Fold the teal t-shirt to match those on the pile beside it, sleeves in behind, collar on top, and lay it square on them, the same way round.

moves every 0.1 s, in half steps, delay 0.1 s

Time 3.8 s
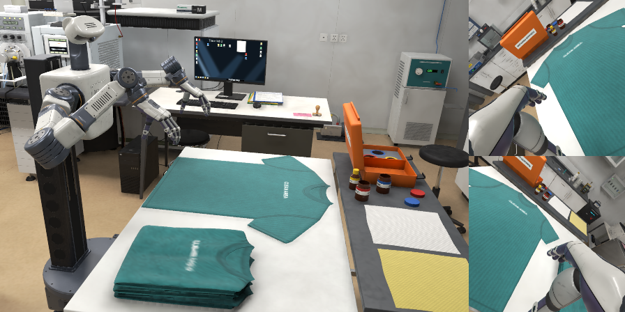C522 R442620576500600500599500485096t515488623i521606624m504606625r487607622l472604602e366615529 L461629686500600500401500515096t515512623i521394624m504394625r487393622l472396602e431608768

hold
B500498503
B500491511
B500482521
B500472532
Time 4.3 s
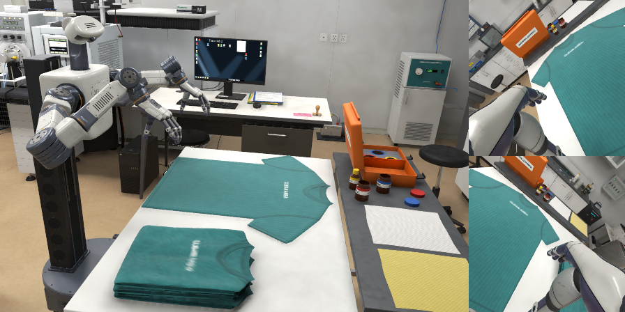C522 R443620576500600500599500487096t515488623i521606624m504606625r487607622l472604602e368615528 L460629687500600500401500513096t515512623i521394624m504394625r487393622l472396602e430608768

B499463542
B497455552
B495448560
B492443566
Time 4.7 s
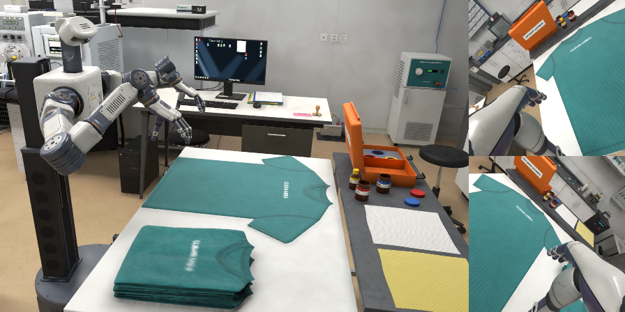C522 R452620575500600500600500500096t515488623i521606624m504606625r487607622l472604602e382615519 L454629686500600500400500500096t515512623i521394624m504394625r487393622l472396602e415608764

B489437572
B485434575
B480433577
B476433578
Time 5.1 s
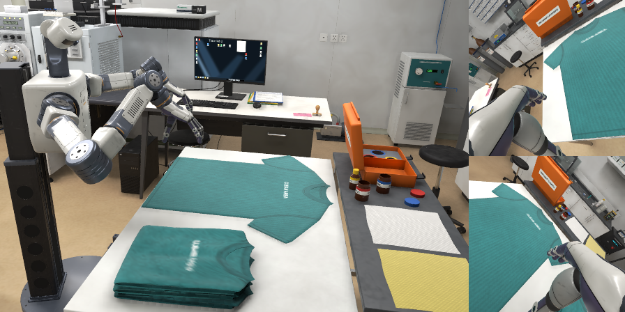C522 R461621575500600500598500521096t515488623i521606624m504606625r487607622l472604602e404615506 L440629684500600500402500479096t515512623i521394624m504394625r487393622l472396602e386608753

B473436577
B470440575
B469445572
B469451566
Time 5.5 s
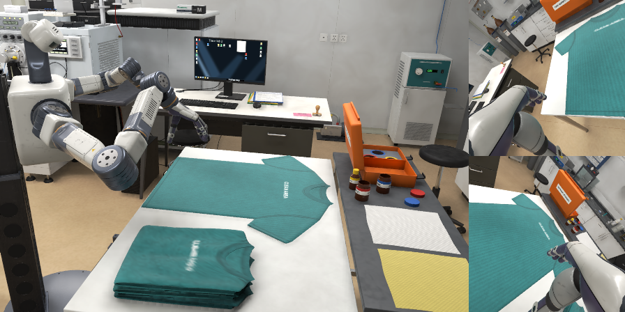C522 R464620577500600500590500543096t515488623i521606624m504606625r487607622l472604602e425615497 L418629679500600500410500457096t515512623i521394624m504394625r487393622l472396602e352608734

B471459558
B473466551
B477474542
B483481531
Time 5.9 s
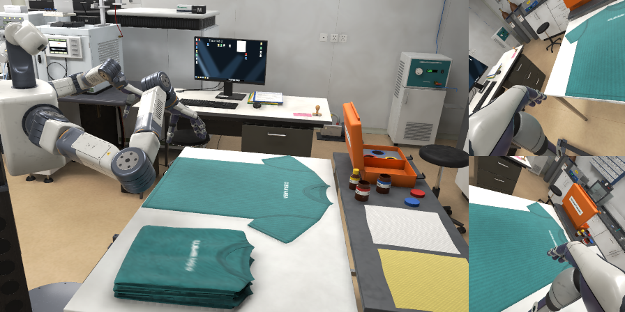C522 R461620580500600500582500557096t515488623i521606624m504606625r487607622l472604602e438615495 L400629673500600500418500443096t515512623i521394624m504394625r487393622l472396602e324608715

B489488520
B494495509
hold
hold
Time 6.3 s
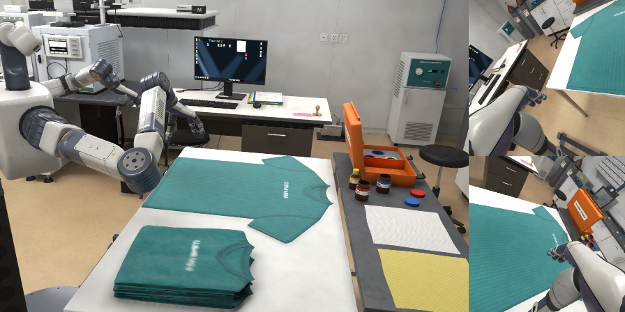C522 R460620581500600500579500561096t515488623i521606624m504606625r487607622l472604602e441615495 L394629671500600500421500439096t515512623i521394624m504394625r487393622l472396602e313608707

hold
hold
hold
hold
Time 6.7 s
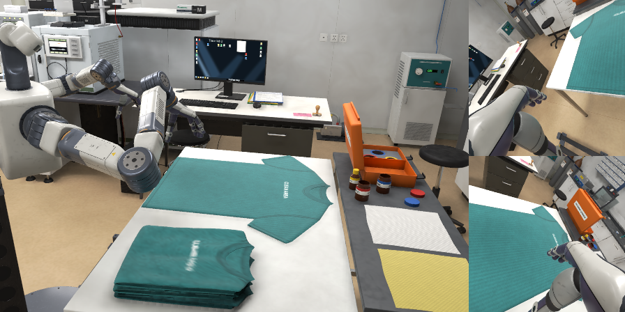C522 R460620582500600500579500561096t515488623i521606624m504606625r487607622l472604602e441615495 L394629671500600500421500439096t515512623i521394624m504394625r487393622l472396602e313608707

hold
hold
E495500
E474501
E442503
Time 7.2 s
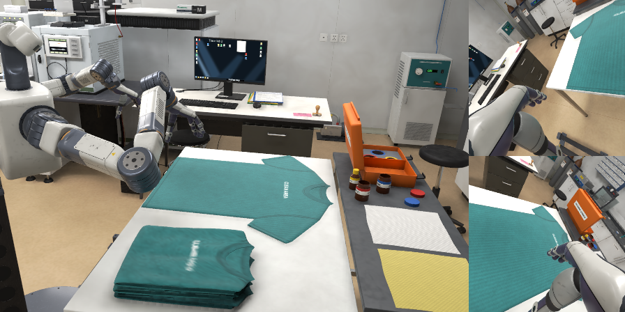C522 R460620582500600500579500561096t515488623i521606624m504606625r487607622l472604602e441615495 L394629671500600500421500439096t515512623i521394624m504394625r487393622l472396602e313608707

E410505
E391506
E391506
E411505
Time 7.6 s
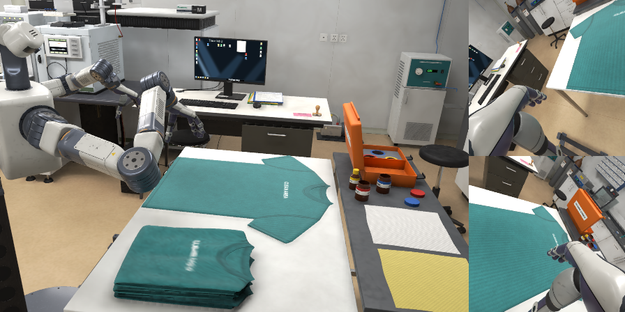C522 R460620582500600500579500561096t515488623i521606624m504606625r487607622l472604602e441615495 L394629671500600500421500439096t515512623i521394624m504394625r487393622l472396602e313608707

E444503
hold
hold
hold
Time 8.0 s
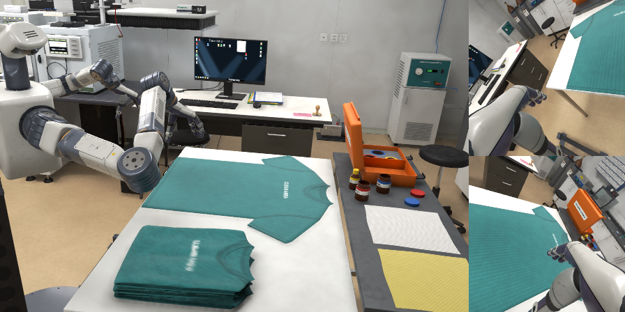C522 R460620582500600500579500561096t515488623i521606624m504606625r487607622l472604602e441615495 L394629671500600500421500439096t515512623i521394624m504394625r487393622l472396602e313608707

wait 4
R498502502500500502500
R495504507502498504500
R489506513507494507500
R484508520511492513500e495500492
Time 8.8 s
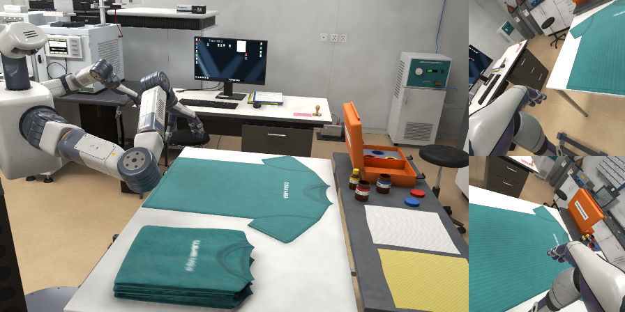C522 R459621582499600500579501561096t515488623i521606624m504606625r487607622l472604602e441615495 L394629671500600500421500439096t515512623i521394624m504394625r487393622l472396602e313608707

R477510525514492519500e495498491
R469510532517490524500e497500494
R464510536521488528500e495506492
R459504543526488533500e495506491
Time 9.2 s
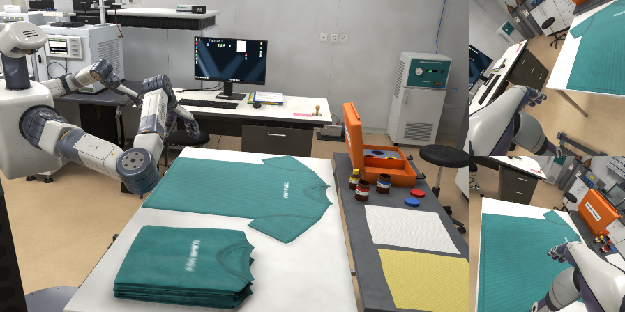C522 R454623587486599509575504566096t515488623i521606624m504606625r487607622l472604602e441615494 L394629671500600500421500439096t515512623i521394624m504394625r487393622l472396602e313608707

R453498544530490539500e493504489
R449492546533494545500e492504487
R451480546536496552500e492504487
R455468545540498556500e493506491
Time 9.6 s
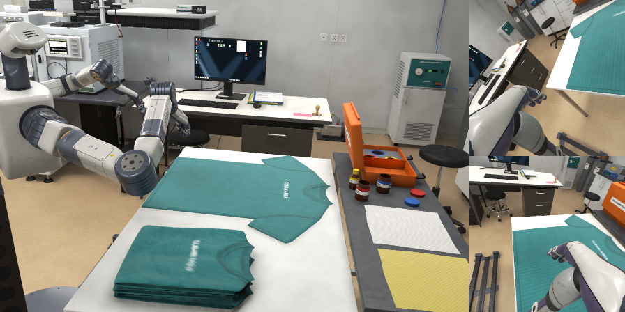C522 R443622597460588526568510573096t515488623i521606624m504606625r487607622l472604602e440616492 L394629671500600500421500439096t515512623i521394624m504394625r487393622l472396602e313608707

R463456544543504564500e490506485
R475444543546510569500e490502487
R496432537546516573500e490502487
R519424530547522579500e488508483
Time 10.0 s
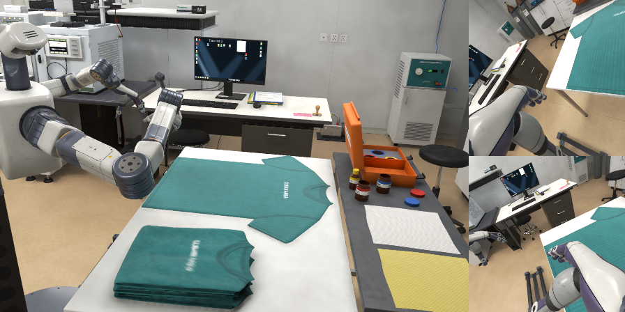C522 R434612607429552548563517576096t515488623i521606624m504606625r487607622l472604602e438617490 L394629671500600500421500439096t515512623i521394624m504394625r487393622l472396602e313608707

R549422523546530585500e488506485
R580426515544536590500e490504487
R611434504543542594500e493502491
R640450492541548598500e493506491
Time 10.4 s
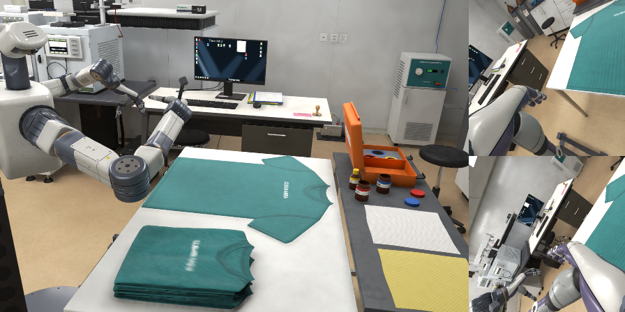C522 R443594613428489569563531571096t515488623i521606624m504606625r487607622l472604602e436618488 L394629671500600500421500439096t515512623i521394624m504394625r487393622l472396602e313608707

R665472478540552602500e496506496
R683498463538554606500e500506504
R688524451536554607500
R686552439537554611500
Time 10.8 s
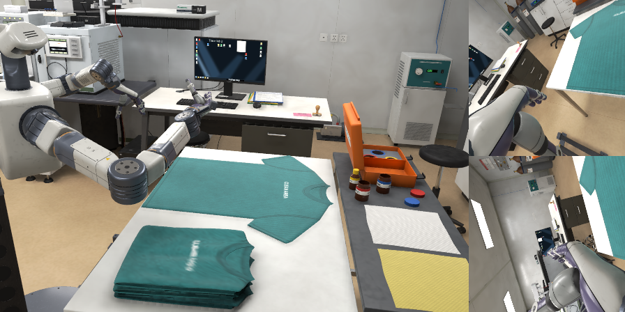C522 R477585610484435575554557561096t515488623i521606624m504606625r487607622l472604602e436619487 L394629671500600500421500439096t515512623i521394624m504394625r487393622l472396602e313608707

R677576430539554612500e508508513
R659594424540554610500e513510523
R636610422542554608500e515508526
R614614423546554608500e517502528
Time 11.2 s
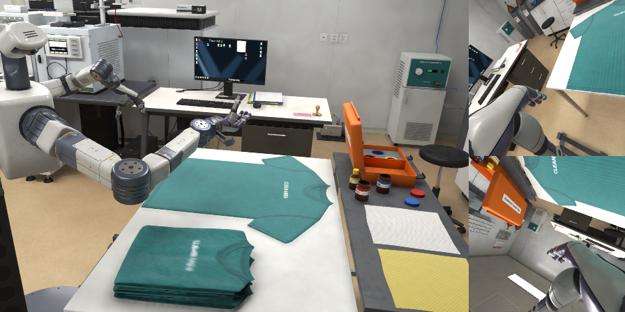C522 R517599596562438548525573563096t515488623i521606624m504606625r487607622l472604602e437621490 L394629671500600500421500439096t515512623i521394624m504394625r487393622l472396602e313608707

R589612430548554603500e520502534
R560602441549552597500e520498534
R539590449551552593500e520496536
R520572462550548587500e520488534
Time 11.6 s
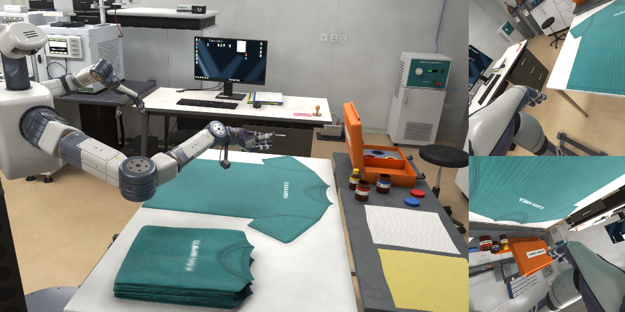C522 R538625579600493503501559581096t515488623i521606624m504606625r487607622l472604602e441621496 L394629671500600500421500439096t515512623i521394624m504394625r487393622l472396602e313608707

R504556477550546583500e520486536
R491540489547544577500e520482536
R482526500544542572500e518480534
R477510509541536564500e515480530
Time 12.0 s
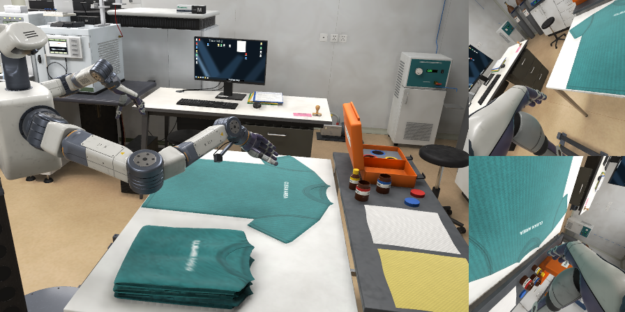C522 R539640573582554480505529596096t515488623i521606624m504606625r487607622l472604602e444618503 L394629671500600500421500439096t515512623i521394624m504394625r487393622l472396602e313608707

R471500513537532560500e513482529
R470492517532528555500e513482529
R472486517527524547500e508482521
R472482519525518542500e508484519
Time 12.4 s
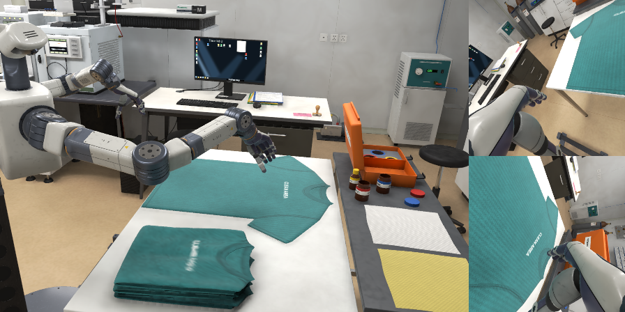C522 R532642575546587483520509598096t515488623i521606624m504606625r487607622l472604602e447615509 L394629671500600500421500439096t515512623i521394624m504394625r487393622l472396602e313608707

R476482517520514534500e506486515
R481484514515512528500e504488514
R485486510510510521500
R491490507508506513500
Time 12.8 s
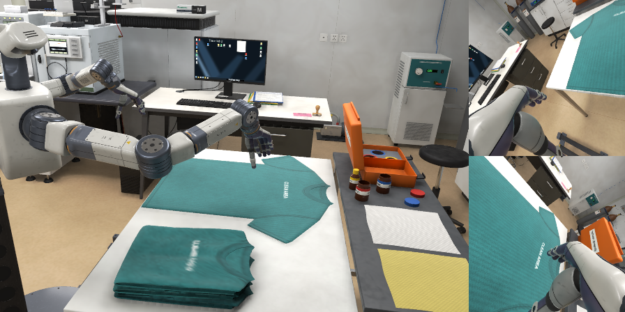C522 R526639579520598493530501595096t515488623i521606624m504606625r487607622l472604602e448611512 L394629671500600500421500439096t515512623i521394624m504394625r487393622l472396602e313608707

R494494505503502508500
hold
R500500500500500500500
hold
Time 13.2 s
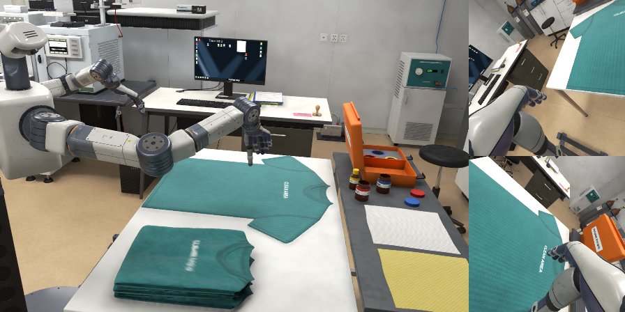C522 R524637580513599495532500595096t515488623i521606624m504606625r487607622l472604602e449611514 L394629671500600500421500439096t515512623i521394624m504394625r487393622l472396602e313608707

hold
R500504500 L500502500
R500514500e500512498 L500514500e500514500
R500530500e500530498 L500532500e500532500
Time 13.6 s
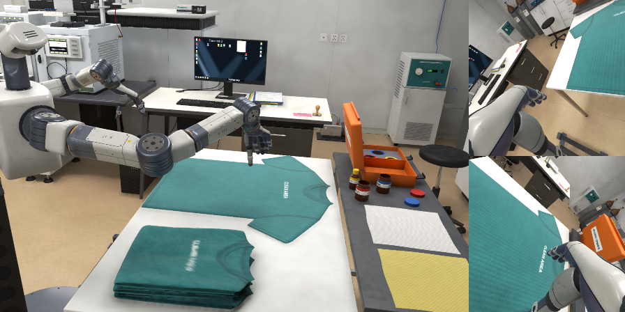C522 R524638580513599495532500595096t515488623i521606624m504606625r487607622l472604602e449611513 L394629671500600500421500439096t515512623i521394624m504394625r487393622l472396602e313608707

R500546500e500546500 L500546500e500548500
R502556500e500550498 L500554500e498550500
R500556500e500550498 L500556500e498550500
R500552498e500550498 L500554500e498550500
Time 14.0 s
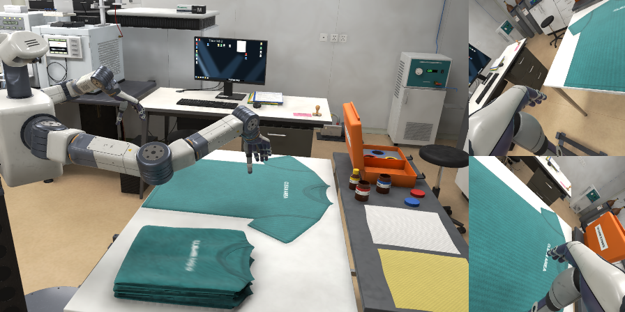C522 R524646580513599495532500595096t515488623i521606624m504606625r487607622l472604602e449619513 L394638671500600500421500439096t515512623i521394624m504394625r487393622l472396602e313616707

R500544500e500546500 L500546500e502548500
R500534500e500542502 L500534500e504540500
R500518500 L500518500e502522500
Le502508500
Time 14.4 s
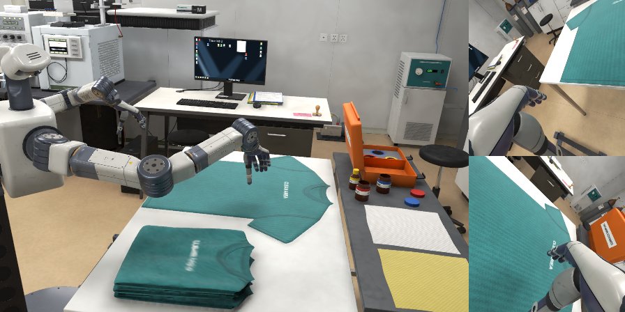C522 R524656580513599495532500595096t515488623i521606624m504606625r487607622l472604602e449628513 L394647671500600500421500439096t515512623i521394624m504394625r487393622l472396602e313626707

hold
hold
hold
hold
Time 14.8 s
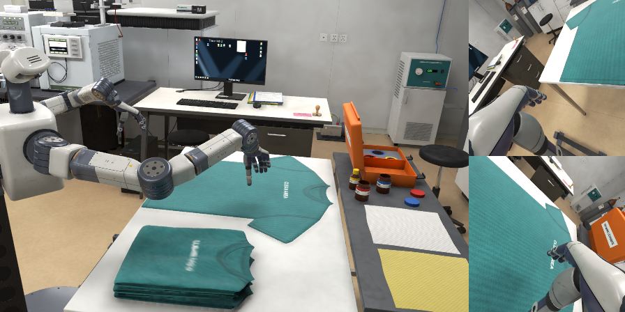C522 R524656580513599495532500595096t515488623i521606624m504606625r487607622l472604602e449630513 L394648671500600500421500439096t515512623i521394624m504394625r487393622l472396602e313627707

L502500496500498500500t500490501i500510501m500511500r500511500l500508504
L505500489t500489501i500512501m500512500r500512500l500509505
L510500481500494500500t500487501i500513500m500512500r500512500
L513500472500492500500t500488500i500511500m500512500r500512500l501507503e533482492
L518502460500488500500t500498500i500501500m500501500r500507500l501506502e545466489
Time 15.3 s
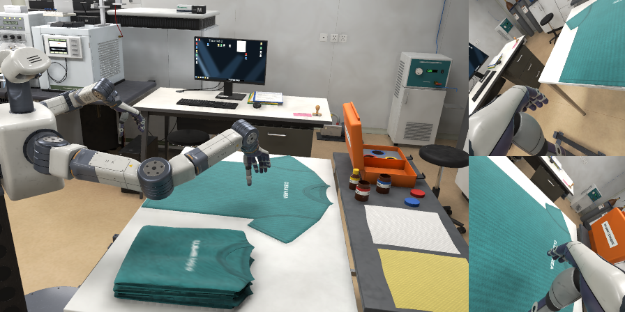C522 R524656580513599495532500595096t515488623i521606624m504606625r487607622l472604602e449630513 L395648669500600500422500437079t515501624i521407625m504406625r487405622l472404607e316627706

L523502451500486500500t500490500i500505500m500503500r500506500l500508502e556458482
L528504441500484500500t500496500i500504500m500505500r500504500l500502501e568448474
L531508434500482500500m500505500l500503500e575442466
L534510428500480500500i500501500m500501500l500502500e580438457
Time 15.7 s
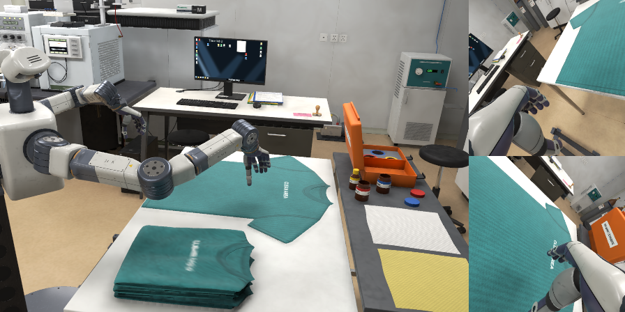C522 R524656580513599495532500595096t515488623i521606624m504606625r487607622l472604602e449629513 L399648660500600500428500430062t515491625i521414625m504412625r488415622l472412609e327619703

L534512428500478500500t500487499i500507500m500502500l500503500e581442449
L532514430500480500500t499500500i500501500m500501500l499499499e576440441
L533516432500480500500t500492500i500505500m500505500l499497498e572454440
L533516434500480500500t500506500i500497500m500501500e572482440
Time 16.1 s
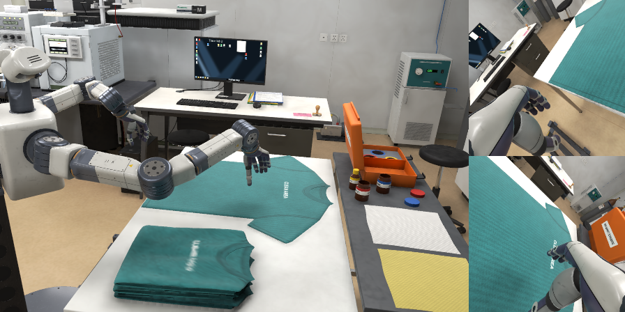C522 R524656580513599495532500595096t515488623i521606624m504606625r487607622l472604602e449629513 L407651645500600500440500420052t515484624i521419626m504415625r488416622l473417611e344606693

L533518434500480500500t500504500e572500438
L533522434500482500500i500497500e567508436
L531524436500484500500e560514439
L529524438500484500500e555512435
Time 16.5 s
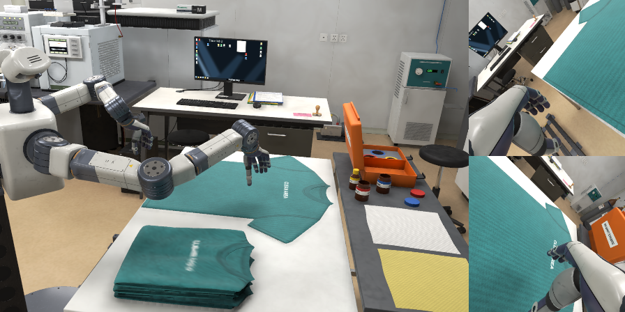C522 R524656580513599495532500595096t515488623i521606624m504606625r487607622l472604602e449630513 L413655632500600500451500413057t515489625i521417626m504417625r488416622l473417611e358604681

L529524438500482500500
L532526440500482500500
L532528442498484500500
L530530444500486498500
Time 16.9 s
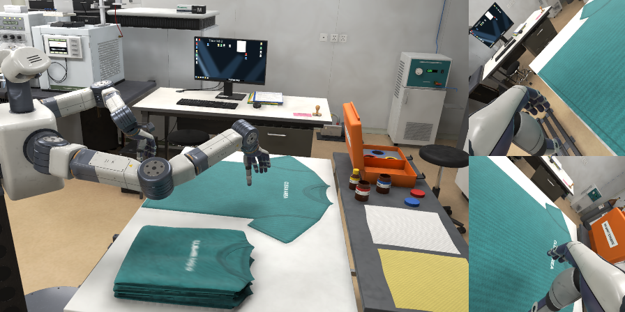C522 R524656580513599495532500595096t515488623i521606624m504606625r487607622l472604602e449629513 L420660619500600500463500407058t515489625i521417626m504417625r488416622l473417611e369607667

L528534445500486498500
L526540447500486500500
L525544453500486500500
L522546461500488500500
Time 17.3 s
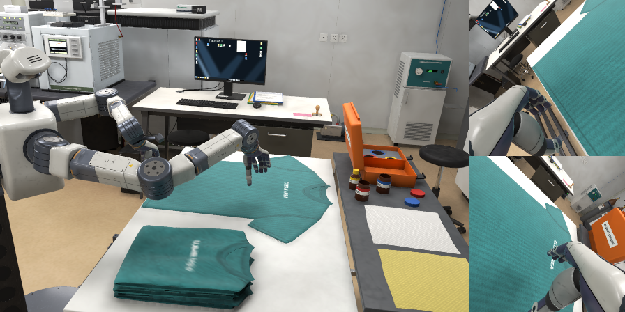C522 R524656580513599495532500595096t515488623i521606624m504606625r487607622l472604602e449629513 L426667608500600500472500404058t515489625i521417626m504417625r488416622l473417611e377613654

L518542466500492498500
L515534474500494498500
L512528479500494498500
L507518487
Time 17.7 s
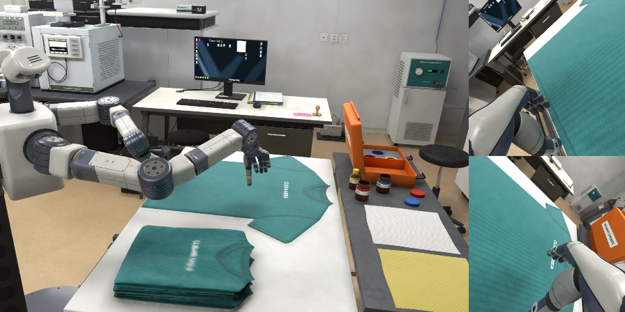C522 R524656580513599495532500595096t515488623i521606624m504606625r487607622l472604602e449629513 L430675601500600500479500402058t515489625i521417626m504417625r488416622l473417611e380619645

L503512492500498500500
hold
hold
hold
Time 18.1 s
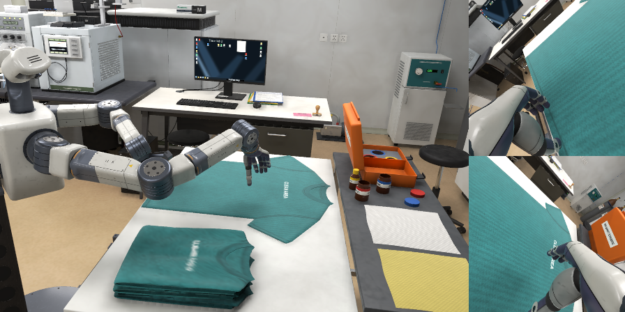C522 R524656580513599495532500595096t515488623i521606624m504606625r487607622l472604602e449629513 L431678599500600500481500402058t515489625i521417626m504417625r488416622l473417611e381621642

L502500500
L502504500
hold
hold
hold
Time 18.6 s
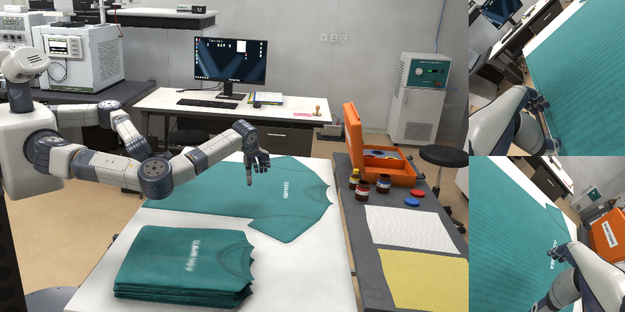C522 R524656580513599495532500595096t515488623i521606624m504606625r487607622l472604602e449629513 L431679599500600500481500402058t515489625i521417626m504417625r488416622l473417611e381621642

hold
L502504498498506500500
L504510498498512500500
L502512500498514500500
L502512500498512500500
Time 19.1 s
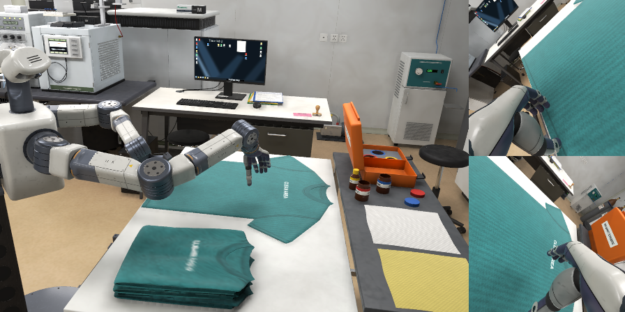C522 R524656580513599495532500595096t515488623i521606624m504606625r487607622l472604602e449629513 L432680598500600499476499403058t515489625i521417626m504417625r488416622l473417611e381621642

L502512498498512500500
L502512498498512500500
L502512500
L500510500
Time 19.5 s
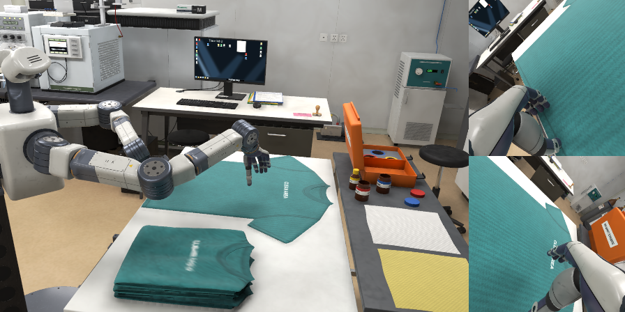C522 R524656580513599495532500595096t515488623i521606624m504606625r487607622l472604602e449629513 L432682598500600498468498405058t515489625i521417626m504417625r488416622l473417611e381622644

L500508500
L500508500
L500508500e500512500
L500508500e500520500
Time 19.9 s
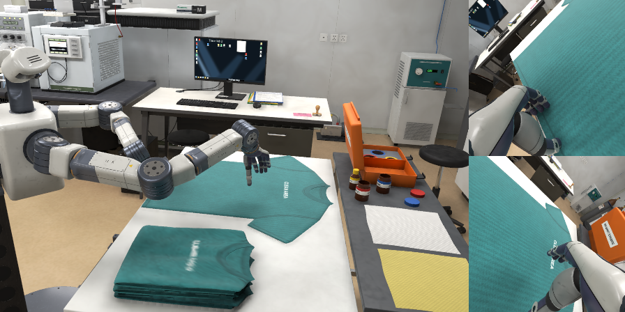C522 R524656580513599495532500595096t515488623i521606624m504606625r487607622l472604602e449629513 L432684598500600498468498405058t515489625i521417626m504417625r488416622l473417611e381623644

L500500500e502496498
Le500488500
hold
hold
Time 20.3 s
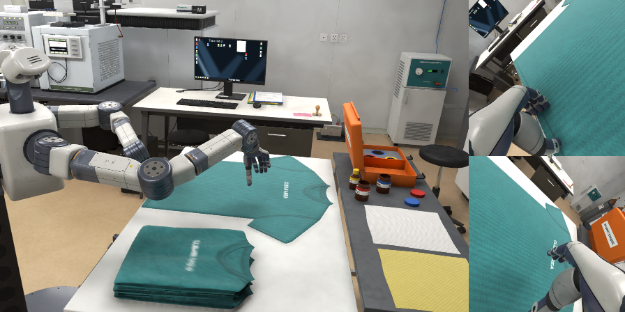C522 R524656580513599495532500595096t515488623i521606624m504606625r487607622l472604602e449630513 L432684598500600498468498405058t515489625i521417626m504417625r488416622l473417611e381623644

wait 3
L500502500502500500500
L500504498506500499500
hold
L500504500
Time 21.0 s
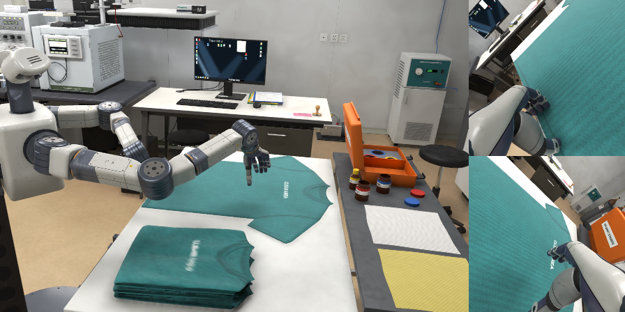C522 R524656580513599495532500595096t515488623i521606624m504606625r487607622l472604602e449630513 L432684598500600500468500405058t515489625i521417626m504417625r488416622l473417611e381623643

hold
L500506500
hold
hold
Lt501501500
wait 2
Lt500495500i500505500m500505500r500505500l499497498
Ll499497498
Li500505500m500505500r500505500l499497498
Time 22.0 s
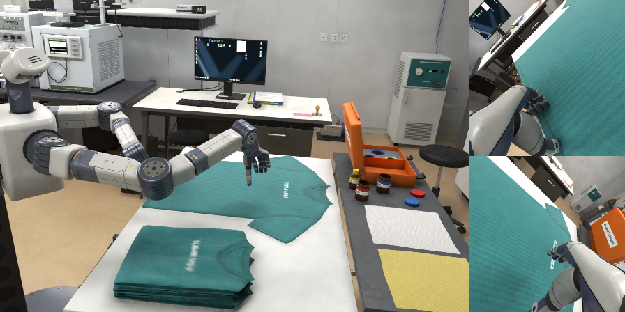C522 R524656580513599495532500595096t515488623i521606624m504606625r487607622l472604602e449630513 L432684598500600501468501405057t515489624i521417626m504417625r488417622l473417611e381623643

Lt500495500i500505500m500505500r500505500l499497498
Li500505500m500505500r500505500l499496498
Lt500496500i500505500m500505500r500505500l499492498
Lt501495500i500506500m500505500r500505500
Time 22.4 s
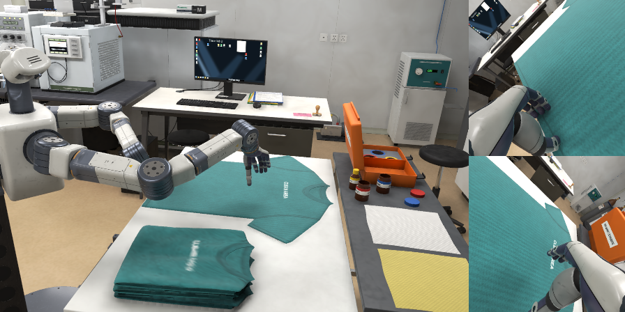C522 R524656580513599495532500595096t515488623i521606624m504606625r487607622l472604602e449630513 L432684598500600501468501405047t514485624i521423626m504423625r488424622l473418611e381623643

Li500506500m500505500r500505500
Lt500495500i500506500m500505500r500505500
Lt500495500i500506500m500505500r500505500
Lt500495500i500506500m500505500r500505500
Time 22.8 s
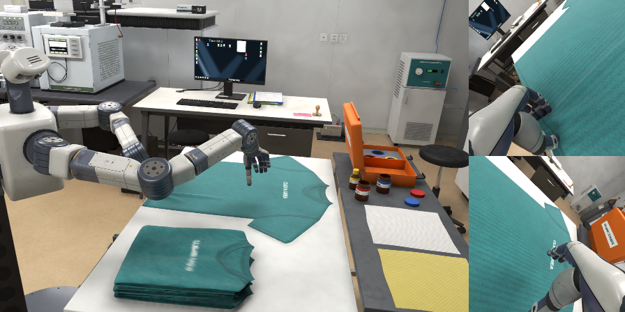C522 R524656580513599495532500595096t515488623i521606624m504606625r487607622l472604602e449630513 L432684598500600501468501405038t515482624i521429626m504429625r488431622l472410609e381623643

Lt500495500i500507500m500505500r500505500
Lt500495500i500507500m500505500r500505500
Lt500495500i500507499m500505500r500505500
L500506500t500495500i500508499m500505500r500505500
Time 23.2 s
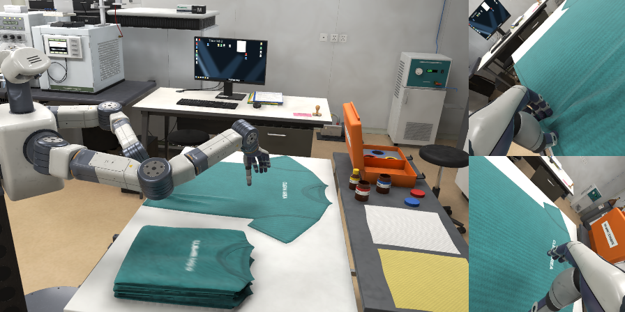C522 R524656580513599495532500595096t515488623i521606624m504606625r487607622l472604602e449630513 L432684598500600501468501405026t515477625i521436626m504435625r488437622l472410609e381623643

Lt500495500i500507500m500505500r500505500
Lt500494500i500505500m500505500r500506500
Lt500494500i500506500m500505500r500506500
L500506502t500494500i500507500m500505500r500506500
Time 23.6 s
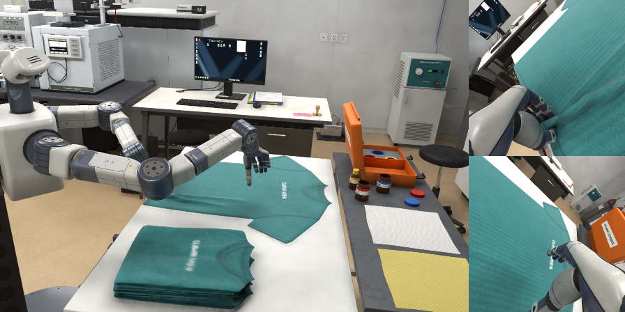C522 R524656580513599495532500595096t515488623i521606624m504606625r487607622l472604602e449630513 L432684598500600501468501405014t515472625i521443626m504442625r488443622l472410609e381623643

Lt500494500i500507499m500505500r500506500
Lt500494500i500507498m500505500r500506500
Lt500493499m500505499
Lt501497499m500506500
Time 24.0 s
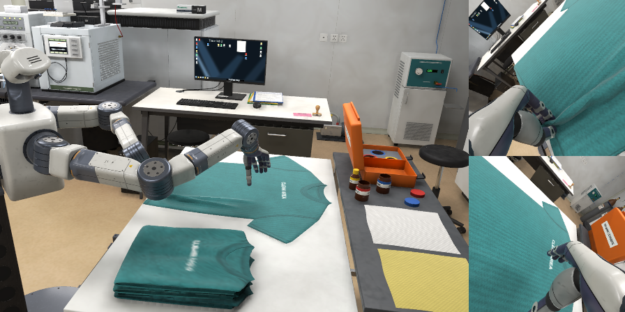C522 R524656580513599495532500595096t515488623i521606624m504606625r487607622l472604602e449630513 L432684598500600500468500405004t514468625i521450625m504447626r488451622l472410609e381623643

Lt501490497i499505498m500502499
Lt502477492i498512495m500505497
L500504500t504465485i497517492m501507495l501501500
Lt505462483i497519491m501509495
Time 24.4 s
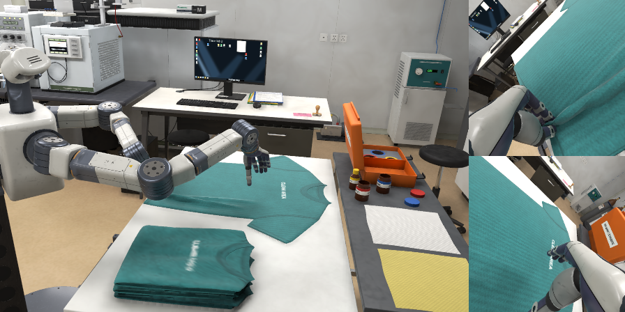C522 R524656580513599495532500595096t515488623i521606624m504606625r487607622l472604602e449630513 L432684598500600500468500405001t515467625i521452625m504450625r488453622l472410609e381623643

L500506502l500501500
Ll500502501
Lt504463482
hold
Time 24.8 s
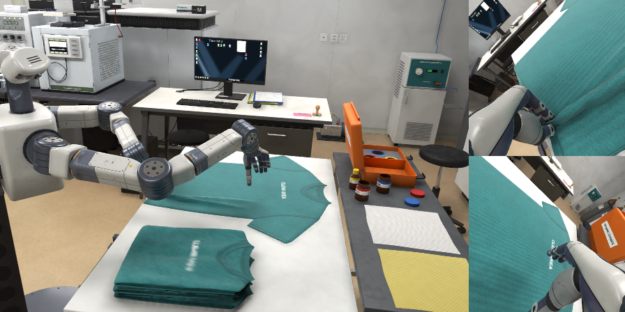C522 R524656580513599495532500595096t515488623i521606624m504606625r487607622l472604602e449630513 L432684598500600500468500405000t515466625i522451625m505450625r488453622l472412610e381623643

Ll500499500
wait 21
L500502500
L498502502e498514504
L498498502
L496492502
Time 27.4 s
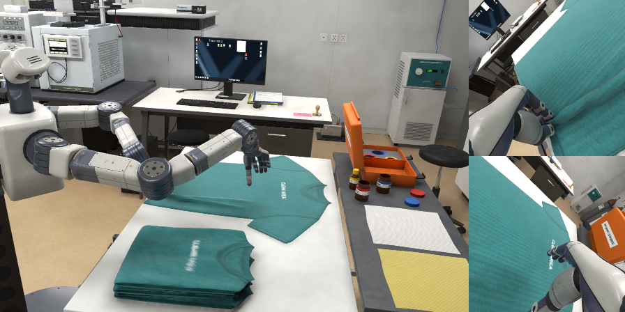C522 R524656580513599495532500595096t515488623i521606624m504606625r487607622l472604602e449630513 L432684598500600501468501405000t515465625i522451625m505449625r488453622l472412610e381624643

L494484503
L492478503
L488478503
L486480504
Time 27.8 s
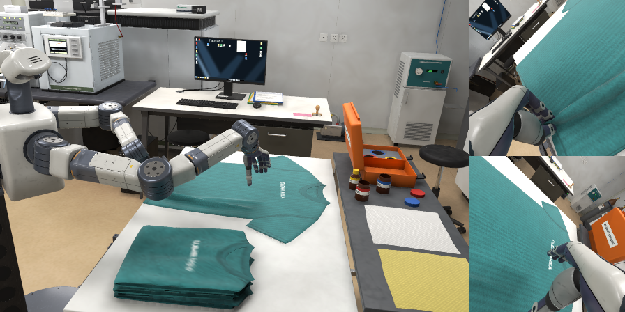C522 R524656580513599495532500595096t515488623i521606624m504606625r487607622l472604602e449630513 L431681599500600501468501405000t515465625i522451625m505449625r488453622l472412610e380623644

L484484504
L480488504
L478490504
L476490505
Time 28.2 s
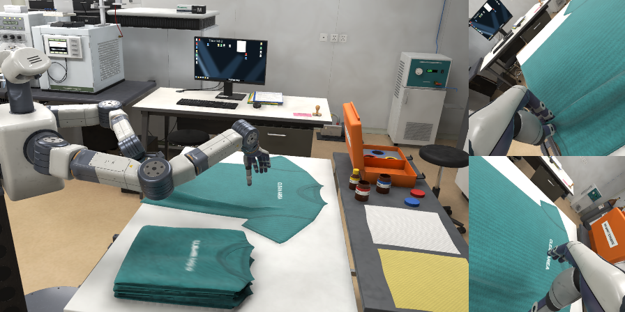C522 R524656580513599495532500595096t515488623i521606624m504606625r487607622l472604602e449630513 L428678599500600501468501405000t515465625i522451625m505449625r488453622l472412610e380622647

L476488505
L475490507500498500500
L473492507e495480513
L471492507500498502500
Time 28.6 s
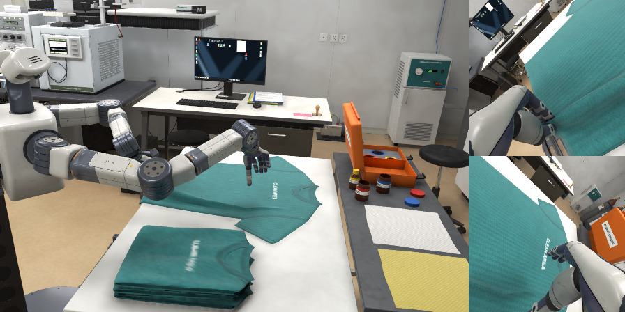C522 R524656580513599495532500595096t515488623i521606624m504606625r487607622l472604602e449630513 L423676600500600501468501405000t515465625i522451625m505449625r488453622l472412610e379621650

L471492507
L468492506498498502500e494490517
L467494508e494484515
L465494508500498500500e494484515
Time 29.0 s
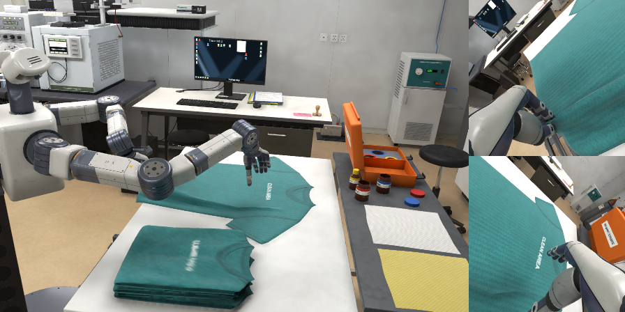C522 R524656580513599495532500595096t515488623i521606624m504606625r487607622l472604602e449630513 L417674602500600500469500405000t515465625i522451625m505449625r488453622l472412610e378618653

L463496508e494488515
L461494508500498500500e493484513
L459496509e493482511
L459496509500496502500e493486513
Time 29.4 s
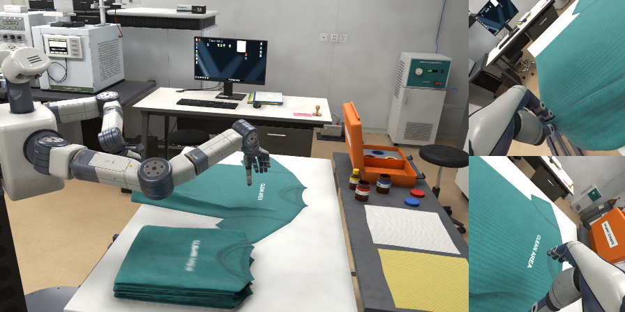C522 R524656580513599495532500595096t515488623i521606624m504606625r487607622l472604602e449630513 L409673603500600500470500404000t515465625i522451625m505449625r488453622l472412610e376615656

L459496509e493484511
L457498509e493482509
L457498509500498500500e493484509
L459498509e493492513
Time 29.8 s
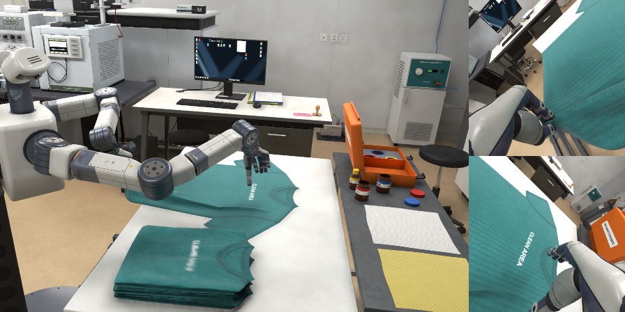C522 R524656580513599495532500595096t515488623i521606624m504606625r487607622l472604602e449630513 L400672605500600500472500404000t515465625i522451625m505449625r488453622l472412610e375611658

L463498508500498500500e495492507
L468500506500498502500
L474500505500498502500
L480500504
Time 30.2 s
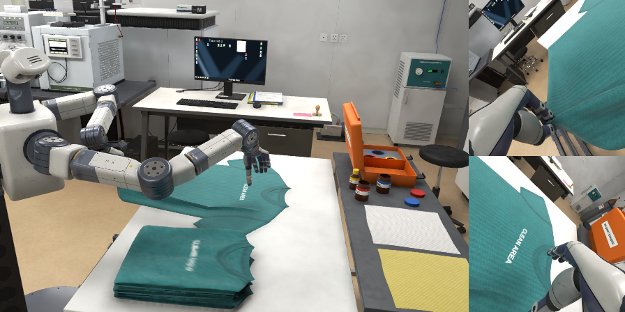C522 R524656580513599495532500595096t515488623i521606624m504606625r487607622l472604602e449630513 L393672606500600500473500404000t515465625i522451625m505449625r488453622l472412610e373610660

L486500504500498500500
L490500501
hold
hold
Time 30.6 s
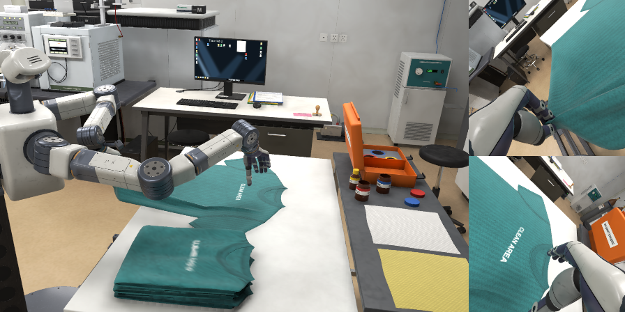C522 R524656580513599495532500595096t515488623i521606624m504606625r487607622l472604602e449630513 L389672607500600500475500403000t515465625i522451625m505449625r488453622l472412610e373610661

hold
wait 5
R502506498t500511501i500489501m500488500r500488500l500491505
R505512493500498502500
R513524487502498504500t500513501i500487500m500488500r500489500l501491504
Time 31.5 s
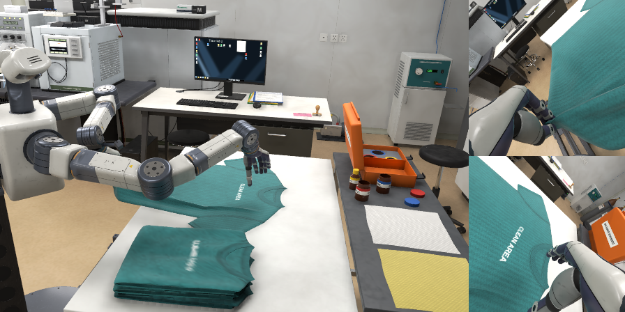C522 R524657580513599495532500595089t515494624i521598626m504599625r488599622l472600605e449630513 L389672607500600500475500403000t515465625i522451625m505449625r488453622l472412610e373610661

R516532484502498504500t500512500i500489500m500488500r500488500l501491503
R520538480502498504500t500504500i500499500m500499500r500494500l500495502
R520538480502496504500t500514500i500494501m500496500r500494500l500495501
R520540478502496504500t500502500i500499500m500499500r500496500l500496501
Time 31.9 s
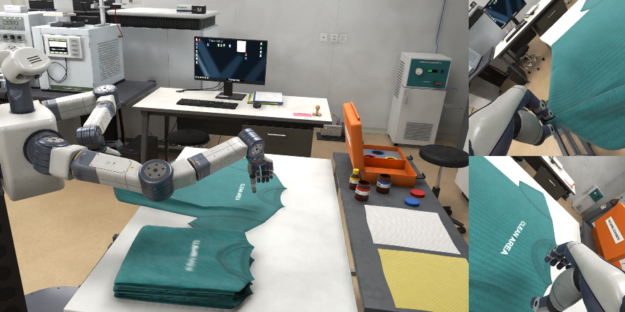C522 R528663576510599497530499595069t515506625i521589626m504590625r488588622l472590609e449632515 L389672607500600500475500403000t515465625i522451625m505449625r488453622l472412610e373610661

R520542478503496506500t500514499i500491499m500494499
R520538480t500499500i500499500m500496500
R520536480502498504500t500505500i500498500m500497500l500499500
R514528484t500495500i500501500
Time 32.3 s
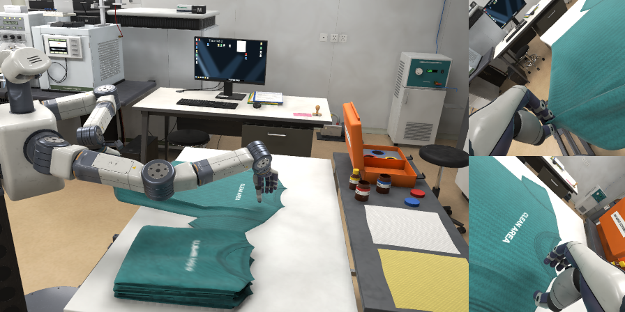C522 R532672572507600499528499596054t515515625i521583626m504584625r488584622l473586610e450633519 L389672607500600500475500403000t515465625i522451625m505449625r488453622l472412610e373610661

R509518491500498502500t500496500m500499500
hold
hold
R500500498500500500500
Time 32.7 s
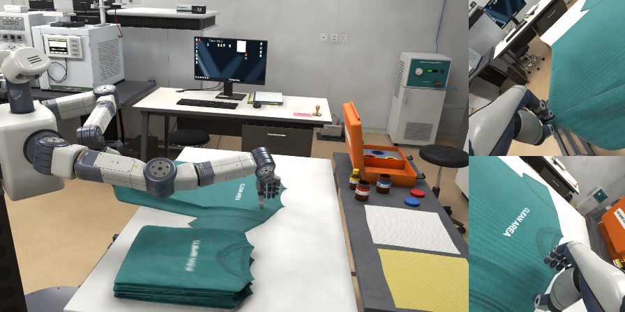C522 R533675570506600500527499596058t515511625i521583625m504583625r488584622l473586609e450634523 L389672607500600500475500403000t515465625i522451625m505449625r488453622l472412610e373610661

L500500500
hold
R502502500
R502506498
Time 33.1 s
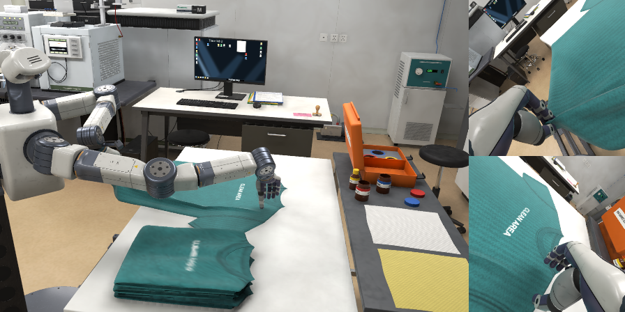C522 R533675570505600500527499596058t515511625i521583625m504583625r488584622l473586609e450634523 L389672607500600500475500403000t515465625i522451625m505449625r488453622l472412610e373610661

R504508498
R504510496
R504510496
R504512496
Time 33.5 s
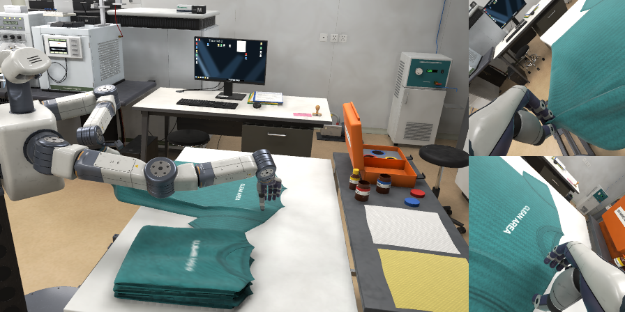C522 R534677569505600500527498596058t515511625i521583625m504583625r488584622l473586609e450634524 L389672607500600500475500403000t515465625i522451625m505449625r488453622l472412610e373610661

R504512498
R502512498
R502510496
R504510496
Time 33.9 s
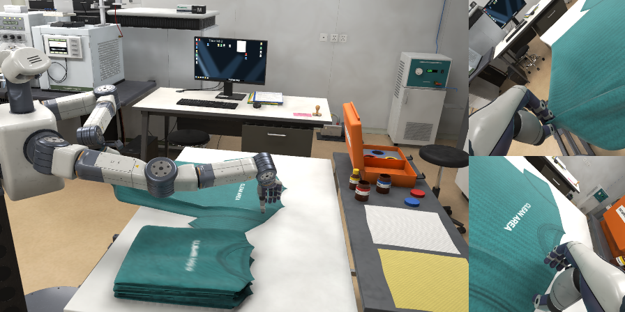C522 R535679569505600500527499596058t515511625i521583625m504583625r488584622l473586609e450634525 L389672607500600500475500403000t515465625i522451625m505449625r488453622l472412610e373610661

R504510496
R502512500
R500514500
R500512500
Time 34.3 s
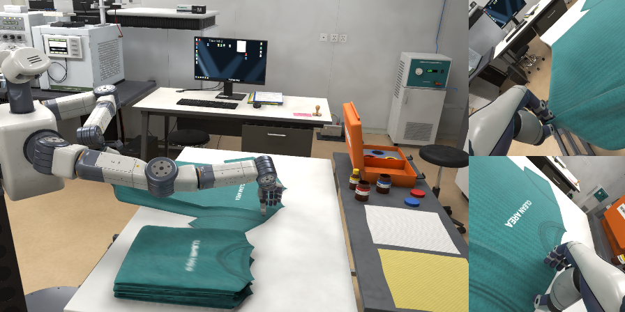C522 R535682568505600500527499596058t515511625i521583625m504583625r488584622l473586609e451635526 L389672607500600500475500403000t515465625i522451625m505449625r488453622l472412610e373610661

R500510500
R500508500
R498508500
R500508500
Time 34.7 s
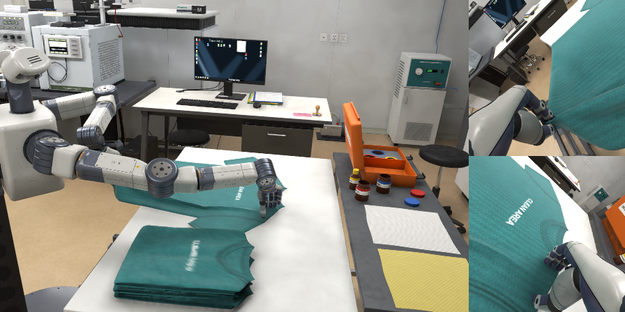C522 R535684568505600500527499596058t515511625i521583625m504583625r488584622l473586609e450635527 L389672607500600500475500403000t515465625i522451625m505449625r488453622l472412610e373610661

R500508500
R500500500
hold
hold
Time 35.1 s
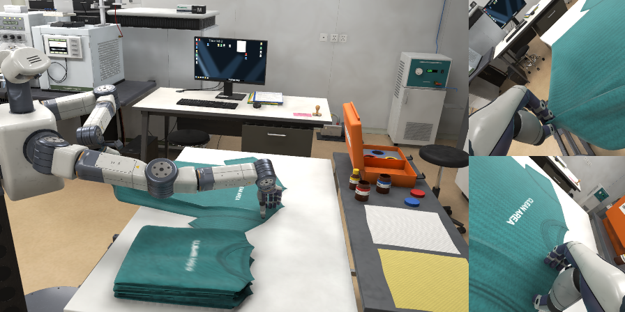C522 R535684568506600500527499596058t515510625i521583625m504583625r488584622l473586609e450636527 L389672607500600500475500403000t515465625i522451625m505449625r488453622l472412610e373610661

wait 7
R500502500
R500504500
R500506500
Rt500500499
hold
R500506500
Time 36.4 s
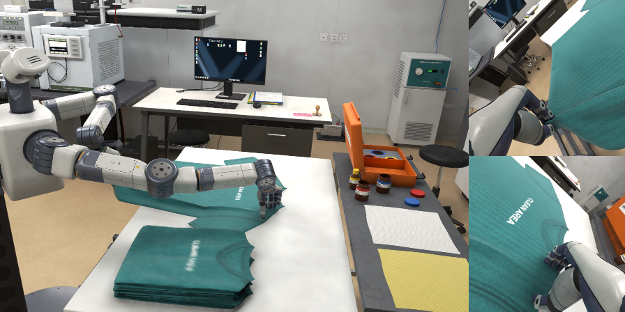C522 R535684568506600500527499596058t515510624i521584625m504583625r488584622l473586609e450636527 L389672607500600500475500403000t515465625i522451625m505449625r488453622l472412610e373610661

R500506500
hold
R502508500t501500501
hold
hold
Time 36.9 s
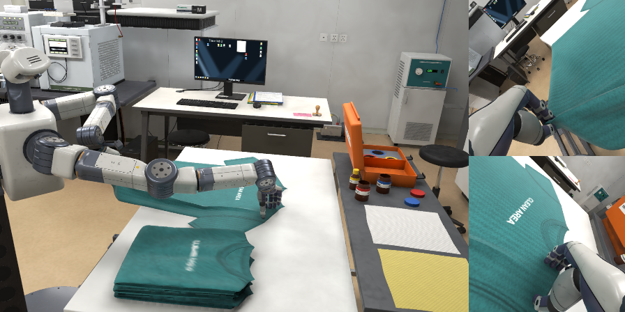C522 R535684568506600500527498596058t515510624i521584625m504583625r488584622l473586609e450636527 L389672607500600500475500403000t515465625i522451625m505449625r488453622l472412610e373610661

hold
hold
R500508498t500505500i500495500m500495500r500495500l500496500
hold
Rt500505500i500495500m500495500r500495500l500496500
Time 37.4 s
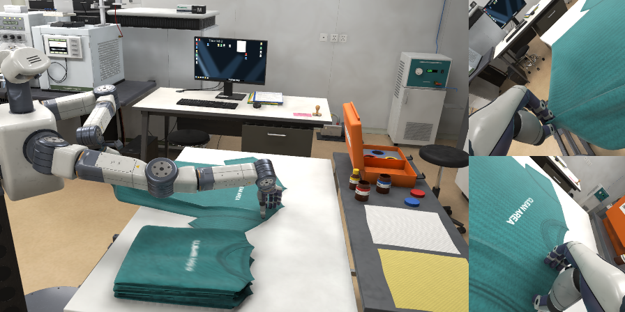C522 R535684568506600500527499596057t515510624i521582625m504582625r488583622l473584610e450636527 L389672607500600500475500403000t515465625i522451625m505449625r488453622l472412610e373610661

Rt500505500i500495500m500495500r500495500l500497500
Ri500495500m500495500r500495500l500497500
R502508500498500500500t501505500i500495500m500495500r500495500l500497500
Rt501499500i500495500m500495500r500495500l500497500
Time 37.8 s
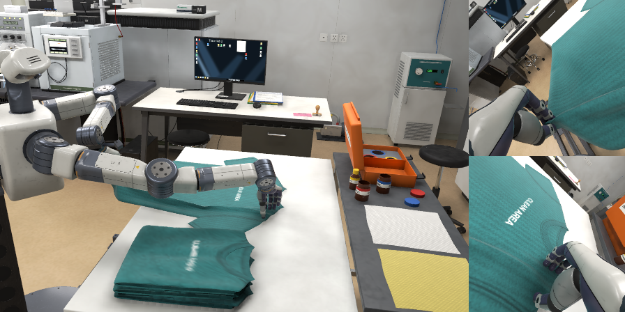C522 R535684568506600500527499596047t514514624i521577625m504576625r488576622l473579610e450636527 L389672607500600500475500403000t515465625i522451625m505449625r488453622l472412610e373610661

Ri500495500m500495500r500495500l500497500
Rt500498500i500495500m500495500r500495500l500497500
Ri500495500m500495500r500494500l500496500
Ri500495500m500495500r500494500
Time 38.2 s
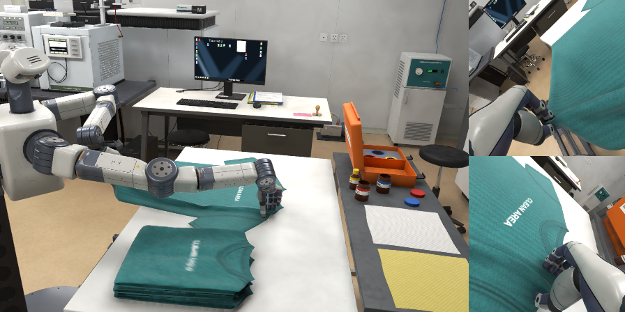C522 R535684569506600499527499596042t515513624i521572625m504570625r488569622l473576609e450636528 L389672607500600500475500403000t515465625i522451625m505449625r488453622l472412610e373610661

R500510496i500495500m500495500r500494500l500496500
Ri500495500m500495500r500494500l500496500
Ri500495500m500495500r500494500l500496500
Ri500494500m500495500r500494500l500495500
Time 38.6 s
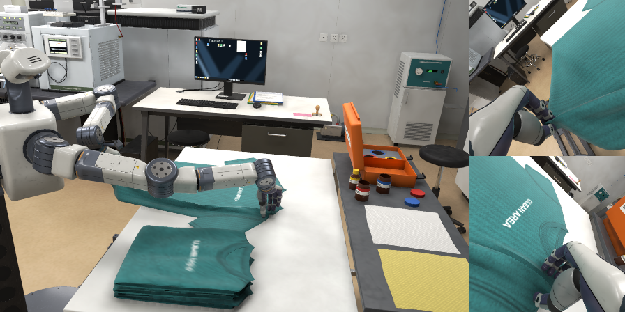C522 R535684569506600499527499596037t515513624i521566626m504564626r488562622l473571609e450636527 L389672607500600500475500403000t515465625i522451625m505449625r488453622l472412610e373610661

Ri500494500m500494500r500494500l500495500
Ri500494500m500494500r500494500l500495500
R502510496i500494500m500494500r500494500l500494500
R502508496i500494499m500494499r500494499l500494500
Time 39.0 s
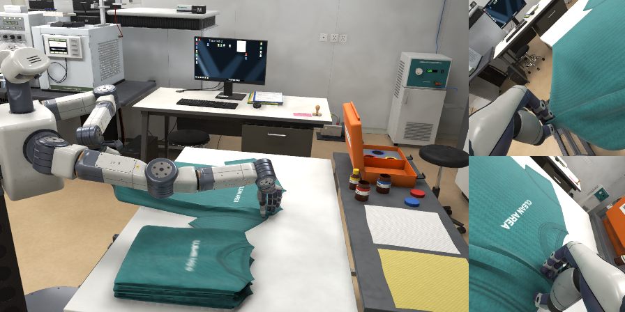C522 R535684569506600500527499596030t515513624i521560626m504557626r488554622l473565610e450636527 L389672607500600500475500403000t515465625i522451625m505449625r488453622l472412610e373610661

Ri500494499m500494499r500495499l500494500
Ri500495500m500494500l500494500
Rm500495500l500494500
R500510498i500496500l500494500
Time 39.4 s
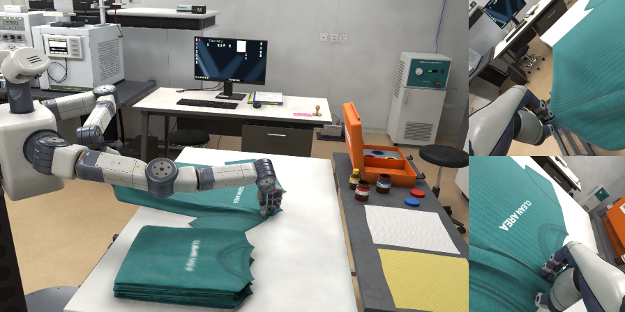C522 R535684569506600499527499596023t515513624i521553625m504550625r488548621l472557610e450636527 L389672607500600500475500403000t515465625i522451625m505449625r488453622l472412610e373610661

Rt500509500m500499499l500494500
Rt501523497i500493497m500496498
R502508496t503536492i499486494m501492496
Rt504538487i498483491m501491495
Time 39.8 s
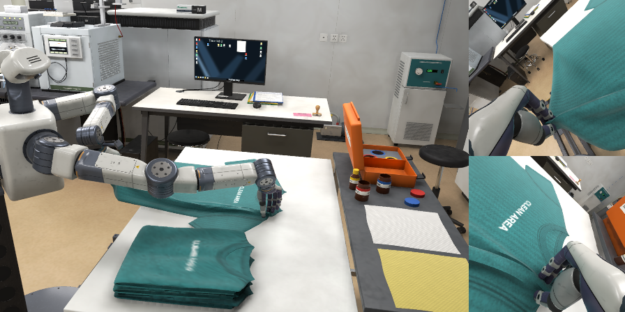C522 R535684568506600499527499596012t515520624i521547625m504547625r488547621l472550610e450636527 L389672607500600500474500403000t515465625i522451625m505449625r488453622l472412610e373610661

Ri499484492
Rt503531488
hold
Rt503532488
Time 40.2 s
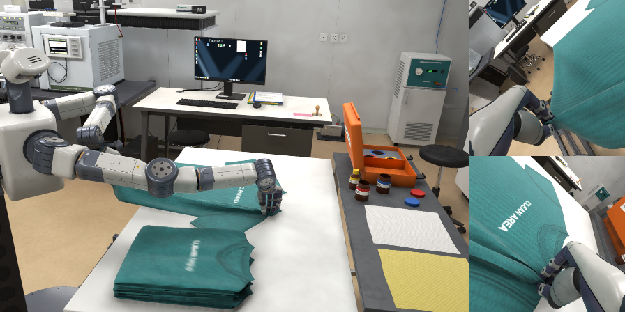C522 R535684568506600499527500596001t516529623i520545624m505545624r488547621l472549610e450636528 L389672607500600500475500403000t515465625i522451625m505449625r488453622l472412610e373610661

Rt503532487
hold
Ri498483491
hold
R502506500 L502498500
R500498500t503532487e500494500 L502492500e500492500
R500490500e500484500 L502484500e500482500
R500478498e500474500 L500476500e500474500
R500468498e500468500 L498468500e500466500
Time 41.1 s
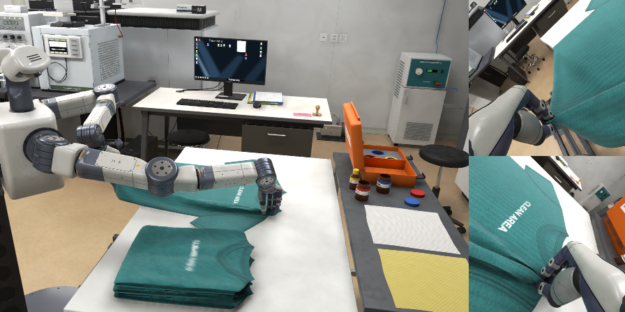C522 R535684568505600499527500596001t516530624i521546624m504546625r488547621l472549610e450634528 L389670607500600500475500403000t515465625i522451625m505449625r488453622l472412610e373608661

R500458500e500460500 L498458500e500458500
R500452500e500454500 L500452500e498454500
R500444500e500448498 L500446500e498450500
R500438500e502446498 L500440500e498444500
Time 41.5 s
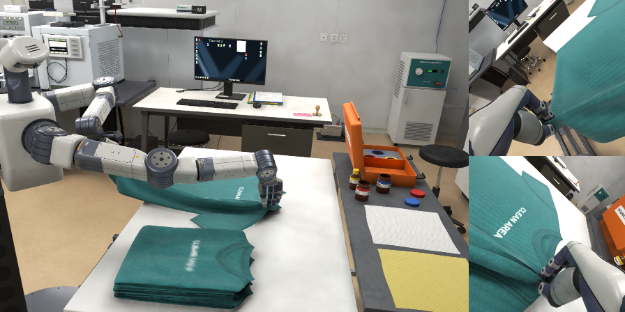C522 R535676568505600499527500596001t516530624i521546624m504546625r488547621l472549610e450627528 L389662607500600500474500403000t515465625i522451625m505449625r488453622l472412610e373600661

R500446500e500450500 L500446500e498448500
R500450500e500452500 L500450500e500452500
R500456500e500454500 L500456500e500456500
R500454500e500454500 L500454500e500454500
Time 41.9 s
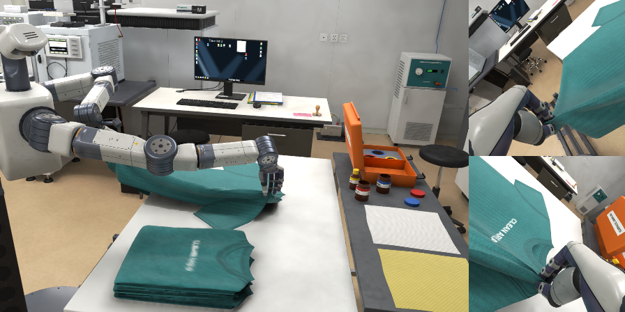C522 R535664568506600499527500596001t516530624i521546624m504546625r488547621l472549610e450616527 L389651607500600500475500403000t515465625i522451625m505449626r488453622l472412610e373589661

R500454500e500454502 L500454500e500454500
R500454500e500454502 L500454500e500454500
R500456500e500454500 L500456500e500456500
R500456500e500456500 L500456500e500456500
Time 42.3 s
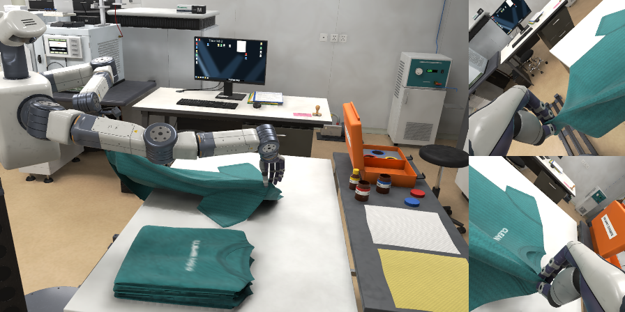C522 R535654568506600499527500596001t516530624i521546624m504546625r488547621l472549610e450606527 L389641607500600500475500403000t515465625i522451625m505449625r488453622l472412610e373580661

R500456500e500454500 L500456500e500456500
R500454500e500454500 L498454500e500454500
R500456500e500456500 L498456500e500456500
R500458500e500458500 L500458500e500458500
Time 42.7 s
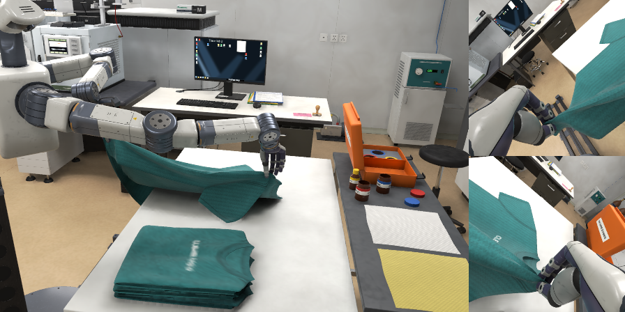C522 R535645568506600499527500596001t516530624i521546624m504546625r488547621l472549610e450597527 L389632607500600500475500403000t515465625i522451625m505449625r488453622l472412610e373571661

R500460500e500458500 L500458500e500458500
R500460500e500458500 L500460500e500460500
R500456498e500458500 L500456500e500458500
R500456500e500458500 L500458500e500458500
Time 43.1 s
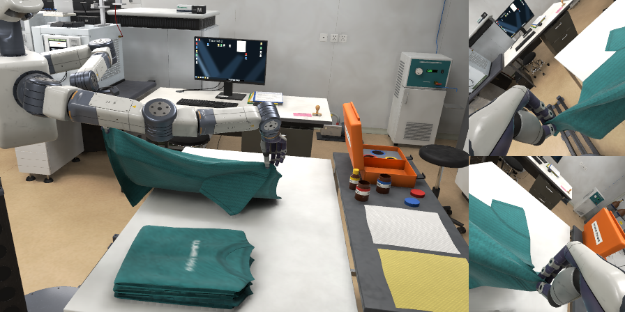C522 R535637568506600499527500596001t516530624i521546624m504546625r488547621l472549610e450588527 L389623607500600500475500403000t515465625i522451625m505449626r488453622l472412610e373562661

R500460500e500460500 L500460500e500460500
R500462500e500462500 L500462500e500462500
R500462500e500462500 L500462500e500462500
R500462500e500462500 L500462500e500462500
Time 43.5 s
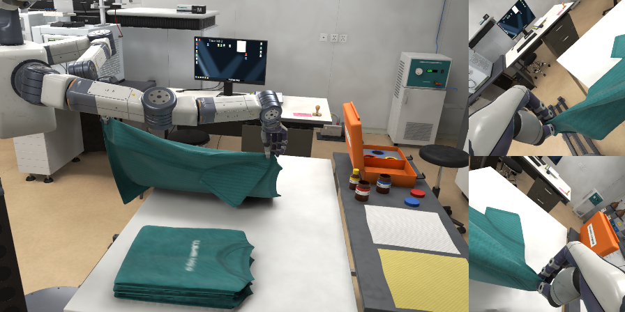C522 R535628568506600499527500596001t516530624i521546624m504546625r488547621l472549610e451580527 L389615607500600500475500403000t515465625i522451625m505449626r488453622l472412610e373554661

R500462500e500462502 L498462500e500462500
R500462500e500462502 L498462500e500462500
R498462500e500462500 L500462500e500462500
R500460500e500458500 L500460500e500460500
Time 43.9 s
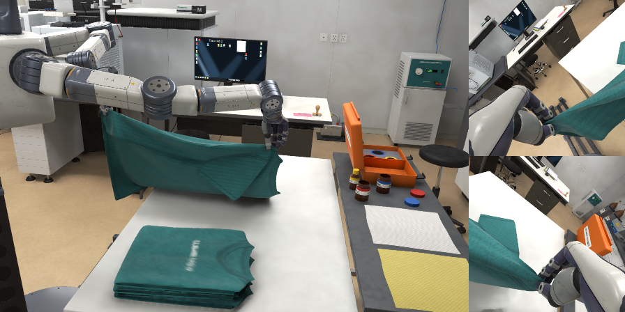C522 R535621568505600499527499596001t516530624i521546624m504546625r488547621l472549610e451572527 L389607607500600500475500403000t515465625i522451625m505449626r488453622l472412610e373546661

R500458500e500458500 L500458500e500458500
R500456500e500458500 L500458500e500458500
R498458500e500458500 L500458500e500458500
R500464498e500458502 L498464500e502460500
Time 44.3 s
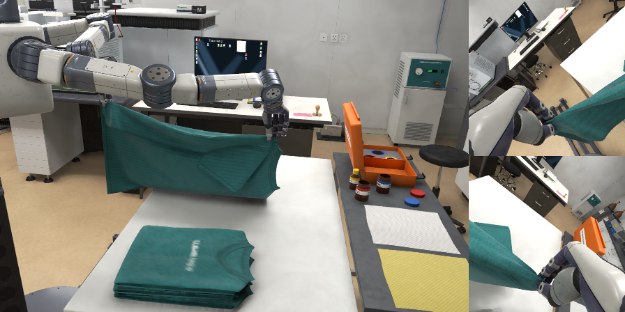C522 R535612568505600499527500596001t516530624i521546624m504546625r488547621l472549610e450564527 L389599607500600500474500403000t515465625i522451625m505449626r488453622l472412610e373538661

R500470500e500462504 L498470500e502464498
R500478500e500474502 L500480500e500476500
R500488500e500486498 L500488500
Re500498500
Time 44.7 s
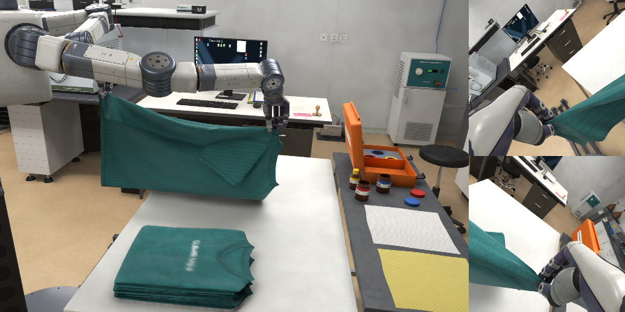C522 R535606568506600499527500596001t516530624i521546624m504546625r488547621l472549610e450557528 L389593607500600500474500403000t515465625i522451625m505449626r488453622l472412610e373530661

L500496500
hold
hold
hold
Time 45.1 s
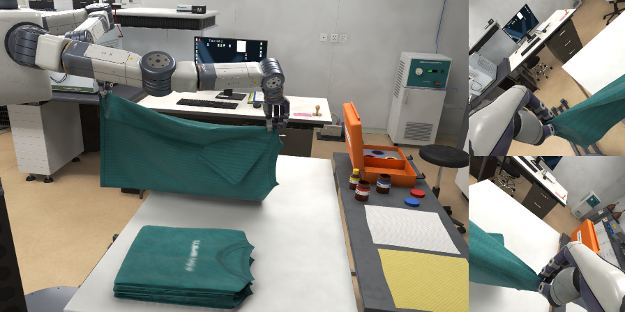C522 R535606568505600499527500596001t516530624i521546624m504546625r488547621l472549610e450557528 L389592607500600500475500403000t515465625i522451625m505449626r488453622l472412610e373530661

hold
hold
hold
hold
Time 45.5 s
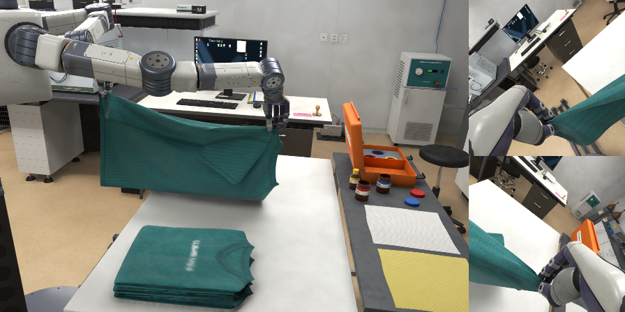C522 R535606568506600499527500596001t516530624i521546624m504546625r488547621l472549610e450556528 L389592607500600500475500403000t515465625i522451625m505449626r488453622l472412610e373530661

hold
hold
hold
hold
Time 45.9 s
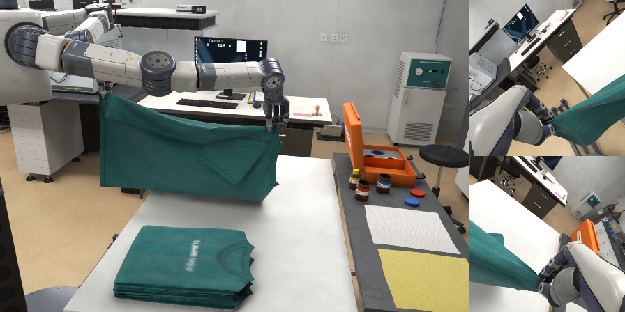C522 R535605568506600499527500596001t516530624i521546624m504546625r488547621l472549610e450556528 L389592607500600500475500403000t515465625i522451625m505449626r488453622l472412610e373530661

hold
R500496500 L500498500
R498492502502502502500 L498496504e496488502
R496486502 L499490508e492474505
R494482503 L497486512502502500500e491466505
R492476505502502500500 L496482517e487460508
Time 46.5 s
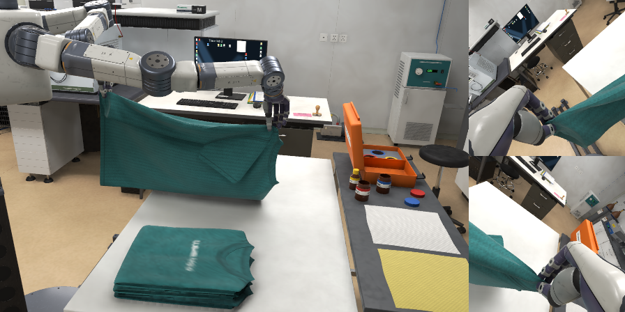C522 R535604569505600500528499596001t516530624i521546624m504546625r488547621l472549610e450556527 L389591608500600500474500403000t515465625i522451625m505449626r488453622l472412610e372528662

R493470507 L494480521502504500500e483464512
R491462507502504500500 L495474527502504500500
R487456510504504500500 L495470531502504498500
R485452510504504502500 L494468537504506498500e469458528
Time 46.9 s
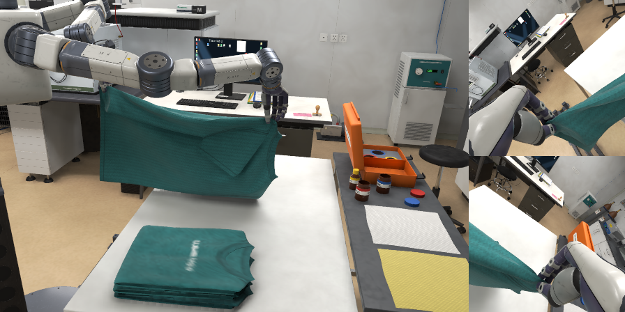C522 R533597570505600501530498595001t516530624i521546624m504546625r488547621l472549610e450556522 L388586613500600502472502404000t515465625i522451625m505449626r488453622l472412610e369521665

R481446512504504502500 L493464541504506498500e458438525
R479440512504506502500 L489462546506506499500e448422524
R475440511506508501500 L487462550506508499500e438416521
R475440511506508501500 L488462552504508500500e428414520
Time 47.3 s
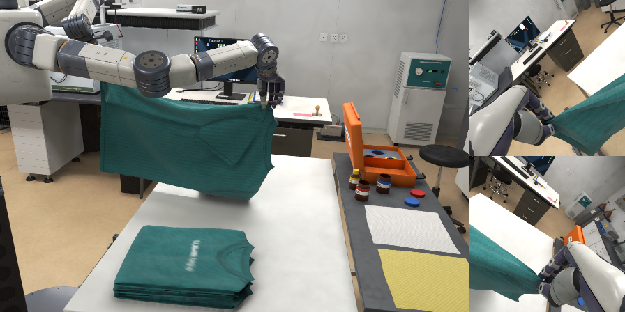C522 R529586572504600504534495594001t516530624i521546624m504546625r488547621l472549610e449555516 L387579622502600505468506406000t515465625i522451625m505449626r488453622l472412610e361510670

R473444511506508501500e492484467 L488464554504508498500e424422521
R471448511506508501500 L488468556504510498500e429450528
R469450510506508501500 L488472556504510498500e434476540
R469456511506508501500 L488474558504510500500
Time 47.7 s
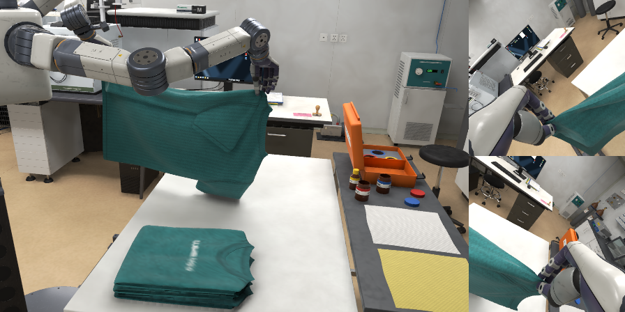C522 R523575575504600508539491592001t516530624i521546624m504547625r488547621l472549610e448552510 L384572633503600508462508408000t515465625i522451625m505449626r488453622l472412610e346495675

R467462512504508500500 L488476558506510497500
R465468510504510500500 L489476560506510497500
R463470508504510498500 L488474558506510497500
R460472506504512498500 L486472558504510498500
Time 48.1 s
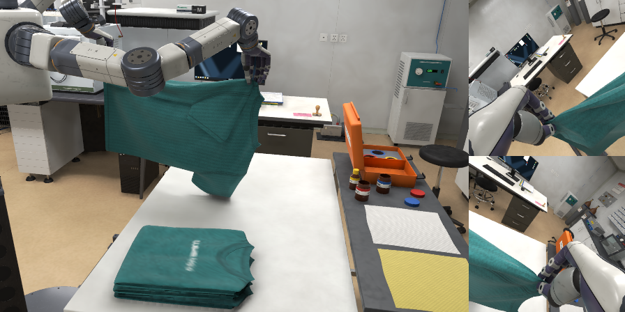C522 R517567577505599511545488588001t516530624i521546624m504547625r488547621l472549610e446551503 L382567645505599510455512411000t515465625i522451625m505449626r488453622l472412610e332494684

R458472507504512498500 L487472560504512498500
R457472509506512499500 L487474562506512497500
R453474509506512499500 L487474564506512497500
R451476508504512498500 L487476564504512498500e409524530
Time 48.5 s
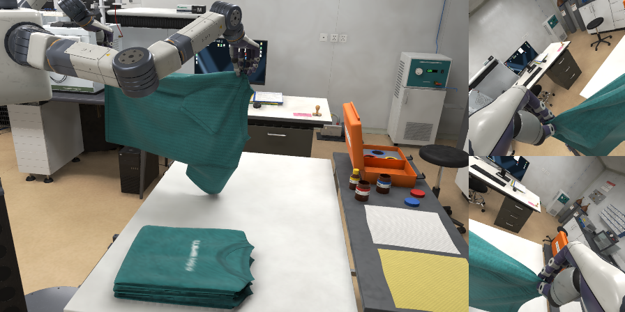C522 R508562578508599514552484584001t516530624i521546624m504547625r488547621l472549610e443550497 L379562657508599513448515416000t515465625i522451625m505449626r488453622l472412610e315497693

R451476508504512498500 L489476564504512498500
R449476508504512498500 L487476564504514498500
R444478506504514498500m501490495 L487478566504514498500e415556528
R441480509504514498500 L487480566504514496500e418558521
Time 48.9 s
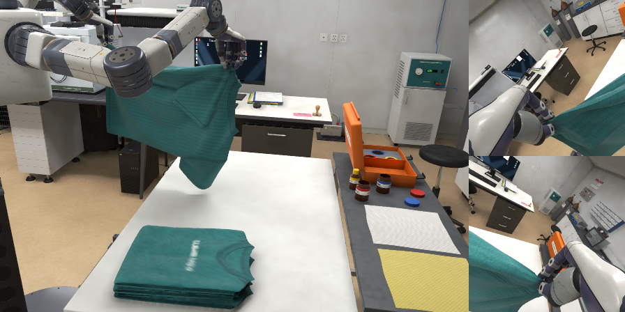C522 R498557580511598515559481578001t515530624i521546624m504547625r488547621l472549610e439549491 L376557670511598514441518421000t515465625i522451625m505449626r488453622l472412610e297504699

R441482509504514500500 L489482568506514495500e421554513
R438484507502514500500t504532487m503491495 L489484566506514495500e424546504
R436486507502514498500 L489486566504514498500
R438486507502514498500 L491488561504514498500
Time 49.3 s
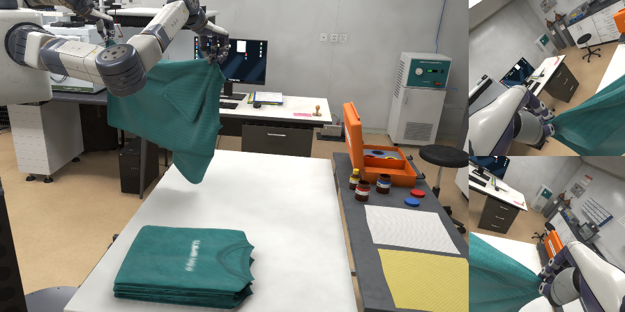C522 R485553582514598516567478571001t515530624i521546624m502547625r488547621l472549610e437547486 L374553684515598516434522428000t515465625i522451625m505449626r488453622l472412610e280515702

R441490509504514498500 L491490559504514498500
R445492508502514498500 L492492553502514496500
R449494508502512498500 L493494547502512496500
R455494507502510500500 L496496541502510498500
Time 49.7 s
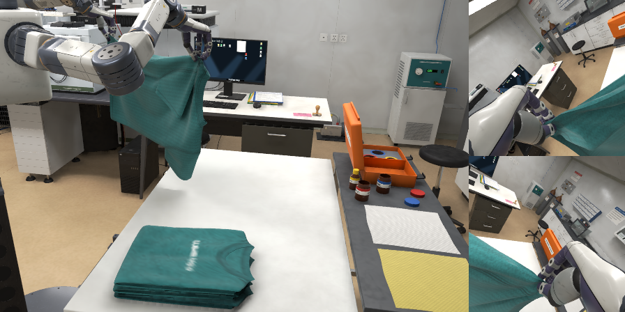C522 R473551583518597516573476564001t515530624i521546624m502547625r488547621l472549610e436546484 L372552696518597516427524436000t515465625i522451625m505449626r488453622l472412610e269524701

R462498504502508500500 L498496534502508498500
R472498503500506500500 L497498525502506498500
R476500503500504500500 L496500521502504498500
R482498502 L500500514
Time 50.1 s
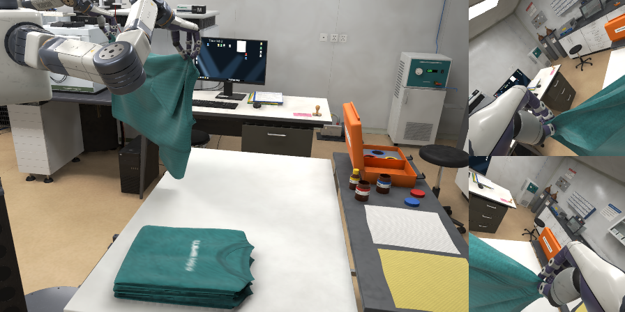C522 R466551584520597516576474559001t515530624i521546624m502547625r488547621l472549610e436545485 L372551702520597516424526440000t516465625i522450625m505449626r488453622l472412610e264528700

R490498501500502500500 L499500508500502500500
R496498500
hold
hold
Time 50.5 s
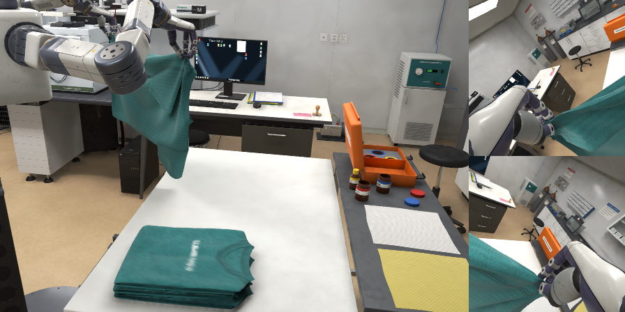C522 R464551584520597516577474558001t515530624i521546624m502547625r488547621l472549610e437545486 L371551704520597516424526441000t516465625i522450625m505449626r488453622l472412610e263529700

R500500500
hold
hold
hold
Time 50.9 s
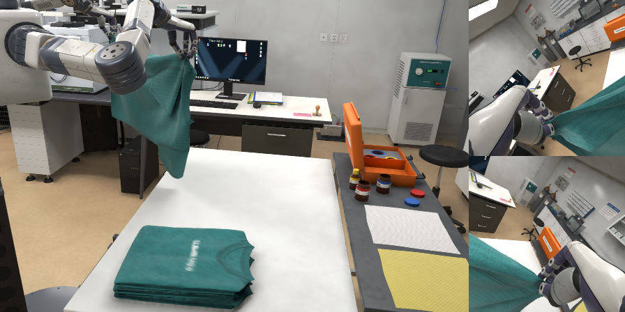C522 R464551584520597516577474558001t515530624i521546624m502547625r488547621l472549610e437545486 L371551704521597516424526441000t516465625i522450625m505449626r488453622l472412610e263529700

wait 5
E504500
E523498
E554496
E588494
E614492
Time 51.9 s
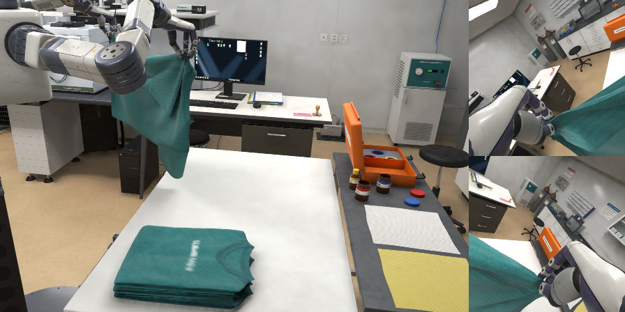C522 R464551584520597516577474559001t515530624i521546624m502547625r488547621l472549610e437545486 L371551704521597516424526441000t516465625i522450625m505449626r488453622l472412610e263529700

E623492
E614492
E588494
E553496
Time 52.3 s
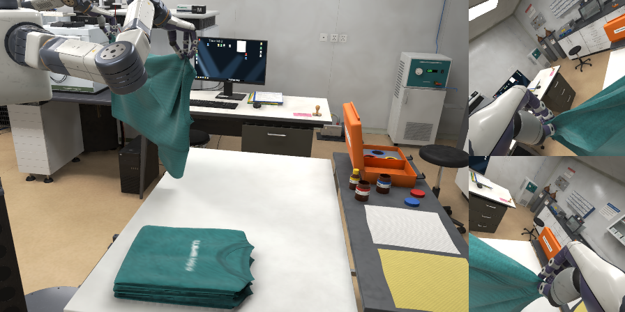C522 R464551584520597516577474559001t515530624i521546624m502547625r488547621l472549610e437545486 L371551704521597516424526441000t516465625i522450625m505449626r488453622l472412610e263529700

hold
hold
hold
hold
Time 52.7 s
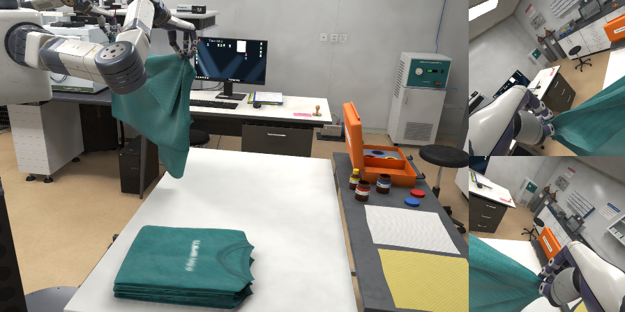C522 R464551584520597516577474558001t515530624i521546624m502547625r488547621l472549610e437545486 L371551704521597516424526441000t516465625i522450625m505449626r488453622l472412610e263529700

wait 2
B501500499
B504503493
L502500501 B509509482
B515515470
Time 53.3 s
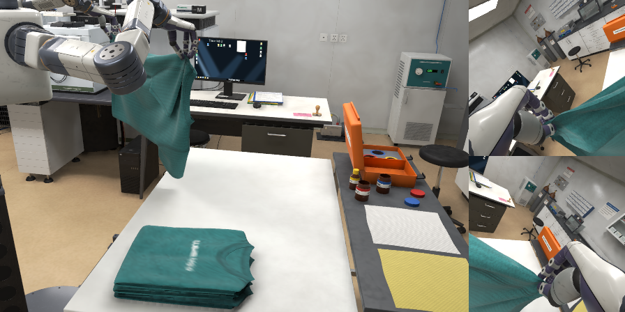C522 R464551583520597516578474557001t515530624i521546624m502547625r488547621l472549610e436545486 L373551704521597516423526442000t516465625i522450625m505449626r488453622l472412610e264529701

B521521460
B526527450
B529533441
B531538433
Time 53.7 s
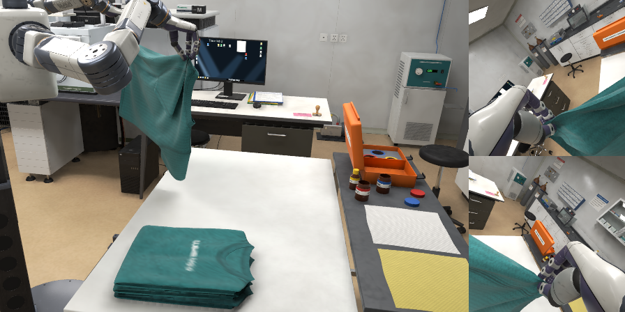C522 R467551578522597513584474547001t514530624i521546624m502547625r488547621l472549610e428545485 L392551709523597513416526452000t516465625i522450625m505449625r488453622l472412610e281529718

B534543427
B533548423
B530552421
B528554420
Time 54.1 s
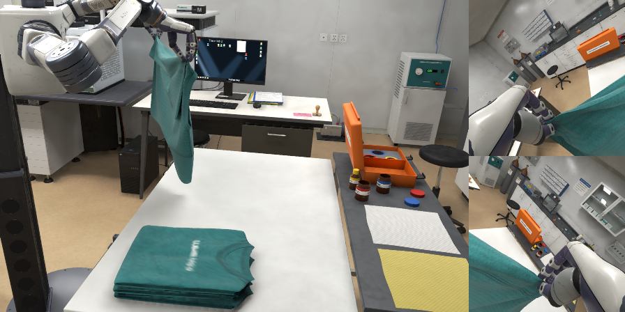C522 R466551569524597508593474528001t514530624i521546624m502547625r488547621l472549610e409545487 L422551714525597508408526472000t516465625i522450625m505449625r488453622l472412610e314529745

B525555421
B521555422
B517552427
B513549432
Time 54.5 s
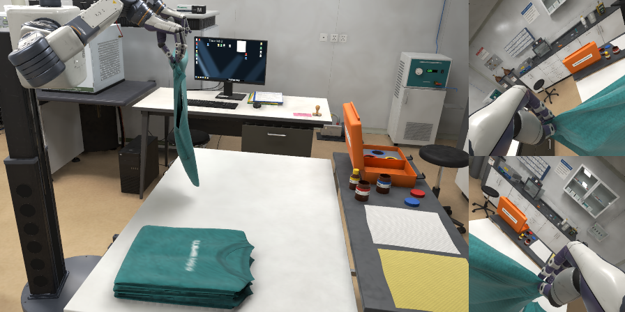C522 R458551563526597502596474506001t514530624i521546624m502547625r488547621l472549610e384545495 L448551714526597502404526494000t516465625i522450625m505449625r488453622l472412610e351529769

B508544440
B505537448
B503530457
B501522468
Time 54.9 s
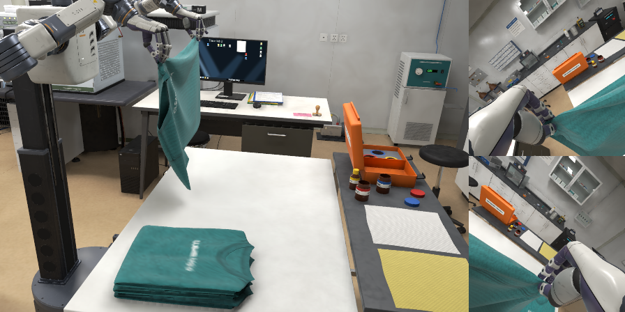C522 R447551560526597498596474489001t513530624i521546624m502547625r488547621l472549610e362545506 L464551711526597497404526510000t516465625i522450625m505449625r488453622l472412610e380529781

B501514480
B501506491
hold
hold
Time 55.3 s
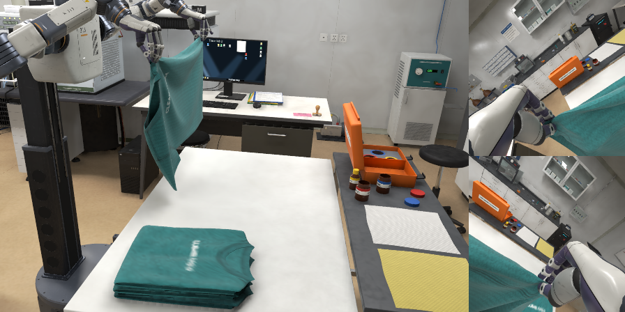C522 R444551559525597496595474484001t513530624i521546624m502547625r488547621l472549610e353545511 L468551709526597496405526515000t516465625i522450625m505449625r488453622l472412610e390529784

hold
hold
hold
hold
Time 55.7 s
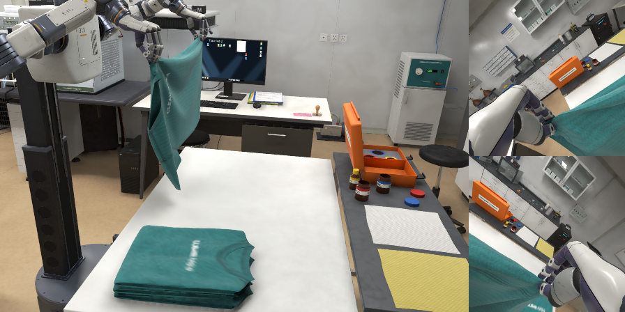C522 R443551559525597497595474484001t513530624i521546624m502547625r488547621l472549610e354545511 L467551708526597496405526515000t516465625i522450625m505449625r488453622l472412610e390529784

hold
hold
hold
hold
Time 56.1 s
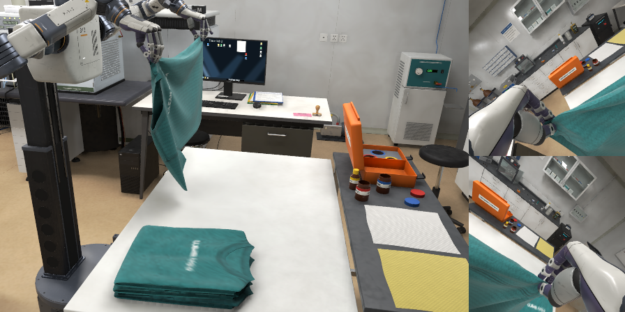C522 R444551559525597497595474484001t513530624i521546624m502547625r488547621l472549610e354545511 L467551708526597496405526515000t516465625i522450625m505449625r488453622l472412610e390529784

hold
hold
hold
hold
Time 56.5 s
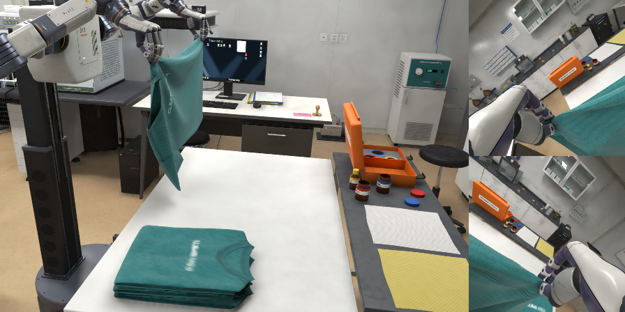C522 R444551559525597497595474484001t513530624i521546624m502547625r488547621l472549610e354545511 L467551708526597496405526515000t516465625i522450625m505449625r488453622l472412610e390529784

hold
hold
hold
hold
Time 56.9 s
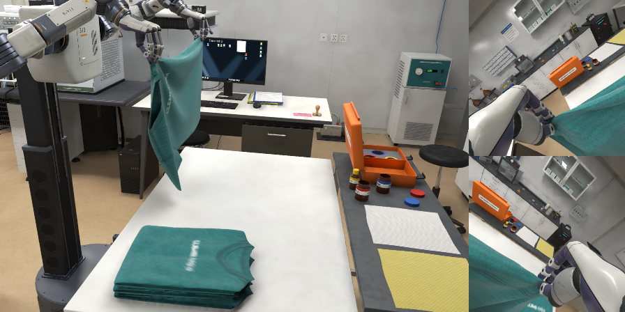C522 R443551559525597497595474484001t513530624i521546624m502547625r488547621l472549610e354545511 L467551708526597496405526515000t516465625i522450625m505449625r488453622l472412610e390529784

hold
hold
hold
hold
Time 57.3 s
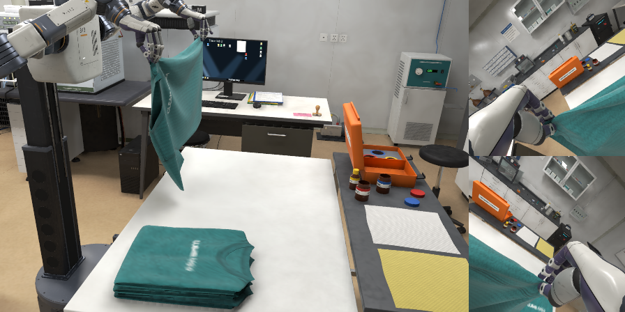C522 R444551559525597497595474484001t513530624i521546624m502547625r488547621l472549610e354545511 L467551708526597496405526515000t516465625i522450625m505449625r488453622l472412610e390529784

hold
hold
hold
hold
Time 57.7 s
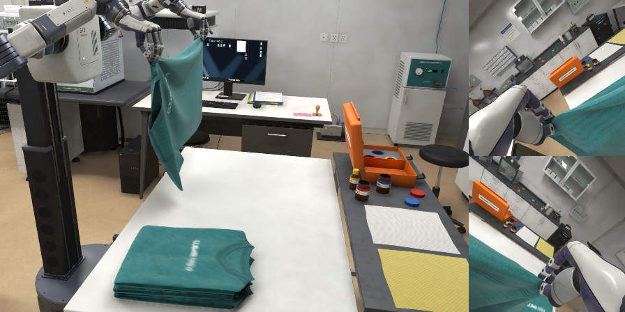C522 R444551559525597497595474484001t513530624i521546624m502547625r488547621l472549610e354545511 L467551708526597496405526515000t516465625i522450625m505449625r488453622l472412610e390529784

hold
R498500500 L498500500
hold
R496502501 L496502501
R494504501 L492504501
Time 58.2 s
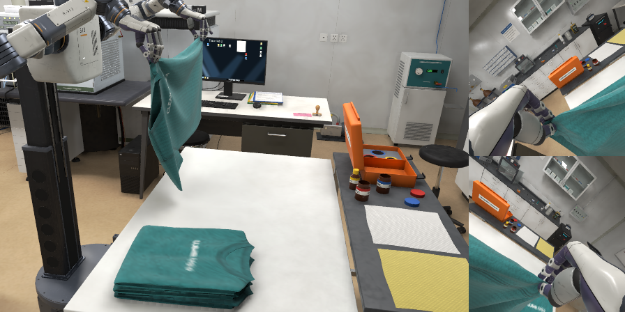C522 R443551559525597497595474484001t513530624i521546624m502547625r488547621l472549610e353545511 L467551708526597496405526515000t516465625i522450625m505449625r488453622l472412610e390529784

R490504502 L491504504
R488504502 L489504504
R486506502 L487506504
R486508502 L485508505
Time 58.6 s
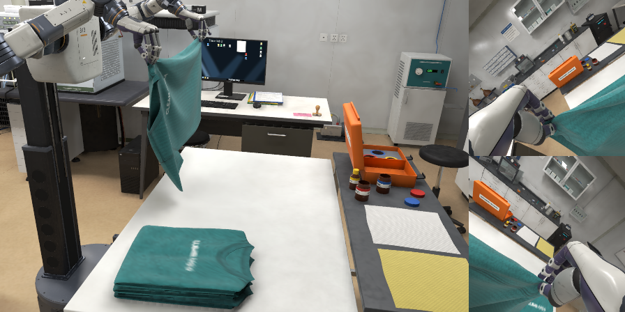C522 R441552559525597496595474484001t513530624i521546624m502547625r488547621l472549610e352545511 L465552709526597496405526515000t516465625i522450625m505449625r488453622l472412610e388531785

R484510503 L483508505
R482510503 L483510505
R482512503 L483510505
R482512503 L483512505
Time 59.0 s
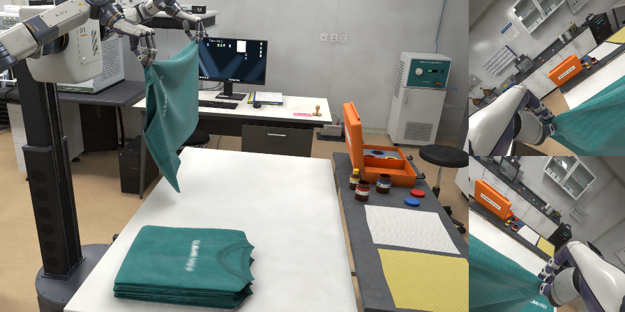C522 R438554560526597497595474484001t513530624i521546624m502547625r488547621l472549610e348545511 L462554710526597496405526515000t516465625i522450625m505449625r488453622l472412610e386533786

R484514503500498500500 L483512505
R486514502 L485514505
R488518502 L488516502
R492518501 L491518504
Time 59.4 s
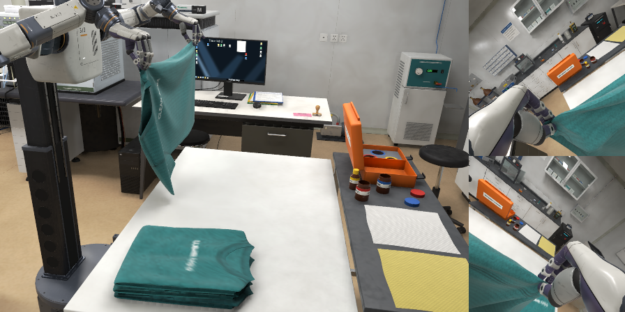C522 R435557561526597497595474485001t513530624i521546624m502547625r488547621l472549610e343544510 L458557711526597496405526515000t516465625i522450625m505449625r488453622l472412610e383535788

R496518499498500500500 L496518503
R502520498 L502520502
R510522498 L510522498
R516524497 L516524497
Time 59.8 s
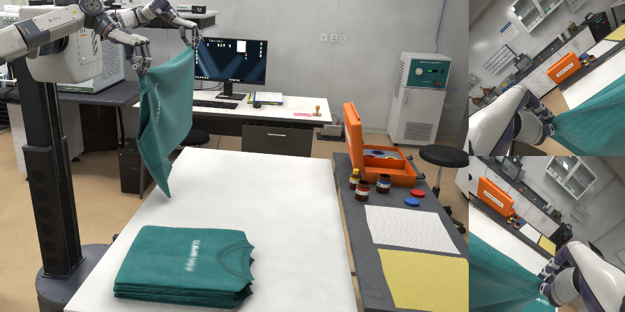C522 R435561560526597496595474485001t513530624i521546624m502547625r488547621l472549610e341544510 L458561711526597496405526515000t516465625i522450625m505449625r488453622l472412610e381537788

R523524494 L524522498
R529522493 L530522497
R532522494 L532522494
R533524494 L533524494
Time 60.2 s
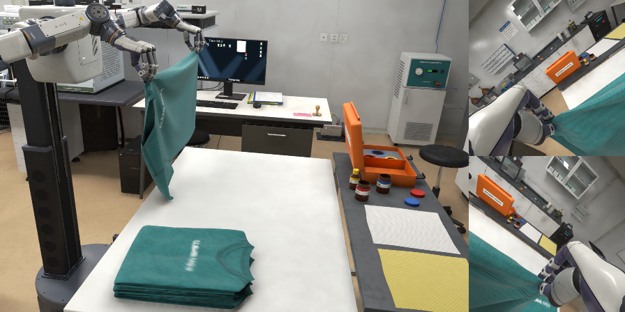C522 R440566559525597496596474485001t513530624i521546624m502547625r488547621l472549610e343546510 L463566710526597496405526515000t516465625i522450625m505449625r488453622l472412610e384537787

R535522494 L533524494
R533522494 L534522496
R532524494 L532522496
R528522495 L530522495
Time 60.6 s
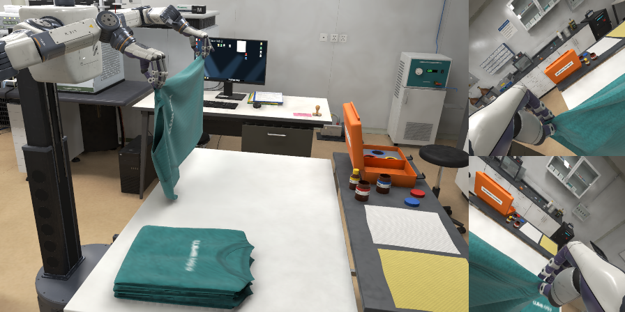C522 R447571558525597496596474485001t513530624i521546624m502547625r488547621l472549610e348549511 L470571709525597496405526515000t516465625i522450625m505449625r488453622l472412610e388535786

R528522495 L528522495e519488491
R526522495 L526524495
R526524495 L526522497
R526522495 L526524495
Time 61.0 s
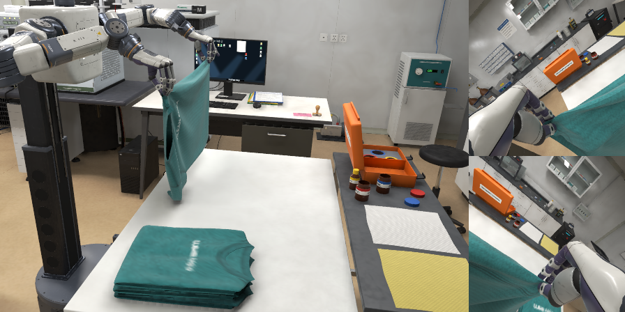C522 R452575557525597496596474485001t513530624i521546624m502547625r488547621l472549610e352552511 L476575708526597496405526515000t516465625i522450625m505449625r488453622l472412610e392533784

R528524495 L528522495
R528524495 L526524495
R526524495 L526522495
R526522495 L526522495
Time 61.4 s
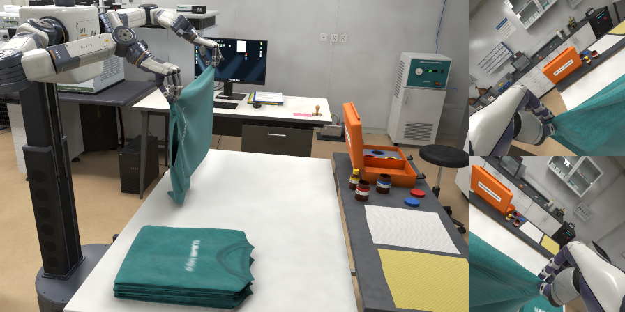C522 R458581557525597496596474485001t513530624i521546624m502547625r488547621l472549610e356555512 L481580707525597496405526515000t516465625i522450625m505449625r488453622l472412610e397533782

R526522495e515506503 L526522495
R525522493 L526524497
R526522495 L526522495
R526524495 L528522497
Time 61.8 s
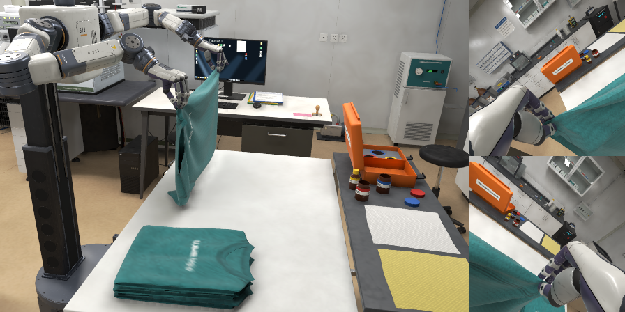C522 R463585556525597496596474485001t513530624i521546624m502547625r488547621l472549610e359557513 L487585707526597496405526515000t516465625i522450625m505449625r488453622l472412610e401533779

R528522495 L528522495
R528522495 L528524495
R526524495 L526524495
R526524495 L526524495
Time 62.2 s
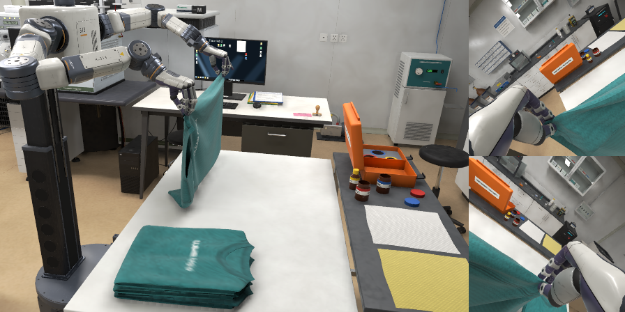C522 R469590555525597496596474485001t513530624i521546624m502547625r488547621l472549610e363559515 L492590706526597496405526515000t516465625i522450625m505449625r488453622l472412610e406533777

R526522495 L526522495
R526522495 L528522497
R528524495 L528522497e520498484
R528524495 L526522495
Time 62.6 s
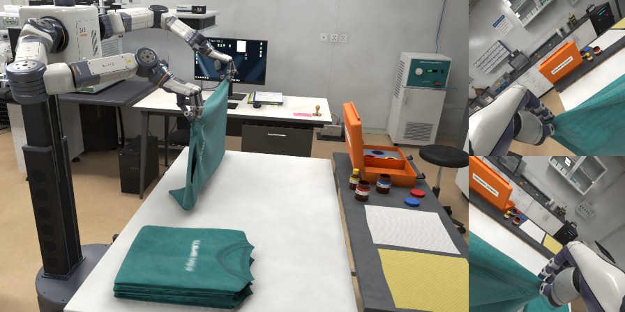C522 R474595554525597496596474485001t513530624i521546624m502547625r488547621l472549610e367562517 L498595705526597496405526515000t516465625i522450625m505449625r488453622l472412610e410534774

R526522495 L526522495
R526522495 L526524495
R526522495 L526522495
R526522495 L526522495
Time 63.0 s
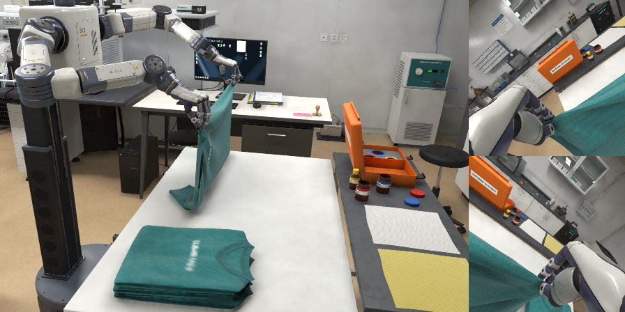C522 R480600553525597496596474485001t513530624i521546624m502547625r488547621l472549610e371565519 L503600704525597496405526515000t516465625i522450625m505449625r488453622l472412610e414535770

R526522495 L528522495
R526524495 L526524497
R528524495 L526524497
R528522495 L526522497
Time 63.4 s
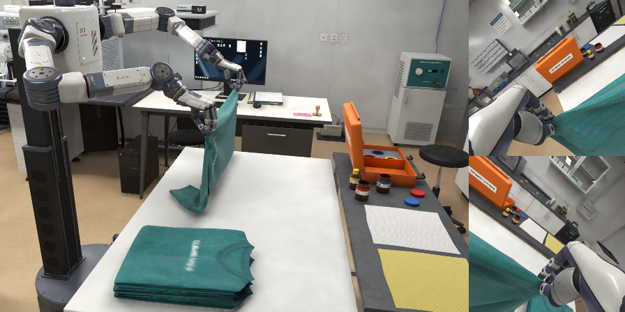C522 R486605552525597496596474485001t513530624i521546624m502547625r488547621l472549610e374568521 L509605703525597496405526515000t516465625i522450625m505449625r488453622l472412610e418537766

R526522495 L528522495
R526522495e518504511 L528522495
R526522495 L526524495
R526522495 L526522495
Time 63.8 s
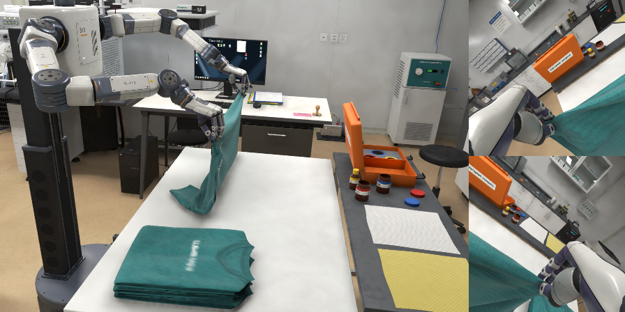C522 R491610551525597496596474485001t513530624i521546624m502547625r488547621l472549610e378570524 L515609702525597496405526515000t516465625i522450625m505449625r488453622l472412610e422539762

R524522496 L524522496e517506479
R523520494 L524518496
R522518496 L522518496
R520518497 L520516497
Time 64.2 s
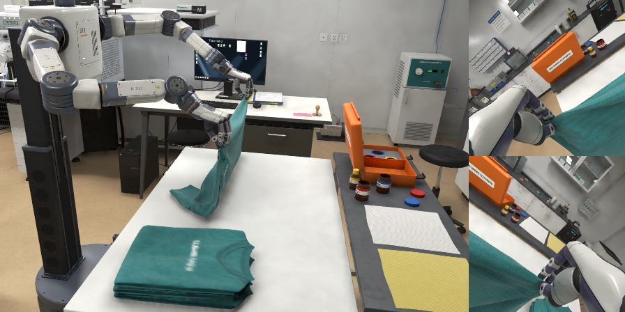C522 R496614551525597496596474485001t513530624i521546624m502547625r488547621l472549610e382571527 L520614701525597496405526515000t516465625i522450625m505449625r488453622l472412610e426541758

R520516497 L518516497
R518516497 L518516499
R516514497 L518514499
R516514497 L516514497
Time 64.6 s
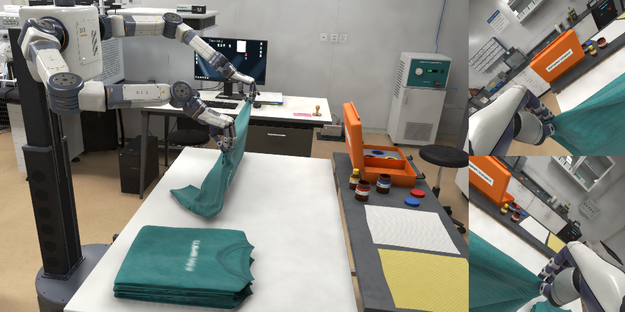C522 R500618550525597496596474485001t513530624i521546624m502547625r488547621l472549610e385573529 L524617701526597496405526515000t516465625i522450625m505449625r488453622l472412610e428543755

R513512496 L514512498
R512510498 L512510498
R510508498 L510508498
R510508498 L508508501
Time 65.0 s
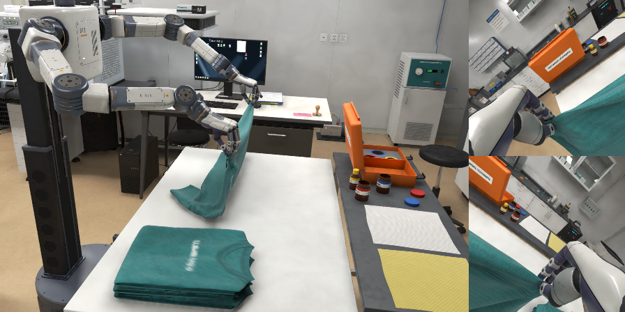C522 R503620550525597496596474485001t513530624i521546624m502547625r488547621l472549610e387574531 L527620700526597496405526515000t516465625i522450625m505449625r488453622l472412610e430545752

R508508499 L508508501
R508506499 L508506499
R506504499 L506506497
R504502499 L504504499
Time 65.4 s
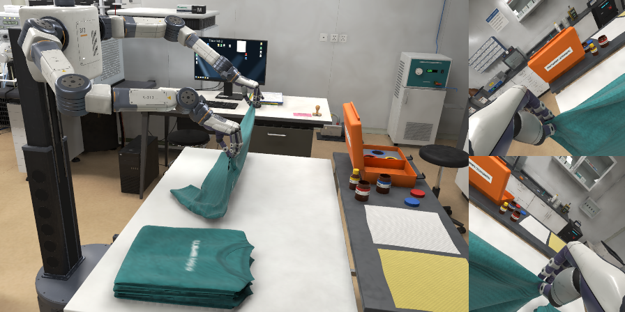C522 R505622549525597496595474485001t513530624i521546624m502547625r488547621l472549610e389575533 L528621700526597496405526515000t516465625i522450625m505449625r488453622l472412610e431546750

R502502500 L502502502
hold
L500500500
R500500500
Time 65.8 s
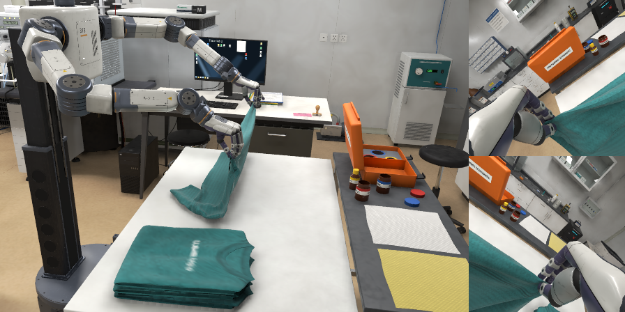C522 R505622549525597496595474485001t513530624i521546624m502547625r488547621l472549610e390575533 L529622700526597496405526515000t516465625i522450625m505449625r488453622l472412610e432546749

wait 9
R502500500 L502498502
R504500499500500498500 L506498501500500498500
R510498498499500496500 L510500498499500496500
R514498498499500496500 L514500498499500496500
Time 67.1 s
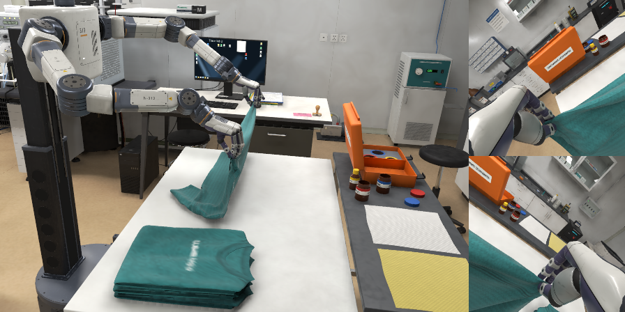C522 R506622549526596496595474485001t513530624i521546624m502547625r488547621l472549610e390575534 L529622700526596496405526515000t516465625i522450625m505449625r488453622l472412610e432546749

R520498497499500494500 L518500497499500494500
R522498496499500492500 L524498496499500492500
R524500496499500492500 L526498495499500492500e507512484
R526498495499500492500 L526498495499500492500e509510482
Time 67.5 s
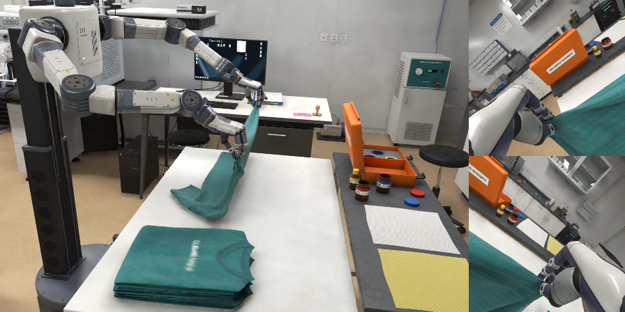C522 R510622549530595495594470486001t513530624i521546624m502547625r488547621l472549610e392576536 L533622700530595495406530515000t516465625i522450625m505449625r488453622l472412610e433549747

R526498495498500490500 L526498495498498490500e505512485
R525498493498500490500 L526498495498500490500e507520484
R526498495499500492500 L526496497498500490500
R526498495499500492500 L526498497499500492500
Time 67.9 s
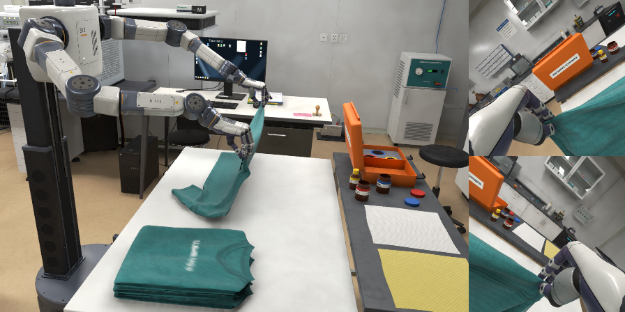C522 R515622548536593494592464486001t513530624i521546624m502547626r488547621l472549610e394576539 L539621698536593494408536514000t516465625i522450625m505449625r488453622l472412610e434551744

R526498495500500490500 L528498497498500490500
R528498495500500490500 L526498497498500490500
R527498493498502490500 L526498495499500492500
R524496498499500492500 L524498496499500492500
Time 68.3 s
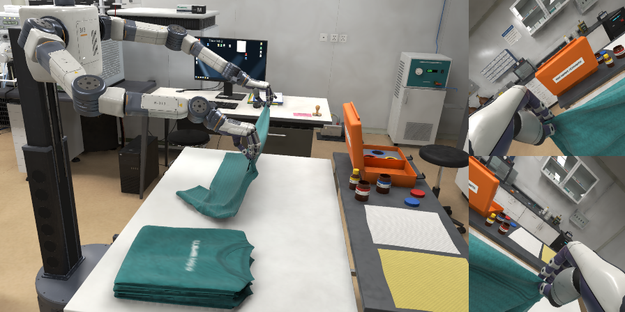C522 R521621547541591494590459486001t513530624i521546624m502547626r488547621l472549610e398577542 L544621698541591493410542514000t516465625i522450625m505449625r488453622l472412610e435556741

R520498497499500494500 L522498496499500492500
R516498497499500494500 L516500499499498494500
R512500498 L512498498
R506500499499500496500 L506500501501500496500
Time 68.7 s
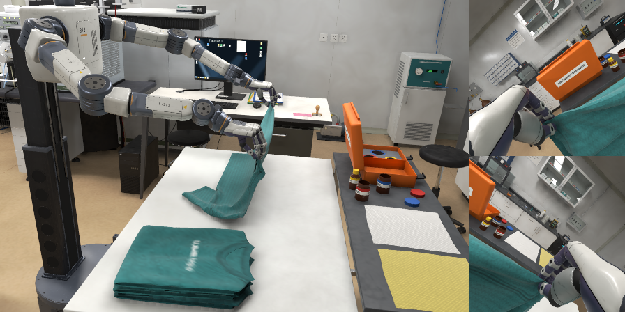C522 R525621546545589493588454487001t513530624i521546624m502547626r488547621l472549610e401577546 L549620697545589493412546513000t516465625i522450625m505449625r488453622l472412610e436559737

R504498499
R500500498
hold
hold
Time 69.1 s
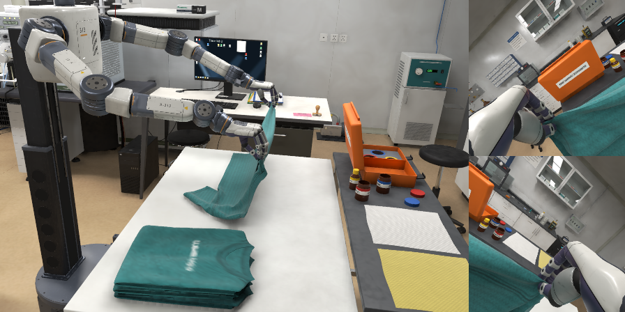C522 R526621546547588493587453487001t513530624i521546624m502547626r488547621l472549610e401577547 L550621697547588493413547514000t516465625i522450625m505449625r488453622l472412610e436561737

hold
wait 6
R498498500 L498498500
R494498501 L494498501500500502500
R490500502500500502500 L492498501
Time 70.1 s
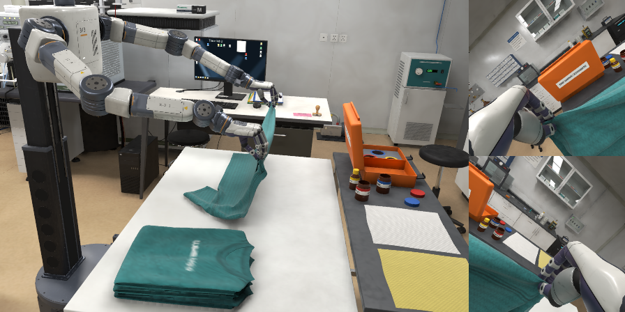C522 R526621546547588493587453487001t513530624i521546624m502547626r488547621l472549610e401578547 L549620697547588493413547514000t516465625i522450625m505449625r488453622l472412610e436561737

R488500502 L488500502
R486500502 L486502502
R484500503500500502500 L482502503500500502500
R482500503 L482500503
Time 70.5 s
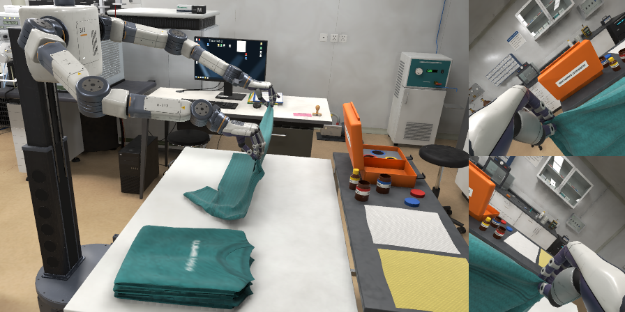C522 R524621546546589493588454487001t513530624i521546624m502547626r488547621l472549610e399578545 L547621697546588493413547514000t516465625i522450625m505449625r488453622l472412610e435560739

R478502504500502502500e480500481 L478502504498500502500
R476504504500500502500e480502481 L476504502499500504500
R474504503500500502500e478504481 L474504505
R472506505500500502500 L474504505500500502500
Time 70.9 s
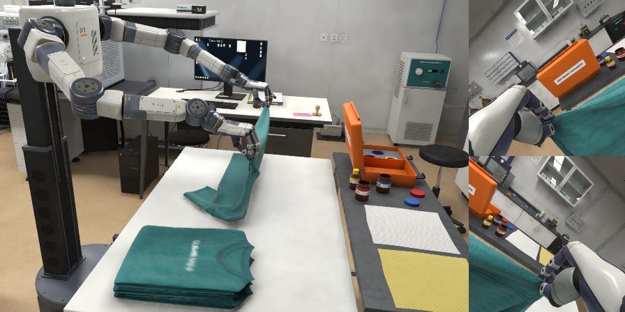C522 R519621547545589493588455486001t513530624i521546624m502547626r488547621l472549610e395579541 L542621698544589493412545513000t516465625i522450625m505449625r488453622l472412610e433560743

R470508505500500502500 L470508505500500502500e488496524
R468508506500500502500 L468510506e488496524
R468510506 L468512506
R468512506 L468514506
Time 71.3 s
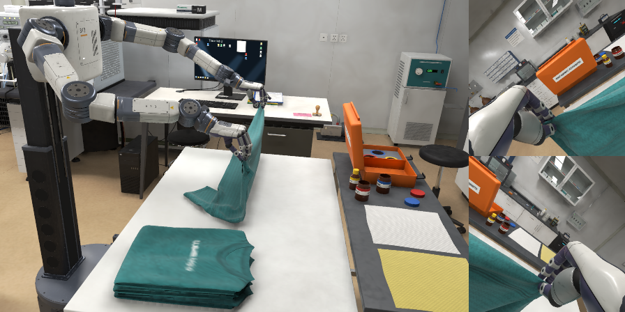C522 R513623548543590493589456486001t513530624i521546624m502547626r488547621l472549610e390581538 L536623699543590493411544513000t516465625i522450625m505449625r488453622l472412610e431559748

R468518506 L468516506
R470522505 L468522506
R470526505 L470526505
R470528503 L472528505
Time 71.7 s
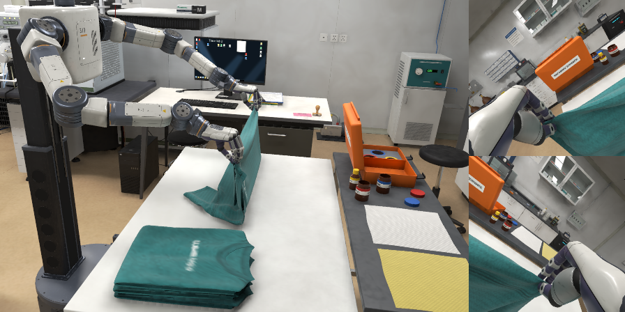C522 R507627549543590493589456486001t513530624i521546624m502547626r488547621l472549610e385584535 L530627700543590493411544513000t516465625i522450625m505449625r488453622l472412610e427561753

R472528503 L472528505
R472526505 L470528505
R470526505 L470526505
R470526505 L470524505
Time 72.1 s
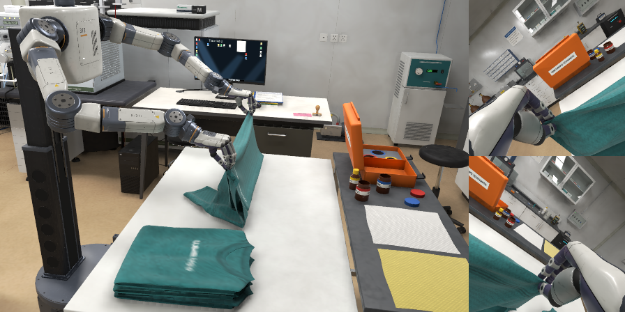C522 R501632550543590493589456486001t513530624i521546624m502547626r488547621l472549610e380588534 L524632701543590493411544513000t516465625i522450625m505449625r488453622l472412610e424565756

R470524505 L470524505
R470524505 L470524505
R470524505 L470524505e488508510
R472524505 L472524505
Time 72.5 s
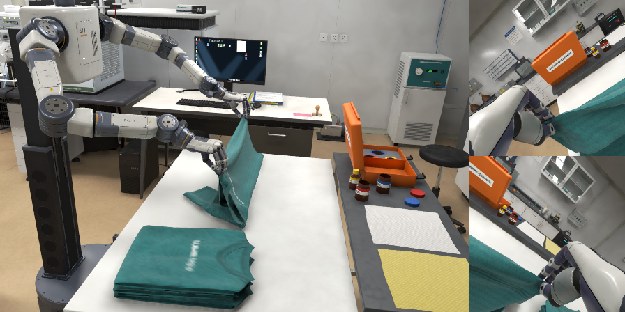C522 R495637551543590493589456486001t513530624i521546624m502547626r488547621l472549610e374591534 L518637702543590493411544513000t516465625i522450625m505449625r488453622l472412610e420569759

R470524505 L470524505
R470526505 L470526505
R470524503 L470524505
R470524505500500498500e475512498 L470524505
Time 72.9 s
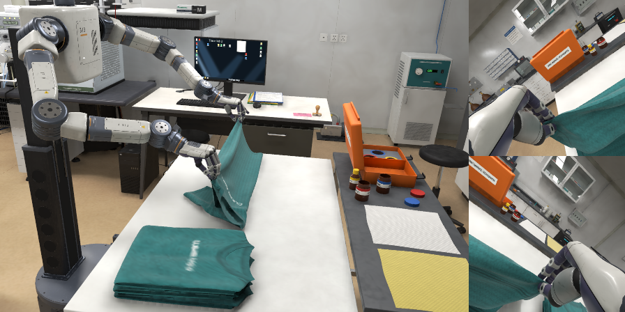C522 R489643552543590493589456486001t513530624i521546624m502547626r488547621l472549610e369594533 L512642703543590493411544513000t516465625i522450625m505449625r488453622l472412610e417571761

R470524505 L470524505500500498500
R470526505 L470524505
R472524505 L470526505
R470524505500500498500 L472524505500500498500
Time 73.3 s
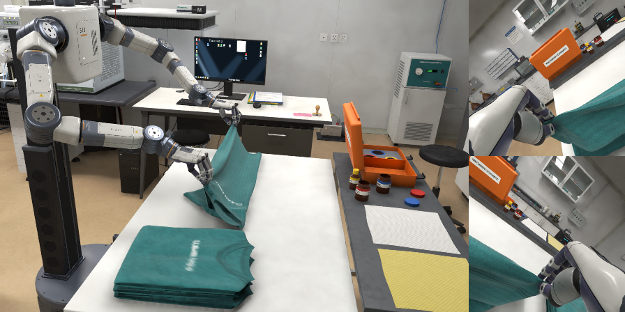C522 R483648553544589493588455486001t513530624i521546624m502547626r488547621l472549610e364596533 L506647704544589493412545513000t516465625i522450625m505449625r488453622l472412610e414574763

R470524505 L472524503
R470526505500500498500 L470524505e489508506
R472524505500500498500 L470524505500500498500
R470526505 L470526505
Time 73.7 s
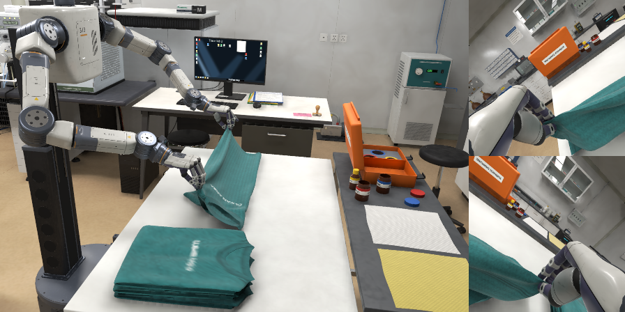C522 R477653554545589493588454486001t513530624i521546624m502547626r488547621l472549610e358599534 L500652704545589493412546513000t516465625i522450625m505449625r488453622l472412610e411577764

R470524505500500498500 L470526505500500498500
R470526505 L472524505
R472524505500500498500 L472524505500500498500
R474524505500500498500 L472524505
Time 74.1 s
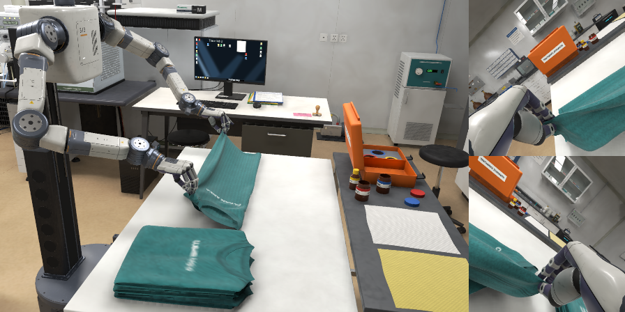C522 R471658555546588493587453486001t513530624i521546624m502547626r488547621l472549610e352603536 L494657705546588492413547513000t516465625i522450625m505449625r488453622l472412610e408579765

R474522503500500498500 L474522505500500498500
R476520504500500498500e477510508 L476520504
R478518504e481508507 L478518504500500498500
R480518503500500498500e481510509 L480518503500500498500
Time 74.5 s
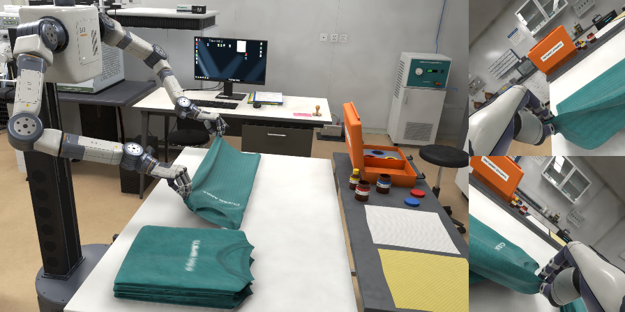C522 R466662555548588492587452487001t513530624i521546624m502547626r488547621l472549610e347606538 L489662706547588492413548513000t516465625i522450625m505449625r488453622l472412610e405582766

R482516501 L484514503
R486512500500500498500 L486514502
R488510502 L488510502500500498500
R491510504 L488510502
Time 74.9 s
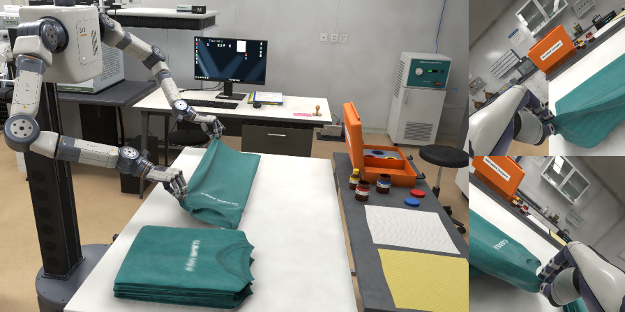C522 R462665556549587492586451487001t513530624i521546624m502547626r488547621l472549610e343607540 L486665706548587492414549513000t516465625i522450625m505449625r488453622l472412610e403584766

R490508502 L490508502
R492506501 L492506501
R496504501
R498502500 L498502500e506496499
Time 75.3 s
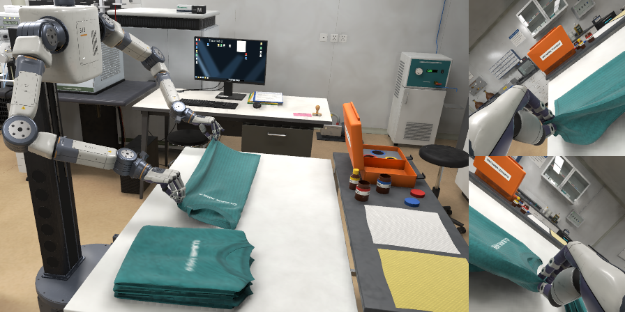C522 R461667556549587492586451487001t513530624i521546624m502547626r488547621l472549610e342609541 L484666707549587492414549513000t516465625i522450625m505449625r488453622l472412610e402585766

hold
R500498500500500498500
hold
L498500500
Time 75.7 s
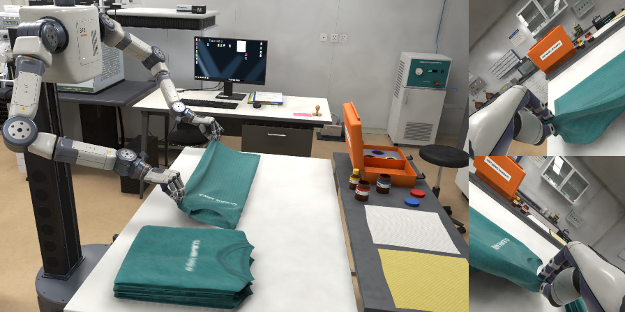C522 R461667556549587492586450487001t513530624i521546624m502547626r488547621l472549610e341609542 L484667707549587492414549513000t516465625i522450625m505449625r488453622l472412610e403584766

hold
hold
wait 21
R498500498 L498500500
R496500499 L496500501
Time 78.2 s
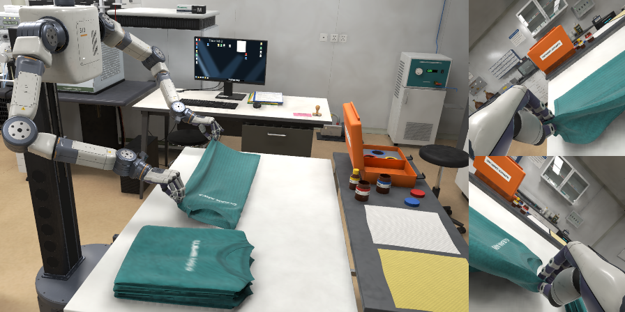C522 R461667556549587492586450487001t513531624i521546624m502547626r488547621l472549610e341609542 L484667707549587492414549513000t516465625i522450625m505449625r488453622l472412610e403584766

R492500501 L492500503
R488502502 L491500504
R484502503 L487502504
R482502503 L482502503
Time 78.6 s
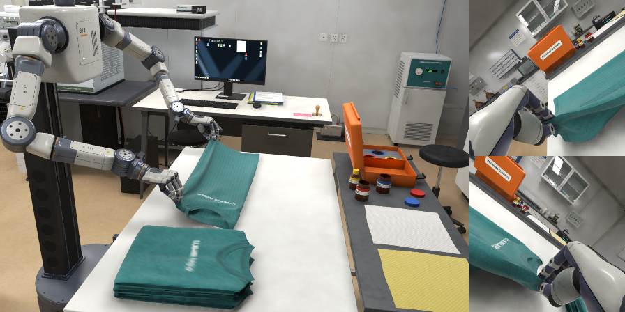C522 R459667557549587492586450487001t513531624i521546624m502547626r488547621l472549610e340609542 L482667707549587492414549513000t516465625i522450625m505449625r488453622l472412610e402584767

R480504503 L480504503502500498500
R478506502 L479506506
R478506502 L479508506
R478506504 L481506505
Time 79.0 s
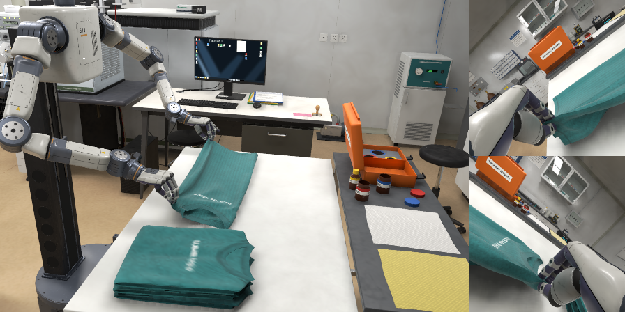C522 R455668557549587492586450487001t513531624i521546624m502547626r488547621l472549610e336610542 L478668708550587493414550513000t516465625i522450625m505449625r488453622l472412610e400584768

R480508503 L482508503
R482508503 L482510503
R482510503 L482510503
R484510503e488500502 L482508503
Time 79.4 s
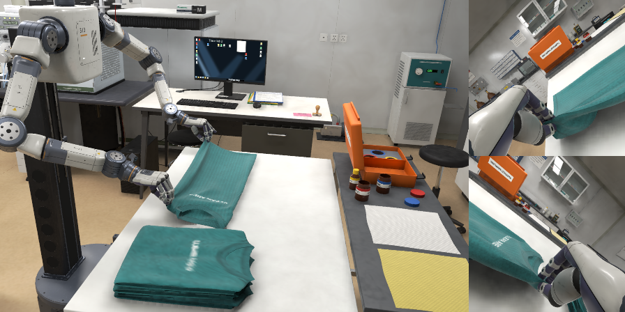C522 R451669558549587492586450487001t513531624i521546624m502547626r488547621l472549610e332610544 L474670709550587493414550513000t516465625i522450625m505449625r488453622l472412610e398585769

R484512503e489500504 L482512503
R484514503e487504508 L484514503
R484516503 L486516502
R486518502 L486516502
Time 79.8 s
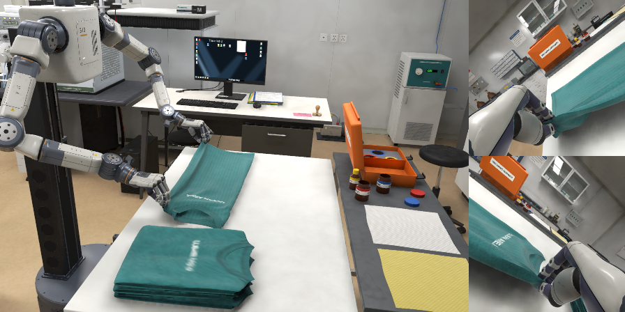C522 R447672558549587492586450487001t513531624i521546624m502547626r488547621l472549610e329611545 L471672709550587493414550513000t516465625i522450625m505449625r488453622l472412610e397586769

R486518502 L486516502
R488516502 L488516502
R490514502 L492516501
R494510501 L494512501
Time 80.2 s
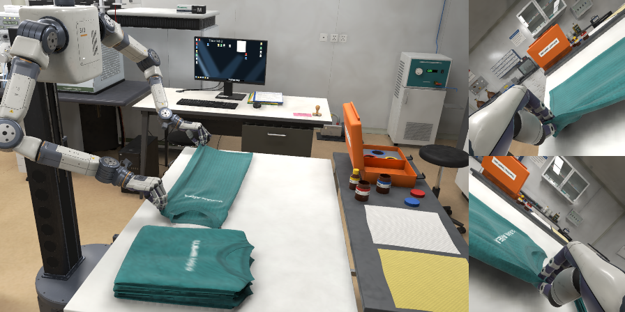C522 R445675559549587492586450487001t513531624i521546624m502547626r488547621l472549610e327613548 L468675710550587493414550513000t516465625i522450625m505449625r488453622l472412610e396588768

R496508501 L496508503
hold
R498502500 L498502500
hold
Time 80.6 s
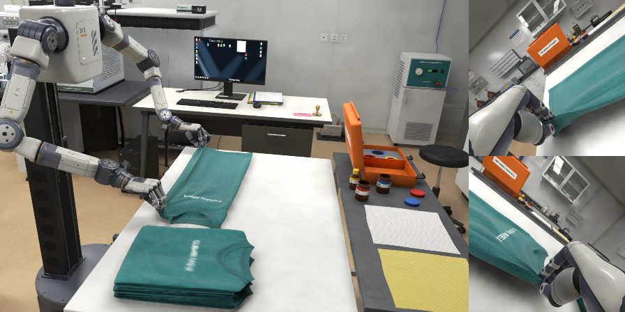C522 R444677559549587492586450487001t513531624i521546624m502547626r488547621l472549610e326614550 L468677710550587493414550513000t516465625i522450625m505449625r488453622l472412610e396589768

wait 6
R500498500 L500498500
R502496500 L502496500
R504494499 L504494499
R504490499 L504490499
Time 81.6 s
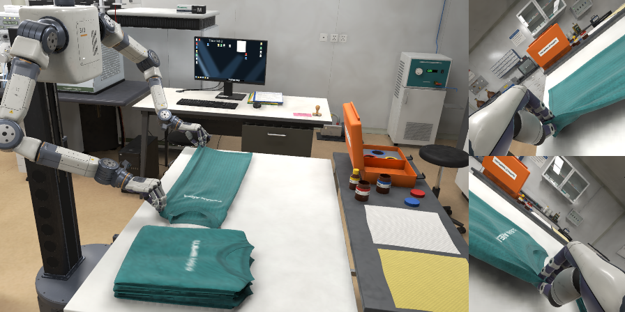C522 R444676559549587492586450487001t513531624i521546624m502547626r488547621l472549610e326614550 L468676710550587493414550513000t516465625i522450625m505449625r488453622l472412610e396588768

R504486499 L504486499e507488503
R506484499 L506482501
R509480496 L510480500
R511476496 L510478498
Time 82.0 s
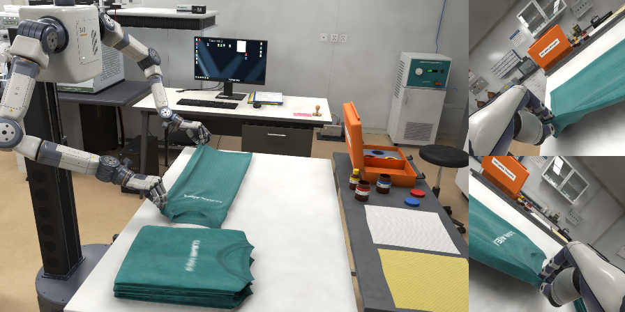C522 R445674559549587492586450487001t513531624i521546624m502547626r488547621l472549610e327612548 L469673710550587493414550513000t516465625i522450625m505449625r488453622l472412610e397586769

R514472498 L513472496
R514470498 L514470498
R516468497 L518466497
R520464497 L520464497
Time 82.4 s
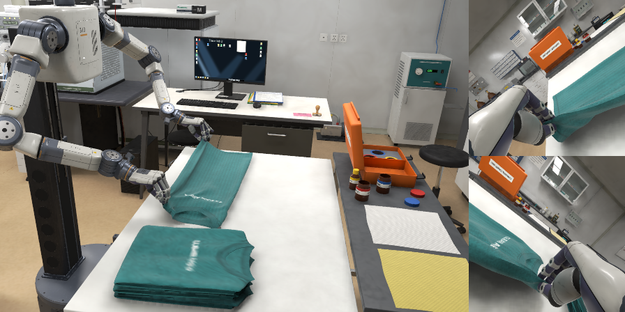C522 R448668558549587492586450487001t513531624i521546624m502547626r488547621l472549610e329609543 L472668709549587493414550513000t516465625i522450625m505449625r488453622l472412610e397584770

R524460496 L522460496500502500500
R524460496 L524460498
R526460495e527476469 L526460495
R528458495 L528458495
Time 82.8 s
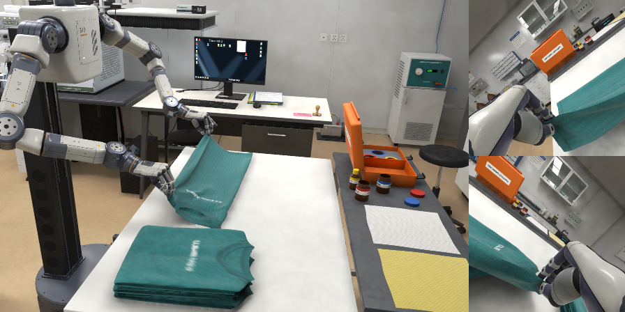C522 R453660557549587492586450487001t513531624i521546624m502547626r488547621l472549610e333606538 L476660708549587492414550514000t516465625i522450625m505449625r488453622l472412610e398580772

R530458495 L530460495e515478503
R532458494 L532460494
R531460492 L532460494
R531460492 L532460494
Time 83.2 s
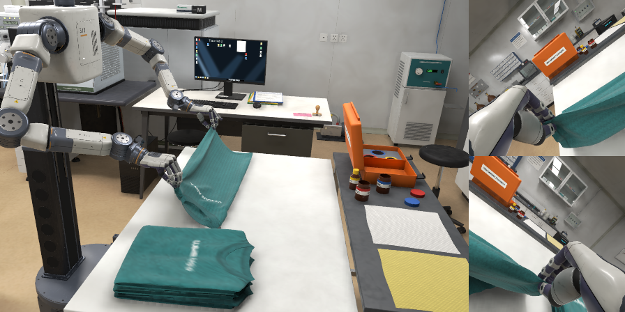C522 R459652556549587492586450487001t513531624i521546624m502547626r488547621l472549610e339601533 L482652707549587492414550514000t516465625i522450625m505449625r488453622l472412610e400576773

R533460494 L533460494
R535462494 L533462494
R537464493 L537462493
R537464493 L539464493
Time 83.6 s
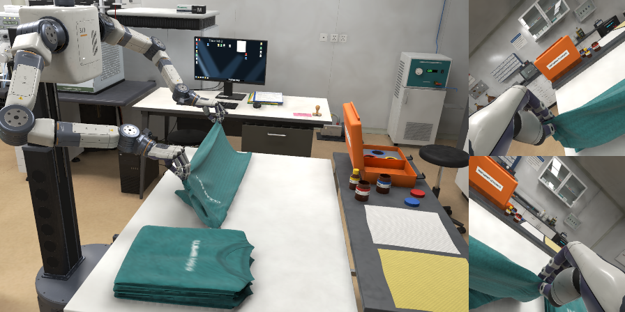C522 R466644555549587492586450487001t513531624i521546624m502547626r488547621l472549610e345598530 L489644706549587492414550514000t516465625i522450625m505449625r488453622l472412610e403573773

R537466493 L539464493
R539466493 L537466493
R539470493 L537470493e521484490
R539470493 L540470495
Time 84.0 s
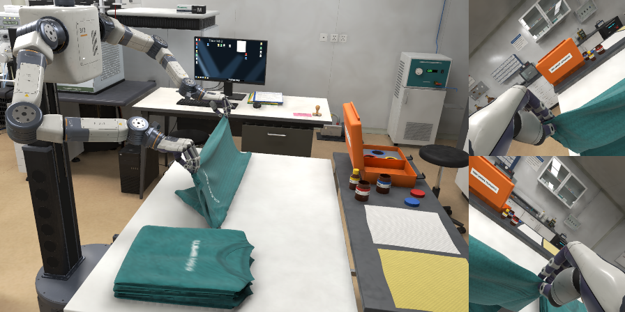C522 R474637554549587492586450487001t513531624i521546624m502547626r488547621l472549610e352595529 L497637705549587492414550514000t516465625i522450625m505449625r488453622l472412610e406571771

R541472493 L542472495
R541474493 L543474492
R543472492500500502500 L543474490
R543474492e542480499 L543474492500500502500
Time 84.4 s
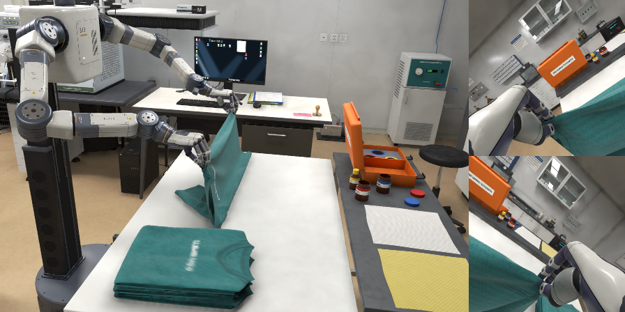C522 R483631553549587492586450487001t513531624i521546624m502547626r488547621l472549610e360593530 L506631704549587492414550514000t516465625i522450625m505449625r488453622l472412610e410569769

R545474492 L545474492
R545476492500500502500 L548476494500500502500
R547478492 L547478492500500502500
R547480492500500502500 L545480492500500502500e528482477
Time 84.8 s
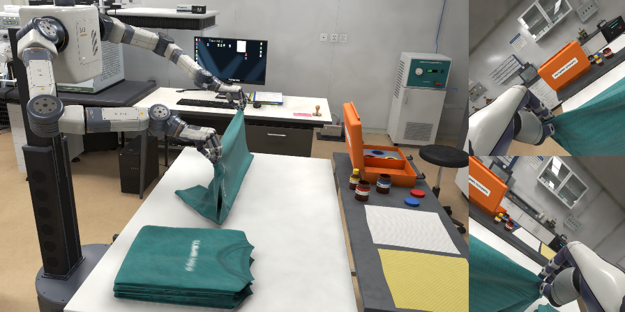C522 R492626551548588492587452487001t513531624i521546624m502547626r488547621l472549610e369590530 L516626702548588492414548514000t516465625i522450625m505449625r488453622l472412610e416567765

R547482492 L545482492500500502500
R547482490500500502500 L548482494
R547484492 L547484492
R547486492 L547488492
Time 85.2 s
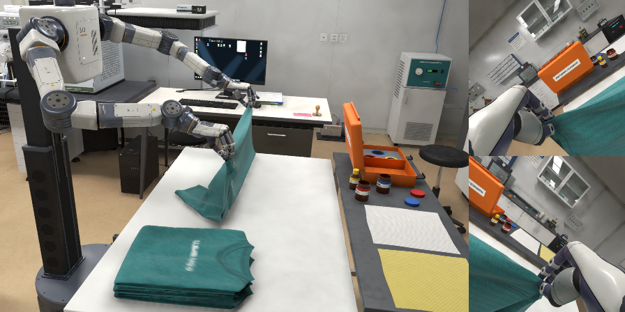C522 R502623549546588493587453487001t513531624i521546624m502547626r488547621l472549610e377587533 L525623701547588492413547514000t516465625i522450625m505449625r488453622l472412610e421564759

R548490494 L547490492
R545492492 L547492492
R543492492 L545492492
R541494491 L541492493
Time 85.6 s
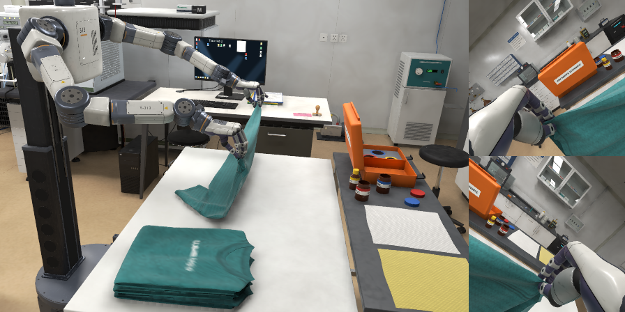C522 R512621548546588493587453487001t513531624i521546624m502547626r488547621l472549610e386585537 L535621699547588492413547514000t516465625i522450625m505449625r488453622l472412610e427563753

R537494493 L535494494
R533496494 L533494494
R530496495 L530498497
R526498495 L528498497
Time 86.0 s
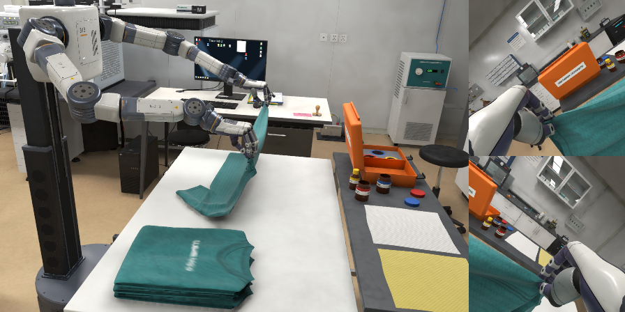C522 R519620547546588493587453487001t513531624i521546624m502547626r488547621l472549610e393582541 L543620698547588492413547514000t516465625i522450625m505449625r488453622l472412610e431562746

R524496496 L522498496
R519498495 L520498497
R516498497 L516498497
R512500498 L512498498
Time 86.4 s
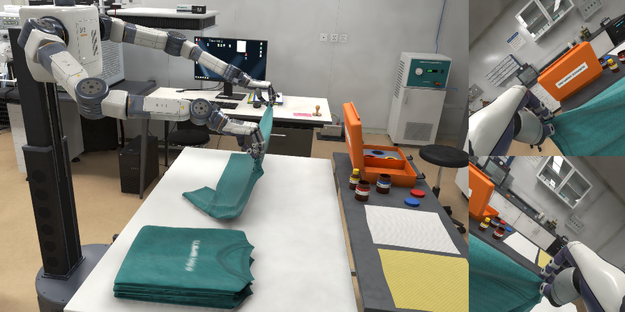C522 R524620546546588493587453487001t513531624i521546624m502547626r488547621l472549610e398580545 L547620697547588492413547514000t516465625i522450625m505449625r488453622l472412610e434562740

R508498499 L508498499
R504500499 L504500499
hold
hold
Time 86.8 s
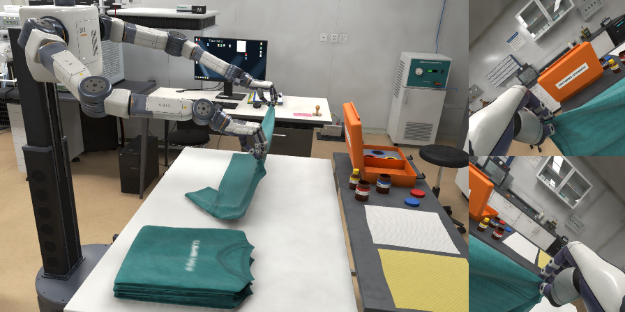C522 R526620546546588493587453487001t513531624i521546624m502547626r488547621l472549610e400579547 L549620697547588492413547514000t516465625i522450625m505449625r488453622l472412610e435562738

hold
hold
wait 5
R498498500
R496498501 L496498501e501488504
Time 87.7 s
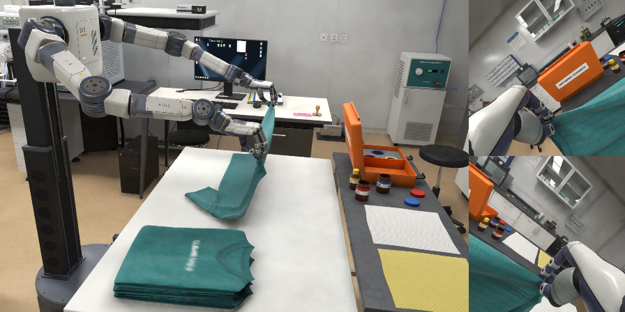C522 R526620546546588493587453487001t513531624i521546624m502547626r488547621l472549610e400579547 L549620697547588492413547514000t516465625i522450625m505449625r488453622l472412610e435562738

R492498501 L492496501e499488508
R488498502 L489496504e495494515
R484496503 L484498503500500502500e493500518
R482496503e482502481 L483498505e489498520
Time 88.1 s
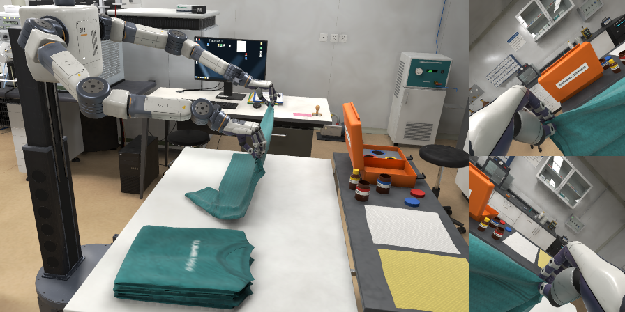C522 R524620546546588493587453487001t513531624i521546624m502547626r488547621l472549610e399579545 L548619697547588492413547514000t516465625i522450625m505449625r488453622l472412610e435560740

R478496504 L479496506e490498524
R474496505 L474496505e487498529
R468496506 L469496508e484498533
R465496508 L465496506e480500536
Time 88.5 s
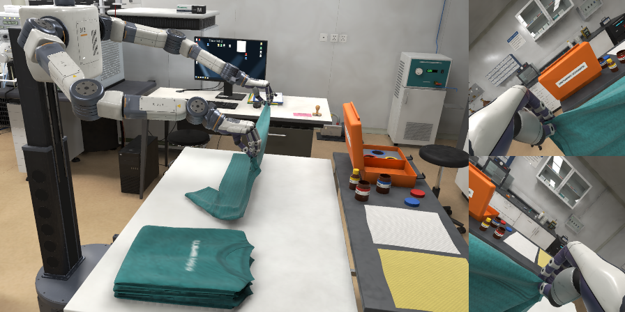C522 R520619547546588493587453487001t513531624i521546624m502547626r488547621l472549610e395580542 L543619698546588493413547514000t516465625i522450625m505449625r488453622l472412610e432560745

R461498507 L463496509e480500536
R459498507 L461500507e480500534
R457498508502500500500 L459500507e480498534
R457500508 L457500508500498500500
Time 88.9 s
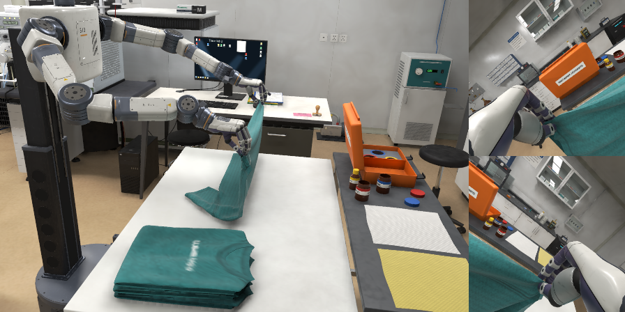C522 R512618548546588493587453487001t513531624i521546624m502547626r488547621l472549610e388583537 L536618699546588493413547514000t516465625i522450625m505449625r488453622l472412610e428560752

R457504508 L455504508
R457506508500500498500 L455506508500500498500
R455512508 L455512508
R455516508500500498500 L457516508499500496500
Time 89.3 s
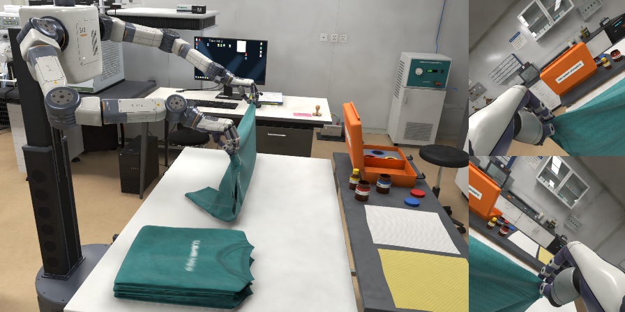C522 R503619550547588493587452486001t513531624i521546624m502547626r488547621l472549610e380585533 L527619701547588493413547513000t516465625i522450625m505449625r488453622l472412610e423561759

R456518506499500496500 L457518508
R457520508 L457520508500500498500
R457522508500500498500 L457520508500502498500
R459520507 L457520508e479504520
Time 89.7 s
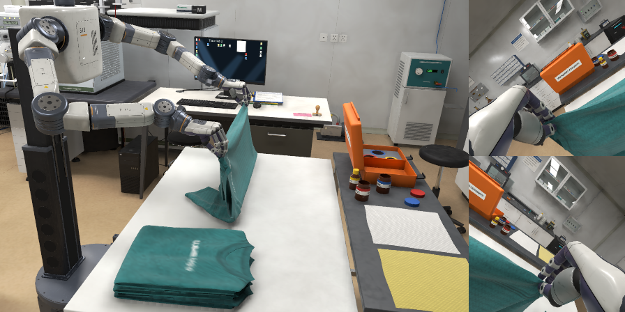C522 R494622551549587493586450486001t513531624i521546624m502548626r488547621l472549610e371589530 L518622702549587493414549513000t516465625i522450625m505449625r488453622l472412610e417564764

R459520507 L459520507
R461522507e468504491 L461522507
R459526507e466504492 L459526507
R461524507 L461524507
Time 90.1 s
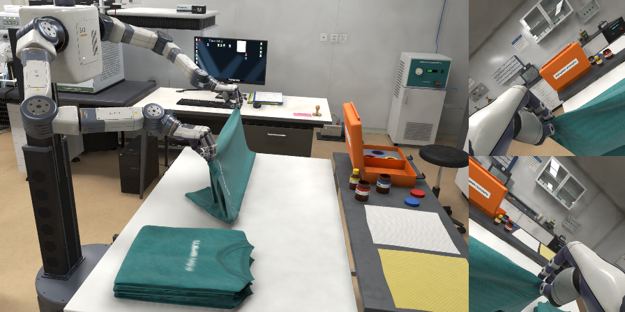C522 R486627553549587493586450486001t513531624i521546624m502548626r488547621l472549610e364591529 L509626703549587492414550513000t516465625i522450625m505449625r488453622l472412610e413566768

R461526507 L461526507
R463526507 L463526507
R463528507 L463528507
R464528504 L465528506
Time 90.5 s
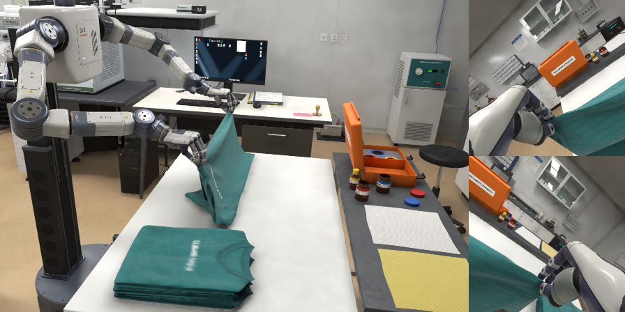C522 R478632554549587493586450486001t513531624i521546624m502548626r488547621l472549610e357592528 L501632705549587492414550513000t516465625i522450625m505449625r488453622l472412610e408568771

R465532506 L465530506
R465532506 L465532506
R467532506 L465532506
R467532506 L467532506
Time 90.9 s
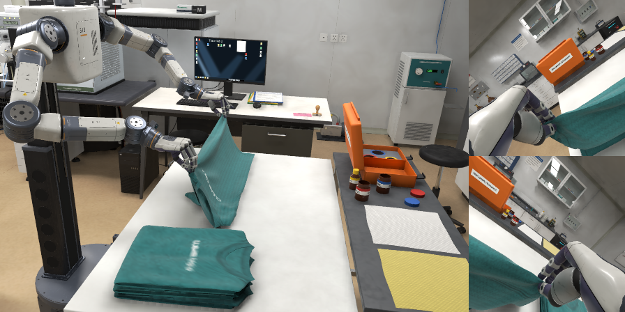C522 R470638555549587493586450486001t513531624i521546624m502548626r488547621l472549610e350595529 L494638706549587492414550513000t516465625i522450625m505449625r488453622l472412610e405570772

R467534506 L468534506e491508504
R468534506 L468534506e494508501
R472534505 L470534505
R472534505e479510508 L472534505
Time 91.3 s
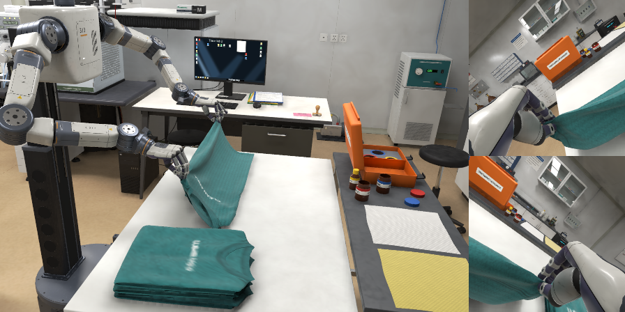C522 R464645556549587492586450486001t513531624i521546624m502548626r488547621l472549610e344597530 L487645707549587492414550513000t516465625i522450625m505449625r488453622l472412610e403572773

R476532504e481508507 L476530504
R478528504 L478530504
R482526503 L482526503
R484524503 L484524503
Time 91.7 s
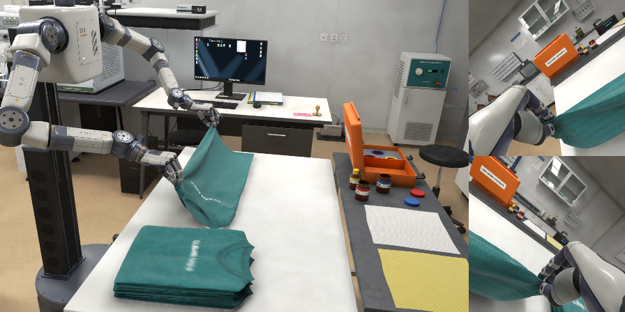C522 R458651557549587493586450486001t513531624i521546624m502548626r488547621l472549610e340600532 L482651708549587492414550513000t516465625i522450625m505449625r488453622l472412610e401575773

R486520502 L486520502
R488518502 L488518502
R492514501 L492514501
R494510501 L494510501
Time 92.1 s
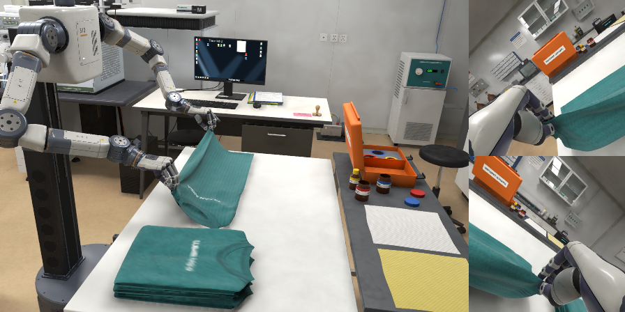C522 R456656557549587493586450486001t513531624i521546624m502548626r488547621l472549610e337602534 L479656708549587492414550513000t516465625i522450625m505449625r488453622l472412610e400577773

R494508501 L496508501
L496504503
hold
R500500498
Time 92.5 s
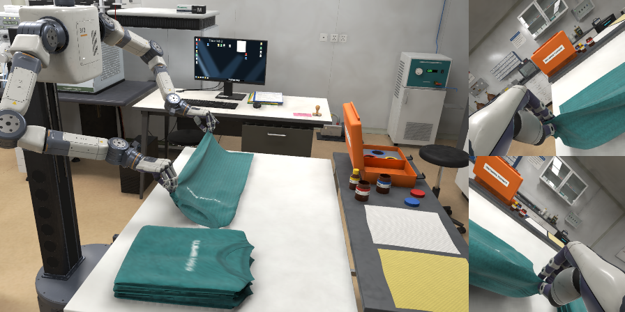C522 R454657558549587493586450486001t513531624i521546624m502548626r488547621l472549610e336603535 L478657708549587492414550513000t516465625i522450625m505449625r488453622l472412610e399578772

hold
R500500500
hold
L500500500
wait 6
L502500500
R502500500
R504500499 L504500499
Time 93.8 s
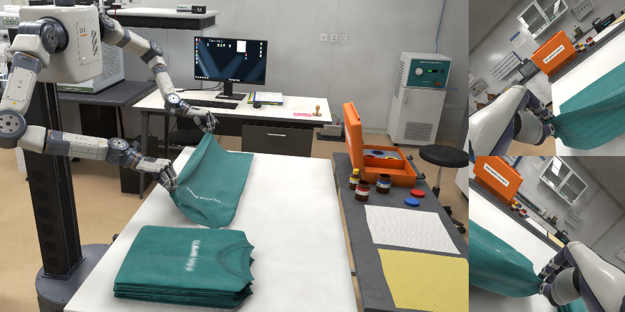C522 R455657558549587493586450486001t513531624i521546624m502547626r488547621l472549610e336603535 L478657708549587492414550513000t516465625i522450625m505449625r488453622l472412610e399578772

R506500499 L506500499
R508502499 L510500498
R510502498 L510500498
R512502498 L512502498
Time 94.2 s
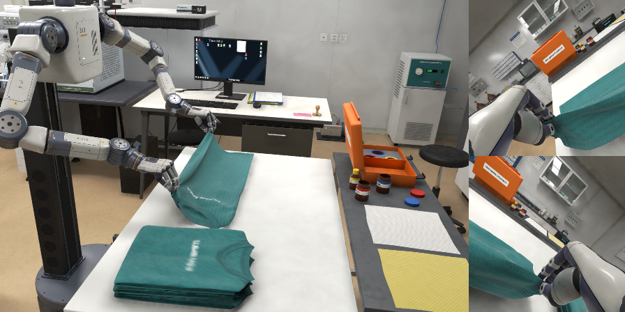C522 R456658557549587493586450486001t513531624i521546624m502547626r488547621l472549610e337603535 L479657708549587492414550513000t516465625i522450625m505450625r488453622l472412610e400578772

R513502496 L514504498
R515504495 L516504497
R515504495 L516506497
R516506497 L516508497
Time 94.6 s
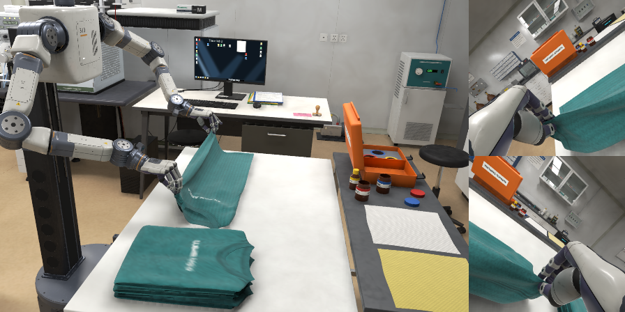C522 R459658557549587493586450486001t513531624i521546624m502547626r488547621l472549610e340604536 L482658707549587492414550513000t516465625i522450625m505450625r488453622l472412610e401579771

R516508497 L516510497502498500500
R514510498 L514510498
R511512496 L512512498
R512512498 L510512500
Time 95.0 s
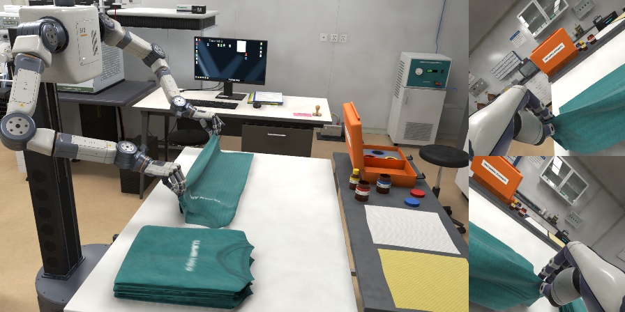C522 R462660556549587493586450486001t513531624i521546624m502547626r488547621l472549610e342605537 L485660707549587493414550513000t516465625i522450626m505450625r488453622l472412610e403581768

R510514498 L508516499e508506488
R508518499 L508518499e508508488
R506522499498500500500 L508522499e506512487
R504520499 L504520499e502512489
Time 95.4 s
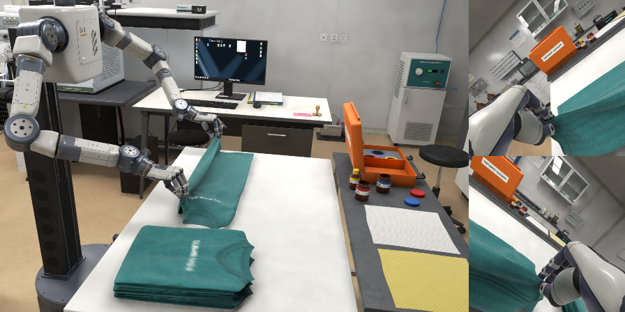C522 R464664556549587493586450486001t513531624i521546624m502547626r488547621l472549610e344607540 L487664707549587493414550513000t516465625i522450626m505450625r488453622l472412610e404583766

R502516500 L502516500e503508491
R496514499 L496514503
R492512501 L492510503
R488510502 L488508502
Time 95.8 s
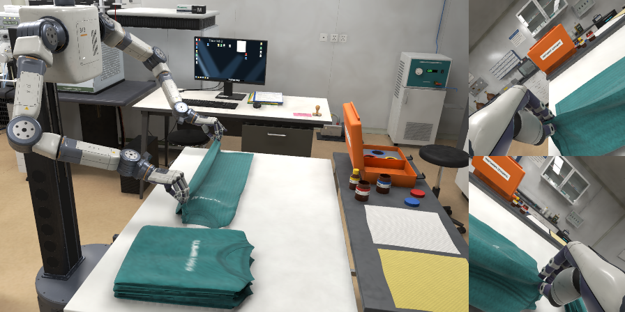C522 R464667556549587492586450487001t513531624i521546624m502547626r488547621l472549610e344609542 L487667707549587493414550513000t516465625i522450626m505450625r488453622l472412610e404585765

R484508503e486502502 L486508502500500498500
R480506503e482502501 L482508503
R478506504500500498500e480504503 L478508504
R476506504 L476506504
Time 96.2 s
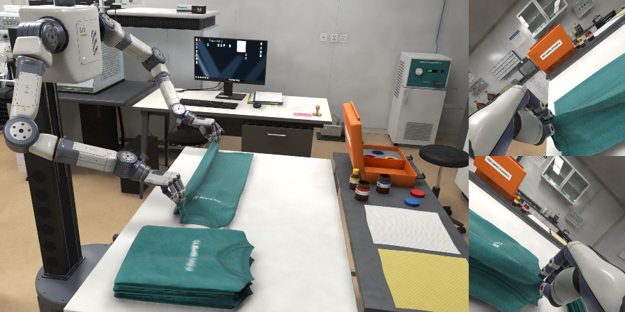C522 R460669556549587492586450487001t513531624i521546624m502547626r488547621l472549610e341610543 L484669707550586493415550513000t516465625i522450626m505450625r488453622l472412610e403586765

R474508505 L474506505
R476506504 L474506505
R476508504 L474508505
R476508504500500498500 L476508504500500498500
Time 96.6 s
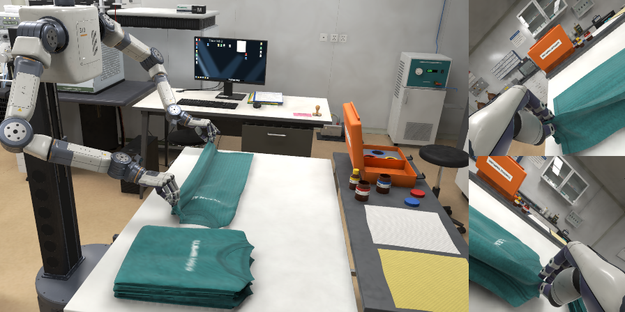C522 R456670557550586492585449487001t513531624i521546624m502547626r488547621l472549610e337611544 L479670708550586493415550513000t516465625i522450626m505450625r488453622l472412610e401586767

R476508502 L476508504
R478510504 L478510504
R480510503 L482510503
R485512505500500498500 L484512503500500498500
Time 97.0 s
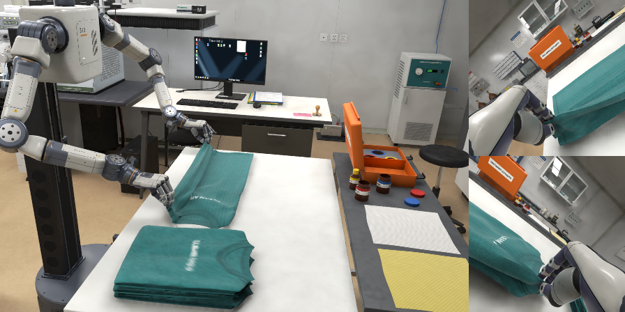C522 R451672558551586492585449487001t513531624i521546624m502547626r488547621l472549610e332612546 L474672709551586493415551513000t516465625i522450626m505450625r488453622l472412610e398587768

R484512503 L484512503
R486514502500500498500 L484514503
R486514502500500498500 L484514501498500498500
R486514502 L488512500e501504496
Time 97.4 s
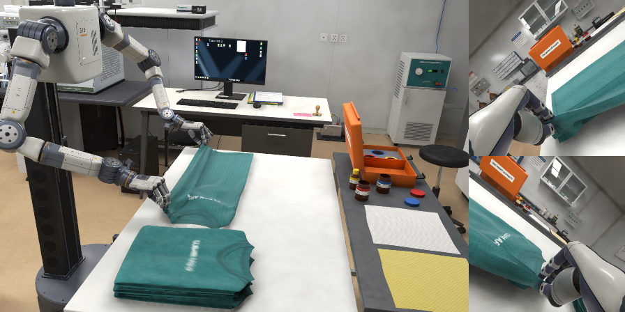C522 R448674558552585492584448487001t513531624i521546624m502548626r488547621l472549610e328614550 L471674709552585493416552513000t516465625i522450626m505450625r488453622l472412610e397588767

R488512502500500498500 L490512502500500498500
R490512502e489508520 L492510501
R492510501500500498500e491508518 L490512502500500498500
R492508501500500498500e491508518 L492508501500500498500
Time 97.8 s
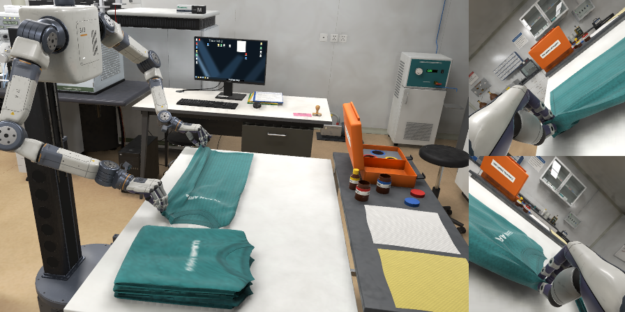C522 R446677559553585492584447487001t513531624i521546624m502548626r488547621l472549610e325616555 L469677709553585492416553513000t516465625i522450626m505450625r488453622l472412610e397589767

R492508501e491508518 L494508501
R494506501e495506515 L496506501
R498504498e496506513 L496506501
Re498504511
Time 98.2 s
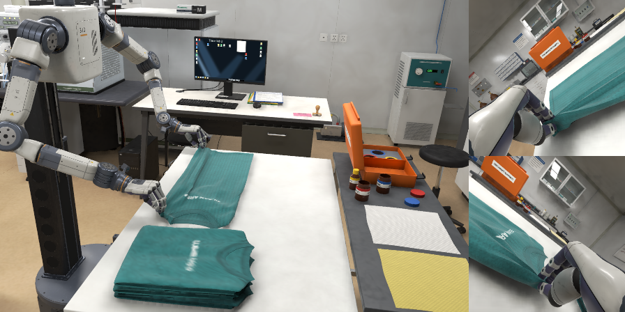C522 R444678559553584491583446487001t513531624i521546624m502548626r488547621l472549610e324617558 L468678710553584492417554513000t516465625i522450626m505450625r488453622l472412610e396590766

R498502500500500498500e499502506 L498502500500500498500
Re498500502
hold
L500500500
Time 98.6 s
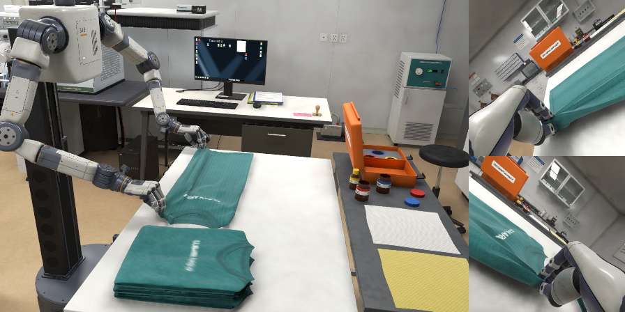C522 R444679559554584491583445488001t513531624i521546624m502548626r488547621l472549610e323618559 L467679710554584492417555513000t516465625i522450626m505450625r488453622l472412610e396591766

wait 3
R500500500
hold
R498502500 L498502500
R494502501502500498500 L498502500500500498500
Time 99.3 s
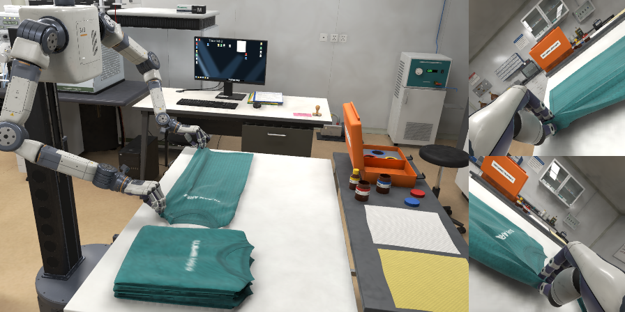C522 R444679559554584491583445487001t513531624i521546624m502548626r488547621l472549610e323618559 L467679710554584492417555513000t516465625i522450626m505450625r488453622l472412610e396591766

R490504502501500496500e488508522 L496504501499502496500
R491504504e492504512 L496504501499502496500
R494502503499500496500e497498494 L496504501i496521490
R496502503e498494490 L498502500500500498500
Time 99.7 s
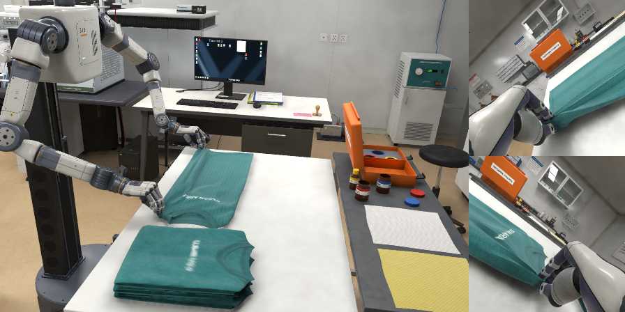C522 R442679559556583492582444487001t513531624i521546624m502548626r488547621l472549610e321619562 L467679710556583491419557513000t516465625i522450626m505450625r488453622l472412610e396591766

Re501496494
hold
hold
hold
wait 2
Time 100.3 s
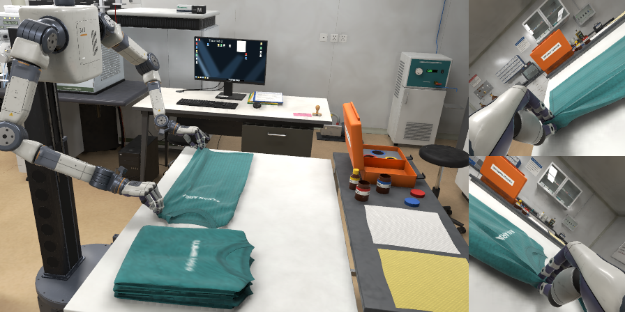C522 R442679560557582492581443487001t513531624i521546624m502548626r488547621l472549610e321618561 L467680710556582491419557513000t516465625i522450625m505450625r488453622l472412610e395592765

hold
Rt505531487 Lt504464483
Rt504526491i498490495m502495496r499504501l499504500 Lt503472488i498513494m499504497r499496500
Rt503509498i500509502m501509499r499512501l498514501 Lt500492496i499497499m499492499r499488501l500506501
Rt502494501i500521501m501517500r499525502l499519500 Lt499510499i500482501m499482500r499479500l501513500
Rt501489501i501520501m501517500r500518500l501519500 Lt499515500i497480500m500485500l502515499
Rt500486501i500517499m502514499r501510499l502511499 Lt499517501i498483499m500486500r499486500l501507498
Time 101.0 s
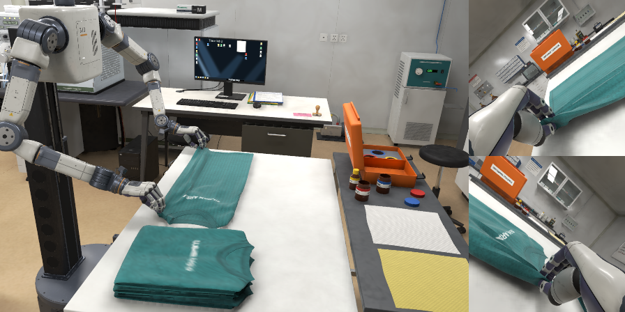C522 R442679560557582492581443487007t515534623i521556626m503557625r486560623l471562610e321618561 L467680710556582491419557513006t516464623i523444626m504441625r487442622l472420611e395592765

Rt500494500i500508499m501509499r501503499l501506499 Lt500508501i498493499m500494500r500493500l500501499
Rm500505500 Lt500502500r501497499l499498500
Lt500499500
Ri500500501m500500501r500501500 Lr501500500
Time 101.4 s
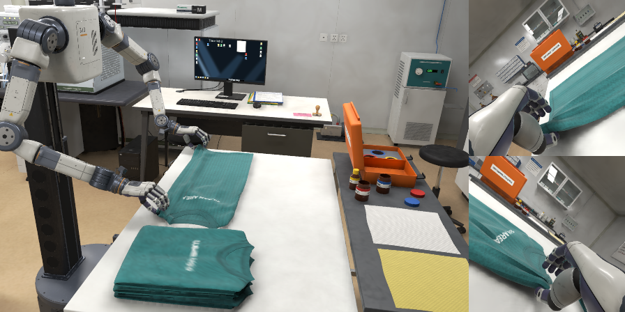C522 R442679560557582492581443487035t515522624i521572625m504572625r487571622l472573609e321618561 L467680710556582491419557513036t515479624i521428625m504428625r487428621l473426610e395592765

hold
Ri500499500
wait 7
R496500501 L496500501
R490500500 L492500501
R484500501 L484500503
R478500502 L478500504
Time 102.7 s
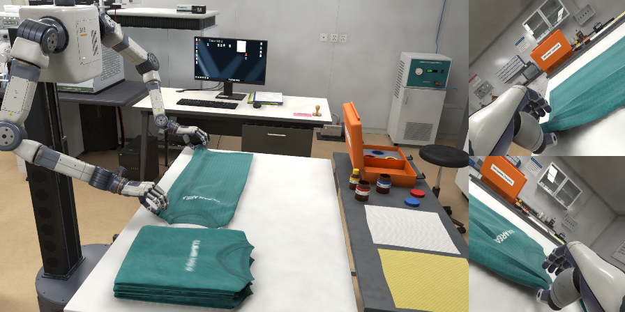C522 R441679560557582492581443487034t515522624i521571625m504571626r487572622l472574609e321618561 L466680710556582491419557513035t515478624i521428625m504428625r488428622l472426610e395592766

R474498503 L473500507
R470498503 L471498509
R468494502 L469496510
R468490504 L469492508
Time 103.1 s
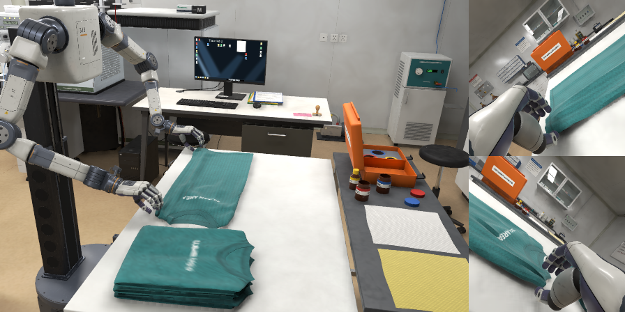C522 R436679560557582492581443487034t515522624i521571625m504571626r487572622l472574609e316616559 L461679711556582491419557513035t515478624i521428625m504428625r488428622l472426610e393591768

R468482502 L469482508
R470472503 L471472507
R476460502 L477460506
R482452503 L483452505
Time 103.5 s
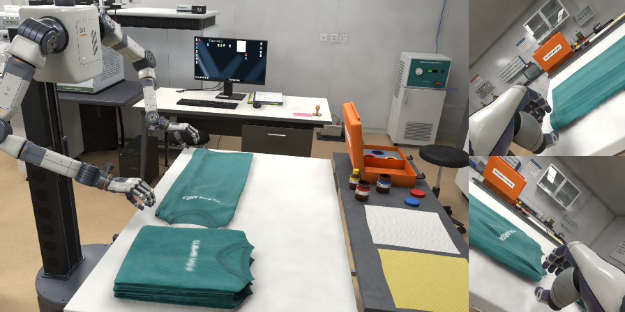C522 R430676560557582492581443487034t515522624i521571625m504571626r487572622l472574609e310613559 L454676713556582491419557513035t515478624i521428625m504428625r488428622l472426610e390588771

R490448502 L490448502e498464525
R494448501 L494448501
R496456501 L498454498
R500466500 L500464500
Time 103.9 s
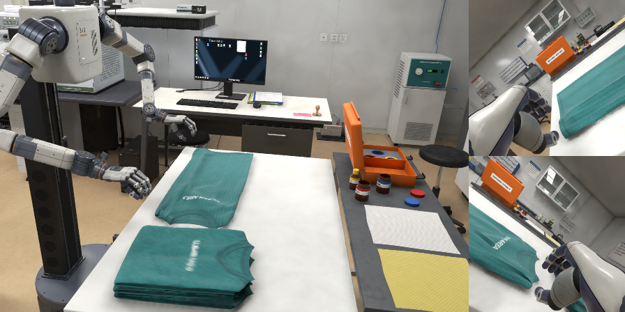C522 R427665561557582492581443487034t515522624i521571625m504571626r487572622l472574609e305609554 L452666713556582491419557513035t515478624i521428625m504428625r488428622l472426610e389581776

R500478500 L500480500
hold
L500500500
hold
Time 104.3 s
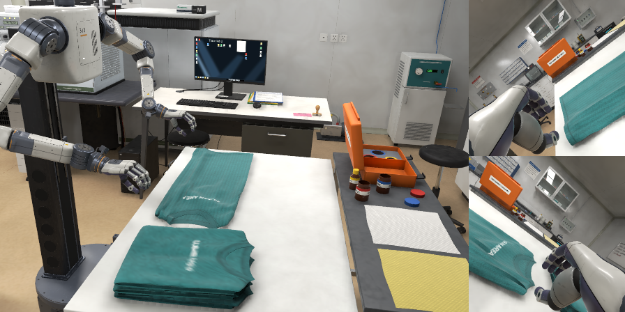C522 R427660561557582492581443487034t515522624i521571625m504571626r487572622l472574609e304605550 L451661713556582492419557513035t515478624i521428625m504428625r488428622l472426610e388578778

hold
Re505496493
Re517484469
Re529472446
R502500500e537464435
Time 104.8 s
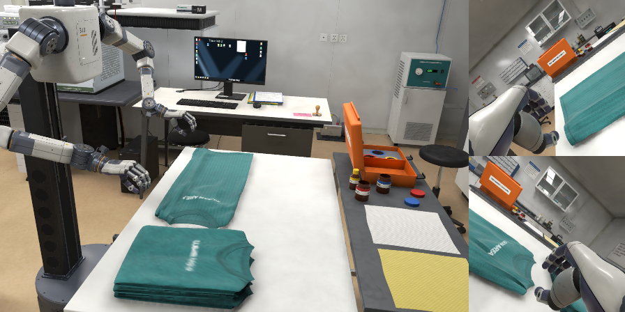C522 R426660561557582492581443487034t515522624i521571625m504571626r487572622l472574609e306604547 L451661713556582491419557513035t515478624i521428625m504428625r488428622l472426610e388578778

Re542464438
Re545464443
Re547464447
Re548464453
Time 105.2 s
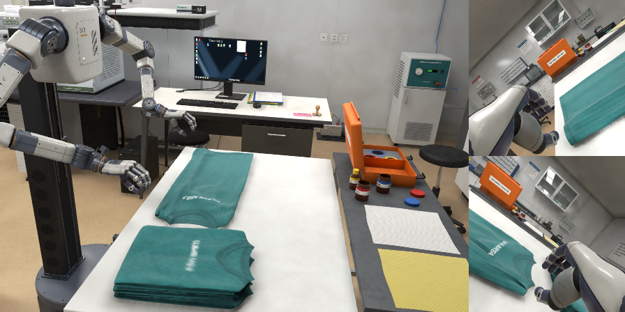C522 R427660561557582492581443487034t515522624i521571625m504571626r487572622l472574609e314597535 L452661713556582491419557513035t515478624i521428625m504428625r488428622l472426610e388578778

Re548468459
Re547470465
Re545472470
Re544472474
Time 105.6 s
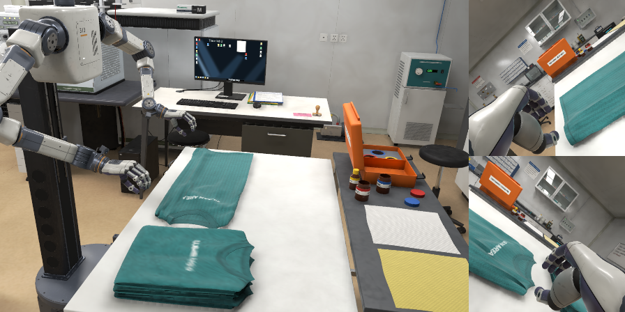C522 R427660561557582492581443487034t515522624i521571625m504571626r487572622l472574609e324590526 L452661713556582491419557513035t515478624i521428625m504428625r488428622l472426610e388578778

Re544474476
Re543478480
Re542478482
Re540478485
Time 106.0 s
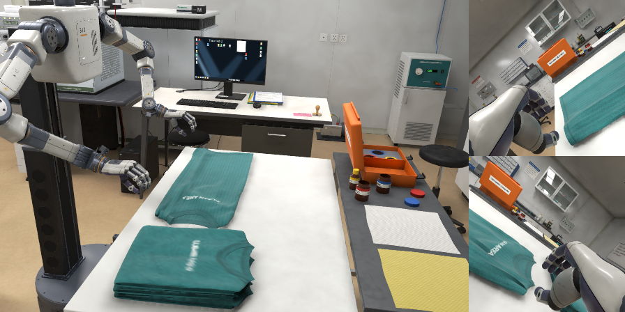C522 R427660561557582492581443487034t515522624i521571625m504571626r487572622l472574609e333585522 L451661713556582491419557513035t515478624i521428625m504428625r488428622l472426610e388578778

Re538480487
Re537482489
Re537482491
Re539482493
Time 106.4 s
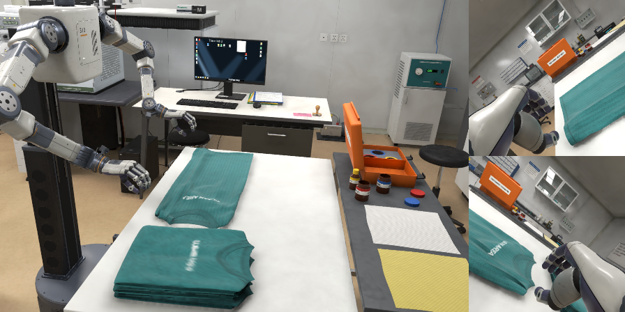C522 R427660561557582492581443487034t515522624i521571625m504571626r487572622l472574609e341581519 L451661713556582491419557513035t515478624i521428625m504428625r488428622l472426610e388578778

Re539482493
Re538484495
Re540484497
Rt500494500i500507500m500507499r500506500l500507500e538484497 Lt500506500i500494500m500494500r500493500l500494500
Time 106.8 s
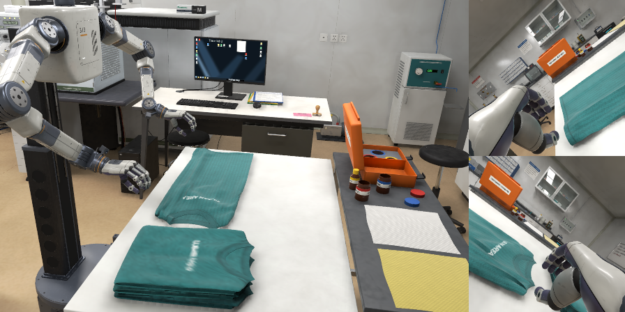C522 R427660561557582492581443487034t515522624i521571625m504571626r487572622l472574609e349577518 L451661713556582491419557513035t515478624i521428625m504428625r488428622l472426610e388578778

R501498504t500482500i500519500m500516500r500517500l500518499 L502498500t500518500i500482500m500483500r500486501l500482499
R503496508500502502500m500517500r500517500l500517499 L506496499500502502500t500518500i500483500m500483500r500486500
R505494515501504504500t500488500i500511500 L509492496500504502500t500512500r500488499
R508490521503506504500m500505500 L513488494502506502500
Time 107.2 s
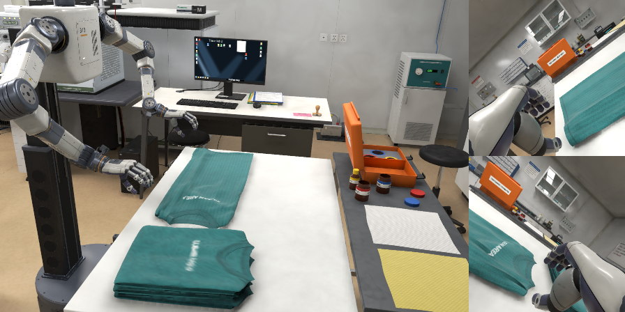C522 R427660561556582491581443487063t515508624i521587625m504585626r487587622l472590609e354575518 L452660713556582491419557513064t515492625i521413625m504414625r488416623l472410609e388578778

R511484530503508504500 L521484490503510504500
R517480538503510506500e524510508 L526480487505512505500r500499500
R520478545505512507500e533512512 L530478485505514507500
R524474553505512507500 L536472484505516507500
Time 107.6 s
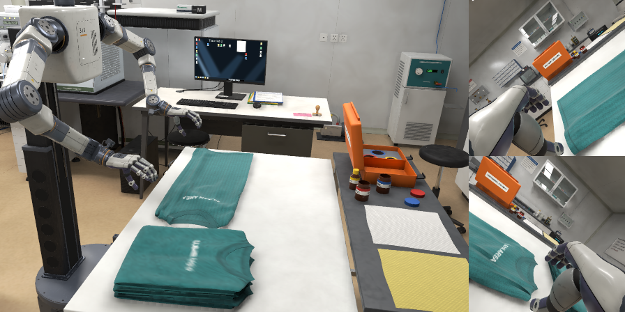C522 R429657567553584490582446481072t515503624i521590625m504590626r487590622l472592608e356577519 L456657711553584490418554520072t515497625i521410625m504410625r488409621l472409609e389575779

R525468561506514509500 L543468480508518509500
R526466566506516509500 L545466478508520509500
R527464570508518511500 L547464477508522509500
R529466572508518511500e562532542 L549464479508522511500
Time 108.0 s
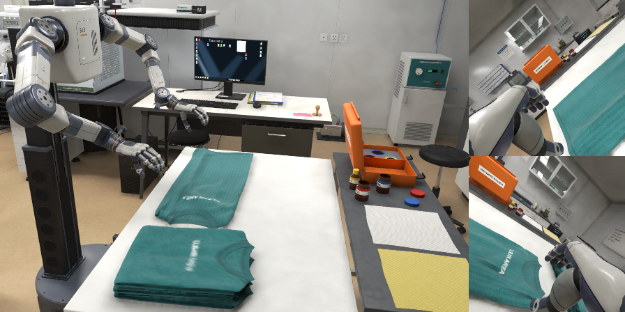C522 R433651579547588489583452471072t515503624i521590625m504590626r487590622l472592608e364581523 L464652707547588488419548533072t515497625i521410625m504410625r488409621l472409609e392570780

R529464570506518511500e568530549 L549462477508520511500
R531464572506518511500e569532555 L548462475508520511500
R529466570506518511500e563532560 L546464476508522509500
R529464572508518511500e563530566 L548462475508522509500
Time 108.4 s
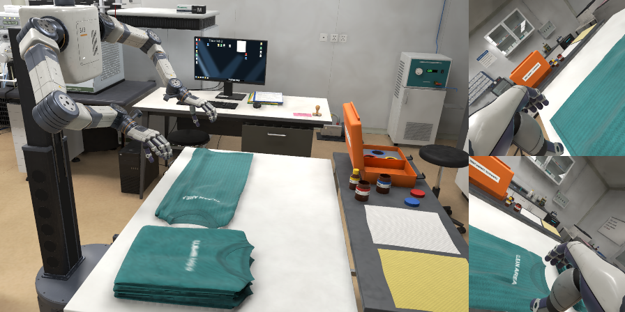C522 R439644594538592488581460458072t515503624i521590625m504590626r487590622l472592608e377588533 L473644703538592487421540547072t515497625i521410625m504410625r488409621l472409609e397565779

R529462570508518511500e561526570 L548462475508522511500
R531464570508518511500e560522575 L548464475508522511500
R531464570506518511500e559518579 L550464475508522511500
R531464570506518511500e557512581 L550464475508520511500
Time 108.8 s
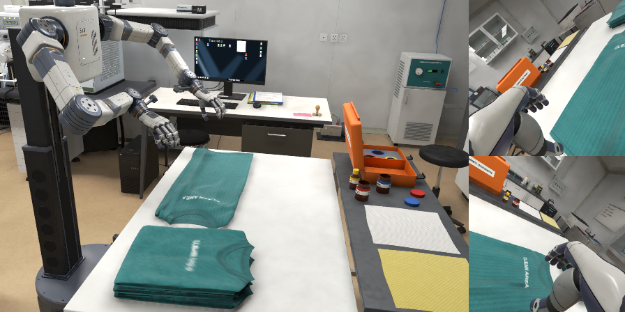C522 R444637608529595488578469446072t515503624i521590625m504590626r487590622l472592608e389594547 L483637698529595486427531561072t515497625i521410625m504410625r488409621l472409609e408556775

R529466572508518511500e576476576 L549462477508520509500
R529466570508518509500e610412568 L547462477510520508500
R528464566506516509500e609386566 L547464477510520508500
R527466558506516509500e583402567 L547464479508520509500e551428422
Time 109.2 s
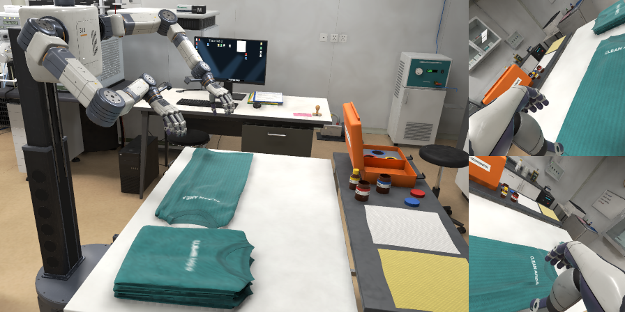C522 R449630623521597490572478435072t515503624i521590625m504590626r487590622l472592608e405588563 L492630693521597488436523573072t515497625i521410625m504410625r488409621l472409609e422538763

R525466563508516511500e557428571 L545466478508520509500e538454430
R526466566508518511500e544444574 L543466478510520510500e532472438
R527464570508518511500e534452577 L544464476510520510500e528486442
R528466568506518511500e525460575 L546464476508520511500e527500446
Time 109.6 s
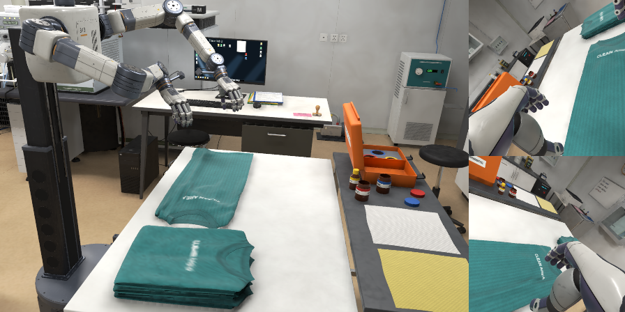C522 R454623636513599493565486425072t515503624i521590625m504590626r487590622l472592608e419571578 L502623689513599491446515583072t515497625i521410625m504410625r488409621l472409609e431527748

R527468562506516509500e518466570 L545470478508518509500e524510451
R527470558508514509500e513472565 L541472479508518509500e522518453
R521474551507512507500e508478555 L535474482505516507500e519522460
R518476542505510507500e504482548 L529476483505514505500e516524465
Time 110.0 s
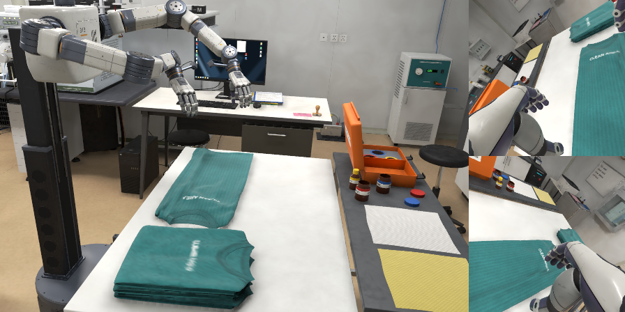C522 R459617650505600496556494418072t515503624i521590625m504590626r487590622l472592608e423564593 L511616684505600496457506590072t515497625i521410625m504410625r488409621l472409609e436528738

R512482534503508506500e503482540 L524482488505510503500e513522471
R511486528503506504500e504480532 L519486491503508504500e512520476
R507490519502506502500e502480522 L513492494503506504500e505516481
R506494511e502482514 L509494494
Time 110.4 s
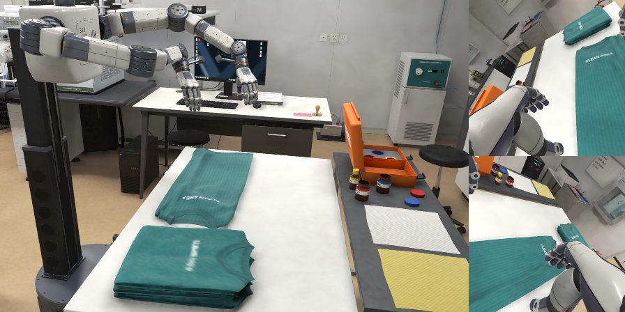C522 R462613658501600498551498414072t515503624i521590625m504590626r487590622l472592608e424560602 L516612682501600498464502593072t515497625i521410625m504410625r488409621l472409609e439533732

R503496506e501488506
L502498498
hold
hold
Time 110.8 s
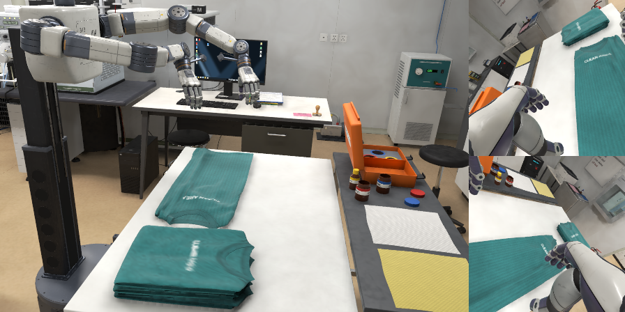C522 R463612659500600499550499413072t515503624i521590625m504590626r487590622l472592608e424557604 L517611681500600499466501594072t515497625i521410625m504410625r488409621l472409609e440534730

hold
B500503495
B500509484
B499517469
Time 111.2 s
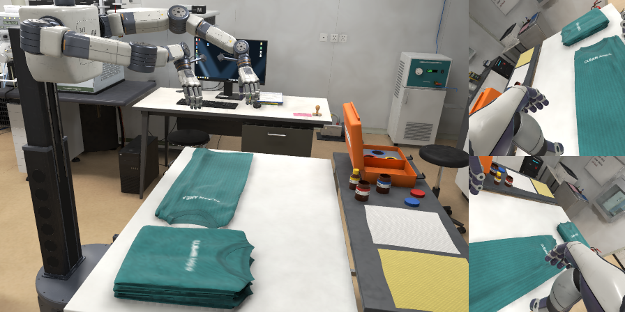C522 R463612659500600499549499413072t515503624i521590625m504590626r487590622l472592608e424557604 L517611680500600499467501594072t515497625i521410625m504410625r488409621l472409609e440534729

B499525455
B499533443
B497538434
B494542428
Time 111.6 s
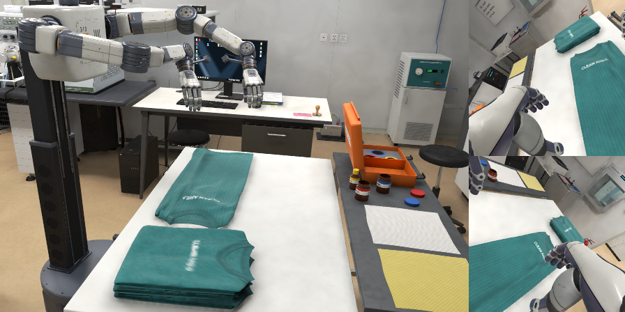C522 R464612651500600499536499407072t515503624i521590625m504590626r487590622l472592608e418557603 L521611665500600499480501598072t515497625i521410625m504410625r488409621l472409609e450534725

B492543425
B490541426
L498498501 B489539429
B488534436
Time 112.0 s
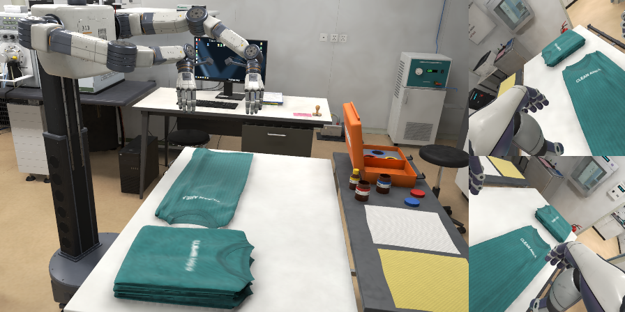C522 R461612642500600499515499401072t515503624i521590625m504590626r487590622l472592608e406557604 L519611643500600499502501600072t515497625i521410625m504410625r488409621l472409609e463534717

B488528446
B490521458
B493514472
B497506487
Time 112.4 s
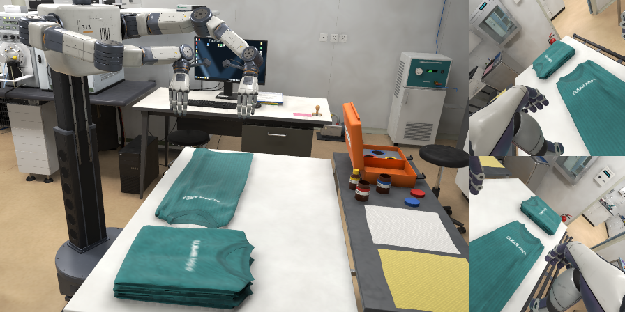C522 R455612636500600499500499400072t515503624i521590625m504590626r487590622l472592608e394557607 L513611628500600499517501599072t515497625i521410625m504410625r488409621l472409609e469534709

hold
hold
hold
hold
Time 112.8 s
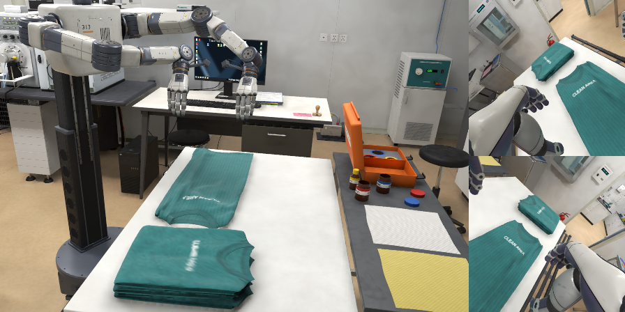C522 R454612635500600499499499400072t515503624i521590625m504590626r487590622l472592608e393557607 L512611627500600499518501598072t515497625i521410625m504410625r488409621l472409609e470534708

hold
hold
R500508500e500508500 L500508500e500508500
R502520499e500518500 L502518499e500518500
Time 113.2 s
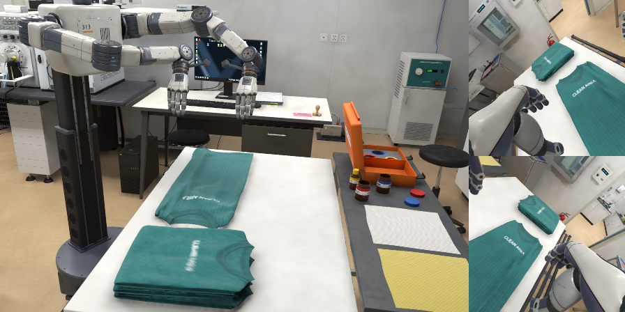C522 R454612635500600499499499400072t515503624i521590625m504590626r487590622l472592608e393557607 L512611627500600499518501598072t515497625i521410625m504410625r488409621l472409609e470534708

R502530499e500530500 L500530500e500530500
R500538500e500540500 L500538500e500538500
R500546500e500546500 L500548500e500548500
R500556500e498552501 L502556499e500554497
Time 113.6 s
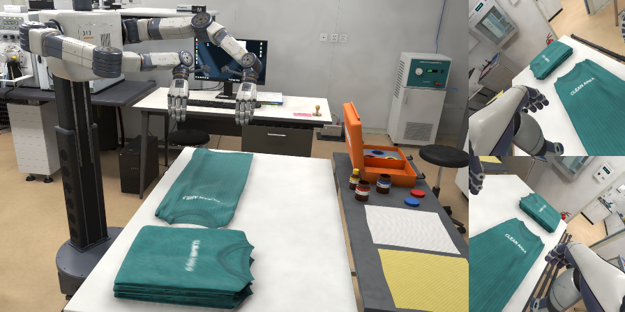C522 R454618635500600499499499400072t515503624i521590625m504590626r487590622l472592608e393563607 L512618627500600499518501598072t515497625i521410625m504410625r488409621l472409609e470540708

R500556500e498550501 L500556500e500552497
R500548500e500546500 L500548500e500544500
R499546498e500544500 L500546500e500544500
R500538500e500540500 L500538500e500540500
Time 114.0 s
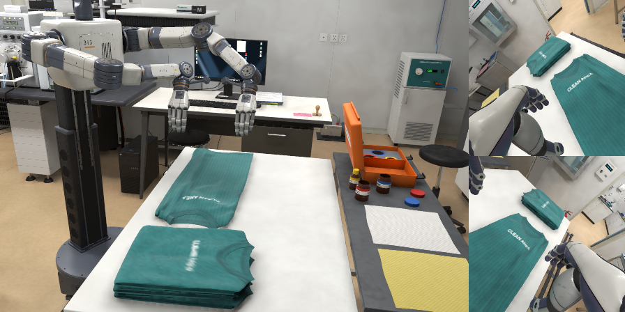C522 R455629635500600499499499400072t515503624i521590625m504590626r487590622l472592608e393573607 L512629627500600499518501598072t515497625i521410625m504410625r488409621l472409609e470550707

R500540500e500540500 L500540500e500540500
R500538500e500540500 L500540500e500540500
R500540500e500540500 L500540500e500540500
R500538500e500538500 L500538500e500538500
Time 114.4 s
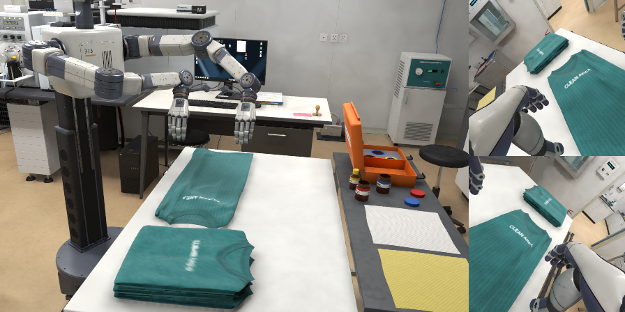C522 R454638635500600499499499400072t515503624i521590625m504590626r487590622l472592608e393582607 L512637627500600499518501598072t515497625i521410625m504410625r488409621l472409609e470559707

R500538500e500538500 L500538500e500538500
R500538500e500538500 L500538500e500538500
R500538500e500538500 L500538500e500538500
R500538500e500538500 L500538500e500538500
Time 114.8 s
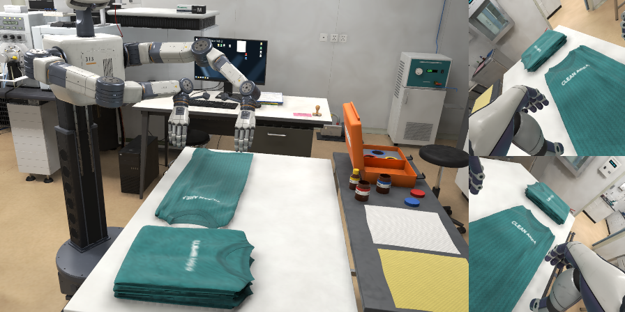C522 R454646635500600499499499400072t515503624i521590625m504590626r487590622l472592608e393590607 L512645627500600499518501598072t515497625i521410625m504410625r488409621l472409609e470567707

R500536500e500538500 L500536500e500538500
R500538500e500538500 L500538500e500538500
R500540500e500540500 L500540500e500540500
R500538500e500538500 L500538500e500540500
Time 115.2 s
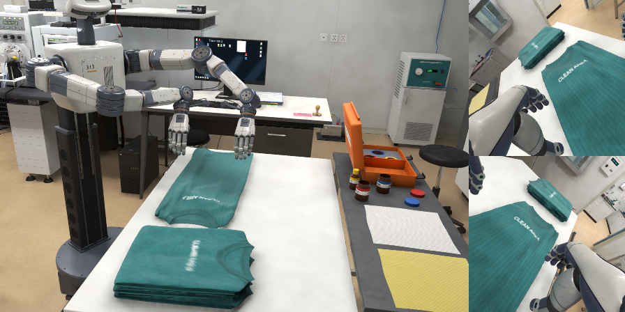C522 R454654635500600499499499400072t515503624i521590625m504590626r487590622l472592608e393598607 L512653627500600499518501598072t515497625i521410625m504410625r488409621l472409609e470575707

R500538500e500540500 L500538500e500540500
R500540500e500542500 L500542500e500540500
R500542500e500540500 L500542500e500540500
R500538500e500538500 L500538500e500538500
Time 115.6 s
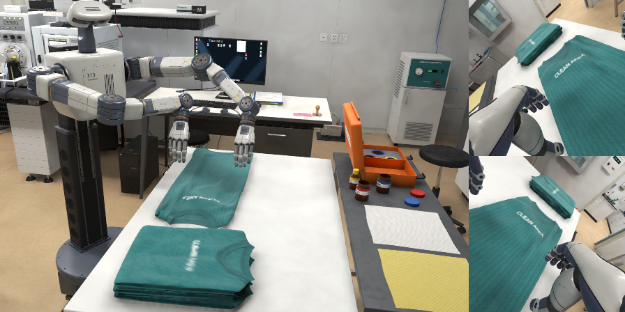C522 R454662635500600499499499400072t515503624i521590625m504590626r487590622l472592608e393606607 L512661627500600499518501598072t515497625i521410625m504410625r488409621l472409609e470583707

R500528500e502532499 L500528500e500532503
R500518500e502524499 L500518500e500522503
hold
hold
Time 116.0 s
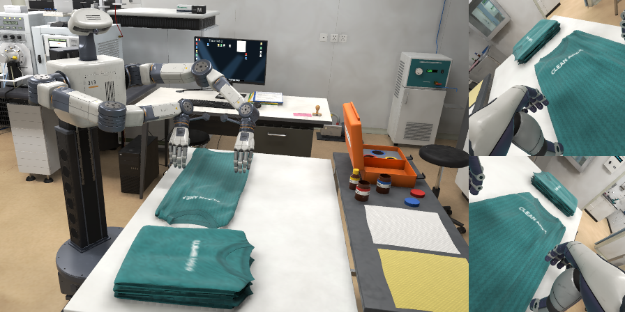C522 R455667635500600499499499400072t515503624i521590625m504590626r487590622l472592608e393613607 L512667627500600499518501598072t515497625i521410625m504410625r488409621l472409609e470590708

hold
hold
hold
hold
L497502497
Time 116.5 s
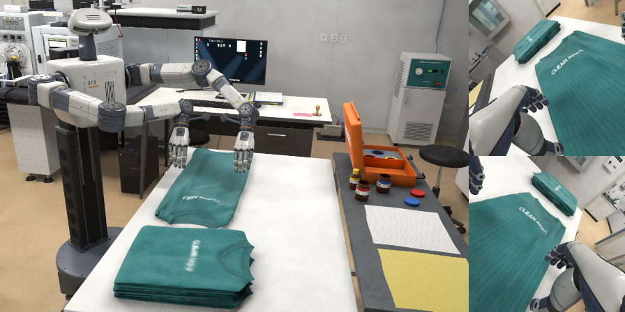C522 R455667635500600499499499400072t515503624i521590625m504590626r487590622l472592608e393613607 L512666627500600499518501598072t515497625i521410625m504410625r488409621l472409609e470589708

L494502490496502501500
L489504478490502501500
L483508467484502500500
L478508458482502500500
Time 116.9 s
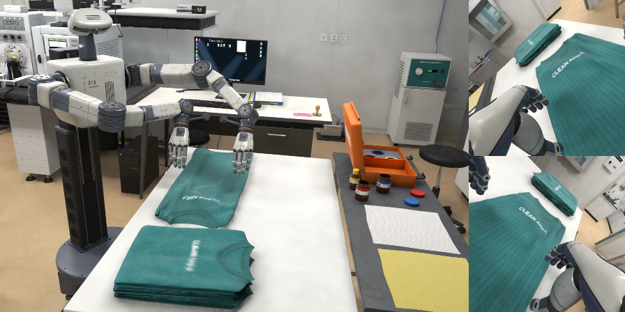C522 R454667635500600499499499400072t515503624i521590625m504590626r487590622l472592608e393613607 L511667623500600495519505598072t515497625i521410625m504410625r488409621l472409609e470591707

L473508450477502501500
L471504441472502501500
L467504436469500500500
L466500432466496500500
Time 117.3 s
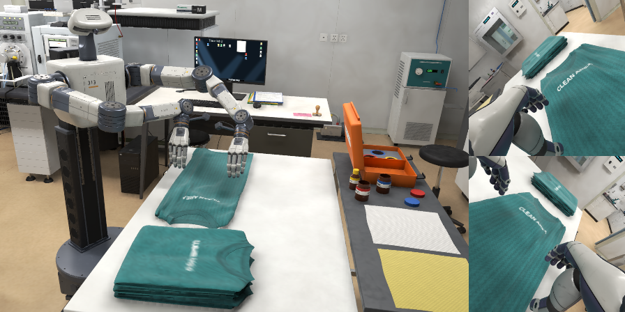C522 R454667635500600499499499400072t515503624i521590625m504590626r487590622l472592608e393613607 L505668612499597478521522595072t515497625i521410625m504410625r488409621l472409609e470596707

L469496432464492501500
L474490433463488500500
L481486437463484500500
L488484442464480501500
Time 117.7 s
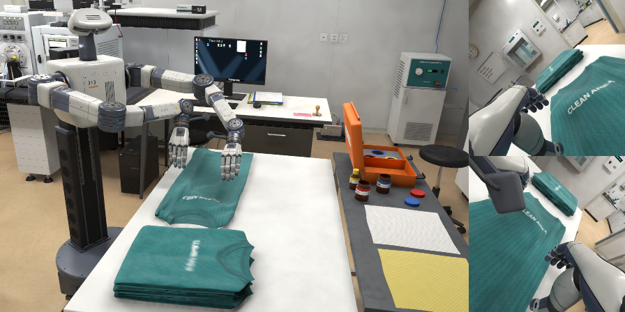C522 R454667635500600499499499400072t515503624i521590625m504590626r487590622l472592608e393613607 L499666597502589454515545588072t515497625i521410625m504410625r488409621l472409609e470605707

L498482454467474502500
L510484465469468503500e490562516
L523486481475464505500
L533494493481462506500
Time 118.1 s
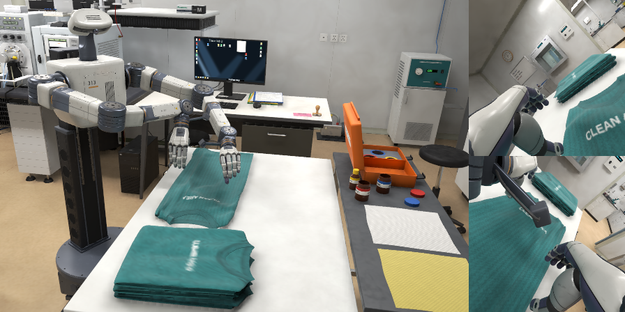C522 R454667635500600499499499400072t515503624i521590625m504590626r487590622l472592608e393613607 L500662587511577437498564577072t515497625i521410625m504410625r488409621l472409609e469617709

L542498506487460506500
L548510522495458510500
L554518538502458512500e477564522
L554532554507458515500e471570525
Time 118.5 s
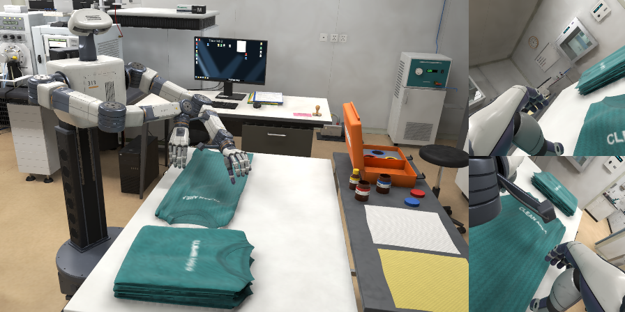C522 R454667635500600499499499400072t515503624i521590625m504590626r487590622l472592608e393613607 L510662590525574437473568568072t515497625i521410625m504410625r488409621l472409609e466630713

L551546569513462518500e468570527
L550552581518466521500e469562529
L543556579530476519500e477542517
L530548556540494513500e495508497
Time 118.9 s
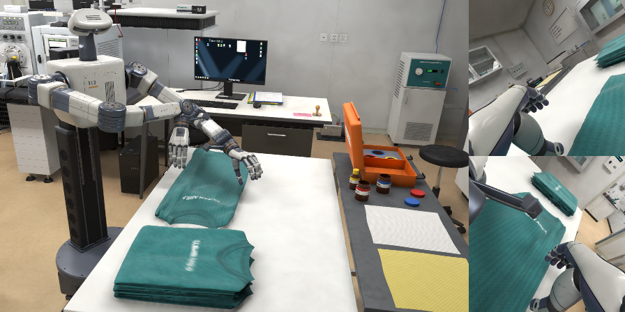C522 R454667635500600499499499400072t515503624i521590625m504590626r487590622l472592608e393613607 L520672605529583453447555564072t515497625i521410625m504410625r488409621l472409609e460643718

L513530528548510507500e510478478
L502514514546522505500e518462469
L493506511544530505500e519458470
L488498510536534506500
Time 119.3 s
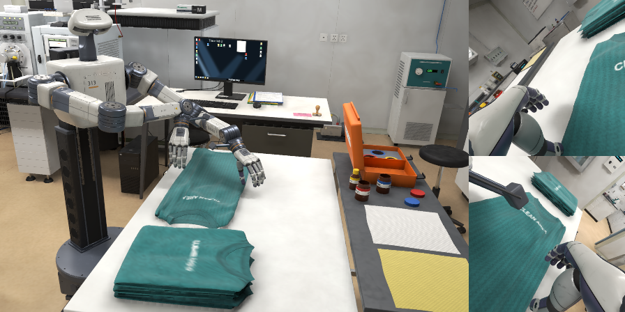C522 R454667635500600499499499400072t515503624i521590625m504590626r487590622l472592608e393613607 L522679613520596479450528582072t515497625i521410625m504410625r488409621l472409609e460641716

L481490508532538507500
L478480505526540506500
L475476505521542506500e513458478
L477474507514540507500e514460483
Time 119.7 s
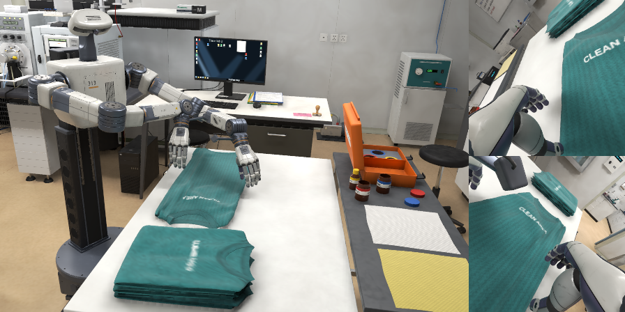C522 R455667635500600499499499400072t515503624i521590625m504590626r487590622l472592608e393613607 L518676615513599496474507596072t515497625i521410625m504410625r488409621l472409609e464633710

L479470510511538507500e511464485
L483472514508536509500e508470488
L487476519505532509500e508474494
L494480526502526509500e508480503
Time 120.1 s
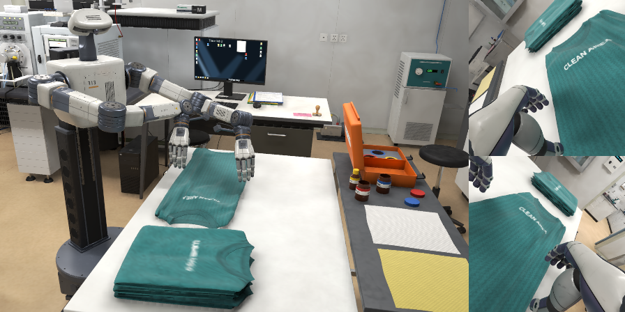C522 R454667635500600499499499400072t515503624i521590625m504590626r487590622l472592608e393613607 L513671617507600500500500600072t515497625i521410625m504410625r488409621l472409609e466626708

L498482531501522507500e509482511
L500486531501518507500
L501490526501514507500
L501492517500510506500
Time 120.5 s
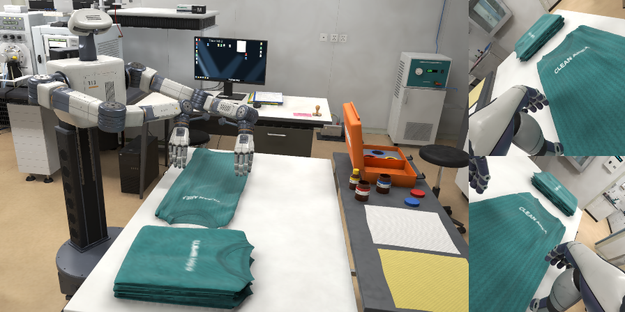C522 R454667635500600499499499400072t515503624i521590625m504590626r487590622l472592608e393613607 L512668623502600500515500599072t515497625i521410625m504410625r488409621l472409609e467622709

L501496510
hold
L500500503
hold
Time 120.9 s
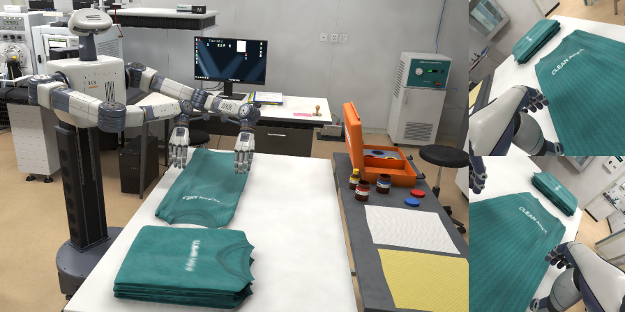C522 R454667635500600499499499400072t515503624i521590625m504590626r487590622l472592608e393613607 L512667625500600500519500598072t515497625i521410625m504410625r488409621l472409609e468622710

hold
hold
R500508500 L500508500
R499516498 L500516500
R500526497 L499526498
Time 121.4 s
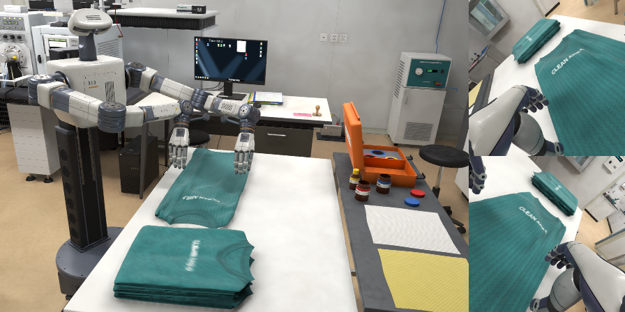C522 R454668635500600499499499400072t515503624i521590625m504590626r487590622l472592608e393613607 L512668625500600500518500598072t515497625i521410625m504410625r488409621l472409609e468622710

R499534496 L499534498
R500538497 L499540498
R500536497 L500538500498500501500
R500528497 L500530500
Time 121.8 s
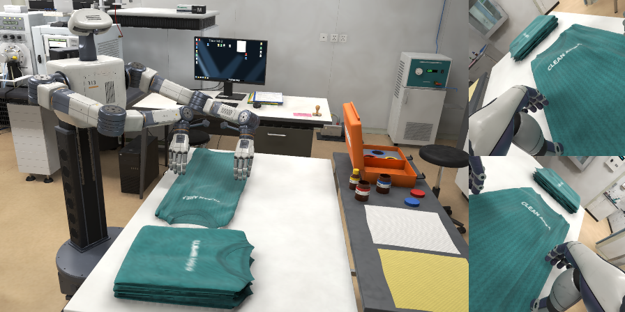C522 R454675634500600499499499400072t515503624i521590625m504590626r487590622l472592608e392617607 L512675625500600500518500598072t515497625i521410625m504410625r488409621l472409609e467625709

R500520497 L500522500
R499512498502502499500
hold
R500500500500500500500 L500500500
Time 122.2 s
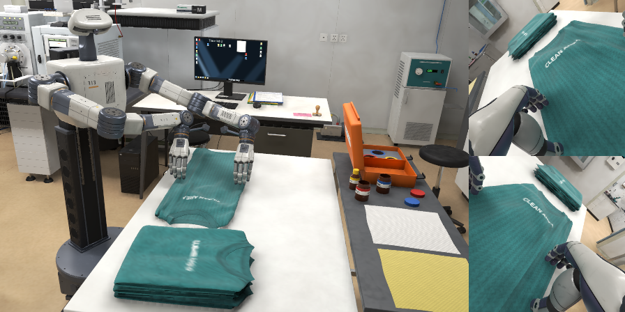C522 R454679634500600500498500400072t515503624i521590625m504590626r487590622l472592608e392619608 L512679625499600499518501598072t515497625i521410625m504410625r488409621l472409609e466627708

L500500500
hold
R500502500 L500502500
R500506500 L500506500502502499500
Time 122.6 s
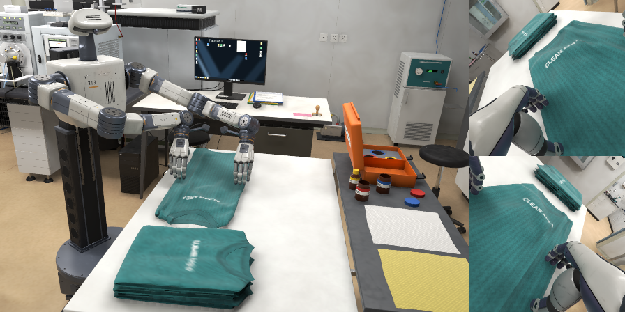C522 R454678634500600499499499400072t515503624i521590625m504590626r487590622l472592608e392619608 L512679625500600499518501598072t515497625i521410625m504410625r488409621l472409609e466627708

R500510500 L500510500
R500512500 L500510500
R500510500 L500512500
R500510500 L500510500
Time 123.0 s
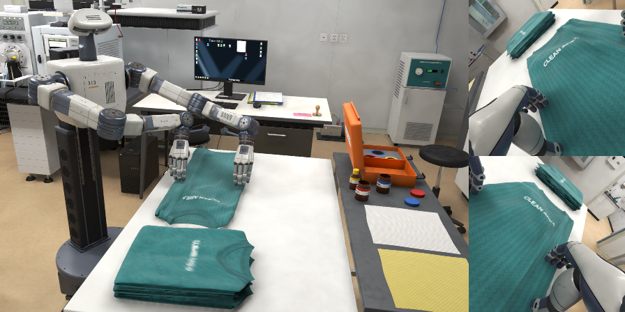C522 R454681634500600499499499400072t515503624i521590625m504590626r487590622l472592608e392620608 L512680625500600500519500598072t515497625i521410625m504410625r488409621l472409609e465627708

R500510500 L500510500
R500508500 L500508500
R500506500 L500508500
R500508500 L500506500
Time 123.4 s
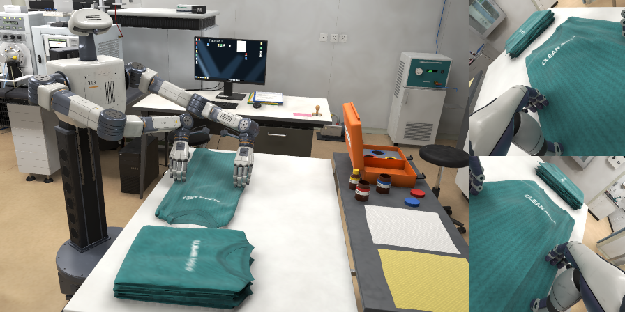C522 R454682634500600499499499400072t515503624i521590625m504590626r487590622l472592608e391621609 L512682625500600500519500598072t515497625i521410625m504410625r488409621l472409609e465628707

R500508500 L500506500
R500508500 L500508500
R500508500 L500508500
R502508499e500498500 L500508500
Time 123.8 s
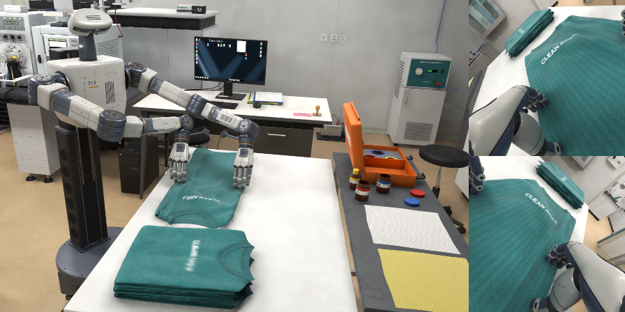C522 R454684634500600499499499400072t515503624i521590625m504590625r487590622l472592608e391622609 L512684625500600500519500598072t515497625i521410625m504410625r488409621l472409609e465628707

R500500500 L500500500
Lm501500500
hold
R502502499
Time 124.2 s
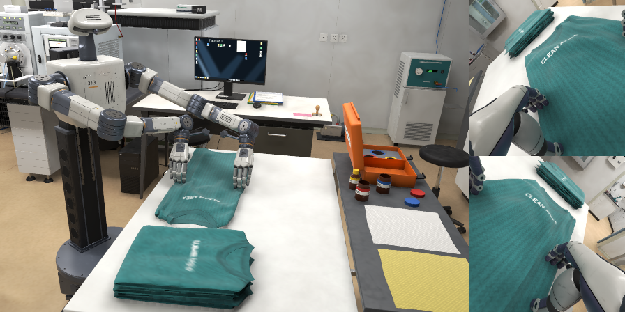C522 R454684634500600499499499400072t515503624i521590625m504591625r487590622l472592608e391621609 L512684625500600500519500598072t515497625i521410625m504410625r488409621l472409609e465628707

Lm500499500
Rt500501500
hold
L500504500
R500504500 L500506500
R500506500
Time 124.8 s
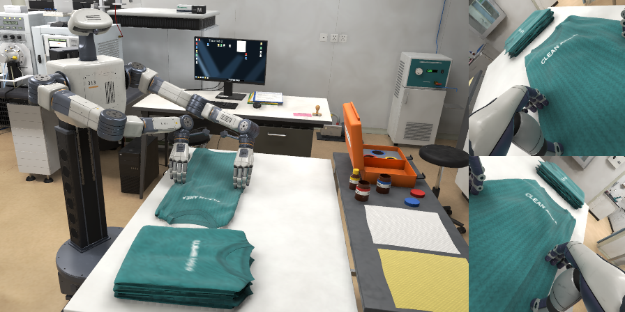C522 R454684634500600499499499400072t515503624i521590625m504590625r487590622l472592608e391621609 L512684625500600500519500598072t515497625i521410625m504410625r488409621l472409609e464628707

L500506500m500500501
Lt501499500
L500508500
R502506499m500500499 Li501499500
hold
Rt500500501i500499500
hold
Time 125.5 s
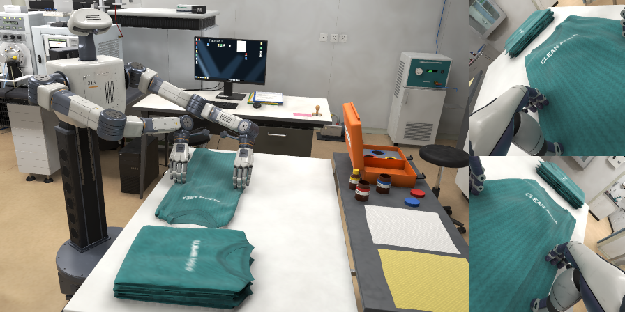C522 R454684634500600499499499400072t515503624i521590625m504591624r487590622l472592608e391622609 L512684625500600499519501598072t515497624i521410625m504410626r488409621l472409609e464628707

Rm500499501
Rt500498500r500499500l501499500
Rt500503500i500497500m500498501r500495500l501494501 Lm500499500
Rt501509500i500495500m500497500
Rt501514500i500493500m500496500
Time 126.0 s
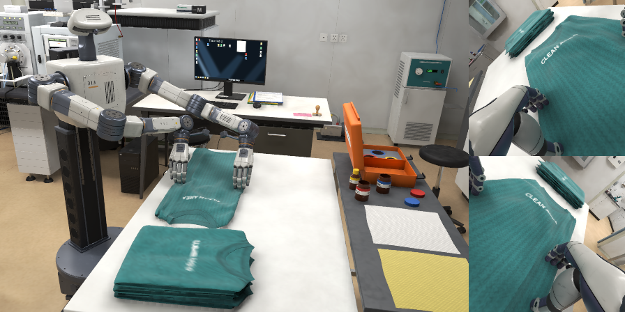C522 R454684634500600499499499400071t515503625i521590625m504590625r487589622l473590609e391622609 L512684625500600499519501598072t515497624i521410625m504410626r488409621l472409609e464628707

Rt501511500i500494500m500496500r500497500l500498500
Rt500506499i500495500m500496500r500496500l500497500 Li500500501m499499500
Ri500496500m500496500r500494500l500495500
Ri500496500m500496500r500494500l499495500 Li499500500
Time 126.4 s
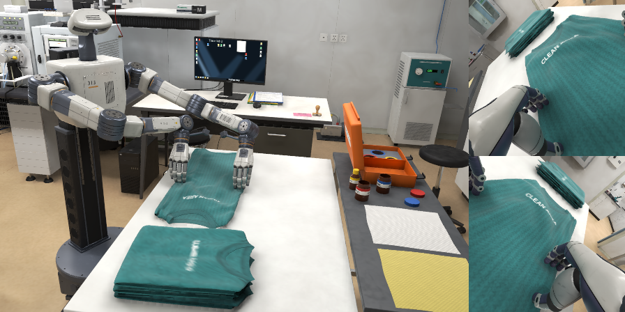C522 R454684634500600499499499400057t515513625i521584625m504586625r487583622l473585609e391622609 L512684625500600499519501598072t515497624i521409625m504409625r488409621l472409609e464628707

Rt500501500m500496500r500495500l499495500
Rr500496500
Ri500498500m500497500l500497500 Lm500499500
Rr500498500
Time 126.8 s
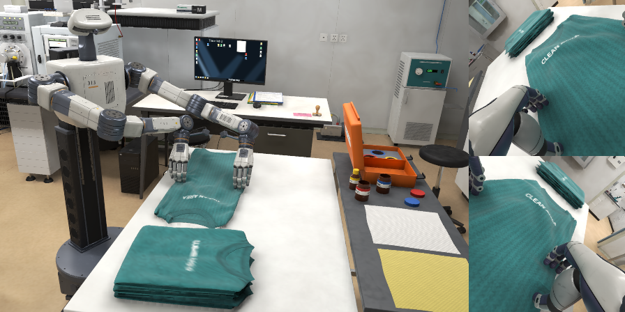C522 R454684634500600499499499400054t515512624i521581625m504582625r487576622l472578609e391622609 L512684625500600499519501598072t515497624i521410626m503409625r488409621l472409609e464628706

Rt500509500i500494500m500496500 Lt500495500i500504500m501505500r500505500l500505501
Rt501521497i500488499m500493499r500499500 Ll500505501
Rt502533492i499482497m500489498r500498500l500498500 L502510499t500495500i500504500m500505500r500505500l500503500
Rt503531490i499481496m500488498r500495500l500495500 Lt500495500i500505500m500505500r500505500
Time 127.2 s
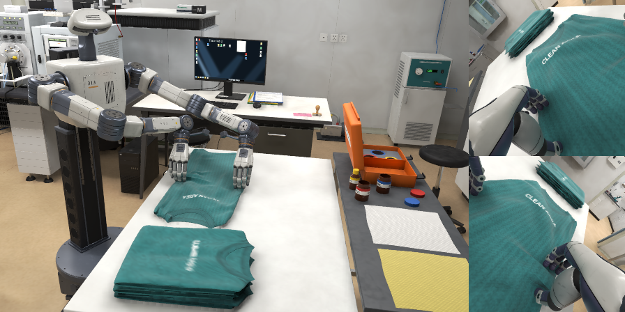C522 R454684634500600499499499400034t516525623i521573625m504576624r487575622l472577609e391622609 L512684625500600499519501598067t515494624i521412625m504413625r488414621l473416611e464628706

R502506499t502521492i500484496m500489498r500492500l500492500 Lt500495500m500505500r500505500l499497498
Rt501512496i500488497m500491499r500491500l500492500 Lt500495500i500505500m500505500r500505500l499494498
R500506500i500487497m500492500r500493500l500493500 Lt500495500i500505500m500505500r500505500l499492498
Rt501513495i500486496m500493499r500494500l501494500 Lt500494500i500505500m500505500r500505500
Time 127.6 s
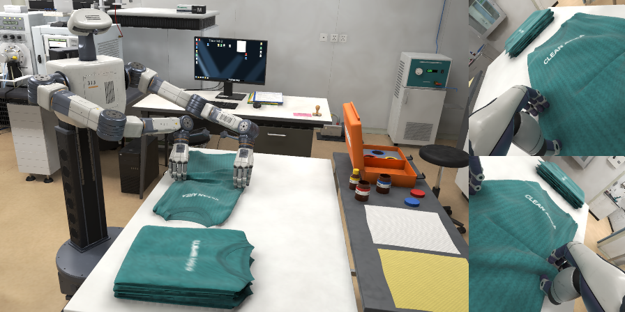C522 R454684634500600499499499400005t518543619i521563624m504565623r487566622l472568609e391622609 L512684625500600499519501598059t515491624i521417625m504417625r488420621l473416611e464628706

Rt501514494i500485495m501492498r500495500l501495500 Li500505500m500505500r500505500
Rt501516493i499484495m501492498r500496500l500496500 Lt500495500i500505500m500505500r500505500
Lt500495500i500505500m500504500r500505500
Rt500516493m500492498r500498499l500498500 Li500505500m500504500r500505500
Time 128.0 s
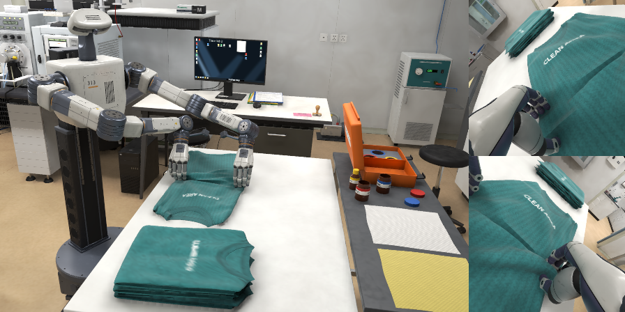C522 R454684634500600499499499400004t518543619i521562624m504562624r487560622l472561609e391622609 L512684625500600499519501598050t514488624i521422625m504423625r488426622l472409609e464628706

Rt500517492i500483494m500492497r500498499l500498500 L501510502t501495500i500505500m500504500r500505500
Rt501518492i500482494m500491497r500498500l500498500 Li500505500m500504500r500505500
Rr500498500 Lt500495500i500505500m500504500r500505500
R503506500l500499500 Lt501500500i500505500m500504500r500505500
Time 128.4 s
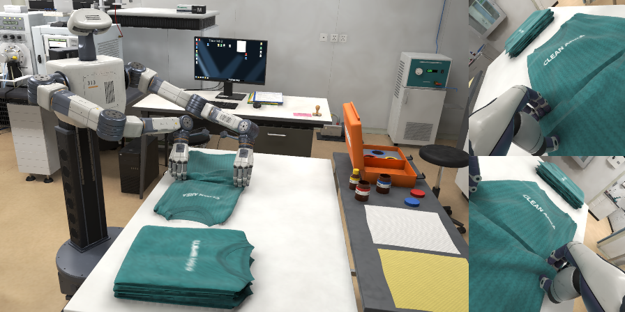C522 R454684634500600499499499400003t519543620i521562625m504561624r487558622l472559609e391622609 L512684625500600499519501598043t515484624i521426625m504427625r488433622l472409609e464628706

Rt500520491i499481493m500491497r500498500l500498500 L501510502t500501500i500505500m500504500r500505500
Li500506500m500504500r500505500
Ri499480493m501491497r500498500 Li500506500m500504500r500505500
Rm501490497l500499500 Li500506500m500504500r500505500
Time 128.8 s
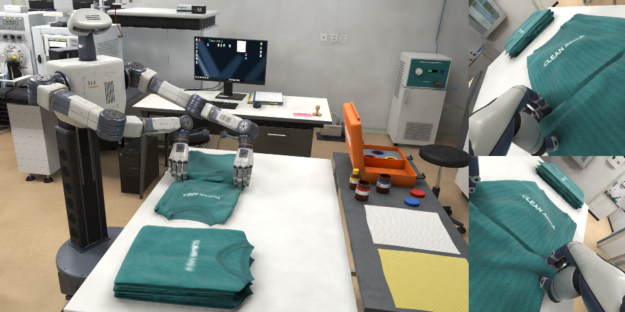C522 R454684634500600499499499400003t519543621i522562625m504560625r487556622l472557609e391622609 L512684625500600499519501598038t515485624i521431626m504432625r488439622l472409609e464628706

Rt500521490m501490496 Li500507499m500504500r500505500
Ri498480493m500490496r500498500l500499500 Li500507499m500504500r500505500
R501506502t501522489l500499500 Li500506499m500504500r500505500
Ri498480492m500490496l500499500 Li500505500m500504500r500505500
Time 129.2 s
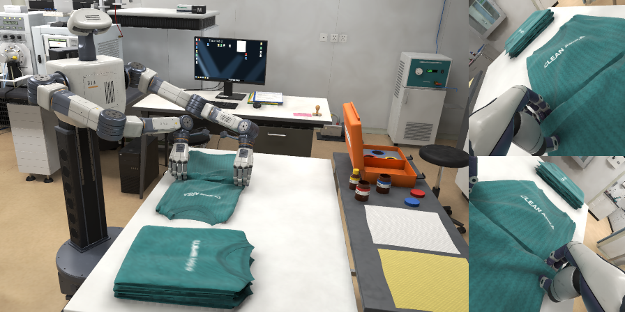C522 R454684634500600499499499400002t518542621i522560626m504559625r487554622l472556609e391622609 L512684625500600499519501598032t515485624i521438625m504437625r488445622l472409609e464628706

Rt501523489i497480492m501489496l501498500 Li500504500m500504500r500505500
Rr500499500 Li500505500m500504500r500505500
Ri498479492 Li500505500m500504500r500504500
Rt501524488r500499500l500499500 Li500505500m500504501
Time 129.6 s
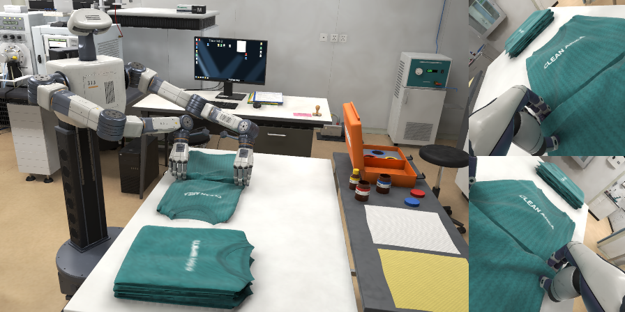C522 R454684634500600499499499400002t518543621i519561626m504558626r487553622l473554609e391622609 L512684625500600499519501598027t515485624i521443626m504442625r488451622l472409609e464628706

Rr500499500 Li500506500m500504501
Rm500489495r500498500 Li500506499m500505500
Ri497479491 L503512503i500507499m500506500
Li500506499m500505500
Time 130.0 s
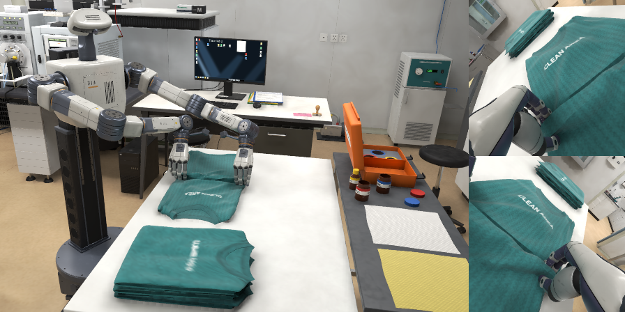C522 R454684634500600499499499400002t519542621i522560626m504558626r487552622l473553609e391622609 L512684625500600499519501598022t515485624i521449626m504448625r488453622l472409609e464628706

Ri499478491 Lm500505500
Lt501483498i500505498m500502499
Lt502470494i499511495m501505497l500501500
L501510502t504460488i498515492m501508495l500502501
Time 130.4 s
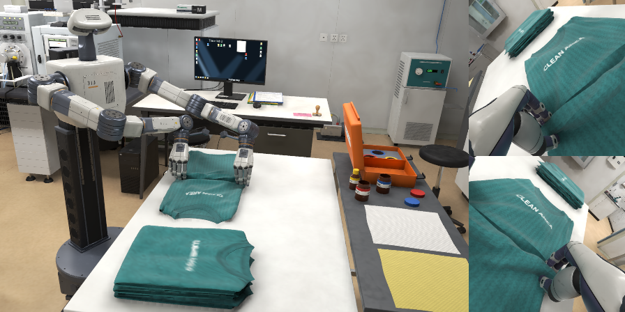C522 R454684634500600499499499400002t518542621i521560626m503558626r487551622l473553609e391622609 L512684625500600500519500598011t515480624i521455624m504453624r488453622l472409609e464628706

Li497515492m501508496
Lt504466487m500509496l500502501
Lt504466487l501501500
Lt504466487
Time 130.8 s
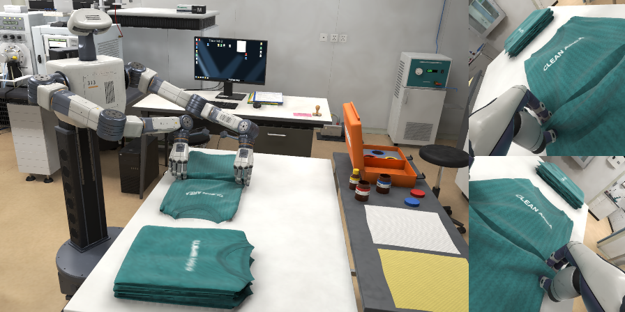C522 R454684634500600499499499400002t518542621i521560626m503558626r487551622l473553609e391622609 L512684625500600500519500598006t515475624i521454624m507454624r488453622l472412610e464628706

Ll500499500
Lt504465487
hold
hold
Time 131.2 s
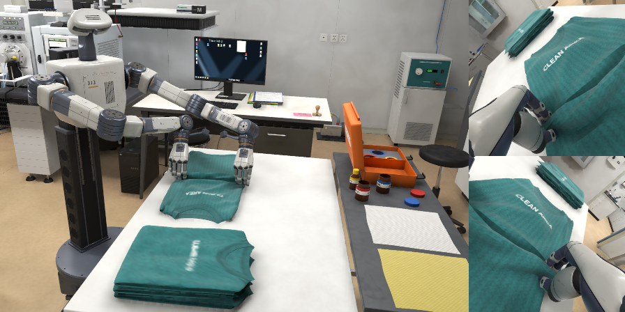C522 R454684634500600499499499400002t518542621i521560626m503558626r487551622l473553609e391622609 L512684625500600500519500598005t515474624i521453624m506454625r488453622l472412610e464628706

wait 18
L502508499
hold
hold
R502506499
hold
hold
R502504499 L500506500
R502498499e499494498 L500500500e498494501
R502486499e500482500 L502490499e498484501
R502474499t501525488e500470500 L502476499e499470498
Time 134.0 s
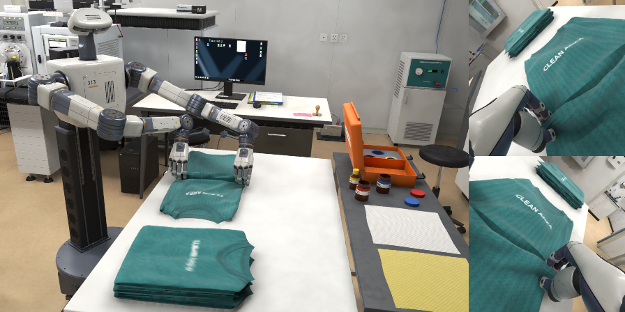C522 R454683634500600499499499400002t518542621i521560626m503558625r487551622l473553609e391621609 L512683625500600500519500598005t515474624i521453625m506454625r488453622l472412610e464628706

R500462500e500462500 L500460500e500462500
R500450500l500499500e499454498 L498448501e500456503
R500446500m501489495e500452497 L498446501e501454504
R500452500e500456497 L500452500e501456502
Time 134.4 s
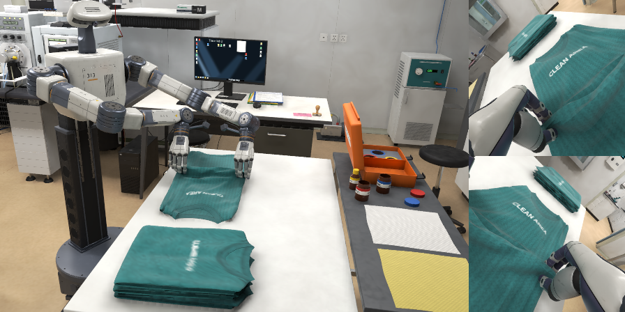C522 R454674634500600499499499400002t519543622i521561626m503558626r487551622l472553609e391614609 L512675625500600500519500598005t515473624i521453625m506454625r488453622l472412610e464621706

R500460500e500460500 L502460499e500458500
R500460500t501525487i498477491e500460500 L500462500e500460500
R500462500e500460500 L500462500e500460500
R500462500e500462500 L500460500e500460500
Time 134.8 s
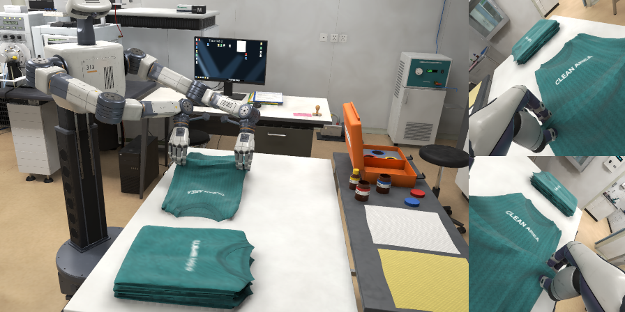C522 R454665634500600499499499400001t517543622i517560626m503557626r487551622l472552609e391605608 L512666625500600500519500598005t515473624i521453625m506454625r488453622l472412610e465612707

R500462500r500499500e500462500 L500462500e499462498
R500458500e500460500 L500458500e500460500
R500458500e500458500 L500458500e500460500
R500462500m502489495e500462500 L500462500e500460500
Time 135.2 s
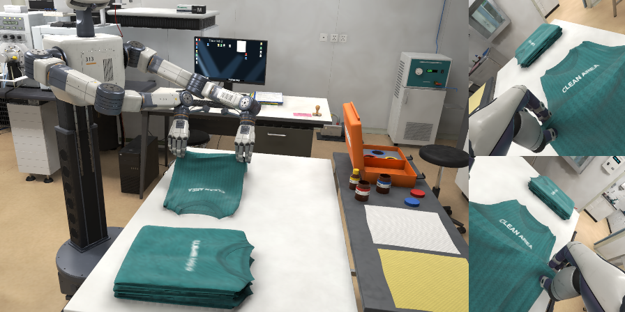C522 R455657634500600499499499400001t517543622i515560626m503557625r487550622l472552609e391597608 L512658625500600500519500598005t515473624i521453625m506454625r488453622l472412610e465604707

R500464500e500462500 L500464500e499462498
R500464500e500462500 L500462500e499460498
R500460500l500499500e500460500 L500460500e500460500
R498460501e500460500 L500460500e500460500
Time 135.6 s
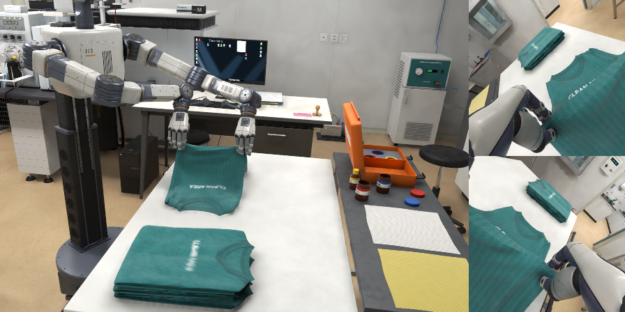C522 R455649634500600499499499400001t518542622i516560626m504557626r487550622l472552609e391589608 L512650625500600500519500598005t515473624i521453625m506454625r488453622l472412610e465596707

R498460501e500460500 L500460500e500460500
R500460500e500460500 L500460500e500460500
R500460500m500489495e500462500 L500462500e500462500
R500464500e500464500 L500464500e500462500
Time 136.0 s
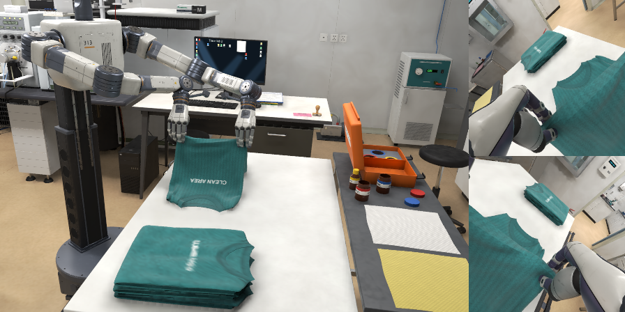C522 R454641634500600499499499400001t518542622i516560626m504557626r487550622l472552609e391580608 L512642625500600500519500598005t515473624i521453625m506454625r488453622l472412610e465588707

R500464500t502526487i504477491e500464500 L500464500e500462500
R500462500e500462500 L500462500e500462500
R500462500e500462500 L500462500e500462500
R500464500r500499500e500464500 L500462500e500464500
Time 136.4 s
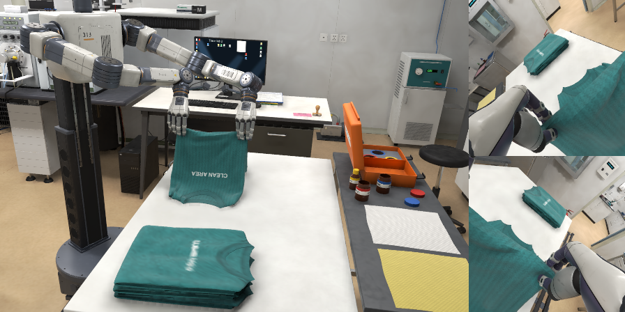C522 R454633634500600499499499400001t520542622i522560627m504557626r487550622l472552609e391573608 L512634625500600500519500598005t515473624i521453625m506454625r488453622l472412610e465580707

R500466500m501489495e498466501 L500466500e499466498
R500474500e498468501 L500474500e497466497
R500484500e500478503 L498486501e497476497
L500494500
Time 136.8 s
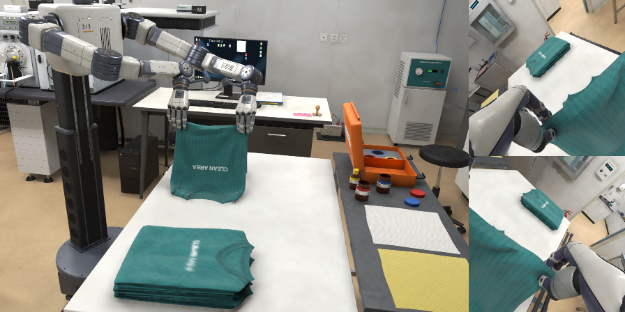C522 R455627634500600499499499400001t521542622i522560627m504556626r487549622l472552609e391566609 L512628625500600500519500598005t515473624i521453625m506454625r488453622l472412610e464573706

hold
Ri497476490
L500498500
Rt498527486l500499500
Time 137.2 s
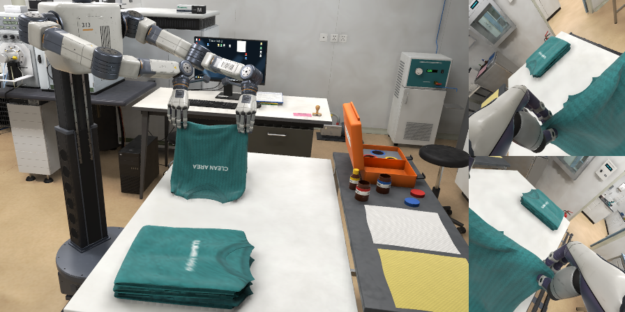C522 R455627634500600499499499400001t523542622i528559627m504556626r487549622l472552609e391565609 L512628625500600500519500598005t515473624i521453625m506454625r488453622l472412610e464571706

Ri490479491
Rt497529486
Ri492478491
R500500500t500527486i498476490
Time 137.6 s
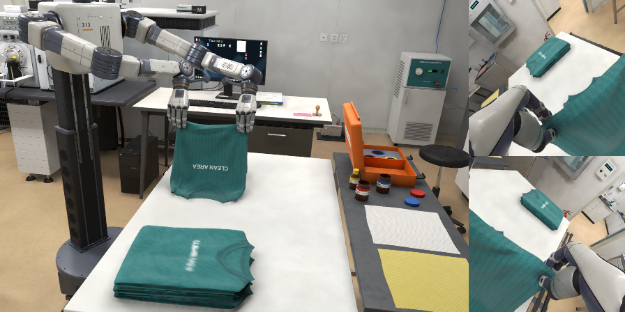C522 R454627634500600499499499400001t520542623i521560627m504556626r487549622l472551609e391565609 L512628625500600500519500598005t515473624i521453625m506454625r488453622l472412610e464571706

Rt500528486i498475490m501489495r500499500
hold
hold
Ri503475490l500499500
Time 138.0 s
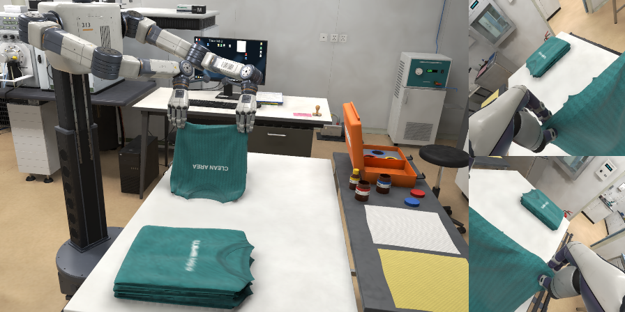C522 R455627634500600499499499400000t520543623i517560627m504555626r487548622l472551609e391565609 L512628625500600500519500598005t515473624i521453625m506454625r488453622l472412610e464571706

Rt500528485m501489495
Rr500499500
hold
hold
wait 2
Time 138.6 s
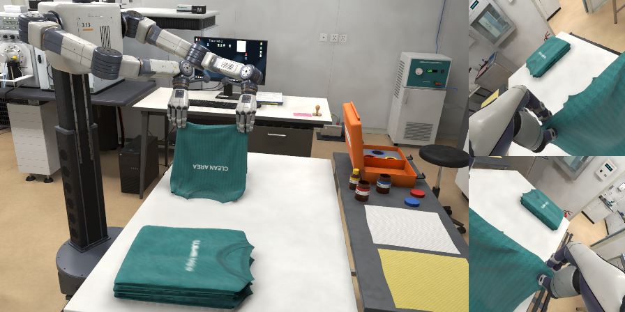C522 R455627634500600499499499400000t522543623i520560627m505555626r487547622l472550609e391565609 L512628625500600500519500598005t515473624i521453625m506454625r488453622l472412610e464571706

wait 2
R500498500 L500498500
R500494500 L500494500
R500490500 L500490500
R500486500 L500486500
R500482500 L500482500
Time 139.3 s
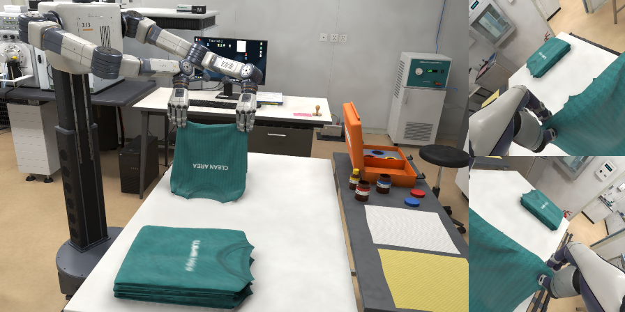C522 R455626634500600499499499400000t522543623i520560627m505555626r487547622l472550609e391564609 L512626625500600500519500598005t515473624i521453625m506454625r488453622l472412610e464571706

R500478500 L500478500
R500474500 L500472500
R499468498 L500468500
R499464498 L498464501498498501500
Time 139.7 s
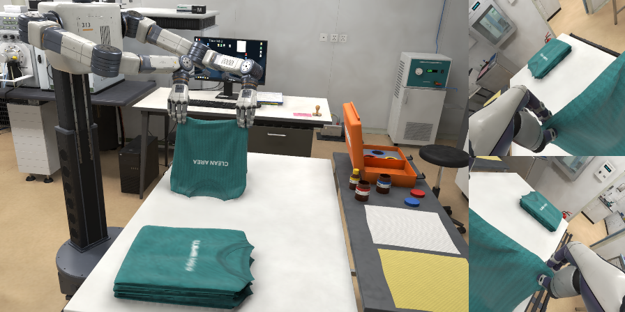C522 R455621634500600499499499400000t522543623i520560627m505555626r487547622l472550609e392562608 L512622625500600500519500598005t515473624i521453625m506454625r488453622l472412610e465570708

R499462498500498500500 L498462501
R499460498497498500500 L500458503
R499456498497498500500e502472493 L500456500498498501500
R499456498498498501500e503470495 L500456500497498500500
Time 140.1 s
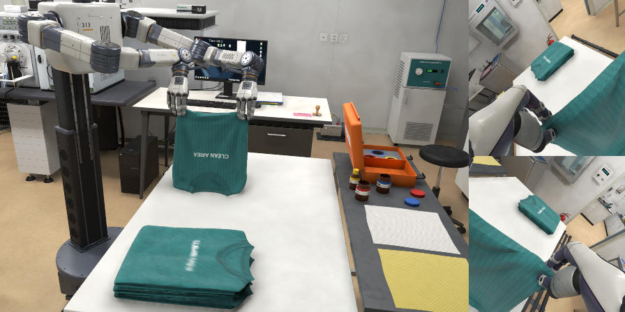C522 R454613633500600498500498400000t522543623i520560627m505555626r487547622l472550609e392559606 L512613625500600499518501598005t515473624i521453625m506454625r488453622l472412610e467568710

R499454496498498501500e502472493 L498456501497498500500
R498458494497496500500e503464492 L500456503497498500500
R498460494496496501500e505452493 L498460501498496501500
R498464491496496501500e502456493 L500464500497494503500
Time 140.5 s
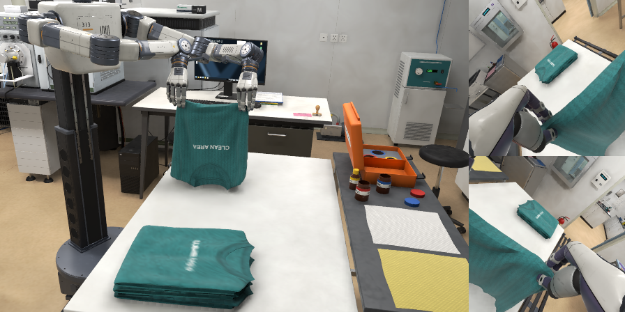C522 R454604632500600497502497400000t522543623i520560627m505555626r487547622l472550609e392552605 L512605625500600497517503599005t515473624i521453625m506454625r488453622l472412610e468565712

R497466487496494501500 L500466500496494501500
R496468480496490501500 L499466498494490500500
R494472474496488501500 L495472497494488500500
R493470467494486500500 L495472497493486501500
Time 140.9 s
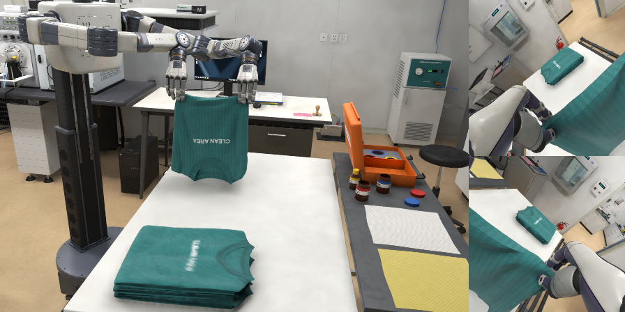C522 R453597629499600493507493400000t522543623i520560627m505555626r487547622l472550609e392545602 L512598625500600494511506599005t514473624i521453625m506453625r488453622l472412610e469563715

R492472460492484499500 L495472497493482501500
R491474455492480499500 L492472497493480501500
R491474452492478499500e471456459 L490474495492480499500
R491476450492478499500e469446461 L489476493492478499500e503498529
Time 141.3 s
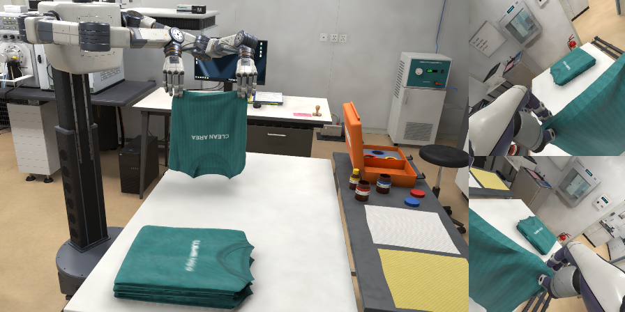C522 R452592621501599488520488403000t522543623i520560627m505554626r487547622l472550609e388540595 L511592624501599488498512599005t514473624i521453625m506453625r488453622l472412610e470564720

R493478448492480499500e465452462 L486480493492478499500
R494482447492478499500 L486480493492478499500
R493484448492478499500 L486486493492478499500
R494486450493478498500 L485486492493478498500
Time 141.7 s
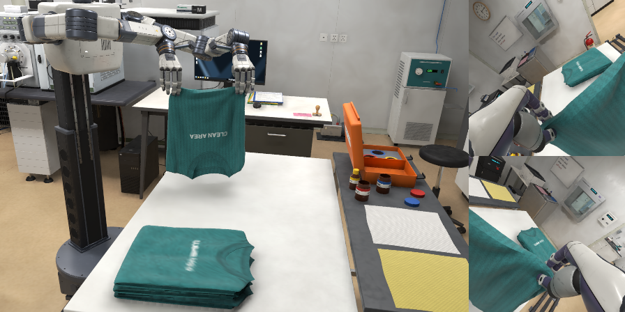C522 R451588610504598482535482408000t522543623i520560627m505554626r487547622l472550609e381531587 L508588622504598483483518597005t513473624i521453625m507452626r488453622l472412610e470564725

R495490451495480497500 L484490493494480500500
R497492453496480498500 L484492493494480500500
R496492456496480498500 L484494493496480498500
R498494457496480498500 L484496493496480498500
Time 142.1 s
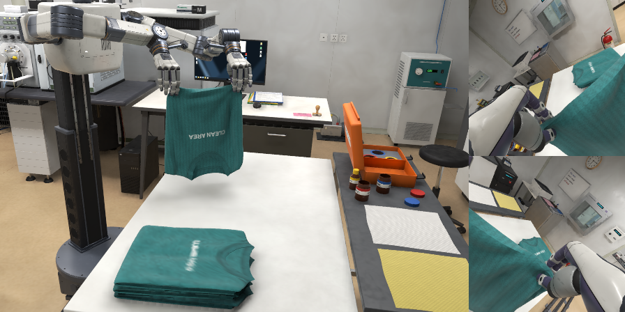C522 R450586599508598480548478415000t523543623i520560627m505554626r487547622l472550609e373529579 L505586621508598479469522592005t512472624i521453625m507452626r488453622l472412610e470565728

R498496457496482498500 L482494491496482498500
R498496454495482497500 L481494490496482498500
R498496454495480497500 L481494490497480497500
R497496453496480498500 L478496490497480497500
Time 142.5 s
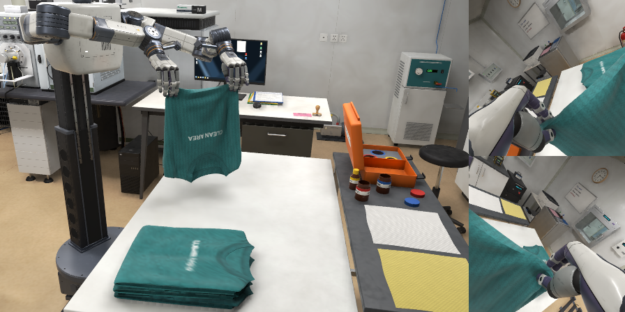C522 R450585591512597478558475423000t523543623i520560627m505554626r487547622l472550609e364528573 L502585619512597478457525587005t511472624i521453625m507451626r488453622l472412610e469566729

R498494454497480497500 L477496488496480498500t507467487
R498494454497480497500 L477498488496480498500
R499496456497480497500 L477498488497480497500
R499498459497482497500 L477498488499482498500
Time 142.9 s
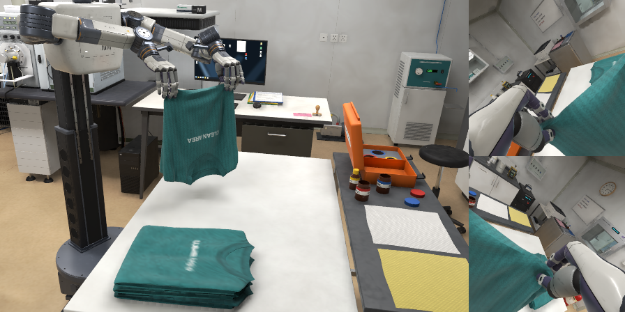C522 R450584581517596478569472433000t523543623i520560627m505553626r487547622l472550609e355529567 L498584616517596477445528579005t510472624i521453625m507451626r488453622l472412610e469568727

R499498462497484497500 L477498488499484498500
R500498463497484497500 L480498488499484498500
R501498467499484498500 L481498490499484498500
R501500470499486498500 L484498490499486498500e497498481
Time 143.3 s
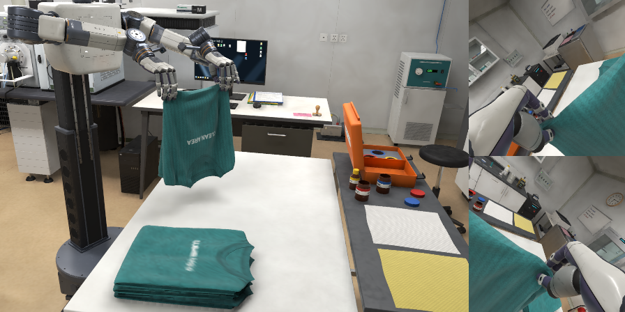C522 R451583573521595478576470442000t523543623i520560627m505553626r487547622l472550609e348530563 L493584614521595479437530571005t510472623i521453625m507451626r488453622l472412610e468570722

R499500474499488498500 L485498492499488498500
R500500479499490498500 L485498492499490498500
R501500483499492498500 L486500493500492500500
R501498486499494498500 L490500495500494500500
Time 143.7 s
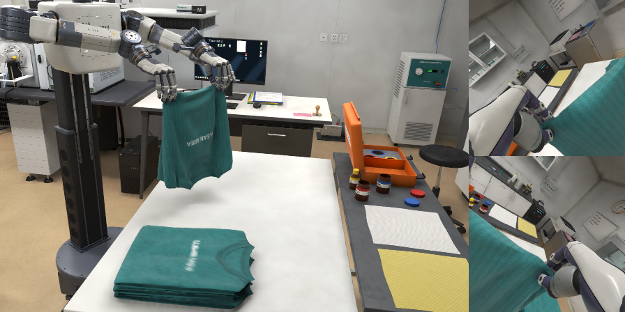C522 R451584568524595479580469449000t524543623i520560627m505553626r487547622l472550609e343530562 L490584612523595479431531566005t509472623i521453624m507451627r488452622l472412610e467570719

R500500487500496500500 L493500495500494500500
R499500493 L496500498
R502500496500498500500
R502498499
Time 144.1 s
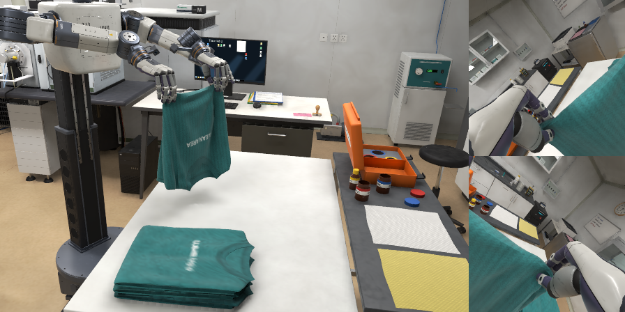C522 R451584566524595480581469451000t524543623i520560627m505553626r487547622l472550609e341531561 L489584611524595480429531563005t509472623i521453624m507451627r488452622l472412610e467571716

hold
hold
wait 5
B501498501
B504493503
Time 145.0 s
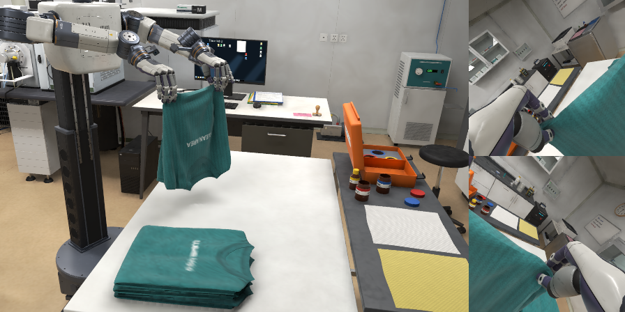C522 R451583566524595480581469451000t524543623i520560627m505553626r487547622l472550609e341531561 L489584611524595480429531563005t509472623i521453624m507451627r488452622l472412610e467570716

L499500498 B507488506
B510483509
B512479511
R499502496 B514474513
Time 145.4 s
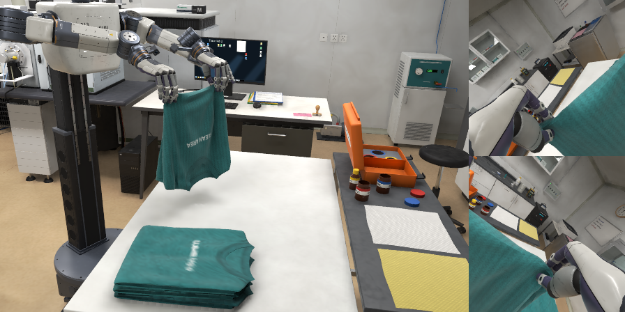C522 R453583563525595480582469453000t524543623i520560627m505553626r487547622l472550609e343531556 L489584609524595480428531562005t509472623i521453624m507451627r488452622l472412610e466570713

B517469516
B520465518
B521460520
B522455522
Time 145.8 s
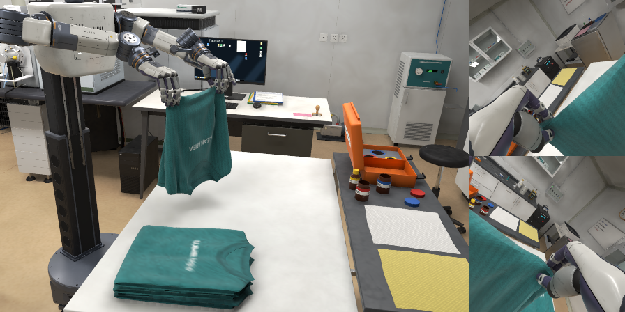C522 R456583554526595481584469456000t524543623i520560627m505553626r487547622l472550609e347531542 L491584602525595482425531559005t509472623i521453624m507451627r488452622l472412610e462571705

Ri499474490 B524452524
B525448525
Ri499474489 B525443527
Rt496529485m500490495l500499500 B526439529
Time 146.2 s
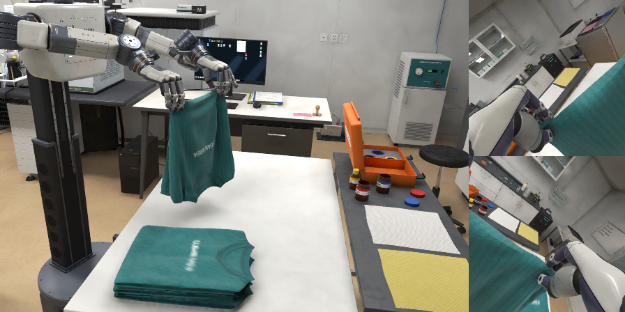C522 R461583540527595483587469462000t524543623i522560627m505553626r487547622l472550609e352531521 L492584590526595483422531554005t508472623i521454624m507451627r488452622l472412610e457571691

B526437530
B525434530
B524432531
B523430532
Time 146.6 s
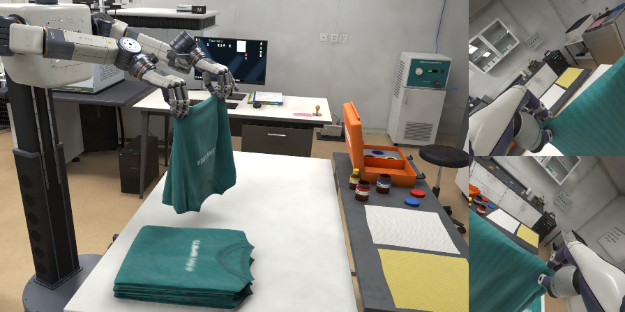C522 R466584523528595485590469470000t524543623i519559627m505552625r487547622l472549609e359531495 L493584576528595486417531547004t508472623i521454624m507451627r488452622l472412610e448571673

B521428532
B520427532
Lr500501499 B519427532
B516426533
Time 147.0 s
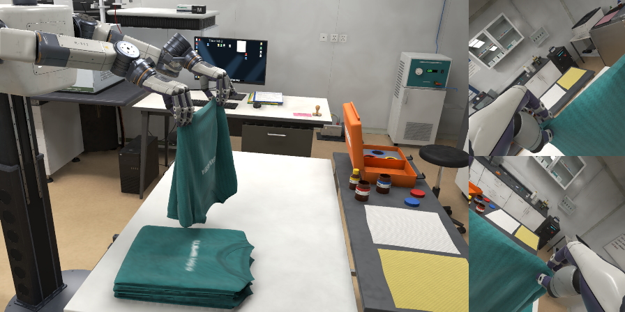C522 R470583506529595488593469479000t524543623i519559627m505552625r487547622l472549609e367531467 L492584560529595488413531539004t508471623i521454624m507450627r488452622l472412610e439571653

B514426533
B513428532
B511429531
B509430530
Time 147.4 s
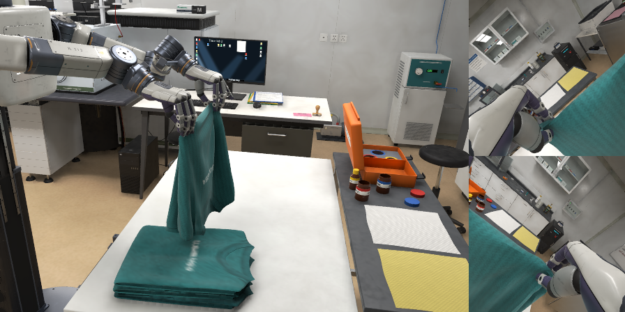C522 R473583488530595491594469487000t524543623i519559627m505552625r487547622l472549609e374531441 L489584545530595491410531530004t507471623i521454624m507450627r487452622l472412610e428571633

B507434528
B504438527
B503441526
B503445524
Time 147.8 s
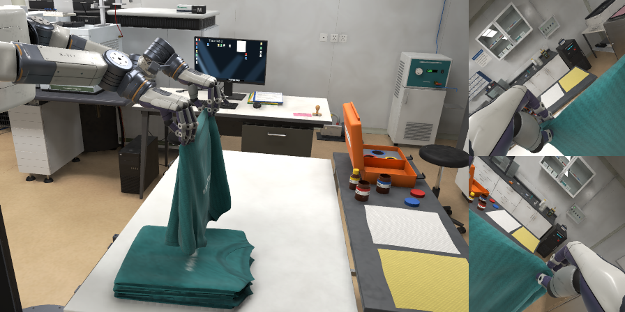C522 R474584473531595494595469496000t524543623i519559627m505552625r487547622l472549609e380531417 L486584531530595494408531522004t507471623i521454624m507450627r487452622l472412610e416571613

B501448523
B500454521
B500458519
B499463516
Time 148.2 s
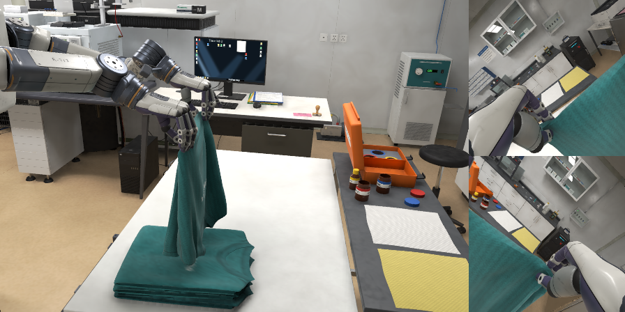C522 R475584463531595496595469502000t524543623i518559627m505551625r487547622l472549609e384531400 L482584521531595496406531516004t507471623i521454624m507450627r487452622l472412610e408571599

B498468514
B498473512
B499478510
B499485507
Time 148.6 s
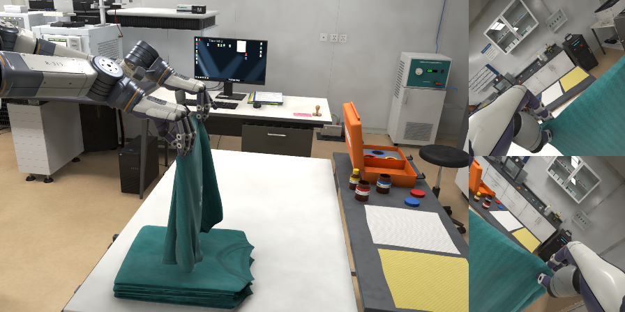C522 R474583456532595497595469506000t525544623i518559627m505551625r487547622l472549609e387531390 L479584515531595497406531512004t506471623i521455624m507450627r487452622l472412610e402571589

B499491504
B500496502
hold
hold
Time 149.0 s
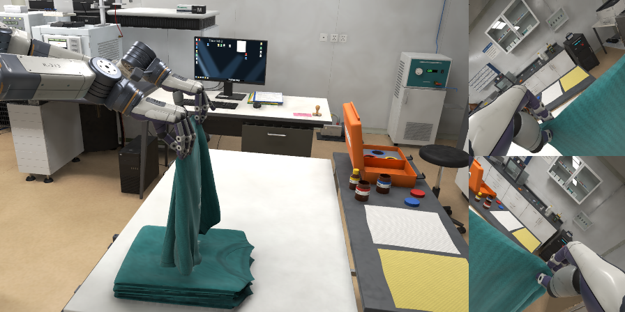C522 R474584454532595498595469508000t525544623i518559627m505551625r487547622l472549609e388531386 L479584513531595498406531511004t506471623i521455624m507450627r487452622l472412610e400571586

hold
hold
hold
hold
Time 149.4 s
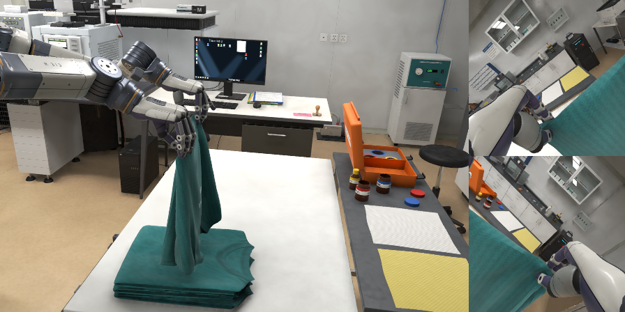C522 R475583455532595498595469508000t525544623i518559627m505551625r487547622l472549609e388531387 L479584513531595498406531510004t506471623i521455624m507450627r487452622l472412610e400571586

hold
hold
hold
hold
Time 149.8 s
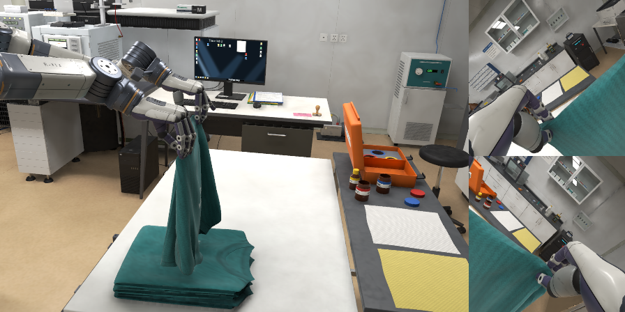C522 R475583455532595498595469508000t525544623i518559627m505551625r487547622l472549609e388531387 L479584513531595498406531510004t506471623i521455624m507450627r487452622l472412610e400571586

hold
hold
hold
hold
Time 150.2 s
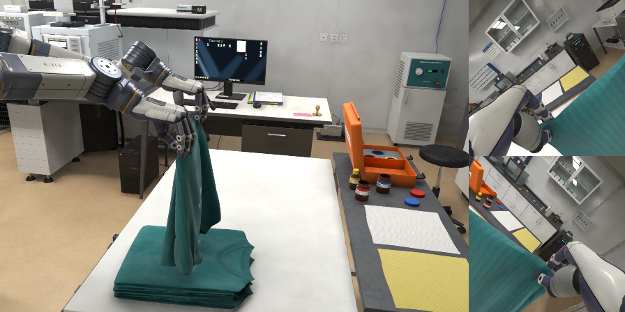C522 R475583454532595498595469508000t525544623i518559627m505551625r487547622l472549609e388531387 L479584513531595498406531510004t506471623i521455624m507450627r487452622l472412610e400571586

hold
hold
hold
hold
hold
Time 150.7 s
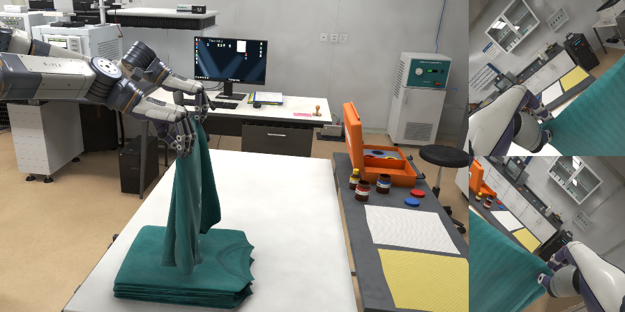C522 R475583454532595498595469508000t525544623i518559627m505551625r487547622l472549609e388531387 L479584513531595498406531510004t506471623i521455624m507450627r487452622l472412610e400571586

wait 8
R502500500 L504500500
R506498501 L508500499500500498500
R514498501500500498500 L516498499
R522496498499500494500 L522498498500500496500
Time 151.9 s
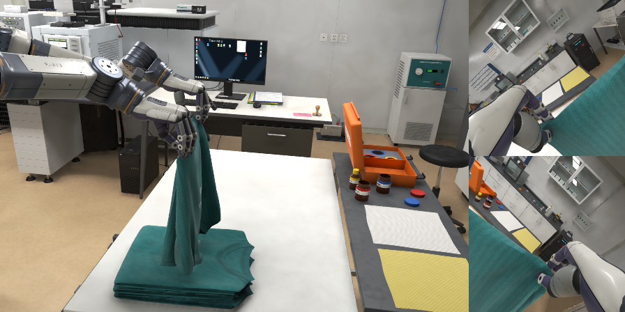C522 R475583455532595498595469508000t525544623i518559627m505551625r487547622l472549609e388531387 L480584513532595498406532510004t506471623i521455624m507450627r487452622l472412610e400571585

R532496497499500492500 L532494497499500494500
R540494497499500492500 L538496497499500492500
R548494496499500490500 L546494496499500490500
R550494496499500490500 L550494496499500488500
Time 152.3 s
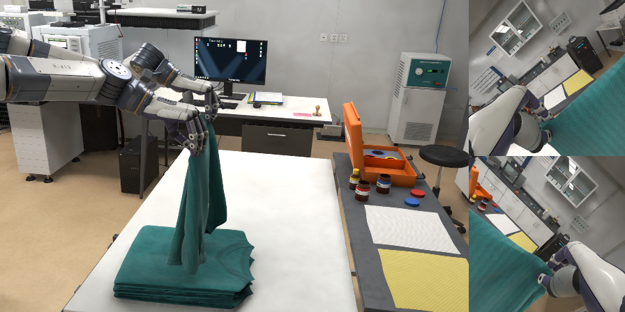C522 R483582454536593497593464508000t525544623i518559627m505551625r487547622l472549609e390532389 L487583512536593498407536511004t506471623i521455624m507450627r487452622l472412610e401570583

R552496498499500488500e516504523 L552492498499500488500t512468488
R554492495499500488500 L554494497499500488500
R554492497499500488500 L554494497499500488500
R554494495499500488500 L554492495499500488500
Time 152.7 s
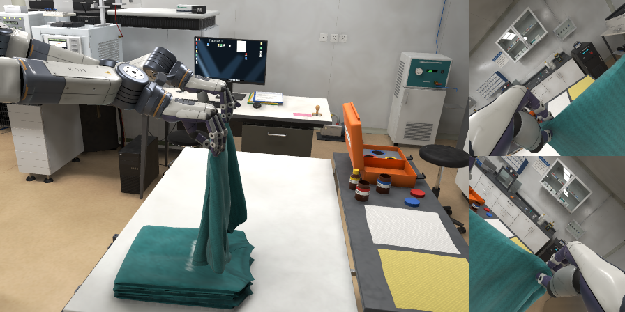C522 R494581454543590497590457508000t525544623i518560627m505551625r487547622l472549609e393533393 L498582512543590497410543511003t506471623i521455624m507450627r487452622l472412610e403570579

R554494495499500488500 L554492495499498488500e512490473
R554494495499500488500 L552494496499498488500e512488475
R554492495499500488500 L552494498499500488500
R552494498499500488500 L552494498499500488500
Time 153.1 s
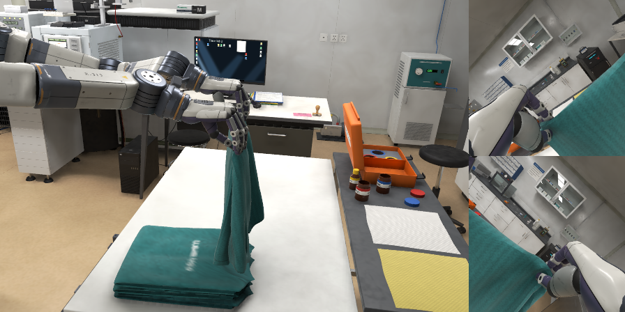C522 R506580453550586496586450509000t525544623i518560627m505551625r487547622l472549609e396536399 L510580511550587497414550510003t506470623i521455624m507450627r487452622l472412610e406568573

R552494496499500488500 L552492498499500488500
R552494496501500488500 L554492495499500488500
R554494495501500488500e518512541 L556492495499500486500
R554494495499500488500 L552494496497500488500
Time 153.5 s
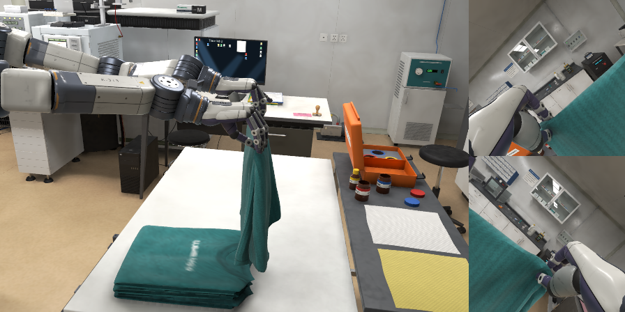C522 R517579452557582496582444509000t525544623i518560627m505551625r487547622l472549609e400540406 L521579511557582497418557510003t506470623i521454624m507449627r487452622l472412610e408566566

R550492496499500488500 L546496498497500490500
R542496496499500490500 L542494498499498490500
R534496497499500492500 L536494499499498490500
R526494498499502492500 L526496498
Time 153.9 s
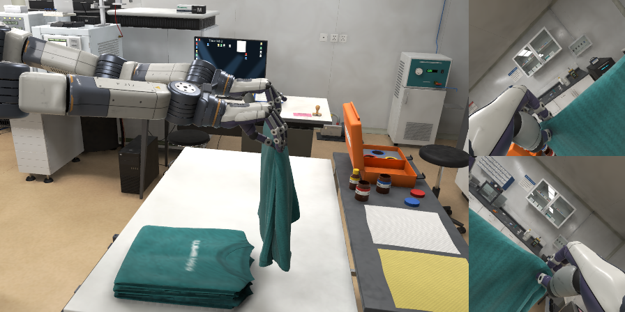C522 R527578452562578496578438510000t525544623i518560627m505551625r487547622l472549609e403543416 L531578510562578496422562509003t506470623i521454624m507449628r487452622l472412610e410563557

R518496498 L516496499500500496500
R510498499 L510498499
R504498500500500498500 L504500502500500498500
hold
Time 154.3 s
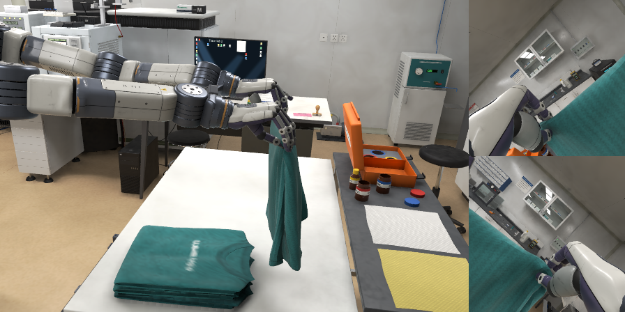C522 R530577452564576496576436509000t525544623i518560627m505551625r487547622l472549609e404545422 L535578510564577496424564509003t506470623i521454624m507449628r487452622l472412610e411561552

hold
R500498498
hold
hold
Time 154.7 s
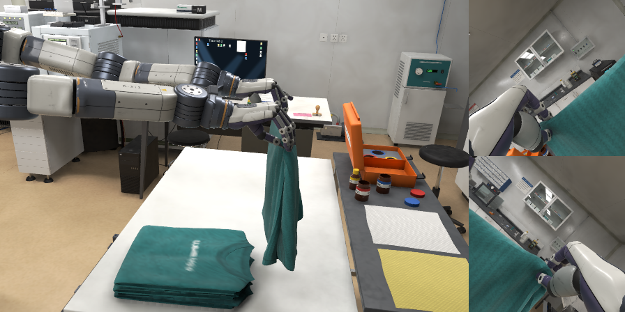C522 R530577452565576496576436509000t525544623i518560627m505551625r487547622l472549609e404545422 L535577510564576496424564509003t506470623i521454624m507449628r487452622l472412610e411561552

hold
hold
hold
hold
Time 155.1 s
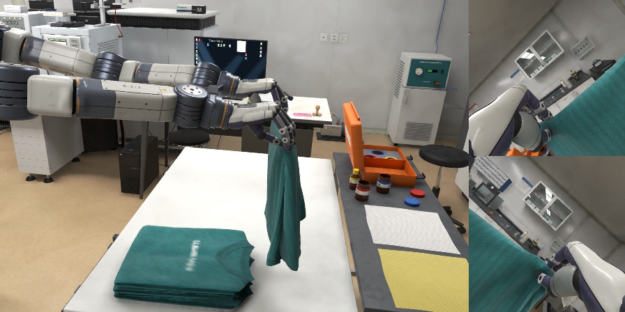C522 R530577452565576496576436509000t525544623i518560627m505551625r487547622l472549609e404545422 L535577510564576496424564509003t506470623i521454624m507449628r487452622l472412610e411561552

hold
hold
L500498500
hold
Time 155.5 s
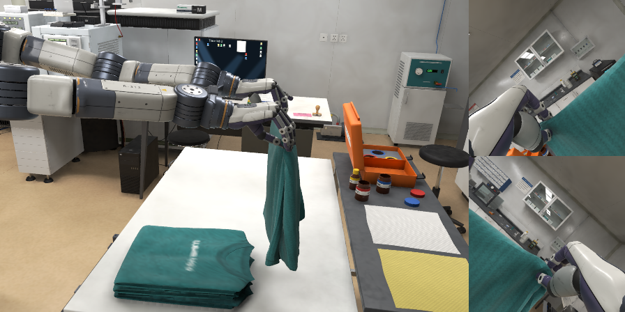C522 R530577452565576496576436509000t525544623i518560627m505551625r487547622l472549609e404545422 L535577510564576496424564509003t506470623i521454624m507449628r487452622l472412610e411561552

hold
hold
hold
hold
hold
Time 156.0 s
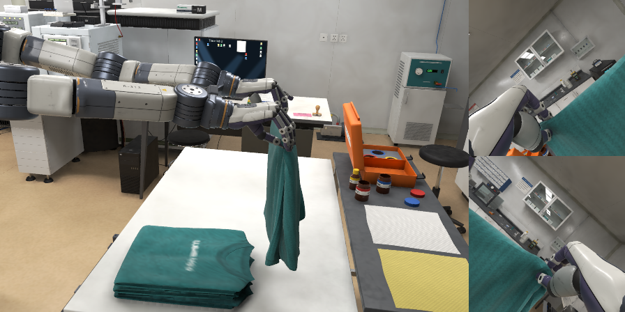C522 R530577452565576496576436509000t525544623i518560627m505551625r487547622l472549609e404545422 L535577510564576496424564509003t506470623i521454624m507449628r487452622l472412610e411560552

hold
R500500500 L500502500
R500508500e500506502 L500510500e500508504
R500524500e500522500 L498524500e500522504
R500540500e500538500 L500538502e500538502
R500552500e500548500 L500550502e498546500
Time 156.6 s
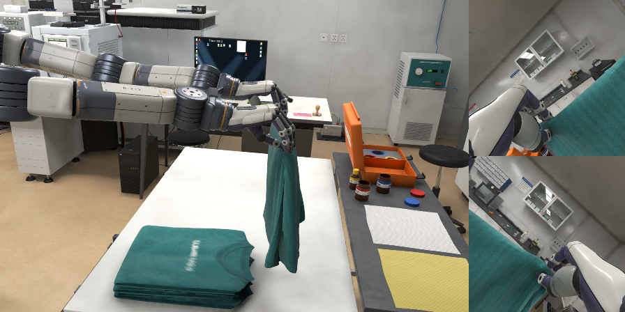C522 R530579452565576496576436509000t525544623i518560627m505551625r487547622l472549609e404547422 L534580510564576496424564509003t506470623i521454624m507449628r487452622l472412610e411562552

R500552500e500548502 L500552500e498548498
R500542498e500542500 L500542500e500542500
R500538498e500542500 L500540500e500540500
R498540500e500544500 L498540500e500542502
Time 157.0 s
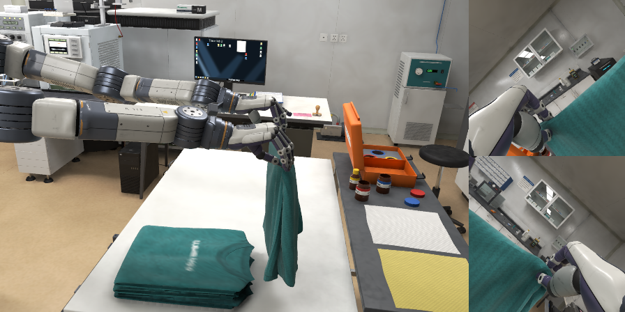C522 R531589452565576496576436509000t525544623i518560627m505551625r487547622l472549609e404556422 L535590510564576496424564509003t506470623i521454624m507449628r487452622l472412610e411572551

R500544500e500544500 L498544500e500544500
R500542500e500540500 L500542500e500542500
R500542500e500540500 L500542500e500542500
R500538500e500542500 L500540500e500542500
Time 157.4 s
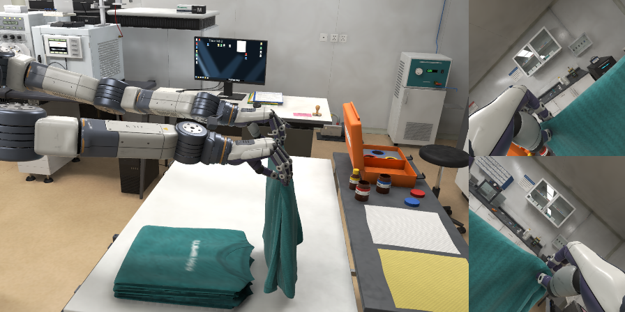C522 R530598452565576496576436509000t525544623i518560627m505551625r487547622l472549609e404565422 L535599510564576496424564509003t506470623i521454624m507449628r487452622l472412610e411580552

R500538498e500542500 L500538500e500542502
R500532500e500538498 L500532500e502540504
R500520500e500524496 L500518500e498526504
hold
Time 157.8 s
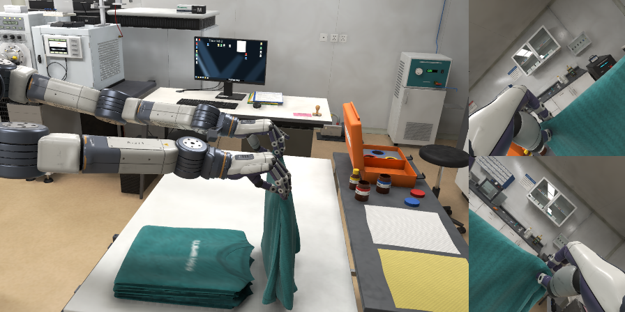C522 R530606452565576496576436509000t525544623i518560627m505551625r487547622l472549609e404574422 L535607510564576496424564509003t506470623i521454624m507449628r487452622l472412610e411589552

hold
hold
L498502500
hold
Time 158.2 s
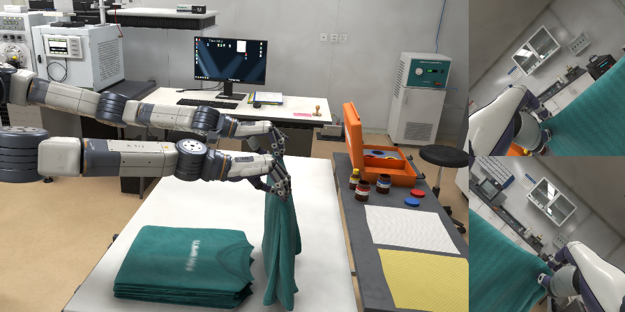C522 R530607452565576496576436509000t525544623i518560627m505551625r487547622l472549609e404575422 L535607510564576496424565509003t506470623i521454624m507449628r487452622l472412610e411590552

hold
hold
hold
hold
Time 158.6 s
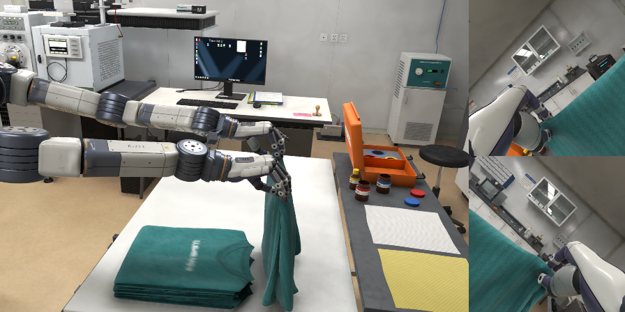C522 R531607452565576496576436509000t525544623i518560627m505551625r487547622l472549609e404575422 L535607510564576496424564509003t506470623i521454624m507449628r487452622l472412610e411590552

hold
hold
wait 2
R496498500
R494498501500502500500 L498500502500502500500
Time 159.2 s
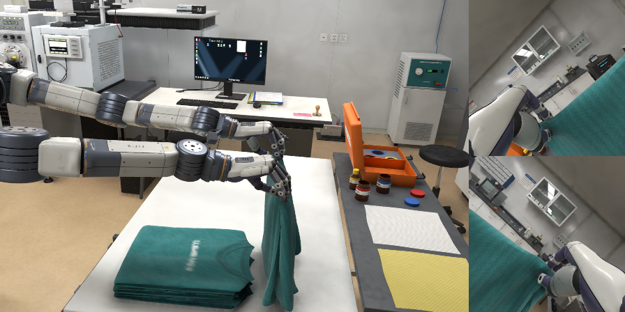C522 R531607452565576496576436509000t525544623i518560627m505551625r487547622l472549609e404575422 L535607510564576496424564509003t506470623i521454624m507449628r487452622l472412610e411590552

R494498501 L496500502
R494500503 L494500503
R492500501 L490500501
R488500501500500502500 L488500501
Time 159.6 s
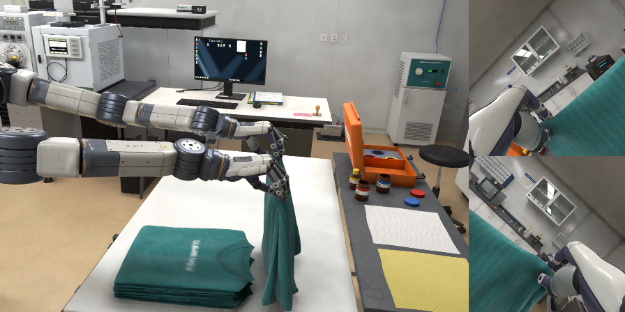C522 R529607452565576495576436509000t525544623i518560627m505551625r487547622l472549609e404574420 L534607510564576495424564509003t506470623i521454624m507449628r487452622l472412610e411591553

R486500501 L484500501500500502500
R484498501 L484500503
R480500502 L482500504
R478500502500500502500 L478500504500500502500
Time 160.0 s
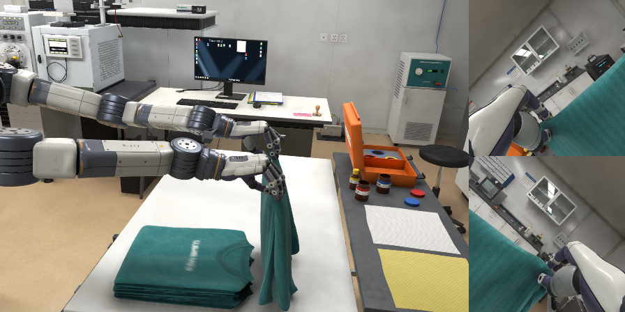C522 R527607452564577495577436509000t525544623i518560627m505551625r487547622l472549609e403574417 L531607510564577496424564509003t506470623i521454624m507449628r487452622l472412610e410593557

R478502504 L476500504
R476500502500500502500 L474500504500500502500
R474500504500498502500 L472502504500500502500
R470500503500498504500 L470502503
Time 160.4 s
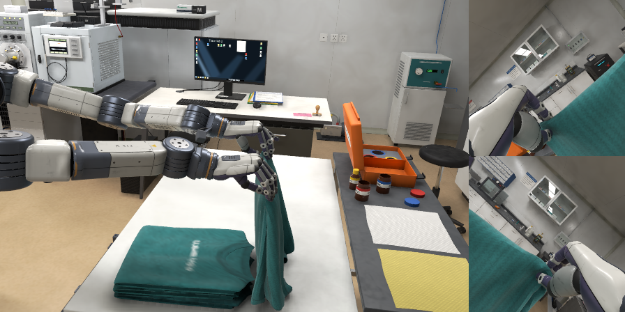C522 R522607453563577495577437509000t525544623i518560627m505551625r487547622l472549609e401573411 L527608511563578496423563509003t506470623i521454624m507449628r487452622l472412610e409596562

R468502503 L468502503500500504500
R466502503 L466502505
R466504505500500502500e490490475 L464504505500500504500
R464504505500500504500 L462504505e491508531
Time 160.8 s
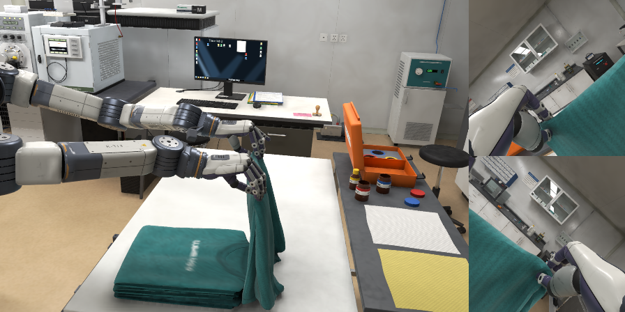C522 R516608453562578496578439509000t525544623i518560627m505551625r487547622l472549609e399573405 L520608512561579496422561509003t506470623i521454624m507449628r487452622l472412610e407599567

R464502503 L464502505500500502500
R462504503500500504500 L462504505500500504500
R462506503 L462506503
R464506505500500504500 L464504503
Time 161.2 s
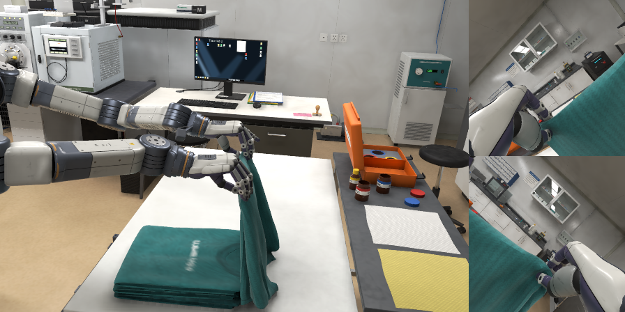C522 R508608454560580496580440509000t525544623i518560627m505551625r487547622l472549609e397571400 L512609513560580496420560509003t506470623i521454624m507449628r487452622l472412610e404601573

R464508503 L464508505500500502500
R464508503 L464510505500500504500
R464512503500500502500 L464510505
R464514503500500504500 L464514501500500504500
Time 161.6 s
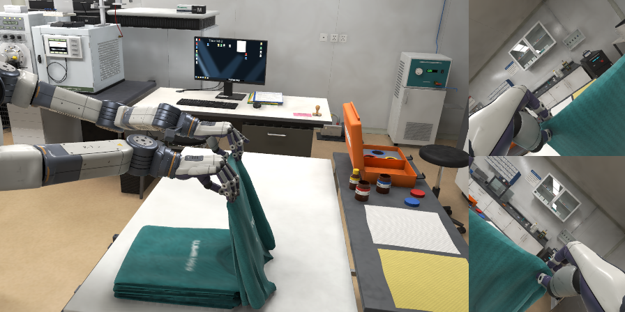C522 R501610455559581496581442509000t525544623i518560627m505551625r487547622l472549609e394571395 L505611513559581496419559509003t506470623i521454624m507449627r487452622l472412610e402604578

R464516501 L464516503
R466516503500500502500e488500483 L466518503
R466518503500500502500 L466520503500500502500e488508521
R466520503 L464520503500500504500
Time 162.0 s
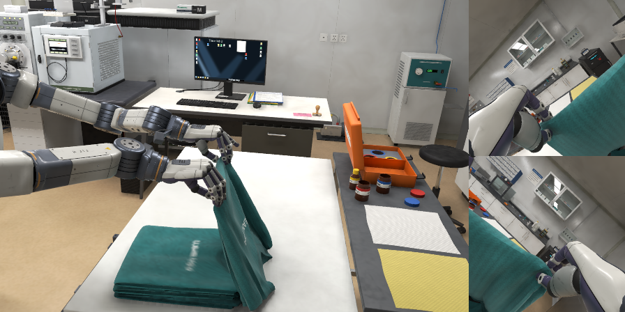C522 R493613455557582496582443509000t525544623i518560627m505551625r487547622l472549609e392573392 L497614514557582497419557509003t506470623i521454624m507449627r487452622l472412610e399607582

R464524503500500502500 L464522503
R466524501500500502500 L466522501
R468522503500500504500 L468522503500500502500
R468522503 L468522503
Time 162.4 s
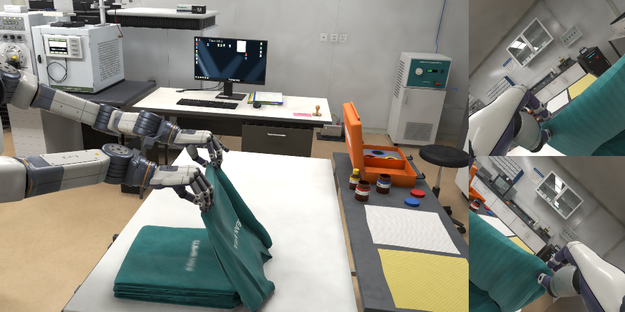C522 R486618456556582496582444509000t525544623i518560627m505551625r487547622l472549609e390575389 L490618514556583497418556509003t506470623i521454624m507449627r487452622l472412610e396609585

R466524503 L468524503500502502500
R468524501e493508493 L468524503
R468522503500500502500 L468522503500500502500
R470522503 L468522503500500502500
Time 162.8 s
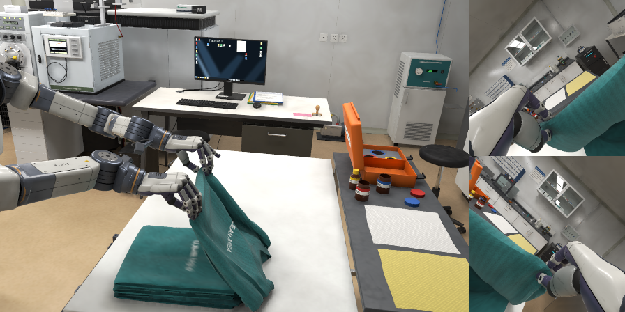C522 R479623456555583496583445509000t525544623i518560627m505551625r487547622l472549609e388577387 L484623514555583496417555510003t506470623i521454624m507449627r487452622l472412610e392612588

R470524503 L470524503500500502500
R470524503 L470526503
R470526503500500502500 L470526503500500502500
R470526503 L470526503
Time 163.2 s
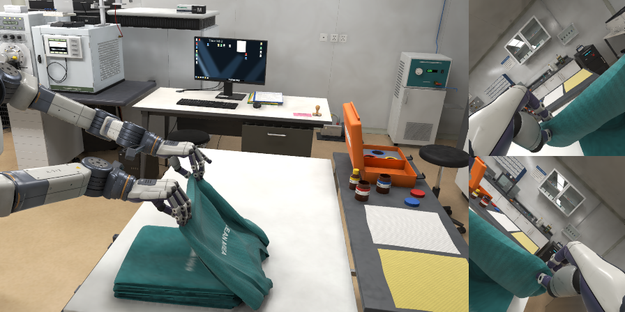C522 R473627456555584496584446509000t525544623i518560627m505551625r487547622l472549609e387580385 L477628515554584496417554509003t506470623i521454624m507449627r487452622l472412610e389616590

R470528503 L470526503e485508513
R472526500 L472526502
R472528502e496510498 L472528504
R472528502 L472530502500500502500
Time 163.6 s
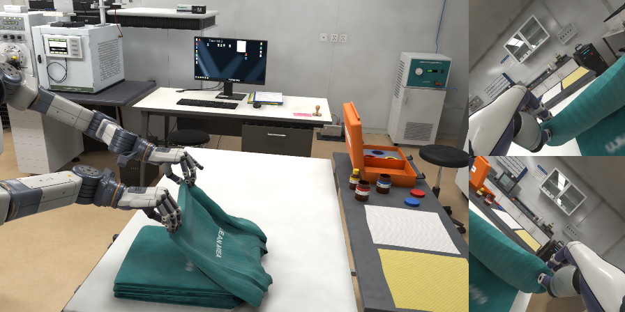C522 R467633457554584496584446509000t525544623i518560627m505551625r487547622l472549609e385583384 L471634515554584496416554509003t506470623i521454624m507449627r488452622l472412610e385618593

R472528502 L472528502
R472530500500502502500 L474530502
R472530502 L474528502
R472530504 L474530502
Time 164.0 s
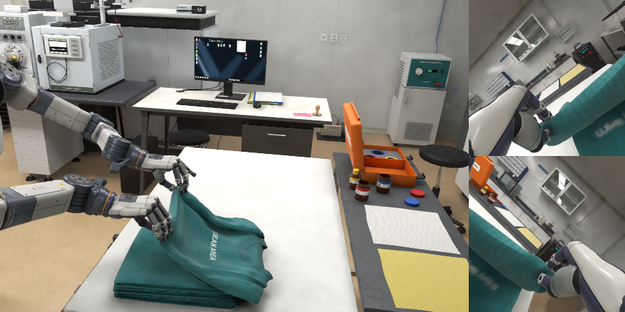C522 R461639457554584496584447509000t525544623i518560627m505551625r487547622l472549609e384586383 L466640516553584496416554509003t506470623i521454624m507449627r488452622l472412610e381621594

R474530502 L474528504500502500500
R474528500 L474528504
R474528502e496514500 L474528502
R476526502e498510500 L476526500
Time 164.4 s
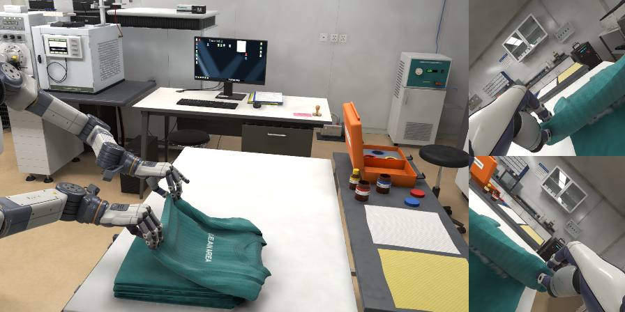C522 R456645457553584496584447508000t525544623i518560627m505551625r487547622l472549609e382590383 L461646516553584496416554510003t506470623i521454624m507449627r488452622l472412610e377623596

R478524502 L478524502
R478522502 L480522502
R480520502 L480522502e491502507
R482520502 L482520502
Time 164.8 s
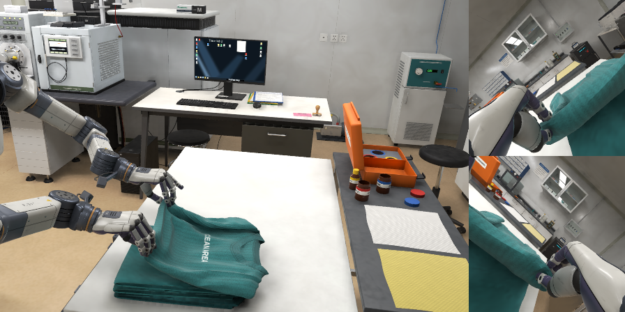C522 R451650458553584496584447508000t525544623i518560627m505551625r487547622l472549609e381593383 L456651516553584496416554510003t506470623i521454624m507449627r488452622l472412610e374626597

R484520501 L486518503
R486518501500502500500 L486518501500502502500
R486516501 L488516501
R490512501 L490512501
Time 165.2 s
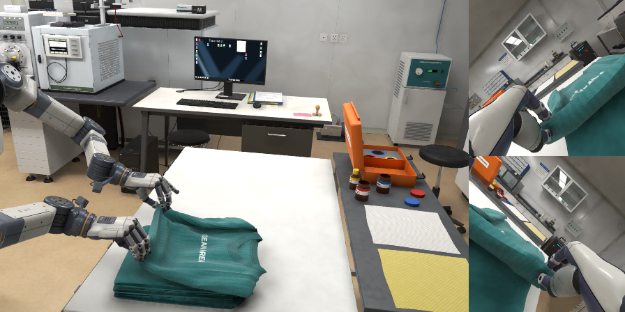C522 R448654458553584496584447508000t525544623i518560627m505551625r487547622l472549609e380596383 L453655517553585496416553510003t506470623i521454624m507449627r488452622l472412610e372627598

R490510501 L490510501
R492510501 L492510501
R494508501 L494508501
R496506500 L494506501
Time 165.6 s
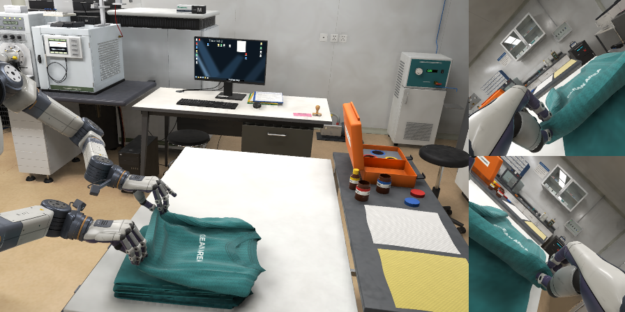C522 R446656458553584495584447508000t525544623i518560627m505551625r487547622l472549609e380598383 L451657517553585496416553511003t506470623i521454624m507449627r488452622l472412610e370627598

R496504500
L498502500
hold
hold
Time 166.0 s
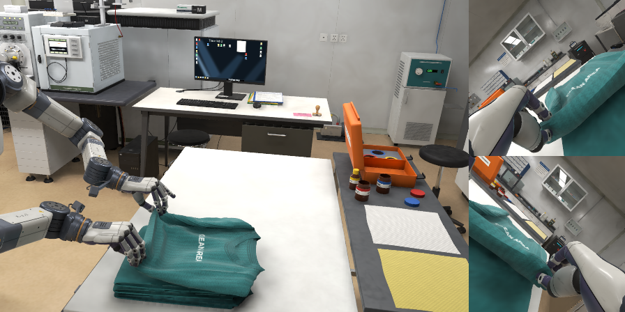C522 R445657458553584495584447508000t525544623i518560627m505551625r487547622l472549609e380599383 L450658517553585496416553511003t506470623i521454624m507449627r488452622l472412610e370628598

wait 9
R496502498 L498500500
R494504499500502500500 L496502500
R490508501 L492506501500502498500
R486510501500502498500e500504502 L488510501
R482512502500502498500 L486512501
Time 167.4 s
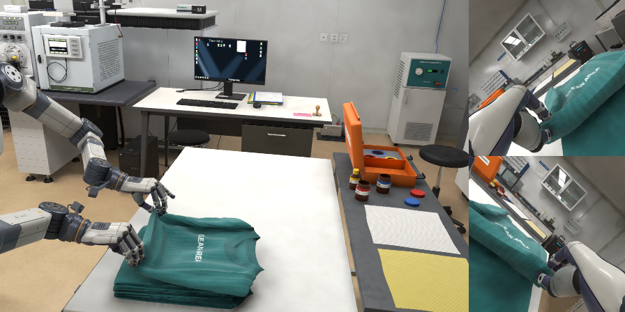C522 R444658458553584495584447507000t525544623i518560627m505551625r487547622l472549609e379599383 L450659517553584495416553511003t506470623i521454624m507449627r488452622l472412610e369628598

R480512502500502498500 L484514501500502498500
R480514502500502498500 L482514502
R480514500500502496500 L482514500500502496500
R480514500 L482514500
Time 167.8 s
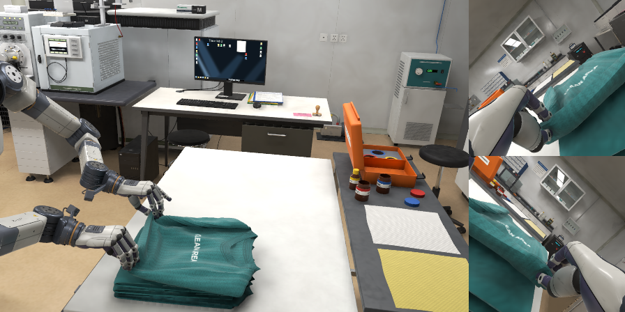C522 R440661458555584494584446506000t525544623i518560627m505551625r487547622l472549609e379601384 L447661517554584495417555512003t506470623i521454624m507449627r488452622l472412610e366629599

R478514500500502498500 L482514502500502496500
R478514502500502496500 L482514502
R478514502500502496500 L484514501500502496500
R482512502500502496500 L486512501500502496500
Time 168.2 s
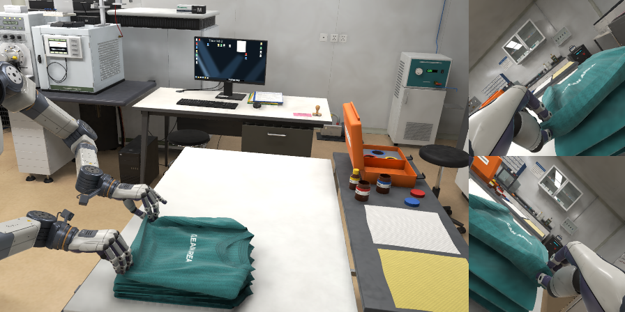C522 R436664458557582494582444505000t525544623i518560627m505551625r487547622l472549609e377605384 L443664517557582494419557513003t506470623i521454624m507449627r488452622l472412610e363630600

R484510499500502496500e501508506 L486512501500502496500
R488506499 L490506501500502498500
R492504499500502498500 L494504501
R496502500
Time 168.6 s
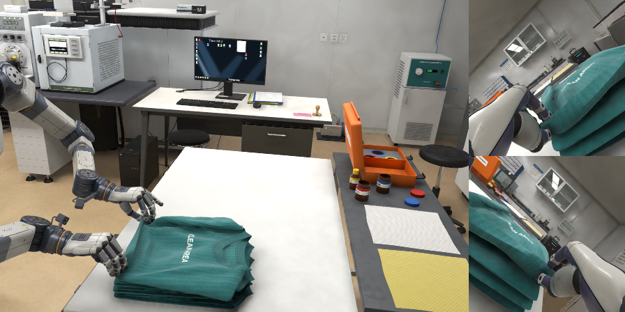C522 R433665458559581493581441504000t525544623i518560627m505552625r487547622l472549609e377607385 L441666517559581493420559514004t507470623i521454624m507449627r488453621l472412610e361631600

hold
hold
hold
Rt495523488i501477491m500494496r500502500l499503500 Lt511472490i498513493m498511493r500498501
Rt492505497i502492497m499508501r500511501l498511502 Lt509487497i500497500m497498497r498487502l500502500
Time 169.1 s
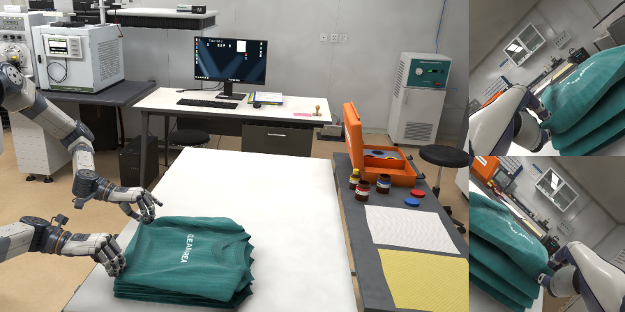C522 R433666459559580492581441504000t525544623i518560627m505552625r487547622l472549609e377607385 L440666517559581493420559514004t507470623i521454624m507449627r488453621l472412610e361631601

Rt491482502i503509499m499516501r499521502l499523501 Lt508505501i500478501m498480500r499476501l501510501
Rt491474502i503513499m500518500r500528501l501523500 Lt508513502i500475501m498482499l501510500
Rt493474501i502517498m500513498r501517499 L500500500500500498500t505516501i499481499m499486498r500485499l501504499
Rt498486500i501510499m500510499r501507498l502508499 Lt502510501i499488500m499490499r501493499
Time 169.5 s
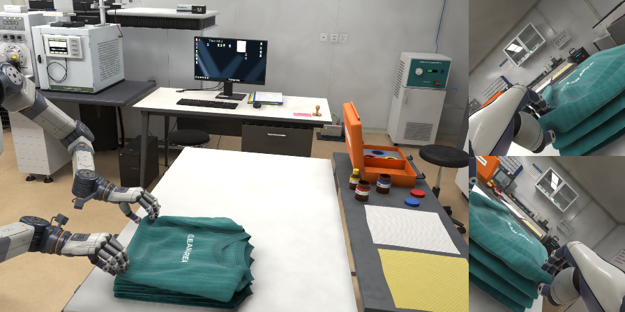C522 R432666459559580492581441504029t516525625i520570626m504569626r487572624l471572610e377607385 L440666517558581493420559514031t515477624i522431626m505431626r487430623l473424612e361631601

Rt500497500i501503500m500505500r500501498l501504499 Li500496500m500494500r501495499l499497499
Ll500500499
Ri500499500r500501500 Lt500504500r500499500l500500499
Rt500501500
hold
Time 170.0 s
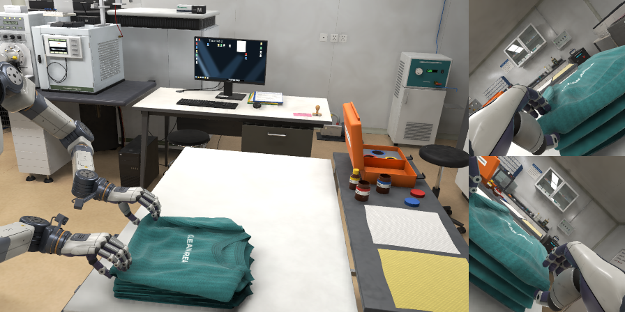C522 R432666458559580492581441504042t515518625i521575625m504575625r487576622l473578609e377607385 L440666517559580493421559514042t516481624i521425626m504424625r487424622l473422609e360631601

hold
Lt499503501
hold
Lt499504501
hold
Lt499504500
hold
L500502500
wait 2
Lt499504500
R498500500 L498502500
R494500501 L494502501
R486500501 L486502505
R480500500 L481500508e495492512
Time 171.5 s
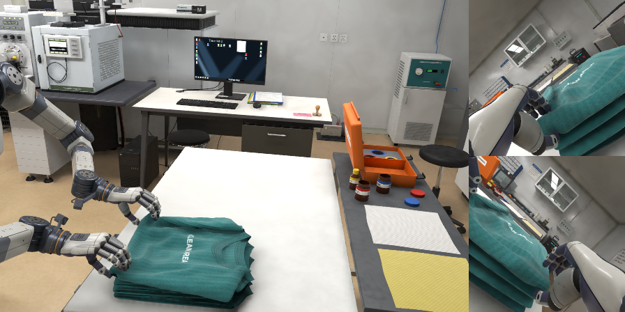C522 R432666459559580493581441504042t515518625i521575625m504575625r487576622l473578609e376607385 L440666517559580493421559514042t515481624i521425626m504424625r487424622l473422609e360632601

R474500500 L477500512
R470500499 L475496514t500499500
R467496495 L471496519t501497500
R465490491 L470490521
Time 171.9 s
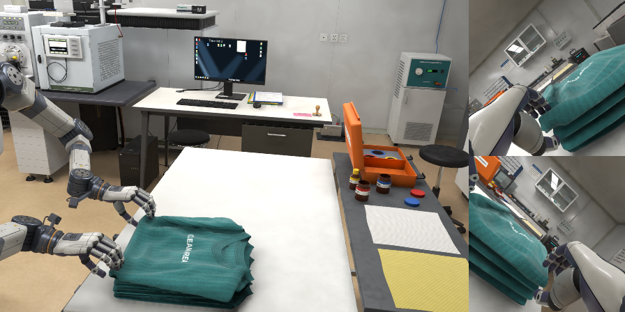C522 R427666458559580493581441504042t515518625i521575625m504575625r487576622l473578609e375609384 L435666519559580493421559514045t514485624i521425626m504424626r487424622l473422609e358630604

R465482491e491492485 L470482525
R467474489 L472472526
R473460486 L478462528
R477450484 L484452527
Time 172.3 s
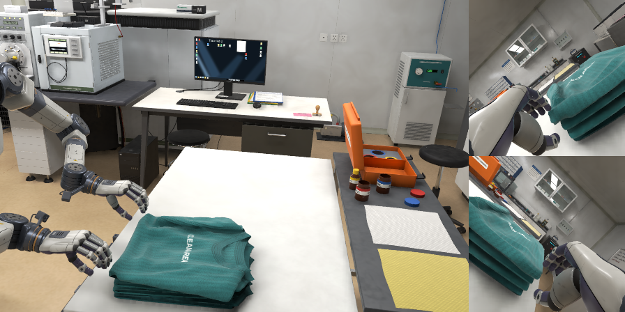C522 R420662456559580493581441504042t515518625i521575625m504575625r487576622l473578609e372608381 L429663523559580493421559514043t515482624i521425626m504424626r487424622l473422609e354627609

R485444483e490468473 L490444525
R488440481e492464475 L496438524
R493444485 L500442522
R497452488 L502452518e508466519
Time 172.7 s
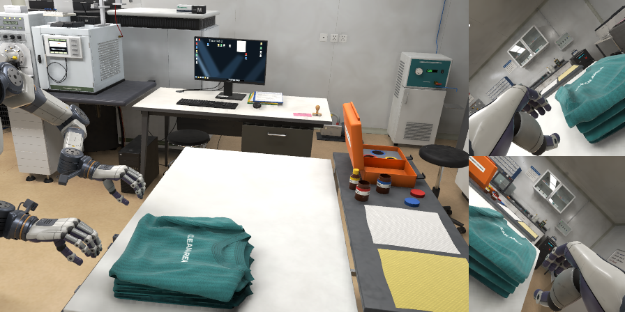C522 R416651453559580493581441504042t515518625i521575625m504575625r487576622l473578609e370602376 L427651529559580493421559514043t515482624i521425626m504424626r487424622l473422609e353620615

R499466492 L501468510
R500484496 L502484504
hold
hold
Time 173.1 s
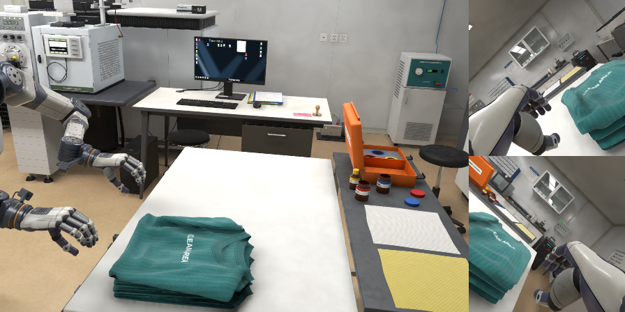C522 R416644451559580492581441504042t515518625i521575625m504575625r487576622l473578609e368598373 L427644531559580493421559514043t515482624i521425626m504424626r487424622l473422609e354615618

hold
R500500500t500495500i500505500m500505500r500505500l500505500 L502498500500500502500t500502500i500498500m500498500r500498500l500498500
R502498500 L502496500
R502496500500500502500 L506490497500500504500
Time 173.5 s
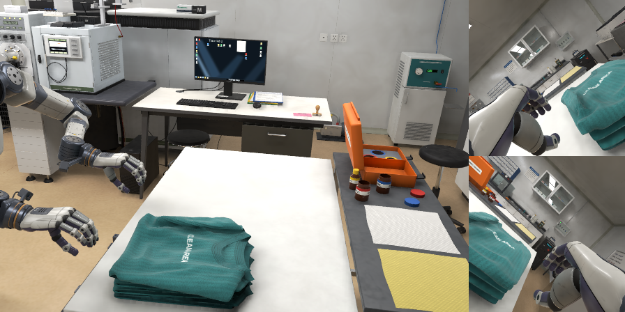C522 R416644451559580492581441504047t515516625i521578625m504578625r487579622l473581609e368598373 L427644531558581493420559514044t515483624i521424626m504423626r487423622l473421609e354615618

R502492500 L508486497501500506500
R504490498500500504500 L514478495501500510500
R504488498 L514474495501500512500
R506484497502500504500 L517468492503500514500
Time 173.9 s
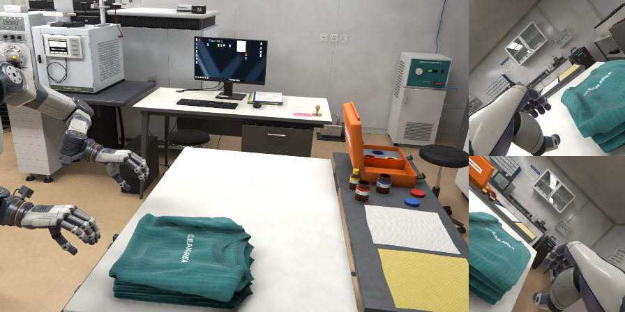C522 R416642451557582492582443504052t515513625i521580625m504580625r487581622l473583609e368597372 L429641531554584493417555514046t515484624i521423626m504422626r487422622l473420609e357614618

R506482497503502506500 L519464492503500516500
R510480495503502506500 L525458490504500518500
R510478495501502506500 L525456490504500520500
R510474495501502508500 L529450487504502522500
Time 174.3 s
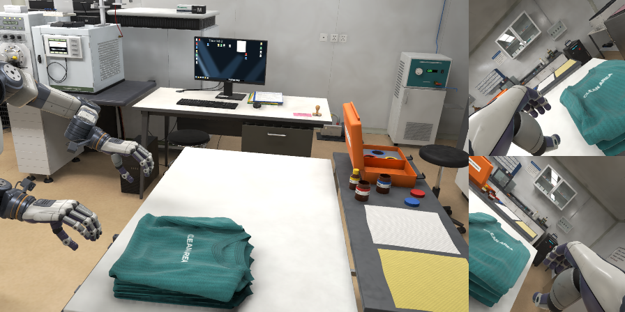C522 R418638450554584493584446502052t515513625i521580625m504580625r487581622l473583609e368594371 L433633529544590495412544515046t515484624i521423626m504422626r487422622l473420609e364612616

R510472495503502508500 L531446485504502524500
R511472493503500510500e499468490 L535442483504502526500e571468466
R513470491503500510500e497464488 L536442481504500526500e571466462
R513468489503502510500e495468488 L538442481504500526500
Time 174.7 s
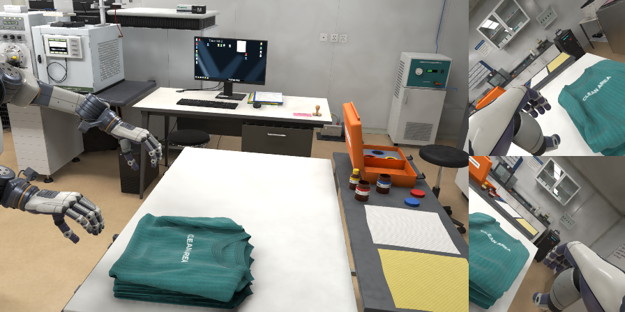C522 R420633449549587494587451501052t515513625i521580625m504580625r487581622l473583609e368589370 L439623526528596497405528517046t515484624i521423626m504422626r487422622l473420609e377607610

R513468489503502510500e493470489 L538446481502502526500
R513470489503500510500e491468489 L538450481502502524500
R513470487503500510500 L538456481504502520500
R513470487501502508500 L538462479503502516500
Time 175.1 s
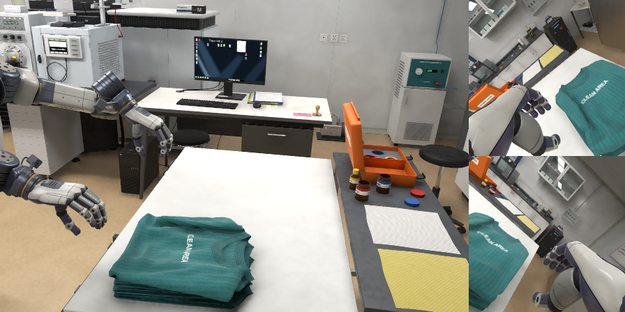C522 R422627447542590495591458499052t515513625i521580625m504580625r487581622l473583609e367583367 L446612522510599499402510518046t515484624i521423626m504422626r487422622l473420609e390600601

R513472487501500508500 L536468477501502514500
R513472485503500510500 L534476477501502510500
R513474485503500510500 L534484479501502508500
R513474485503502508500 L534490479500504504500
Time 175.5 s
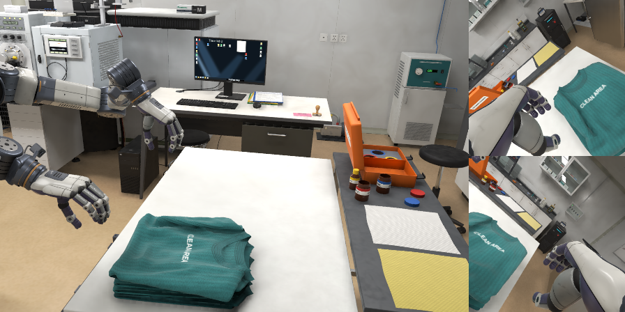C522 R425621444536593496593464498052t515513625i521580625m504580625r487581622l473583609e364577365 L453606518501600500402501520046t515484624i521423626m504422626r487422622l473420609e398595592

R515476485501500508500 L536496477
R515476485501500510500 L534500475500506500500
R513476485501500510500 L534502475500508498500
R513478483503500508500 L534500475502508498500
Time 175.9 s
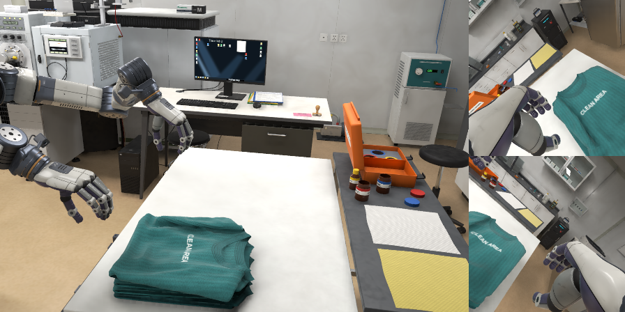C522 R427616441530595497595470498052t515513625i521580625m504580625r487581622l473583609e362573364 L460605513499600500403499524046t515484624i521423626m504422626r487422622l473420609e402594586

R513478483503500508500 L532500475502510498500
R514480481503500508500 L532500473502512498500
R515480483501500508500 L532502473502514498500
R515482483501500508500 L532502471504516498500
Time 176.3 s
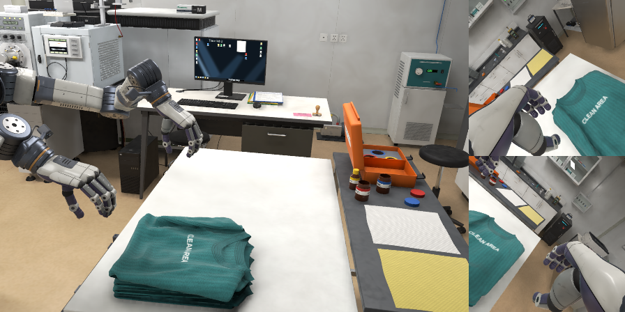C522 R430612437525597498597475497052t515513625i521580625m504580625r487581622l473583609e360570362 L467605508500600502405500531046t515484624i521423626m504422626r487422622l473420609e405592581

R513480483501500508500 L532504471504518498500
R512482481503500508500 L531504469504520496500
R512484481503500508500 L531504469506520496500
R514484481501500508500 L531504469506522496500
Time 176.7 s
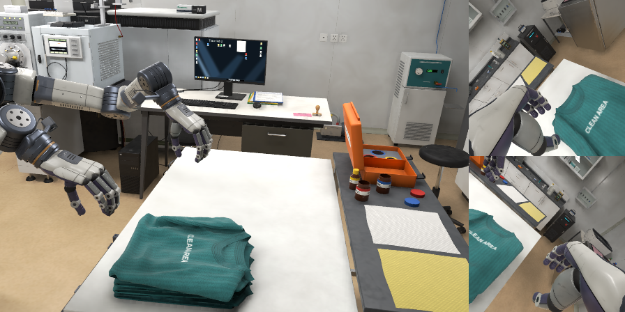C522 R432608434519598499598481497052t515513625i521580625m504580625r487581622l473583609e358568362 L474606502502600504410500543046t515484624i521423626m504422626r487422622l473420609e407591574

R514486481501500508500 L531506469506524496500
R514488479501498508500 L531510467505524494500
R514486477501496508500e492484499 L531510467505526494500
R514484475501496508500e490488495 L529510465505528494500
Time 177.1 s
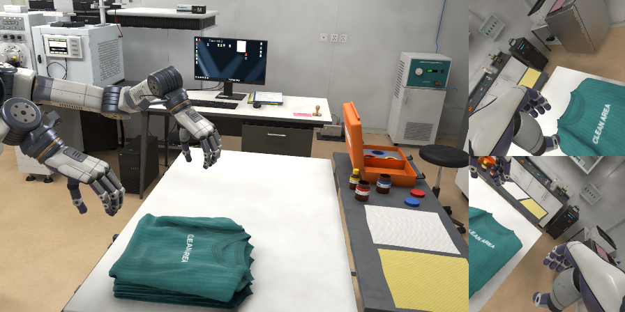C522 R435605430513599500599487498052t515513625i521580625m504580625r487581622l473583609e357567361 L481608496507599508418501558046t515484624i521423626m504422626r487422622l473420609e410589567

R514486475501496506500e492494497 L529510465505528494500
R512490473501494506500e492494499 L529512465505528494500
R512490473501492506500e492494499 L527514468505528494500
R512490475501494506500 L525514468505528492500
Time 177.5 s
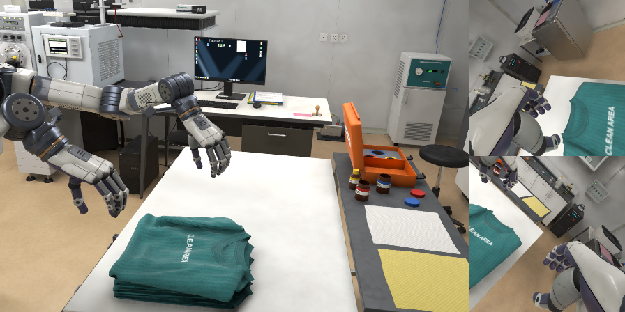C522 R438603424508600500600492502052t515513625i521580625m504580625r487581622l473583609e355565360 L487610489512599511432501573046t515484624i521423626m504422626r487422622l473420609e411587559

R512492477499494506500 L524514470505528492500
R510492479499494506500 L522516472505526492500
R510492479500494504500 L520514476503522494500
R508494481500496504500 L518514478503520494500
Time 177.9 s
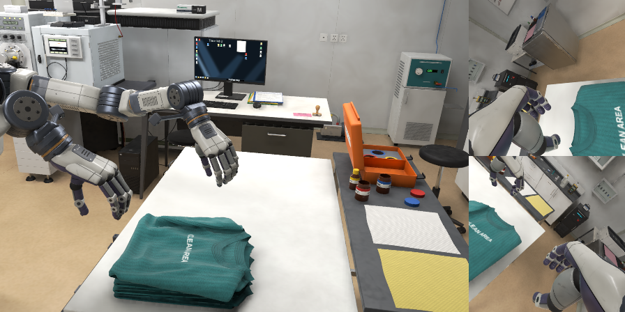C522 R440601420503600500600497507052t515513625i521580625m504580625r487581622l473583609e354564360 L493613483520597512447501585046t515484624i521423626m504422626r487422622l473420609e412585552

R507496483500496504500 L514510481503518494500
R505498486498496502500 L513510483503516494500
R505498488498496502500 L511510487502514496500
R505498492 L507508487502512496500
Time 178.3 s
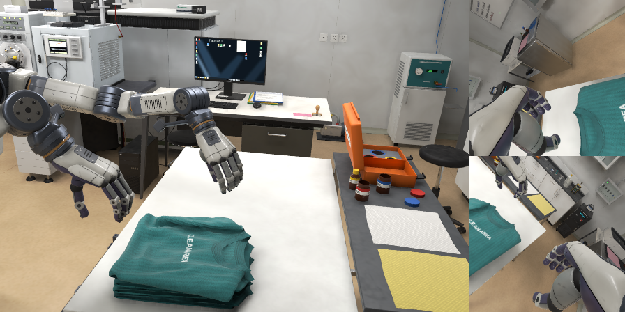C522 R441600416501600500600499510052t515513625i521580625m504580625r487581622l473583609e354564360 L496615479525596511459500591046t515484624i521423626m504422626r487422622l473420609e412584545

R503498494500498502500 L507506491502508498500
R502498496 L505504494500506498500
R502498496 L504502496
hold
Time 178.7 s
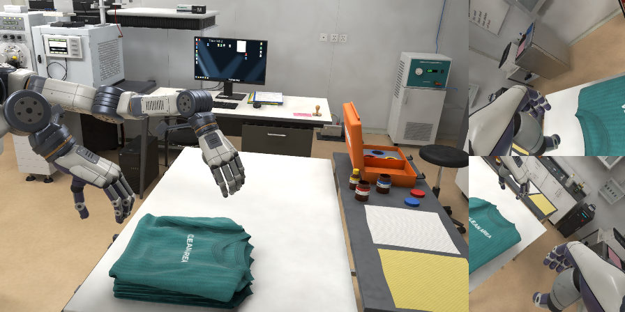C522 R442600415500600500599500511052t515513625i521580625m504580625r487581622l473583609e354564360 L497616477527596510464500593046t515484624i521423626m504422626r487422622l473420609e412583542

R500500500
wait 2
B500501500
B500508498
B502521495
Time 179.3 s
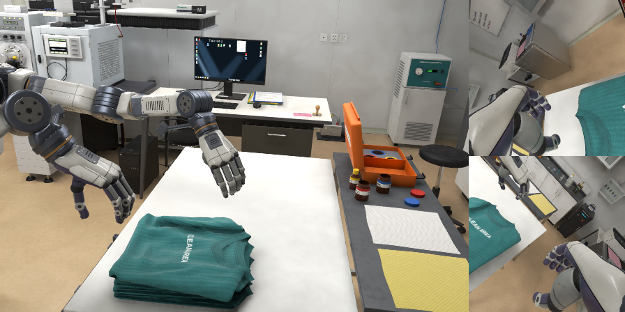C522 R442600415500600500599500511052t515513625i521580625m504580625r487581622l473583609e354564360 L497616477527596510464500593046t515484624i521423626m504422626r487422622l473420609e412583542

B504535491
L503502510500500500500 B504548488
B503557486
B504562485
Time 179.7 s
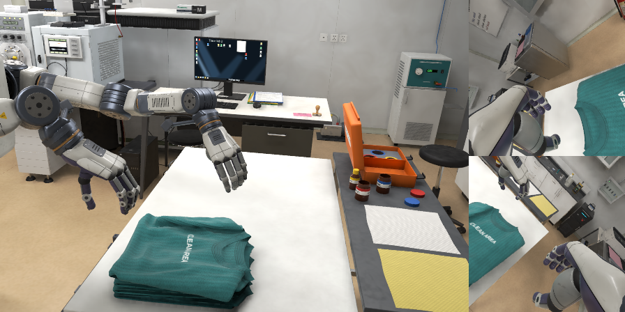C522 R442600426500600500600500508052t515513625i521580625m504580625r487581622l473583609e353564372 L499617488527596510467500594046t515484624i521423626m504422626r487422622l473420609e415583552

B504561484
B502555485
B501547488
B501536491
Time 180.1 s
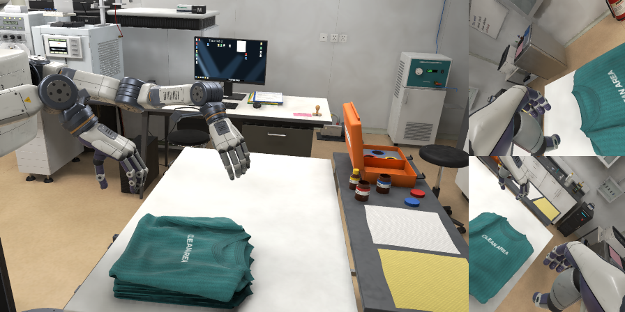C522 R442600447500600499600500503052t515513625i521580625m504580625r487581622l473583609e350564395 L502617505528596508471500596046t515484624i521423626m504422626r487422622l473420609e421583572

B500521495
hold
hold
hold
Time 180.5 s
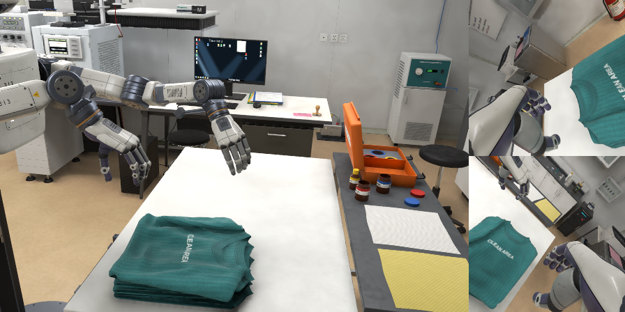C522 R442600453500600499600500502052t515513625i521580625m504580625r487581622l473583609e350564405 L503616511528596508472500596046t515484624i521423626m504422626r487422622l473420609e423583581

hold
hold
hold
hold
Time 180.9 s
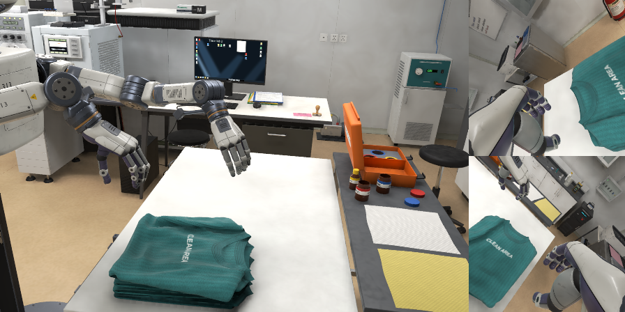C522 R442600452500600500600500502052t515513625i521580625m504580625r487581622l473583609e350564404 L503616509528596508472500596046t515484624i521423626m504422626r487422622l473420609e423583580

hold
hold
hold
hold
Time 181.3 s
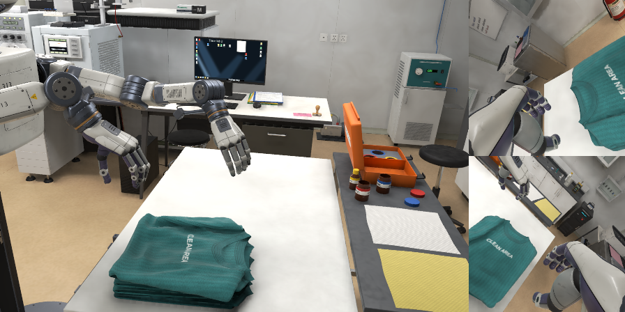C522 R442600452500600500600500502052t515513625i521580625m504580625r487581622l473583609e350564405 L503616509528596508472500596046t515484624i521423626m504422626r487422622l473420609e423583580

R500504502 L500504502
R500516500e500516500 L500516500e500516500
R500530498e500532500 L500530500e500530500
R500544498e500540500 L500544500e500542500
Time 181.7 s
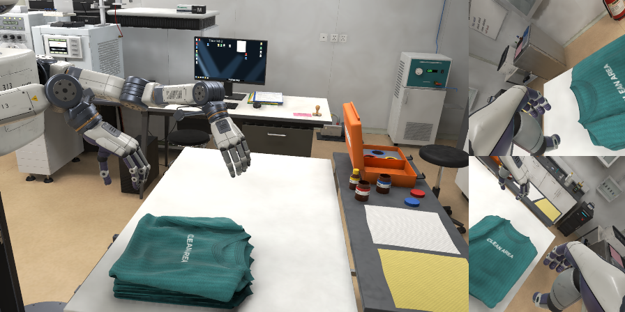C522 R442602452500600500600500502052t515513625i521580625m504580625r487581622l473583609e350565405 L502619510528596508472500596046t515484624i521423626m504422626r487422622l473420609e423584580

R502550500e498540500 L502548500e500544500
R500552500e500544500 L500552500e500548500
R500544500e500546500 L500546500e500544500
R500540500e500544500 L500540500e500542500
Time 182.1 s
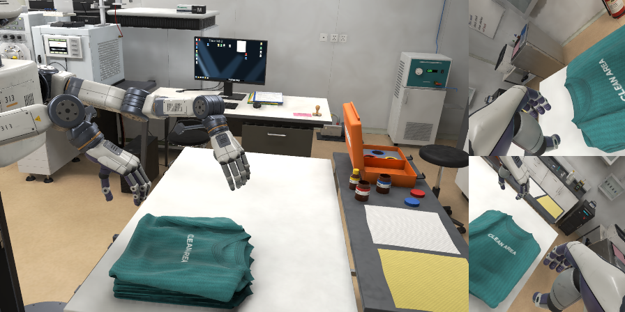C522 R442612452500600500600500502052t515513625i521580625m504580625r487581622l473583609e349574405 L503629510528596508472500596046t515484624i521423626m504422626r487422622l473420609e423593580

R500542500e500544500 L500540500e500542500
R500544500e500544500 L500542500e500544500
R500546500e500544500 L500546500e500544500
R500542500e500542500 L500544500e500542500
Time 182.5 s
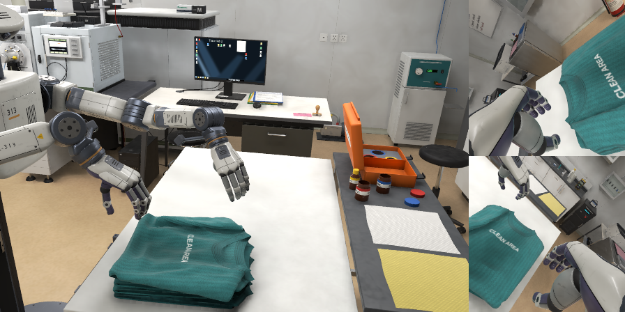C522 R442621452500600500600500502052t515513625i521580625m504580625r487581622l473583609e349583405 L503637510528596508472500596046t515484624i521423626m504422626r487422622l473420609e423602581

R500540500e500540500 L500540500e500540500
R500540500e500540500 L500540500e500542500
R500544500e500544500 L500542500e500544500
R500540500e500544500 L500540500e500542500
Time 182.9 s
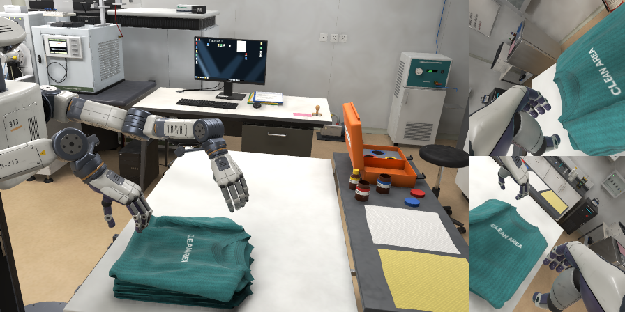C522 R442630452500600500600500502052t515513625i521580625m504580625r487581622l473583609e349591405 L503646510528596508472500596046t515484624i521423626m504422626r487422622l473420609e423611581

R500530500e502540500 L500530500e502536500
R500514500
hold
hold
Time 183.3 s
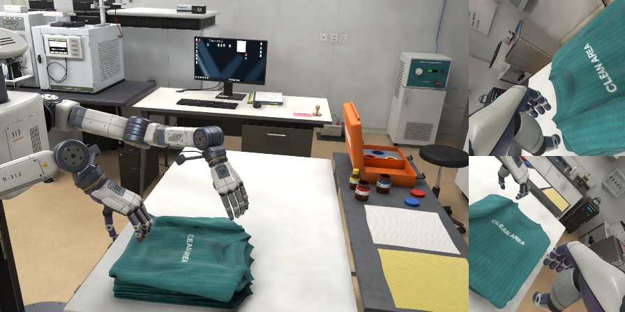C522 R442635452500600500600500502052t515513625i521580625m504580625r487581622l473583609e350599405 L503651509528596508472500596046t515484624i521423626m504422626r487422622l473420609e423618580

hold
hold
L502514498500502502500
L501526496499504504500
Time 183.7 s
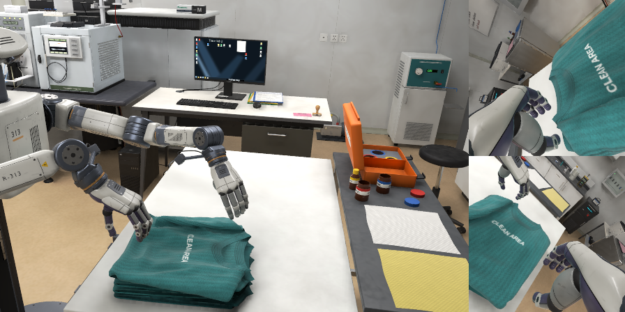C522 R442635452500600500600500502052t515513625i521580625m504580625r487581622l473583609e350599405 L503651510528596508472500596046t515484624i521423626m504422626r487422622l473420609e423618581

L501538496
L501544496
L502546498
L502542500
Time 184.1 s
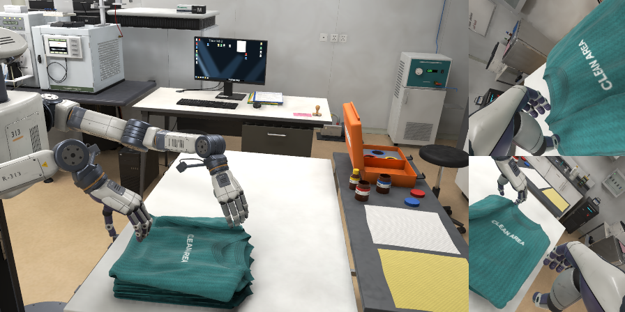C522 R442635452500600500600500502052t515513625i521580625m504580625r487581622l473583609e350599405 L503659509526596507474500597046t515484624i521423626m504422626r487422622l473420609e422620578

L500536502
L500528502
L500522502
L500518502
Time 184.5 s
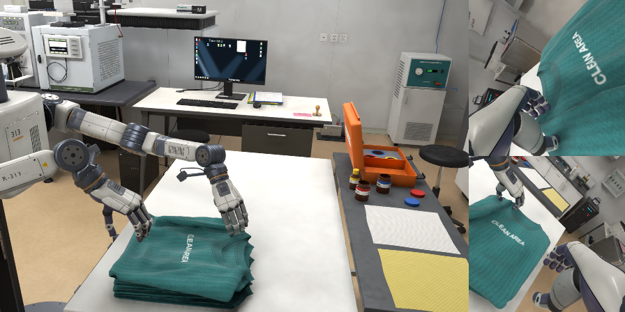C522 R442635452500600500600500502052t515513625i521580625m504580625r487581622l473583609e350599405 L503666509526596507474500596046t515484624i521423626m504422626r487422622l473420609e422624578

hold
L500504500
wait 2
L500500502t500494500i500505500m500505500r500505500l500505500
hold
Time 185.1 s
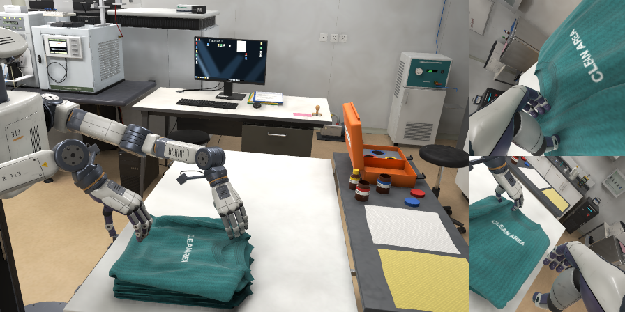C522 R442635452500600500600500502052t515513625i521580625m504580625r487581622l473583609e350599405 L503668509526596507474500596046t515484624i521423626m504422626r487422622l473420609e421625578

Li500506500m500505500r500505500l500505500
L500502502t500496500i500506500m500505500r500505500l500505500
L501502504t500496500i500506500m500505500r500505500l500505500
Lt500496500i500506500m500506500r500505500l500505500
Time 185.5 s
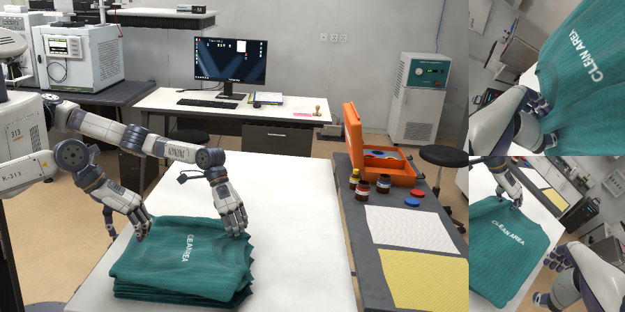C522 R442635452500600500600500502052t515513625i521580625m504580625r487581622l473583609e350599405 L503668509526596507474500596034t515478624i521429626m504429626r487429622l472427609e421625578

Lt500495500i500506500m500506500r500505500l500505500
L503502504t500495500i500507500m500506500r500505500l500505500
Lt500495500i500507500m500506500r500505500l500505500
Lt500495500i500507500m500506500r500505500l500505500
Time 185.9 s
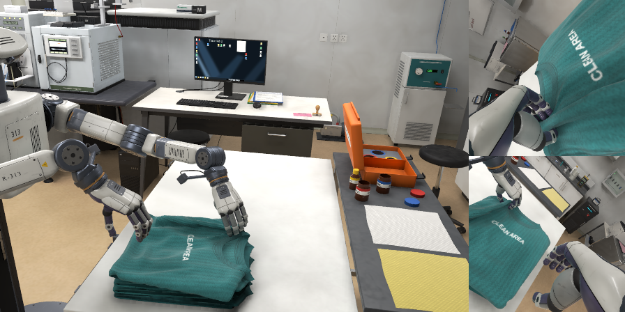C522 R442635452500600500600500502052t515513625i521580625m504580625r487581622l473583609e350599405 L503668510526596507474500597022t515473625i521436626m504436626r487435622l472433609e421625578

L501502504t500495500i500508500m500506500r500505500l500505500
Lt500494500i500508499m500506500r500505500l500505500
Lt500494500i499509499m500506500r500506500l500505500
Lt500494499i499509498m500506499r500506500l500505500
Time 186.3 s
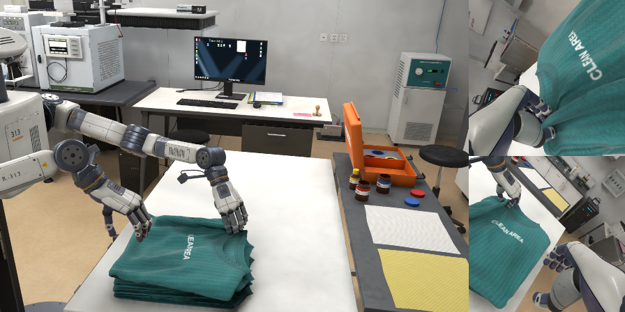C522 R442635452500600500600500502052t515513625i521580625m504580625r487581622l473583609e350599405 L503668510527596507474500596009t515468625i522444627m504444626r487442622l472440609e421625579

Lt500493499i500508498m500506499r500506500l500505500
Lt500492499m500506499r500506500l501506500
Lt500496499i500503499m500502499r500506500l501507500
Lt501482494i498511496m500505497
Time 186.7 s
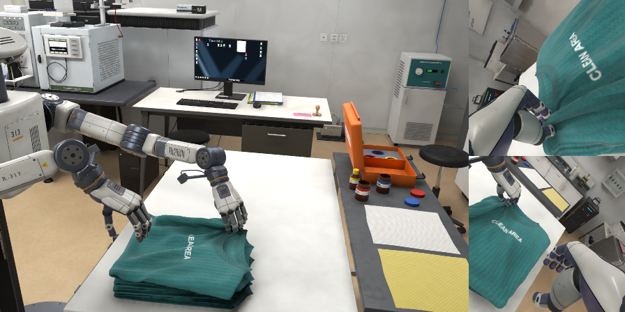C522 R442635452500600500600500502052t515513625i521580625m504580625r487581622l473583609e350599405 L503668511526596507474500596003t515466626i522449626m504448627r487449622l472446609e421625579

Lt503470487i497518492m501509495
Lt504462481i497522489m501512494
Lt504462482
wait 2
L500498500
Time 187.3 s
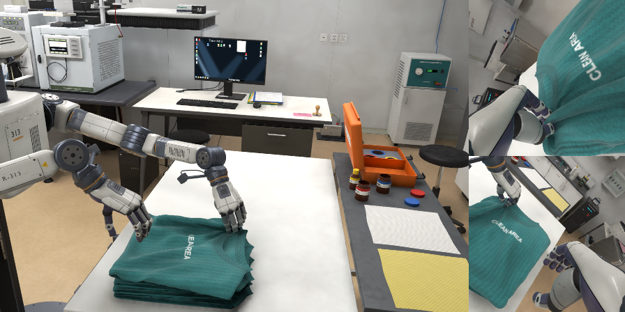C522 R442635452500600500600500502052t515513625i521580625m504580625r487581622l473583609e350599405 L503668511526596507474500596001t515464625i522449626m505448626r487453622l473451609e421625579

L500496500
L500490500
L500486500498500500500
L498478502498498502500
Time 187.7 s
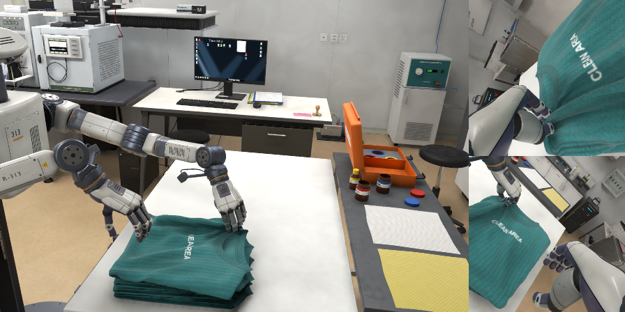C522 R442635452500600500600500502052t515513625i521580625m504580625r487581622l473583609e350599405 L503667511526596507474500596001t515464625i522448626m505448626r487453622l473451609e422625579

L496474503498498502500
L496468503496498503500
L494464503496498503500
L493458505496498503500
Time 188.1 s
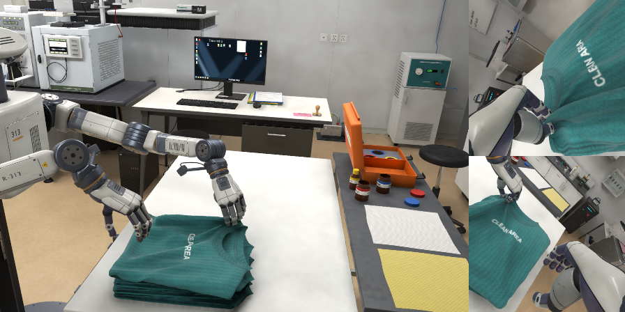C522 R442635452500600500600500502052t515513625i521580625m504580625r487581622l473583609e350599405 L502661511525597505472502596001t515464625i522448626m505448626r487453622l473451609e422624581

L491456506497496505500
L489452508495494505500
L488450510495494505500
L486448513495494505500e507484529
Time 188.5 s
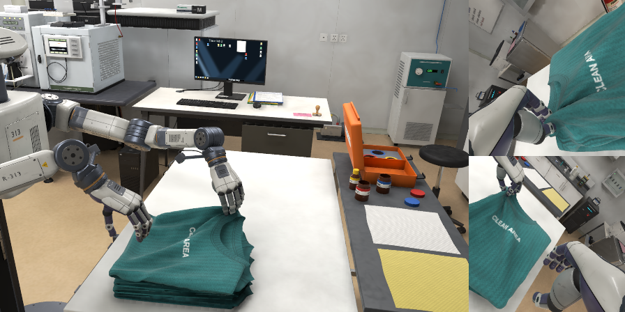C522 R442635452500600500600500502052t515513625i521580625m504580625r487581622l473583609e350599405 L500652512522597503469504595001t515464625i522448626m505448626r487453622l473451609e423622584

L484450511494494503500
L484454513494494503500
L482454513495492505500
L481456518495492505500
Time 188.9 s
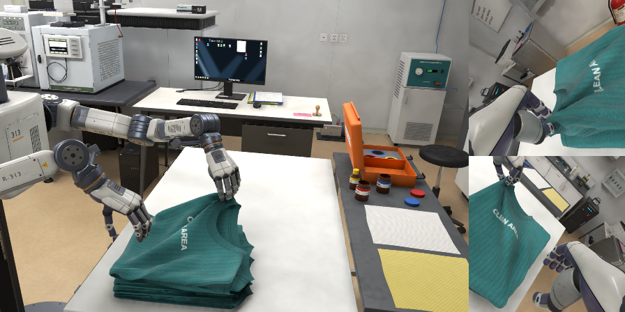C522 R442635452500600500600500502052t515513625i521580625m504580625r487581622l473583609e350599405 L497642515520598500465507593001t515464625i522448626m505448626r487453622l473451609e424620590

L479458518495490505500
L475458523495490505500
L472458523495488505500
L468460528494488503500
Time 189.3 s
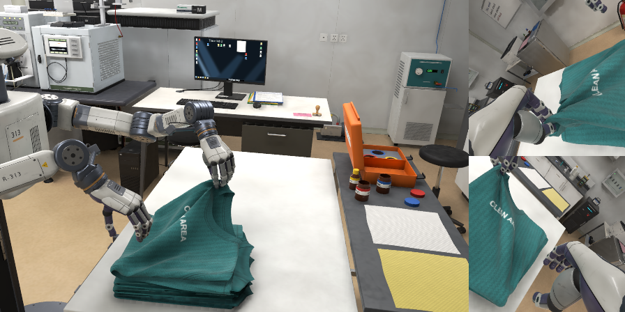C522 R442635452500600500600500502052t515513625i521580625m504580625r487581622l473583609e350599405 L492633519517599498458509590001t515464625i522448626m505448626r487453622l473451609e425619596

L467462530494486503500
L467462532495486505500
L465464532495486505500
L463466533495486505500
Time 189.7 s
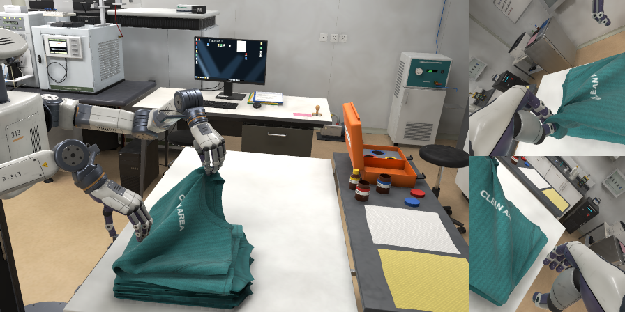C522 R442635452500600500600500502052t515513625i521580625m504580625r487581622l473583609e350599405 L485625524515599495449512585001t515464625i522448626m505448626r487453622l473451609e424619605

L463470535495484505500
L463472535496484503500
L463478533496486503500
L463480533496486503500
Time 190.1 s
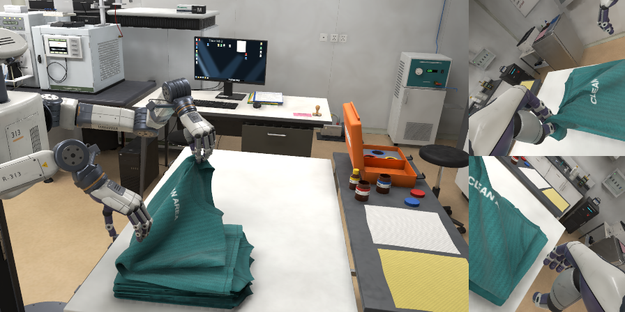C522 R442635452500600500600500502052t515513625i521580625m504580625r487581622l473583609e350599405 L477619531514599493440514579001t515464625i522448626m505448626r487453622l473451609e423619613

L465482534496486503500e491496540
L465484534496486503500
L463484535496486503500
L461486535496484503500
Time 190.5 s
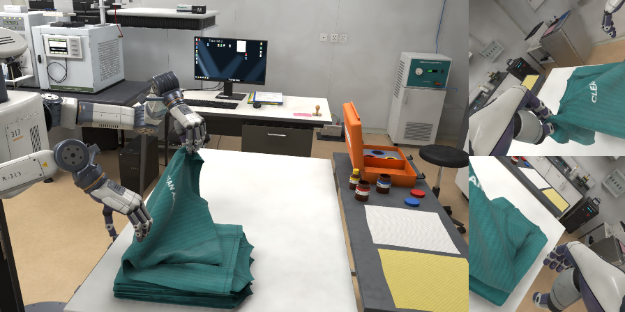C522 R442635452500600500600500502052t515513625i521580625m504580625r487581622l473583609e350599405 L470615538513599492432515572001t514464625i522448626m505448626r487453622l473451609e421619621

L462486537496484501500
L463488535498486500500
L467490532498488502500
L471492529498488502500
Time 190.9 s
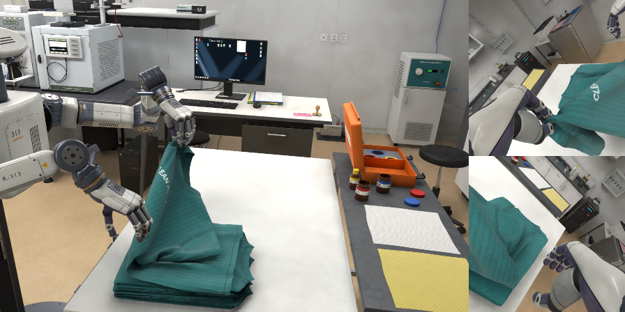C522 R442635452500600500600500502052t515513625i521580625m504580625r487581622l473583609e350599405 L462613545514599491425517563001t514464625i522449626m505448626r487453622l473451609e418619628

L474494527498490500500
L477496522498492500500
L479498520500492502500
L483498517500494502500
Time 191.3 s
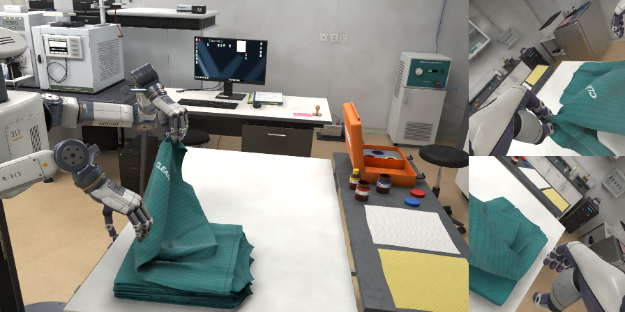C522 R442635452500600500600500502052t515513625i521580625m504580625r487581622l473583609e350599405 L457612550515598490420518558001t514464625i522449626m505448626r487453622l473451609e416620632

L488498512500496500500
L493500507500496500500
L495500505
hold
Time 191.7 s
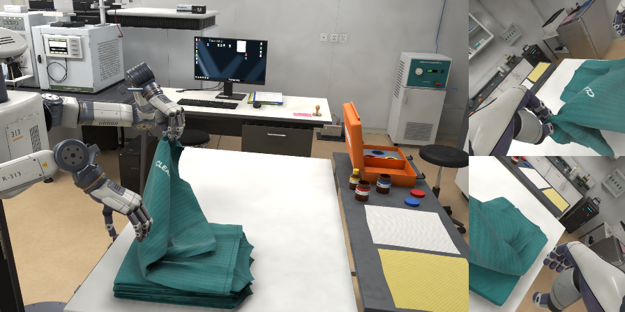C522 R442635452500600500600500502052t515513625i521580625m504580625r487581622l473583609e350599405 L454612553515598491418517555001t514464625i522449626m505448626r487453622l473451609e415620635

hold
L500498500
hold
hold
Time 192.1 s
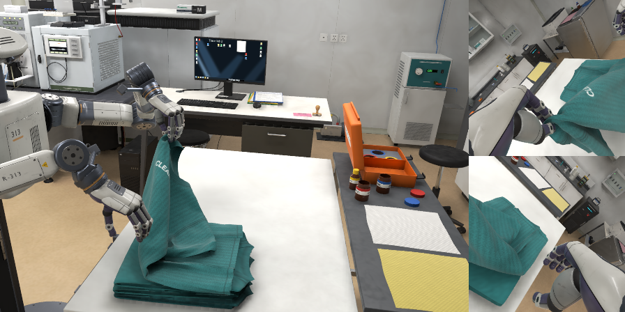C522 R442635452500600500600500502052t515513625i521580625m504580625r487581622l473583609e350599405 L454611553515599491418517555001t514464625i522449626m505448626r487453622l473451609e415619635

L500500500
hold
hold
hold
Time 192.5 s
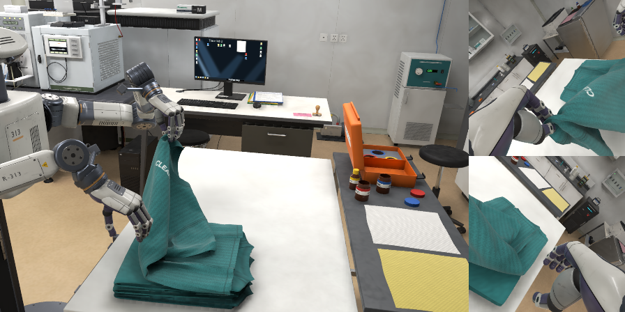C522 R442635452500600500600500502052t515513625i521580625m504580625r487581622l473583609e350599405 L454611553515599491418517555001t514464625i522449626m505448626r487453622l473451609e415619635

hold
hold
L500500500498500500500
hold
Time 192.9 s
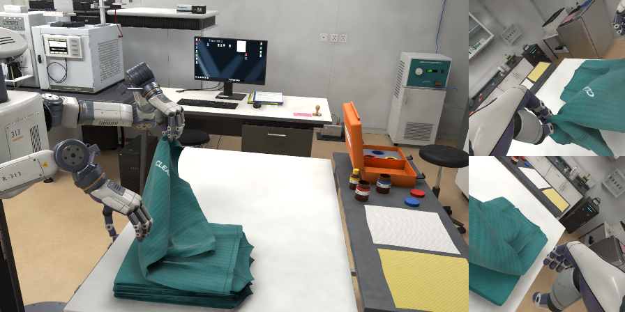C522 R442635452500600500600500502052t515513625i521580625m504580625r487581622l473583609e350599405 L454611553515599491418517555001t514464625i522449626m505448626r487453622l473451609e415619635

hold
hold
hold
hold
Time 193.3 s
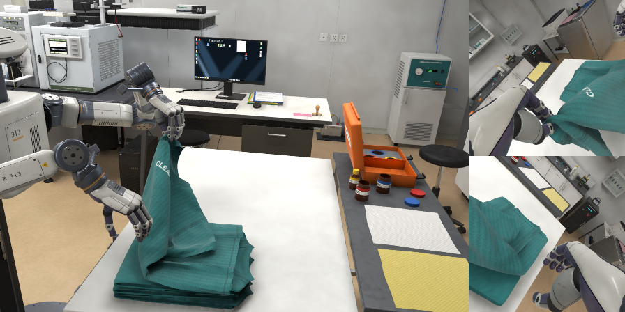C522 R442635452500600500600500502052t515513625i521580625m504580625r487581622l473583609e350599405 L454611553514598490418517555001t514464625i522449626m505448626r487453622l473451609e415620635

hold
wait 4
L499500496 B500500502
L499500492500502500500 B500500504
L500498486 B500500507
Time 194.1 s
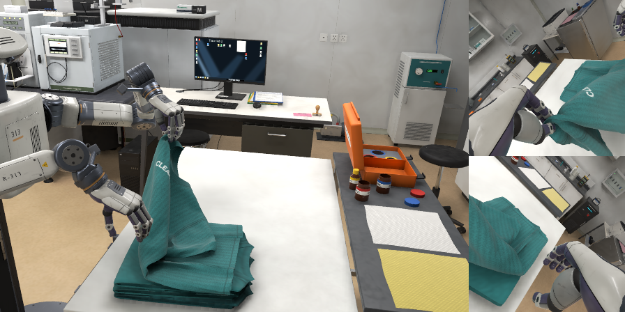C522 R442635452500600500600500502052t515513625i521580625m504580625r487581622l473583609e350599405 L454611553515598490418517555001t514464625i522449626m505448626r487453622l473451609e415620635

L501498482500504500500 B500500509
L502500477500506500500 B500500512
L502500471500506500500 B500500514
L501500467500506500500 B500500516
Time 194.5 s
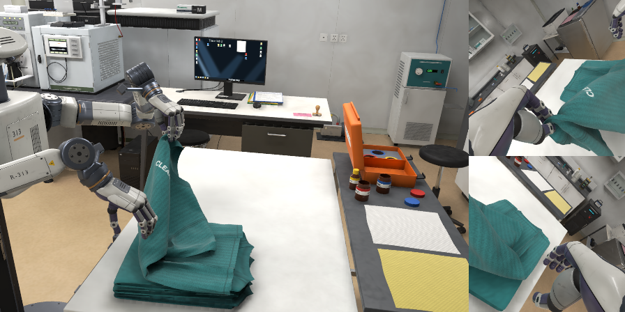C522 R445635455500600500600500505052t515513625i521580625m504580625r487581622l473583609e353599406 L454611553515598490418517555001t514464625i522449626m505448626r487453622l473451609e414619635

L501500466500508500500 B500500518
L501500462500508500500 B500500520
L500500458500508500500 B500500521
L500500456500508500500 B500500522
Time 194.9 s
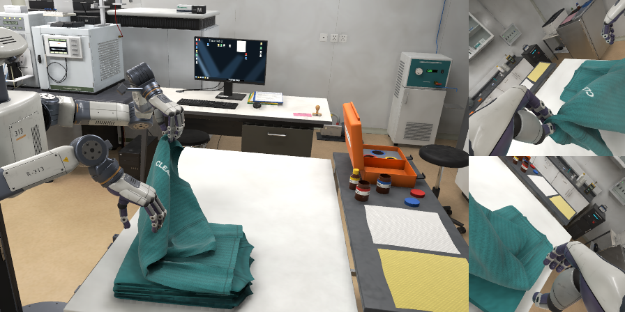C522 R449635462500600500599500510052t515513625i521580625m504580625r487581622l473583609e361599408 L454611553514598491418517555001t514464625i522449626m505448626r487453622l473451609e412619635

L501500454500510500500 B500500523
L501498454500510500500 B500500524
L502500452498510500500 B500500524
L503500454498510500500 B500500524
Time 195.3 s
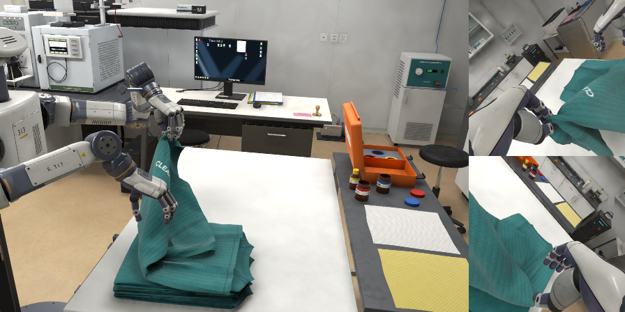C522 R454635472500600500599500517052t515513625i521580625m504580625r487581622l473583609e370599411 L454611553514599491418517555001t514464625i522449626m505448626r487453622l473451609e409618634

L502500454500510500500 B500500524
L501498456500510498500 B500500523
L499498456500508498500 B500500521
L500500458500508500500 B500500521
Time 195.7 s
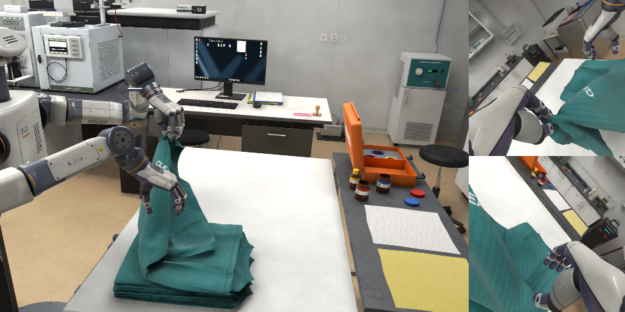C522 R459635482500600500597500524052t515513625i521580625m504580625r487581622l473583609e379599416 L454611553515598491418517555001t514464625i522449626m505448626r487453622l473451609e406618634

L502500462500508500500 B500500520
L503500466500508500500 B500500518
L501500470498506500500 B500500515
L499500474498506500500 B500500513
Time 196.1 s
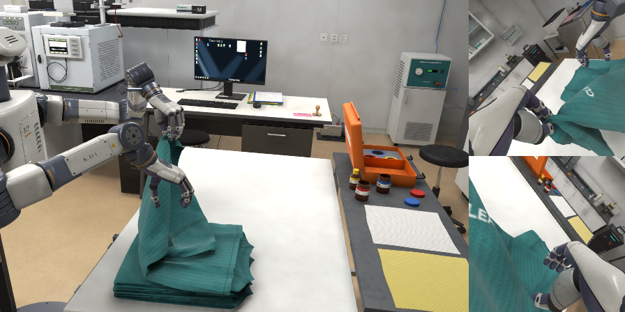C522 R462635490500600500596500529052t515513625i521580625m504580625r487581622l473583609e386599420 L454611553515598491418517555001t514464625i522449626m505448626r487453622l473451609e403617634

L501500478500504500500 B500500511
L500500482 B500500509
L502500488500502500500 B500500506
L501500494 B500500504
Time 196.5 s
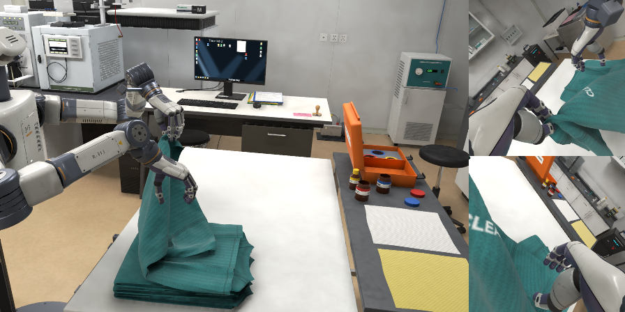C522 R464635495500600500595500533052t515513625i521580625m504580625r487581622l473583609e390599422 L454611553515598491418518554001t514464625i522449626m505448626r487453622l473451609e401617633

hold
hold
hold
hold
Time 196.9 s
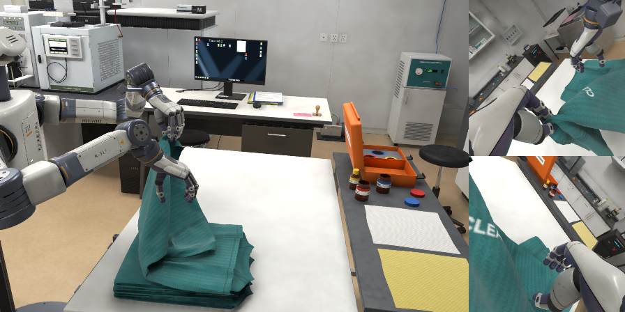C522 R464635496500600500594500533052t515513625i521580625m504580625r487581622l473583609e391599423 L454611553515598490418518554001t514464625i522449626m505448626r487453622l473451609e401617633

hold
R504500501500498500500
R510500503500496500500
R519500505500492500500
R529502506498488498500
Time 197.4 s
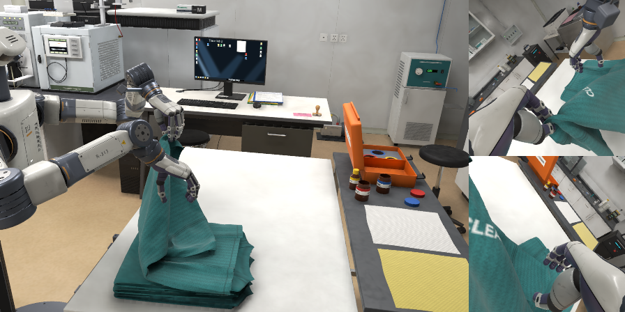C522 R466635497500600500594500535052t515513625i521580625m504580625r487581622l473583609e392599423 L454611553515598490418518554001t514464625i522449626m505448626r487453622l473451609e401617633

R541502510498484498500
R548504515498480498500
R556506518496476497500
R560508521496474497500
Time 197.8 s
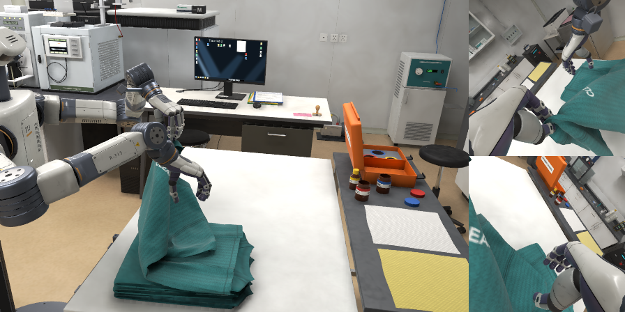C522 R474635499501600499589499546052t515513625i521580625m504580625r487581622l473583609e396599427 L454612553515598491418518554001t514464625i522449626m505448626r487453622l473451609e401617633

R559512523496472497500
R557512525496472497500
R551514526494472497500e535502539
R549516527495472495500e534502541
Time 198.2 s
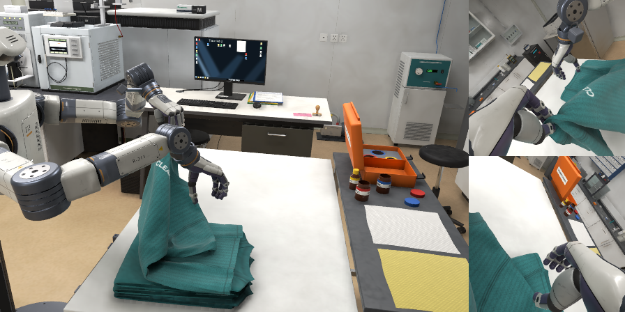C522 R486638504503600496578500563052t515513625i521580625m504580625r487581622l473583609e405600435 L454612553515598491418518554001t514464625i522449626m505448626r487453622l473451609e401617633

R546518531495472495500
R545526535494472497500
R543530539492470497500
R541536538492470497500
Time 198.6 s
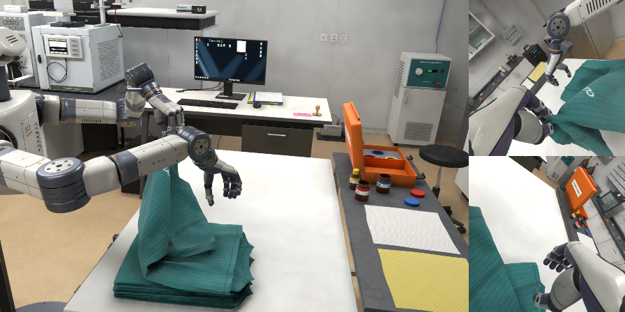C522 R496642511506600493563501578052t515513625i521580625m504580625r487581622l473583609e412602445 L454611553515598491418518554001t514464625i522449626m505448626r487453622l473451609e401617633

R537540538493472495500
R533546537493474495500
R527548534493476495500
R522550530494478497500
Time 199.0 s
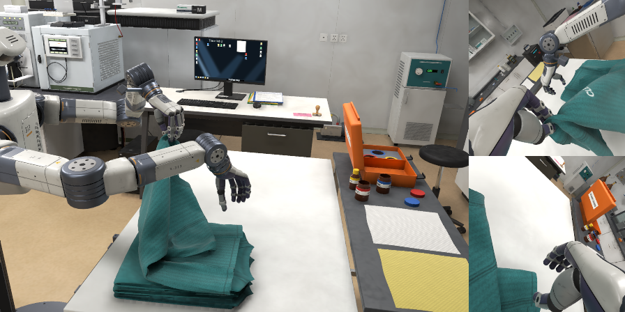C522 R503651518511599489547504588052t515513625i521580625m504580625r487581622l473583609e419606457 L454611553515598491418518554001t514464625i522449626m505448626r487453622l473451609e401617633

R517552525496482497500
R513550520497486495500
R508544515497490495500
R506536511496492497500
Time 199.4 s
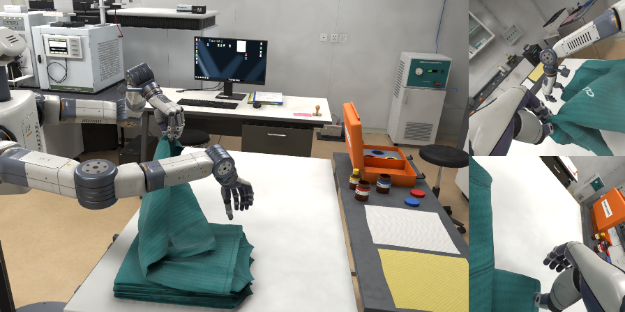C522 R507661523514598488535506593052t515513625i521580625m504580625r487581622l473583609e422611467 L454612553515598491418518554001t514464625i522449626m505448626r487453622l473451609e401617633

R503526507498494498500e506506513
R501516504
R500508500
R500504500
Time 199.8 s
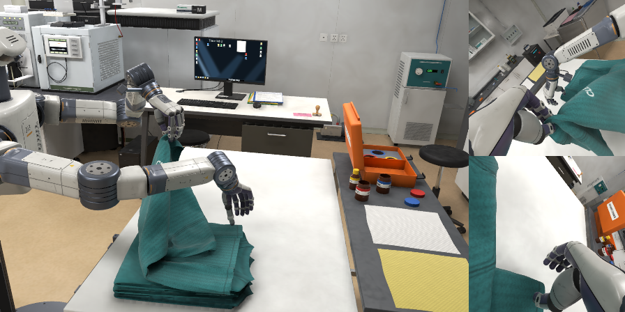C522 R507666525516598487532507594052t515513625i521580625m504580625r487581622l473583609e423613469 L454612553515598490418518554001t514464625i522449626m505448626r487453622l473451609e401617633

hold
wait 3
R502502500
R504506501
R504508501500498500500
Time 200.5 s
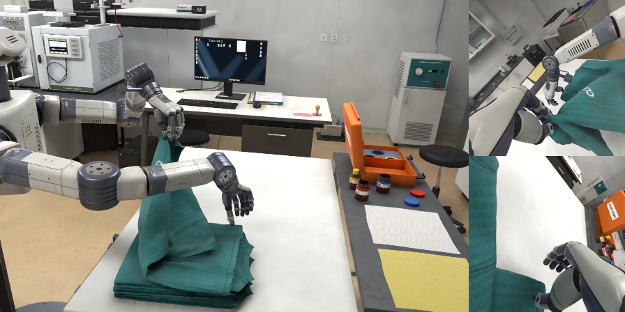C522 R507666525516598487533507594052t515513625i521580625m504580625r487581622l473583609e423614469 L454611553515598490418518554001t514464625i522449626m505448626r487453622l473451609e401617633

R504510501
R504510503
R504512501
R504512501
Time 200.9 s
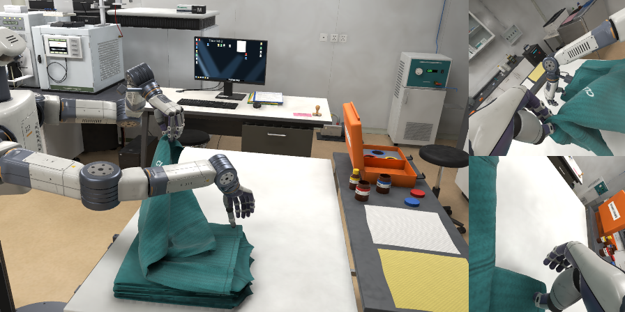C522 R508668525516598488532507595052t515513625i521580625m504580625r487581622l473583609e423615471 L454612553515598490418518554001t514464625i522449626m505448626r487453622l473451609e401617633

R502512500
R500510500
R500500500t500501500
hold
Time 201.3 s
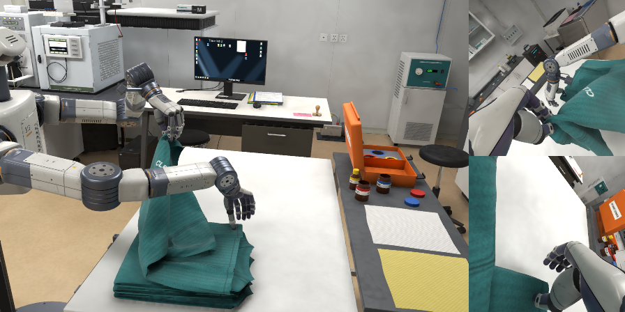C522 R509670525516598488532507595053t515512625i521580625m504580625r487581622l473583609e423616472 L454611553515598490418518554001t514464625i522449626m505448626r487453622l473451609e401617633

hold
hold
hold
Rt500502500
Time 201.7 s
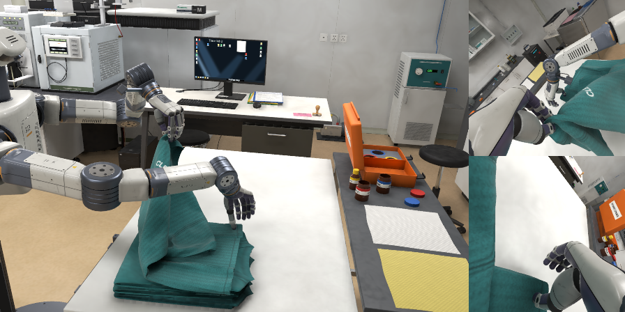C522 R509670525516598487532507595053t515512625i521580625m504580625r487581622l473583609e423616472 L454612553515598490418518554001t514464625i522449626m505448626r487453622l473451609e401617633

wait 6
Rt500502499
R500502498
R501502494
R501502492
R500502488
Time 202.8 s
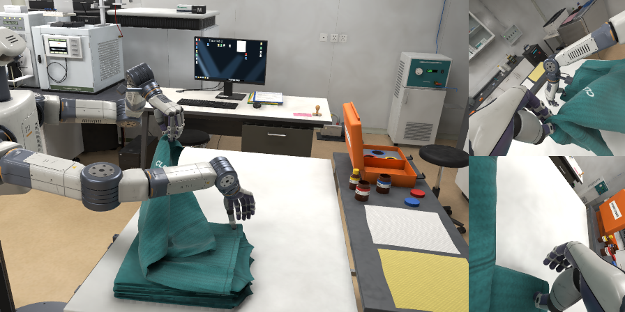C522 R509670525516598487532507595051t515514624i521580625m504580625r487581622l473583609e423616472 L454611553515598490418518554001t514464625i522449626m505448626r487453622l473451609e401617633

R500500486t500500501
R500502484t500499501
R498502486500500502500t500498501
R498502486t500497500
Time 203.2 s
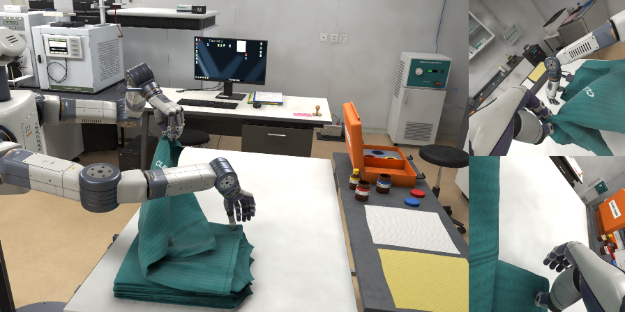C522 R509670522516598487532507595049t515516624i521580625m504580625r487581622l473583609e423616470 L454611553515598490418518554001t514464625i522449626m505448626r487453622l473451609e401617633

R498502486t500496500
R500502486t500496500
R499500490t500496500
R499500492
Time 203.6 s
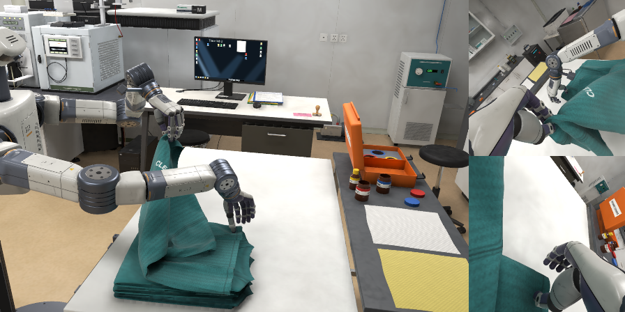C522 R508670519515598487532507595050t515515624i521580625m504580625r487581622l473583609e422616469 L454612553515598490418518554001t514464625i522449626m505448626r487453622l473451609e401617633

Rt500497501
R500502500
hold
Rt500499500
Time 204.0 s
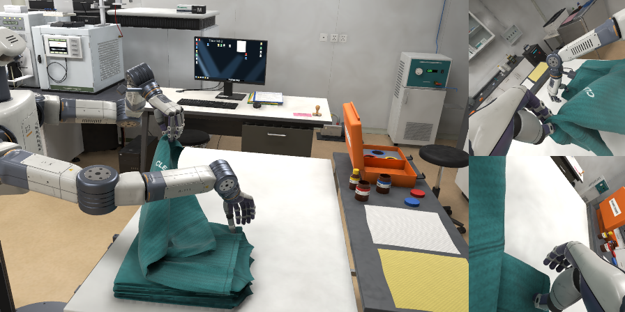C522 R508670518515598487532507595053t515512625i521580625m504580625r487581622l473583609e422616468 L454611553515598490418518554001t514464625i522449626m505448626r487453622l473451609e401617633

Rt500499500i500499500m500499500r500499500l500499500
R500502498498502502500t500509500i500495500m500495500r500495500l500495500
R501504496493502505500l500495500
R501504496489500508500t500504499i500495500m500495500r500495500l500495500
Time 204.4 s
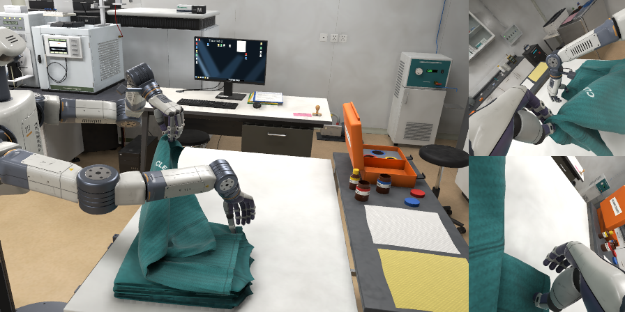C522 R508670518514598486533509594048t515514625i521577625m504577625r487578622l473580609e422616468 L454611553515598490418518554001t514464625i522449626m505448626r487453622l473451609e401617633

R500504498489500508500t500505499i500496500m500496500r500496500l500496500
R500506498489500508500t501505499i500498500m500499500r500494500l500494500
R501504496489502508500t501516497i500493499m500497499r500495500
R500502498491502507500t501503500i500498500m500499500r500495500l500495500
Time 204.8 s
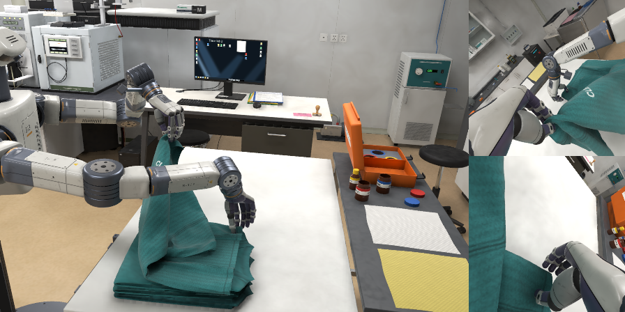C522 R508671517508597477532519593038t515519624i521573625m504573625r487572622l472573609e424614474 L454612553515598490418518554001t514464625i522449626m505448626r487453622l473451609e401617633

R500502500495500503500t501509498i500495499m500496499r500496500l500496500
R500502500t501511498i499493499m500494499r500496500l500496500
Rt501507499i500495499m500496499r500497500
Rt501503500i500498500m500498500r500497500l500497500
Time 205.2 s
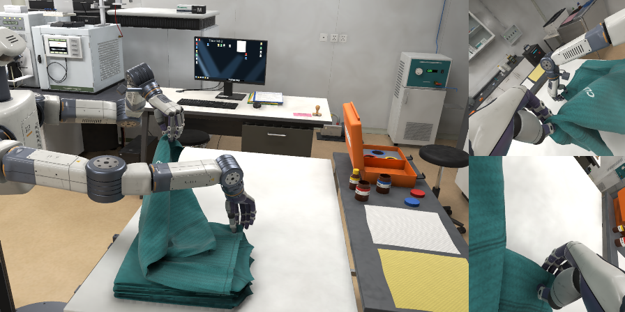C522 R508671516506596474532523592022t515529623i521565624m504568624r487566622l472568609e425613478 L454611553515598490418518554001t514464625i522449626m505448626r487453622l473451609e401617633

Rt500498501i500501501m500499501r500497500l500497500
Rt500497501r500497500l500497500
hold
Rm500499500r500498500l500498500
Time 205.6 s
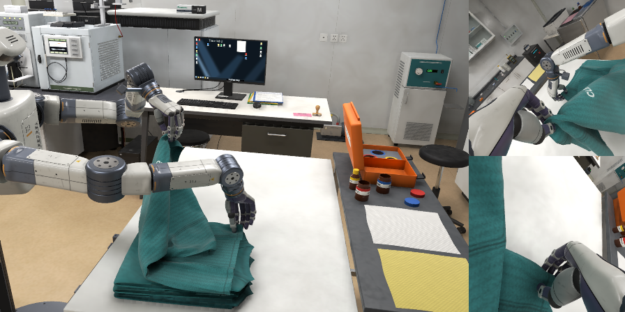C522 R508671517506596474532523592022t515528623i521565625m504566625r487563622l472565609e425613478 L454611553515598490418518554001t514464625i522449626m505448626r487453622l473451609e401617633

Rr500498500
hold
Rt500498501
R500502498502500498500t501504500i500497500m500498500
R499500494507500497500t502516496i500491498m500495499l500499500
R498498490511500496500t503527490i500485495m500491497r500499500
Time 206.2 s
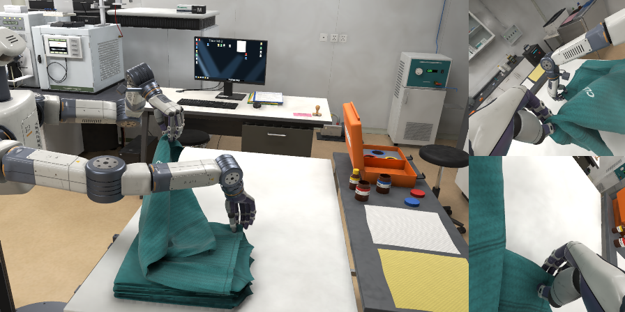C522 R508670517507597475532522592020t515529624i521564625m504565625r488561622l472563609e425613477 L454611553515598490418518554001t514464625i522449626m505448626r487453622l473451609e401617633

R498498488513500496500t503527489i499486495m500491497r500498500l500497500
R498498488513500496500t502512495i499492497m500493498r500497500
R496498487513500496500t501505499i500494499m500497500r500497500l500497500
R496498489510500498500t501501500i500496499m500498500r500497500
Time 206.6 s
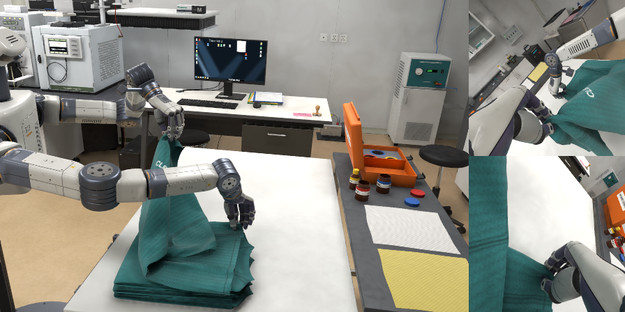C522 R507670515510598483532513594002t515542620i520559624m504559624r487558622l472560609e423615470 L454612553515598490418518554001t514464625i522449626m505448626r487453622l473451609e401617633

R497498492508500497500t500499501i500497500m500499500l500498500
R499498496506500499500t500501500i500496499m500498500r500498500l500498500
R500500498t501503500i500495499
Rt501505499i500495499m500497500
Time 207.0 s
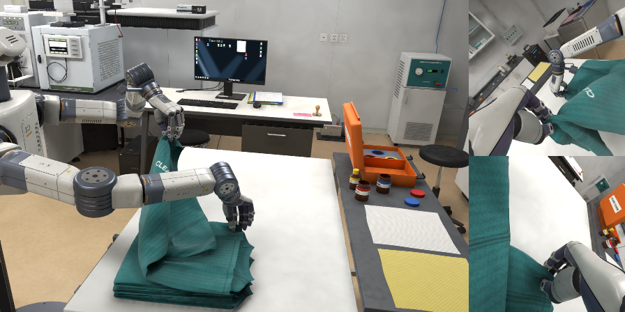C522 R507669514511599489532507594003t515540622i521558624m504559624r487555622l472557609e421616466 L454612553515598490418518554001t514464625i522449626m505448626r487453622l473451609e401617633

Rt501507498i500494498m500496499r500499500l501499500
Rt501508497i500493498r500498500l501498500
Rt501510497i499492498m501496499
Rt501511496i499491497m501496498
Rt501512496m501495498r500499500l500499500
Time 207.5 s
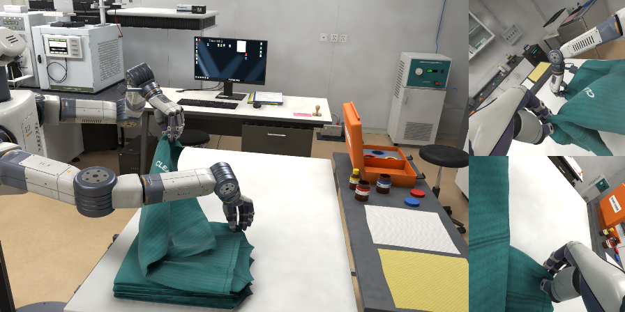C522 R507669514511599489532507594002t515540622i521557625m504557625r487553622l473555609e422616466 L454611553515598490418518554001t514464625i522449626m505448626r487453622l473451609e401617633

Rt502514495i500489496m500494498r500499500l500499500
Rt502515494
Rt502516494i499488496m500493498r500499500l500499500
Rt502517493i498487495m500493497r500499500l500499500
Rt502519492i499486495m500493497r500498500l500499500
Rt502520491i499485494m501492496l500498500
R500496500t503521490 L500496500
R500488500t503522490i499484494e498486498 L500488500e500486498
R500478498t503523489i499483493m500491496e499474496 L500478500e498476500
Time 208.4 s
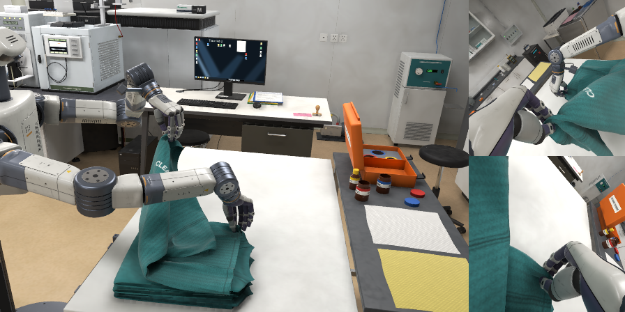C522 R507669514511599489532507594001t516541622i521557625m504556625r487550622l473552609e422616466 L454611553515598490418518554001t514464625i522449626m505448626r487453622l473451609e401617633

R500468500t503524489e498464498 L500468500e500466500
R500460500t503526488i498482493m500490496r500499500e500462500 L498460500e500462498
R500450500t504527487i500481492e500458498 L500450500e501454496
R500452500t504528486i500480491m501489495l500499500e498458498 L500452500e500454498
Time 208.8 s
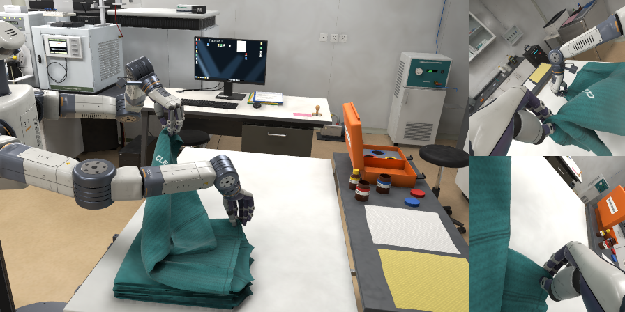C522 R507663514511599489532507594000t515541623i520557626m504556625r487550622l473552609e422610465 L454605553515598490418518554001t514464625i522449626m505448626r487453622l473451609e401611633

R500456500r500498500e500458500 L500454500e500456498
R500458502i494482492l500499500e500458500 L500458500e500458500
R500460502e500460498 L500460500e498460500
R500462500e498462498 L500464502e498462500
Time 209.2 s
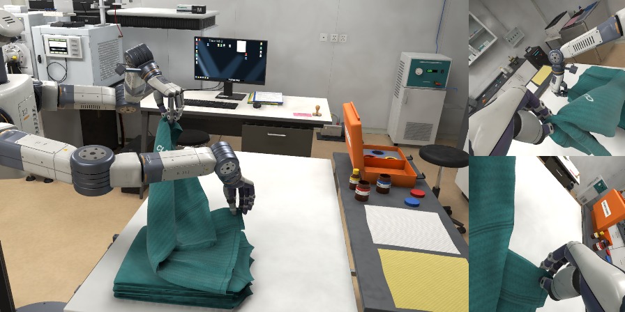C522 R507653514511599489532507594000t517541623i527555626m505556626r487549622l473551609e422601465 L454595553515598490418518554001t514464625i522449626m505448626r487453622l473451609e401601633

R500460500e500460500 L500460502e498462500
R500460500m500488494e500458500 L500460500e498458500
R500458500t504528486e500458500 L498456500e500458500
R500460500e500460500 L500460500e500460498
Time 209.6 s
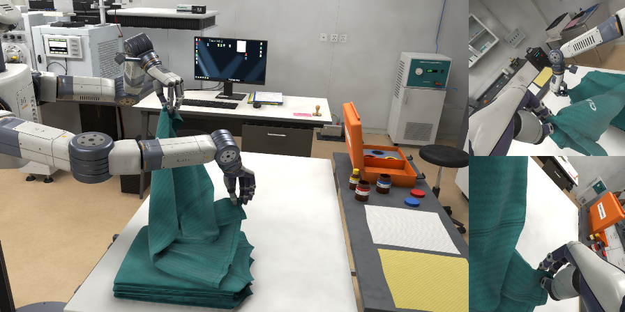C522 R507645514511599489532507594000t515541623i528552625m504556626r487548622l472551609e422593465 L454588553515598490418518554001t514464625i522449626m505448626r487453622l473451609e401593633

R500458500l500499500e498460498 L500458500e500458498
R500466500t505528486e498464498 L500464500e498462500
R500464500e500464498 L500464500e498462500
R500468500e500466500 L500468500e498466500
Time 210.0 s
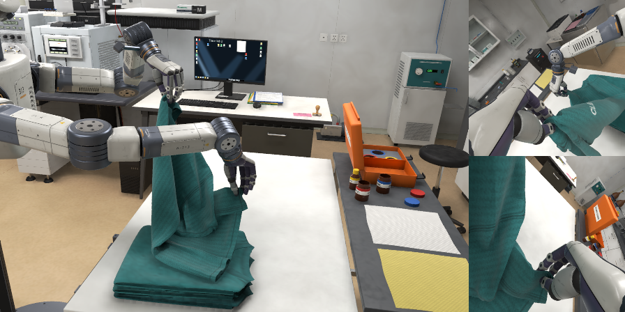C522 R507637514511599489532507594000t515542623i528552625m504556626r487548622l472550609e422585465 L454579553515598491418518554001t514464625i522449626m505448626r487453622l473451609e401585633

R500462500e500466500 L500464500e500466500
R500466500e500468500 L500464500e498468498
R500464500e498464498 L498462500e498464498
R500464500e500462500 L498462500e498462500
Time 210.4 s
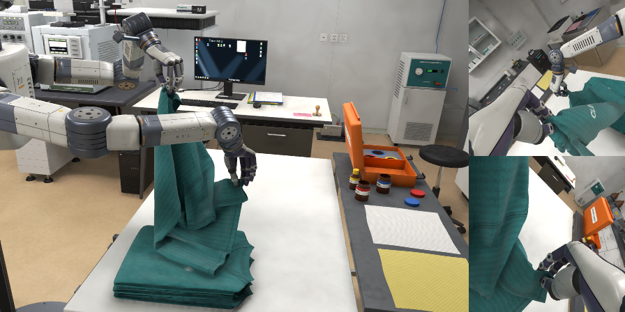C522 R507630514511599489532507594000t515542623i528552625m504556626r487548622l472550609e422578465 L454572553515598490418518554001t514464625i522449626m505448626r487453622l473451609e401578633

R500458500e500460498 L500460500e498458500
R500460500e500462498 L500460500e498460500
R500464500e500466498 L500466502e498464500
R500468500e498468500 L500468502e500468500
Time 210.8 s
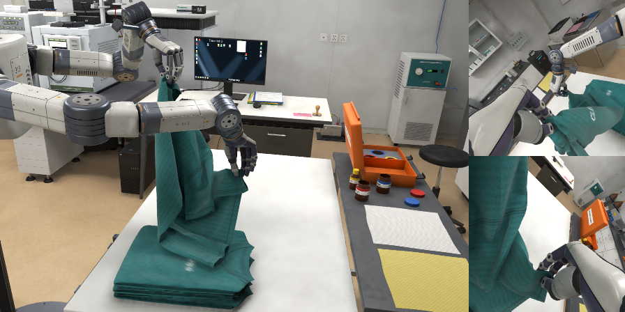C522 R507622514511599489532507594000t515542623i528552625m504556626r487548622l472550609e422570465 L454564553515598490418518554001t514464625i522449626m505448626r487453622l473451609e401570633

R500470500e498468500 L500468500e500468500
R500468502e500466500 L500468500e498466500
R500464500e498464500 L498464500e500464500
R500464500e498464498 L498464500e498464498
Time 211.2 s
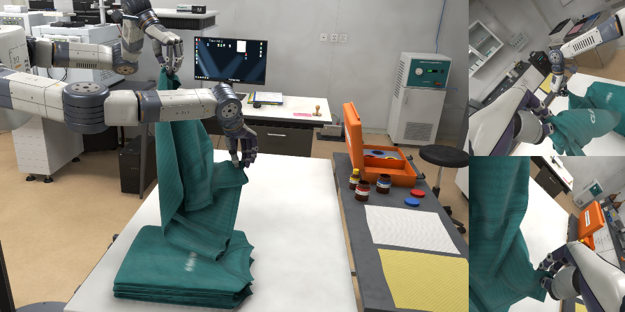C522 R507616514511599489532507594000t515542623i528552625m504556626r487548622l472550609e422563465 L454558553515598490418518554001t514464625i522449626m505448626r487453622l473451609e401563633

R500464500e498464498 L500464500e498464498
R500464500e498464498 L500464500e498462498
R500466500e500466500 L500466500e498464500
R500474500e498468500 L500474500e498470502
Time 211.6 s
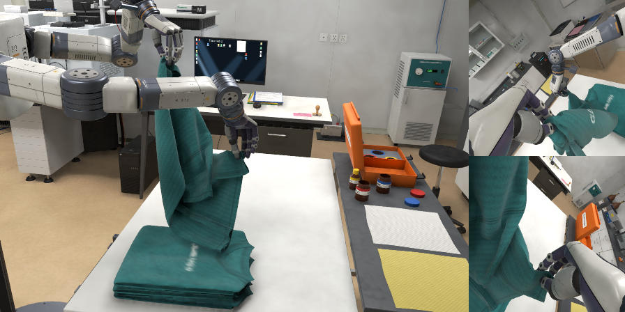C522 R507608514511599489532507594000t515542623i528552625m504556626r487548622l472550609e422555465 L454550553515598490418518554001t514464625i522449626m505448626r487453622l473451609e401556633

R500484500e498476500 L500484500e498480502
Re500490502
hold
R500500500
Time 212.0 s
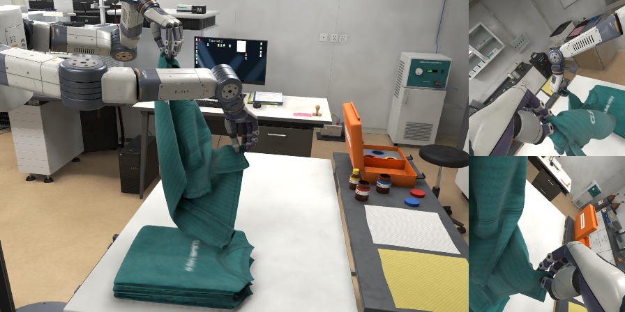C522 R507604514511599489532507594000t515542623i528552625m504556626r487548622l472550609e422551466 L454547553515598490418518554001t514464625i522449626m505448626r487453622l473451609e401552633

L500498500
hold
hold
hold
hold
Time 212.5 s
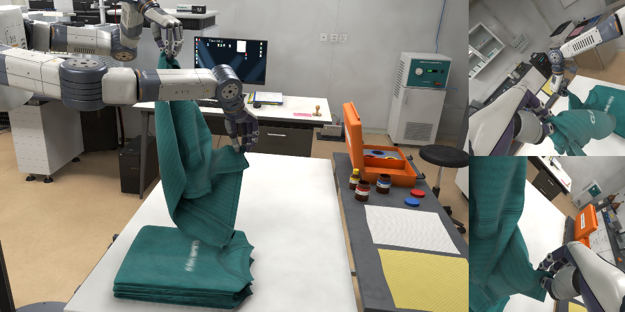C522 R507604514511599489532507594000t515542623i528552625m504556626r487548622l472550609e422551466 L454547553515598490418518554001t514464625i522449626m505448626r487453622l473451609e401552633

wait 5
R498496498500502500500 L499498504
R497490495 L499498510500498500500
R493480491502506500500 L495500518500494500500
R490472488504510501500 L494500525500492500500
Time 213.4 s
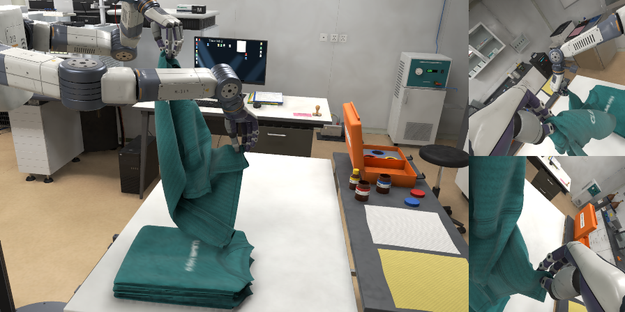C522 R507604513511599489533507594000t515542623i528552625m504556626r487548622l472550609e421551465 L454546554515598491418518554001t514464625i522449626m505448626r487453622l473451609e401552634

R486464484504514501500 L493500535500490500500
R483456479504516503500 L489498545498488500500
R477446474506520503500 L488500555498484500500
R472440474506524503500 L487500563500482498500
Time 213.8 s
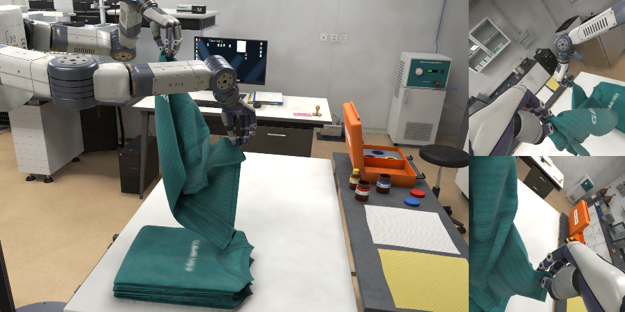C522 R504597510509599490542505591000t515542623i528552625m504556626r487548622l472550609e419548457 L453547561516598491414518548001t514464625i522449626m505448626r487453622l473451609e398553639

R468436471508526501500 L484500568500480498500
R464440472508526501500e464468440 L482500568498480500500
R462440472508526499500 L482500570498480500500
R461444476508526501500 L482500570500482498500
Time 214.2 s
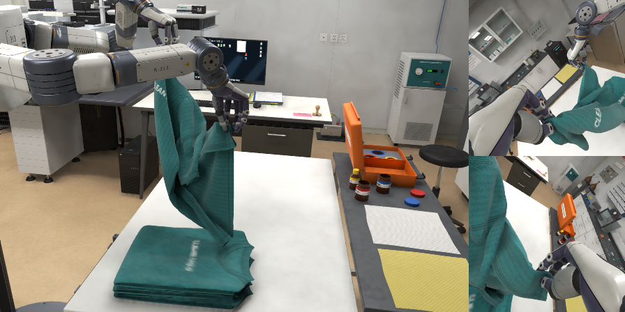C522 R498585504507600494557501582000t514542623i528552625m504556626r487548622l472550609e413543445 L449547574518598493409520536001t513464625i522449626m505448626r487453622l473451609e393554648

R461446478508526501500 L482500570500482498500
R460452482508526499500 L482502568500482500500
R456454483507526497500 L480504570500480500500
R454456485507526497500 L478502569500480498500
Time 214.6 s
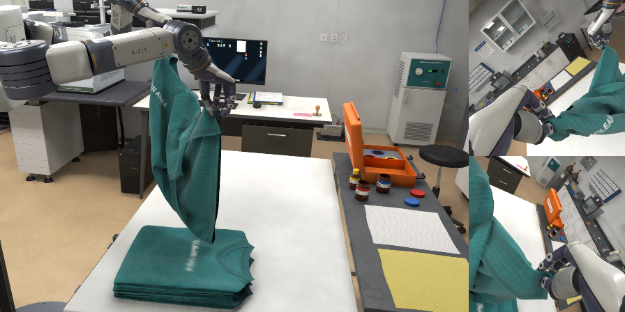C522 R490574500507600499571496570000t514542623i528552625m504556626r487548622l472550609e405538435 L446547589520598495405521523001t513464625i522449626m505448626r487453622l473451609e386556657

R451456487507526497500 L478502567500482498500
R447458488508526497500 L478504567500482498500
R445462490507526495500 L476504567500482500500
R443464490507526495500 L476504567502482500500
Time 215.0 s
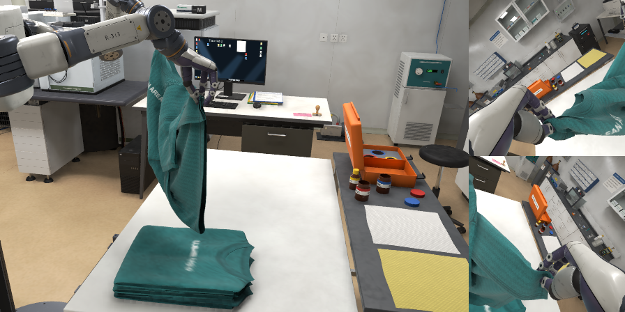C522 R480565497510600502583491555000t514542623i528552625m504556626r487548622l472550609e397536427 L441548603523597497403523510001t513464625i522449626m505448627r487453622l473451609e377557666

R439464491507526493500 L474504567502482498500
R436466493505526491500 L474506565500484498500
R436470497505526491500e461490476 L474506565500484498500
R437472499505524491500 L475506563500484498500
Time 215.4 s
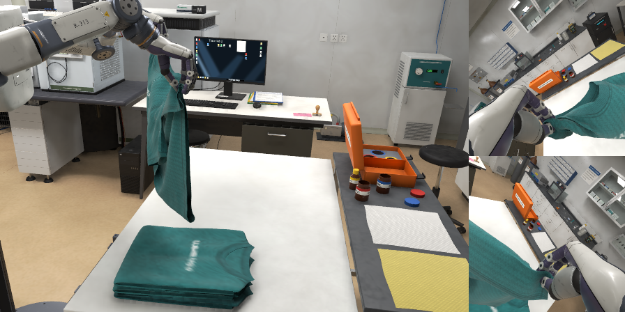C522 R468558495516599505591483538000t514542623i528552625m504556626r487548622l472550609e388535420 L436549617524597501403524498000t513464625i522449626m505448627r487453622l473451609e366558673

R443478500505522493500 L476504555500486498500
R450484499503518494500 L481506546500488500500
R460488500503516494500 L487504536500490500500
R470490500503512496500 L488502529500492498500
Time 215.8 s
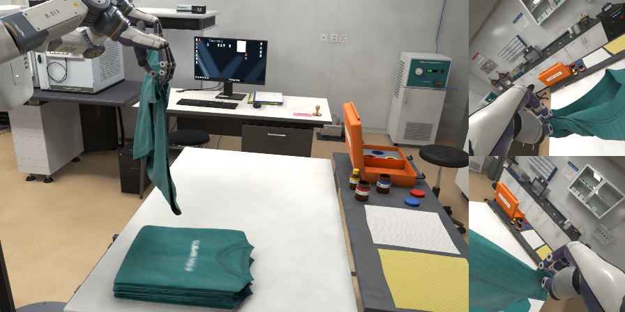C522 R456553495523597505595476522000t514542623i528552625m504556626r487548622l472550609e382534416 L430550628525597503404525488000t512464625i522449626m505448627r487453622l473451609e354557679

R480494501500508498500m501487494 L491502519
R486496500 L494502513
R494498501500502500500 L499500506500498500500
hold
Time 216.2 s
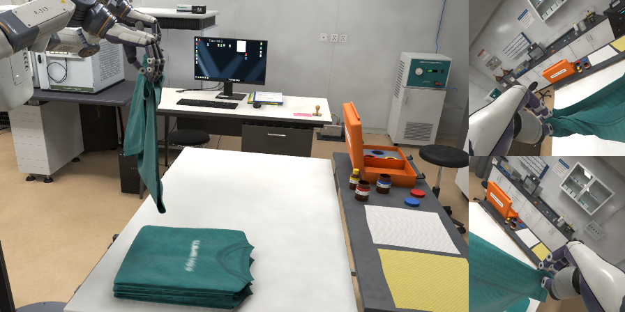C522 R451551495526597504595474516000t514542623i528552625m504557626r487548622l472550609e380533416 L428551633526597504405526485000t512464625i522449626m505448627r487453622l473451609e349557681

hold
L500500500
hold
hold
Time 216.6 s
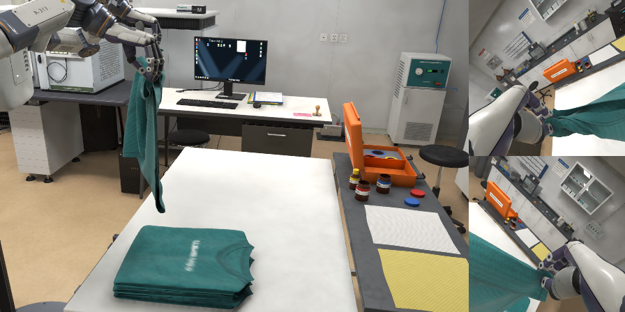C522 R451551495526597504595474515000t514542623i528552625m504557626r487548622l472550609e380533416 L429551633526597504405526484000t512464625i522449626m505448627r487453622l473451609e349557681

hold
hold
hold
hold
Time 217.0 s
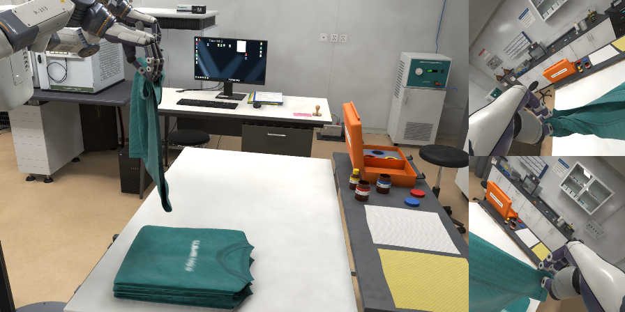C522 R451551495526597504595474515000t514542623i528552625m504557626r487548622l472550609e380533416 L428551633526597504405526484000t512464625i522449626m505448627r487453622l473451609e349557681

hold
hold
hold
hold
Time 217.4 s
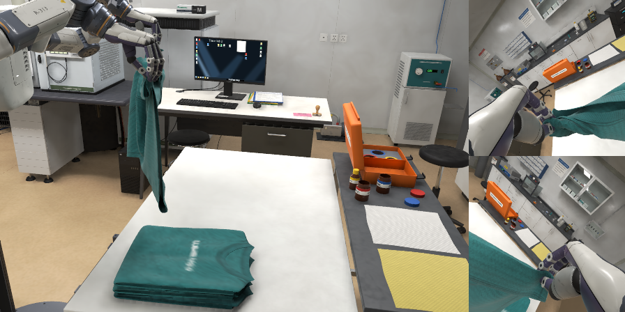C522 R451551495526597504595474515000t514542623i528552625m504557626r487548622l472550609e380533416 L429551633526597504405526484000t512464625i522449626m505448627r487453622l473451609e349557681

hold
hold
hold
hold
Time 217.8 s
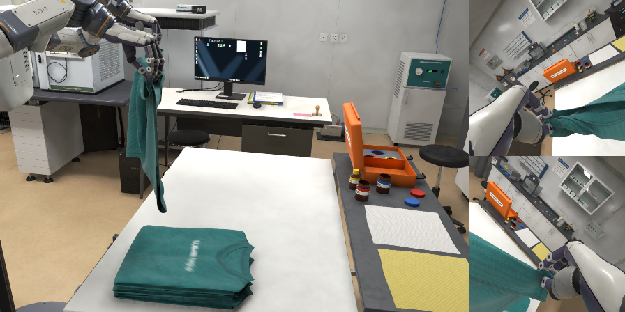C522 R451551495526597504595474515000t514542623i528552625m504557626r487548622l472550609e380533416 L429551633526597504405526484000t512464625i522449626m505448627r487453622l473451609e349557681

hold
hold
hold
hold
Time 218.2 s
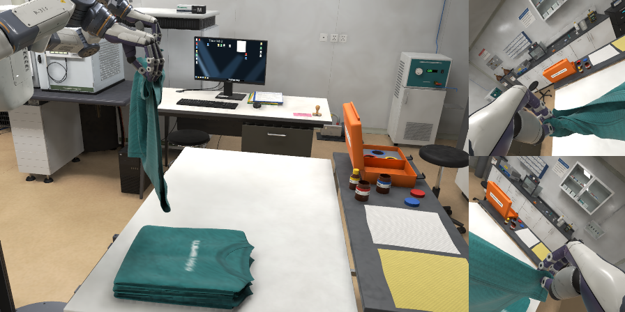C522 R451551495526597504595474515000t514542623i528552625m504557626r487548622l472550609e380533416 L429551633526597504405526484000t512464625i522449626m505448627r487453622l473451609e349557681

hold
hold
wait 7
B501502499
B503508496
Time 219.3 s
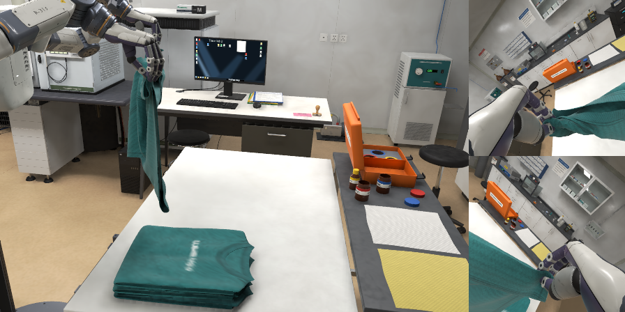C522 R451551495526597504595474515000t514542623i528552625m504557626r487548622l472550609e380533416 L429551633526597504405526484000t512464625i522449626m505448627r487453622l473451609e349557681

B506517492
B509527488
B511536484
B513544480
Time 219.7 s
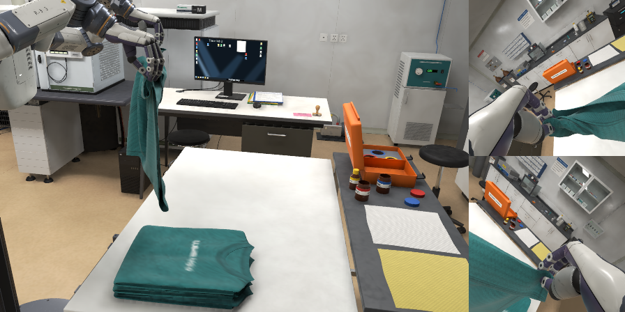C522 R451551497526596504596474513000t514542623i528552625m504557626r487548622l472550609e379533421 L431550636526596504405526486000t512464625i522449626m505448627r487453622l473451609e353557687

B515551478
B516557475
B516562472
B516565471
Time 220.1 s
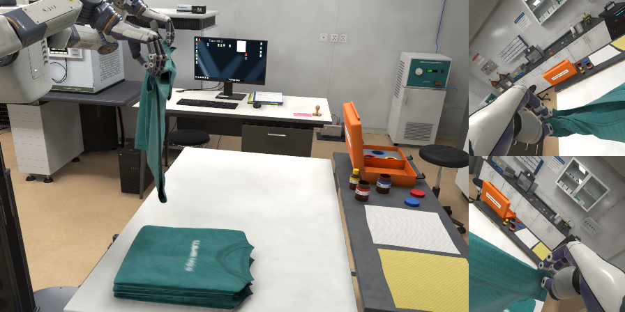C522 R451551511526596502596474507000t514542623i528552625m504557626r487548622l472550609e374533439 L440550651526597502404526492000t512464625i522449626m505448627r487453622l473451609e365557706

B515569470
B513570470
B512568470
B510567471
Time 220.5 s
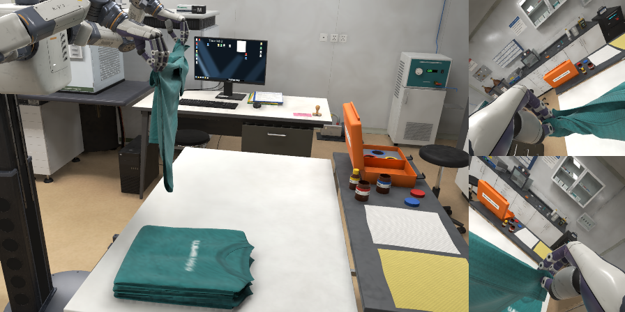C522 R450551529526597500597474499000t514542623i528552625m504557626r487548622l472550609e366533463 L451551669526597500403526501000t512464625i522449626m505448627r487453622l473451609e381557730

B508564472
B506559475
B504553477
B503545481
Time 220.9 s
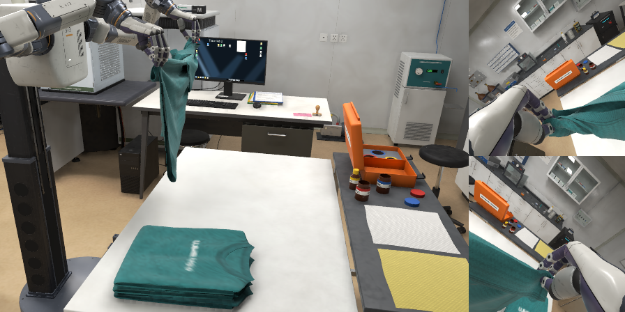C522 R448551546526597498596474491000t514542623i528552625m504557626r487548622l472550609e359533488 L461551686526597497404526509000t513464625i522449626m505448627r487453622l473451609e396557752

B502537484
B501529487
B501519491
B500510496
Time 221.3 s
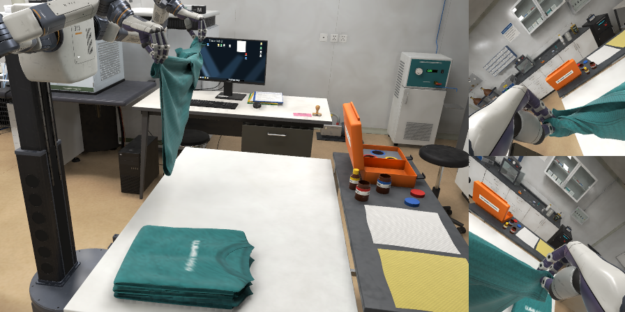C522 R446551558526596496596474486000t514542623i528552625m504557626r487548622l472550609e355533502 L466551696526597496404526513000t513464625i522449626m505448627r487453622l473451609e405557765

hold
hold
hold
hold
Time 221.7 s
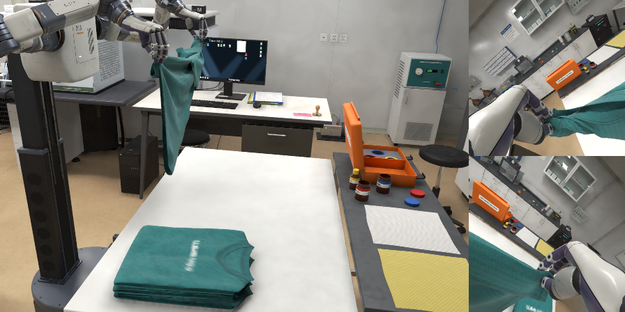C522 R446551558526597496595474485000t514542623i528552625m504557626r487548622l472550609e354533505 L467551697526597496405526514000t513464625i522449626m505448627r487453622l473451609e406557767

hold
hold
hold
hold
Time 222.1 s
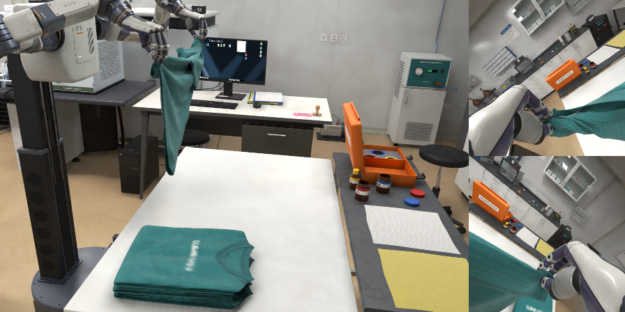C522 R446551558526597496595474485000t514542623i528552625m504557626r487548622l472550609e354533505 L467551697526597496404526514000t513464625i522449626m505448627r487453622l473451609e406557767

hold
hold
hold
hold
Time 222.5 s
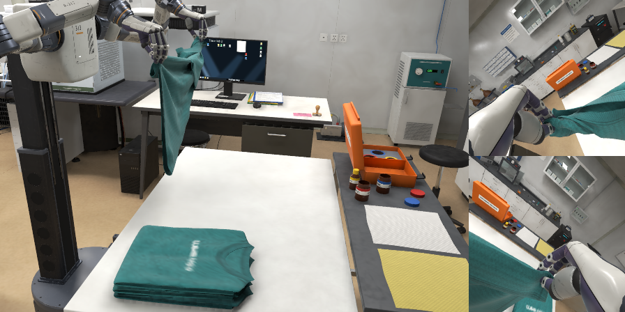C522 R446551558526597496595474485000t514542623i528552625m504557626r487548622l472550609e354533505 L467551696526597496405526514000t513464625i522449626m505448627r487453622l473451609e406557767

hold
hold
hold
hold
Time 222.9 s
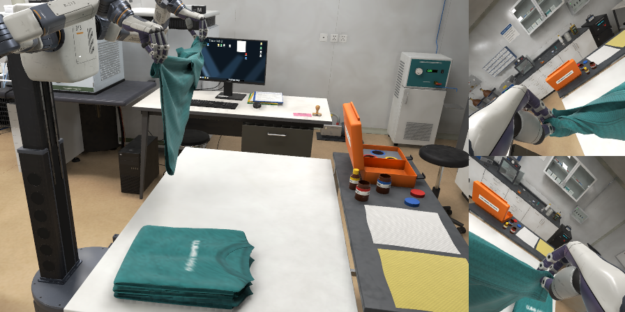C522 R446551558526597496595474485000t514542623i528552625m504557626r487548622l472550609e354533505 L467551697526597496404526514000t513464625i522449626m505448627r487453622l473451609e406557767

hold
hold
hold
hold
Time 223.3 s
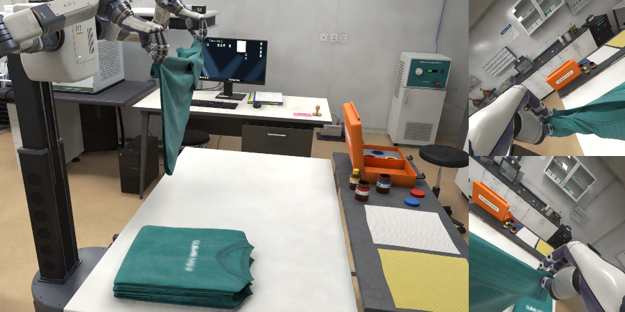C522 R446551558526597496595474485000t514542623i528552625m504557626r487548622l472550609e354533505 L467551697526597496404526514000t513464625i522449626m505448627r487453622l473451609e406557767

hold
hold
hold
hold
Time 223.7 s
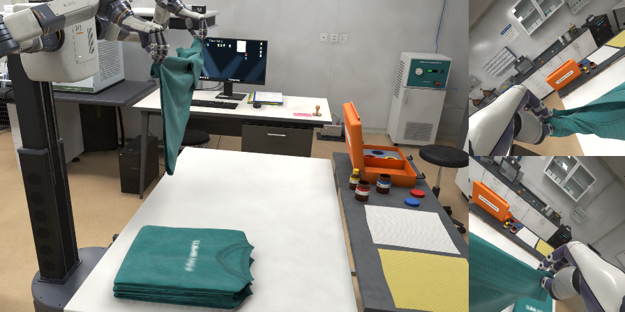C522 R446551558526597496595474485000t514542623i528552625m504557626r487548622l472550609e354533505 L467551697526597496405526514000t513464625i522449626m505448627r487453622l473451609e406557767

hold
hold
hold
hold
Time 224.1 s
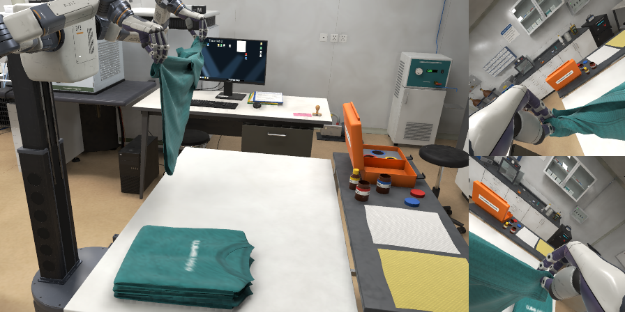C522 R446551558526597496595474485000t514542623i528552625m504557626r487548622l472550609e354533505 L467551697526597496404526514000t513464625i522449626m505448627r487453622l473451609e406557767

R500500500 L499498496500502500500
R502502502500498500500 L498498490498504498500
R504504501500496502500 L497496480497508496500
R506506501500494502500 L493496471495514495500
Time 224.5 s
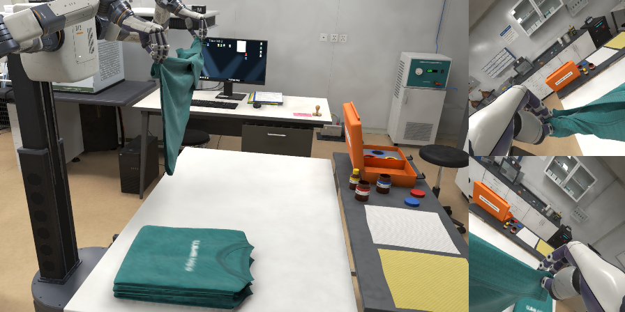C522 R446551559526597496596474486000t514542623i528552625m504557626r487548622l472550609e354533505 L467550695526596495405527515000t513464625i522449626m505448627r487453622l473451609e406557767

R507506503500492502500 L491492457493520493500
R509508505500490502500 L489490447490524491500
R511510504501488504500 L488490439490526489500
R513512504499486504500 L488490437488528488500
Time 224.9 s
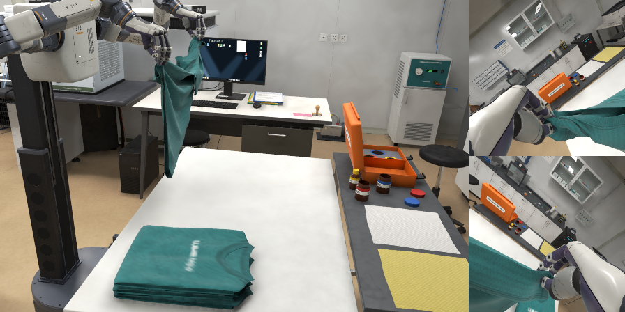C522 R448553559524597498597476492000t514542623i528552625m504557626r487548622l472550609e355534505 L465549686530594486410533527000t513464625i522449626m505448627r487453622l473451609e408559765

R513512506499486504500 L489490433488530488500
R513512506501486504500 L489490435488530488500
R513512506501486504500 L489488433488530488500
R513512504501488504500 L487488435488530490500
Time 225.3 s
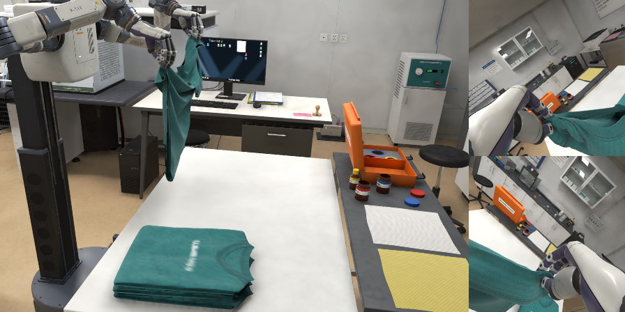C522 R450556560521598500598479502000t514542623i528552625m504557626r487548622l472550609e356534505 L463547672534590472420543542001t513464625i522449626m505448627r487453622l473451609e411563761

R511512504500486502500 L489490433488530490500
R511512504500486502500 L489490435488530488500
R513512506499486504500 L489490433488530488500
R513510506499488504500 L489490435488530488500
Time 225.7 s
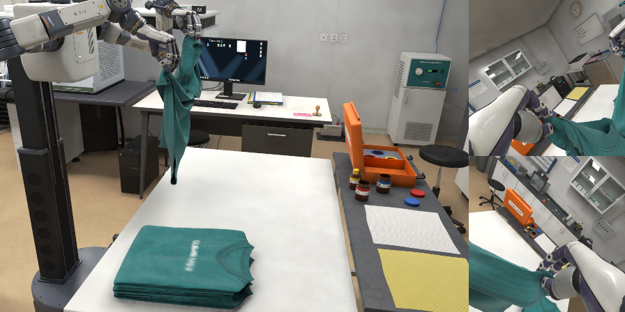C522 R452558562519598502598481512000t514542623i528552625m504557626r487548622l472550609e357535505 L461544657534584458435553554001t513464625i522449626m505448627r487453622l473451609e415568756

R513510506501488504500 L491490435488530490500
R513512504501486504500 L491490437486528490500
R511512504501486504500 L490490439488528490500
R511510504500488502500 L490492443490526489500
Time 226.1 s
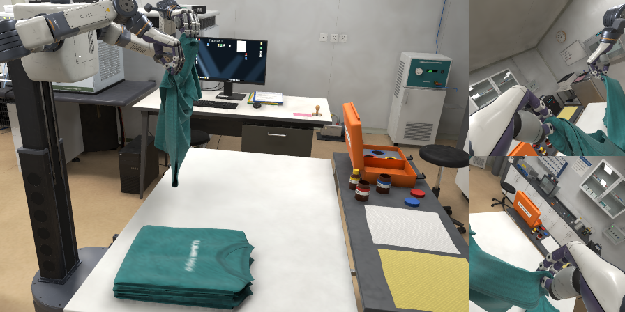C522 R455561563515599503597484521000t514542623i528552625m504557626r487548622l472550609e360535506 L459542643530578445451562561001t514464625i522449626m505448627r487453622l473451609e419572748

R509508505500492502500 L492492453490522491500
R507506503500494502500 L494494463493516493500
R505504503500494502500 L496496476495510495500
L496496487495506497500
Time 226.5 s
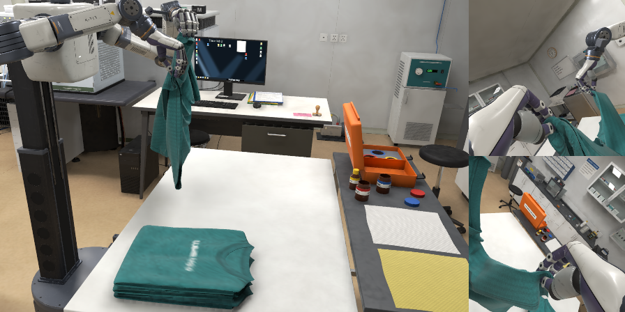C522 R457562564513599504595486526000t514542623i528552625m504557626r487548622l472550609e362536506 L458540634526573437464568564001t514464625i522449626m505448627r487453622l473451609e422575742

L497498494
L500498498498502500500
hold
L500500500
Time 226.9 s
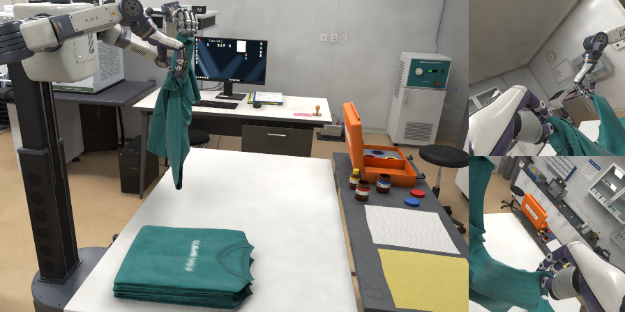C522 R457562564513599504595486528000t514542623i528552625m504557626r487548622l472550609e363536506 L457540632525572435466569563001t514464625i522449626m505448627r487453622l473451609e422576740

hold
hold
hold
hold
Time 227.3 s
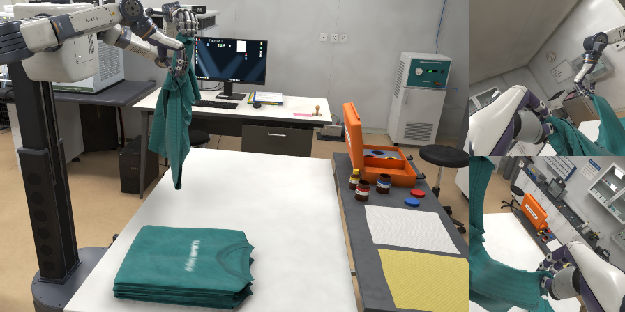C522 R457562564513599504595486527000t514542623i528552625m504557626r487548622l472550609e363536506 L457540632525572435466569563001t514464625i522449626m505448627r487453622l473451609e422576740

hold
hold
hold
hold
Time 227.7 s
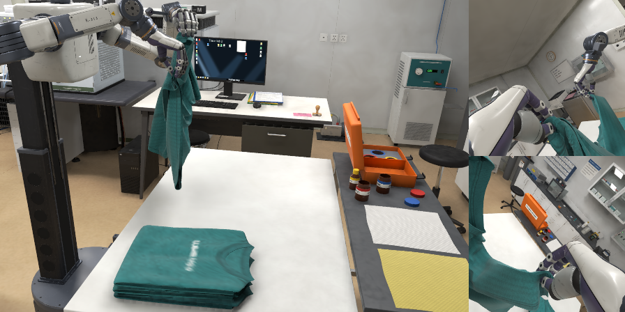C522 R457562564513599504595486527000t514542623i528552625m504557626r487548622l472550609e363536506 L457540632525572435466569563001t514464625i522449626m505448627r487453622l473451609e422576740

hold
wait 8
Le501478516
Le500450536
Le498432549
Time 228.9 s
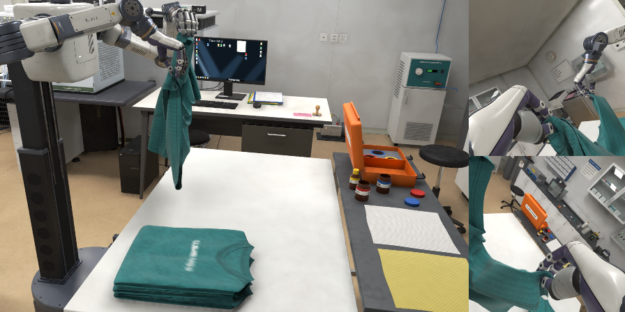C522 R457562564513599504595486527000t514542623i528551625m504557626r487548622l472550609e363536506 L457540632525572435466569564001t514464625i522449626m505448627r487453622l473451609e422575741

Le496428547
Le494428539
Le493430534
Le491432532
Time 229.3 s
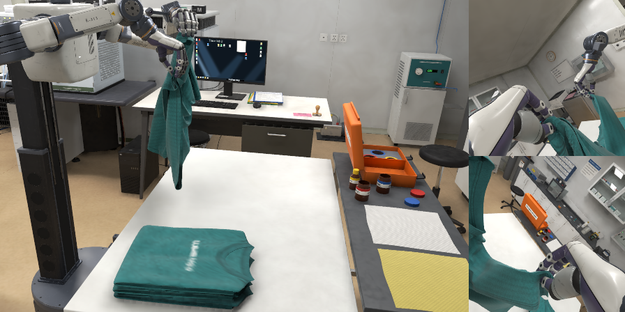C522 R457562564513599504595486527000t514542623i528551625m504557626r487548622l472550609e363536506 L457540632525572435466569564001t514464625i522449626m505447627r487453622l473451609e422561751

Le490434528
Le491438522
Le491438518
Re500498500 Le490440514
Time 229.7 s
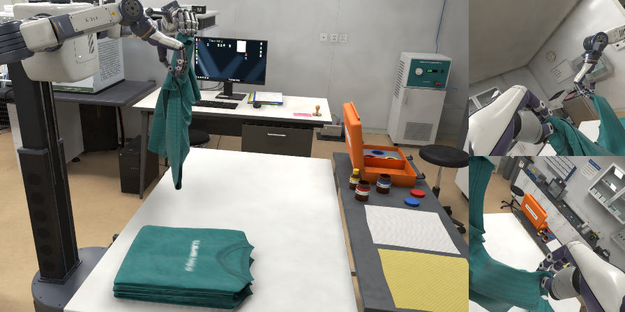C522 R457563564513599504595486527000t514542623i528551625m504557626r487548622l472550609e363536506 L457540632525572435466569563001t514464625i522449626m505448627r487453622l473451609e420547756

Le490442512
Le491444506
L510486496495498495500
L527466491488494488500
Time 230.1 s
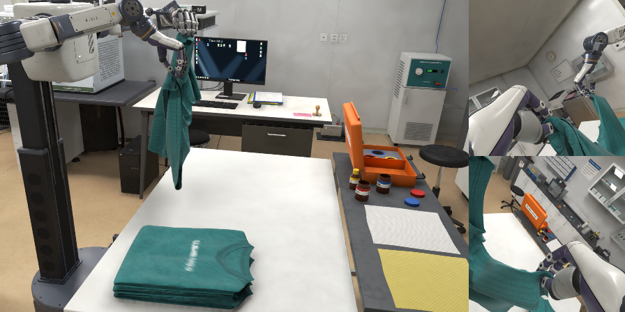C522 R457562564513599504595486527000t514542623i528551625m504557626r487548622l472550609e363536506 L457540632525572435466569563001t514464625i522449626m505448627r487453622l473451609e418535758

L536452486483492483500
L536448486483490481500
L532448487482492479500
L527446489482494477500
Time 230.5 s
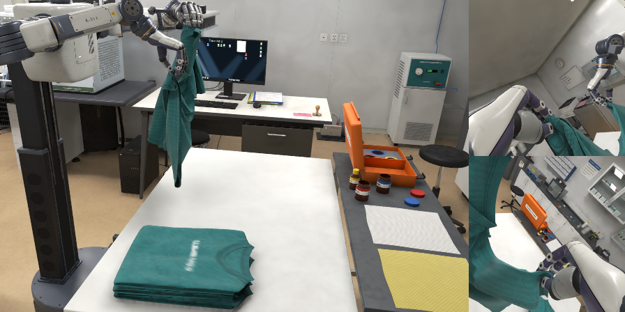C522 R457562564513599504595486527000t514542623i528551625m504557626r487548622l472550609e363536506 L464531630536562430471578555001t514463625i522448626m505447627r487453622l473451609e421539755

L521448490484496474500
L517448491484496474500
L513452492486498474500
L509452490486500474500
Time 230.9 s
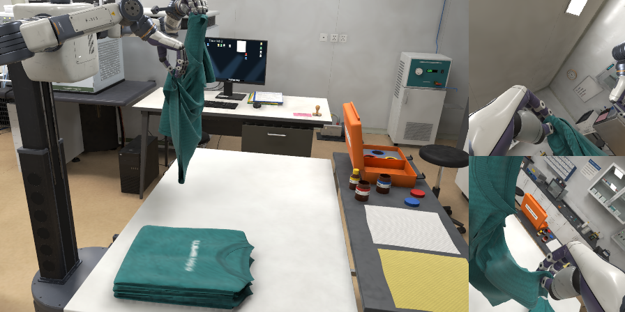C522 R457562564513599504595486527000t514542623i528551625m504557626r487548622l472550609e363536506 L469520628548547425484588545001t514463625i522448626m505447627r487453622l473451609e425547750

L502456489488504474500
L498458490489504473500
L494460491491506473500
L490464491493508473500
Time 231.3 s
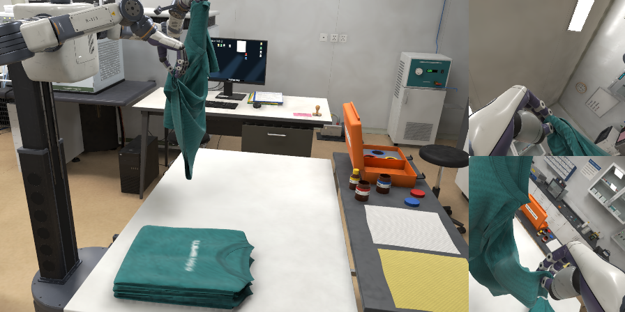C522 R457562564513599504595486527000t514542623i528551625m504557626r487548622l472550609e363536506 L470510625554531421502593537001t514463625i522448626m505447627r487453622l473451609e427552745

L486468490495510472500
L484472490495510472500
L482478491497510472500
L480482489499512472500
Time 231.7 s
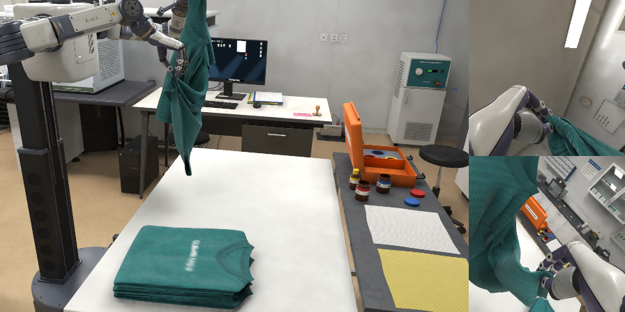C522 R457562564513599504595486527000t514542623i528551625m504557626r487548622l472550609e363536506 L468503623553517417522592533001t514463625i522448626m505447627r487453622l473451609e429552743

L478488491504514473500
L476494492506514475500
L477498494508514474500e501472504
L476504492510516474500e501472504
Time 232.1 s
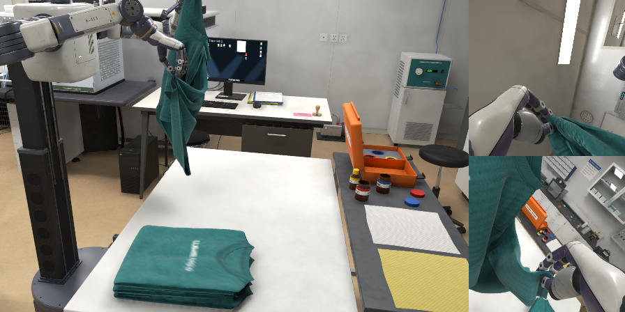C522 R457562564513599504595486527000t514542623i528551625m504557626r487548622l472550609e363536506 L464500621548509413542585532001t514463625i522448626m505447627r487453622l473451609e430548743

Re498494500 L477510494514516473500e499468504
L479516495516516475500
L479522497518516477500
L482526499518514477500
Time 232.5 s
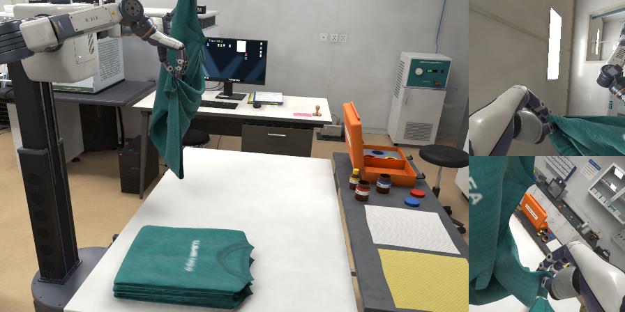C522 R457562564513599504595486527000t514542623i528551625m504557626r487548622l472550609e362536506 L459502620540509409560572534001t515463625i522448626m505447627r487453622l473451609e430542743

L484530503521514478500
L487536506525514480500
L491540510527514479500
L494542511529512481500
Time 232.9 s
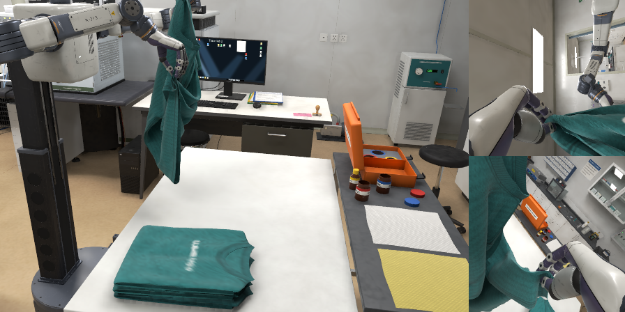C522 R457562564513599504595486527000t514542623i528551625m504557626r487548622l472550609e362536506 L455509620533518407574556537001t515463625i522448626m505447627r487453622l473451609e428535745

L499544516532510483500
L502548522532510483500
L505550528534510484500
L509550531536508486500
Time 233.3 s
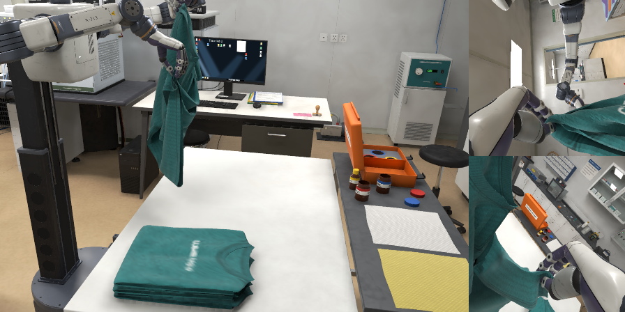C522 R457562564513599504595486527000t514542623i528551625m504557626r487548622l472550609e362536506 L454519623529533410583538541000t516463625i522448626m505448627r487453622l473451609e427528746

L514550536536506488500
L517552542538504488500
L514538534535510478500
L507516517527522465500
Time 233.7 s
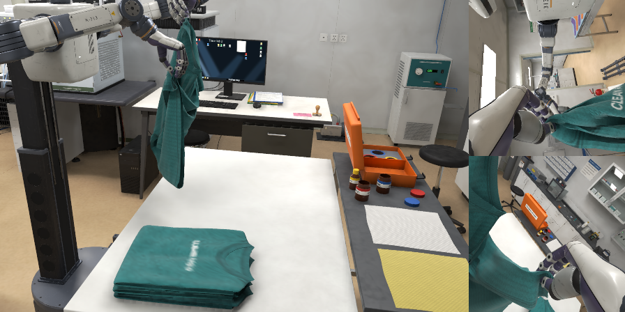C522 R457562564513599504595486527000t514542623i528551625m504557626r487548622l472550609e362536506 L457530631529553420588519544000t516463625i522448626m505448627r487453622l473451609e425521746

L500504502521532456500e507464470
L498500498518534452500
L500498498518534452500
L498498498518536452500
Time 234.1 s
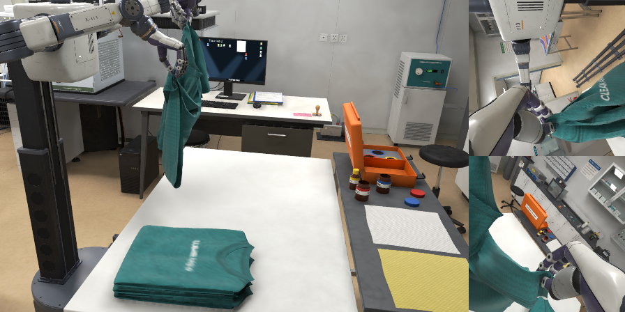C522 R457562564513599504595486527000t514542623i528551625m504557626r487548622l472550609e362535506 L458533633530557424595487527000t516463625i522447626m505448627r487453622l473451609e426515742

L500498500517536455500
L500500500517534455500
L500500500518534452500
L498498500518534452500t503465482
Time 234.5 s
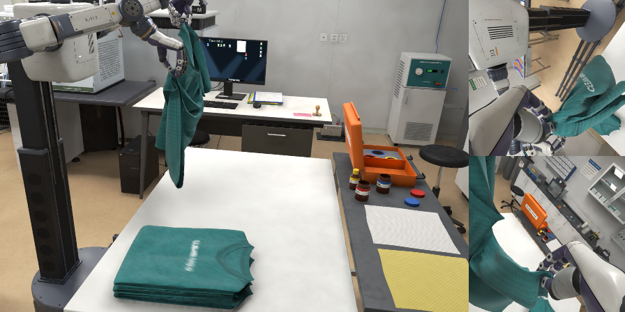C522 R457562564513599504595486527000t514542623i528551625m504557626r487548622l472550609e362535506 L458533633529557423589454500000t516463625i522447626m505448626r487453622l473451609e427509736

L498498500518534452500
L498500500518536452500e491468483
L500500500518536452500
L500500500516534453500
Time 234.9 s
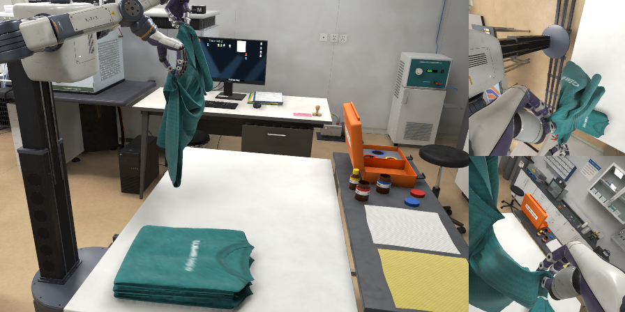C522 R457562564513599504595486527000t514542623i528551625m504557626r487548622l472550609e362535506 L457533633530557424565429472000t517463625i522447626m505449626r487453622l473451609e426504732

L500500500517534455500
L498498500519534454500
L498500500519534454500
L500500500516534453500
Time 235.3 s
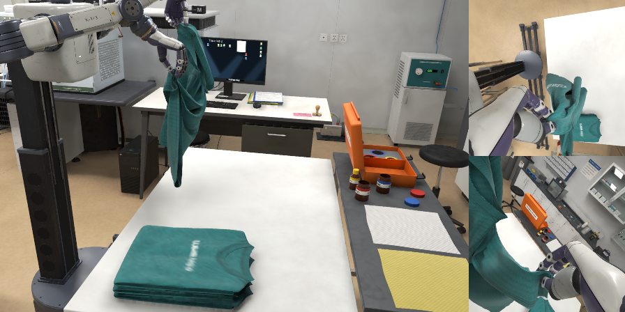C522 R457562564513599504595486527000t514542623i528551625m504557626r487548622l472550609e362535506 L458533633529557423530419450000t517463625i522447626m505449626r487453622l473451609e424499731

L500500500516534453500
L500498502518534452500e485480505
L498498500518534452500
L498500500516534453500
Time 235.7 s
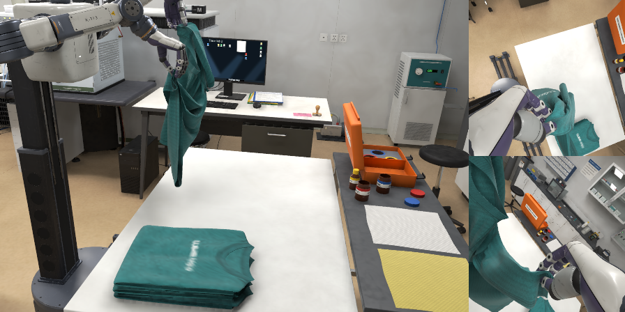C522 R457562564513599504595486527000t514542623i528551625m504557626r487548622l472550609e362535506 L458533633529557424489423437000t518462625i522447626m505449626r487453622l473451609e422496732

L498500500515532459500
L500498500512526465500
L500498500510520472500
L500500500508516476500
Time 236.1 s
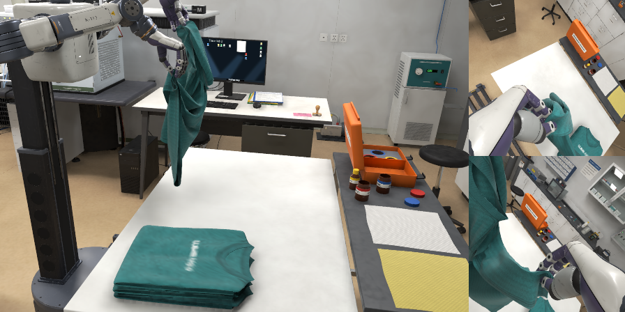C522 R457562564513599504595486527000t514542623i528551625m504557626r487548622l472550609e362535506 L457533633529558424454439436000t518462625i522447627m505450626r487453622l473451609e420495734

L500500502506510485500
hold
hold
L500500500500500500500
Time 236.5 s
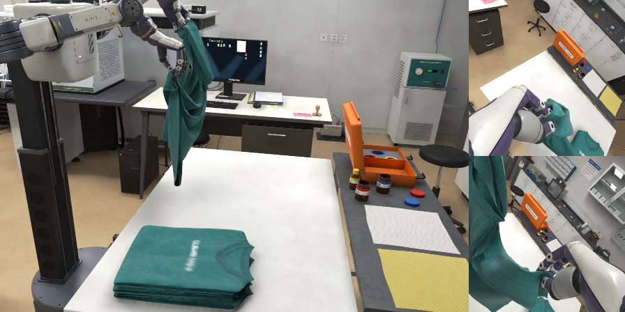C522 R457562564513599504595486527000t514542623i528551625m504557626r487548622l472550609e362535506 L457533633530558424442447438000t518462625i522447627m505450626r487453622l473451609e419495735

hold
hold
hold
hold
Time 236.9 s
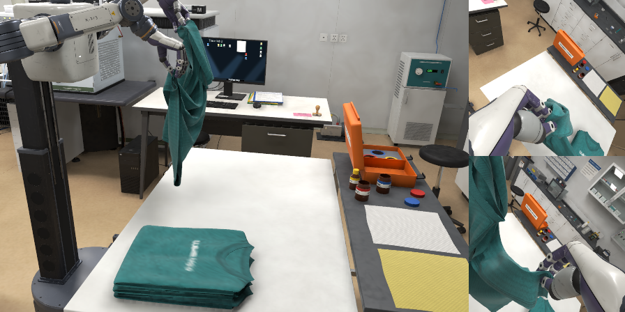C522 R457562564513599504595486527000t514542623i528552625m504557626r487548622l472550609e362535506 L458533633530558424442447438000t518462625i522447627m505450626r487453622l473451609e419495735

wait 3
L500500500509508490500
L500500500517516483500
L500500500523522480500
L500502502523522480500
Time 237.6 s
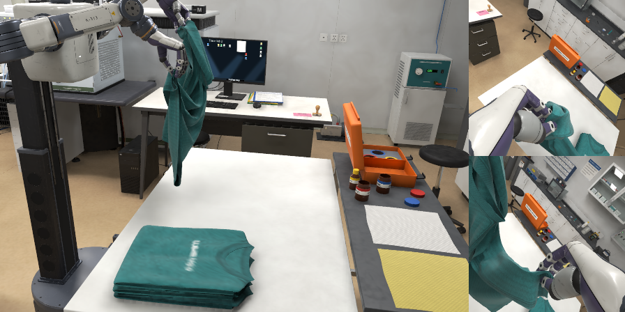C522 R457562564513599504595486527000t514542623i528552625m504557626r487548622l472550609e362535506 L458533633528561426434457439000t518462625i522447627m505450626r487453622l473451609e419494734

L500502502523522480500e492490499
L500502502521522480500
L500500502521524480500
L500500502521524480500
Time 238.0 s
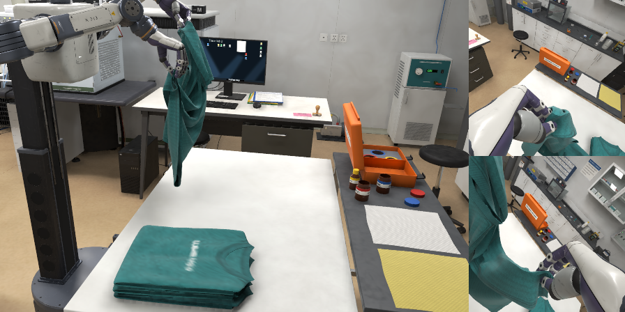C522 R457562564513599504595486527000t514542623i528552625m504557626r487548622l472550609e362536506 L458534634526569433420476445000t518462625i522447627m505450626r487453622l473451609e418493734

L502500502521524482500
L500502502522524484500
L500502502520526485500
L500502502520526485500
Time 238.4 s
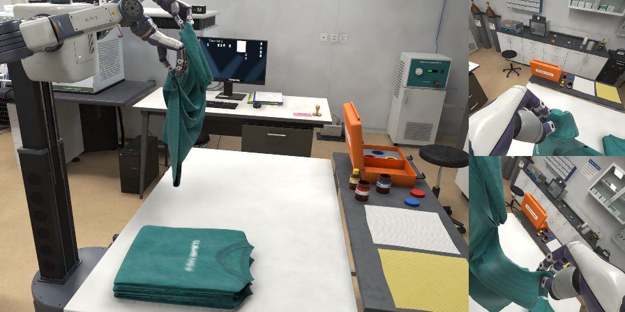C522 R457562564513599504595486527000t514542623i528552625m504557626r487548622l472550609e362536506 L458534635523576440409495458000t518462625i522447627m505450626r487453622l473451609e417493735

L500502502520526485500
L500500502520526485500e494498511
L500500502520528487500
L502500500518528487500
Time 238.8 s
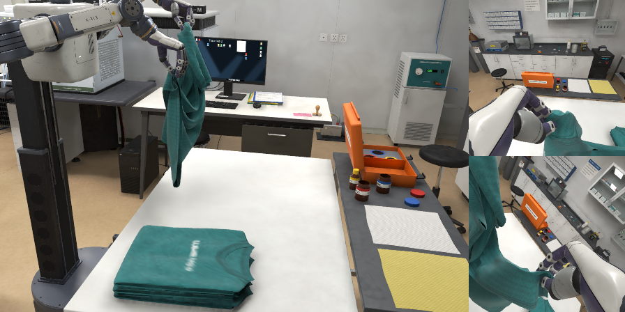C522 R457562564513599504595486527000t514542623i528552625m504557626r487548622l472550609e362536506 L458535635521582447403509476000t519462625i522447627m505450626r487453622l473451609e416493737

L502502500518530487500
L500502502518530489500
L500502502518530489500
L500502502518530489500
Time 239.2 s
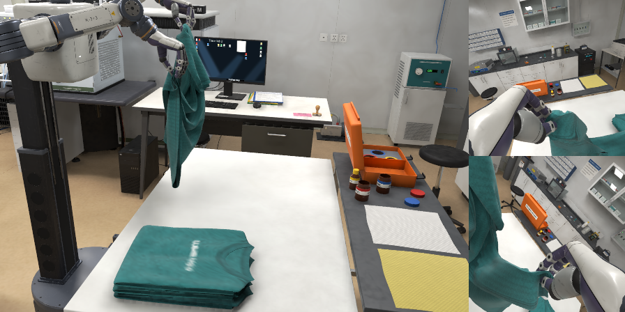C522 R457562564513599504595486527000t514542623i528552625m504557626r487548622l472550609e362535506 L458535636518587455402519499000t519462625i522447627m505450626r487453622l473451609e416494740

L500502502519530491500
L502502502517530491500e494502511
L502502500517532491500
L500502500517532493500
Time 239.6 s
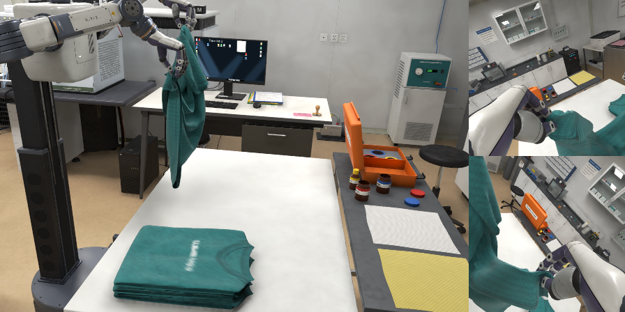C522 R457562564513599504595486527000t514542623i528552625m504557626r487548622l472550609e362535506 L458536636515592463406524523000t519462625i522447626m505450626r487453622l473451609e415496742

L500500500517532493500
L502500502515532493500
L502502502515532495500
L500502502515532495500
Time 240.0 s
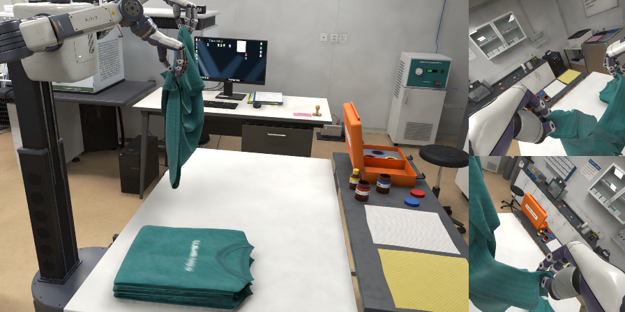C522 R457562564513599504595486527000t514542623i528552625m504557626r487548622l472550609e362535506 L458537637511595472415524546000t519462625i522447626m505450626r487453622l473451609e415497744

L500502500516534497500
L500502500514532498500
L500500500510520498500
hold
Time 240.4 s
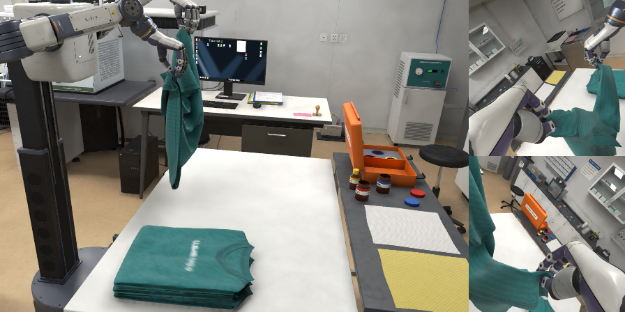C522 R457562564513599504595486527000t514542623i528552625m504557626r487548622l472550609e362535506 L458537637508598480428520566000t519462625i522447626m505450626r487453622l473451609e417500744

hold
hold
hold
hold
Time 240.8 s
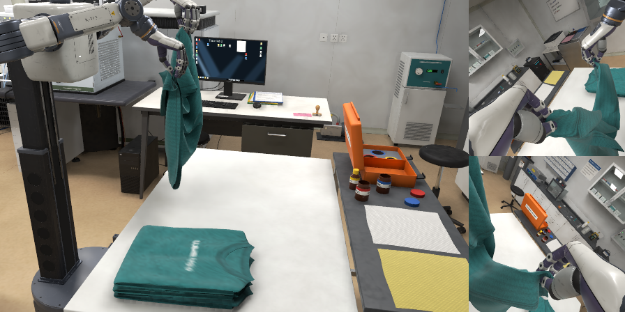C522 R457562564513599504595486527000t514542623i528552625m504557626r487548622l472550609e362535506 L458537637508598481428519567000t519462625i522447626m505450626r487453622l473451609e417500744

hold
hold
L500500500
hold
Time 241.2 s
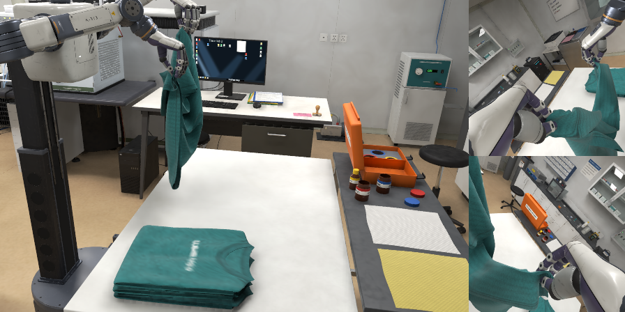C522 R457562564513599504595486527000t514542623i528552625m504557626r487548622l472550609e362535506 L458537637508598481428519567000t519462625i522447626m505450626r487453622l473451609e417500744

hold
hold
hold
hold
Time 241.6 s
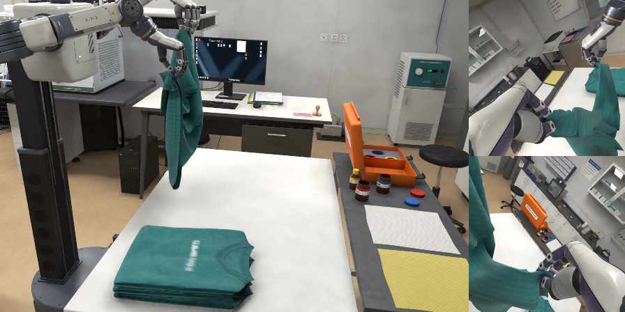C522 R457562564513599504595486527000t514542623i528552625m504557626r487548622l472550609e362535506 L458537637508598481428519567000t519462625i522447626m505450626r487453622l473451609e417500744

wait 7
L501500504
R498498500500502498500 L501500508500500498500
R496496499 L503500516499498496500
R493494497499504496500 L502500524499494494500
R493494497501506496500 L504502534499492492500e478502528
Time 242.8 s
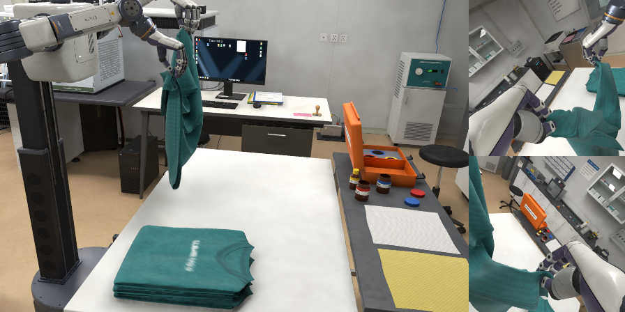C522 R457562564514599504595485527000t514542623i528552625m504557626r487548622l472550609e362535506 L459537638509598480428520567000t519462625i522447626m505450626r487453622l473451609e416500745

R491492497501508496500 L505502540496492490500e475506535
R489490496501508494500t505528486 L508502547496490488500
R489490494501508492500 L509504553498488488500
R489490494501510494500 L510506557498486488500
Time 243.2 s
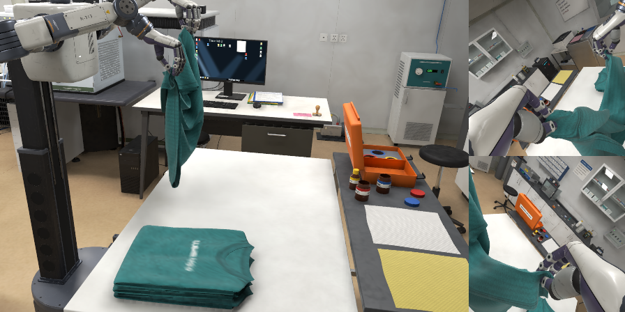C522 R455560563518598504596482522000t514542623i528552625m504557626r487548622l472550609e359536506 L460538646517596479426526562000t519462625i522447627m505450626r487453622l473451609e412502752

R489490494501512494500 L510506559498486488500
R488488492501512494500r500499500 L510508559498484490500
R488490492501510494500 L510510559498484490500
R488488492501510494500 L510510557499484492500e469524536
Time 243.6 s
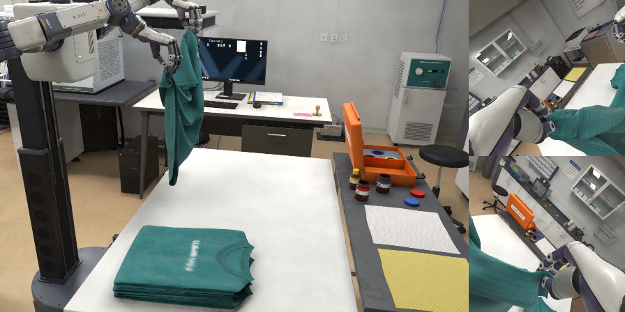C522 R453559561523597503596477514000t514543623i528552625m504557626r487548622l472550609e355536505 L462539658526594480422533554000t519462625i522447627m505450626r487453622l473451609e406507761

R488490492499512494500 L510510557499484494500e469524534
R488488492499512494500 L509508555497484496500e469524532
R491488493499512496500 L509510555497484496500
R491488493499512496500 L510512557499482496500
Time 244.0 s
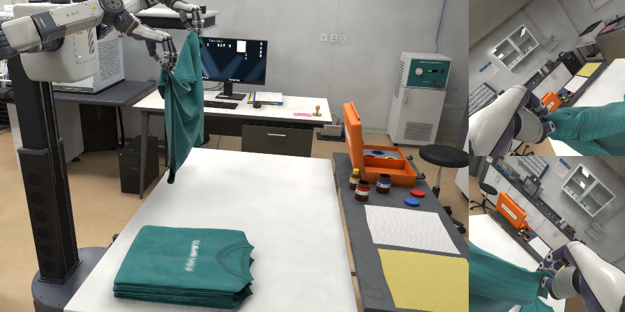C522 R451556559528596501596472507000t514543623i528552625m504557626r487547622l472550609e353536504 L464541670533593482418537544000t519462625i522447627m505450626r487453622l473451609e399513768

R491490493499512496500 L510514557500482498500
R488490492499512496500 L507514556500482498500
R488490492501512496500 L507516556500482498500
R488490492499512496500 L509516553500480498500
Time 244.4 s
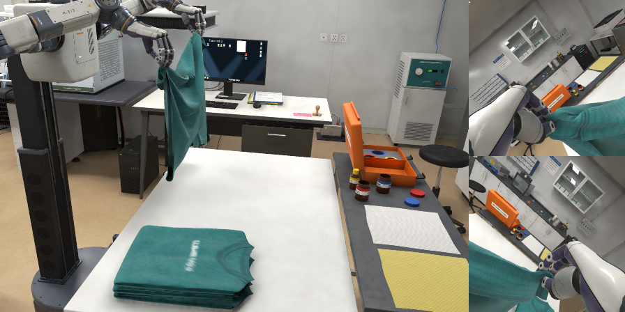C522 R449554558530595499595470498000t514543623i528552625m504557626r487547622l472550609e351536504 L466544682537592486414539533000t519462625i522447627m505450626r487453622l473451609e394519773

R490490491499512496500 L509516551500480498500
R493490493499510496500 L508516547502482500500
R493492495500508498500 L507516541500486500500
R495494495500508498500 L506512534500488500500
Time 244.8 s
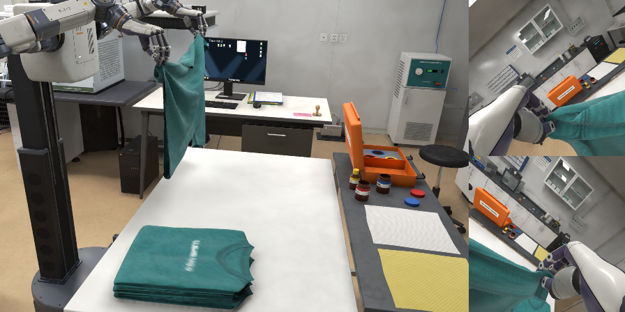C522 R447552556533594496594467491000t514543623i528552625m504557626r487547622l472550609e350536504 L468547693539591491411540521000t519462625i522447627m505450626r487453622l473451609e389525777

R495494495 L504510526500490500500
R497496496500504500500 L503506518500492500500
R498498498500504500500 L502504510
hold
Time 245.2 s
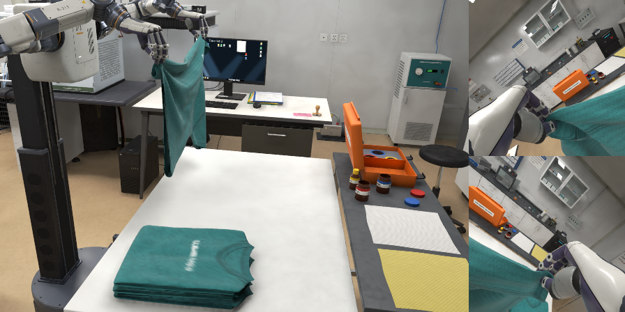C522 R447551555534594495593466487000t514543623i528552625m504557626r487547622l472550609e350536504 L469550699540591494410540515000t519462625i522447627m505449626r487453622l473451609e387527778

R500500500
hold
hold
hold
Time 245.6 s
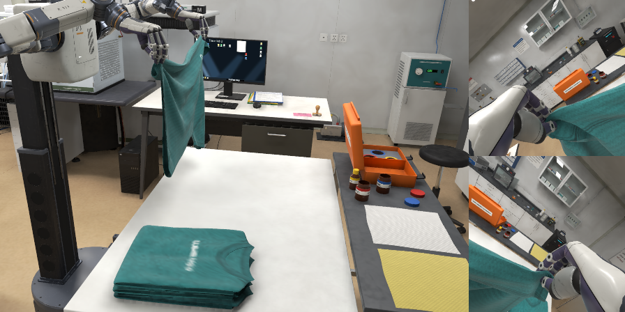C522 R447551555534594494593466486000t514543623i528552625m504557626r487547622l472550609e350536504 L469550699540591494410540514000t519462625i522447627m505449626r487453622l473451609e387528778

hold
hold
hold
hold
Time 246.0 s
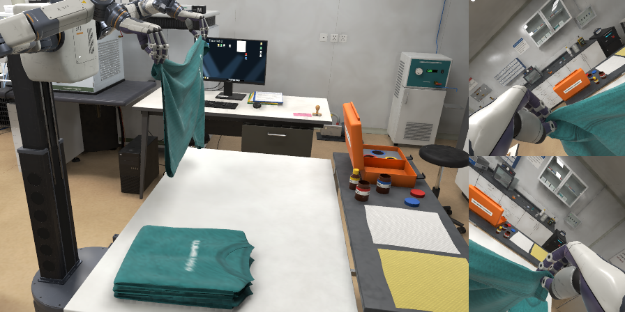C522 R447551555534594494593466486000t514543623i528552625m504557626r487547622l472550609e350536504 L469550699540591494410540514000t519462625i522447627m505449626r487453622l473451609e387528778

hold
hold
hold
hold
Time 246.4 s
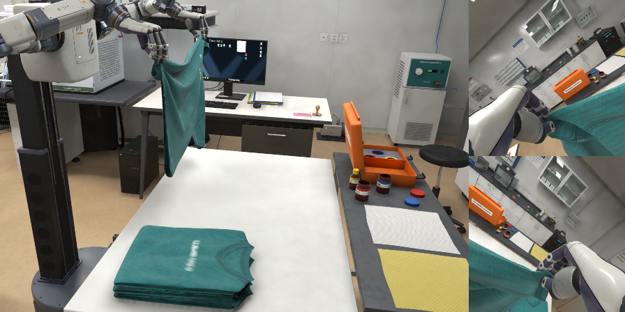C522 R447551555534594494593466486000t514543623i528552625m504557626r487547622l472550609e350536504 L469550699540591494410540514000t519462625i522447627m505449626r487453622l473451609e387528778

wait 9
R496502499 L496502503
R492504499 L492504503500500502500
R486508500500500502500 L487510504501500504500
R480512499501500504500 L483514505501500508500
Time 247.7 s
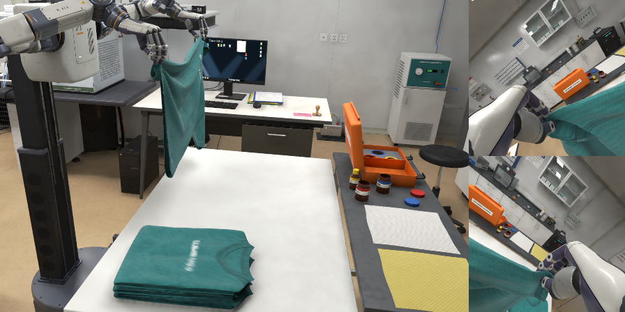C522 R446551555534594494593466486000t514543623i528552625m504557626r487547622l472550609e349536504 L468550699539592494409540514000t519462625i522447627m505449626r487453622l473451609e386528778

R477516498503500506500 L479518506501500508500
R475518498 L479518508501500508500
R475518498501500504500 L477518508502500510500
R475516498501500504500 L477518506502500510500
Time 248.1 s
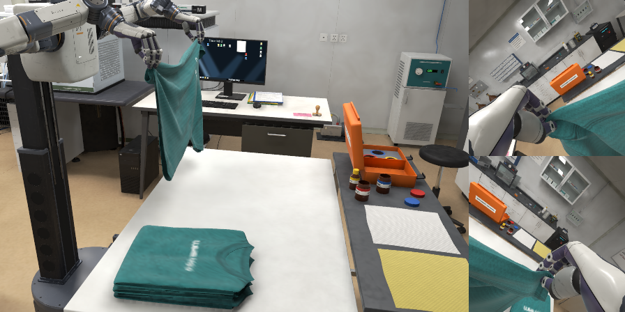C522 R441555555531595495594469485000t514543623i528552625m504557626r487547622l472550609e345537504 L464554701534594495407535515000t519462625i522447627m505449626r487453622l473451609e384530779

R477516498501500506500 L479518506501500508500
R479514497 L481516505501500508500
R484512499501500504500 L485512505501500506500
R488508500 L490508504501500504500
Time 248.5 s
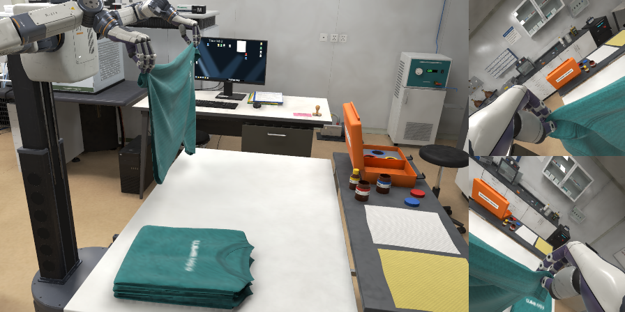C522 R436558554528596496595471485000t514543623i528552625m504557626r487547622l472550609e341538503 L459558702529596496405529515000t519462625i522447627m505450626r487453622l473451609e382532780

hold
hold
L500500500
hold
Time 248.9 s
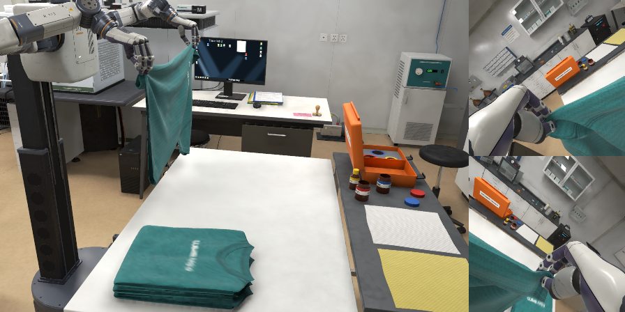C522 R435559554528596496595472485000t514543623i528552625m504557626r487547622l472550609e339538503 L458559702527596496405528515000t519462625i522447627m505450626r487453622l473451609e382532781

hold
hold
hold
hold
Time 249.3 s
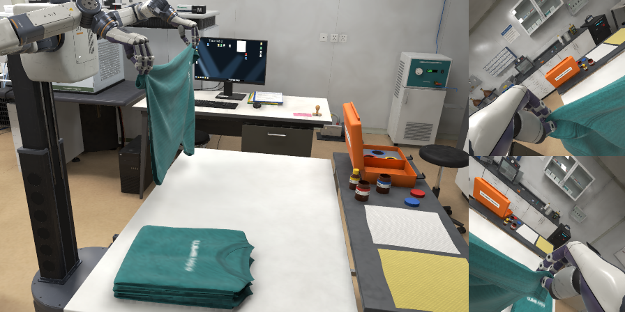C522 R435559554527596496595472485000t514543623i528552625m504557626r487547622l472550609e339538503 L458559702527596496405528515000t519462625i522447627m505450626r487453622l473451609e382532781

hold
hold
hold
hold
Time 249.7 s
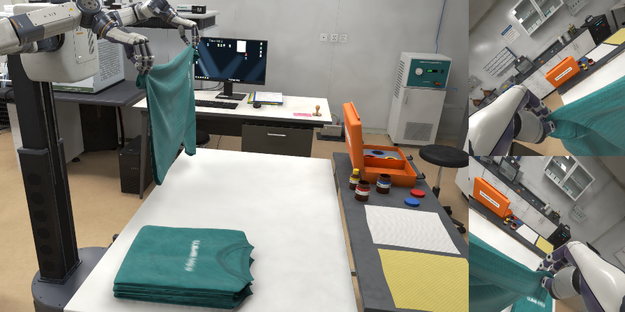C522 R435559554527596496595472485000t514543623i528552625m504557626r487547622l472550609e339538503 L458559702527596496405528515000t519462625i522447627m505450626r487453622l473451609e382532781

hold
hold
hold
hold
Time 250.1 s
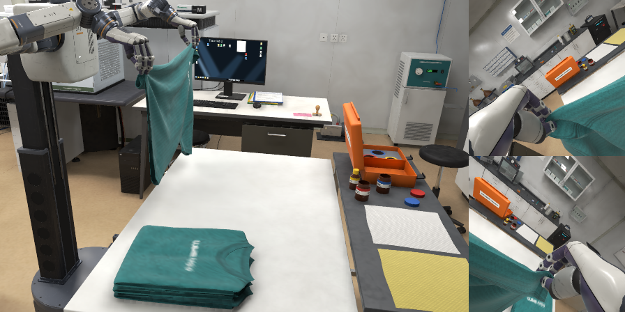C522 R435559554527596496595472485000t514543623i528552625m504557626r487547622l472550609e339538503 L458559702527596496405528515000t519462625i522447627m505450626r487453622l473451609e382532781

hold
hold
hold
hold
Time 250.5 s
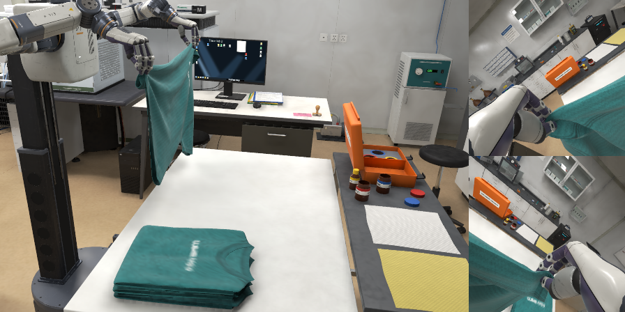C522 R435559554527596496595472485000t514543623i528552625m504557626r487547622l472550609e339538503 L458559702528596496405528515000t519462625i522447627m505450626r487453622l473451609e382532781

hold
hold
hold
hold
R502500498 L502500500
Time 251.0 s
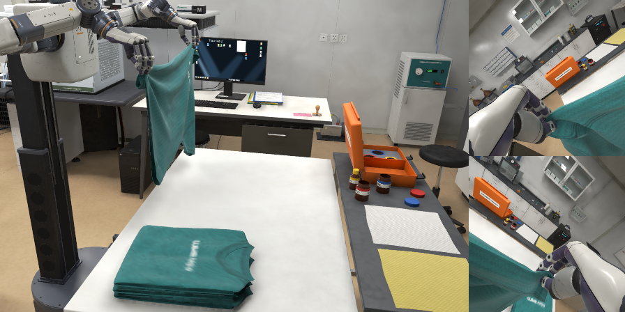C522 R435559554527596496595472485000t514543623i528552625m504557626r487547622l472550609e339538503 L458559702527596496405528515000t519462625i522447627m505450626r487453622l473451609e382532781

R504502497 L504502499
R508504499 L508504499
R512506498 L512506500498500500500
R518508497 L516508499496500501500
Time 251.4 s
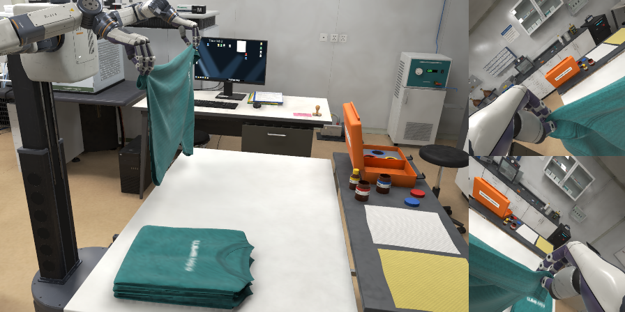C522 R436559554527596496595472485000t514543623i528552625m504557626r487547622l472550609e340538503 L459559702527596496405528515000t519462625i522447627m505450626r487453622l473451609e382532780

R520510497 L520510499e506490497
R524512496 L524512498496500501500
R529516493 L530514495
R533520492 L532520495496502501500
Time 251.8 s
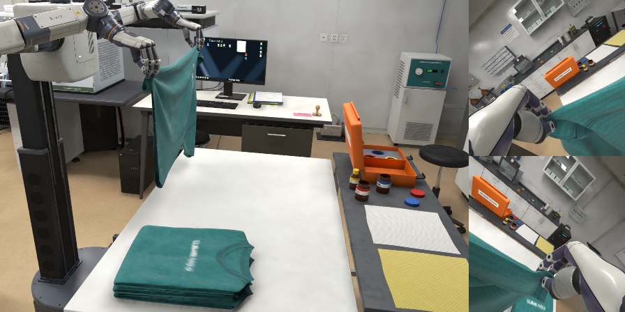C522 R441562553527596496595472485000t514543623i528552625m504557626r487547622l472550609e343538503 L464562702527596493405528514000t519462625i522447627m505450626r487453622l473451609e383531780

R537522492 L536522494494502501500
R539524491 L540526495
R541528493 L542528495494500501500
R543532493 L544532495494502501500
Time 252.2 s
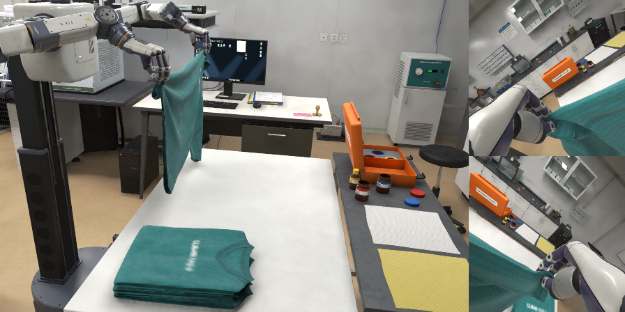C522 R449566552527596496595472485000t514543623i528552625m504557626r487547622l472550609e348539504 L471567700526596490405527515000t519462625i522447627m505450626r487453622l473451609e387529778

R543536493e529500505 L544534495496502499500
R543536493 L544538495496502499500
R541536491500500498500 L541538493496500499500
R541540493 L542540495496500499500
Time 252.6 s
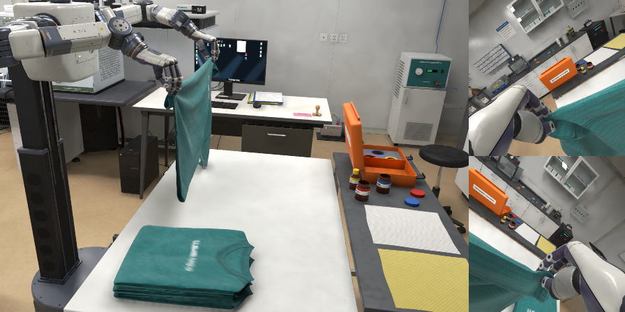C522 R458574550527596496595473485000t514543623i528552625m504557626r487547622l472550609e354539504 L481574699526596486405528515000t519462625i522447627m505450626r487453622l473451609e393529776

R539542491499500496500 L541542493493500497500
R539542493 L539542493493502497500
R539544493499500496500 L540542495495502497500e528502483
R539542493499500496500 L540540495497500496500e528502483
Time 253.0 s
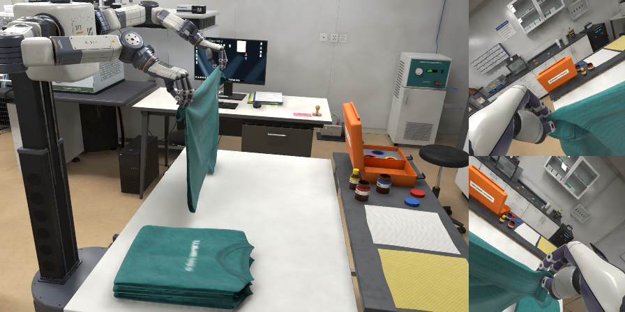C522 R466583549529596496595471486000t514543623i528552625m504557626r487547622l472550609e360542506 L489583698527595483406529515000t519462625i522447627m505450626r487453622l473451609e399530773

R539542491497500496500 L540542495497500496500e529506481
R541542491499500496500 L541542493495500497500
R541542493499500496500e532510511 L541540493
R541542493499500496500 L542542495497500496500
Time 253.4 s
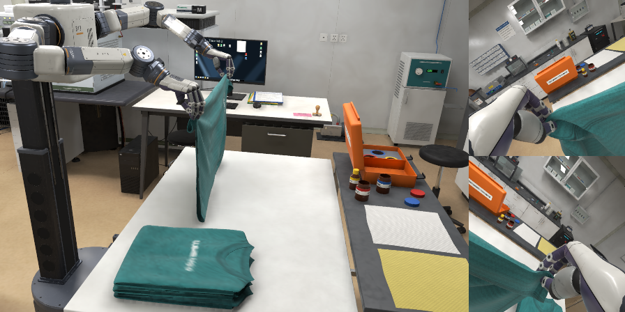C522 R475591547531595495594469486000t514543623i528552625m504557626r487547622l472550609e366546507 L498591696529594480406532514000t519462625i522447627m505450626r487453622l473451609e405531769

R541540493 L542542495497502496500
R541544493499500496500 L540544495495502497500
R541544493 L539544493
R539546493499500496500 L541546493497500496500
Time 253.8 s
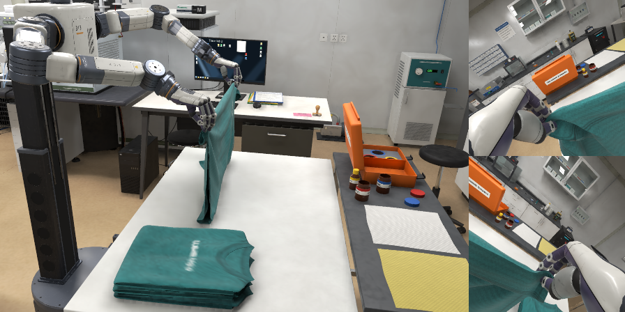C522 R484600546533594495593466486000t514543623i528552625m504557627r487547622l472550609e373549510 L506600695530593478407534515000t519462625i522447627m505450626r487453622l473451609e412535764

R539544493e516514510 L541544493e526544475
R541544491499502496500e532522519 L542544495497500496500
R543542491 L542542495
R541542493499500496500 L541540493497500496500e522548472
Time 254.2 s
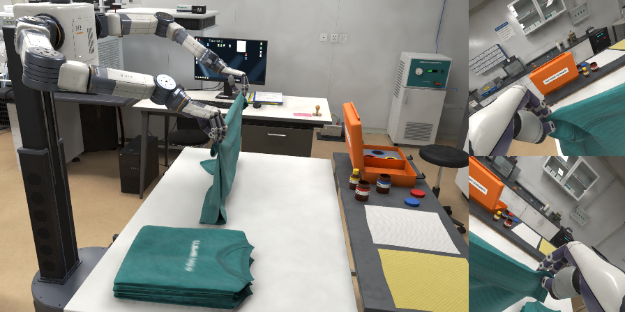C522 R492610545535593495592464486000t514543623i528552625m504557627r487547622l472550609e379553514 L515610694532592477408535514000t519462625i522447627m505450626r487453622l473451609e418542759

R543536493 L543536493497500496500e518554473
R545530492499500496500 L546532494497500496500e517548471
R547522492499500494500 L547522492499500494500e519540466
R547518492499500494500 L547518492499500494500e518536464
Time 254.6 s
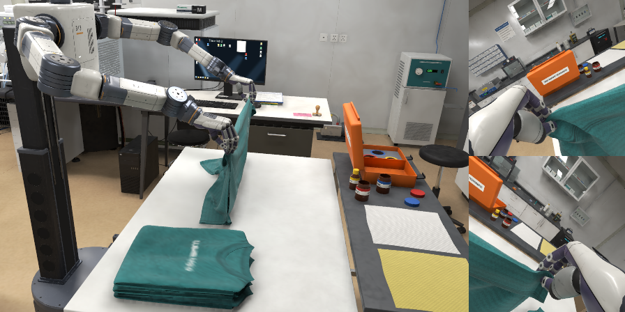C522 R502617544537593494592462486000t514543623i528552625m504557627r487547622l472550609e386558519 L524617692534591475408538514000t519462625i522447627m505450626r487453622l473451609e422552753

R545514492499500494500 L545514492499500494500e516534465
R543512493 L546512494499500494500e518530463
R541510491499502494500 L544508495499498494500e516526463
R539506491 L539506493499498494500e518520463
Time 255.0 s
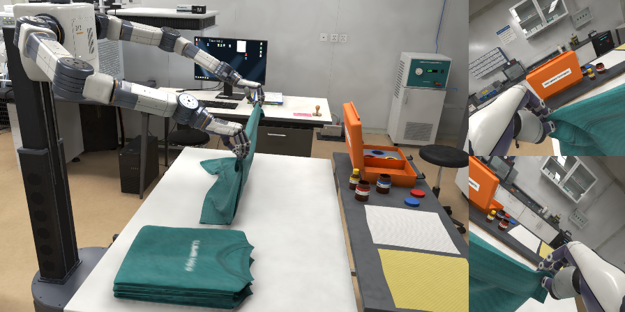C522 R511620542540591494590460487000t514543623i528552625m504557627r487547622l472550609e393561525 L534620691537589475410541514000t519462625i522447627m505450626r487453622l473451609e426558745

R536506494499500494500 L534506494e516514465
R532502495 L530504495499500496500e517508467
R526502496499500496500 L528500495499500496500
R519500495 L522500496499500496500
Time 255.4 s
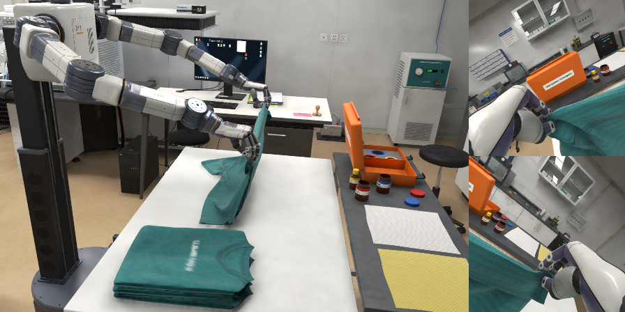C522 R518621541543590494589457487000t514543623i528552625m504557627r487547622l472550609e398563531 L541621690539588475411544514000t519462625i522447627m505450626r487453622l473451609e430561738

R516500497499500496500 L516498497
R510500496 L510500500500500498500
R506500499 L508498501
hold
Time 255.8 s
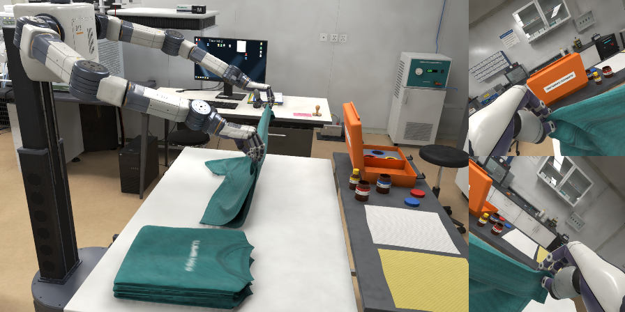C522 R521621540545589493588455487000t514543623i528552625m504557627r487547622l472550609e400564534 L544621689541588474412545514000t519462625i522447627m505450626r487453622l473451609e432560733

hold
hold
hold
hold
R500500500
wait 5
R498498500 L498500500
R496498501 L496500501
R490498502 L492500501
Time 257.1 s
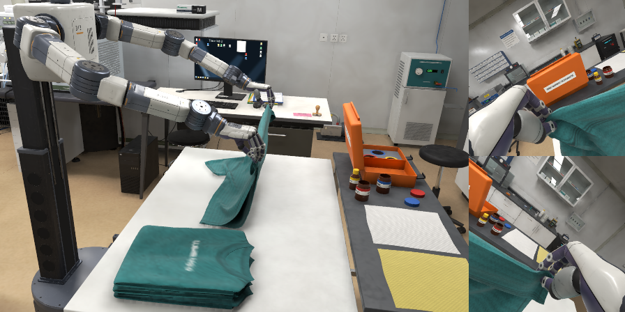C522 R522621541545589493588455487000t514543623i528552625m504557627r487547622l472550609e401564534 L545621689541588474412545514000t519462625i522447627m505450626r487453622l473451609e432560733

R487498504498502500500 L488500502500502498500
R483496505 L483502505500504498500
R479496506500502498500 L481502505500504498500
R474494504500504498500 L476504504500504498500
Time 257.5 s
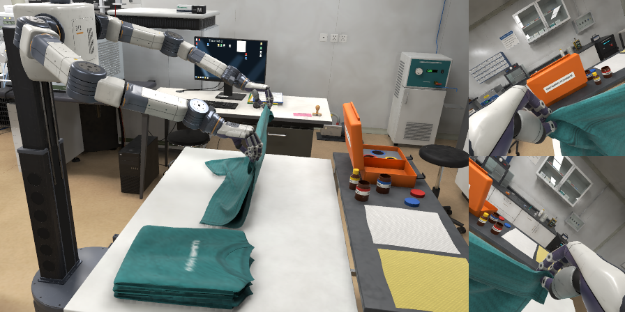C522 R519621541545589492588455486000t514543623i528552625m504557627r487547622l472550609e399565532 L542621690541587474412546515000t519462625i522447627m505450626r487453622l473451609e430562736

R469496507500504498500 L472506505500504498500
R465496508 L469506507e471532533
R461498511500502498500 L467506508498502498500e467538532
R457500511 L461510509e461542533
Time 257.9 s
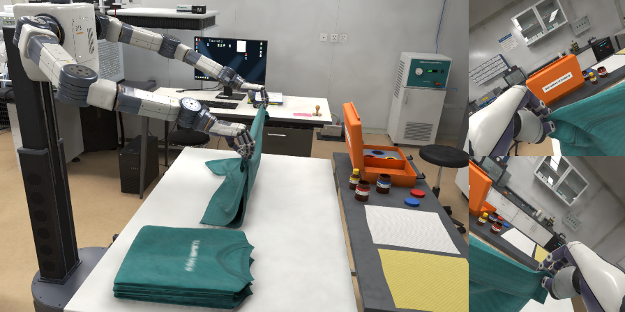C522 R513620542546589491587453484000t514543623i528552625m504557627r487547622l472550609e393566527 L537622691542587473413547517000t519462625i522447627m505450626r487453622l473451609e426566742

R453502512500502498500 L459512509500502498500e461540531
R449508511 L457516511e458544527
R447510511 L455518512
R447516511e464504480 L457520509500500498500
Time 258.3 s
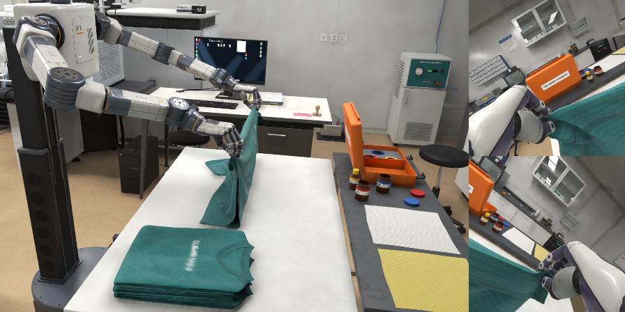C522 R504620545547588490586452483000t514543623i528552625m504557627r487547622l472550609e386568522 L529625693542586472414548517000t519462625i522447627m505450626r487453622l473451609e417575748

R447518513500500500500e466504481 L457522509e456540517
R449520512500502498500e467508485 L457524511e454542516
R451522512 L459524511498502498500e455540512
R453526510 L461528509e457538509
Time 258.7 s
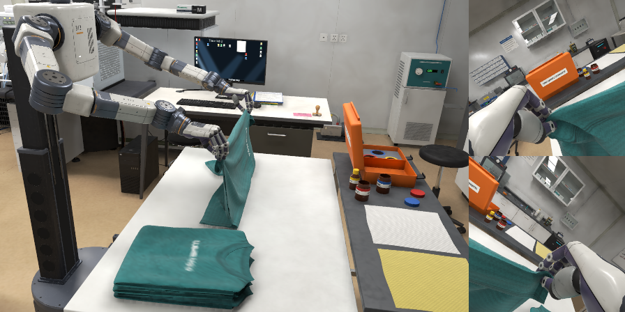C522 R493624547547587490586452483000t514543623i528552625m504557627r487547622l472550609e378569518 L520629695543586473414549517000t519462625i522447627m505449626r487453622l473451609e408583752

R455530510 L461530509e456538505
R457534509500500498500 L463532508500500498500e458538501
R459536511 L465534508e459536499
R459540511 L467536508e463534496
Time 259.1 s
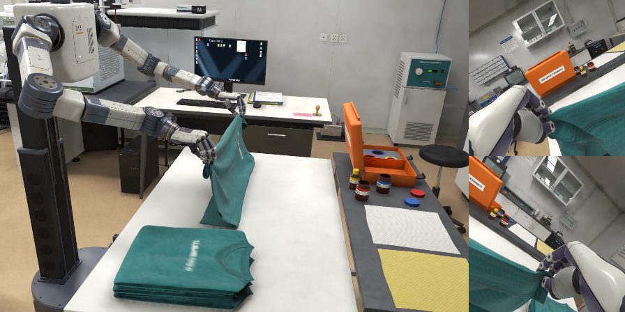C522 R484629549548587489585451483000t514543623i528552625m504557627r487547622l472550609e372572516 L512635696544585472415550518000t519462625i522447627m505449626r487453622l473451609e399591753

R463540508 L471536509e465530496
R467542508 L475538506e471524495
R471544507 L477542506e475522494
R475546508 L479542506e476522492
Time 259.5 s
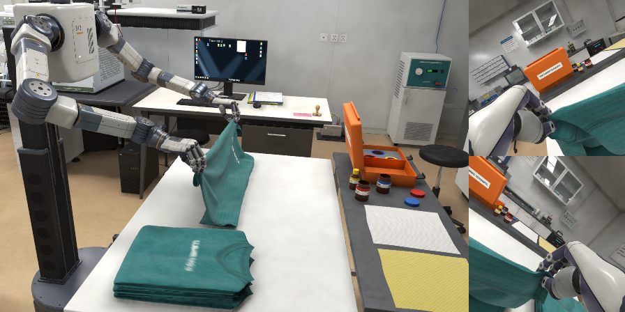C522 R476638550549587489585450483000t514543623i528552625m504557627r487547622l472550609e368576516 L506643698544585472415550518000t519462625i522447627m505449626r487453622l473451609e392597752

R475550506 L477546506e476522490
R475550506 L479544506e478520489
R475550506500502500500 L479544508500502500500e480516491
R475548508 L479542508e483514493
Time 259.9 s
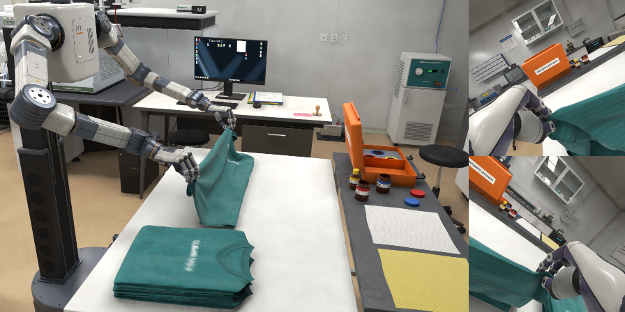C522 R470648552549587489585450483000t514543623i528552625m504557627r487547622l472550609e366580518 L501652699544585472415550518000t519462625i522447627m505449626r487453622l473451609e387602750

R475548506500500498500 L475544508500500498500e481514493
R475546506500500498500 L475542506e481516493
R473548507 L475542506500500498500e480516491
R471546509500500498500 L475538506
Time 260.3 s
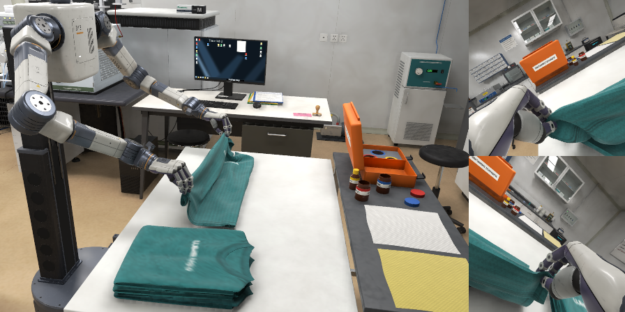C522 R465658553549586489584450482000t514543623i528552625m504557627r487547622l472550609e364585520 L496661700545585471416551518000t519462625i522447627m505449626r487453622l473451609e383605749

R469544507 L473538509500500498500
R467542508500502498500 L469536507
R467538508500502498500 L469534507500502498500
R467532508 L471528507
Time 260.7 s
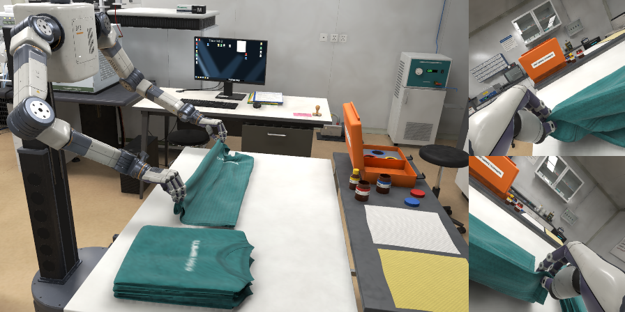C522 R459667555550586489584449482000t514543623i528552625m504557627r487547622l472550609e361590523 L491668702546584471416552518000t519462625i522447627m505449626r487453622l473451609e379608747

R469528507500500498500 L473524507500500498500e482504501
R471526507500500498500 L475522506500500498500e482506501
R472522505 L477518506500500498500e484506501
R478518504500500498500 L479516506500500498500
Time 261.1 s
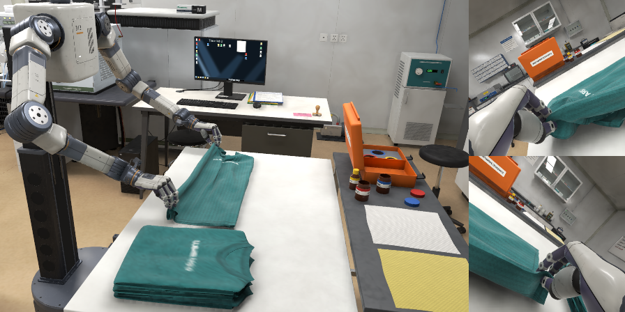C522 R453673556551585488583447482000t514543623i528552625m504557627r487547622l472550609e358593524 L485674703547583470417553518000t519462625i522447627m505449626r487453622l473451609e375609747

R481514505 L482512503
R485512505500500498500 L486512502500500498500
R488508502 L490508502
R492506501 L492506501
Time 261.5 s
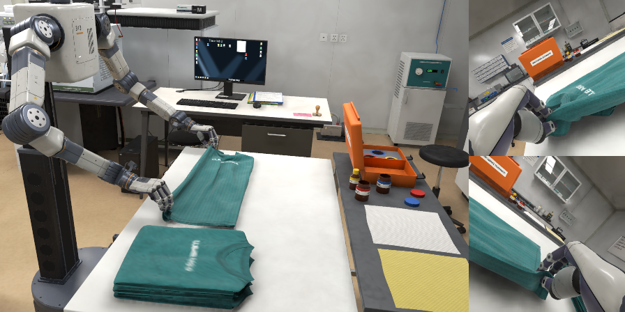C522 R448676557553584488582446482000t514543623i528552625m504557627r487547622l472550609e356595525 L481676704548583470418554518000t519462625i522447627m505449626r487453622l473451609e372610746

R494504501
hold
hold
hold
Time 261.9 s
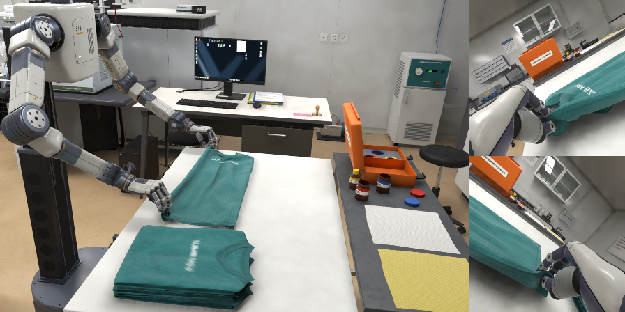C522 R447677557553584488582446482000t514543623i528552625m504557627r487547622l472550609e355595525 L480677704548582470418555518000t519462625i522447627m505449626r487453622l473451609e371610746

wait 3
L496500503
R498500500500500498500 L492500503
R496502501500498498500 L487502504
R492504501 L484502503500498500500
R492504501500498500500 L480502503
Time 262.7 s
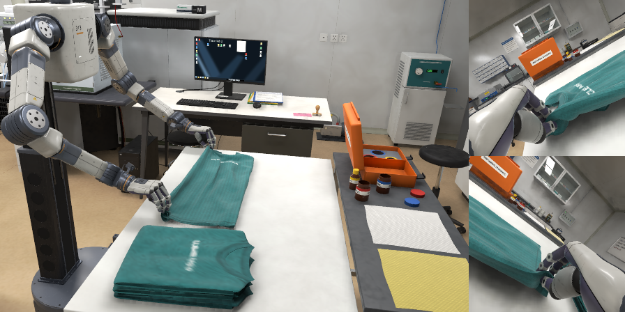C522 R447677557554584488582445483000t514543623i528552625m504557627r487547622l472550609e355596525 L478677704548582470418554518000t519462625i522447627m505449626r487453622l473451609e370610747

R492504501500498498500 L478502504498496500500
R494504501500496498500 L479502506
R494506501 L478502504500498500500
R494506501500496498500 L481502505500498500500
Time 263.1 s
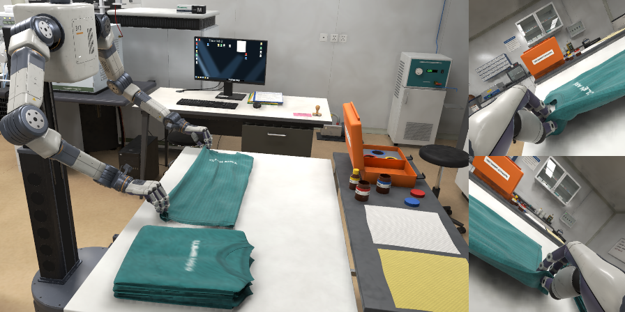C522 R445678557555583489582444484000t514543623i528552625m504557627r487547622l472550609e354596525 L474678705549582471418555516000t519462625i522447627m505449626r487453622l473451609e364611746

R492504501 L480504503500498500500
R494502501 L486502502
R496502501e506496499 L490502502500498500500
hold
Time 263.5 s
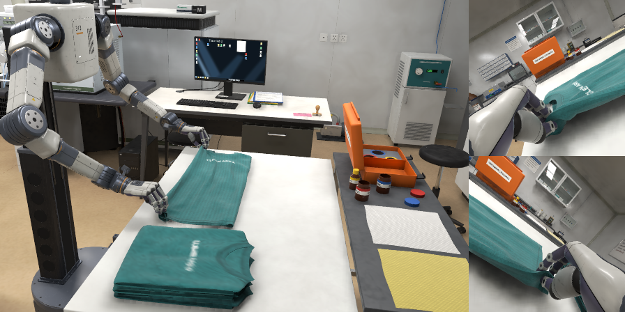C522 R444679558555583490581444485000t514543623i528552625m504557627r487547622l472550609e354596525 L471678706549582472418555515000t519462625i522447627m505449626r487453622l473451609e360612746

hold
hold
hold
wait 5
R500500500500498500500 L496500501
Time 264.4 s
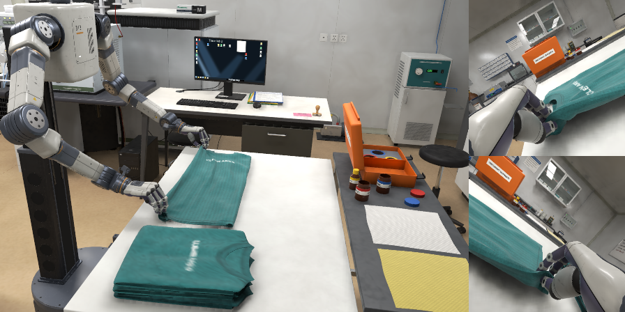C522 R444679558555583490581444485000t514543623i528552625m504557627r487547622l472550609e354595525 L470678706549582472417554514000t519462625i522447627m505449626r487453622l473451609e359612745

L492500501
R500500498500498498500 L488502502500498500500
R498502498500498498500 L484502503
L482504503
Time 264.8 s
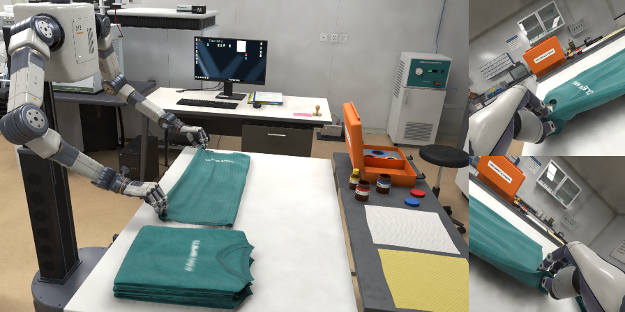C522 R444679557556582491581443486000t514543623i528552625m504557627r487547622l472550609e354595525 L469679706549582472417554514000t519462625i522447627m505450626r487453622l473451609e358612745

R498502500500498500500 L484502503500498500500
R500502500500498500500 L488502502
R500502500500498498500 L490502502
R500500500
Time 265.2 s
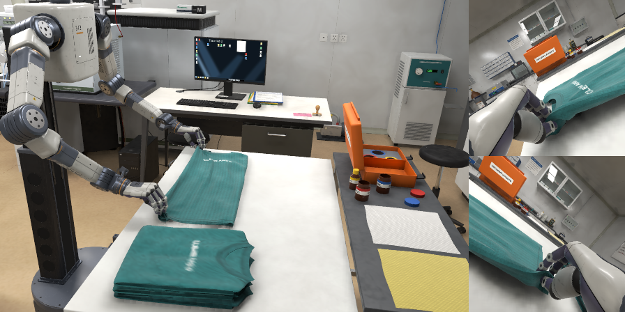C522 R444679557556582491581443488000t514543623i528552625m504557627r487547622l472550609e354595525 L466679707550582473417554513000t519462625i522447627m505450626r487453622l473451609e355613744

hold
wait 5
Rt505524488i492488495m501489495r500502500l499502500 Lt500470485i497521490m500507495r500498500l499498500
Rt503507496i493498498m500499497r500507500l499506501 Lt498487494i499506497m499496498r500493500l498490501
Rt502487501i494514501m500510499r499517500l500518501 Lt497509500i499489499m499484500r499483500l499480501
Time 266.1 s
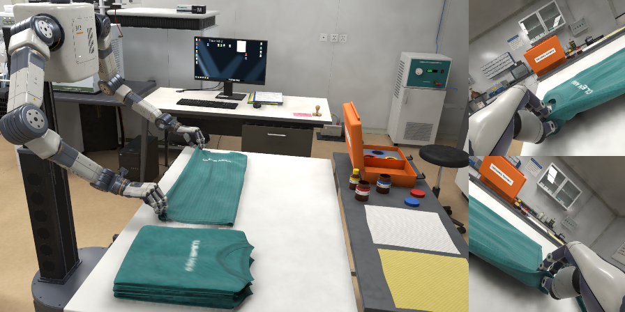C522 R444679558557582491581442488000t513543623i527552625m504557627r487548622l472550609e354595525 L465679707550582473417554513000t519462625i522447627m505449626r487453622l473451609e354613745

Rt502479502i497517500m500514499r500518500l501521500 Lt496517500i499483499m500481500r500481500l501479500
Rt502478502i498517499m501513499l501515499 Lt497519501i499483499m500485500r501487500
Rt500488501i499509500m500506500r501509500l501507499 Lt499511500i500490499m500493500r501491500l501493499
Rt500497500i500502500m500501500l500503500 Lt500503500i500497500r500495500
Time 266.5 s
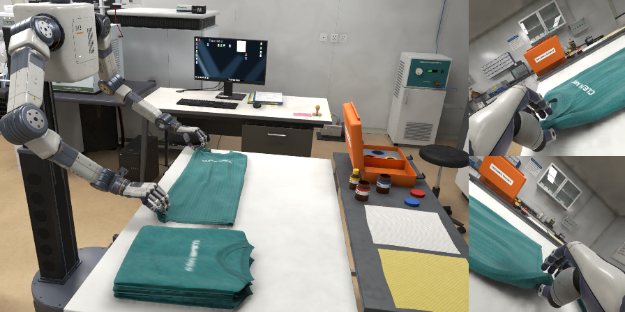C522 R444679558557582491581442488030t515525624i521569625m504570625r487566622l472571610e354595525 L465679707550582473417554513030t515476624i521431626m504430625r487434622l472429610e354613745

Rl500502500 Lt500499500r500496500
Li500501500
Li500501500
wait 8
L498500500
R498500500 L496500501
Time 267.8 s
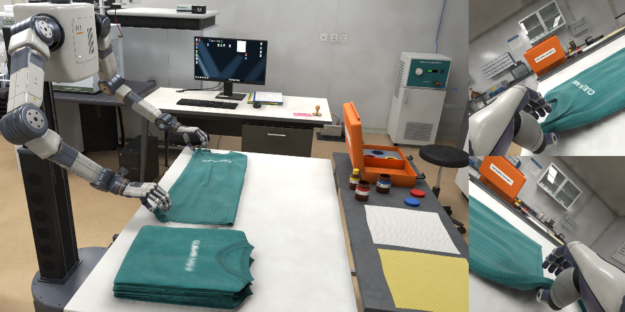C522 R444679558557582491581442488035t515522624i521572625m504571625r488571622l472574609e354595525 L465679707550582473417554513034t515478624i521429625m504428625r488428622l472426609e354613745

R494500501 L494500503
R488500500 L490500504
R484502501 L485502505
R478502502 L481502505
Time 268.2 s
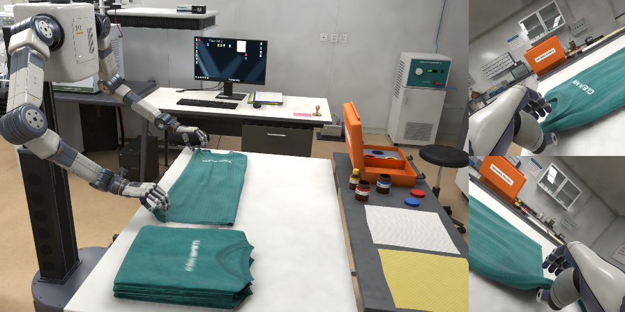C522 R443679558557582491581442488035t515522624i521572625m504571625r488571622l472574609e354595525 L464679707550582473417554513034t515478624i521429625m504428625r488428622l472426609e353612745

R474500502500500502500 L477502508
R474500500 L475500508
R474498500 L473498509
R472496503 L475494508
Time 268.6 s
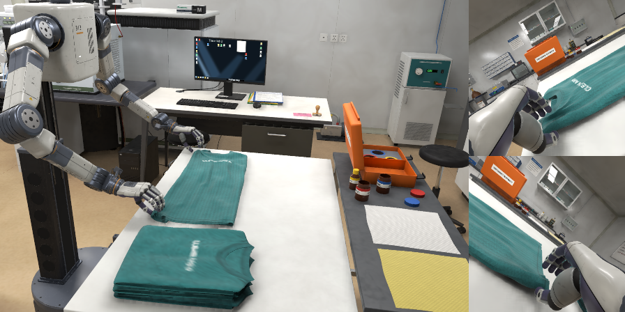C522 R438679558556582491581443488035t515522624i521572625m504571625r488571622l472574609e351594524 L460680708550582473417554513034t515478624i521429625m504428625r488428622l472426609e349611746

R472488503500500502500 L475488508
R474482502 L477482506500500502500
R478478502500500502500 L479478506
R484478501 L487476504500500502500
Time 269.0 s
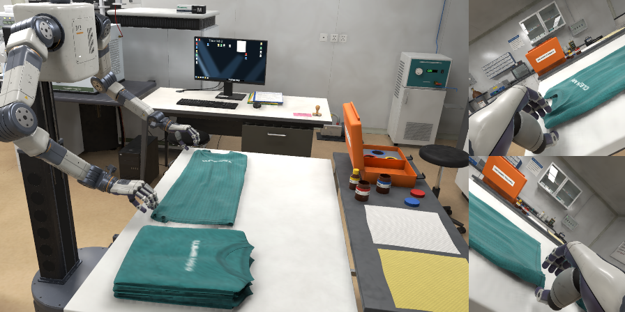C522 R432677558556583492582444488035t515522624i521572625m504571625r488571622l472574609e348592521 L454677710549583473417554513034t515478624i521429625m504428625r488428622l472426609e344610748

R490476502501500504500 L492476503500500502500
R494476501501500504500 L494476503501500504500
R496474501501500504500 L494476501501500504500
R496472501501500504500 L494474501501500504500
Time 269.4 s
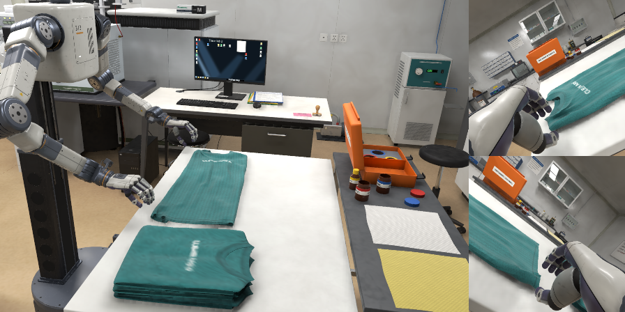C522 R429672558554584492583446487035t515522624i521572625m504571625r488571622l472574609e346589518 L452672711548584473416552513034t515478624i521429625m504428625r488428622l472426609e340607750

R496472501501500506500 L496470501501500506500
R498470500501500508500 L498470500501500506500
R500470500501500506500e503474483 L500470500501500504500
R500470500501500506500 L498472500501500504500
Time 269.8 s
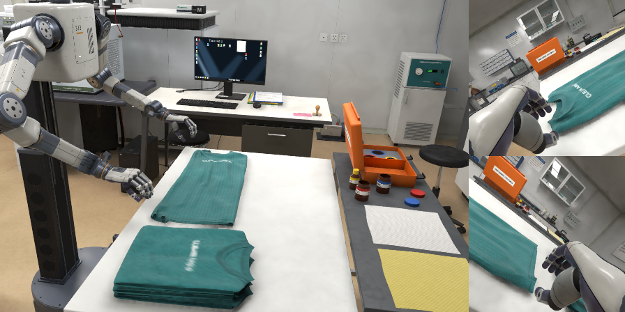C522 R429667559550586492585449487035t515522624i521572625m504571625r488571622l472574609e344584516 L451667711545586474414549513034t515478624i521429625m504428625r488428622l472426609e338605751

R500474500501500506500 L498476500501500504500
R500478500 L500480500501500504500
R500486502500500502500 L502484500
R500490500500500502500 L502490500500500502500
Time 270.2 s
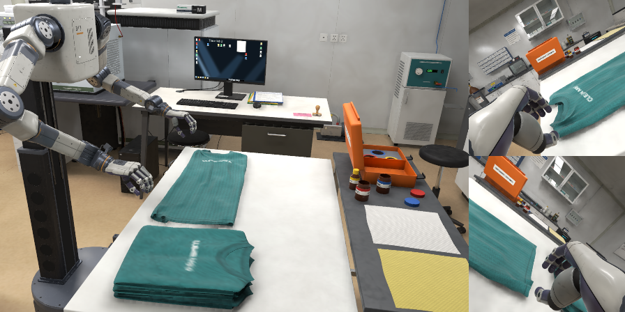C522 R428661559547588493587452487035t515522624i521572625m504571625r488571622l472574609e345580513 L451662711542587474413547514034t515478624i521429625m504428625r488428622l472426609e336604753

R500494500500500502500 L500494498
hold
hold
hold
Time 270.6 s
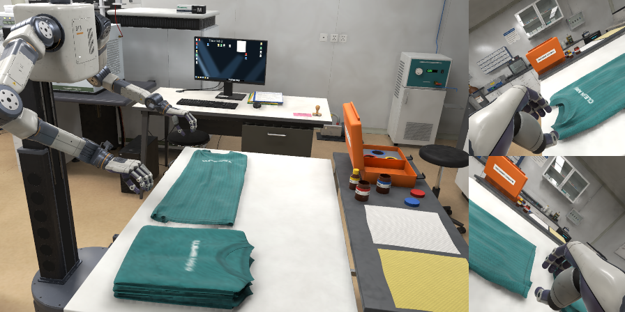C522 R428660559546588493587453487035t515522624i521572625m504571625r488571622l472574609e345579512 L451660711542587474412546514034t515478624i521429625m504428625r488428622l472426609e336604753

B500498503
B500494514
B500487528
B500480543
L500500498 B499474555
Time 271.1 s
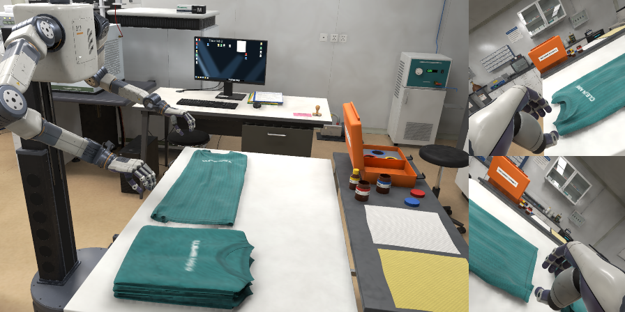C522 R431660561546588494588453490035t515522624i521572625m504571625r488571622l472574609e350579511 L448660713542587476412546510034t515478624i521429625m504428625r488428622l472426609e332604751

B497469566
B496466572
B494465574
B492465575
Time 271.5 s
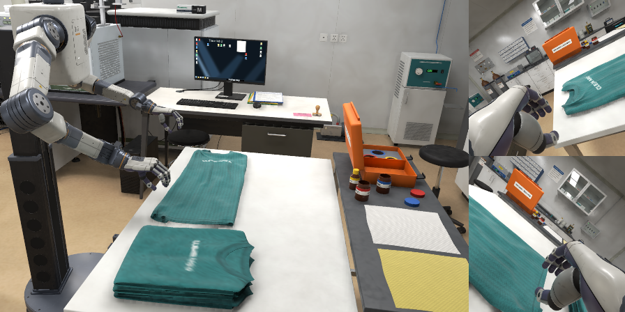C522 R443660568547588503588453506035t515522624i521572625m504571625r488571622l472574609e372579504 L432660721546587484411546494034t515478624i521429625m504428625r488428622l472426609e311604737

R500500500 B490467571
B489471565
B490476555
B492482543
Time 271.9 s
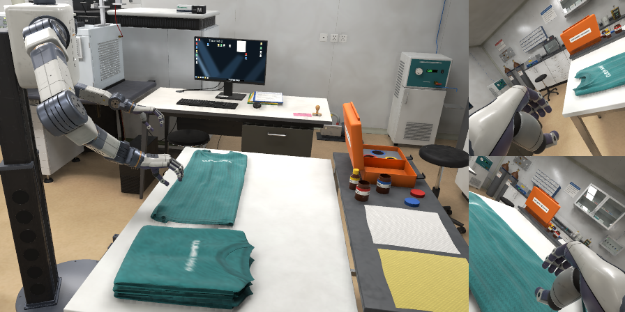C522 R452660578545588513585453524035t515522624i521572625m504571625r488571622l472574609e395579501 L408660726548587494414546476034t515478624i521429625m504428625r488428622l472426609e287604717

B494489529
B497495514
hold
hold
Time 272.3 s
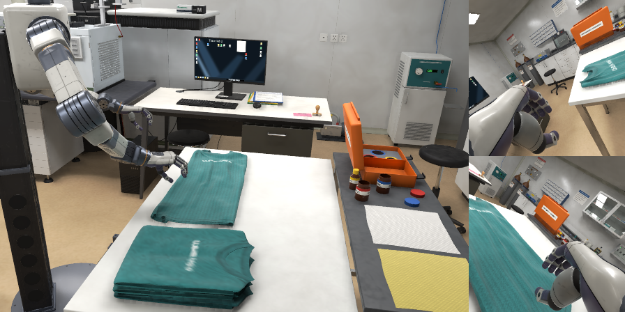C522 R454660584544588517582453532035t515522624i521572625m504571625r488571622l472574609e405579502 L397660727549587499417546468034t515478624i521429625m504428625r488428622l472426609e277604706

hold
hold
hold
hold
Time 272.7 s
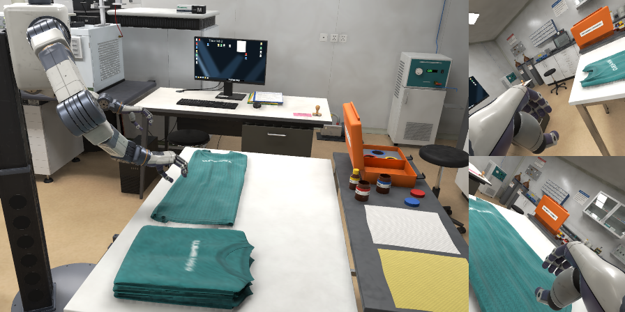C522 R454660584544588517582453532035t515522624i521572625m504571625r488571622l472574609e404579502 L397660727549587499417546468034t515478624i521429625m504428625r488428622l472426609e277604707

L503498499496500499500
L507496494493498497500
L513492488486496493500
L520486482479494488500
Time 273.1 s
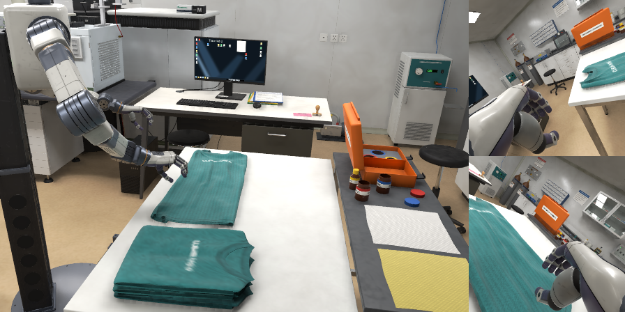C522 R454660584544588517582453532035t515522624i521572625m504571625r488571622l472574609e404579502 L398660727550587497418546466034t515478624i521429625m504428625r488428622l472426609e277604707

L526482476471492485500
L530476471464490482500
L535470468456490479500
L540464466449488477500
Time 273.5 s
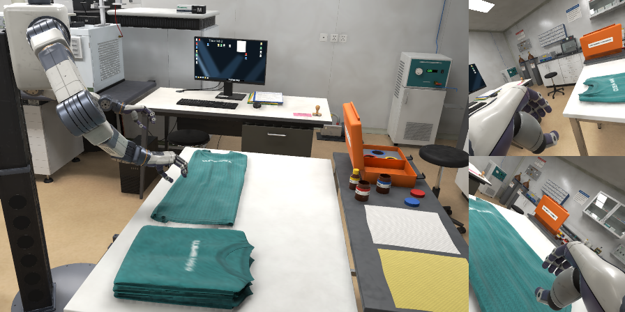C522 R454660584544588517582453532035t515522624i521572625m504571625r488571622l472574609e404579502 L403656721559579484425546453034t515478624i521429625m504428625r488428622l472426609e279606705

L543458465441488474500
L546452464434486471500
L549442467426486470500
L548438469422488469500
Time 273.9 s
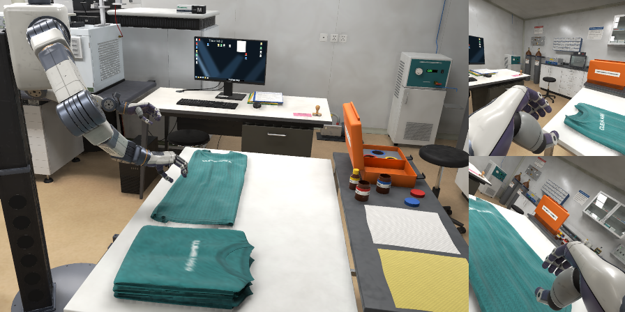C522 R454660584544588517582453532035t515522624i521572625m504571625r488571622l472574609e404579502 L413646714574555462438535430034t515478624i521429625m504428625r488428622l472426609e283609705

L548434475416488467500e532518495
L546432481408486466500e536522490
L544432486400488465500e538522489
L541434492396490463500e541518492
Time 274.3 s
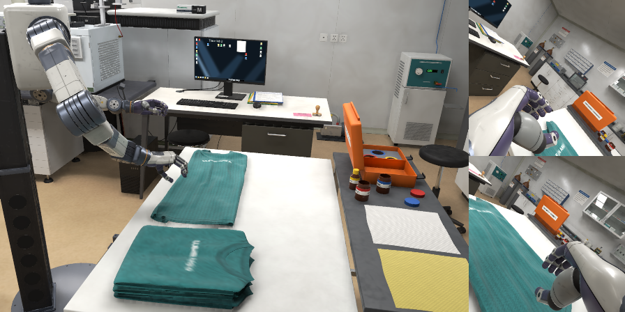C522 R454660584544588517582453532035t515522624i521572625m504571625r488571622l472574609e404579502 L423631708586508450450501413034t515478624i521429625m504428625r488428622l472426609e290613704

L540438500393490462500e546518492
L538444506386492462500e548518490
L536456511382494462500e550518491
L536468511382494462500e553516490
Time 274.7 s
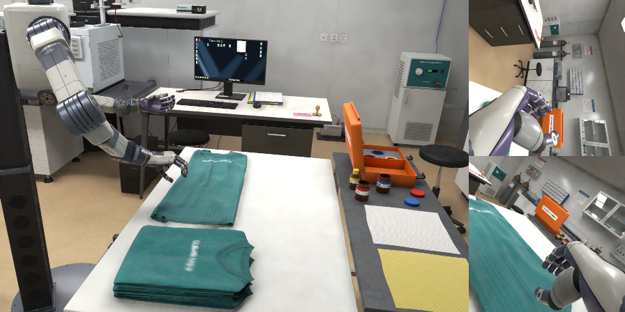C522 R454660584544588517582453532035t515522624i521572625m504571625r488571622l472574609e404579502 L431616709583451473449452429034t515478624i521429625m504428625r488428622l472426609e299617702

L536482511377494463500e557516491
L537496505375496464500e557514489
L537512497374496466500e559510490
L540526485371494467500e562508489
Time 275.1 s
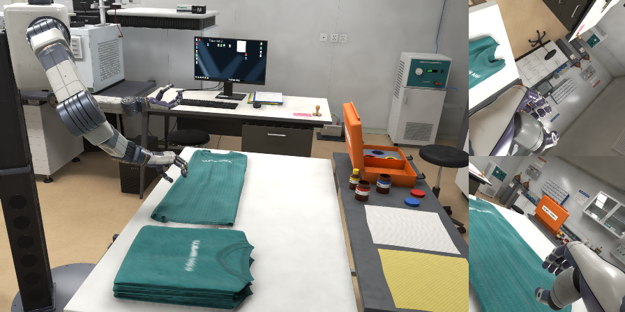C522 R454660584544588517582453532035t515522624i521572625m504571625r488571622l472574609e404579502 L438611713565431531432428482034t515478624i521429625m504428625r488428622l472426609e311620700

L541536470373494469500e564506490
L543544454376492473500e566504490
L547548438377490475500e572500491
L548548424382488479500e574496489
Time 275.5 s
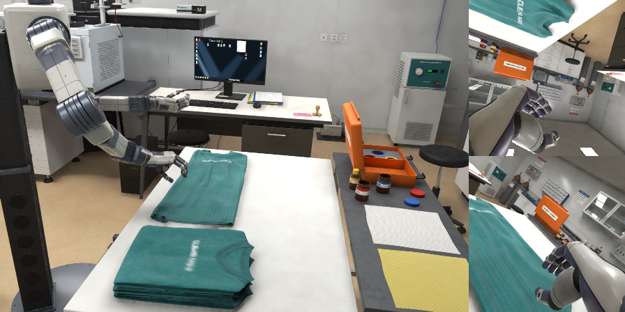C522 R454660584544588517582453532035t515522624i521572625m504571625r488571622l472574609e404579502 L446619710549471582417457535034t515478624i521429625m504428625r488428622l472426609e324621698

L551544410387486483500e580492487
L550540401395482489500e584486487
L548532394401480491500e587482485
L544522393408478493500e587476485
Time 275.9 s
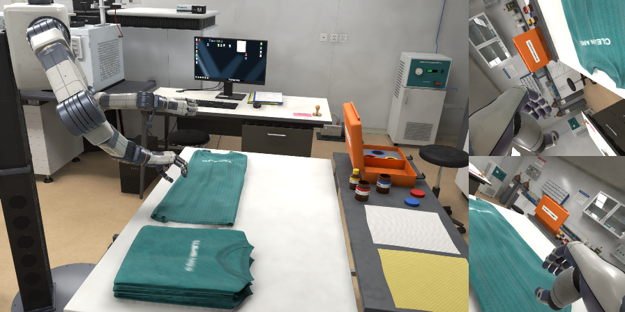C522 R454660584544588517582453532035t515522624i521572625m504571625r488571622l472574609e404579502 L456631692540535585409502542034t515478624i521429625m504428625r488428622l472426609e340620696

L539514391413474497500e587472485
L533506395421472500500e583466484
L527500395426470502500e582462481
L519496403434466505500e577458482
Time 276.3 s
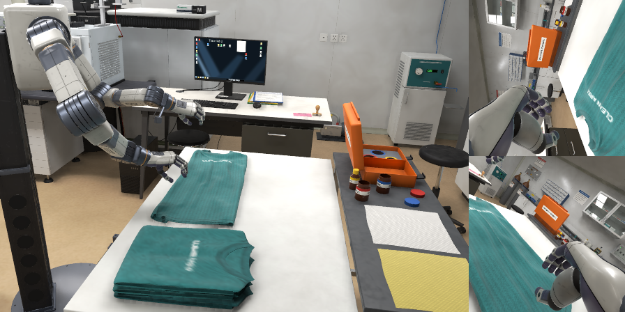C522 R454660584544588517582453532035t515522624i521572625m504571625r488571622l472574609e404579502 L464636669529578555404525516034t515478624i521429625m504428625r488428622l472426609e358614693

L513492409440464507500e575456481
L508486415448462508500e569454481
L505484425454462508500e565452480
L503482435461460507500e559450479
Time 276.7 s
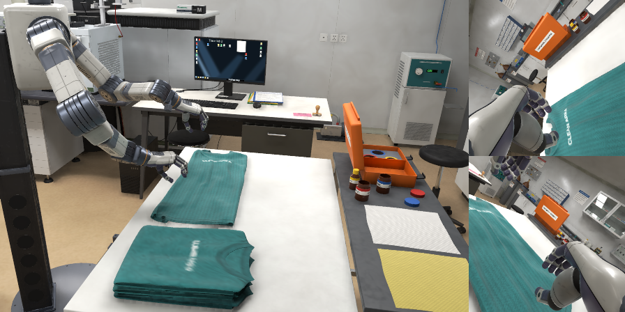C522 R454660584544588517582453532035t515522624i521572625m504571625r488571622l472574609e404579502 L467636649516596523404521481034t515478624i521429625m504428625r488428622l472426609e373605689

L499482446467460507500e555448480
L496480454472460507500e552448481
L495480462476458506500e546450481
L496478471482458504500e542452479
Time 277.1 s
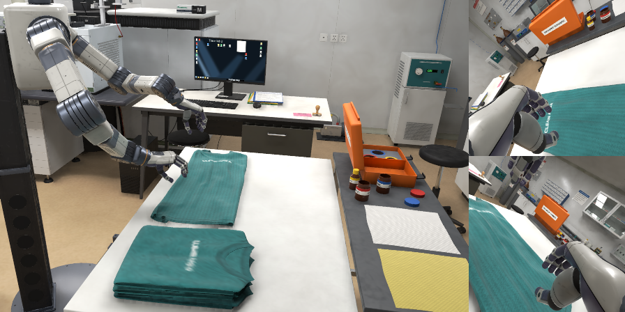C522 R454660584544588517582453532035t515522624i521572625m504571625r488571622l472574609e404579502 L467632636509600502413509451034t515478624i521429625m504428625r488428622l472426609e385595685

L496478477486460503500e537452480
L494478481490462503500e533454480
L494480487493464502500e529456481
L495480492496466499500e525458484
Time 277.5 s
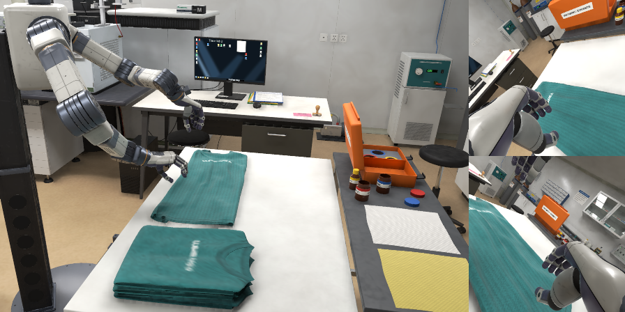C522 R454660584544588517582453532035t515522624i521572625m504571625r488571622l472574609e404579502 L466628631508600494431501428034t515478624i521429625m504428625r488428622l472426609e393585681

L496480494497468497500e521462484
L495480496499472497500e518468485
L496482500499474497500e516472487
L497484501501478498500e513474488
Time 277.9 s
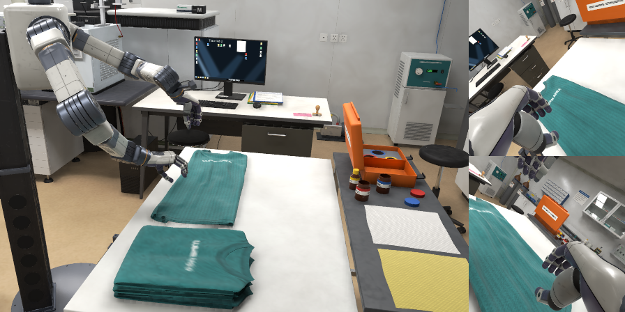C522 R454660584544588517582453532035t515522624i521572625m504571625r488571622l472574609e404579502 L465624629511599493449500414034t515478624i521429625m504428625r488428622l472426609e397578678

L497486501501482498500e511476489
L497488501501484498500e507480492
L497490501501488498500e507486494
L499494502501492498500e506488496
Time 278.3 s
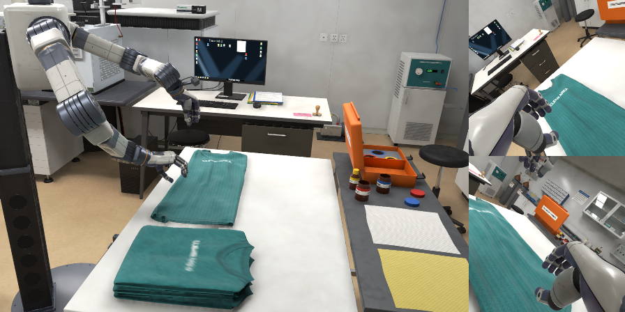C522 R454660584544588517582453532035t515522624i521572625m504571625r488571622l472574609e404579502 L464621629514599495462501408034t515478624i521429625m504428625r488428622l472426609e400573676

L499496502e503494499
L500498500500498500500
hold
hold
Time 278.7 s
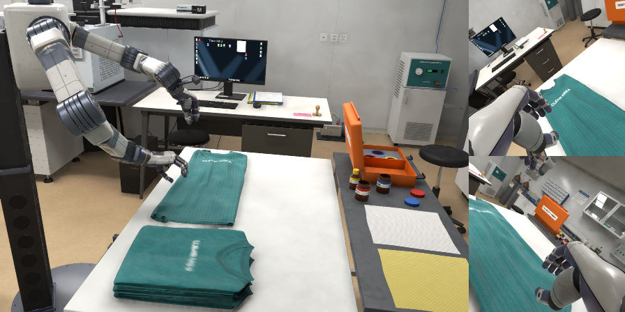C522 R454660584544588517582453532035t515522624i521572625m504571625r488571622l472574609e404579502 L464620630515599496465502406034t515478624i521429625m504428625r488428622l472426609e400571675

hold
R503498499499500502500t500488500i500512500m500513500r500511500l500513500 Lt500512500i500488500m500488500r500488500l500488500
R508496496499498504500t500482500i500519500m500517500r500520499l500517499 Lt500519500i500481500m500483500r500486500l500484499
R517490494498498506500t500484500i500516500m500516500 Lm500484500r500486500
R525486490496496509500 Lr500491499
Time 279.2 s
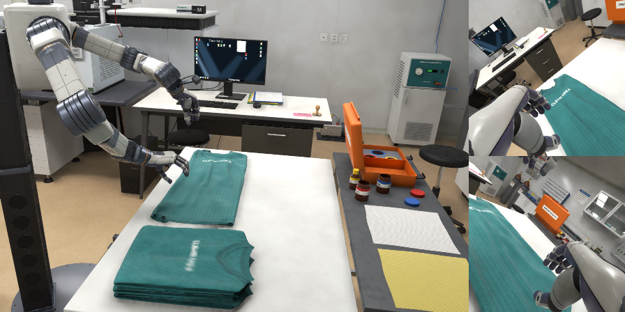C522 R454660584543589516583454533056t515512624i521583626m504582625r488582622l472586610e405578502 L464620630515599496466502406055t515488625i521418626m504418625r488418622l472415609e400571675

R535480487495496513500r500502500l500503499
R542476486494494517500
R549472484495492519500l500501500 Lr500499500
R558468483492490522500
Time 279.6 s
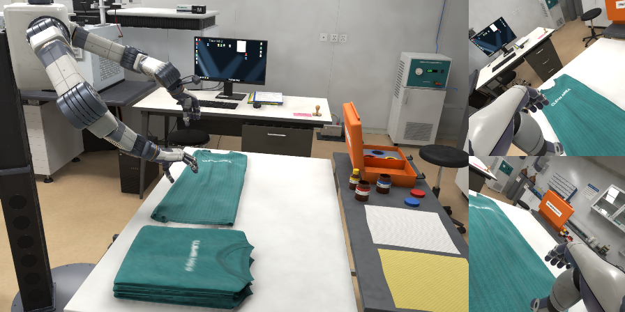C522 R460656582534593514585463537072t515503624i521590625m504590625r488591621l472592608e407572500 L464620630515599496466502406072t515497624i521410625m504410625r488409621l472410608e400571675

R565464481491488524500
R566462484491486524500
R563462485493484523500
R559462490494482521500
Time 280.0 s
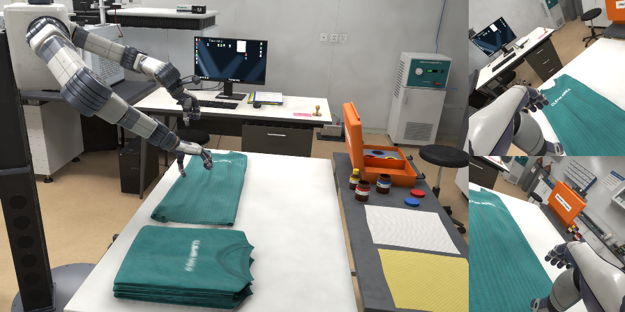C522 R472650578517598510587480546072t515503624i521590625m504590625r488591621l472592608e411563500 L464620630515599496466502406072t515497624i521410625m504410625r488409621l472410608e400571675

R555462491494482517500
R550464493493480512500
R541468498495478509500e535456522
R539470504498476506500e535460526 Le503490503
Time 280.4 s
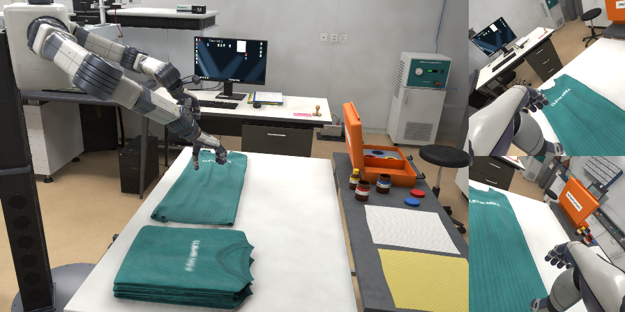C522 R483642576504600507581492557072t515503624i521590625m504590625r488591621l472592608e418554503 L464620630515599496466502406072t515497624i521410625m504410625r488409621l472410608e400571675

R538470512499476504500
R540472519499474504500 Le505484504
R540474530500470504500
R540474536500468504500
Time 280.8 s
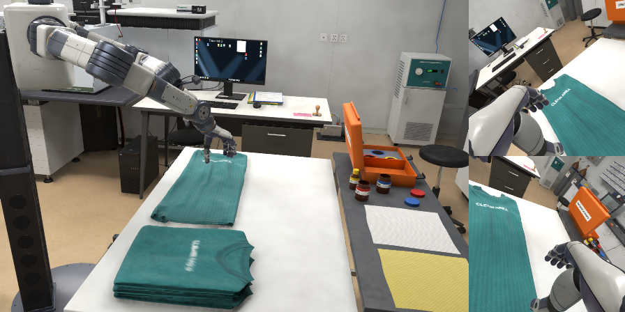C522 R491636578500600506570496571072t515503624i521590625m504590625r488591621l472592608e425547508 L464620630515599496466502406072t515497624i521410625m504410625r488409621l472410608e401570675

R537474544502468505500
R534476547502468505500
R530478550502466505500
R529478554500466504500
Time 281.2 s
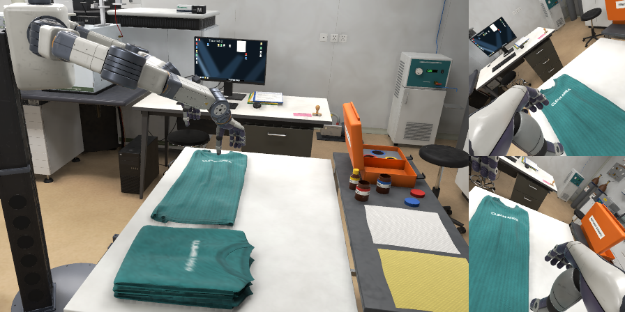C522 R499631587495600506553498585072t515503624i521590625m504590625r488591621l472592608e431551517 L464620630515599496466502406072t515497624i521410625m504410625r488409621l472410608e401569676

R526478555500468504500e539508568
R522480555500470504500e537506572
R516480555500470504500e535506573
R509484557500470504500e528508573
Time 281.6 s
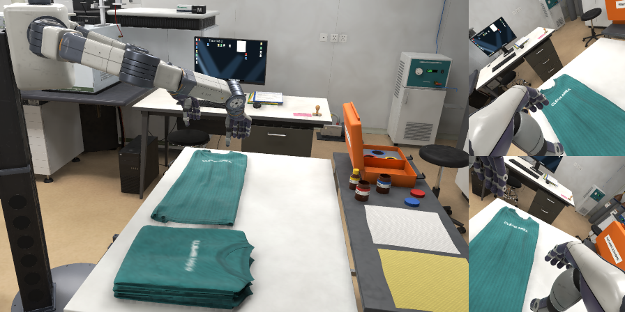C522 R504626598490599505532498595072t515503624i521590625m504590625r488591621l472592608e439554531 L464620630515599496466502406072t515497624i521410625m504410625r488409621l472410608e401569676

R501482560501470503500e523504569
R491484563501470503500
R486486561499474502500
R483488558499478502500
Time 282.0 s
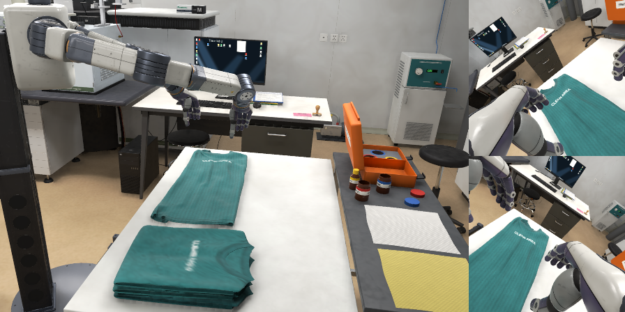C522 R504623610487599503510498599072t515503624i521590625m504590625r488591621l472592608e443555545 L464620630515599496466502406072t515497624i521410625m504410625r488409621l472410608e401569676

R482490553499480502500
R483492545499482502500
R484494537500486500500
R487494529502490501500
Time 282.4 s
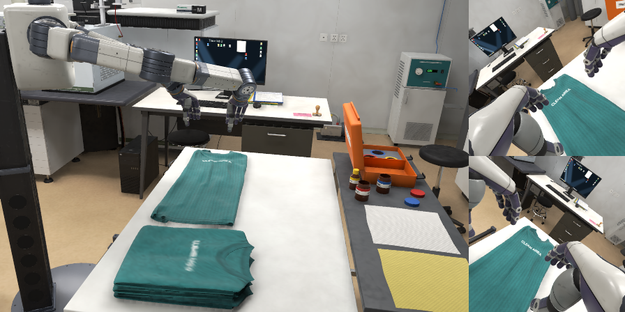C522 R500621621485599501496499600072t515503624i521590625m504590625r488591621l472592608e445556555 L464620630515599496466502406072t515497624i521410625m504410625r488409621l472410608e401569676

R490496520502494501500
R495498513500496500500
hold
hold
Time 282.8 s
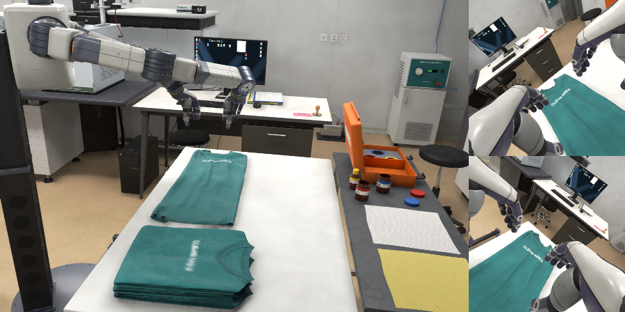C522 R498620625485599500490498599072t515503624i521590625m504590625r488591621l472592608e446556558 L464620630515599496466502406072t515497624i521410625m504410625r488409621l472410608e401569676

hold
R500502500 L500502500
R500510500e501504503 L500510500e500508500
R500522500e501514503 L500520500e500520500
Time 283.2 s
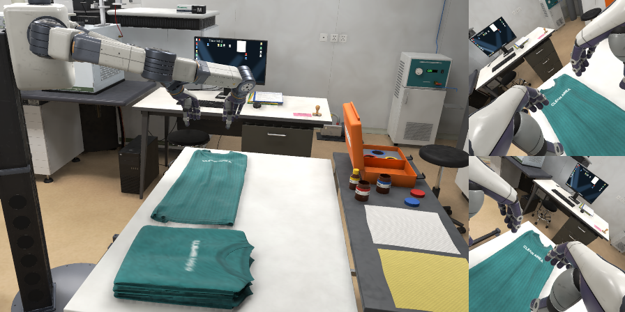C522 R498620626485599500490498599072t515503624i521590625m504590625r488591621l472592608e446556558 L464620630515599496465502406072t515497624i521410625m504410625r488409621l472410608e401569676

R500532500e501530503 L500532500e500532500
R500542500e499540502 L500542500e500538500
R500550500e500544504 L500550500e498544499
R500546500e500542504 L500546500e500542500
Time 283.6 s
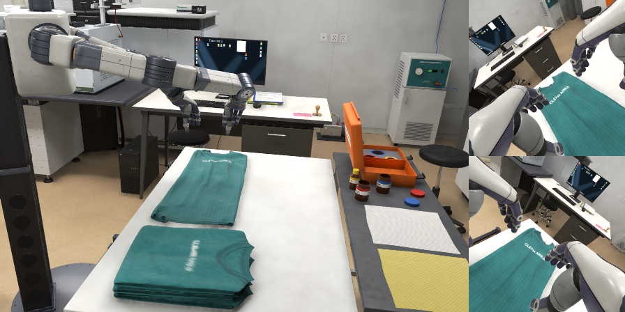C522 R498628626485599500490498599072t515503624i521590625m504590625r488591621l472592608e446561558 L464628630515599496465502406072t515497624i521410625m504410625r488409621l472410608e401575676

R500540500e499540502 L500540500e500540500
R500536500e500538500 L500536500e500538500
R500536500e500538500 L500536500e500538500
R500538500e499538502 L500540500e500538500
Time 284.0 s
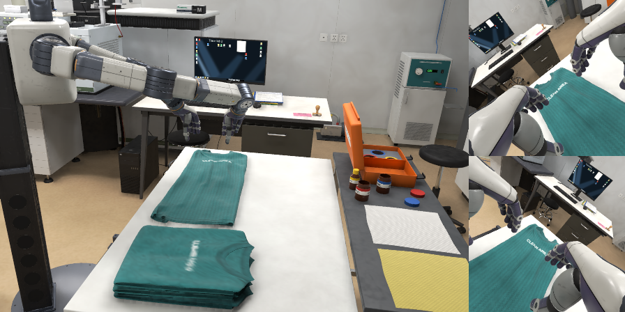C522 R498636626485599500490498599072t515503624i521590625m504590625r488591621l472592608e446569559 L464636630515599496465502406072t515497624i521410625m504410625r488409621l472410608e401583675

R500536500e500536500 L500536500e500536500
R500536500e500536500 L500536500e500536500
R500534500e500534500 L500532500e502536501
R500538500e501538503 L500538500e502538501
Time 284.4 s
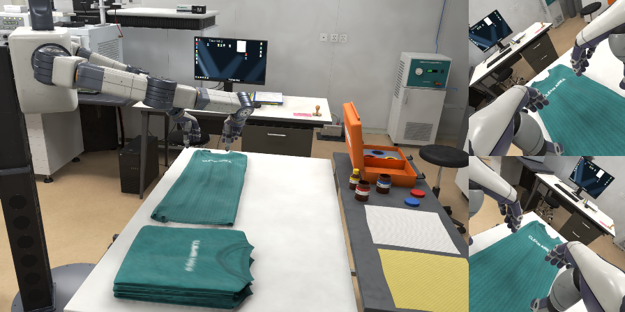C522 R498644626485599500490498599072t515503624i521590625m504590625r488591621l472592608e446577559 L464644630515599496466502406072t515497624i521410625m504410625r488409621l472410608e401591675

R500540500e500540500 L500540500e502540501
R500544500e500544500 L500544500e500544500
R500542500e500544500 L500542500e500544500
R500540500e500542500 L500540500e500540500
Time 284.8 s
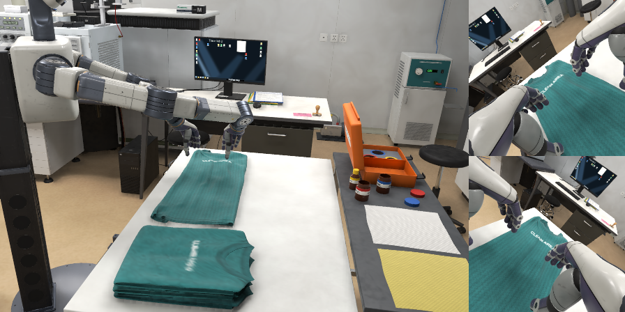C522 R498652626485599500490498599072t515503624i521590625m504590625r488591621l472592608e446585559 L464652630515599496466502406072t515497624i521410625m504410625r488409621l472410608e401599675

R498538499e500540500 L500540500e500538500
R500536500e500536500 L500536500e500536500
R500534500e501534503 L500534500e502536501
R500538500e501536503 L500538500e502538501
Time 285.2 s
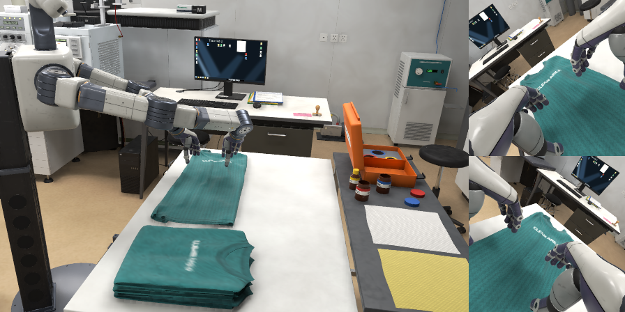C522 R498660626485599500490498599072t515503624i521590625m504590625r488591621l472592608e446593559 L464660630515599496466502406072t515497624i521410625m504410625r488409621l472410608e401607675

R500540500e500540500 L500540500e500540500
R500540500e500540500 L500540500e500540500
R500532500e500536500 L500532500e502536501
R500522500e501528496 L500524500e503530503
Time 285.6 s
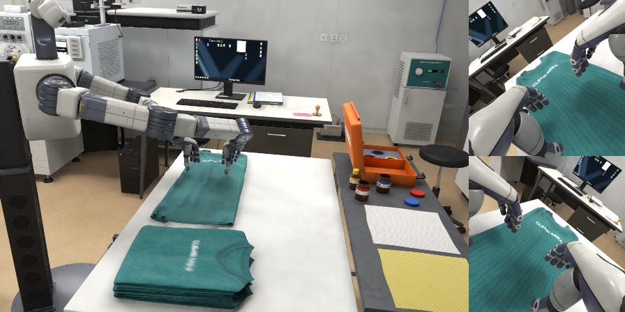C522 R498668626485599500490498599072t515503624i521590625m504590625r488591621l472592608e446601559 L464668630515599496466502406072t515497624i521410625m504410625r488409621l472410608e401615675

R500510500
hold
L500498500501500498500
hold
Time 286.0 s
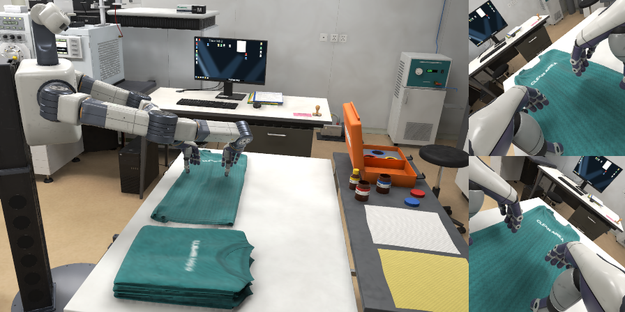C522 R498670626485599500490498599072t515503624i521590625m504590625r488591621l472592608e446605558 L464670630515599496466502406072t515497624i521410625m504410625r488409621l472410608e401619676

hold
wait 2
R500502500 L500502500
R500504500 L500504500
R500506500 L500506500
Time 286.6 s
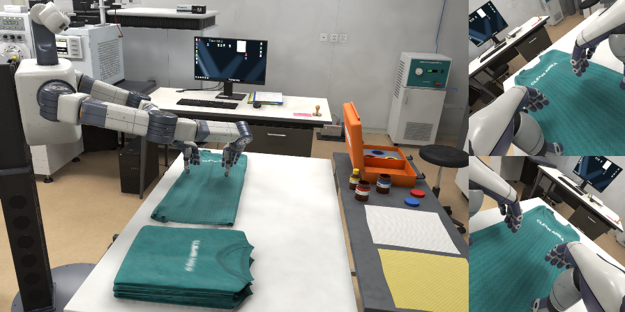C522 R498670626485599500490498599072t515503624i521590625m504590625r488591621l472592608e446605558 L464670630515599497466502406072t515497624i521410625m504410625r488409621l472410608e401619676

R500508500 L500508500
R501510498 L502510501
R501512498 L502512501
R500512500 L500512500
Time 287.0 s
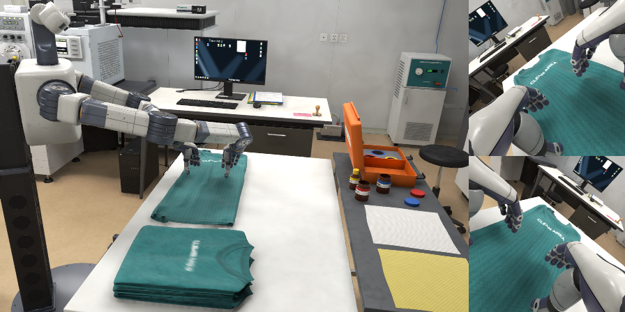C522 R498672626485599500490498599072t515503624i521590625m504590625r488591621l472592608e446606559 L464671630515599497466502406072t515497624i521410625m504410625r488409621l472410608e401619676

R502512501499500502500 L500512500
R502512501 L500512500
R500512500 L502514501499500502500
R501514498 L503514499
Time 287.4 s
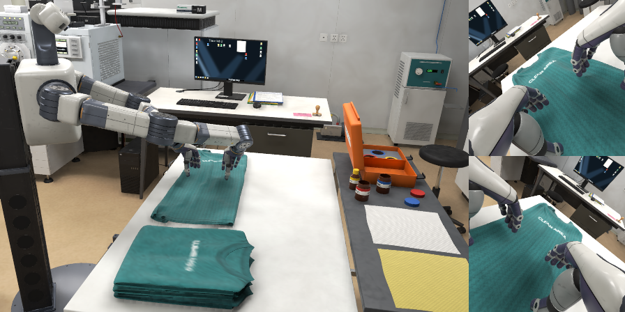C522 R498674626484599500490498599072t515503624i521590625m504590625r488591621l472592608e445607561 L464674630515599497466502406072t515497624i521410625m504410625r488409621l472410608e400621675

R500514500 L501512498
R500512500 L501512498
R502510501 L500512500
R502512501 L500512500
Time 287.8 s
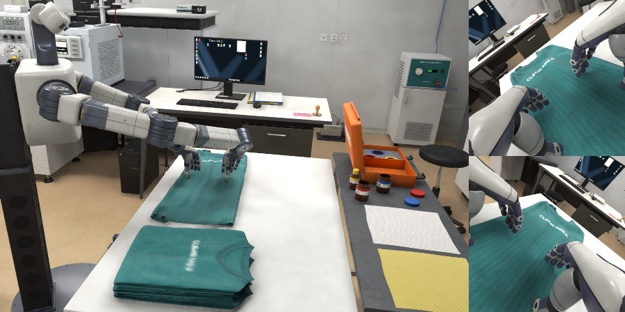C522 R498677625484599500490499599072t515503624i521590625m504590625r488591621l472592608e445609561 L465677630514599496466501406072t515497624i521410625m504410625r488409621l472410608e400622674

R500514500500498500500 L500512500
R500512500 L500512500
R500512500 L500512500
R500512500 L500512500
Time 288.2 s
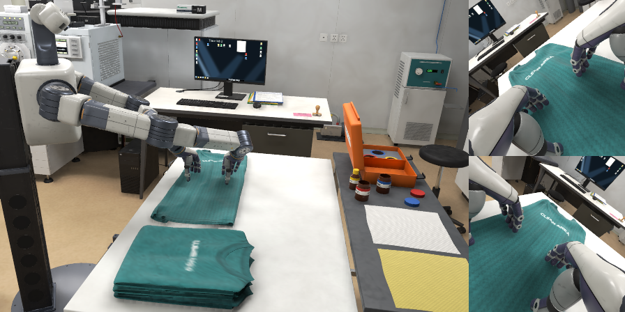C522 R499679625484599500489499599072t515503624i521590625m504590625r488591621l472592608e445610563 L465679630514599496466501406072t515497624i521410625m504410625r488409621l472410608e400623674

R500512500 L500512500
R500512500 L500512500
R500512500 L500512500
R500512500 L500512500
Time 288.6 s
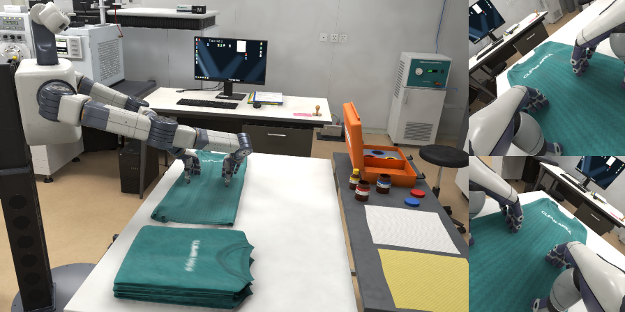C522 R499682625484599500489499599072t515503624i521590625m504590625r488591621l472592608e445612564 L465682630514599496466501406072t515497624i521410625m504410625r488409621l472410608e399624673

R500512500 L500512500
R500514500 L500512500
R500514500 L500514500
R500500500 L500500500
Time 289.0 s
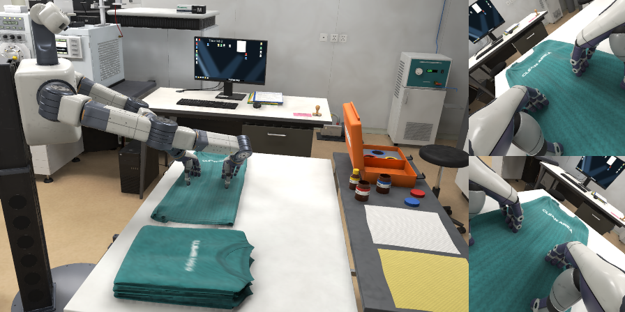C522 R499684625484599500489498599072t515503624i521590625m504590625r488591621l472592608e444613566 L465683630515599496466502406072t515497624i521410625m504409625r488409621l472410608e399625673

hold
hold
L502502501m500501500
hold
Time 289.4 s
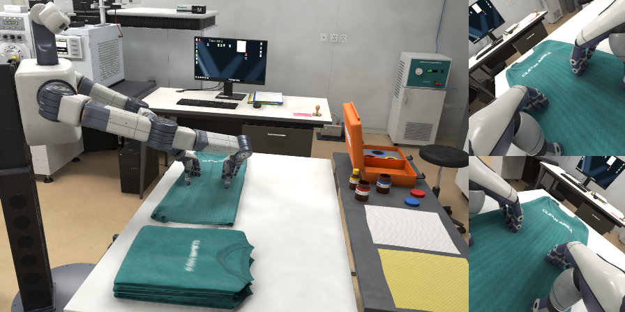C522 R499683626484599500489498599072t515503624i521590625m504590625r488591621l472592608e444613566 L465683630514599496466502406072t515497624i521410625m504409625r488409621l472410608e399625673

hold
hold
hold
R501504498 L500504500
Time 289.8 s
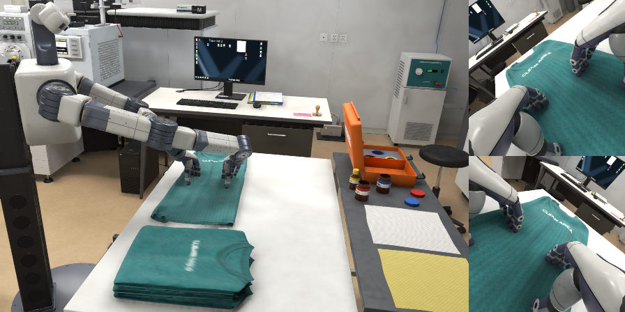C522 R498683625484599500489498599072t515503624i521590625m504590625r488591621l472592608e444613566 L465683630515599496466502406072t515497624i521410625m504410625r488409621l472410608e399625673

hold
R500506500 L502506501
hold
R500508500
L502506501
L503508499t501499500
Rm500500501 Lm500500501
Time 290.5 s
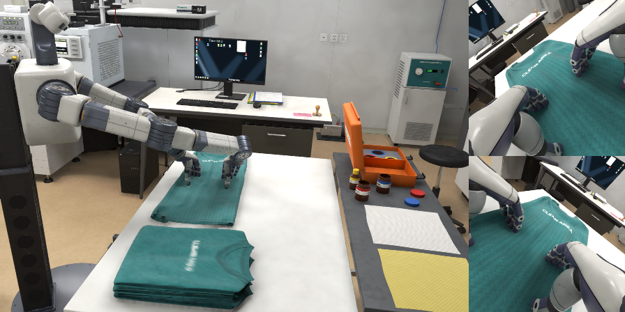C522 R498684625484599500489498599072t515503624i521590625m504590625r488591621l472592608e444613566 L465684630515599496466502406072t515497624i521410625m504410625r488409621l472410608e399625673

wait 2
Rt500506500i500495500m500495500r500495500l500495501 Lt500494500i500505500m500505500r500505500l500508501
hold
Ri500495500m500495500r500495500l500494500 Lt500494500i500505500m500505500r500505500
R501510498t500505500i500495500m500495500r500495500l500495500 L500506500t500494500i500505500m500505500r500505500l500505500
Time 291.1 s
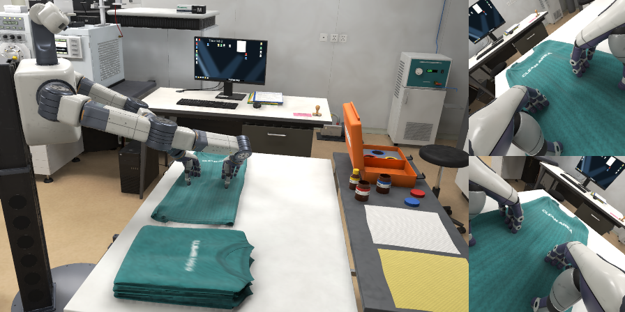C522 R498684626484599500489498599066t515506624i521587625m504588625r488587621l472588609e444613566 L465684630515599497466502406067t515494624i521413625m504412625r488412621l472417609e399625672

Rt500505500i500495500m500495500r500495500l500495500 Li500505500m500505500r500505500
R501508498t500505500i500495500m500495500r500495500l500494500 L502508501t500494500i500505500m500505500r500505500l500504500
Rt500505500i500495500m500495501r500495500l500495500 Lt500495500i500505500m500505500r500505500l500505500
Rt500505500i500495500m500496501r500495500l500495500 Lt500495500i500505500r500505500l500505500
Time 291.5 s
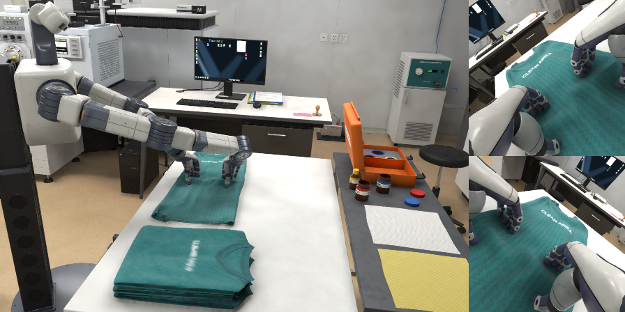C522 R498684626484599500489498599057t515510624i521581625m504583625r488582622l472581609e444613566 L465684630515599496466502406057t515490624i521419625m504417625r488417621l472422609e399625672

Rt500505500i500495500m500496501r500495500l500495500 Lt500495500i500505500m500504501r500505500l500505500
Rt500505500i500495500m500495500r500495500l500495500 Lt500495500i500505500m500504501r500505500l500505500
Rt500505500i500495500m500495500r500495500l500495500 Lt500495500i500505500m500504501r500505500l500505500
Rt500505500i500495500m500495500r500495500l500495500 Lt500495500i500505500m500505500r500505500l500505500
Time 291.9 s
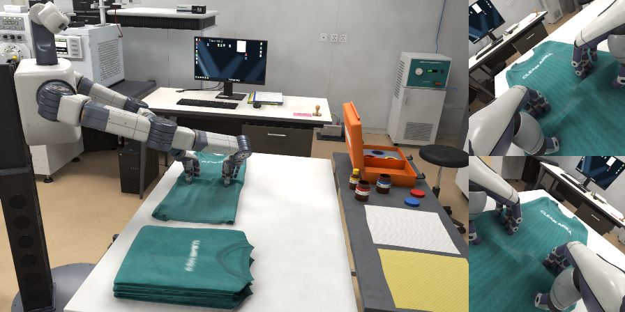C522 R498684626484599500489498599048t515514624i521575625m504579625r488577622l472574609e444613566 L465684630515599496466502406048t515486624i521424625m504421625r488422621l472428609e399625672

R501510498t500505500i500495500m500496501r500495500l500495500 Lt500495500i500505500m500505500r500505500l500505500
Rt500505500i500495500m500496501r500495500l500495500 Lt500495500i500505500m500505500r500505500l500505500
Rt500505500i500495500m500496501r500495500l500495500 Lt500495500i500505500m500504500r500505500l500506500
Rt500505500i500494500m500496500r500495500l500495500 Lt500495500i500505500m500504501r500505500l500506500
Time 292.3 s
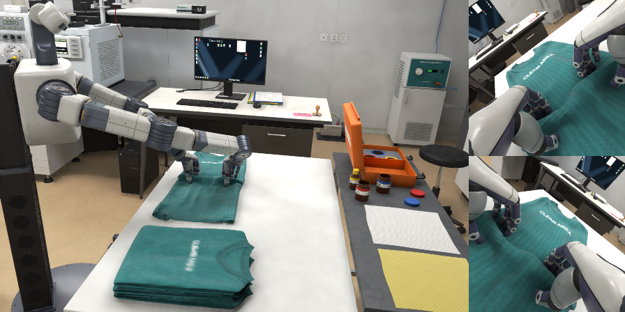C522 R498684626484599500489498599038t515519624i521569626m504574625r488571622l472568609e444613566 L465684630515599496466502406038t515482624i521430626m504427625r488428622l472435609e399625672

R501508496t500505500i500494500m500495500r500495500l500495500 Lt499495500i500506500m500504501r500505500l501506500
Rt500505500i500494500r500495500l500495500 Lt499495500i500506500m500504501r500505500l501506500
Rt500506500i500494500m500496501r500495500l500495500 L500510500t500494500i500506500m500505500r500505500l500506500
R501510498t500506500i500494500m500496501r500495500l501495500 Lt500494500i500506500m500505500r500505500l500506500
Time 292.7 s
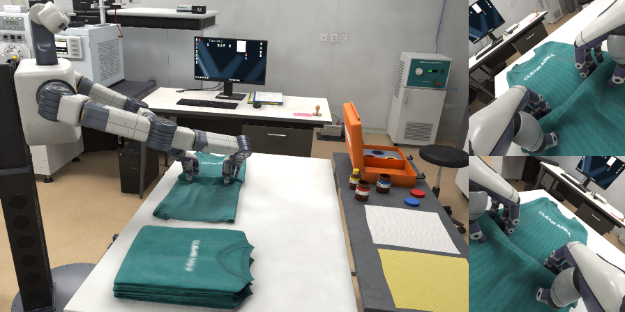C522 R498684626484599500489498599027t515523625i521562626m504568625r488566622l472561609e444613566 L465683630515599496466502406029t515478625i521437626m504432625r488433622l473443609e399625672

Rt499506500i500493500m500496501r500494500l501495500 L500508500t500493500i500506500m500504501r500505500l500506500
Rt499507499i500493499m500496500r500494500l500495500 Lt500493500i500507500m500504501r500505500
Rt500507499i500492499m500495500r500494500l500495500 Lt499493499i500507499m500505500r500505500
R503508497t500508499i500493499r500494499l500495500 Lt499492499i500508499m500505500r500506500
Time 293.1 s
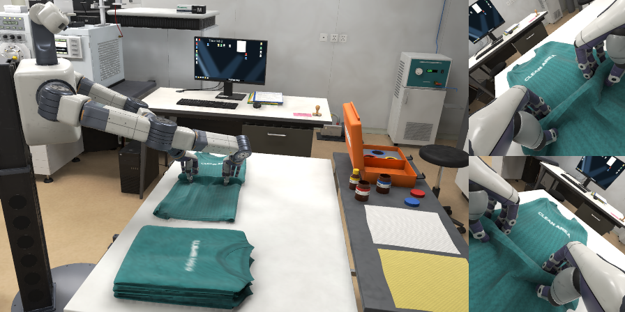C522 R498683626484599500489498599017t515527625i521556626m505563625r488560622l472555609e444613566 L465683630515599496465502406018t516473625i521443626m504437625r488439622l472450610e399625672

Ri500493499m499496501r500494499l500496500 Lt500492499i500508498m500505500r500506500
Rt500501499i499494498m499496500r500494499l500497500 Lt500497499m500505500r500506499
R501510498m500495500r500495500 Li499503499m500505500r500506499
Ri499499499m500495500r500495500 Lm500505500r500506499
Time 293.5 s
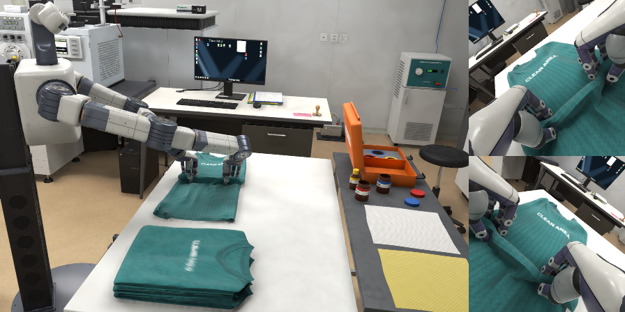C522 R498683626484599500489498599009t516529625i522549625m504557625r488554622l472550609e444613566 L465683630515599496466502406011t515472625i522449626m504443625r488445622l472451609e399625673

Rr500495500 Lm500505500r500505500
Rm500496501 Lt500487497i499506498m500501499r500504500
Rm500496501 L501508498t502474492i499513495m500504497
Rm500495501 Lt503464486i498519492m500507496
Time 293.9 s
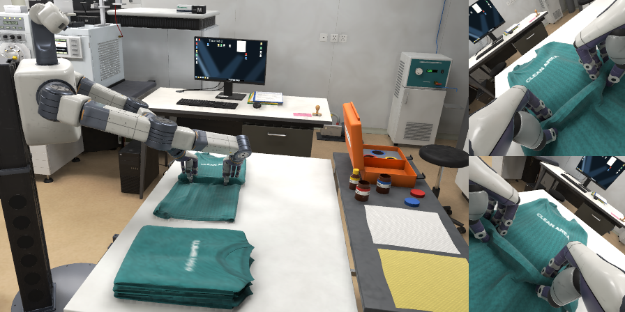C522 R498683626484599500489498599008t515526625i520547624m504552625r488549622l472549609e444613566 L465683630515599496466502406010t515472625i521449626m504446625r488451622l472451609e399625673

Rt500512498i500496499m500499499 Lt504464484i498520490
R504510495t502526493i499490496m501496497 Lt504464484i497520490m500507497
Rt503537486i498484492m501493495 Li497520490m500507497
Rt503536485i498481491 L502510501t504464484
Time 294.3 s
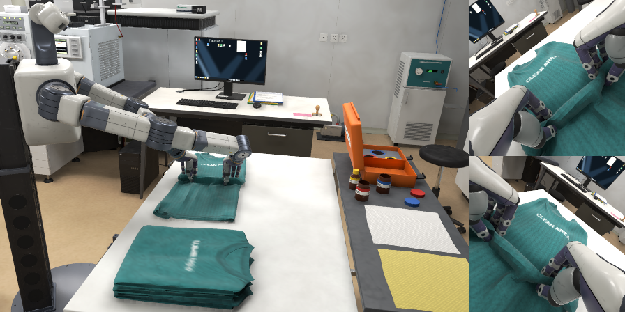C522 R498683626484599500489498599005t516529625i521548625m504550625r488548622l472549609e444613566 L465683630515599496465502406004t515468624i521449626m504448624r487452622l472451609e399625672

Rm500492496r501495498 Li497522490m501508497
Rt503536484m500491496 L502508501t504464484
Lt504463483
Rt504537484m501491496 Lm501509496
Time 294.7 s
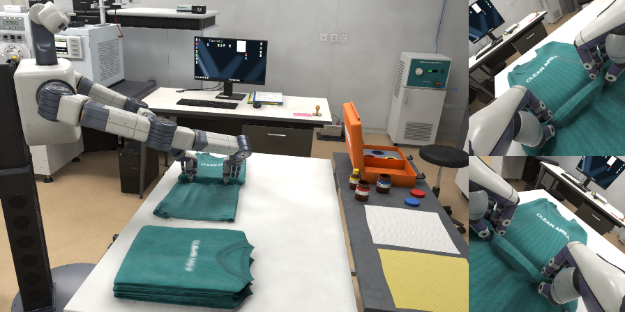C522 R498683626484599500489498599003t516530625i521548625m504549624r488547622l472549609e444613566 L465683630515599496465502406004t516468625i522450625m504449625r487452622l472451609e399625672

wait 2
Rt504538484
hold
Rm503491496
R503508499
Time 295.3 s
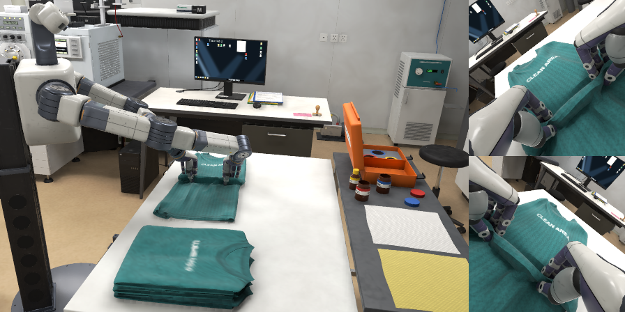C522 R498683626484599500489498599003t516531625i521548625m502548625r488546621l472549609e444613566 L465683629515599496466502406003t516468625i522450625m505449625r488452622l472451609e399625672

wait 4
R501510498
hold
hold
hold
R501508498
hold
hold
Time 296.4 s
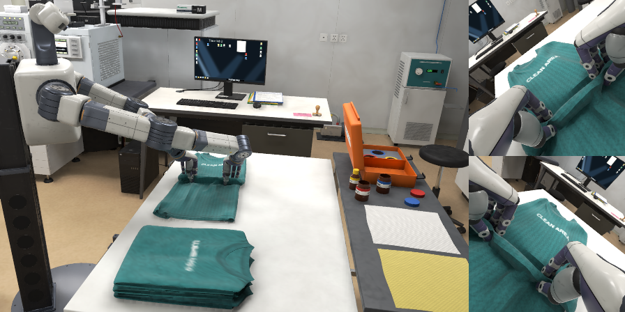C522 R498683625484599500489498599003t517531625i521548625m507548625r488546621l472549609e444613566 L465683630515599496466501406003t516468625i522450626m505449625r488452622l472451609e399625672

hold
R501510498
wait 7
R503508499 L501506503
R503502499e500496500 L501502503e498496499
R501492498e498486499 L502492501e498486499
R501478498e498474499 L500478500e499472497
R500462500e500462500 L500462500e500460500
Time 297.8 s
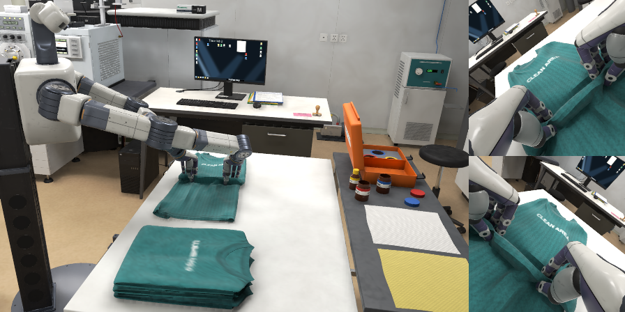C522 R498683625484599500489499599003t517531625i521549625m507549625r488546621l472549609e444612566 L465683630514599496466501406003t516468625i522450626m505449625r488452622l472451609e399624672

R500450500t503537483e501454496 L498450499e501456503
R500448500e501454492 L499448502e501456503
R500454500e500456496 L500454500e499458502
R502454501e501456498 L500454500e500456500
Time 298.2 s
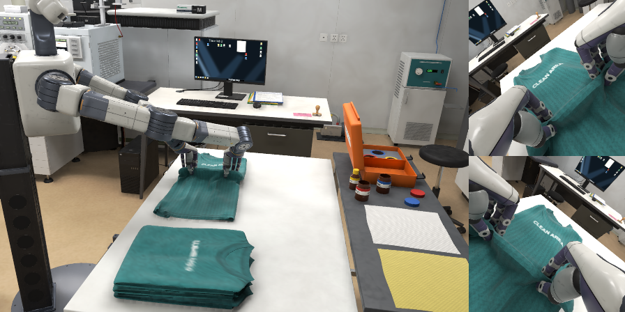C522 R498674625484599500489499599003t517531625i521549625m507549625r488546621l472549609e444604565 L465673630515599496466501406003t516468625i522450626m505449625r488452622l472451609e399616673

R500458500e500458500 L498458499e500458500
R500462500e499460502 L500460500e498460499
R500462500e500460500 L500460500e499460497
R500460500e500460500 L500460500e500460500
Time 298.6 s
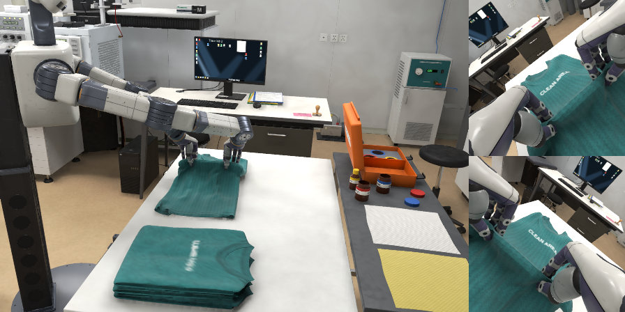C522 R498665625484599500489499599003t517531625i521549625m507549625r488546621l472549609e444595565 L465664630515599496466502406003t516468625i522450626m505449625r488452622l472451609e399607673

R500458500e500460500 L500460500e500458500
R500458500e500458500 L500460500e500458500
R500460500e500458500 L498460499e500460500
R500462500e500462500 L500462500e500462500
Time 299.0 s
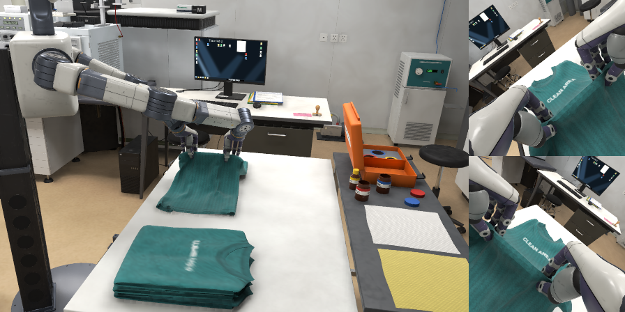C522 R498656625484599500489498599003t517531625i521549625m507549625r488546621l472549609e444586565 L465656630514599496466501406003t516468625i522450626m505449625r488452622l472451609e399599673

R500462500e500462500 L500462500e498462499
R500462500e500460500 L500462500e498460499
R500462500e499460502 L500462500e500460500
R500458500e500460500 L500460500e500460500
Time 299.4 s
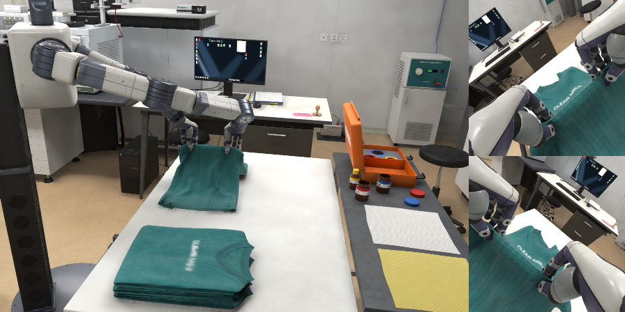C522 R498648625484599500489499599003t517531625i521549625m507549625r488546621l472549609e444578565 L465648630514599496466501406003t516468625i522450626m505449625r488452622l472451609e399591673

R500458500e500460500 L500458500e500460500
R500460500e500460500 L500460500e500460500
R500464500e499462502 L500462500e500460500
R500466500e499464504 L500466500e498462499
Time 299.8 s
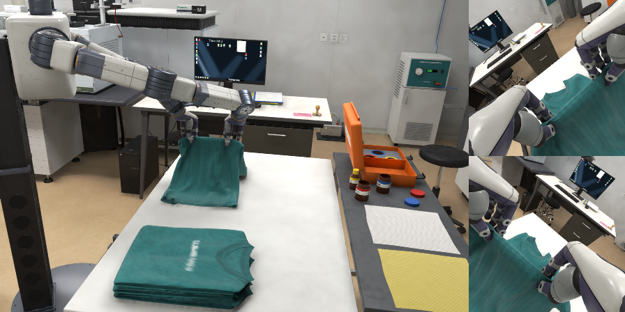C522 R498640625484599500489498599003t517531625i521549625m507549625r488546621l472549609e444570565 L465640630514599496466501406003t516468625i522450626m505449625r488452622l472451609e399582673

R500474500e497468507 L500474500e497466497
R500484500e498480506 L498486499e499478497
Re499492502
hold
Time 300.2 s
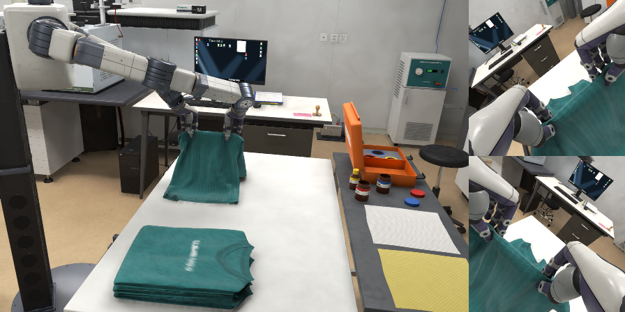C522 R498635625484599500489498599003t517531625i521549625m507549625r488546621l472549609e444564566 L465634630515599496466501406003t516468625i522450626m505449625r488452622l472451609e398576672

hold
hold
hold
hold
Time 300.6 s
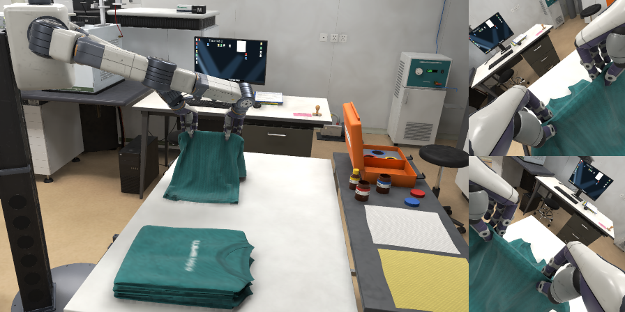C522 R498635625484599500489499599003t517531625i521549625m507549625r488546621l472549609e444564566 L465635630514599496466501406003t516468625i522450626m505449625r488452622l472451609e399576672

hold
R500498500 L500496500
R500496500 L500494500
R500490500 L499490502
R500484500 L499486502
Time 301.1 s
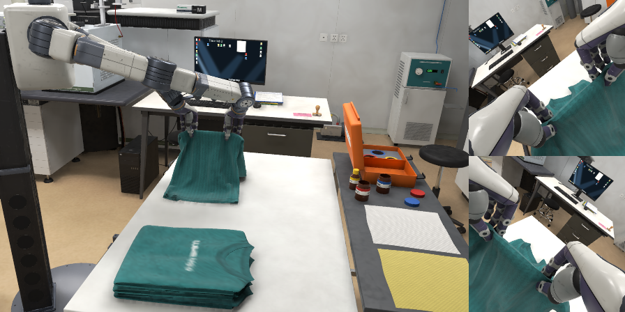C522 R498634625484599500489499599003t517531625i521549625m507549625r488546621l472549609e444564565 L465634630515599496466501406003t516468625i522450626m505449625r488452622l472451609e399575672

R500478500 L500480500
R500474500 L501474498
R500470500 L500470500
R500466500 L500466500
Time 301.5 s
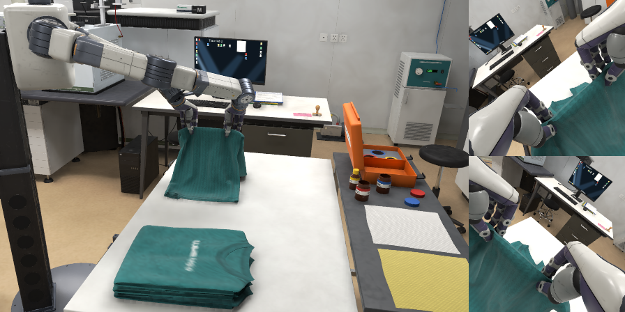C522 R498630625484599500489499599003t517531625i521549625m507549625r488546621l472549609e445562563 L465630630515599496466501406003t516468625i522450626m505449625r488452622l472451609e399574673

R500462500 L500462500
R500458500 L498456499
R498454499 L498454499e512466509
R500450500 L500452500e516452508
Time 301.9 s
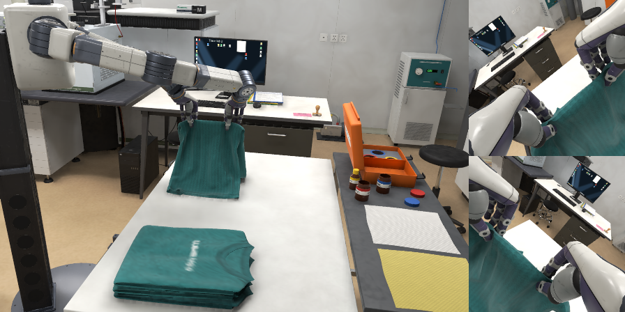C522 R498623625484599500489499599003t517531625i521549625m507549626r488545621l472549609e445558560 L465622630515599496465501406003t516468625i522450626m505449625r488452622l472451609e400571675

R500448500 L502448501e514456507
R500448500 L500448500e510462508
R498448499 L498448499e510456508
R500448500500502500500 L499448502e510454508
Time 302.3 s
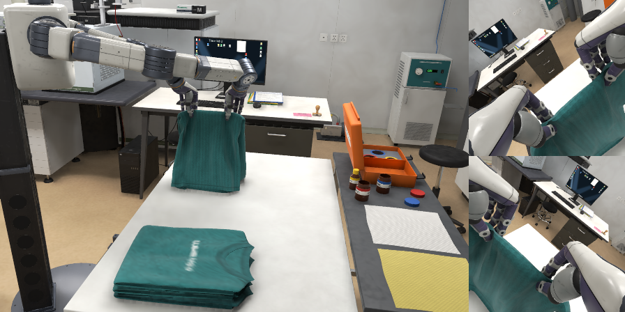C522 R498613625484599500489499599003t517531625i521549625m507549626r488545621l472549609e446553557 L465612630515599496465501406003t516468625i522450626m505449625r488452622l472451609e403563676

R498452499500506500500 L499452508500504500500e509452516
R496452500502510501500 L497452514500510500500e507450528
R494452504502514501500e496472471 L496452522500514500500
R492454505502518501500e494470466 L496454528502518501500
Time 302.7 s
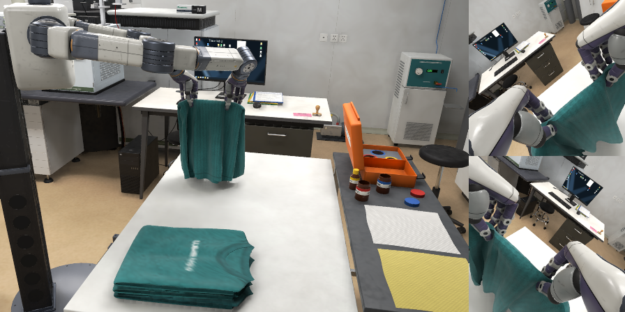C522 R498602625484599501493498600003t517531625i521549625m507549626r488545621l472549609e446548553 L465602631515599496463502407003t516468625i522450626m505449625r488452622l472451609e405553680

R489458507503522499500e495470462 L496458533502522501500
R489462507503524499500 L496464535502524501500
R488466508502522501500 L496468535500524500500
R488470510502520501500 L498470533501522498500
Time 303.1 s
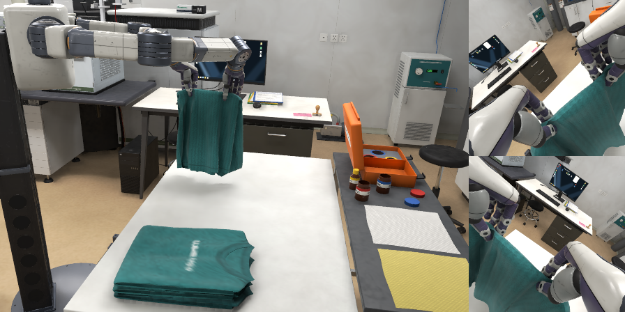C522 R496594627485599504508497600003t516531625i521549625m507549626r488545621l472549609e445542546 L464594637514599495450503414003t516468625i522450626m505449625r488452622l472451609e404547690

R486476514503520499500 L497474537503520499500
R485476516503520499500 L494476538503520499500
R483478517503520499500 L493478540503520499500
R482480521503522499500 L495482543503520499500e476480557
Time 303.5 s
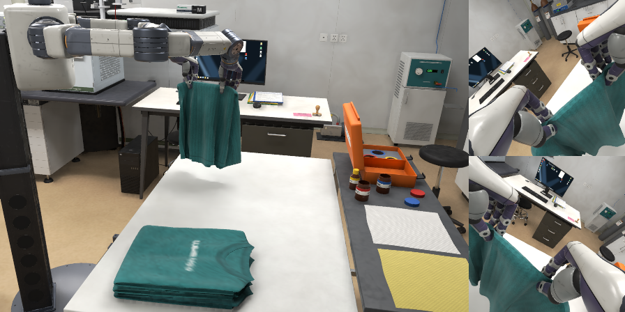C522 R493588630486599508522495597003t516531625i521549625m507549626r488545621l472549609e443538541 L463588645514599494437504422003t517468625i522450626m505449625r488452622l472451609e400544701

R480482525503522497500 L495482547504522500500
R480484525503522497500m498490494 L493484548504522500500
R480486525503520497500 L493486547503522497500
R480486525503522497500 L496488545503522497500
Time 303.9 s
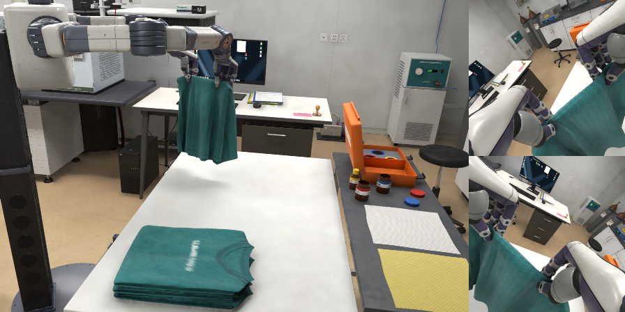C522 R489585634489599512537493593003t516531625i521549625m508549626r488545621l472549609e442534538 L462585654514599495426507433003t517467625i522450626m505449625r488452622l472451609e395540712

R478490524503522497500 L497490544503522497500
R479490522503522497500 L497490544503522497500e466508551
R480492520503522497500e495464502 L497492542501522496500
R477494521503524497500 L497494542503522497500
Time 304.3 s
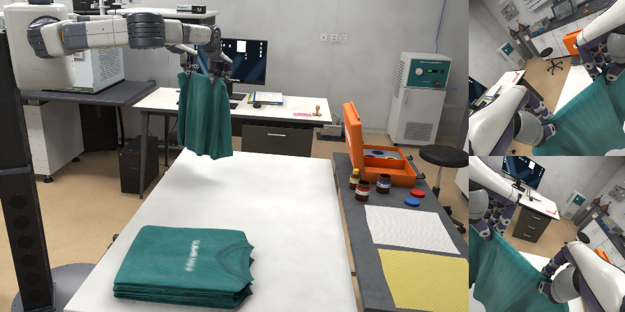C522 R485582639493599516550490586003t515531625i521548625m508549626r488545621l472549609e441529537 L461582663515599495417510445003t518467625i522449626m505449625r488452622l472451609e388540723

R477494521503524497500 L498494540503522497500
R477494521503522497500 L499494538503524497500
R478496519501522496500 L499496536501522496500
R480496520501522498500 L500496534501522496500
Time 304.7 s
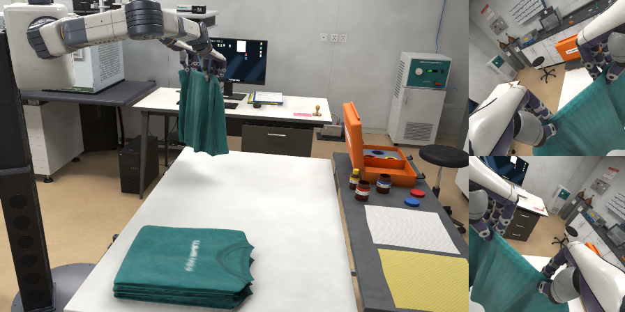C522 R481581644499598519563486576003t515531625i521548625m508549626r488546621l472549609e441522538 L460581671517598494409513460003t518467625i522449626m505449625r488452622l472451609e380541732

R480498518501520498500 L501496530501520496500
R481496516501518496500 L500496528501518496500
R484498513501516496500 L500498523501516496500
R487498512503514499500e503492516 L501500520501514496500
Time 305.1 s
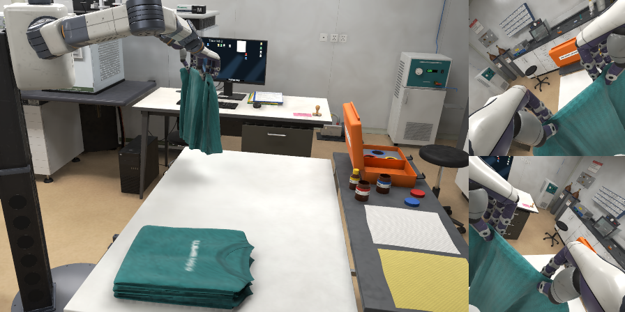C522 R477581647503598519573484566003t515531625i521548625m508549626r488546621l472549609e441520542 L461580677518598493405516473003t519467625i522449626m505450625r488453622l472451609e373542738

R487500512503512499500 L501500515501512498500
R489498511501512498500 L501500515501510498500
R491500507501510498500 L501498513501508498500
R493498506501506498500 L500500511501506498500
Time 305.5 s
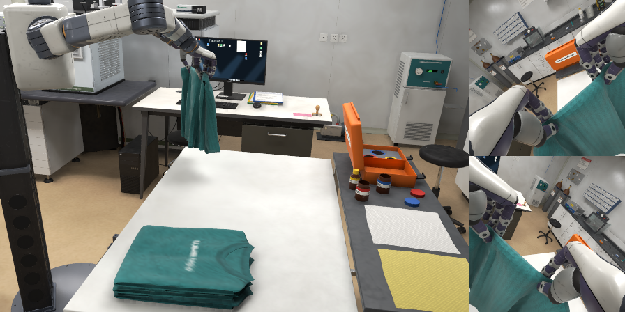C522 R474580650507598520579482559003t514531625i521548625m508550626r488546621l472549609e442519545 L461580681519598492403518482003t519467625i522449626m505450625r488453622l472451609e369542741

R495500502500504500500 L500500504500504500500e493490506
R497500501 L499500502500504500500e494490504
Le497498501
R500498500 L499498502
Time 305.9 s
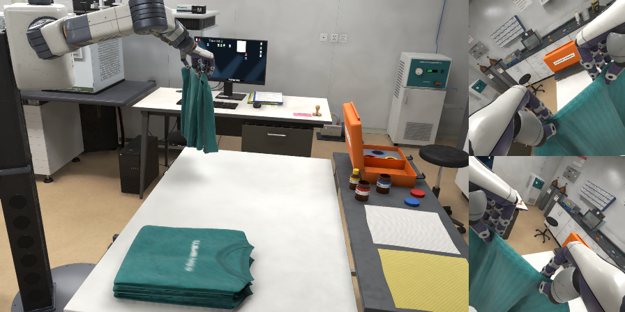C522 R473581651508598520581482556003t514531625i521548625m508550626r488546621l472549609e442519546 L461581682520598492403518486003t519467625i522449626m505450625r488453622l472451609e367541742

hold
hold
hold
hold
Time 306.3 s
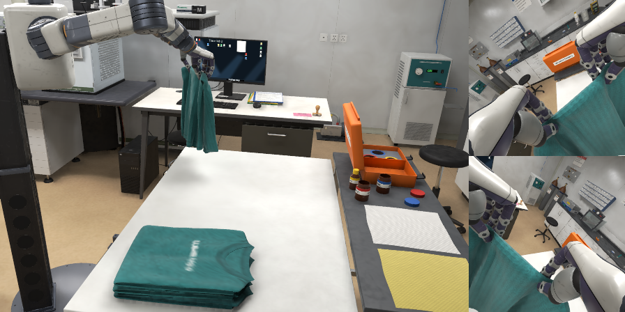C522 R473580651508598520581482556003t514531625i521548625m508550626r488546621l472549609e442519546 L461580683520598491403518486002t519467625i522449626m505450625r488453622l472451609e367542742

hold
hold
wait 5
B499498499
B496493496
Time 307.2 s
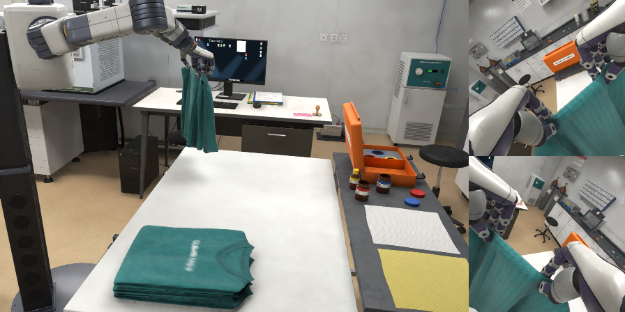C522 R473580651508598520581482556003t514531625i521548625m508550626r488546621l472549609e442519546 L461580683520598491403518486002t519467625i522449626m505450625r488453622l472451609e367542742

B492486491
R498498493501500498500 B487478486
B483470482
B479463478
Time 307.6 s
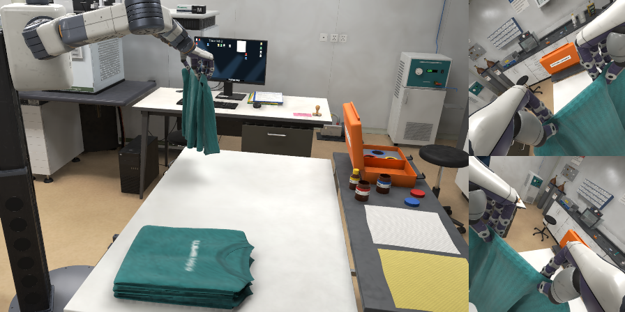C522 R473581643509598520582482554003t514531625i521548625m508550626r488546621l472549609e440519537 L462581675519598490402518488003t519467625i522449626m505450625r488453622l472451609e369542735

B476456474
B475450470
B473445467
B473442466
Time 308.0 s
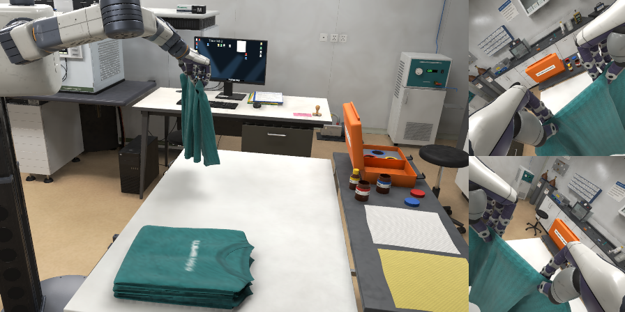C522 R472580610511598519586481548003t514531625i521548625m508550626r488546621l472549609e431519508 L463580643519598489402518496002t519467625i522449626m505450625r488453622l472451609e376542711

B473437464
B474435463
B475432463
R500500500 B477432463
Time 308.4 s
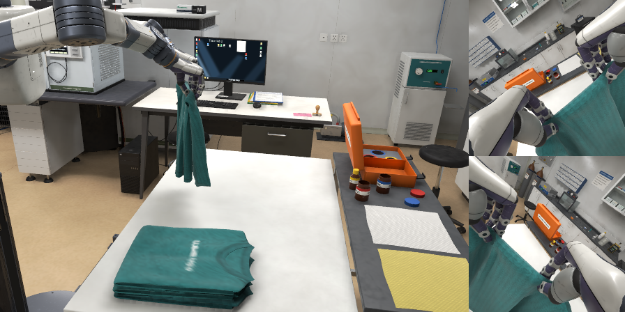C522 R470580565513598518590481539003t514531625i521548625m508550626r488546621l472549609e418519469 L464580599517598488402518506002t520467625i522449626m505450625r488453622l472451609e384542676

B479433463
B482436465
B485440468
B488444470
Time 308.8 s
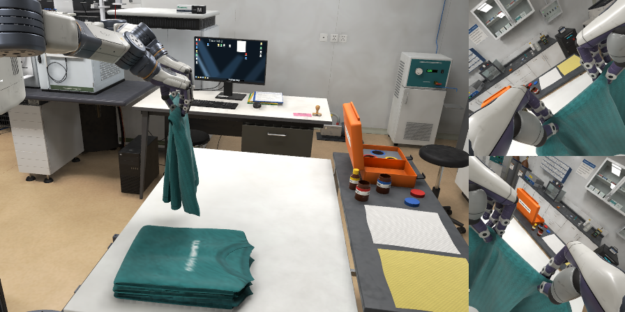C522 R465580519514597517594481529003t514531625i521548625m508550626r488546621l472549609e403519429 L463580553516598486403518517002t520467625i522449626m505450624r488453622l472451609e392542639

B490450473
B492458477
B495465480
B496473485
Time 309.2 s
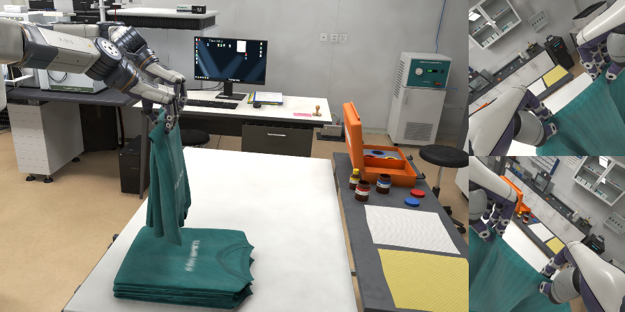C522 R460580484516597516596481521003t513531625i521548625m508550626r488546621l472549609e391519400 L461580519515598485405518524002t520467625i522449626m505450624r488453622l472451609e397542610

B497480489
B499489494
hold
hold
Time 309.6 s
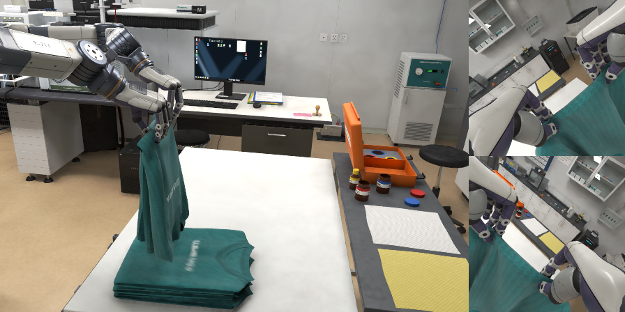C522 R458580470516597515597481518003t513531625i521548625m508550626r488546621l472549609e386519388 L460580504514598484406518528002t520467625i522449626m505451624r488453622l472451609e399542598

hold
hold
hold
hold
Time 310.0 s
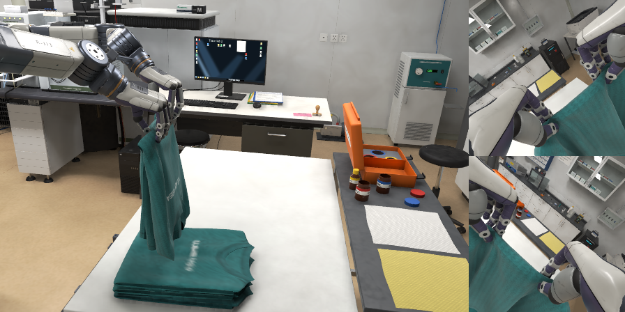C522 R458580472516598515597481518003t513531625i521548625m508550626r488546621l472549609e386519389 L460580506514598484406518528002t520467625i522449626m505451624r488453622l472451609e399542598

hold
R500500502
hold
hold
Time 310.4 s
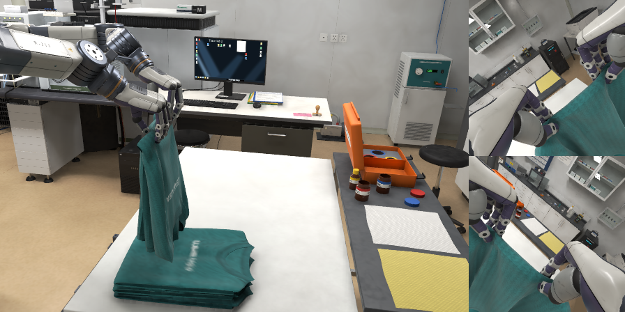C522 R458580471516597515597481518003t513531625i521548625m508550626r488546621l472549609e386519389 L460580505514598484406518528002t520467625i522449626m505451624r488453622l472451609e399542598

hold
hold
hold
hold
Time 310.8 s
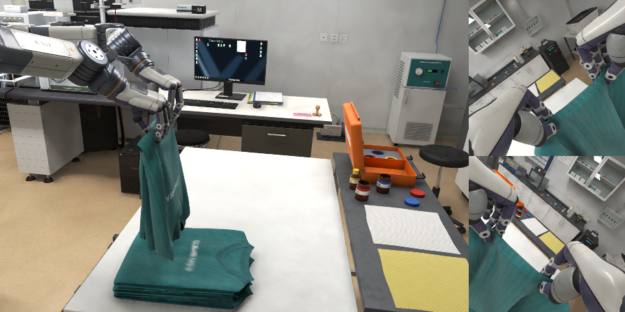C522 R458581471516598515597481518003t513531625i521548625m508550626r488546621l472549609e386519389 L460580505514598484406518528002t520467625i522449626m505451624r488453622l472451609e399542598

hold
hold
hold
hold
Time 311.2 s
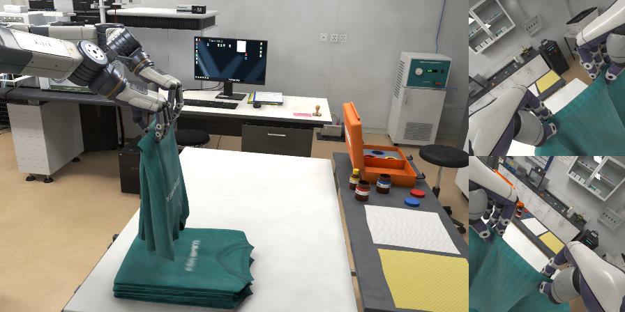C522 R458581471516598515597481518003t513531625i521548625m508550626r488546621l472549609e386519389 L460580505514598484406518528002t520467625i522449626m505451624r488453622l472451609e399542598

hold
hold
hold
hold
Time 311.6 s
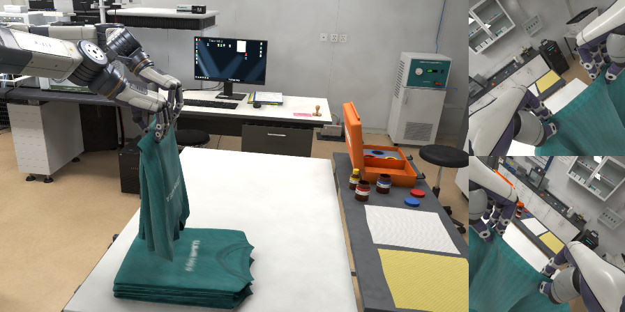C522 R458581471516598515597481518003t513531625i521548625m508550626r488546621l472549609e386519389 L460580505514598484406518528002t520467625i522449626m505451624r488453622l472451609e399542598

hold
hold
hold
hold
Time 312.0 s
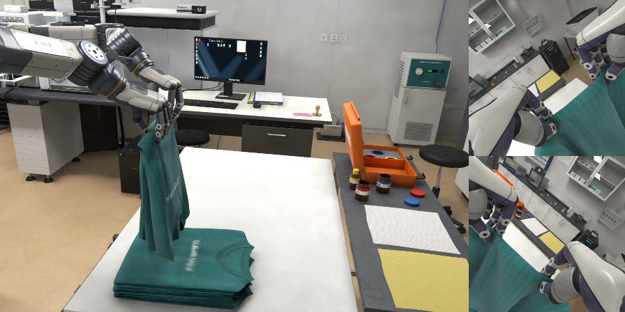C522 R458581471516598515597481518003t513531625i521548625m508550626r488546621l472549609e386519389 L460580505514598484406518528002t520467625i522449626m505451624r488453622l472451609e399542598

hold
hold
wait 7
R502500500 L502500500
R504498502 L506498500
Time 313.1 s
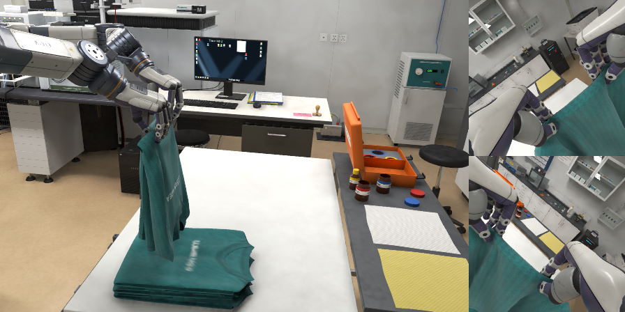C522 R458581471516598515597481518003t513531625i521548625m508550626r488546621l472549609e386519389 L460580505514598484406518528002t520467625i522449626m505451624r488453622l472451609e399542598

R510498501500500498500 L512498499502500498500
R516498501 L516498501502500496500
R522498500500500496500 L522498502500500494500
R528496502500500494500 L528496502500500494500
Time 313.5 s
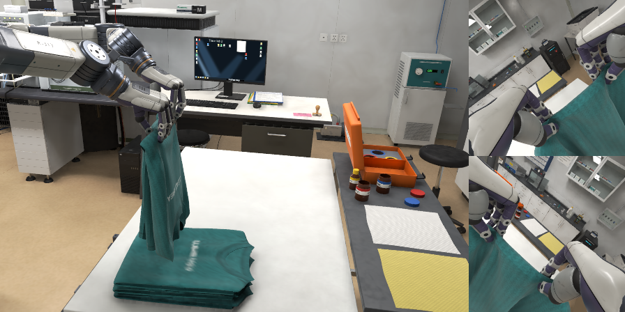C522 R460580471517597515596480518003t513531625i521548625m508550626r488546621l472549609e387520389 L462580505516598485406519528002t520467625i522449626m505451624r488453622l472451609e400542597

R534496504499500492500 L534496502500500494500
R538496503499500492500 L540496503499502492500
R544496503499502490500 L546496503499502490500
R550494503499502488500e515504521 L550496505499500488500
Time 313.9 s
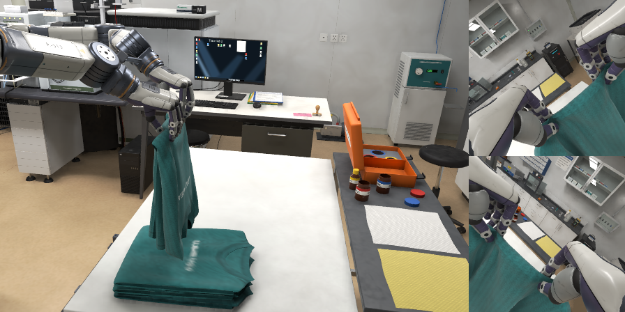C522 R467580472521597515595476518003t513531625i521548625m509550626r488546621l472549609e389521392 L469579506520597484407524528002t520467625i522449626m505451624r488453622l472451609e401542596

R552496504499500488500 L552496504499500488500
R552496502499500490500 L552494504499500488500e507498487
R552496504499500490500 L552494502499502488500
R552494502499502488500 L552494502499500488500
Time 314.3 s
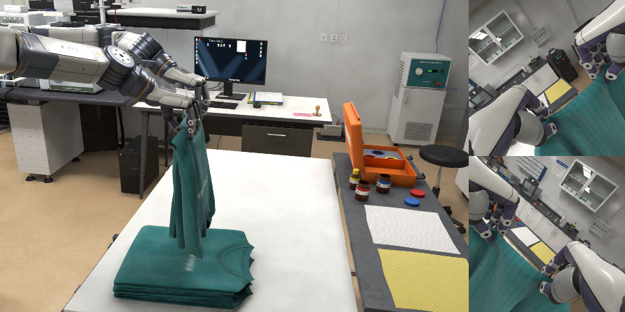C522 R478579473529595514593469518003t513531625i521548625m509550626r488546622l472549609e392522396 L480579507527595484409531528002t520467625i522449626m505450624r488453622l472451609e402543594

R552496502499502486500 L554498504499500488500
R554498502499500488500e518514525 L554496504499500488500
R554498502499500488500e518514527 L554498504497500488500
R552498502499500488500e516516525 L552498502497500488500
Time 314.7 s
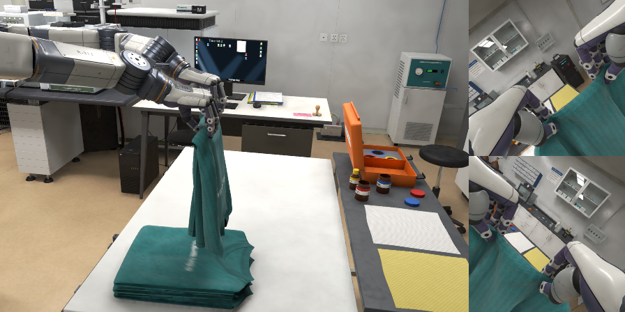C522 R489578474536592514591462517003t513532625i521548625m509550626r488546622l472549609e396526401 L491578508535592484412538529002t521466625i522448626m505450625r488453622l472451609e404544590

R550498503501500488500e516520525 L552500502499500488500
R554496502499500486500e516518529 L552496502499500486500
R554500500499502486500e516520531 L552498502499500486500
R552500502499500488500 L552500502499500488500
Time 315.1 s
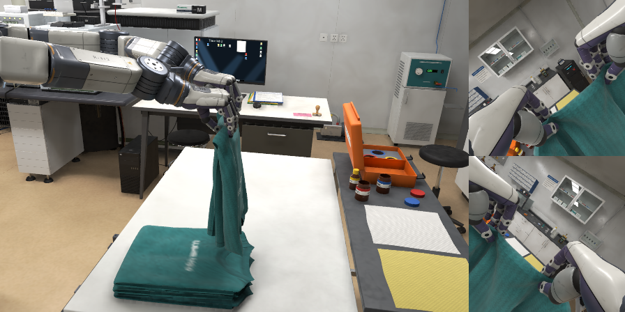C522 R501577474544589513587455518003t513532625i521548625m509550626r488546622l472549609e399529407 L503577508542589483416546528002t521466625i522448626m505450625r488453622l472451609e406546585

R552500502499500488500 L554500502499500488500
R552498500499500486500 L554500502499500488500
R552500500499502486500 L552500502499500486500
R554498500499500486500 L552498500499500486500
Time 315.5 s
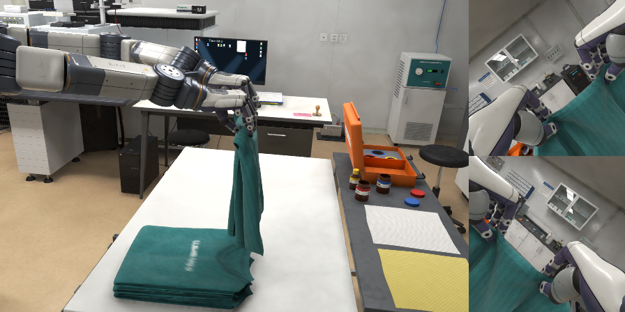C522 R512577475551585513583448518003t513532625i521549625m509550626r488546622l472549609e403533414 L514577509549585482420552528002t521466625i522448626m505450625r488453622l472451609e408548579

R552498500499500488500t506536484 L550500503499500488500
R552498500499500488500 L552498502499500488500
R548500501499502488500 L548500501499498488500
R542500501499502488500 L542500501499498488500
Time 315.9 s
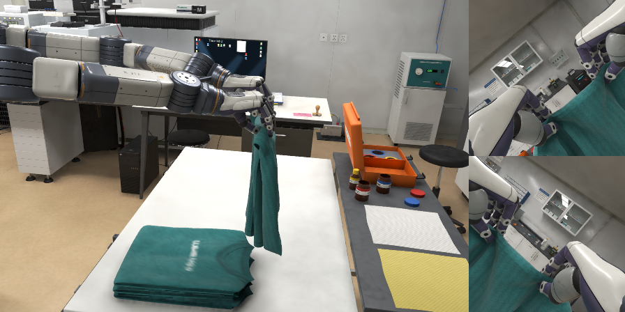C522 R523577475558581512579441518003t513532625i521549625m509551626r488546622l472549609e405539424 L525577509556581481425559528002t521466625i522448626m505450625r488453622l472451609e411549570

R536500499499500490500 L536500501499500490500
R530502500499500492500 L530500500499500492500
R524504498 L524502498500500494500
R520502501500500496500 L520500501500500494500
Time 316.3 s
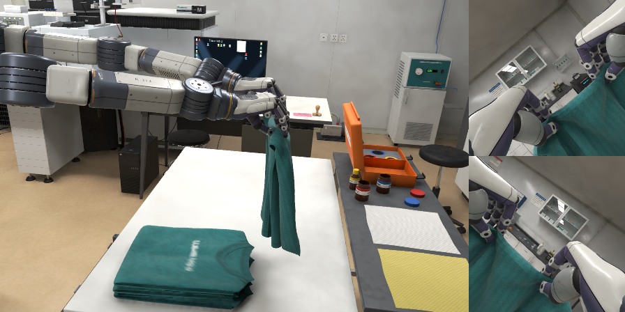C522 R531577475563577512575436518003t513532625i521549625m509551626r488546622l472549609e407544436 L533577509561577481428564528002t521466624i522448626m505450625r488453622l472451609e412549560

R514500501e499508536 L514496503e501478462
R508494501500500496500 L510494501e502478472
R506492500e498502528 Le501488482
R504492500500500498500e498498528 L502498500
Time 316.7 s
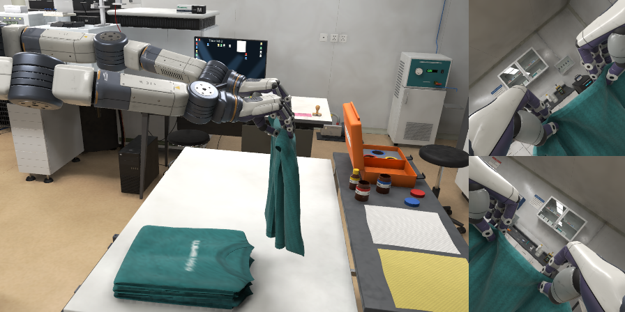C522 R534578476565575512573434518003t514532625i521549625m509551626r488546622l472549609e407546444 L536577510563575481430566528002t521466624i522447626m505450625r488453622l472451609e413545552

Re501498516 L500500502500500500500
hold
hold
hold
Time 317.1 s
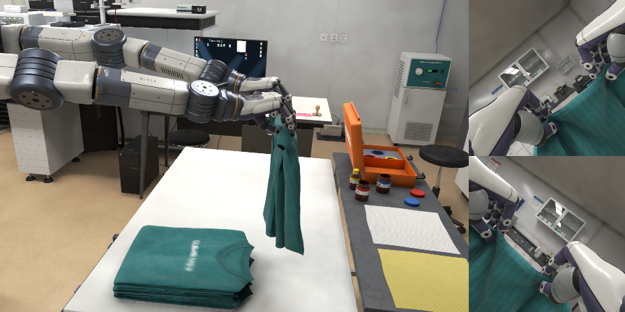C522 R534577476565575512572434518003t514532625i521549625m509551626r488546622l472549609e406546447 L537577510564575481430566527002t521466624i522447626m505450625r488453622l472451609e413544551

hold
hold
hold
hold
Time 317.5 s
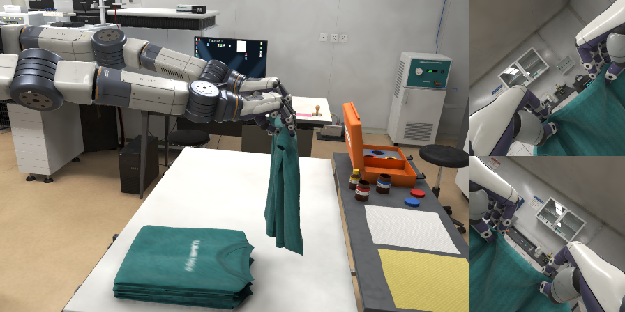C522 R534577476565575512573434518003t514532625i521549625m509551626r488546622l472549609e406546447 L537577509564575481430566527002t521466624i522447626m505450625r488453622l472451609e413544551

hold
hold
hold
hold
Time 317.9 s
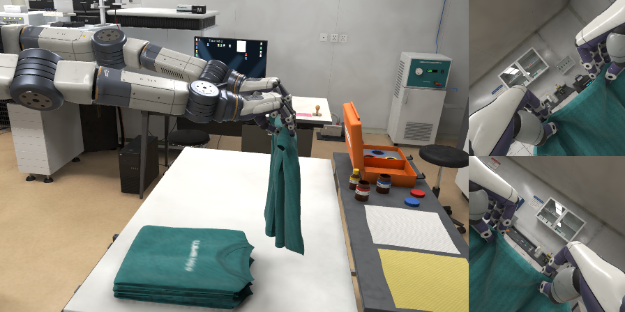C522 R534577476565575512573434518003t514532625i521549625m509551626r488546622l472549609e406546447 L537577509563575481430566527002t521466624i522447626m505450625r488453622l472451609e413544551

hold
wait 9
R500500500 L500500500
R500508500e500508502 L500508500e500514502
R500522500e500522502 L500522500e500526502
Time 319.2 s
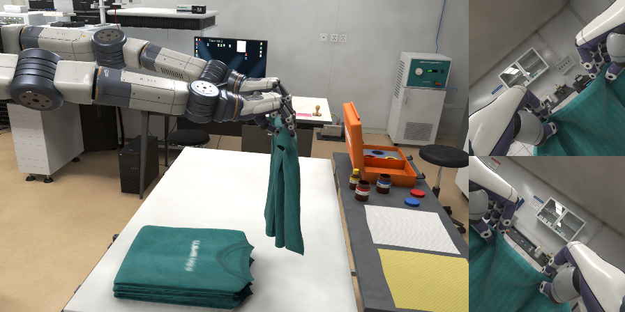C522 R534577476565575512573434518003t514532625i521549625m509551626r488546622l472549609e406546447 L537577510564575481430566527002t521466624i522447626m505450625r488453622l472451609e413544551

R500538500e500538502 L500538500e500540502
R502548500e500548502 L502548500e500548498
R502558500e498558504 L502558500e500556496
R500560500e498560504 L500560500e500558496
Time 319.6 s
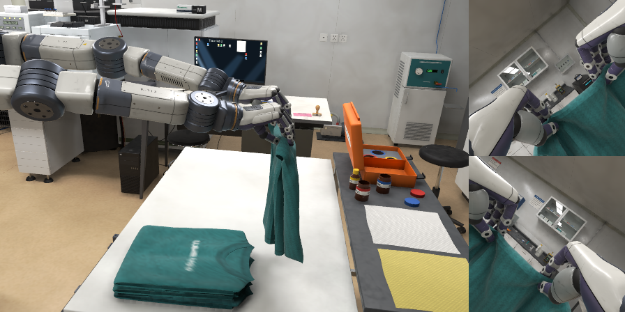C522 R534584476565575512573434518003t514532625i521549625m509551626r488546622l472549609e406553448 L537584509564575481430566527002t521466624i522447626m505450625r488453622l472451609e413552551

R500554500e498556504 L500554500e500554498
R500548500e500550502 L500546502e500550500
R500546500e500548500 L500544500e500548500
R500544500e500546498 L500544500e500546502
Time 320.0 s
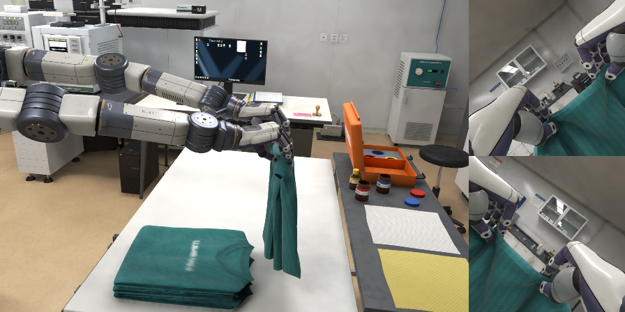C522 R534596476565575512573434518003t514532625i521549625m509551626r488546622l472549609e406564449 L537596509564575481430566527002t521466624i522447626m505450625r488453622l472451609e413563551

R500544500e500546498 L500544500e500546500
R500544500e500546498 L500544502e500546502
R500536500e502538496 L500536502e500542504
R500524500e502526498 L500524500e500528502
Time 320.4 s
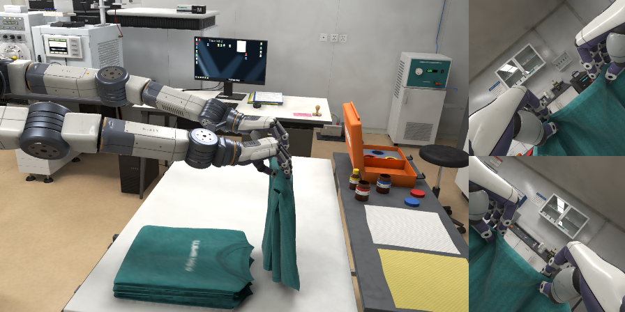C522 R534605476565575512573434518003t514532625i521549625m509551626r488546622l472549609e406574448 L537605509564575481430566527002t521466624i522447626m505450625r488453622l472451609e413572551

Le500510498
hold
hold
hold
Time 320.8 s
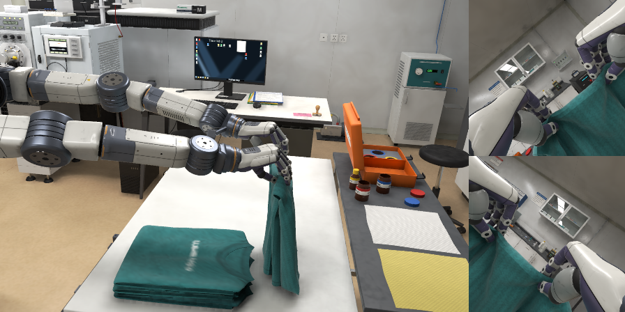C522 R534608476565575512573434518003t514532625i521549625m509551626r488546622l472549609e406577448 L537608509564575481430566527002t521466624i522447626m505450625r488453622l472451609e413576551

hold
hold
hold
hold
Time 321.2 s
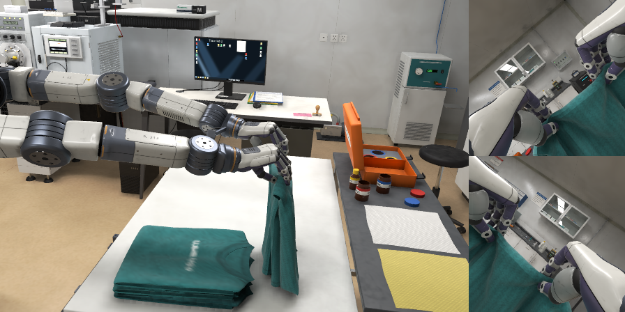C522 R534608476565575512573434518003t514532625i521549625m509551626r488546622l472549609e406577448 L537608509564575481430566527002t521466624i522447626m505450625r488453622l472451609e413576551

hold
hold
hold
hold
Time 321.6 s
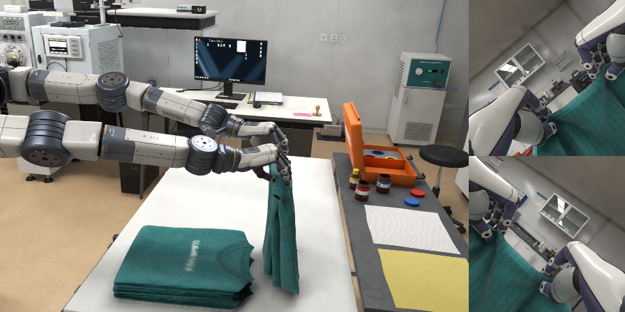C522 R534608476565575512573434518003t514532625i521549625m509551626r488546622l472549609e406577448 L537608509564575481430566527002t521466624i522447626m505450625r488453622l472451609e413576551

hold
hold
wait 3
R498508498500502502500 L498500500
R496504500 L496502500e499508514
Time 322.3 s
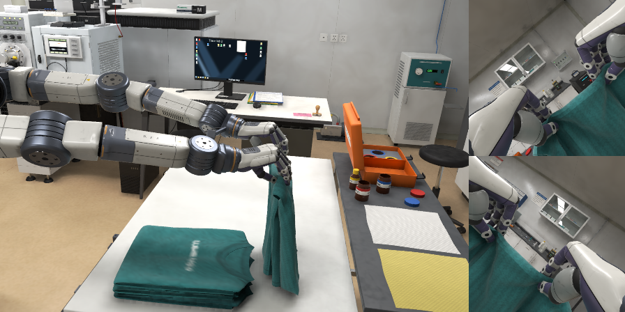C522 R534608476565575512573434518003t514532625i521549625m509551626r488546622l472549609e406577448 L537608509564575481430566527002t521466624i522447626m505450625r488453622l472451609e413576551

R492504501e500496494 L490508499500502502500e498522528
R488496501 L486504501
R480498503e500506420 L484498505e493536545
R474498502500500498500e497514406 L478498506500498500500e493542549
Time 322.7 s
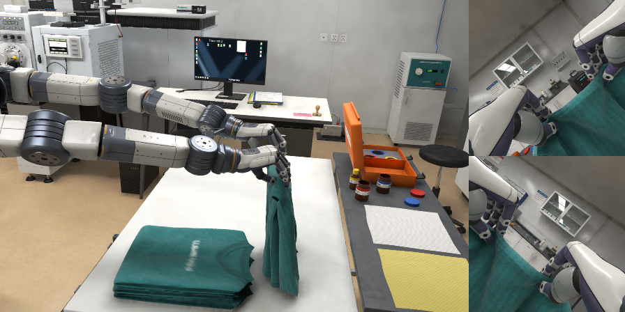C522 R534609476563576511574436518003t513532625i521549625m509551626r488546622l472549609e407575446 L535609509562576480430565528002t521466624i522448626m505450625r488453622l472451609e412578555

R470486502 L474502504
R474466498502500496500 L474492500500500500500
R464502503 L466504500500500502500
R464502503500498502500 L464504503500500504500
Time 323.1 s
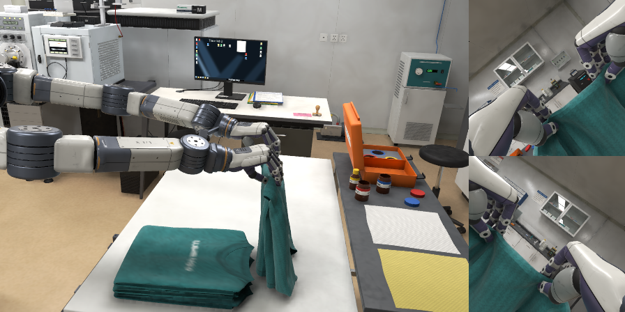C522 R528609476564576511574435518003t514532625i521549625m509550626r488546622l472549609e406577430 L530609510562576481429565528002t521465624i522448626m505450625r488453622l472451609e411586565

R466504500500498504500 L466506500
R468506494500500504500 L466506496500500504500
R467508490500500504500 L465506490
R465508488500500504500 L465506488500500504500
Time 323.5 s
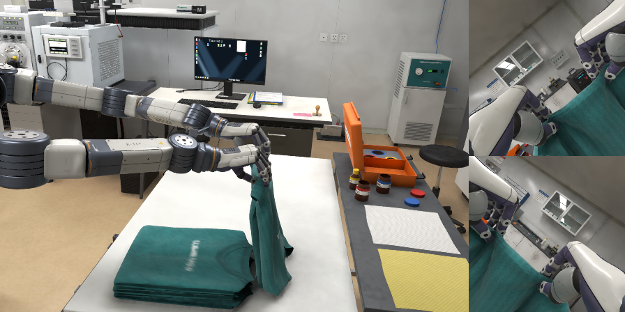C522 R521610476562577512575437518003t514532625i521549625m509550626r488546622l472549609e404577420 L523610510561577481428563527002t521465624i522448626m505450625r488453622l472451609e408590572

R465506488500500504500e489488463 L467508488
R465508488500500504500e487488463 L467508488500500504500
R467506486500500504500e488494465 L467508486500502504500
R467508486500500504500 L467506486500502504500
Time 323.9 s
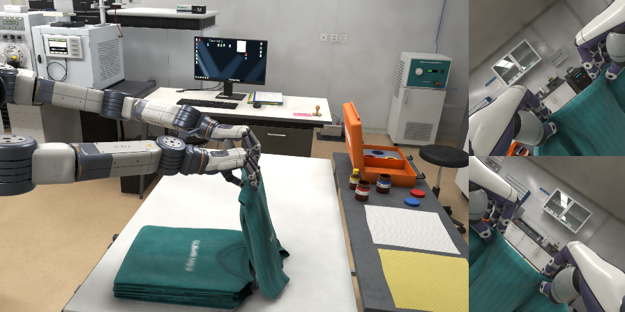C522 R514611473560579512577439518003t514532625i521549625m509550626r488546622l472549609e402576412 L516612507559579482426561527002t521465624i522448626m505450625r488453622l472451609e407593576

R467508488 L467508488
R467510490500500504500 L465512488500500504500
R467510490 L467508490
R467510490 L467510490500500502500
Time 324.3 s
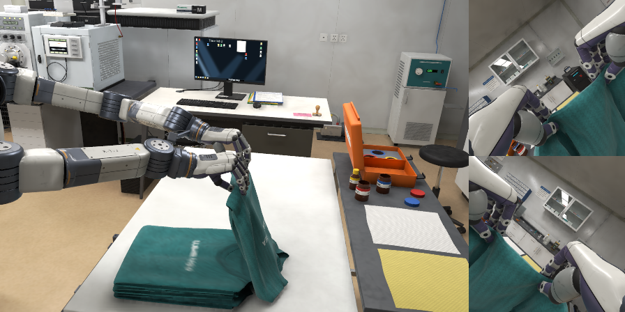C522 R507613471559580512578440518003t514532625i521549625m509550626r488546622l472549609e399576405 L509613504557580481425560528002t521466624i522448626m505450625r488453622l472451609e405595579

R467512492500498502500 L467512492500500502500
R469510490 L467510490500500502500e495508514
R467510492500500504500e486498475 L467512490500500504500
R469510492e486496477 L471512492
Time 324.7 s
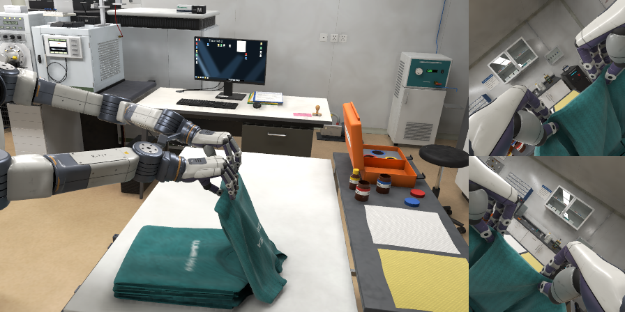C522 R501616469557581512579441518003t514532625i521549625m509550626r488546622l472549609e396578399 L503616503556581481424559528002t521466624i522448626m505450625r488453622l472451609e403598581

R476506494e491496485 L476510494
R477512494 L478510496
R482508495 L482506495
R486508497500500502500 L486508497
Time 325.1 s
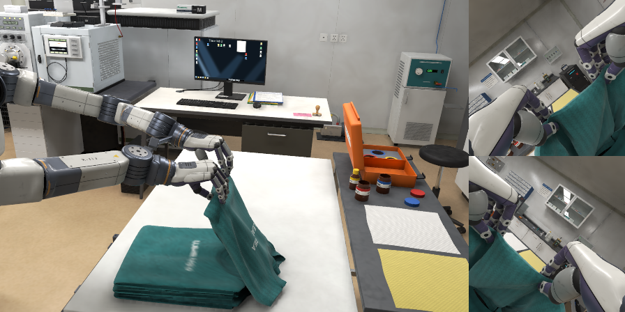C522 R495618467557582512580442518003t514532625i521549625m509550626r488546622l472549609e394578396 L497618501555582481423558527002t521466624i522448626m505450625r488453622l472451609e402600583

R492504499 L492504499500500502500
R494502498 L494502498
hold
hold
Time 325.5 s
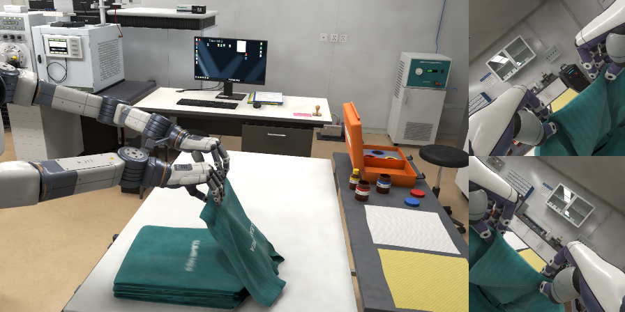C522 R493619467556582512580443518003t514532625i521549625m509550626r488546622l472549609e393579394 L495619501554582481423557528002t521466624i522448626m505450625r488453622l472451609e401601584

L500500500
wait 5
R498498502
L498498502
hold
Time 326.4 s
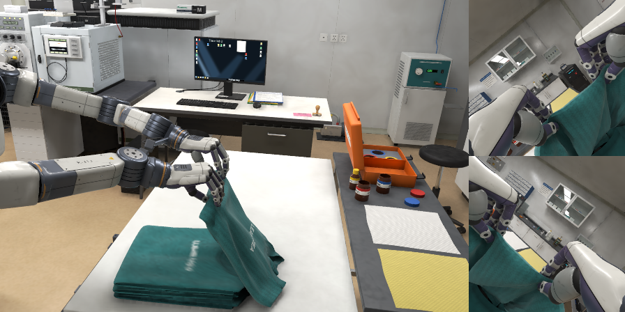C522 R493619467556582512580443518003t514532625i521549625m509550626r488546622l472549609e393579394 L495619500554582481423557528002t521466624i522448626m505450625r488453622l472451609e401601584

R500500500
L500500500
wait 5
R498500500
R496500498 L496498500
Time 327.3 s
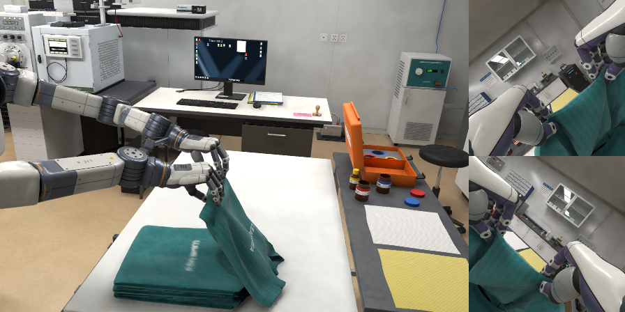C522 R493619467556582512580443518003t514532625i521549625m509550626r488546622l472549609e393579394 L495619501554582481423557528002t521466624i522448626m505450625r488453622l472451609e401601584

R492500499 L492498501
R490498499 L490500501
R486498501 L488500501
R484498501 L484500501
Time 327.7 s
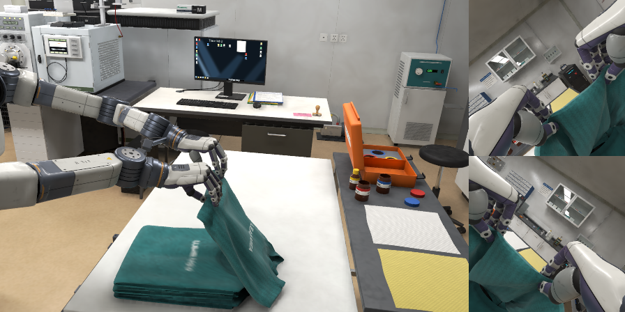C522 R491619467556582512580443518003t514532625i521549625m509550626r488546622l472549609e393579393 L494619501554582481423557528002t521466624i522448626m505450625r488453622l472451609e401601584

R480500499500498502500 L480500499
R476500500 L476500500
R472498500 L472500500
R470500500 L470500502502500502500
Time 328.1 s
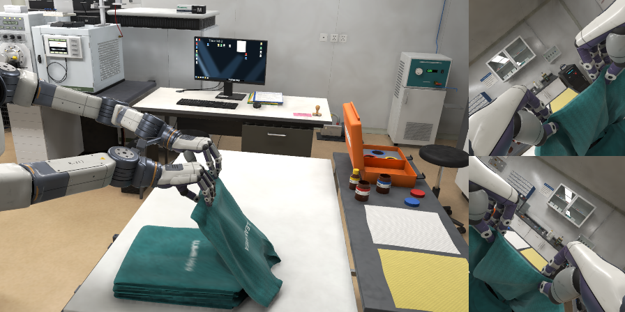C522 R487619467555583512581444518003t514532625i521549625m509550626r488546622l472549609e391579391 L489619501554582481423557527002t521466624i522448626m505450625r488453622l472451609e399602586

R468500500e491494487 L468500502
R466500502 L466500500
R464500503500500502500 L464500501e493502517
R464500503 L464500503
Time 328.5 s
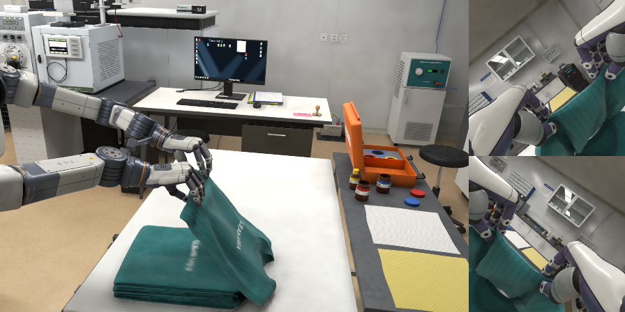C522 R480619467555583512581444518003t514532625i521549625m509550626r488546622l472549609e389579388 L483619501553583482422556528002t521466624i522448626m505450625r488453622l472451609e398604589

R464504503 L464504503500500502500
R464506503500500502500 L464508503
R464512504 L464512504
R466516504500500502500 L466516504500500502500
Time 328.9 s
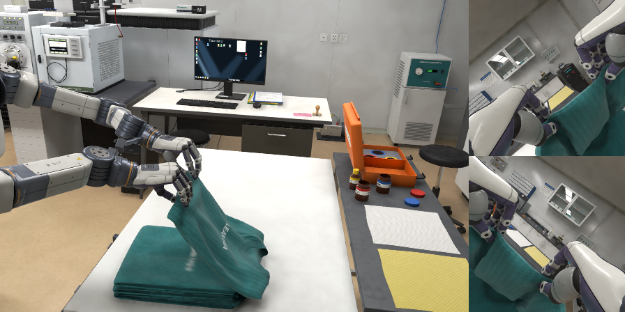C522 R473620467554583513581445518003t514532625i521549625m509550626r488546622l472549609e387580385 L475620501553583482422556528002t521466624i522448626m505450625r488453622l472451609e396605592

R466522502 L466520504
R466524502 L468522502
R466526504e494512496 L468526504
R468526504500500502500 L468528504500500502500
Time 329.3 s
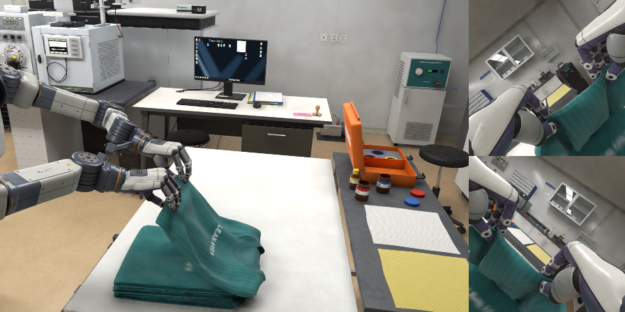C522 R466624468554584513582445518003t514532625i521549625m509550626r488546622l472549609e384583383 L468624502552583482421555528002t521466624i522448626m505450625r488453622l472451609e393608594

R470528504 L468530504
R470528504 L470528502
R472530502 L472530502e487510511
R472528502 L474528502
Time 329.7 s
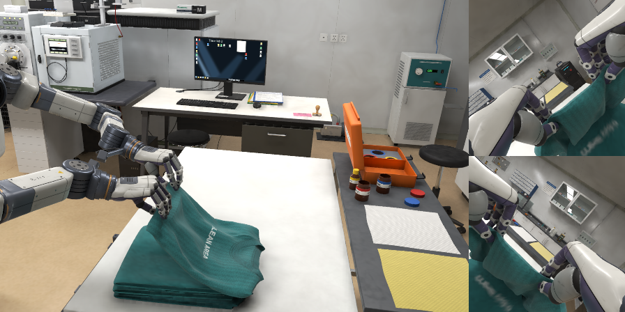C522 R460630469553584513582446518003t514532625i521549625m509550626r488546622l472549609e383586382 L462630503552584482421555528002t521466624i522448626m505450625r488453622l472451609e389612596

R474528502 L474530504
R476530504 L474530504
R476532504e496514500 L476530504
R476532504 L478532502
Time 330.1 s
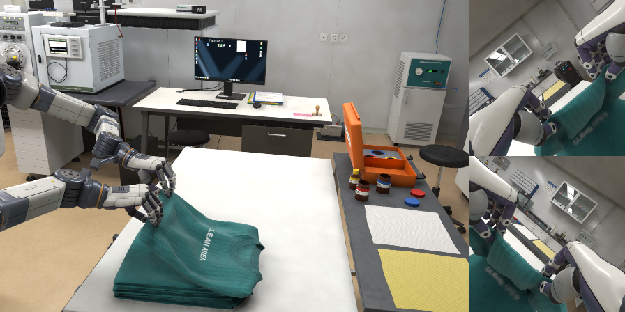C522 R455636469553584513582446518003t514532625i521549625m509550626r488546622l472549609e381590382 L457636503552584482421555528002t521466624i522448626m505450625r488453622l472451609e386614598

R476532502 L478532502
R476536502 L476534502
R478534502 L478534504
R480534503 L480534503
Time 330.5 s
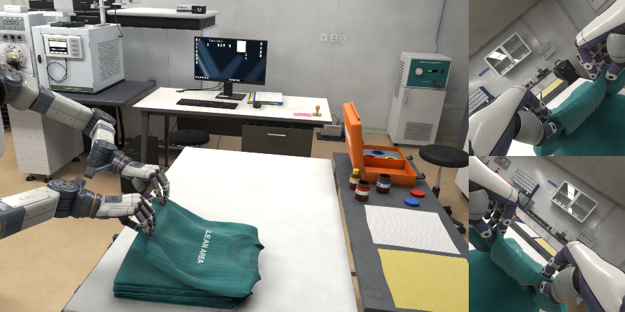C522 R450643469553584513582446518003t513532625i521549625m509550626r488546622l472549609e380594382 L452643503552584482421555528002t521466624i522448626m505450625r488453622l472451609e382618599

R480534503 L480534503
R480532501 L480534501
R480534501e496516502 L482534501e486510503
R484532501 L484532501
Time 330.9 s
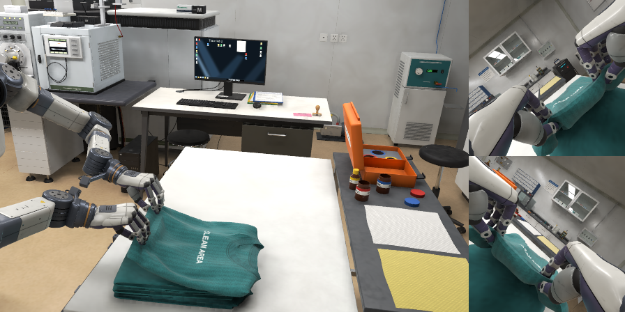C522 R446650470553584513582446518003t513532625i521549625m509550626r488546622l472549609e378599382 L448650504552584482421555528002t521466624i522448626m505450625r488453622l472451609e378622599

R486530501500500498500 L484530503
R486528501 L486528501500500498500
R488524501 L490524501
R490520501 L490522501
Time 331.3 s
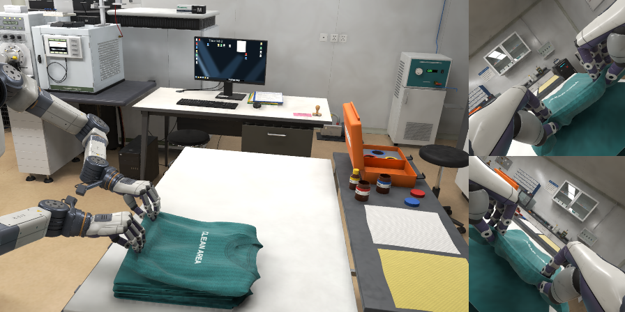C522 R443656470554584513582445518003t514532625i521549625m509550626r488546622l472549609e377602383 L445656504552583482421555528002t521466624i522448626m505450625r488453622l472451609e375624599

R492518501 L492518503
R494516500500500498500 L492516501
R494514500 L494512500
R496510500 L496510500
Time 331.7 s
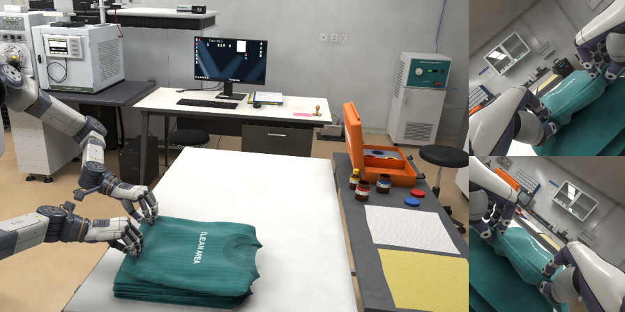C522 R441660470554583512581444518003t514532625i521549625m509550626r488546622l472549609e376605383 L444660504552583482422555528002t521466624i522448626m505450625r488453622l472451609e373626599

R498506500 L498508500
R498504500
hold
hold
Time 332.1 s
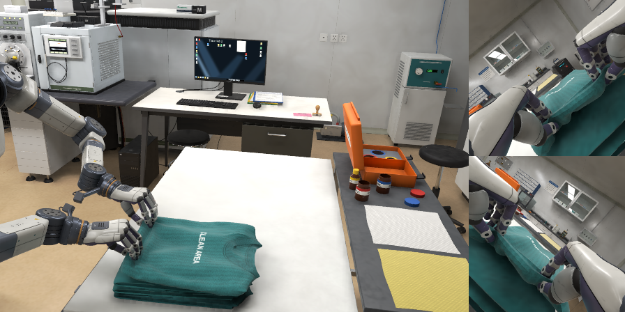C522 R441661470554583513581444518003t514532625i521549625m509550626r488546622l472549609e376606384 L443661504552583482422555528002t521466624i522448626m505450625r488453622l472451609e372627599

hold
L498500500500500498500
hold
hold
hold
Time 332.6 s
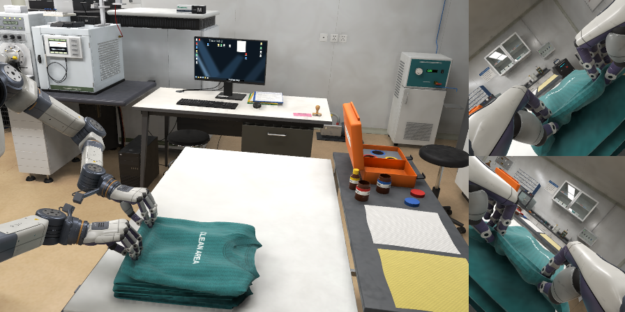C522 R441661470554583512581444518003t514532625i521549625m509550626r488546622l472549609e376606384 L443661504553583482422556528002t521466624i522448626m505450625r488453622l472451609e372627599

hold
R498502500e504496502 L500502502500502500500
R496504502500502500500 L496504502
R494506504 L492508505
R490510505500500498500 L488510505500500498500
R488510505500498498500 L486510505
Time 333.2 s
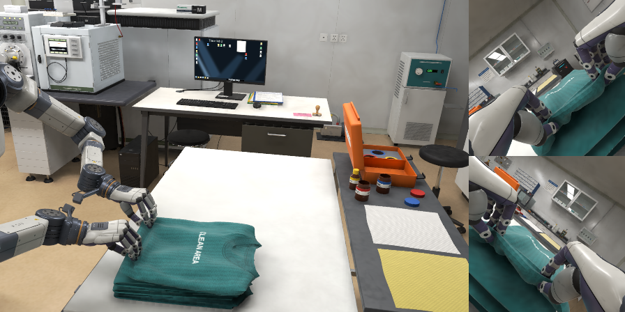C522 R440662471554583512581444517003t513532625i521549625m509550626r488546622l472549609e376606384 L443662505553583481422556528002t521466624i522448626m505450625r488453622l472451609e371627600

R486512505500498498500 L484510505500498498500
R486510505500498498500 L484510505500498498500
R484510503500498498500 L484510505500498498500e492504505
R484508503500498498500 L484508503
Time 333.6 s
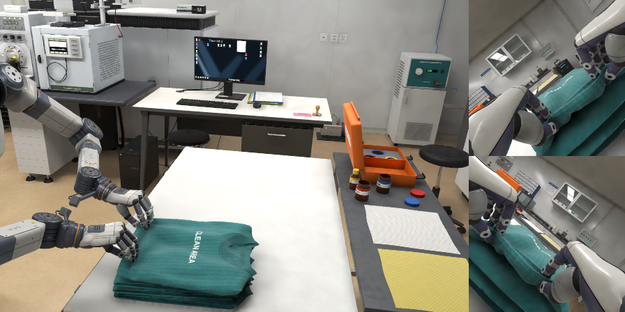C522 R438664472556582513580443518003t514532625i521549625m509550626r488546621l472549609e375609385 L440664506555582482423557527002t521466624i522448626m505450625r488453622l472451609e368629600

R486508503500500498500 L486508503500500498500
R490506503500500498500 L488506503500500498500
R492504503 L492504503
hold
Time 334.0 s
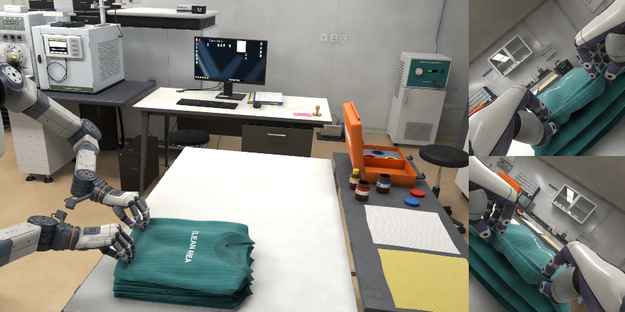C522 R435666472557581513579442519003t514532625i521549625m509550626r488546621l472549609e374610385 L437666506556581482424559527002t521466624i522448626m505450625r488453622l472451609e367630601

hold
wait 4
Rt505535485 Lt499466485m500507496
R500498502500500498500t504525491i499491496m496497497r499505500l498506501 Lt497477491i498513494m499500498r499493501l498494501
Rt502504498i500512501m495512499r499516501l498515501 L498498500500498500500t495499498i500493499m499486500r499484501l498485501
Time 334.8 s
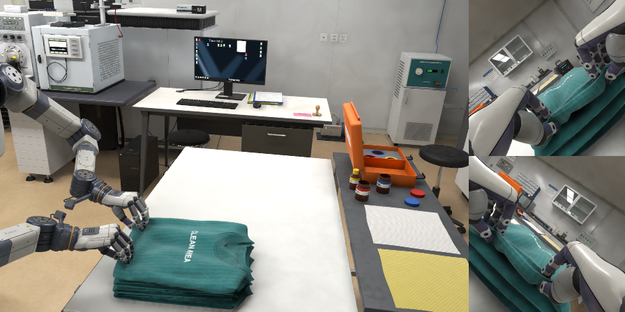C522 R435666472557581513579442519003t513532625i521549625m508550626r488546621l472549609e374611385 L437666506556581482424559527002t521466625i522447626m505450625r488452622l472450610e367630601

R500496500t501487500i500524500m498519500r499526501l500527500 Lt494516500i500484499m499482500r500472502l500476500
R500496500t501482501i499522500m499521500r500520500l502521499 L500496498t495519500i500481499m500479500r500482499l502478499
R500494500t501484501i500518499m499514500r501510499l502512499 L502494500t498517501i500482499r501491498
Rt500494500i500506499m499507499r501506499l501505499 L502494500t500506500i500491499m500493500r501496498
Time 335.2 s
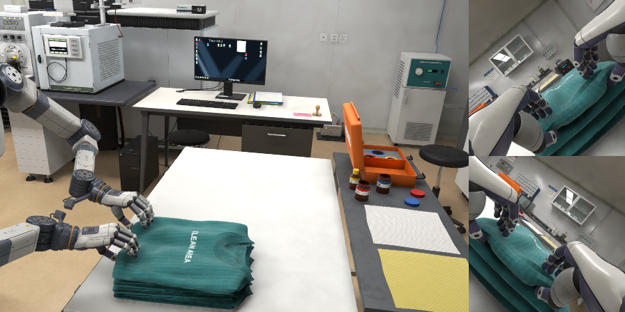C522 R435665473558581513579441519037t515520625i521572626m505572626r487571622l472575610e374611385 L436665506556581483423559526036t515479624i521429626m504428625r487428622l472425610e367630601

R500496500 L500496500t500501500i500498500
R500496500t500501500i500499500 Lt500499500
hold
L500498500
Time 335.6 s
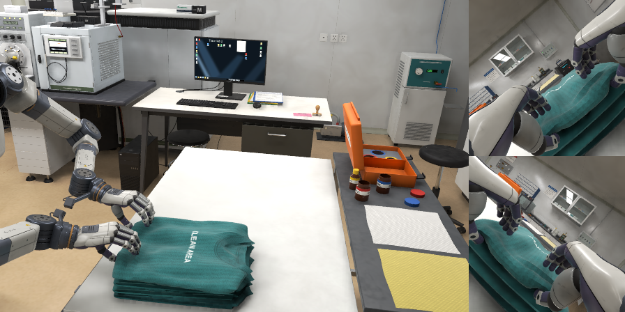C522 R435664473558581513579441519043t515518625i521576625m504576625r488575621l472578609e374611385 L436665506556581483423559526043t515482624i521424625m504424625r488424621l473422609e367630601

hold
R494500500 L494500500
R488500501e500496498 L488500501
R480500501e498498498 L480500501
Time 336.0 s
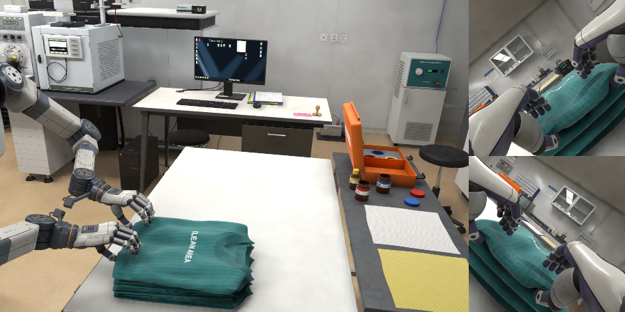C522 R434664473557581513579441519042t515518625i521575625m504576625r488576621l472578609e374611385 L436664506556581483423559526043t515482624i521424625m504424625r488424621l473422609e367630601

R476500502e496500496 L476500502
R470502502 L470500502
R468498502 L470498502
R468494502 L468496504
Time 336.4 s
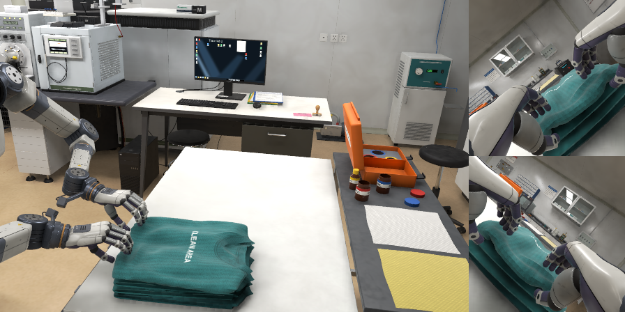C522 R429664473557581513579441519042t515518625i521575625m504576625r488576621l472578609e373611384 L431664506556581482423559526043t515482624i521424625m504424625r488424621l473422609e364630602

R470490502 L468492504
R472486502500500502500 L470484502e497496510
R472480502 L474478502500500502500
R478470502500500502500 L480470501
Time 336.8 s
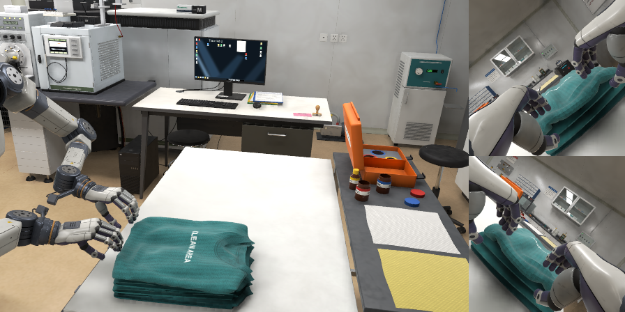C522 R423662473557581513579442519042t515518625i521575625m504576625r488576621l472578609e371612383 L424662507556581482423559526043t515482624i521424625m504424625r488424621l473422609e362630604

R482464503500500502500e505482490 L482464501500500504500
R488456503500500504500 L486458501500500504500
R490454501500500506500 L492454501500500504500
R496454500 L496454500502500506500
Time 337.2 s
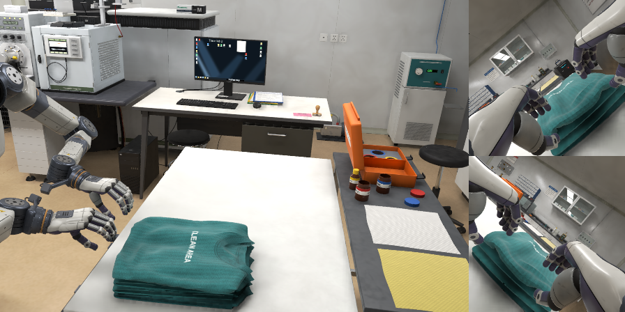C522 R419654474555582513580443519042t515518625i521575625m504576625r488576621l472578609e371609381 L421654507554582483422557526043t515482624i521424625m504424625r488424621l473422609e362629605

R498456500500500504500 L498454498
R500460500500500506500 L498460498500502504500
R500466500e510478495 L500466500498500504500
R500476500e510480497 L502476502500500504500
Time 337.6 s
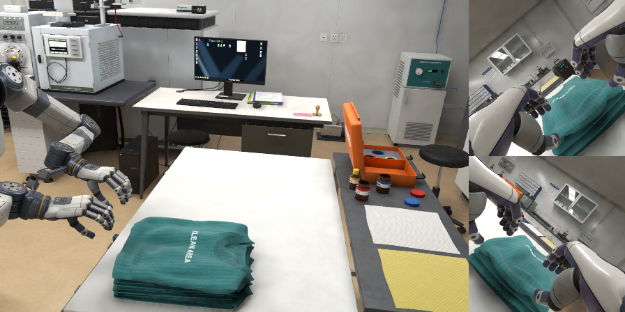C522 R418645474552584513582446519042t515518625i521575625m504576625r488576621l472578609e372605380 L420646507551584483420554527043t515482624i521424625m504424625r488424621l473422609e365627605

R500486500e506488498 L500484500
R500492500500500502500e502496498 L500492500
hold
hold
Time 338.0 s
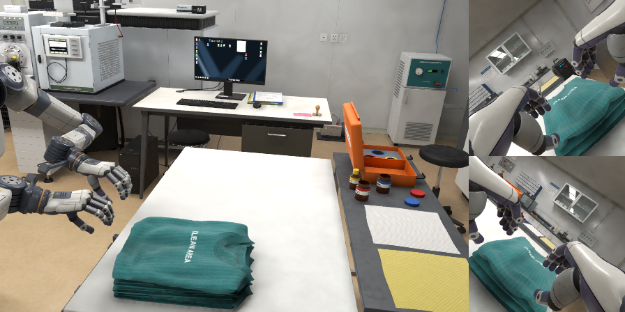C522 R418643474551585513583447519042t515518625i521575625m504576625r488576621l472578609e373602379 L420643507550585483420553527043t515482624i521424625m504424625r488424621l473422609e367626605

hold
L500500498e492506497
Le471528490
Le451546485
Le440554480
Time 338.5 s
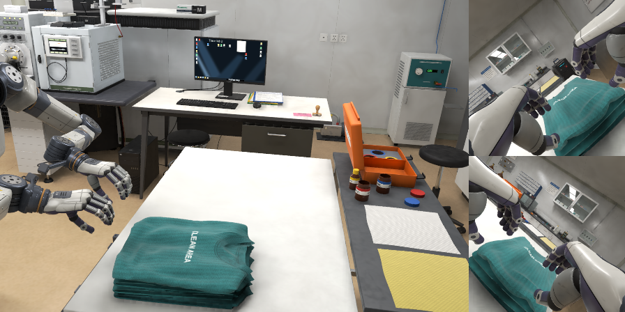C522 R418643474551585513583447519042t515518625i521575625m504576625r488576621l472578609e373602379 L420642507550585483420553527043t515482624i521424625m504424625r488424621l473422609e365628604

Le438552474
Le436550470
Le435550464
Le433548459
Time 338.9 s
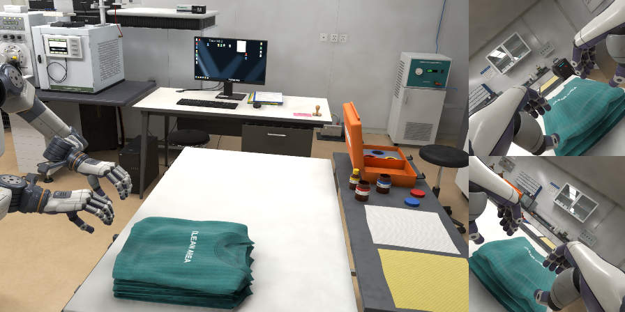C522 R418643474551585513583447519042t515518625i521575625m504576625r488576621l472578609e373602379 L420643507550585483419553527043t515482624i521424625m504424625r488424621l473422609e353638599

Le431546453
R500500500 Le432542447
Le432538441
Le433534436
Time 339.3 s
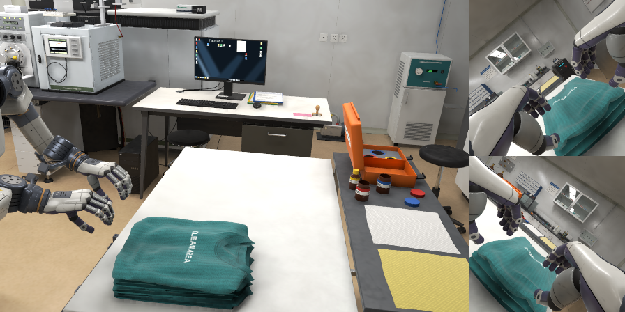C522 R418643474551585513583447519042t515518625i521575625m504576625r488576621l472578609e373602379 L420643507550585483419553527043t515482624i521424625m504424625r488424621l473422609e339648589

Le433530432
Le435526426
Le436520422
Re490512499 Le452512437
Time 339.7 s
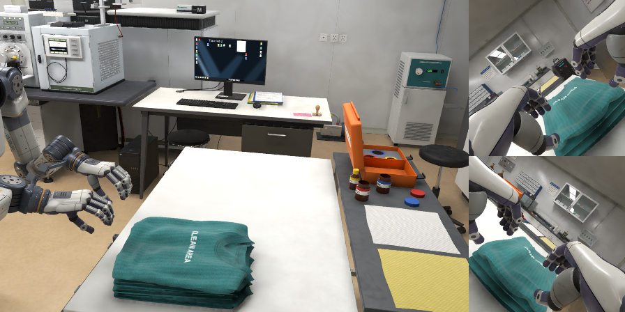C522 R418643474551585513583447519042t515518625i521575625m504576625r488576621l472578609e373602379 L420643507550585483419553527043t515482624i521424625m504424625r488424621l473422609e326654576

Re472534496
Re458552495
Re452558499
Re450558501
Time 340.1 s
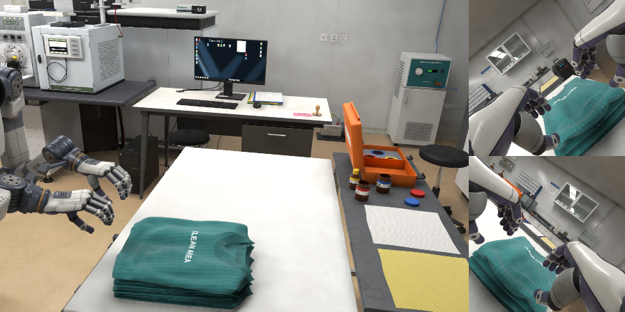C522 R418643474551585513583447519042t515518625i521575625m504576625r488576621l472578609e369608379 L420643507550585483420553527043t515482624i521424625m504424625r488424621l473422609e320655567

Re450554505
Re451554509 L500500500
Re449556514
Re447556518
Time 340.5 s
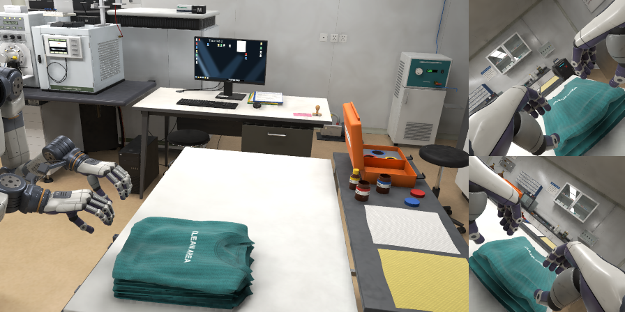C522 R418643474551585513583447519042t515518625i521575625m504576625r488576621l472578609e359620380 L420643507550585483420553527043t515482624i521424625m504424625r488424621l473422609e320655568

Re445554522
Re444554526
Re444552532
Re442552536
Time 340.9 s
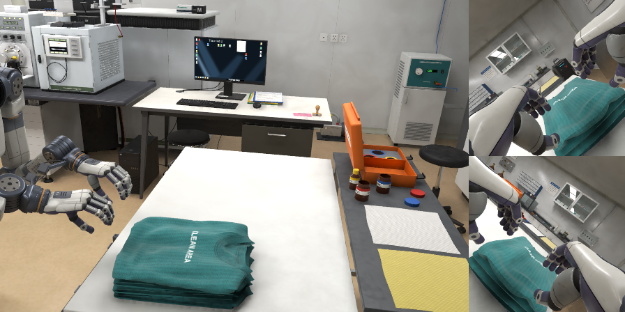C522 R418643474551585513583447519042t515518625i521575625m504576625r488576621l472578609e348631384 L420643507550585483420553527043t515482624i521424625m504424625r488424621l473422609e321655568

Re443550542
Re441548548
Re440548554
Re442546560
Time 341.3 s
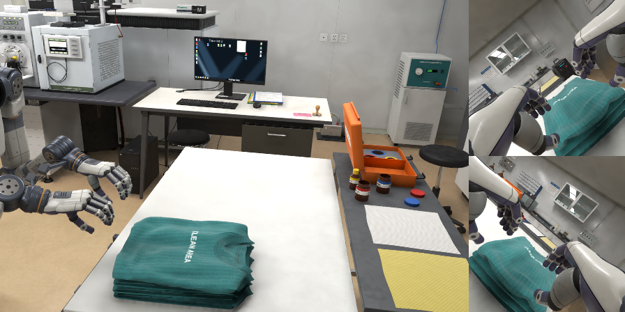C522 R418643474551585513583447519042t515518625i521575625m504576625r488576621l472578609e336641392 L420643507550585483420553527043t515482624i521424625m504424625r488424621l473422609e321655568

Re442542564
Re443538570
Re443534576
Re447530580
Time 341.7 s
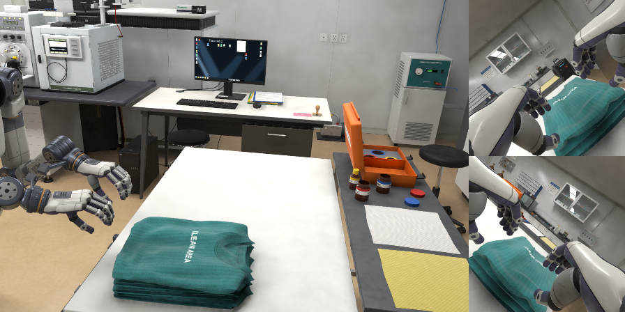C522 R418643474551585513583447519042t515518625i521575625m504576625r488576621l472578609e324650405 L420643507550585483420553527043t515482624i521424625m504424625r488424621l473422609e321655568

Re450524586
Re454518587
R500500498500498500500t500488500i500512500m500512500r500512500l500511500e464510565 L500500504t500512500i500488500m500488501r500488500l500488500
R499500492t500476500i500524500m500524500r500523500l500521496e484504523 L501500508500502500500t500524500i500476500m500476501r500483501l500478495
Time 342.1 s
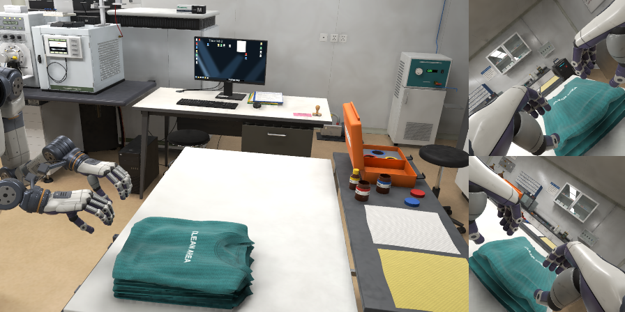C522 R418643474551585513583447519042t515518625i521575625m504576625r488576621l472578609e314655422 L420643507550585483420553527043t515482624i521424625m504424625r488424621l473422609e321655568

R501498482500494500500t500475499i500525499m500527500r500526501l500522493e500496478 L503500518500506502500t501525499i500473499m500473500r500478501l500480494
R500500470500490502500t500481498i500515499m500518500r500519500e510490445 L508500528500510504500t500518498m500482499r500483500l501491496
R501500458500486504500l500507497e512480419 L511500541500514504500t500509498l500493497
R500500448500484506500i500504499e515468397 L512498553500518504500r500493499l499494497
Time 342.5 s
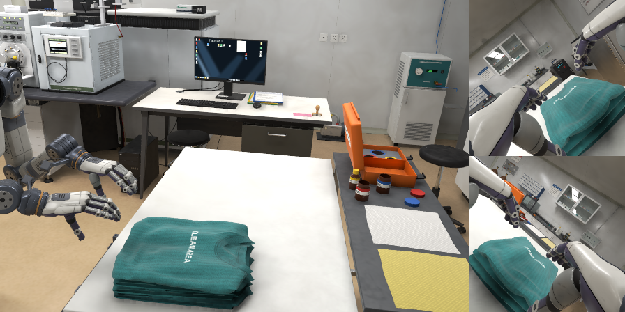C522 R418642470550585515582447522096t515491624i521602625m504604625r488604622l472602603e312654420 L421643510548586481420552530096t515509624i521395625m504396626r488400622l473401605e323654574

R500498440500480506500e512454385 L510498561498522506500
R500498436500480506500e510442381 L512498563498522506500
R500498436500480506500e506430383 L513498565500522506500
R499498434500478506500e504418385 L513498565500524506500
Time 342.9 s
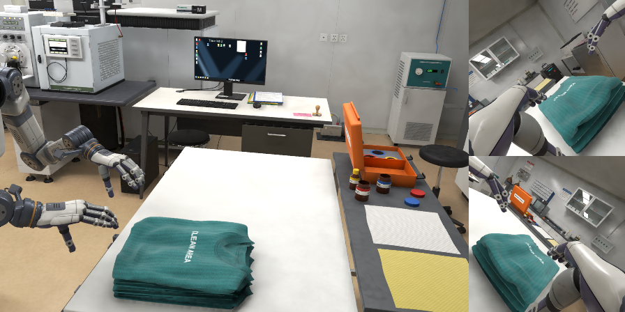C522 R418642459544587522580451533096t515488623i521606624m504606625r488607622l472603603e315646398 L423643522542587474423549541096t515512623i521396625m504394625r488394622l472396602e328645596

R499498434500478506500e502406390 L513498567501524508500
R500498436501478508500e503396398 L513498565499522508500
R500498436501478508500e505384405 L513498565498522506500e520382587
R500498436500478506500e510376415 L512498563498522506500e523374573
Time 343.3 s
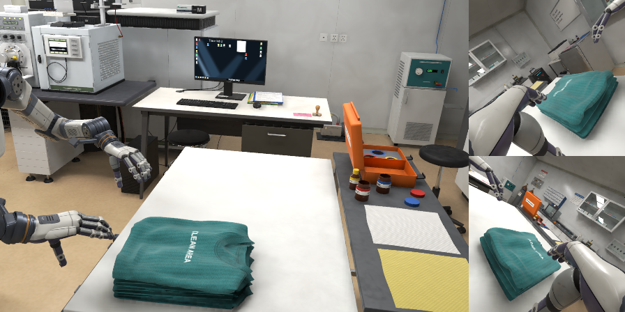C522 R418642446537589528576454546096t515488623i521606624m504606625r488607622l472603603e316627375 L425642535533589469429545554096t515512623i521396625m504394625r488394621l472395602e332624619

R500498436500480506500e510386435 L515498565501522508500e520390557
R502498436501482508500e505414460 L515498565501520508500e512426531
R502498442500482506500e502448478 L512498559498520506500e503466514
R501498452500484504500 L509498547498518504500
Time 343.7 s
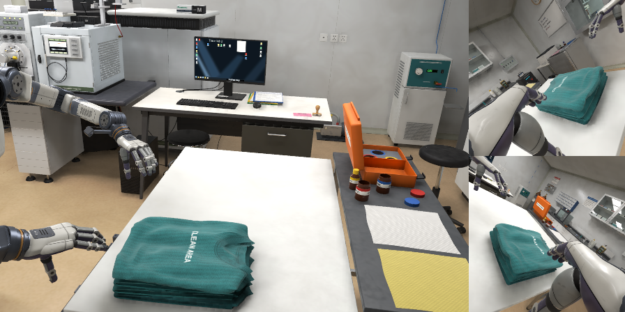C522 R418642432528590532571458556096t515488623i521606624m504606625r488607622l472603603e318605361 L427642549524590465436542564096t515512623i521396625m504394625r488394621l472395602e336603631

R498498466502488504500 L506498534498514504500
R499498480502492504500 L503498520500508502500
R499498490 L501500510500504502500
R500500496500498500500
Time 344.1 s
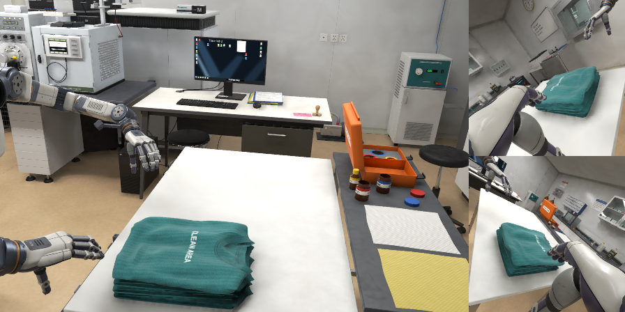C522 R418641425523591535567459562096t515488623i521606624m504606625r488607622l472603603e317603361 L428641556518591462442541570096t515512623i521396625m504394625r488394621l472395602e335603631

L500500502
R500500500
hold
hold
hold
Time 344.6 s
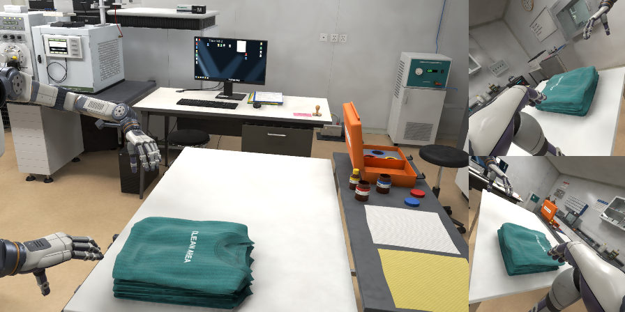C522 R418641424522591535566459563096t515488623i521606624m504606625r488607622l472603603e317603361 L428641557517591462442541570096t515512623i521396625m504394625r488394621l472395602e335603631

hold
R502502500
hold
hold
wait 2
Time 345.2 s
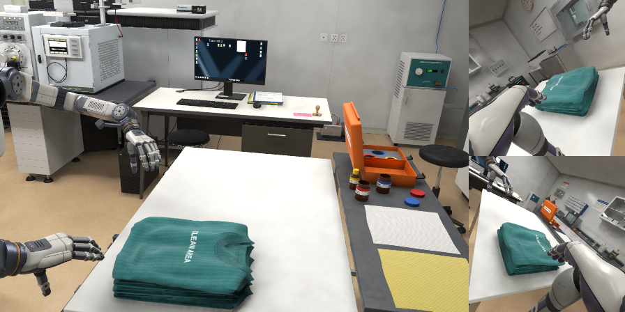C522 R418641424523591535566459563096t515488623i521606624m504606625r488607622l472603603e317603361 L428641557517591462442541570096t515512623i521396625m504394625r488394621l472395602e335603631

hold
hold
hold
hold
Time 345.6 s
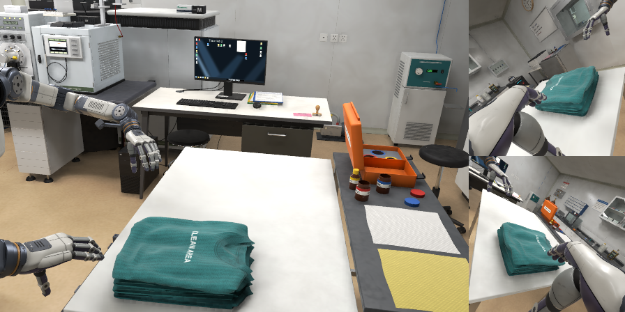C522 R418641424523591535566459563096t515488623i521606624m504606625r488607622l472603603e317603361 L428641557517591462442541570096t515512623i521396625m504394625r488394621l472395602e335603631

hold
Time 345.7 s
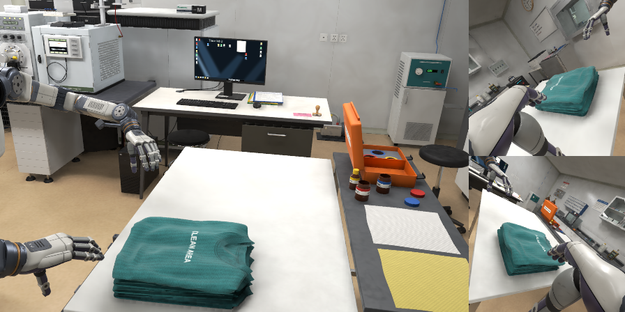C522 R418641424522591535566459563096t515488623i521606624m504606625r488607622l472603603e317603361 L428641557517591462442541570096t515512623i521396625m504394625r488394621l472395602e335603631

hold
hold
hold
hold
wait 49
done
